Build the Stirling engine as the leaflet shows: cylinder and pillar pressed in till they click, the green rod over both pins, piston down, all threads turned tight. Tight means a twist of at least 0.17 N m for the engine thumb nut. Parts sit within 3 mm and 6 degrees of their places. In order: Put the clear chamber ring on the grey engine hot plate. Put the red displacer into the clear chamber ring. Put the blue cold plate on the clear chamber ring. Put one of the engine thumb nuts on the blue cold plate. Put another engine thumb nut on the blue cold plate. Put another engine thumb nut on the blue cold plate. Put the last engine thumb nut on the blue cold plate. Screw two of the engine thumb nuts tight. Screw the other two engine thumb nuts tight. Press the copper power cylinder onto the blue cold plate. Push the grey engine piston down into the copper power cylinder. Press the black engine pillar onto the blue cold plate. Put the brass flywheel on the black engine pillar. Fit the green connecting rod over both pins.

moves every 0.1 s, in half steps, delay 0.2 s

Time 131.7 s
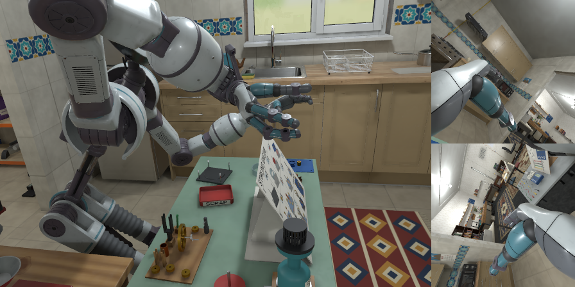C523 R540556418591501458460532414119t521486652i530630654m506630655e441493396 L577609589522496403411540478119t521513652i530370654m506370654e441675641

hold
E507500
E526499
E555498
E587496
E617495
E642494
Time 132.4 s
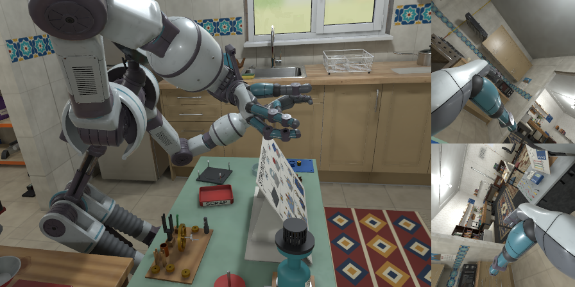C523 R540556418591501459460532414119t521486652i530630654m506630655e441493396 L577609589522496403411540478119t521513652i530370654m506370654e441675641

E659494
E668494
E667494
E658494
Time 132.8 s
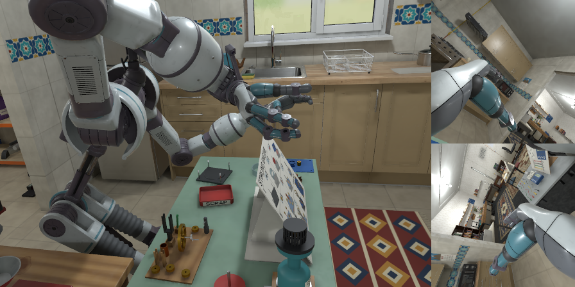C523 R540556418591501459460532414119t521486652i530630654m506630655e441493396 L577609589522496403411540478119t521513652i530370654m506370654e441675641

E641495
E616495
E585497
E551498
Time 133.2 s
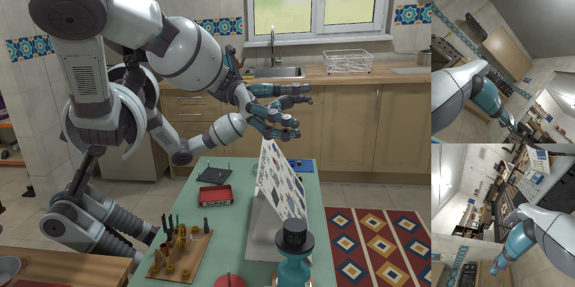C523 R540556418591501459460532414119t521486652i530630654m506630655e441493396 L577609589522496403411540478119t521513652i530370654m506370654e441675641

hold
hold
hold
hold
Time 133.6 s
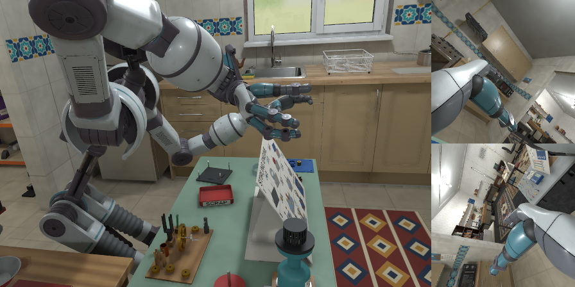C523 R540556418591501459460532414119t521486652i530630654m506630655e441493396 L577609589522496403411540478119t521513652i530370654m506370654e441675641

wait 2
E499500
E487500
E464501
E434502
E403503
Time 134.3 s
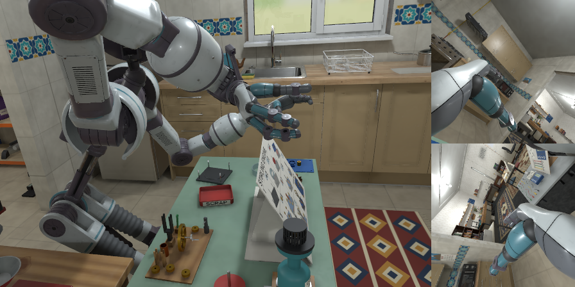C523 R540556418591501459460532414119t521486652i530630654m506630655e441493396 L577609589522496403411540478119t521513652i530370654m506370654e441675641

E376504
E353505
E338505
E331505
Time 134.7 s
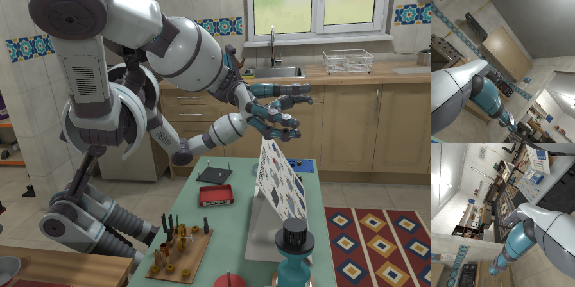C523 R540556418591501459460532414119t521486652i530630654m506630655e441493396 L577609589522496403411540478119t521513652i530370654m506370654e441675641

E332505
E341505
E357505
E381504
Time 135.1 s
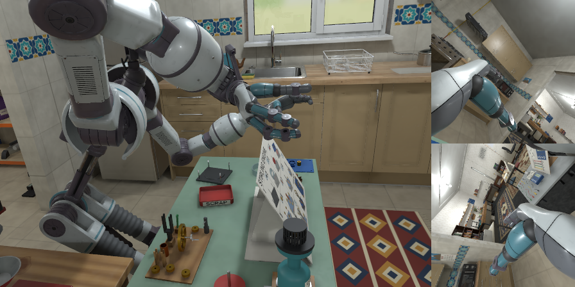C523 R540556418591501459460532414119t521486652i530630654m506630655e441493396 L577609589522496403411540478119t521513652i530370654m506370654e441675641

E411503
E445502
hold
hold
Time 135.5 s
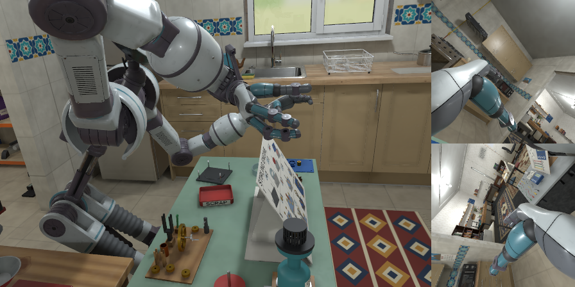C523 R540556418591501459460532414119t521486652i530630654m506630655e441493396 L577609589522496403411540478119t521513652i530370654m506370654e441675641

hold
hold
hold
hold
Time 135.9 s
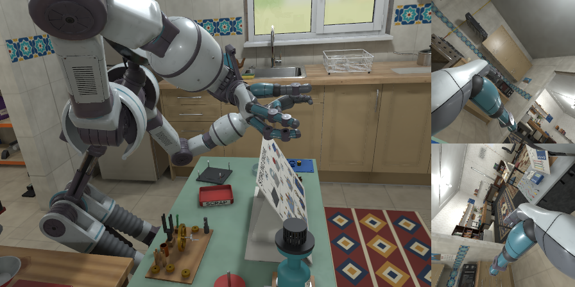C523 R540556418591501459460532414119t521486652i530630654m506630655e441493396 L577609589522496403411540478119t521513652i530370654m506370654e441675641

hold
R500492500e495478515 L500492500e502498491
R498478500e490448535 L500478500e506490482
R496460501e485422549 L498460500e507476478
R496448501e481414552 L499448502500500498500e508464482
R498440500500500500500e477414551 L500438500e511458485
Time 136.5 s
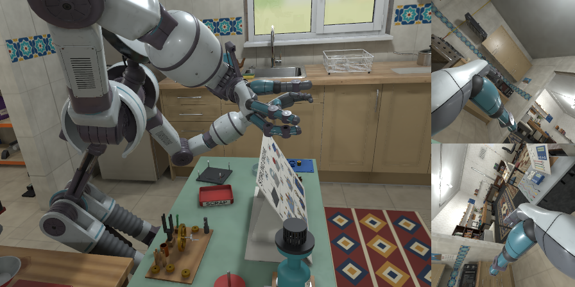C523 R540551418591500459461532414119t521486652i530630654m506630655e439484402 L577605589522496403411540478119t521513652i530370654m506370654e442673638

R498446500e483426541 L500444500e508458490
R500454500e489434531 L500452500e504460489
R500458500e492438527 L500458500e502460489
R500458500e495442524 L501458498e501460487
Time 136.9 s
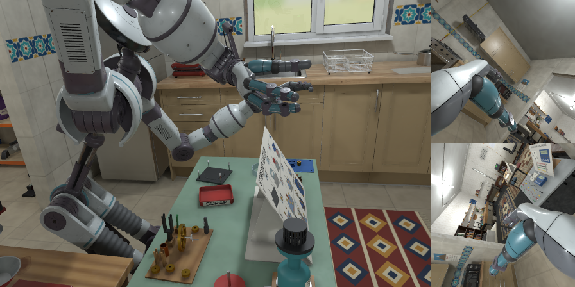C523 R539540418591500459461532414119t521486652i530630654m506630655e435468410 L577593589522496403411540478119t521513652i530370654m506370654e444665636

R500458500e497448513 L500458500e501458487
R500456500e499452506 L500458500e501458487
R502460500e502456501 L500460500e499456486
R502472500e515460501 L500474498e494460481
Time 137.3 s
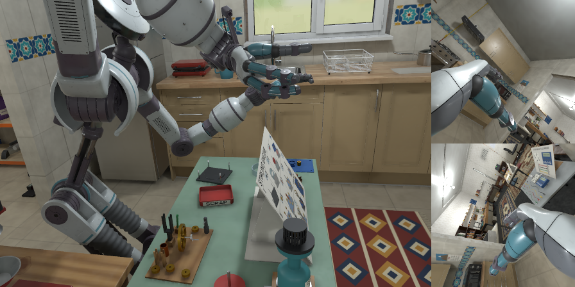C523 R539531418591500459461532414119t521486652i530630654m506630655e434457414 L577584589522496403411540478119t521513652i530370654m506370654e444656633

R504490501e520472499 L500494500500500502500e491474479
R504502501500500502500 L502506500e495492487
Le499502496
hold
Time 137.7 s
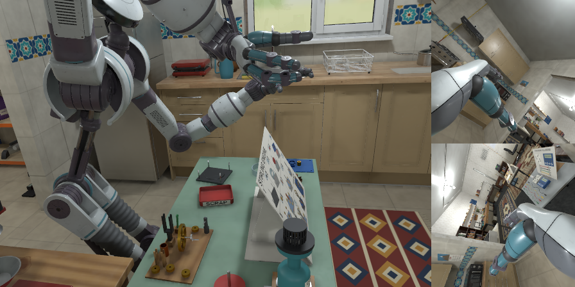C523 R540528418591501459460531414119t521486652i530630654m506630655e438451414 L577582589522496402411540478119t521514652i530370654m506370654e443651629

hold
hold
B499501499
B496504498
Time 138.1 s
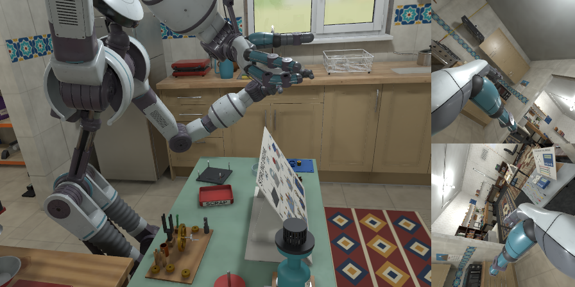C523 R540528418591501458460531414119t521486652i530630654m506630655e437451414 L577581589522496402411540478119t521514652i530370654m506370654e443651629

R500500500 B491509495
B486514493
B482519490
B478523489
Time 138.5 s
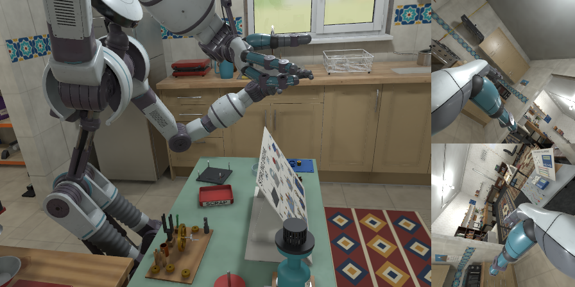C523 R536529419590501457459531414119t521486652i530630654m506630655e433451416 L575582589521496402410540480119t521514652i530370654m506370654e441651632

B475526487
B471530485
B469533483
B466536481
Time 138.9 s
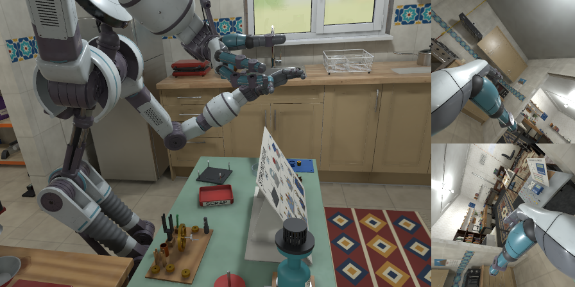C523 R521528424589501454456531416119t521486652i530630654m506630655e418451425 L566582593517496402410540483119t521514652i530370654m506370654e434651640

B464537480
B463539480
B462540480
B462541479
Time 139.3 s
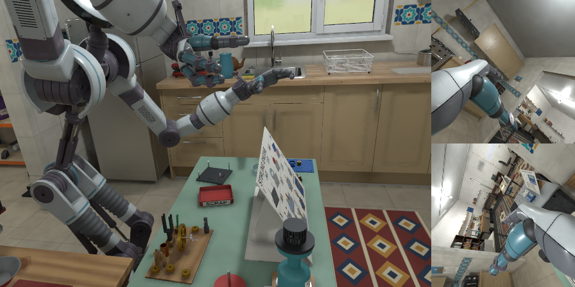C523 R499528431586501449452531418119t521486652i530630654m506630655e397451438 L554581597511496401409540488119t521514652i530370654m506370654e425651652

B462540479
B462540480
B463538481
B465536481
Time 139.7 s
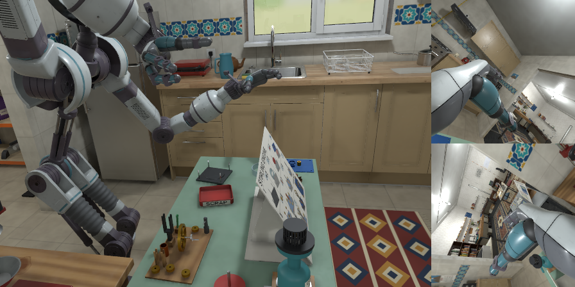C523 R477528441583501444447531421119t521486652i530630654m506630655e375451454 L541581604506496400408540493119t521514652i530370654m506370654e416651665

B468534482
B471531484
B473528486
B477524488
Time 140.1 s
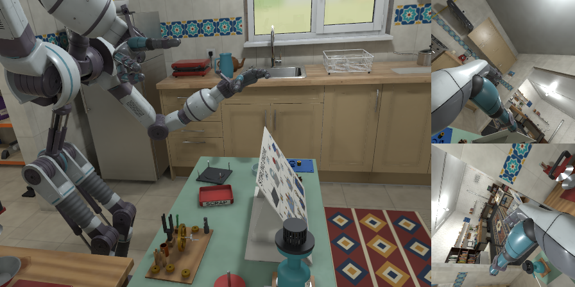C523 R458528451580501440443531424119t521486652i530630654m506630655e357451468 L531581609501496400408540498119t521514652i530370654m506370654e409651677

B481520489
B485516492
B489511494
B493506497
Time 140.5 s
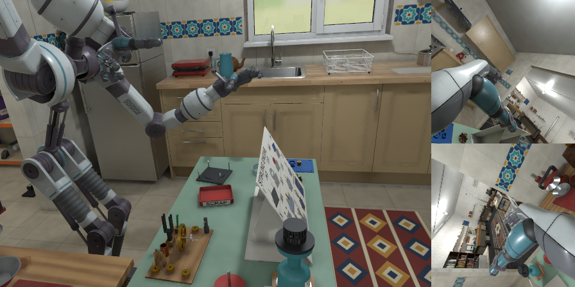C523 R446527457578501438441531426119t521486652i530630654m506630655e346451477 L524581613497496400408540501119t521514652i530370654m506370654e405651685

hold
hold
hold
hold
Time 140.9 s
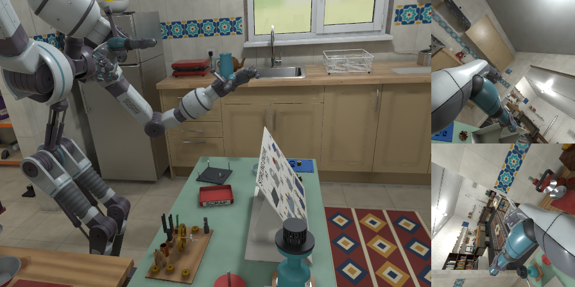C523 R444528458578501437440531426119t521486652i530630654m506630655e344451479 L523581614497496400408540501119t521514652i530370654m506370654e404651686

hold
hold
hold
hold
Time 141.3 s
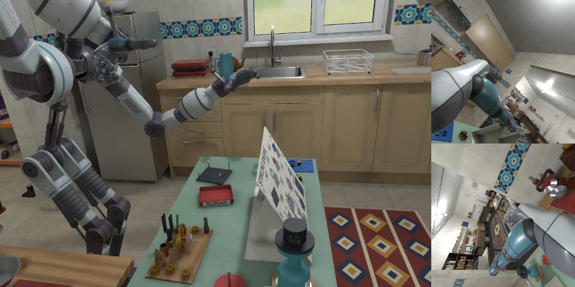C523 R445528458578501437440531426119t521486652i530630654m506630655e344451479 L523581614497496400408540501119t521514652i530370654m506370654e404651686

hold
hold
Ri498500500m500485500
Ri495500500m500452488
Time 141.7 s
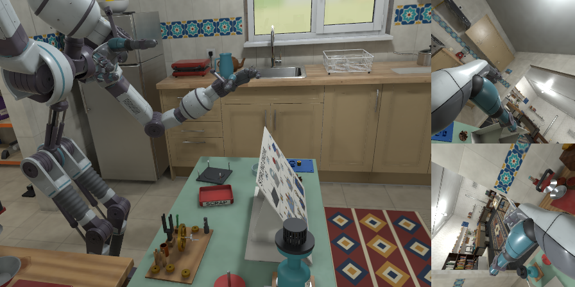C523 R445528458578501437440531426119t521486652i530630654m506630655e344451479 L523581614497496400408540501119t521514652i530370654m506370654e404651686

Ri493500499m502431459
Ri494500499m503443442
Rm503472453
hold
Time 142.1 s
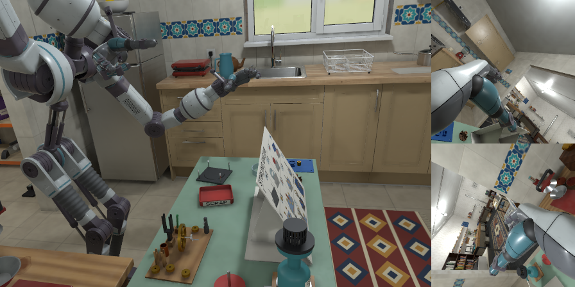C523 R445528458578501437440531426088t521486652i523629653m507561617e344451479 L523581614497496400408540501119t521514652i530370654m506370654e404651686

Rm500499493
hold
hold
hold
hold
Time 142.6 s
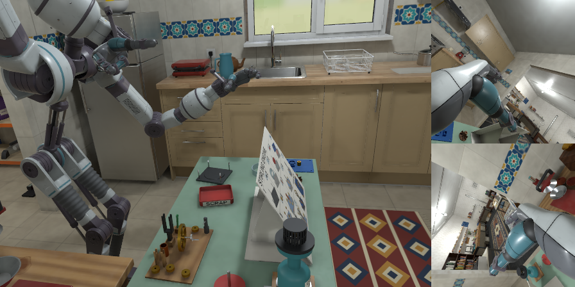C523 R445528458578501437440531426085t521486652i522629653m508554593e344451479 L523581614497496400408540501119t521514652i530370654m506370654e404651686

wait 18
Li499500500m500504500
Li497500500m500529496
Li494500499m501562475
Li493500499m502564452
Lm502542448
Lm502516467
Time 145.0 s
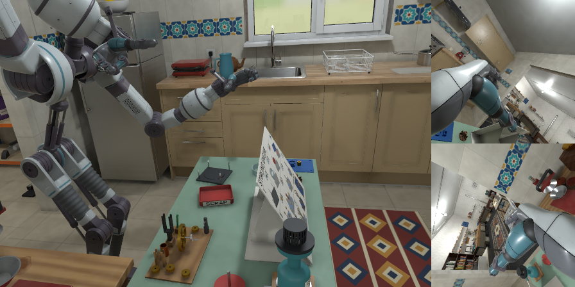C523 R445528458578501437440531426085t521486652i522629653m508554593e344451479 L523581614497496400408540501093t521514652i524371653m507429631e404651686

hold
Lm500502493
Lm500501495
hold
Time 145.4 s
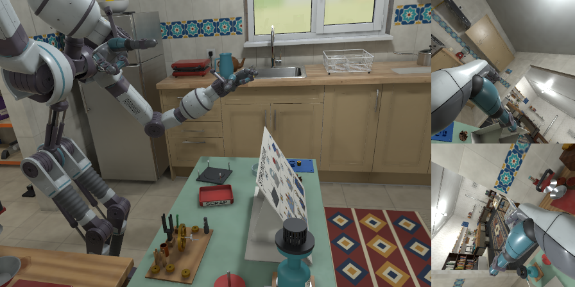C523 R445528458578501437440531426085t521486652i522629653m508554593e344451479 L523581614497496400408540501086t521514652i522371653m508445597e404651687

L499502498t500497501i500502501
L502520490505494504500
L504540482510488511500
L506558472515480515500
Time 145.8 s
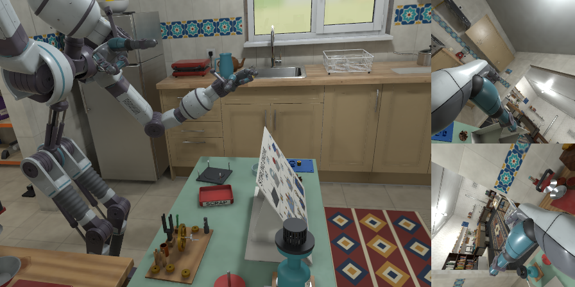C523 R445528458578501437440531426085t521486652i522629653m508554593e344451479 L524583613498497400408539501083t522512652i522371653m508446593e403651687

L506570468520476517500
L506578463522474520500e472506515
L507578462522474520500e474520480
L508578460522474520500e472532442
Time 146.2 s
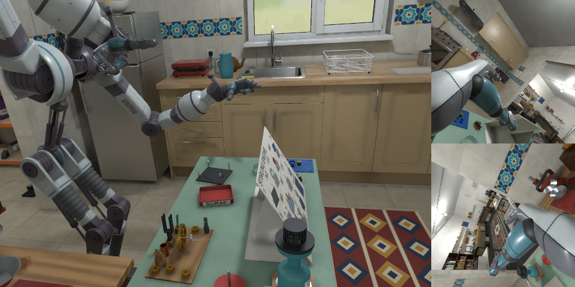C523 R445528458578501437440531426085t521486652i522629653m508554593e344451479 L526597607513511401404528490082t522511653i522373654m508446593e397651693

L509580461522474520500e473538417
L508578460522474520500
L508580460522474520500
L508576460522474520500e488520430
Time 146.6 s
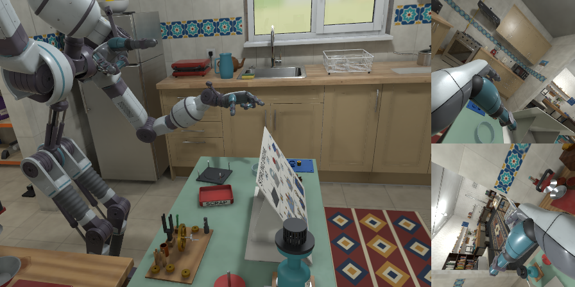C523 R445528458578501437440531426085t521486652i522629653m508554593e344451479 L528614599527527408404516476081t522511653i522373654m508446593e392658678

L510578459523474522500e501506468
L511580460525474521500e513496491
L511578460524474519500e520494487
L510580459524474519500e525494478
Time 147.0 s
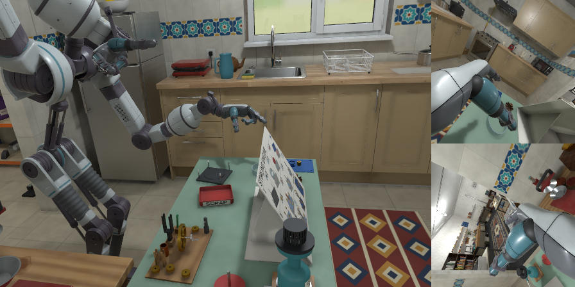C523 R444528458578501437440532426085t521486652i522629653m508554593e344451479 L530631591538545419408507461081t522511653i522373654m508446593e391661669

L511580456523474522500e535490482
L511578456523474522500e544484477
L513578460522474520500e551482476
L512580458522474520500e555478471
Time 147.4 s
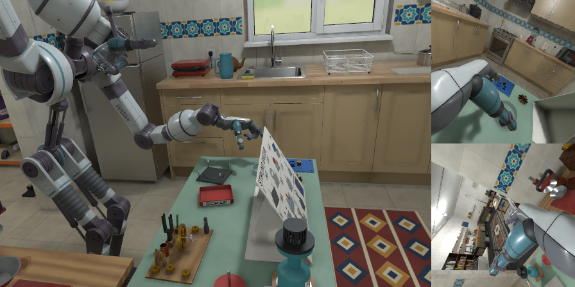C523 R444528458578501437440532426085t521486652i522629653m508554593e344451479 L533648584544562435416502445081t522511653i522373654m508446593e397659665

L511578460522476520500e565472482
L508570473516484514500e553472497
L505560488509492509500e526486502
L501536497e506496499
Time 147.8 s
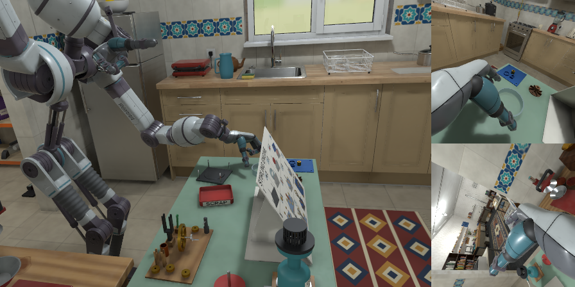C523 R445528458578501437440531426085t521486652i522629653m508554593e344451479 L535665577545575451426500433081t522511653i522373654m508446593e408654661

L499512498501500502500
hold
hold
hold
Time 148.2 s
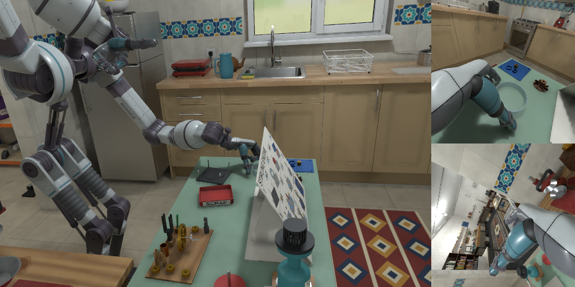C523 R444528458578501437440531426085t521486652i522629653m508554593e344451479 L535669577544577453427500432081t522511653i522373654m508446593e409653661

L500500500
hold
hold
hold
hold
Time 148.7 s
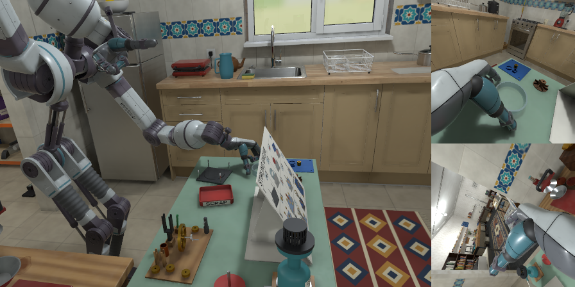C523 R445528458578501437440531426085t521486652i522629653m508554593e344451479 L535669576544577453427500432081t522511653i522373654m508446593e409653661

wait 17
L502500499
L509498491
L516498483
L518506479e527486495
L516514483e532480510
L511512492e524484512
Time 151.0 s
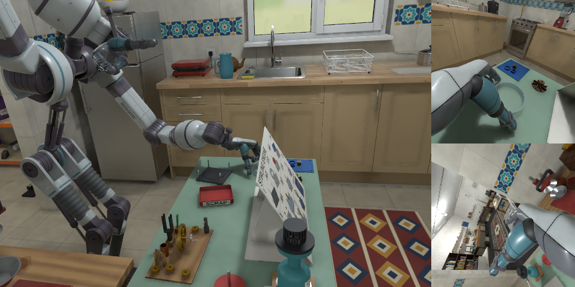C523 R445528458578501437440531426085t521486652i522629653m508554593e344451479 L537669574544577453427500432081t522511653i522373654m508446593e412652659

hold
hold
hold
hold
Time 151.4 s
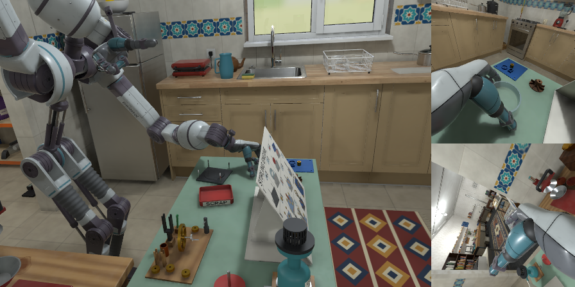C523 R444528458578501437440531426085t521486652i522629653m508554593e344451479 L539671572544577453427500432081t522511653i522373654m508446593e415650660

Lt500497501i500503501
Lt500495500i500505501
hold
Lt499496500i499505500
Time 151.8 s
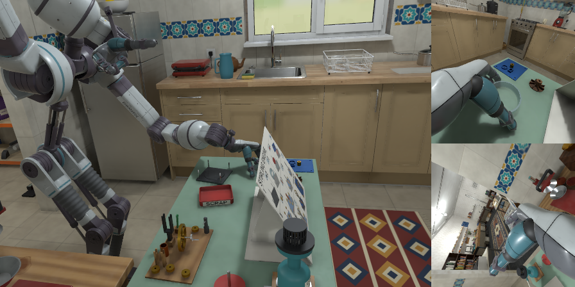C523 R444528458578501437440531426085t521486652i522629653m508554593e344451479 L539671572544577453427501432077t522508653i522376654m508446593e415650661

Lt499496500i499505500
Lt500495500i500505500
Li500505500
Lt500496500i500499500
Lt500499500i500501500
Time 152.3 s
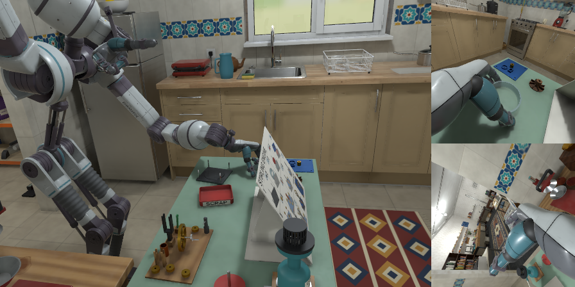C523 R444528458578501437440531426085t521486652i522629653m508554593e344451479 L539671572544577453427501432067t521501653i521383655m508446593e415650661

Lt500495501i500505501m500500499
Lt500492501i500509501m500501496
Lt500490501i500510501
Lm500500496
Lt500490501m501500496
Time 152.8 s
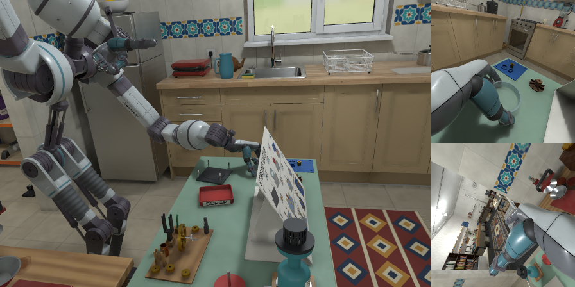C523 R445528458578501437440531426085t521486652i522629653m508554593e344451479 L539671572544577453427501432065t521500653i521384655m508446590e415650661

Lm501500496
Lm500500496
hold
Lm500500496
hold
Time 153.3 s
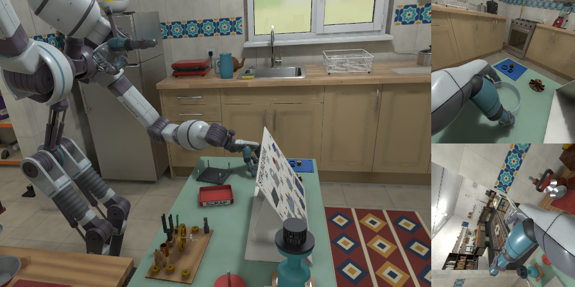C523 R444528458578501437440531426085t521486652i522629653m508554593e344451479 L539671572544577453427501432065t521500653i521385655m509445586e415650661

Lm501500496
hold
L500490500m500500496
L500474500
L500456500
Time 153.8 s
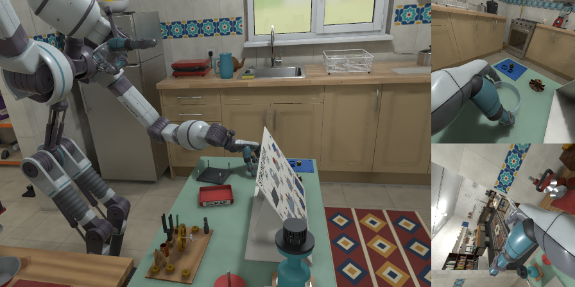C523 R444528458578501437440531426085t521486652i522629653m508554593e344451479 L539671572544577453427500432065t521500653i521385655m509445581e415650660

L496450500500502500500e511492508
L478456500500514500500e505494531
L455468501500526500500e492496558
L441480504500534500500e483498575
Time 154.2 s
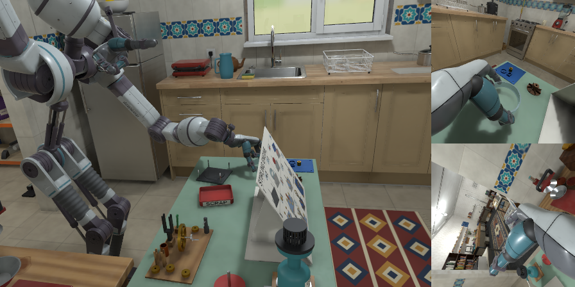C523 R445528458578501437440531426085t521486652i522629653m508554593e344451479 L539662572543577452426500433064t521499654i521385655m509445579e417649663

L436484502498538501500e483494581
L436488502498540501500
L435490500498542501500
L435490500500542500500
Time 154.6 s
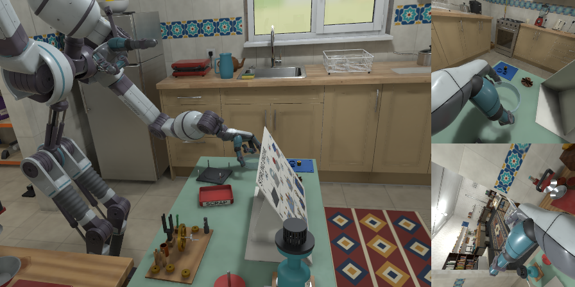C523 R445528458578501437440531426085t521486652i522629653m508554593e344451479 L526658572531577444412500452064t521499654i521385655m509445579e414648678

L436490499498542501500
L436488499498542501500e502466578
L436490499499540503500e508462575
L436488499499540503500
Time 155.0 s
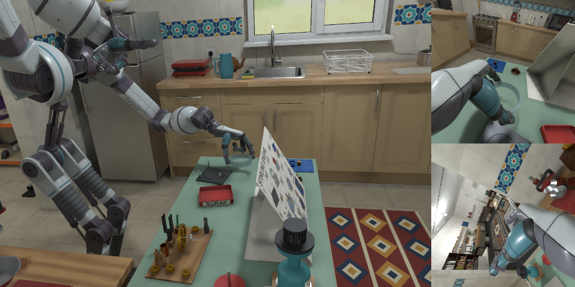C523 R445528458578501437440531426085t521486652i522629653m508554593e344451479 L512656571514577437402501479064t521499654i521385655m509445579e412643693

L436490499498542501500
L436492499498542501500
L436498499498540501500
L448516500498534501500
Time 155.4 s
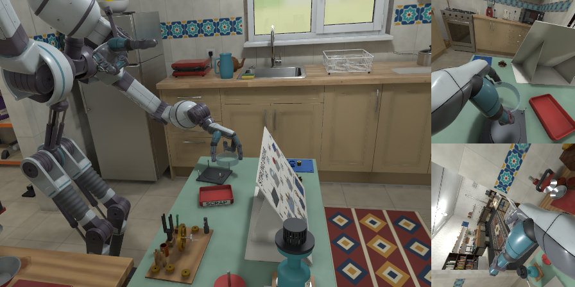C523 R445528458578501437440531426085t521486652i522629653m508554593e344451479 L498654571496577436400501507064t521499654i521385655m509445579e414636706

L462534500498526501500
L477546499499516503500
L490546498
L500546500e493504499
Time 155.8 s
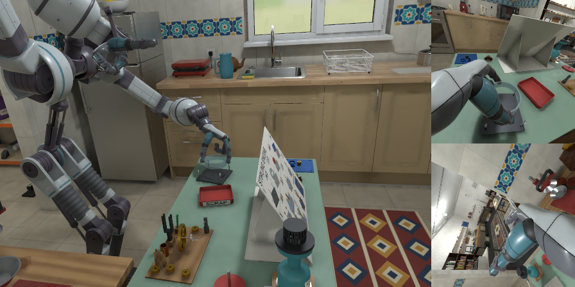C523 R445528458578501437440531426085t521486652i522629653m508554593e344451479 L488658571483577438404501528064t521499654i521385655m509445579e413632711

L500544500e493506499
L501532502
hold
hold
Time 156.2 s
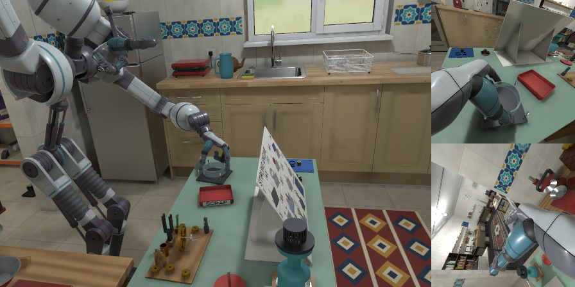C523 R445528458578501437440531426085t521486652i522629653m508554593e344451479 L487667571481577439404500529064t521499654i521385655m509445579e412633711

hold
hold
hold
hold
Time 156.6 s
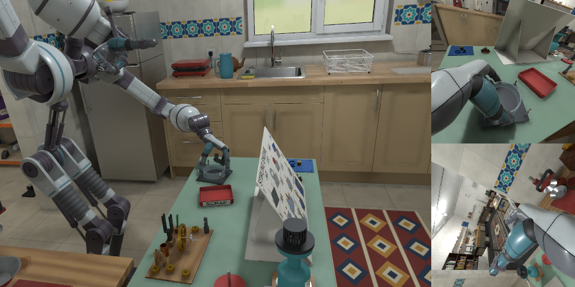C523 R445528458578501437440531426085t521486652i522629653m508554593e344451479 L487668571481577438404500529064t521499654i521385655m509445579e412633711

L505494497501500502500t500487501i501512501m500499501
L511490494502500504500t500478500i502521501
L509496495502500504500t501470499i503529500
L504510498
L500516500t501470499i502530500m500500499
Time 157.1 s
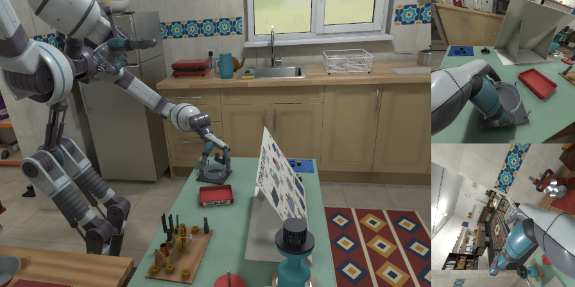C523 R445528458578501437440531426085t521486652i522629653m508554593e344451479 L489666570480577439404498529063t521498654i521385655m509444580e414633710

L500514500
L498514501
hold
hold
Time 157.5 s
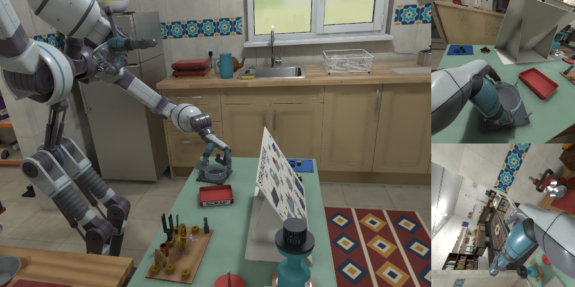C523 R444528458578501437440531426085t521486652i522629653m508554593e344451479 L489668570480577439404498529063t523498654i522386655m509444579e414633709

hold
hold
hold
L494512501
L489512501
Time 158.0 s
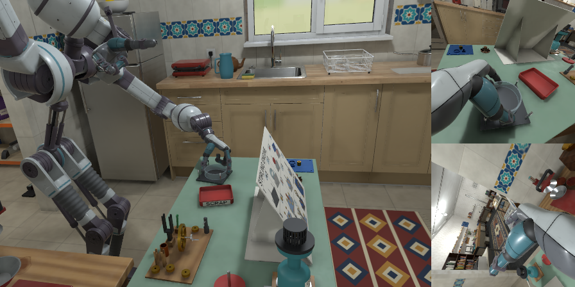C523 R444528458578501437440531426085t521486652i522629653m508554593e344451479 L489668570479577439404498529063t523498654i522386655m509444579e414633709

L486512503t497471499
L485512506
L493512508499500498500
L502510508499500494500
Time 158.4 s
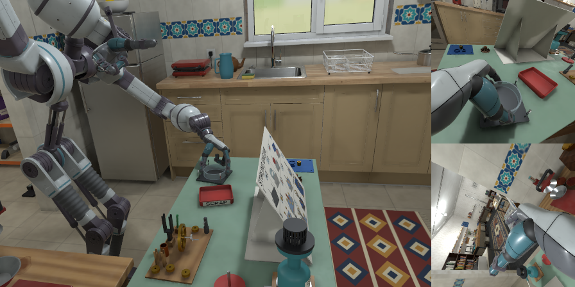C523 R444528458578501437440531426085t521486652i522629653m508554593e344451479 L487668571480577439404498529062t521497654i522385655m509444579e412633710

L502510504
L501510497
L500510491
L498510488
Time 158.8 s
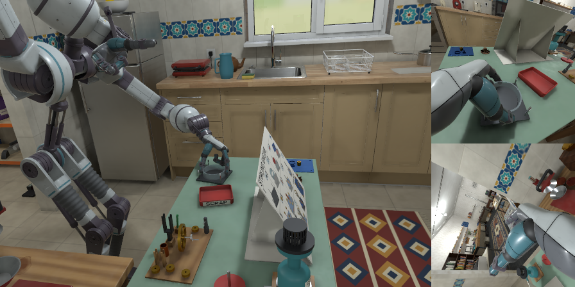C523 R444528458578501437440532426085t521486652i522629653m508554593e344451479 L487668571482577439405501530063t523498654i522386655m509444579e411634711

L497510495
L499510503
hold
L501510502
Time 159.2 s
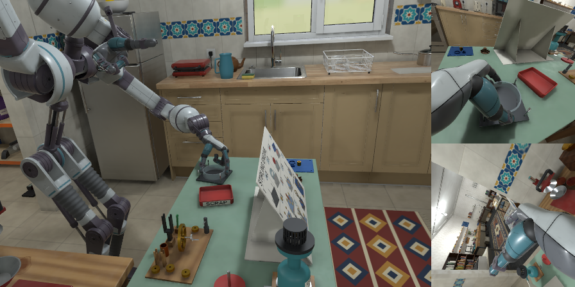C523 R444528458578501437440531426085t521486652i522629653m508554593e344451479 L487668570482577439404501529063t522498653i522386655m509444579e411634710

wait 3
L500506500t499485501i501515501
L500504500t499500500i500500501
Lt500501500i500499500
hold
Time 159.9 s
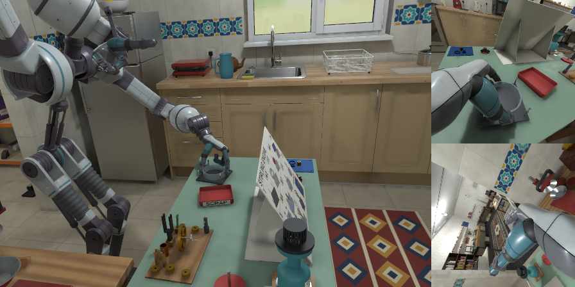C523 R444528458578501437440531426085t521486652i522629653m508554593e344451479 L487668571482577439404501529063t522499653i522385655m509444579e411634710

Lt500501500i500500499
L498502501i500499500
Lt500505500i500496500m500500501
Lt500508500i500495501m500500503
Lt500510499i500491499m500501511
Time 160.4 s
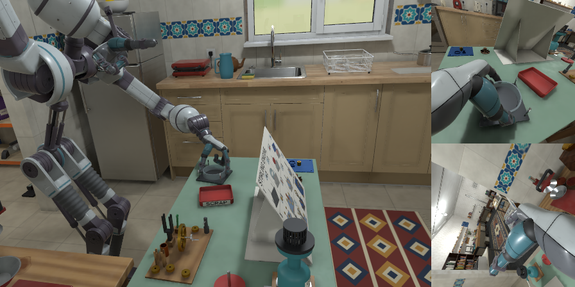C523 R445528458578501437440531426085t521486652i522629653m508554593e344451479 L487668571482577439404501529068t522501653i522382655m509444579e411634710

Lm500501509
Lm500500514
Lm500500511
Lm500498510
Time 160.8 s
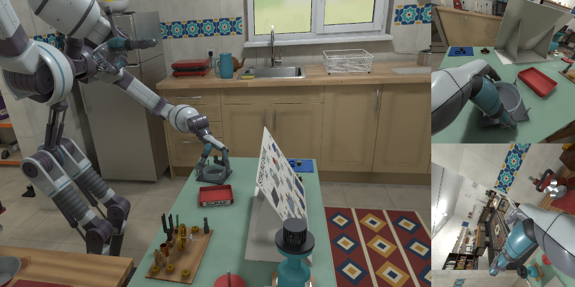C523 R444528458578501437440531426085t521486652i522629653m508554593e344451479 L487668571483577439404502529081t522511653i522373654m509446588e411634710

Li500499500
hold
hold
hold
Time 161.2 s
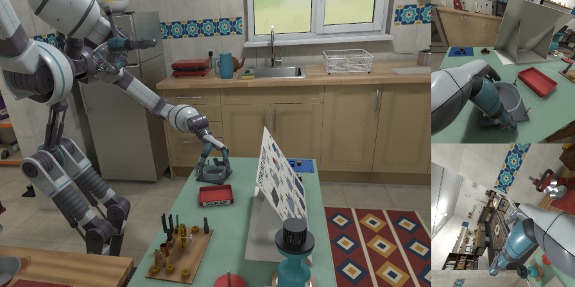C523 R444528458578501437440531426085t521486652i522629653m508554593e344451479 L487668571483577439404502529083t522512652i522373654m509445598e411634710

Lm499499500
hold
Lm500499499
L502504499
Lm500500499
Lm500500498
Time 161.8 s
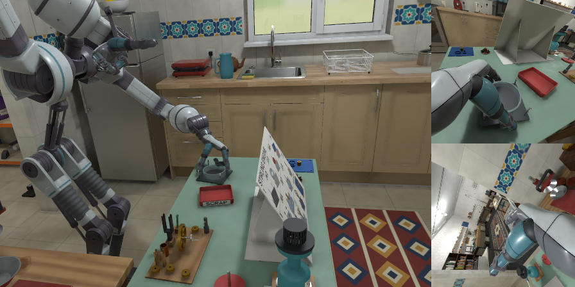C523 R444528458578501437440531426085t521486652i522629653m508554593e344451479 L487668571483577439404502529083t522512652i522374654m508444597e411634710

hold
Lm501501498
Lm501501498
Lm501502498
Lm500502498
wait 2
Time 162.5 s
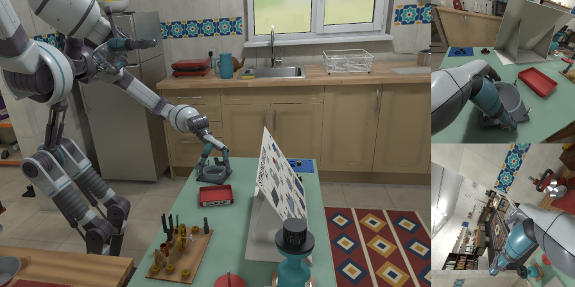C523 R444528458578501437440531426085t521486652i522629653m508554593e344451479 L487668571483577439404502529082t522512652i522374654m509445593e411634710

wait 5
Lm500499501
hold
hold
hold
L500500500
L500496500
hold
hold
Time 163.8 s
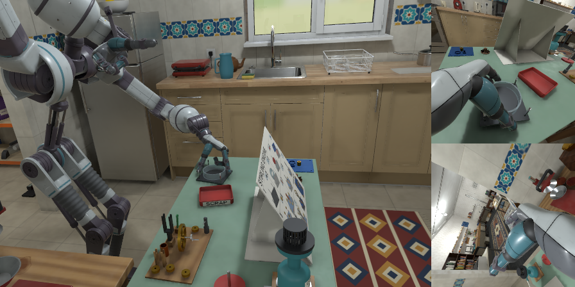C523 R444528458578501437440531426085t521486652i522629653m508554593e344451479 L487668571483577439404501529082t522512652i522374654m508446593e411634711

hold
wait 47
R499500498501500497500
R497500495503502492500
R497498490503502489500
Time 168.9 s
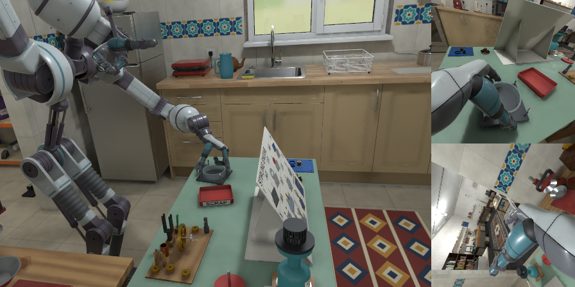C523 R445528458578500437440532426085t521486652i522629653m508554593e344451479 L487668571482577439404501529082t522512652i522374654m508445593e411634711

R496498488504502487500
R495498487507504483500e491508487
R492500484508504480500e490510485
R493498481509504477500e488512481
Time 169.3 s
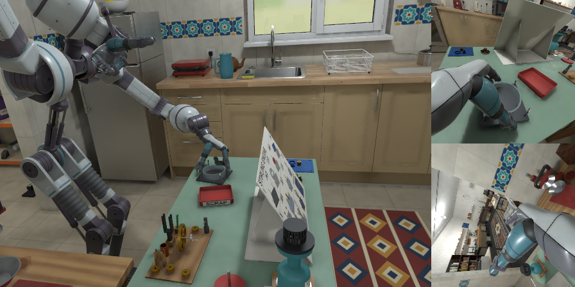C523 R444527455576495435442540429085t521486652i522629653m508554593e342453476 L487668571482577439404501529082t522512652i522374654m508445593e411634711

R492498480510506472500e485516476
R490500476511506469500e484520474
R487504475512506467500e483522471
R486502473513508464500e480524470
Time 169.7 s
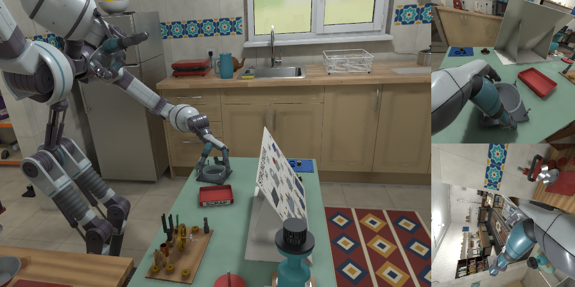C523 R442527451572486432449555434085t521486652i522629653m508554593e340456472 L487668571482577439404501529082t522512652i522374654m508445593e411634711

R485504472515508463500e479526468
R483506468515510460500e478530466
R483506468515510456500e477532465
R482514466518510452500e478536462
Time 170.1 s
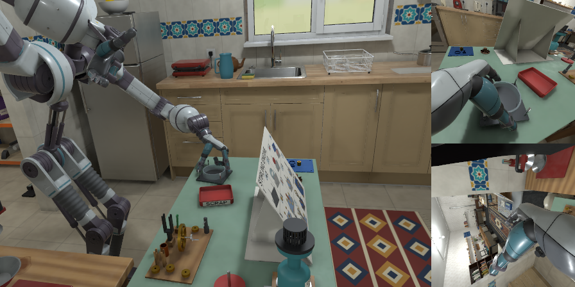C523 R438527445562474426463573443085t521486652i522629653m508554593e335461465 L487668571482577439404501529082t522512652i522374654m508445593e411634711

R481516465518512452500e475538461
R479518464519512450500e473542462
R479524464520514447500e473546462
R480524465521514446500e473548462
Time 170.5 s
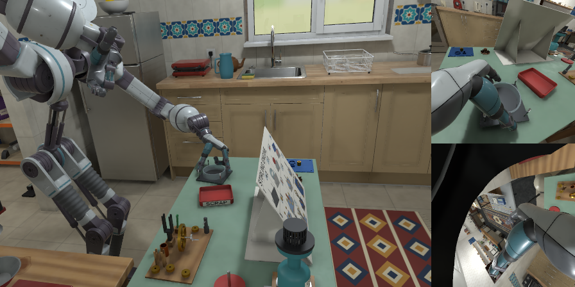C523 R434530437545466417487589456085t521486652i522629653m508554593e330470457 L487668571482577439404501529082t522512652i522374654m508445593e411634711

R480530465523514445500e475554461
R481534467524516442500e472554460
R482540466523516441500e475558461
R483544468522516439500e476562463
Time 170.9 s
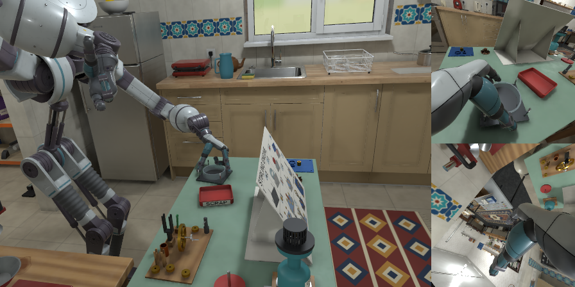C523 R428536430521466408521593470085t521486652i522629653m508554593e325480449 L487668571482577439404501529082t522512652i522374654m508445593e411634711

R487548471524518438500e476564463
R489550474526518437500e477568465
R492554477526520437500e480568465
R494558480528520436500e479572468
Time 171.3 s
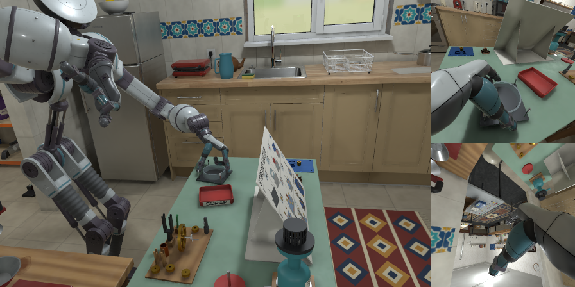C523 R425546424495479402557580480085t521486652i522629653m508554593e320493441 L487668571482577439404501529082t522512652i522374654m508445593e411634711

R500560482528520436500e479576468
R503560485528520436500e481578472
R505562488528520436500e483576475
R510566493528522436500e488578477
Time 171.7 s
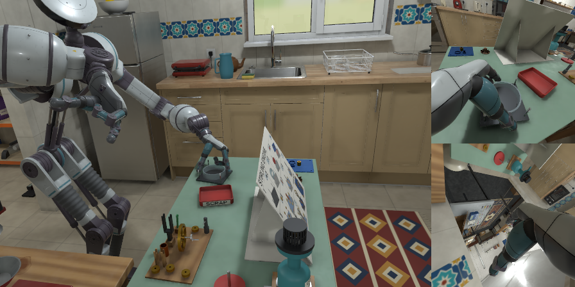C523 R423559420476505403585550482085t521486652i522629653m508554593e317509435 L487668571482577439404501529082t522512652i522374654m508445593e411634711

R515560494528522436500e490578480
R519564497528522436500e491582482
R523560501528522436500e494582485
R525558505528522438500e496580488
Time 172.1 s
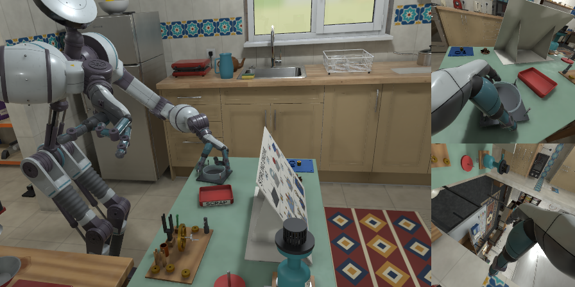C523 R426574419470537412595512472085t521486652i522629653m508554593e315525431 L487668571482577439404501529082t522512652i522374654m508445593e411634711

R529556508528522438500e500580491
R532556510529522440500e499578494
R533550512529524440500
R534552514529524442500
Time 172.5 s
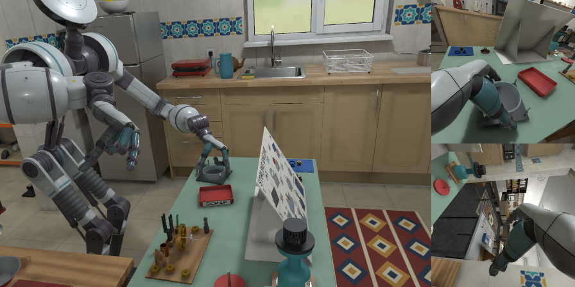C523 R432586422480566428587478455085t521486652i522629653m508554593e314543429 L487667571483577439404502529082t522512652i522374654m508445593e411634710

R537544515527522443500
R538542516528522445500e508566503
R536538517528522445500e507568505
R537534519527522448500e513566507
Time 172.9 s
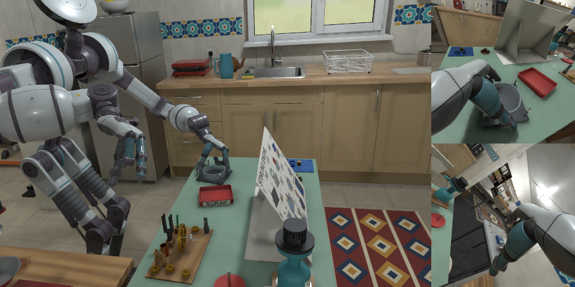C523 R441597426500584446564458435085t521486652i522629653m508554593e316559429 L487668571482577439404501529082t522512652i522374654m508445593e411634710

R535534520526522450500e514568509
R537528519526520450500e514564510
R535528520525520453500e513564511
R533524519524520456500e515558512
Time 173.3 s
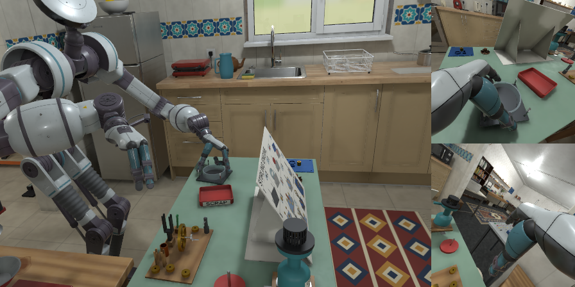C523 R449604430524589461535454418085t521486652i522629653m508554593e319573430 L487668571482577439404501529082t522512652i522374654m508445593e411634710

R531518520523520457500e515552512
R531518520522518459500e516554514
R529516521523516461500e517552516
R526516520522516464500e515550517
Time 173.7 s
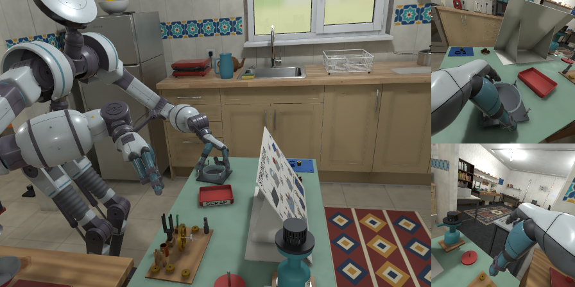C523 R457608435547583471509462408085t521486652i522629653m508554593e322585433 L487668571482577439404501529082t522512652i522374654m508445593e411634710

R523514518519516467500e517544516
R522510516518514470500e517540516
R522510516517512473500e515538515
R519506515516512474500e514532513
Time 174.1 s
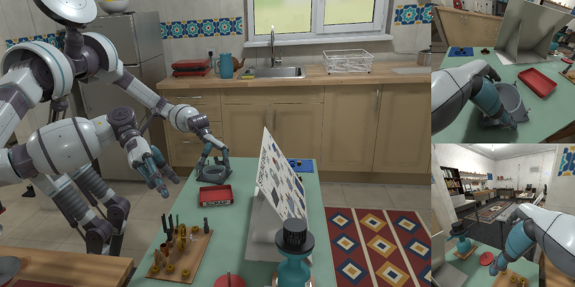C523 R463610439563574477491477403085t521486652i522629653m508554593e325594436 L487668571482577439404501529082t522512652i522374654m508445593e411634710

R516508514515512476500e514530513
R514508513514510479500e513526511
R513506511510508481500e510524511
R512504510510506484500e509520509
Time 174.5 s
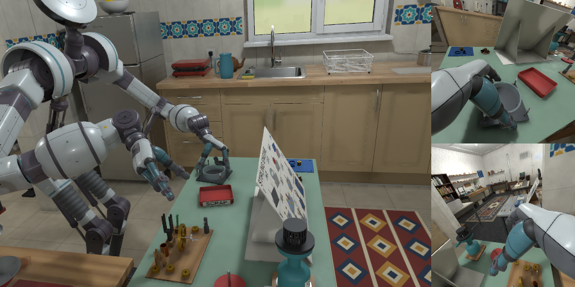C523 R467611442573565479480490402085t521486652i522629653m508554593e328601439 L487668571482577439404501529082t522512652i522374654m508445593e411634710

R509502509509506486500e509516509
R506502508506506490500e508512507
R505502504503504494500
R504502503503502496500
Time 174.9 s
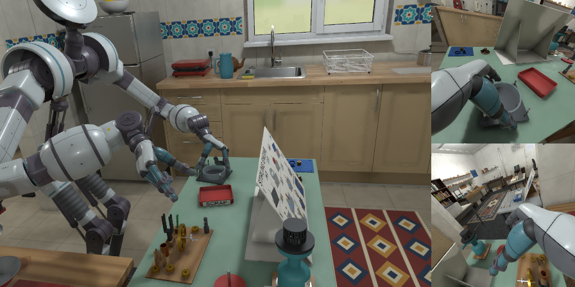C523 R469612444578559479475498403085t521486652i522629653m508554593e330604441 L487668571482577439404501529082t522512652i522374654m508445593e411634711

hold
R501500502501500497500
hold
R500500500500500500500
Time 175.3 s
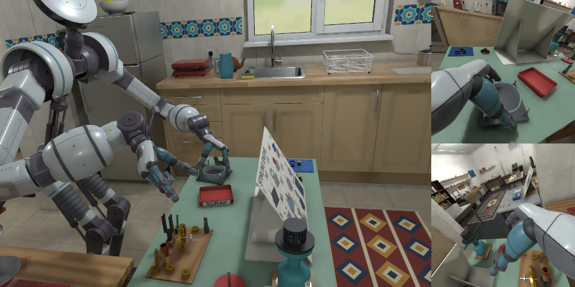C523 R470612444579557479474500403085t521486652i522629653m508554593e330605441 L487668571482577439404501529082t522512652i522374654m508445593e411634711

hold
hold
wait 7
R505516484500496500500t500503501i499490502 L500476500t499494501i499503501
R512536467502492499500t500506501i500486502 L500452500t499490501i499507501
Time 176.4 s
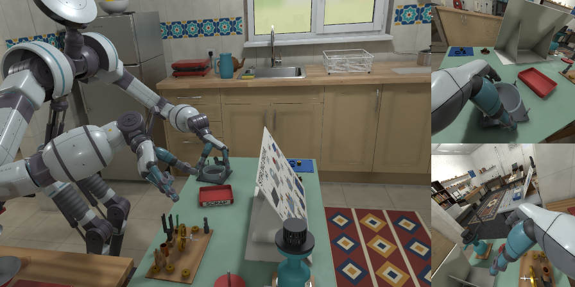C523 R470612444579557479474500403085t521486652i522629653m508554593e330605441 L487668571482577439404501529082t522512652i522374654m508445593e411634711

R519554450503488501500t500509501i500485501e473482492 L500434500t500488501i500509501e521478509
R523564441503486501500t500511500i500488500e472480490 L505436504498500501500t500488500i500509500
R524568433502486499500t500511500i500489500e473482492 L525454530488494504500t500490500i500504498
R524574433502484499500t500511500i500489500e478488496 L549478560480488506500t500490500
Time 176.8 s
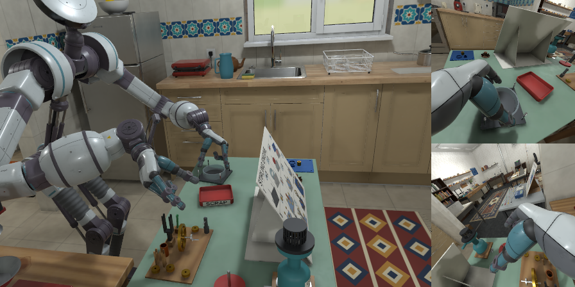C523 R473619437580558484480501402070t522494653i522614654m508554593e326603440 L487658571483577439404501529065t522501654i521386657m508445593e414630712

R524572433502484499500t500510500i500489500e485492497 L565502581474482507500t500490500i500503499
R524570433503484501500t500511500i500489500 L570516587472480508500t500490500i500506500
R525574431504484500500t500511500i500489500 L560536577474482507500t500491500i500509500
R525572431504484498500t500512500i501489500 L551544559479486504500t500491500i500510500
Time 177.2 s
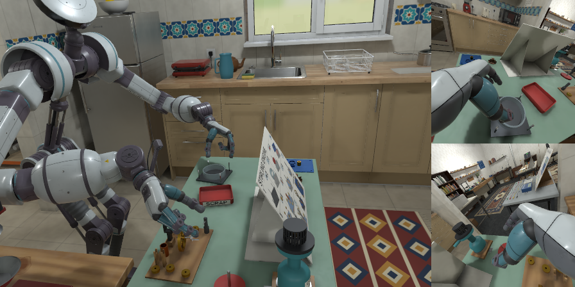C523 R478634424581558494491502400050t522507653i522600654m508554593e323601440 L497654583486567427402501520051t522488654i521390655m508445593e409627721

R523574432502486499500t500511500i501489500e512512505 L528556533488492504500t500491500i500511500
R521568437502488499500t500510500i501489500e519512506 L511556512t499492500i500511500
R514562459500492500500t500510500i500496500e516518510 L501538502498498501500t500492500i501511500
R506554481500496500500t499510500i500496500 Lt500491500i501511500
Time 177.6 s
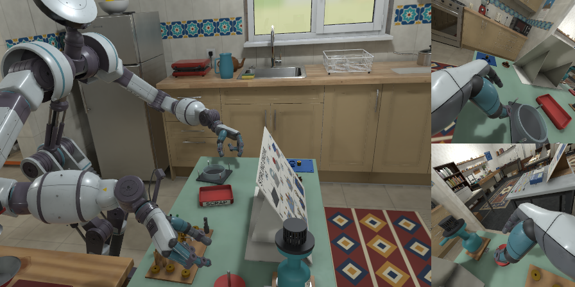C523 R484649411581558504502505400029t522521653i523587654m508554593e326604441 L506662593490557419401499512033t522477654i521402655m508445593e406627723

R500534496t500510500i500497500 Lt500490500i501511500
Rt500501500m500500499 Lt500490500i501511500
Rt501510498i502486497m500500497 Lt500490500i501511500
Rt500501500i500499500m500501500 Lt501493498i501508498m500500499
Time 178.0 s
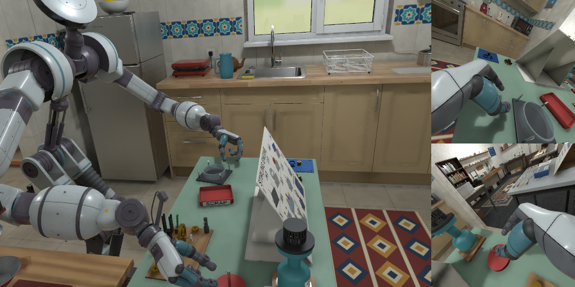C523 R485658408581558507505505400015t521532653i523581655m508554593e327607442 L506666593490557418401500511016t521467654i523416655m509445593e406628723

Rt500502500i500499500m500500501 Lt500500499i500501500m500501500
Rt501508498i501495498m500500499 Lt500499500i500501500
Rt500500501i500504501m500500501 Lt500493499i501507499m500500499
Ri499505501 Lt500501500i500501500m500499500
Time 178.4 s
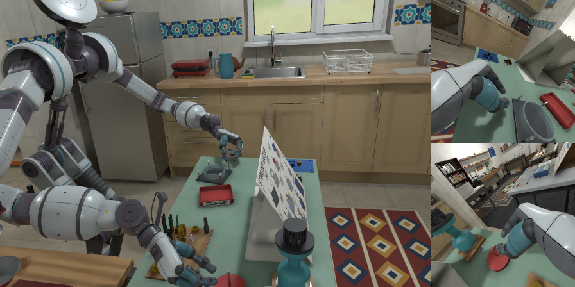C523 R485658408581558507505505400010t522535653i524577654m508555593e327607442 L506666593490557418401500511005t522460652i524424654m509446593e406628723

Rt499496501 Lt500501500i500499500
R506504508 Lt500503501m500500501
R518510522 Li500499501
R528518533
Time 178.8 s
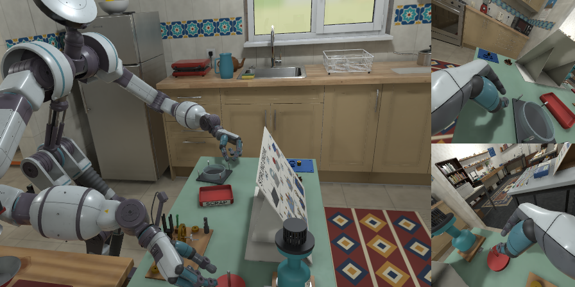C523 R485658408581558507505505400011t522536653i523580655m508555593e327607443 L506666593490557418401500511004t521459653i524425654m509445593e406628723

R532520531
R534520523
R532520510
R522516504
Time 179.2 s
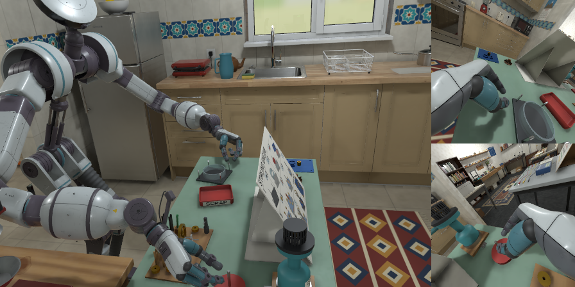C523 R491661414581558507505505400011t521536653i523580655m508555593e333614447 L506666593490557418401500511004t522459653i524425655m509445593e406628723

hold
R502500499
hold
hold
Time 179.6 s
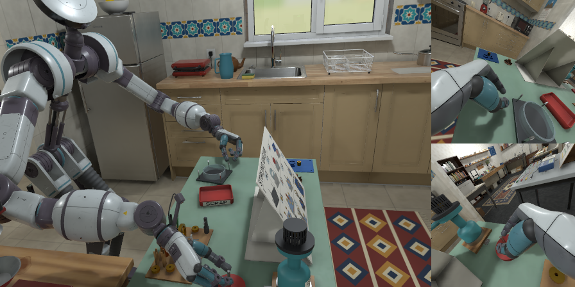C523 R495664415581558507505505400011t521536653i523580655m508555593e336617449 L506666593490557418401500511004t522459653i524425655m509445593e406628723

Rt500503500i500497500
Rt500504500i501496500
Rt500504500
Rt500504500i501496500
Rt500503500i500496500
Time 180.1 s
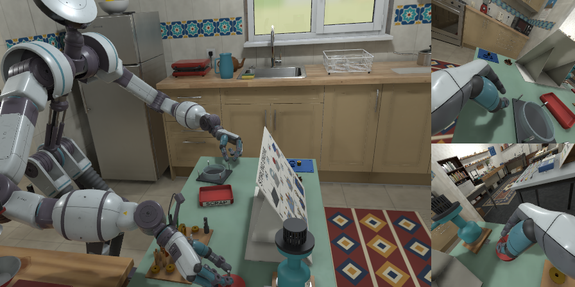C523 R495664414581558507505505400007t522538653i524577655m508555593e336617449 L506666593490557418401500511004t522459653i524425655m509445593e406628723

Rt500503500i500496500
Rt500503500i500496500
Rt499503500i500496500
Rt499503500i500496500
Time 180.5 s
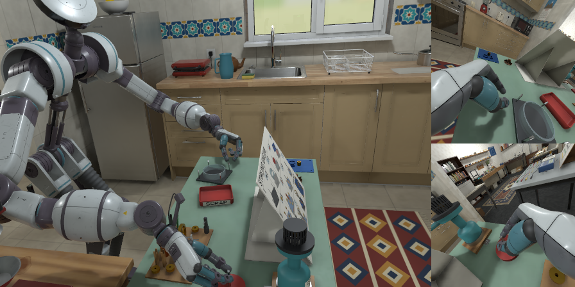C523 R495664414581558507505505400001t522542653i524573655m508555593e336617449 L506666593490557418401500511004t522459653i524425655m509445593e406628723

Rt500504500i501496500
Rt500501500i500499500
Rt501502499i501497499m500499497
Rm500499496
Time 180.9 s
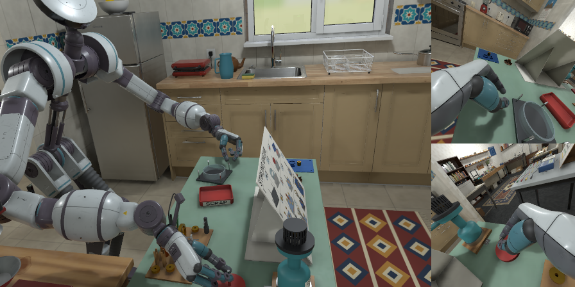C523 R495664414581558507505505400000t521545653i524570655m508555593e336617449 L506666593490557418401500511004t522459653i524425655m509445593e406628723

Rt500505499i500495499
Ri500496499m500500496
hold
Rm500500497
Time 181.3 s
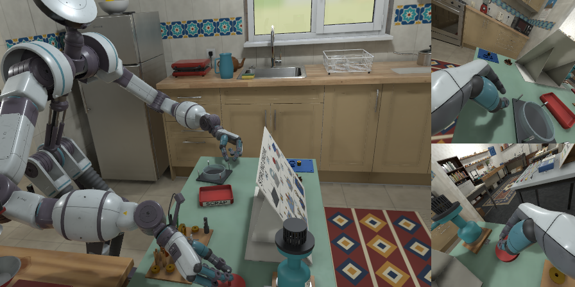C523 R495664414581558507505505400000t521545653i524569655m509554590e336617449 L506666593490557418401500511004t522459653i524425655m509445593e406628723

R500490500e500488491
R500472500
R500450500
R501438502
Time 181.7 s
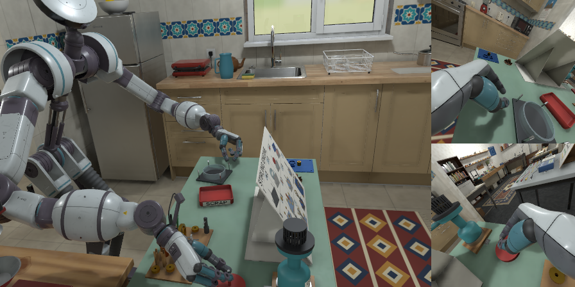C523 R495663414581558507505505400000t521545653i524569655m509554586e336615447 L506666593490557418401500511004t522459653i524425655m509445593e406628723

R501426511e494462476
R499422523500498500500
R496436552501496502500
R495460581501494502500
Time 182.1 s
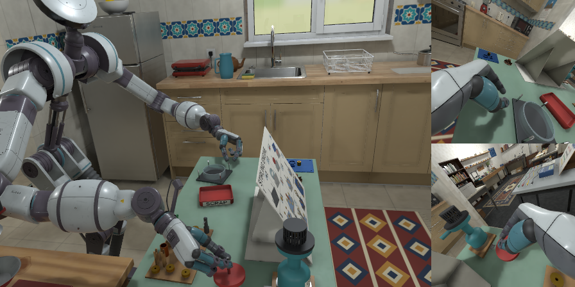C523 R495649416581558507505505400000t521545653i524569655m509554586e334608443 L506666593490557418401500511004t522459653i524425655m509445593e406628723

R496486604500492500500e491508505
R496502613500492500500e494516510
R494506614500492500500e498522514
R494506614502492499500e500528518
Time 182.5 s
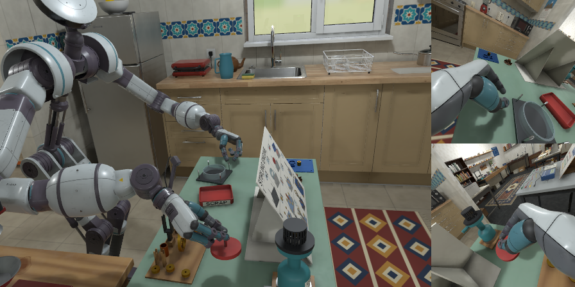C523 R493642433581558510509505400000t521545653i524569655m509554586e333609443 L506666593490557418401500511004t522459653i524425655m509445593e406628723

R494506614500490500500e504532521
R494506614500490500500e508534520
R494506614501492502500t502504499m500501499e512536523
R494506614500492500500e516536526
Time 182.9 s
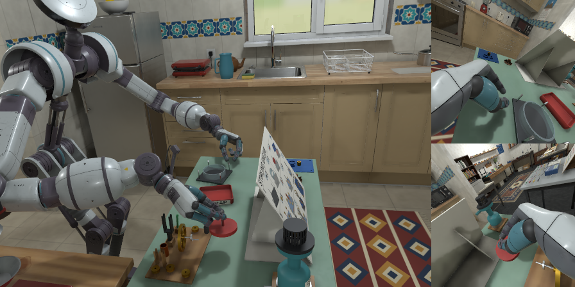C523 R492643457580558514514505401000t521545653i524569655m509554586e333615447 L506666593490557418401500511004t522459653i524425655m509445593e406628723

R494504614500492500500e517538529
R494508614502492499500e519542533
R494506614502492499500e521542536
R494506614500492500500e523542540
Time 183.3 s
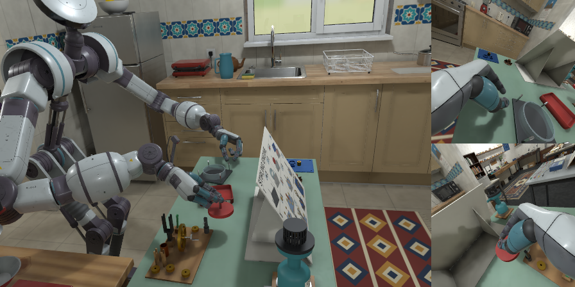C523 R490643480579558518519505402000t521545653i524569655m509555585e337624453 L506666593490557418401500511004t522459653i524425655m509445593e406628723

R494504614500492500500e527544542
R494506614501492502500e529544546
R494506614501492502500e529544548
R495504611500492500500e530542550
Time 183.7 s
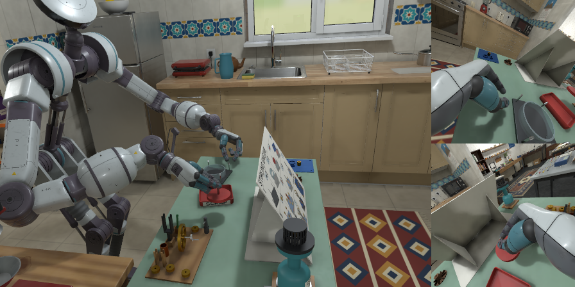C523 R489644504578558523524505403000t522545653i524569655m509555585e342633462 L506666593490557418401500511004t522459653i524425655m509445593e406628723

R494508614500492500500e530544554
R494506614500492500500e530542557 L500500500
R494504614500492500500e531540560
R493504612500492500500e532538562
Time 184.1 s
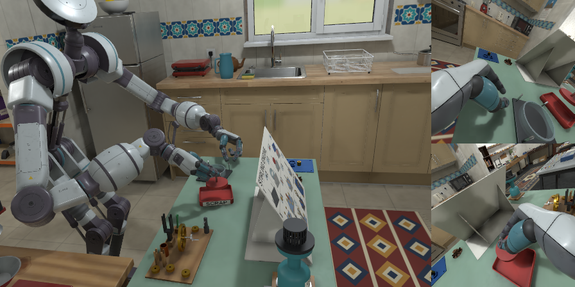C523 R487645528577558527530505405000t522545653i524569655m509555585e349642474 L506666593490557418401500511004t522459653i524425655m509445593e406628723

R494504614502492499500e533538564
R494506614502492499500e532534567
R493510607500492500500e530532566
R494512600500492500500e523526562
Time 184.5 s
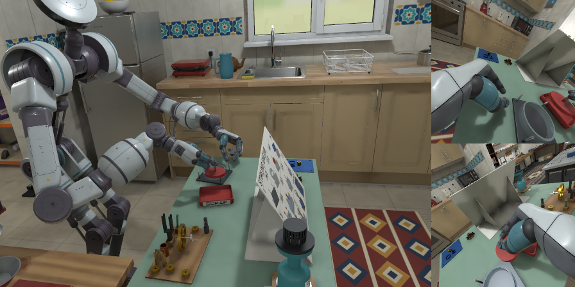C523 R486646551576558531535505406000t522545653i524569655m509555585e356649487 L506666593490557418401500511004t522459653i524425655m509445593e406628723

R495524573e511520546
R498536535e496512522
R497536508501498502500
R500518500
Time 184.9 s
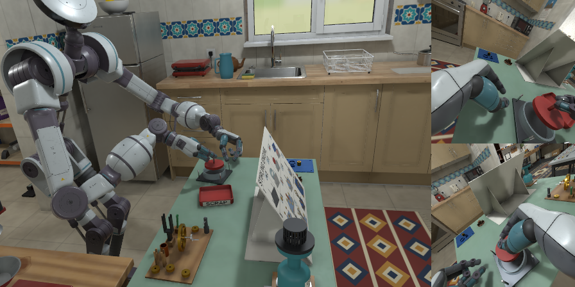C523 R485649569574558534538505408000t522545653i524569655m509555585e358654497 L506666593490557418401500511004t522459653i524425655m509445593e406628723

hold
R500500500
hold
hold
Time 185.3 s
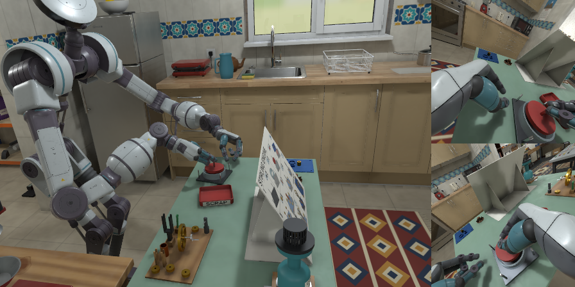C523 R484653570574558535539505408000t522545653i524569655m509555585e357654497 L506666593490557418401500511004t522459653i524425655m509445593e406628723

R500502500
R503514501
R505526502499500503500
R503534501
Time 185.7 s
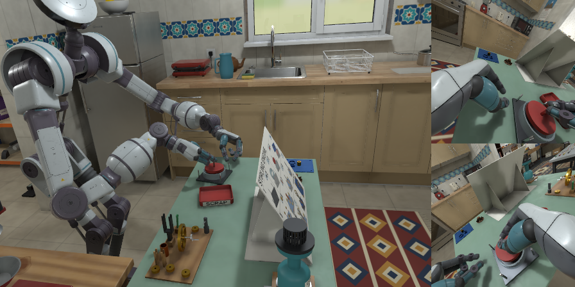C523 R484654570574558535539505408000t522545653i524569655m509555585e357654497 L506666593490557418401500511004t522459653i524425655m509445593e406628723

R500532500e495500498
R500526500
R500516500
R500512500
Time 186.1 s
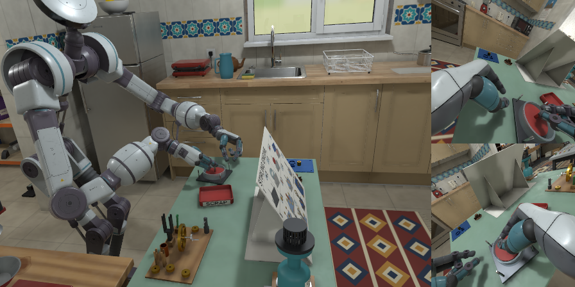C523 R485660570573559534539505408000t522545653i524569655m509555585e356655497 L506666593490557418401500511004t522459653i524425655m509445593e406628723

R500506500
hold
hold
Rt499502499i500498499
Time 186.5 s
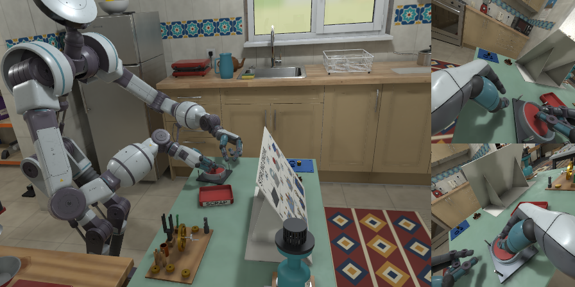C523 R485661570573559534539505408000t522545653i524569655m509555585e355655497 L506666593490557418401500511004t522459653i524425655m509445593e406628723

Rt500499500i500501500
hold
Rt500499500i500501500
Rt500499500i500501500
Rt500498500i500501500
Rt500495500i499505500
Rt500492500i499509500m500500503
Rm500499505
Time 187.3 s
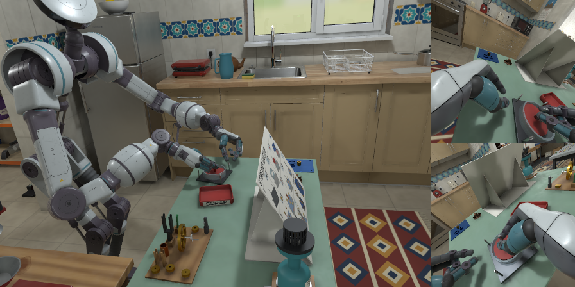C523 R485661570573559534539505408000t522543653i524571655m509555585e355655497 L506666593490557418401500511004t522459653i524425655m509445593e406628723

Rt499496500m500498505
Rm500499504
Rm500500503
Rm500501502
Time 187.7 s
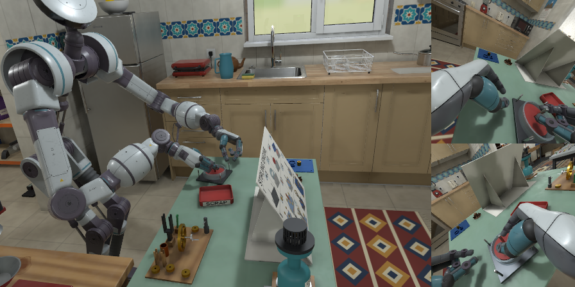C523 R485661570573559534539505408011t522536653i523580655m509553591e355655497 L506666593490557418401500511004t522459653i524425655m509445593e406628723

hold
hold
R500478500t500501500i500499500 L514498497503490501500t500503500i500497500
R500454496498502501500e518494500 L529498494504478503500t500506500i499494500
R502440470497510506500e527490495 L540496490505468504500t500509500i499491500
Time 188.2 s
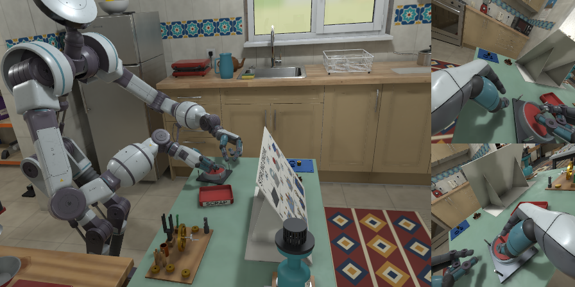C523 R485660570573559534539505408011t521535653i523580655m509554593e356655497 L507666593492558419400499509004t522460653i524425655m509445593e405629722

R504442439492516511500e531488491 L547496491506462503500
R504446417491516514500e526482477 L551496489506460503500
R504452408490510512500e517474459 L551498489506458503500
R505454410495494507500e496458428 L551494489506458503500
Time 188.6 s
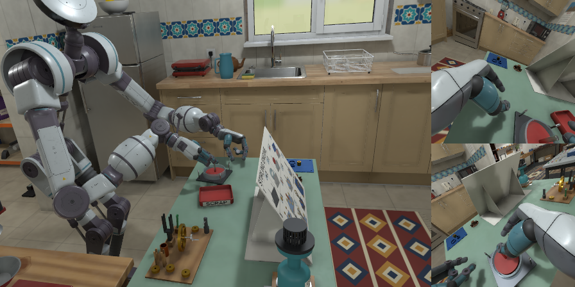C523 R485649559572565526531504405010t521536653i523579655m509554593e361652495 L517665591509560421401496485017t521468653i523416655m509445593e400643707

R504462417497476504500e474444398 L551496489509458504500
R504468430500466500500e461436390 L550494488509458504500
R504476444503462496500e454434395 L552496487507456505500
R504480455504460495500e452430403 L552496487506458503500
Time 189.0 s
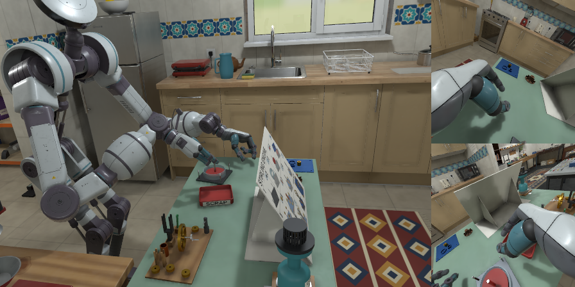C523 R486641543566568532542502409010t521536653i523579655m509554593e357642477 L528664590529564429409494458018t521468653i523416655m509445593e398653686

R502482461504460495500e453426410 L553496486508458503500
R504484464504460495500e458422416 L552496487509458504500e534498401
R502486465506462495500e462420423 L553496486507458505500e555480428
R504488464506462495500 L554496487507458505500e574466452
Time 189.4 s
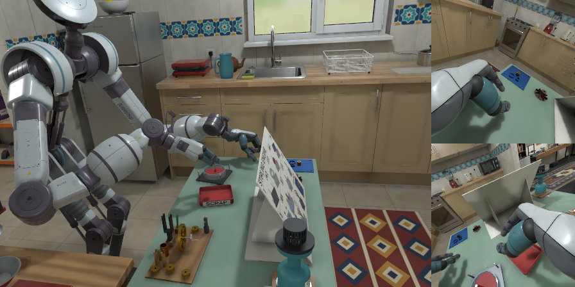C523 R486638535556565551565502424010t521536653i523579655m509554593e349628459 L540663588545568442425494434018t521468653i523416655m509445593e403656665

R503492467506460495500 L553496486509458504500e584456458
R506496468506460495500 L553496486509458504500e588446456
R505498466506460495500 L555494485507460505500e589440449
R505510466507462496500 L556494487507460505500e576442429
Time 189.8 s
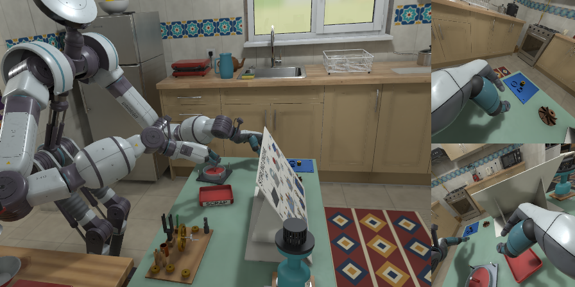C523 R487636530543562566583502445010t521536653i523579655m509554593e344611446 L551663586557572460447495415018t521468653i523416655m509445593e418648656

R505520466507464496500 L554496487507460505500e563446409
R505534470504472495500 L553496486507460505500e557442398
R503552476503480496500 L551500485505462506500
R502564486 L538516487505472504500
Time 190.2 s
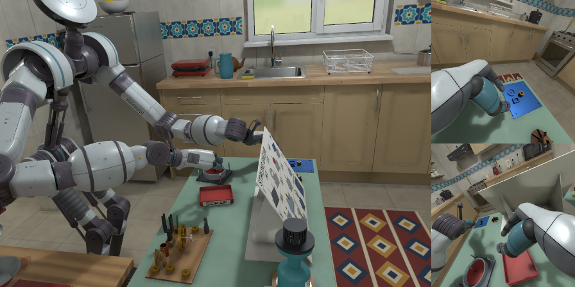C523 R487639524527558577594501467010t521536653i523579655m509554593e346595438 L563662584563575481473498404018t521468653i523416655m509445593e432636639

R503562492502496499500 L523528492504482503500
R498562501 L508526498
R500554500 L502508499
R498534501
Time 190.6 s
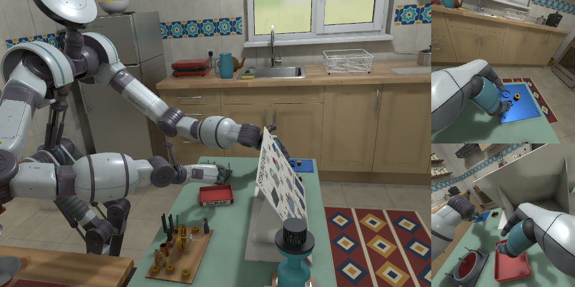C523 R487652523523557579596500472010t521536653i523579655m509554593e349595438 L569666583564577492488500401018t521469653i523416655m509445593e438629627

R500514500
hold
hold
hold
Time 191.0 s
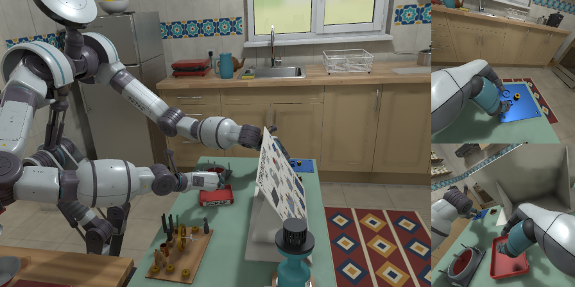C523 R487657523523557579596500472010t521536653i523579655m509554593e349596439 L568666583564577492488500401018t521469653i523416655m509445593e437629627

hold
L520506499
L537512497
L544514493e534450475
L541516492e537446481
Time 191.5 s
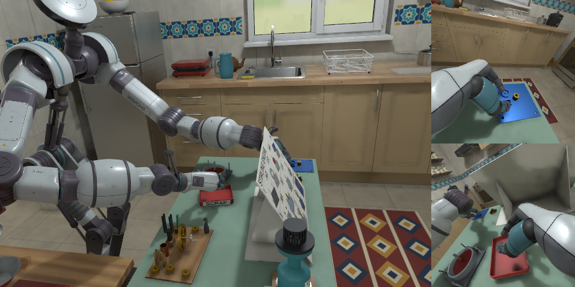C523 R487657523523557579596500472010t521536653i523579655m509554593e349597439 L572667583564577492488500401018t521469653i523416655m509445593e440625625

L537514494e535446481
L528518497e528454481
L518516500i499498500e517472489
R502500499
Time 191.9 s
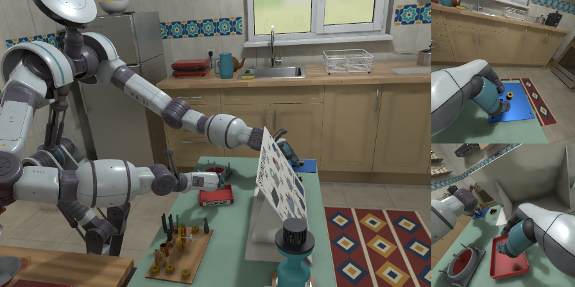C523 R487657523523557579596500472010t521536653i523579655m509554593e349597439 L579670582564576492488500401017t522468653i523417655m509445593e447615620

hold
Li499497500
Lt499498500i500501500
Lt499495500i500504500
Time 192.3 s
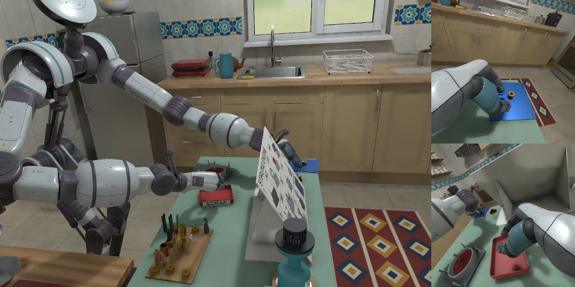C523 R487656523523557579596500472010t521536653i523579655m509554593e349596439 L580670582564576492488500401017t522468653i523416655m509445593e447613620

hold
Lt499500500i500505500
Li501505500
Lt499496499i500503499
Lt499492498i501505498m500500497
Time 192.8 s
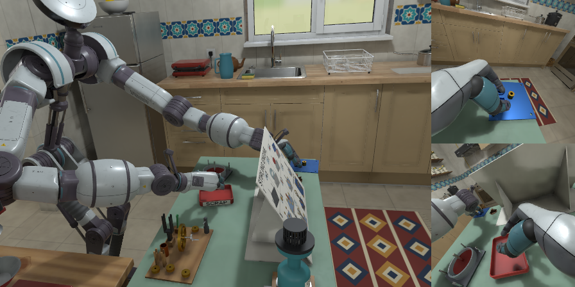C523 R487656523523557579596500472010t521536653i523579655m509554593e349596439 L580670582564576492488500401015t523468654i523420655m509445593e447614620

Lm500500496
hold
Lm500500497
Li500503500
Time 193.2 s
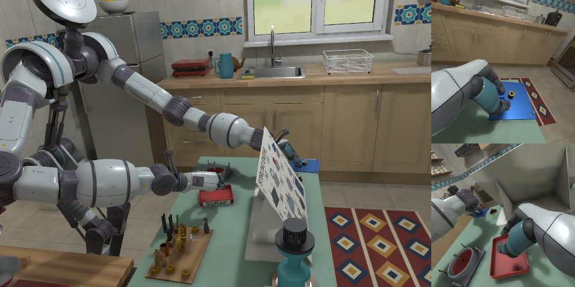C523 R487656523523557579596500472010t521536653i523579655m509554593e349596439 L580670581564576492488499401012t523466653i524422654m509445589e447613620

Lt499495499i500502500
Lt500499500i500501500m500500501
Lt500501500i500499500
hold
Lt500501500i500498500
Lt500501500i500497500
hold
Lt499501500i499497500
hold
Lt498502500
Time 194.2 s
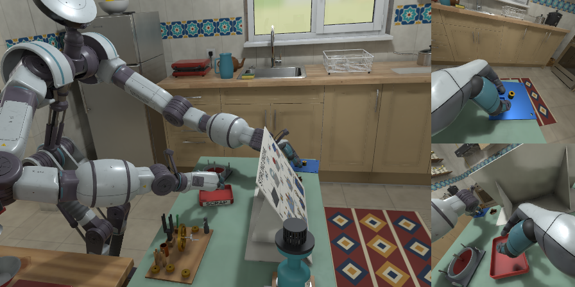C523 R487656523523557579596500472010t521536653i523579655m509554593e349596439 L580670582564576492488499401015t524467653i524420654m509445589e447613620

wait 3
Li500499501
hold
Lt498502500
hold
L503502501
L500484500t497501500e506498512
L492466502e508504532
L464456505t499500501m500500501e495532559
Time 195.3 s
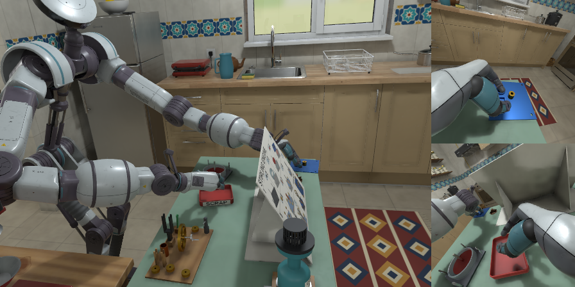C523 R487656523523557579596500472010t521536653i523579655m509554593e349596439 L580670582564576492488499401016t523469653i524419654m509445589e448613621

L434466507i499498500m500500502e479556572
L435496509m500500502
L460518505i499498500m500500502
L482524500501500502500i500498500m500500502
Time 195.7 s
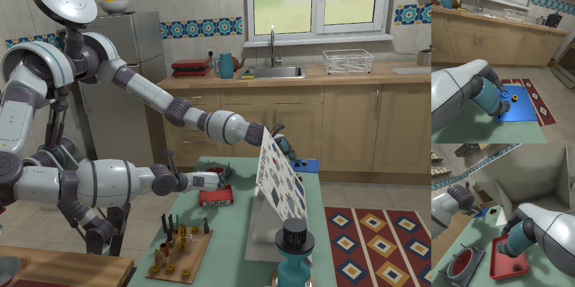C523 R487657523523557579596501472010t521536653i523579655m509554593e349596439 L572663583564576492488499401018t521469654i523417655m509445591e445622633

hold
hold
hold
hold
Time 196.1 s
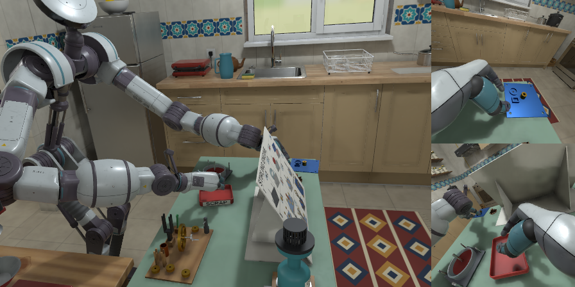C523 R487657523523557579596501472010t521536653i523579655m509554593e349596439 L568666583564577492488500401018t521469654i523415655m509445593e443624634

hold
L508496503499506494500
L517488507498514488500
L525486514496520484500
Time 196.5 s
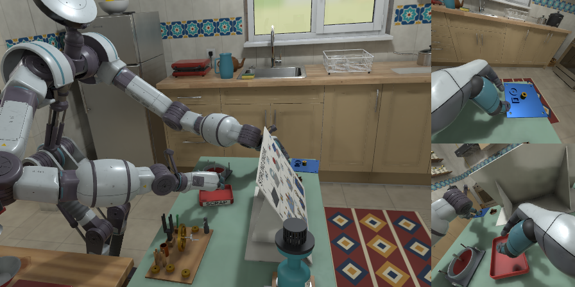C523 R487656523523557579596500472010t521536653i523579655m509554593e349596439 L568666583564577492487500401019t521469654i523415655m509445593e443624635

L528488515496522484500
L522506511497518486500
L512522505497512490500
L504522503
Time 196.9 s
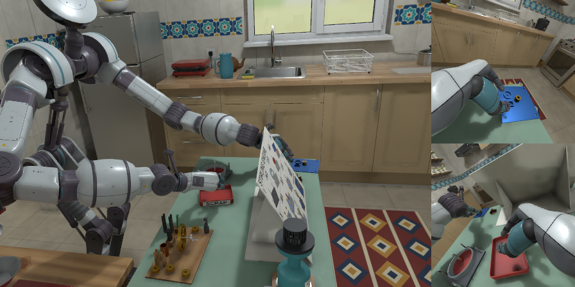C523 R487656523523557579596500472010t521536653i523579655m509554593e349596439 L574663585570569481474500403019t521469654i523415655m509445593e442627644

hold
L499500498
hold
hold
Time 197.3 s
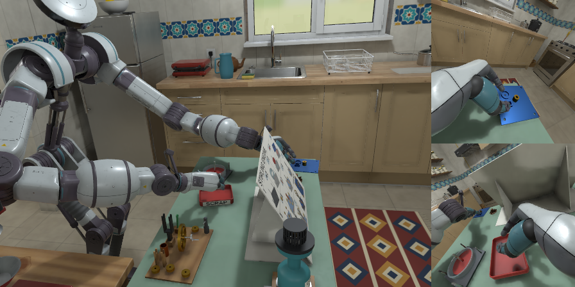C523 R487656523523557579596500472010t521536653i523579655m509554593e349596439 L575666585571567478471500404019t521469654i523415655m509445593e441628645

hold
L518506495
L535510489
L544514484
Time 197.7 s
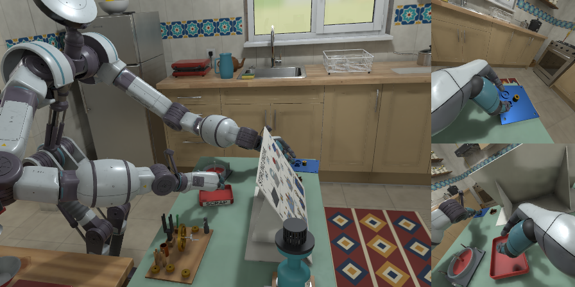C523 R487657523523557579596500472010t521536653i523579655m509554593e349596439 L575667585571567478471500404019t521469654i523415655m509445593e442627644

L540518486
L535518489
L529516491
L518510495
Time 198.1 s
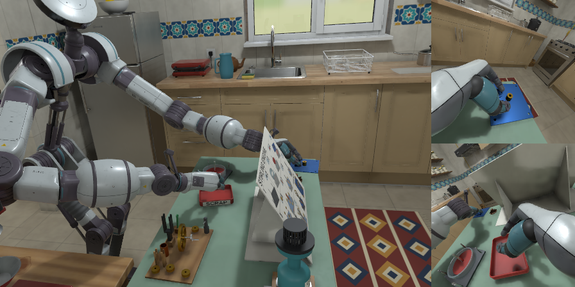C523 R487657523523557579596501472010t521536653i523579655m509554593e349597439 L583670582571567478471500404019t521469654i523415654m509445593e446621634

Lt498500499
L501508502500500500500
L501508502t497501499
Lt497499500
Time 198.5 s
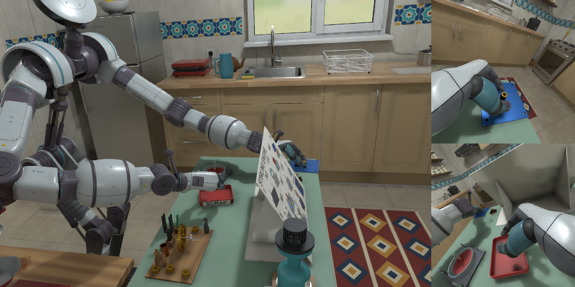C523 R487656523523557579596500472010t521536653i523579655m509554593e349597439 L586671581571567478471499404018t523468653i523415654m509445593e447619631

Lt498496500i500503500
hold
Lt498496500
Lt498496500i500503500
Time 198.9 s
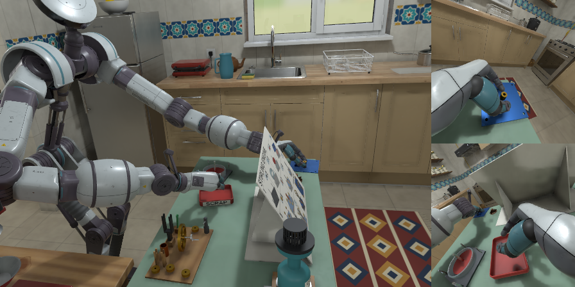C523 R487656523523557579596500472010t521536653i523579655m509554593e349596439 L586671581571567478471499404016t523467653i523417654m509445593e446619631

Lt498496500i500503501
Lt498495500i500503501
Lt498494499i500505500
Lt498494500i500506500
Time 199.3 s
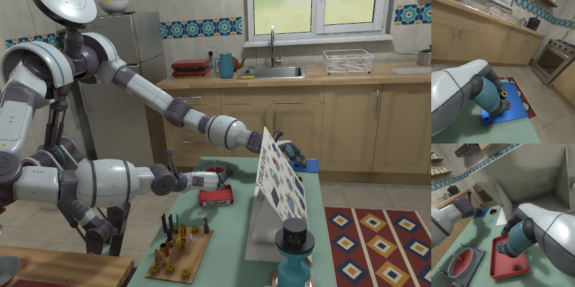C523 R487656523523557579596500472010t521536653i523579655m509554593e349596439 L586671581571567477471499404012t523465654i523421655m509445593e446619631

Lt498494500i500502500
Lt498495500
Lt498493499
Lt498493499
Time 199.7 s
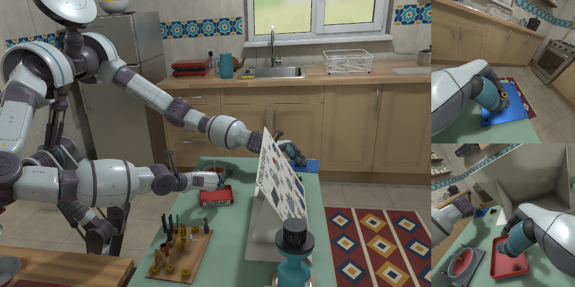C523 R487656523523557579596500472010t521536653i523579655m509554593e349596439 L586670581571566478471499404006t523460654i523422656m509445593e446619631

Lt498493499
Lt498496498i501506498
Lt499490496i502513496m500500497
Lt500484494i503520494m500501496
Lt500481494i503520494
Li503519494m500500496
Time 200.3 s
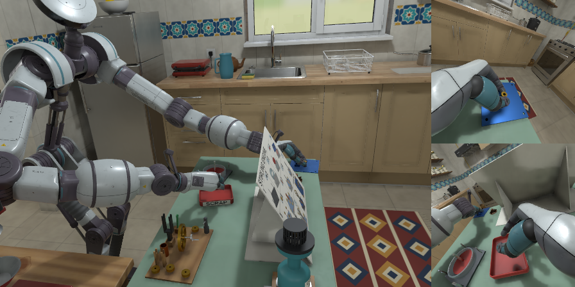C523 R487656523523557579596500472010t521536653i523579655m509554593e349596439 L586671581571567478471499404002t524457653i524424655m509445591e447619631

Lt500482494m500500496
Lm500500496
Lm500500496
hold
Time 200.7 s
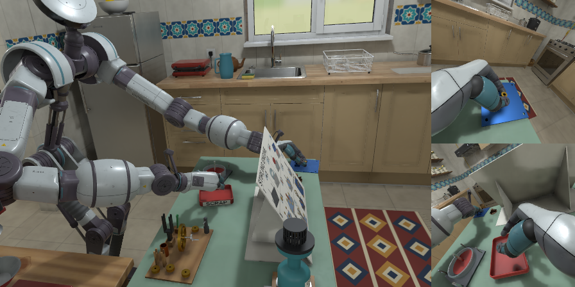C523 R487656523523557579596500472010t521536653i523579655m509554593e349596439 L586671581571567478471499404001t524457653i524424655m509446586e447619631

L501504502m500500496
L501490502e506496511
L498472501m500500497e506496520
L489454501500506500500
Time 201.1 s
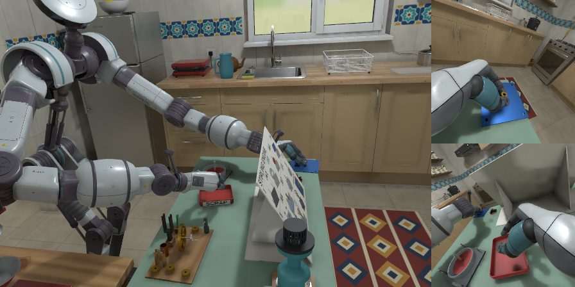C523 R487657523523557579596500472010t521536653i523579655m509554593e349597439 L586670581571567478471499404001t523457653i524425655m509446581e447619632

L476446497500512500500m500499498
L451458501500524500500
L431470498500534500500
L417484501500540500500e458548623
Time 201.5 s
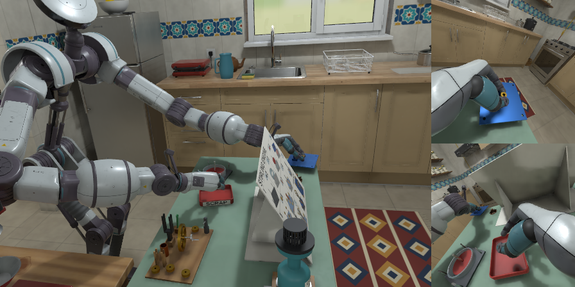C523 R487656523523557579596500472010t521536653i523579655m509554593e349596439 L581661580569567472463499407002t522456653i524424655m509445579e445623643

L417484496500542500500e462534621
L417484496500544500500e464524613
L416486494498544501500t504482495m500499500e464516609
L416482494497544499500e467504605
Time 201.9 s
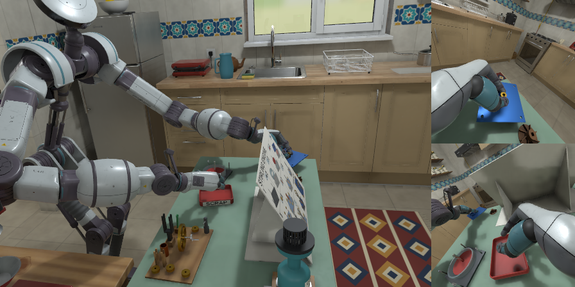C523 R487657523523557579596501472010t521536653i523579655m509554593e349597439 L564658579558567455439500421001t521456653i524425655m509445579e437631666

L414484495498542501500e470496599
L416486494498542501500e475490594
L418484493498544501500e477482591
L418484493498544501500t505482494e481474589
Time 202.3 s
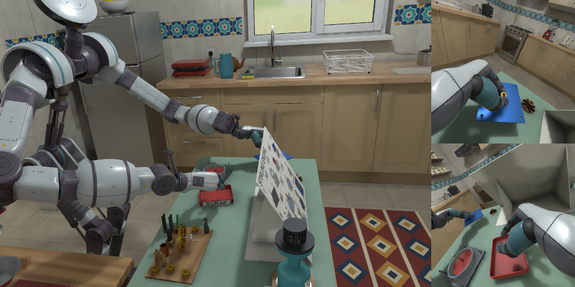C523 R487656523523557579596500472010t521536653i523579655m509554593e349596439 L546654577543567440419500442002t521456653i524424655m509444579e431631686

L419482495498544501500e485466584
L416486494498544501500e490462580
L418484493498544501500e493456573
L418482493498544501500e498452569
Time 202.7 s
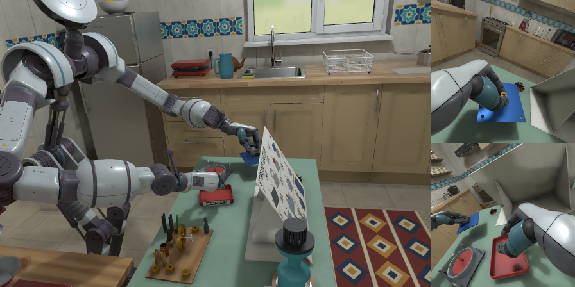C523 R487657523523557579596500472010t521536653i523579655m509554593e349596439 L528652575523567430405500468002t522456653i524424655m509444579e428625702

L419482492498542501500e501446563
L419484492498542501500
L419480492498544501500
L419484492500544500500
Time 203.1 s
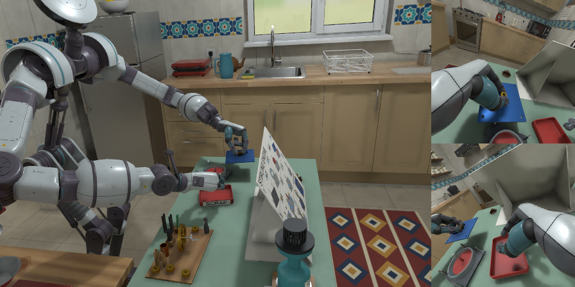C523 R487656523523557579596500472010t521536653i523579655m509554593e349596439 L511648573503567426400500497002t523456653i524424655m509444579e428616714

L421484492500542500500
L423488491498540501500e523432531
L433496492499536503500e524436524
L457514495499526503500
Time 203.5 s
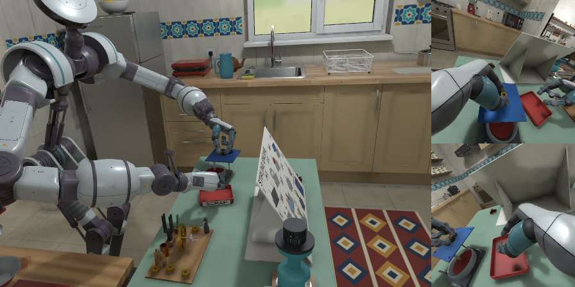C523 R487657523523557579596500472010t521536653i523579655m509554593e349596439 L494646571482567428403501525002t523456653i524424655m509444579e430604722

L481530499
L494528501
hold
L500498500500502500500
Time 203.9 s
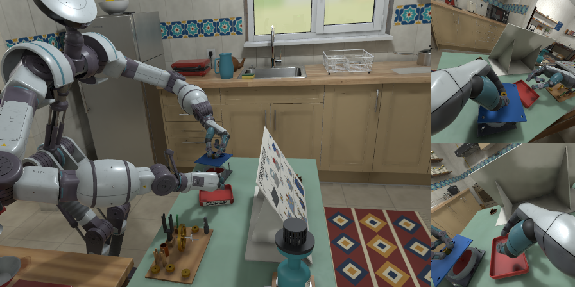C523 R487657523523557579596501472010t521536653i523579655m509554593e349596439 L487650571473567431407500536002t523456653i524424655m509444579e432601723

hold
Lt505482494i503518494
hold
hold
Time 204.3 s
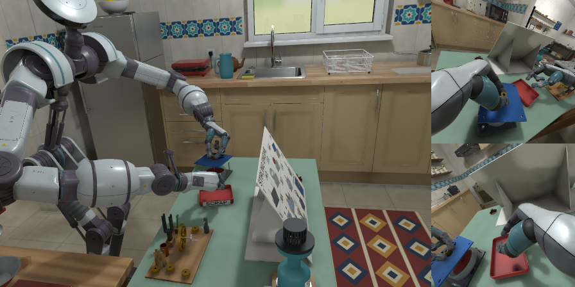C523 R487657523523557579596500472010t521536653i523579655m509554593e349596439 L487650571473567431407500537002t523456653i524424655m509444579e432600723

L501500502501492502500
L502500504501486502500
L499502503502482504500
L502500504501484502500
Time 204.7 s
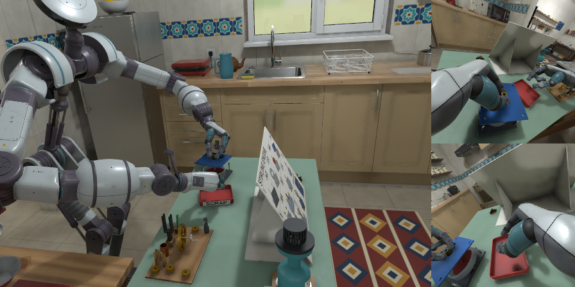C523 R487657523523557579596501472010t521536653i523579655m509554593e349596439 L488651571475567430405499532002t525456653i524424655m509444579e430603723

L501500502503490501500
hold
L500498500500498500500
hold
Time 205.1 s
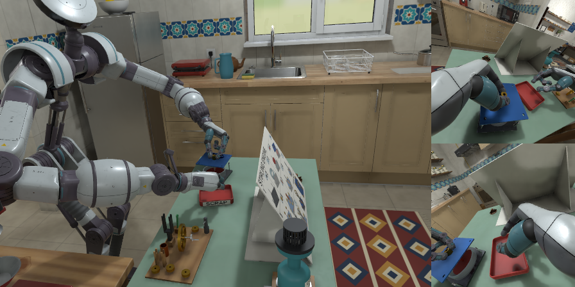C523 R487656523523557579596500472010t521536653i523579655m509554593e349596439 L488651571480568429403497525002t525456653i524424655m509444579e428607723

hold
hold
L500500500497508495500
L500502500497514490500
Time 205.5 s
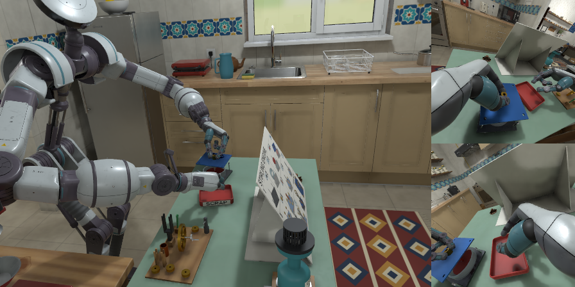C523 R487657523523557579596500472010t521536653i523579655m509554593e349596439 L488651572480567429403497524002t525456653i524424655m509444579e427607723

L501504502498512492500t502483494i502518494
L499506503
L498506501
L500506500
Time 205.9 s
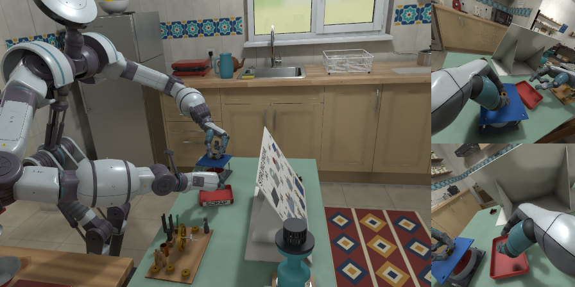C523 R487657523523557579596500472010t521536653i523579655m509554593e349596439 L488651572478567429405502531002t525456653i524424655m509444579e428605723

L500504500
L500506500
hold
L500508500
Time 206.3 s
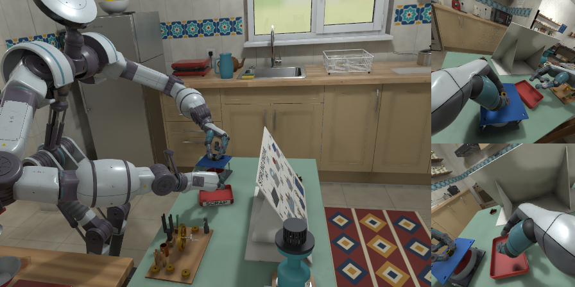C523 R487656523523557579596500472010t521536653i523579655m509554593e349596439 L488652572478567429405502531002t525456653i524425655m509444579e428605723

hold
Lt500483494
hold
hold
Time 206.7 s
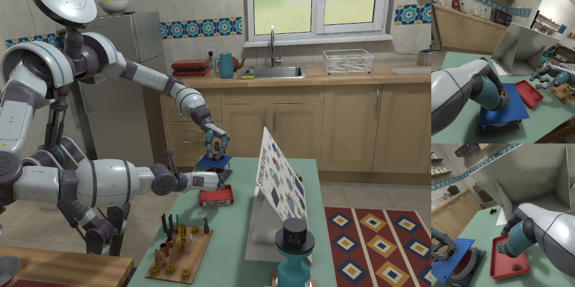C523 R487656523523557579596500472010t521536653i523579655m509554593e349596439 L488652572479567429405503531002t526456653i524425655m509444579e428606723

L499506498
L499504498
L500502500
L503504501
hold
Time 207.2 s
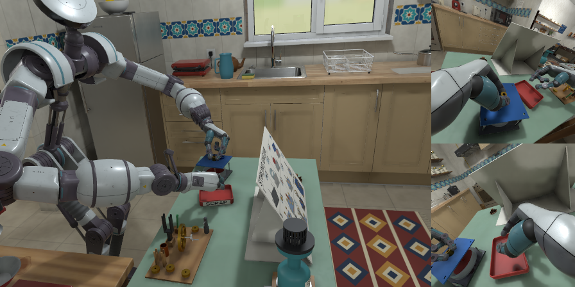C523 R487657523523557579596500472010t521536653i523579655m509554593e349596439 L488652572479567429405503531002t525456653i524425655m509444579e428606723

L499504503
L497504504
L496504502
L496504497
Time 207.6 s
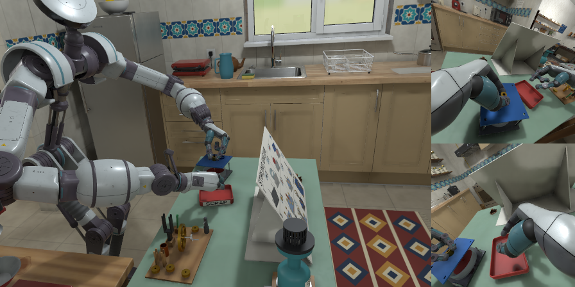C523 R487656523523557579596500472010t521536653i523579655m509554593e349596439 L488652572478567429405502531002t525456653i524425655m509444579e428605724

Lt499483494
L498504496
L500504496
hold
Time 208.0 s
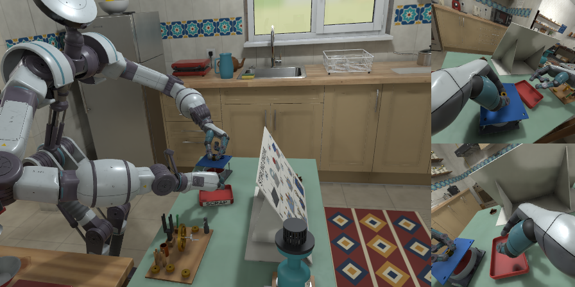C523 R487656523523557579596500472010t521536653i523579655m509554593e349596439 L488652572479567429405503531001t525456653i524425655m509444579e428606723

L504504498
L503504501
L504504503
L499506503
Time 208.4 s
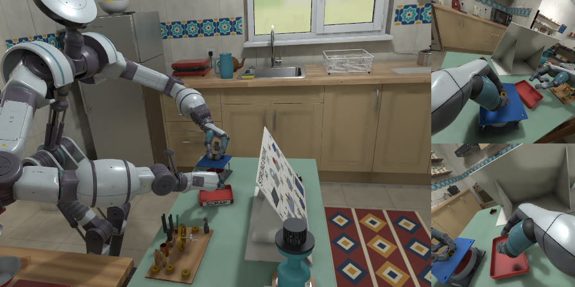C523 R487656523523557579596500472010t521536653i523579655m509554593e349596439 L488652571478567429405502531001t524456653i524425655m509444579e428606723

L498508501
L498510501
hold
hold
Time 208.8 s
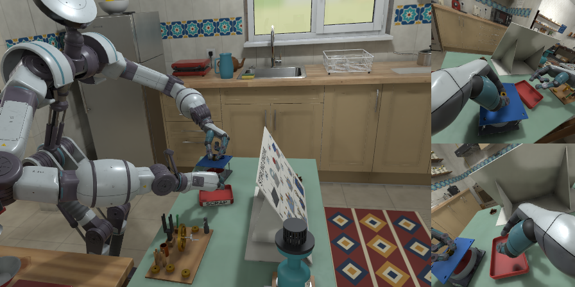C523 R487656523523557579596500472010t521536653i523579655m509554593e349596439 L488652571479567429405503531001t524456653i524425655m509444579e428606723

L498496501e504492503
L498486501e506488503
L500484500e504490503
Le503496501
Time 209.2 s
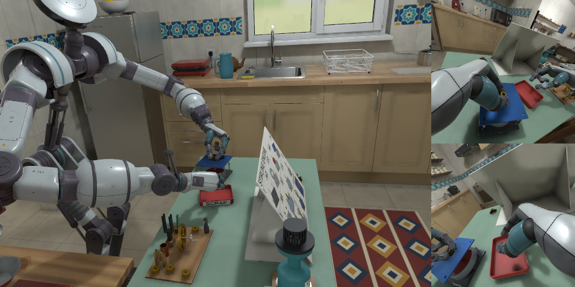C523 R487657523523557579596501472010t521536653i523579655m509554593e349597439 L488652572478567429405502531001t523456653i524425655m509444579e429605724

hold
hold
hold
hold
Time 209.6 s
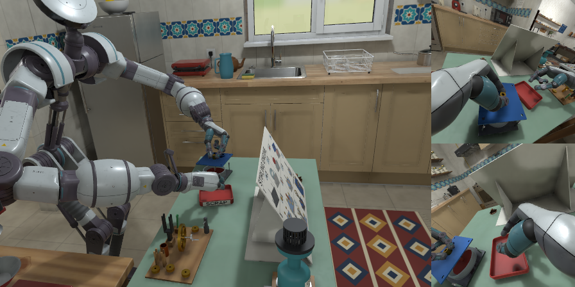C523 R487657523523557579596501472010t521536653i523579655m509554593e349597439 L488650572478567429405502531001t522455653i524425655m509444579e429604724

hold
L500502500500500504500
L501504497501498506500
L501506497
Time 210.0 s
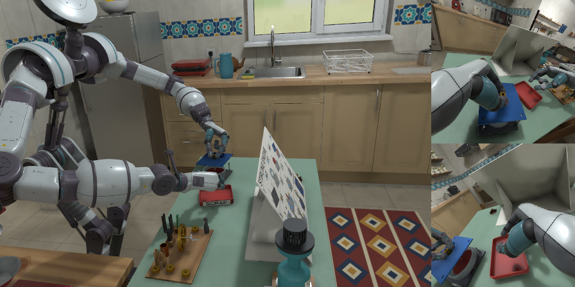C523 R487656523523557579596500472010t521536653i523579655m509554593e349597439 L488650572478567429405501531001t522455653i524425655m509444579e429604724

L499506498499500503500
L501506502
L501504502500500500500t503484495i503518494
L500504500
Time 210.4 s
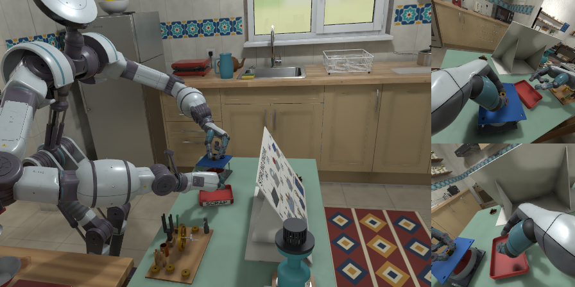C523 R487657523523557579596500472010t521536653i523579655m509554593e349597439 L488652571476566429405499531001t522455653i524425655m509444579e430604723

L500506500
L500508500
hold
L500508500
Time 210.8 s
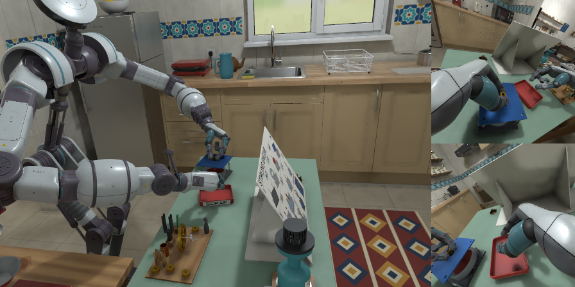C523 R487656523523557579596500472010t521536653i523579655m509554593e349597439 L488652571477567429405499531001t523455653i524425655m509444579e429605723

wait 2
L498504501
L498502501
L501502502
L502502504
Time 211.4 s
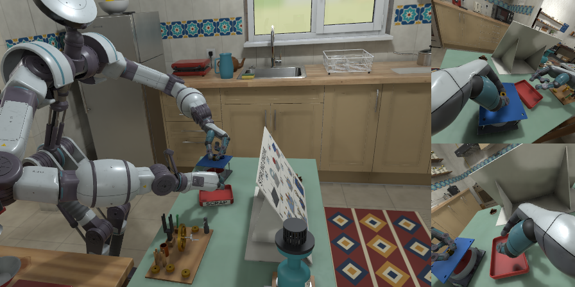C523 R487657523523557579596500472010t521536653i523579655m509554593e349597439 L488652571477567429405499531000t524455653i524425655m509444579e429605723

L499502503
L496502502
L495502498
L495502496
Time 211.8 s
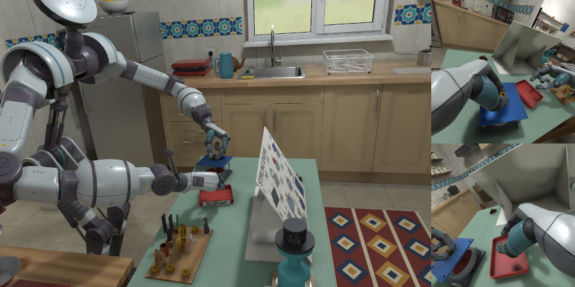C523 R487656523523557579596500472010t521536653i523579655m509554593e349597439 L488652572477567429405499531000t524455653i524425655m509444579e429605723

L497502495
L501502493
L503502494
L505502497
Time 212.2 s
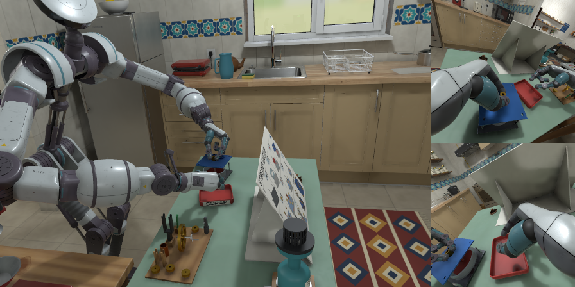C523 R487656523523557579596500472010t521536653i523579655m509554593e349597439 L488652571477567429405499530000t524455653i524425655m509444579e429605723

L505502502
L505502504
L501502506
hold
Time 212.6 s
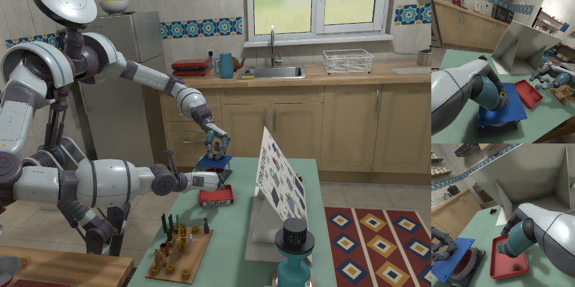C523 R487657523523557579596500472010t521536653i523579655m509554593e349597439 L488652571477567429405499531000t524456653i524426655m509444579e430605723

L498504501
L496508497
hold
hold
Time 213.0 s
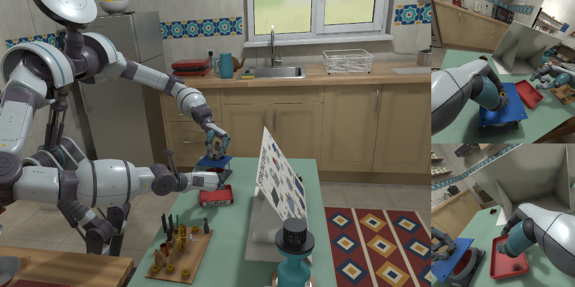C523 R487656523523557579596500472010t521536653i523579655m509554593e349597439 L488652572477567429405499531000t524455653i524426655m509444579e429605723

hold
L499494498
L499484498
L499484498
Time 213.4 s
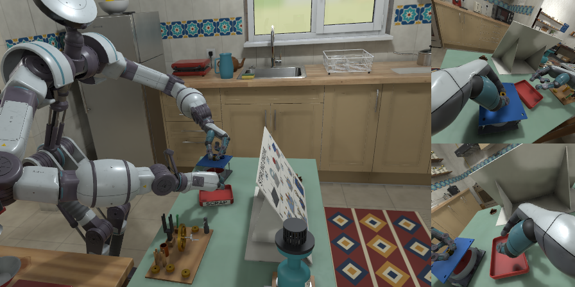C523 R487657523523557579596500472010t521536653i523579655m509554593e349597439 L488652571477567429405499530000t524455653i524426655m509444579e429605723

hold
hold
L500498500
hold
L500498500
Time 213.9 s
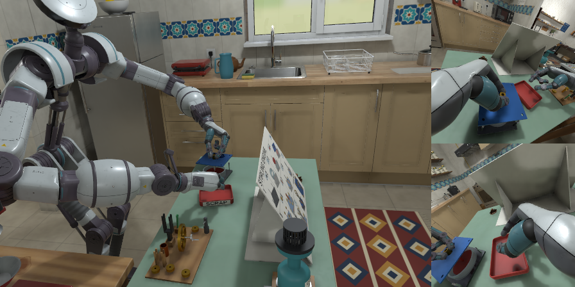C523 R487656523523557579596500472010t521536653i523579655m509554593e349597439 L488650571477567429405499530000t523455653i524426655m509444579e429604723

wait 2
L498502496502502499500
L496504493505504497500e512490494
L497504495504504498500
L501504497
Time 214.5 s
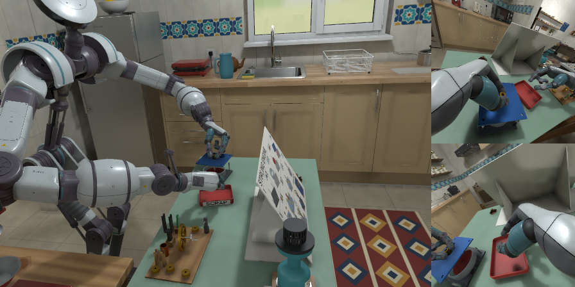C523 R487656523523557579596500472010t521536653i523579655m509554593e349597439 L487651571476568431405499532000t523455653i524426655m509444579e431604722

L498508501
L498504501
L501504502
L501504502
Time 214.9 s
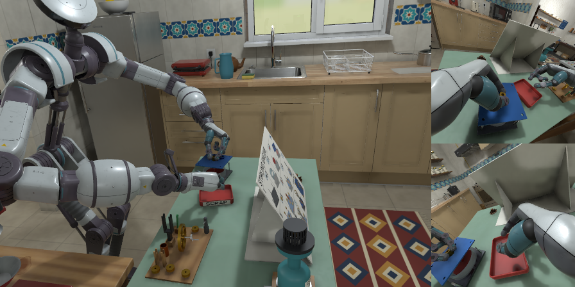C523 R487657523523557579596500472010t521536653i523579655m509554593e349597439 L487652570476568431405499533000t523455653i524426655m509444579e431603722

L500506500
L500504500
Lt503484495
hold
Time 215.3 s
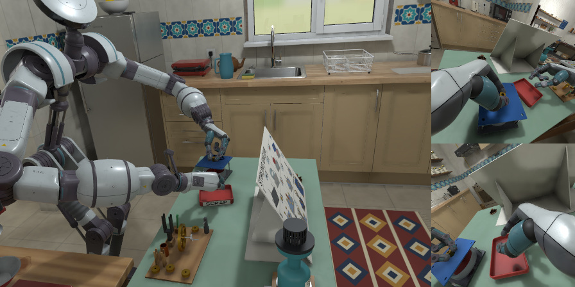C523 R487657523523557579596500472010t521536653i523579655m509554593e349597439 L487653570476568431405499533000t523455653i524426655m509444579e431604722

hold
L500504500
L500508500
L498510501
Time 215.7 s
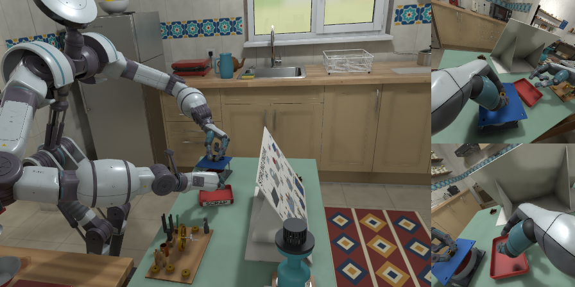C523 R487656523523557579596500472010t521536653i523579655m509554593e349597439 L488653570476568431405499533000t524455653i524426655m509444579e431604722

L496508502
L496508500
L496508500
hold
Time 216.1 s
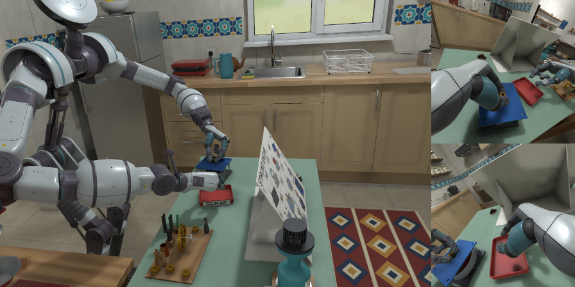C523 R487657523523557579596500472010t521536653i523579655m509554593e349597439 L487655570476568431405499533000t524455653i524426655m509444579e430605722

L498502501
hold
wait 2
L501504502501502497500
L501506502503504496500
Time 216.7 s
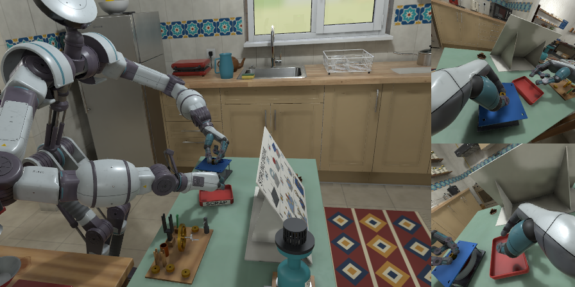C523 R487657523523557579596500472010t521536653i523579655m509554593e349597439 L487656570476568431405499533000t524455653i524426655m509444579e430606722

L501506502
L500504500
L498506501
L500506500
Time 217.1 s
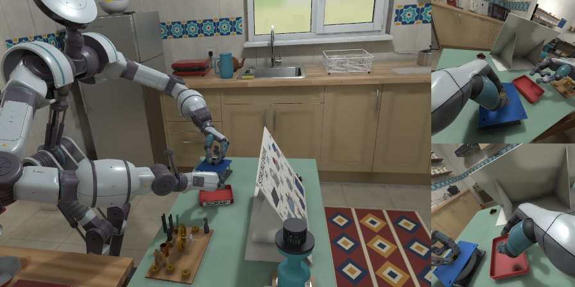C523 R487657523523557579596500472010t521536653i523579655m509554593e349597439 L487658571476570432406500534000t524455653i524426655m509444579e430605722

L500508500
L500510500
hold
hold
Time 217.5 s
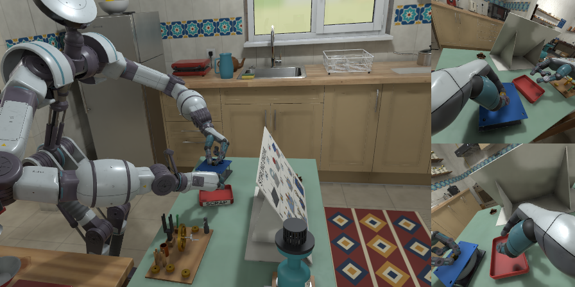C523 R487656523523557579596500472010t521536653i523579655m509554593e349596439 L487658571476569432406501534000t525455653i524426655m509444579e430605722

L498502501
L498496501
L499498498
L500504496
L500506496
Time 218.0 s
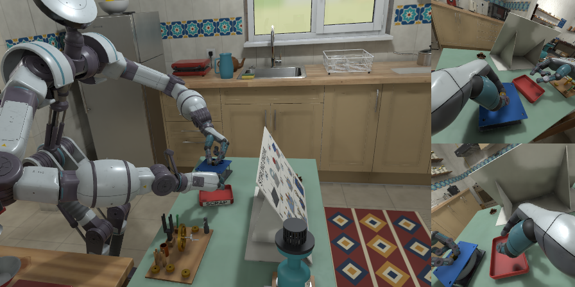C523 R487657523523557579596501472010t521536653i523579655m509554593e349597439 L487658571476570432406500534000t524455653i524426655m509444579e430605722

L499508498
L500506500
L500504500
L500504500
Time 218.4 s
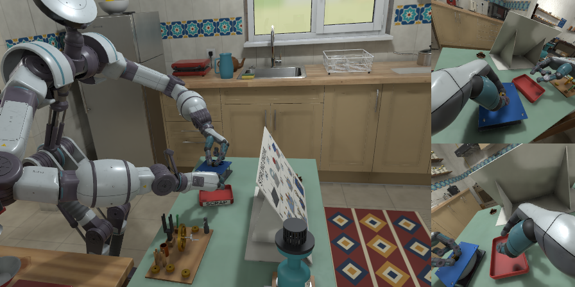C523 R487657523523557579596501472010t521536653i523579655m509554593e349597439 L487659570476570432406500534000t524455653i524426655m509444579e430606721

L500504500
hold
hold
L500506500
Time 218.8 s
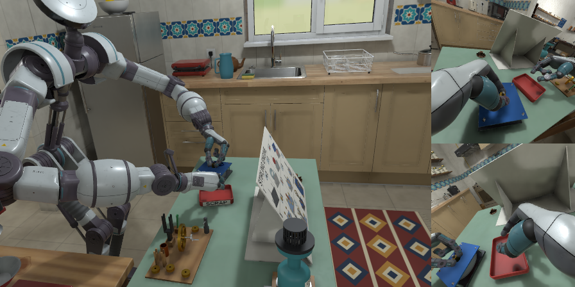C523 R487657523523557579596500472010t521536653i523579655m509554593e349597439 L487660570476570432406500534000t524455653i524426655m509444579e430607721

L500512500
L500514500
L500510500
L500508500
L500508500
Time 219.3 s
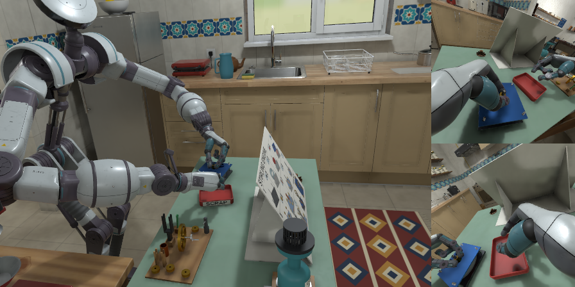C523 R487656523523557579596500472010t521536653i523579655m509554593e349596439 L487662570476569432406501534000t525455653i524427655m509444579e429608720

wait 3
L501508502
L503506501
L501506502
L497506504
L496506502
L496506500
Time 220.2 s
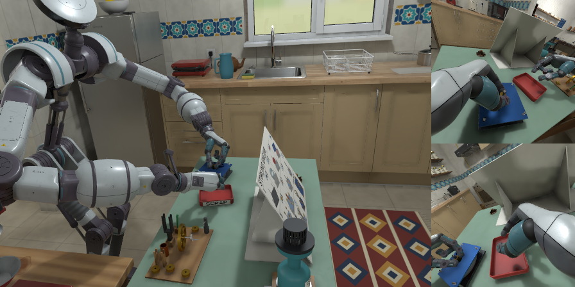C523 R487656523523557579596500472010t521536653i523579655m509554593e349597439 L487662570476569432406501534000t525455653i524427655m509444579e429608720

L498506496
L501506497
L504506498
L504506503t500484495
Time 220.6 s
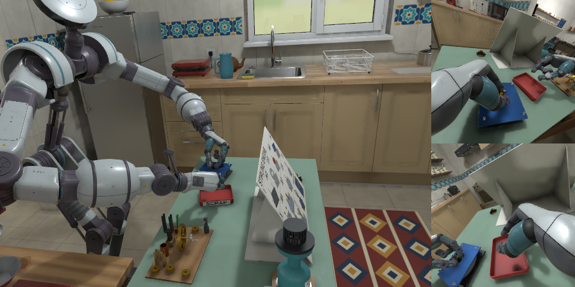C523 R487656523523557579596500472010t521536653i523579655m509554593e349597439 L487662570476569432406501534000t525455653i524427654m509444579e429608720

L501508502
L499508503
hold
L498508501
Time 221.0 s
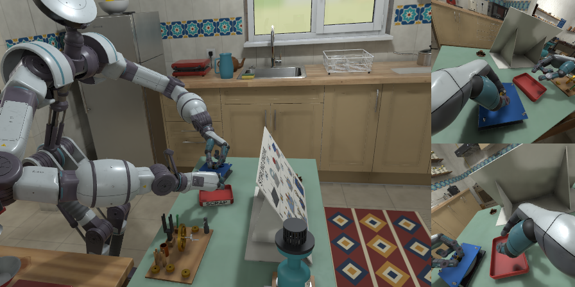C523 R487656523523557579596500472010t521536653i523579655m509554593e349597439 L487662570476569432406501534000t525455653i524427654m509444579e429608720

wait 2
L498510501t499492498i501508498
Lt500501500i500501500
Li500499500
Lt500501500
Li500499500
Lt499501500i499498500
Lt499506500i499494500m500500501
Lt497512500i498489500m500501506
Lt495515499i497485500m500502509
Lt494515500i497484501m500500507
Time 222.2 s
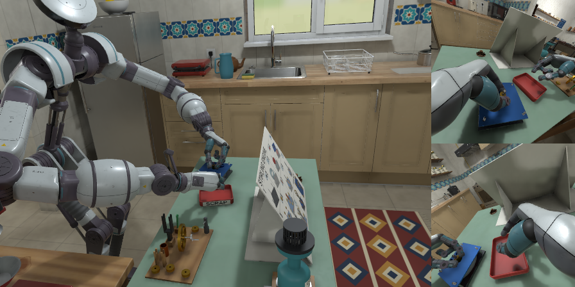C523 R487656523523557579596500472010t521536653i523579655m509554593e349597439 L487662570476569432406501534004t526459653i524425654m509444579e429608720

Lt493512500i497486501m500498505
Lt493508500m500500503
Lt496500501i499499501m500501505
Lt498497501i500502501
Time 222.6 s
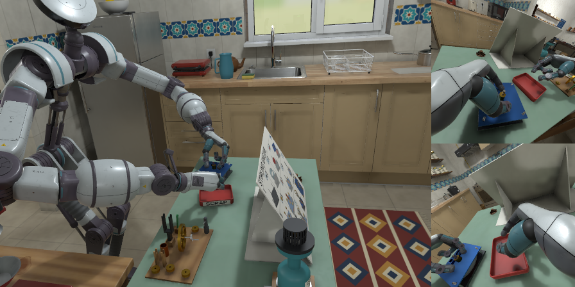C523 R487656523523557579596500472010t521536653i523579655m509554593e349597439 L487662570476569432406501534024t524472653i522412654m509444588e429608720

Li500503501
Lt498496499i500504499
Lt498487497i501513497m500500497
R498500496498506501500t500498500i499503500 L498502501t498489498i501511498m500500498e504494500
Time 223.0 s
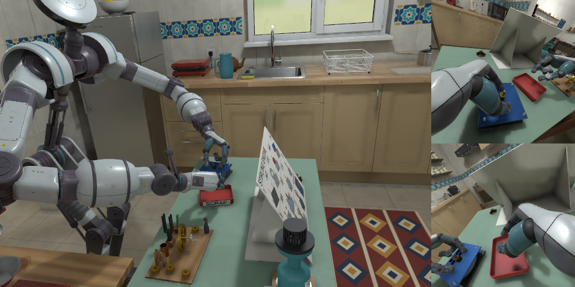C523 R487656523523557579596500472010t521536653i523579655m509554593e349597439 L487662570476569432406501534023t524471654i523412655m509446592e429608720

R495498487499516503500t500495500i499506500 L498482501t497496499i500504499m500500499e506486503
R490496476499524503500e448550518 L503462505500498500500t497506501i499494501m499500502e505480509
R488494468497532504500e441554522 L508456516498496501500t499509502i499492502
R486494464497536504500 L519466533496492502500m500500502
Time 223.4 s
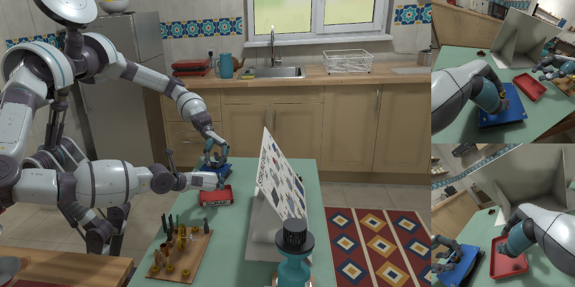C523 R487656521528558577594502465015t521533653i523583655m509554593e343603441 L487660570476569432406500534009t522462652i523421653m509446591e430606721

R486494464497538504500 L535488558492488502500m500500501
R488494464497540504500 L549506576488484504500
R488494464497540504500 L552516586487482505500
R488494464497540504500 L551514581486482503500
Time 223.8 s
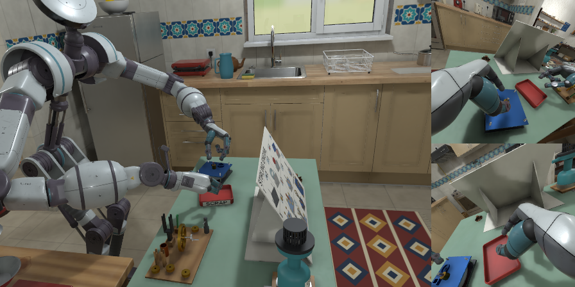C523 R484655513544560567582503443018t521531653i523585655m509554593e332614447 L492654579480567428404501528020t521470654i523414655m509446593e426602728

R488494464496540505500 L548518579488482502500
R488496464496540505500e485554544 L541522566490484503500
R489494465496540505500e493550542 L525532543493488504500
R489494465496540505500e500548543 L513534520
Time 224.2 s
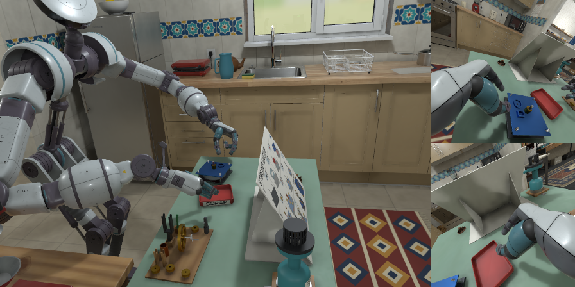C523 R482653504559563551563504422018t521531653i523585655m509554593e326625455 L503657595488559420401500515021t521471654i523414655m508446593e419601735

R490494464496540505500e508544541 L503524505
R490492460496540505500e515540537 L503506501
R489492456495540507500e522534534 L500502500
R488492450494540510500e528528528
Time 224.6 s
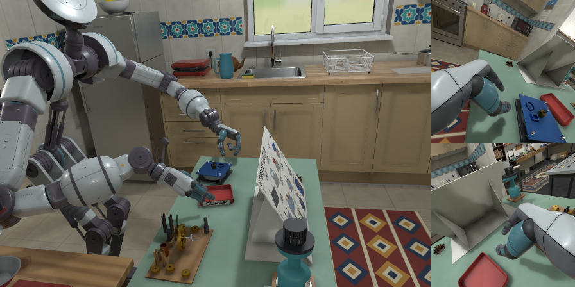C523 R480652495569565531538504408018t521531653i523585655m509554593e326634463 L505662599490557418401499512021t521471654i523414655m508446593e418602735

R490488442491538514500e536516517
R488488430490534519500
R485484415488526524500
R484480405486516530500e530466466
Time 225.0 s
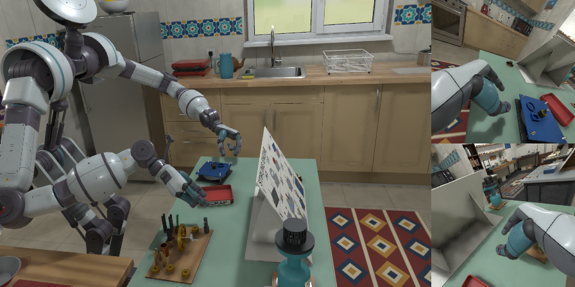C523 R478650483570571509512501401018t521531653i523585655m509554593e332637466 L505662599490557419401499512021t521471654i523414655m508446593e418603735

R484478405485504532500e520444447
R486478408486492534500e509432439
R487482419490482532500e498430440
R490486429493476531500e491430444
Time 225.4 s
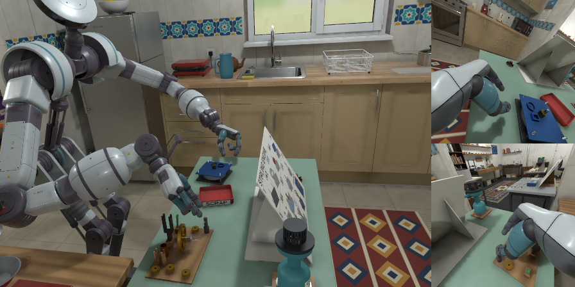C523 R474646463554584497504493400018t521531653i523585655m509554593e335627457 L505662599490557419401499512021t521471654i523414655m508446593e418602735

R491486439494472528500e488432447
R493486443493472526500e489432454
R492488446495470525500e490436460
R493486443495470525500e492438463
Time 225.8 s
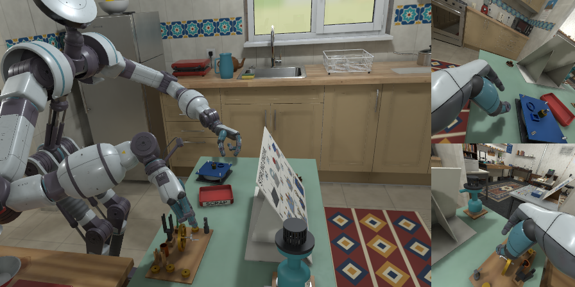C523 R471644449536593499524490403018t521531653i523585655m509554593e333613446 L505662599490557419401499512021t521471654i523414655m508446593e418603735

R491492444496472527500e495444469
R492494446495472525500
R494502445497472524500
R494520449497472524500
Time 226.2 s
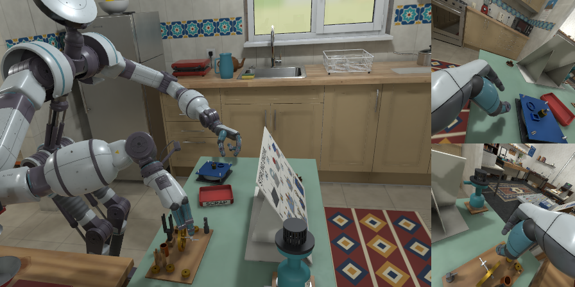C523 R468643437517599501544493411018t521531653i523585655m509554593e333602440 L505662599490557419401499512021t521471654i523414655m508446593e418602735

R495538460497478520500
R496554471498484513500
R497564486498492505500
R497564495
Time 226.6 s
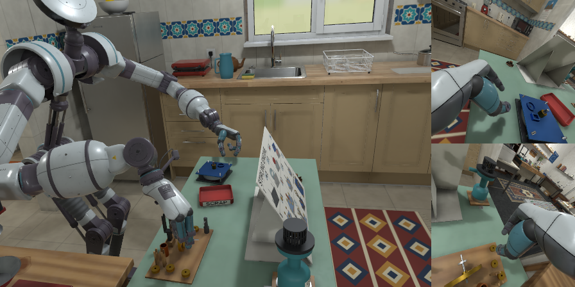C523 R467648428501600500560500420018t521531653i523585655m509554593e334598438 L505662599490557419401499512021t521471654i523414655m508446593e418602735

R500560500
R500550500
R498530501500500500500
R500508500
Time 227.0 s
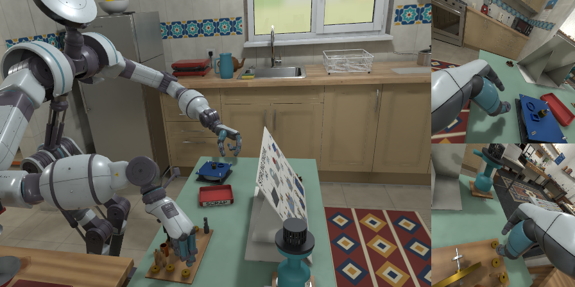C523 R466661427500600500562500422018t521531653i523585655m509554593e333603441 L505662599490557419401499512021t521471654i523414655m508446593e418602735

hold
hold
hold
R500516500e499500498
R497532499
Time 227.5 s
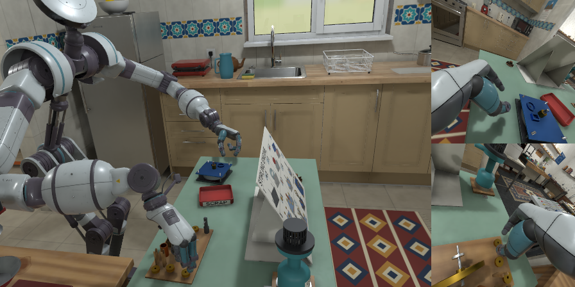C523 R466663427500600500562500422018t521531653i523585655m509554593e333604441 L505662599490557419401499512021t521471654i523414655m508446593e418602735

R497540499
R500532500
R501520502
hold
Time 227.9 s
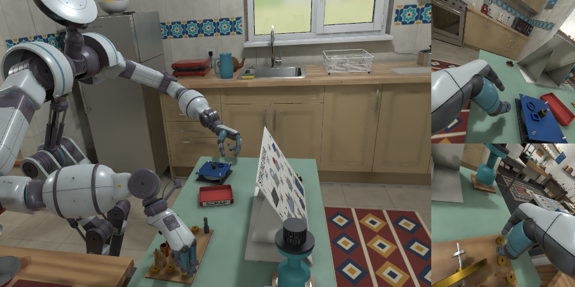C523 R466669427500600500562500422018t521531653i523585655m509554593e333606442 L505662599490557419401499512021t521471654i523414655m508446593e418603735

hold
hold
Rt500503500i500497500
Rt500507500i501493500
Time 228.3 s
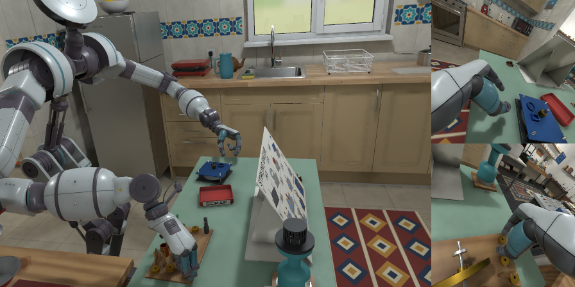C523 R466671427500600500562500422018t521531653i523585655m509554593e333606442 L505662599490557419401499512021t521471654i523414655m508446593e418603735

hold
Rt500505500i501493500
Rt500505500
Rt500503499i500495499
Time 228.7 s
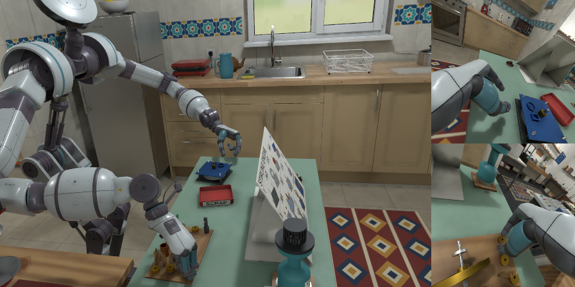C523 R466670427500600500562500422009t521537654i523579656m509554593e333606442 L505662599490557419401499512021t521471654i523414655m508446593e418603735

Rt500506498i501492497m500500497
Rt501508498i502490497m500499496
Rt501508498
Rt501510498i501491498m500500496
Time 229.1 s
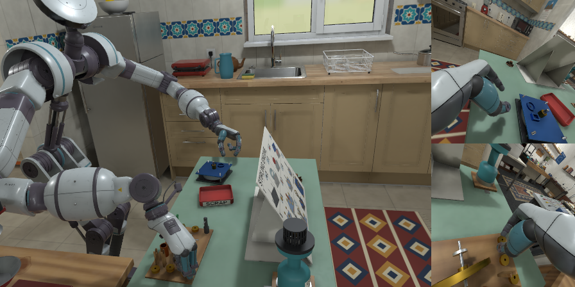C523 R466671427500600500562500422008t521537653i524577655m509554590e333606442 L505662599490557419401499512021t521471654i523414655m508446593e418603735

Rm500500496
Rm500500496
Rt501509498m500500496
hold
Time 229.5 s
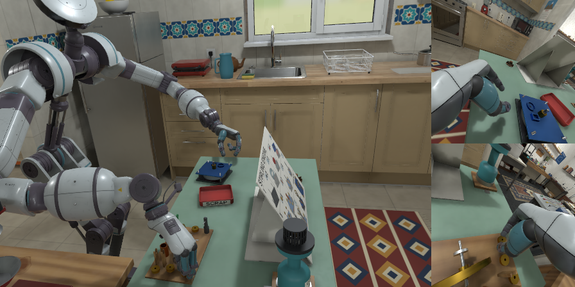C523 R466670427500600500562500422007t521538653i523577655m509554586e333606442 L505662599490557419401499512021t521471654i523414655m508446593e418603735

Rm500500496
hold
Rm500501497
hold
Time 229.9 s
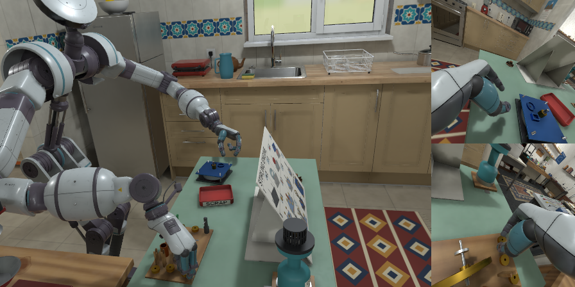C523 R466670427500600500562500422008t521538653i523577655m509554581e333606442 L505662599490557419401499512021t521471654i523414655m508446593e418603735

hold
Rm500501499
hold
hold
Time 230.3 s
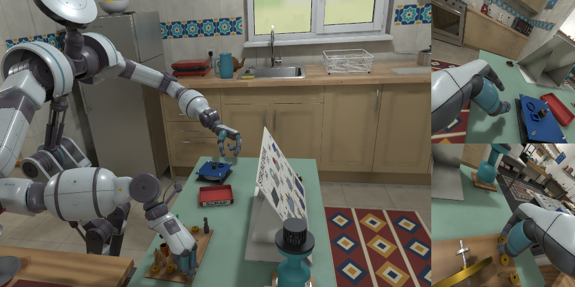C523 R466670427500600500562500422008t521538653i523577655m509555580e333606442 L505662599490557419401499512021t521471654i523414655m508446593e418603735

hold
hold
hold
hold
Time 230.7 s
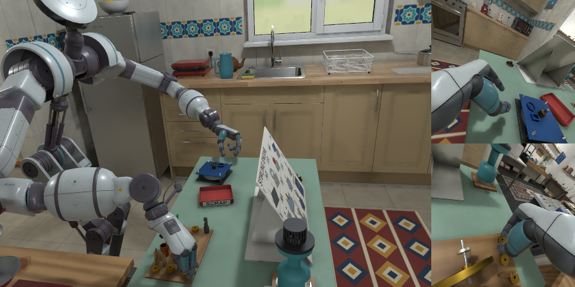C523 R466670427500600500562500422008t521538653i523577655m509556579e333606442 L505662599490557419401499512021t521471654i523414655m508446593e418603735

hold
hold
hold
hold
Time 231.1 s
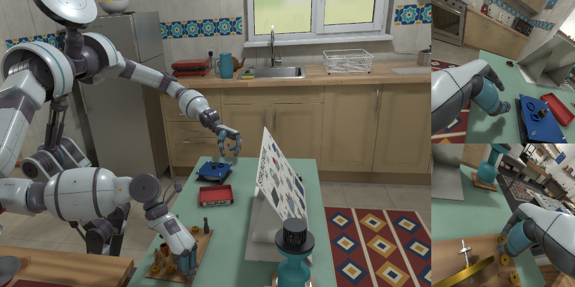C523 R466670427500600500562500422008t521538653i523577655m509556579e333606442 L505662599490557419401499512021t521471654i523414655m508446593e418603735

hold
hold
hold
hold
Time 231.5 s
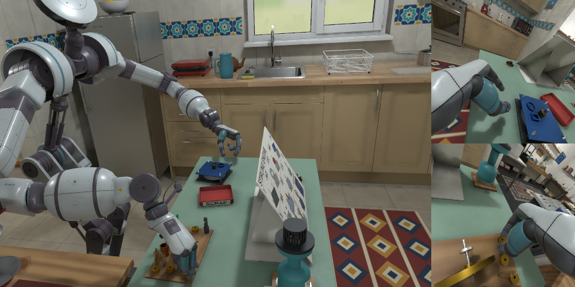C523 R466670427500600500562500422008t521538653i523577655m509556579e333606442 L505662599490557419401499512021t521471654i523414655m508446593e418603735

hold
hold
hold
hold
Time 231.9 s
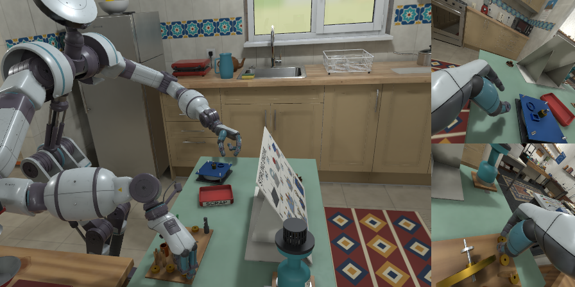C523 R466670427500600500562500422008t521538653i523577655m509556579e333606442 L505662599490557419401499512021t521471654i523414655m508446593e418603735

hold
hold
hold
hold
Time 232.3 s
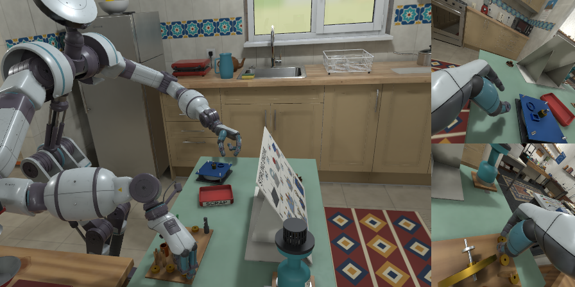C523 R466670427500600500562500422008t521538653i523577655m509556579e333606442 L505662599490557419401499512021t521471654i523414655m508446593e418603735

hold
hold
hold
hold
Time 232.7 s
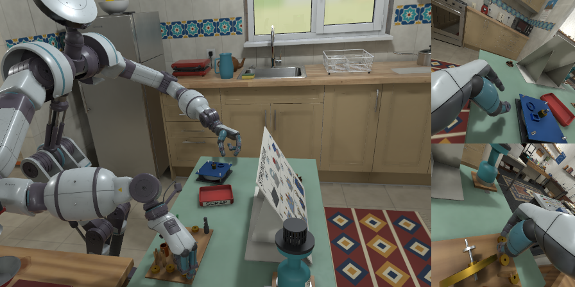C523 R466670427500600500562500422008t521538653i523577655m509556579e333606442 L505662599490557419401499512021t521471654i523414655m508446593e418603735

hold
hold
hold
hold
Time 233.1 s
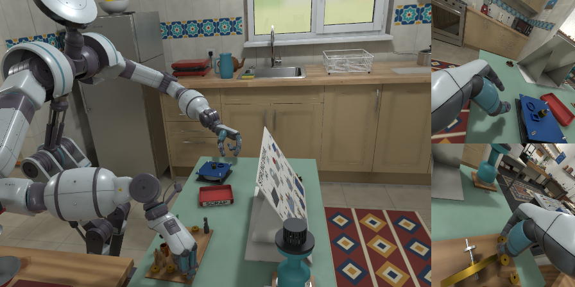C523 R466670427500600500562500422008t521538653i523577655m509556579e333606442 L505662599490557419401499512021t521471654i523414655m508446593e418603735

hold
hold
R501482502
R509466509500498500500
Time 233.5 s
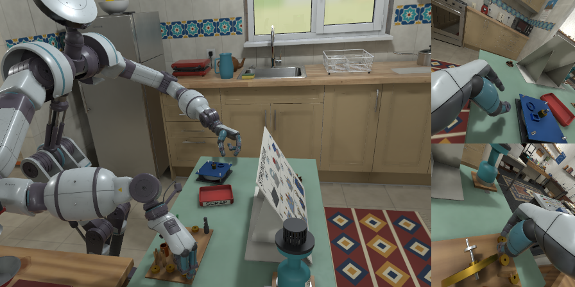C523 R466670427500600500562500422008t521538653i523577655m509556579e333606442 L505662599490557419401499512021t521471654i523414655m508446593e418603735

R535466529503492501500
R564482554505488502500
R581490568505484502500
R585490573505482502500
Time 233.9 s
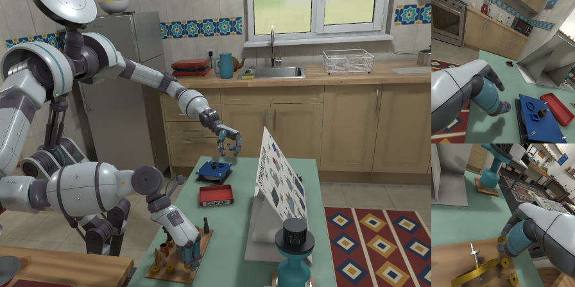C523 R472665433499600502566502425008t521538653i523577655m509556579e339608443 L505662599490557419401499512021t521471654i523414655m508446593e418603735

R583490576505482502500e581524530
R579490583505482502500e579520531
R571490589504482500500e570518531
R562492596504482500500
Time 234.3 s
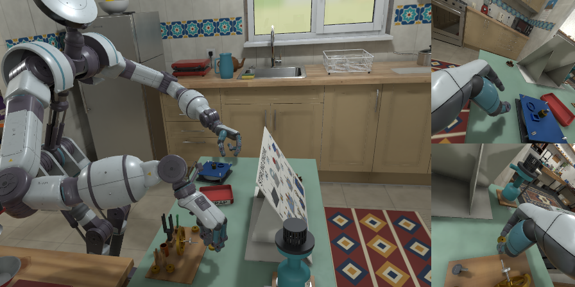C523 R490663449497600505575506434008t521538653i523577655m509556579e356613449 L505662599490557419401499512021t521471654i523414655m508446593e418603735

R552492599504482500500
R545492603504482500500
R542490607502482499500
R539492608502480499500
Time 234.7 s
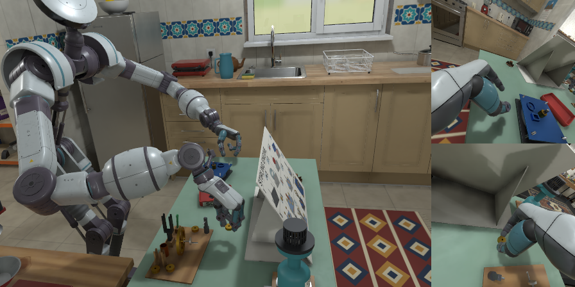C523 R501661469496600508583508445008t521538653i523577655m509556579e368618457 L505662599490557419401499512021t521471654i523414655m508446593e418603735

R534492609504480500500e546510532
R528492610504480500500e543508530
R522490612502480499500e540510533
R516492613502480499500e536516535
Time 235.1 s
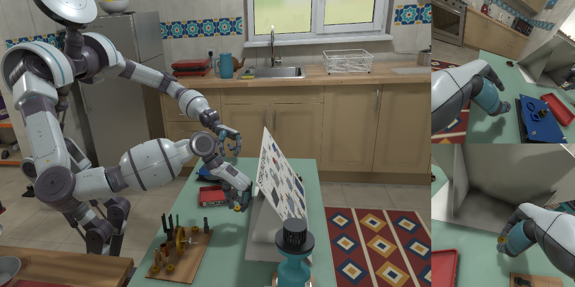C523 R508659492495599509590509457008t521538653i523577655m509556579e377620463 L505662599490557419401499512021t521471654i523414655m508446593e418602735

R516490613502480499500e536514535
R512492613502480499500e536514538
R507490613501480497500e533512537
R499490615501480497500e530512536
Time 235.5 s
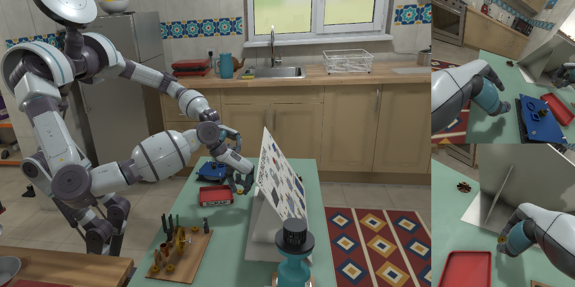C523 R511657516494599509595508470008t521538653i523577655m509556579e385623471 L505662599490557419401499512021t521471654i523414655m508446593e418603735

R492492615501478497500
R487490613501478497500
R480490612499478498500
R476490614499476498500
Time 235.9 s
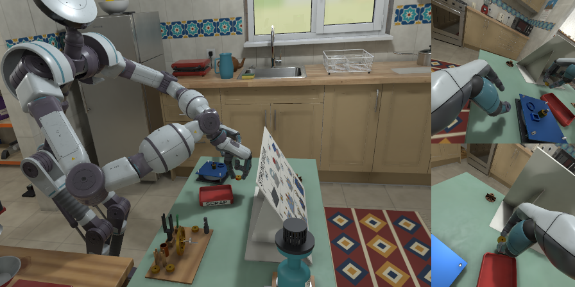C523 R510655539495600508599506485008t521538653i523577655m509556579e390626478 L505662599490557419401499512021t521471654i523414655m508446593e418602735

R467490610498476496500e517510527
R456490606498476496500e512510523
R443490598498478496500e503512519
R431490592498476496500e497514515
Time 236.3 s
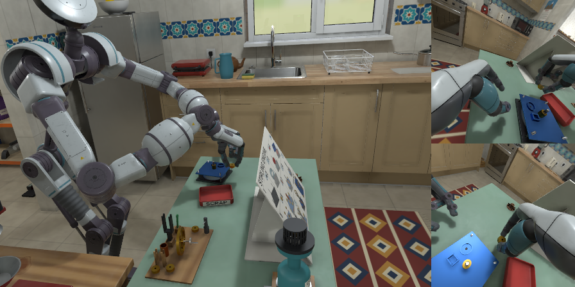C523 R503653562496600505600503502008t521538653i523577655m509556579e394629485 L505662599490557419401499512021t521471654i523414655m508446593e418603735

R423490585496476497500e492514511
R420492580496478497500e493514513
R423496574496480497500
R433506566496480497500
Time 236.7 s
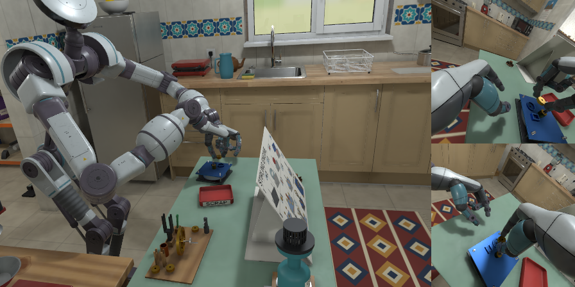C523 R488651580499600502598500518008t521538653i523577655m509556579e393632488 L505662599490557419401499512021t521471654i523414655m508446593e418602735

R457522543
R481534519500494500500
R495528503
R500512500
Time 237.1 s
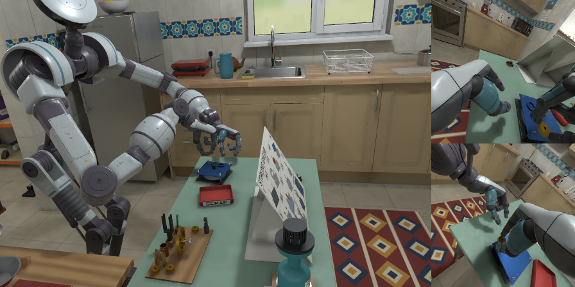C523 R478654589501600500596499527008t521538653i523577655m509556579e390635490 L505662599490557419401499512021t521471654i523414655m508446593e418603735

R502500499
R500500500501500502500
hold
hold
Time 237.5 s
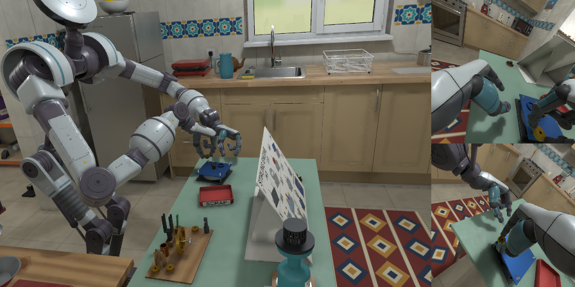C523 R478656589500600500596500527008t521538653i523577655m509556579e389636490 L505662599490557419401499512021t521471654i523414655m508446593e418603735

R504502495496500500500
R507504492493500499500
R506508495495500498500
R503510496
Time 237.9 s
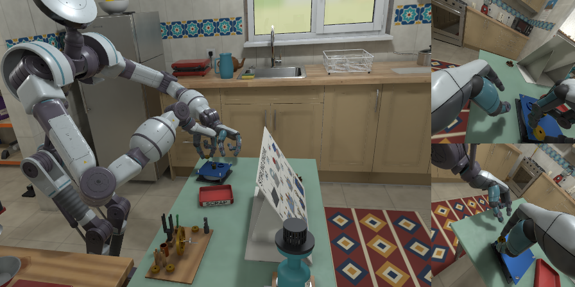C523 R479656588500600498596500527008t521538653i523577655m509556579e390635490 L505662599490557419401499512021t521471654i523414655m508446593e418603735

R499510498
R500510500
R500508500
R500506500
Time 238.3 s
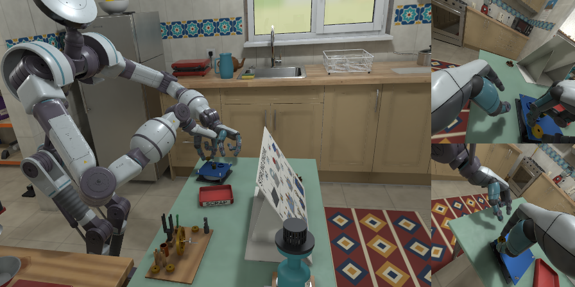C523 R479658588501600497596500527008t521538653i523577655m509556579e390636490 L505662599490557419401499512021t521471654i523414655m508446593e418603735

hold
hold
R500500500
hold
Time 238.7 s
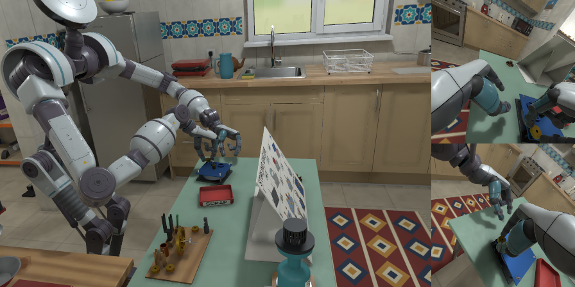C523 R479659588501600497596500527008t521538653i523577655m509556579e389636490 L505662599490557419401499512021t521471654i523414655m508446593e418603735

hold
Rt501505499i501496499
Rt500501500i500499500
Rt500499500i500501500
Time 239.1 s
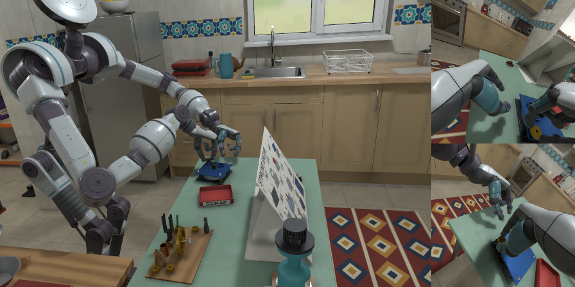C523 R479659588501600497596500527009t521538653i523578655m509556579e389636490 L505662599490557419401499512021t521471654i523414655m508446593e418603735

hold
Rt500499500i500501500
Rt500499500i500501500
Rt500495500i499505500m500500501
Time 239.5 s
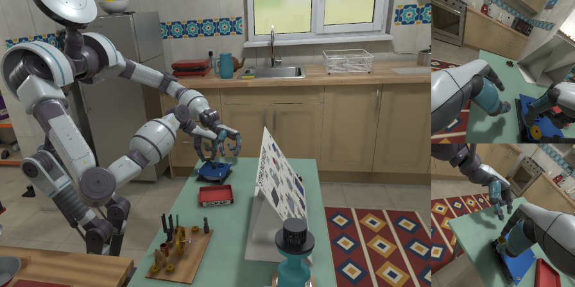C523 R479659588501600497596500527011t521536654i523579655m509556579e389636490 L505662599490557419401499512021t521471654i523414655m508446593e418603735

Rt500493499i499507499m500501504
Rt500495499m500499508
Rt500498500m500499505
Ri500501500m500499508
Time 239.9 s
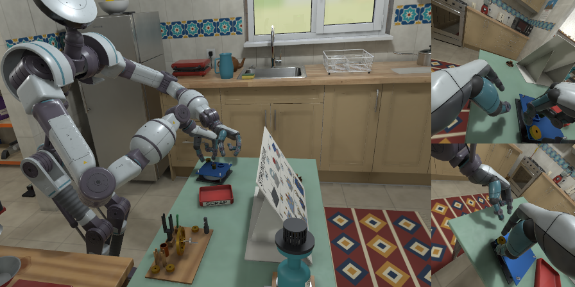C523 R479659588501600497596500527020t521530653i523585655m509556583e389636490 L505662599490557419401499512021t521471654i523414655m508446593e418603735

Rm500499506
Rm500500506
Ri500499500
hold
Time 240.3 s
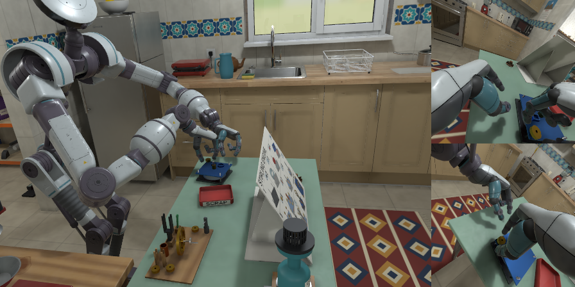C523 R479659588501600497596500527020t521530654i523587655m509554591e389636490 L505662599490557419401499512021t521471654i523414655m508446593e418603735

hold
R500488500
R500476500
R500468500e516486496
R500472500
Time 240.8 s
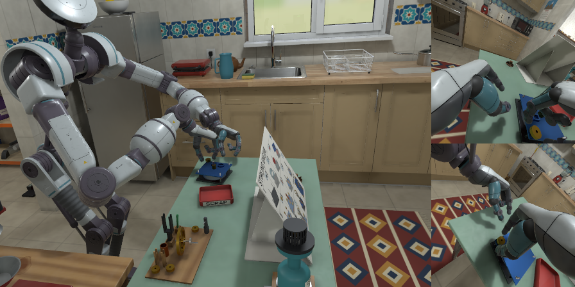C523 R479657588501600497596500527020t521530654i523586655m509555592e390635490 L505662599490557419401499512021t521471654i523414655m508446593e418603735

R500482500
hold
hold
hold
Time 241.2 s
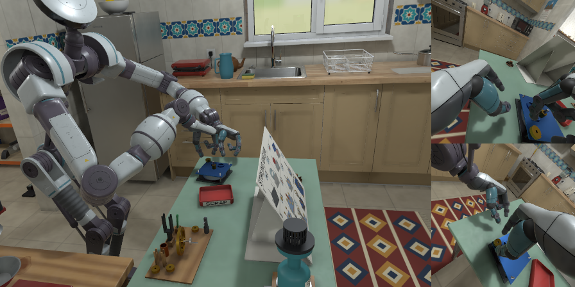C523 R479653588501600497596500527020t521530654i523586655m509555592e392634489 L505662599490557419401499512021t521471654i523414655m508446593e418603735

Re509488491
Re519468476
R502498499e527450466
Re531444464
Re532444465
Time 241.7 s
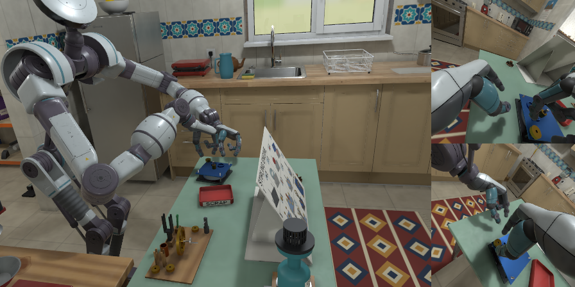C523 R479653588501600497596500527020t521530654i523586655m509555592e395628485 L505662599490557419401499512021t521471654i523414655m508446593e418602735

Re531444468
Re530440471
R500498500e529440474
Re525448478
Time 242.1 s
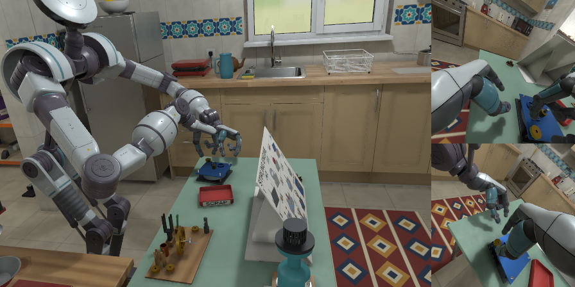C523 R479653588501600496596500527020t521530654i523586655m509555592e402617479 L505662599490557419401499512021t521471654i523414655m508446593e418603735

hold
hold
hold
hold
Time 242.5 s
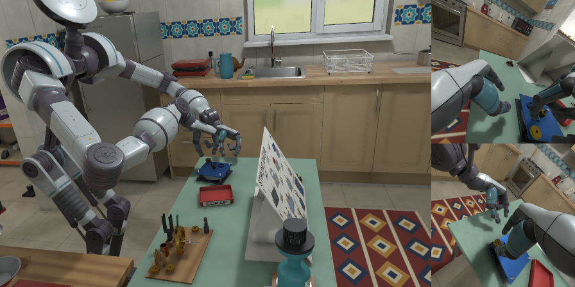C523 R479653588501600497596500527020t521530654i523586655m509555592e405610476 L505662599490557419401499512021t521471654i523414655m508446593e418603735

R500476500
R500450500
R501426502e523466497
R500422500e526460498
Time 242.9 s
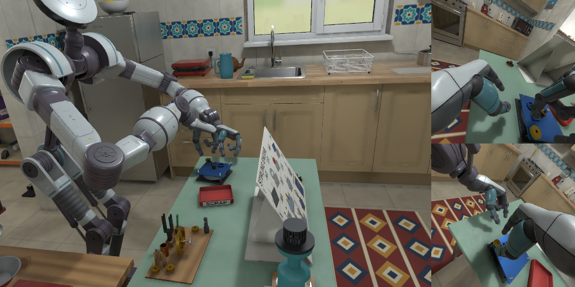C523 R479648588501600497596500527020t521530654i523586655m509555592e406608476 L505662599490557419401499512021t521471654i523414655m508446593e418603735

R501414502e527458500
R500416500e526462502
R500424500e524466503
R500440500e520472503
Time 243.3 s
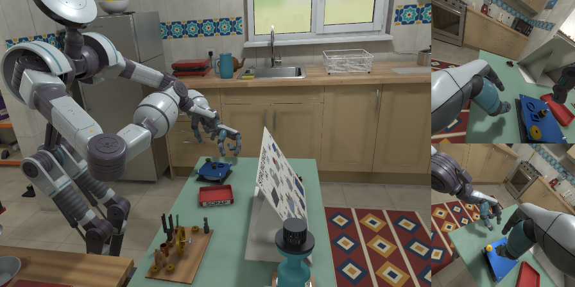C523 R479631588501600497596500527020t521530654i523586655m509555592e411600475 L505662599490557419401499512021t521471654i523414655m508446593e418602735

R501464502
hold
hold
hold
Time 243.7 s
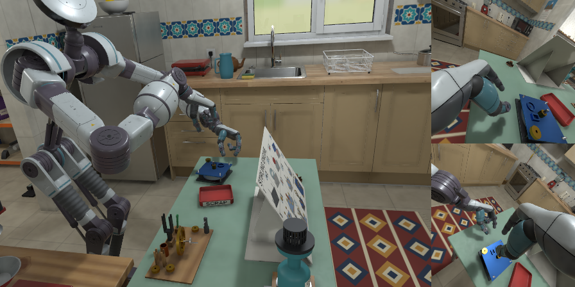C523 R479623588501600497596500528020t521530654i523586655m509555592e413597476 L505662599490557419401499512021t521471654i523414655m508446593e418602735

hold
R501500497
R503504492
R502508483501498502500e486512490
R504514473500494504500e477520487
R506518463501492506500e468524483
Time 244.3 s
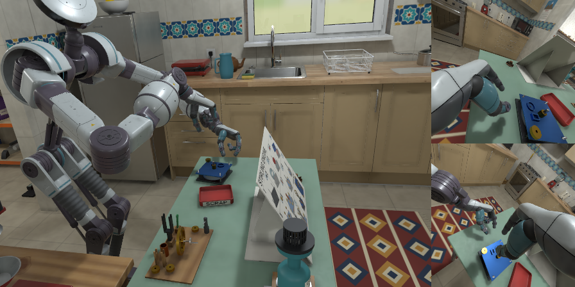C523 R479624587501600497596500528020t521530654i523586655m509555592e412597475 L505662599490557419401499512021t521471654i523414655m508446593e418602735

R507520453501492506500e461526477
R505526445503490505500e452532473
R504532435503488505500e443534469
R505534423502488504500e436534468
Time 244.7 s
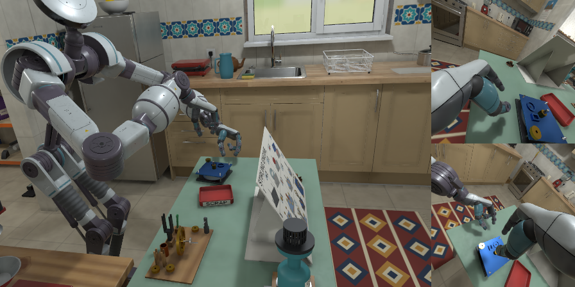C523 R480627579497600497594504533020t521530654i523586655m509555592e405603470 L505662599490557419401499512021t521471654i523414655m508446593e418603735

R504536412502488504500e431532466
R503540406502486504500e423532466
R500542396501486502500e419530466
R496542389500486500500e415524463
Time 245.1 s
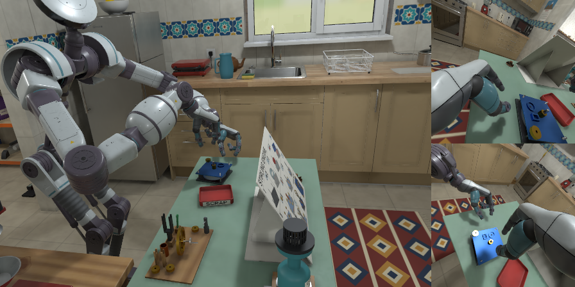C523 R481634563494600498591506542020t521530654i523586655m509555592e390610463 L505662599490557419401499512021t521471654i523414655m508446593e418603735

R491542383499488498500e411520463
R491538378500488496500e412514465
R485536377497486495500e410508466
R482536374496488493500e414504468
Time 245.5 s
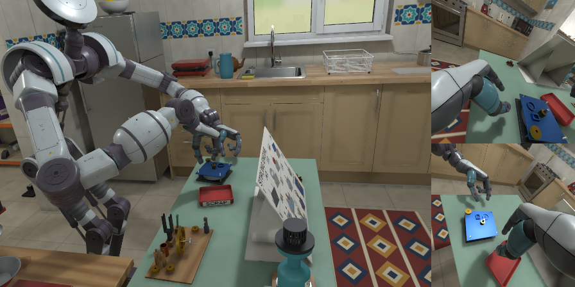C523 R480643540494600498586506550020t521530654i523586655m509555592e372614456 L505662599490557419401499512021t521471654i523414655m508446593e418602735

R481530377494488492500e416498469
R479526378493490490500e422494471
R478518385492490489500e425488474
R477516390491490491500e433484476
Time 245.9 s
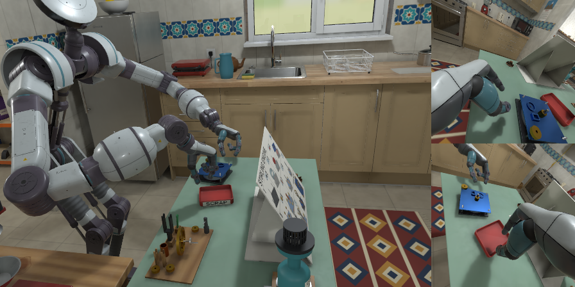C523 R477650514500600496581503558020t521530654i523586655m509555592e355614449 L505662599490557419401499512021t521471654i523414655m508446593e418603735

R479510400491492491500e442482480
R481506411491492491500e448482482
R482504422491494491500e456484485
R484502434490494494500e464484487
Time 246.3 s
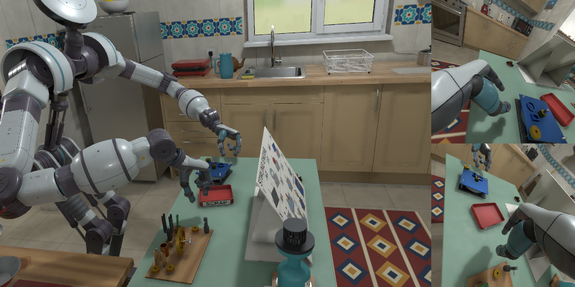C523 R473653492508599491577500563020t521530654i523586655m509555592e342610445 L505662599490557419401499512021t521471654i523414655m508446593e418602735

R488500447493496495500e475488491
R491498462494498497500e481488494
R494500476e488494495
R499498489
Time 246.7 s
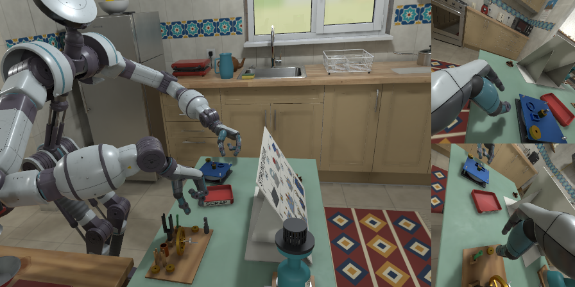C523 R470653478513598486575500566020t521530654i523586655m509555592e336607443 L505662599490557419401499512021t521471654i523414655m508446593e418603735

R499502498500498500500
hold
hold
R499504498
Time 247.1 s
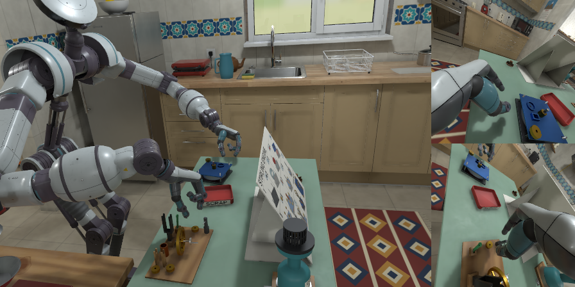C523 R470653476514598485574500567020t521530654i523586655m509555592e335607442 L505662599490557419401499512021t521471654i523414655m508446593e418603735

R501520497500502500500
R501538497
R500550500
R500546500
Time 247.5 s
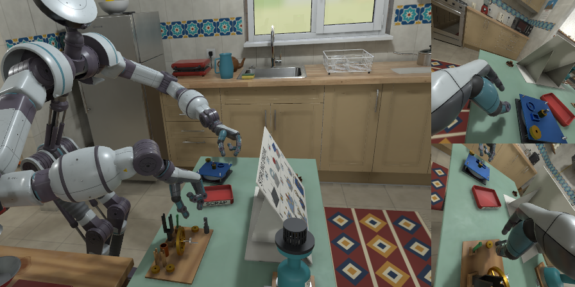C523 R470655476514598485575500566020t521530654i523586655m509555592e335608443 L505662599490557419401499512021t521471654i523414655m508446593e418603735

R500530500
hold
hold
hold
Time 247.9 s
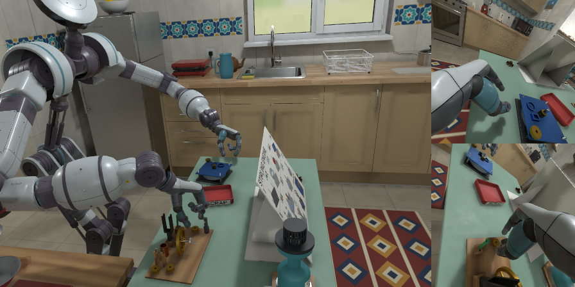C523 R470663476514598485575500566020t521530654i523586655m509555592e334611444 L505662599490557419401499512021t521471654i523414655m508446593e418603735

R500500500
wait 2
R501518497
R501534497
R501542497498500501500
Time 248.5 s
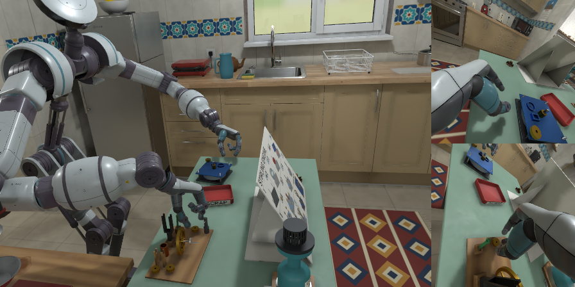C523 R470664476514598485575500566020t521530654i523586655m509555592e334611445 L505662599490557419401499512021t521471654i523414655m508446593e418603735

R501536497
R500524500
hold
Rt501500500
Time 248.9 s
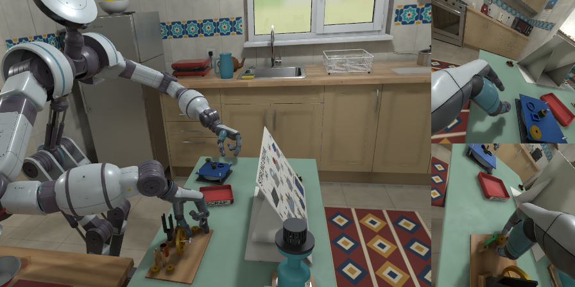C523 R470670475513598484575501566020t520530653i523586655m509555592e334613446 L505662599490557419401499512021t521471654i523414655m508446593e418603735

hold
R500508500502500499500t503500500
R499506498
R499502498t503501500
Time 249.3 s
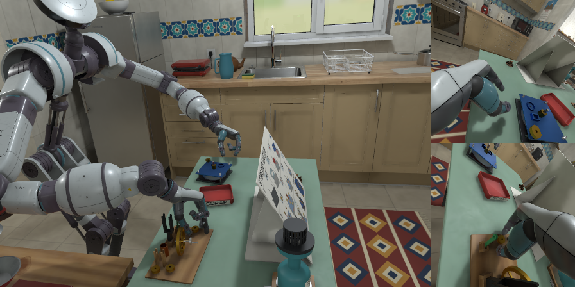C523 R470670475513598484575501566020t520530653i523586655m509555592e334614446 L505662599490557419401499512021t521471654i523414655m508446593e418603735

R500500500
hold
hold
Rt501502500i500499500
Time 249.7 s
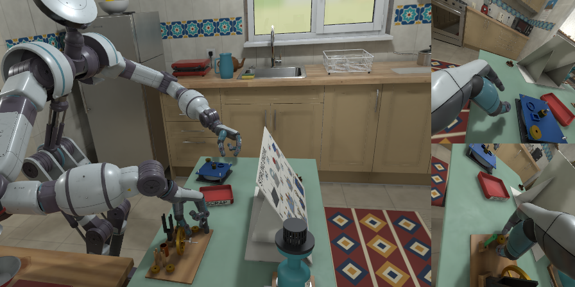C523 R470670475514598484575501566020t521530653i523586655m509555592e334613446 L505662599490557419401499512021t521471654i523414655m508446593e418603735

Rt500505500i500496500
hold
Rt500505500i500496500
Rt500505500i500496500
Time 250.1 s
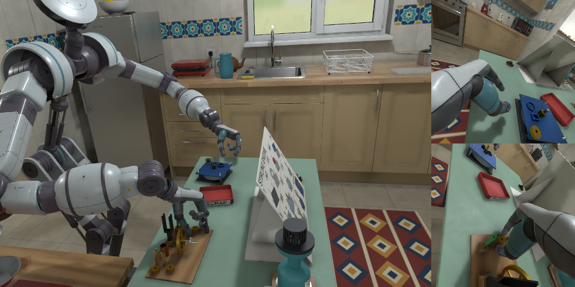C523 R470670475514598484575500566015t521533653i523583655m509555592e334613446 L505662599490557419401499512021t521471654i523414655m508446593e418603735

Ri500496500
Rt500505500i500495500
Rt500505500i500498500
Rt501502499
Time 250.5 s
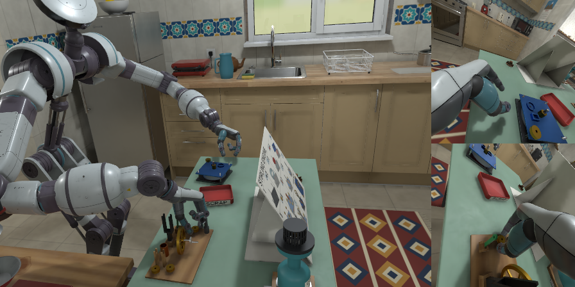C523 R470670475514598484575500566010t521537654i523580655m509555592e334613446 L505662599490557419401499512021t521471654i523414655m508446593e418603735

Rt501505498i501494498m500500498
Rt501508497i501491497m500499496
hold
Rm500500496
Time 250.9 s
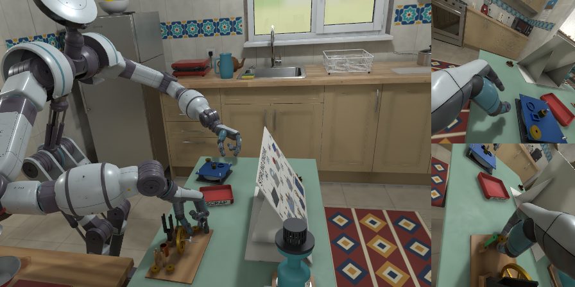C523 R470670476514598484575500566008t521538653i523579655m509555591e334613446 L505662599490557419401499512021t521471654i523414655m508446593e418603735

Ri501492498m500500496
Rm500500496
Rm500500496
hold
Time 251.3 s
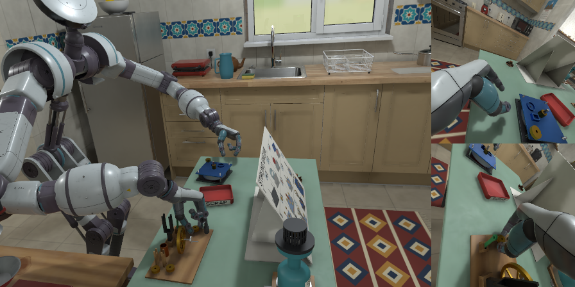C523 R470670476514598484575500566007t521539653i523579655m509554586e334613446 L505662599490557419401499512021t521471654i523414655m508446593e418603735

Rm500500496
hold
R499488498m500500497
R500470500m500501498
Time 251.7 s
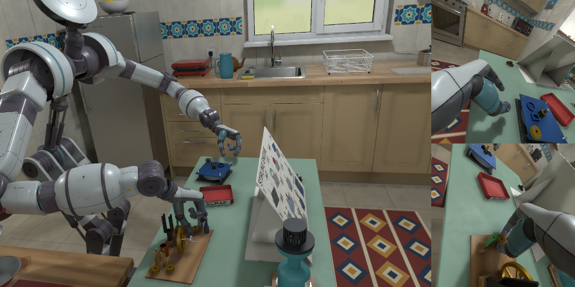C523 R470670476514598484575500566007t521539653i523579655m509554581e334613446 L505662599490557419401499512021t521471654i523414655m508446593e418603735

R505454509
R508450523
R517458554500498500500
R527474585500496500500
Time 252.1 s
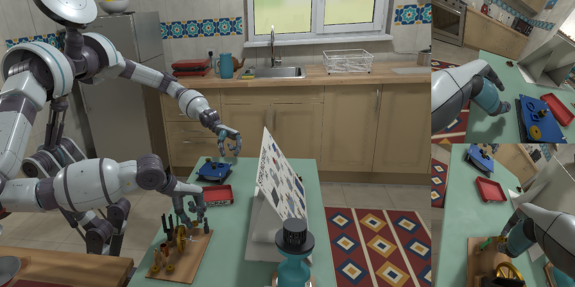C523 R471663477514598484575500566008t521538653i523579655m509555579e335611445 L505662599490557419401499512021t521471654i523414655m508446593e418603735

R534486604500496500500
R538488607500496500500
R536488608
R534490609500496500500
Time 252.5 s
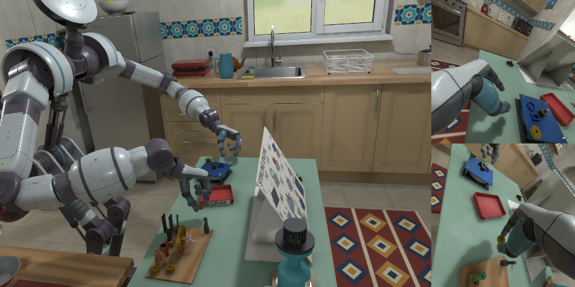C523 R477658497514598484573500568008t521538653i523579655m509555579e346618450 L505662599490557419401499512021t521471654i523414655m508446593e418603735

R534490609500496500500
R534488609502496499500
R534488609502496499500
R534490609500496500500
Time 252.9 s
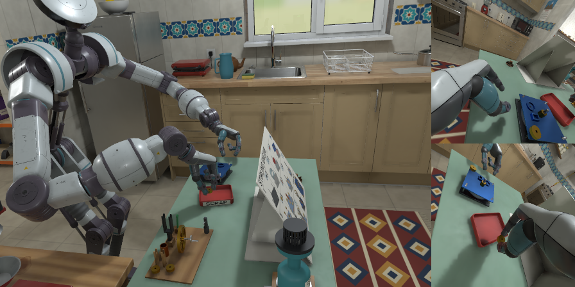C523 R484656519515598485571500570008t521538653i523579655m509555579e360626460 L505662599490557419401499512021t521471654i523414655m508446593e418603735

R536488608500496500500
R536488608500496500500
R534488609502496499500
R534490609502496499500
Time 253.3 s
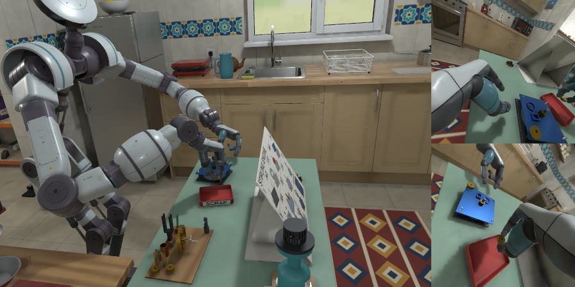C523 R491653541515598485569500572008t521538653i523579655m509555579e375631472 L505662599490557419401499512021t521471654i523414655m508446593e418603735

R534488609499496498500
R534488609499496498500
R533492602502496499500
R529502591502496499500
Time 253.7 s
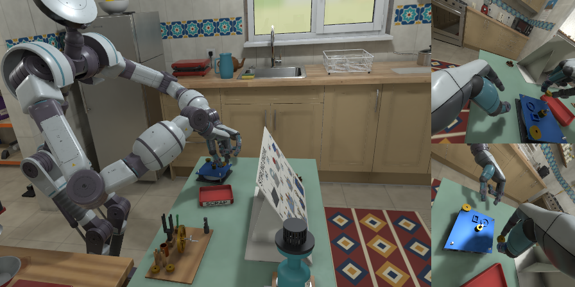C523 R498651564516598485567500574008t521538653i523579655m509555579e389634486 L505662599490557419401499512021t521471654i523414655m508446593e418603735

R519518562
R509532529
R503530505
hold
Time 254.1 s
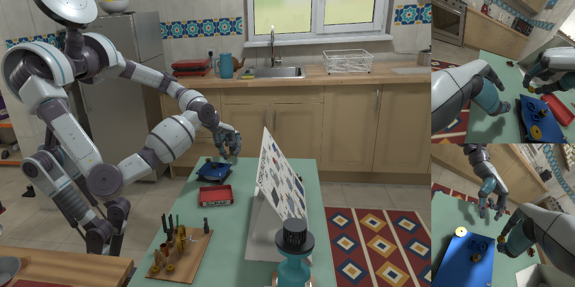C523 R503654578516598486566500575008t521538653i523579655m509555579e395636496 L505662599490557419401499512021t521471654i523414655m508446593e418603735

hold
hold
hold
hold
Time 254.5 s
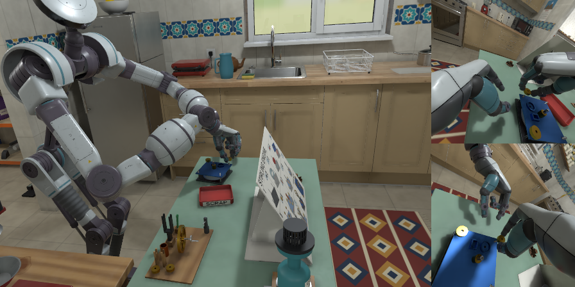C523 R503656577516598486566499575008t521538653i523579655m509555579e394636496 L505662599490557419401499512021t521471654i523414655m508446593e418603735

R496504500499500498500
R492508502498500496500
R492512502
R498512501
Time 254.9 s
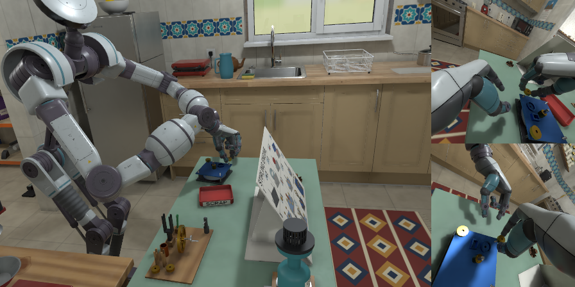C523 R502657578517597486566499575008t521538653i523579655m509555579e393637496 L505662599490557419401499512021t521471654i523414655m508446593e418603735

R502510499
R500510500
R500510500
R500510500
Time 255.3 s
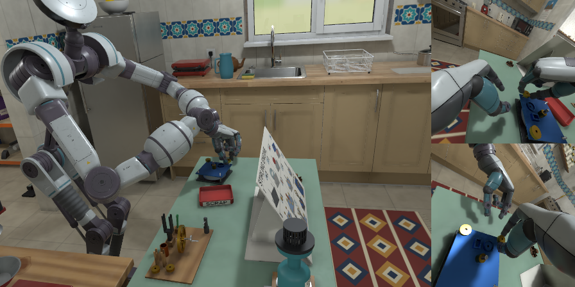C523 R502658578518597486566499575008t521538653i523578654m509555579e392638496 L505662599490557419401499512021t521471654i523414655m508446593e418603735

hold
hold
hold
R500500500
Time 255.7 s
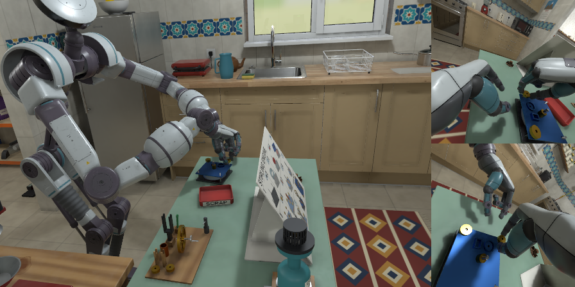C523 R502658578518597486566499575008t521538652i523578654m509555579e392638496 L505662599490557419401499512021t521471654i523414655m508446593e418603735

R500492500
R500486500
R502484499
R500488500
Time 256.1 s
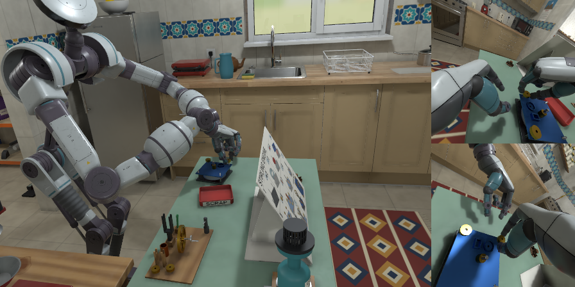C523 R502657578518597486566499575008t521538653i523578654m509555579e393637496 L505662599490557419401499512021t521471654i523414655m508446593e418603735

hold
hold
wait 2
R502504499503500496500
R502510499503500494500
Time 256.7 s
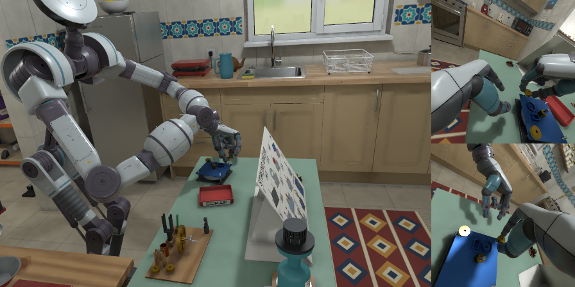C523 R502656578518597486566499575008t521538653i523578654m509555579e393637496 L505662599490557419401499512021t521471654i523414655m508446593e418603735

R499512498503500494500
R500510500
R500510500
R500512500
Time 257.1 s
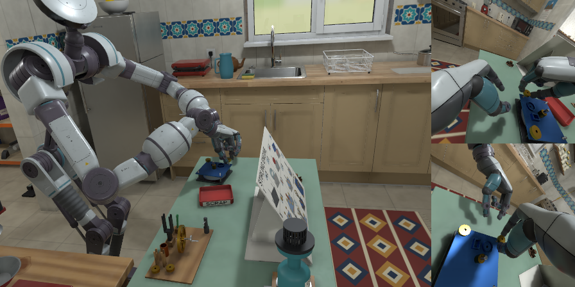C523 R502658578521597488566495575008t521538653i523578654m509555579e391639495 L505662599490557419401499512021t521471654i523414655m508446593e418603735

R500510500
R500506500
R500502500
hold
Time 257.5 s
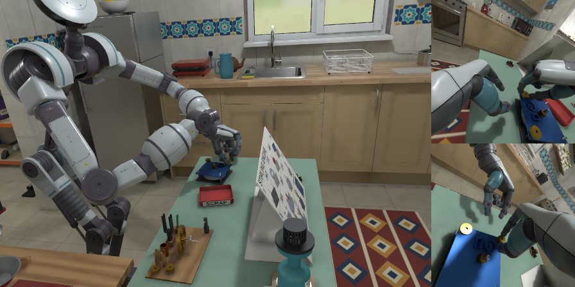C523 R502659578521597488566495575008t521538653i523578654m509555579e390639495 L505662599490557419401499512021t521471654i523414655m508446593e418603735

hold
hold
Rt501503499i501496499
Rt500501500i500499500
Rt500499500i500501500
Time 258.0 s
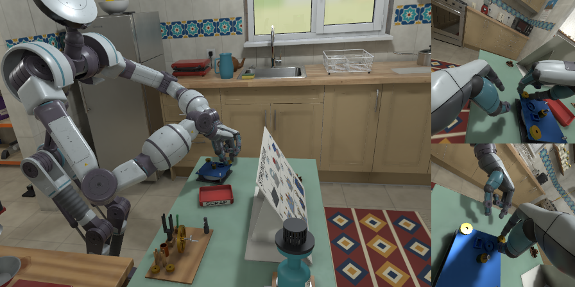C523 R502660578521597488566495575008t521538653i523578654m509555579e390639495 L505662599490557419401499512021t521471654i523414655m508446593e418603735

hold
Rt500499500i500501500
Rt500499500i500501500
Rt500495500i499505500m500500501
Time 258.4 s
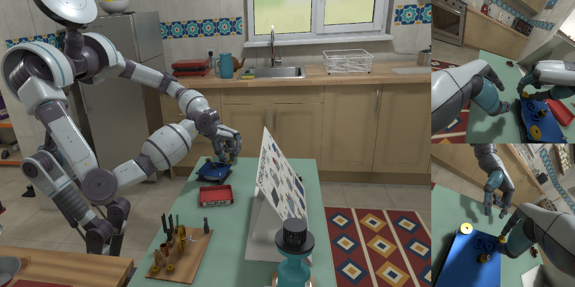C523 R502660578521597488566495575011t521536653i523580655m509555579e390639495 L505662599490557419401499512021t521471654i523414655m508446593e418603735

Rt500495500m500499506
Ri499504500m500498509
Rt501498500i500502500m500499509
Rm499500507
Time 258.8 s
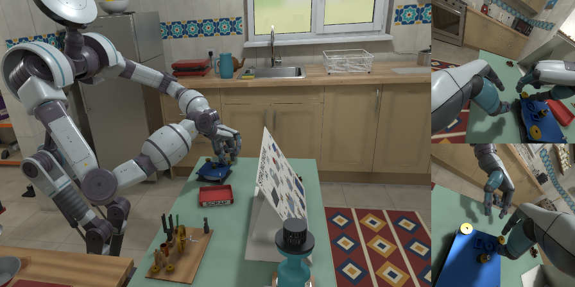C523 R502660578521597488566495575017t521531653i523585655m509554585e390639495 L505662599490557419401499512021t521471654i523414655m508446593e418603735

Rm499501504
Rm500500503
Rm500501502
hold
R498488496t500499500i500501500
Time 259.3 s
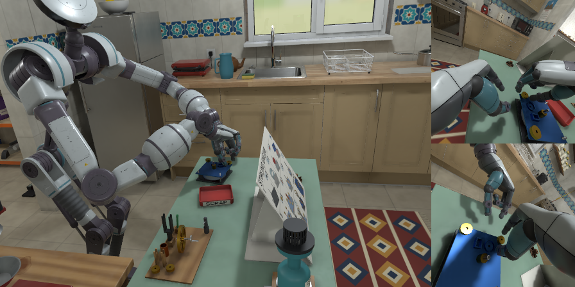C523 R502660578521597488566495575019t521531653i523586655m509554592e390639495 L505662599490557419401499512021t521471654i523414655m508446593e418603735

R496464493500504500500
R491454473502514499500
R480466445504526500500
R473484422506536499500
R471486414506538499500
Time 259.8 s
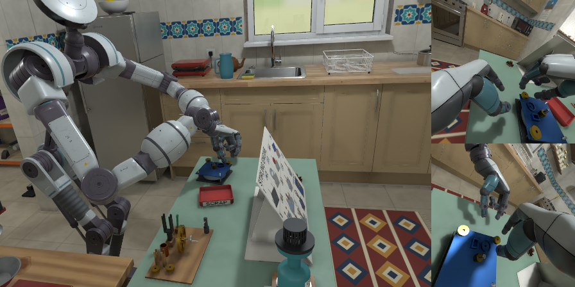C523 R501653574521597487571494570020t521530653i523587655m508555593e388639492 L505662599490557419401499512021t521471654i523414655m508446593e418603735

R471488414506540499500
R472488416504540500500
R470490416504540500500
R470486416504540500500
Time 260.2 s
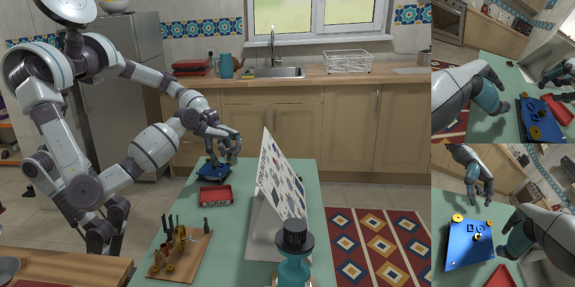C523 R495650556518598487587490548020t521530653i523587655m508555593e376642486 L505662599490557419401499512021t521471654i523414655m508446593e418603735

R471488414504540500500
R471488414504540500500
R471488414504540500500
R472488416504542500500
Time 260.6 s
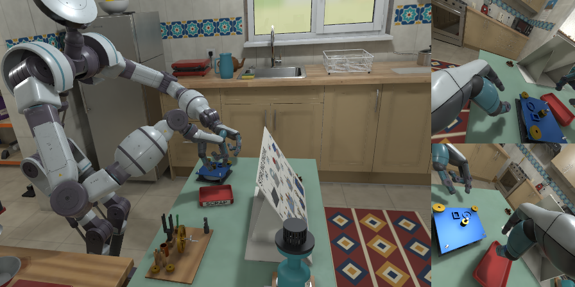C523 R489648539514598487597488521020t521530653i523587655m508555593e366643482 L505662599490557419401499512021t521471654i523414655m508446593e418603735

R472488416504542500500
R471488414504540498500
R471486414504540498500
R471488414504540500500
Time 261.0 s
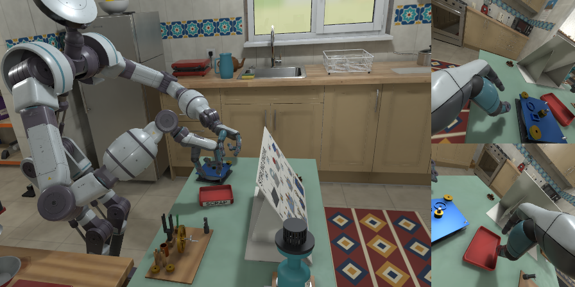C523 R483645521511599488599488492020t521530653i523587655m508555593e358645480 L505662599490557419401499512021t521471654i523414655m508446593e418603735

R471486414504540500500
R471488414504540500500
R471488414504542500500
R471490414504542500500
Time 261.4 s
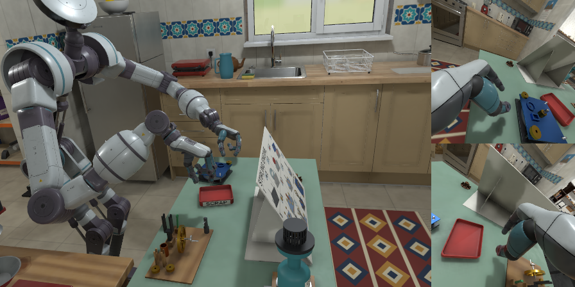C523 R476642503509599490592488464020t521530653i523587655m508555593e352645479 L505662599490557419401499512021t521471654i523414655m508446593e418603735

R471488414506540499500
R471488414504540500500
R471488414505540502500e496494493
R471488414505542502500e498492492
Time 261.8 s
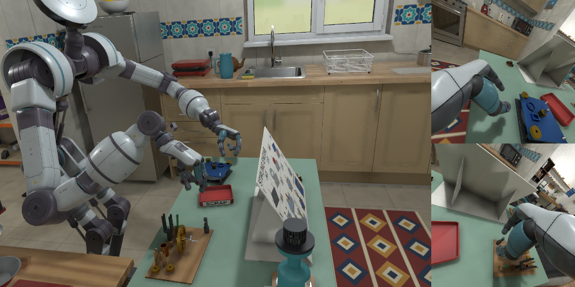C523 R470640485508599493578489438020t521530653i523587655m508555593e349646479 L505662599490557419401499512021t521471654i523414655m508446593e418603735

R471488414504542500500
R471490414504540500500
R471488414505540502500
R471486414505540502500
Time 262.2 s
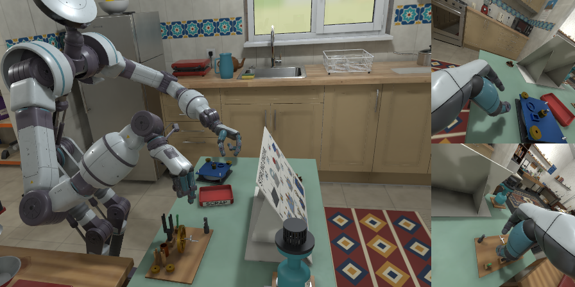C523 R464637468506600495557493418020t521530653i523587655m508555593e348645478 L505662599490557419401499512021t521471654i523414655m508446593e418602735

R471494414504540500500
R471504414504540500500e505494493
R473520422504538500500e500498496
R479540434504532500500
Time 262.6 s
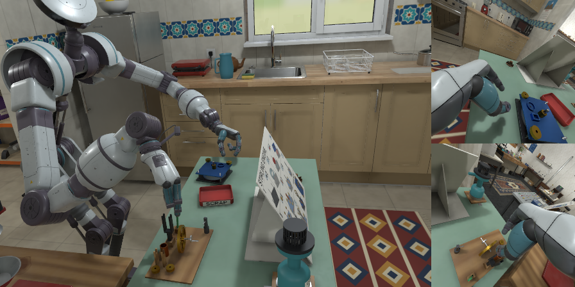C523 R458635450505600498532497405020t521530653i523587655m508555593e350644477 L505662599490557419401499512021t521471654i523414655m508446593e418602735

R486560456503520501500
R492568477501510502500
R497570490498504501500
R499568498
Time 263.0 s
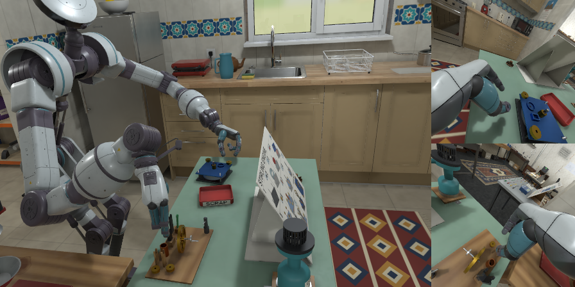C523 R454644438505600501513500401020t521530653i523587655m508555593e347646479 L505662599490557419401499512021t521471654i523414655m508446593e418603735

R500568500e474514516
R501566502e476512515
R500550500
hold
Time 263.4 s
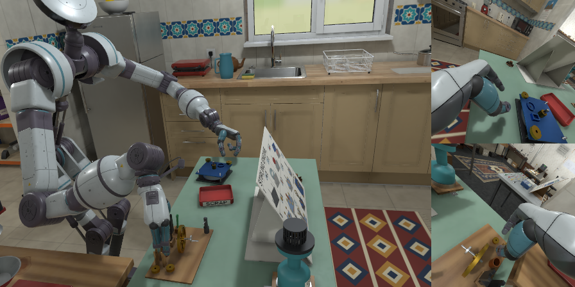C523 R454658437505600500512500401020t521530653i523587655m508555593e342649483 L505662599490557419401499512021t521471654i523414655m508446593e418602735

hold
hold
hold
hold
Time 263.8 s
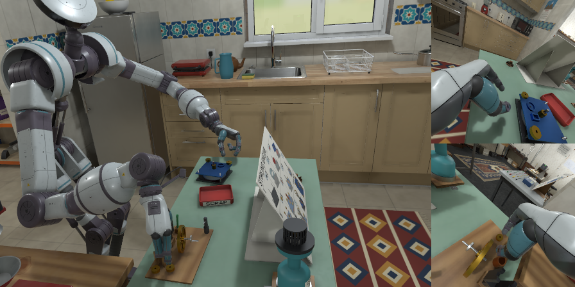C523 R454663437505600500512500401020t521530653i523587655m508555593e341650484 L505662599490557419401499512021t521471654i523414655m508446593e418602735

R502514487
R505528475
R504536473
R503534480
R502522490
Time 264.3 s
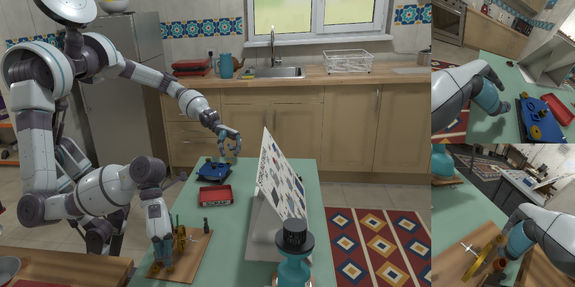C523 R454667434505600500512500401020t521530653i523587655m508555593e341650484 L505662599490557419401499512021t521471654i523414655m508446593e418602735

hold
hold
hold
Rt500501500i500499500
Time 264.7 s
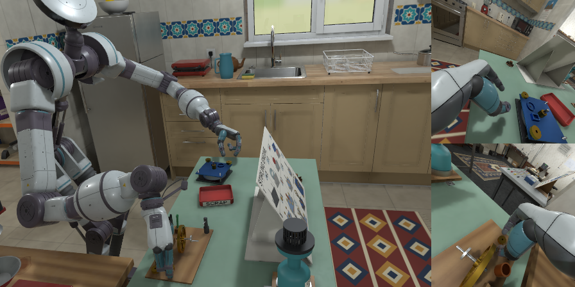C523 R455670432505600500512500401020t521530653i523587655m508555593e341650484 L505662599490557419401499512021t521471654i523414655m508446593e418602735

Rt500504500i500495500
hold
Ri500495500
Rt500503500i500495500
Ri501495500
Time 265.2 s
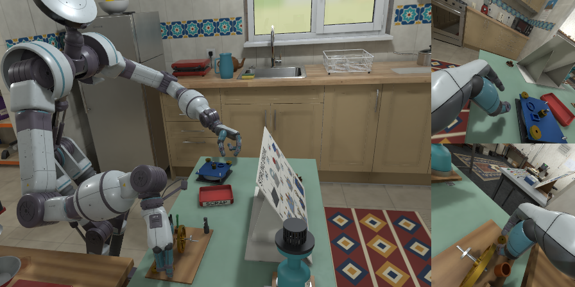C523 R455670432505600500512500401014t522534653i523582655m508555593e341650484 L505662599490557419401499512021t521471654i523414655m508446593e418602735

Rt500503500i501495500
Rt500498500i501495500
Rt500501500i500498500
Rt500505499i500496498m500500497
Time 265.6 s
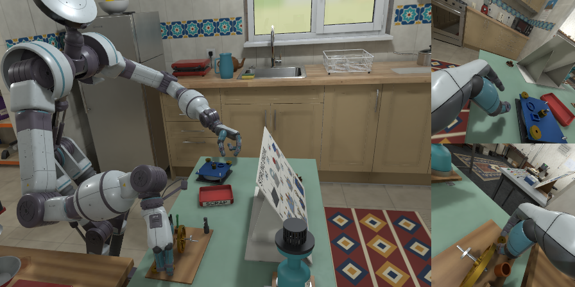C523 R455670432505600500512499401011t522535653i524577655m508555593e341650484 L505662599490557419401499512021t521471654i523414655m508446593e418602735

Rm500499496
Ri500498499
Rm500500496
Rm500500496
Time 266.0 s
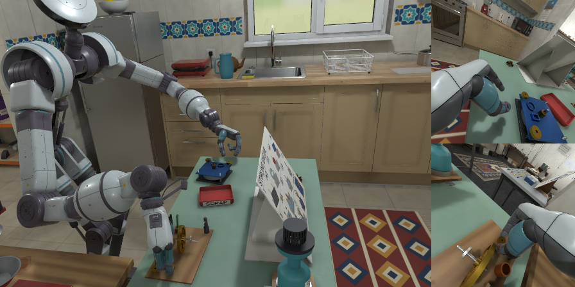C523 R455670432505600500512499401010t522535653i524576654m508554589e341650484 L505662599490557419401499512021t521471654i523414655m508446593e418602735

Rt500503500i500497500
R500498500
R500484500
R500466500t500504499i501496499
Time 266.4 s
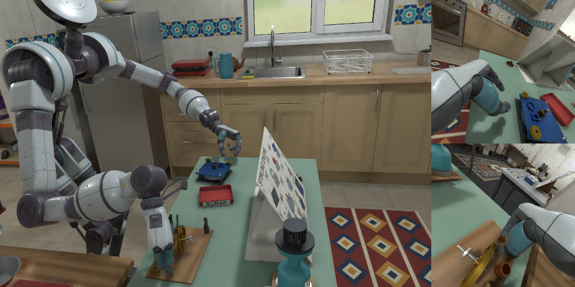C523 R455670432505600500512499401010t522535653i523577655m509554586e341650484 L505662599490557419401499512021t521471654i523414655m508446593e418602735

R500446500
R498434501e516484478
R500422500t500506499i500495499m500501499e520480474
R500414500i501494499m500501498e526478473
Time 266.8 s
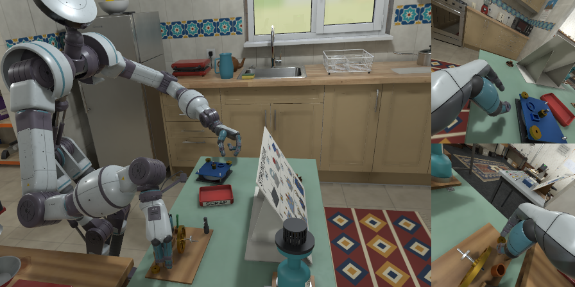C523 R455660433505600500512499401009t522536653i524577655m509554586e343648481 L505662599490557419401499512021t521471654i523414655m508446593e418602735

R500410504t501507498i501493498m500501497e532478474
R502410512501496502500t501508498i501492498m500500497e532476474
R505420536503488501500m500500496e527480482
R508432559503480501500t502509498i501492498
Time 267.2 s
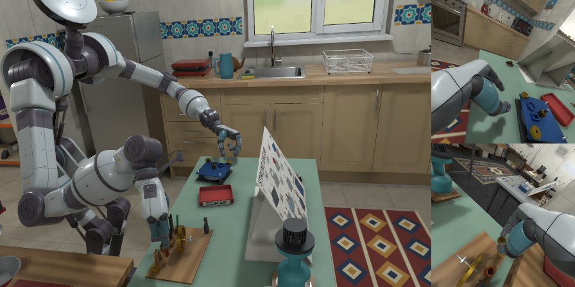C523 R455642434505600500513499401009t521536653i524576655m509555583e348644476 L505662599490557419401499512021t521471654i523414655m508446593e418603735

R509460583500472500500
R512486600500468500500m500501499
R513508608501464502500
R514514610501462502500e489516517
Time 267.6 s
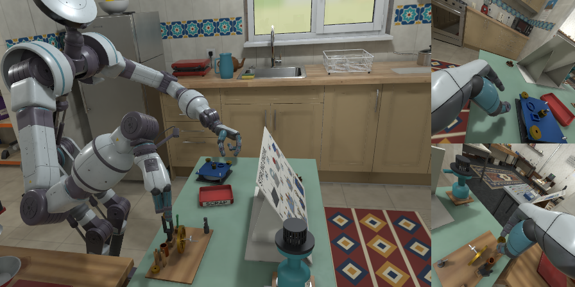C523 R456633449505600501530499405009t522536653i524576655m509555580e350644477 L505662599490557419401499512021t521471654i523414655m508446593e418602735

R514520610501462502500e487516518
R514522612503462501500e489518522
R514520612502464499500e492518524
R514520612502464499500e496516522
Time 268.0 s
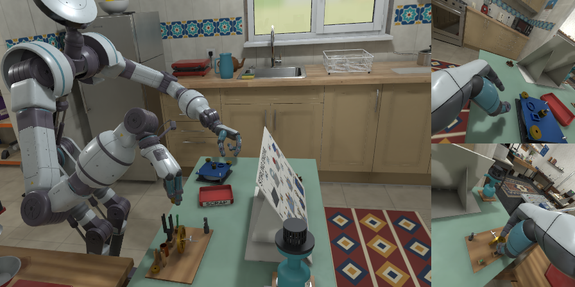C523 R459636472504600502554499416009t522536653i524576655m509556579e348647480 L505662599490557419401499512021t521471654i523414655m508446593e418602735

R514518610503462501500e498514522
R514520610503462501500e502512521
R513520611503462501500e505512522
R514520612502462499500e508514523
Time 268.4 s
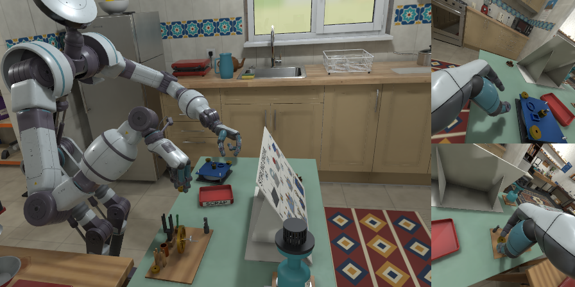C523 R462639494503600503574499433009t522536653i524576655m509556579e348649484 L505662599490557419401499512021t521471654i523414655m508446593e418602735

R514518612502462499500e512512523
R514520612503464501500e515512524
R514520610504464500500e517510525
R515518612504462500500
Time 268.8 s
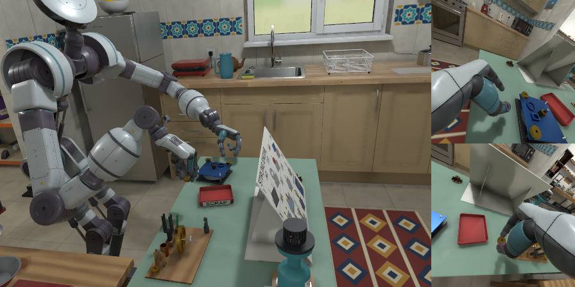C523 R464643517502600503589500454009t522536653i524576655m509556579e351652489 L505662599490557419401499512021t521471654i523414655m508446593e418603735

R514520612503462501500
R514518612502462499500
R514520612502462499500
R514520610502464499500
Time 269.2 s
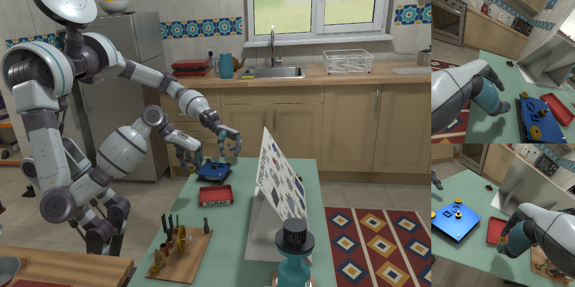C523 R466647540501600504598500479009t522536653i524576655m509556579e356653494 L505662599490557419401499512021t521471654i523414655m508446593e418603735

R514524601503466501500
R512528588504470500500
R506536555502482499500
R501540524502492499500
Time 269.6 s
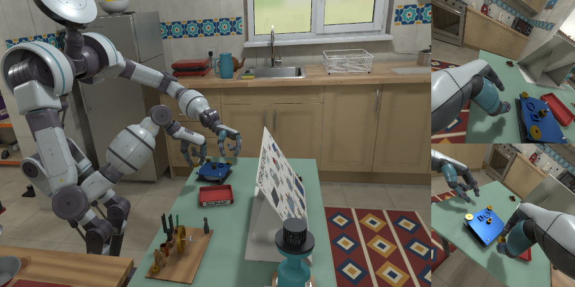C523 R469651560500600504600500503009t522536653i524576655m509556579e361655500 L505662599490557419401499512021t521471654i523414655m508446593e418603735

R500530504
Rt502508499m500500499
Rt501505499i500495498m500499500
Rt501504499i500496499m500499502
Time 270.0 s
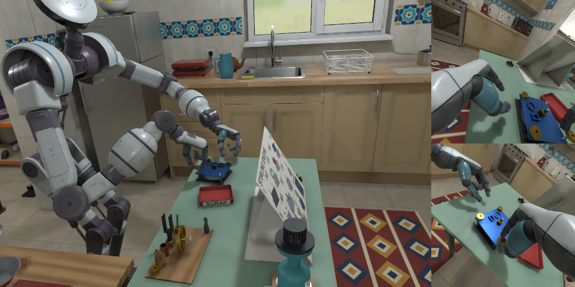C523 R469657563500600505600500507009t522536653i524576655m509556579e359656501 L505662599490557419401499512021t521471654i523414655m508446593e418603735

Rm500499504
Rm500499504
Rm500500503
hold
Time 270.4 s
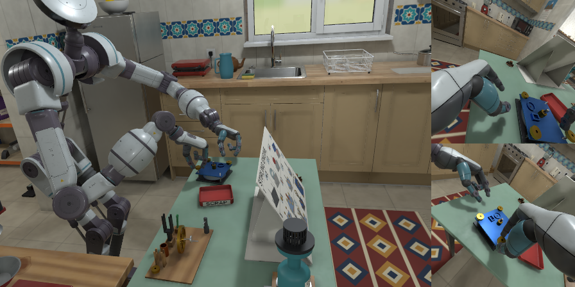C523 R469657563500600505600500507009t522536653i523577655m509555582e359656501 L505662599490557419401499512021t521471654i523414655m508446593e418603735

hold
R500500504
hold
R502504504
R500508500
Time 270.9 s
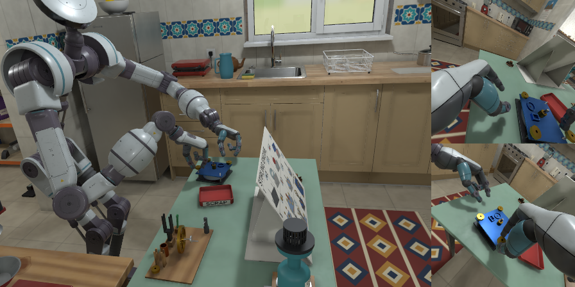C523 R469657564500600505600500507009t522536653i523577655m509555584e359656502 L505662599490557419401499512021t521471654i523414655m508446593e418603735

R500510500
R500510500
R500510500
R500510500i501494498m500500501
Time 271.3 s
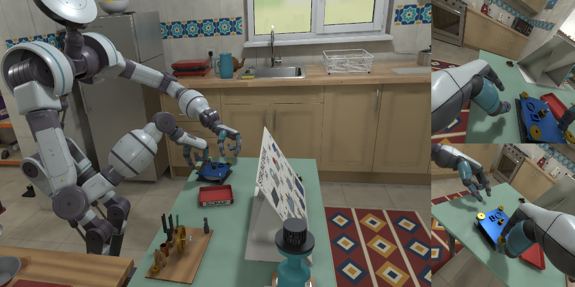C523 R469658564500600505600500507009t523536653i523577655m509555584e359656502 L505662599490557419401499512021t521471654i523414655m508446593e418603735

Ri501495499
hold
R500500500
hold
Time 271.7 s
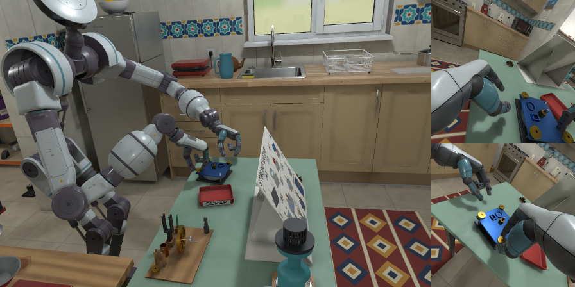C523 R469659564500600505600500507009t522536653i524577655m509555584e358656502 L505662599490557419401499512021t521471654i523414655m508446593e418603735

hold
Rt500502500i500498500
Rt500501500i500501500
Rt500499500
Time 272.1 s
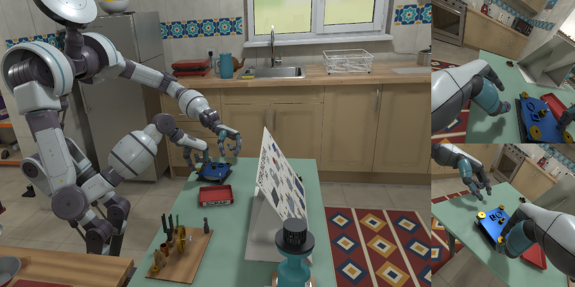C523 R469659564500600505600500507010t522536653i524577655m509555584e358656502 L505662599490557419401499512021t521471654i523414655m508446593e418603735

hold
Rt500499500i500501500
Rt501499500
Rt500495500i499505500
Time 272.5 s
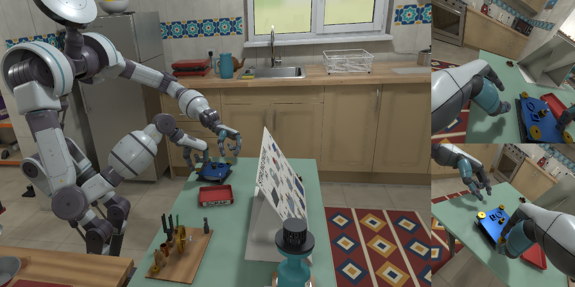C523 R469659564500600505600500507012t522534653i524578655m509555585e358656502 L505662599490557419401499512021t521471654i523414655m508446593e418603735

Rt500493500i499508500m500500503
Rt499495500i499507499
Rt499499500
Rm500500503
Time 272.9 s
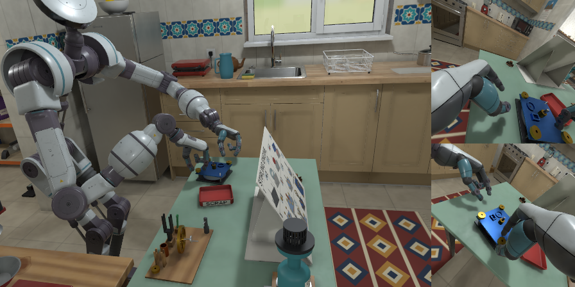C523 R469659564500600505600500507021t522528653i523585655m509555587e358656502 L505662599490557419401499512021t521471654i523414655m508446593e418603735

Rt500502500
Rm500500503
Rm500500503
hold
Rm500500502
hold
R499488498500502500500t500499500e503496494
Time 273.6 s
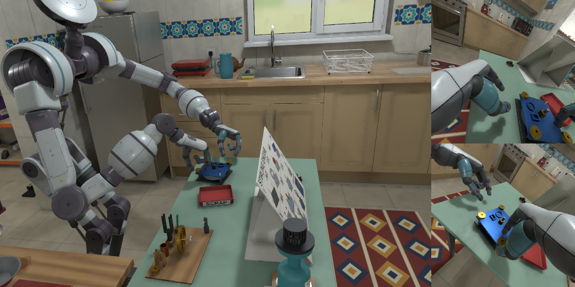C523 R469659564500600505600500507020t521530653i523586655m509555592e358656502 L505662599490557419401499512021t521471654i523414655m508446593e418603735

R499466494501504497500
R496458484504512495500
R491470469507522492500
R487486457510532488500
R488490452511536487500
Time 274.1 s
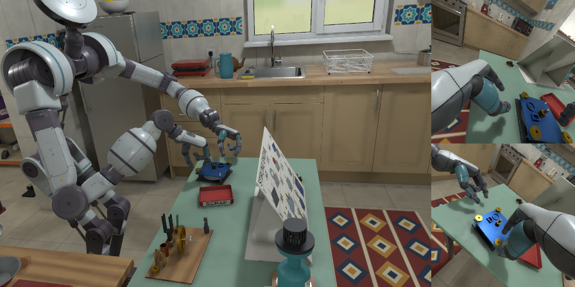C523 R469653562502600507600498501021t521529653i523586655m509555592e357656501 L505662599490557419401499512021t521471654i523414655m508446593e418602735

R488494452511536487500
R489494454509534486500
R488496455509534486500
R487494453509536486500
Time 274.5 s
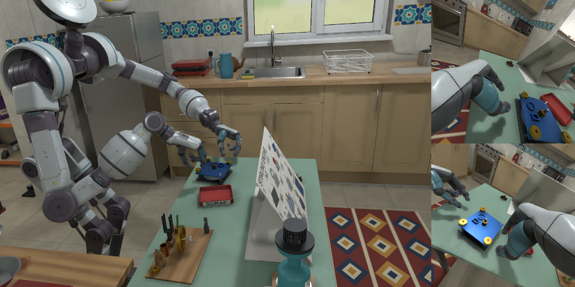C523 R467651552514598514596490476021t521529653i523586655m509555592e345660504 L505662599490557419401499512021t521471654i523414655m508446593e418602735

R487494453510536486500
R488494455510536486500e456512528
R488496455510536488500
R489496454510536488500
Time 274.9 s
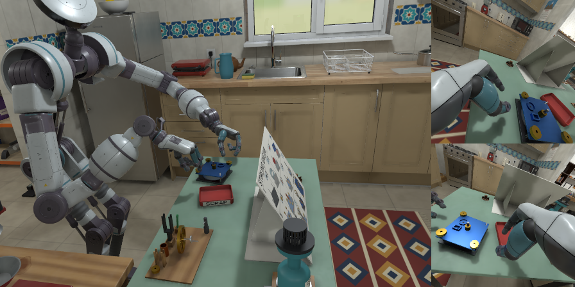C523 R465650543527595516586484451021t521529653i523586655m509555592e335662509 L505662599490557419401499512021t521471654i523414655m508446593e418602735

R488494455509536486500
R488494455509536486500
R487494453509536486500
R488494452509536486500e476508544
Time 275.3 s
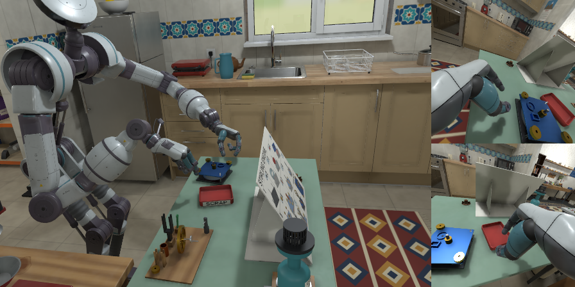C523 R463648533539591515569482430021t521529653i523586655m509555592e327665518 L505662599490557419401499512021t521471654i523414655m508446593e418603735

R488494447510536488500e481504524
R487494441510536488500e487500505
R485492431510538488500e491500496
R484488422510538488500e496502505
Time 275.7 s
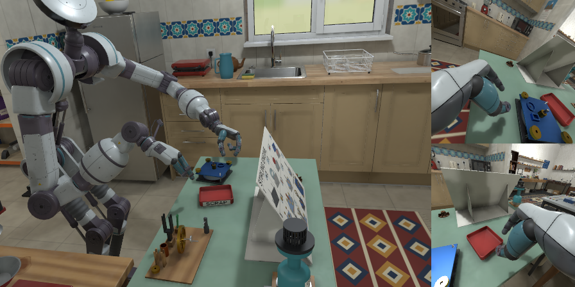C523 R461647522550586511548483414021t521529653i523586655m509555592e323666523 L505662599490557419401499512021t521471654i523414655m508446593e418602735

R483484412509534491500e500500504
R480484402507528496500e503498494
R480484393503518501500e504492469
R481482390499506507500e503486444
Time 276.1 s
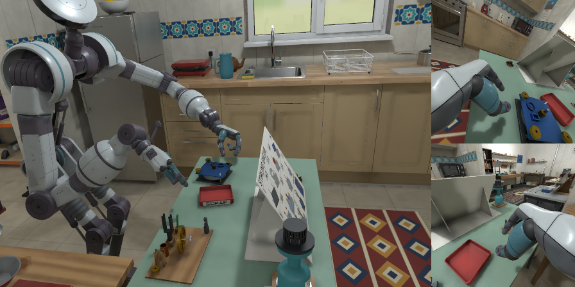C523 R458644505558581504524487404021t521529653i523586655m509555592e322666522 L505662599490557419401499512021t521471654i523414655m508446593e418602735

R481480390495496512500e498478418
R482480392492484515500e491466396
R484482400492476520500e484456387
R488482412491472521500e482448388
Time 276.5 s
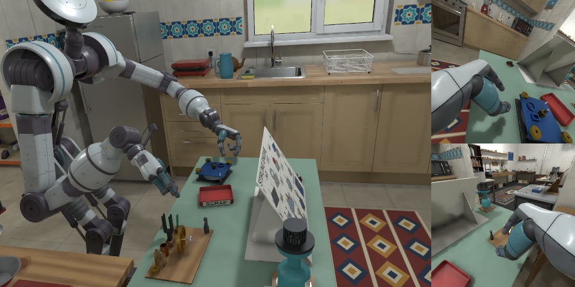C523 R454641483553584502522488403021t521529653i523586655m509555593e321661507 L505662599490557419401499512021t521471654i523414655m508446593e418603735

R490482424491470521500
R490486433491468521500
R492484437490468519500
R491488439490468519500
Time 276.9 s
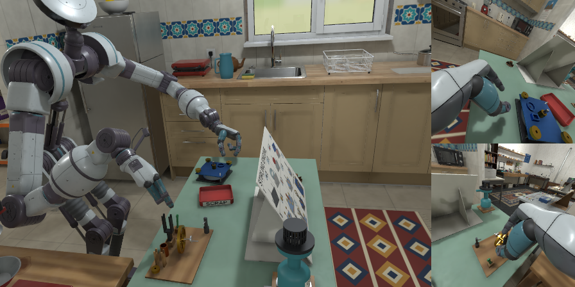C523 R451638465540592506544487411021t521529653i523586655m509555593e318650485 L505662599490557419401499512021t521471654i523414655m508446593e418602735

R492488441490468519500
R494488440491468521500
R494488440492468520500
R494490440491468518500
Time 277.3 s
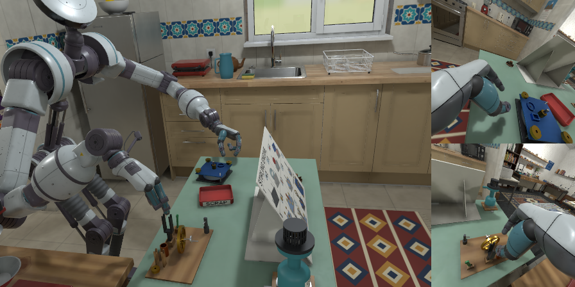C523 R448636453525597506565488425021t521529653i523586655m509555593e315638468 L505662599490557419401499512021t521471654i523414655m508446593e418602735

R492496441491468518500
R492504441491468521500
R494520445491470518500
R496542457493476513500
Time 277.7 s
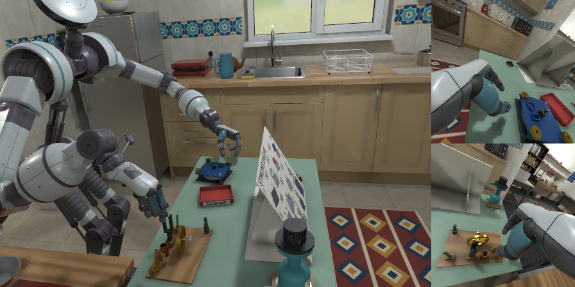C523 R446635440509599503582494443021t521529653i523586655m509555593e313624456 L505662599490557419401499512021t521471654i523414655m508446593e418602735

R497560472496486509500
R498564488
R500564496500498500500
R498562501
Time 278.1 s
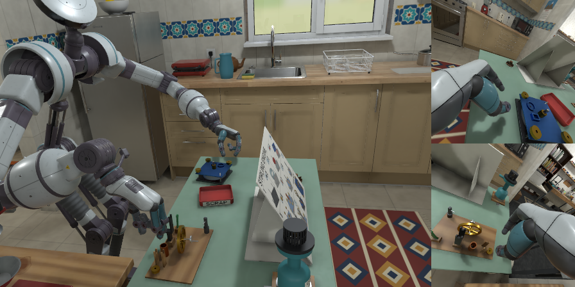C523 R445644432500600500590500456021t521529653i523586655m509555593e312621453 L505662599490557419401499512021t521471654i523414655m508446593e418602735

R500546500
R500522500
hold
hold
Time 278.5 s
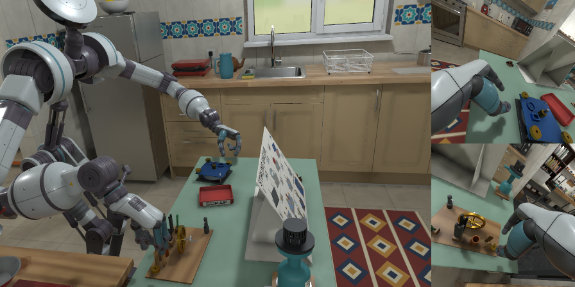C523 R445655432500600500590500456021t521529653i523586655m509555593e310625456 L505662599490557419401499512021t521471654i523414655m508446593e418602735

hold
hold
R497518499t500501500i500501500
R494536497t500505499i500497499
R494546497t500502500i500499500
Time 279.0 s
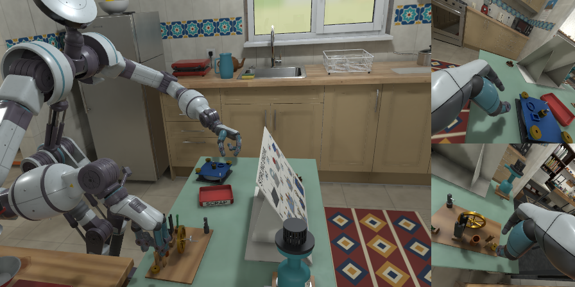C523 R445655432500600500590500456021t521529653i523586655m509555593e310625457 L505662599490557419401499512021t521471654i523414655m508446593e418602735

R494542497t500502500i500499500
R497540499t501507499i501494499m500500498
R498536501t501514497i502487497m500499496
R500534500t500499500i500502500m500500501
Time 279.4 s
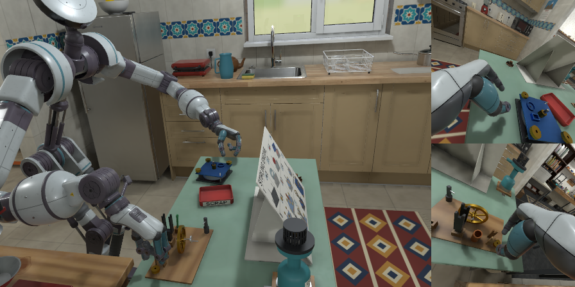C523 R444664432500600500590500456018t521532653i523586654m509555593e308628460 L505662599490557419401499512021t521471654i523414655m508446593e418602735

R500530500t499493501i499505501
R500520500i498508502
Ri499502501
hold
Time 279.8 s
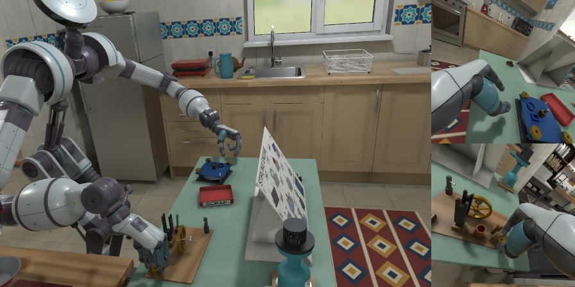C523 R444671432500600500590500456015t521534653i523584654m509554593e308629461 L505662599490557419401499512021t521471654i523414655m508446593e418602735

hold
hold
Rt500504500i500498500
Rt500505500i500496500
Rt500505500
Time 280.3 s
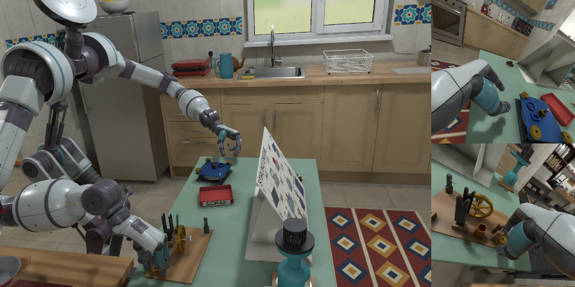C523 R444671432500600500590500456017t521532653i523584655m509554593e308630461 L505662599490557419401499512021t521471654i523414655m508446593e418602735

Rt500504500i500496500
Rt500504500i500495500
Ri501495500
Rt500498500i501494500
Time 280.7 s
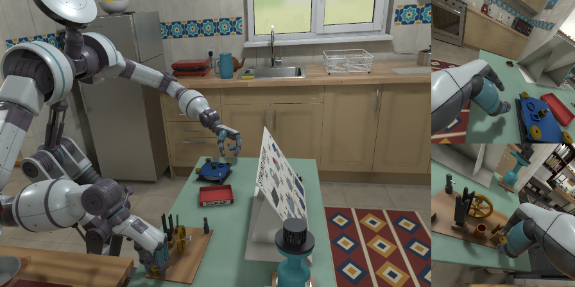C523 R444671432501600500590499456011t521537653i523581655m509555593e308630461 L505662599490557419401499512021t521471654i523414655m508446593e418602735

Rt500502499i500497499m500500499
Rt501506498i501494498m500500497
Rt501510498i501493498m500499496
Ri501493498m500500496
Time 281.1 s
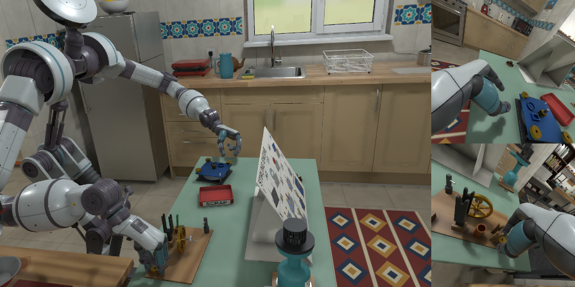C523 R444671432501600500590499456010t521537653i523579655m509555592e308630461 L505662599490557419401499512021t521471654i523414655m508446593e418602735

Rm500500496
Ri501493498m500500496
Rm500500496
hold
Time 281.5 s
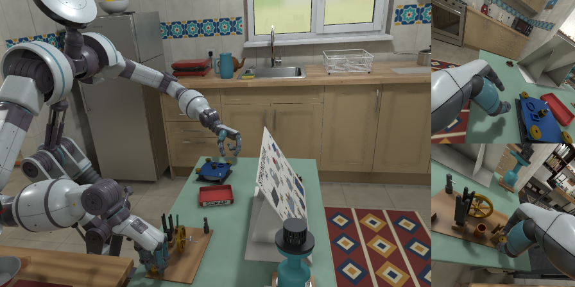C523 R444671432500600500590500456008t521538653i523578655m509555587e308630461 L505662599490557419401499512021t521471654i523414655m508446593e418602735

R500494500m500500496
R500478500
R500458500m500500496
R500440500
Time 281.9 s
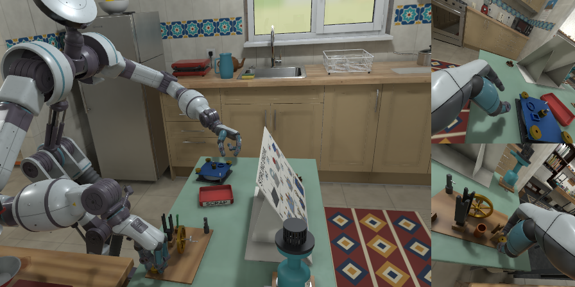C523 R444669432500600500590500456008t521538653i523578655m509555582e308629461 L505662599490557419401499512021t521471654i523414655m508446593e418602735

R500428500m500501497
R501418502
R502412504
R504408507
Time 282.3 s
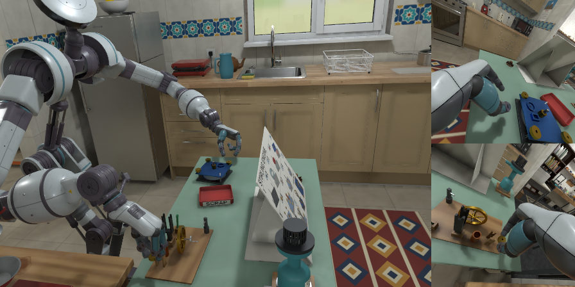C523 R443655432500600500590500456008t521538653i523578655m509555579e309624457 L505662599490557419401499512021t521471654i523414655m508446593e418602735

R508414520501496502500
R518422543500492500500
R528446567500488500500
R535472585501484502500
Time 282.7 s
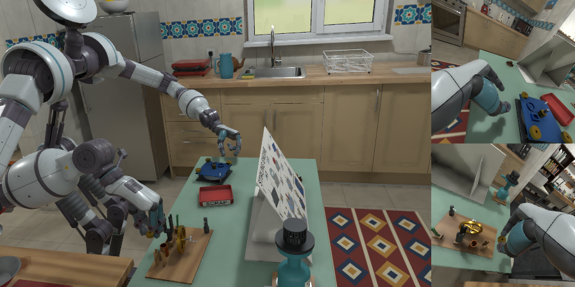C523 R445637436500600500591499459008t521538653i523578655m509555579e312618451 L505662599490557419401499512021t521471654i523414655m508446593e418602735

R539498597501480502500
R541510600500480500500
R540516603502480499500
R540518603502480499500
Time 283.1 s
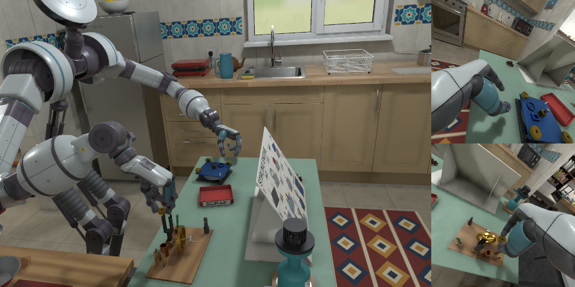C523 R453635455500600499596500470008t521538653i523578655m509555579e321618450 L505662599490557419401499512021t521471654i523414655m508446593e418603735

R542518602502480499500
R542518602500480500500
R542516602500480500500e560534528
R542516602502480499500e560536532
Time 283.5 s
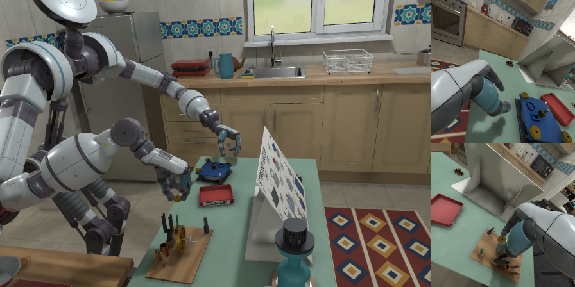C523 R462638476500600499599500484008t521538653i523578655m509555579e332623453 L505662599490557419401499512021t521471654i523414655m508446593e418603735

R542516602502480499500e561534534
R541516600502480499500
R540516603502480499500
R540518603500480500500
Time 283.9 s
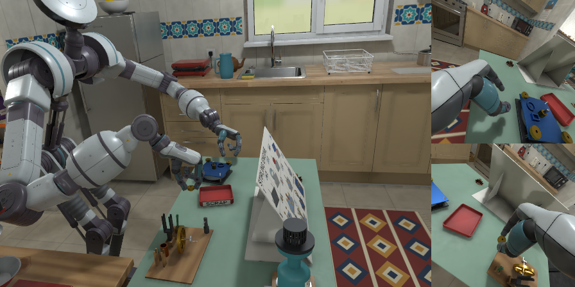C523 R470641497500600499600500499008t521538653i523578655m509555579e345630460 L505662599490557419401499512021t521471654i523414655m508446593e418603735

R542518602500480500500
R541516600502480499500t502508498
R541516600502480499500
R542516602502480499500
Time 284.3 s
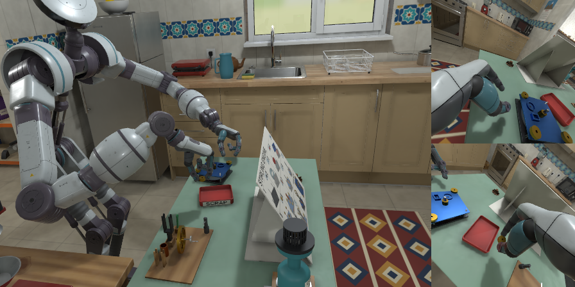C523 R479645519500600499599500513008t521538653i523578655m509555579e358635469 L505662599490557419401499512021t521471654i523414655m508446593e418603735

R542516602500480500500
R542516602499480498500
R539518597501482497500
R535524588502484499500
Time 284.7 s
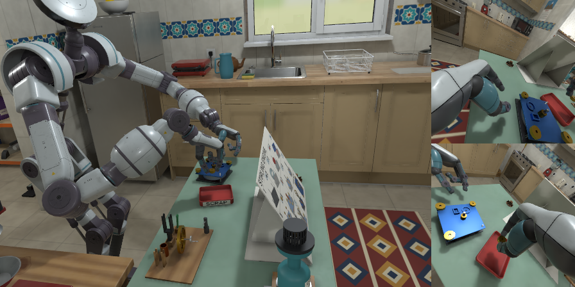C523 R487648540500600499596500527008t522538653i523578655m509555579e372639479 L505662599490557419401499512021t521471654i523414655m508446593e418603735

R524530564502488499500
R513538534
R505534509502498499500
R500518500
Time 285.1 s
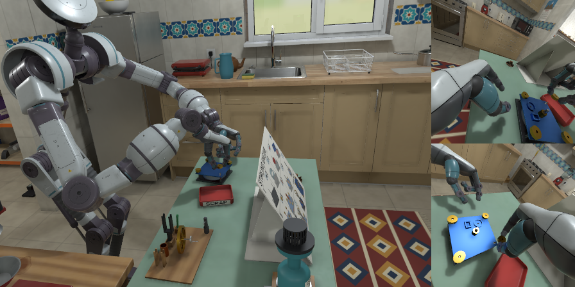C523 R493654554501600499594500535008t522538653i523578655m509555579e378641488 L505662599490557419401499512021t521471654i523414655m508446593e418603735

hold
hold
hold
hold
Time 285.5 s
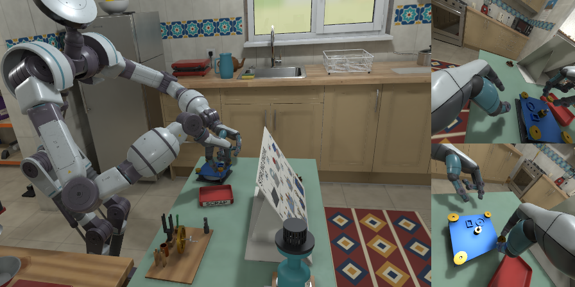C523 R493656554501600500593499536008t522538653i523578655m509555579e377642488 L505662599490557419401499512021t521471654i523414655m508446593e418603735

R499500498
hold
hold
R496504500501500497500
R494506501
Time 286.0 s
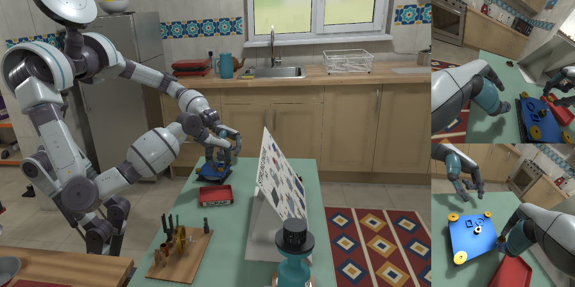C523 R493656554501600500593499536008t522538653i523578655m509555579e377642488 L505662599490557419401499512021t521471654i523414655m508446593e418603735

R496510500502500499500
R500508500
R500510500
R500510500
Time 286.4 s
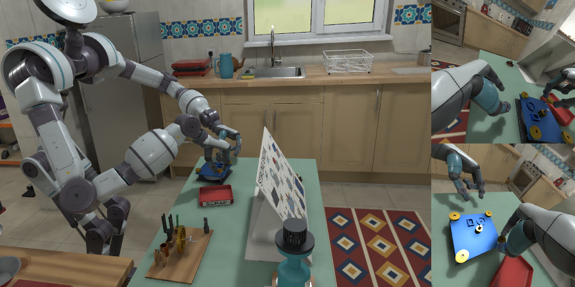C523 R492658554502600501593498536008t522538653i523578655m509555579e375643488 L505662599490557419401499512021t521471654i523414655m508446593e418603735

R500508500
R500506500
hold
hold
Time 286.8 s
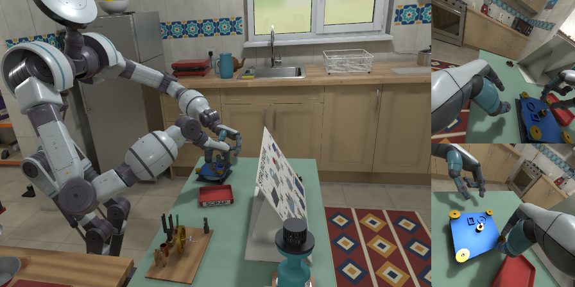C523 R492659554502600501593498536008t522538653i523578655m509555579e374643488 L505662599490557419401499512021t521471654i523414655m508446593e418603735

hold
Rt501504499i501496499
Rt501500500i500499500
Rt500499500i500501500
hold
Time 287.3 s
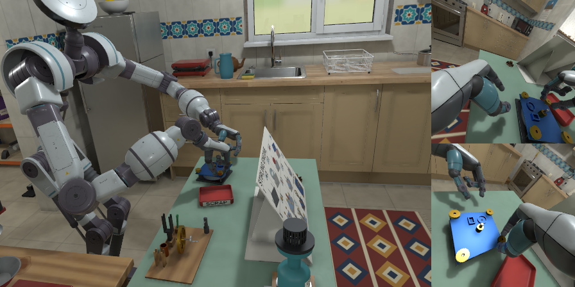C523 R492660554502600501593498536009t522538653i524579655m509555579e374643488 L505662599490557419401499512021t521471654i523414655m508446593e418603735

Rt500499500i500501500
Rt500499500i500501500
Rt500495500i499505500m500500501
Rt500494500i499505500m500499507
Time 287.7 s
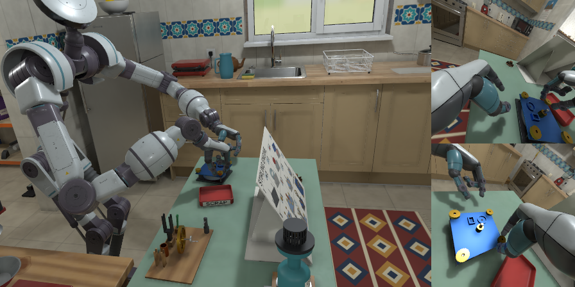C523 R492660554502600501593498536011t522536653i523580655m509555579e374643488 L505662599490557419401499512021t521471654i523414655m508446593e418603735

Rm500498509
Rm500498509
Rt500499500m500500507
Rm499502504
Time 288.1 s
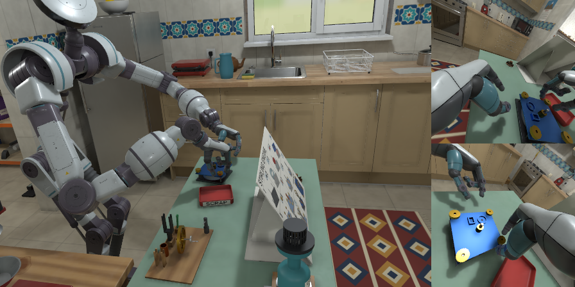C523 R492660554502600501593498536018t522531653i522586655m509553587e374643488 L505662599490557419401499512021t521471654i523414655m508446593e418603735

Rm500500503
Rm500500502
Rm500500502
hold
hold
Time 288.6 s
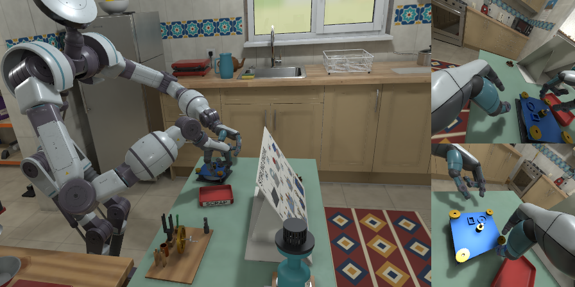C523 R492660554502600501593498536019t522530653i522586655m509554593e374643488 L505662599490557419401499512021t521471654i523414655m508446593e418603735

Lt500501500i500497500m500500501
Lt500510502i500487502m499499514
Lt500525502i503473502m498487538
Lt500533500i508465499m499452556
Lt500532497i510471497m499427546
Lt500521496i508483496m502439522
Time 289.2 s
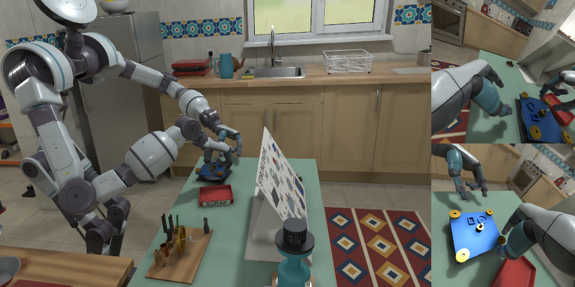C523 R492660554502600501593498536019t522530653i522586655m509554593e374643488 L505662599490557419401499512062t521492656i526388657m507433632e418603735

Lt500511497i504493498m503470502
Lm502489499
hold
R500498500
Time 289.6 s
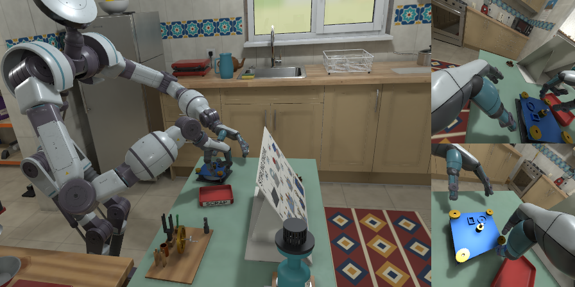C523 R492660554502600501593498536019t522530653i522586655m509554593e374643488 L505662599490557419401499512119t521513652i534370653m509373654e418603735

R500482500
R500462500
R500450500
R500454500
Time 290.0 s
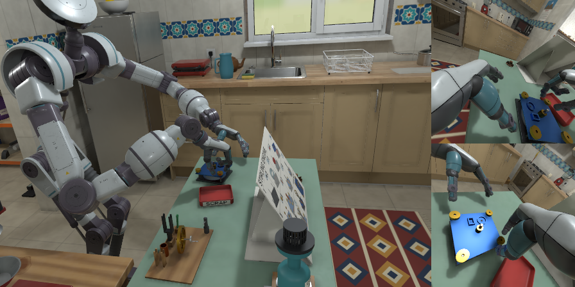C523 R492656554502600501593498536019t522530653i522586655m509554593e376642487 L505662599490557419401499512119t521514652i534370653m509370654e418603735

R500472500
hold
hold
hold
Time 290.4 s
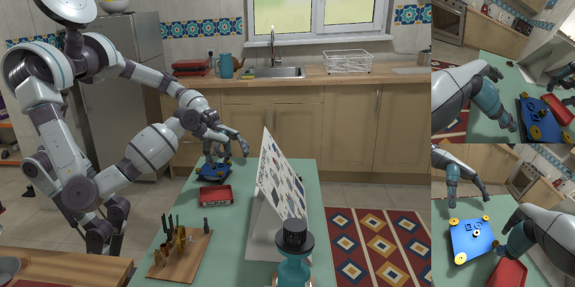C523 R492650554502600501593498536019t522530653i522586655m509554593e378641487 L505662599490557419401499512119t521514652i534370653m509370654e418603735

hold
Rt500497501i500505501m500500503
Rt499485502i500518502m499503520
Rt500471502i503530502m497527549
Rt500466499i507535498m498553555
Rt501470497i510525497m500563539
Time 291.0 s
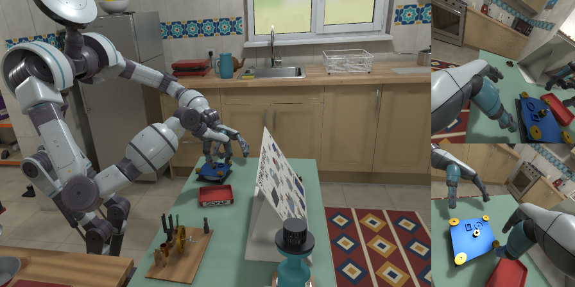C523 R492650554502600501593498536044t521516655i523604658m508558616e378641487 L505662599490557419401499512119t521514652i534370653m509370654e418603735

Ri508514497m503546514
Rt500491498i505507498m503529502
hold
hold
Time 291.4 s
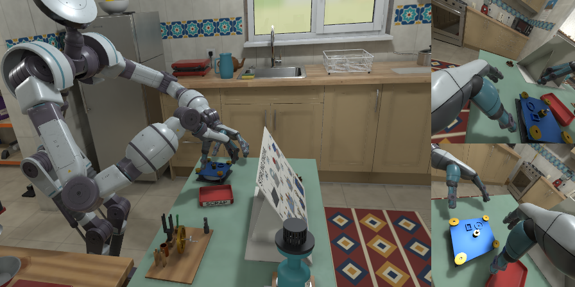C523 R492650554502600501593498536118t522487652i533629654m508623655e378641487 L505662599490557419401499512119t521514652i534370653m509370654e418603735

hold
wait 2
R500498500500486500500t500502501i500498501m500498500 L490494494509496500500t500493501i500506501m500502500e488516499
R500498500500472500500t500505501i500494500m500495499 L479486486521492501500t500489501i500509501m500506500
R501496497500464500500t500508501i500491500m500492499 L470480482530488502500t500487501i500511501m500509500
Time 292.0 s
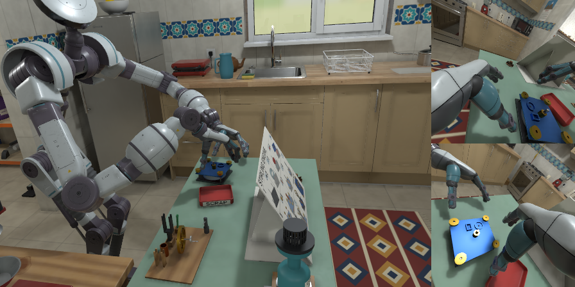C523 R492650554502600501593498536119t521486652i533628654m509630655e379640486 L505662599490558419401499511119t521514652i534370654m509370654e417603735

R501498497500464500500t500511501i500490500m500490500 L467476481533486503500t500489500i500510500m500511500
R502498499500462500500t500512501i500491500m500489501 L466476477536486504500t500489500i500510500m500511500
R502500499503462501500i500490500m500489501 L466478477536486504500t500489500i500511500m500511500
R502498499501462502500i500490500m500489500 L467476476538486503500t500489500i500511500m500511500
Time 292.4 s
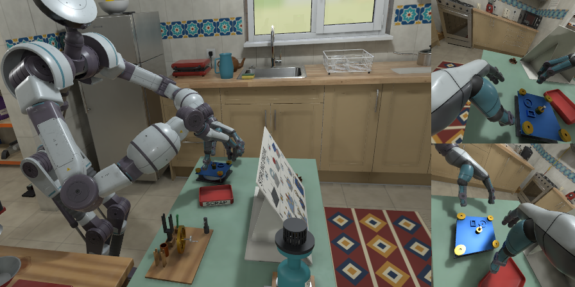C523 R492649554502600500581498559103t521495653i533617655m509620654e381636482 L499659596496573431400496502096t521498653i533384655m509380654e416609732

R502498499500462500500t500501498i500489500m500489500 L466478477538486503500t500489500i500511500m500511500
R500498500500462500500t500504499i500489500m500489500 L467478476538486503500t500489500i500511500m500511500
R501498497501462502500t500508500i500489500m500489500 L466480477538486503500t500490500i500511500m500511500
R502498499501462502500t500510500i500489500m500489500 L465478476538486503500t500491500i500511500m500511500
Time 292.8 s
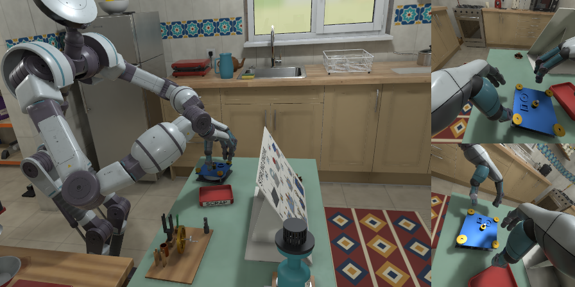C523 R492649554502600501562498579082t522503654i533604655m509606655e385631480 L493655593500587451401495490069t521485653i533398655m509394654e423612723

R503498501500462500500t500511500i500489500m500489500 L466480475539486505500t500492500i500511500m500511500e560506417
R500498500500462500500t500510500i500489500m500489500 L466482475537486506500t500492500i500511500m500511500e562502411
R502496499501462502500t500510500i500489500m500489500 L469484475539486505500t500492500i500511500m500511500
R500500500499462503500t500511500i500489500m500489500 L467494476537488506500t500491500i500511500m500511500
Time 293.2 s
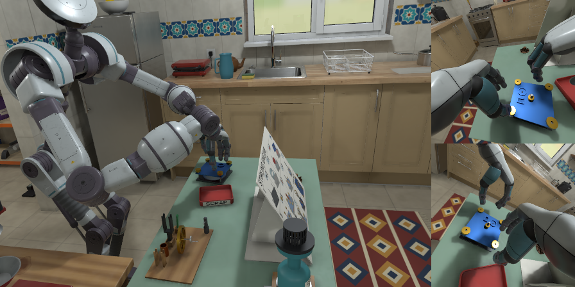C523 R492649554502600501538498593056t522514653i533590655m509592655e390627480 L486651589502597474403496478044t521474653i534412655m509408654e434614707

R503498501498462501500t500511500i500494500m500488500 L470504477534488505500t500491500i500506500m500511500
R501498502498462501500t500511500i500494500m500494500 L481526485523492501500t500491500i500505500m500505500
R500496500500462500500t500511500i500496500m500495500 L492542493t500497500m500505500
R500498500500462500500t500511500 L497534499t500497500m500503500
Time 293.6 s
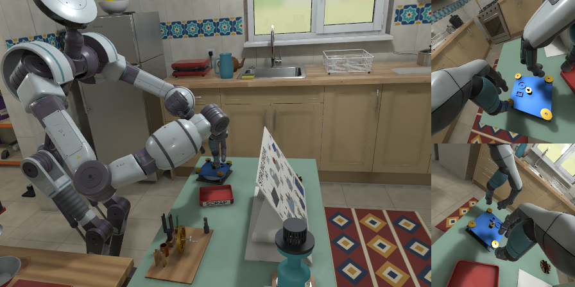C523 R492648554501600501511499599031t522527654i533579655m509578655e397624482 L480650586501600497405500468021t521464653i534423655m509421655e442617691

R501498502498462501500t500503499i500497499m500496499 L498512501501500502500i500502499m500502499
R501498502499462503500t501511497i499494498m500493497 Lt501493498i500504498m500504498
R502496499499462503500t500502500i501500500m500500499 Lt500498500i500499500m500501500
R502500499498462501500t500502500i500499500m500500499 Lt500498499i500500501m500501500
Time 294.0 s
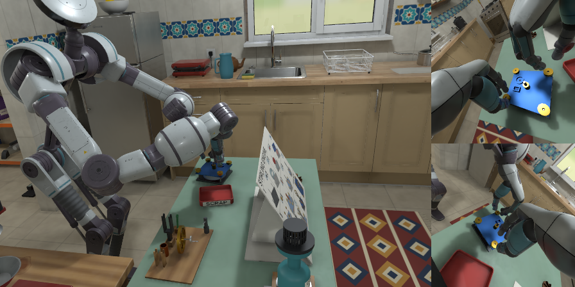C523 R492648554501600501483499599017t522537653i533574654m509574654e404620484 L480656586501600500405500468014t521460653i534426654m509425654e441618691

R501498502498462501500t500507498i500497499m500498499 Lt500496499i499502500m500502500
R501498502498462501500t499499500i500502500m500502501e534466509 Lt499501500i500499500m500499500
R501496502498462501500t499500500i500501500m500502501e535452498 Lt499502501m500499501
R502496499498462501500t500503500i500499500m499500500e536448495 Lm500498501
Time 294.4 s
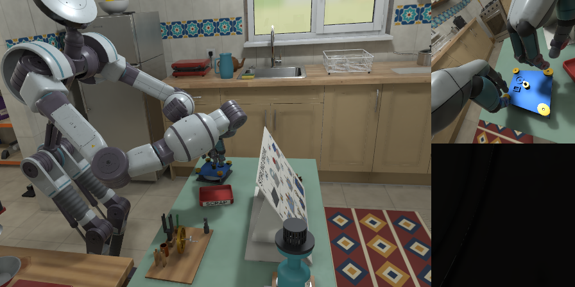C523 R492648554500600501457499590007t522544652i533571654m509572653e410615488 L479656586500600500405500468008t522456652i533428654m509427654e441618691

R500500500498462501500t501510498i499495499m500496499e535450498 L499502498
R502498499500462500500t501509498i499496499e534450500
R503500501500462500500t499495501i500504501m501503501e533450503
R500510500498466501500e530456505
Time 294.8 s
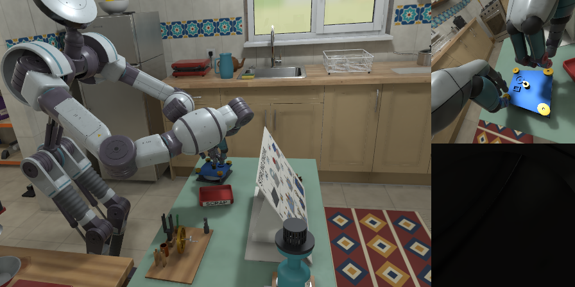C523 R493647554500600500434500575002t522548651i533570653m509571653e417604487 L479656586500600500405500468013t521459653i534425654m509425655e441618691

R498522501498470501500t499492502i501505501e525464505
R500536500500482500500m500501501e514472502
R501544502t500499501e508482498
R502532499e504492498
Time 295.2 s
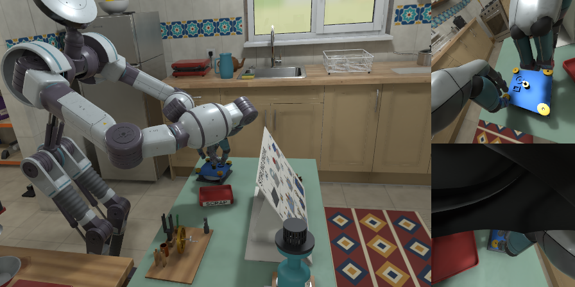C523 R493650554500600500418500557012t521542653i533574654m509575654e422597488 L479656586500600500405500468013t521459653i534425654m509425655e441618691

hold
R500500500
hold
hold
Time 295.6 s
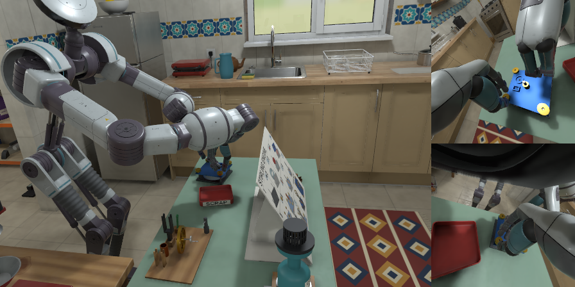C523 R493655554500600500417500556013t521541653i534575654m509575655e423596487 L480656586500600500405500468013t521459653i534425654m509425655e441618691

hold
R501516497 L501514502e500498504
R501528493500506500500 L499526503500508500500
R499524494500546500500 L499522503500546500500
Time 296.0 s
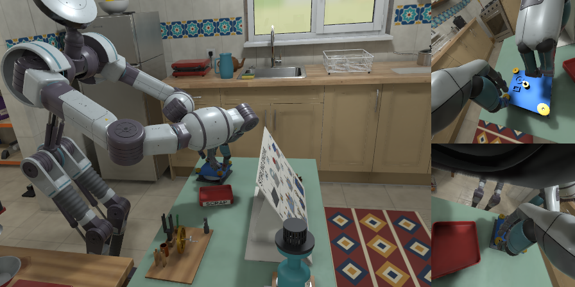C523 R493656554500600500417500556013t521541653i534575654m509575655e423596487 L479656586500600500405500468013t521459653i534425654m509425655e441618691

R501514493497588499500 L496516502501588502500e490444598
R501512493500610500500m500503502 L496514502501612502500e487424617
R501512493500614500500 L496512502499614503500m501495504e483420610
R501510493502606499500m500504503 L499510503497606504500i500501500m501493505e485428589
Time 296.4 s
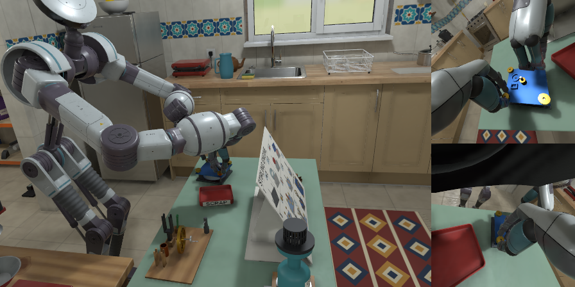C523 R493658554500600499446501584012t521541653i534575654m509572653e413601478 L480658587501600501400501508012t521459653i534425654m509429652e440608706

R501510493502596499500m500505504 L499510503496596505500m501491505e491432565
R500510496502588499500 L500512500496588505500m501490506e503438544
R500510496502580499500m500506504 L500512500496580505500i500502500m501489506e510444524
R499512498502572499500e440546484 L502512499497574504500m501488507e516452510
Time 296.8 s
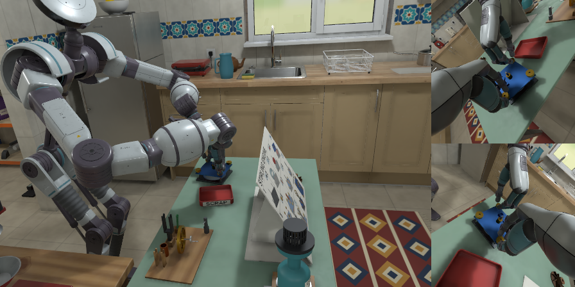C523 R492658553499600499516501599012t521541653i534575654m509572653e397604465 L479658587502600502431500572011t521459653i534424655m509431652e439593719

R501512497502570499500m500507504e438576512 L500512500497570504500i500502500m502486507e521454498
R502512499502568499500m500507504e441596533 L502512499499568503500m502485507e528456485
R501512497499568498500m500508505e448596547 L502514499500568504500m502484507e528470476
R501512497497570499500m500509505e457582547 L502514499500568504500i500499500m502484507e526490468
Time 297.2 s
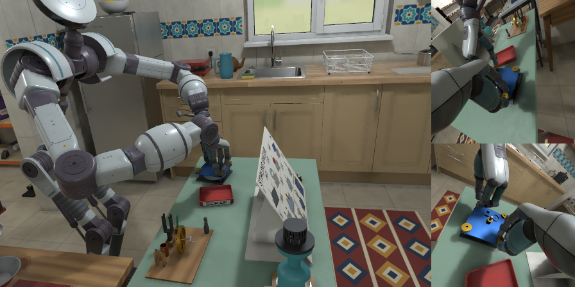C523 R492658553500600500563500578012t521541653i534575654m509572653e386616465 L480658587502600500476500597011t521459653i534426655m509430653e444583719

R501514497498574501500e471564544 L502514499500572504500m501484507
R502514499498578501500m501510504 L501514497502578504500m501484507e521540446
R504516498498582501500 L503516496502584504500m501484506e519558433
R504516498498594501500 L503516496504596503500m501484506
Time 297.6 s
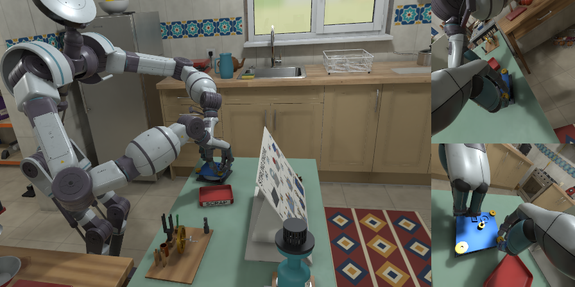C523 R492658554500600501593500538012t521541653i534575654m509573654e380630475 L480657587502600499525500597012t521459653i534426655m509427654e448583712

R504516498498602501500m500510505 L503516496504604503500m501483506
R502514499498574501500m500511505 L502516495504574503500
R501514497498534501500 L500516496504532503500
Lm501483506
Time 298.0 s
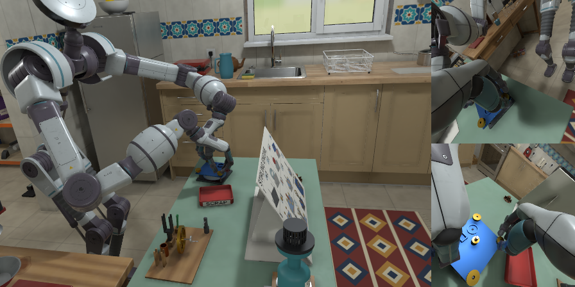C523 R492658554501600501596499474012t521541653i534575654m509573653e382641491 L480657587501600498580500561013t521459653i534425655m509427654e455589697

Rm500495498
Rm500492496 Lm501483506
L498516496
L498514496
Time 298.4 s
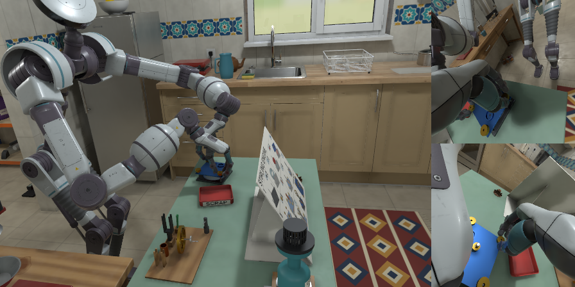C523 R492659554501600500594499467017t521541653i534575654m509580657e382642492 L480657587501600499583500556013t521459653i534425655m509426654e455589696

R502494499 L499504494m501483506
R501482502498494501500t501501499m500499500 L503492492503496501500
R503482501498458501500t501502499 L501492493503460501500m500487505e488492533
R501488497500418500500t501500500 L499492498500418500500m499510497e467490576
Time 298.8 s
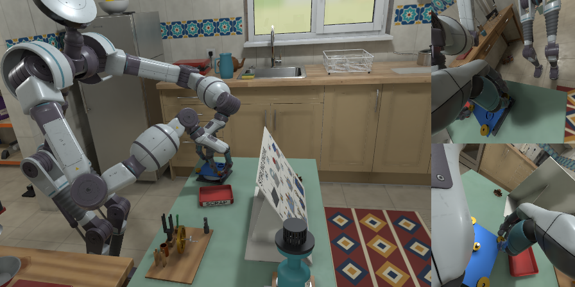C523 R492658554500600500594500467014t521541653i534575654m509576654e382641491 L480657587501600499583500556018t521459653i534425655m510415658e455589695

R497496495501402502500 L496498505500402500500m499514495e455492591
R498496496503408501500t500499500 L496496505497406499500m499513495
R501498497504414500500 L496498502497414499500
R503502496504418500500 L498502501496418500500
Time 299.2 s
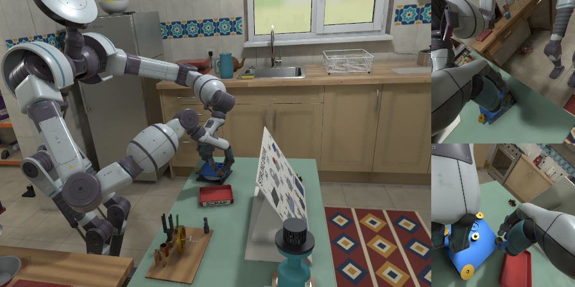C523 R492656554500600498598501521013t522541653i534575654m509575654e381631476 L480656586500600502543498590015t521459653i534425655m509421656e449586710

R503500496504422503500 L497500499496422500500e456532545
R503500496504424503500 L496500500497424499500e446570530
R502500499504424503500 L495502503499424498500e443590516
R504498498503424501500 L498500501498422496500
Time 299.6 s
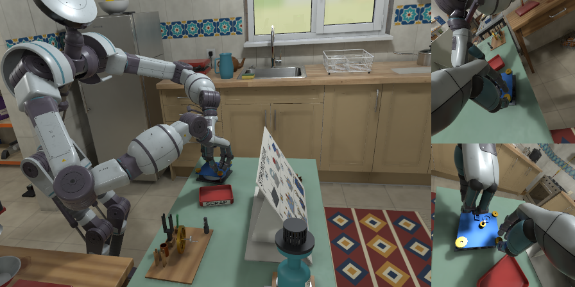C523 R492656553500600498571501571013t522541653i534575654m509575654e385621469 L480656586499600500487499599013t521459653i534425655m509425655e440592719

R504500498503420501500 L498502501501420497500
R503500501501416502500 L500500500501414497500
R503502501499410503500 L499500498501410497500
R503502501499402503500 L499500498501402497500
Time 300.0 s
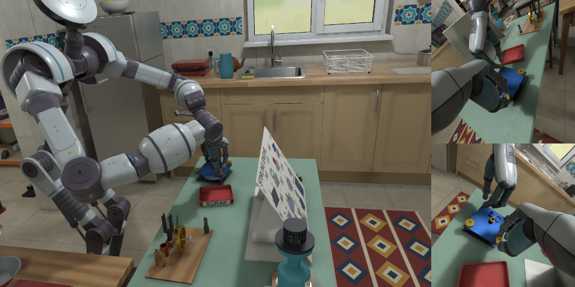C523 R492656553501600500522500597013t522541653i534575654m509575654e395616472 L480656587499600500436499577013t521459653i534425655m509425655e433606717

R503500501499392503500 L500500500501392497500e500580410
R504500503499386503500 L499500498503384496500
R504500503497386504500 L499500498504384498500e506578368
R502510504497416504500e566454553 L498510496504416500500
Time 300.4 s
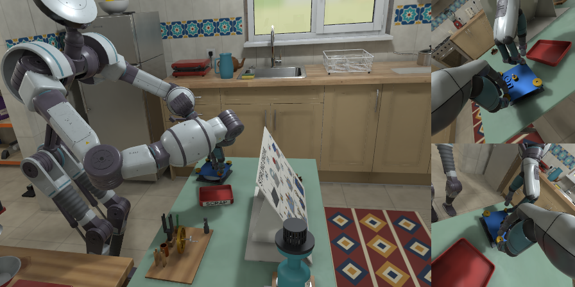C523 R493656553502600500453500588013t522541653i534575654m509575654e412609484 L480656587499600498401500516013t521459653i534425655m509425655e432622702

R501520502e535464520 L499524498
R499522498496522502500e493492481 L498524501505522497500
R499514498498576501500e451522449 L498512501504576498500
R498512496498608501500m500502502e420540429 L499506503502606499500
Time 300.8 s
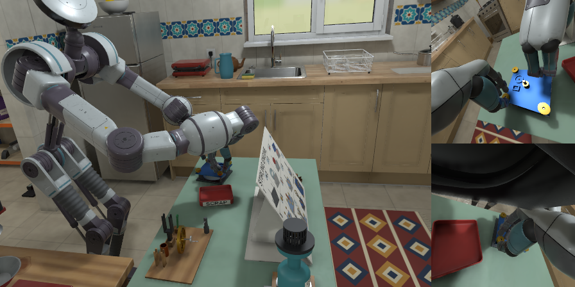C523 R493658553500600501418500558013t522541653i534575654m509573653e420602488 L479659586500600499405499470014t521459653i534425655m509425655e432628691

R500512496500616500500m500504503e406542423 L501504502500616500500m501500500
R500510496502612499500e406536427 L501504502498612501500i499502499
R500510496502604499500m500506504 L501504502496604502500t500499500
R501510497502596499500 L501504502497596504500i499502499m500501500
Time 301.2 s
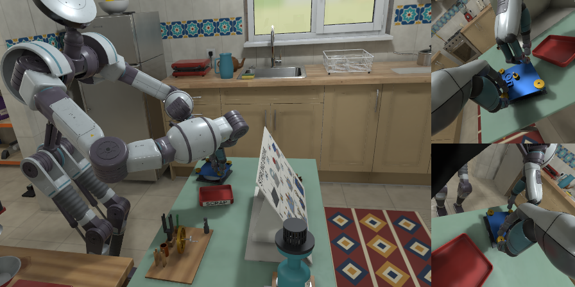C523 R492658553500600499478501597012t522541653i534575654m509571652e403609474 L479659586501600502409501541015t521459653i534424655m509425654e433612712

R499510498504586498500m500507504e429534467 L503504501497588504500t501499500
R500512500504580498500m500507504e430562496 L503504501497580504500i500503500m500502500
R500512500502578499500m500508504e432590529 L503504501497576504500
R500512500499576498500m500509505e439596548 L502504499497576504500m501502500
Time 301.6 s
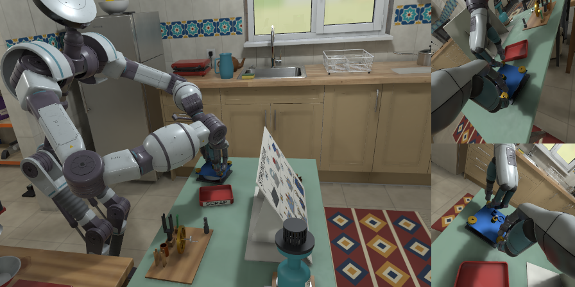C523 R492658553500600500542500591012t522541653i534575654m509572653e389617468 L480659587502600501454500589015t521460654i533424655m509425655e436599719

R499512498499576498500e451576544 L504504498497576504500t501498500i499503499
R501512497498578501500m501510505e464556539 L504504498499576503500
R501514497498582501500m501510505 L504504498501582502500t501497499
R500514500498586501500m501510505 L504504498502586504500m500501499
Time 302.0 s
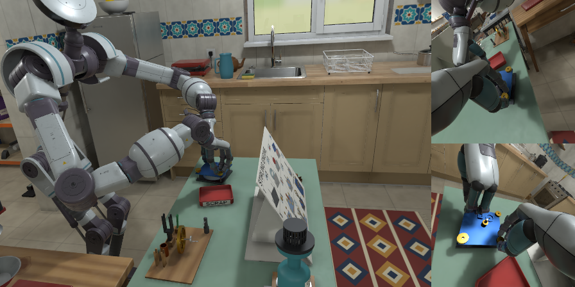C523 R492658554500600500583499556012t522541653i534575654m509572653e379632476 L480659586502600500505500600015t521460654i534426655m510425655e442594715

R500516500498596501500m500511505 L504506498502596504500t500496499i500502499
R501516502498606501500 L505506497503606501500m499501499
R501508502498586501500m500511505 L505496497503586501500
R502494499498544501500 L503482496504544503500t499495499
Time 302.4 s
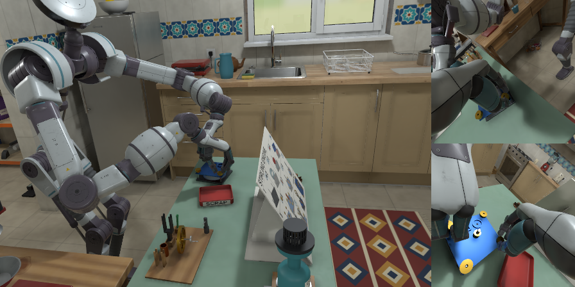C523 R492658554500600501600500496013t522541653i534575654m509573654e379643491 L480659586501600499564500577015t522460654i534425655m510425654e451595700

R501490497498486501500m501511505 L502478499503484501500e500486513
R501492497498430501500m500504501 L497486499501430502500t499499500i500501500e473492566
R498494496498402501500m500494497 L496496505500402500500t500502500i500499500m500499500e457496590
R500494496502402499500m500491496 L496498505498402501500i500498501m500499501
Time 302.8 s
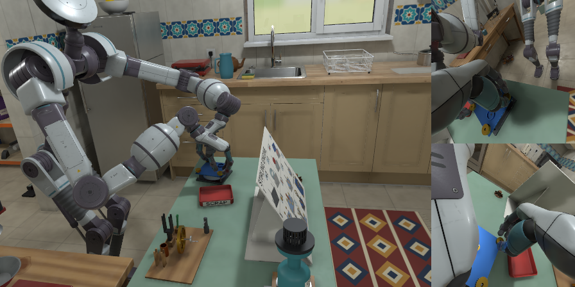C523 R492657554500600500598500480018t522541653i534575654m509584659e380643491 L481656586501600500575499566009t521456653i534427654m509426654e452593700

R502496495504410500500 L498498501497408499500
R502498495504414500500 L498500501497412499500t500501500
R503498496503416501500 L496502500497416499500e448534547
R503498496504418503500 L496498500496418497500e436574529
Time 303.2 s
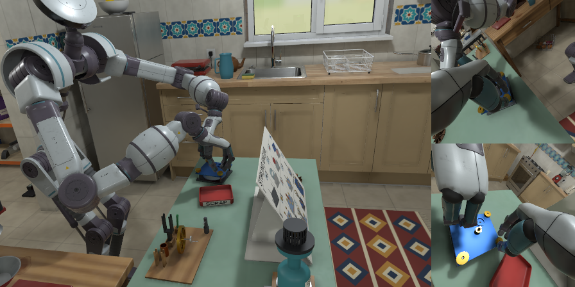C523 R492656554500600498589501546014t522541653i534575654m509575655e380631476 L480656586500600502517498599013t521458653i534425655m509425655e443592715

R504500498504420503500 L496502500496420497500e434594512
R502500499504420503500 L498500501496420497500
R502500499501418502500 L498502501499416498500
R504498498501412502500 L500500500501410497500
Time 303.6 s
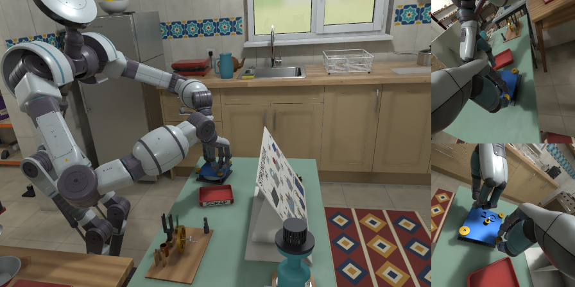C523 R492656553501600499548501588014t522541653i534575654m509575655e389623473 L480656586500600500460500592013t521458653i534425655m509425655e432607718

R503500501501406502500 L497502499501406497500
R504498503502402504500e587456545 L499500498501402497500
R504498503499402503500 L499500498501400497500
R503498501499396503500e590446557 L499500498504396498500
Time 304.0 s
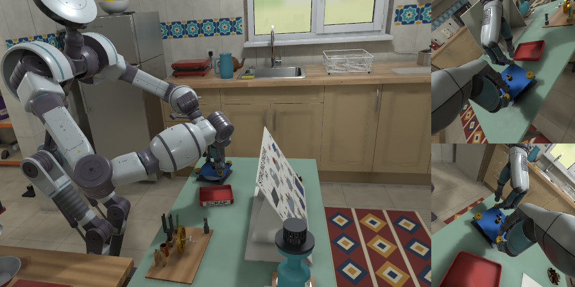C523 R492656553501600500487500599014t522541653i534575654m509575655e403616480 L480656587499600499413500550013t521458653i534425655m509425655e428621709

R501500502497390504500 L499500498504390498500
R503506501496414502500e567452551 L498508496504414498500e500554392
R502520504498458501500e536464522 L496522497504456500500e496526445
R500522500498518501500e498478479 L498524501504516500500e499490519
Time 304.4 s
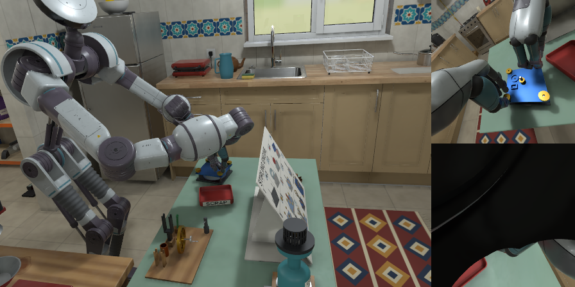C523 R493656553501600501423500564014t522541653i534575654m509575655e419606490 L480656586500600498402500478013t521458653i534425655m509425655e426635688

R499514498498572501500e460506444 L501514502504570498500e503458584
R498512496498604501500e427530425 L501506502502604499500e505432622
R498512496501616502500m500503502e409542421 L501506502500616500500
R500510496502612499500m500504503e406538427 L501506502498612501500
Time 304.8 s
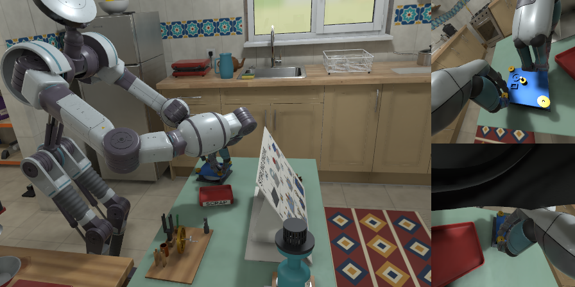C523 R493658553500600499439501579012t522541653i534575654m509572652e413605482 L479659586501600500400501499014t522459653i534424655m509425655e427628699

R500510496502604499500m500505504e410532436 L501504502496604502500i500502499
R501510497502598499500m500506504 L501504502497598504500m501500499
R502510499504590498500m500507504e423544473 L503504501497590504500
R500510500504582498500m500508505e424576506 L503504501497584504500
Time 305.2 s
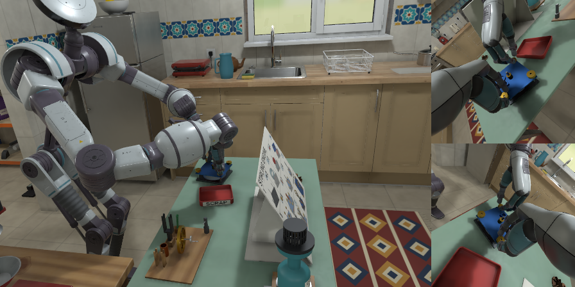C523 R492658553500600499511501599012t522541653i534575654m509572652e396611469 L480659586502600502428500569014t521459653i534424655m509425655e430612716

R500512500502580499500e426600536 L503504501497580504500t500500501
R499512498499582498500m500509505e438588541 L504504498497580504500t501496499
R499512498497582499500e452564534 L504504498497580504500t501494498i499503499m500503499
R499514498498582501500m500510505e467552535 L504504498499582503500
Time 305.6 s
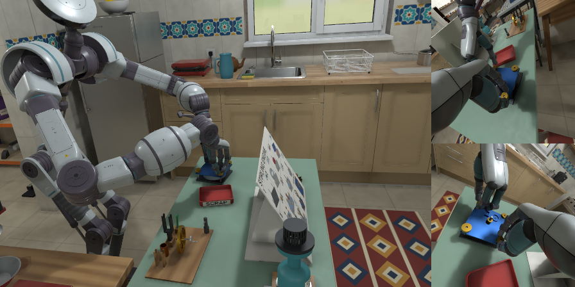C523 R492658554500600500565500576012t522541653i534575654m509572653e383627473 L480659587502600501479499598015t521460654i534425654m509424654e436602717

R500514500500586500500m500510505 L504504498499586503500
R500516500500592500500 L504504498501592502500t500495499
R501516502498602501500m500511505 L504504495501602502500
R503516501498606501500 L504504495502606504500
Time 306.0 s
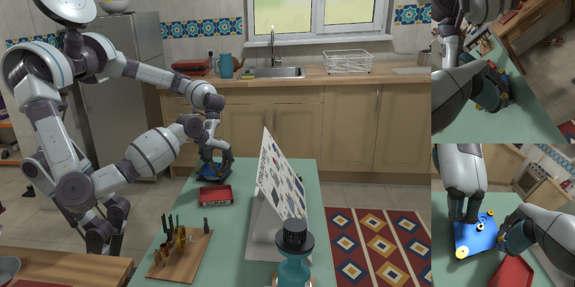C523 R492658554500600501596500527012t522541653i534575654m509573654e378637482 L480659587502600499537500593014t522459653i534425654m509424654e444600707

R502516499498576501500m501512505 L504504495502574504500
L504502495503532501500m500501500
Rm501513505
Rm501513506 L501504497
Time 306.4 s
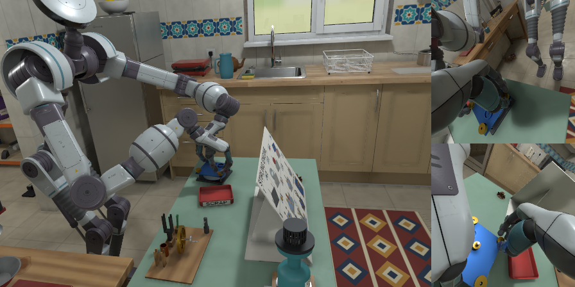C523 R492658554501600501595499468012t522541653i534575654m509573653e380646497 L481659586500600499583500556014t522459653i534425654m509425654e451600694

R501514497m501513506 L501502497t499495499
R501504497 L502492499
R501492497501496502500 L502480499501496502500
R503490496501460502500m500513505e496476453 L502482499500460500500m499502500
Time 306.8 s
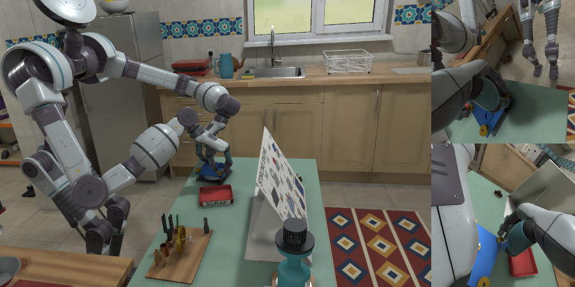C523 R492657554501600500595499468013t522541653i534575654m509574654e380645497 L480659586501600500583499556014t522459653i534425654m509425654e451599693

R501490497501418502500m499496498 L500490500500416500500t500504501i500498501m500500501
R499494494500400500500m499490495 L496498505498396501500e448502595
R498496496502400499500 L493498504497398499500m500499500
R502496495504406500500m500494497 L496500502497406499500
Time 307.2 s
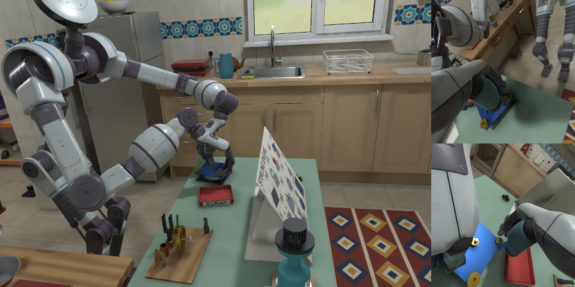C523 R492656554499600498600501505018t522541653i534575654m509583658e380638484 L481656586500600501557499582010t521456653i533426654m509426654e446599705

R504500495505412502500 L497502499496412500500e443538550
R504500495505416502500m500499500 L497502499496416500500e433568532
R503498496504418503500 L496502502497418499500
R502496499503418501500 L498498501498418496500e455548510
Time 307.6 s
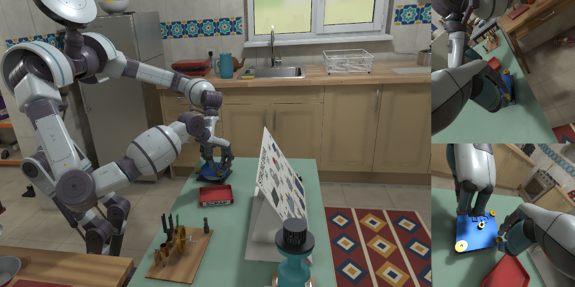C523 R492656553500600498576501565014t522541653i534575654m509575654e383627473 L480656586499600501494499600013t521459653i533425655m509425654e435605716

R503498501503418501500 L498500501500416496500
R503500501502412504500 L496502500499410498500
R504500500502404504500 L497502499499404498500
R504500500501396502500 L499502498501396497500
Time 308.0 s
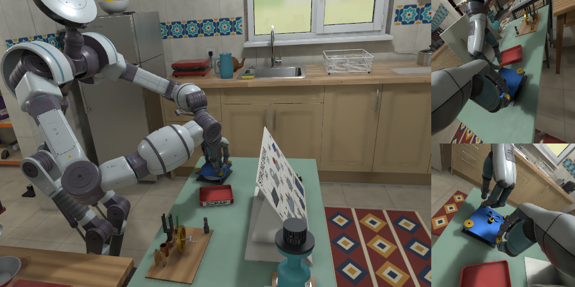C523 R492656553501600499527501596014t522541653i534575654m509575654e394620474 L480656587500600500440500580013t521459653i533425655m509425654e427616715

R503500501499390503500 L499500498504390498500e491582401
R502498504497386504500 L498500496504386498500
R502498504497386504500 L498500496504384498500e499574363
R502508504497414504500e565458552 L498510496504412498500
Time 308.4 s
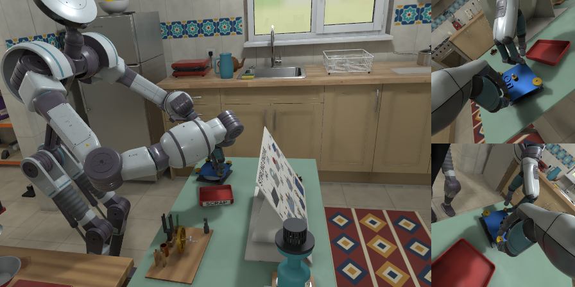C523 R493656553501600500454500589014t522541653i534575654m509575654e411611485 L480656587499600499402499518013t521459653i533425655m509425654e424632698

R503518501496456502500e535468520 L499522498505456497500
R499522498498516501500e498480479 L498524501505516497500
R499514498498572501500e458506445 L498514501504572498500
R498512496498606501500e426532428 L500506500503604501500
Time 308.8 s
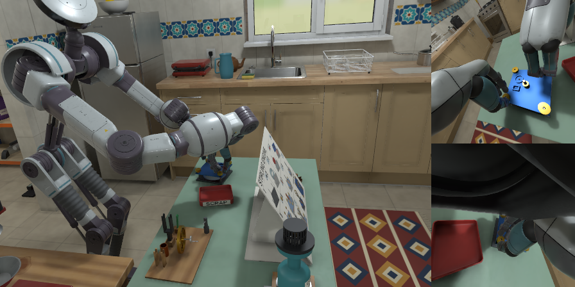C523 R493658553501600500418500557013t522541653i534575654m509573653e419604490 L479659586500600499405500469013t521459653i533425655m509425654e423638686

R498512496500616500500m500502502e408544424 L501506502501616502500
R500510496502614499500m501504503e404540428 L501504502498614501500t499499500i500502500
R500510496502608499500m501505504e409534437 L501504502496608502500
R499510498502600499500m501506504e416528447 L501504502497600504500
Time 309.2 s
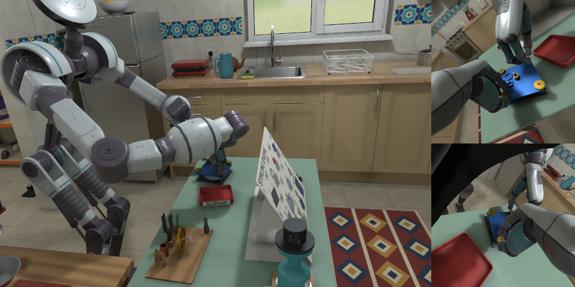C523 R492658553500600499476501597012t522541653i534575654m509572652e403610475 L480659586501600502408500540015t522460653i533424655m509425654e426623709

R499510498504592498500m500507505e424538467 L503504501496592505500i500503499m501501501
R500510500504584498500e425570503 L504504500496584505500
R500512500502582499500m500508505e428594535 L504504500497582504500t500498499
R500512500500584500500e440584540 L503504501499582503500i500502499m500501500e532472483
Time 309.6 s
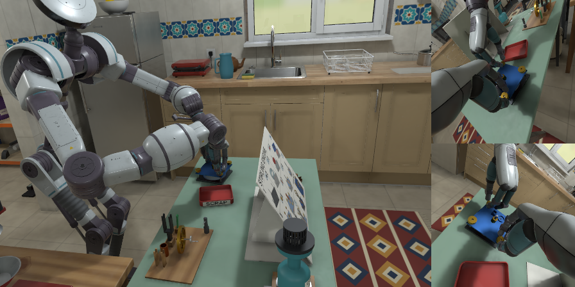C523 R492658553500600500543501590012t522541653i534575654m509572653e388619469 L480659586502600501455500589015t521460654i534425655m509425655e431609717

R499514498499584498500m500509505e455564535 L503504501499584503500t501497499
R500514500497588499500m500510505e467556540 L504506498499588503500
R500514500498592501500 L505506497500592504500
R500516500498598501500m500511505 L505504497502598504500m500501499
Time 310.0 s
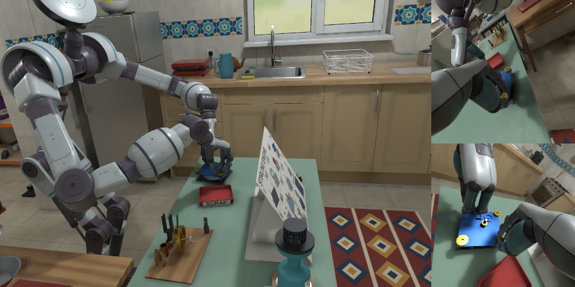C523 R492658554500600500586500551012t522541653i534575654m509572653e379633477 L480659587502600500512500599014t521459653i534425654m509425655e439604712

R502516499498608501500m500511505 L503506496503606501500
R502510499498598501500m501512505 L503500496503596501500i499502499
R500498500498558501500 L505486497502558504500t500497500
R501490497498504501500m501512505 L504478498502504504500t500496500
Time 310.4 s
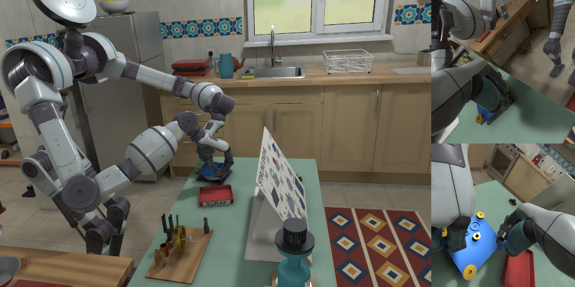C523 R492658554500600501599500483012t522541653i534575654m509572654e380644494 L480659586502600499573499568014t522460653i534425654m509426654e449603696

R502490495498444501500 L500484500503444501500t500498500i499501500e478494550
R500492496500408500500m500495498 L494494501503406501500t500501500i500499501e458500583
R498494496502398499500m499491496 L495498503500396500500m500499500
R499496498503402501500 L496498502497402499500
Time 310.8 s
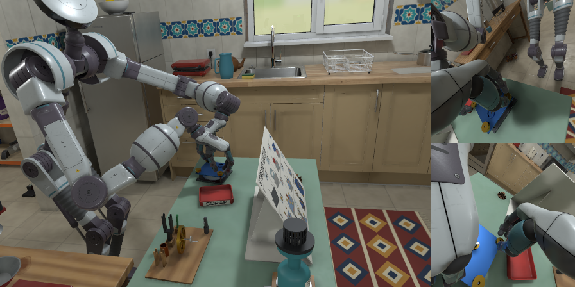C523 R492657554499600499600501493018t522541653i534575654m510584659e379640487 L481656586501600501566499575010t522456653i533427654m509426654e446602702

R504496495504408500500 L496500502496408500500i500499500e444520565
R504498495504412500500 L496502500496412500500e434556541
R503500496505414502500 L496502500497414499500t500501500e433570523
R503496496504416503500 L497500499498414496500
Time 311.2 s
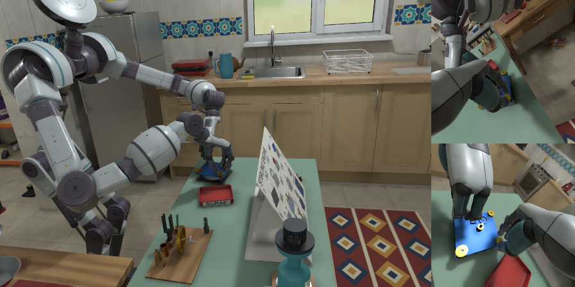C523 R492656553500600498581501558014t522541653i534575654m509576655e382628474 L480656586500600501503499600013t522458653i533426654m509425654e435607714

R504496498503416501500 L500498500498414496500
R503498501503412501500 L497502499499412498500
R503500501502406504500 L497502499499406498500
R503498501500402504500 L497500499501400497500
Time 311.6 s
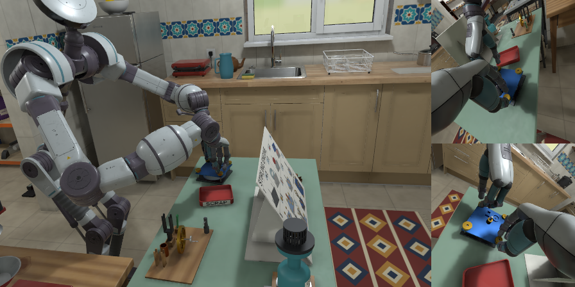C523 R492656553501600499534501594014t522541653i534575654m509575655e392621474 L480656587499600500445500584014t522459653i533425654m509425654e426618714

R504498503499398503500e590452548 L499500498501398497500
R504498503499398503500 L499500498504398498500
R503498501499394503500 L499500498504394498500
R501502502499394503500e582448563 L498502496504394498500e496566367
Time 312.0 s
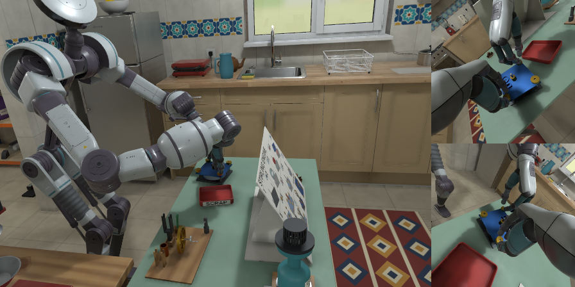C523 R493656553501600500464501593014t522541653i534575654m509575655e409612483 L480656587499600498404500528014t522459653i533425654m509425654e422633700

R502510504498426501500e559454539 L496514497504426498500
R501520502496474502500e527464508 L497524499506472499500
R497520499496534502500e488488468 L498522501504534500500
R499514498498584501500e447514437 L500510500502584499500
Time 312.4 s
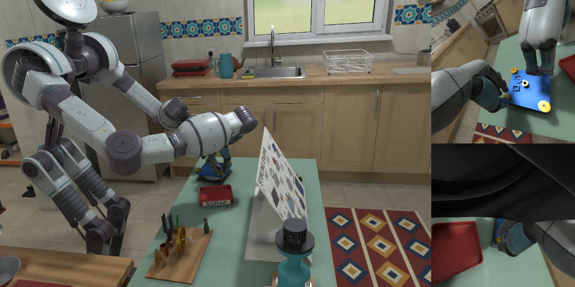C523 R493658553501600501418500557014t522541653i534575654m509575654e420604490 L480658586500600498405500469014t522459653i533425654m509425654e420642682

R500512496500610500500m501502502e419536423 L501506502502610499500
R500510496500616500500m501503503e406540423 L500504500500616500500t499499500i500502500
R500510496502612499500m501504503e404536428 L500504500498612501500m500501501
R500510496502606499500m500504504e409530437 L501504502496606502500i500503500
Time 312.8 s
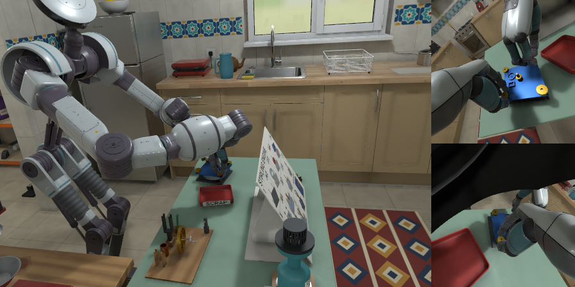C523 R493658553500600499462501593012t522541653i534575654m509572652e407608477 L479659586501600502403501526015t522460653i534424655m509425654e422630704

R498510496504598498500m500505504e417534453 L503504501496598505500
R497512499504592498500m500506504e420562485 L502504499496592505500i500503499
R500512500502588499500m500507504e422594523 L502504499497588504500t500498500
R500512500500586500500e430598543 L503504501497586504500t501498500
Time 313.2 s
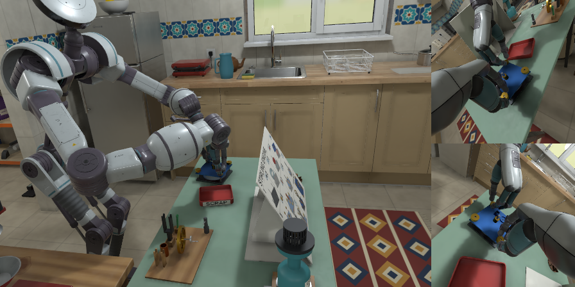C523 R492658553500600499534501594012t522541653i534575654m509572653e391615468 L480659586502600501446500584015t521460653i534425655m509425655e428614716

R499512498500586500500m500509505e444578540 L504504500497586504500e537476476
R499512498499588498500 L504504498500586504500t501497499
R500514500499594498500m500510505 L503506496502592504500i499503499
R502514499500574500500 L504504498501574502500
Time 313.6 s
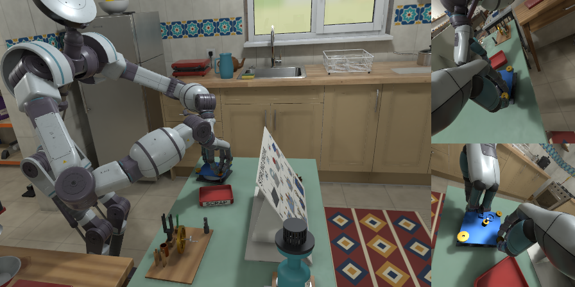C523 R492658554500600500582500558012t522541653i534575654m509572653e380631475 L480659587502600500504500600014t521460654i534425655m509425655e436608712

R502514499498538501500m501511505 L502504499499538503500
Rm501512505 L502504499m501500500
hold
R502502499500500500500m501513505 L502502499500500500500t500496499
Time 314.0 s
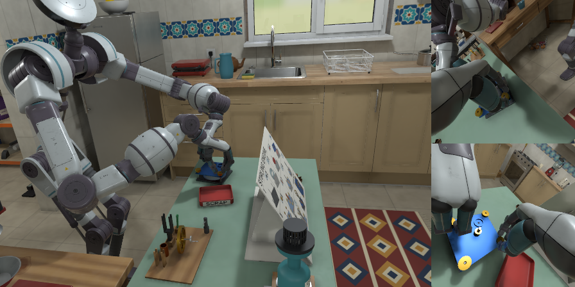C523 R492658554501600500598499520012t522541653i534575654m509572653e378637481 L480659586501600499543500590014t522460653i534425654m509426655e441607706

Rm501513506
Rm501513505 Li499502500m500499500
Rm500497498
Rm499491496
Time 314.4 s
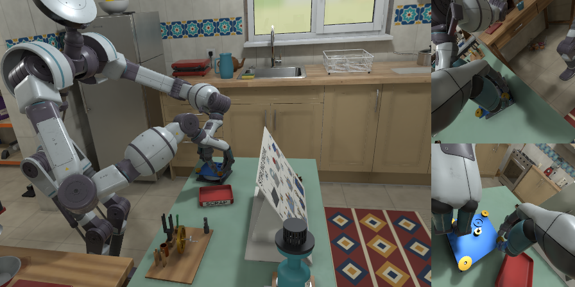C523 R492658554501600499598499520018t522541653i534575654m510584659e378637481 L480659586501600499543500590014t522460653i534425654m510426655e441607706

Lt500496499
R500502500500506500500m499495498 L502504499500506500500
R500504500501514502500m500498499 L502504499501514502500
R498506501501518502500 L501504497501518502500t499495499
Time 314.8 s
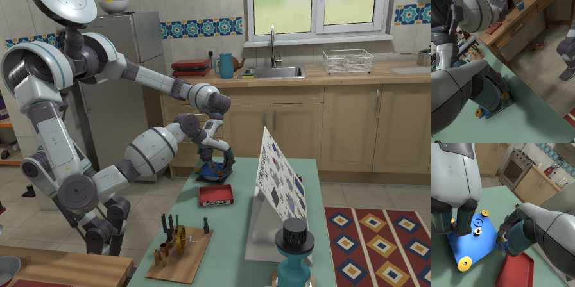C523 R492658554501600500598499520014t522541653i534575654m509576655e378637482 L480659586501600499543500590014t522459653i533425655m509425655e441607706

R498506501501522502500 L501504497501524502500i499503499m499500500
R499506503500552500500t500499500 L501506497503554501500
R499504503500582500500t500503500i500499500m500498500 L503506496501584502500
R499504503498568501500t500504499i500498499m500497499 L503504496501570502500i500504499
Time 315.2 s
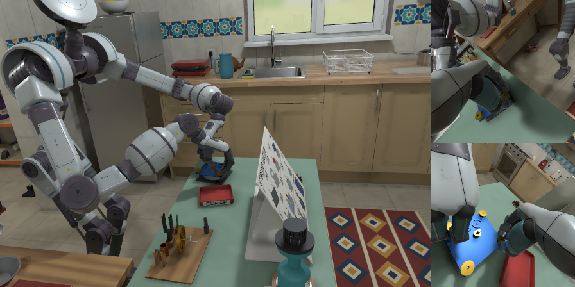C523 R492659554500600501600500505014t522541653i534575654m509575654e378641487 L480659586500600500557500582014t522459653i533425655m509425654e444607700

R501504502497532499500
Rt500504499i499498500 L501504497502508499500
Li500504498m501501499
Li499504498
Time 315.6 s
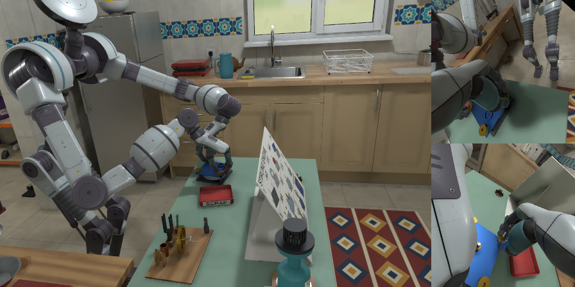C523 R492659554501600501594500467012t521542653i534573654m509575654e380646497 L481659586500600500583500556014t521459653i534424655m508424655e449605692

R500504500m499496499 Li499504498
Lm500501500
R499496498t501502499m500497499 L501496497
R499484498t501501500m500498499 L502484499e506488503
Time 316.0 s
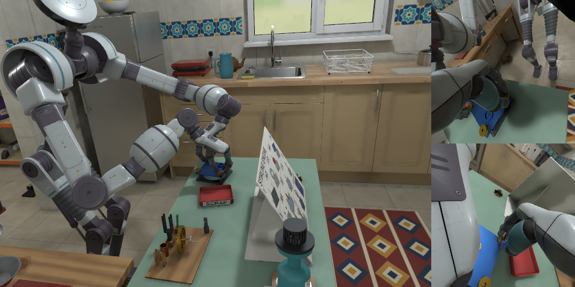C523 R492659554501600500594499467011t521543652i533573654m509575655e380646497 L481659586500600500584500555014t521459653i534425654m509425654e449605691

R500480500499476503500i501500500e507480469 L500480500500476500500i499504499m500502500e493490526
R500486500499432503500t499497501i501502500m500501500e493460427 L498486501500432500500t500500499i500500501m500500501e468502564
R500494496500402500500t499497501e485444402 L495496503500402500500t500503500i501497501e447512589
R499496494502394499500 L495500503498394501500t500504501i501497501m500499500
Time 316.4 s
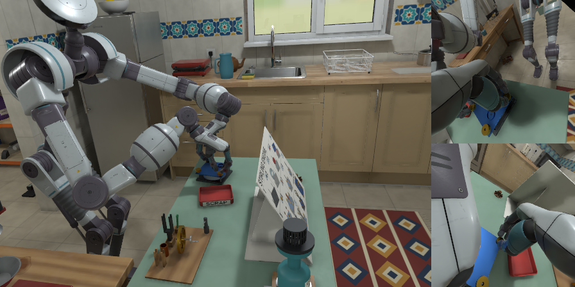C523 R492656554500600500598500479009t522544652i533573654m509573654e380642490 L481656586500600501576499564007t521455652i533429653m509426654e447604697

R502496495504400500500 L496498502497398499500
R503498496504406500500 L498500501496406497500e445520563
R503500496505412502500 L497500499496412497500e442538544
R504498495504414503500 L496500500497414499500
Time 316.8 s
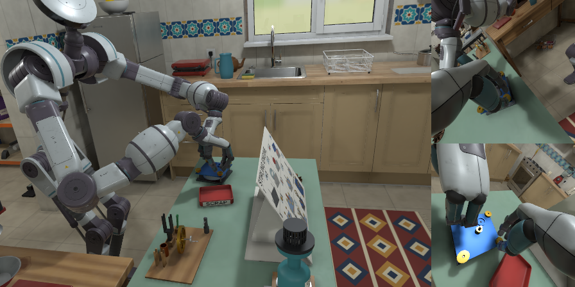C523 R491656554500600498587501549013t521541653i534575654m509575654e381630475 L480656586500600502514498599013t521459653i534426654m509425655e437607712

R505498497503414501500 L496498502497414499500
R504500498503414501500 L497500499498414496500
R502500499503410501500 L496502497499410498500
R504498500501404502500 L499500498501404497500
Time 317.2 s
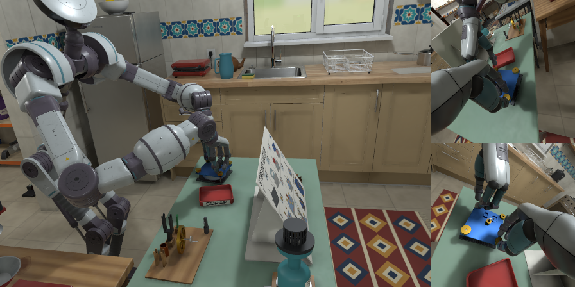C523 R492656553501600499543501590013t521541653i534575654m509575654e390621473 L480656587499600500455499589013t521459653i534426654m509425654e428615715

R504500500501398502500 L499500498501396497500
R504500503499392503500 L499500498501390497500
R503500501499386503500 L497500499504386498500
R504498503499384503500 L498498496504384498500e495574361
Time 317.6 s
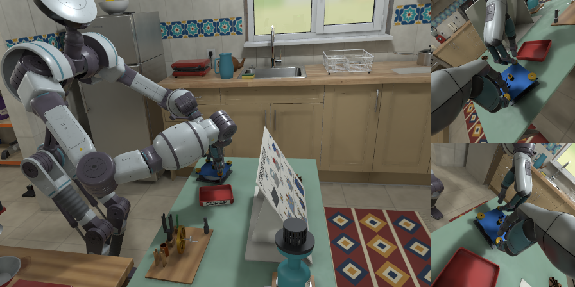C523 R492656553501600501475500597013t521541653i534575654m509575654e406614481 L480656586499600499408499539013t521459653i534426654m509425654e422630703

R503506501497408504500e572454555 L498506496504408498500
R503518501496452502500e540464524 L498522496505452497500
R500524500496510502500e501478481 L497524499506510499500
R500512500498566501500e463502447 L498514501504566498500
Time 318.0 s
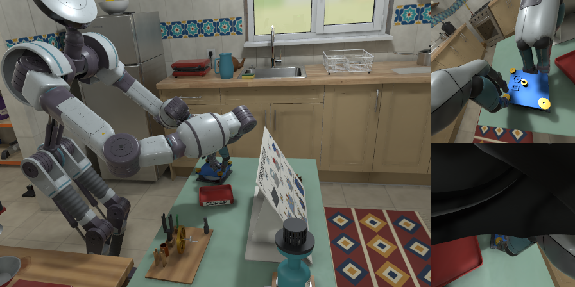C523 R493657553500600501418499558013t521541653i534575654m509575654e420606491 L480657586499600498404499471013t521459653i534426654m509425654e420642683

R498510496498602501500e428528427 L498506501502602499500
R500508496500616500500m500502502e407542422 L501506502500614500500m500501500
R500508496502614499500e403540427 L500506500496614502500t501499500
R500508496504608498500m500503503e405534435 L500504500497608504500i499501500
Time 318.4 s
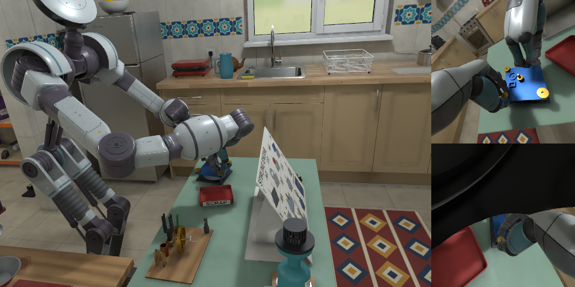C523 R492658554500600499454501589012t521541653i534575654m509573653e409609479 L479659586501600502402500519015t521459653i534424655m509425654e423631702

R498508496504602498500 L500504500497602504500
R498508496502594499500m500504503e421536465 L500504500495594503500i499502500
R497508499502588499500e425568499 L502504499496588505500
R498510501502586499500m501504503e426594532 L503504501497586504500t501498499i500502500m500501500
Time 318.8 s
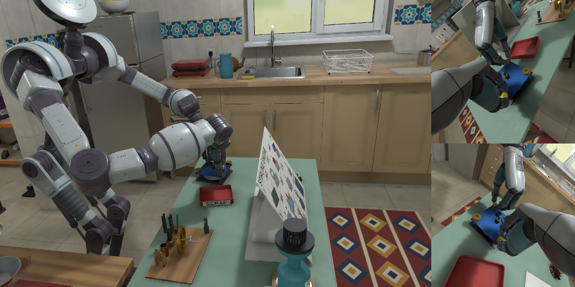C523 R492658554500600500528501596012t521541653i534575654m509573654e392615468 L480659587501600502441499581015t521460654i533424655m509425654e428615715

R497510499502586499500m501505503e437586540 L502504499497586504500
R499510498500586500500e453564536 L502504499497586504500t501497499
R498512501497592499500m500505503 L504504498499590503500i500503499e542494447
R498512501498596501500 L504504498500596504500
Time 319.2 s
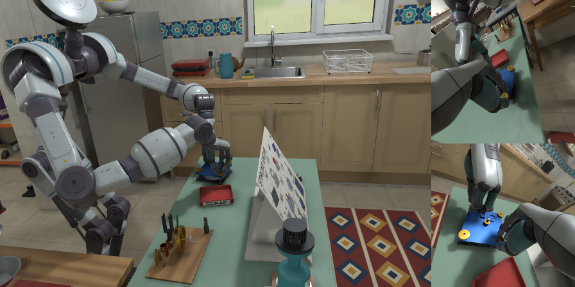C523 R492658554500600501578500563013t521541653i534575654m509574654e380630475 L480659587501600500498500600015t522460653i534424655m509425654e436607713

R498514501498604501500m500505503 L503504496502604504500t500497500
R501514502498610501500 L503504496501610502500
R499506503498590501500 L503496496501590502500t500496499
R498492501496548502500m500506503 L504484498502548504500
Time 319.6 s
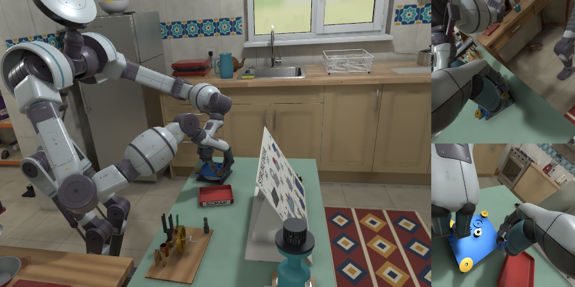C523 R492658554500600501600500498013t521541653i534575654m509574654e379642490 L480659586501600499562500578014t522460654i534425655m509426654e446606698

R499486498496490502500 L502478499503490501500t499496499i499503499m501499500e505486506
R501488497498434501500m500503501 L497486499503434501500t499499500i499501499e474496559
R498494496500402500500m500497498 L495494503503402501500t500502501i500499500
R500496496502396499500m500496498 L495500503500394500500i500498501m499500500
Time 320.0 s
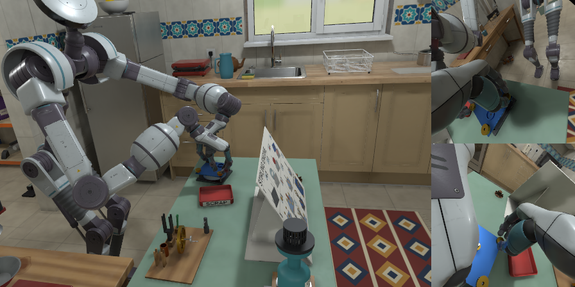C523 R492656554500600500598500479015t521541653i534575654m509579657e380642490 L481657586500600500576500565010t522456653i533427654m509425654e447604697

R502498495502400499500 L496500502497400499500t500502500m499500500
R504498495504406500500m500498499 L497500499496406500500t500501500e445520563
R503498496505412502500 L497500499497412499500e443540541
R503498496505416502500 L496500500497414499500
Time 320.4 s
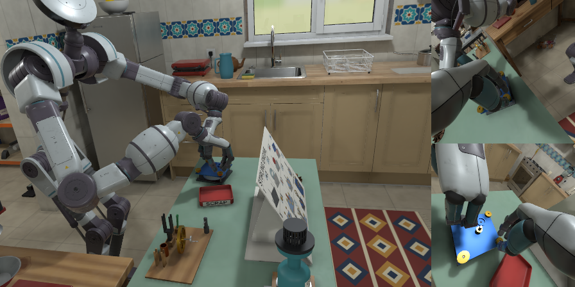C523 R491656554500600498587501549014t521541653i534575654m509576655e381630475 L480656587499600502514498599013t522458653i533426655m509425654e437606712

R503498496503416501500 L496500502498414496500
R504498498503414501500 L498500501498414496500
R504498500503410501500 L496502497499410498500
R504500500501404502500 L496500497501404497500
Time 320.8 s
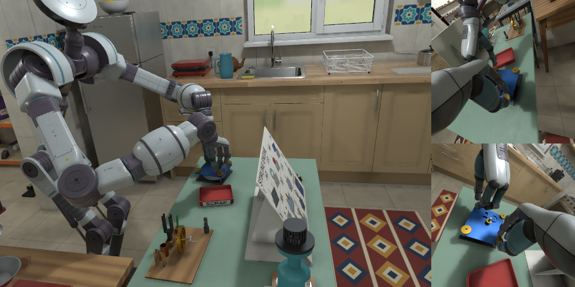C523 R492656553501600499543501590013t521541653i534575654m509575654e390622473 L480656587499600501455499589013t521459653i533426655m509425654e428615715

R504500500499400503500 L497500499501398497500
R504500503499396503500e592450551 L499500498501396497500
R502500504499394503500 L499500498504394498500
R504498503499390503500 L498498496504390498500
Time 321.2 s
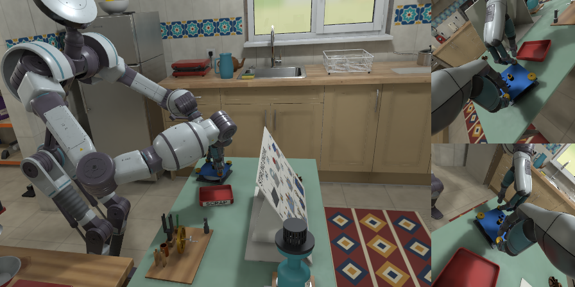C523 R492656553501600500476500597013t521541653i534575654m509575654e406614481 L480656587499600499408499540013t521459653i533426655m509425654e423630704

R502504504499402503500e575450558 L498506496504402498500e497558377
R501514502499442503500e546458528 L496520497504442500500
R500522500496498502500e512470489 L500524500506496499500
R499516498498558501500e471496452 L498518501504556498500
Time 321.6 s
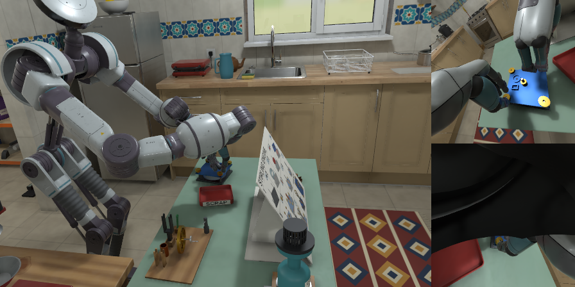C523 R493657554500600502419500558013t521541653i534575654m509575654e420605490 L480657586499600498404499472013t521459653i533426655m509425654e421641683

R499510498498596501500e434522430 L498506501502596499500
R500508496500614500500m500502502e412538422 L499506503500614500500
R500508496502614499500m500503502e404538424 L500506500498614501500i500501499
R500508496502610499500m500504503e405532430 L501504502496610502500i500502499
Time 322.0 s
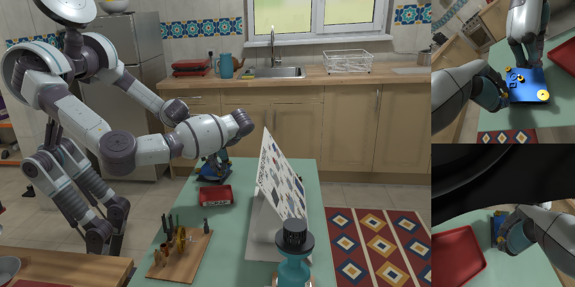C523 R492658554500600499451500587012t521541653i534575654m509572653e410606479 L479659586500600501401500514015t522459653i534424655m509425654e423631701

R498508496502604499500 L501504502495604503500
R499508498504596498500m500504503e418542464 L501504502496596505500t500498499m501501500
R498508501504588498500e420574499 L502504499496588505500
R498510501502584499500m500505503e425602533 L502504499497586504500i500503499
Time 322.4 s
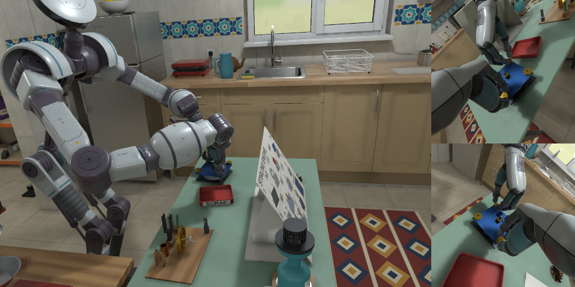C523 R492658554499600499525501597013t521541653i534575654m509573653e393612467 L480659587501600502438500579015t521460653i534424655m509425654e428615715

R499510498500584500500e435592540 L502504499497584504500t500498500
R499510498500584500500e450566535 L502504499497584504500
R499510498497588499500m500506504e465554536 L502504499499586503500t500497500m500501501e539492455
R498510501497594499500 L504504498499594503500
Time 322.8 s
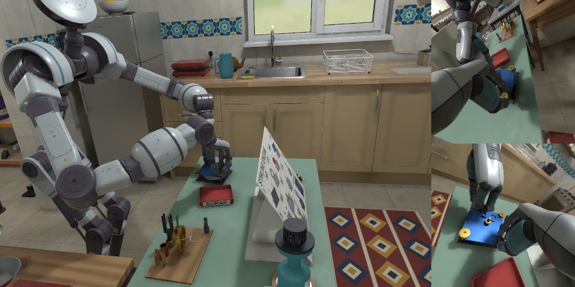C523 R492658554499600501575500566012t521541653i534575654m509573654e381629474 L480659587501600501494499600015t521460653i534425654m509425654e435607714

R499512503498600501500 L504504498500600504500i499502500
R501512502498608501500m500507503 L503504496502608504500
R501514502498600501500 L504504495501600502500t500497500
R500512500498562501500m501507503 L503504496501562502500t500496499
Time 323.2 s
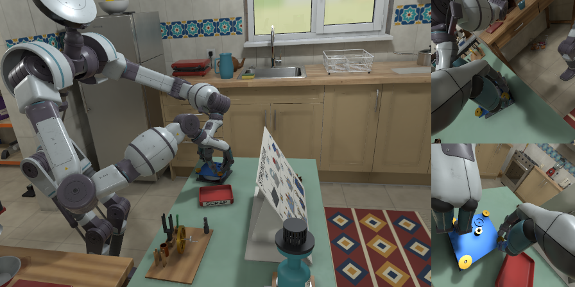C523 R492658554500600501600500505013t521541653i534575654m509574654e379641488 L480659586501600499557500582014t521460654i534425655m509425655e445606699

R500512500498524501500m501507504 Lt500496499i499503499
Rm501507504 L501504497503504501500
Lm500500499
R499508498 L502502499t500496499
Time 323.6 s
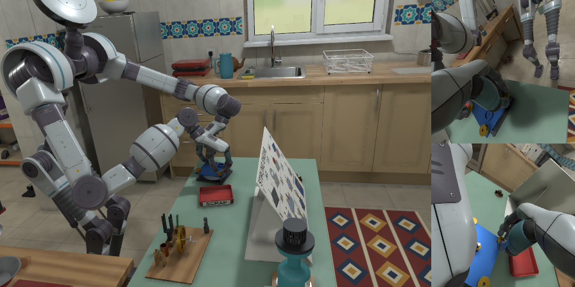C523 R492658554501600501595499467013t521541653i534575654m509574654e380645496 L481659586500600499583500555014t522459654i534425655m509426655e449605692

R499496498m500507504 L502488499m500499499e505488502
R501486497501486502500 L502480499501486502500
R503488496501446502500 L500482500500446500500
R502494495500410500500m500497498e485448406 L496496502500410500500t500501500i501499500
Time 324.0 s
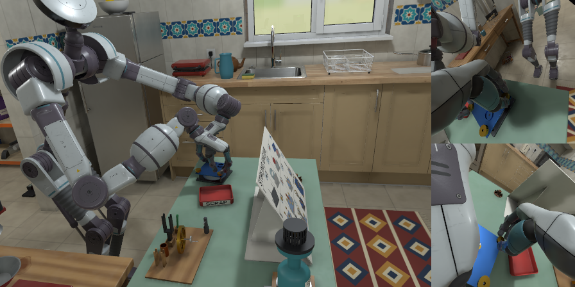C523 R491657555500600500595500468015t521541653i534575654m509578657e381644495 L481658586500600500583500556011t522457653i533427654m509425654e450603693

R498496496502396499500m500494497 L495498503500396500500t500503501i501498501m500500501
R500494496503398501500 L495498503497396499500
R503498496504404500500m500497498 L496500502497404499500t500502500
R504498495504410500500 L498502501497410499500e444532549
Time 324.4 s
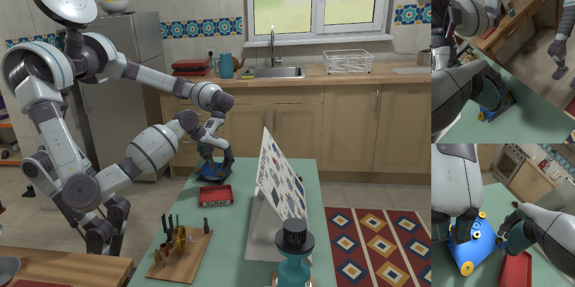C523 R491656554500600498596501529014t521541653i534575654m509577656e380633478 L480656586500600502536499593012t522458653i534426655m509425654e440605709

R503500496505414502500 L497502499497414499500
R503498496504416503500 L496502500499414498500
R504496498503416501500 L497498499498414496500e460544505
R503498501503412501500 L495500498498412496500
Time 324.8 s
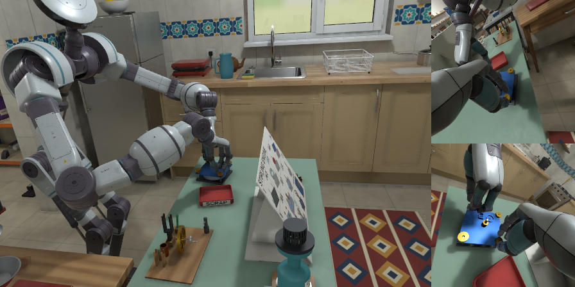C523 R492656554500600499560501580013t521541653i534575654m509575654e386623472 L480656587499600501473499596013t522459653i534426655m509425655e431611716

R503500501501406502500 L497502499501406497500
R504500500501400502500 L500500500501400497500
R505500502501392502500 L499500498501392497500
R504500503499386503500 L499500498504386498500e489580388
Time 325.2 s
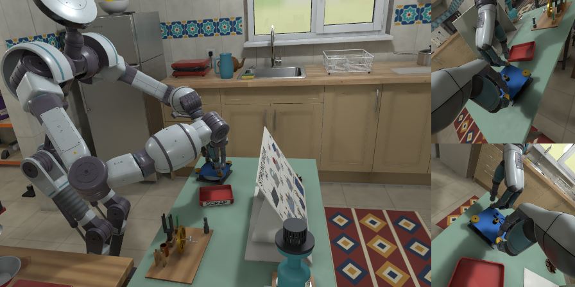C523 R492656553501600500499500600013t521541653i534575654m509575654e400617477 L480656587499600500420499561013t522459653i534426655m509425655e424624709

R502498504497384504500 L498500496504384498500
R502502504497398504500 L498504496504398498500
R502516504497438504500e547466534 L496518497504438500500e497538420
R501522502498492501500e516472492 L497526499506490499500
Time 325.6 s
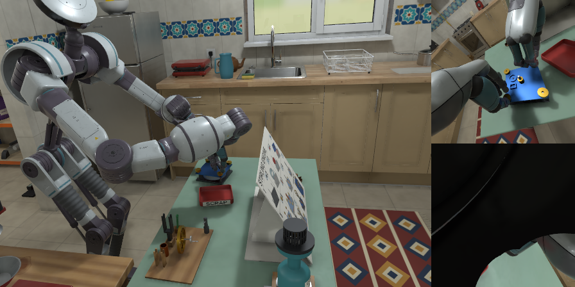C523 R493656553501600501428500570013t521541653i534575654m509575654e417608490 L480656586499600498401499486013t522459653i534426655m509425655e421639686

R499516498498552501500e474494455 L501518502505550497500
R499510498498594501500e438522433 L498514501502594499500
R498508496500612500500m500501502e413540424 L498514501501614502500m500496502
R500508496500614500500m500502502e404540424 L498512501499616503500m500494503
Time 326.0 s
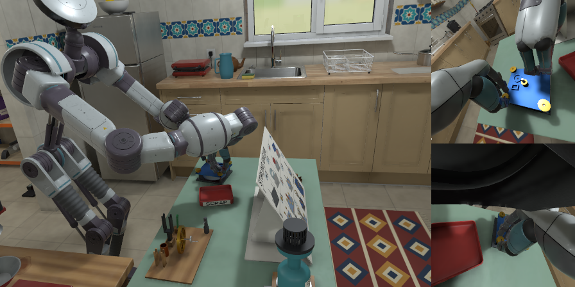C523 R492658554500600500433500574013t521541653i534575654m509574653e414606484 L480658586501600500400501492011t522459653i534426655m509429652e423635694

R500508496502610499500m500503503e406534432 L500510500497610504500m501492504
R500508496502604499500 L500510500496604505500m501491505
R499508498504596498500m500503503 L500510500496594505500m501490506
R499510498504588498500m500504502e425556485 L502510499496588502500i499500499m501489506
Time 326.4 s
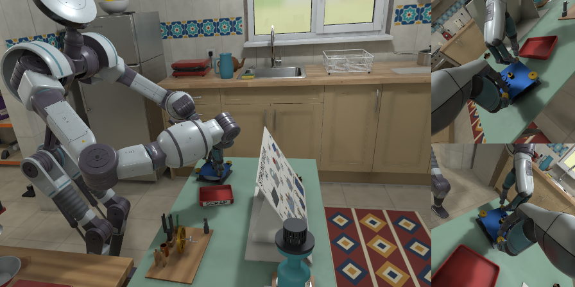C523 R492658554500600499505501600012t521541653i534575654m509573653e397612470 L480659587501600502424499565011t522459653i534425655m508430651e427618713

R498510501502582499500m500504503e427590524 L502510499497584504500m501488506
R499510498500582500500e435592540 L504512498497584504500m501487507
R499510498500584500500m500505503e449568536 L504512498497582504500
R499512498499586498500e461554534 L504512498500584504500i501500500m501486507
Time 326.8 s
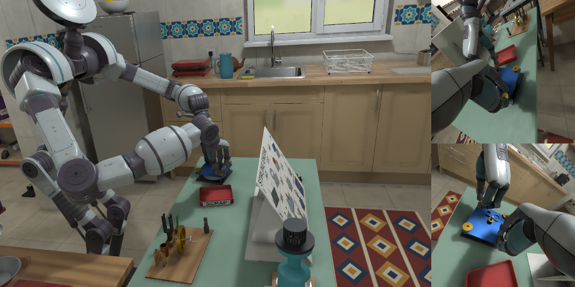C523 R492658554500600500562500578013t521541653i534575654m509573654e383626472 L480658587501600501477499597012t522459653i533425654m509429652e433608716

R500512500498590501500e473556548 L504514495502590504500m501485507
R500512500498594501500e488562567 L504514495502596504500
R501514502498604501500e501564588 L504516495502604504500m502484506
R501512502498606501500m500505502 L503514494502608504500
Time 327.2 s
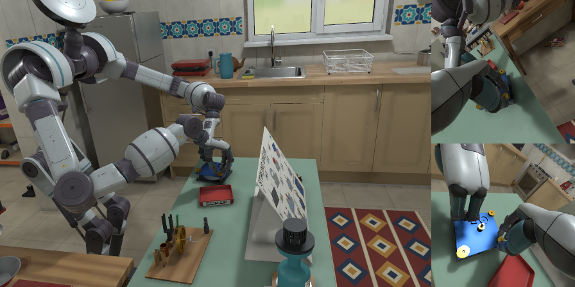C523 R491658554500600501596500527013t521541653i534575654m509574654e378637481 L480658587502600500537500593012t522459653i534425654m509429653e442604706

R501500502498574501500 L503502494502576504500m501483506
R500488500498528501500 L502490495504528503500m501483506
R501486497498468501500 L499490498503466501500m500487505
R500488496498418501500m500498499 L496490500503418501500m499508497
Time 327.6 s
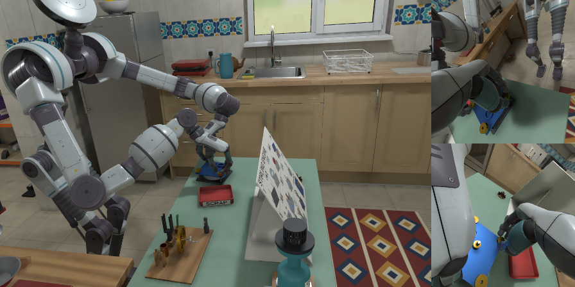C523 R492658554500600501595500469014t521541653i534575654m509577655e380645495 L481658586500600499583501556017t522459653i534425654m510417658e450603693

R498494496500398500500m500496498 L493498504500398500500m499512495
R500496496502400499500 L496498502497398499500m499511496
R502498495504406500500 L498500501497404499500m500505498
R503500494504410500500 L498500501497410499500e447524555
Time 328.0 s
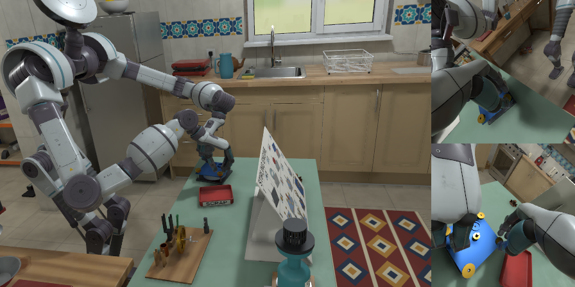C523 R491656554500600499597501523014t521541653i534575654m509576655e379635480 L480656586500600501542499591015t522459653i534425654m509422655e441605708

R503500496504414500500 L496500500497414499500e445540538
R503500496503416501500 L496502502497414499500
R502498499504416503500 L498500501499414498500
R503498501502414504500 L497502499499414498500
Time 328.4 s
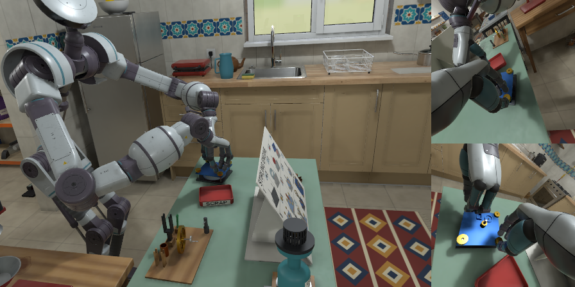C523 R492656553501600499565500576013t521541653i534575654m509575654e385625472 L480656586499600501479499598014t522459653i534425654m509425654e431611716

R504500500501408502500 L496502497501408497500
R504500500501402502500 L497500499501402497500
R503500501501398502500 L499500498501398497500
R502500504499396503500e592448551 L499500498503396496500
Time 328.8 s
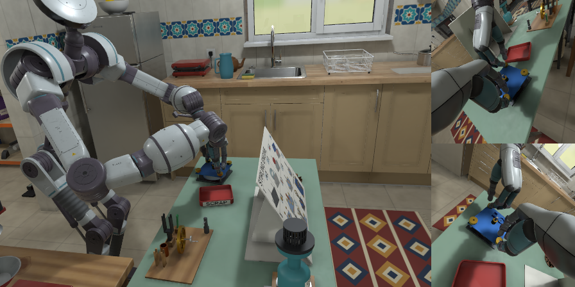C523 R492656553501600500507500600013t521541653i534575654m509575654e398618477 L480656586498600500425499566014t522459653i534425654m509425654e425622711

R502500504499392503500 L497500499504392498500
R503500501499388503500 L499500498504388498500
R502508504499414503500e567454551 L496510497504414500500e495552392
R502520504496458502500e538462521 L496522497506458499500e498524445
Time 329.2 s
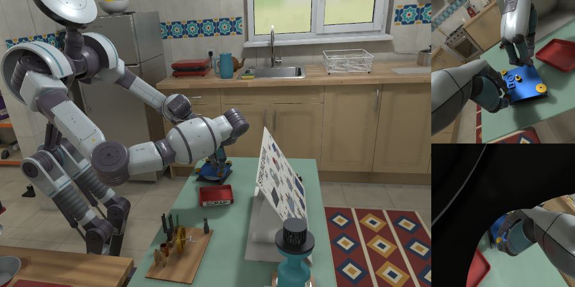C523 R492656553501600501437500577013t521541653i534575654m509575654e416608488 L480656587499600498400499497014t522459653i534425654m509425654e422638690

R500522500496518502500e500476478 L497524499505516497500e499490521
R497514499498572501500e458506445 L498516501504572498500e504460586
R498508496498604501500m500502502e425528426 L501506502502604499500e507434622
R498508496501614502500e409540421 L500506500500616500500
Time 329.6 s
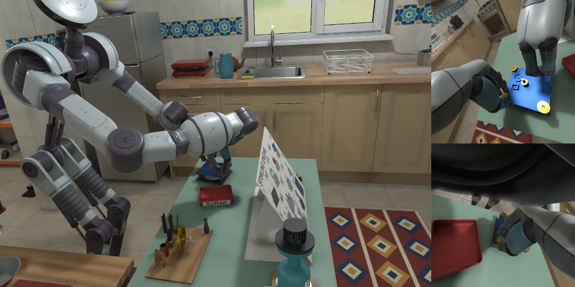C523 R493658554500600500426500567013t521541653i534575654m509573653e417603485 L479659586500600500402500481014t522459653i534425654m509425654e422637691

R500508496502612499500m501503503e405536426 L500504500496614502500t499499500
R500508496502608499500e406530432 L500504500497608504500
R498508496502600499500e415526445 L501504502496600505500i499502500
R497508499504592498500m500504503e420548472 L501504502495592503500m500501500
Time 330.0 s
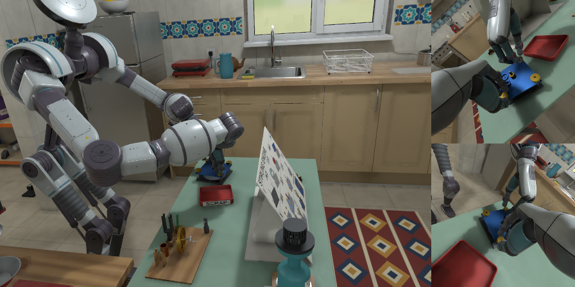C523 R492659554500600499494501600012t521541653i534575654m509573653e400609471 L480660586501600502418500557015t521460653i534424654m509425654e426620712

R497510499502586499500e421582508 L503502501495586503500t500498500
R497510499502584499500e426600536 L503504501497582504500i499503500
R497510499499584498500e438584537 L504504500497582504500m500502501e534474482
R497510499499584498500m500505503e454562533 L504504498499584503500t500497500
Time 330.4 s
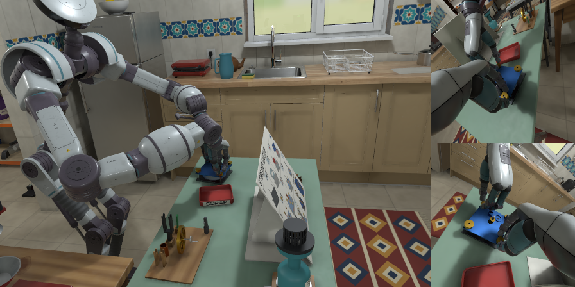C523 R492658554499600500556500583013t521541653i534575654m509573654e385623470 L480660586501600501468500595015t521460654i534425655m509425654e432608716

R498512501498586501500e468556539 L504504498499588503500
R500512500498592501500 L504504498499592503500t500497499
R501512502498598501500m500505503 L505506497500598504500t500496499m500501499
R499512503498606501500 L505506497502606504500
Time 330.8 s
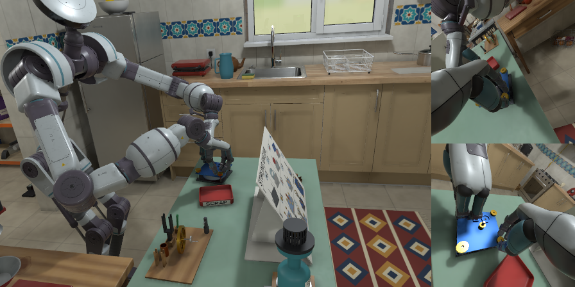C523 R492658554500600501593500537013t521541653i534575654m509574654e379635479 L480659586501600500528500596015t521460654i533425655m509426655e440606708

R498512501498596501500 L504504495501596502500t499496499i500503499
R498512501498558501500 L504504495501558502500
R500512500498522501500
Rm500505503 L503504496503504501500t498495498
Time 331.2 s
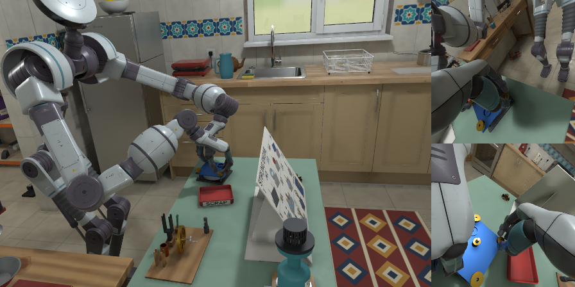C523 R492658554501600501596500471013t521541653i534575654m509574654e380645495 L480659586500600499581501558015t522460654i534425655m509426655e449604693

Li500504498
R499508498m501505503 L504498498m500500499
R499496498 L504486498
R501486497501484502500 L501478497500482500500i499503499
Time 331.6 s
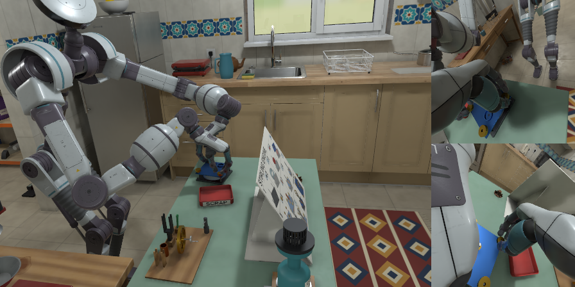C523 R492658555501600500595499468013t521541653i534575654m509574654e381645496 L480660586500600500583500555014t522460653i534425655m509425655e450604692

R503488496501442502500e492466437 L499484498500440500500t500499500i499501500e475496556
R500492496500408500500m500498498e486446404 L497496504500408500500t501502501i500498501m500500501
R497496495502398499500m499496497 L496498505500398500500t501503501i500497501
R500496496504402500500 L495500503497400499500
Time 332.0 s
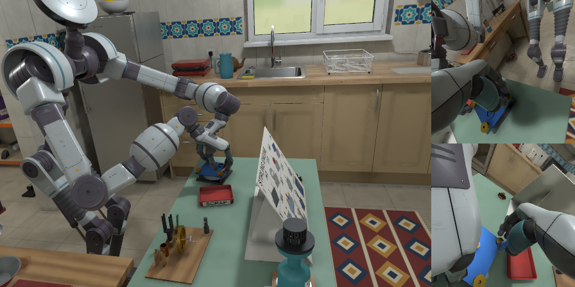C523 R492656554499600499600500493015t521541653i534575654m510579657e380639485 L481657586500600501566499575009t520456652i533428654m509426654e446603701

R502498495504408500500 L496500500497406499500e441522565
R503498494504412500500m500499500 L496502502497412499500e441538547
R503498496504414503500 L496500500497414499500
R504498498504414503500 L496500502498414496500
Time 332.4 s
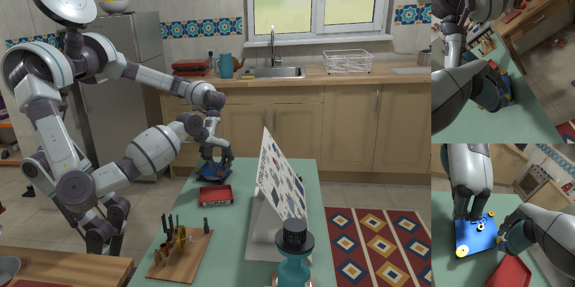C523 R492656554501600498581500558014t521541653i534575654m509575654e382627472 L480656586499600501503499600012t521458653i533425654m509425655e435608714

R504498498503414501500 L497500499498414496500
R504500498503412501500 L497502499499412498500
R504500500501406502500 L497502499499406498500
R503500501501400502500 L497500499501400497500
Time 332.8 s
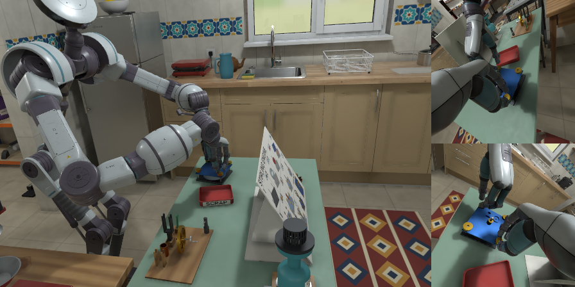C523 R492656553501600499533500595013t521541653i534575654m509575655e392620473 L480657587499600500445499584013t521458653i533425654m509425655e428616715

R503500501499392503500 L499502498502392499500
R503498501499388503500 L498500496504386498500
R504498503499386503500 L498500496504384498500e496576367
R502502504497398504500 L496504497505396497500
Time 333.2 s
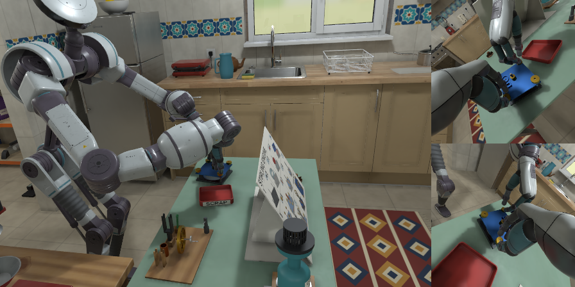C523 R492656553501600500461500592013t521541653i534575654m509575655e409612483 L480657587498600498403499526013t521458653i533425654m509425655e423632699

R502514504496438502500e551462537 L499516498505438497500
R499524503496490502500e516470496 L497526499506492499500
R497516499498550501500e475494457 L498520501504552500500
R499510498498594501500e438522433 L498508501502594499500
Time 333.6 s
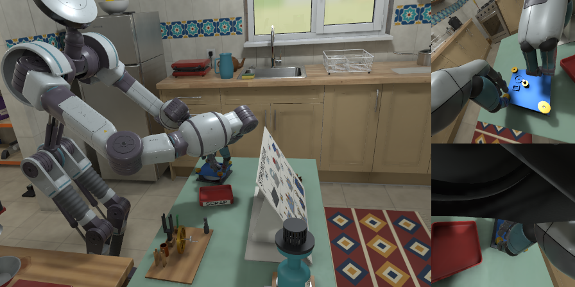C523 R493658553500600501418500557013t521541653i534575654m509574654e420604490 L480659586500600499405499469013t521458653i533425654m509425655e422640684

R499510498501614502500e413540424 L498506501500612500500
R500508496503616501500m500503502e404540424 L500506500498614501500i500501500
R500508496502610499500 L500506500496610502500i500502500
R498508496502604499500m500504503 L500506500496604505500
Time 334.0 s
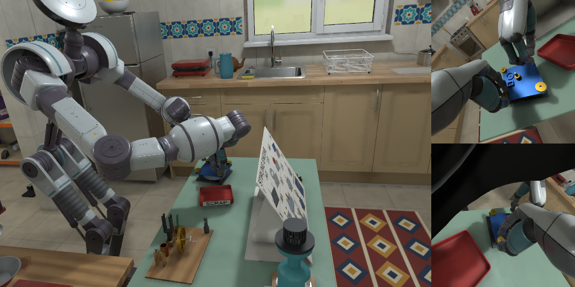C523 R492659554499600499468501595012t521541653i534575654m509572653e405609476 L480659586501600502405500532014t522459653i534424655m509425655e424626706

R497508499502594499500 L501504502496594505500
R499508498502586499500m501505503e425554485 L503504501496588505500m501500500
R498508501501582497500e426588523 L502506499497584504500i500502499
R498510501501584497500e434592537 L502504499497582504500i499503499
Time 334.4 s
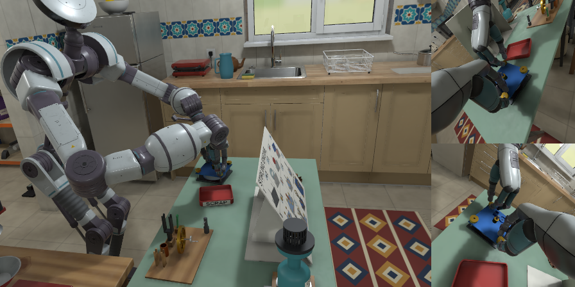C523 R492659554499600499537501593012t521541653i534575654m509573654e390616468 L480659587501600502449499586014t521459653i534424655m509425655e430612716

R498510501500584500500m500505503e448570534 L502504499497582504500t500499500
R499510498500586500500e464556535 L502504499497586504500
R500510500498590501500m500505503e473556548 L504504498499590503500
R498512501498596501500e485562566 L504506498501596502500t500498500
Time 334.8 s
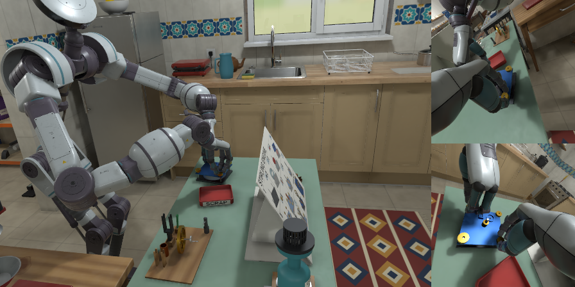C523 R492658554500600501583500556013t521541653i534575654m509574654e380631475 L480660587501600500506500600015t521460653i534425655m510425654e437606712

R498512501498604501500m500506503e498564587 L505504497501604502500
R498512501498606501500e512560602 L504504495502606504500m499500500
R501500502498574501500 L504492495502574504500i500503499
R500488500496528502500m500505503 L503480496504528503500
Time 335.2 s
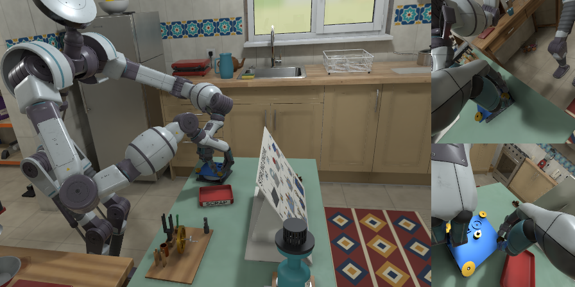C523 R492658554500600502600500491013t521541653i534575654m509575654e379642491 L480660586501600499568500573015t522460654i533425655m510425654e448603697

R501486497496468502500m500504503 L500480500503466501500t499497499
R500488496497418499500m500498499 L496490500503418501500t500499500i500500501
R497494495500398500500m500495498 L494498505500398500500t500501500i500498501
R498496496503400501500 L496498502497398499500
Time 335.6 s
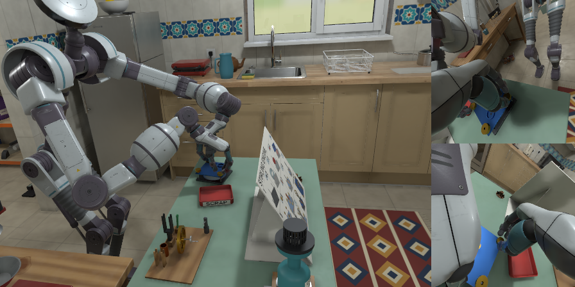C523 R492656554499600500599501486016t521541653i534575654m509580657e380640488 L481657586500600500572500570011t521458653i533427654m509425654e447603699

R503498496504406500500 L498500501497404499500t500501500
R504500495504410500500m500499499 L497502499497410499500e444530552
R504498495504414500500 L496500500497414499500
R503498496504416503500 L496500502497414499500
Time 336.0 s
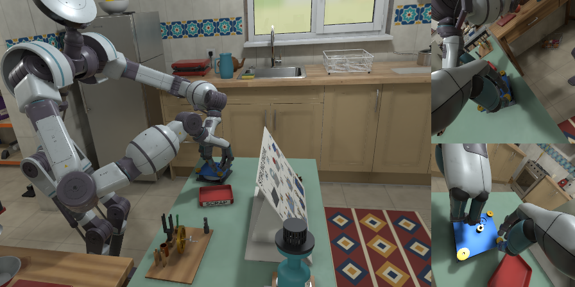C523 R491656554500600498585501553013t521541653i534575654m509575655e381628474 L480657586500600502509499600013t521459653i533425655m509425654e436606713

R502498499504416503500 L498498501499414498500
R504500498504414503500 L497500499499414498500
R504500498503408501500 L496502497499408498500
R504500500501402502500 L496502497501402497500
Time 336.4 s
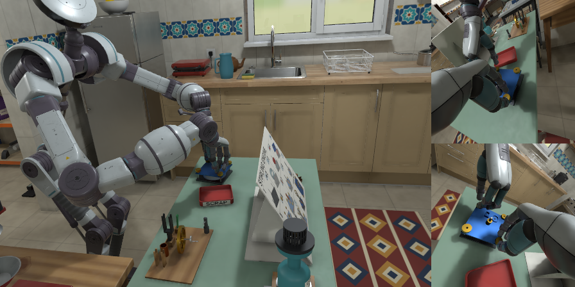C523 R492656553500600499539501592013t521541653i534575654m509575654e391621473 L480656587499600501451499587013t521459653i533425655m509425654e429613716

R504500503501398502500 L497500499503398496500
R502498504499396503500e594448550 L499498498503396496500
R501500502499392503500 L499500498503392496500
R503498501498390501500 L498500496504388498500
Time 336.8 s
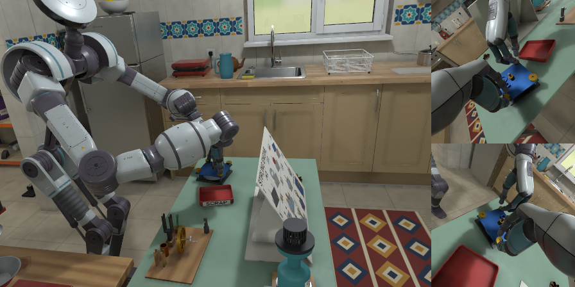C523 R492656553501600501470499596013t521541653i534575654m509575654e407613481 L480657587499600499406499535013t521459653i533425655m509425654e424629703

R502508504499414503500e566454553 L496508497504414500500
R502520504496458502500e539462523 L496522497504456500500
R500522500496516502500e501476479 L498524501505516497500e500492522
R497512499498572501500e460506444 L498516501504572498500e508458588
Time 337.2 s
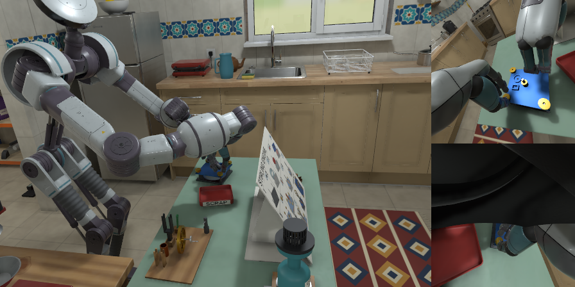C523 R493657553500600502418499557013t521541653i534575654m509575654e420604490 L480657586499600498405499470014t521459653i533425655m509425654e422640684

R500508496498606501500m500502502e427528425 L500506500502604499500e510432623
R500508496501616502500e409538421 L500504500498614501500i500502499
R501508497502612499500 L501504502496614502500i500503499m501501500
R501508497502606499500m500502502 L501502502496608502500
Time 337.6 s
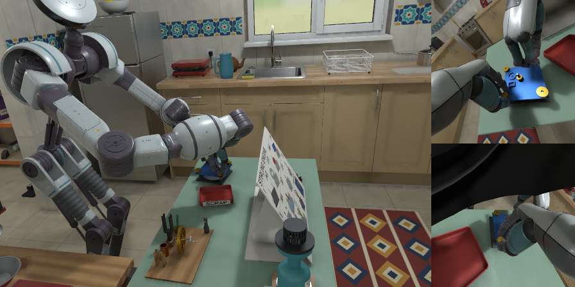C523 R492659554500600499457501590013t521541653i534575654m509574653e409606477 L479660586501600502402500520016t522460654i534423655m508425654e424628703

R501508497502600499500 L500502500496600502500i499504499
R500508496503592496500e419546470 L499502498496592505500t499498500
R499508498503586496500e419580504 L502502499496586505500t499498499
R496502502501584497500m500499500e425598533 L502502499497584504500t499497499i499505499
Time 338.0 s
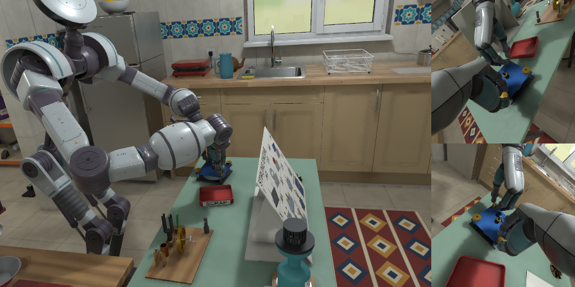C523 R492659553499600499528501596014t521541653i534575654m509576655e392613467 L480660587502600502441499581016t522460654i534423655m509425654e429613716

R498502501499584498500e440582536 L500502500497584504500
R498502501499584498500m500498499 L500502500497584504500t498496499
R500502500499588498500 L504502498499586503500
R498502501499592498500t501501500i499500501 L503504496499592503500t498495499i500505498
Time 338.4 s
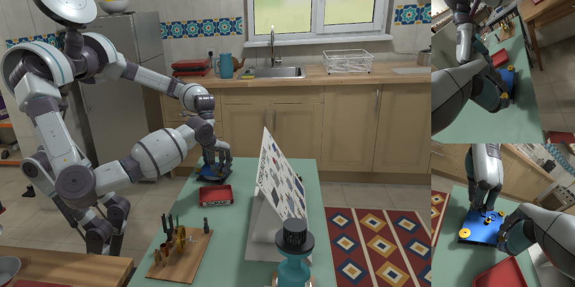C523 R492660554499600500577501564014t521541653i534575654m509576655e381629473 L480660586501600501497499600016t522461654i534424655m509425654e436605714

R499502503497598499500m499497499 L502504499501600502500m500500501
R499502503496608497500 L502502499501608502500
R501502502496598497500 L503502496501596502500i499505498
R498502501497558499500m500497499 L503502496502558504500t498495498
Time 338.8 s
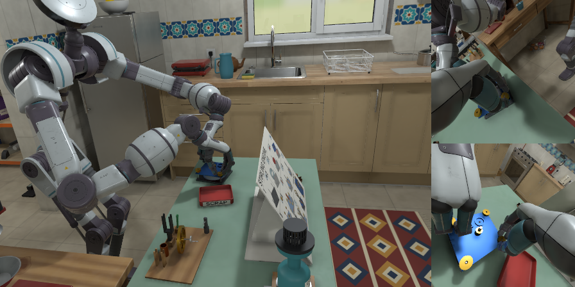C523 R492659554499600501600501503015t521541653i533575655m509576655e379640487 L480660586501600499559500580015t522460654i534425655m509425655e446604700

Ri500499499 Lt498494498
Rt501502499 Li498506498
R498502501497502499500 Lm500500499
Ri500498499m500497498
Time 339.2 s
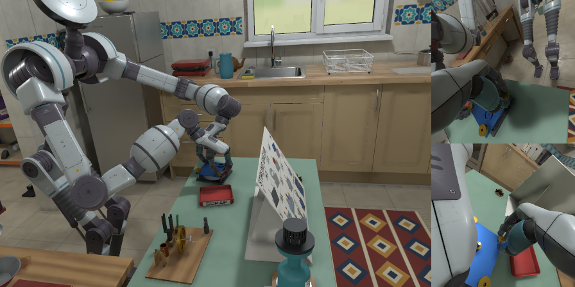C523 R492659554500600501595500468015t521540654i533576655m509575655e380644495 L481660586500600499583501555015t521460653i534424654m509425655e450604692

Li499507499
R499496498t500502500 L500496500
R499482498i500498500 L500484500t499494499
R499474498500484500500 L502478499500484500500i499507498
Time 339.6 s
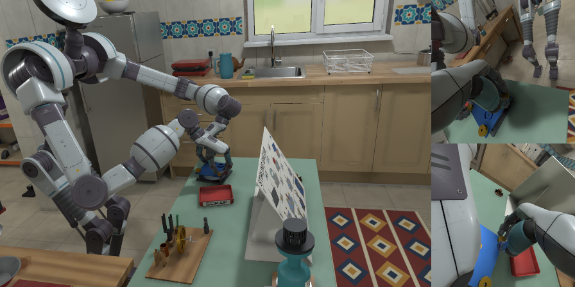C523 R492660554500600500595500468014t522541653i534575654m509575654e380644495 L481660586500600500583500555015t521460653i533424655m509425655e450604692

R500482500500440500500 L500484500502442499500t500497500e477496555
R501494497501406502500t500499500i500501500m500501501 L496496502500406500500t501503501i501497501e455502587
R499498494503398501500 L496498505499396498500t501504501i501495501
R500496496504402500500m500502501 L495500503497400499500t501504501i501495501
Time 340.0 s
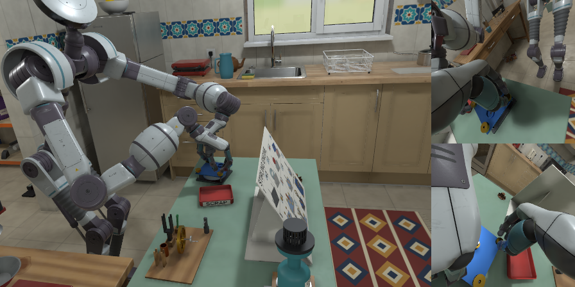C523 R492656554500600499600500494010t522543653i534574654m509573653e380638485 L481657586500600501566499575006t520454652i533431653m509425654e446603701

R502500495504408500500 L496500500496408500500e446522564
R504498495504412500500 L498500501496412500500e443538546
R504500495503414501500 L498502501497414499500
R504496495503416501500 L498500501499414498500
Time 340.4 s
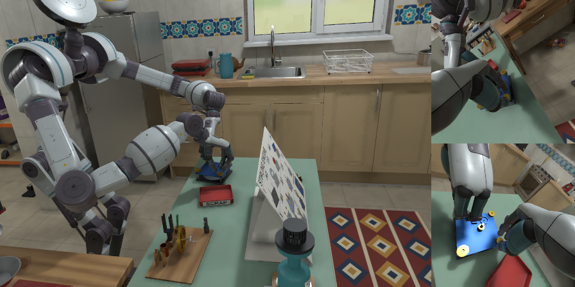C523 R492656554500600499581501559013t522541653i534575654m509575654e382627472 L480657586499600501503499600012t521458653i534426654m509425654e435607714

R503498496504416503500 L496500500499414498500
R502500499504412503500 L497500499501412497500
R503500501501406502500 L496500497501406497500
R504500500501400502500 L498500496501400497500
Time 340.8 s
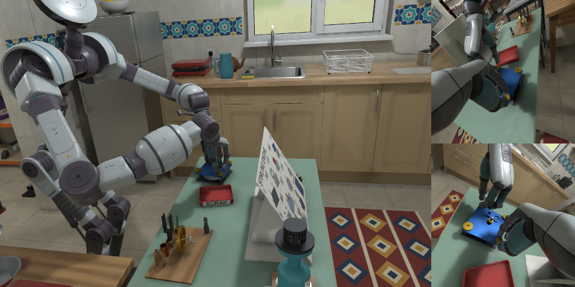C523 R492656553501600500533500594013t522541653i534575654m509575654e392619473 L480657587498600500445499584013t521458653i534426654m509425654e428615715

R504500500499392503500 L499500498501392497500
R503500501499388503500 L499500498503386496500
R502500504499384503500 L499500498504384498500e497580369
R504502503498398501500 L496504497504396498500
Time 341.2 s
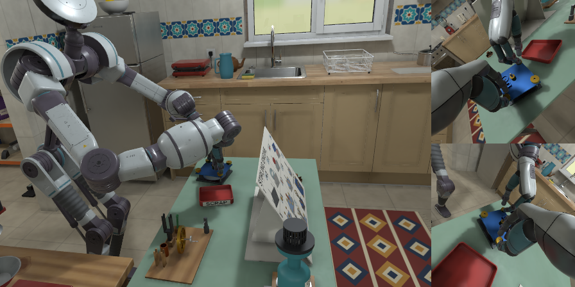C523 R492656553501600500461500592013t522541653i534575654m509575654e409612483 L480657586498600499403499526013t521458653i534426654m509425654e424631700

R502514504496438502500e550460535 L496516497505438497500
R500522500496492502500e516466496 L499524498505490497500
R499516498498552501500e475490457 L500518500504550500500
R499510498500594500500m500500501e438522433 L498514501503594501500m500498502
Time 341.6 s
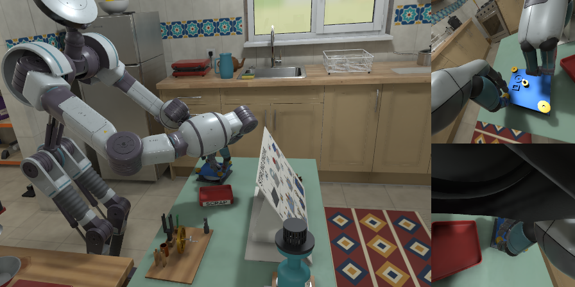C523 R493658554500600501418500557013t522541653i534575654m509575654e420604490 L480658586500600498405500469012t521458653i534426654m509426653e422639685

R499510498501612502500e415540423 L498514501501614502500
R503508496503614501500m500501502 L500512500498616501500m501495504
R502508495502610499500 L500510500496610502500m501493505
R503510494502604499500 L500510500496604505500m501490506e518420574
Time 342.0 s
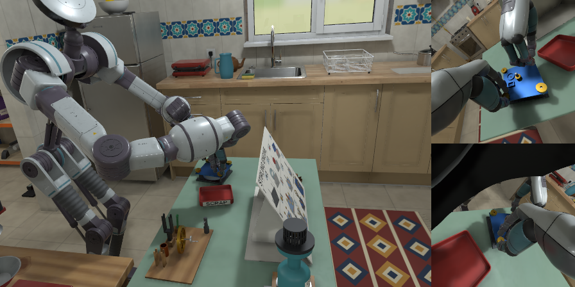C523 R492659554499600499467501595012t522541653i534575654m509574653e406609476 L480659587501600502405500532010t521459653i534425654m508431651e425626706

R500502500504596498500e419536461 L502510499496596505500m501488507e526424550
R498502501503588496500e420566494 L504508500496588505500m501485507
R498502501501584497500e424590524 L504510500497584504500m501483508
R499504498501584497500m500499499 L504510500497582504500m501481508
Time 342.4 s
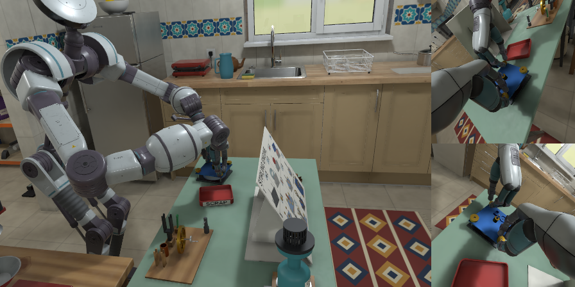C523 R492659554499600500537501593014t522541653i534575654m509576655e390617469 L479659587501600502450499586009t521459654i534425655m508434651e430610717

R501502497501584497500m500498499e451556523 L505510497497582504500m502480508
R501502497499584498500 L505510497497586504500m502478509
R499504503499590498500m500498499 L504512495500590504500m502479508
R499504503497596499500 L502514495500596504500m502478508
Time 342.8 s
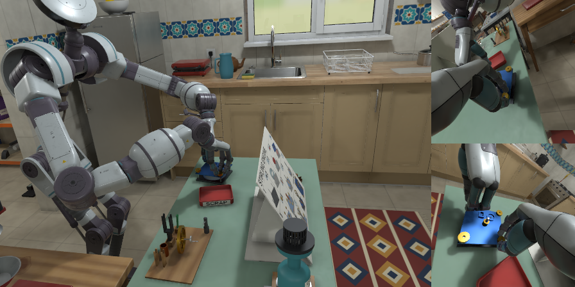C523 R492659554499600501583500556014t522541653i534575654m509576655e380630475 L480659587502600500505500600011t521459654i534425654m509431652e438604713

R501504502497604499500 L501514493502604504500m502478508
R500504500497606499500m500497499 L499514494502608504500m501477508
R500502500497574499500m500497499 L499514494502576504500m501477508
R498502501497532499500t500501500m500497499 L497514495m501477508
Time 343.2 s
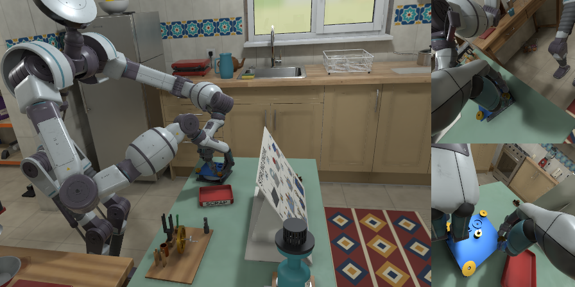C523 R492659554499600502600501490014t521541653i534575654m509576655e379643491 L481658587501600499568500573012t521459654i534425654m509428653e448603697

R500502500496508500500m500496499 Lm501477508
Ri499499500 L494516497503502501500
L494516497m501477508
R499500498t500499500i499501500m499498499 L494514497t500501500i500499500m501476508
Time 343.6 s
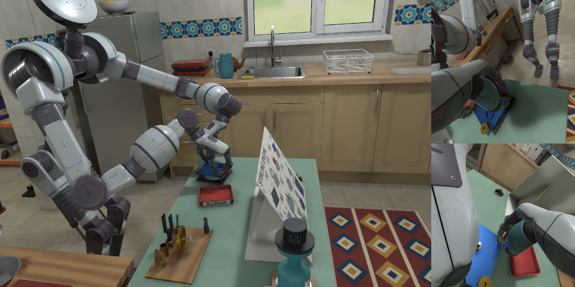C523 R492659554500600501595500467015t521541653i534575655m509576655e380645495 L482658586500600499583500556013t521459653i534425654m509426654e450603692

R499490498t500495500i500505500m499502499 L494504497t500505500i500495500m501472507
R499478498500496500500t501490500i500510500m499507499 L494492497503500501500t500508500i500492500m501467506
R501478497500462500500t500492500i500509500m500508500 L495488498503488501500t500508499i500492500m500491498
R503486496500420500500t500496500i500505500e488454416 L496486502500474500500t500505500m499512495e491492530
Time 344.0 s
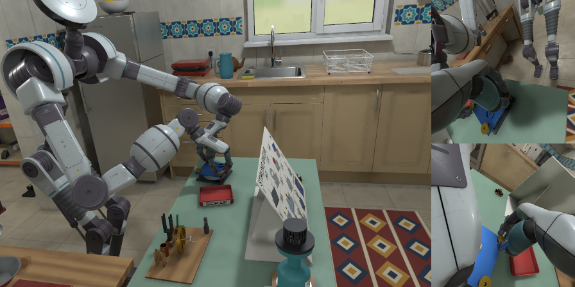C523 R491658554500600500595500468019t521538653i533578655m509576654e381644495 L481658586500600500583500555027t521461654i534423654m510405661e450603692

R500496496501396502500i501500500 L496498505500466500500m499518495
R499498494503392501500i500499500 L499498503500464500500m500513497
R500500496504396500500i500499500 L500502500498464501500
R504500495504400500500 L501500502498466501500
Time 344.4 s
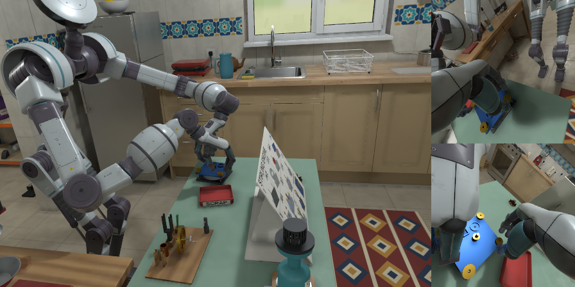C523 R492656554499600498597501523031t521532653i534584655m509583654e380633478 L480656586500600501572499570033t521468653i534416654m509412655e448602698

R504498498505404502500 L498500501498468501500
R504498498505404502500 L498500501498468501500
R503500496504404503500 L500502500499468498500
R504502498502400504500 L500500500499468498500
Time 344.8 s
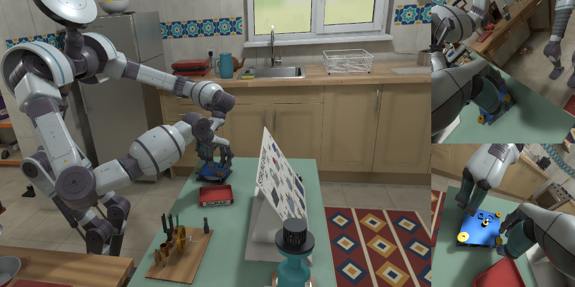C523 R492656554501600499559501581031t521532653i533584655m509583654e387622471 L480656586499600500553500585031t521468653i534416654m510416655e444603704

R503502501502396504500 L498502501499466498500
R504500503501392502500 L498502501498466501500e482496530
R502500504501404502500 L501500502498468501500
R502498504499442503500
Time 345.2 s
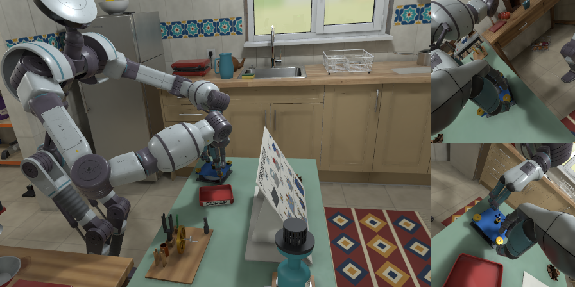C523 R492656553501600500490500600031t521532653i533584655m509583654e402615478 L480656586500600501531500595031t521468653i534416654m510416655e441603710

L497502499499494498500
hold
hold
hold
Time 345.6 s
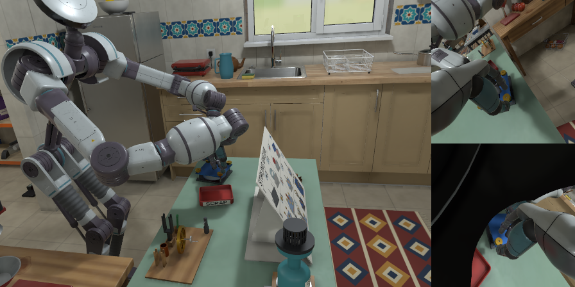C523 R492656554500600500456500590031t521532653i533584655m509583654e409612483 L480656586500600500520500598031t521468653i534416654m510416655e439603712

L501500502
hold
hold
R499508498 L502508499
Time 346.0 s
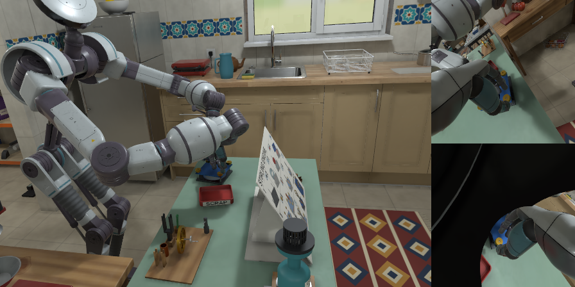C523 R492656554500600500456500590031t521532653i533584655m509583654e409612483 L480656586500600500520500598031t521468653i534416654m510416655e439603712

R501520497 L506520499
R502526499 L507528501
R500522500 L504524500
R500516500 L500516500
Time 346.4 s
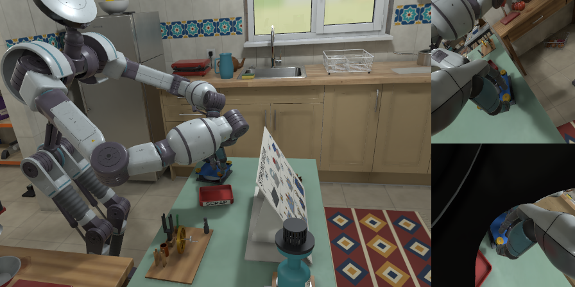C523 R492658553500600500456500590031t521532653i533584655m509583654e409613484 L481659586500600500520500598031t521468653i534416654m510416655e439604711

R500512500 L498510501
R500508500 L498508501
Lm499500500
hold
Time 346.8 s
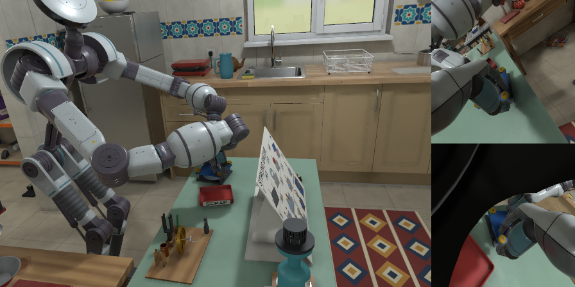C523 R492661553500600500456500590031t521532653i533584655m509583654e409614484 L481661586500600499520501598031t521468653i534417654m509417654e439605711

Lm499499500
L501508502i500499501
R500500500 L501506502
R500498500 L501502502m500499501
L500500500
R502498499
Li501499500m501500500
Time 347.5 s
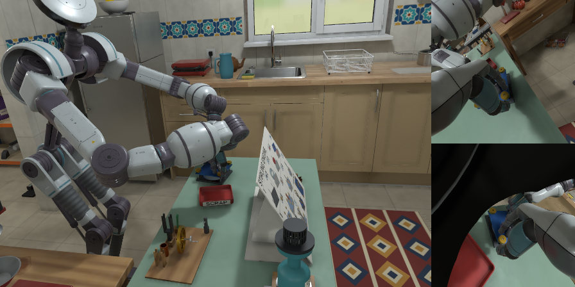C523 R492661553500600500456500590031t521532653i533584655m509583654e408614484 L481661586500600499520501598031t521468654i533417655m509416655e439605711

hold
Rt500501500i500499500 Lt500498500i501501500m500501500
R500500500t500505500i500496500m500496500 Lt500495500i500505500m500505500
Ri500495500 Lt500494500i500506500m500506500
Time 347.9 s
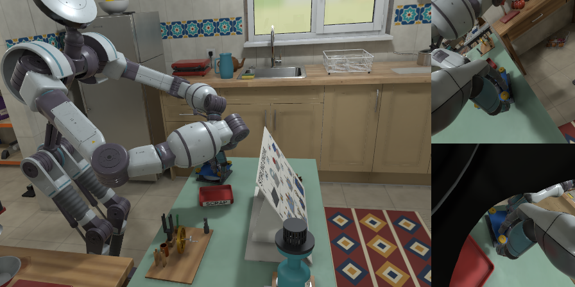C523 R492661553500600500456500590031t521532653i533584655m509583654e408614484 L481661586500600500520500598031t521467653i534416655m509416655e439605711

Rt500505500i500495500m500496500 Lt500495500i499506500m500506500
Rt500505500i500495500m500496500 Lt500495500i500506500m500506500
Rt500504500i500495500m500496500 Lt500500499i500504500m500506500
Rt500504500i500499500m500496500 Li500501499m500506499
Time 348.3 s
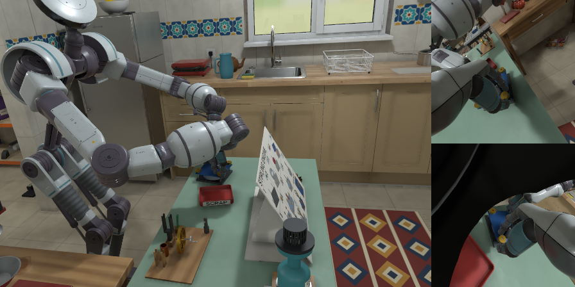C523 R492661553500600500456500590020t521538653i534578655m509579654e408614484 L481661586500600500520500598019t521462654i534422655m509423655e439605711

Rt500502499i500498499m500499499 Lm500503499
Rt501513496i499493497m500495497 L501502502t501490498i499507498m499503498
Rt502520493i498488496m500491496 Lt502479494i498512497m499507496
Lt503470490i497517495m499512494
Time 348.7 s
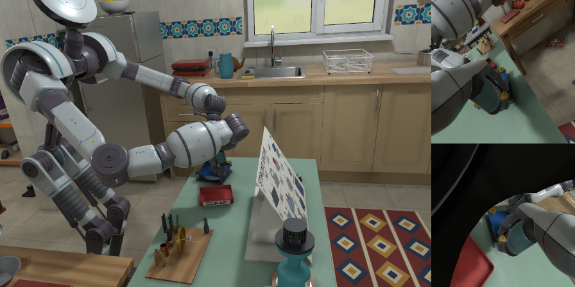C523 R492661553500600500456500590016t521540653i534577655m509577654e408614484 L481661586500600500520500598017t521462653i534422655m509427654e439605711

Lt504471490i497517495
Li497518494
Lm499511495
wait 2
R500500500500520500500 L498502501500520500500
R498500501500548500500 L497502499500550500500
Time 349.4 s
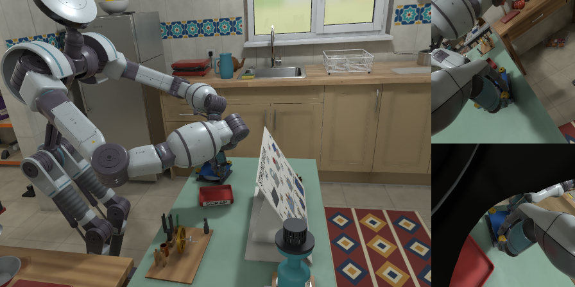C523 R492661553500600500456500590014t521542652i534577654m509576654e408614484 L481661586500600500520500598012t520459653i535423655m508429653e439605711

R498500501500568500500 L497502499502568499500
R500500500502572499500t505520493i498489496m499491496 L497502499502572499500
R501500502504552498500t507523492i498488496m499489495 L497502499501554502500e532492454
R503500501504526498500t509526491i497487496m499487495 L498502501501526502500t499473489m500507496
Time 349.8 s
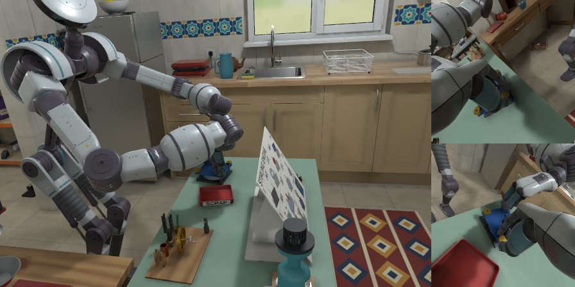C523 R492661553499600499490501599014t518542652i534576654m509577654e399618478 L481661586501600499552500585012t524459653i535423655m508430653e444605702

L496502502503508501500
hold
Ri497487495m499487494
R503504501500520500500 L496502502500518500500t498473490m500507497
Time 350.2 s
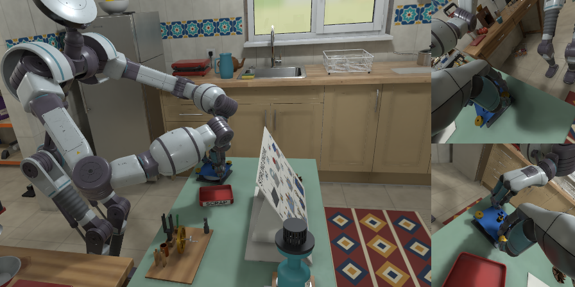C523 R492660553500600500507500600012t519543652i534574654m509576654e396620476 L481661586500600499566500575011t525458653i535423655m508431653e447604699

R503504501500550500500t507519493i497490496m500490495 L496502502500542500500
R500510500500568500500t501510496i499496498m500494497 L498502501500558500500
R499510498499572498500 L498502501503562501500
R499510498499552498500t503512496i499495499 L498502501503546501500t498473490
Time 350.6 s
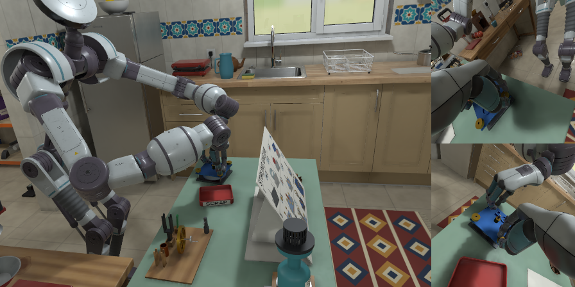C523 R492660554499600500529500596002t521550650i533570652m508574653e390622473 L481661586500600499578501562011t523458653i535423655m508430653e450603693

R502508499499524498500 L499502503503522501500
R504508498500506500500t505513495m500492496
R504510498500502500500
Rt505515494i498495498m500491496
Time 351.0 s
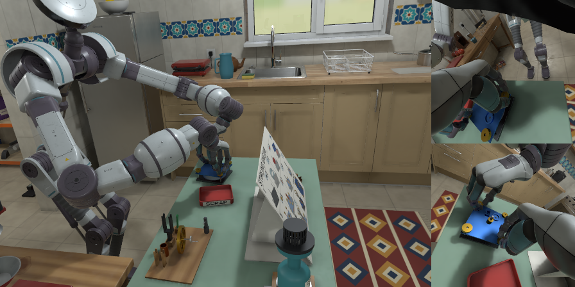C523 R492659554500600500555500583001t519550650i533569652m508575653e385624472 L481661586500600499591500540011t523458653i535423655m508430653e452603687

L499502503500520500500e509490486
Rt505517493i498494497m499490495 L499502503500542500500
L499502503502558499500t497473490
L499502503502562499500
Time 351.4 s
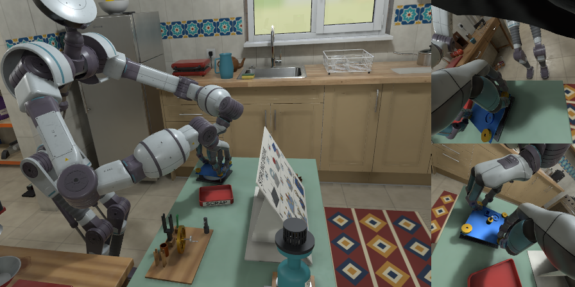C523 R492659554500600501556499583001t519550650i533569653m509575653e385624472 L481661586500600499595500532011t523458653i535423655m508430653e454601684

L502502504503546501500
L502502504503522501500
hold
hold
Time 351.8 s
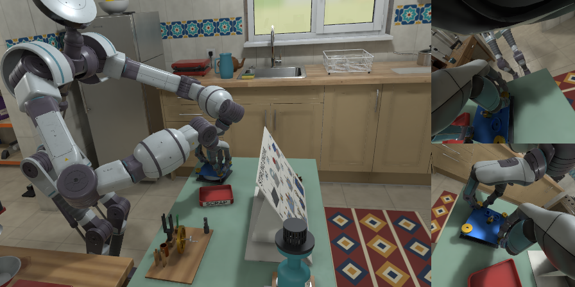C523 R492660554500600501556499583001t519550650i533569652m508575653e385624472 L481661585500600500600500499011t523458653i535423655m508430653e457600677

Rt505515494m500491496 Lt497482494i497513496m501505498
Rt504505498i499500500m500496498 Lt499496499i499503499m500501500
Rt503490502i500509502m501504500 L500502504500502500500t500501500i500499500m500499500
Rt503482503i501514502m501509501
Rt503480504i501515503m501510502 Li500499500m500499500
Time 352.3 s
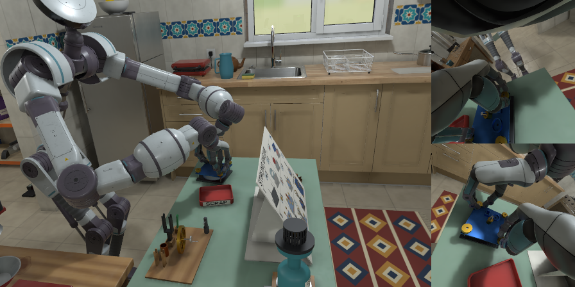C523 R492660554500600501556499583002t519550650i533570652m508575653e385624472 L481661585500600500600500498013t523459653i534422655m508430654e457600677

Rt502478504i500510501m500506501 L503502505t499500500m500498500
Rt501478503i500503500 Lt499503500i500497500m500495500
Rt500493501i500499500 Lt498508500i500494499m501488500
Rt499502500 Lt498511500i499493499m502485501
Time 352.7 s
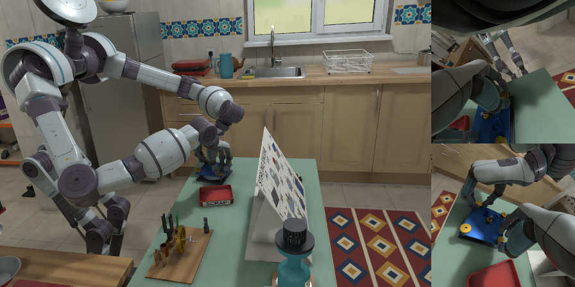C523 R492661554500600500556500583033t522531653i534585655m509584654e385625472 L481661585500600500600500497015t524460653i535420656m507429653e457600677

Rt500506500i500499500 Lt498510500i499497499m502486501
R500500500 Lt498507500i499500500m501496501
Li500502500m500501500
Lm500504500
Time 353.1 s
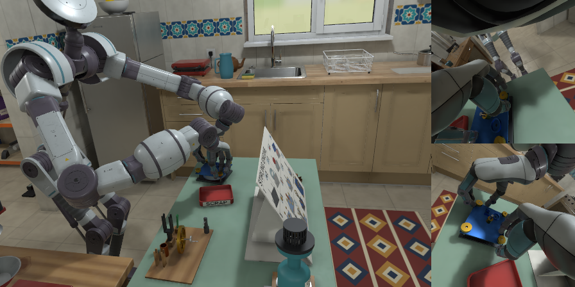C523 R492661554500600500556500583033t522530654i534584655m509584654e385624472 L481661586500600500600500497037t521471653i534414654m509413654e457599677

Lt499500500
Lt500499500
Lt500498500
Lt500497500
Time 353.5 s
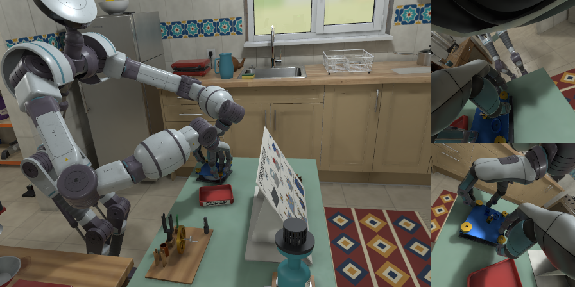C523 R492661554500600500556500583032t522532654i534584655m509584654e385624472 L481661586500600500600500497036t520472653i534416655m509416654e457599677

R500496500 L500496500t501497500e505488502
R500484500 L500484500t501497500e512470505
R500474500500492500500 L498476501500488500500t501497500e513462516
R499476498500466500500 L498478501500454500500t500498500e496482545
R499486498500440500500 L496488502500422500500t500499500
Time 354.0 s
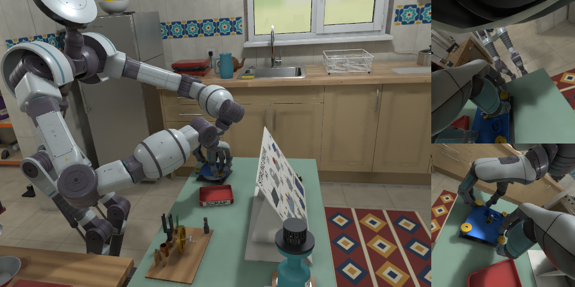C523 R492658554500600500556500583032t522532654i534584655m509584654e386623472 L481659586500600500600500498033t521469653i534416655m509416654e459594678

R503494501500428500500 L497494504498404501500e457530586
R504498503500426500500 L498498505498402501500
R501500502499426503500 L500500504498402501500
R501500502499426503500 L499502503497402499500
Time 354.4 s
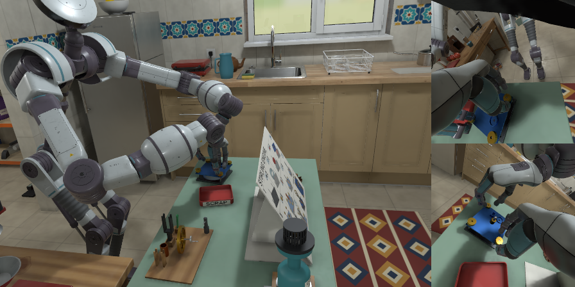C523 R492656553501600500518499598032t522532654i534584655m509584654e395618474 L480656586500600501586499550032t521468653i534416655m509416654e452598694

R501500502499426503500 L498500501497400499500e448506590
R501500502498436501500 L496500502496412500500
R501500502498462501500 L498498501495448498500
hold
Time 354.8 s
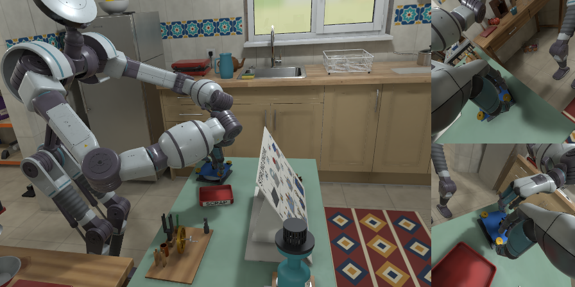C523 R492656553501600501466499594032t522532654i534584655m509584654e407613482 L480656586499600502534498594032t521468653i534416655m509416654e443599710

L500500500497498499500
hold
hold
L500500500
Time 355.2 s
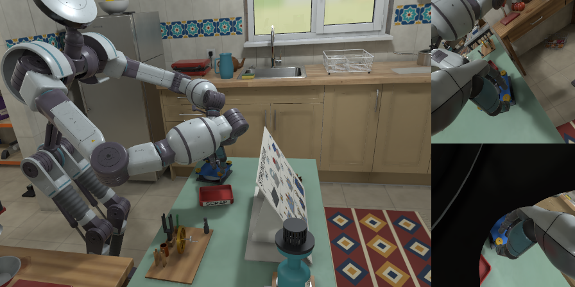C523 R492656553500600500457500590032t522532654i534584655m509584654e409612483 L480656586500600500520500598032t521468653i534416655m509416654e441600712

hold
hold
R500508500 L502508499
R500518500 L504520500
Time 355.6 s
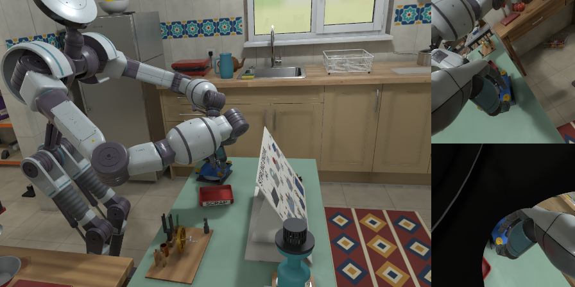C523 R492656554500600500457500590032t522532654i534584655m509584654e409612483 L480656586500600500520500598032t521468653i534416655m509416654e441600713

R501524502 L503526501
R502522499 L500524500
R500518500 L500518500
R499512498 L500512500
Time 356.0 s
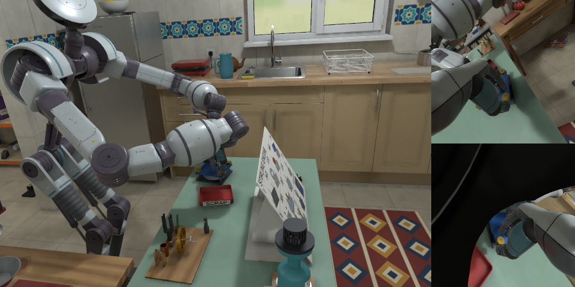C523 R493659554500600500457500590032t522532654i534584655m509584654e409614484 L481660586500600500520500598032t521468653i534416655m509416654e440601712

R500506500 L501508502
hold
hold
R500500500 L501504502
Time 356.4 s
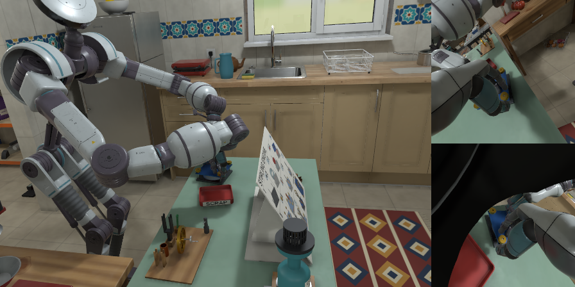C523 R492661554500600500457500590032t522532654i534584655m509584654e408614484 L481661586500600499520501598031t521468653i534417654m509416654e440602712

R500498500 L501500502
R502496499
hold
hold
hold
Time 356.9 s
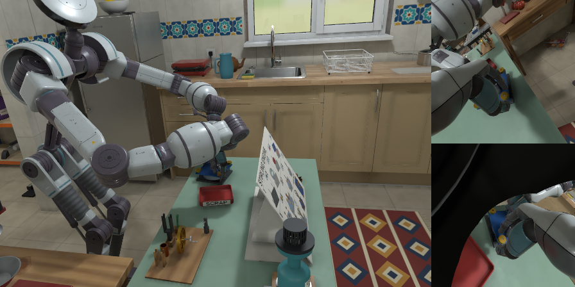C523 R493661553500600500457500590032t522532654i534584655m509584654e408614484 L481661586500600499520501598031t521468653i534416655m509416654e440602712

Rt499502500i500498500m500499500 Lt500499500i500501500m500501500
Rt499505500i500495500m500496500 Lt500496500i500505500m500504500
Rt500505500i500495500
Rt500506500i500495500m500496500 Lt500496500i500505500m500505500
Rt500505500i500495500m500496500 Lt500496500i500505500m500505500
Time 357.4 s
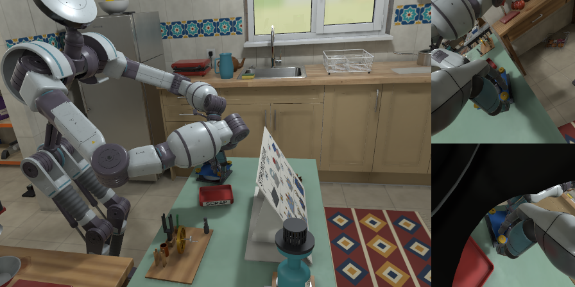C523 R493661554500600500457500590024t521535654i534580655m509581654e408614484 L481661586500600499520501598025t521465653i534419655m509419654e440602712

Rt500505500i500499500m500496500 Li500505500
Rt500502500m500496501 Lt500496500i500505500m500505500
R500502500t500500499m500495500 Lt500501500i500501500m500505500
Rt501511497i499492498m500496498 Lm500505500
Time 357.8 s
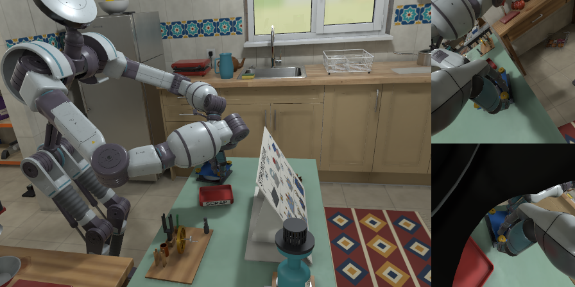C523 R492661554500600500457500590018t521539654i534578655m509577655e408614484 L481661586500600499520501598018t521462653i534423655m509424654e440602712

Rt502520494i498488497m499493496 Lt500493499i499505499m500502499
Rt502522493i498488497m499492496 Lt502481495i498510497m499506497
Lt503472491i497515495m499511494
Lt503471489i497516494m499512493
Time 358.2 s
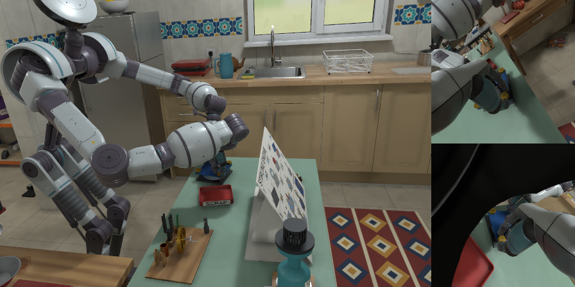C523 R492661553500600500457500590014t521541653i534576655m508576654e408614484 L481661586500600499520501598016t521461653i534424655m509427654e440602712

Rt503523492i498487496m500491496 Lt504471489i497517494m499513494
Rt503526491i498486495m500489495
Rt503528489i497485494m500488494 Lm500512495
hold
R501502502500504500500 L500502500502504499500
R500502500500532500500 L498502501502534499500
R500502500500564500500e447522460 L498502501502564499500e534494453
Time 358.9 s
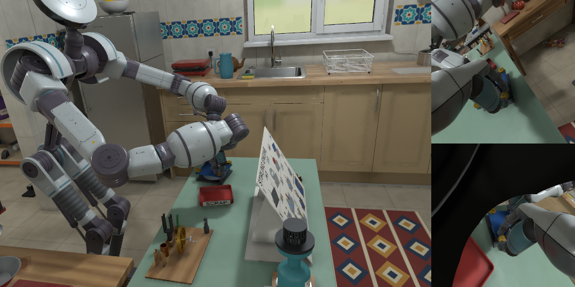C523 R492661553500600500457500590013t521542653i534576654m509575654e408614484 L481661586500600499521501598013t520460653i534425655m509428654e440602712

R500502500500584500500 L497502499500582500500
R500500500502582499500t507527490 L496502502501582502500
R502500499504554498500 L496502502501554502500t498472489i497518493m499508496
L496502505503524501500t494472490m500505497
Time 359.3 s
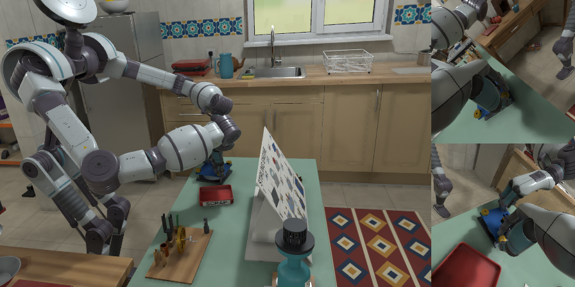C523 R492661554499600499500501600012t516543652i534575654m509577654e397619476 L481661586501600499560501580012t527460653i534423655m508431653e447601700

Rt505516493i498490497m499489495
Rt505517493 L496502505t492473490i498520493
Lt496480493i498516495m500503498
Rt504509496i499496498m500495497 Lt497493498i499506499m500501500
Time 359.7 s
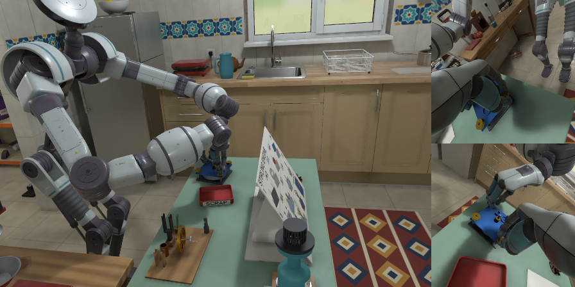C523 R492660554500600501515499599001t519551650i533571653m509574653e394620475 L481661586500600499572501569011t529458653i533422655m508433652e449601698

Rt503493501i500506501m500503500 Lt500501500i499499500m500500501
Rt503482503i501512502m500509501 Lm500499500
Rt503479504i501513502m500511502 Lt500501500i500499500
Rt502477504i501513502m500508501 Lm500499499
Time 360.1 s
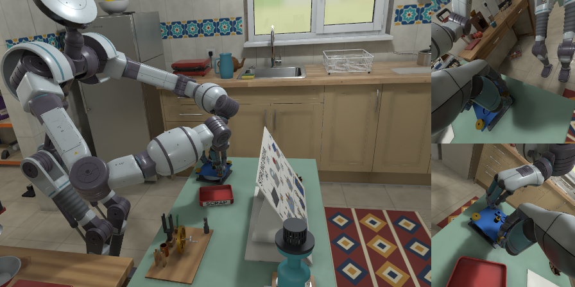C523 R492660554500600501515499599005t520549649i533574653m509577653e394620475 L481661586500600499572500569014t530461653i533421656m507432653e449601697

Rt501482502i500505500 Lt499503500i499497500m500496500
Rt500497500i500501500 Lt496507500i499494499m501488501
Rt499503500i500498500 Lt493509500i500493499m502483502
Rt499506500m500499500 Lt494505500i501497499m502484502
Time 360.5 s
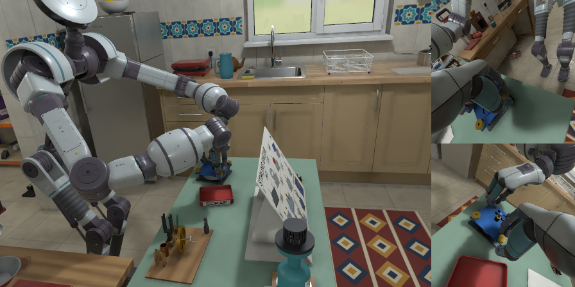C523 R492661554500600501516499599038t522526653i534585655m509584654e394620475 L481661586500600500573500569021t529463653i533418655m507427652e449601698

Lt495501500i501501500m501493501
Lm500500501
Lm500503500
hold
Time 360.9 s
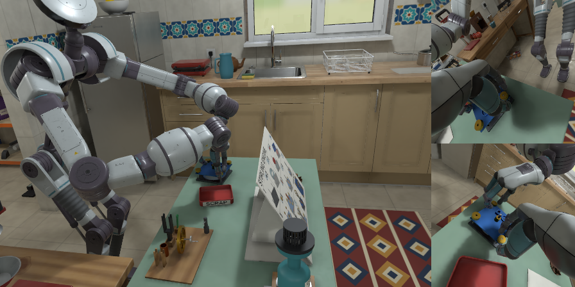C523 R492661554500600501516499599031t521532653i534584655m509584654e394620475 L480661587500600500573500568033t522468653i534415655m509414654e449601698

Lm500502500
Lm500501500
hold
R500498500 L500498500
R498488501 L500488500
R500476500500494500500 L500476500500494500500
R500474500498466501500 L500474500500466500500e489486535
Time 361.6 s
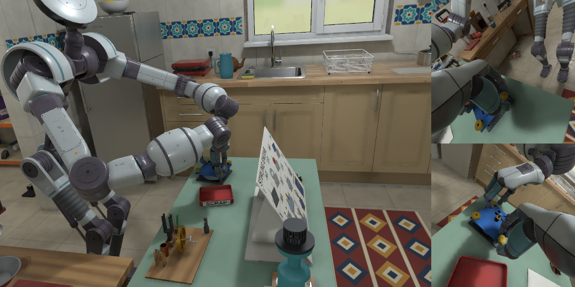C523 R492660554500600501516499599031t521532653i534584655m509584654e394620475 L480661586500600500573500568031t522468653i534416655m509417654e449601698

R500482500498436501500 L498484501500434500500e472490560
R501492502500418500500 L499494503500418500500e463494571
R503498501500420500500 L497498504498420501500
R503500501499448503500 L497498499497448499500
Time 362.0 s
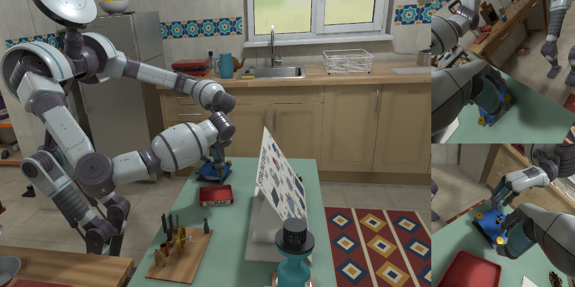C523 R492656553501600500486500599031t521532653i534584655m509583654e403615479 L480656586500600501549499587031t522468653i534416655m509417654e445599707

hold
hold
hold
hold
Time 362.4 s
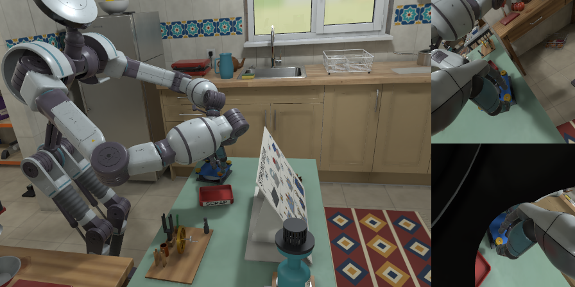C523 R492656554500600501456499590031t521532653i534584655m509583654e409612483 L480656586500600500520500598031t522468653i534416655m509417654e442599713

hold
hold
hold
R501510502 L501512502
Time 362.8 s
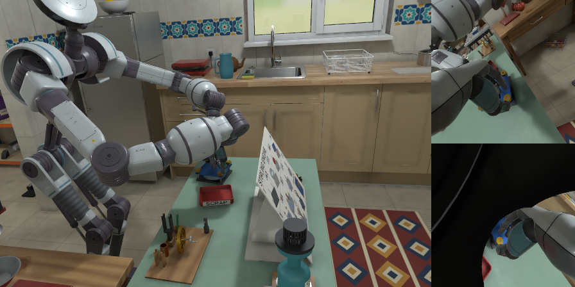C523 R492656554500600500457500590031t521532653i534584655m509583654e409612483 L480656586500600500521500598031t522468653i534416655m509417654e441599713

R500520504 L500524504
R500526504 L499528503
R501522502 L500520500
R500516500 L500514500
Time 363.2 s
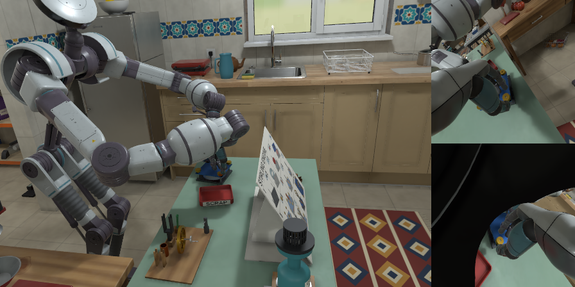C523 R492659554499600500457499590031t521532653i534584655m509583654e409613484 L480659587500600500521500598031t522468653i534416655m509417654e441600713

R499510498 L500510500
hold
R500504500
L499508503
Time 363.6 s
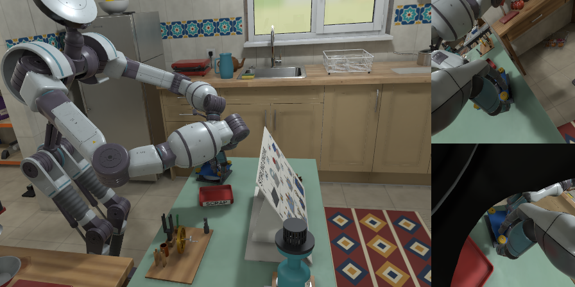C523 R492661554500600500457500590031t521532653i534584655m509583654e409614484 L480661587500600499521501598031t522468653i534417655m509417654e440601712

hold
R502502499
R502500499i500501500 L500504500
R502498499 L501500502
Li500499500
R500498500
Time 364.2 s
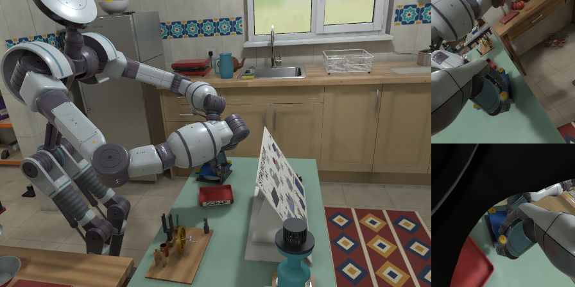C523 R492661554499600500457499590031t521532653i534584655m509583654e409614484 L480661587500600499521501598031t522468653i534416655m509417654e440601713

hold
hold
Rt500502500i500498500m500499500 Lt500498500i500501500m500501500
Rt500505500i500495500m500496500 Lt500495500i500505500m500505500
Rt500505500
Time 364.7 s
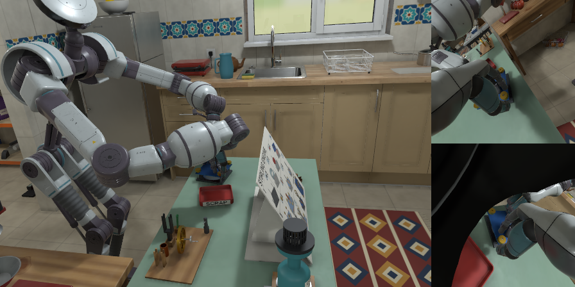C523 R492661554500600500457500590031t521532653i534584655m509583654e409614484 L480661587500600500521500598031t522468653i534416655m509417654e440601713

Rt500505500i500495500m500496500 Lt499495500i500505500m500505500
Rt500504500i500495500m500496500 Lt499496500i500505500m500505500
Rt500504500i500495500m500496500 Lt500496500i500505500m500505500
Rt500499500i500499500m500496500 Lt500495500i500501500m500501500
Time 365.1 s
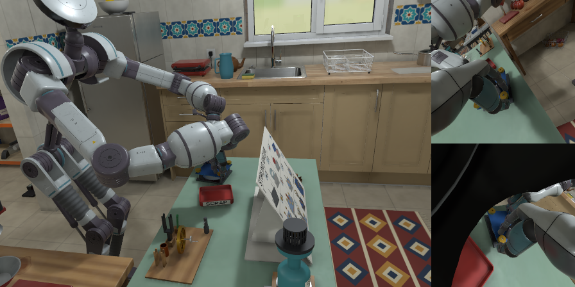C523 R492661554500600500457500590020t521538653i534578655m509578654e409614484 L480661587500600500521500598020t521462653i534421655m509422655e440601713

Rm500495500 Lt501490497i499505498m500504498
Rt501511497i499494498m500496498 Lt502480493i498510497m499509496
Rt502522493i498488496m500492496 Lt503472489i498515495m499514494
Rt502522493 Lm499513494
Lt504473490i498515495m500513494
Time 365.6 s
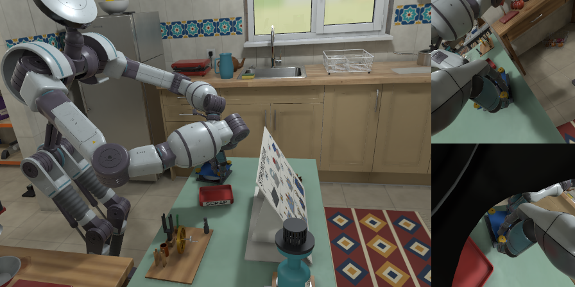C523 R492661554500600500457500590016t521539653i534576655m509575654e409614484 L480661587500600500521500598015t521459653i534423655m509424654e440601713

Ri498489497m499492497
Lt504476491i497513495m500511495
Lt503481494i498510497m499508497
R500500500500504500500 Lt503477492i497512496m499510496
R500500500500532500500 Lt503481494i498510497m499508497
R499500498500564500500
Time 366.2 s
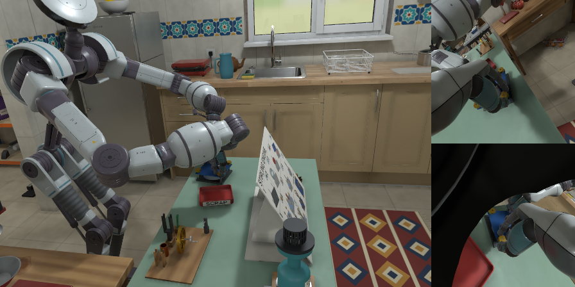C523 R492661554500600500457500590014t521541653i534576655m508575654e409614484 L480661587500600500521500598014t521459653i534424654m509426654e440601713

R496500497499582498500t503521493i497488496m500492496e427526450
R498498496501580497500t505523492i497488495m500490495 L499500498
R499498498502552499500t507525491i497487495m500487494 Lt503479493i498511496m500509496
R500500500504522498500t509525491i497486495m499486494 L500500500501498502500t504477492i498513496m500510496
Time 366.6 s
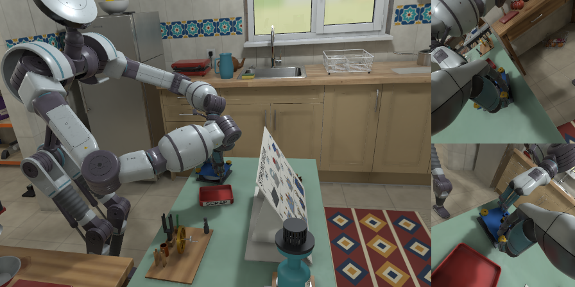C523 R492661554499600499500501600013t517542652i534574655m509576654e397618476 L480661587500600500521500598014t521459653i534423654m508425654e440601713

R502502499 L500500500t504474490i497514495m500512495
Rt505517494i498491497m499491496 Lt505473489i497515495
Ri498492497 Lt503479493i498511497m500509496
Rt504509496i499497498m500496497 Lt501493498i500504499m500503499
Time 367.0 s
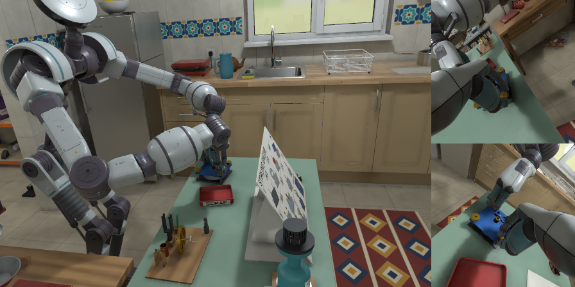C523 R492660554500600501516499599001t519550650i533570653m508573653e394619475 L480661587500600500520500598014t521458653i534424654m509426654e440601712

Rt503493501i500506501m501504500 Lt500501500i501500500m499500500
Rt502483503i501513502m501510501 Li500499500m500499500
Rt502480504i501514502m501511502 Lt500501500i500499500
Rt502478504i500513501 Li499498500m500499500
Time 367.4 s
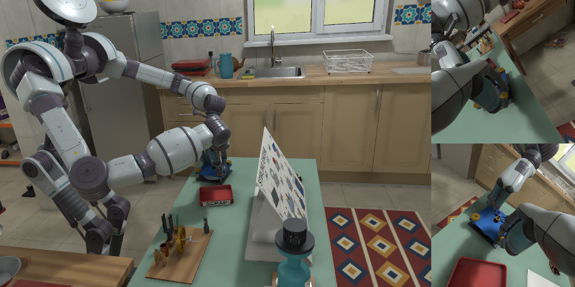C523 R492659554500600501516499599006t520549650i533574653m509577653e394619474 L480661587500600500520500598017t520461653i535423655m508425654e440601712

Rt501485502i500504500m500503500 Lt500502500i500497500m500497500
Rt500497500i499500500 Lt501507500i499492500m500492500
Rt499503500i500498500 Lt501508500i499491500m501491500
Lt501505500i499495500m501495500
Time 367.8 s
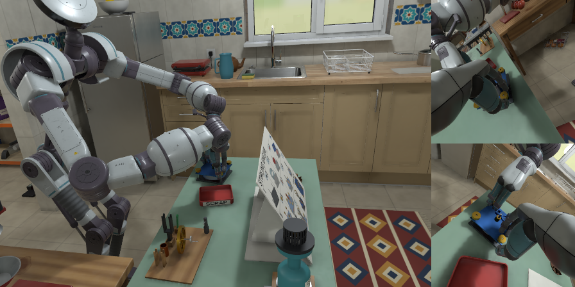C523 R492661554500600501516499599037t522528654i534585654m509584654e394620475 L480661587500600500520500598023t520463653i535419655m508421654e440601712

Rt500503500 Li499500500
Li500503500
Li500502500
hold
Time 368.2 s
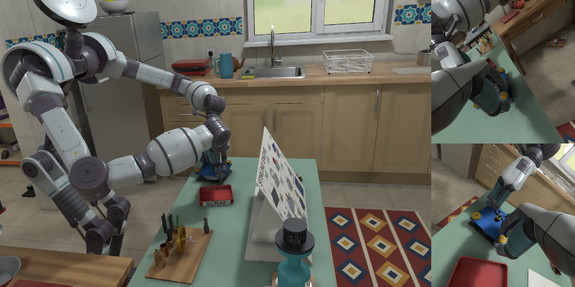C523 R492661554500600501516499599032t521532653i534584654m509584654e394620475 L480661587500600500520500598033t521468653i533415655m509416654e440601712

hold
R500488500 L500488500
R500476500498494501500 L500476500
R500472500498466501500 L499474498
R500482500500436500500 L498484496
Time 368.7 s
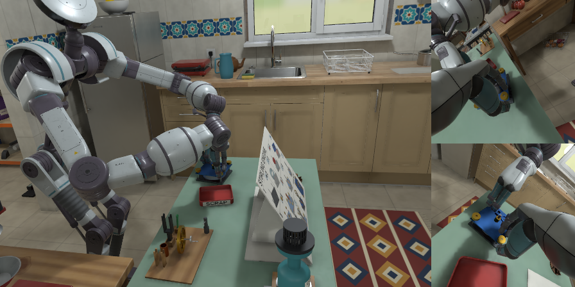C523 R492658554500600500514500599032t521532653i534584654m509584654e395619474 L480659587500600500520500598032t521468653i533416655m509416654e441600713

R503492501500418500500 L501492497
R504498500500420500500
R503498501499448503500
hold
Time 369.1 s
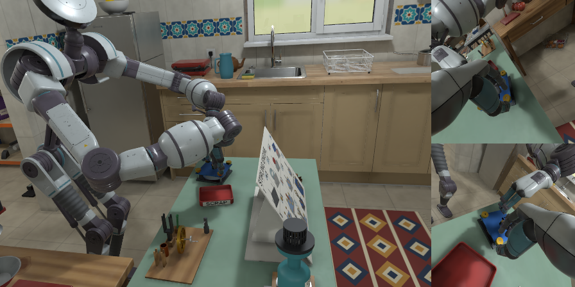C523 R492656554501600501465499594032t521532653i534584654m509584654e406613481 L480656586500600500520500598032t521468653i533416655m509416654e441599713

R499500498498496501500
R499500498
hold
hold
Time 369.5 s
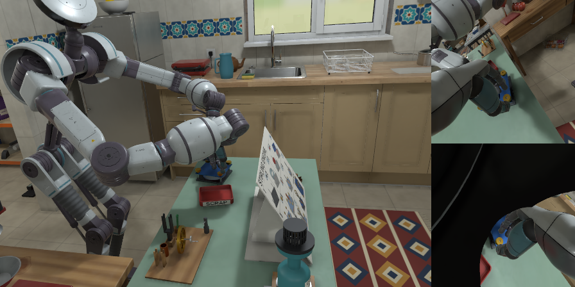C523 R492656553500600501456500590032t521532653i534584654m509584654e409612483 L480656586500600500520500598032t521468653i533416655m509416654e441599712

hold
hold
R500510500 L500512500
R501522502 L501522502
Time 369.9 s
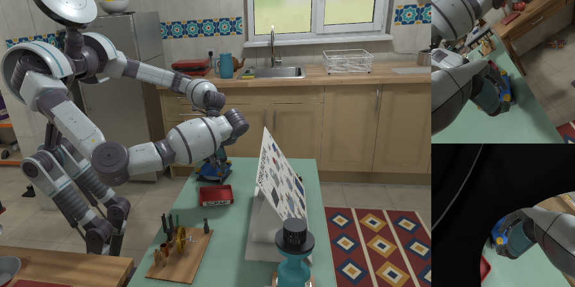C523 R492656554500600500456500590032t521532653i534584654m509584654e409612483 L480656587500600500520500598032t521468653i533416655m509416654e441599713

R501526502 L501526502
R500520500 L501520502
R500516500 L500516500
R500512500 L497512499
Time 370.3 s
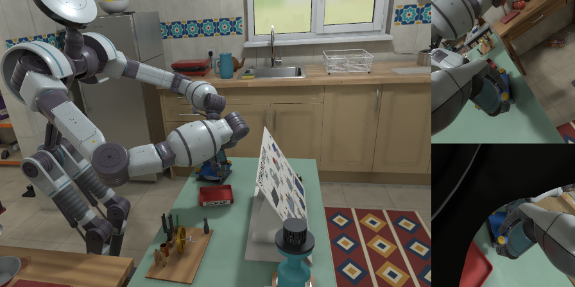C523 R493660554500600500456500590032t521532653i534584654m509584654e409613484 L480661587500600500520500598032t521468653i533416655m509416654e440601712

R500506500
hold
L501508502
Li501498501
Lm499500501
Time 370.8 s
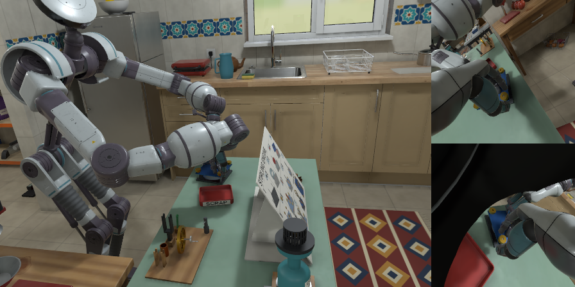C523 R492661554500600501456499590032t521532653i534584654m509584654e409614484 L480661586500600499520501598031t521468653i533418654m509416654e440601712

R502500499 L501504502
R502498499i500500501 L501502502i501497501
L501500502
R500498500
L500502500
Li500499500m501500500
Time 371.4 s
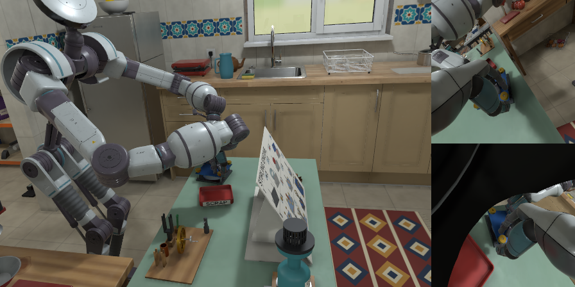C523 R493661554500600500456500590032t521532653i534584655m509584654e409614484 L480661587500600500520500598032t521468653i534416655m508416655e440601712

Rt500502500i500496499m500499500 Lt500499500i500503500m501502500
Rt500505500i500493499m500496500 Lt500495500i500507499m501506499
Rt500505500
Rt500505500i500495500m500496500 Lt500496500i499507500m500506500
Rt500505500i500501500m500496500 Lt500496500i499505500m500505500
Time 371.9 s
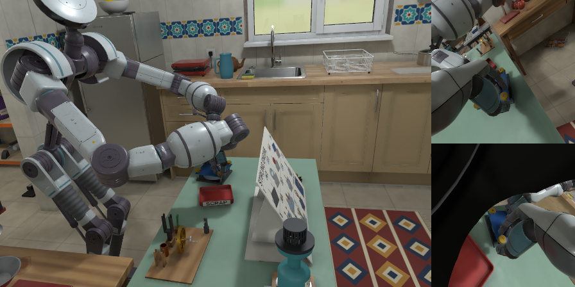C523 R492661554500600500456500590025t522535653i534579654m509582654e409614484 L480661587500600500520500598026t521466653i534420655m509420654e440601712

Rt500505500m500496500 Li500505500m500505500
Rt500505500m500495500 Lt500496500i500501500m499500500
Rt500505498i499497499m500498499 Lt501491498i499506498m499505498
R500500500t501515495i499491498m499493497 Lt502480494i498510497m499509496
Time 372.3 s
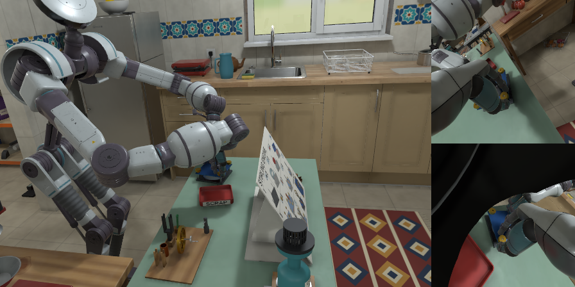C523 R492661554500600500456500590019t522540654i534579655m509578655e409614484 L480661586500600500520500598018t521463653i534424655m509425655e440601712

Rt502525490i498486496m499489494 Lt503472490i497515495m499514494
Rt502525491m499488495 Lm499512494
Rt502518494i499491498m500492497 Lt503473490i497516494m499513494
Lt504473490
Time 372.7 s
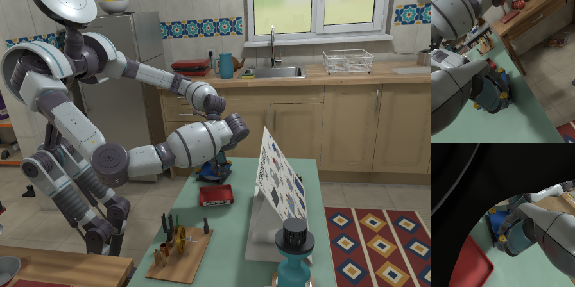C523 R492661554500600500456500590014t522542653i534577654m508577654e408614484 L480661587499600500520500598014t520460653i534425655m508427654e440601712

Lm500512495
Rt501518494
R500500500500506500500
R500500500500534500500e475508477
R500500500500564500500
R500500500500582500500t502519493i498491496m500491496
R500500500502580499500t504518494i498492497m500491496
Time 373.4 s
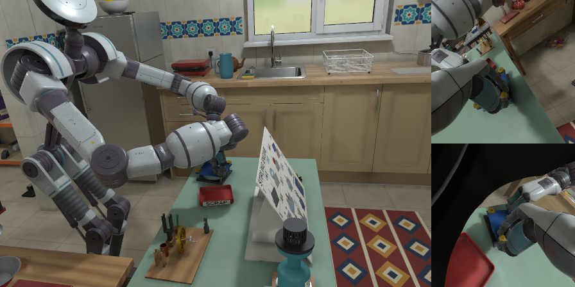C523 R492661554500600500471500596014t521542653i535576655m509577654e403616480 L480661587499600500520500598013t521460653i534425655m509427654e440601712

R500500500502552499500t506520494i497491497m499490496
Rt508522492i497489496m499489495
Rt509524491i497487496m499488495
Rt505516494i498490497m500491496
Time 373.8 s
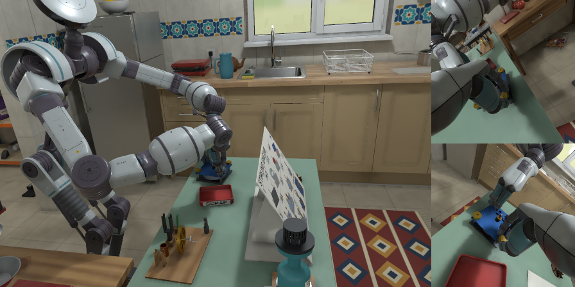C523 R492660554499600500516500599010t518545652i534576654m509576654e395619475 L480661587500600500520500598014t521460653i534425655m509427654e440601712

Lt503479493i498512496m500509496
Rt503507497i499498499m500497498 Lt501493498i499504499m500503499
R499510498t501493501i500506501m500505500 Lt500501500i500499500m500499500
Rt501483503i500512502m500510502
Rt501480503i501513502m500511502 Li500499500m500499500
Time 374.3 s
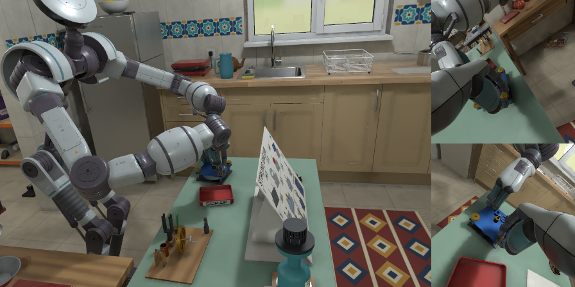C523 R492660554500600501516500599002t521551650i533572653m509574653e394619475 L480661587500600500520500598015t521461653i534425655m509426654e440601712

Rt501478504i501512502m500507502 Lt500500499i500499500
Rt501480503i500503500m500502500 Lt500503500i500497500m500497500
Rt500495501 Lt500507500i500492500m500492500
Rt500503500i500498500 Lt501507501i499491500m500489500
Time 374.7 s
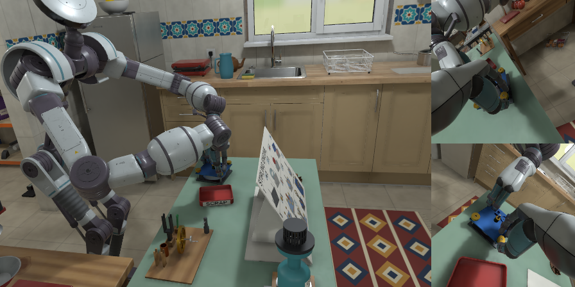C523 R492661554500600500516500599033t522531653i534585655m509584655e394620475 L480661587500600500520500598018t520462653i534423655m509425654e440601712

Lt501504500i499491500m500493500
Lt501500500m500498500
Li500496500
Li500498500
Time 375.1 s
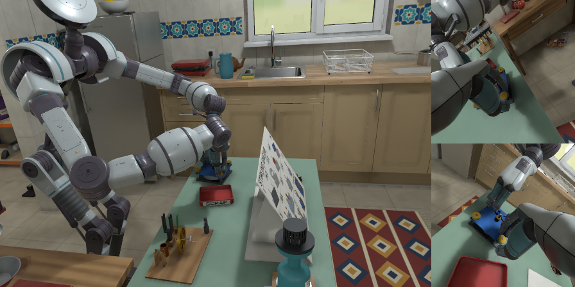C523 R492661554500600500516500599033t522531654i534584655m509584654e394620475 L480661587500600500520500598034t521469653i533415654m509415654e440601712

Li501500500
hold
Li501502500m501501500
hold
R500498500 L500498500i500502500
R500488500 L500488500i500502500e505488504
R500476500500494500500 L500476500
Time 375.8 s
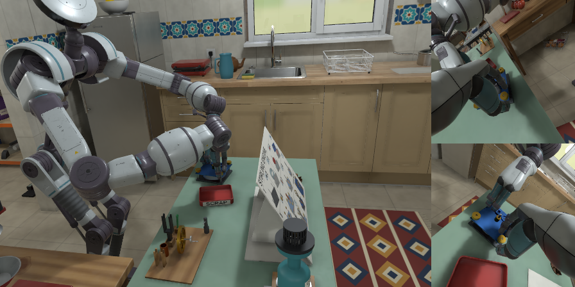C523 R492661554500600500516500599032t522532653i534584655m509584654e394619475 L480661587500600500520500598032t521468653i534414654m510417654e440601712

R500474500500466500500 L500474500m499499500
R500482500500436500500 L499482498
R502492499500420500500
R503498501500420500500
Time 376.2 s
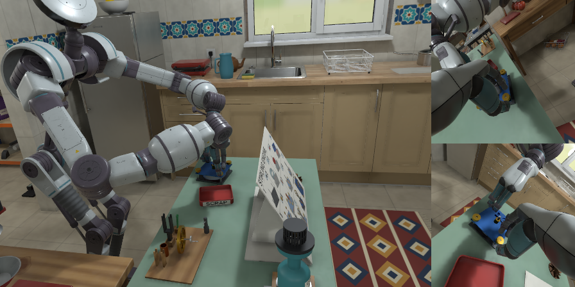C523 R492656554500600500500500600032t522532653i534584655m509584654e400616477 L480657587500600500520500598031t521468653i534416654m509416654e441599713

R503500501498448501500
R501498502499478503500
R499500498
hold
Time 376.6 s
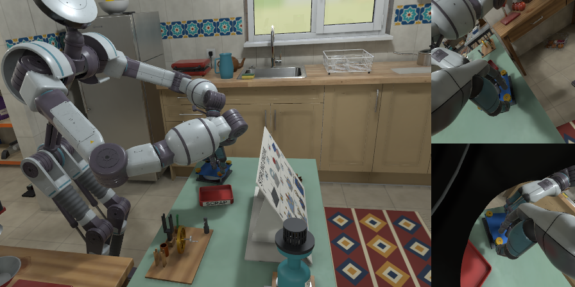C523 R493656554501600500457500590032t522532653i534584655m509584654e409612483 L480657587500600500520500598032t521468653i534416654m509416654e441599712

hold
hold
R500512500 L498512501
R500522500 L497522499
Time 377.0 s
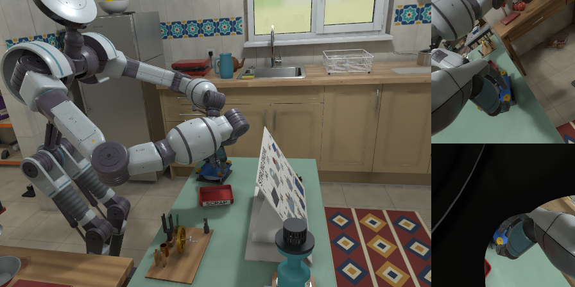C523 R492656553500600501456499590032t522532653i534584655m509584654e409612483 L480656586500600500520500598032t521468653i534416654m509416654e441599712

R498526501 L497526499
R500520500e498500496 L500520500
R499516498e498500496 L500516500
R501510497 L500510500
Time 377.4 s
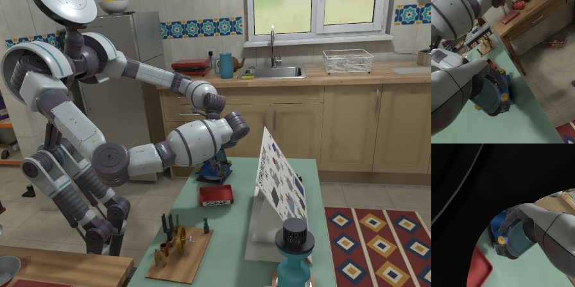C523 R492660554500600501456499590032t522532653i534584655m509584654e409613484 L480660586500600500520500598032t521468653i534416654m509416654e441601712

R500506500 L501508502
L501508502
Lm501500501
Li499500501
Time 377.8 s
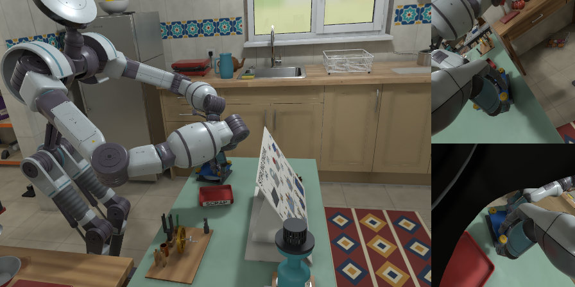C523 R492661554500600501456499590032t522532653i534583655m509584654e409613484 L480661586500600500520501598031t521468653i534417654m509416654e440601712

hold
R502500499 L501504502i499499501
R502498499 L501502502
hold
R501498502 Li500499500m500499500
hold
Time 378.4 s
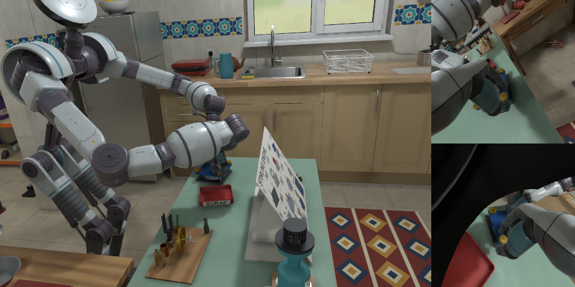C523 R492661553499600501456499590032t522532653i534584655m509584654e409613483 L480661586499600500520500598031t521468653i533417655m510417655e440601712

Li501499500m499499500
Rt499502500i500498500m500498500 Lt500499500i501502500m499502500
Rt499505500i500494500m500495500 Lt500496500i500505500m500505500
Rt500505500 L500502500i500506500m500505500
Rt500505500i500494500m500495500 Lt500496500i500506500m500505500
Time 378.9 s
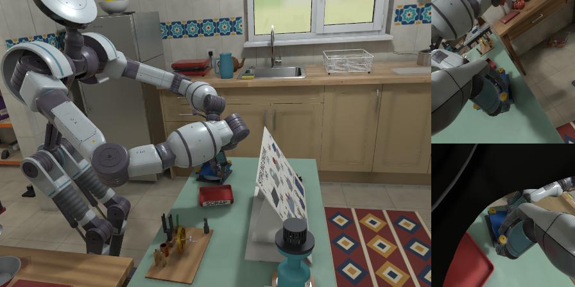C523 R492661554500600500456499590030t521532653i534583655m509583654e409613484 L480661586500600500520500598030t521467653i534417655m509417655e440601712

Rt500505500i500494500m500495500 Lt500497500i500506500m500505500
Rt500505500i500499500m501500500 Lt500502500i500506500m500505500
Rt500505500m500501500 Lt500502500i500507500m500505500
Rt500506498i499495498m500496498 Li500507499m500501499
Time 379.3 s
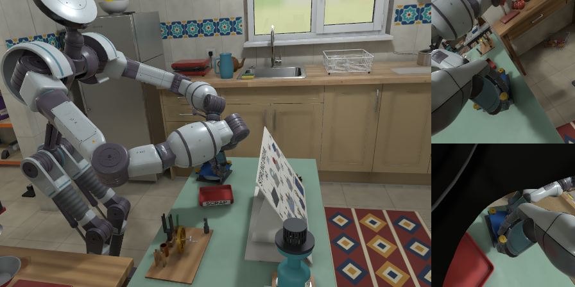C523 R492661554500600500456499590018t521538654i534576655m509578655e409613484 L480661586500600500520500598020t521464653i534423655m509424655e440601712

Rt501516495i498488497m499490497 Lt501489498i499506498m500504498
Rt503525491i497483495m499485494 Lt502478494i498509496m499509496
Rt503527490i497483495m499485494 Lt503470490i497513494m499513494
Rt503528489i497484494m499485494 Li497514494
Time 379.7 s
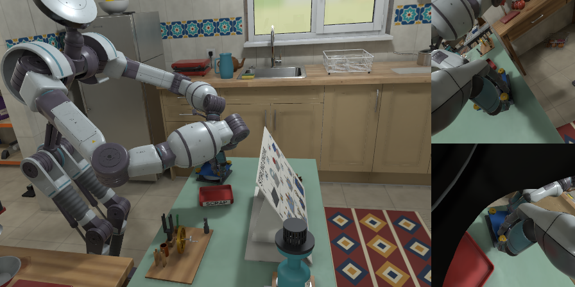C523 R492661554500600501456499590015t521541653i534575655m509577654e409613484 L480661586500600500520500598017t521464653i534428655m509426654e440601712

Li497515494m499513494
hold
hold
R501500502500534500500
R502500504500568500500
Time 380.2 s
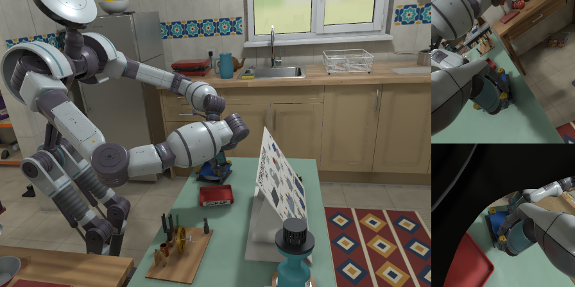C523 R492661554500600500456499590013t522542653i534575655m508576654e409613483 L480661586500600500520500598014t521461652i534428654m508428653e440601712

R501500502500584500500
R501500502501580497500
R503500501501554497500
Rt510526490m500484492
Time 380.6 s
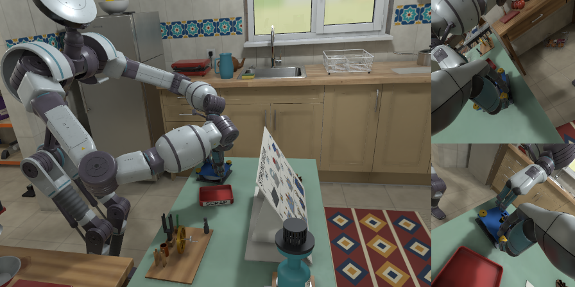C523 R492660554499600499506501600011t516543652i534573654m508577655e397618476 L480661586500600500520500598013t521461652i534428654m508428653e440601712

Rt506517493m500488494
Rt506518493
Rt506517493 Lt502480494i498511496m500509496
Rt505509497i499496498m500493496 Lt500493498i499504499m500503499
Rt504493502i500506501m500502499 Lt500501500i500499500m500499500
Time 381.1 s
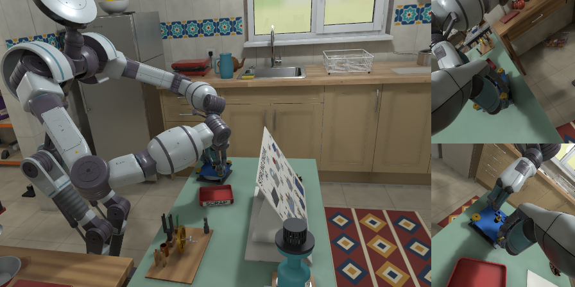C523 R492660554500600500515500599001t518551650i533569653m509574654e395619475 L480661586500600500520500598014t521461653i534428654m508428654e440601712

Rt503483503i501513501m500509500
Rt503480504i501515502m500510501 Li500499500
Rt503478504i500514502 Lt500501500i500499500m500499500
R498512496501500502500t503477504i499505501 Lt500503500i500497500m500497500
Rt501490501i499500500 Lt500507500i500491500m500491500
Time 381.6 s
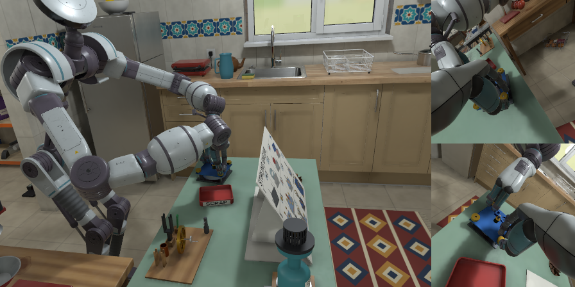C523 R493659555501600500515500599020t520542651i534582654m509583654e395619475 L480661586500600500520500598018t521463653i534425655m508425654e440601712

Rt499501500 Li500488500m501490500
Rt499506500 Lt500503500i499488500m501493500
Lt500499501i499492500m501498501
R500500500
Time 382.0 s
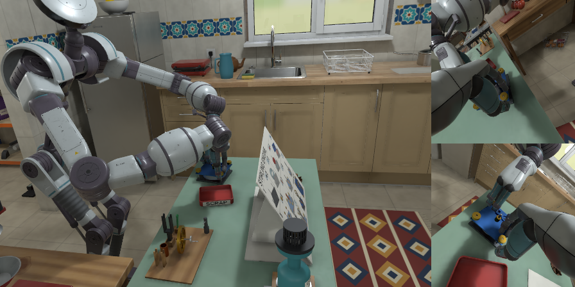C523 R492661554500600500516500599036t522528654i533584655m509584655e394620475 L480661586500600500520500598032t521469653i534417654m508417654e440601712

hold
Rt500500499 Li500503500
Li501504500
L500498500t500496499i501500500m500502500
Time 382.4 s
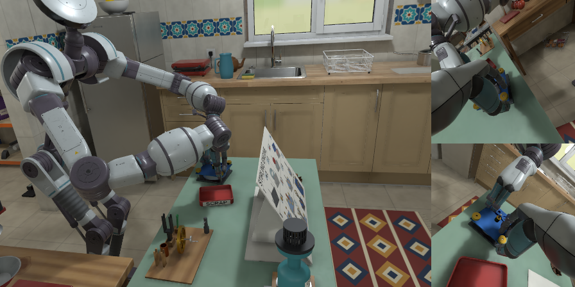C523 R492661554500600500515500599032t522532654i533584655m509584655e394620475 L480661586500600500520500598034t521468654i533411654m509416654e440601712

L500478500t500494500i500501501m500505500
L502456499i500504501m500505500
L508442498500492500500t500496500i500509500m500505500
L513446495500482500500t500496500i500507500m500505500
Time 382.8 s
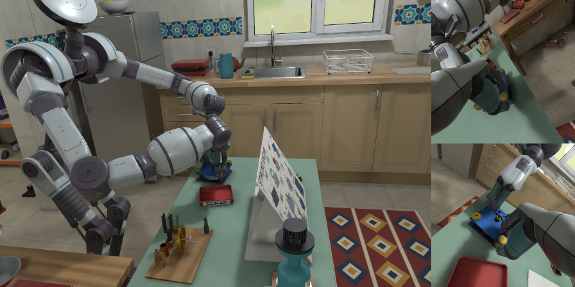C523 R492661554500600500515500599032t522532653i533584655m509584655e394620475 L480658586500600500520500598027t521464653i534413655m509419655e441599713

L520462490500472500500i500507500e505480506
L523478488500464500500t500498499i500502499m500501499
L528486488500460500500t501491497i499505498m500504498
L528490488500460500500t500499500i500502500m500501500
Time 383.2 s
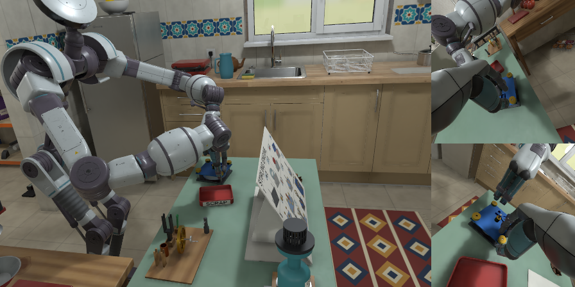C523 R492661554500600500515500599032t522532653i533584655m509584655e394619475 L483649585500600500505500600016t521460654i534423655m509425655e442596713

L528492488499460498500m500500501
L527492486499460498500
L527492486499460498500
L528490485500460500500
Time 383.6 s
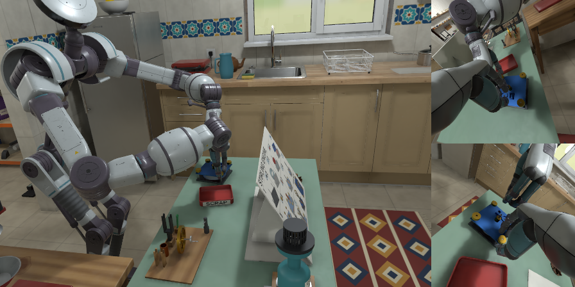C523 R492661554500600500515500599032t522532653i533584655m509584655e394620475 L489647583500600500476500597012t521458653i534425655m509426654e442596713

L529492487500460500500
L529492487501460497500
L528494488501460497500e509510479
L527496486501460497500e509510475
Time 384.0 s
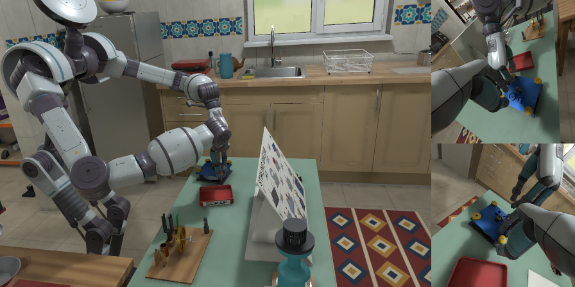C523 R492661554500600500515500599032t522532653i533584655m509584655e394620475 L495645580499600500450500586013t521458653i534425655m509425655e443599709

L528502488502460499500
L527506486502460499500
L521526489502466499500
L518540491501474497500
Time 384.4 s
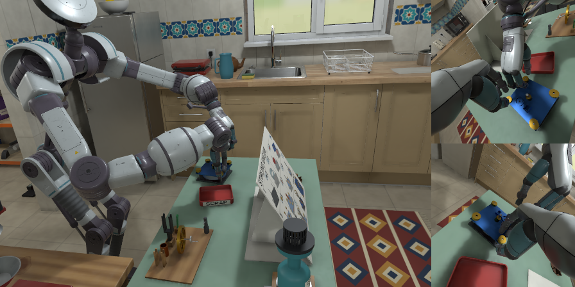C523 R492661554500600500515500599032t522532653i533584655m509584655e394619475 L501644577499600500427500569013t521458653i534425655m509425655e445601703

L510554497501486497500
L504554498
L498538501
L500514500500500500500
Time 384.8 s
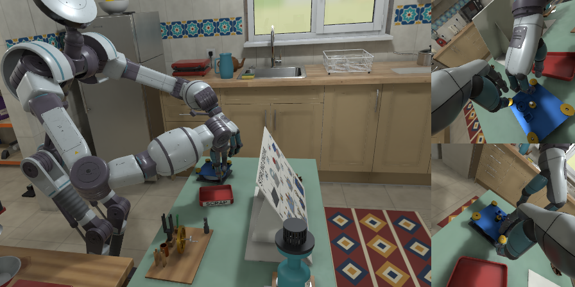C523 R492661554500600500515500599032t522532653i533584655m509584655e394619475 L504653576500600500417500556013t521458653i534425655m509425655e444607700

hold
hold
R498478501t500501500i500498500m500498500
R493456504500496500500t500504500i500495500m500495500
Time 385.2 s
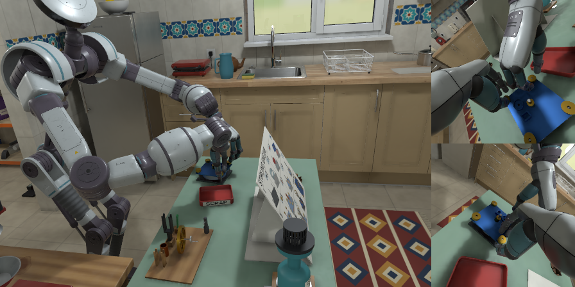C523 R492661554500600500515500599032t522532653i533584655m509584655e394619475 L504656576500600500417500556013t521458653i534425655m509425655e443608699

R478456509500484500500t500508500i500495500m500495500
R461476516500470500500t500504500i500494500m500495500
R452490521500464500500t500503500i500494500m500495500
R450494521500462500500t499503500e508492498
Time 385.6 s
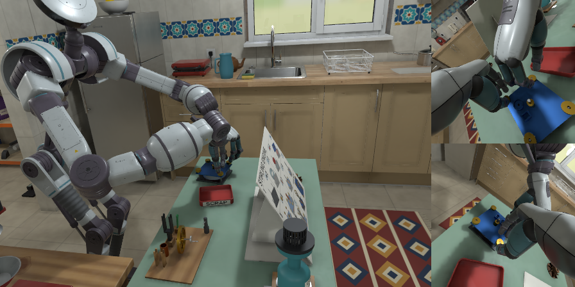C523 R489654555500600500508500600023t522537653i533580655m509580655e395617474 L504656576500600500417500556013t521458653i534425655m509425655e443608700

R448494522499460503500
R448494522499460503500t500499500
R449496522501460502500t500503499i500498499m500497499
R450500521501464502500t500501500i501500500m500499500
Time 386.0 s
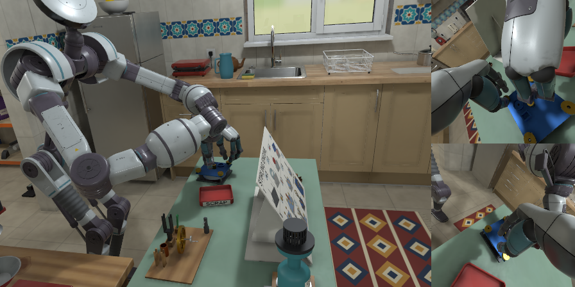C523 R479652560500600500480500598015t521540653i533574655m509576655e397616474 L504656576500600500417500556013t521458653i534425655m509425655e443608700

R461512516499472503500t500501500i500499500
R474522511498480501500t500504499i500498499m500498499
R489518506t500501500i500501500m500501500
hold
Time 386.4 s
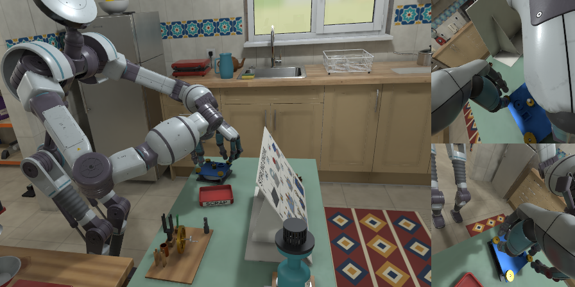C523 R470653563500600500459500591013t521541653i534574655m509574655e397617475 L504656576500600500417500556013t521458653i534425655m509425655e443608700

R500502500501500502500
hold
hold
hold
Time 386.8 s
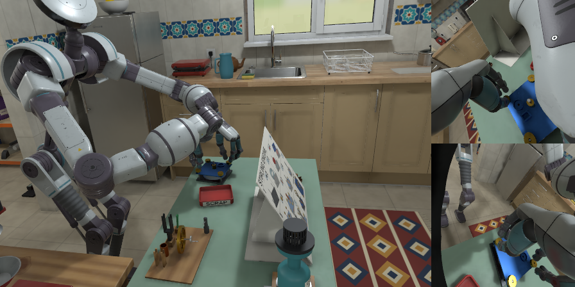C523 R469655564500600500456500590013t521542653i534575655m509575654e397618475 L504656576500600500417500556013t521458653i534425655m509425655e443608700

R502516499 L496514505e497500508
R502528499500506500500 L493526508500504500500e492500515
R499524498500534500500 L493524508500532500500e497484524
R499508498500564500500 L497508504500564500500
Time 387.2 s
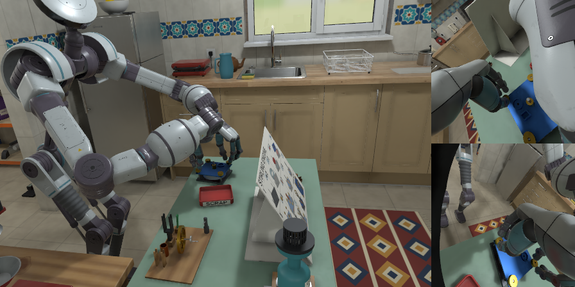C523 R469658564500600500458500591013t521542653i534575655m509575654e396619476 L503658577500600500418500557013t521459653i534425655m509425655e443608701

R499504498500578500500 L499506503498580501500
R499504498502578499500t501500501 L501506502498580501500e524446512
R499502498501576497500 L501506502499576503500
R499502498501574497500m501499500 L501506502499574503500m501502500
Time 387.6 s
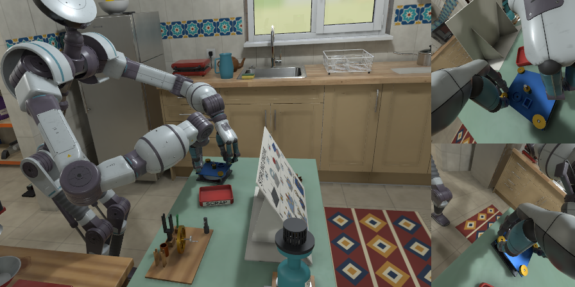C523 R469659564499600500505500600014t520541653i534575655m509575655e385622470 L503659577501600500455500589014t522459653i534425655m509424655e446599705

R499502498501574497500 L500506500499574503500i500501499
R500504500501576497500i499499500 L500506500499576503500
R498504501501580497500 L502506499502582504500i499502499
R498504501500588500500 L502506499502588504500t499499499
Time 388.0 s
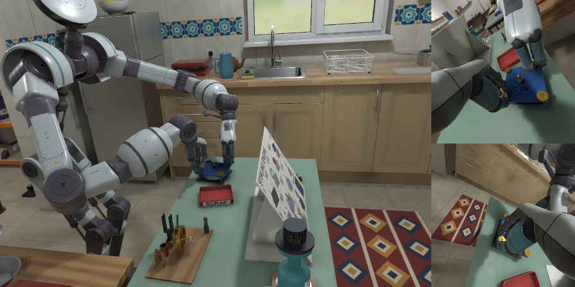C523 R469659564499600500555501583015t521541654i534575655m510576655e374627467 L503659577501600500506500600015t522460654i534425654m509425655e450596699

R498504501500596500500t501501499m499498499 L502506499501596502500m500502499e539492410
R500504500499602498500 L502506499501604502500
R498504501496608497500 L502504499503608501500t500497499
R499504503497610499500t501502499i500498499 L501504497503610501500t500498499i500499500e541462379
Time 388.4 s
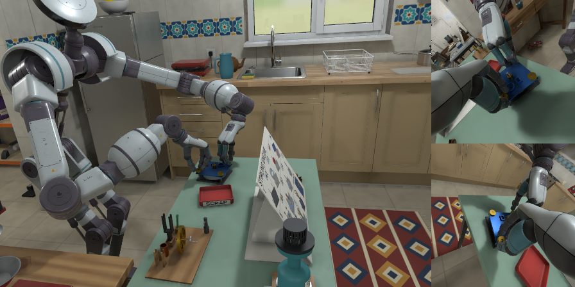C523 R468659564499600501595501532015t521540653i533575655m509576654e367638476 L503659577501600499567500575015t521460653i533426654m509425654e458595682

R501504502497612499500t501502500 L501504497503612501500t500494499i500501500m500502500
R501504502496612500500m500497500 L503504496504612500500e528458386
R499504503494598501500t500502500m500499500 L501504497504598500500e522458407
R497504504494558501500t500506498m500498499 L501502497504558500500
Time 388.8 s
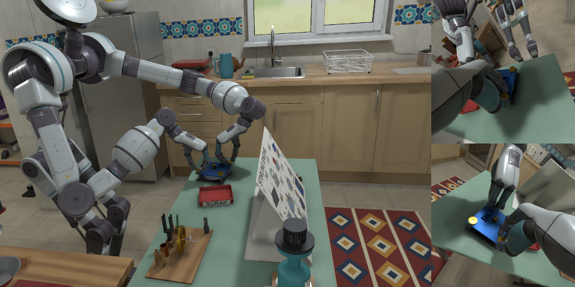C523 R469659564500600503589501455014t522540653i534574654m509575654e369653501 L503659577500600498600500506015t522461653i533425654m509426654e464588660

R498504501496522500500i499498499 L499504498504522500500i500502499
Rt500504499
Rt500504499i499497499
hold
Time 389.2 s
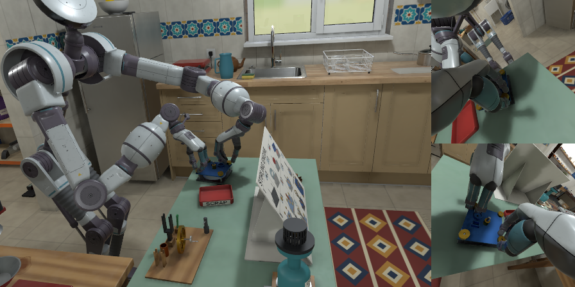C523 R469659564501600501575500434013t522541653i533575654m509575654e372655511 L503659577500600499598500480014t522460653i534426654m509426654e466584654

Ri500497500
R500500500 L500500500
R500488500 L502488499
R500478500499488503500e504496495 L503480496500486500500
R499482498500448500500t500504499e487484446 L502482499500448500500t499497499e498500539
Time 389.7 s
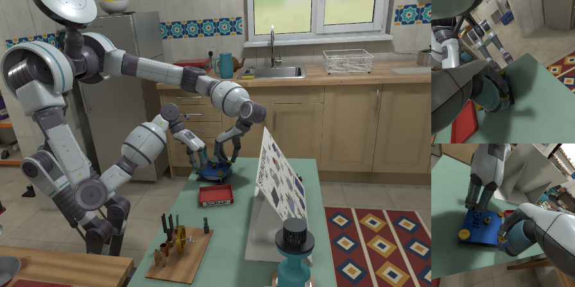C523 R469658564500600500575500434013t522541653i534575655m509575654e373655511 L504658577500600500598500480014t522460653i534426654m509426654e466584653

R499492498500410500500t499497501i500502500m500501501e470468394 L501492502500412500500t500503501i500498501m500499500e490514575
R498500496500392500500e466452369 L498500505498392501500e481526602
R501498497503390501500 L498498501498388501500
R498498496504390500500 L497500504498388501500e466524621
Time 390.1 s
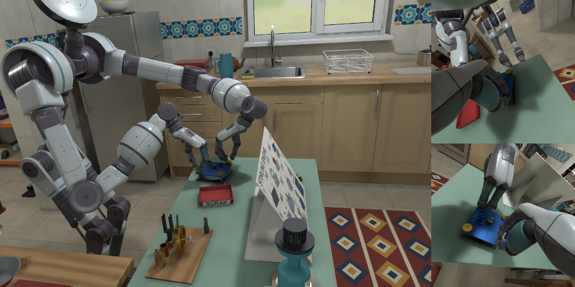C523 R468656564500600499596500471009t521544652i533573654m509574654e369649494 L504656577501600501598499522011t521457653i534426654m509426654e464586666

R500498496504392500500t500499500 L497500504496392500500
R500498496505398502500 L497498504496396500500e463508614
R503498496505404502500 L496500502496402500500
R503498496505412502500 L498498501495412498500
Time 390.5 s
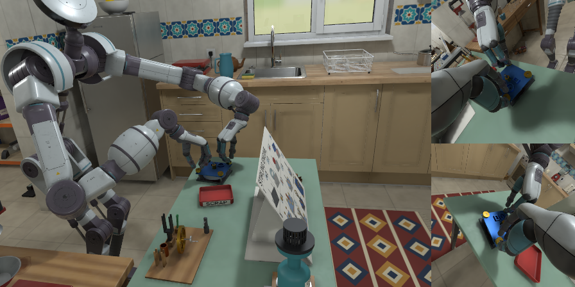C523 R468656564500600498589501546013t521541653i534575654m509575655e369635473 L504656577500600502554498584013t521459653i534425654m509425655e458589689

R504498495505420502500 L497500499495420498500e474488568
R502502499504426503500 L496500500497426499500e475500551
R504500498504428503500 L496500500497428499500e465536536
R502500499501426502500 L495500498497428499500e455576521
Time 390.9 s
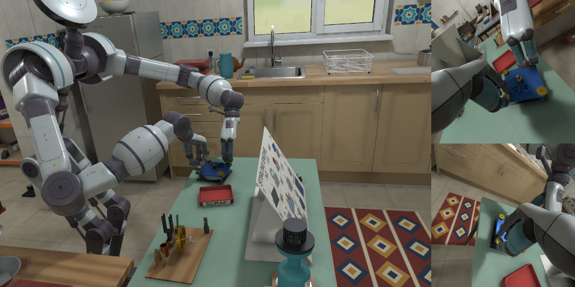C523 R469656564501600499546500589013t521541653i534575654m509575655e377625467 L503656577500600501495499600013t521459653i534425654m509425655e453587702

R503500501501426502500 L497500499498426496500e449600506
R501502502499422503500 L500502500499420498500e452600489
R503500501499416503500 L500500500501414497500
R503504501499428503500 L502504499501428497500
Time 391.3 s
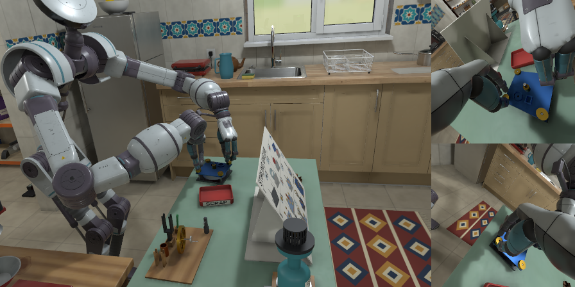C523 R469656564501600500495500600013t521541653i534575654m509575655e388620470 L502656577499600500446499584013t521459653i534425654m509425655e443605704

R501522502499460503500 L499520498501460497500
R500526500499502503500 L499526498501502497500
R497516499499546503500 L498518501503544496500
R499504498500572500500 L496514502502572499500
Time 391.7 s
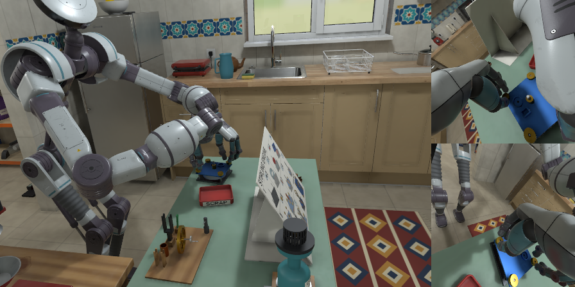C523 R469658564500600500457500590013t521541653i534575654m509575655e395619475 L503657577499600499418500557013t521459653i534425654m509426653e441612701

R499504498500580500500i500500501 L498514501501582502500m500497503
R501502497500580500500 L500512500499580503500
R501502497502578499500t502501500 L500512500499578503500m500494504
R499502498501576497500 L500512500499578503500m501492505
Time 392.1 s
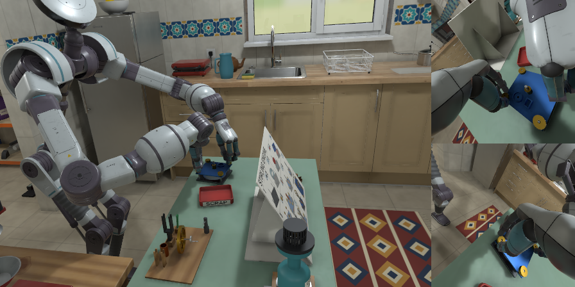C523 R469659564499600500504500600015t520540653i534575655m509575655e383623469 L503658577501600500454500589011t521459653i534425654m509430651e444603704

R499502498501578497500t502502500m500499499 L502510499500578504500m501490506
R497504499501580497500e446540508 L502512499502582504500m501489506
R500504500499588498500 L501512497501590502500m501488506
R498504501499596498500t501502500i500499499 L501512497501598502500m501487506
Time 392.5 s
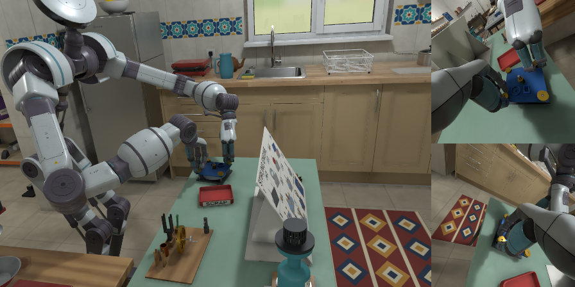C523 R468659564499600500556500583014t521540653i534575655m509576655e372628468 L503658577501600500507500600011t521459653i534425655m509430652e450600696

R500504500499604498500m500498499 L503514496502604504500m501486507e546482393
R500504500499608498500 L502514495504608503500m502486507e546472381
R501504502497610499500m500497499 L502514495504610503500m502485507e544460378
R501504502496612500500 L500514496504612500500m501484507e538458379
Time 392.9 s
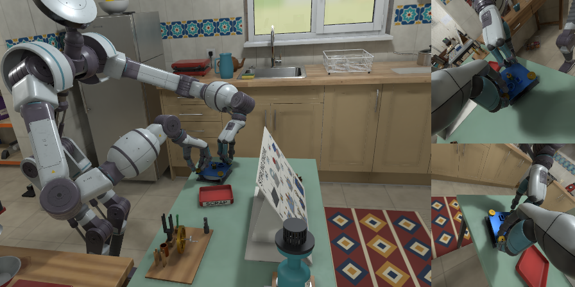C523 R468659564499600501596501528014t522541653i534575655m509576654e366642480 L504658577501600498569501572011t521459653i534425655m509430652e458597678

R501504502496612500500m500497500 L500514496504612500500m501483507e529462383
R501502502496606500500 L500512496504606500500m501482507e521468397
R501492502496572500500t499502500i499499500m500497500 L500502496505572502500m501481507e516466435
R500480500496526500500 L498490496504528500500e515464476
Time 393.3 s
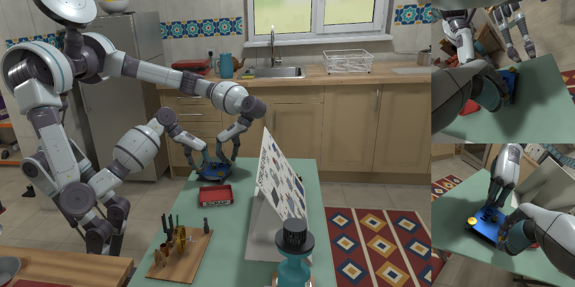C523 R469659564500600502588501452014t522541654i534575655m509575654e370654506 L504658577500600498600500502012t521459653i534425655m509429653e464589657

R499480498496468500500 L497490499504468500500m501484506e505484522
R500488500497420499500t499500500m500499499 L498492501502420499500m500503499e492508563
R499498498498396501500t500499500m500501500 L497498504500396500500m499512496e481528593
R499498498500414500500m500502500e471460402 L497500504498414501500m499513495
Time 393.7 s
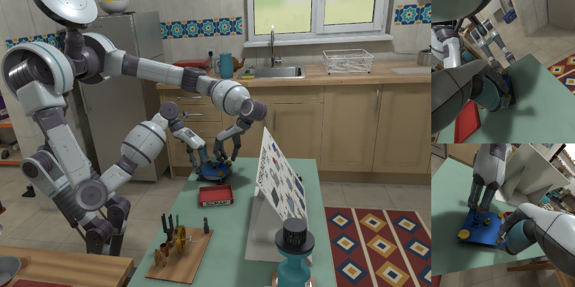C523 R469656564500600500585500448010t522543654i533574655m509573654e371652502 L504656576500600500600500498021t521459653i534425655m510410660e465586659

R499500498503456501500 L499500503496456502500m499508497
R499502498504488500500t500499500 L501500502496486502500
L502500499498498501500
hold
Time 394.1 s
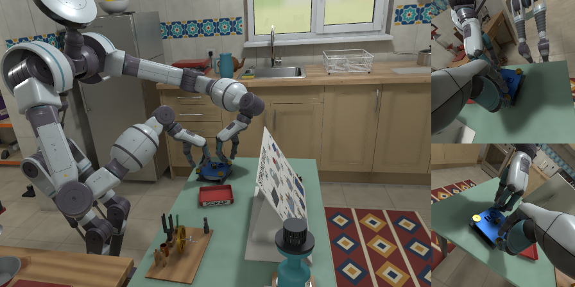C523 R468656564500600499600500494012t521542654i533574655m509575654e368647489 L503656577500600500590500544014t521459653i534425655m509424655e463589670

R500500500
hold
R500500500500498500500 L500500500500498500500
R500502500500490500500 L500500500500490500500
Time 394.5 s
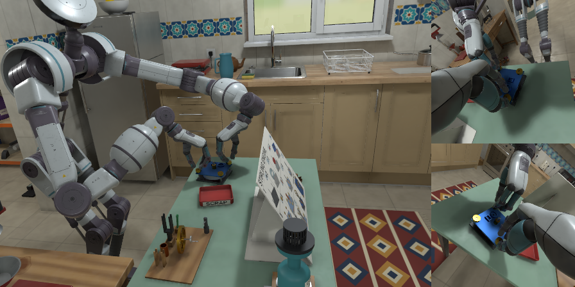C523 R468656564500600500600500493013t521541654i533574655m509575654e367647489 L504656577500600500590500544014t521459653i534425655m509425655e463589670

R500502500500486500500 L500500500500484500500
R500502500500484500500 L499500503500484500500
R500500500500468500500 L498500501500470500500
R502500499500434500500 L498502501500436500500e479510572
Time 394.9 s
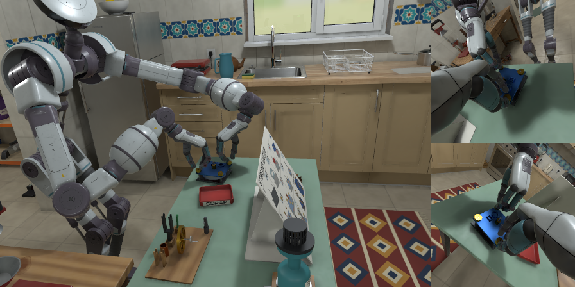C523 R468656564500600500600500502013t521541654i533574655m509575654e367646487 L504655577500600500585500552014t521459653i534425655m509425655e462589673

R501500497500408500500 L497502504500406500500
R500498496503400501500 L497498504497398499500
R501496497504404503500 L496498502497404499500e462502596
R504496498504412503500 L498498501496412500500
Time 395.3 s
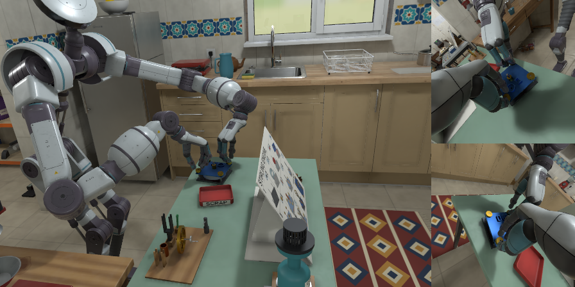C523 R468656564500600498583501555013t521541654i533574655m509575654e369634472 L503656577500600502544498590014t521459653i534425655m509425655e457592689

R504498498504420503500 L498500501496420500500
R502502499504424503500 L496502500497424499500e469514552
R502500499503424501500 L495500498498424496500e459550535
R502500499501422502500 L496500497498422496500e448588513
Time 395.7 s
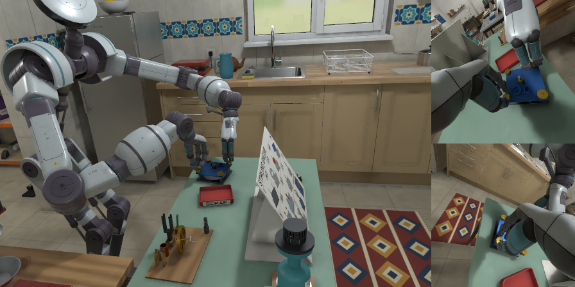C523 R469656564501600499538501592013t521541654i533574655m509575654e377624467 L503656577499600501487499599014t521459653i534425655m509425655e451591702

R503500501501420502500 L497500499499420498500e441610495
R503500501501416502500 L500500500499416498500e451596480
R503502501499416503500 L500502500501414497500
R501510502499440503500 L502510499501438497500
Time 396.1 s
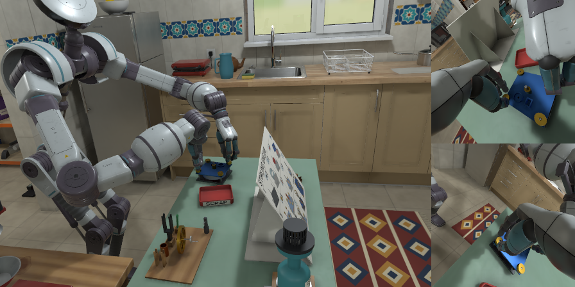C523 R469656563501600500482500598013t521541654i533574654m509575654e390620471 L502656577498600500436499576014t521459653i534425655m509425655e441610702

R499524503 L499524498501474497500
R497524499499522503500 L500522500503522496500
R500510500498560501500 L498516501502562499500
R499506498498582501500i501501500 L498514501501582502500
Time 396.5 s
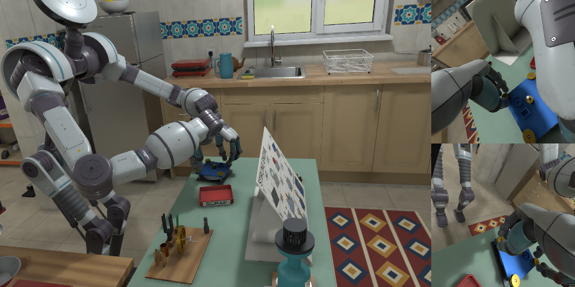C523 R469659564500600501463499593013t521541654i533574654m509575654e394619475 L503658577500600500421501561013t521459653i534425655m509426653e439615700

R499506498500584500500 L498512501501586502500m501497502e533438516
R499506498502584499500 L499512498499584503500e548416506
R499504498501580497500t501502499 L500510500499582503500m501494504e553412493
R499502498501578497500m500499500 L501510502500578504500m501492504e542446473
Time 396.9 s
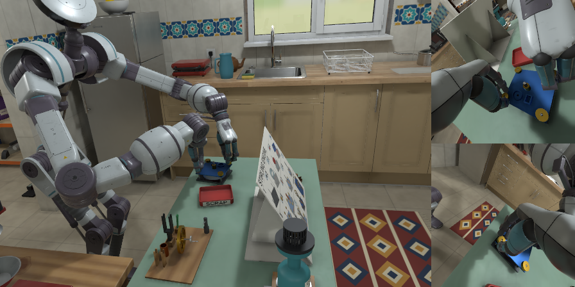C523 R469659564499600499519501598015t521540654i534575654m509576654e381623468 L503658577502600501468500595011t521459653i534425655m509430652e445602703

R500504500501578497500e445536504 L503510501500578504500m501491505e531484455
R498504501501582497500i499500501m500498500 L502510499500582504500m501491505e528502436
R498504501499590498500 L502510499501590502500m501489506e533502420
R498504501499596498500 L501510497501598502500e539496401
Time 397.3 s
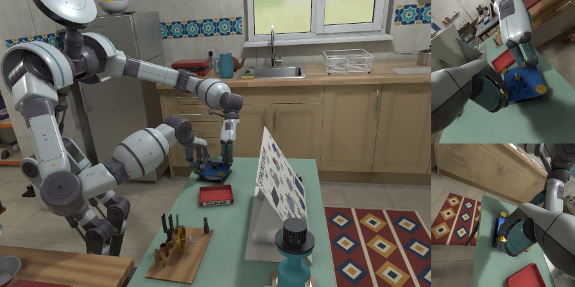C523 R469659564499600500569500572015t521540653i534575655m509576655e371630468 L503658577501600500523500597011t521459653i534425655m509430652e453595696

R498504501499604498500t502503500 L500512496504606503500m501488506e542490386
R499504503499608498500i500498499m500497499 L502512495504610503500m502487506e541480375
R499504503497612499500 L502512495504612503500e535476373
R501504502497612499500 L503512496503612501500m501485506e528472377
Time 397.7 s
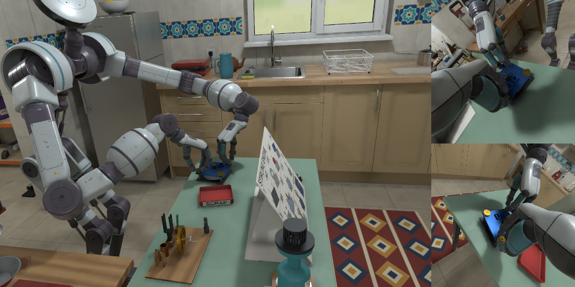C523 R468659564499600501600500509015t521541653i534576656m509576655e366643483 L504658577501600498582500557011t521459653i534425655m509430653e460593676

R502506504496612500500i499497499m499497499 L500512496504612500500m501485506e522470387
R500504504496592500500 L498512496504592500500m501484506e514474414
R499504503496550500500t501504499i499497499e518522574 L498512496504550500500
R499504503496516500500m500497499 L498512496504516500500m501484507
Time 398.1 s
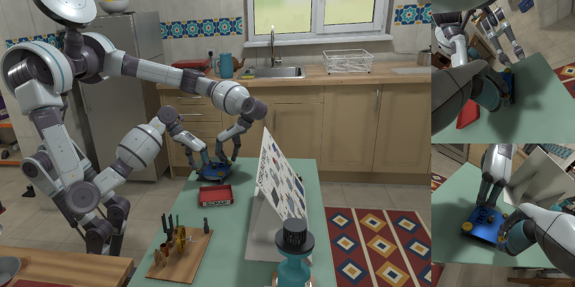C523 R469659564500600502579501439015t521540654i534576655m509575655e370655508 L504658577500600498599500487012t521459653i534425655m509428653e465586655

Rt501504499 Lm500484506
R500504500i499496499
Rt501504499 Lm500484506
R500502500 L496512497
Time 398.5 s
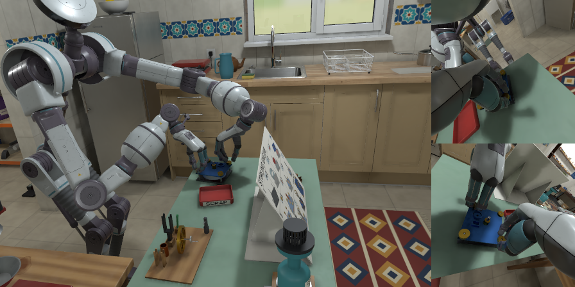C523 R468659564501600500575500434015t521541653i534576655m509575655e371656512 L504657577500600499598500480013t521459653i534425655m509426654e465586653

R500490500i499495498m501497499 L496500497e504486500
R500480500500492500500 L496490497500494500500m501484507e508472507
R502480499500456500500 L497490499500458500500e502486535
R500490500500418500500t500499500i501501500 L498492501500418500500m500508497e492510572
R498498496500396500500i501503501m500501500 L497500506500394500500m499514495e480532601
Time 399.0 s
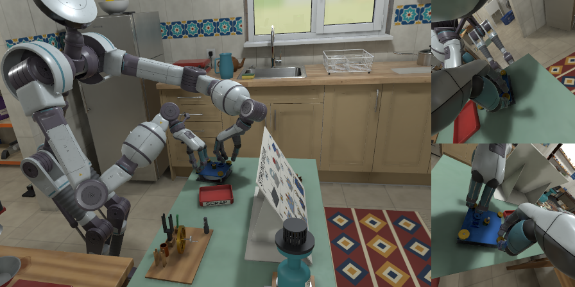C523 R469657564500600500578500438008t522544653i533572653m510573654e372654508 L504656576500600500599500485020t521459653i534425655m510411660e466582656

R499498498503390501500t499497501m499502501 L498498505498390501500m499513495
R500496496503390501500i500502501 L500498504496388502500m500506497
R500500496504390500500 L499500503496390502500
R500498496505396502500m500501500 L498500501496394500500e460516613
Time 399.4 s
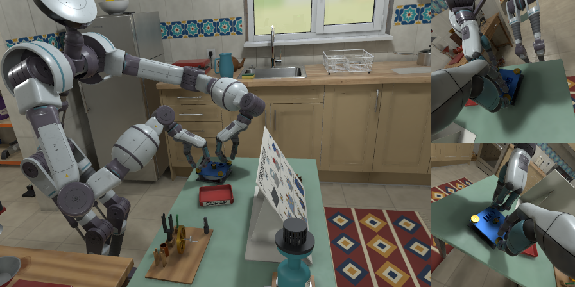C523 R468656564500600498600500506011t522542653i534574654m509574654e368643483 L504656577501600502584498554014t521459653i534425655m509424655e461588677

R503496496505402502500 L496498502495400498500
R503498496505410502500 L496500502495410498500
R504498498505418502500 L496500502496418500500e473492570
R504500498504424503500 L497500499497422499500e474500554
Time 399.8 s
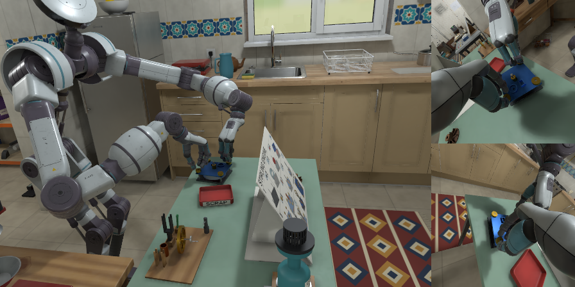C523 R468656564501600498570501571013t521541653i533575654m509575654e372629468 L503656577500600502525498597014t521459653i534425655m509425654e454590697

R504500498503424501500 L497500499497424499500e464536539
R504500498501424502500 L496498497496426497500e453576522
R503500501502424504500 L496500500499424498500e448598504
R503500501502422504500 L498500501501420497500e457586491
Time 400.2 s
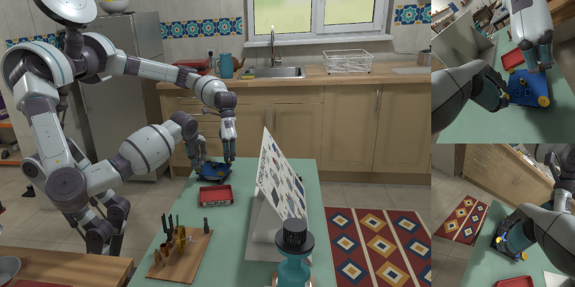C523 R469656563501600500522500597013t521541653i533575654m509575654e382622468 L503656577499600501471499596014t521459653i534425655m509425654e448596704

R503500501499418503500 L500500500501416497500
R503506501498428501500 L501504497500428496500
R503518501498458501500 L500518500501458497500
R500524500499498503500 L500526500501498497500
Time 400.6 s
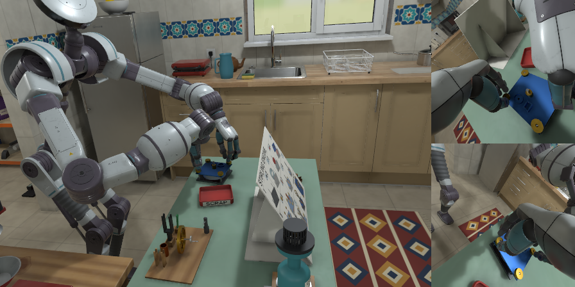C523 R469656563501600500467500594013t521541653i533575654m509575654e395618474 L502656577499600500424499565014t521459653i534425655m509425654e441610701

R498518501499542503500 L500518500501542497500
R499512498498572501500 L498514501502572499500
R500512496500582500500 L500512500501580502500m500498503
R500512496500580500500m501504503 L502510499499580503500m500496503
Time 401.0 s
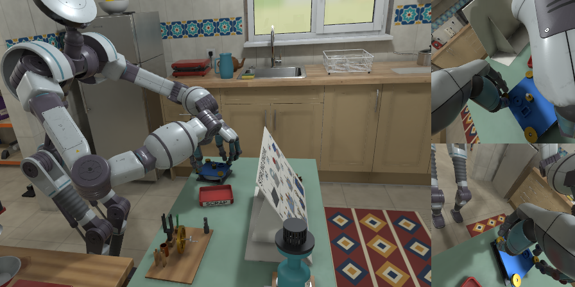C523 R469658564500600500474500597012t521541653i533575654m509572652e390620472 L503658577501600500429501571013t521459653i534425655m509427652e441608703

R499510494500576500500 L502510499499578503500m500494504
R500512496500576500500m501504504 L502510499499578503500m501492505
R498512496500578500500m500504504 L504510498501578502500m501491506
R496512497500580500500m500504504 L504510498502580504500m501490506
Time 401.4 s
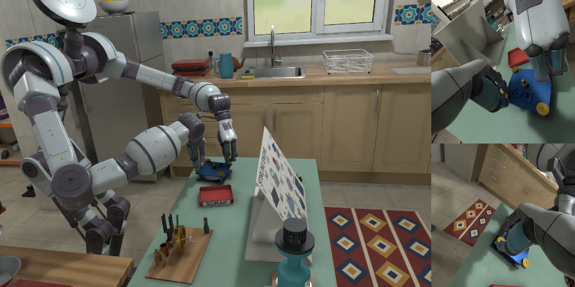C523 R469658564500600500529500596013t521541653i533575654m509574653e378624467 L503658578501600500478500597011t521459653i534425655m508431652e446601702

R498514496500588500500m500505504e447552523 L503510496502588504500m501488506
R499516498500596500500 L503512496502598504500m501487506
R497516499498604501500m500505503 L503512496501604502500m502486506e545482395
R498518501498608501500 L503512496502608504500m502485506e545474384
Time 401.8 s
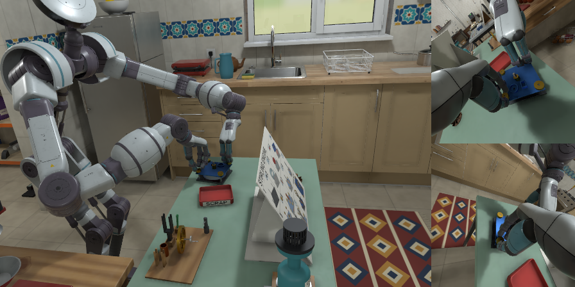C523 R469658564501600501578499562013t521541653i533575654m509573654e368634471 L503658577501600499536500593011t521459653i534425655m509430653e453600689

R498518501498610501500m500505503 L502512495504612503500m502484506e547460378
R498518501499612503500 L502514495505612502500m501485506e541458379
R499516503499612503500m500506504 L503512494504612500500m501484507e530460385
R501516502499608503500m501507504 L502512495504608500500m501484507e521466397
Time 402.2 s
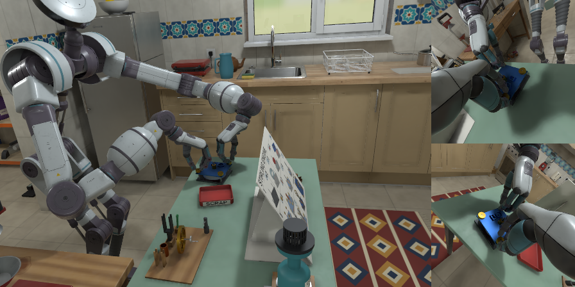C523 R469658564501600501600499491013t521541653i533575654m509574654e367649492 L504658577501600498591500542012t521459653i534425655m509429653e462593667

R501506502496576502500 L500502496504576500500m501483507e517464433
R499494503497532504500 L500490496m501483507e515462472
R500490500497474504500m500507504 L499488498503474501500m500484505e505480518
R502488499498424501500m500498499 L497492499503424501500m500500499e494506557
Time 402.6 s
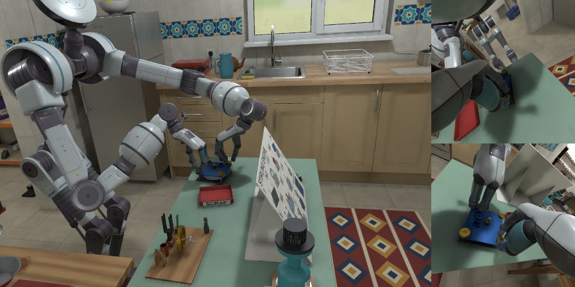C523 R468657564501600501576500435015t521541653i533575654m510577656e372655511 L504657577501600499598499482014t521459653i534425655m509424656e466585654

R498494496500398500500m499495497 L497496504501396502500m499511496e483524592
R496500497503390501500 L496502505498390501500m499513495e471542610
R501498497504390500500 L500498504498390501500
R501498497504390500500 L500500504496390500500
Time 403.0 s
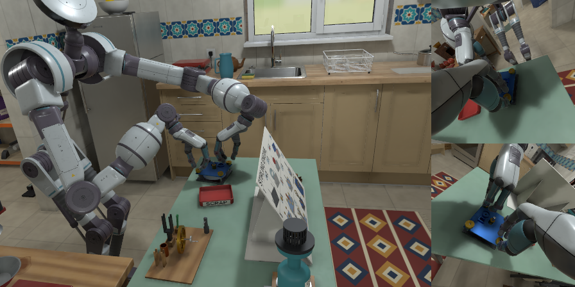C523 R468656564499600498598500482014t521541653i533575654m509577655e368647490 L503656576500600501594499534017t521459653i534425655m509419657e463589669

R500498496504394500500 L499500503496394500500e459520616
R502496495504400500500 L497500504496400500500
R503496496505408502500 L496498502496406500500
R504498498505418502500 L496500500496416500500
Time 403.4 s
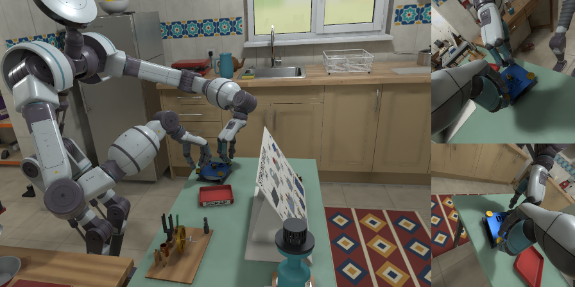C523 R468656564500600497583501556014t521541653i533575654m509575655e370632471 L504656577500600502545498589014t521459653i534425655m509425654e456593691

R504500498505422502500 L497498499496422497500
R504500498504424503500 L497500499496424497500e466528543
R504500498502424504500 L496500500496424497500e461546529
R503500501501424502500 L496502500499424498500
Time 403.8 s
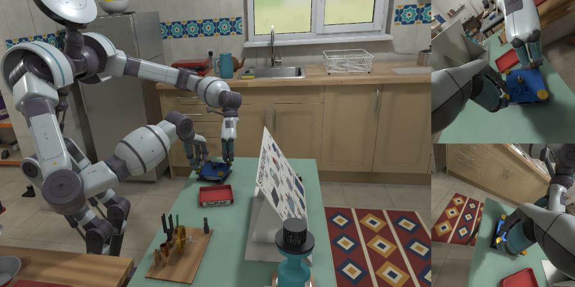C523 R469656563501600499538500593014t521541653i533575654m509575655e379623467 L503656577500600501486499599014t521459653i534425655m509425654e449594703

R503498501501424502500 L501498502499422498500
R501500502499422503500 L500500500499420498500
R503502501499424503500 L499502498501424497500
R503514501499450503500 L499514498501450497500
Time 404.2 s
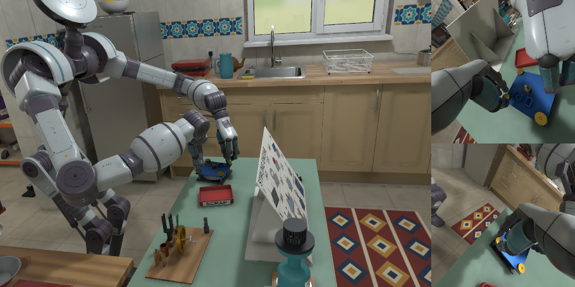C523 R469656563501600500484500599014t521541653i533575654m509575655e391619472 L503656577499600500437499577014t521459653i534425655m509425654e444603704

R501526502499484503500 L499526498501486497500
R498522501499528503500 L503520501501528497500
R500508500500562500500 L498514501502562499500
R499504498500578500500 L499512503500578500500m501497503
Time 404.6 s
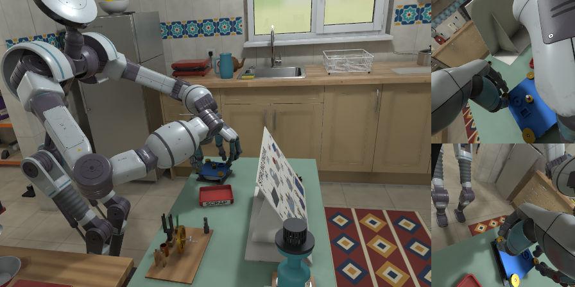C523 R469659564500600500459500591014t521541654i533575654m509575655e394619475 L503658577500600499419500559013t521459653i534425655m508427653e443607702

R499504498500578500500 L500510500501578502500e525444509
R499504498502576499500 L499510498499576503500m501495504e540424499
R499502498501574497500t502502499m501499499 L500510500499574503500m501493505e543426487
R499504498501572497500 L501510502499572503500m501491505e534460473
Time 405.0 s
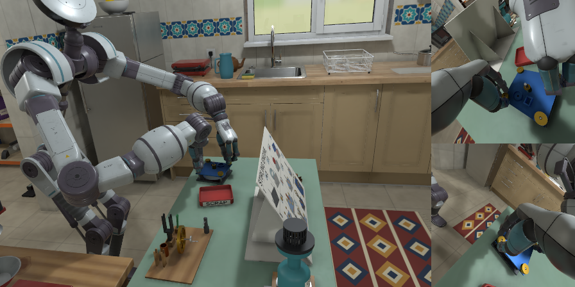C523 R469659564499600499510501599015t520540654i534575654m509576655e382623468 L503658577501600501459500591011t521459653i534425655m509430652e448594705

R500502500501572497500i500499500 L502510499500572504500m501490506e523494458
R500504500501574497500t502502500m500498500e449538511 L502510499500576504500m501489506e523510445
R500502500499582498500t502503500 L501512497502584504500m501488506e527512427
R498504501499592498500i500499500 L501512497501592502500m501487506e532508411
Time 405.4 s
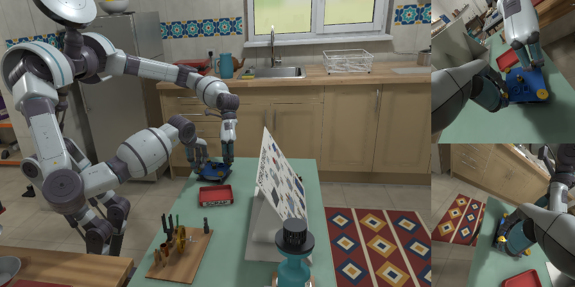C523 R468659564499600500558501581015t521540653i534575655m510576654e372628468 L503658577501600500509500600011t521459653i534425655m509430652e454590698

R498504501499600498500m499497499 L503512496501602502500m501486506e537500393
R500504500499606498500 L503512496503608501500m502485506e538492379
R501506502499610498500t501503499 L502512495504612503500m502485506e536486371
R501506502497612499500m500496499 L499514494505612502500m501484506e532480371
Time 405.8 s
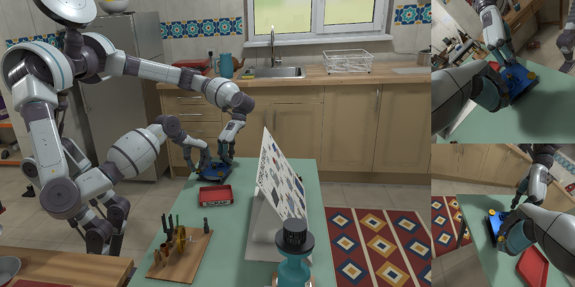C523 R468659564499600501596501528014t522541653i534575655m509576655e366641480 L504658577501600498569500572012t521459653i534425655m509429653e460589679

R501504502496612500500i499498500 L499514494504612500500m501484506e525476379
R501504502496608500500 L500512496504606500500e517474394
R501506502496572500500t500503499e522530599 L500512496504572500500m501482507
R498506501496532500500t499504499 L498512496504532500500
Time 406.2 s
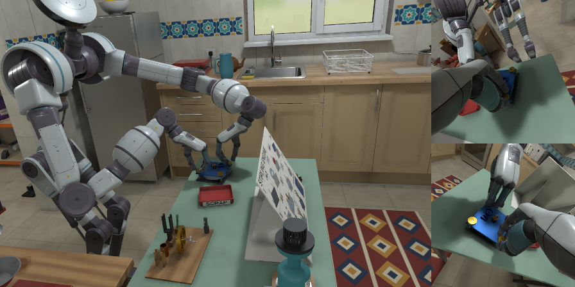C523 R469659564500600502588501452014t522541653i534575655m509575655e370654506 L504658577501600498600499502012t521459653i534425655m509428653e466584657

Lm501483507
L496514497m501483507
Ri499498499
Rt499504500
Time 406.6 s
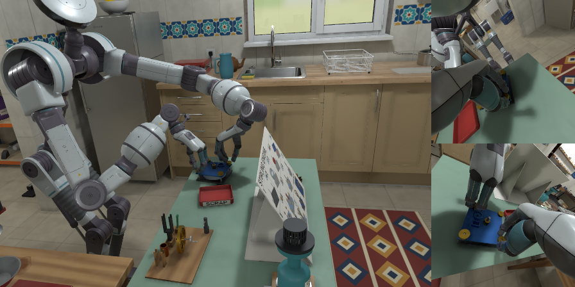C523 R469659564501600501575500433014t522541653i534575655m509575655e371656512 L504658577500600499598500480013t521459653i534425655m509426654e466583653

R499496498 L496506497m500483506
R499484498i500498499m500496499 L496494497
R501480497501472502500t499504499i500497499 L495490498502474499500m500484505
R502486499500430500500t499502499i500499499e484472414 L498490501500430500500m500505498e492512558
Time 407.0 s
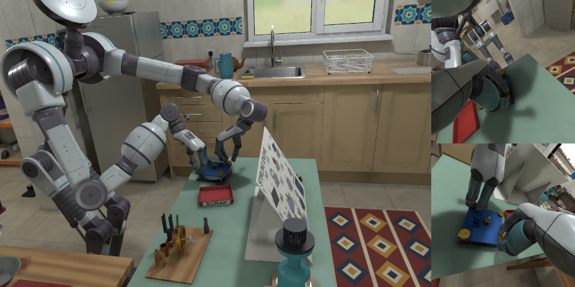C523 R468658564500600500575500434013t522542654i533575655m509575655e372656512 L504657577500600499598500480016t521459653i534425655m509420657e466583653

R499494498500402500500t500498500i500501500m500500499e471454375 L498496505500400500500m500513495e485522589
R497498499500392500500m500503500 L500498504498390501500m500514495
R499498498503390501500t501497501 L499500503498390501500e471524617
R500500496504388500500m500502501 L499500503496390502500
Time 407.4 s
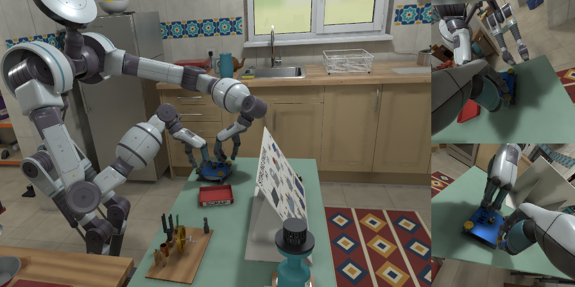C523 R469656564500600499598500478009t521544653i533574654m509572654e368648492 L504656577501600502595499530016t521459653i534425655m509420656e464586668

R502498495505392502500t500499500 L498498501496392500500e463512619
R502498495505400502500 L496498502496398500500
R503496496505408502500 L496498502495406498500
R504498498505416502500 L496500502495416498500e471490578
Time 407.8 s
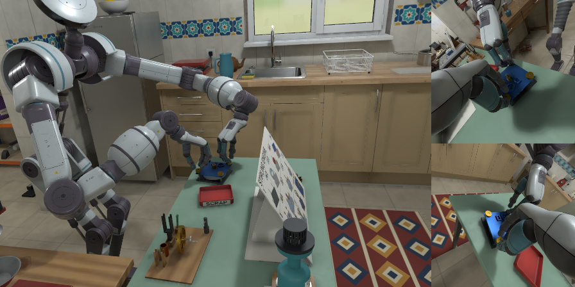C523 R468656564500600498585501553013t522541653i533574654m509575655e370633471 L504656577500600502547498588014t521459653i534425655m509425655e457588691

R504500498505424502500 L496500502495424498500
R504500498504428503500 L497498499497426499500e472514546
R504500498501428502500 L497500499497426499500e460556532
R503500501501426502500 L497500499497426499500e452586516
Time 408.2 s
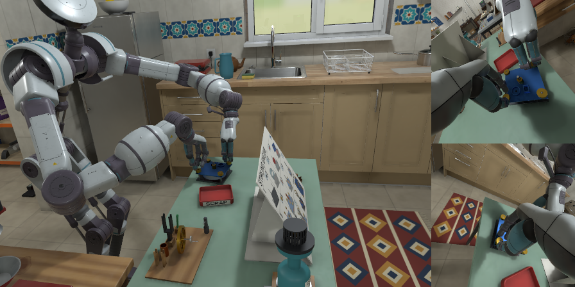C523 R468656563501600499541500591013t521541653i533574654m509575655e378624467 L503656577500600501490499600014t521459653i534425655m509425655e452588703

R503500501501424502500 L498500501498424496500e447604498
R503498501501420502500 L500500500501420497500e455594483
R503502501499416503500 L500502500501416497500
R503512501499440503500 L501508497501440497500
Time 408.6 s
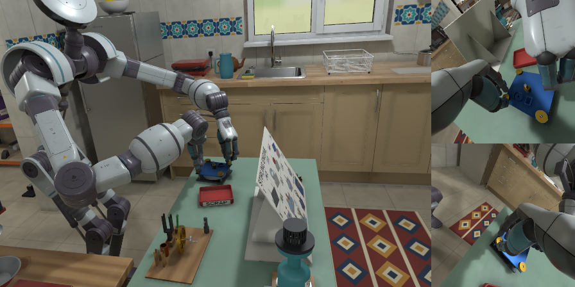C523 R469656563501600500489500599013t521541653i533574654m509575655e390619471 L502656577499600500441500581014t521459653i534425655m509425655e443606703

R501524502 L499524498
R499522498499522503500 L500522500501520497500
R499510498498558501500 L498514501502558499500
R499506498500578500500i500501501 L499512503502580499500
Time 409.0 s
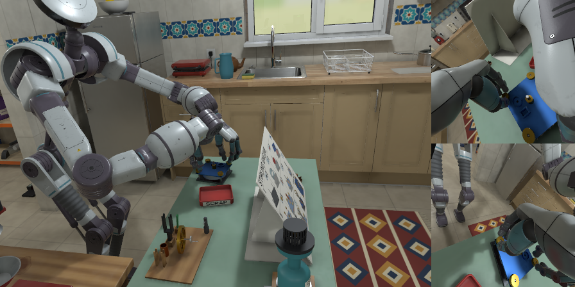C523 R469659564500600501458500591013t521541653i533574654m509575655e395619475 L503658577500600499418500558013t521459653i534425655m509426653e440611701

R499504498500580500500 L501512502500582500500m500497503
R499504498502578499500t501501500 L501510502499578503500
R501504497501578497500 L502510499500576504500m500494504
R499504498501578497500 L502510499499578503500m501492505
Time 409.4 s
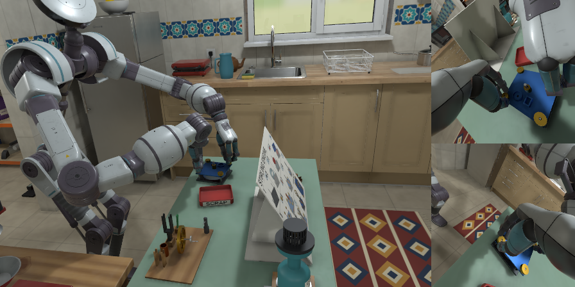C523 R469659564499600499509501600015t520540653i534575655m509576655e382623468 L503658577502600500459500591011t521459653i534425655m509430652e444603704

R500504500501578497500t502502500 L502510499499580503500m501490506
R500504500499584498500i500499499e448544513 L502510499501584502500m501489506
R500504500499592498500m500498499 L503510496502592504500m501488506
R498504501499600498500i500498499 L503512496502600504500m501487506e546484402
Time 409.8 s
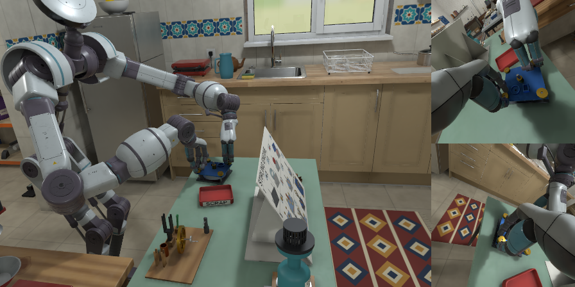C523 R468659564499600500561500580015t521540654i534576655m509576655e371629468 L503658578501600499512500599011t521459653i534425655m509430652e450601695

R500504500499604498500 L503512496502608504500m501486506e547476387
R500504500499608498500m500497499 L500512496503612501500m501485507e546468381
R501504502499612498500t501502499i500497500 L500512496503612501500m502484507e543460379
R501504502497612499500 L502512495504610500500m502483507e535458380
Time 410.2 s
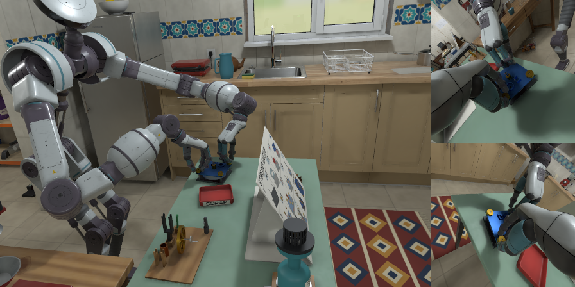C523 R468659564499600501598501521015t522540654i534576655m509576655e366643482 L504658577501600498575500567011t521459653i534425655m509430652e459596675

R501504502496612500500t501503499m500497499 L502512495504612500500m502482507e527464387
R499500503496594500500i499497499 L499508494505596502500e518468409
R499486503496554500500m500497499e530520579 L498496496505556502500m501482507e515464451
R501478502496504500500 L496486497504502500500e510468497
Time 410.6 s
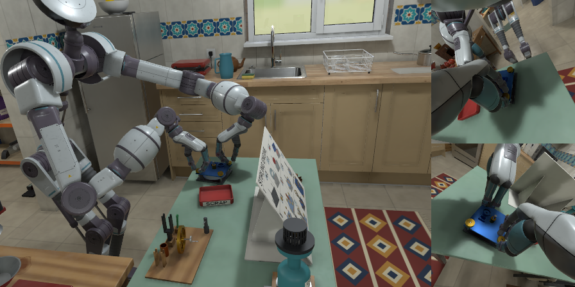C523 R469659564500600502584501446015t522540653i535575655m509575654e370655508 L504658577501600498600499495012t521459653i534425655m509428653e465588655

R500482500496448500500 L496490500502446499500m500489504
R499492498497408499500t499499500i500501500m499500500 L499494503502408499500m499509497
R498498496500392500500i500502501m500502501e468446365 L500500504501392502500m499513495
R501498497503390501500 L499498503498390501500m499511495
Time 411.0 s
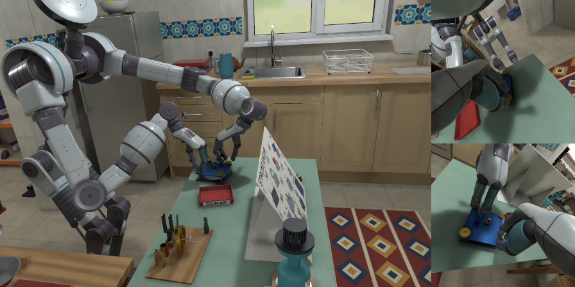C523 R469656564500600500589500454009t523543653i533573654m509573653e369652500 L504656576501600500600499505020t521459653i534425655m510411660e465587661

R501498497503390501500i500501500 L499498503496390500500m500505497
R501498497504392500500 L497500504496392500500m500502499
R500496496504398500500 L497498504496396500500e459514612
R502498495505404502500 L496498502496402500500
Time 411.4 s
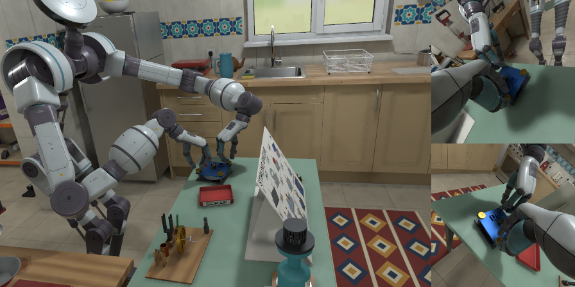C523 R468656564500600498595501531012t522542653i533574655m509574654e368638476 L504656577501600502567498574014t521459653i534425655m509424654e458593684

R503500496505412502500 L498498501495412498500
R504500498505420502500 L498498501495420498500
R504498498504424503500 L497498499496424497500e470512551
R504498498502424504500 L496500500497424499500e464540535
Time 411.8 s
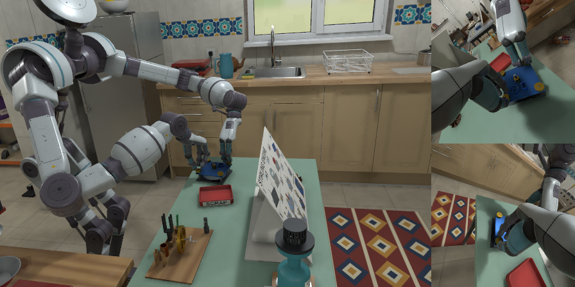C523 R468656564501600499556501583012t522542653i533574654m509574654e375626467 L503656577500600501507499600014t521459653i534425655m509425654e452593700

R502500499501424502500 L497500499497424499500
R503500501501424502500 L500498500499422498500
R503500501501422502500 L500496500499422498500
R503500501499420503500 L497500499501420497500
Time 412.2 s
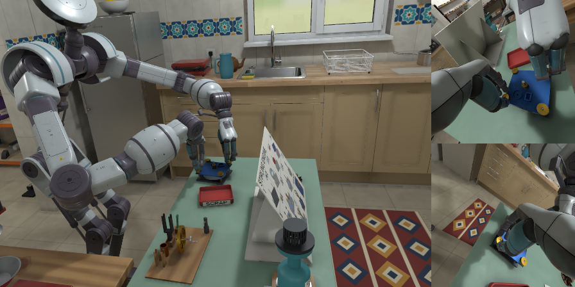C523 R468656563501600500505500600012t522542653i533574654m509574654e386621469 L503656577499600500454499589014t521459653i534425655m509425654e446599705

R503506501499436503500 L500506500501436497500
R501520502499466503500 L501520497500466496500
R500524500499508503500 L500524500501506497500
R498516501499548503500 L500516500502546499500
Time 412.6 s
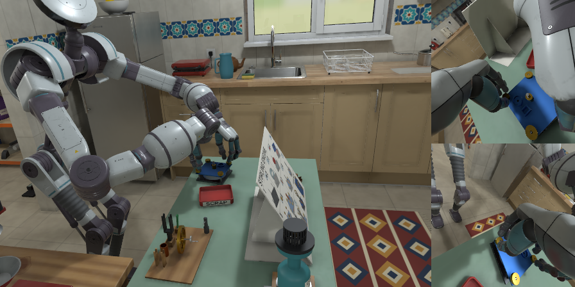C523 R469657563501600500458500591012t522542653i533574654m509574654e396618475 L503657577499600499418500557014t521459653i534425655m509425654e443607702

R501512497498572501500m500503502 L499514503502572499500
R502512495500578500500 L500512500501580502500m500498502
R500512496500576500500m500504503 L499512498499578503500m500497503e531436504
R500510496500574500500m500505503 L499510498499576503500e542420494
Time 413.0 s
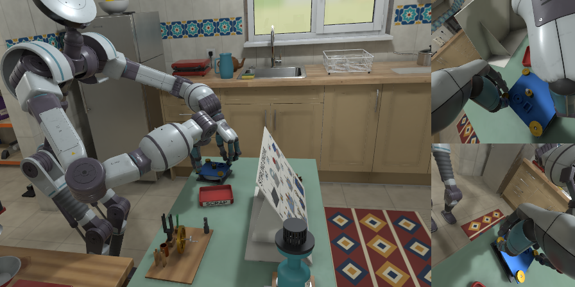C523 R469658564500600500490500600011t522542653i533574654m509572652e386622471 L503658577502600500442501581012t521459653i534425655m509428652e445601705

R498510496500574500500m500505504 L501510502499572503500m501493505e537438481
R498512496500574500500m500506504 L503510501500572504500m501492505e527478466
R499512498500572500500m500506504 L502510499500572504500m501491506e522504452
R499514498500578500500m500506504 L502510499502580504500m501490506e526512437
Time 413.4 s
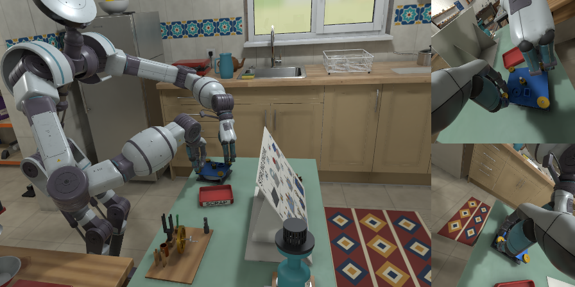C523 R469658564500600500542500591012t522542653i533574654m509573653e375625467 L503658577502600500490500600011t521459653i534425655m508430652e452589702

R499514498500588500500 L504510498502588504500m502489506e530510419
R499514498498596501500m501507505e461572559 L503512496502598504500m502488506e534504401
R500514500498604501500e473582586 L503512496501606502500m502487506e537496386
R498516501498610501500m501507505e487584606 L503514496503610501500m501486506e537488377
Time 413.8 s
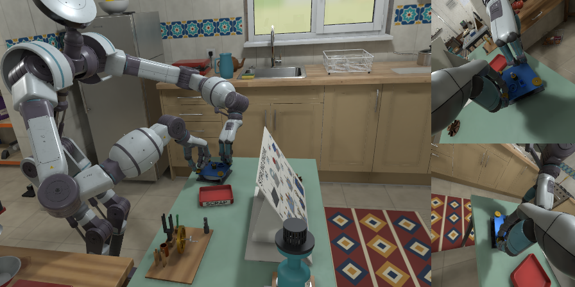C523 R468658564500600501585499553012t522542653i533574654m509573653e367635473 L504658577501600499546500589011t521459653i534425655m509430653e458590687

R499516503498612501500m501508505e504578620 L503514496505612502500m501485506e534482371
R501518502498612501500e517570633 L502514495505612502500m501485506e529476374
R501518502499610503500e527558639 L502514495504612500500m501484506e521474385
R501518502499592503500m500509505e527538617 L502512495504592500500m501483506e513478412
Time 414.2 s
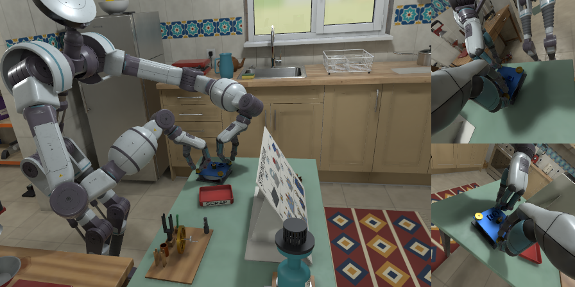C523 R468658564501600501598499479012t522542653i534574654m509574654e368651496 L504658577501600498595500531012t521459653i534425655m509429653e464586664

R499518503497552504500e516518566 L500512496505550502500m501483506
Rm500509505e503506523 Lm501483506
Rm500509505 Lm501483506
hold
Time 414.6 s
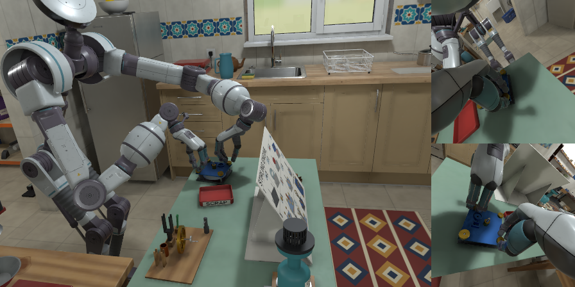C523 R469658564501600500575499434012t522542653i534574654m509574654e372655512 L504658577500600499598500481013t521459653i534425655m509426654e466583653

R501518497501500502500m500510504
R501514497 L498512496
R501502497m501510505 L498500496
R501492497501490502500 L499488498500492500500m500484506
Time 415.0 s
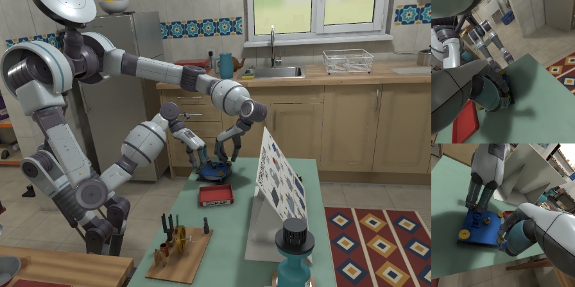C523 R468658564501600499575499434012t522542653i534574654m509574654e372655512 L504658577500600500598500481013t521459653i534425655m509426654e466583653

R503492496501452502500 L500488500500454500500m500495502
R501492497503414501500m500497498e473466392 L501492502500414500500m499511497e490516575
R498496496503394501500m499493496e466450366 L497500504500394500500m500514495e483524601
R498496496503390501500m499493496 L497498504498390501500
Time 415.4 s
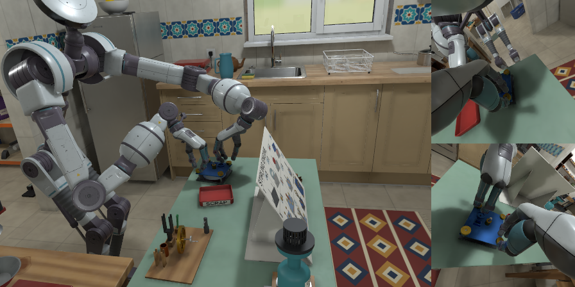C523 R469657564499600499592500460016t522542653i534574654m510582659e370652501 L504656577500600501599500511019t521459653i534425655m509415659e465585660

R499498498504390500500m500496498 L497500504496390500500e467522623
R501500497504392500500 L497502504496390500500
R501498497504398500500 L496500502496396500500
R503498496505402502500 L496502502496402500500e462502601
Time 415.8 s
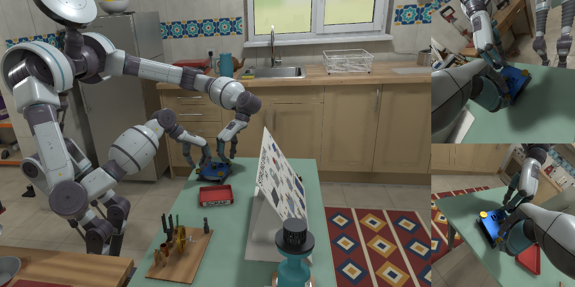C523 R468656564500600497593501536013t521541653i534574654m509575655e368638477 L504656577501600502563498578014t521459653i534425655m510425655e460588683

R503498496505412502500 L498498501496410500500
R504498495505420502500 L498498501496420500500
R502502499504426503500 L496502500496426497500
R504500498504428503500 L496502500496428497500e467532540
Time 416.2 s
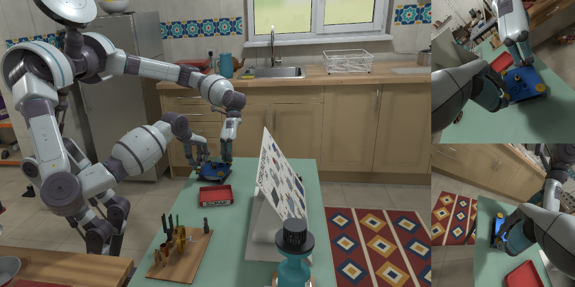C523 R468656564501600498553501585013t521541653i534574654m509575655e374626467 L503656577499600502503498600014t521459653i534425655m510425655e454587700

R502500499502428504500 L495500498497428499500e457574525
R503500501501426502500 L497502499499426498500e447602507
R502500504501422502500 L500500500501420497500e450602490
R503500501499416503500 L500500500501416497500
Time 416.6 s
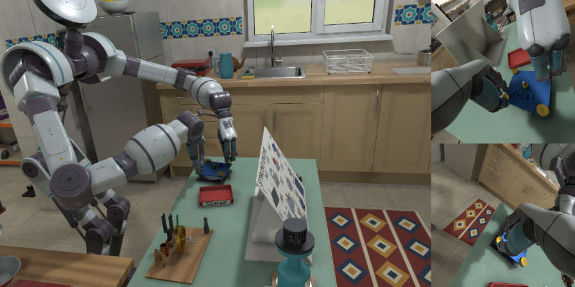C523 R469656563501600500503500600013t521541653i534574654m509575655e385621469 L503656577499600500453499588014t521459653i534425655m510425655e446599705

R501506502499426503500 L500506500501426497500
R503518501499456503500 L502518499500456496500
R500524500499498503500 L500526500501496497500
R498518501499542503500 L500518500502542499500
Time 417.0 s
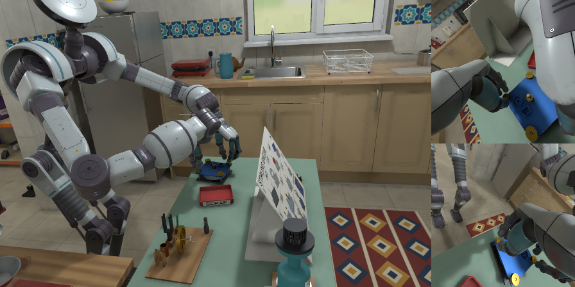C523 R469658563501600501457500590013t521541653i534574654m509575655e396618475 L503657577499600499418500557014t521459653i534425655m510425655e441611701

R499506498498570501500 L498514501502572499500m500499501
R499506498500580500500 L498512501500582500500m500498502
R499504498501580497500 L498510501501580502500
R499504498501578497500t501500501m499499500 L500510500499578503500m500495504
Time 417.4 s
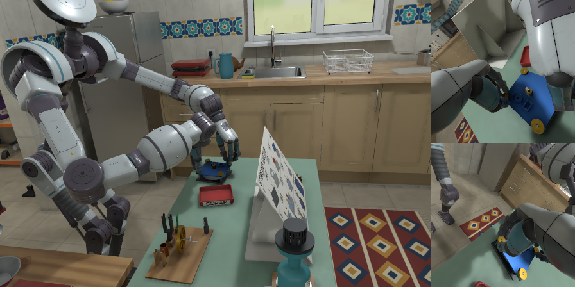C523 R469659564499600499496500600014t521541653i534574654m509576655e387621471 L503658577501600500446501584012t521459653i534425655m509429652e443605704

R499504498502578499500i500500501 L501510497499578503500m500494504
R499504498502578499500t502501501m500498500 L502510499500578504500m500492505
R499504498501580497500m500498499 L502510499502580504500m501490505
R500504500499586498500t502502500 L502510499501588502500m501489506
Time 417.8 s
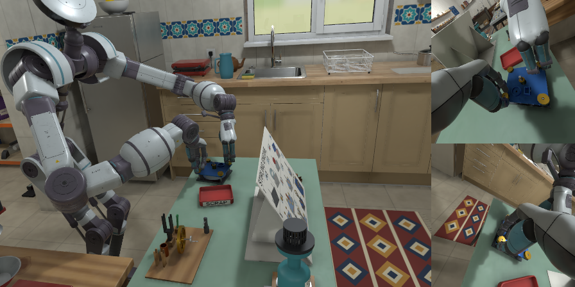C523 R468659564499600500549500587015t521540654i534575655m509576655e375626467 L503658577501600500498500600011t521459653i534425655m508430652e448601700

R498506501499594498500m500497498e456564545 L501510497501598502500m501488506
R498506501499602498500t501502499i500499499 L501512497502604504500m501488506
R499506503499608498500 L502512495504608503500m501487506e547474383
R501504502497612499500 L500512496504612503500m502486506e548458380
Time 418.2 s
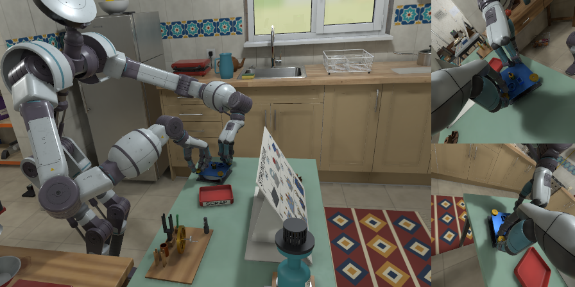C523 R468660564499600501592501539015t521540654i534576655m509576654e366637475 L504658577501600499560500580011t521459653i534425655m508429653e455599684

R501504502497612499500t501503499 L500512496503612501500m502485507e541454379
R501504502496612497500m500497500 L502512495504612500500m502484507e529460383
R501502502495608498500i499498500 L500512496504608500500m501484507e521466394
R499494503496576500500t501504499 L498502496505576502500m501484506e519466432
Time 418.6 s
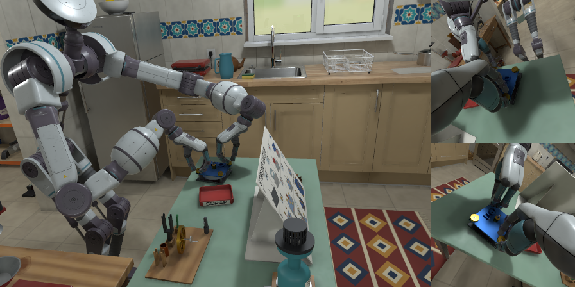C523 R469659564500600502593501463015t522540654i534576655m509575654e367652499 L504658577501600498599499514012t521459653i534425655m509428653e463590662

R502480504i499497499 L499490498m501483507e515462472
R500480500496474502500t500504499 L500488500504474500500m501485505e506480520
R500486500496424502500t500501499i500499499 L498490501502424499500m500500499e490516559
R498496496498396501500t499499500i500501500m500501500 L497498504500398500500m499511496e477538591
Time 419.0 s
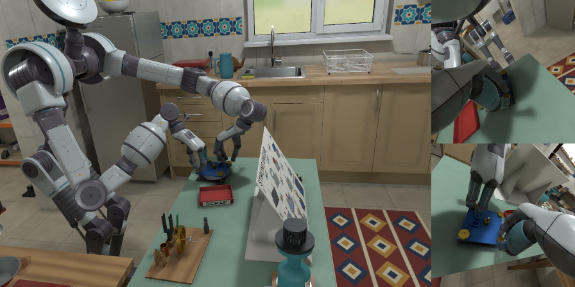C523 R469657564500600501580500440010t522543653i533573654m509573654e372655509 L504656576500600500599500489020t521459653i534425655m510413660e466584655

R499496498502390499500t499498501 L497500504498390501500m499512495
R499498498504390500500t499498501m500502500 L499500503498388501500e467530619
R501500497504390500500 L500500504496390502500
R502498495504394500500 L499498503496394500500e459516616
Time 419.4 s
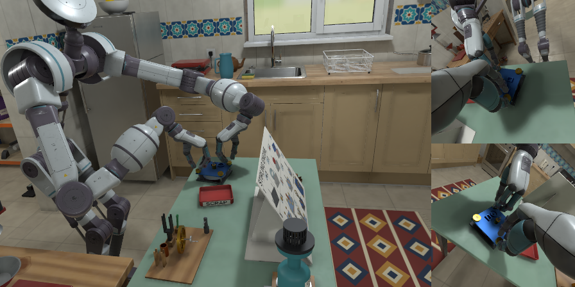C523 R468657564499600498599501512012t521542653i533574654m509574654e368643484 L503656577501600502580498560014t521459653i534425655m509424655e461591675

R502498495505400502500 L497500504496400500500m500501500
R503496496505408502500 L496498502495408498500
R504498498505418502500 L496500502495416498500e469496575
R502500499505424502500 L497498499496422497500
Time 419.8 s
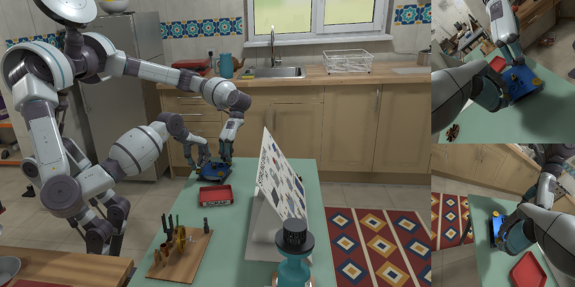C523 R468656564500600498567501574013t521541653i533574654m509575654e372629468 L503656577500600502521498598014t521459653i534425655m509425654e454593695

R502500499504424503500 L497498499497424499500e465532541
R504500498501422502500 L496500497497422499500e451578523
R504500500501422502500 L496502500499420498500e451584510
R503498501502420504500 L500498500498420496500
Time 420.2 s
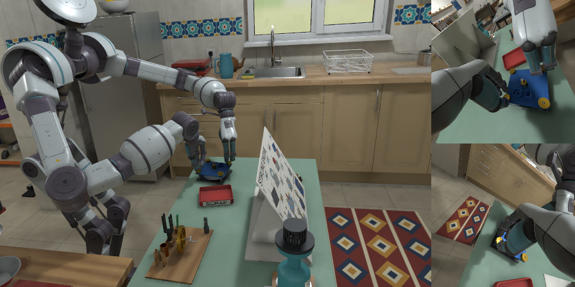C523 R469656563501600499518501598013t521541653i533574654m509575654e381622467 L503656577499600501466499594014t521459653i534425655m509425654e447599704

R503498501499416503500 L500498500500418496500
R503504501499426503500 L499506498501426497500
R503518501499456503500 L499516498501454497500
R500526500499494503500 L500524500501492497500
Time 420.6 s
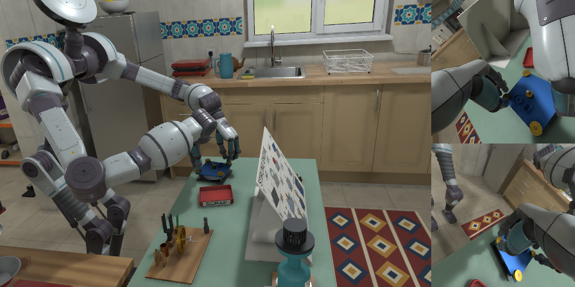C523 R469656564501600500463500593013t521541653i533574654m509575654e395618474 L503656577499600499422500562014t521459653i534425655m509425654e441610701

R498518501499536503500 L500518500501538497500
R498512496498568501500m500502502 L499514503502570499500
R500512496500582500500 L501512502501582502500m500497502
R500510496500580500500m500503503 L502512499499580503500m500496503e534434509
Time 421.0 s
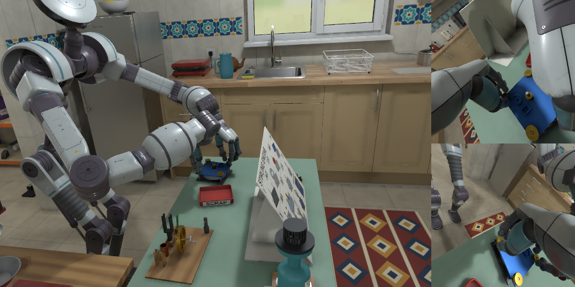C523 R469659564500600500480500598012t521541653i533574654m509573652e391620472 L503658577501600500434501575012t521459653i534425655m509428652e441608703

R500510496500578500500m500504504 L501510497499578503500e548416497
R498512496500576500500 L503508501499576503500m501492505e545430483
R498512496500576500500m501505504 L503508501500574504500m501490505e533470467
R498512496500574500500 L504510498500574504500m501489506e525498453
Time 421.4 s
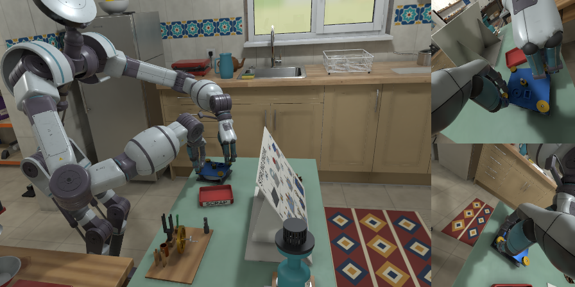C523 R469658564500600500535500594012t521541653i533574654m509573653e378624467 L503659577502600500483500599011t521459653i534425655m508431652e449594703

R498514496500580500500m501505504e448546518 L503510496501580502500m501489506e528508436
R497516499500588500500e452560538 L504510498501590502500m501488506e532504418
R498516501500596500500m500505504e461570559 L503512496501598502500m501487506e537500402
R498516501498604501500m500506503 L504512495502606504500m501487506e541492384
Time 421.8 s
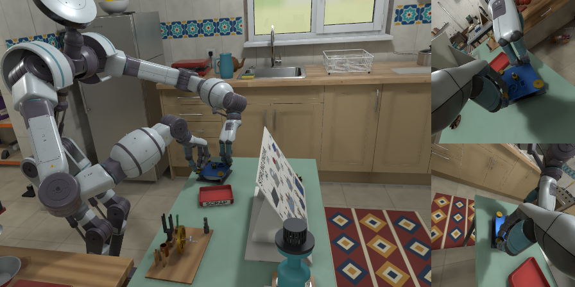C523 R469658564500600500580500560012t521541653i533574654m509574654e369632470 L503658578502600499539500592012t521459653i534425655m509429653e455593692

R498518501498610501500 L503512494504610503500m501486506e540484373
R498518501498612501500 L503512494504612500500m501485506e534478371
R498516501499610503500m500507504 L502512495504612500500m501484506e528474377
R499516503499610503500 L501512493504612500500m501483507e521472385
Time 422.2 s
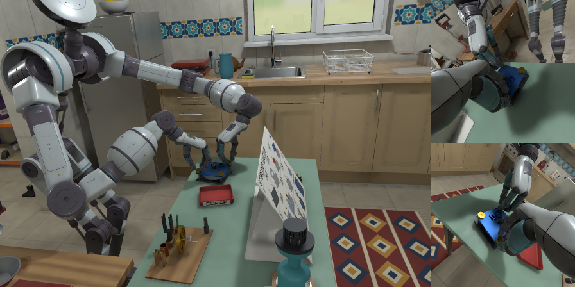C523 R469658564501600501599499489012t521541653i533574654m509573653e366647489 L504658577501600498591500540012t521459653i534425655m509429653e462590670

R501516502497592504500 L501512493505592502500e515476411
R499516503497552504500 L499512494505550502500m501483507e507488449
Rm501508504 Lm501483506e501498479
Lm501482506
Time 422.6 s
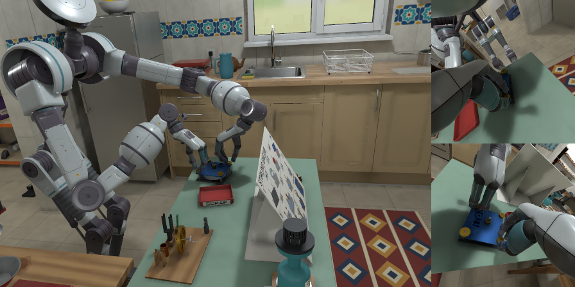C523 R469658564501600501575500434012t521541653i533574654m509574654e372655511 L504658577500600499598500481012t521459653i534425655m509427654e466585654

hold
Rm500508505 Lm501483506
R502516499 L496512497500502500500
R502504499 L496502497e504490503
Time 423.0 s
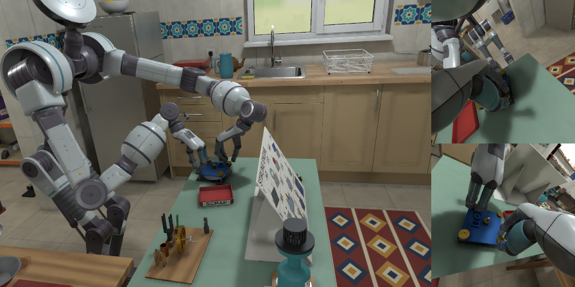C523 R468658564501600500575499434013t521541653i533574654m509574654e372655511 L504658577500600500598500481013t521459653i534425655m509426654e466585653

R502492499501496502500 L497490499501496502500e508474507
R501492497501462502500 L500488500500462500500m500498501e504482534
R503494496500420500500m500502501 L503490501500420500500m499512496e495504568
R498498496502396499500m500495497 L499498503500396500500m499514495e480532596
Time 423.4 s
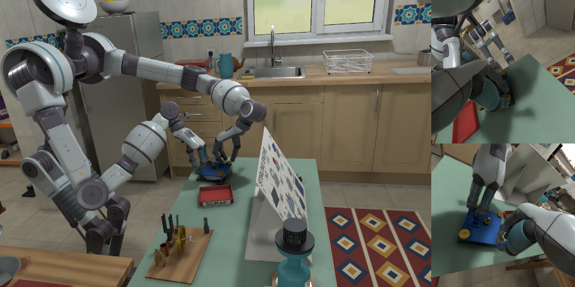C523 R469657564500600499581500442016t521541653i533574654m509581659e373654508 L504656576501600500600499490021t521459653i534425655m510410660e467582656

R496498497503390501500m500494496 L497500504498390501500m499510496
R498498496505390502500m500495497 L498498505496390500500
R501498497505390502500 L498500505496390500500e461522624
R503498496505396502500 L499500503496394500500
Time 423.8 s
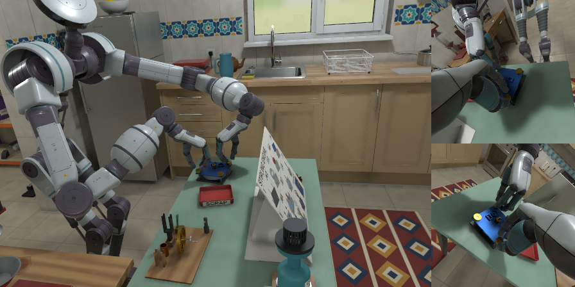C523 R468657564500600498599501514013t521541653i533574654m509576655e368643483 L504656577501600502579498561014t521459653i534425655m509425655e462588676

R502496495504402500500 L498500501496400500500e463502603
R502500495507410501500 L496502502496408500500
R503500496505418502500 L496500502496418500500
R504498498504424503500 L496500500495424498500
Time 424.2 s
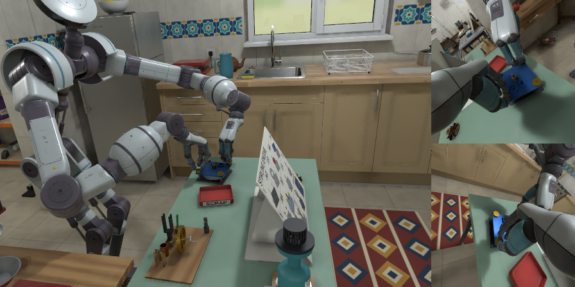C523 R468657564501600498566501575013t521541653i533574654m509575655e372629468 L503656577500600502520498598014t521459653i534425655m509425654e455588696

R503498501504426503500 L497500499496428497500e468524542
R503500501504428503500 L497500499497428499500e459564526
R502502499501428502500 L497502499499426498500e451594510
R503502501501424502500 L498502501499424498500e455590496
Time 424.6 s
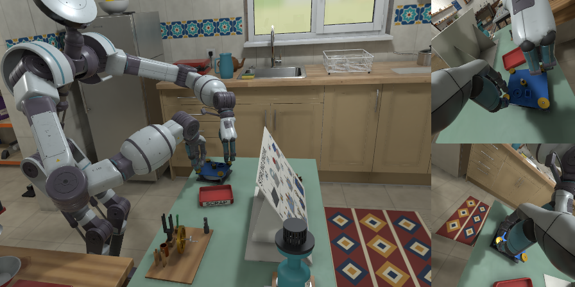C523 R469656563501600500519500598013t521541653i533574654m509575655e381622467 L503656577499600500468499595014t521459653i534425655m509425654e449593704

R504498503499420503500 L500498500501420497500
R503502501499422503500 L500502500501420497500
R501514502499448503500 L499516498501448497500
R502524499499484503500 L500526500501484497500
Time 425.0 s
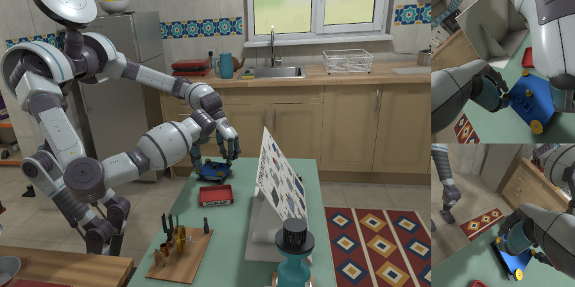C523 R469657563501600500465500594013t521541653i533574654m509575655e394618473 L503656577499600499423499563014t521459653i534425655m509425654e442607702

R500520500499530503500 L503520501501530497500
R499508498500564500500 L498514501502564499500
R497506499500580500500i500501501 L499512503502580499500
R499506498500580500500 L500510500500580500500m501496503
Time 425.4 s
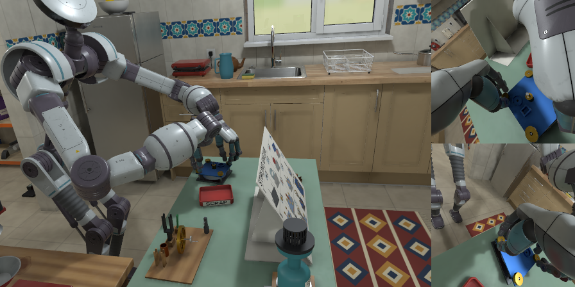C523 R469659564500600500477500597013t521541653i533574654m509575655e391620473 L503658577501600500432500573012t521459653i534425655m508428652e442607703

R499506498502578499500 L502510499499578503500m501494504
R499504498501576497500t502501500 L502508499500578504500m501492505
R499504498501578497500 L502508499499578503500m501491505
R499504498501580497500 L502510499499580503500m501490506
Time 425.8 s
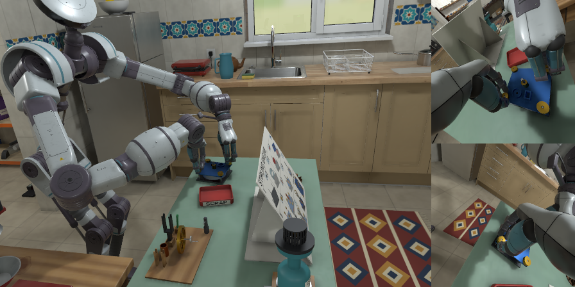C523 R469660564499600500532501595015t520540653i534575655m509575655e378624467 L503659577501600501480500598011t521459653i534425655m509430652e447600702

R497504499501584497500t502502500i500499500e447546516 L502510499501586502500m501489506
R498504501499592498500m500499499 L503510496502594504500m501488506
R498506501499600498500t501502499 L503512496502602504500m501488506e543486396
R501506502499606498500i500499499 L503512496502608504500m502487506e545478384
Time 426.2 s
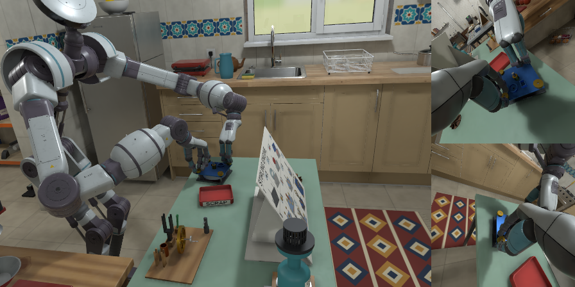C523 R468660564499600500580501560015t522541654i534575655m509576655e369632470 L503658578502600499539500592011t521459653i534425655m509429653e453599691

R501506502499610498500m500498499 L502512495503610501500m502486506e545466379
R501506502497612499500 L499514494503612501500m501486505e542462377
R500504500496612500500m500497500 L502512495504612500500m501484506e532460380
R501504502496612500500 L500512496504612500500m501484506e524468386
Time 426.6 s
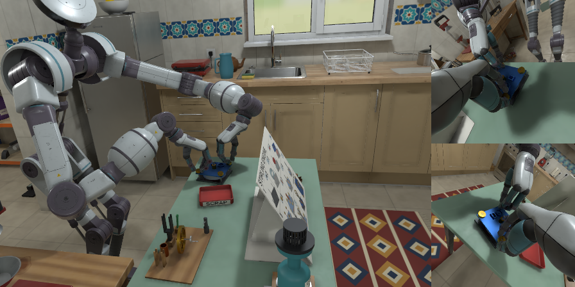C523 R468660564500600502599501488015t522540653i534575654m509576654e366647489 L504658577501600498592500539012t521459653i534425655m509429653e462592669

R501498502496588500500t500503500 L499504494505588502500m501483506e517466417
R499484503496546500500 L498492496505546502500e514462459
R500478500496490500500 L497488499504492500500m501485506e509474504
R500484500497438499500t499502500m500498499 L498488501502438499500m499500500e497498551
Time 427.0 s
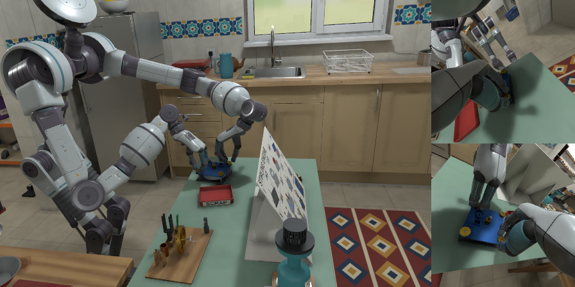C523 R469659564500600501575501434013t522541653i534575654m509575655e372655511 L504658576500600499598500481017t521459653i534425655m510417657e466585654

R499496498498404501500t499499500m500500499 L499494503500402500500m499511497e488518585
R498498496500392500500t499498500m500501500 L499498503500390500500m499512496e476536605
R500498496503390501500 L499500503498390501500m500508497
R500498496503390501500 L497502504496390502500
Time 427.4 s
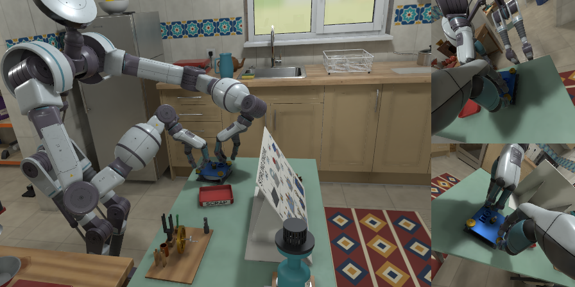C523 R469657564500600498599500486011t521542653i534574654m509574654e369647491 L504656577501600501593498537015t521459653i534425655m509422656e464587668

R501496497504392500500 L498498505496392500500e459518621
R501496497505398502500m500501500 L497500504496398500500
R503498496505406502500 L498498501495404498500
R503500496505414502500e533454469 L496500500496412500500e467496580
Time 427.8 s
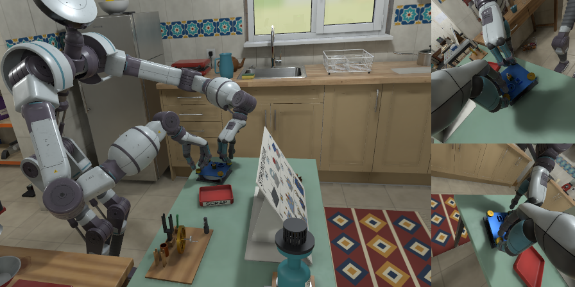C523 R468656564500600497581501558013t521541653i534574654m509574654e370632471 L504656577500600502541498591014t521459653i534425655m509425655e457591690

R504500498505420502500 L496498500496420500500
R504498498504424503500 L497500499496424497500e469518548
R504498498502426504500 L497500499496426497500e455562530
R502500499502424504500 L497500499497424499500e454580515
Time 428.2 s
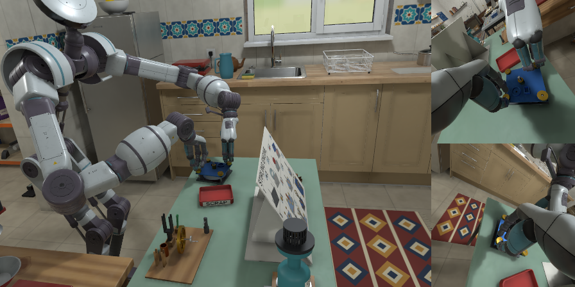C523 R469657564501600499535500594013t521541653i534574654m509575654e378624467 L503656577499600501484499599014t521459653i534425655m509425655e451591703

R503500501501422502500 L499500503499422498500
R504500503501420502500 L500500500501418497500
R503500501499420503500 L501498497501418497500
R501512502499442503500 L499510498501442497500
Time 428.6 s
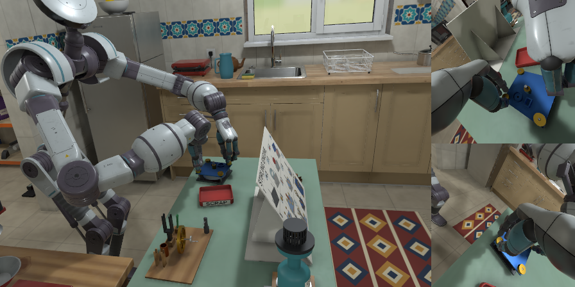C523 R469656563501600500481500598013t521541653i534574654m509575654e390619471 L503656577499600500434499575014t521459653i534425655m509425655e444604704

R501524502 L500524500
R500522500499520503500 L501524502501522497500
R500510500500560500500 L498514501502560499500
R499504498500578500500 L498512501502578499500m500498502
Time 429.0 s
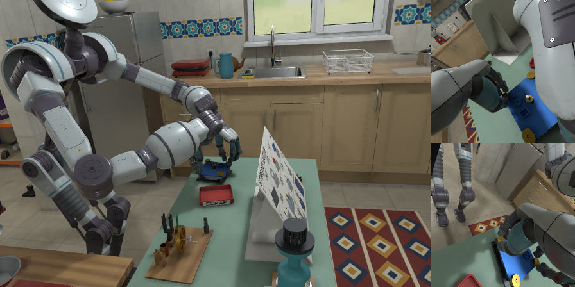C523 R469659564500600500462500592013t521541653i534574654m509575654e395619475 L503658577500600499421500561013t521459653i534425655m509427653e442608702

R499504498500578500500i500501501 L500512500500578500500e529436512
R501504497502574499500t501501500m500499500 L500512500499574503500m500495503e539422502
R501502497501572497500 L501510502500572504500m501493504e540428490
R499504498501572497500 L501508502500572504500m501491505e532462474
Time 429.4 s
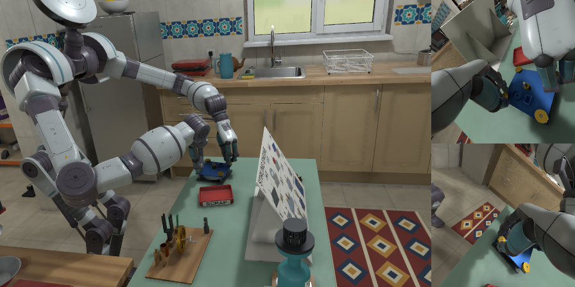C523 R469660564499600499515501599015t520540653i534576655m509576654e382623469 L503659577502600501463500593011t521459653i534425655m508431651e448596705

R500502500501572497500i499499500m500498500 L502508499499572503500m501490506e523492461
R500502500501574497500t502502500 L502510499499574503500m501489506e521508449
R498504501501580497500i499498499 L501510497499582503500m501488506e527510432
R498504501501590497500 L503512496502592504500m501488506e533506413
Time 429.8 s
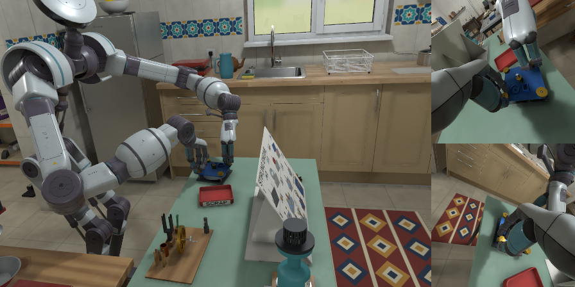C523 R469660564499600499561501579015t521540653i534576655m509575655e372627467 L503658577502600500513500599011t521459653i534425655m509430652e453591698

R498504501500598500500e464574566 L503512496504600503500m501487506e538500395
R498504501499606498500 L503512496503606501500m501486506e539492380
R499506503497610499500t502503499i500497499m500498499 L502512495503610501500m501485506e538486374
R499504503497612499500 L500512496504612503500m501484507e533480372
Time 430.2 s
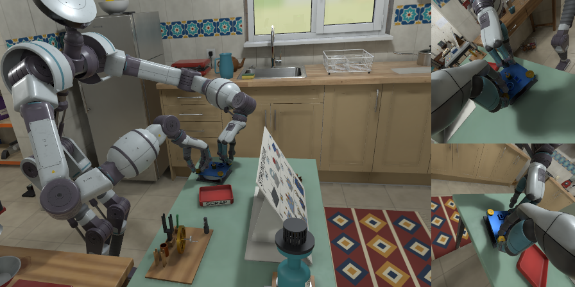C523 R468660564499600501597501523015t521540654i533576655m509575655e366641479 L504658577501600499573500568011t521459653i534425655m509429653e460591680

R501504502497612499500 L499512494505612502500m501483507e526476376
R501504502496610500500 L499512494504610500500m502482507e519472389
R500504504496580500500m500498500 L497512495504580500500m502481507
R499504503496538500500t502504500i499497500 L496512497505540502500
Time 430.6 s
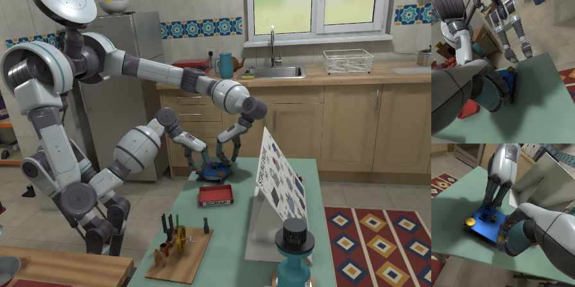C523 R469660564500600502585501447015t521540653i534575654m509575654e369654505 L504658577501600498600499497011t521459653i534425655m509430653e465585658

Rt502504500 L496512502m501481507
R500504500 Lm501480507
Rt501505499m499497499
R500496500 L496502502m502479508
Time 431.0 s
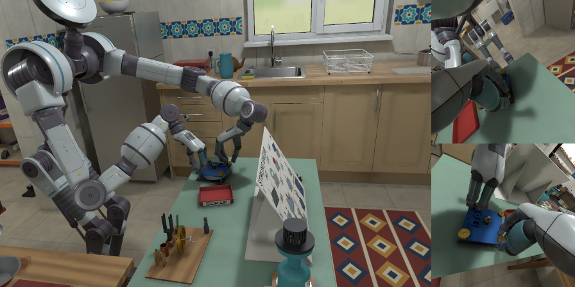C523 R469659564500600501575500434015t522540654i534575655m509575655e371655511 L504658576500600499598500480012t521459653i534425655m509428653e466584653

R500482500 L496490502500500500500m502479508e505486506
R502480499500470500500i499496499 L496488502500470500500e506478529
R502486499500426500500t500501499i500498499m500499499 L500490500500428500500m499509497e500490561
R498496496500398500500t499498500i500502500m501501500 L499496503500398500500m499516494e486518591
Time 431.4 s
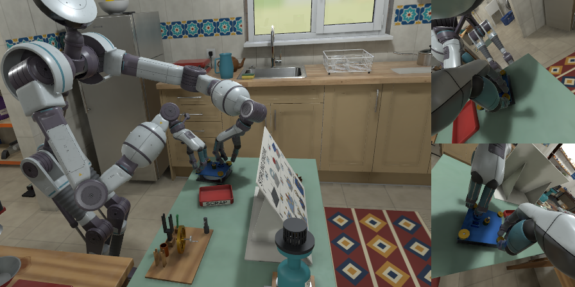C523 R469657564500600500580500439008t522544653i533572655m508573654e372655509 L504657576500600500599500487022t521459653i534425655m511407661e467582655

R498500496500390500500t499497500m501502500 L496500502498390501500m499515494
R500498496503390501500t499497501 L499498503498388501500m499508497
R499500498505390502500 L498502505496390502500
R501496497505394502500 L499500503496394500500e463514619
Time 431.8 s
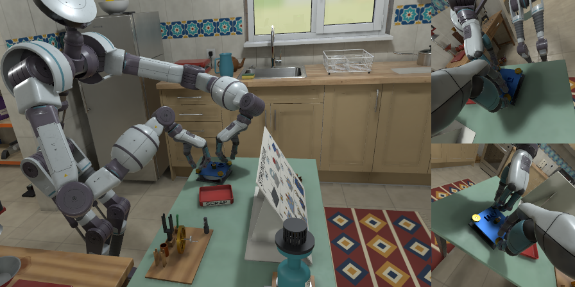C523 R468657564500600497600501510012t522542653i533574654m509574654e368643484 L504656577501600502581498558014t521459653i534425655m509424655e463586675

R502498495505400502500 L499498503495398498500
R502498495505408502500 L496498502495406498500
R503498496505420502500 L496498502496418500500e471488574
R503498501505426502500 L496500500496426500500
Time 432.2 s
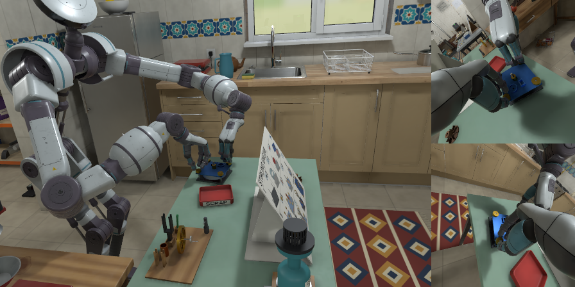C523 R468657563500600498568502573013t521541653i533574655m509574654e372629469 L503656577500600502523498597014t521459653i534425655m509425655e456587696

R504500498503428501500 L497498499496428497500e474510545
R504502498503428501500 L497502499497428499500e463554533
R504500498501428502500 L499500498497428499500e455586517
R503498501502426504500 L499498498499426498500e448606500
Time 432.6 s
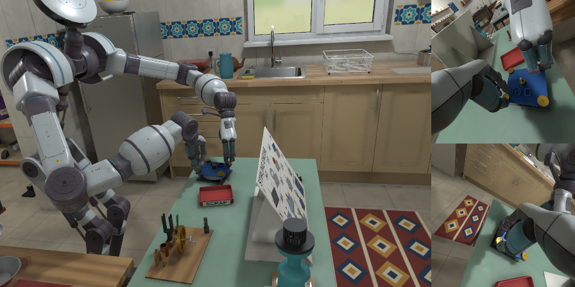C523 R469657563501600499523500597013t521541653i533574655m509574654e380623467 L503656577499600501471499596014t521459653i534425655m509425655e451589705

R503500501499420503500 L499500498501420497500e451608483
R503502501499418503500 L500502500501416497500
R503510501499440503500 L502510499500438496500
R501522502 L503522501
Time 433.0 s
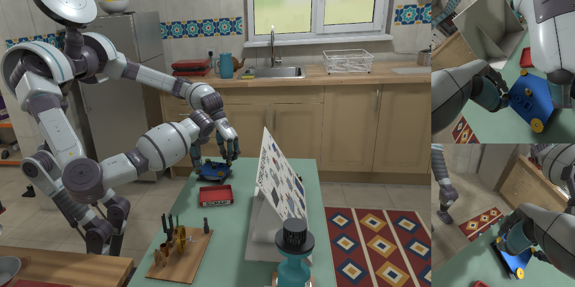C523 R469657563501600500468500595013t521541653i533574655m509574654e393618473 L502657577498600500425499566014t521459653i534425655m509425655e442608702

R498524501499516503500 L500524500503516496500
R499514498498556501500m500501501 L498514501502556499500
R500512496500578500500m500502502 L499514503503578501500m501498501
R502510495500582500500m500503503 L501512502501580502500m501497502e525448514
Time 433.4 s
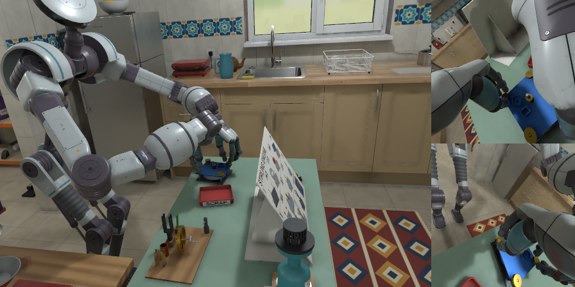C523 R469659564500600500473500596012t521541654i533574655m509573652e392620473 L503658577501600500429501570013t521459653i534425655m508427653e441609702

R502512495500578500500 L502512499499578503500e540428504
R503512494500576500500m499503503 L502510499499578503500m501494504e550414492
R502512495499576498500m499503503 L504510500500576504500m501492505e543436475
R502512495499576498500m499503504 L506508499500574504500m501490506e531476459
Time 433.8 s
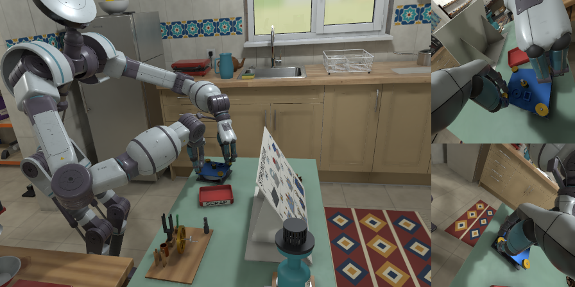C523 R468659564499600500528500596013t521541654i533574655m509574653e379623467 L503659577502600500477500597011t521459653i534425655m509431651e449595704

R502514495500578500500 L505508497500576504500m501488506e525502444
R503516494500584500500m500503503e452550525 L505510497500584504500m501486506e528508429
R503516494498592501500 L506510495500594504500m501485507e534506410
R502518495498602501500 L505510493501602502500m501484507e538500392
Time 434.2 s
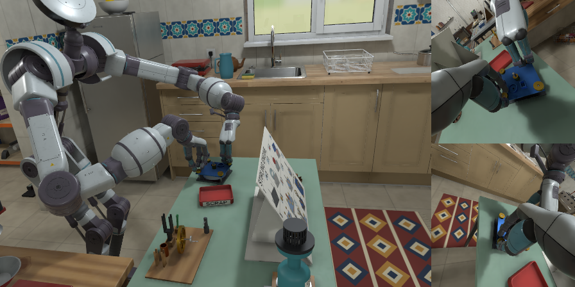C523 R468658565500600501574499567013t521541654i533574655m509574654e370630469 L503659578501600500531500595010t521459653i534425655m509431652e455591694

R502506499497608499500m500499500 L503510492503608501500m501483507e540490378
R502504499496610497500m500498499 L501510493503612501500m502481508e536482371
R502504499496612497500i500499500m500497498 L499512494504612503500m502481507e532478371
R501502502497612499500t501502499m500497498 L499512494505612502500m502480508e524474377
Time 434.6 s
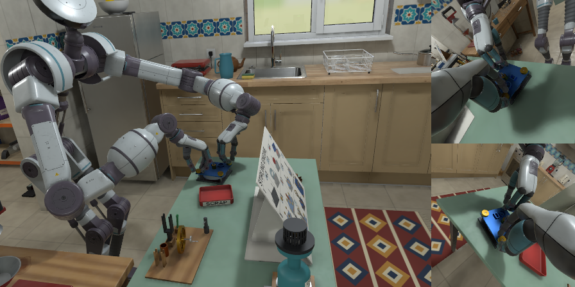C523 R468660564499600501600501500017t520540654i534576655m509578657e366645485 L504659577502600498587500549011t521459653i534425655m509430652e462590673

R501502502496608500500t502503499m500497498 L497512495505606502500m502480507e518474391
R501500502496572500500 L495512496505572502500m501479508
R499500503494532501500t503504499i500497499m500497499 L496512497504532500500m501479508
Lm501479508
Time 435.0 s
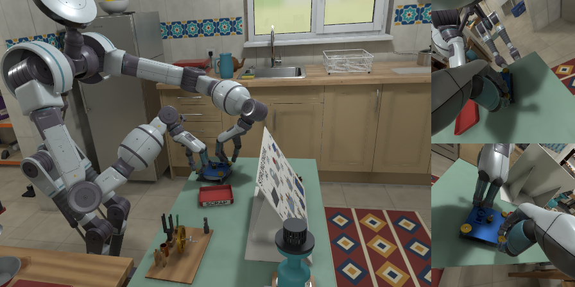C523 R469660564500600502577501436017t520539653i534576655m509576655e370655510 L504658576500600498599500483012t521459653i534425655m509428653e466584654

Rt502505499i499496499m500497499
Rt502502499i499498499m500498498 Lt500501500i500499500m501478507
R502490499500500500500t502498499i499502499m500503498 L495502503t500505500i500496500m501473506
R502476499500496500500t502494499i499506498m500507498 L495490503503496501500t500508500i500492500m501468506e505484506
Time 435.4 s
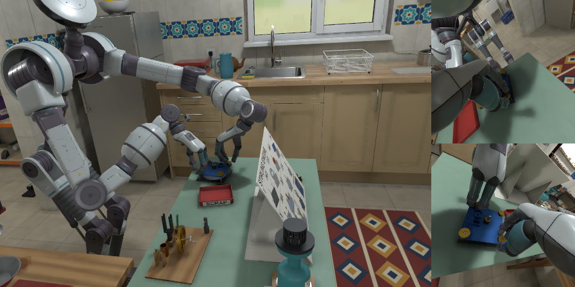C523 R468660564500600500575500434016t521540653i535577655m509576655e372655511 L504658576500600499598499481013t521459653i534425655m509427654e466584653

R500476500500466500500t501493500i499507499m500508500 L496490502501462502500t500508500m501475503e504480534
R499486498500432500500t499494501 L500488500500420500500i500495500m500507497e498494569
R498498496500412500500t498497501i500503501m500502501 L497496504500396500500m499517495e482524600
R499498498502406499500 L497498504498390501500m499517496
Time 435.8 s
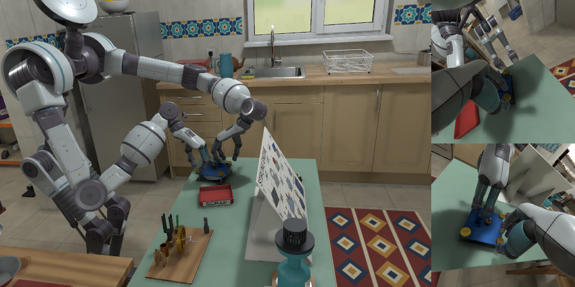C523 R469656564500600499588500453030t523533653i533583654m509584654e371653503 L504656577501600501600499507039t521467653i534417655m510399659e466582660

R499498498503404501500i500500501 L500500504496390502500
R500500496504406500500 L500500504496390500500e463520623
R502500495504410500500 L499498503496394500500
R500500496505416502500 L498498501496400500500
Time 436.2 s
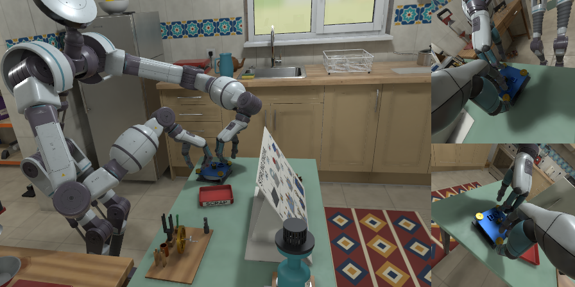C523 R469656564500600498598500518032t521532653i533584655m509584654e368642481 L504656577500600502566498575032t521468653i534416655m509415655e461587682

R501500497505424502500 L496500500496410500500e468494586
R503500496505432502500 L498498501495420498500
R504500498503438501500 L498498501496426497500
R502500499503438501500 L497500499497428499500e472520542
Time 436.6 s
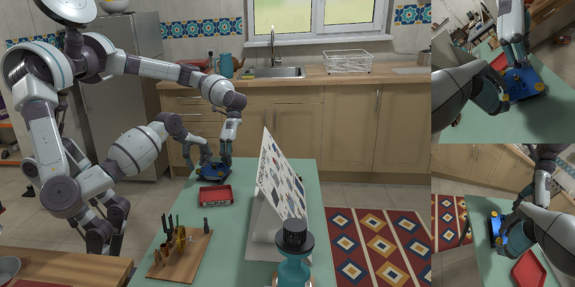C523 R468656564500600499574500567032t521532653i533584655m509584654e370630469 L503656577500600501507499600032t521468653i534416655m509416655e455585699

R502500499503438501500 L496500497497428499500e461560529
R502500499502438504500 L499500498499428498500e451592514
R502500499502436504500 L501498497498424496500e446612496
R504500498501430502500 L502500499500416496500e453606479
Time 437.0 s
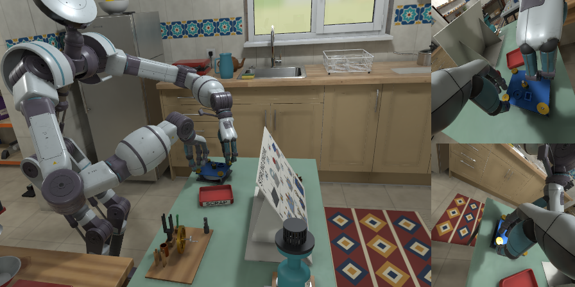C523 R468656564501600499538500593032t521532653i533584655m509584654e377624466 L503656577499600501457499590032t521468653i534416655m509416655e448595705

R502504499501430502500 L501502502501418497500
R503498501501454502500 L502496499501446497500
L502498499501478497500
hold
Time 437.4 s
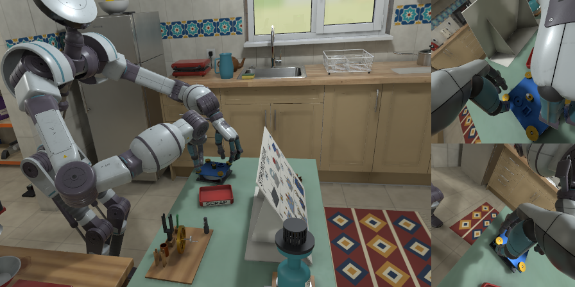C523 R469656563501600500495500600032t521532653i533584655m509584654e387620469 L503656577499600499418500558032t521468653i534416655m509416655e441610701

hold
hold
hold
R501512502 L499512503
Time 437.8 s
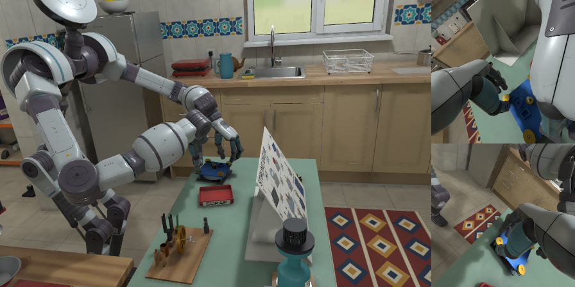C523 R469656563500600500494500600032t521532653i533584655m509584654e387620470 L503656577500600500417500556032t521468653i534416655m509416655e441611700

R499522503 L499522503
R499526503 L499526503
R500520500 L500520500
R500514500 L500516500
R499510498 L500510500
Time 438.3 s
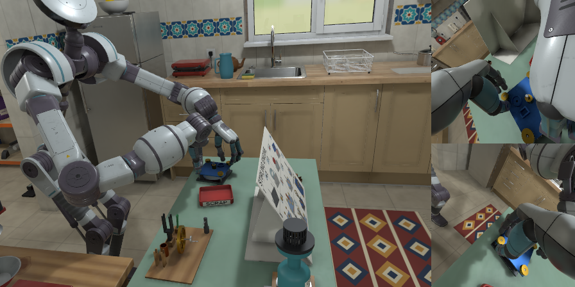C523 R469660564500600500494500600032t521532653i533584655m509584654e387622470 L503660577500600500417500556032t521468653i534416655m509416655e440613700

R500506500 L500506500
hold
hold
hold
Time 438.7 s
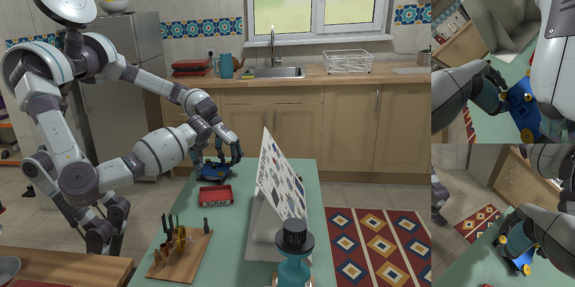C523 R469661564500600500494500600031t521532653i533584655m509584654e386622471 L503661577500600500417500556032t521468653i534416655m509416655e440613700

R499500498m500501501 L500502500
L500500500
R500498500 L500498500
Rm500500501
R500500500
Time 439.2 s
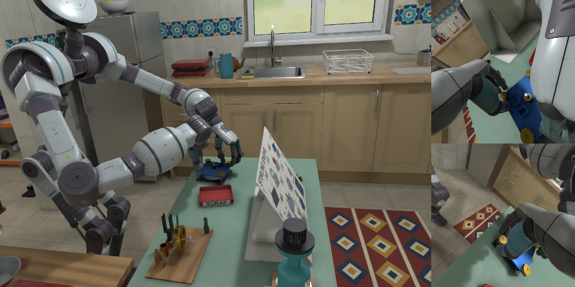C523 R469661564500600500494500600032t521532653i533584655m509584655e386622470 L503661577500600500417500556032t521468653i534416655m509416655e440613700

hold
Rt500502500i500497500m500498500 Lt500498500i500501500m500502500
Rt500506500i500494500m500494500 Lt500495500i500505500m500506500
Ri500494500
Rt500505500i500494500m500494500 Lt500495500i500505500m500506500
Rt500505500i500494500m500494500 Lt500495500i500505500m500506500
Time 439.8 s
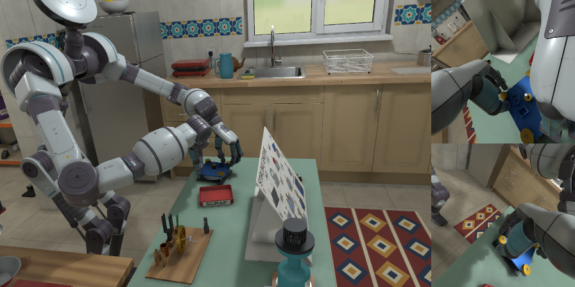C523 R469661564500600500494500600025t521535653i533580655m509581655e386622470 L503661577500600500417500556026t521465653i534419655m509419655e440613700

Rt500500499i500494500m500494500 Li500505500m500501500
Rt500505499i500497499m500497499 Lt500495500i500500499m500500499
Rt501516495i499493497m500493496 Lt500494498i499503499m500505498
Rt503527491i498489495m499489494 Lt501485495i499508497m499511496
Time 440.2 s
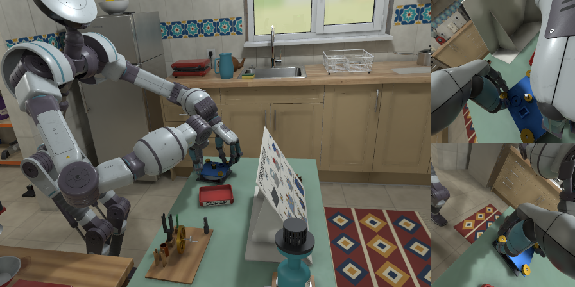C523 R469661564500600500494500600018t521537653i534575656m509576656e386622470 L503660577500600500417500556018t521461654i534423655m509422655e440613700

Rt503530489i498487495m499487494 Lt502481493i498511497m499513495
Ri497486495
Lt502481494
Ri497486495
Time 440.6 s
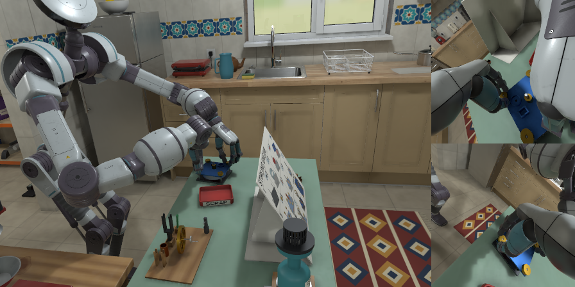C523 R469661564500600500494500600014t521540653i534574654m509575654e386622470 L503661577500600500417500556015t521459653i534424654m508424654e440613700

Li499510497
hold
R500500500500504500500 L500500500500504500500
R500500500500528500500 L500500500500528500500
R500500500500556500500 L500500500500556500500
R500500500500570500500 L500500500500570500500t502480493
R500500500501568497500t507528490 L500500500498568501500t501477492i497511497m500511496e520454512
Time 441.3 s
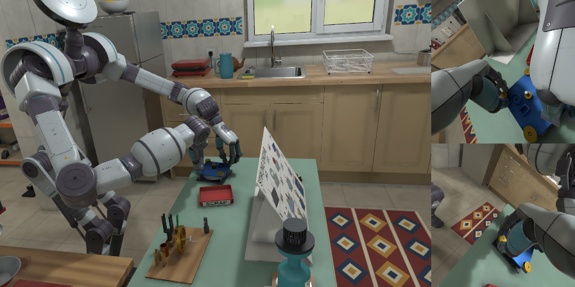C523 R469661564499600500514500599013t519541652i534574654m509574654e382623469 L503661577500600501430500571014t523459653i534424654m508425654e441610702

R502500499501544497500 L500500500498544501500t499476491i497513496m500512495
Rt510528490m499486494 L500498500498518501500
Lt496480493i498512496m500510496
R505500497499502498500t512528490i497489496m499485493 L499500498t495478492i498514495m500512495
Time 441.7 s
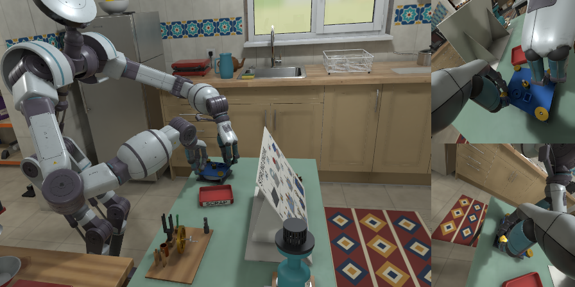C523 R468661564500600501544500590013t516541652i534572654m509576655e375625467 L503661577501600500456500590012t526457652i534424655m508425654e444603704

Lt495475490i498515494m500513494
hold
L499500498500504500500i497514495
L499500498500524500500t495475490
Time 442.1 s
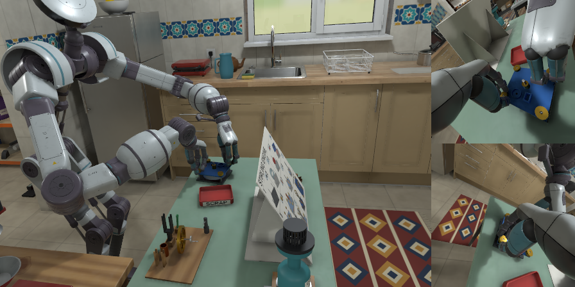C523 R468661564500600501544499590013t517541652i534572654m509576654e374625467 L503661577500600500456500590012t526457652i534425654m508425654e444603704

Rt512528490 L500502500500548500500
L500500500500560500500
L499500498499558503500t493476490
L499502498499538503500
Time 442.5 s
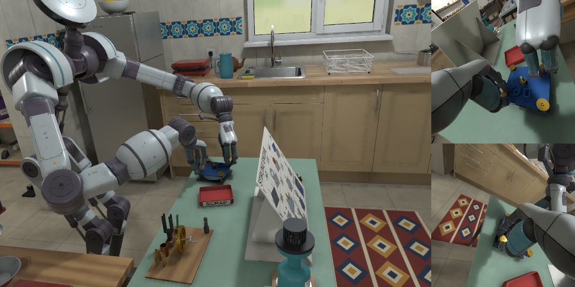C523 R468661564500600500544499590013t518541652i534572654m509576654e374625467 L503661577501600500482500598011t527457652i534424654m508426654e446601702

Rt512528489i497488495 Lt490476490m501511495
hold
hold
Rt506515496i498494498m499492497 Lt494488496i499508498m500505498
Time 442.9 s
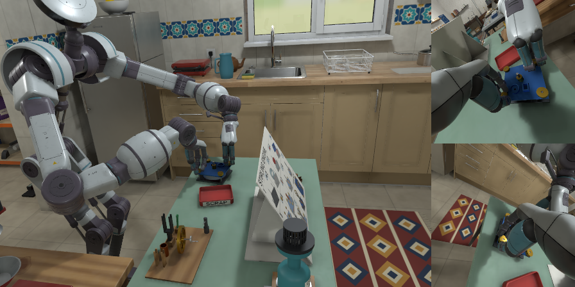C523 R468661564500600501544499590013t519541652i534572654m509576654e374625467 L504660577500600500497500600011t528457652i533424654m508427654e448601699

Rt499500500i500500501m500499500 Lt500499500i500501500m499500500
Rt499499500i500501500m500501500 Lt500501500i500499500m500499500
hold
Rt500500499i500500499m500501499 Lt499500500i500499500m501499500
Ri500501500m500501500 Lt498501500i500499500m500498500
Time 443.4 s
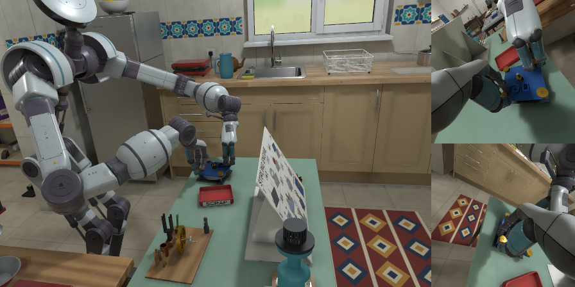C523 R469661564500600501545499589017t519538653i535575654m509577655e374625467 L504661577500600500498500600014t530459653i534422655m507426654e448601699

Rt500496500i500505500m500505500 Lt498505500i500495500m500494500
Rt501493500i500509500m500506500 Lt494509500i500494500m501490500
Rt502494501i499510500 Lt493509500m502490500
Rt502497501i499506500 Lt494505501i500498500m502495501
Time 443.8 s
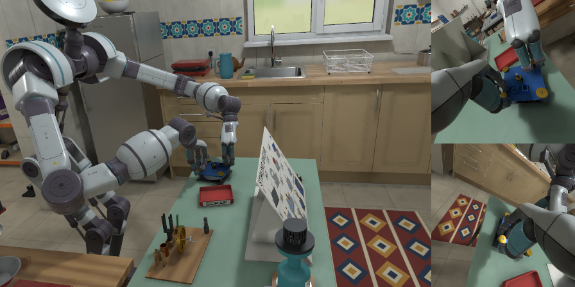C523 R469661564501600500545499589025t519535652i535579654m509581654e374625467 L503661577500600500498500600024t528463653i534418655m507420654e448601699

Ri499501500 Lt497501500
Lm500502500
L500498500
hold
hold
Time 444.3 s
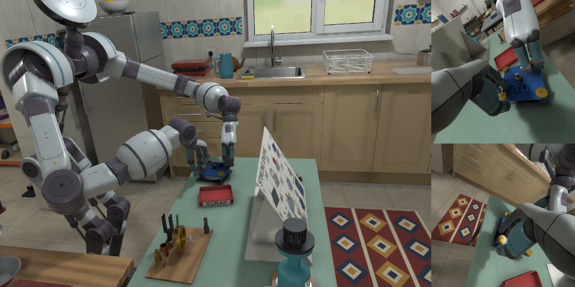C523 R469661564501600500545500589032t521532653i534584654m509584654e374625467 L503661577500600500498500600032t522468653i534416655m509416655e448601699

Lt499500500
hold
L500490500
L500470500500498500500
L500460500500490500500
L500470500500478500500
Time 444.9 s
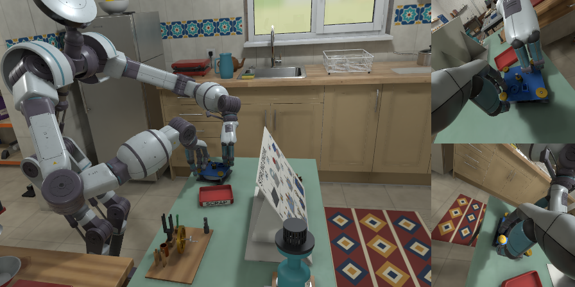C523 R469661564500600500545500589032t521532653i534584654m509584654e374625467 L503659577500600500498500600031t521468653i534416655m509416654e448600700

L500484500500470500500
L503492501500466500500
L500496500500464500500e495496516
L499500498500464500500
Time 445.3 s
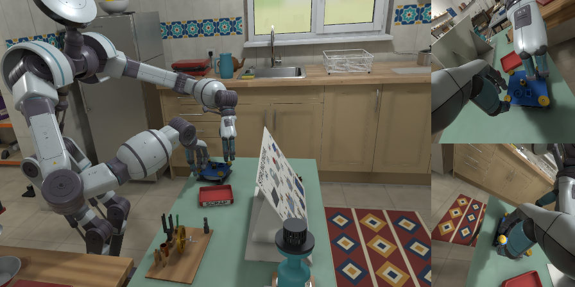C523 R469661564501600500545500589032t521532653i533584654m509584654e374625467 L503653577500600500482500598031t521468653i534416655m509416654e447599703

L500498500499464498500
L500498500499464498500
L500498500500464500500
L502500499502464499500
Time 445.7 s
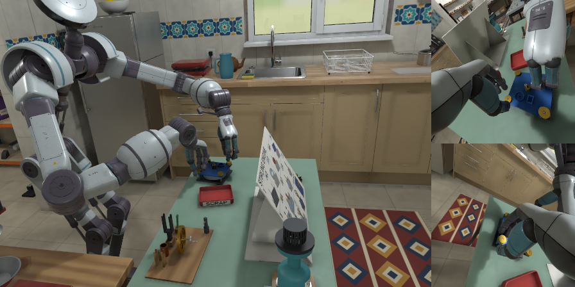C523 R469661564501600500545500589032t521532653i533584654m509584654e375626467 L503653577500600500457500590031t521468653i534416655m509416654e446599705

L502498499502464499500
L500500500500464500500
L500500500500464500500
L500502500502464499500e498516488
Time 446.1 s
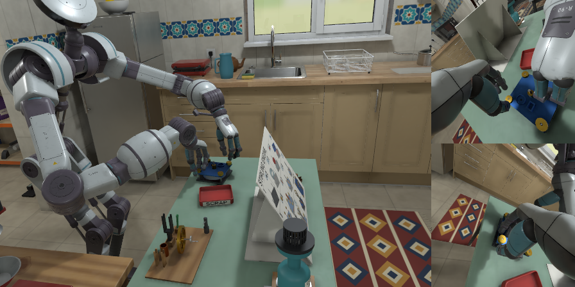C523 R469661564500600500545500589032t521532653i533584654m509584654e375626467 L504653577500600500435500576031t521468653i534416655m509416654e444603704

L499510498502470499500
L499522498502478499500
L500524500502488499500
hold
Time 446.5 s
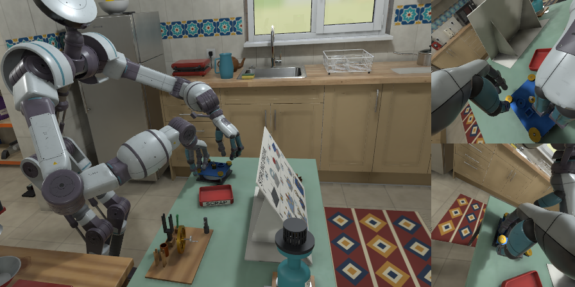C523 R469661564501600500545500589032t521532653i533584654m509584654e375626467 L504654577499600500419500559031t521468653i534416655m509416654e443607701

hold
hold
hold
hold
R500480500
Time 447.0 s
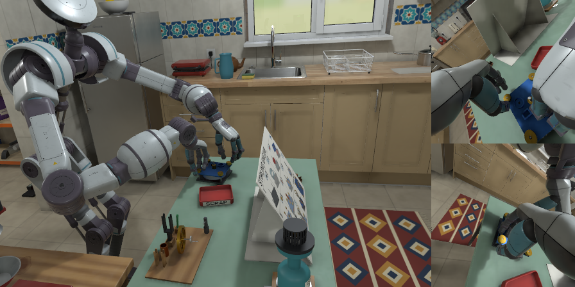C523 R469661564501600500545500589032t521532653i533584654m509584654e375626467 L504656577500600500417500556031t521468653i534416655m509416654e443608701

R504462498500498500500
R527458491500488500500
R551472480499476503500
R569482473501468502500
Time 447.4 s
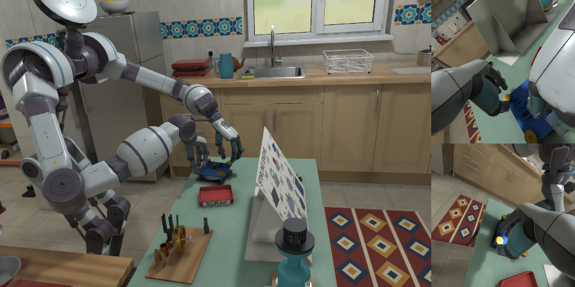C523 R470656563501600500542500591032t521532653i533584654m509584654e378623466 L503656577500600500417500556031t521468653i534416655m509416654e443608701

R574492473500466500500
R572496474500466500500
R568498474500468500500
R551510480500476500500
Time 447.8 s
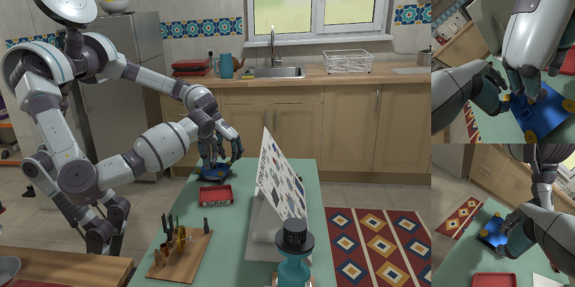C523 R485653557500600500519500598032t521532653i533584654m509584654e391619471 L504656577500600500417500556031t521468653i534416655m509416654e443608701

R532522488497486499500
R512520494
hold
R500500500500500500500
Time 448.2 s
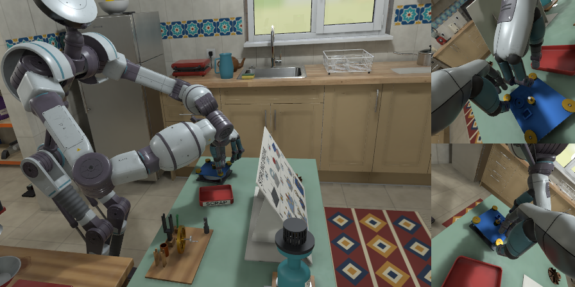C523 R493656554500600500507500600032t521532653i533584654m509584654e398617475 L504656577500600500417500556031t521468653i534416655m509416654e443608701

hold
hold
hold
R499510498 L496510500
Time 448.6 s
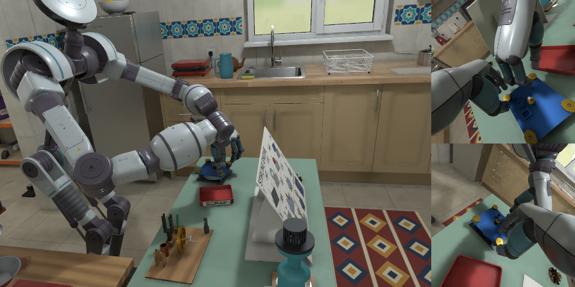C523 R493656555500600500507500600032t521532653i533584654m509584654e398617475 L504656577500600500417500556031t521468653i534416655m509416654e443608701

R498520496 L493518499
R499526498 L494522501
R502520499 L498518501
R500516500 L500514500
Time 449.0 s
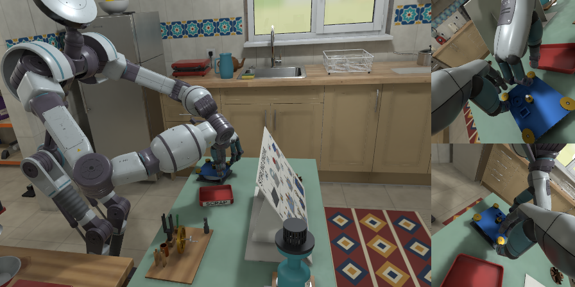C523 R492659554500600500507500600032t521532653i533584654m509584654e397618476 L503659577500600500417500556031t521468653i534416655m509416654e442609701

R500510500 L500510500
hold
R500504500 L500504500
hold
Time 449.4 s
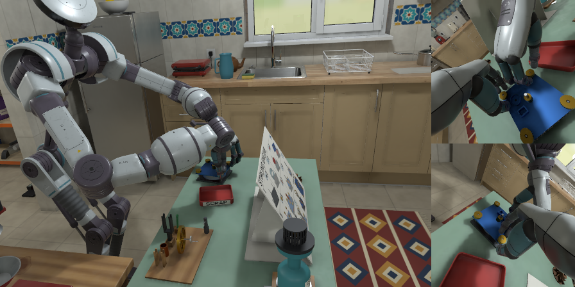C523 R493661554500600500507500600031t521532653i533584654m509584654e397619476 L503661577500600500417500556031t521468653i534416655m509416654e442610701

Ri500500501
Lt500500501
L500502500
hold
R499504498i501501500 Lt501501500
L502502499
hold
R500502500
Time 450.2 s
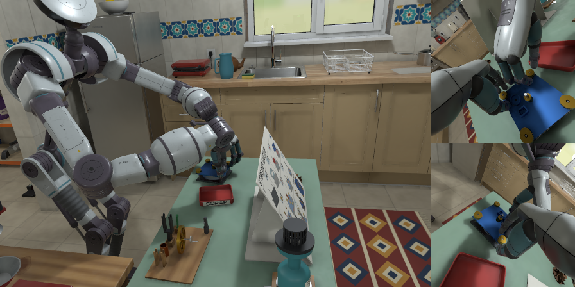C523 R493661554500600501507499600031t521532653i534583655m509584654e396619476 L503661577500600500417500556031t521467653i534416655m509416654e442610701

Rt500503500i500499500m500499500 Lt500498500i500503500m500501500
Rt500506500i500495500m500496500 Lt500495500i500506500m500505500
hold
Rt500506500i500495500m500496500 L500502500t500495500i500506500m500505500
Rt500505500i500495500m500496500 Lt500495500i500501500m500505500
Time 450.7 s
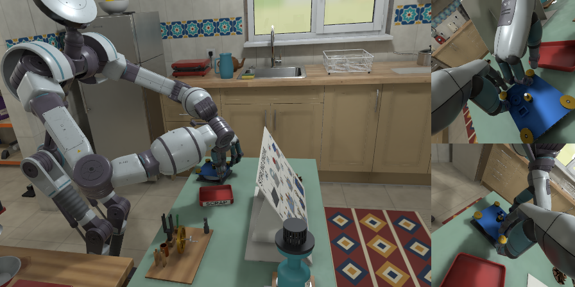C523 R492661554500600500507500600025t521535654i534581655m509581654e397619476 L503661577500600500417500556026t521466653i534420655m509419654e442610701

Rt501500500i500495500m500496500 Lt500495500m500499500
Rt500499499i500494499m500496500 Lt500495500m500499500
Ri499499499m500496500 Lt500494500
Rt500502499i499498499m500501500 Lt500494500
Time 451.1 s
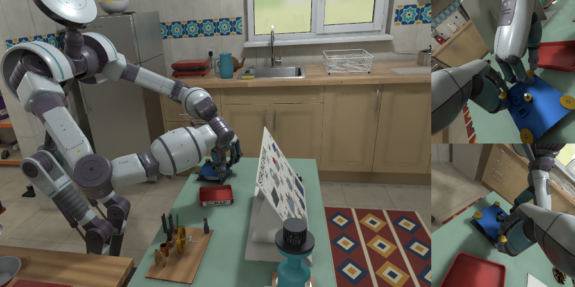C523 R493661554500600500507500600019t521538654i534577655m509577654e397619476 L503661577500600500417500556020t521461654i534421655m509421655e442610701

Rt501513497i499495498m500497498 Lt500498499i500503499
Rt503524493i498489497m500492496 Lt501489496i499508498m500506498
Rt504530489i498485495m499487494 Lt502478492i498513496m499511495
Rt503528490 Lt503470489i497516495m499515494
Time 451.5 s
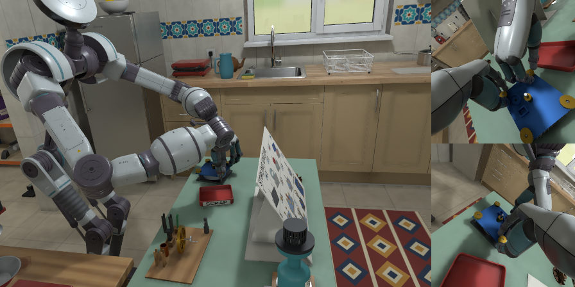C523 R492661554500600500507500600016t521539653i534576654m509576654e396619476 L502661577500600500417500556018t521459654i534421655m509420655e442610701

Ri497485495 Lt503471489
Lm500513495
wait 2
R502502499499528498500
R499502498499550498500
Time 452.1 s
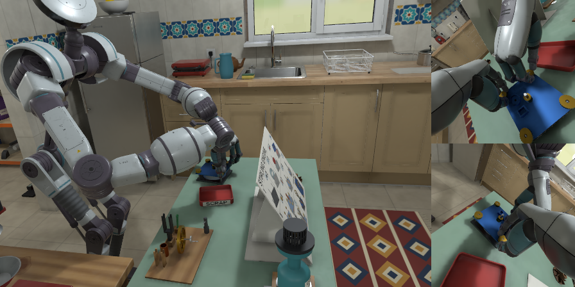C523 R492661554500600500507500600014t521540653i534574654m508574653e396619476 L502661577500600500417500556014t521457653i534424655m509422654e442610701

R499502498500540500500
hold
R504502498500504500500
hold
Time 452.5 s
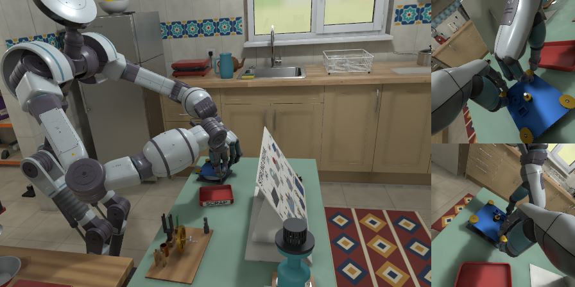C523 R492661554499600500530500595013t518541652i534573654m508576654e391621473 L502661577500600500417500556014t521457653i534424655m509422654e442610701

R504502498499506498500t508527490m500486494
R504502498499520498500
R504502498500534500500
R501502497500528500500
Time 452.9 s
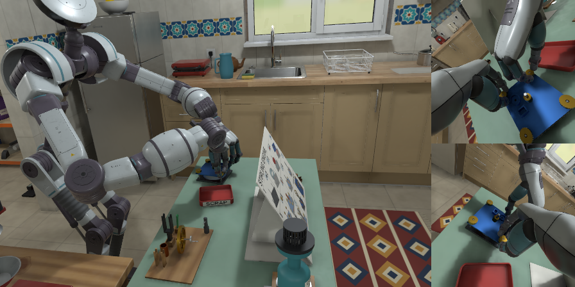C523 R492661554500600500532500595013t518541652i534573654m509576654e390621473 L502661577500600500417500556014t521457653i534424655m509422654e442610701

R503502496499514498500
Rt511527491i498488496
hold
R503502496500506500500
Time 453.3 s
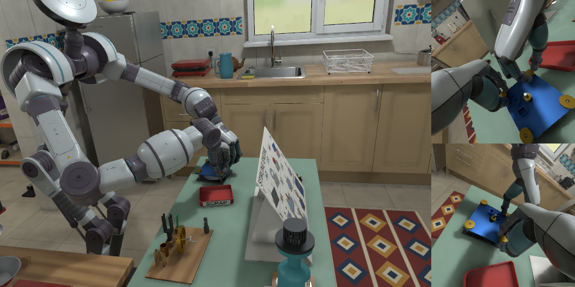C523 R492661554500600500546500589013t516541652i534573654m509576654e387623472 L502661577500600500417500556014t521457653i534424655m509422654e442610701

R501502497500522500500
R502502499500536500500t512526490i496487495
R500502500500528500500
hold
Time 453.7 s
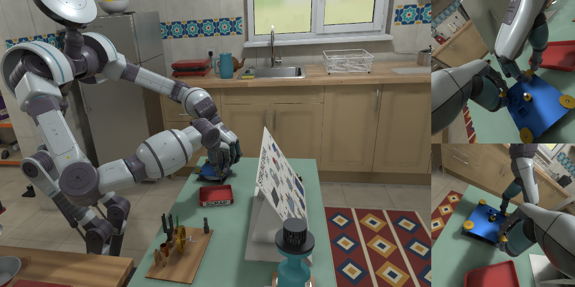C523 R492661554500600500554500584012t517542652i535573654m509576654e385624471 L502661577500600500417500556014t521457653i534424655m509422654e442610701

hold
Rt514526491i497486495
hold
R501504497
hold
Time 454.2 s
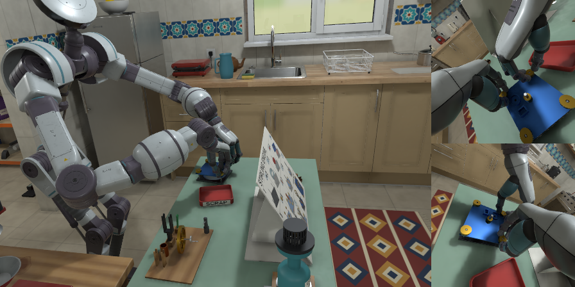C523 R492661554500600501561499580012t517542652i535574654m509575654e384624471 L502661577500600500417500556014t521457653i534424655m509422654e442610701

Rt515526490
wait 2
R500504500498522501500
R500504500498538501500t515526490
R500504500500532500500
hold
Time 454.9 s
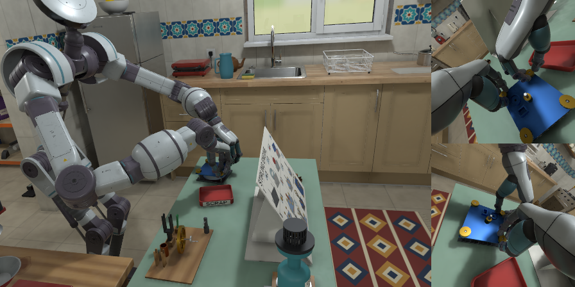C523 R492661554500600500570500572012t519542652i535573654m509576654e382626472 L502661577500600500417500556014t521457653i534424655m509422654e442610701

R503504496t506526490m499485493
Rt497520493m499484493
R503502494498504501500t494518494
R503504492498520501500t489514494i498492496m500488495
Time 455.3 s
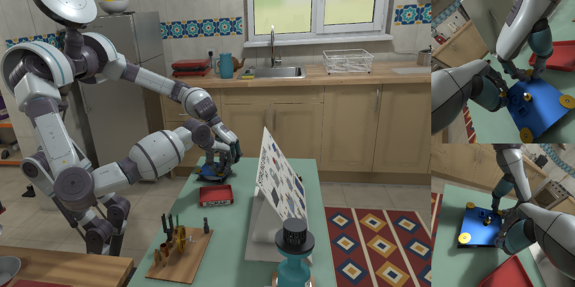C523 R492662555500600501574499567000t537553649i534569653m508575653e382627472 L502661577500600500417500556014t522457653i534424655m509422654e442610701

R502504490498536501500
R502504490499530498500
hold
Ri498491497m499486494
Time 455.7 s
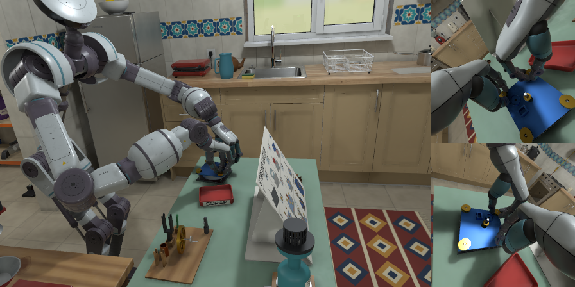C523 R492661556500600501584499554000t535558647i533568652m509576654e380629474 L502661577500600500417500556013t522456653i534423655m509422654e442610701

R503506489498502501500
hold
Rt490507498m500486494
Rt491506498i498492497 Lt502481493i498510497m499509496
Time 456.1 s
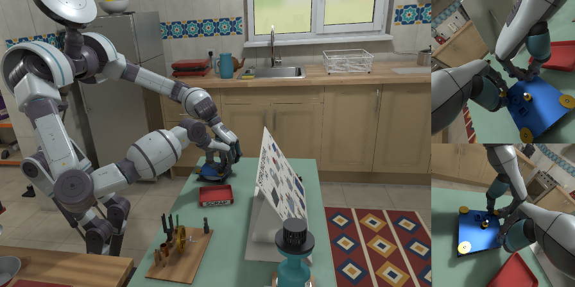C523 R492661556500600501585499553000t535560646i533568653m509576654e380629474 L502661577500600500417500556014t522456653i534423655m509422654e442610701

Rt493497502i499498499m500492497 Lt500494498i499503499m500503499
Rt490482506i500509501m500501499 Lt500501500i500499500m500499500
Rt488472507i501515502m500507500
Rt487470507i501514501m500508500 Lm500499500
Rt485466507i500508501m500508501 Lt500501500i500500499m500499500
R501512488t484471504m500503500 Lt500503500i500497500m500497500
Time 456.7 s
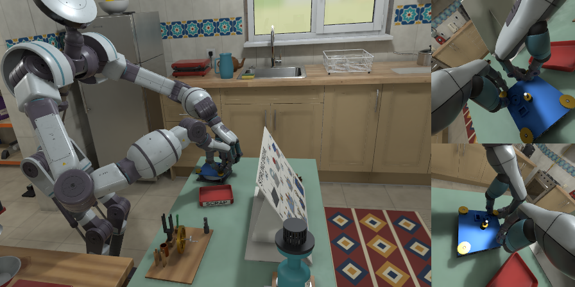C523 R492660556501600501585499553004t535554648i534579654m509580654e380629474 L503661577500600500417500556018t522459653i534421655m509420655e442610701

Rt493492501 Lt500510500i499493500m500493500
Rt499504500m500499500 Lt500511500
Rt503508500 Lt500511500i499498500m500497500
Lt500508500m500501500
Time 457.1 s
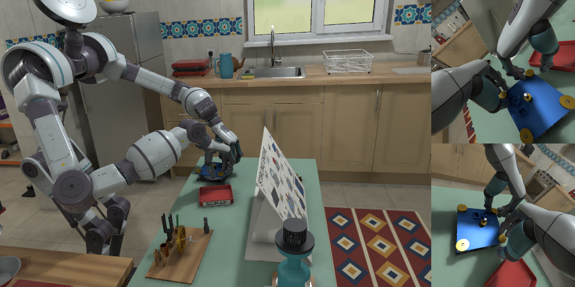C523 R492661554500600501585499553039t518524654i533583654m509585654e379629473 L503661577500600500417500556027t522463653i534417655m509415655e442610701

Rt502503500i500502500 Lm500503500
Lt500502500
hold
Ri501502501 Lt500499500
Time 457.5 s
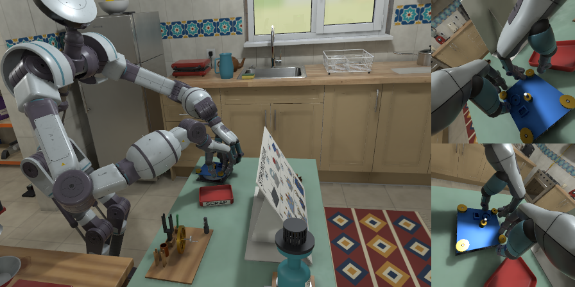C523 R492661554501600501585499553032t521531653i533583654m509584654e379629473 L503661577500600500417500556036t521472653i533416655m509416655e442610701

Lt500498500
Ri501503501
R499500503 Lt500497501
R499486503
R499470498 Lt500497500
R495460487i500499500e506478481 Lt500497500
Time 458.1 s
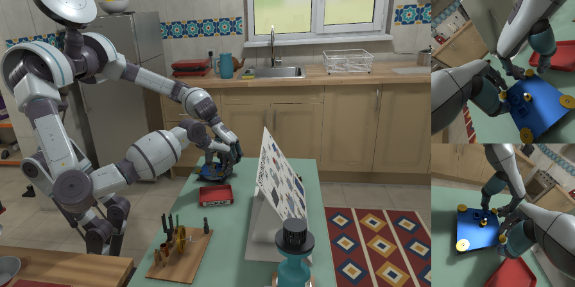C523 R492661554500600500585500553032t521532654i534585655m509584654e380629473 L503661577500600500417500556034t521470654i533416655m509416655e442610701

R490462476 Lt500497500
R485470467 Lt500497500
R486480469 Lt500497499
R492492480
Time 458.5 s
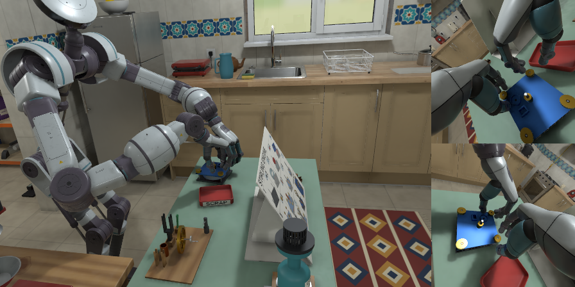C523 R490653550501600500585499553032t521532654i534584655m509584654e379625469 L503661577500600500417500556032t521468654i533416655m509416655e442610701

hold
R500500500
Lt499500500
Lt499501500
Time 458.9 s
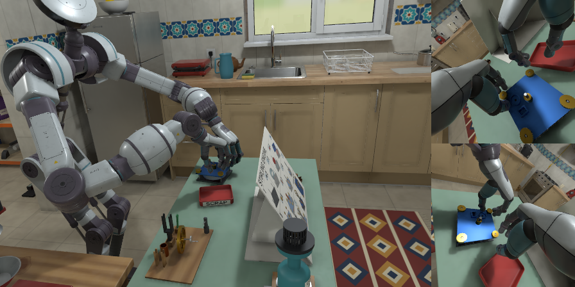C523 R489652547500600500585500553032t521532654i534584655m509584654e378624467 L503661577500600500417500556030t522466653i533416655m509416655e442610701

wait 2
Lt500502500
R500498500
hold
R500500500 Lt500502501
hold
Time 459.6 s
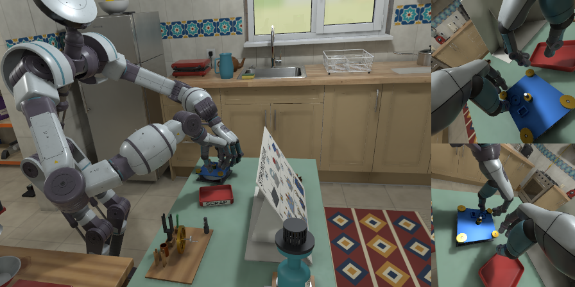C523 R489652547500600500585500553032t521532654i534584655m509584654e378624467 L503661577500600500417500556031t521467653i533416655m509416655e442610701

Rt500499500i499503500m500499499
Rt499488502i497515503m499489493
Rt500473502i497531502m498474471
Rt500462499i493534499m499474453
Rt501470498i491529496m500483454
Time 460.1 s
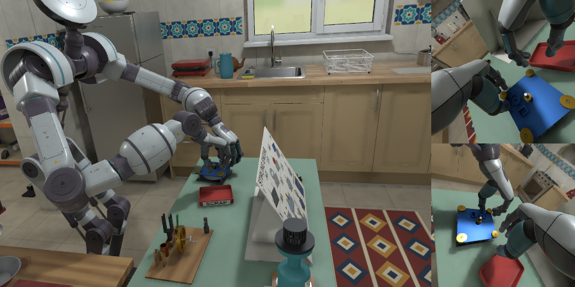C523 R489652547500600500585500553044t521520655i532600658m508571644e378624467 L503661577500600500417500556031t521467653i533416655m509416655e442610701

Rt500479496m501495473
Ri495508497m501498489
Rm501500493
Rm500501494 Lt500502500
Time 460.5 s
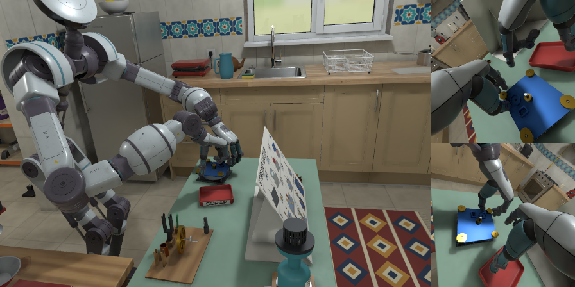C523 R489652547500600500585500553082t521488652i523628653m508554599e378624467 L503661577500600500417500556031t521467653i533416655m509416655e442610701

Rm500501496
hold
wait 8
R492498480500508500500t500505502i499496502 L501480502498500501500
R482496457502518499500t500509501i499488502 L502462504495498503500t500501501e506480511
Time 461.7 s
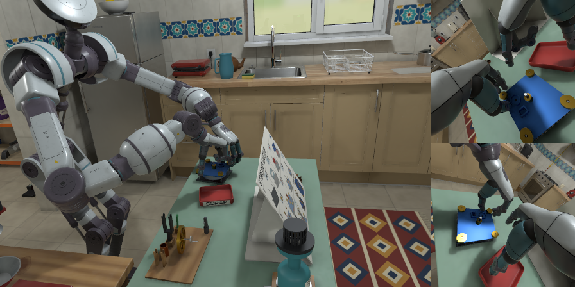C523 R489652547500600500585500553085t521487652i522629652m508555593e378624467 L503661577500600500417500556031t521468653i533416655m509416655e442610701

R472492433504530498500t500512501i499485502 L508460511485496506500t500499500
R465492424504534500500t500512500i500486500 L513480520477494512500
R463492416503538501500t500511500i500489500 L515498528471494517500
R465492417502538499500t500511500i500490500 L519502528466492518500
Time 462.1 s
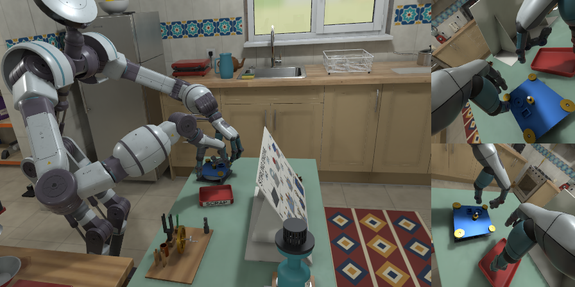C523 R485651537501600502592498539067t521497653i521616655m508555593e367623461 L504655578497600493416501554032t521469654i533416655m509416655e441607705

R465492417502538499500t500511500i500490500 L519506528466492518500
R463492416503538501500t500512500i500489500 L519506528466492518500
R463490416504538500500t500511500i500489500 L517506527466492518500
R465492415504538498500t500510500i501489500 L517508527468492517500
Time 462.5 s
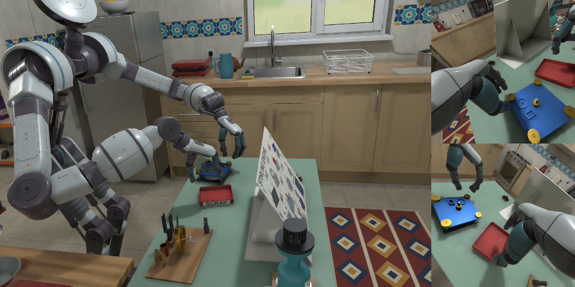C523 R478649520502600504599497513047t521511653i521603654m508555593e353620454 L507655583486595471413502550031t521468653i533416655m509416655e434609713

R465492417502538499500t500509500i501489500 L517508527468492517500
R464492417503538501500t500509500i501490500 L517508527466492518500e474506525
R464494417503536501500t500509500i500495500 L517510527466492518500e475508522
R465492417502536499500t500499500i500499500 L517510527466492518500
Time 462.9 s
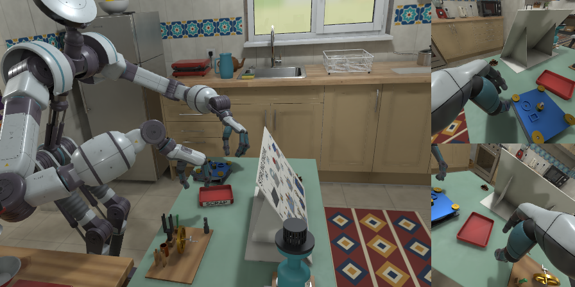C523 R470647503504600507599497485029t521523653i522589655m508554593e340616448 L510656587477583449410502545031t521468653i533416655m509416655e428610719

R465492417502538499500t501506499i501492499m500500498e452468478 L516514526468492517500
R465492415503538501500t501500500i500499500m501500500 L516518523470492516500
R463492416503538501500t500504500i500499500 L511528517477494512500
R464492417503538501500t500504500i500497500m500500501 L506534511484496508500
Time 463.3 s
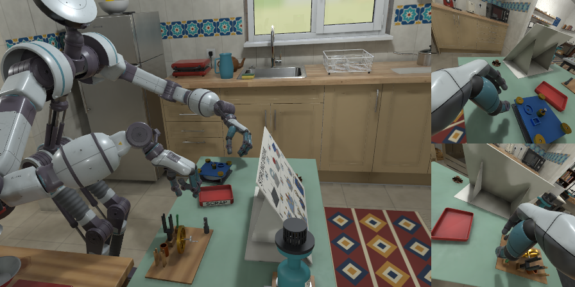C523 R463645485507599508591497459020t521529653i523583654m508554592e329609444 L513657592471566431408501539031t521468653i533416655m509416655e423615721

R465492417502538499500t501513497i502487497m500500497 L502524504
R465492417502538499500t500501500i500501500m499500500
R465492415503538501500
R464496417503538501500
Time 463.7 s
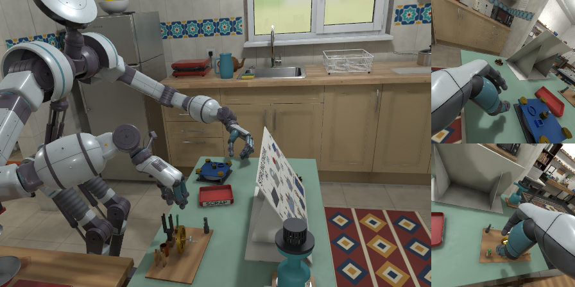C523 R456644468510599508577498436008t522537652i524576653m509554591e320604441 L514662594470557424407500537031t521468653i533416655m509416655e420620719

R468510426503534501500m500500501
R474526441501528502500e479500502
R486544464500516500500e489510508 L500502500
R495548487498506501500
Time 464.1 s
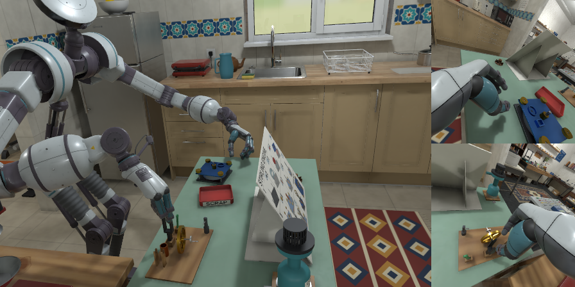C523 R449644452512599509559500419017t521532653i523584655m508554593e314602441 L514662594470557424407500537031t521468653i533416655m509416655e420620719

R500536500
hold
hold
R498500501
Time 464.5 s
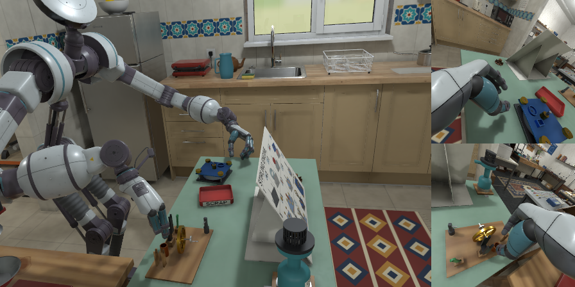C523 R448652448512599508554500416017t521532653i523584655m508554593e313604442 L514662594470557424407500537031t521468653i533416655m509416655e420620719

hold
hold
R500522500
R499544498
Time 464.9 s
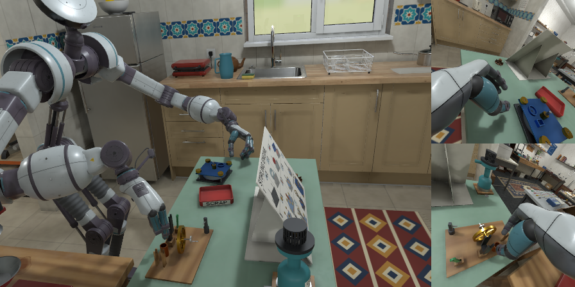C523 R448652449512599508554500416017t521532653i523584655m508554593e313604442 L514662594470557424407500537031t521468653i533416655m509416655e420620719

R497556499
R499550498
R500546500
R501540502
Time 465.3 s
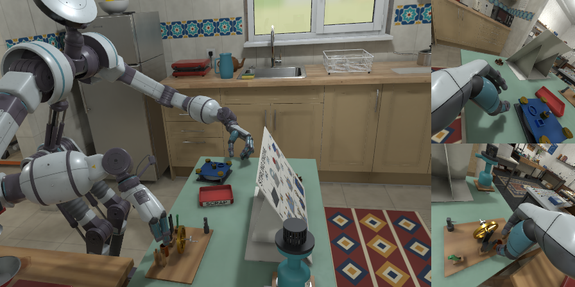C523 R447660448511599508555500416017t521532653i523584655m508554593e312609445 L514662594470557424407500537031t521468653i533416655m509416655e420620719

R500526500e497506504
hold
hold
hold
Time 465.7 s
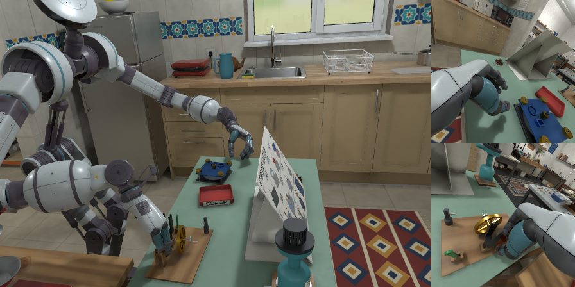C523 R447667449512599507555500416017t521532653i523584655m508554593e312611446 L514662594470557424407500537031t521468653i533416655m509416655e420620719

hold
Rt500504500i500498500
Rt500505500i500496500
Rt500505500
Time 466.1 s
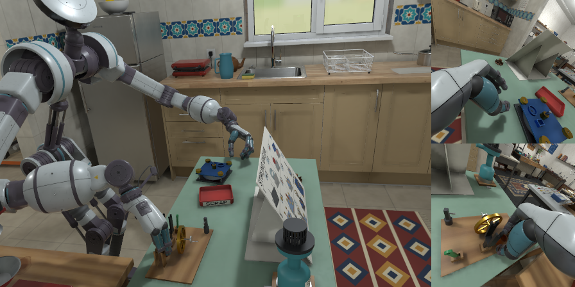C523 R447667449512599507555500416017t521532653i523584655m508554593e312611446 L514662594470557424407500537031t521468653i533416655m509416655e420620719

Rt500504500i500496500
Rt500504500i501496500
Ri501496500
Rt500503499i500496499
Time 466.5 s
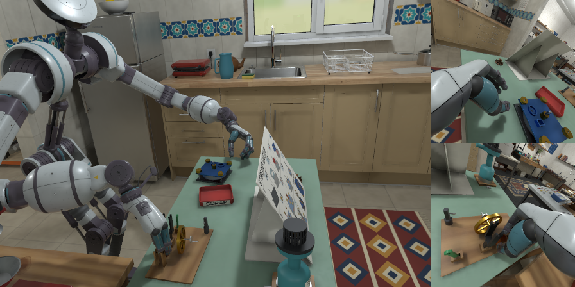C523 R447667449512599507555500416009t522538653i523580655m508554593e312611446 L514662594470557424407500537031t521468653i533416655m509416655e420620719

Rt501514496i502485496m500500497
Rt503525491i504475491m500499496
Rt503528489i505472489
Rt503529489i505472489m500500496
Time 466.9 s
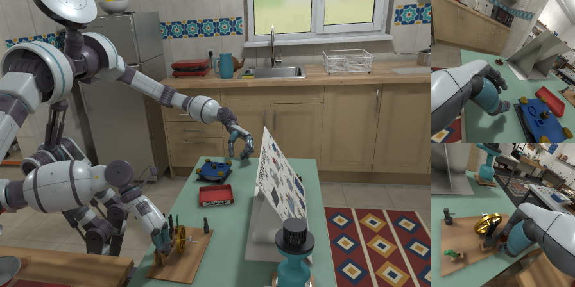C523 R447667449512599507555500416006t522539653i524577655m508554591e312611446 L514662594470557424407500537031t521468653i533416655m509416655e420620719

Rt503528490m500500496
Rm500500496
Rm500500496
hold
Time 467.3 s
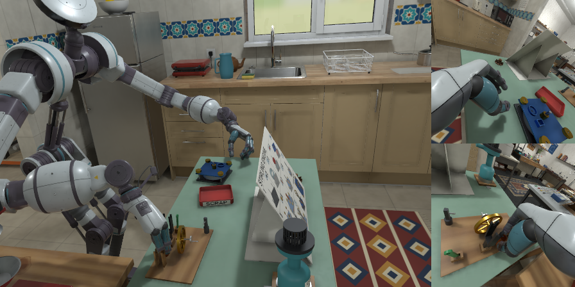C523 R447667449512599507555500416005t522540653i524577655m509554586e312611446 L514662594470557424407500537031t521468653i533416655m509416655e420620719

Rm500500496
hold
R500492500m500500497
R500476500m500501498
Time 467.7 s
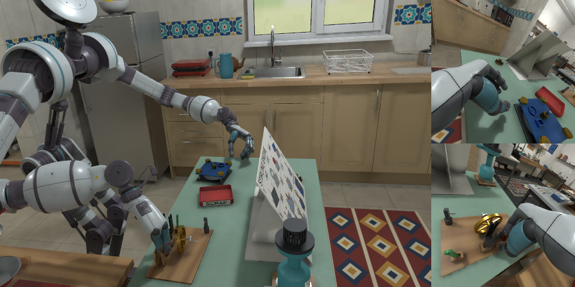C523 R447667449512599508555500416005t522540653i524577655m509554582e312611446 L514662594470557424407500537031t521468653i533416655m509416655e420620719

R500454500
R500438500m500502498
R500426500
R501416502e509460477
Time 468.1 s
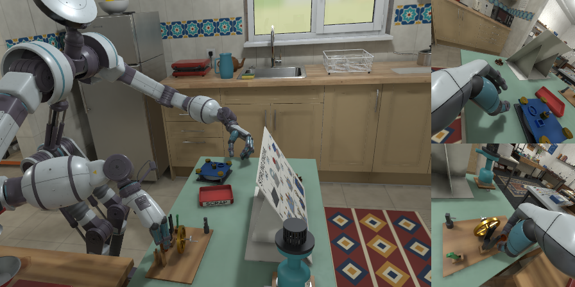C523 R447659448512599507554500416006t522540653i524577655m509555579e312608444 L514662594470557424407500537031t521468653i533416655m509416655e420620719

R502410504e509456475
R504406507
R508414523501496502500
R518424547500492500500
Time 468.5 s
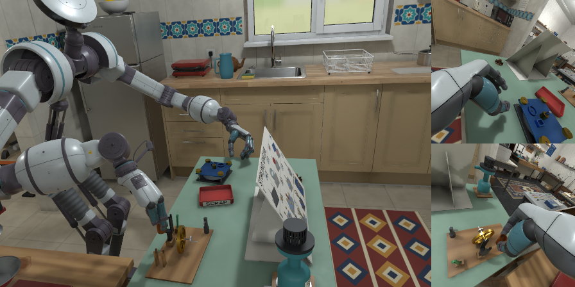C523 R448641449512599507554500416006t522540653i524577655m509556578e314600440 L514662594470557424407500537031t521468653i533416655m509416655e420620719

R526448572500488500500
R532480592501486502500
R537502600501486502500
R538514604500486500500
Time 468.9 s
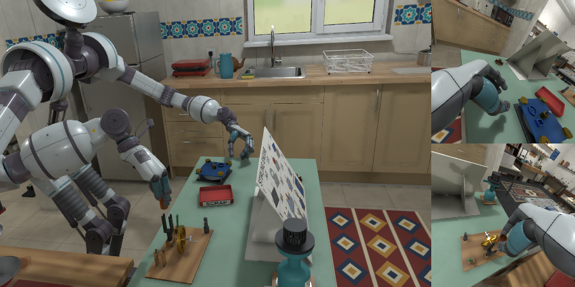C523 R452630463511599508561500420006t522540653i524577655m509556578e323602440 L514662594470557424407500537031t521468653i533416655m509416655e420620719

R539516606502484499500
R538518607502484499500e568552535
R537518605500484500500e569548536
R537518605500484500500e571546542
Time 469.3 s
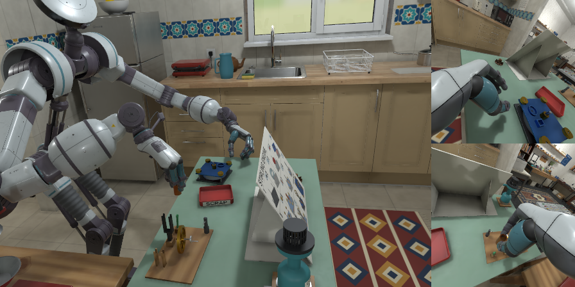C523 R460633484510599509569500427006t522540653i524577655m509556578e338613447 L514662594470557424407500537031t521468653i533416655m509416655e420620719

R538518604502484499500e570546547
R539518606502484499500e569544550
R538518607500484500500e570542552
R537518605500484500500e569538554
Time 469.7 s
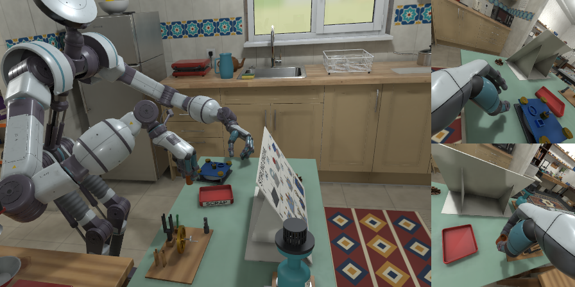C523 R468636506509599510577500436006t522540653i524577655m509556578e353623456 L514662594470557424407500537031t521468653i533416655m509416655e420620719

R537518605502484499500e567534555
R538516604502484499500e565530556
R538516604500484500500e565526559
R537516605500484500500e562524562
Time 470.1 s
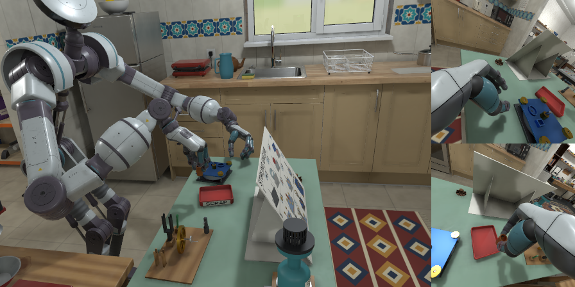C523 R476640528508599511583500445006t522540653i524577655m509556578e367630467 L514662594470557424407500537031t521468653i533416655m509416655e420620719

R537518605502484499500e560522563
R538518607502486499500e557520563
R538516604502486499500e558516564
R538516604500484500500e557512565
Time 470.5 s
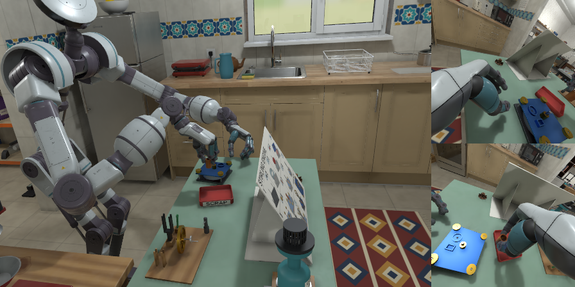C523 R483643550506599512589500454006t522540653i524577655m509556578e380635480 L514662594470557424407500537031t521468653i533416655m509416655e420620719

R537522600500484500500e548512563
R533522593501486497500e541510557
R523530569501490497500e522510543
R511538535
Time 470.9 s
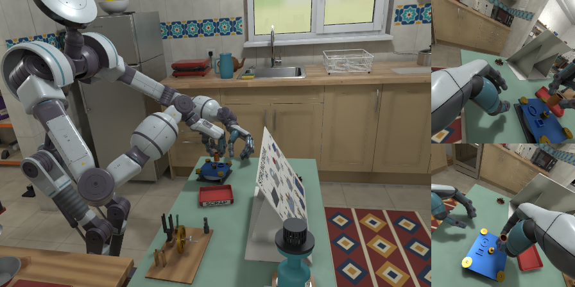C523 R491647571505599512593500464006t522540653i524577655m509556578e391637493 L514662594470557424407500537031t521468653i533416655m509416655e420620719

R504534507502498499500t504528490
R499520498
hold
hold
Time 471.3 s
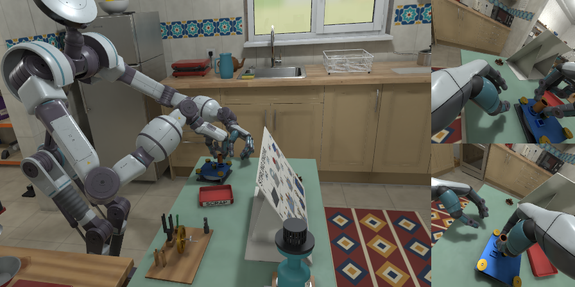C523 R492653576505599513594500467006t522540653i524577655m509556578e391639496 L514662594470557424407500537031t521468653i533416655m509416655e420620719

hold
hold
hold
R500506500497500504500
R503510501497500508500
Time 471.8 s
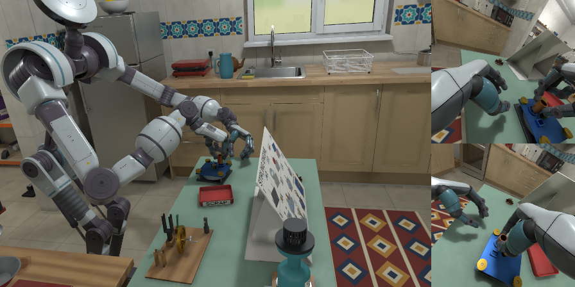C523 R492653576505599513594500467006t522540653i524577655m509556578e390639496 L514662594470557424407500537031t521468653i533416655m509416655e420620719

R504512503500500513500
R504510500505500513500
R507508496
R509504495
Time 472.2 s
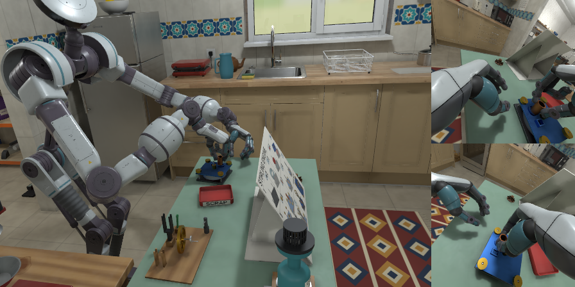C523 R493656576497599513594507467006t522540653i524577655m509556578e393639498 L514662594470557424407500537031t521468653i533416655m509416655e420619719

R509504495
R510504497
R505504497496500493500
R498502501494500485500
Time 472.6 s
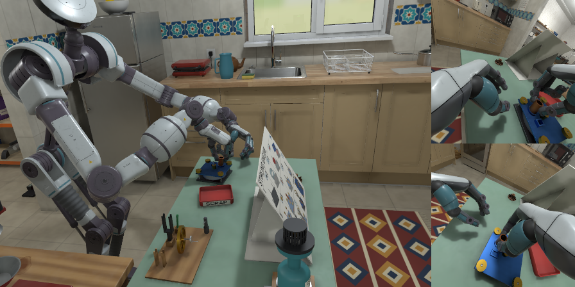C523 R494656575496599514594508467006t522540653i524577655m509556578e393638498 L514662594470558424407500537031t521468653i533416655m509416655e420620719

R494502501493502481500
R490504503493502481500
R493504504495500487500e487502489
R495502503
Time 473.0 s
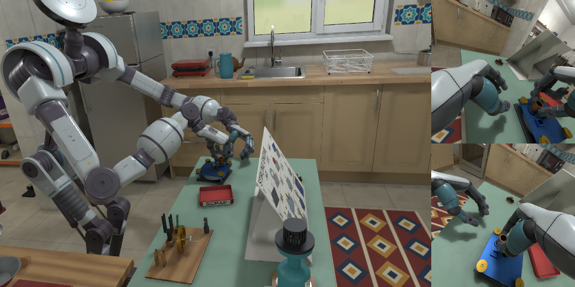C523 R493657576507599509594497466006t522540653i524577654m509556578e390640497 L514662594470557424407500537031t521468653i533416655m509416655e420620719

R496502502
hold
hold
R500508500
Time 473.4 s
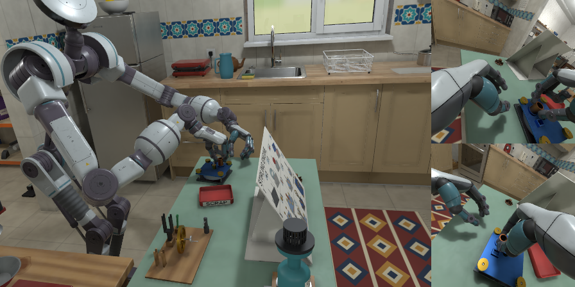C523 R493657576510599509594494467006t522540653i524577655m509556578e389640496 L514662594470557424407500537031t521468653i533416655m509416655e420620719

R500512500
R500516500
R500520500
R500526500
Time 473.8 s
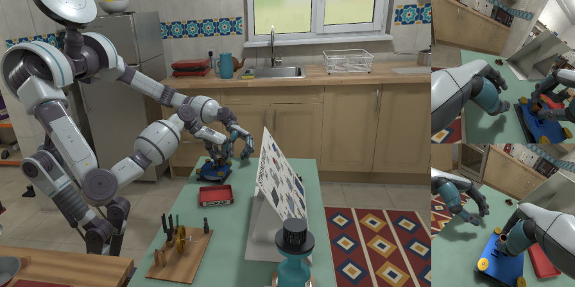C523 R493657576510599509594494467006t522540653i524577654m509556578e389640496 L514662594470558424407500537031t521468653i533416655m509416655e420620719

R498528501
R498526501
hold
Rt503527490
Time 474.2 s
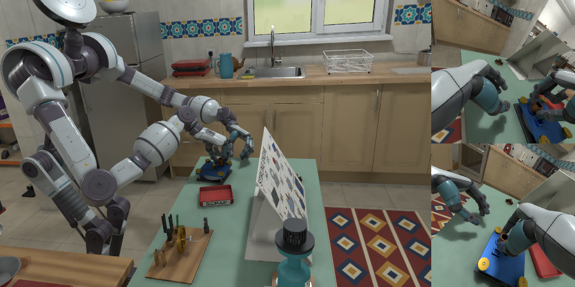C523 R493659576510599509594493467006t521541652i524577655m509556578e388640496 L514662594470558424407500537031t521468653i533416655m509416655e420620719

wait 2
R498514501
R498506501
R500500500
R498496501
R498496501
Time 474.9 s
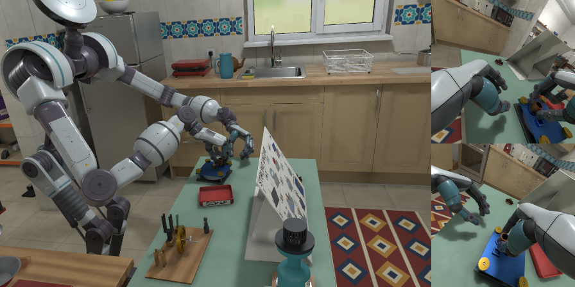C523 R493659576510599509594494467006t521541652i524577655m509556578e388641496 L514662594470557424407500537031t521468653i533416655m509416655e420620719

R498496501
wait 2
R498500501t502514496i502485496
R498502501t500501500i500499500
Rt500499500i500501500
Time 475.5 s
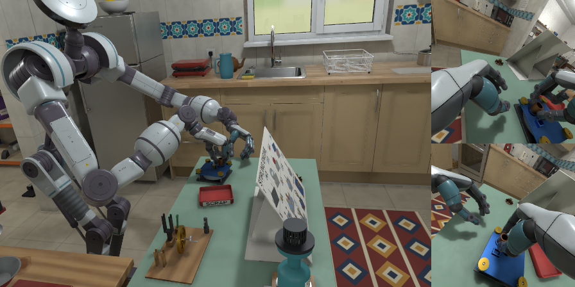C523 R493658576509599509594494466006t521541652i524578655m509556578e388641496 L514662594470557424407500537031t521468653i533416655m509416655e420619719

hold
R499504498t500499500i500500499
hold
Rt500494500i499504500m500500501
R500502500t500488500i498508500m500499506
Rt500486501i498509500m500498509
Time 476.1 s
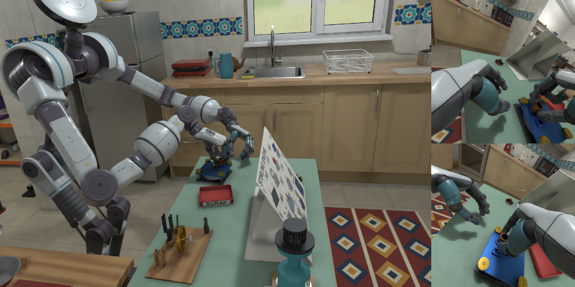C523 R492659576509599509594494467009t521539653i524581655m509556578e388641496 L514662594470557424407500537031t521468653i533416655m509416655e420620719

Rt500485501i499504500m500498509
Rt500485502i500499500m500499508
Rt500484502i500498500m500500506
Rt500484502m500500503
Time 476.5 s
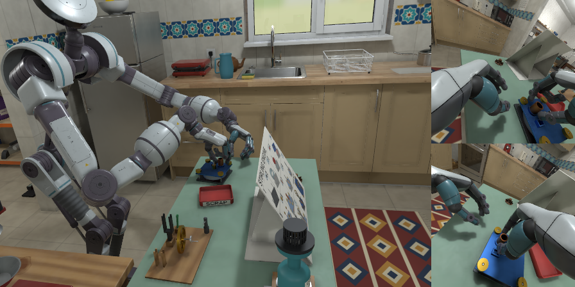C523 R493659576510599509594494466016t522535651i522589655m509554588e388641496 L514662594470557424407500537031t521468653i533416655m509416655e420620719

Rt500486502m500501502
R498502501t500489501i500501500
R500486500t500492501
R500464500e516488496
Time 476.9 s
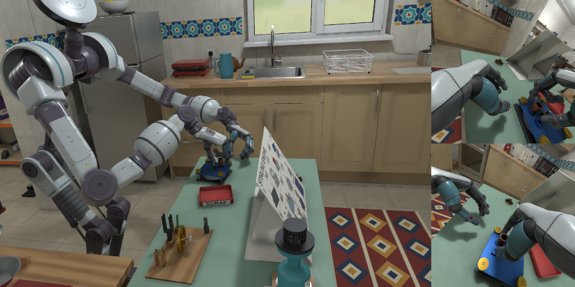C523 R492658576509599509594494467026t522524653i522587655m509554592e388640496 L514662594470557424407500537031t521468653i533416655m509416655e420620719

R500444491498502501500t500505500e526478493
R497440477493502504500t500509500
R495460446483506507500t500509500
R491484419474508511500
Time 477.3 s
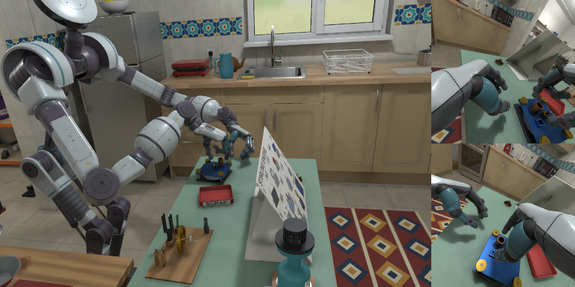C523 R492650574509599508594494466031t522520654i522588655m509555593e392637495 L514662594470557424407500537031t521468653i533416655m509416655e420619719

R489500402471510513500t500503499e506468459
R490502399471512513500e504466455
R489504397471512513500e502466456
R488504400469512514500e501468459
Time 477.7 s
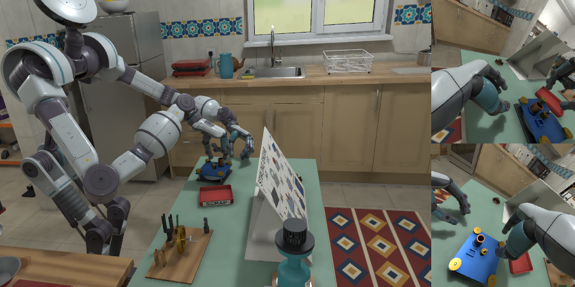C523 R490647557502600490592494462024t522528653i522588655m509555593e393631487 L514662594470557424407500537031t521468653i533416655m509416655e420619719

R490502399469510514500
R490504399469510514500
R490506399471512513500
R491504401470512511500e497468463
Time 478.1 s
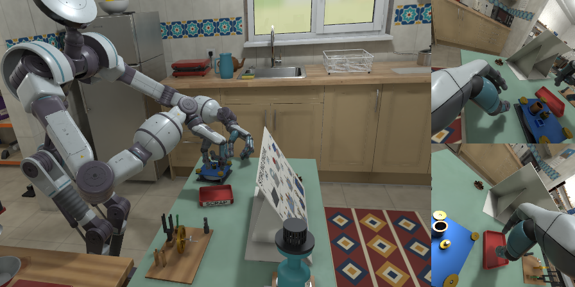C523 R488647535492595470589494456023t522528653i522588655m509555593e393625479 L514662594470557424407500537031t521468653i533416655m509416655e420619719

R490504412474510511500e498468465
R492504425476508510500e499472471
R494504436480506508500e512442458
R494504437480506508500e528400440
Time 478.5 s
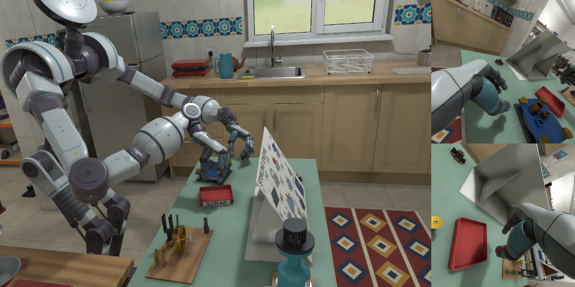C523 R485648515481587453586492450023t522528653i522588655m509555593e392619472 L514662594470557424407500537031t521468653i533416655m509416655e420620719

R494500433481508507500e532382440
R493504431482508509500e526396455
R491504421480510510500e522404464
R490506408477510512500e521408471
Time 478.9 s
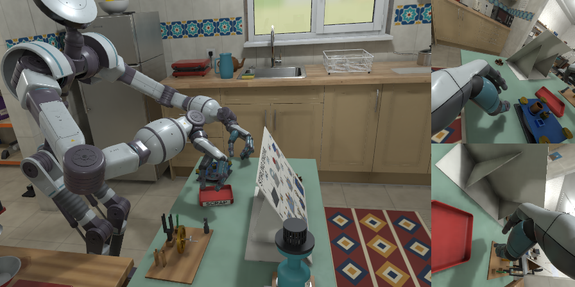C523 R484649501475577442585488448023t522528653i522588655m509555593e397598461 L514662594470557424407500537031t521468653i533416655m509416655e420619719

R490506399474512511500e520416478
R490510404474512511500e518432486
R493522429480508508500e517458498
R497534463489504506500e512486505
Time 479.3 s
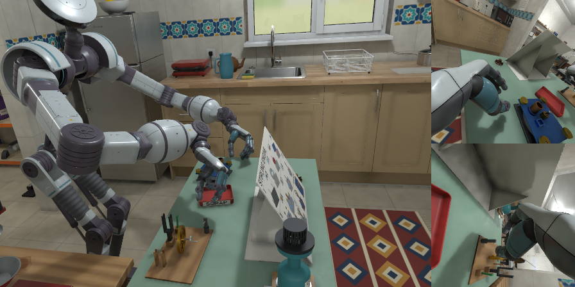C523 R481650481464563431581485444023t522528653i522588655m509555593e401581456 L514662594470557424407500537031t521468653i533416655m509416655e420620719

R498528488
R499512498
hold
hold
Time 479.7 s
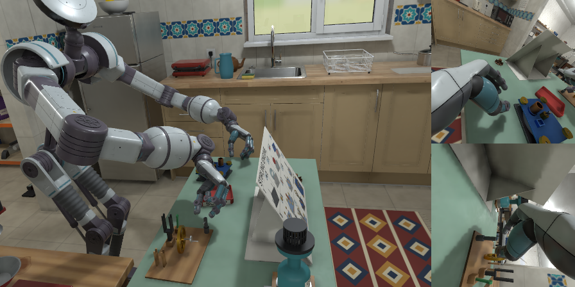C523 R480654474460556428580484443023t522528653i522588655m509555593e403580457 L514662594470557424407500537031t521468653i533416655m509416655e420620719

hold
R500508500500492500500i500498500
R497518499500484500500t499503500i500495500
R497530499500484500500
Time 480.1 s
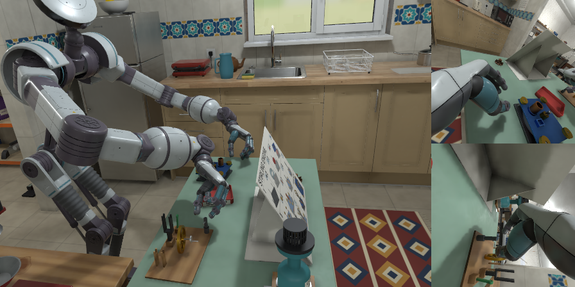C523 R480654474461557428581484443023t522528653i522588655m509555593e402580457 L514662594470557424407500537031t521468653i533416655m509416655e420619719

R497534499t500504500i501495500
R500526500t500503500i500496500
Rt500503500i500497500
R501500502t500503500i500498500
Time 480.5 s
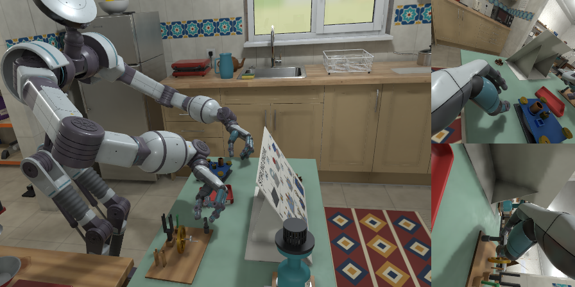C523 R480660473467557425585484450017t521531653i523583655m509555593e400582456 L514662594470558424407500537031t521468653i533416655m509416655e420620719

Rt500499500
Rt501503500i501494499m500500499
Rt500500501i500499500m500499500
Rt500504500i500497500
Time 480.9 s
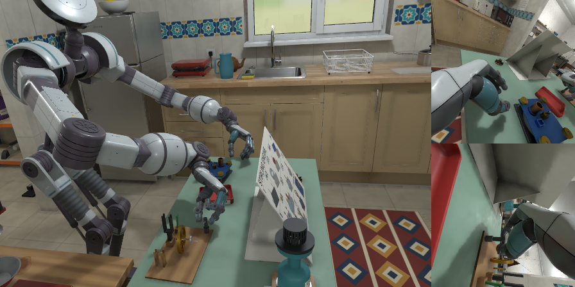C523 R480661474467557425585484450014t521533653i523580655m509555593e400582456 L514662594470557424407500537031t521468653i533416655m509416655e420619719

Rt500504500i500497500m500500501
Rt500506500
Ri501496500
Rt500504500i501496500
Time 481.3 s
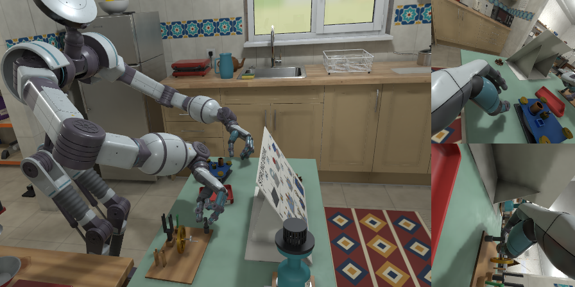C523 R480661474467557425585484450008t522537653i524576655m509554593e400582456 L514662594470557424407500537031t521468653i533416655m509416655e420619719

Rt500505500
Rt500505500i500496500
Rt500505500i500496501
Rt500502500i500499500
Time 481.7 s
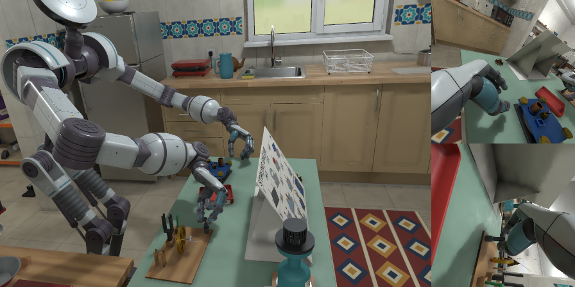C523 R480661474467557425585484450000t522542653i525572655m509554593e400582456 L514662594470557424407500537031t521468653i533416655m509416655e420619719

Rt500506498i501494498m500500498
Rt501511496i502489495m500499496
Rt501514495i502487495
Rm500500496
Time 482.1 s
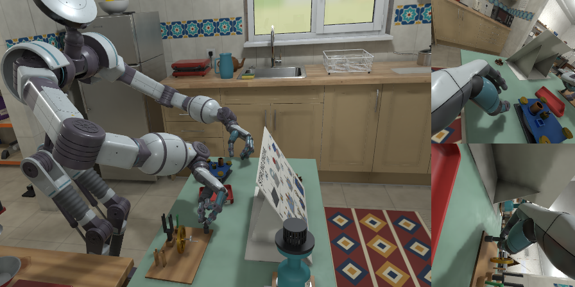C523 R480661474467557425585484450000t522544654i524571655m509554592e400582456 L514662594470557424407500537031t521468653i533416655m509416655e420620719

Rt501514496i502487496m500500496
Rm500500496
Rt502514496m500500496
hold
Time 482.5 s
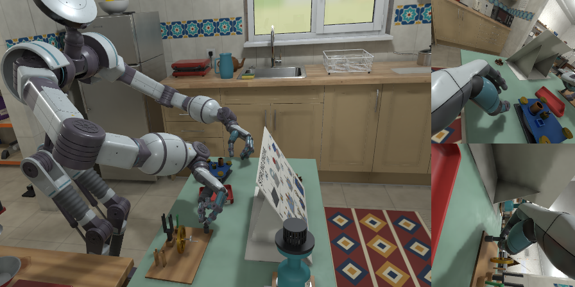C523 R480661474467557425585484450000t521545653i524570655m509554587e400582456 L514662594470557424407500537031t521468653i533416655m509416655e420619719

R500492500i502486495m500500496
R500476500e498482492
R501464511500494500500m500500496e500476491
R501464533500484500500e498480492
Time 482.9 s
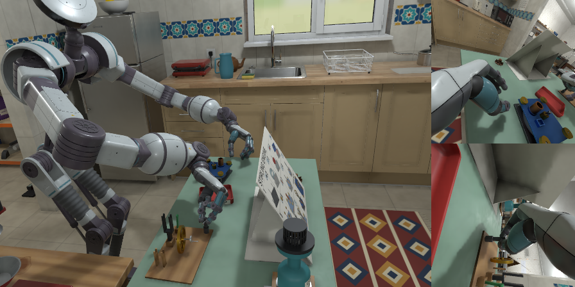C523 R480660474467557425585484450000t521546653i524570655m509554583e400581455 L514662594470557424407500537031t521468653i533416655m509416655e420620719

R502472555501474502500e503482496
R503478571500468500500m500502499e506484499
R505484579500464500500e508486503
R506486580500462500500e508488503
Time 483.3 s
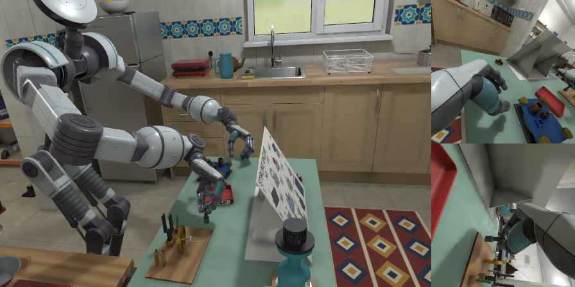C523 R481653481477557421591484462000t521545653i524570655m509554580e401577454 L514662594470557424407500537031t521468653i533416655m509416655e420620719

R503484580500462500500e508486503
R501486580500462500500e509488504
R506482580500462500500e509486504
R506484580500462500500e511484503
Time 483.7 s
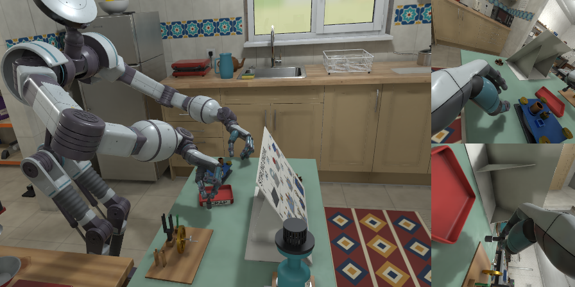C523 R482650498499557418598484488000t521545653i524570655m509556579e403574455 L514662594470557424407500537031t521468653i533416655m509416655e420620719

R505488579500462500500e511486503
R504484577500462500500e508486503
R504482577502462499500e507484501
R504484577502462499500e508484503
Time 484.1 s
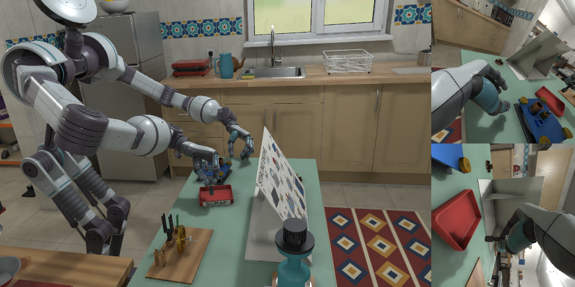C523 R485647515522556420598484515000t521545653i524570655m509556579e405571457 L514662594470557424407500537031t521468653i533416655m509416655e420620719

R506486576500462500500e508484503
R508484575500460500500e506482503
R506486576501460502500e508480503
R506484576503460501500e506482503
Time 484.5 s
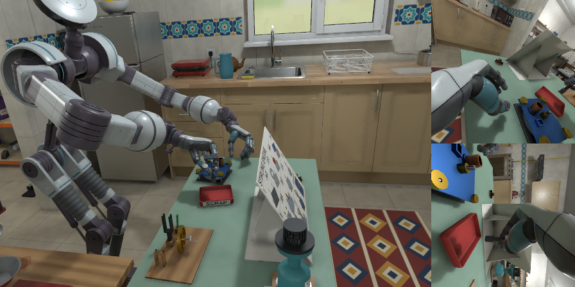C523 R486643531542556429590484541000t521545653i524570655m509556579e407568458 L514662594470557424407500537031t521468653i533416655m509416655e420619719

R508482575502462499500e508480503
R508482575502462499500e509478504
R508486575500460500500e509478504
R508484575500460500500e509478504
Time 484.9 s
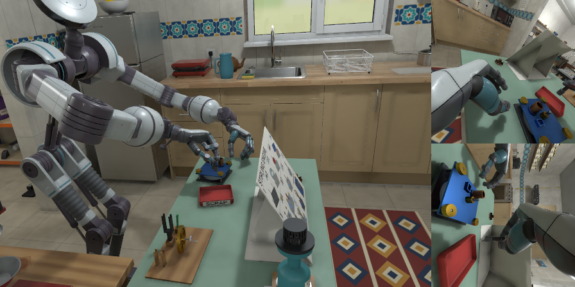C523 R488640547560556443576484563000t521545653i524570655m509556579e410564459 L514662594470557424407500537031t521468653i533416655m509416655e420620719

R509484574503460501500e507480505
R509482574503460501500e510474506
R509486570503462501500e511476508
R509496565500466500500e512488510
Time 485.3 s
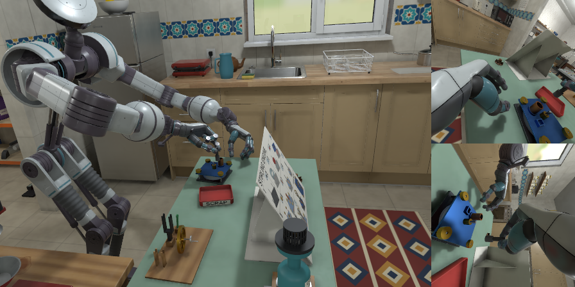C523 R490636564573556462555484582000t521545653i524570655m509556579e412559460 L514662594470557424407500537031t521468653i533416655m509416655e420620719

R507510548500474500500e509500509
R505528527501484502500e505514506
R502534508e501520502
R502520499e497514499
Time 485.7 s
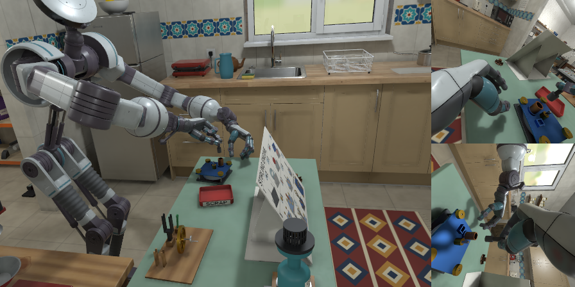C523 R491637577580556478537484592000t521545653i524570655m509556579e415559463 L514662594470557424407500537031t521468653i533416655m509416655e420620719

Re497504499
hold
hold
hold
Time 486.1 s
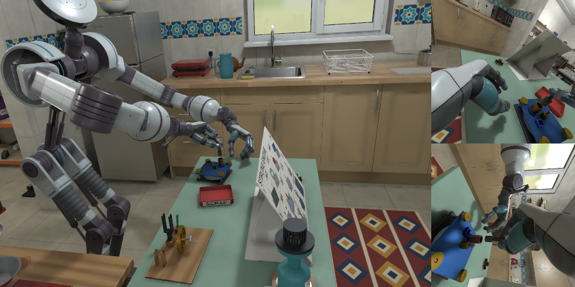C523 R492640577580557479536484592000t521545653i524570655m509556579e414560463 L514662594470558424407500537031t521468653i533416655m509416655e420620719

R503508496496500505500
R504518495491500509500
R504518498489500508500
R504512503489500506500
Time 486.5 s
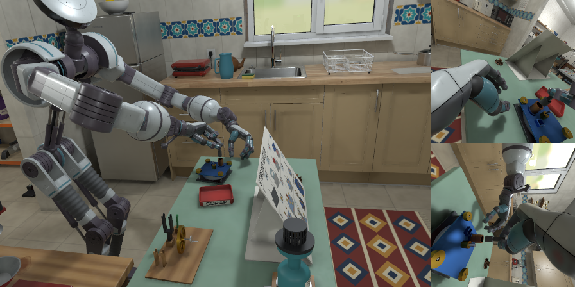C523 R492642576578558477536488593000t521545653i524570655m509556579e416559464 L514662594470558424407500537031t521468653i533416655m509416655e420619719

R503508505
R504506507
R502504508e510496511
R501504506
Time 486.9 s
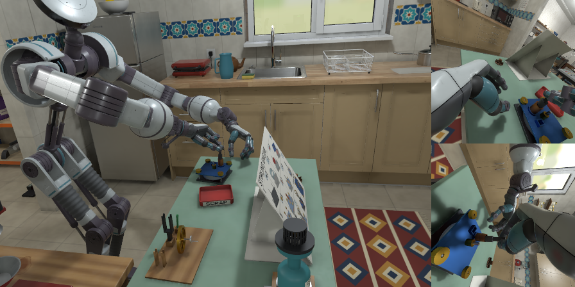C523 R492644577577559475536493593000t521546653i524570655m509556579e418557467 L514662594470557424407500537031t521468653i533416655m509416655e420619719

R501502502506500499500t504513496
R500502496510500497500
R496502488513500495500
R494502488512500494500
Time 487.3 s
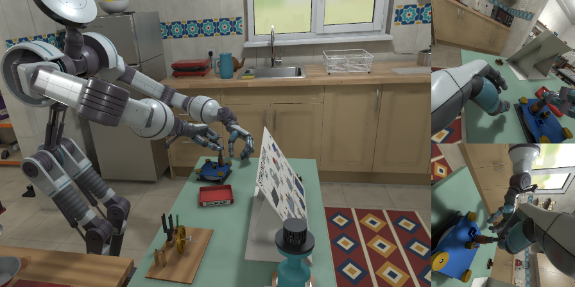C523 R493644578577559476536490593000t521545653i524570655m509556579e418559466 L514662594470557424407500537031t521468653i533416655m509416655e420619719

R497502490509500495500
R499502494
R501504497
R498508501
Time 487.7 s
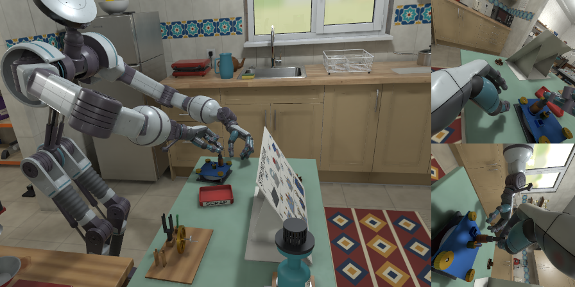C523 R492645576579559480536483592000t522545653i524570655m509556579e413563462 L514662594470558424407500537031t521468653i533416655m509416655e420619719

hold
hold
R500500500
hold
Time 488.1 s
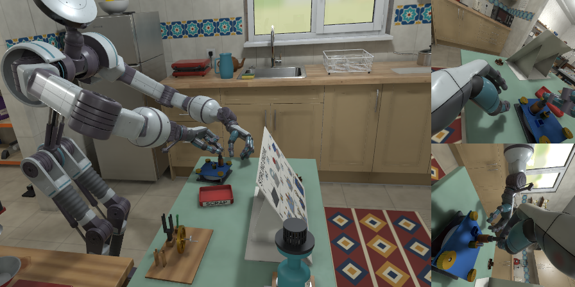C523 R492646576579558480536483592000t522545653i524570655m509556579e413564462 L514662594470557424407500537031t521468653i533416655m509416655e420619719

R500502500
R500506500
R500512500
R500518500e502508504
R500520500e503510505
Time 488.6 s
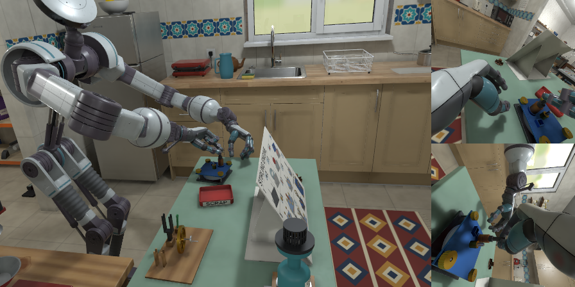C523 R492647576579558480536483592000t522545653i524570655m509556579e413565462 L514662594470557424407500537031t521468653i533416655m509416655e420619719

R500520500e502512504
R499520498
R499516498
R500510500
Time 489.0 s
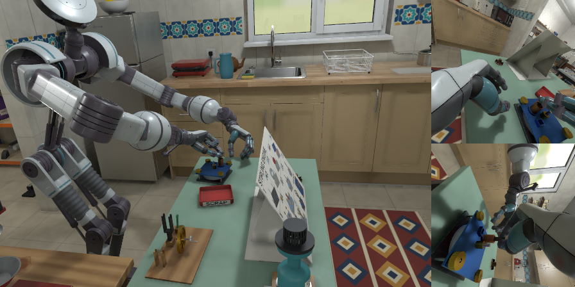C523 R492651576579558480536483592000t522545653i524570655m509556579e413568463 L514662594470557424407500537031t521468653i533416655m509416655e420620719

hold
R500502500
hold
hold
Rt502510497i502489496
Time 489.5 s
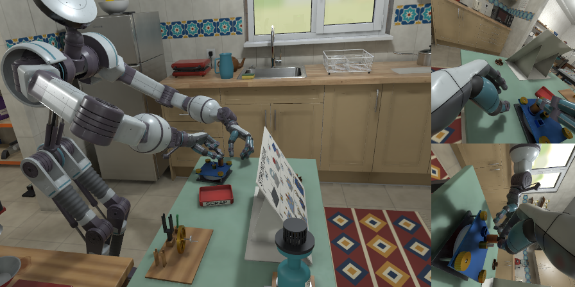C523 R492652576579558480536483592000t522545653i524570655m509556579e413569463 L514662594470557424407500537031t521468653i533416655m509416655e420620719

Rt501503499i501496499
Rt500499500i500501500
hold
Rt500499500i500501500
hold
Rt500497500i499503500
Rt500493500i499507500m500499503
Rt500493500i499509499m500499504
Ri499506500m500499509
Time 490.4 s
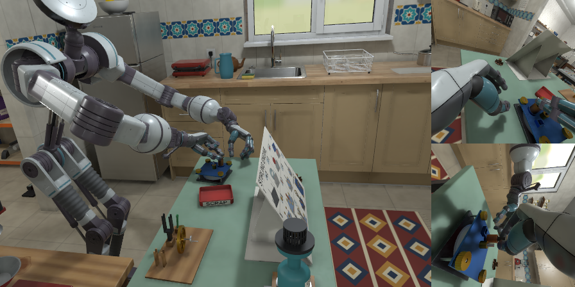C523 R492653576579558480536483592004t521541653i524575655m509556579e413569463 L514662594470557424407500537031t521468653i533416655m509416655e420620719

Rm500500505
Rm500500503
Rm500500503
hold
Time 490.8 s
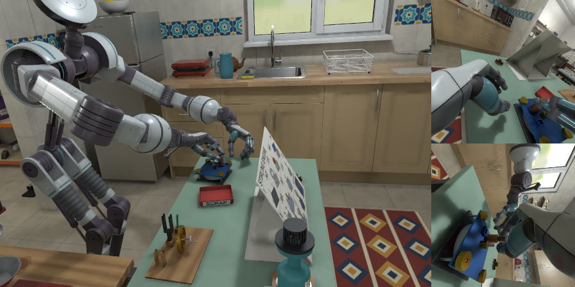C523 R492653576579558480536483592011t521536653i523581655m509555587e413569463 L514662594470557424407500537031t521468653i533416655m509416655e420620719

hold
R500480500m500500503
R500460500e502470495
R500450500m500500503e502460495
R500456500e500468496
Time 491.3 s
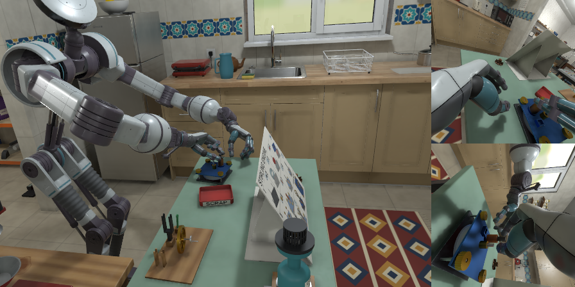C523 R492650576579558480536483592011t521536653i523581655m509554590e413566463 L514662594470557424407500537031t521468653i533416655m509416655e420620719

R501470502e501478497
hold
hold
hold
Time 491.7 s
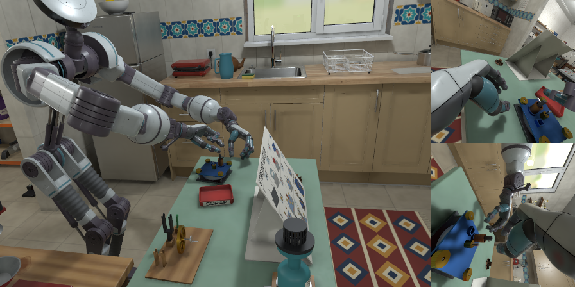C523 R492642576579559480536483592011t521536653i523581655m509554593e413562462 L514662594470557424407500537031t521468653i533416655m509416655e420620719

hold
Re486524491
Re474548484
Re467560481
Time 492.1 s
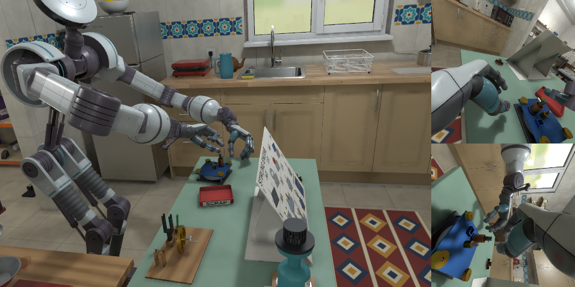C523 R492642576579559480536483592011t521536653i523581655m509554593e413563462 L514662594470557424407500537031t521468653i533416655m509416655e420619719

R501500497e467560484
Re466560486
Re465560489
R499502498e466560491
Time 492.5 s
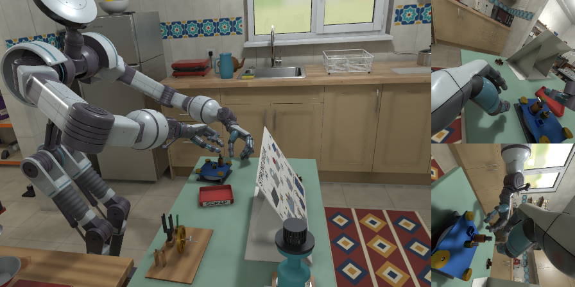C523 R492642576578559480536483592011t521536653i523581655m509554593e406575458 L514662594470558424407500537031t521468653i533416655m509416655e420619719

Re466560495
Re467560497
Re466558500
Re467558501
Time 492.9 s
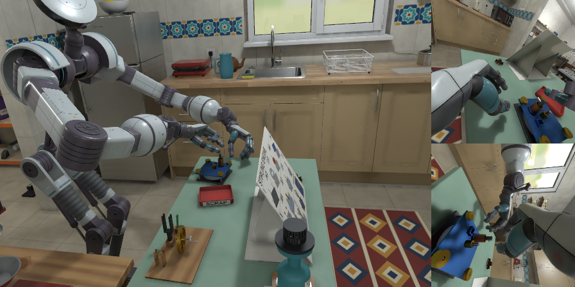C523 R492642576578559480536483592011t521536653i523581655m509554593e400587457 L514662594470557424407500537031t521468653i533416655m509416655e420619719

Re466556504
Re467558506
R500500500499500498500e468556508
Re467556510
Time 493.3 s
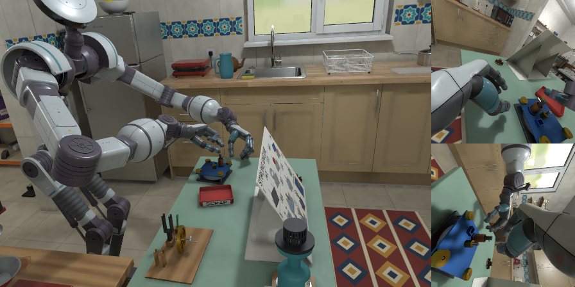C523 R492642576578559480536483592011t521536653i523581655m509554593e393598458 L514662594470557424407500537031t521468653i533416655m509416655e420619719

Re466556513
Re467556515
R499502498e466556518
Re467554519
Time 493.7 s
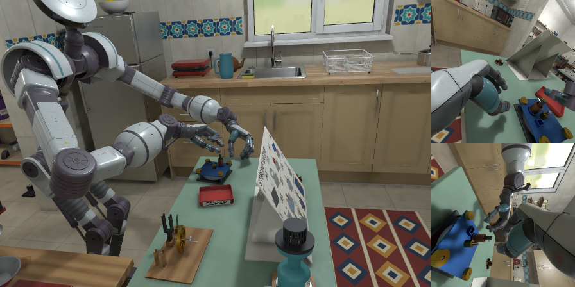C523 R492642576578559480536483592011t521536653i523581655m509554593e387609461 L514662594470558424407500537031t521468653i533416655m509416655e420619719

hold
Re490518507
hold
hold
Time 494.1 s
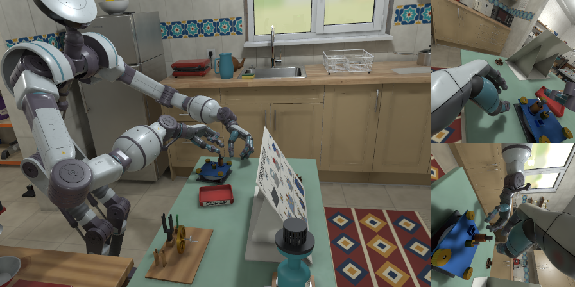C523 R492642576579559480536483592011t521536653i523581655m509554593e382616463 L514662594470557424407500537031t521468653i533416655m509416655e420619719

hold
R499500498502500499500i500499500 L498500501500498500500i500501500
R495500491510508497500t500497500i500503500 L485502506500488500500t500496500i500505500m500504500
R493500483519516497500t500494500i499506500 L472502510500478500500t500495500i500506500m500505500
R490500480521518498500 L462500513500472500500t500495500i500506500m500505500
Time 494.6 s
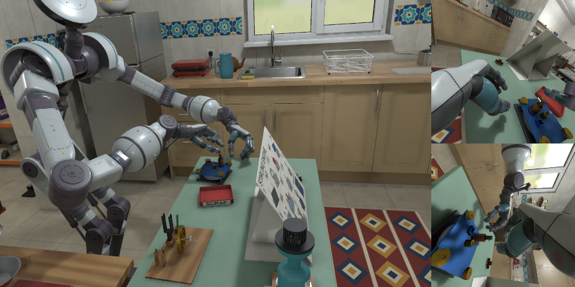C523 R492642575579558480536482591011t521536653i523581655m509554593e380618463 L514662594471557424407500536031t521468653i533417655m509416655e419619721

R492496480521518496500 L463496510500472500500t500496500i500505500m500505500
R493500481521518496500 L462498509500474500500t500496500m500504500
R493502481521518496500 L462500509498472501500t500497499i500502499m500502499
R493500479522520495500 L461500511500470500500t501491497i500505498m500504498e410570497
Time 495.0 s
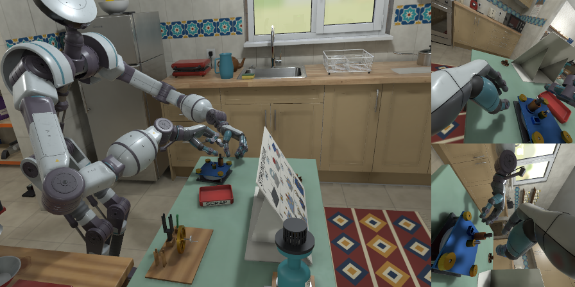C523 R490642571577561480547468582020t521530653i522586655m509555593e371626466 L507662596486558420401500517018t522462653i533424655m509423655e411617729

R490498476522522495500 L459500512500468500500t500499500i501500500m500501500e402578486
R490498476524522494500 L457498513499466498500t500497500i500502500m500502500e392586471
R490500476527524495500 L456502514499462498500t500494499i499503499m500503499e382594456
R491500473527524495500 L454504515500460500500t499502501i500498501m500499501e374596440
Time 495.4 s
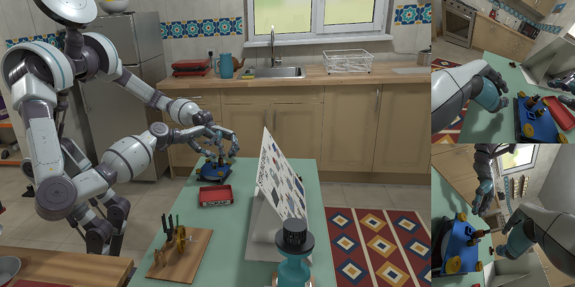C523 R488642567575563479557454568020t521530653i522587655m509555593e361635470 L500661599503557418400500496010t522457652i534427654m509426654e392632727

R490500472527526495500 L453502513500460500500i500497501m500498501
R490498472529526494500 L456502511500464500500i501497501
R489500474530528493500e449546549 L467504510500470500500
R491500473529528494500e452542550 L483502507
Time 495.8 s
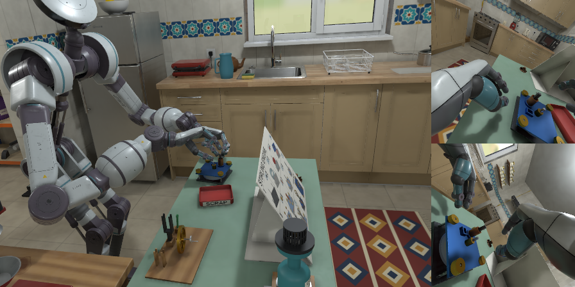C523 R487642561573565480566441547020t521530653i522587655m509555593e350644477 L491661602525557422405500470012t521458653i533425655m509425654e367649715

R492500472529528494500
R492500472529526496500
R490500472529526496500
R488498472529528494500
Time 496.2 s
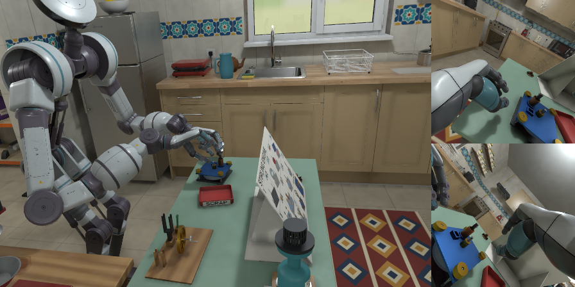C523 R485642555572567481570431520020t521530653i522587655m509555593e341652487 L488661603533557424408500461013t521459653i534426655m509425655e361653710

R488498472529528494500
R490498472529528496500e471530560
R491498471529526496500
R490500472529526496500
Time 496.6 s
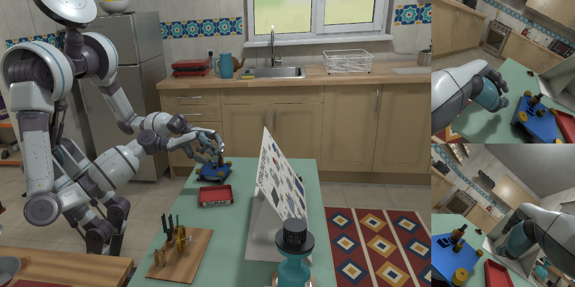C523 R482641549570569482569428492020t521530653i522587655m509555593e333658499 L488662603532557424408500461013t521459653i534426655m509425655e361653710

R489500470529526496500
R489498470529528496500
R490498467529528496500
R488498468530526498500e491518557
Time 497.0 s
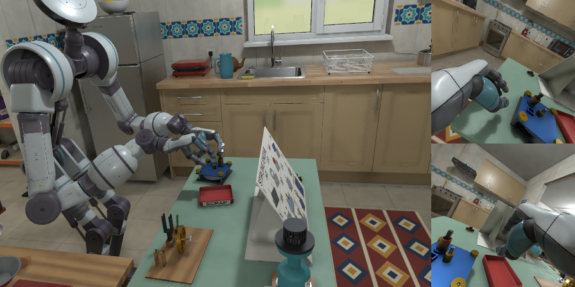C523 R480641542569571486563431464020t521530653i522587655m509555593e328663511 L488662603532557424408500461013t521459653i534426655m509425655e361653710

R488498464530526498500e495514550
R487498462529526499500
R485498458530526500500e502508542
R483496455532524501500e511500503
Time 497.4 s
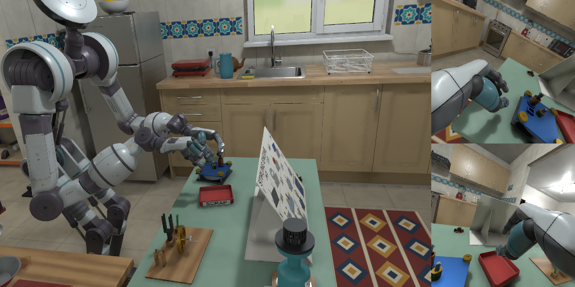C523 R477641535568573489553441439020t521530653i522587655m509555593e326666522 L488662603532557424408500461013t521459653i534426655m509425655e361653710

R484496447532524501500e511498492
R482496439531524504500e511500503
R477496431532520506500e507502510
R472492416531516508500e505500493
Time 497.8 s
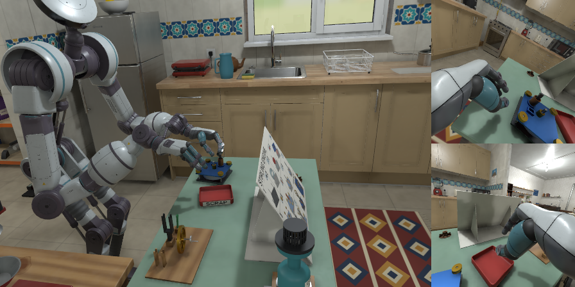C523 R474641525566575495541458419020t521530653i522587655m509555593e328666523 L488662603532557424408500461013t521459653i534426655m509425655e361653710

R467494402530510514500e504492464
R466492391521498518500e497480425
R467492393511484521500e486468395
R470492403501474520500e476460380 L499502498
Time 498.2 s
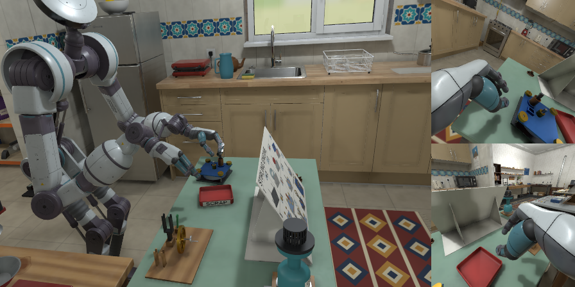C523 R468640508560579506536480409020t521530653i522587655m509555593e327664516 L488662603532557424408500461013t521459653i534426655m509425655e361653710

R474490419494468519500e468450379
R477492431490466516500e467444384
R481490438490466514500
R482496439488464515500
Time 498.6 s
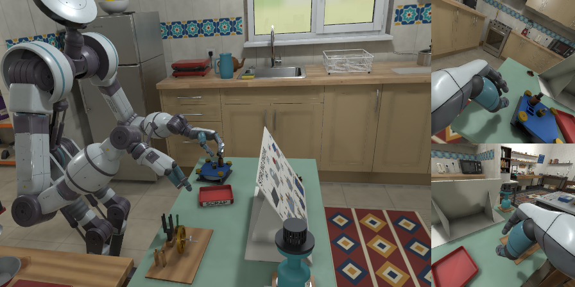C523 R461639489547587516555486418020t521530653i522587655m509555593e321655492 L488662603532557424408500461013t521459653i534426655m509425655e361653710

R485494440488464515500
R483496441488466515500
R484496443489466513500
R484496443489464513500
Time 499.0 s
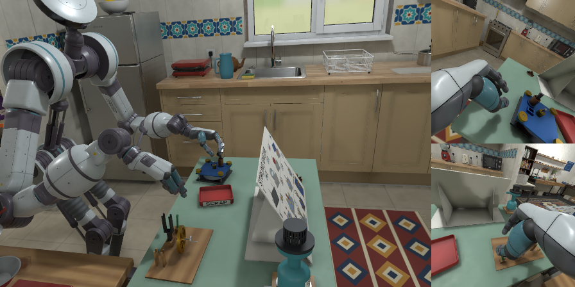C523 R457638477532593518575487435020t521530653i522587655m509555593e316641472 L488662603532557424408500461013t521459653i534426655m509425655e361653710

R485496445490464514500
R484498443488466515500
R485506449489470513500
R490522463493478508500
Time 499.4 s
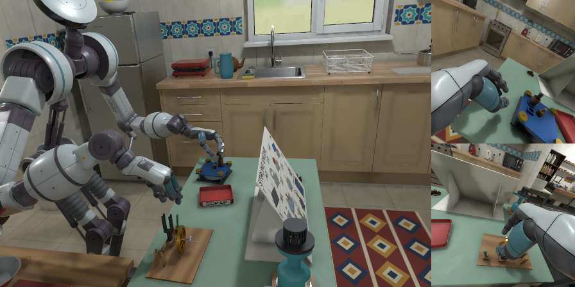C523 R453638466518597517590491457020t521530653i522587655m509555593e311626457 L488662603532557424408500461013t521459653i534426655m509425655e361653710

R493530479496486505500
R498522492499494503500
R499508498
hold
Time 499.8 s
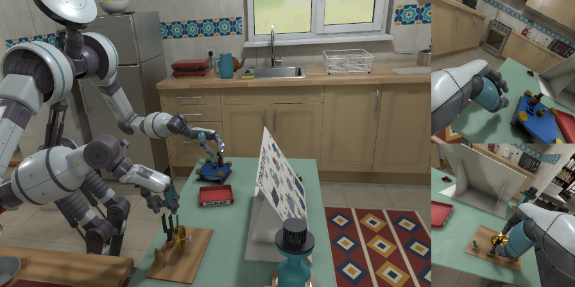C523 R450642459510599513596494471020t521530653i522587655m509555593e309621453 L488662603532557424408500461013t521459653i534426655m509425655e361653710

hold
hold
R501516502500498500500
R500532504
R500540504499498498500
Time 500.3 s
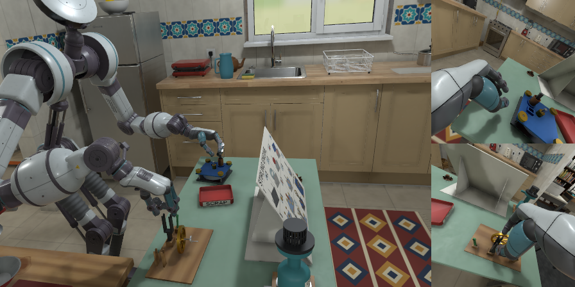C523 R450643459510599514596494471020t521530653i522587655m509555593e309621454 L488662603532557424408500461013t521459653i534426655m509425655e361653710

R501534502499498498500
R500520500
hold
R500500500
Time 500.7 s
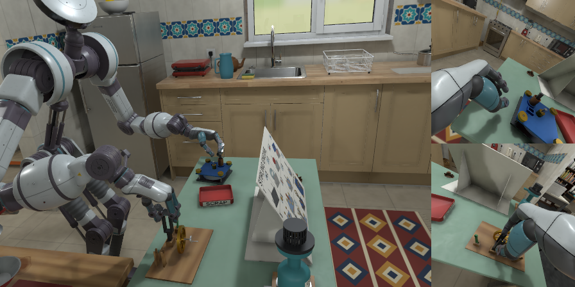C523 R450650459510599514596494473020t521530653i522587655m509555593e308623456 L488662603532557424408500461013t521459653i534426655m509425655e361653710

hold
Rt500503500i501496500
Rt500506500i501493500
Ri501493500
Rt500505500i501493500
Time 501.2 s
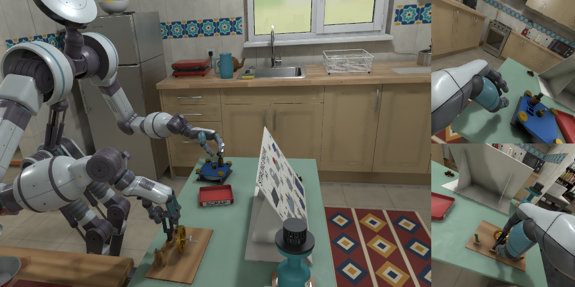C523 R450650459510599514596494473016t521532653i523583655m509555593e308623456 L488662603532557424408500461013t521459653i534426655m509425655e361653710

Rt500500499i500497500
Rt501511497i502488496m500500498
Rt502522493i503477492m500499496
Rt503531490i505471488
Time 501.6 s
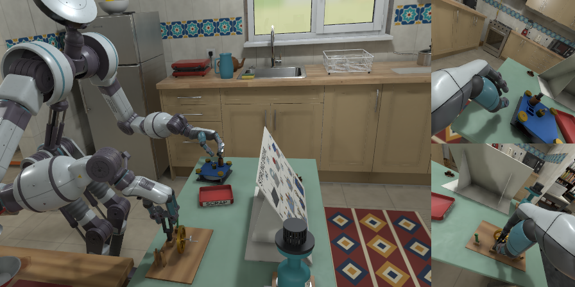C523 R450650459510599514596494473012t521534653i523579655m509555592e308623456 L488662603532557424408500461013t521459653i534426655m509425655e361653710

Rm500500496
Rm500500496
Rm500500496
Rm500500496
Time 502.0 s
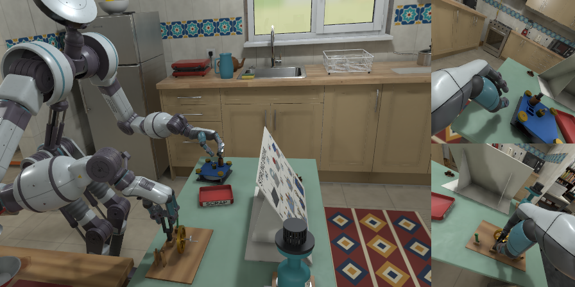C523 R450650459510599514596494473010t521536653i523578655m509554587e308623456 L488662603532557424408500461013t521459653i534426655m509425655e361653710

hold
Rm500500496
R500498500
R500484500t504530490m500500497
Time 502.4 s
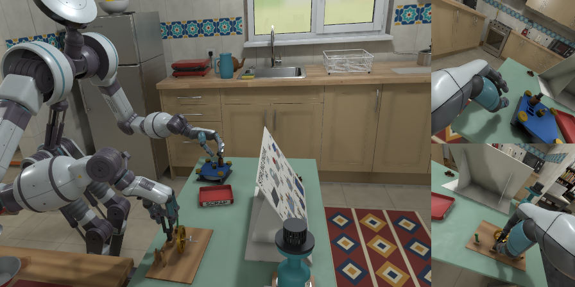C523 R450650459510599514596494473010t521536653i523578655m509554583e308623456 L488662603532557424408500461013t521459653i534426655m509425655e361653710

R501468502m500501498
R501458502
R500456500
R501446502
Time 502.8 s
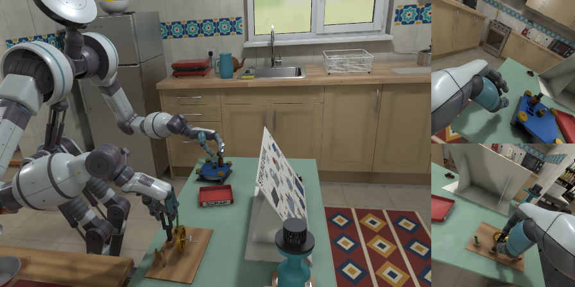C523 R450645460510599514596494473010t521536653i523578655m509555580e309622454 L488662603532557424408500461013t521459653i534426655m509425655e361653710

R504438512
R512444541500502500500
R520462573501504502500
R528480596501504502500e556522507
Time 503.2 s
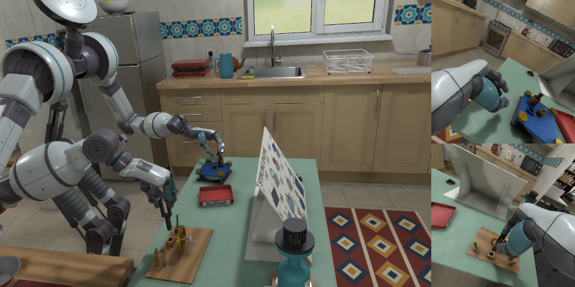C523 R451634463511599513596493473010t521536653i523578655m509555580e312618451 L488662603532557424408500461013t521459653i534426655m509425655e361653710

R531488603500504500500e565532516
R532494605500504500500e570536522
R530494604500506500500
R530494604
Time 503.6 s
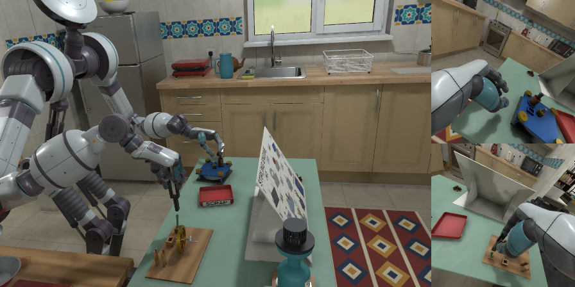C523 R457630483511599513595494469010t521536653i523578655m509555580e325623453 L488662603532557425408500461013t521459653i534426655m509425655e361653710

R530494604500504500500
R530494604501504502500
R530494606501504502500
R532494605500504500500
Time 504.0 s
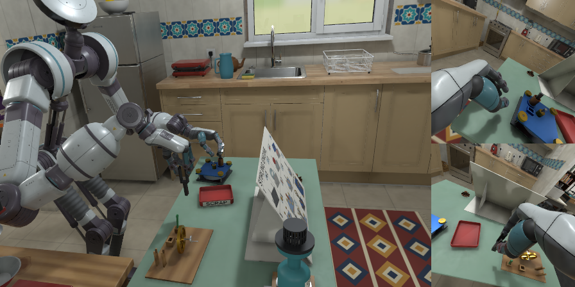C523 R463629505511599513594494466010t521536653i523578655m509555580e341631461 L488662603533557425408500460013t521459653i534426655m509425655e361653709

R532494605500504500500
R530494604500506500500
R530494604
R530494604498504501500t505530489i505472489m500501499
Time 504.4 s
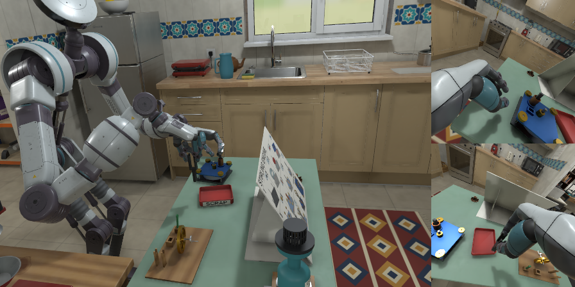C523 R470628526511599512593494463010t521536653i523578655m509555580e360638473 L488662603533557425408500460013t521459653i534426655m509425655e361653709

R530494606499504503500
R530494606501506502500e583510576
R532494605500504500500e577506575
R531494603500504500500e575504578
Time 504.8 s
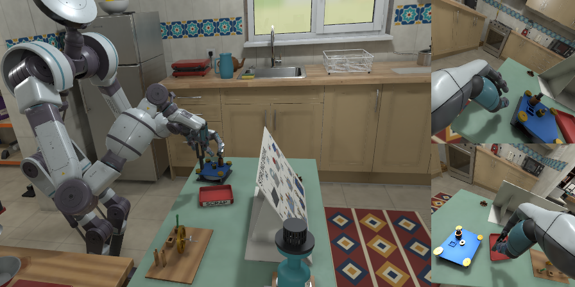C523 R476626548510599512591495459010t521536653i523578655m509556579e378642489 L488662603533557425408500460013t521459653i534426655m509425655e361653709

R529496602500504500500e569502581
R529500598500504500500e560500579
R527508590500504500500e546500571
R518526561
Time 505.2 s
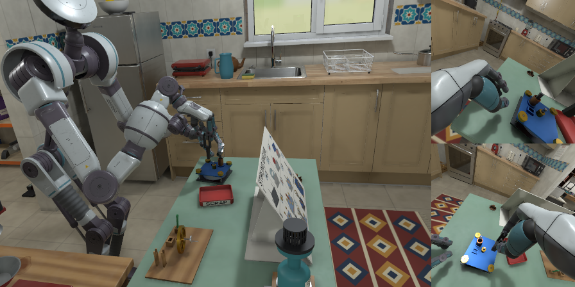C523 R482625569511599511590495457010t521536653i523578655m509556579e392643505 L488662603533557425408500461013t521459653i534426655m509425655e361653709

R509540531
R502546508
R498542501
R499526498
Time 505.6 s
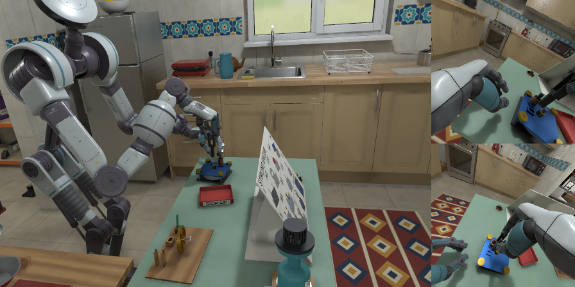C523 R485632578510599511589495456010t521536653i523578655m509556579e392645511 L488662603532557424408500461013t521459653i534426655m509425655e361653710

hold
R500500500500502500500
hold
hold
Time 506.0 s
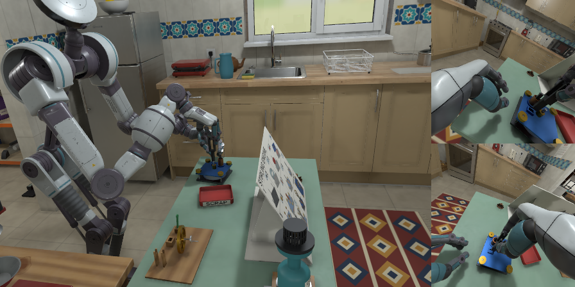C523 R485636578511599511589495455010t521536653i523578655m509556579e390646511 L488662603532557424408500461013t521459653i534426655m509425655e361653710

hold
R490502498502498487500
R478506498504494478500e447516462
R469512496507492469500e424520449
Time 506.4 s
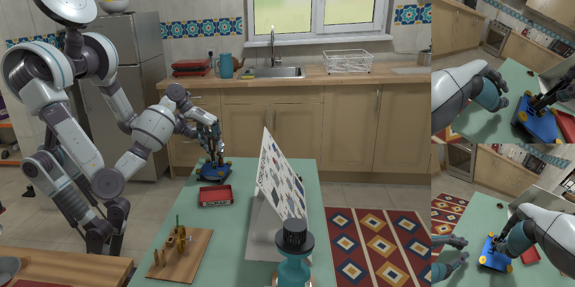C523 R484636578513598511589493455010t521536653i523578655m509556579e389647510 L488662603532557424408500461013t521459653i534426655m509425655e361653710

R466510495507492465500e411520447
R465514498507492462500e402522450
R467512497507492462500e400516451
R470514498507494467500e407512456
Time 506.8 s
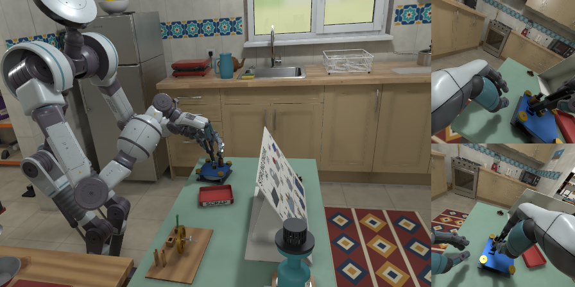C523 R479637577535592516588474459010t521536653i523578655m509556579e372651500 L488662603532557424408500461013t521459653i534426655m509425655e361653710

R474512498508494471500
R484514499504496482500
R493514499
R499510498
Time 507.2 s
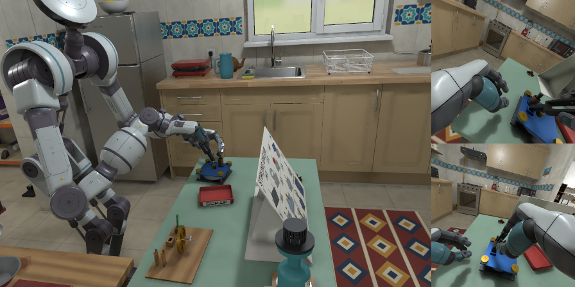C523 R474640577551583522583459461010t521536653i523578655m509556579e356652493 L488662603532557424408500461013t521459653i534426655m509425655e361653710

R498508496
R495504491
R494502492
R500498504491504505500
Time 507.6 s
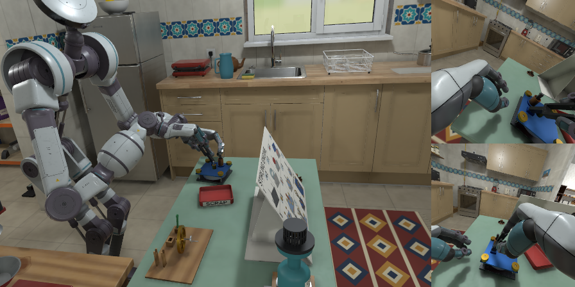C523 R474641576552583522582459461010t521536653i523578655m509556579e354652492 L488662603532557424408500461013t521459653i534426655m509425655e361653710

R507496521478510509500
R512496536471514513500e578514572
R512498541469516514500e581510577
R504500529478512509500
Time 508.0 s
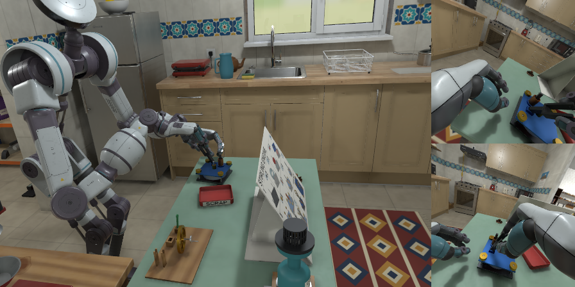C523 R475641579549587509582458461010t521536653i523578655m509556579e362654500 L488662603532557425408500461013t521459653i534426655m509425655e361653710

R495500516
R496500505499500507500
R504496500504500512500
R520494494508500520500
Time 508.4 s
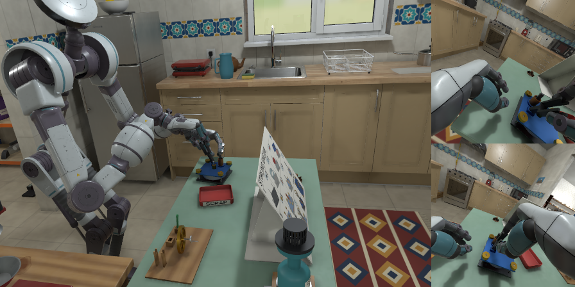C523 R475641582545589498582458461010t521536653i523578654m509556579e369655507 L488662603532557424408500461013t521459653i534426655m509425655e361653710

R528494490513500529500
R536492486514500536500e553486524
R535494484514500536500e556482525
R537496485513500534500e554482526
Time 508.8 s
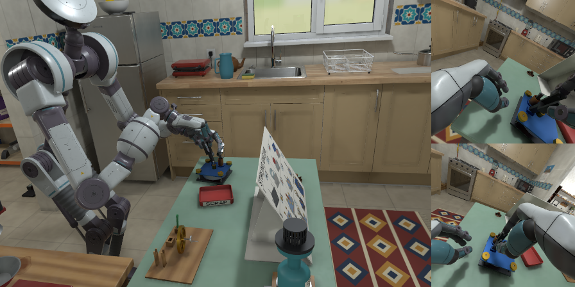C523 R479640581528596505588476459010t521536653i523578654m509556579e376653511 L488662603532557424408500461013t521459653i534426655m509425655e361653710

R536498486514500531500e547484525
R522500491508500520500
R509502495
hold
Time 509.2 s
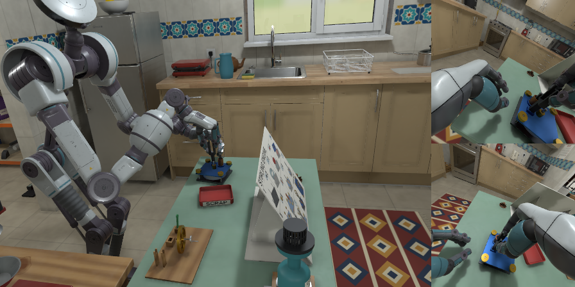C523 R485640579508599513591498458010t521536653i523578654m509556579e385650516 L488662603532557424408500461013t521459653i534426655m509425655e361653710

hold
hold
hold
R500506500
R500512500
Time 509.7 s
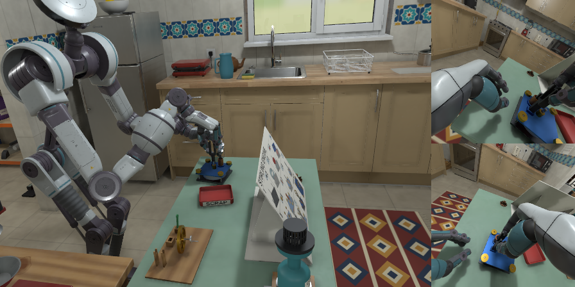C523 R485640579508599513591498458010t521536653i523578654m509556579e386650516 L488662603532557424408500461013t521459653i534426655m509425655e361653710

R500518500t506530490i505473490
R500522500
R500526500501500502500
R501528502t502529490i504471489
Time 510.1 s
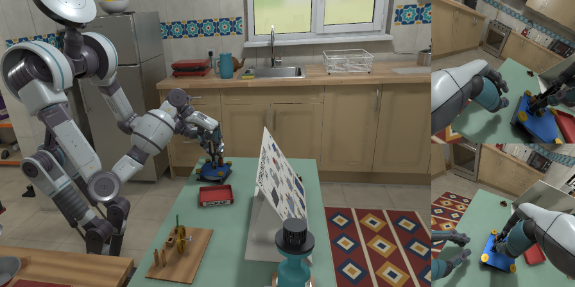C523 R485641578509599513591498458010t523536653i525578655m509556579e385650516 L488662603532557424408500461013t521459653i534426655m509425655e361653710

hold
hold
hold
hold
R502516504
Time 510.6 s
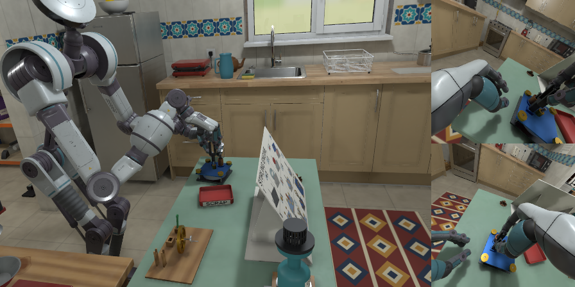C523 R485641578509599514590498457010t524537653i527578655m509556579e384651516 L487662603532557424408500461013t521459653i534426655m509425655e361653710

R502508504
R504504503
R502500504
R502500504
hold
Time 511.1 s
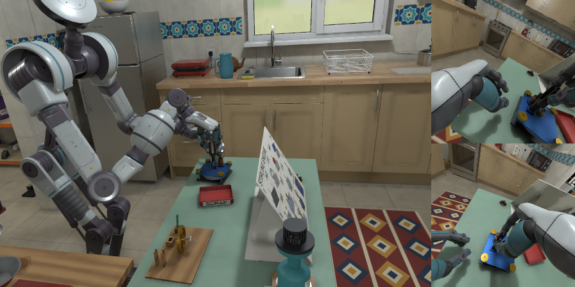C523 R485641578508599513590499457010t523536653i527578655m509556579e385651516 L488662603532557424408500461013t521459653i534426655m509425655e361653710

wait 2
Rt501515496i500485495
Rt500499500i500499500
Ri500501500
R500502500
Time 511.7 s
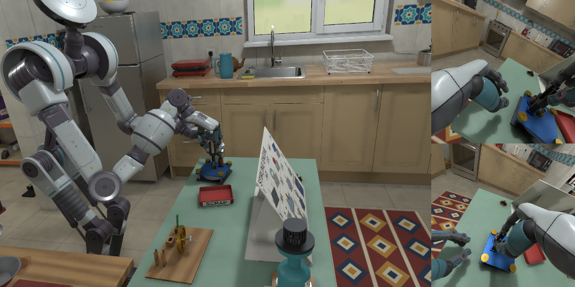C523 R485641579508599513591499458011t523536653i527578655m509556579e385651516 L488662603532557424408500461013t521459653i534426655m509425655e361653710

Rt500500499i500501500
R500502500t500499500
Rt500495500i500505500m500500501
Rt499493500i498508499m500499506
Ri496507499m500500507
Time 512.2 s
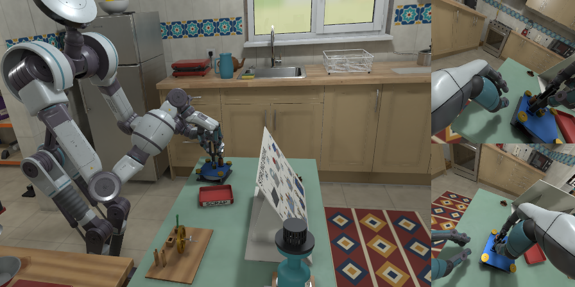C523 R485641579508599513591499458015t523533653i527581655m509556579e385651516 L488662603532557424408500461013t521459653i534426655m509425655e361653710

Rt499498500m500500507
Ri497500500m499500507
Rm499499506
Rm500499505
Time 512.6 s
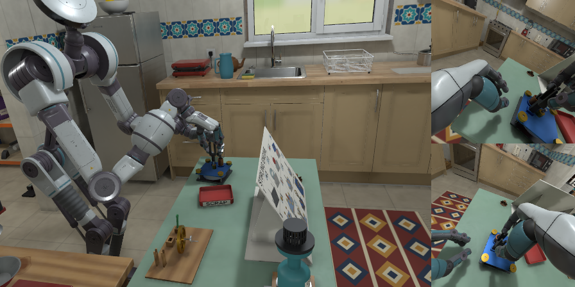C523 R485641579508599513591499458024t522528653i523588654m509556587e385651516 L488662603532557424408500461013t521459653i534426655m509425655e361653710

Rm500500502
R500496500i500501500m500500502
R500476500t500499500e516490496
R500454500e533478485
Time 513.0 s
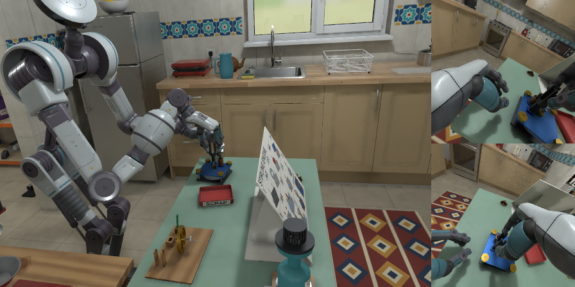C523 R485641579508599513591499458023t522528653i523588655m509555592e385651516 L488662603532557424408500461013t521459653i534426655m509425655e361653710

R498440492501504497500i499500500e536476486
R494444480503510496500e522484491
R489462461507520492500e492502489
R484484443509528486500
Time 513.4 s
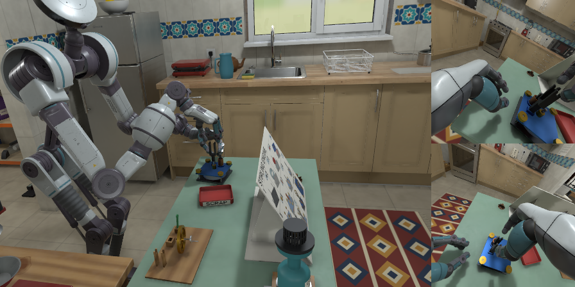C523 R485630577510599514589497455024t521527653i522589655m508555593e391647514 L488662603532557424408500461013t521459653i534426655m509425655e361653710

R480500431510534484500
R481500429509536482500
R482500431510536481500
R481500433511534483500e446520483
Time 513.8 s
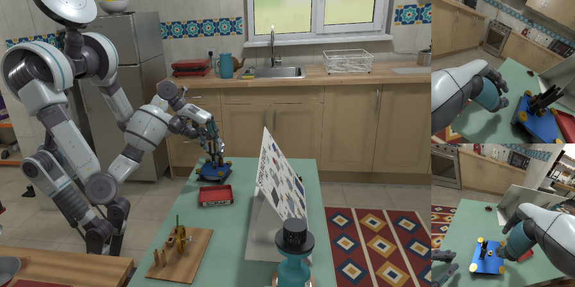C523 R482628564524596517577492436024t521527653i522589655m508555593e381651511 L488662603532557424408500461013t521459653i534426655m509425655e361653710

R480500431510534484500e449516484
R482500431509536482500e449516488
R480500431509536482500e447516494
R480500427510536484500e448516496
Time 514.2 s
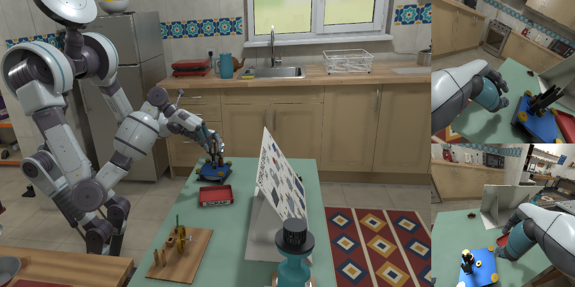C523 R479627550540590517557490419024t521527653i522589655m508555593e370655508 L488662603532557424408500461013t521459653i534426655m509425655e361653710

R477498417510534484500e445514490
R476500406509534482500e440512484
R475500396505528484500e437506470
R474498390504520487500e435498457
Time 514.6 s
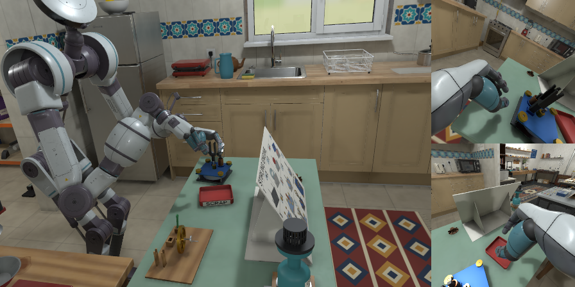C523 R475627533554583512535491407024t521527653i522589655m508555593e359658506 L488662603532557424408500461013t521459653i534426655m509425655e361653710

R475496387503508492500e432488443
R475496387498498496500e429478429
R477494386494486501500e425464413
R476494389491476505500e420452402
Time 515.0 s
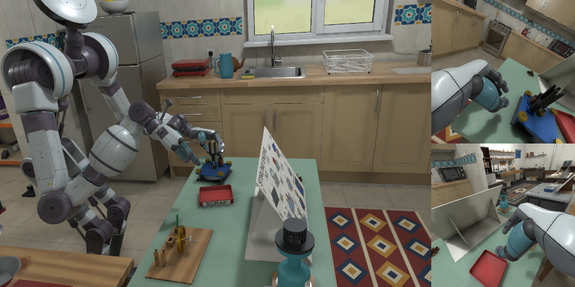C523 R470626509560579510527491404024t521527653i522589655m508555593e345655494 L488662603532557424408500461013t521459653i534426655m509425655e361653710

R479490396490470507500e422438398
R482492405489466510500e427428398
R486494417488464511500
R486496426489462513500
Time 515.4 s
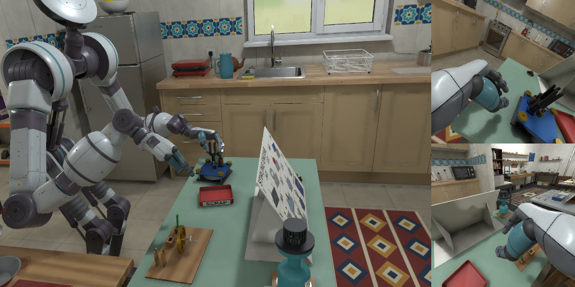C523 R466625488553583516546487412024t521527653i522589655m508555593e329644474 L488662603532557424408500461013t521459653i534426655m509425655e361653710

R487494432489462513500
R488494434489464513500
R491494435488464511500
R492496437489464513500
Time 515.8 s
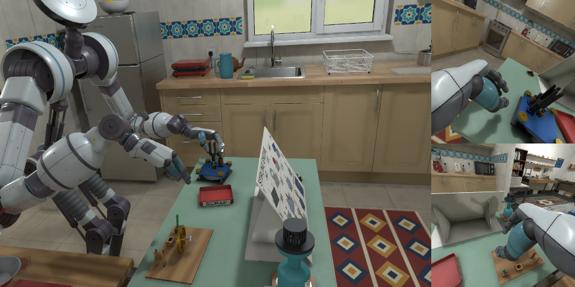C523 R462625474540589520569485429024t521527653i522589655m508555593e319627457 L488662603532557424408500461013t521459653i534426655m509425655e361653710

R492496437489462513500
R489498436489462513500
R489506436489464513500
R490516438489466513500
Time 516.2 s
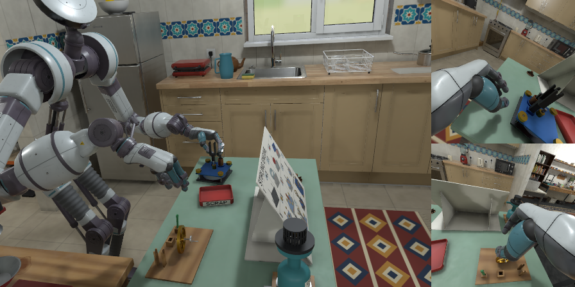C523 R460624461526594521586487451024t521527653i522589655m508555593e313610445 L488662603532557424408500461013t521459653i534426655m509425655e361653710

R492536446489470510500
R496554457492476506500
R497568477496486505500
R498568492
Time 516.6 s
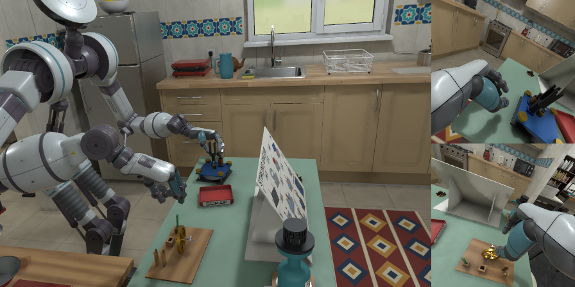C523 R458631450515597519595491471024t521527653i522589655m508555593e311600440 L488662603532557424408500461013t521459653i534426655m509425655e361653710

R499566498
R500558500
R500536500
hold
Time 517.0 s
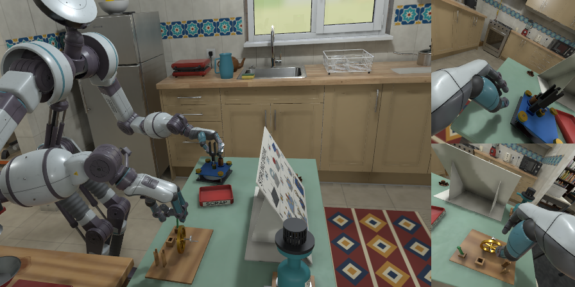C523 R457644448514597519596492474024t521527653i522589655m508555593e311604443 L488662603532557424408500461013t521459653i534426655m509425655e361653710

hold
hold
hold
R509516509t500503500i501496500
R515532517501500502500t500504500i501495500
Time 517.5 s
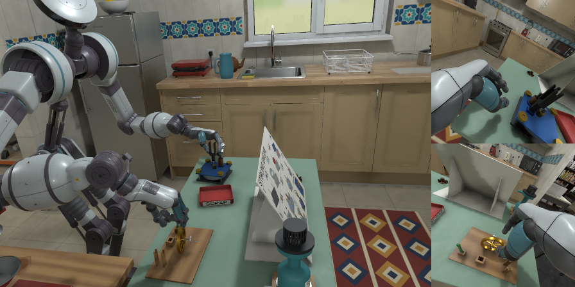C523 R457646448514597518596491474024t521527653i522589655m508555593e310605443 L488662603532557424408500461013t521459653i534426655m509425655e361653710

R516540519t500504500i501495500
R514534513t500503500i500495500
R506522508t500503500
Rt500503500
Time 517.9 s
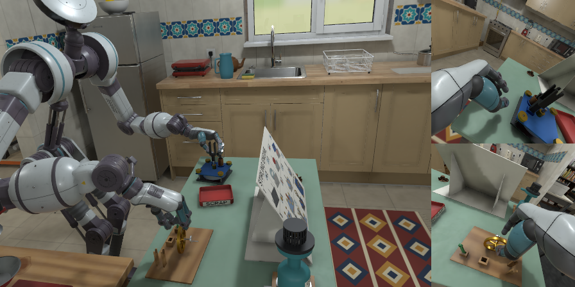C523 R460652451513597519596492474018t522531653i523584655m508555593e314610445 L488662603532557424408500461013t521459653i534426655m509425655e361653710

Rt500503500
Rt500501500i501497500
Ri500499500
Rt499503500i500496500
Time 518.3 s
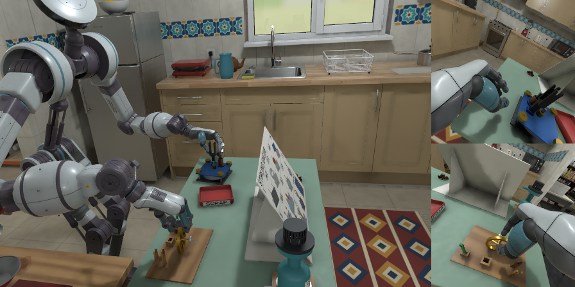C523 R461654452513597519596492474012t522534653i523580655m508555593e314610446 L488662603532557424408500461013t521459653i534426655m509425655e361653710

Rt499504500i500495500
hold
Rt500504500i501495500
Rt500504500i500495500
Ri500495500
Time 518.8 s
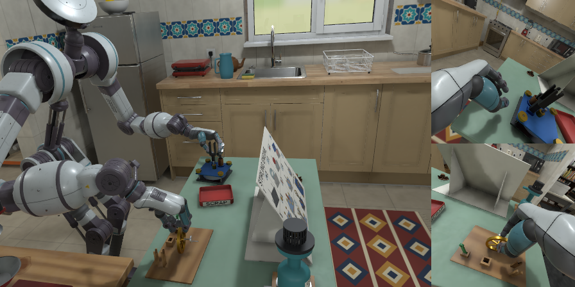C523 R461654452513597519596492474006t521538653i524575655m508555593e314610446 L488662603532557424408500461013t521459653i534426655m509425655e361653710

Rt500504500i501495500
Rt500504500i501494500
Rt500504500i501495500
Rt500501500i500498499
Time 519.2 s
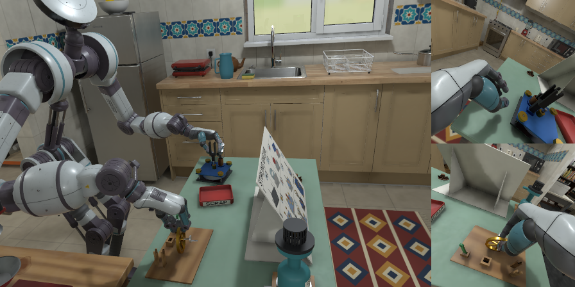C523 R461654452513597519596492474000t521542653i524569655m508555593e314610446 L488662603532557424408500461013t521459653i534426655m509425655e361653710

Rt501507498i501492497m500500498
Rt501513495i502486494m500499496
Rt502517494i503483493
Rm500500496
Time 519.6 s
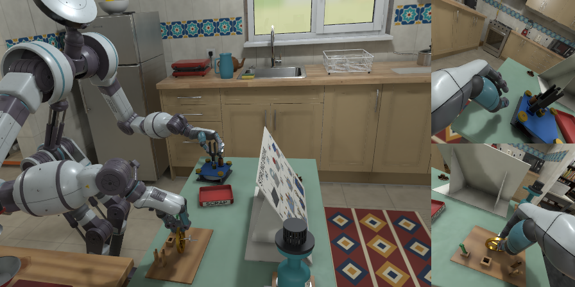C523 R461654452513597519596492474000t521543653i525567655m508555592e314610446 L488662603532557424408500461013t521459653i534426655m509425655e361653710

Rt503517495i503483494m500500496
Rm500500496
Rm500500496
hold
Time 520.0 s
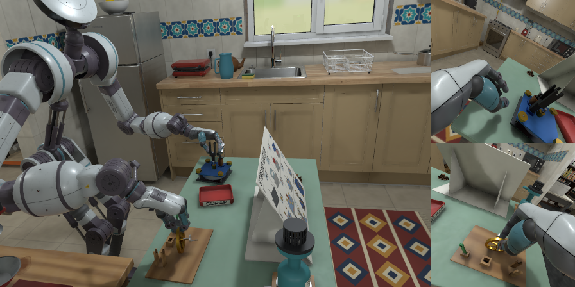C523 R461654452513597519596492474000t521544653i525567655m508554587e314610446 L488662603532557424408500461013t521459653i534426655m509425655e361653710

R500496500i503483493m500500496
R500482500
R500466504m500500496
R505456522500502500500
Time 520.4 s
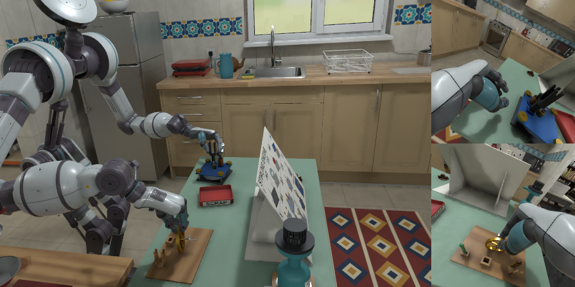C523 R461654452513597519596492474000t521544653i525566655m508554582e314610445 L488662603532557424408500461013t521459653i534426655m509425655e361653710

R508456545500504500500m500501498
R514460574500504500500
R519466596500506500500
R521468609500506500500
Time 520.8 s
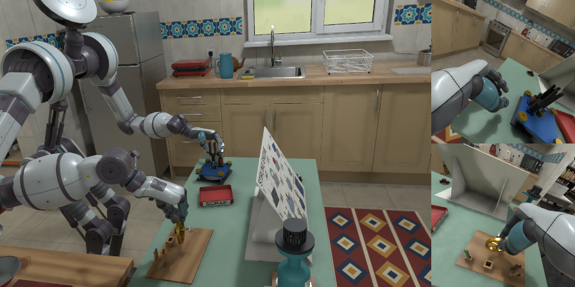C523 R462645458513597518596492472000t521544653i525566655m508555579e316610445 L488662603532557424408500461013t521459653i534426655m509425655e361653710

R521468609500506500500
R520468607500506500500
R520468607500506500500
R520468607500506500500
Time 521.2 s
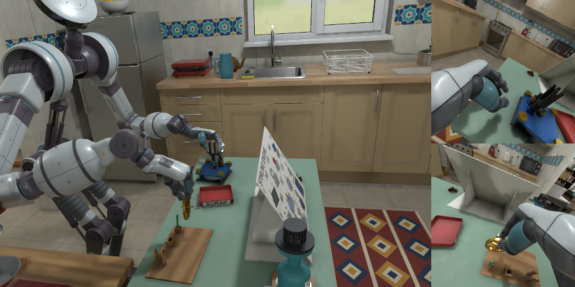C523 R466638480514597518594492468000t521544653i525566655m508555579e327618449 L488662603532557425408500461013t521459653i534426655m509425655e361653710

R521468609501506502500
R521468609501506502500
R522468608500506500500
R521470606500506500500
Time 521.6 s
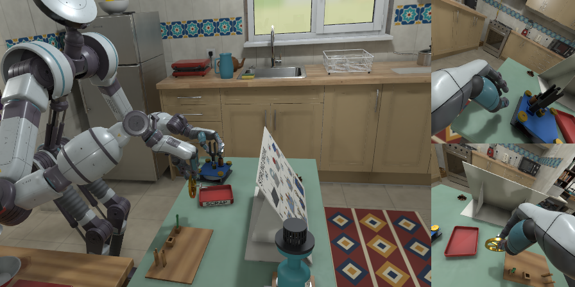C523 R470632502515597517593492463000t521544653i525566655m508555579e343627457 L488662603533557425408500460013t521459653i534426655m509425655e361653709

R520468607500506500500
R520468607500506500500
R521468609500506500500
R521468609501506502500t504517494m500501500
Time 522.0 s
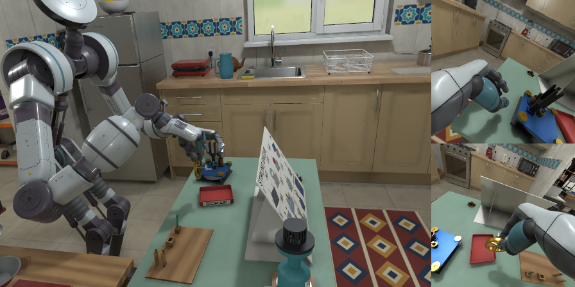C523 R474625524516597516591492459000t521544653i525566655m508555579e363634469 L488662603533557425408500460013t521459653i534426655m509425655e361653709

R522468608501506502500e601508573
R522468608500506500500e599500577
R520468607500506500500e594498582
R521466609500506500500e593494587
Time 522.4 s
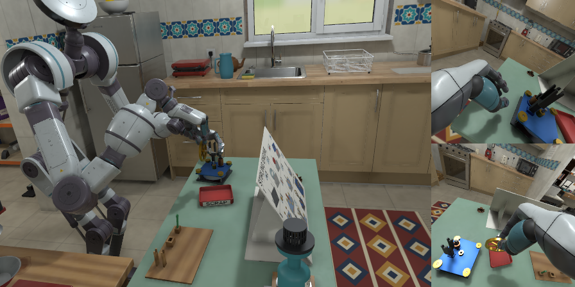C523 R479619547517597516589492455000t521544653i525566655m508556579e383636485 L488662603533557425408500460013t521459653i534426655m509425655e361653709

R521468604500506500500e586490588
R519476592500506500500e572488577
R515484580500504500500e566464536
R511496560500504500500e557438484
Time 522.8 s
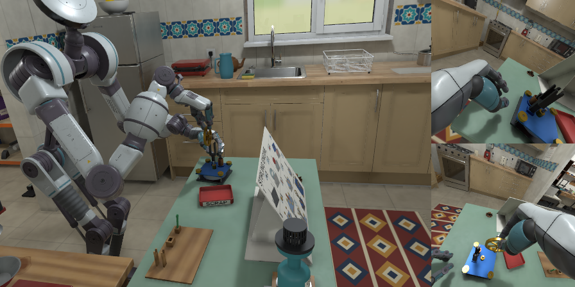C523 R483612568518597515586492450000t521544653i525566655m508556579e400635502 L488662603533557425408500460013t521459653i534426655m509425655e361653709

R507516530e528450463
R502532508e500486473
hold
R499504498
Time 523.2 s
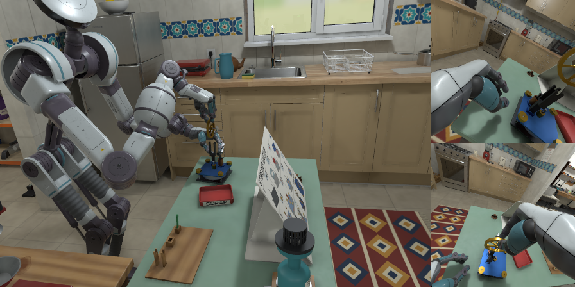C523 R485613579518597514585491448000t521544653i525566655m508556579e407627499 L488662603532557424408500461013t521459653i534426655m509425655e361653710

hold
hold
hold
R501506497499506503500
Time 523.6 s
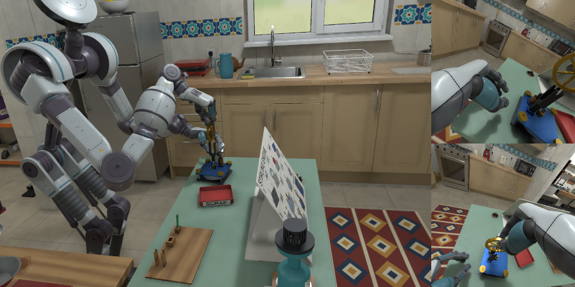C523 R485615579518597514585492449000t521544653i525566655m508556579e407627499 L488662603532557424408500461013t521459653i534426655m509425655e361653710

R503512496500510504500
R501524497500508504500
R500532500e487508496
R500538500e482510491
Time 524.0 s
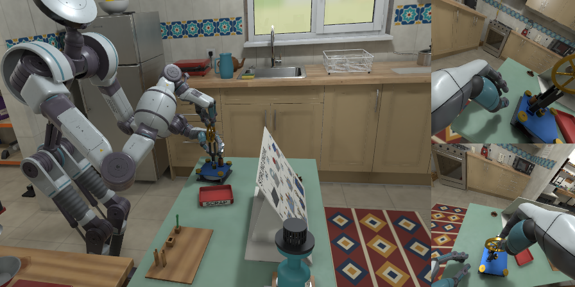C523 R485617578517598514583494445000t521544653i525566655m508556579e407628500 L488662603532557424408500461013t521459653i534426655m509425655e361653710

R499534498e482510491
R499524498
hold
Rt504517495i502484494
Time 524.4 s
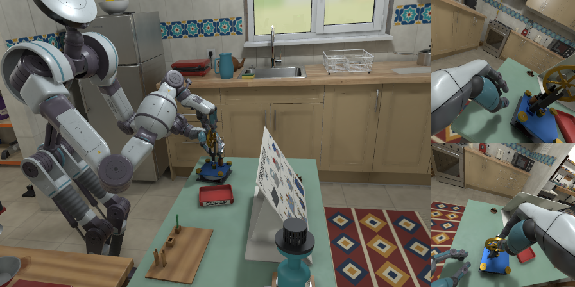C523 R485624578516598513583494444000t521544653i525566655m508556579e403630498 L488662603532557424408500461013t521459653i534426655m509425655e361653710

hold
hold
R500500500504500498500
R500500500505500497500
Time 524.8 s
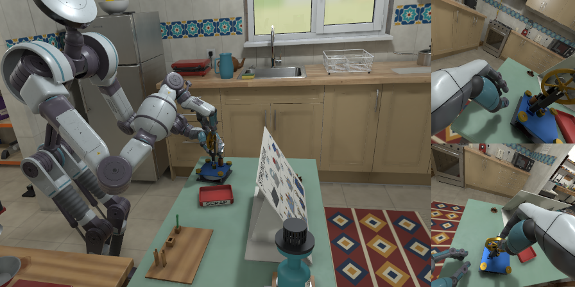C523 R485625578516598513583494444000t522545653i525567655m508556579e403630498 L488662603532557424408500461013t521459653i534426655m509425655e361653710

R498504501
R496504502
R501504502
R504502500
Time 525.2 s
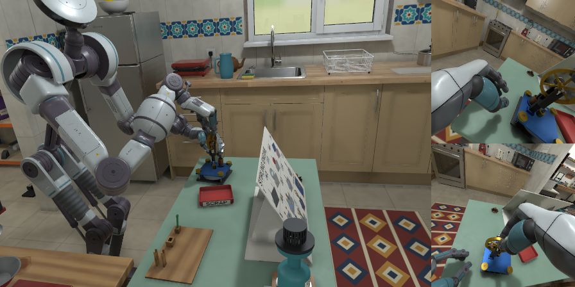C523 R485625578517597516583494444000t522545653i525567655m508556579e401631498 L488662603532557424408500461013t521459653i534426655m509425655e361653710

R504504498
R500506500
R498510501
R498514501
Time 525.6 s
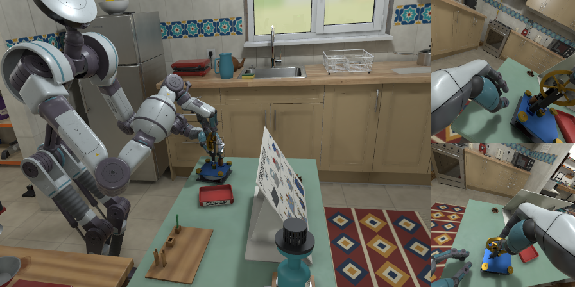C523 R485626578517597516583494444000t522545653i525567655m508556579e401632498 L488662603532557424408500461013t521459653i534426655m509425655e361653710

R498516501500500500500
R500518500
R500518500
Rt503516495i503483494
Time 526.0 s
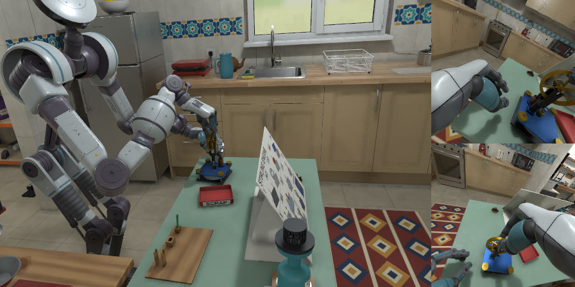C523 R485626578518597516583494444000t522546653i525567655m508556579e400632498 L488662603532557424408500461013t521459653i534426655m509425655e361653710

hold
hold
hold
R500496500
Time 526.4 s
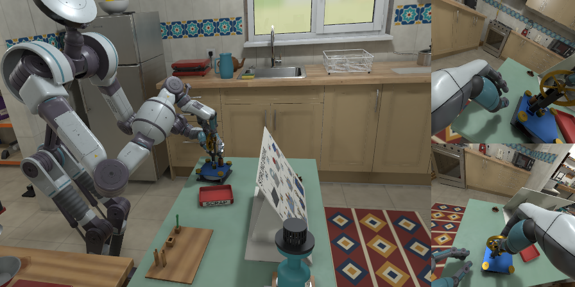C523 R485628578518597516583494444000t523547653i525565655m508556579e400633498 L488662603532557424408500461013t521459653i534426655m509425655e361653710

R500488500
R500482500
R500480500
R500486500
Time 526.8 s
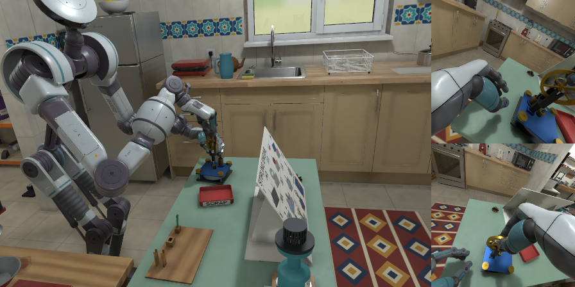C523 R485627578517597516583494444000t523546653i525565655m508556579e401632498 L488662603532557424408500461013t521459653i534426655m509425655e361653710

hold
hold
R500498500
hold
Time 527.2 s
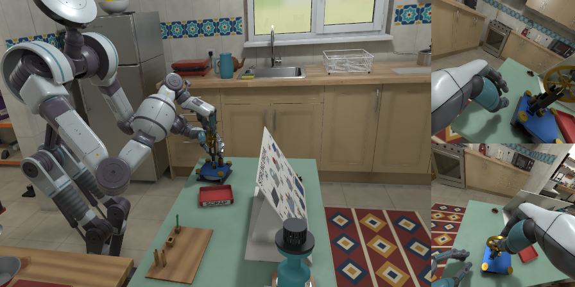C523 R485624578518597516583494444000t523546653i525565655m508556579e402632499 L488662603532557424408500461013t521459653i534426655m509425655e361653710

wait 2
R500510496507492496500e479506477
R499518494515484494500e457512461
R496518493512486496500
R496510497
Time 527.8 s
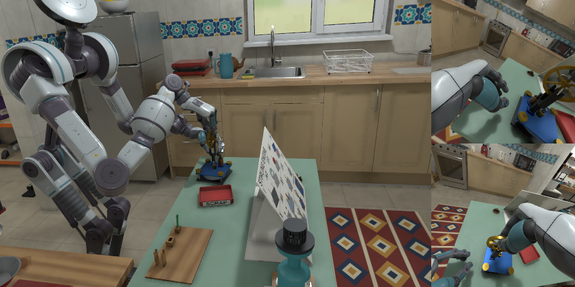C523 R485626578518596521586495448000t523546653i525565655m508556579e398633495 L488662603532557424408500461013t521459653i534426655m509425655e361653710

R500506500
R504506500502500499500
R504504498
R499506498
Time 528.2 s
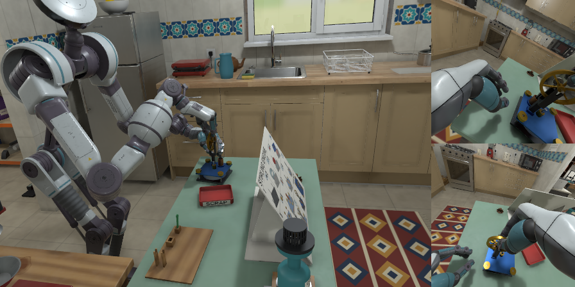C523 R485628578519595524587495451000t523546653i525565655m508556579e395634493 L488662603532557424408500461013t521459653i534426655m509425655e361653710

R497506499
R498510501
R500510500
R500508500
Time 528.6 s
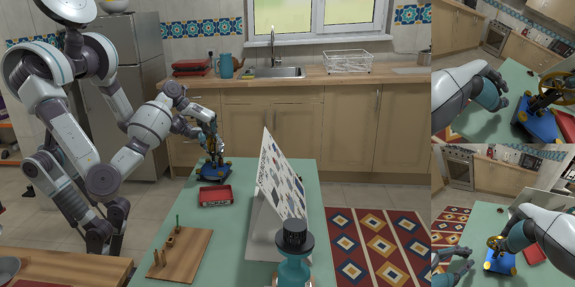C523 R485629578519595524587496451000t523546653i525565655m508556579e394634493 L488662603532557424408500461013t521459653i534426655m509425655e361653710

hold
Rt502516494
hold
hold
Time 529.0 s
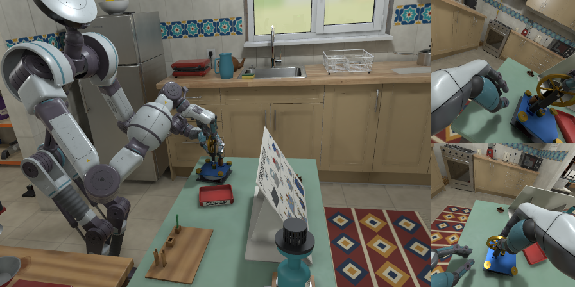C523 R485631578519595524587495451000t523546653i525565655m508556579e393635493 L488662603532557424408500461013t521459653i534426655m509425655e361653710

hold
R500500500t501508497i501492497
Rt500500501i500499500
Rt500499500i500501500
hold
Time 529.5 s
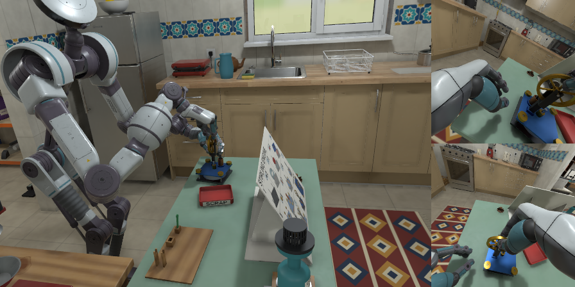C523 R485631578519595524587496451000t522545653i525565655m508556579e393635493 L488662603532557424408500461013t521459653i534426655m509425655e361653710

Rt500500499i500502500
Rt501501499i499507501
Rt501497499i499509499m500500501
Rt500493500i498517499m500499506
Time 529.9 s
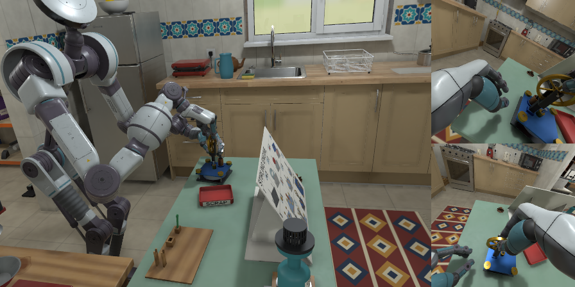C523 R485631578519595524587496451000t522542653i525565655m508556579e393635493 L488662603532557424408500461013t521459653i534426655m509425655e361653710

Rt499490500i498517497m500500507
Rt499493501i499510500m500497506
Rt500498500i500502501m500498505
Rt500501500i500498501m500499506
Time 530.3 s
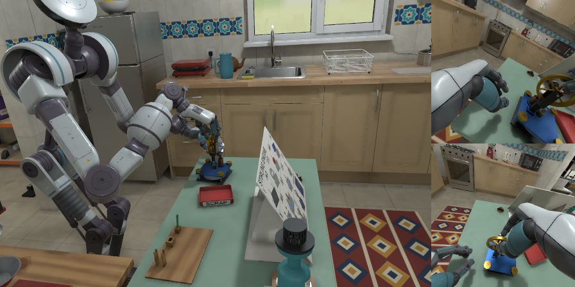C523 R485631578519595524587496451014t521534653i523583654m508555585e393635493 L488662603532557424408500461013t521459653i534426655m509425655e361653710

Rt500502500m500501506
Rm500500503
Rm500501502
hold
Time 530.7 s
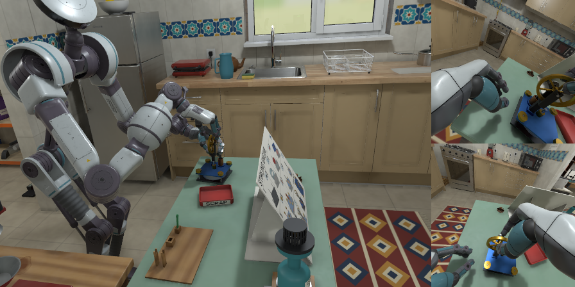C523 R485631578519595524587496451012t521535653i523581655m509554592e393635493 L488662603532557424408500461013t521459653i534426655m509425655e361653710

hold
R500486500
R500470500
R500462500
R500466500
R500480500
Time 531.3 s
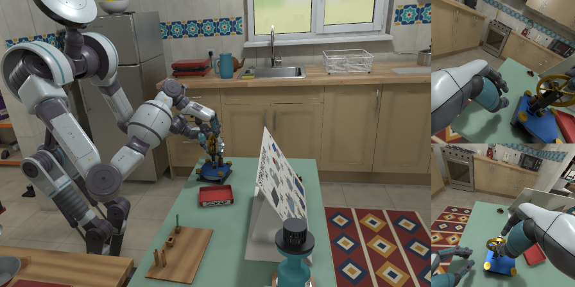C523 R485626578519595524587495451012t521535653i523581655m509554593e396634494 L488662603532557424408500461013t521459653i534426655m509425655e361653710

hold
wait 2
Rt500495501i499507501
Rt499480503i498523503
Rt499464502i498537501
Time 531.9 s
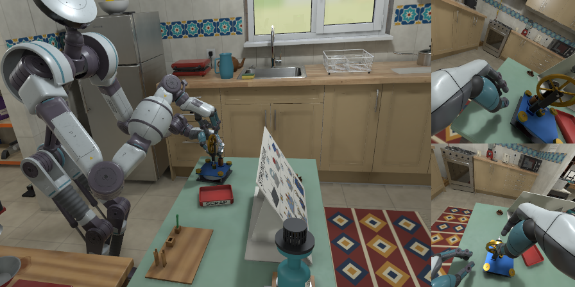C523 R485623578519595524587496451012t521535653i523581655m509555593e397633494 L488662603532557424408500461013t521459653i534426655m509425655e361653710

Rt500460498i499536497
Rt501469495i500526495
hold
hold
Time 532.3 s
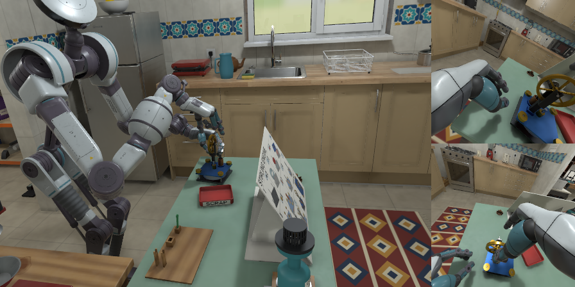C523 R485623578519595524587495451069t521497655i521619656m509555593e397633494 L488662603532557424408500461013t521459653i534426655m509425655e361653710

hold
hold
hold
hold
hold
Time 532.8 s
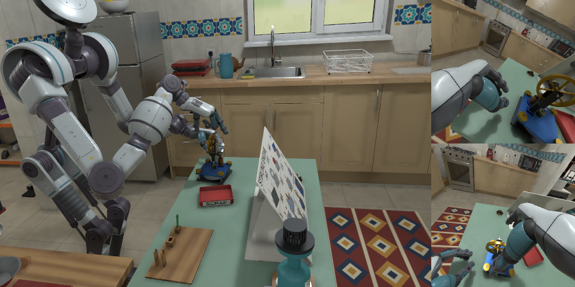C523 R485623578519595524587495451086t521486651i521629653m509555593e397633494 L488662603532557424408500461013t521459653i534426655m509425655e361653710

R491508478499510498500t500508502i500499501e488500486 L520498494500510500500
R479518452498520496500t500511502i500495502e470506473 L539496489497520499500
R469530428497530495500t500514502i500493502e448514466 L560492485496530500500
R465536417497536495500t500512500i500491501e439520464 L567494481496538500500
R463536411496538493500t500511500i500489501e436518464 L574490482495540498500e634416554
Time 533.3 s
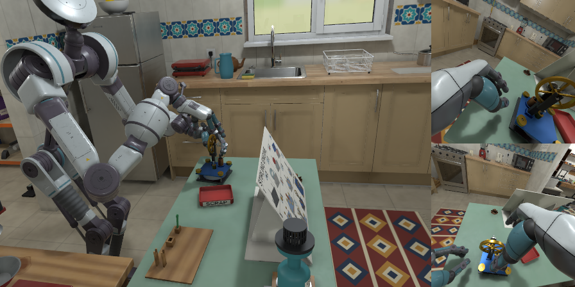C523 R482626569524595521580493440073t522496654i521625654m509555593e391634490 L494661600523556420404500472013t521459653i534426655m509425655e373647716

R464536413496538493500t500510500i500489500e437516465 L571492485494538501500e624422535
R468532422496534493500t500509499i500490500e445514472 L562492485494534501500e608428520
R472526433497530495500t500509494i500490500e452510478 L555492489495528498500e597432513
R475526439498528496500t501511486i500490494e459508481 L549498490496526500500e590432507
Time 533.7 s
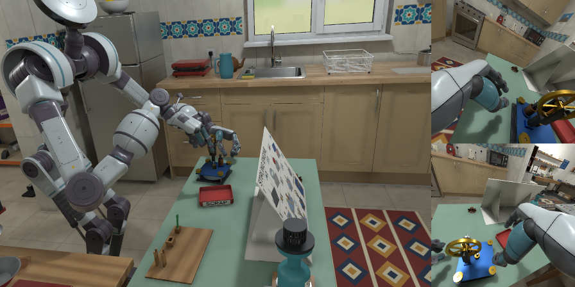C523 R475633551533594512561488422053t522509653i521611655m509555593e378638483 L507660596501552415400499499013t521459653i534426655m509425655e399631724

R473528431497530495500t502510483i501490489e453508479 L544510493496520500500e571450497
R468536417496536493500t502506487i502491484e444508475 L534524496497514499500e546478485
R462540409496538493500t501506492i503492486e438508476 L516526496500508500500e522498486
R461536408496540493500t500507497i502491491e441508481 L508508498e510500493
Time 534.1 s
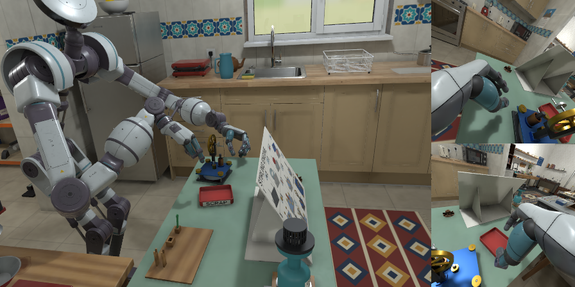C523 R469640536539592503542485411033t524522637i523596644m509555593e368639478 L515662594488550414401500513013t521459653i534425655m509425655e413622723

R462536409496540493500t500510498i502490496e431526507
R464538408496540493500t500508499i501490499e423542529
R464540408496540493500i500495500e424546540
R464538408494542492500t500501500i500495500e434538537
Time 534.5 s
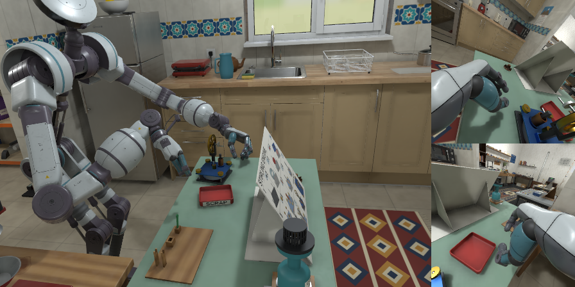C523 R462647517542590491515483403017t524532633i525585635m509555593e353644478 L516663594487550415401500515013t521459653i534425655m509425655e414622722

R464538408494542492500i500497500e442530535
R465538408494540492500t500501500e447526532
R466540409496540493500t500503500i500499500e448536552
R468540413496540493500t500501499i500498499e452548581
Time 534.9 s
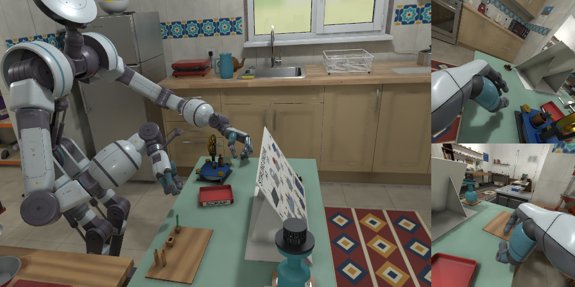C523 R454655497543587477486481403013t524533633i526580635m509555593e340651485 L516663594487550415401500515013t521459653i534425655m509425655e414622722

R475546434497530495500t500499500i500499500e459546589
R484552461496518497500t500499500e468536577
R493538481496510497500t500503499i500498499m500500499e480522549
Rt501506498i501495498m500499496
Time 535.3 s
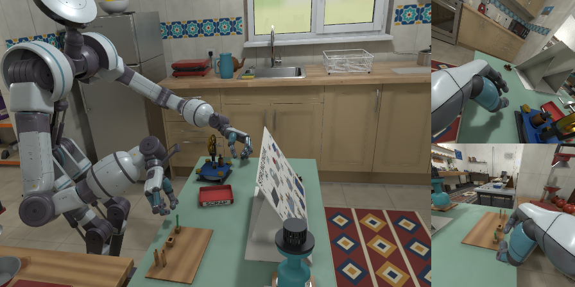C523 R449664483540586468466481408012t524534633i526579635m509555593e331659500 L516663594487550415401500515013t521459653i534425655m509425655e414622722

R500504500t500501500i500501500m500500501
R501502502498500501500t500500501m500500502
hold
hold
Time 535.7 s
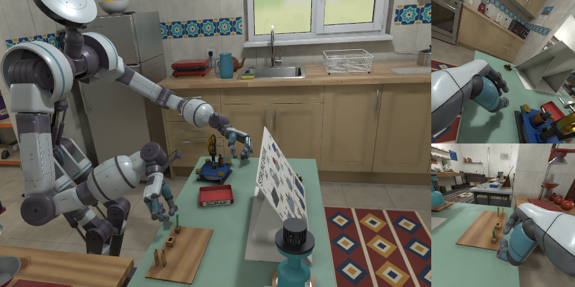C523 R449666482539585466464480409009t524537632i526578635m509554592e330660503 L516663594487550415401500515013t521459653i534425655m509425655e414622722

hold
R512504489497500499500e506508520
R523508479495500498500e510514537
R526512477495500498500e513516547
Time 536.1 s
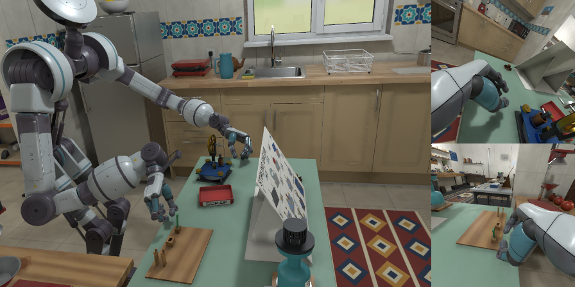C523 R449666481539585465464479409009t524537633i526580635m509554593e330661504 L516663594487550415401500515013t521459653i534425655m509425655e414622722

R526514475495502498500e514514544
R521516480e513510529
R517518485e508504511
R511512490
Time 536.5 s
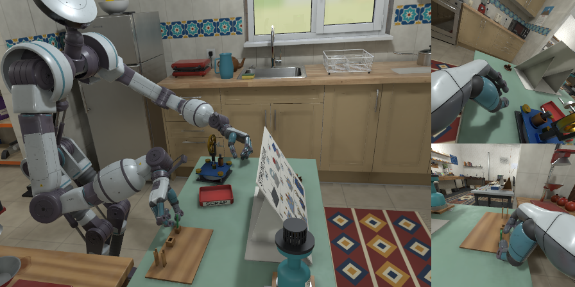C523 R455669476540584462463477410009t524537633i526580635m509554593e334663512 L516663594487550415401500515013t521459653i534425655m509425655e414622722

R504504495
hold
hold
hold
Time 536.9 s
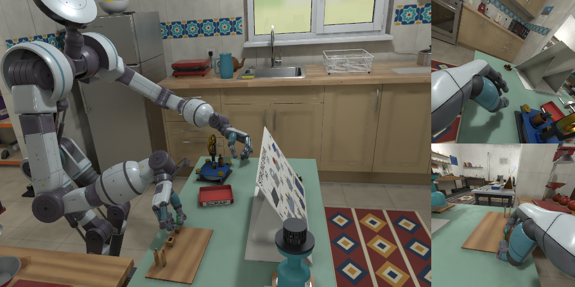C523 R456671475540583462463477410010t524537633i526580635m509554593e334664513 L516663594487550415401500515013t521459653i534425655m509425655e414622722

hold
Rt500504500i500497500
Rt500505500i500496500
Rt500501500i500495500
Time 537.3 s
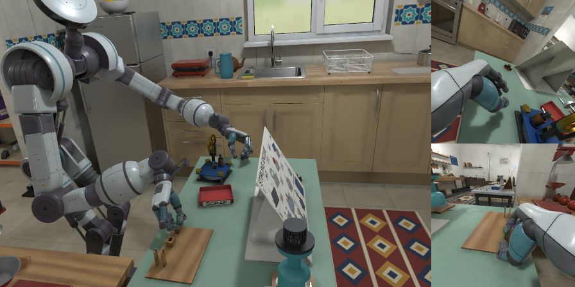C523 R456670475540583462463477410009t524537633i526579635m509554593e334664513 L516663594487550415401500515013t521459653i534425655m509425655e414622722

Rt500498500i501495500
Ri501495500
Ri500495500
Ri500495500
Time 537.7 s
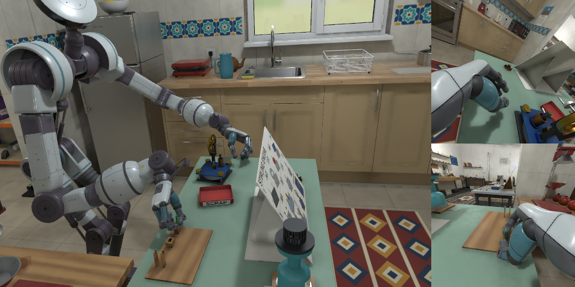C523 R456670475540583462463477410005t524538633i527573635m509554593e334664513 L516663594487550415401500515013t521459653i534425655m509425655e414622722

Ri500495500
Rt500502500i500500499
Rt500504499i500499499m500500498
Rt500506498i500498498m500499496
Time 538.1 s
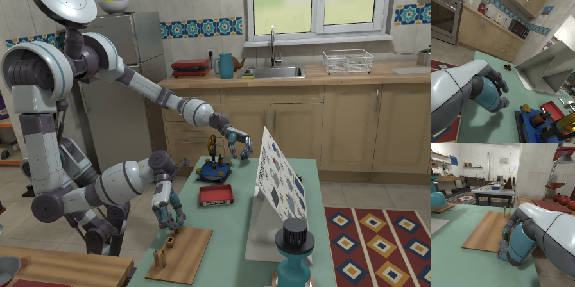C523 R456670475540583462463477410003t524538633i527568635m509554593e334664513 L516663594487550415401500515013t521459653i534425655m509425655e414622722

Rt501506498i501497499
Ri501496499m500500496
Rm500500496
Rm500500496
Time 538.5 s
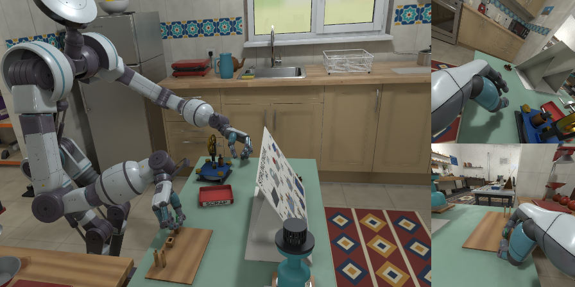C523 R456671475540583462463477410001t524540633i528569635m509554589e334664513 L516663594487550415401500515013t521459653i534425655m509425655e414622722

Rm500500496
Rm500500496
Rm500500496
Rm500500496
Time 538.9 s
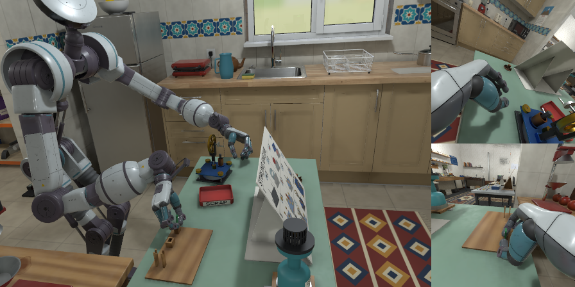C523 R456670475540583462463477410001t524540633i528569635m509554584e334664513 L516663594487550415401500515013t521459653i534425655m509425655e414622722

hold
Rm500501498
Rm500502498
hold
Ri500496498
hold
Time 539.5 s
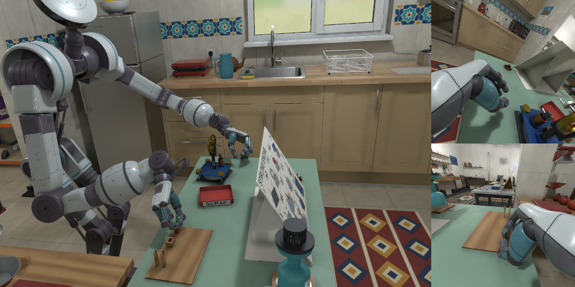C523 R456670475540583462463477410002t524540633i528569635m509556579e334664513 L516663594487550415401500515013t521459653i534425655m509425655e414622722

hold
hold
hold
hold
hold
Rt501505499
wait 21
R500484500
R503468501498498501500
R512462510499488503500
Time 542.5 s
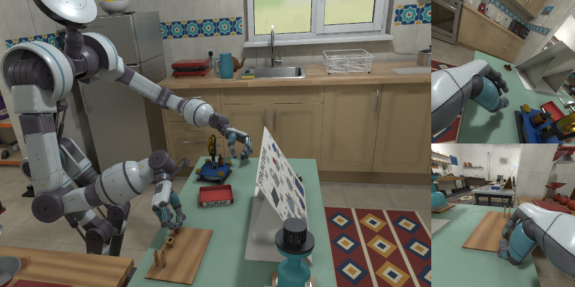C523 R456670475540583462463477410002t524540634i527569635m509556579e334664513 L516663594487550415401500515013t521459653i534425655m509425655e414622722

R520470521499478503500
R528478528501468502500e493490470
R533484533502464504500e490488463
R536488535502460504500
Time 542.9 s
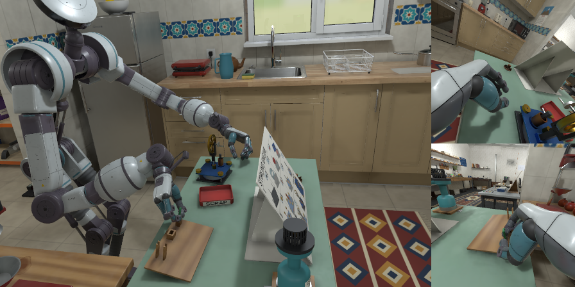C523 R460663479543584468476476406002t524540634i527569636m509556579e335662509 L516663594487550414401500515013t521459653i534425655m509425655e414622722

R537490537502458504500
R536490535502458504500
R536488535502460504500e496482457
R536490535502460504500e500480453
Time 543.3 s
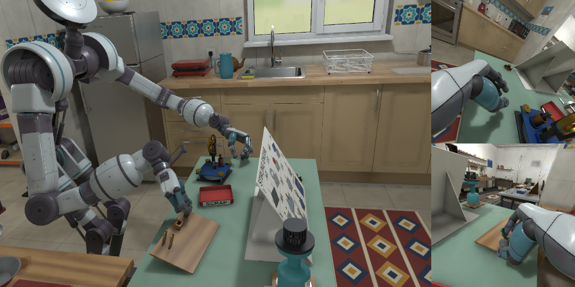C523 R468661487548586481504477403002t525540634i527569635m509556579e333660502 L516663594487550415401500515013t521459653i534425655m509425655e414622722

R537490537502458504500t500505498i501496499e501478454
R537492537502458504500e504478455
R536490535502460504500t499500501i499502502m500498514e508476455
R536492535502460504500t499503501i499501502e510474454
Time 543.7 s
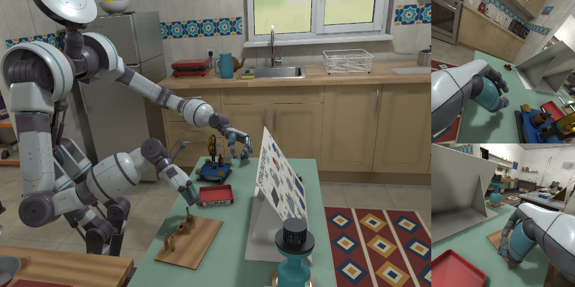C523 R475659495548588495532477408000t525546632i528564634m509556579e334655493 L516663594487550414401500515013t521459653i534425655m509425655e414622722

R536488535504458503500
R535490536505458504500t500505500
R533490537505458504500t501500500
R531490538504460503500t501502499i501497498m500500499
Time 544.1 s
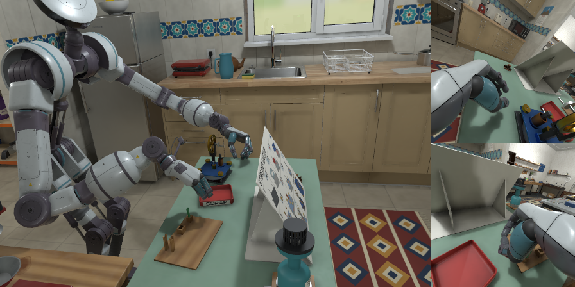C523 R483657503545589509557480420000t524548633i528566636m509554592e338650484 L516663594487550415401500515013t521459653i534425655m509425655e414622722

R530490541504460503500t500501499m500500497
R528490542503460505500t500503499i501497498m500500496
R528490540503460505500t500502499i500498499m500500496e531460452
R526490541504460503500m500500497
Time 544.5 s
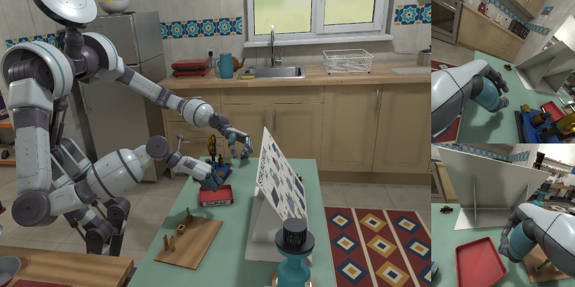C523 R488656512537590522578483439000t524548633i528565635m509554590e343644476 L516663594487550415401500515013t521459653i534425655m509425655e414622722

R524492542504458503500m500500497
R523490544505458504500
R522488543503460505500
R521490545503460505500
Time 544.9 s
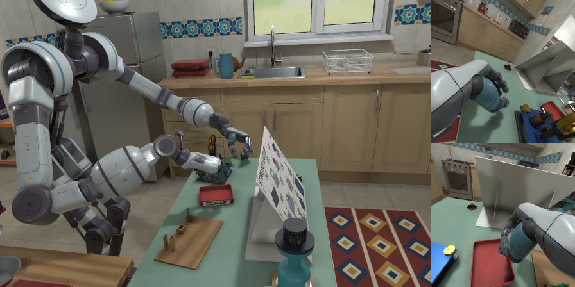C523 R493654521527591532592485464000t524548633i528565635m509554586e350636468 L516663594487550415401500515013t521459653i534425655m509425655e414622722

R520492546505460504500
R518490547505460504500t500501499
R516490548503460505500i500499499
R515490551503460505500
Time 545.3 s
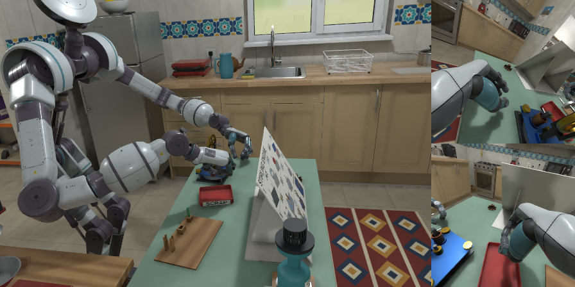C523 R496652531514591538599489491000t524548633i528565635m509554586e360630464 L516663594487550415401500515013t521459653i534425655m509425655e414622722

R513492552503460505500
R512492553503460505500
R510490554503460505500
R509490556505460504500
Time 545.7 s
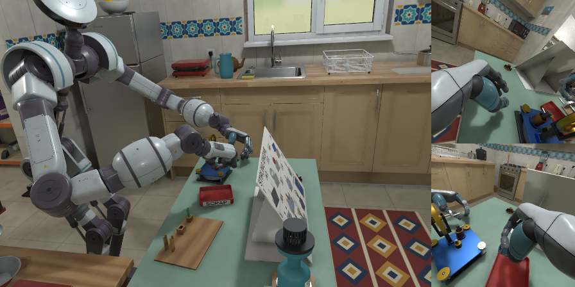C523 R498650542499591541598492519000t524548632i528565635m509554586e372626465 L516663594487550415401500515013t521459653i534425655m509425655e414622722

R508492554503460505500
R508492554503460505500
R509490556503460505500
R509490556502460504500
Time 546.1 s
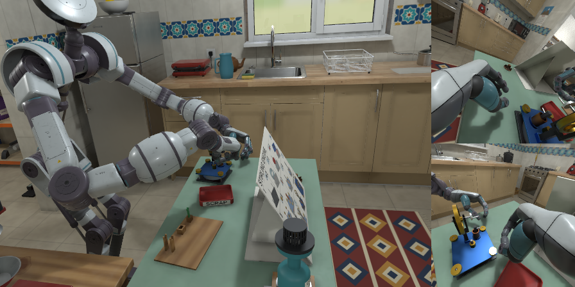C523 R499648553484590540588495546000t524548632i528565635m509554586e384623471 L516663594487550415401500515013t521459653i534425655m509425655e414622722

R509490556502460504500
R507492557501460506500
R507492557501462506500
R507496553500464504500
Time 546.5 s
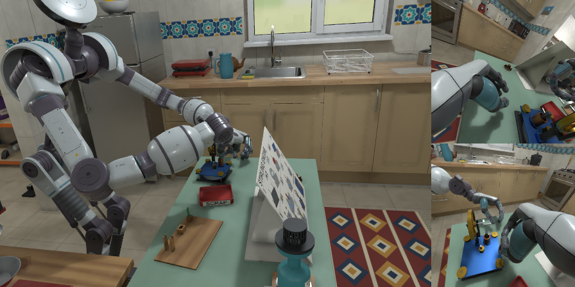C523 R500646565471589534572497570000t524548632i528565635m509554586e398621480 L516663594487550415401500515013t521459653i534425655m509425655e414622722

R506506546502468504500
R505522531501478502500
R501536515499490503500
R499526503
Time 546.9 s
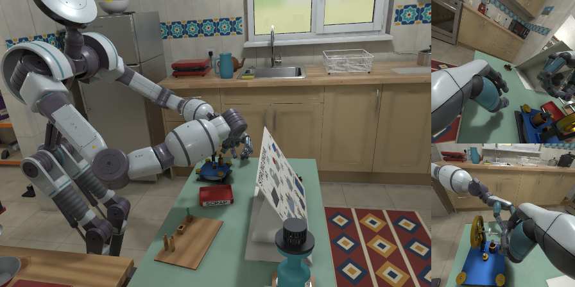C523 R501648574462588527554497584000t524548632i528565635m509554586e408619490 L516663594487550414401500514013t521459653i534425655m509425655e414622722

R499510498500500500500
hold
hold
Rt500501500
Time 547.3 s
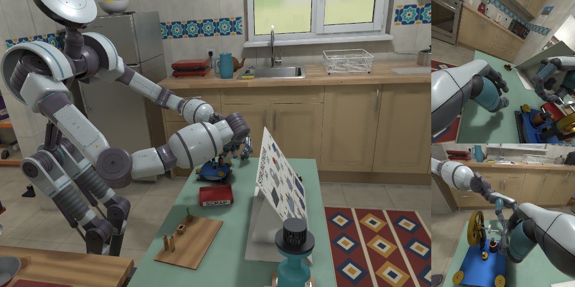C523 R501651574461588527553498585000t524548632i528565635m509554586e408620491 L516663594487550415401500515013t521459653i534425655m509425655e414622722

hold
Rt500502500i500498500
hold
R502496499
R505476497t500497500i500503500m500500502
R504458491500502500500t500490502i498512500m500500503
R491464462497514499500t500485501i498516499m500501505e477488456
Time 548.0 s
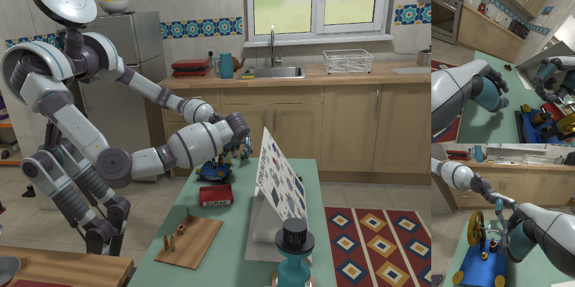C523 R501649574461588527553498585000t524548633i528565636m509554586e409619491 L516663594487550415401500515013t521459653i534425655m509425655e414622722

R474486432497528499500t500487501i498515499e439500426
R463502411496538497500i499509500m500500504e412510413
R458508407496540497500t500497499
R456512408496540497500
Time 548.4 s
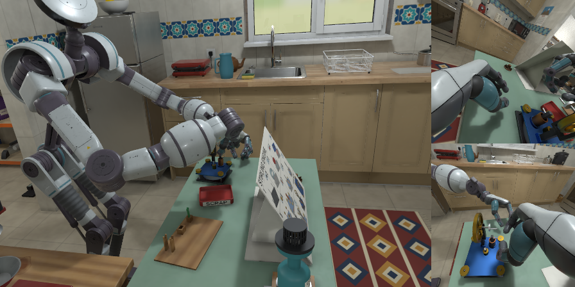C523 R498645562467589531567499574015t524533634i526583635m509555591e399619478 L516663594487550414401500515013t521459653i534425655m509425655e414622722

R457512409496538500500t500500499
R457512409496538500500
R457512409495538498500
R457514409496540497500
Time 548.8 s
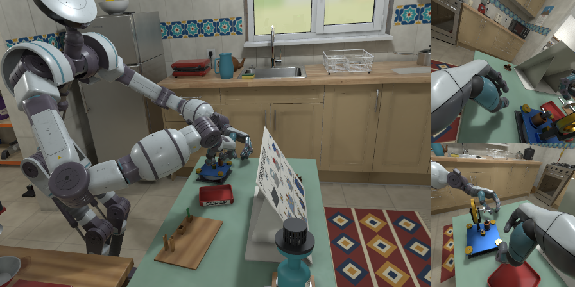C523 R489647544477591536585501553016t524533633i526584635m509554592e378619463 L516663594487550414401500515013t521459653i534425655m509425655e414622722

R457512409496540497500
R457512409496538500500
R458512411495538498500
R458514411495538498500
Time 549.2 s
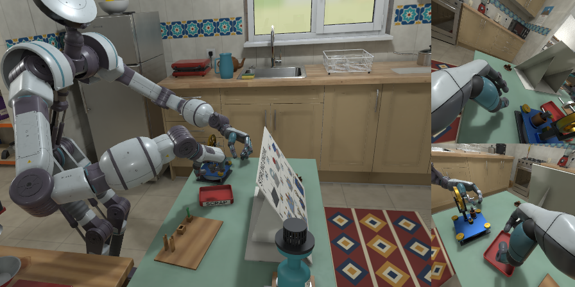C523 R481650525489592538597500526016t524533633i526584635m509554592e357616452 L516663594487550415401500515013t521459653i534425655m509425655e414622722

R456514412495538498500
R458512411495538498500
R458512411495540498500
R459512413495540498500e425458474
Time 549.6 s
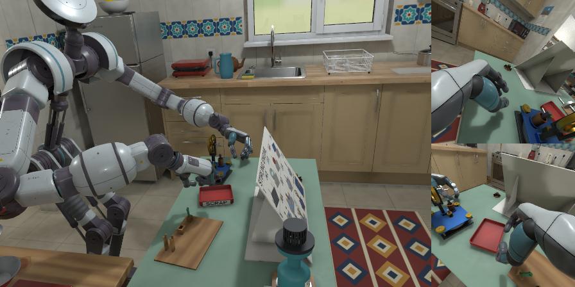C523 R473653506501593536600500498016t524533633i526584635m509554592e339609444 L516663594487550415401500515013t521459653i534425655m509425655e414622722

R459512413495538498500
R459512413495538498500
R460516415495538498500
R465528424496534500500
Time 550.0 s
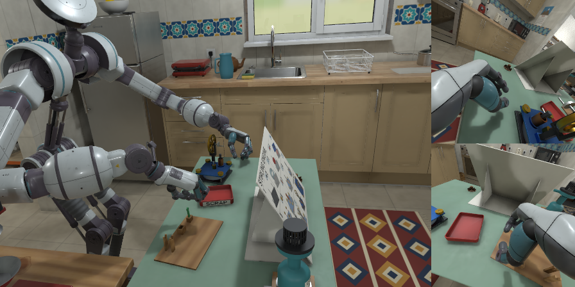C523 R465655488512594531596498470016t524533633i526584635m509554592e324601439 L516663594487550414401500515013t521459653i534425655m509425655e414622722

R472542438496528500500
R483552464496518500500
R494554488
R500538500
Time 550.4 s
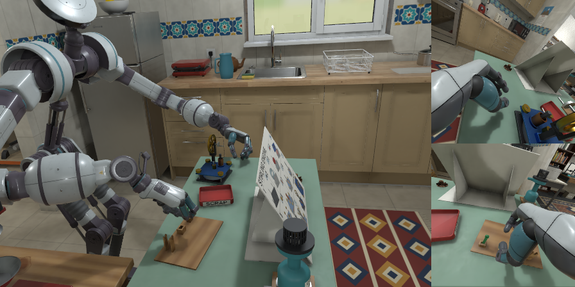C523 R459663474518595526588496452016t524533633i526584635m509554592e315600440 L516663594487550415401500515013t521459653i534425655m509425655e414622722

hold
R500502500
hold
hold
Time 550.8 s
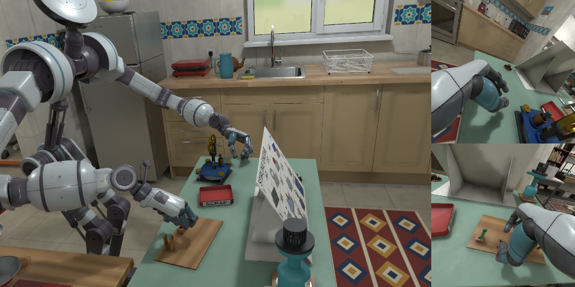C523 R459667474518595525587496451016t524533633i526584635m509554592e315603441 L516663594487550415401500515013t521459653i534425655m509425655e414622722

hold
R498520501500498500500
R496538502
R495544503500498500500
R498534501
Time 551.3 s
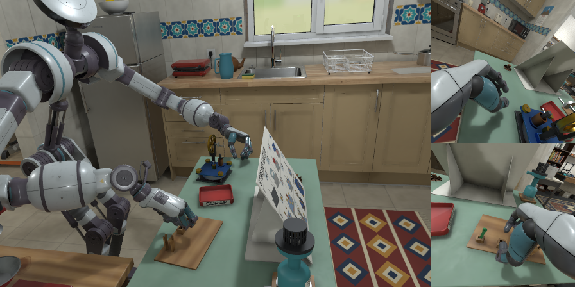C523 R459670474518595525588496452016t524533633i526584635m509554592e315605442 L516663594487550414401500515013t521459653i534425655m509425655e414622722

R498522501
hold
hold
hold
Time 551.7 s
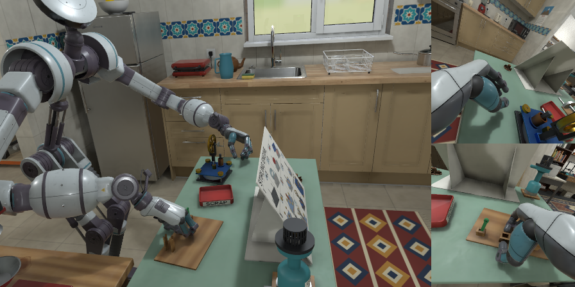C523 R459676475518595526588496453015t524533633i526584635m509554592e314607444 L516663594487550415401500515013t521459653i534425655m509425655e414622722

R500502500t500499501
hold
R500500500
hold
Rt500498501
hold
Rt500501501i500498500
Rt500505500i501495500
hold
Ri501495500
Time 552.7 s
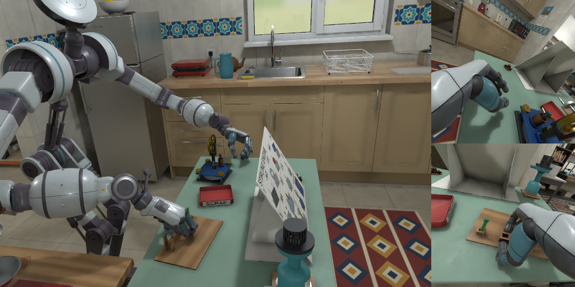C523 R459675475518595525588496453015t524533633i526583635m509554592e314607444 L516663594487550414401500515013t521459653i534425655m509425655e414622722

Ri500495500
Ri500495500
Rt500496500i501495500
Rt500499499i500499499
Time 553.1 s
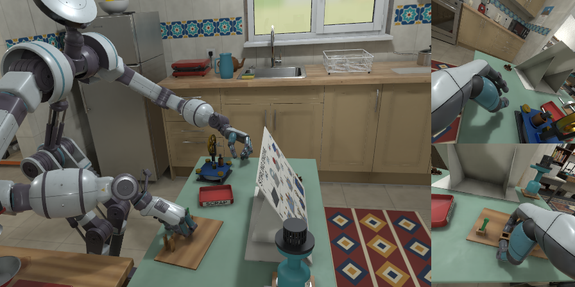C523 R458675475518595525588496453008t524537633i526577636m509554592e314607444 L516663594487550414401500515013t521459653i534425655m509425655e414622722

R500502500t500502499i500498498m500500497
Rt500506498i500497497m500499496
hold
Rt500506499i501495499m500500496
Rt500504499i500496499m500500496
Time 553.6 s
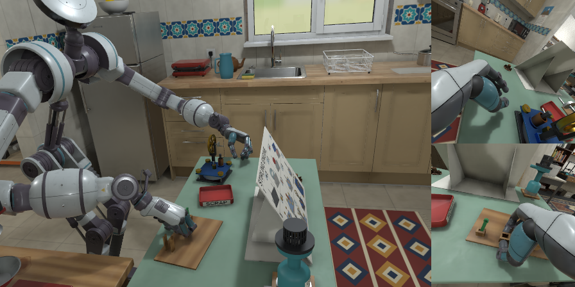C523 R458676475518595525588496453007t524537632i527575635m509554589e314607444 L516663594487550414401500515013t521459653i534425655m509425655e414622722

Rt500502500i500498500m500500496
Rm500500496
R499500498m500501497
R496500488500496500500m500501499
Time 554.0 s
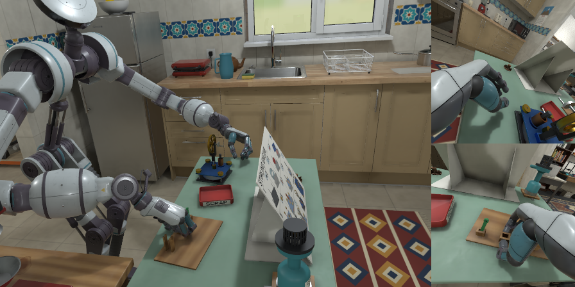C523 R459676475518595525588496453006t524537633i527575635m509554585e314607444 L516663594487550414401500515013t521459653i534425655m509425655e414622722

R492500477500494500500
R489500470500494500500e495458478
R489500470502494499500e493456479
R489500470502494499500
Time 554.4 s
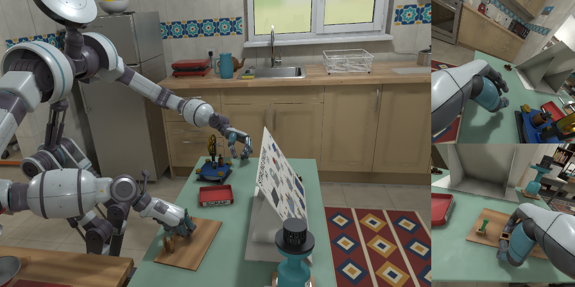C523 R457676472517595526589496455007t524537633i527575635m509555583e314602441 L516663594487550414401500515013t521459653i534425655m509425655e414622722

R488500468500494500500t500503499i500497499m500500499
R488500468500494500500
R489500470500494500500t500502499i500498499
R489500470500494500500m500500501
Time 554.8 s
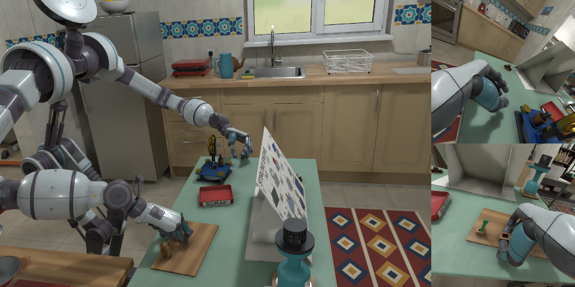C523 R455676465516595527591496459007t524537633i527575635m509555583e313594438 L516663594487550415401500515013t521459653i534425655m509425655e414622722

R488500472500494500500
R493498481
hold
R500500500
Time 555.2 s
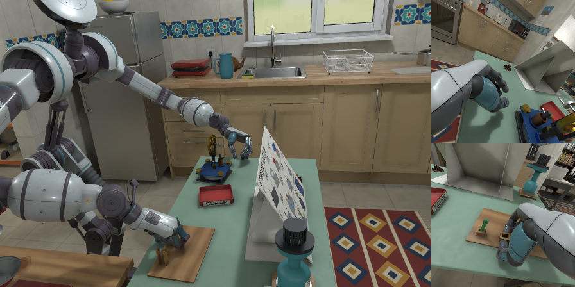C523 R452676460515595527593496463007t524537633i527575635m509555583e312587435 L516663594487550414401500515013t521459653i534425655m509425655e414622722

hold
hold
hold
Rt500501500i500499500
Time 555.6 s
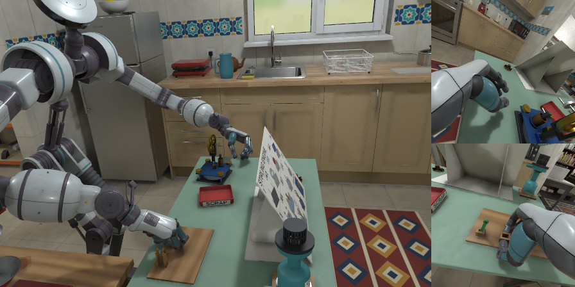C523 R452676459515595527593496463007t524537633i527575635m509555583e312587435 L516663594487550415401500515013t521459653i534425655m509425655e414622722

Rt499500500i500499500
Rt500499500i500501500
hold
Rt501498500i500502500
hold
Rt500495500i499505500
Ri499507499m500500505
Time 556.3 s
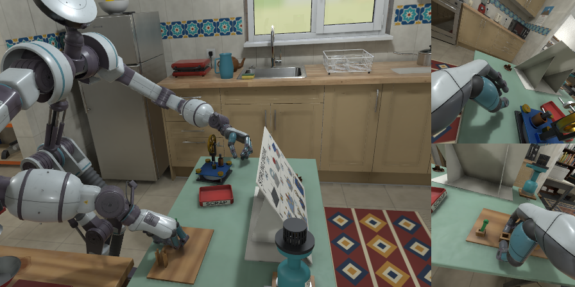C523 R452676459515595527593496463010t524535633i526577636m509555583e312587435 L516663594487550415401500515013t521459653i534425655m509425655e414622722

Rt500498500m500500507
Rt500501500m500500507
Ri500501500m500500505
hold
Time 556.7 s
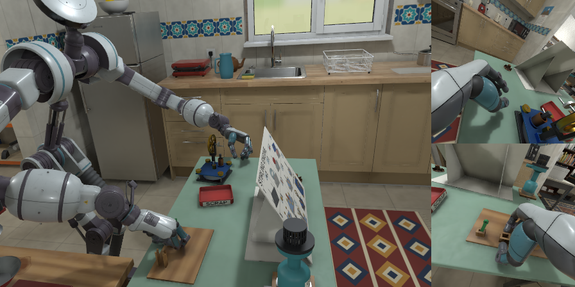C523 R452676459515595527593496463017t524531633i526583635m509554589e312587435 L516663594487550415401500515013t521459653i534425655m509425655e414622722

hold
R500478500t500503500i500497500m500500501
R501458502t500502500i500498500
R498452505503510501500t501507498i501493498m500500498
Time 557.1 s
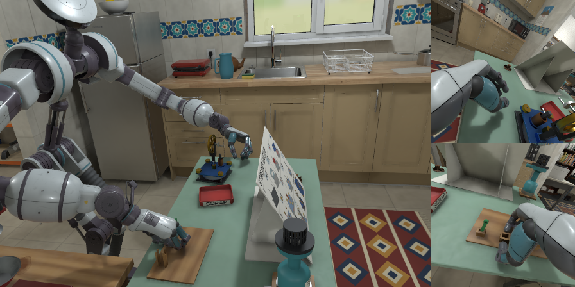C523 R452676460515595528593496463016t524532633i526584635m509554592e312586435 L516663594487550415401500515013t521459653i534425655m509425655e414622722

R496466509505522502500t500501500i500498500m499500500
R495480512507532501500t500501500i500498500
R495490512506536499500t500505498i501494498m500500498
R493496513506538499500t500500501i500501501m500500501
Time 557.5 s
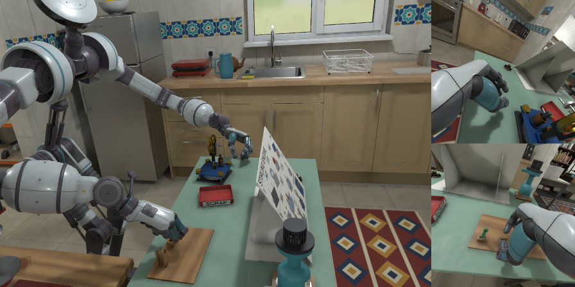C523 R452667460518594528588497453009t525537632i526579634m508554592e310585435 L516663594487550414401500515013t521459653i534425655m509425655e414622722

R493498513506538499500t500501500i500498500m501500500
R493498513506536499500t499497502i499504502m500500502
R495498512506536499500e492562531
R493498513506538499500t500499501e497562533
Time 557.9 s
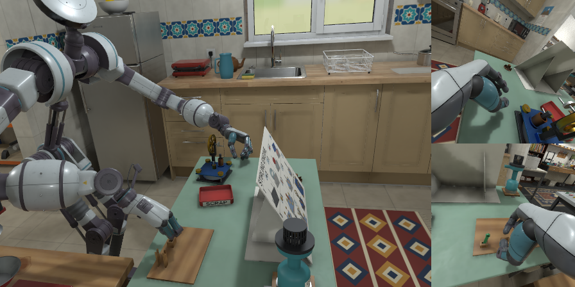C523 R451666463526593527573500431007t524538633i526578635m509554592e305598441 L516663594487550414401500515013t521459653i534425655m509425655e414622722

R495498512506538499500
R494500514507538501500
R494500514507536501500
R495498516506536499500
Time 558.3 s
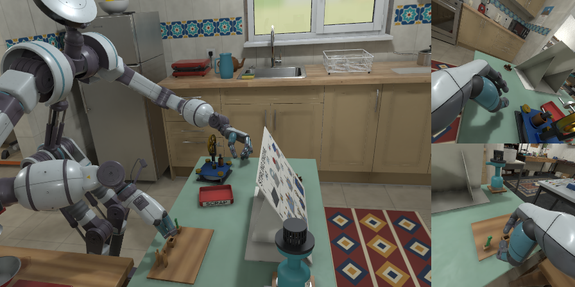C523 R450665465534591524552503415010t524537634i526580635m508554593e305611448 L516663594487550415401500515013t521459653i534425655m509425655e414622722

R496498513506538499500
R497498515507538501500e526558536
R497498515505538502500e532552535
R497500515505536502500e533552537
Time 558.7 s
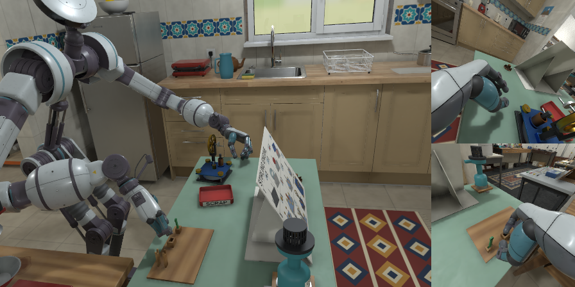C523 R449664467540590519528508404010t524537634i526580635m508554593e308623456 L516663594487550415401500515013t521459653i534425655m509425655e414622722

R497498515507536501500e533552541
R494500514507536501500e536552542
R497496515507538501500e540548542
R497500515507538501500
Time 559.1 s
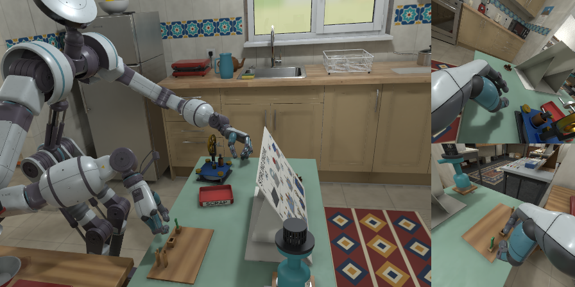C523 R448663470545589512502513401010t524537634i526580635m508554593e314633464 L516663594487550415401500515013t521459653i534425655m509425655e414622722

R499498516507536501500
R498502517505536502500
R497502515505536502500
R498510513505528502500
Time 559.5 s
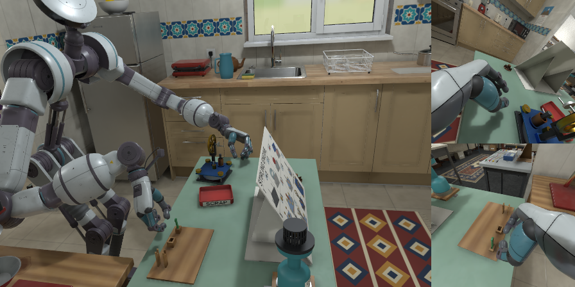C523 R447662472547588505476518405010t524537634i526580635m508554593e321642473 L516663594487550415401500515013t521459653i534425655m509425655e414622722

R500514509504518500500e521518523
R502512504501510502500
hold
hold
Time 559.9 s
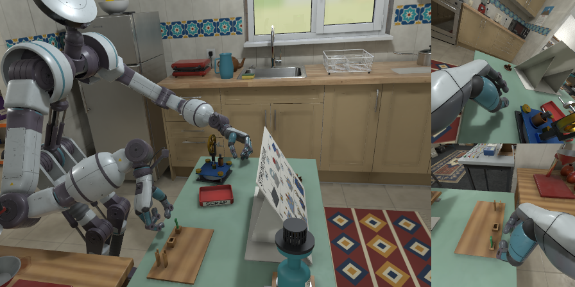C523 R447664474548588499459521411010t524537634i526580635m508554593e326647478 L516663594487550414401500515013t521459653i534425655m509425655e414622722

hold
hold
R513504500501500497500
R529510499
R535514498
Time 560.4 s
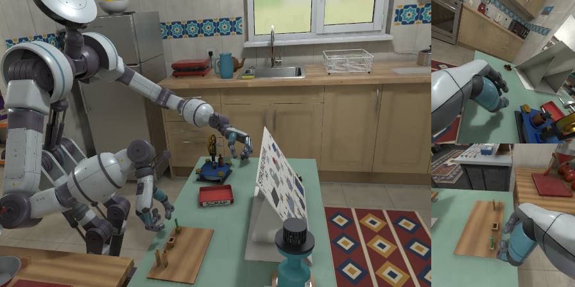C523 R447665474547588498458521412010t524537634i526580635m508554593e327647479 L516663594487550415401500515013t521459653i534425655m509425655e414622722

R532516497
R529518499
R522516500e514502502
R513510500
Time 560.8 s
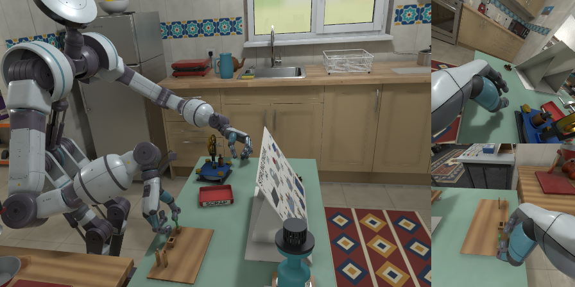C523 R454668473547588499458521412010t524537634i526580635m508554593e332649481 L516663594487550415401500515013t521459653i534425655m509425655e414622722

hold
hold
hold
Rt500505500i501496500
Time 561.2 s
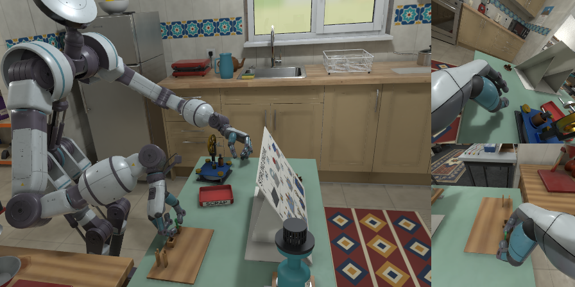C523 R456669473548588498458521412010t524537634i526580635m508554593e334648481 L516663594487550415401500515013t521459653i534425655m509425655e414622722

Rt500506500i501495500
Ri501495500
Rt500498500i500495500
Ri500495500
Ri500495500
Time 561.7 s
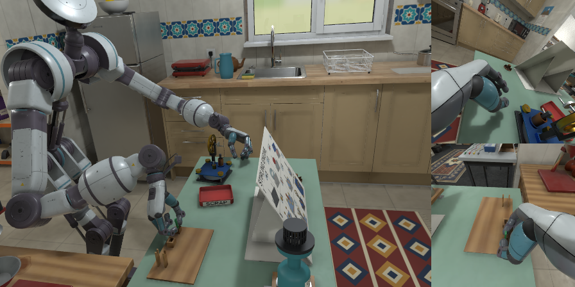C523 R456669473548588499458521412002t524542634i527575635m508554593e334649481 L516663594487550414401500515013t521459653i534425655m509425655e414622722

Ri501495500
Ri501495500
Rt500503499i500499499
Rt500506498i500498498m500500498
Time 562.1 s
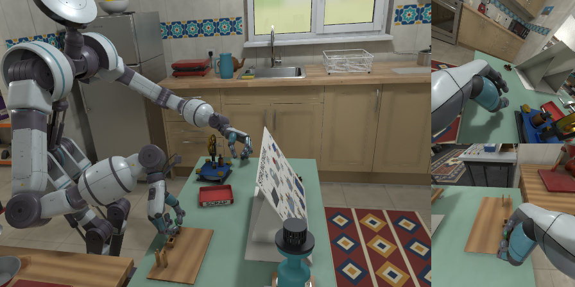C523 R456669473548588499458521412003t524538634i527569636m508554593e333649481 L516663594487550415401500515013t521459653i534425655m509425655e414622722

Rt500505500i500498500m500501500
Rt500502500i500500501
Rt500501500i500499500
Rt501504498i501497498m500499496
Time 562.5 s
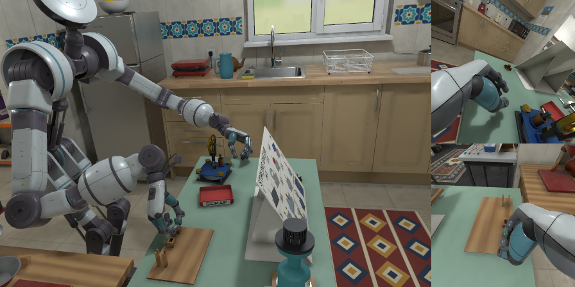C523 R456669473548588499458521412000t524542633i528567635m508555592e334649481 L516663594487550415401500515013t521459653i534425655m509425655e414622722

Rm500499496
Rt501505498i501496498
Rm500500496
Rt500504499m500500496
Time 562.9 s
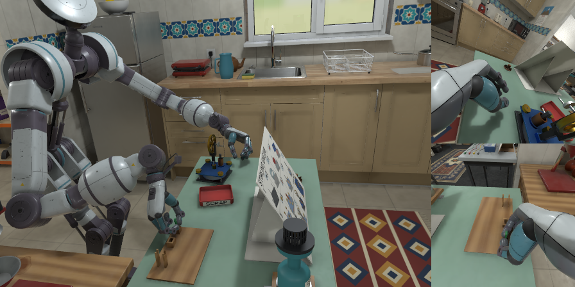C523 R456669473548588499458521412000t524543633i528567635m508554589e334649481 L516663594487550415401500515013t521459653i534425655m509425655e414622722

Rm500500496
R500494500m500500496
R500482500
R500474500m500500496
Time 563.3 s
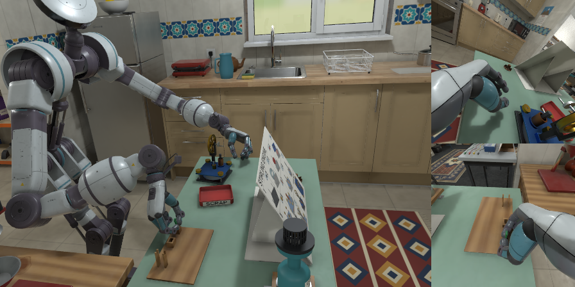C523 R456669473548588499458521412000t524543633i528566635m509554585e334649481 L516663594487550414401500515013t521459653i534425655m509425655e414622722

R500470500
R500472500m500501497
R500470500
R500478500e509492491
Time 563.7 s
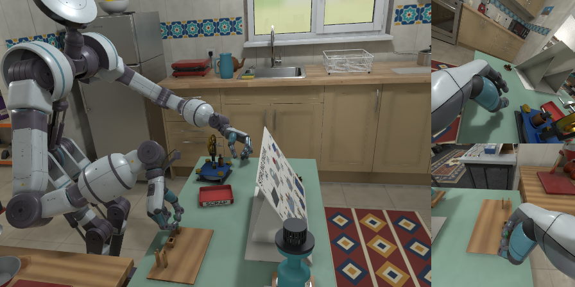C523 R456664473548588499458521412000t524543633i528566635m509554580e335648480 L516663594487550414401500515013t521459653i534425655m509425655e414622722

R500488500t501503499
Rt501502499i500498499m500500501
Rm500500503
Rm500499504
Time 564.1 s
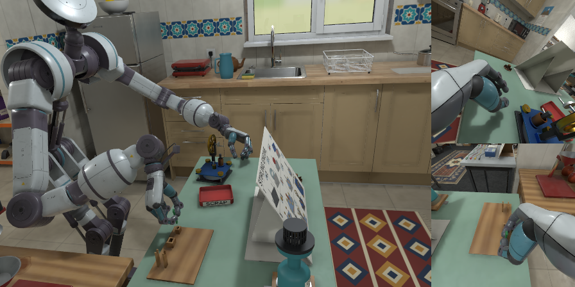C523 R456660473548588499458521412000t524543633i528566635m509555579e336647479 L516663594487550415401500515013t521459653i534425655m509425655e414622722

Rm500499504
hold
R502492504500498500500
R505478509499492498500
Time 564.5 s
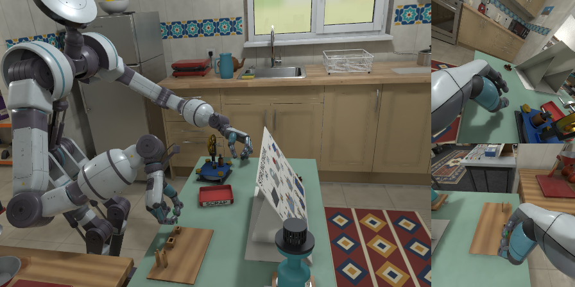C523 R456660473548588499458521412000t524543633i528567635m509554583e336647479 L516663594487550415401500515013t521459653i534425655m509425655e414622722

R511472521499482498500
R516480535496470497500
R520490543496464497500
R521494545498460496500e485484476
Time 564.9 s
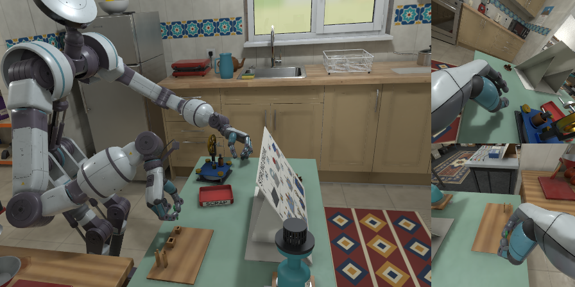C523 R458656477548587502466521408000t524543633i528567635m509554584e337646477 L516663594487550414401500515013t521459653i534425655m509425655e414622722

R522494547498460496500e486482473
R521494548497460495500t501503499i500497499e487482475
R523492549497460495500m500501499e489484479
R523492549497458495500t501504499i501496498m500501498e492482480
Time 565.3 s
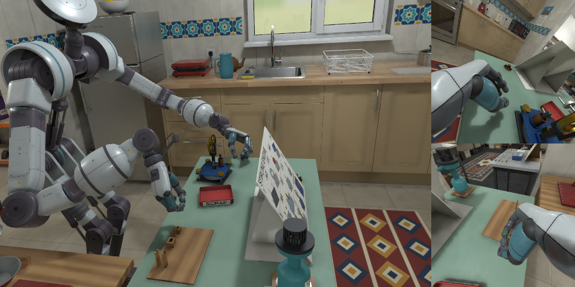C523 R462655487548587513493519402000t524543633i528567635m509554584e335642472 L516663594487550414401500515013t521459653i534425655m509425655e414622722

R522492547498458496500m500501497e493482479
R522494547500460496500m500501497e496482479
R524494546499460494500
R525492548499460494500m500500498
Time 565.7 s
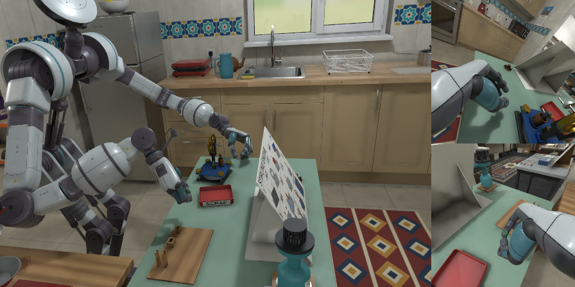C523 R466654497544586525522516404000t524543633i528566635m509555581e334639468 L516663594487550415401500515013t521459653i534425655m509425655e414622722

R523494549498458496500
R524492546498458496500
R524494546497460495500
R524492546499460494500e515480481
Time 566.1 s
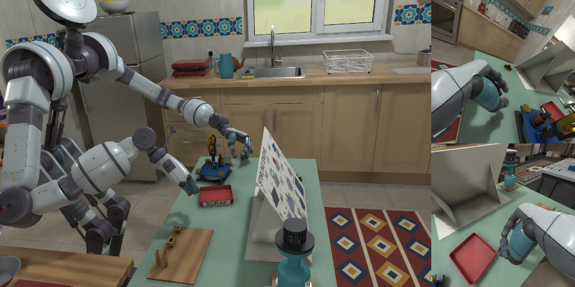C523 R471652508538586535549513414000t524543633i528566635m509556579e336636465 L516663594487550415401500515013t521459653i534425655m509425655e414622722

R523494549500460496500e518478479
R525492548498460496500
R525492548497460495500
R527492547499460494500
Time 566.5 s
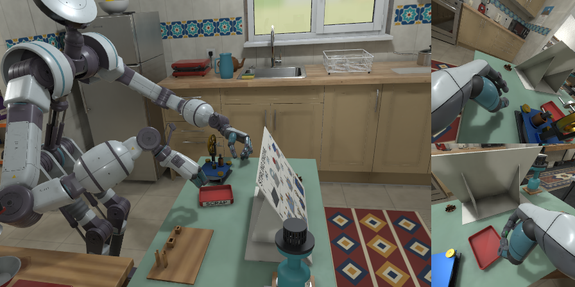C523 R475651518529585543571510431000t524543633i528566635m509555579e341632461 L516663594487550415401500515013t521459653i534425655m509425655e414622722

R525492548500460496500
R525492548498460496500
R526492550498460496500
R526494550498460496500
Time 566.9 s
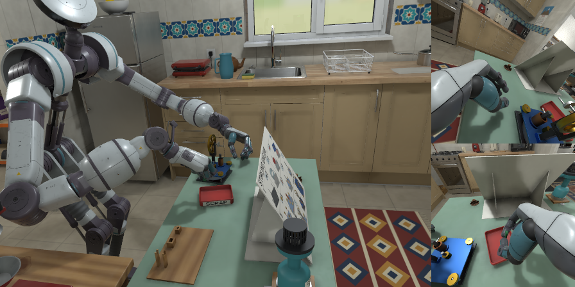C523 R480650528519586548588507453000t524543633i528566635m509555579e348629460 L516663594487550415401500515013t521459653i534425655m509425655e414622722

R528492549498460496500
R528492549500460496500
R527492551500460496500
R526492550498460496500
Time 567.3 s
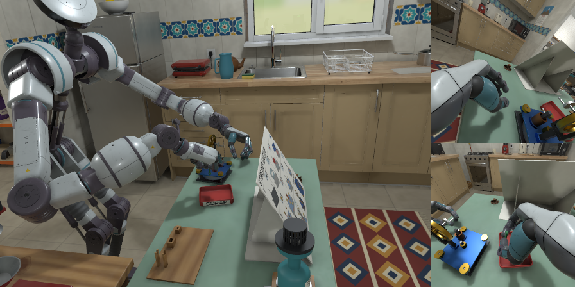C523 R485648539506587549598504480000t524543633i528566635m509555579e358626460 L516663594487550415401500515013t521459653i534425655m509425655e414622722

R526492550497460495500
R527492551497460495500
R527494551498460496500
R527492551498460496500
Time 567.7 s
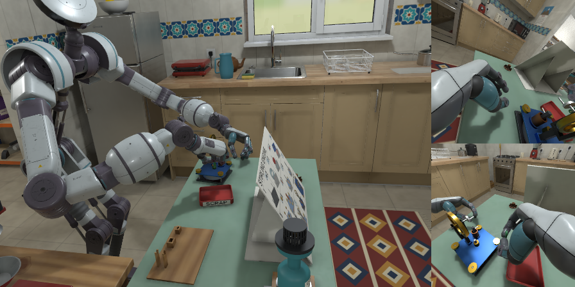C523 R489647549495588548600501509000t524543633i528566635m509555579e370624463 L516663594487550415401500515013t521459653i534425655m509425655e414622722

R527494551498460496500
R525492552498460496500
R525492552498460496500
R525492552496462497500
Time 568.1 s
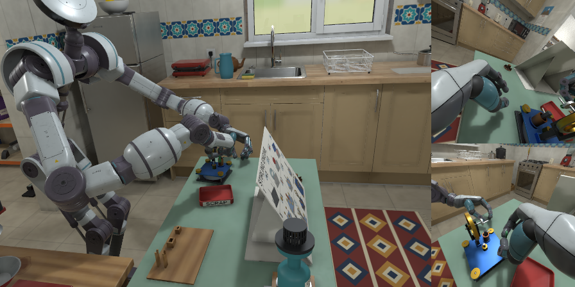C523 R494646560484589543593498537000t524543633i528566635m509555579e384623470 L516663594487550415401500515013t521459653i534425655m509425655e414622722

R524496551496464497500
R522500547496464497500
R517514536498472496500
R510530520499486498500e520500521
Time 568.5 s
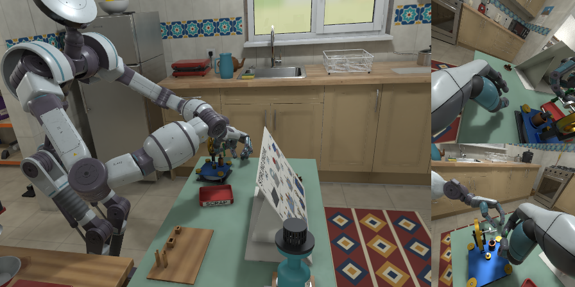C523 R498645570475590535579498561000t524543633i528566635m509555579e398620479 L516663594487550415401500514013t521459653i534425655m509425655e414622722

R501534506500496500500
R500518500
Rt501502499i500498499m500500501
Rm500500503
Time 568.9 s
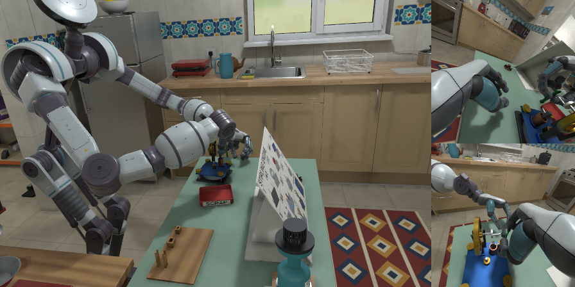C523 R500650574472591532572498569000t524543633i528566635m509555579e400621482 L516663594487550415401500515013t521459653i534425655m509425655e414622722

Rm500499504
Rm500499504
hold
hold
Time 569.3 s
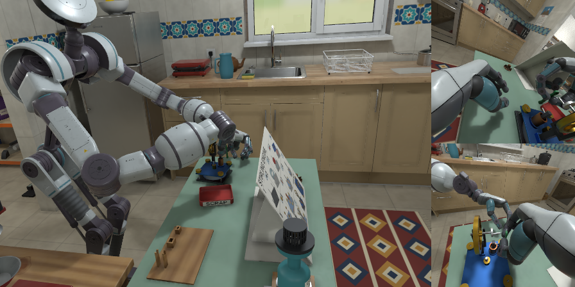C523 R500650574473591532572497569000t524543633i528567635m509555582e400621482 L516663594487550414401500515013t521459653i534425655m509425655e414622722

R500502500504500507500
R501502502507498514500
R499502503511498521500
R499502503512498523500
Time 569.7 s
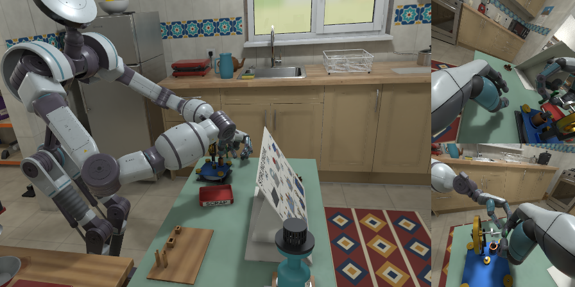C523 R500650574470589534572499569000t524543633i528567635m509554584e401621483 L516663594487550415401500515013t521459653i534425655m509425655e414622722

R499504503511500521500
R499502503509500518500
R499502503506498512500
hold
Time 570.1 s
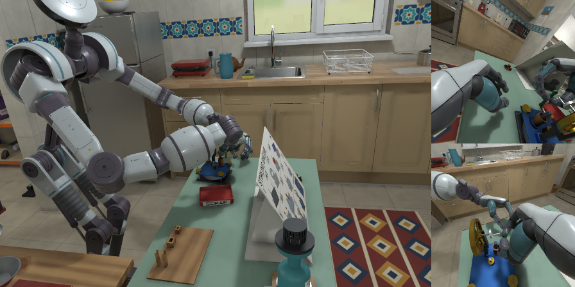C523 R499650575457581540572504570000t524543633i528567635m509554584e404621487 L516663594487550415401500515013t521459653i534425655m509425655e414622722

hold
hold
hold
R498500501503502501500
R497500504505502504500
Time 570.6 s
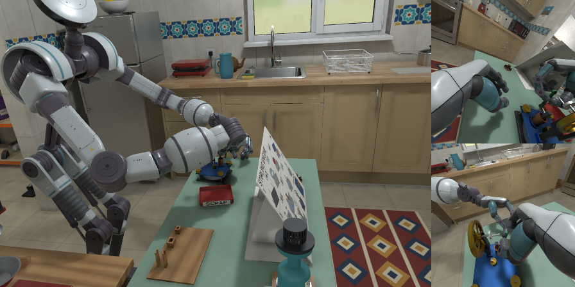C523 R499650575453578541571505570000t524543633i528567635m509554584e405621488 L516663594487550415401500515013t521459653i534425655m509425655e414622722

R495502503505502504500
R496500502
R496500500
R495498503
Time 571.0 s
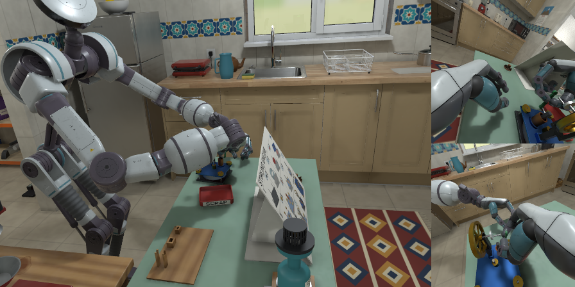C523 R498650576452576544572505570000t524543633i528567635m509554584e404622488 L516663594487550415401500515013t521459653i534425655m509425655e414622722

R493500504
R495500503
hold
R498500501
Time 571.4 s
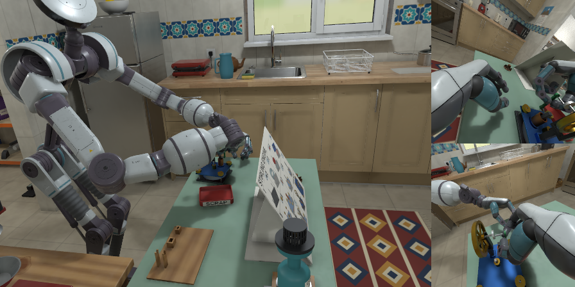C523 R497650576452576544572505570000t524543633i528567635m509554584e403623487 L516663594487550414401500515013t521459653i534425655m509425655e414622722

hold
hold
hold
R504500498
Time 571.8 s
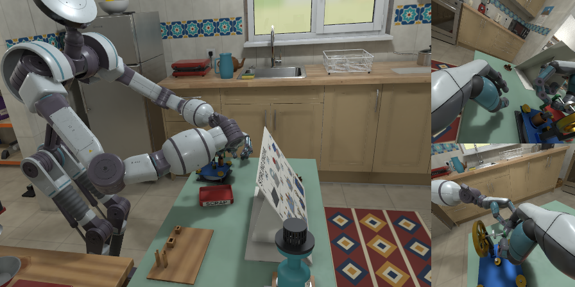C523 R497650577452576544572505570000t524543633i528567635m509554584e403623487 L516663594487550415401500515013t521459653i534425655m509425655e414622722

R507500496
R507500496
hold
hold
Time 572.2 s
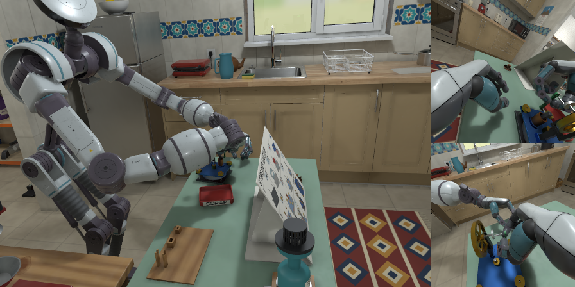C523 R498650576452576544572505570000t524543633i528567635m509554584e403622488 L516663594487550415401500515013t521459653i534425655m509425655e414622722

hold
hold
R502500499
R504500498
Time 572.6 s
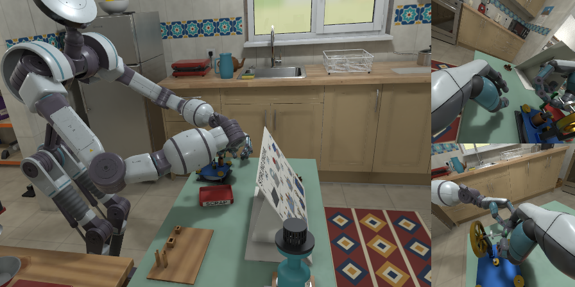C523 R498650576452576544572505570000t524543633i528567635m509554584e403622488 L516663594487550415401500515013t521459653i534425655m509425655e414622722

R503500496
R502500495
hold
hold
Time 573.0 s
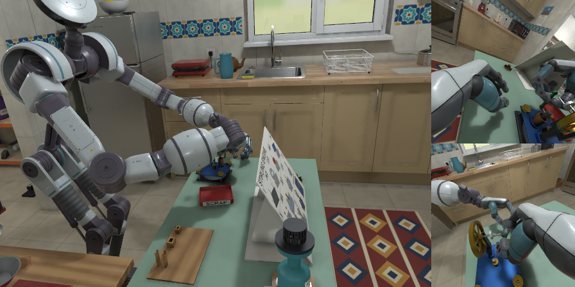C523 R498650575452576544572505570000t524543633i528567635m509554584e404622488 L516663594487550415401500515013t521459653i534425655m509425655e414622722

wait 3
R498502501
hold
R497500499
R496500500
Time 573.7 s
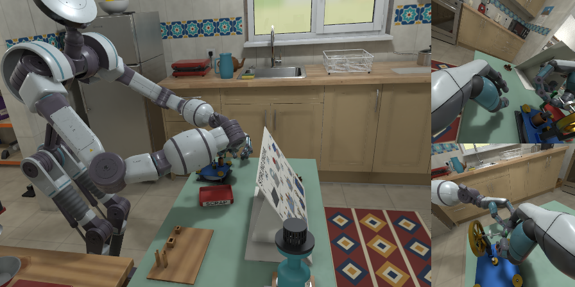C523 R498650575452576544572505570000t524543633i528567635m509554584e403622488 L516663594487550415401500515013t521459653i534425655m509425655e414622722

R496500502
R495500503
R496498502
R496500502
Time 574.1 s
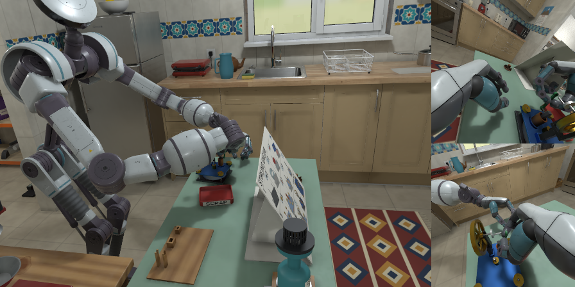C523 R497650576452576544572505570000t524543633i528567635m509554584e403623487 L516663594487550415401500515013t521459653i534425655m509425655e414622722

R496500502
hold
hold
hold
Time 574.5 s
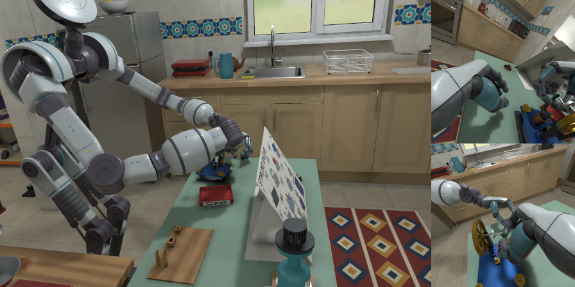C523 R497650576452576544572505570000t524543633i528567635m509554584e402623487 L516663594487550415401500515013t521459653i534425655m509425655e414622722

hold
R499500503496500500500
R497498504491500500500
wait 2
R500502500498500501500
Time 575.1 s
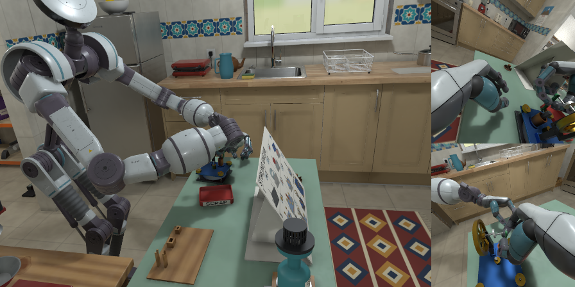C523 R496650576452578541572507569000t524543633i528567635m509554584e403622486 L516663594487550415401500515013t521459653i534425655m509425655e414622722

Rt500502500m500500501
hold
hold
hold
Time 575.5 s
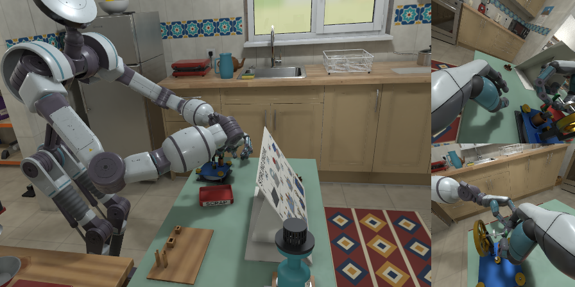C523 R496650576452578540572508569000t524543633i528567635m509554584e403622487 L516663594487550415401500515013t521459653i534425655m509425655e414622722

hold
R499500503497500499500
R499500503495500496500
R496498502496500493500
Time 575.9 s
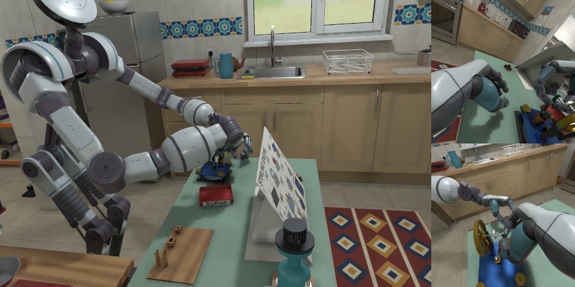C523 R496650576452578540572509569000t524543634i528567635m509554585e403621487 L516663594487550415401500515013t521459653i534425655m509425655e414622722

R496498500497500490500
R496500500496500488500
R498500501495500487500
R496500502495500487500
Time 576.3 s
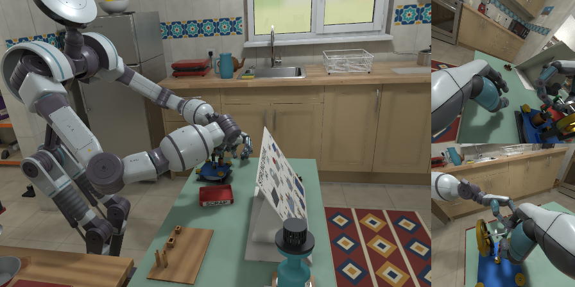C523 R496650576457582538572506569000t524543634i528567635m509554585e402622485 L516663594487550414401500515013t521459653i534425655m509425655e414622722

hold
hold
hold
hold
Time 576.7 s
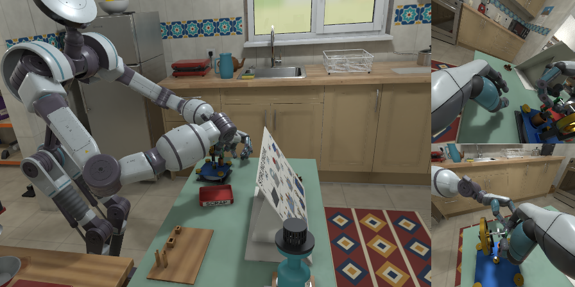C523 R496650577462585536572503569000t524543634i528567635m509554585e400622484 L516663594487550414401500515013t521459653i534425655m509425655e414622722

hold
R496498502
R495500503500498500500
R493500504
R493500504
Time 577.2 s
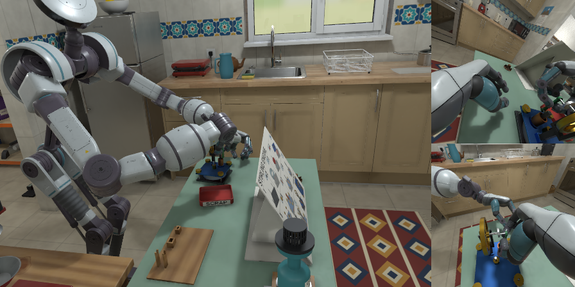C523 R495650577462585536572503569000t524543634i528567635m509554585e400622484 L516663594487550415401500515013t521459653i534425655m509425655e414622722

hold
hold
hold
hold
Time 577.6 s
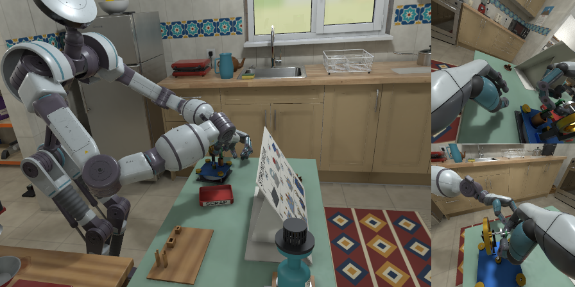C523 R494650577462585536572503570000t524543634i528567635m509554585e400622483 L516663594487550415401500515013t521459653i534425655m509425655e414622722

hold
Rt500501499i500499499
Rt499500500i500499500
Rt500499500i500501500
hold
Rt501499500i500502500
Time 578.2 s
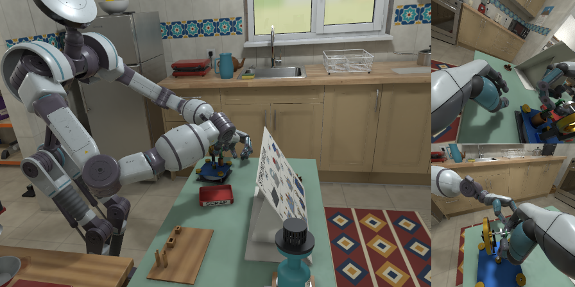C523 R494650577462585536572503570000t523542634i528567635m509554585e400622483 L516663594487550415401500515013t521459653i534425655m509425655e414622722

Rt501498500
Rt500494500i499505500
Rt500492500i499511500m500500504
Rt500490502i498513500m500500506
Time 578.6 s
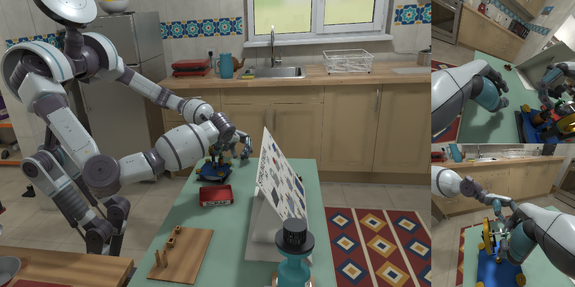C523 R494650577462585536572503570001t524540634i528569635m509554585e400622483 L516663594487550415401500515013t521459653i534425655m509425655e414622722

Rt500494500i499511500m500500506
Rt500498499m500500504
Rt500501499
hold
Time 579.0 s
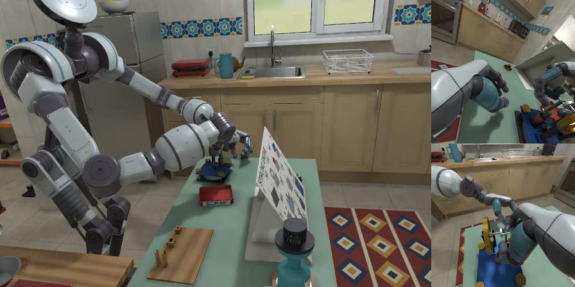C523 R494650577462585536572503570017t524531634i526583635m509554591e400622483 L516663594487550415401500515013t521459653i534425655m509425655e414622722

Rt500501500m500500501
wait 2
R514492488e508488494
R527484474
R538474464
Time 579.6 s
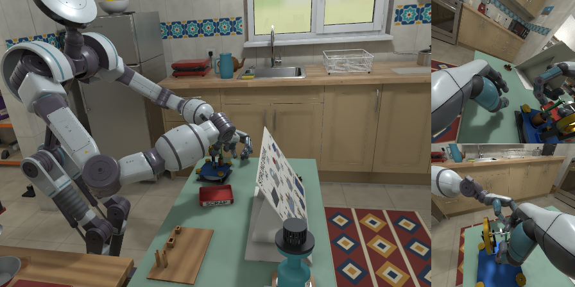C523 R495650577462585536572503570016t524532633i526584635m509554593e400622483 L516663594487550414401500515013t521459653i534425655m509425655e414622722

R540472464
R542464464
R539460466
R535460468
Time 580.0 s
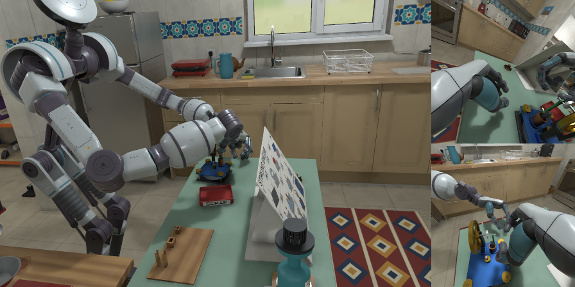C523 R503644569462585536572503570016t524532633i526584635m509554593e405617483 L516663594487550415401500515013t521459653i534425655m509425655e414622722

R529466469
R518478482
hold
R500500500
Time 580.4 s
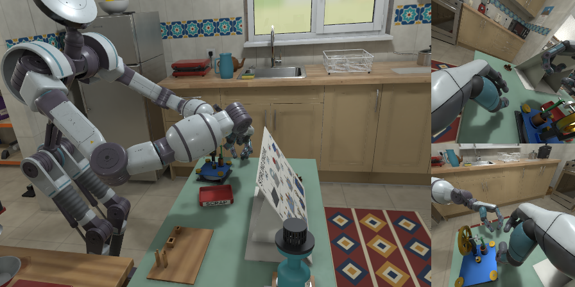C523 R509637564462585536572503570016t524532633i526584635m509554593e409612483 L516663594487550415401500515013t521459653i534425655m509425655e414622722

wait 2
Rt500499501i499501502
Rt500493510i497510512
Rt501478519i496527519
Rt500465518i497537515
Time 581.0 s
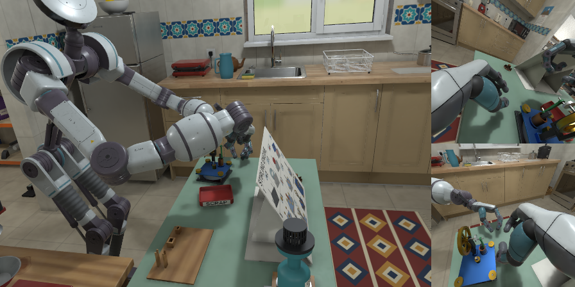C523 R509637564462585535572503570019t524531636i525587640m509554593e410612483 L516663594487550415401500515013t521459653i534425655m509425655e414622722

Rt500467510i499532505
Rt498476501i500515499
Rt497489498i500507498
Rt497494498i500503499
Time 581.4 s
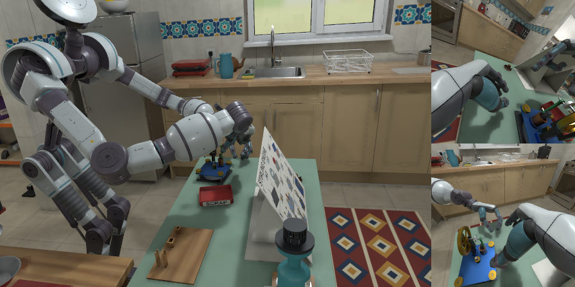C523 R509637564462585535572503570077t524492654i521626654m509554593e410612483 L516663594487550415401500515013t521459653i534425655m509425655e414622722

hold
hold
R484488508505496504500t500507501i500496501
R465472518508490507500t501511502i500493502
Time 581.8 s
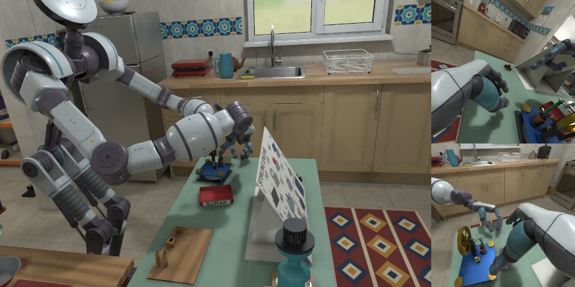C523 R509637564462585535572503570085t521487652i521629653m509554593e410612483 L516663594487550415401500515013t521459653i534425655m509425655e414622722

R445458529513482511500t501513501i500491501
R432450533515478515500t500512500i500490501
R429448537515478517500t500510500i500490500e498502501
R431452536515478517500t500510500i500490500e499504503
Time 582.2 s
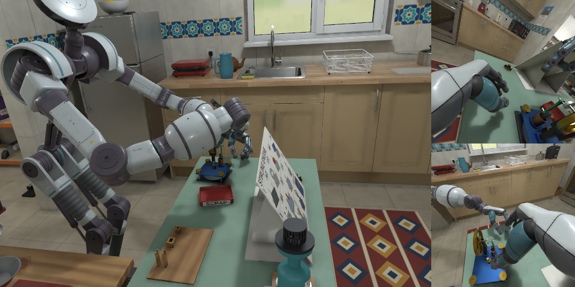C523 R499629569452580537564502577065t522501653i521619655m509554593e409613483 L516663594487550414401500515013t521459653i534425655m509425655e414622722

R445470529514482513500t500510500i500489500e499508507
R463490519510486511500t500511500i500489500
R480498510t500510500i500489500
Rt500510500i500489500
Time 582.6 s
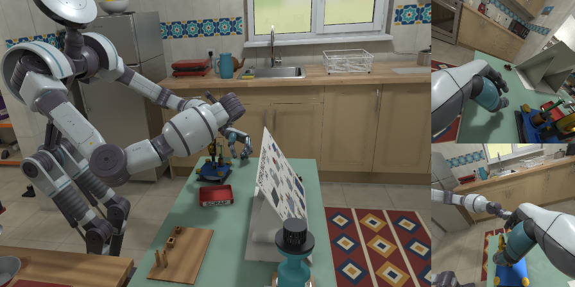C523 R487622574441572537554500584046t522513653i521605655m509554593e408614484 L516663594487550414401500515013t521459653i534425655m509425655e414622722

Rt500509500i500489500
Rt500508500i501489500
Rt500509500i501489500
Rt500509500i501489500
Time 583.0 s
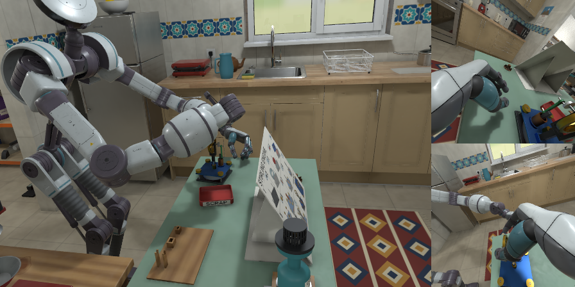C523 R486622575440571537553500585028t522524653i522592655m509554593e408614484 L516663594487550415401500515013t521459653i534425655m509425655e414622722

Rt500509500i501495500
Rt500504500i501495500
Rt500500499i500499500
Rt500505498i500492498m500500499
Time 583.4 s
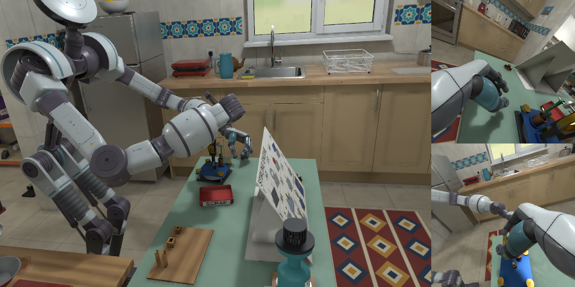C523 R486622575440571537553500585014t522534654i523582655m509554593e408614484 L516663594487550415401500515013t521459653i534425655m509425655e414622722

Rt500500499i500499500m500501500
Rt500506499i501494499m500500499
Rt501510498i502491498m500500496
Rt501513497i502487496
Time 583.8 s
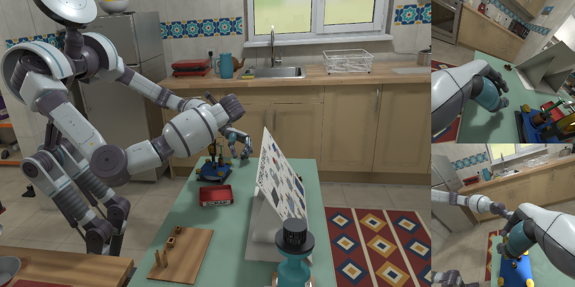C523 R486622575440571537553500585010t522536652i524578654m509555592e408614484 L516663594487550415401500515013t521459653i534425655m509425655e414622722

Rt500496501i499506501m500500502
Rm500500503
R497508499t499491503
R496522500m500500501
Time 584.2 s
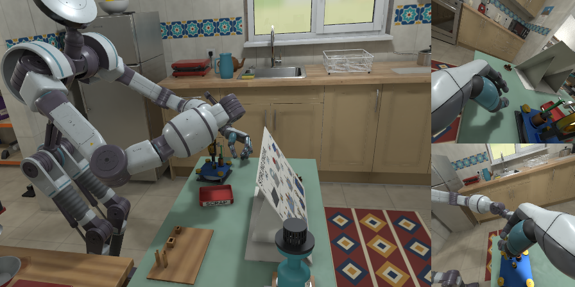C523 R486622575440571537553500585006t522539652i524577654m509554592e408614484 L516663594487550415401500515013t521459653i534425655m509425655e414622722

R494526501
R496516500
hold
hold
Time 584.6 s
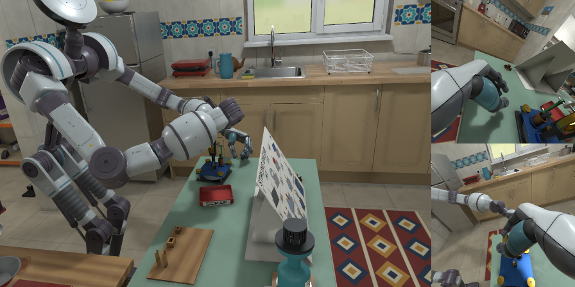C523 R485626575440571537553500585011t521536653i523580655m509554593e407616484 L516663594487550415401500515013t521459653i534425655m509425655e414622722

hold
R500502500
R500504500
R498506501
hold
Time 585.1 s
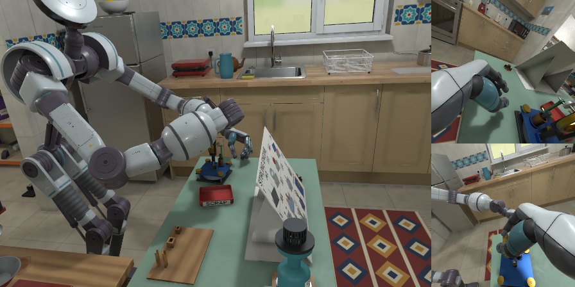C523 R485626575440571537553500585011t521536653i524580655m509554593e407616484 L516663594487550415401500515013t521459653i534425655m509425655e414622722

Ri499500501
hold
R499506498
R497506495
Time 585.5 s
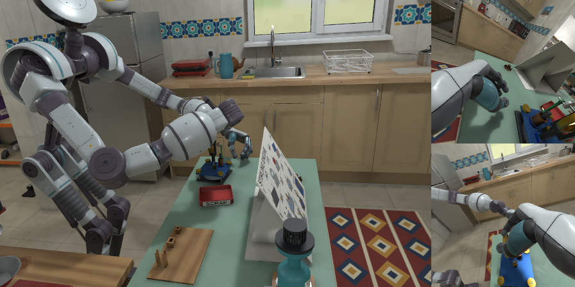C523 R485626575440571537553500585012t521536653i523582656m509554593e406617484 L516663594487550414401500515013t521459653i534425655m509425655e414622722

Ri499498499
R496506493
R497508495i499498499
R497508495
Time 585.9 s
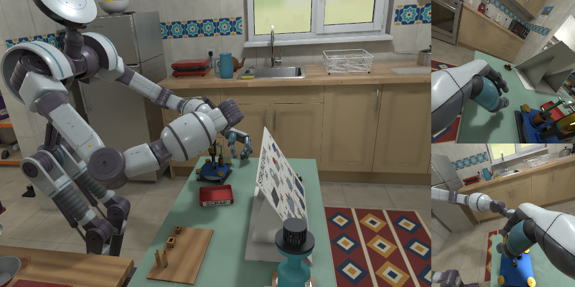C523 R484626574440571538553499585011t521536653i523580655m509554593e406617484 L516663594487550414401500515013t521459653i534425655m509425655e414622722

hold
Ri499502500
hold
Ri498503501
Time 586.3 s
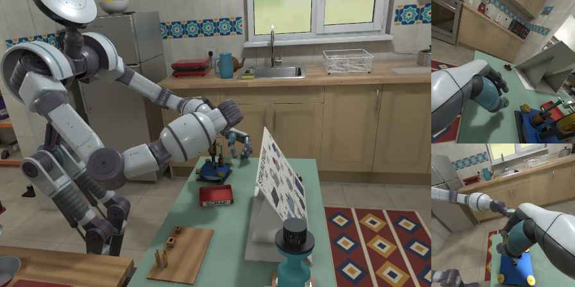C523 R484626574440571538553499585010t521536653i524577654m509554593e406617483 L516663594487550415401500515013t521459653i534425655m509425655e414622722

Ri498504501
Ri498505501
hold
hold
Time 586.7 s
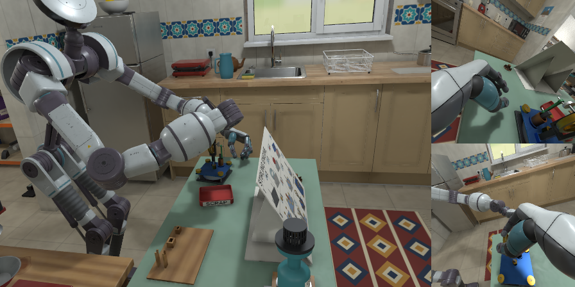C523 R484626574440571538553499585010t521536653i523579654m509554593e406617483 L516663594487550414401500515013t521459653i534425655m509425655e414622722

R500506500i498504501
hold
R502504499
hold
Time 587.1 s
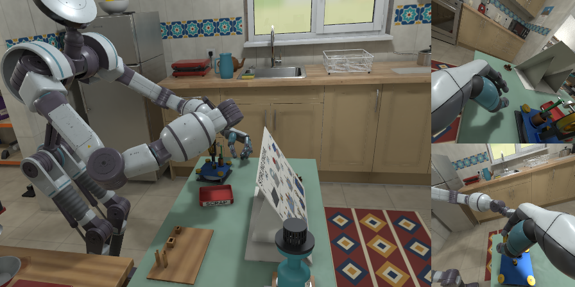C523 R484625574440571538553499585011t521536653i523581655m509554593e406617483 L516663594487550414401500515013t521459653i534425655m509425655e414622722

R502504499
R502502499
Ri499501500
R499500498500500500500
Ri499500500
R500496500
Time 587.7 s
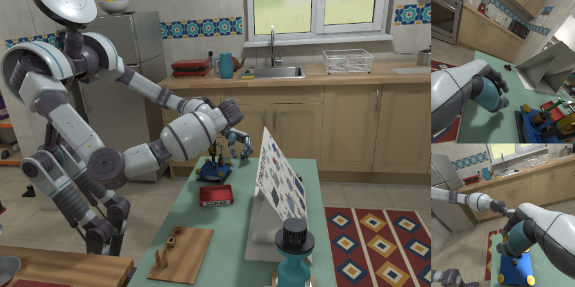C523 R484625574440571537553500585012t521536653i523582655m509554593e406616483 L516663594487550414401500515013t521459653i534425655m509425655e414622722

R503488501i499499499
R513486495497502499500i500498499
R529490487496504497500
R544496481495506496500i500499500
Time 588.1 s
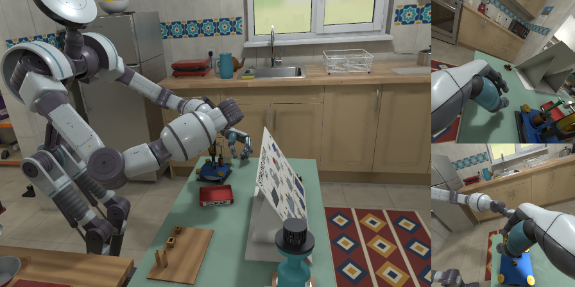C523 R485624573440571537553500585012t521536653i523582655m509554593e407615483 L516663594487550415401500515013t521459653i534425655m509425655e414622722

R552500478495508494500
R556500478493510495500
R554502478492510493500
R551508480491510491500
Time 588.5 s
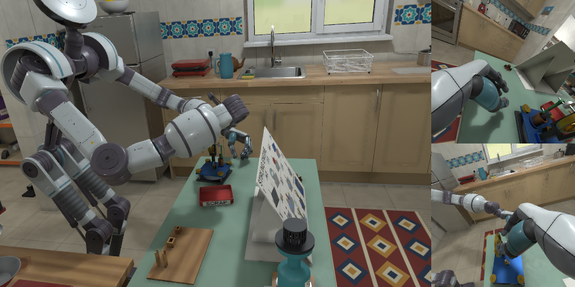C523 R494623569444574538557501582011t521536653i523580655m509554593e411611485 L516663594487550415401500515013t521459653i534425655m509425655e414622722

R538524482491512491500
R529536487490514489500e492500489
R523544488490516489500e485504485
R521542489490514489500
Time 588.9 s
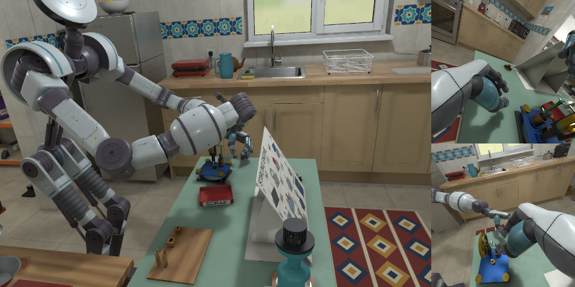C523 R504627566451579537563503578011t521536653i523580655m509554593e412610485 L516663594487550415401500515013t521459653i534425655m509425655e414622722

R519544493490514489500
R515536494493512490500
R507520496
hold
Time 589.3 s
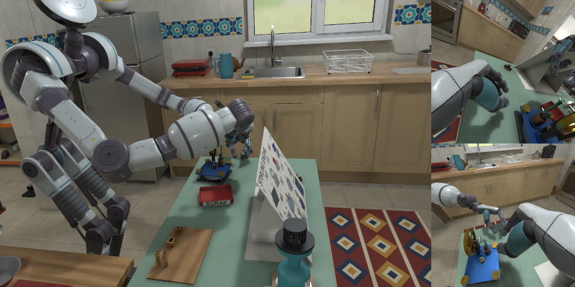C523 R509636564460584536571503571011t521536653i523580655m509554593e410611483 L516663594487550415401500515013t521459653i534425655m509425655e414622722

hold
hold
R494482505502494504500
R485462510506488508500
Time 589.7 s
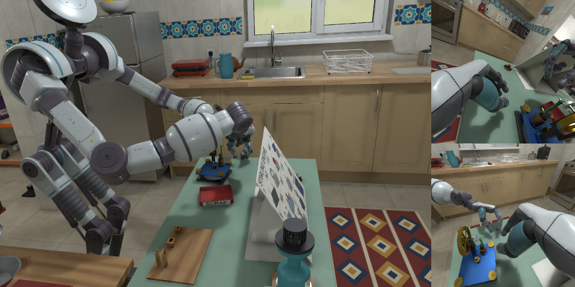C523 R509637564462585536572503569011t521536653i523580655m509554593e409612483 L516663594487550415401500515013t521459653i534425655m509425655e414622722

R481448515510486511500
R478452514512486510500
R473456517512484510500
R466464518510484511500
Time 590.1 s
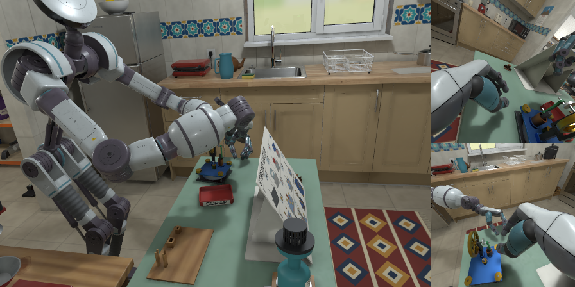C523 R505628566454581537566502575011t521536653i523580655m509554593e412610484 L516663594487550414401500515013t521459653i534425655m509425655e414622722

R461478520507488510500
R457492520506490508500
R455500521506492508500
R453500522505492506500
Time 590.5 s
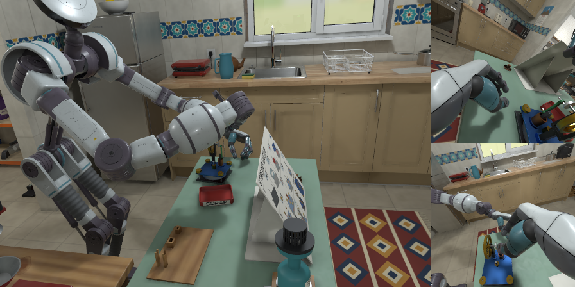C523 R497623570446576537558501581011t521536653i523580655m509554593e412611485 L516663594487550414401500515013t521459653i534425655m509425655e414622722

R455500521505492506500e483514493
R457504520505492506500
R467512515
R481518507504498503500
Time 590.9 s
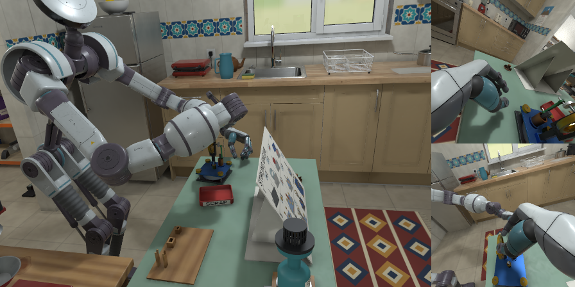C523 R487623574441572537554501584011t521536653i523580655m509554593e408614484 L516663594487550414401500515013t521459653i534425655m509425655e414622722

R493516504
R498512501
hold
R500504500
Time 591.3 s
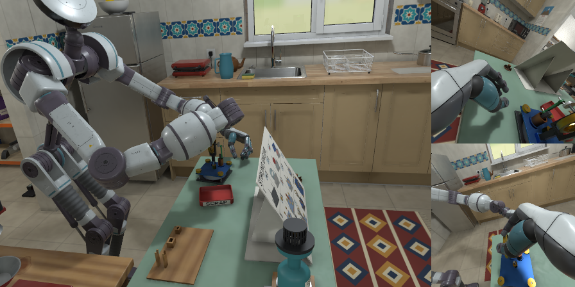C523 R485626575440571538553500585011t521536653i523580655m509554593e406617484 L516663594487550415401500515013t521459653i534425655m509425655e414622722

hold
hold
R499502498
R498502496
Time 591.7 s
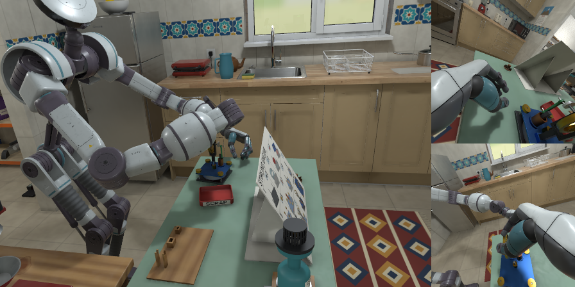C523 R485626575440571538553499585011t521536653i523580655m509554593e406617485 L516663594487550415401500515013t521459653i534425655m509425655e414622722

R497502495
R497504495
R499504494
R499504494
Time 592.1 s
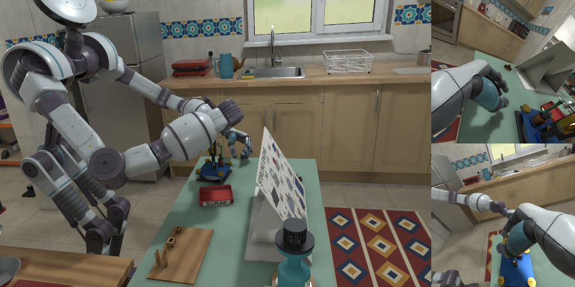C523 R484626575440571538553499585011t521536653i523580655m509554593e406617484 L516663594487550414401500515013t521459653i534425655m509425655e414622722

R497504495
R497504495
hold
R498504496
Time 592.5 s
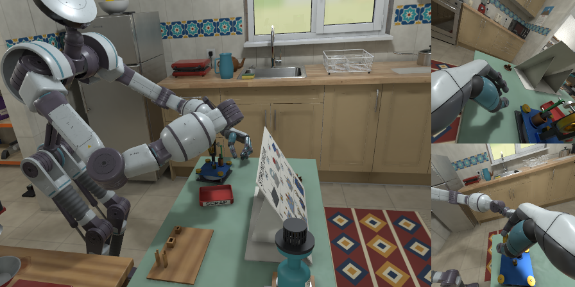C523 R484626574440571538553499585011t521536653i523580655m509554593e405617483 L516663594487550414401500515013t521459653i534425655m509425655e414622722

hold
Ri499502501
hold
hold
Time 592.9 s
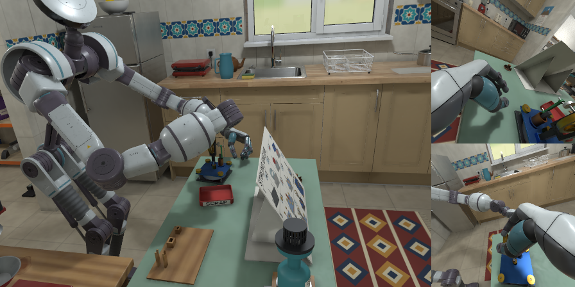C523 R484626573440571538553499585011t521536653i523579655m509554593e405617483 L516663594487550414401500515013t521459653i534425655m509425655e414622722

hold
hold
R500504500i499501500
hold
hold
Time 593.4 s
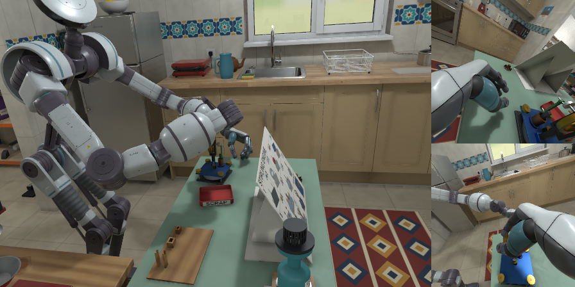C523 R484625573440571538553499585011t521536653i523580655m509554593e405617483 L516663594487550415401500515013t521459653i534425655m509425655e414622722

R500502500i499502500
hold
hold
hold
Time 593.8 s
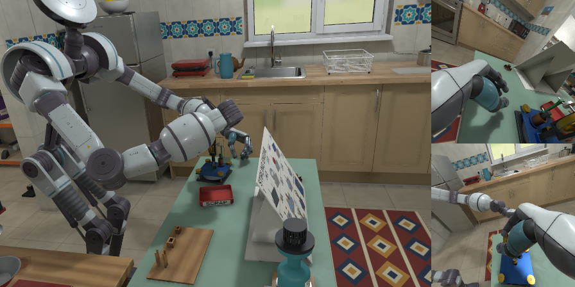C523 R484625573440571538553499585011t521536653i523581655m509554593e405617483 L516663594487550415401500515013t521459653i534425655m509425655e414622722

hold
R500500500i499501499
hold
hold
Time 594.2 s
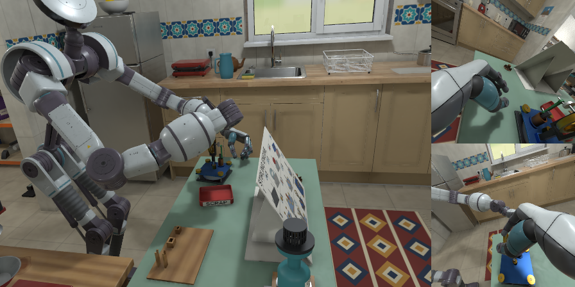C523 R484625573440571538553500585011t521536653i523581655m509554593e405617483 L516663594487550415401500515013t521459653i534425655m509425655e414622722

Ri500499500
hold
R500498500
hold
hold
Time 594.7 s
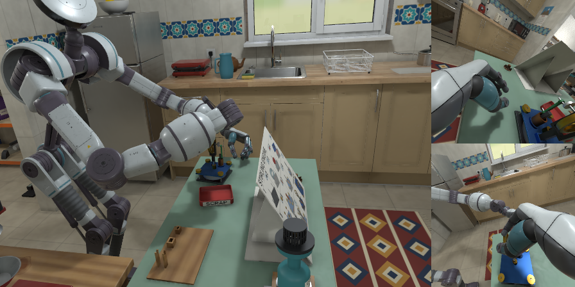C523 R484625573440571538553500585011t521536653i523581654m509554593e405616483 L516663594487550415401500515013t521459653i534425655m509425655e414622722

R500498500
hold
R500496500
hold
hold
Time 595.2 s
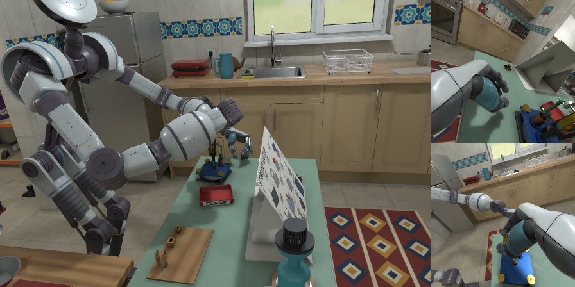C523 R484625573440571538553500585011t521536653i523581654m509554593e405616483 L516663594487550415401500515013t521459653i534425655m509425655e414622722

hold
R517492493497502499500 L501494511
R537484485496504497500 L504488521
R556486478495508494500 L505484527
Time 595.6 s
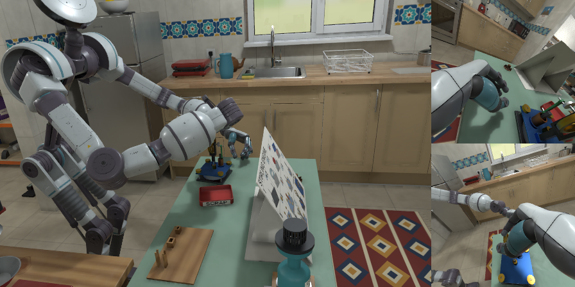C523 R484624573440571537553500585011t521536653i523581654m509554593e406616483 L516663594487550415401500515013t521459653i534425655m509425655e414622723

R563498474492510493500 L503486528
R567506472491512491500 L503486528
R564516476490514489500 L504484525
R551536480487518489500e503490494 L503486523
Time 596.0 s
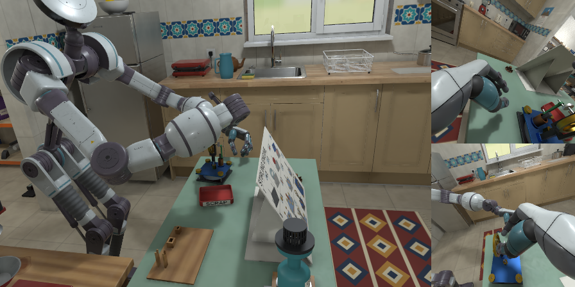C523 R496623568445575538558502582011t521536653i523581654m509554593e412610485 L517660600488550415401500514013t521459653i534425655m509425655e413619726

R537554485486520487500 L503486523
R529560487485520485500 L501492515
R525554492488516486500 L501496506
R515534494493510490500
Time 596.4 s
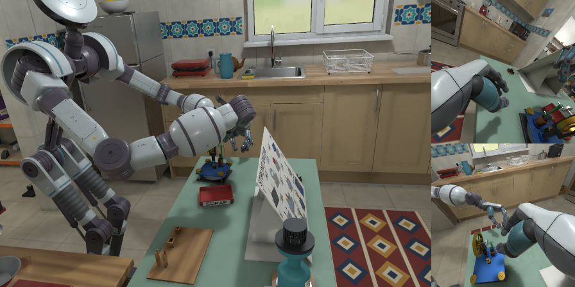C523 R506631564455581537567503574011t521536653i523581654m509554593e411610484 L517657604487550415401500514013t521459653i534425655m509425655e412617729

hold
R500502500
hold
hold
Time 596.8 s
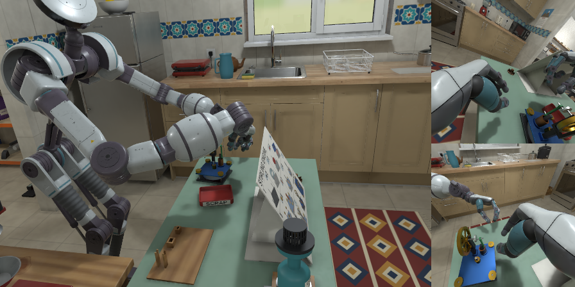C523 R509637563462585536572503570011t521536653i523581654m509554593e409612483 L517657605487550415401500515013t521459653i534425655m509425655e412617729

hold
hold
hold
hold
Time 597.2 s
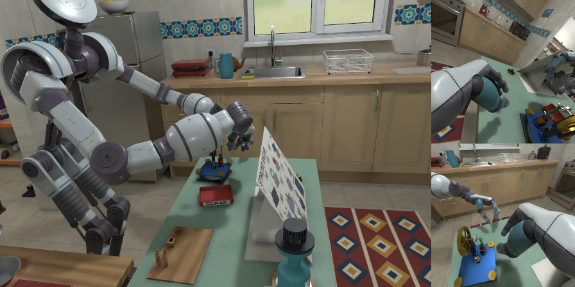C523 R509637564462585536572503569011t521536653i523581654m509554593e409612483 L517657605487550415401500515013t521459653i534425655m509425655e412617729

hold
hold
hold
hold
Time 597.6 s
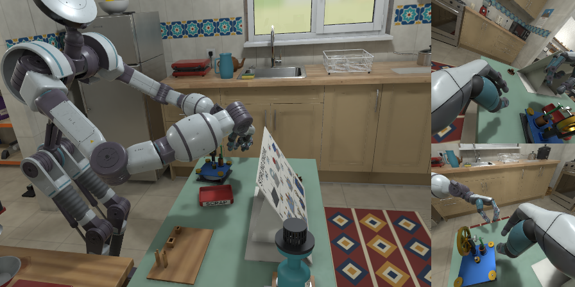C523 R509637564462585536572503569011t521536653i523581654m509554593e409612483 L517657605487550414401500515013t521459653i534425655m509425655e412617729

hold
hold
hold
hold
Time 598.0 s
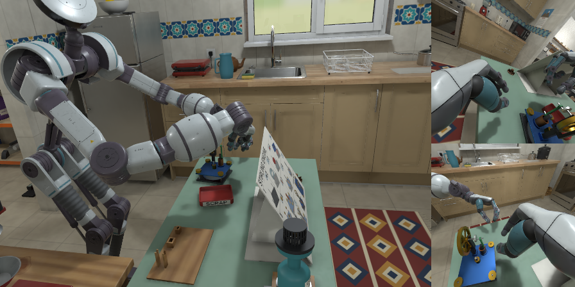C523 R509637564462585536572503569011t521536653i523581654m509554593e409612483 L517657605487550414401500515013t521459653i534425655m509425655e412617729

done
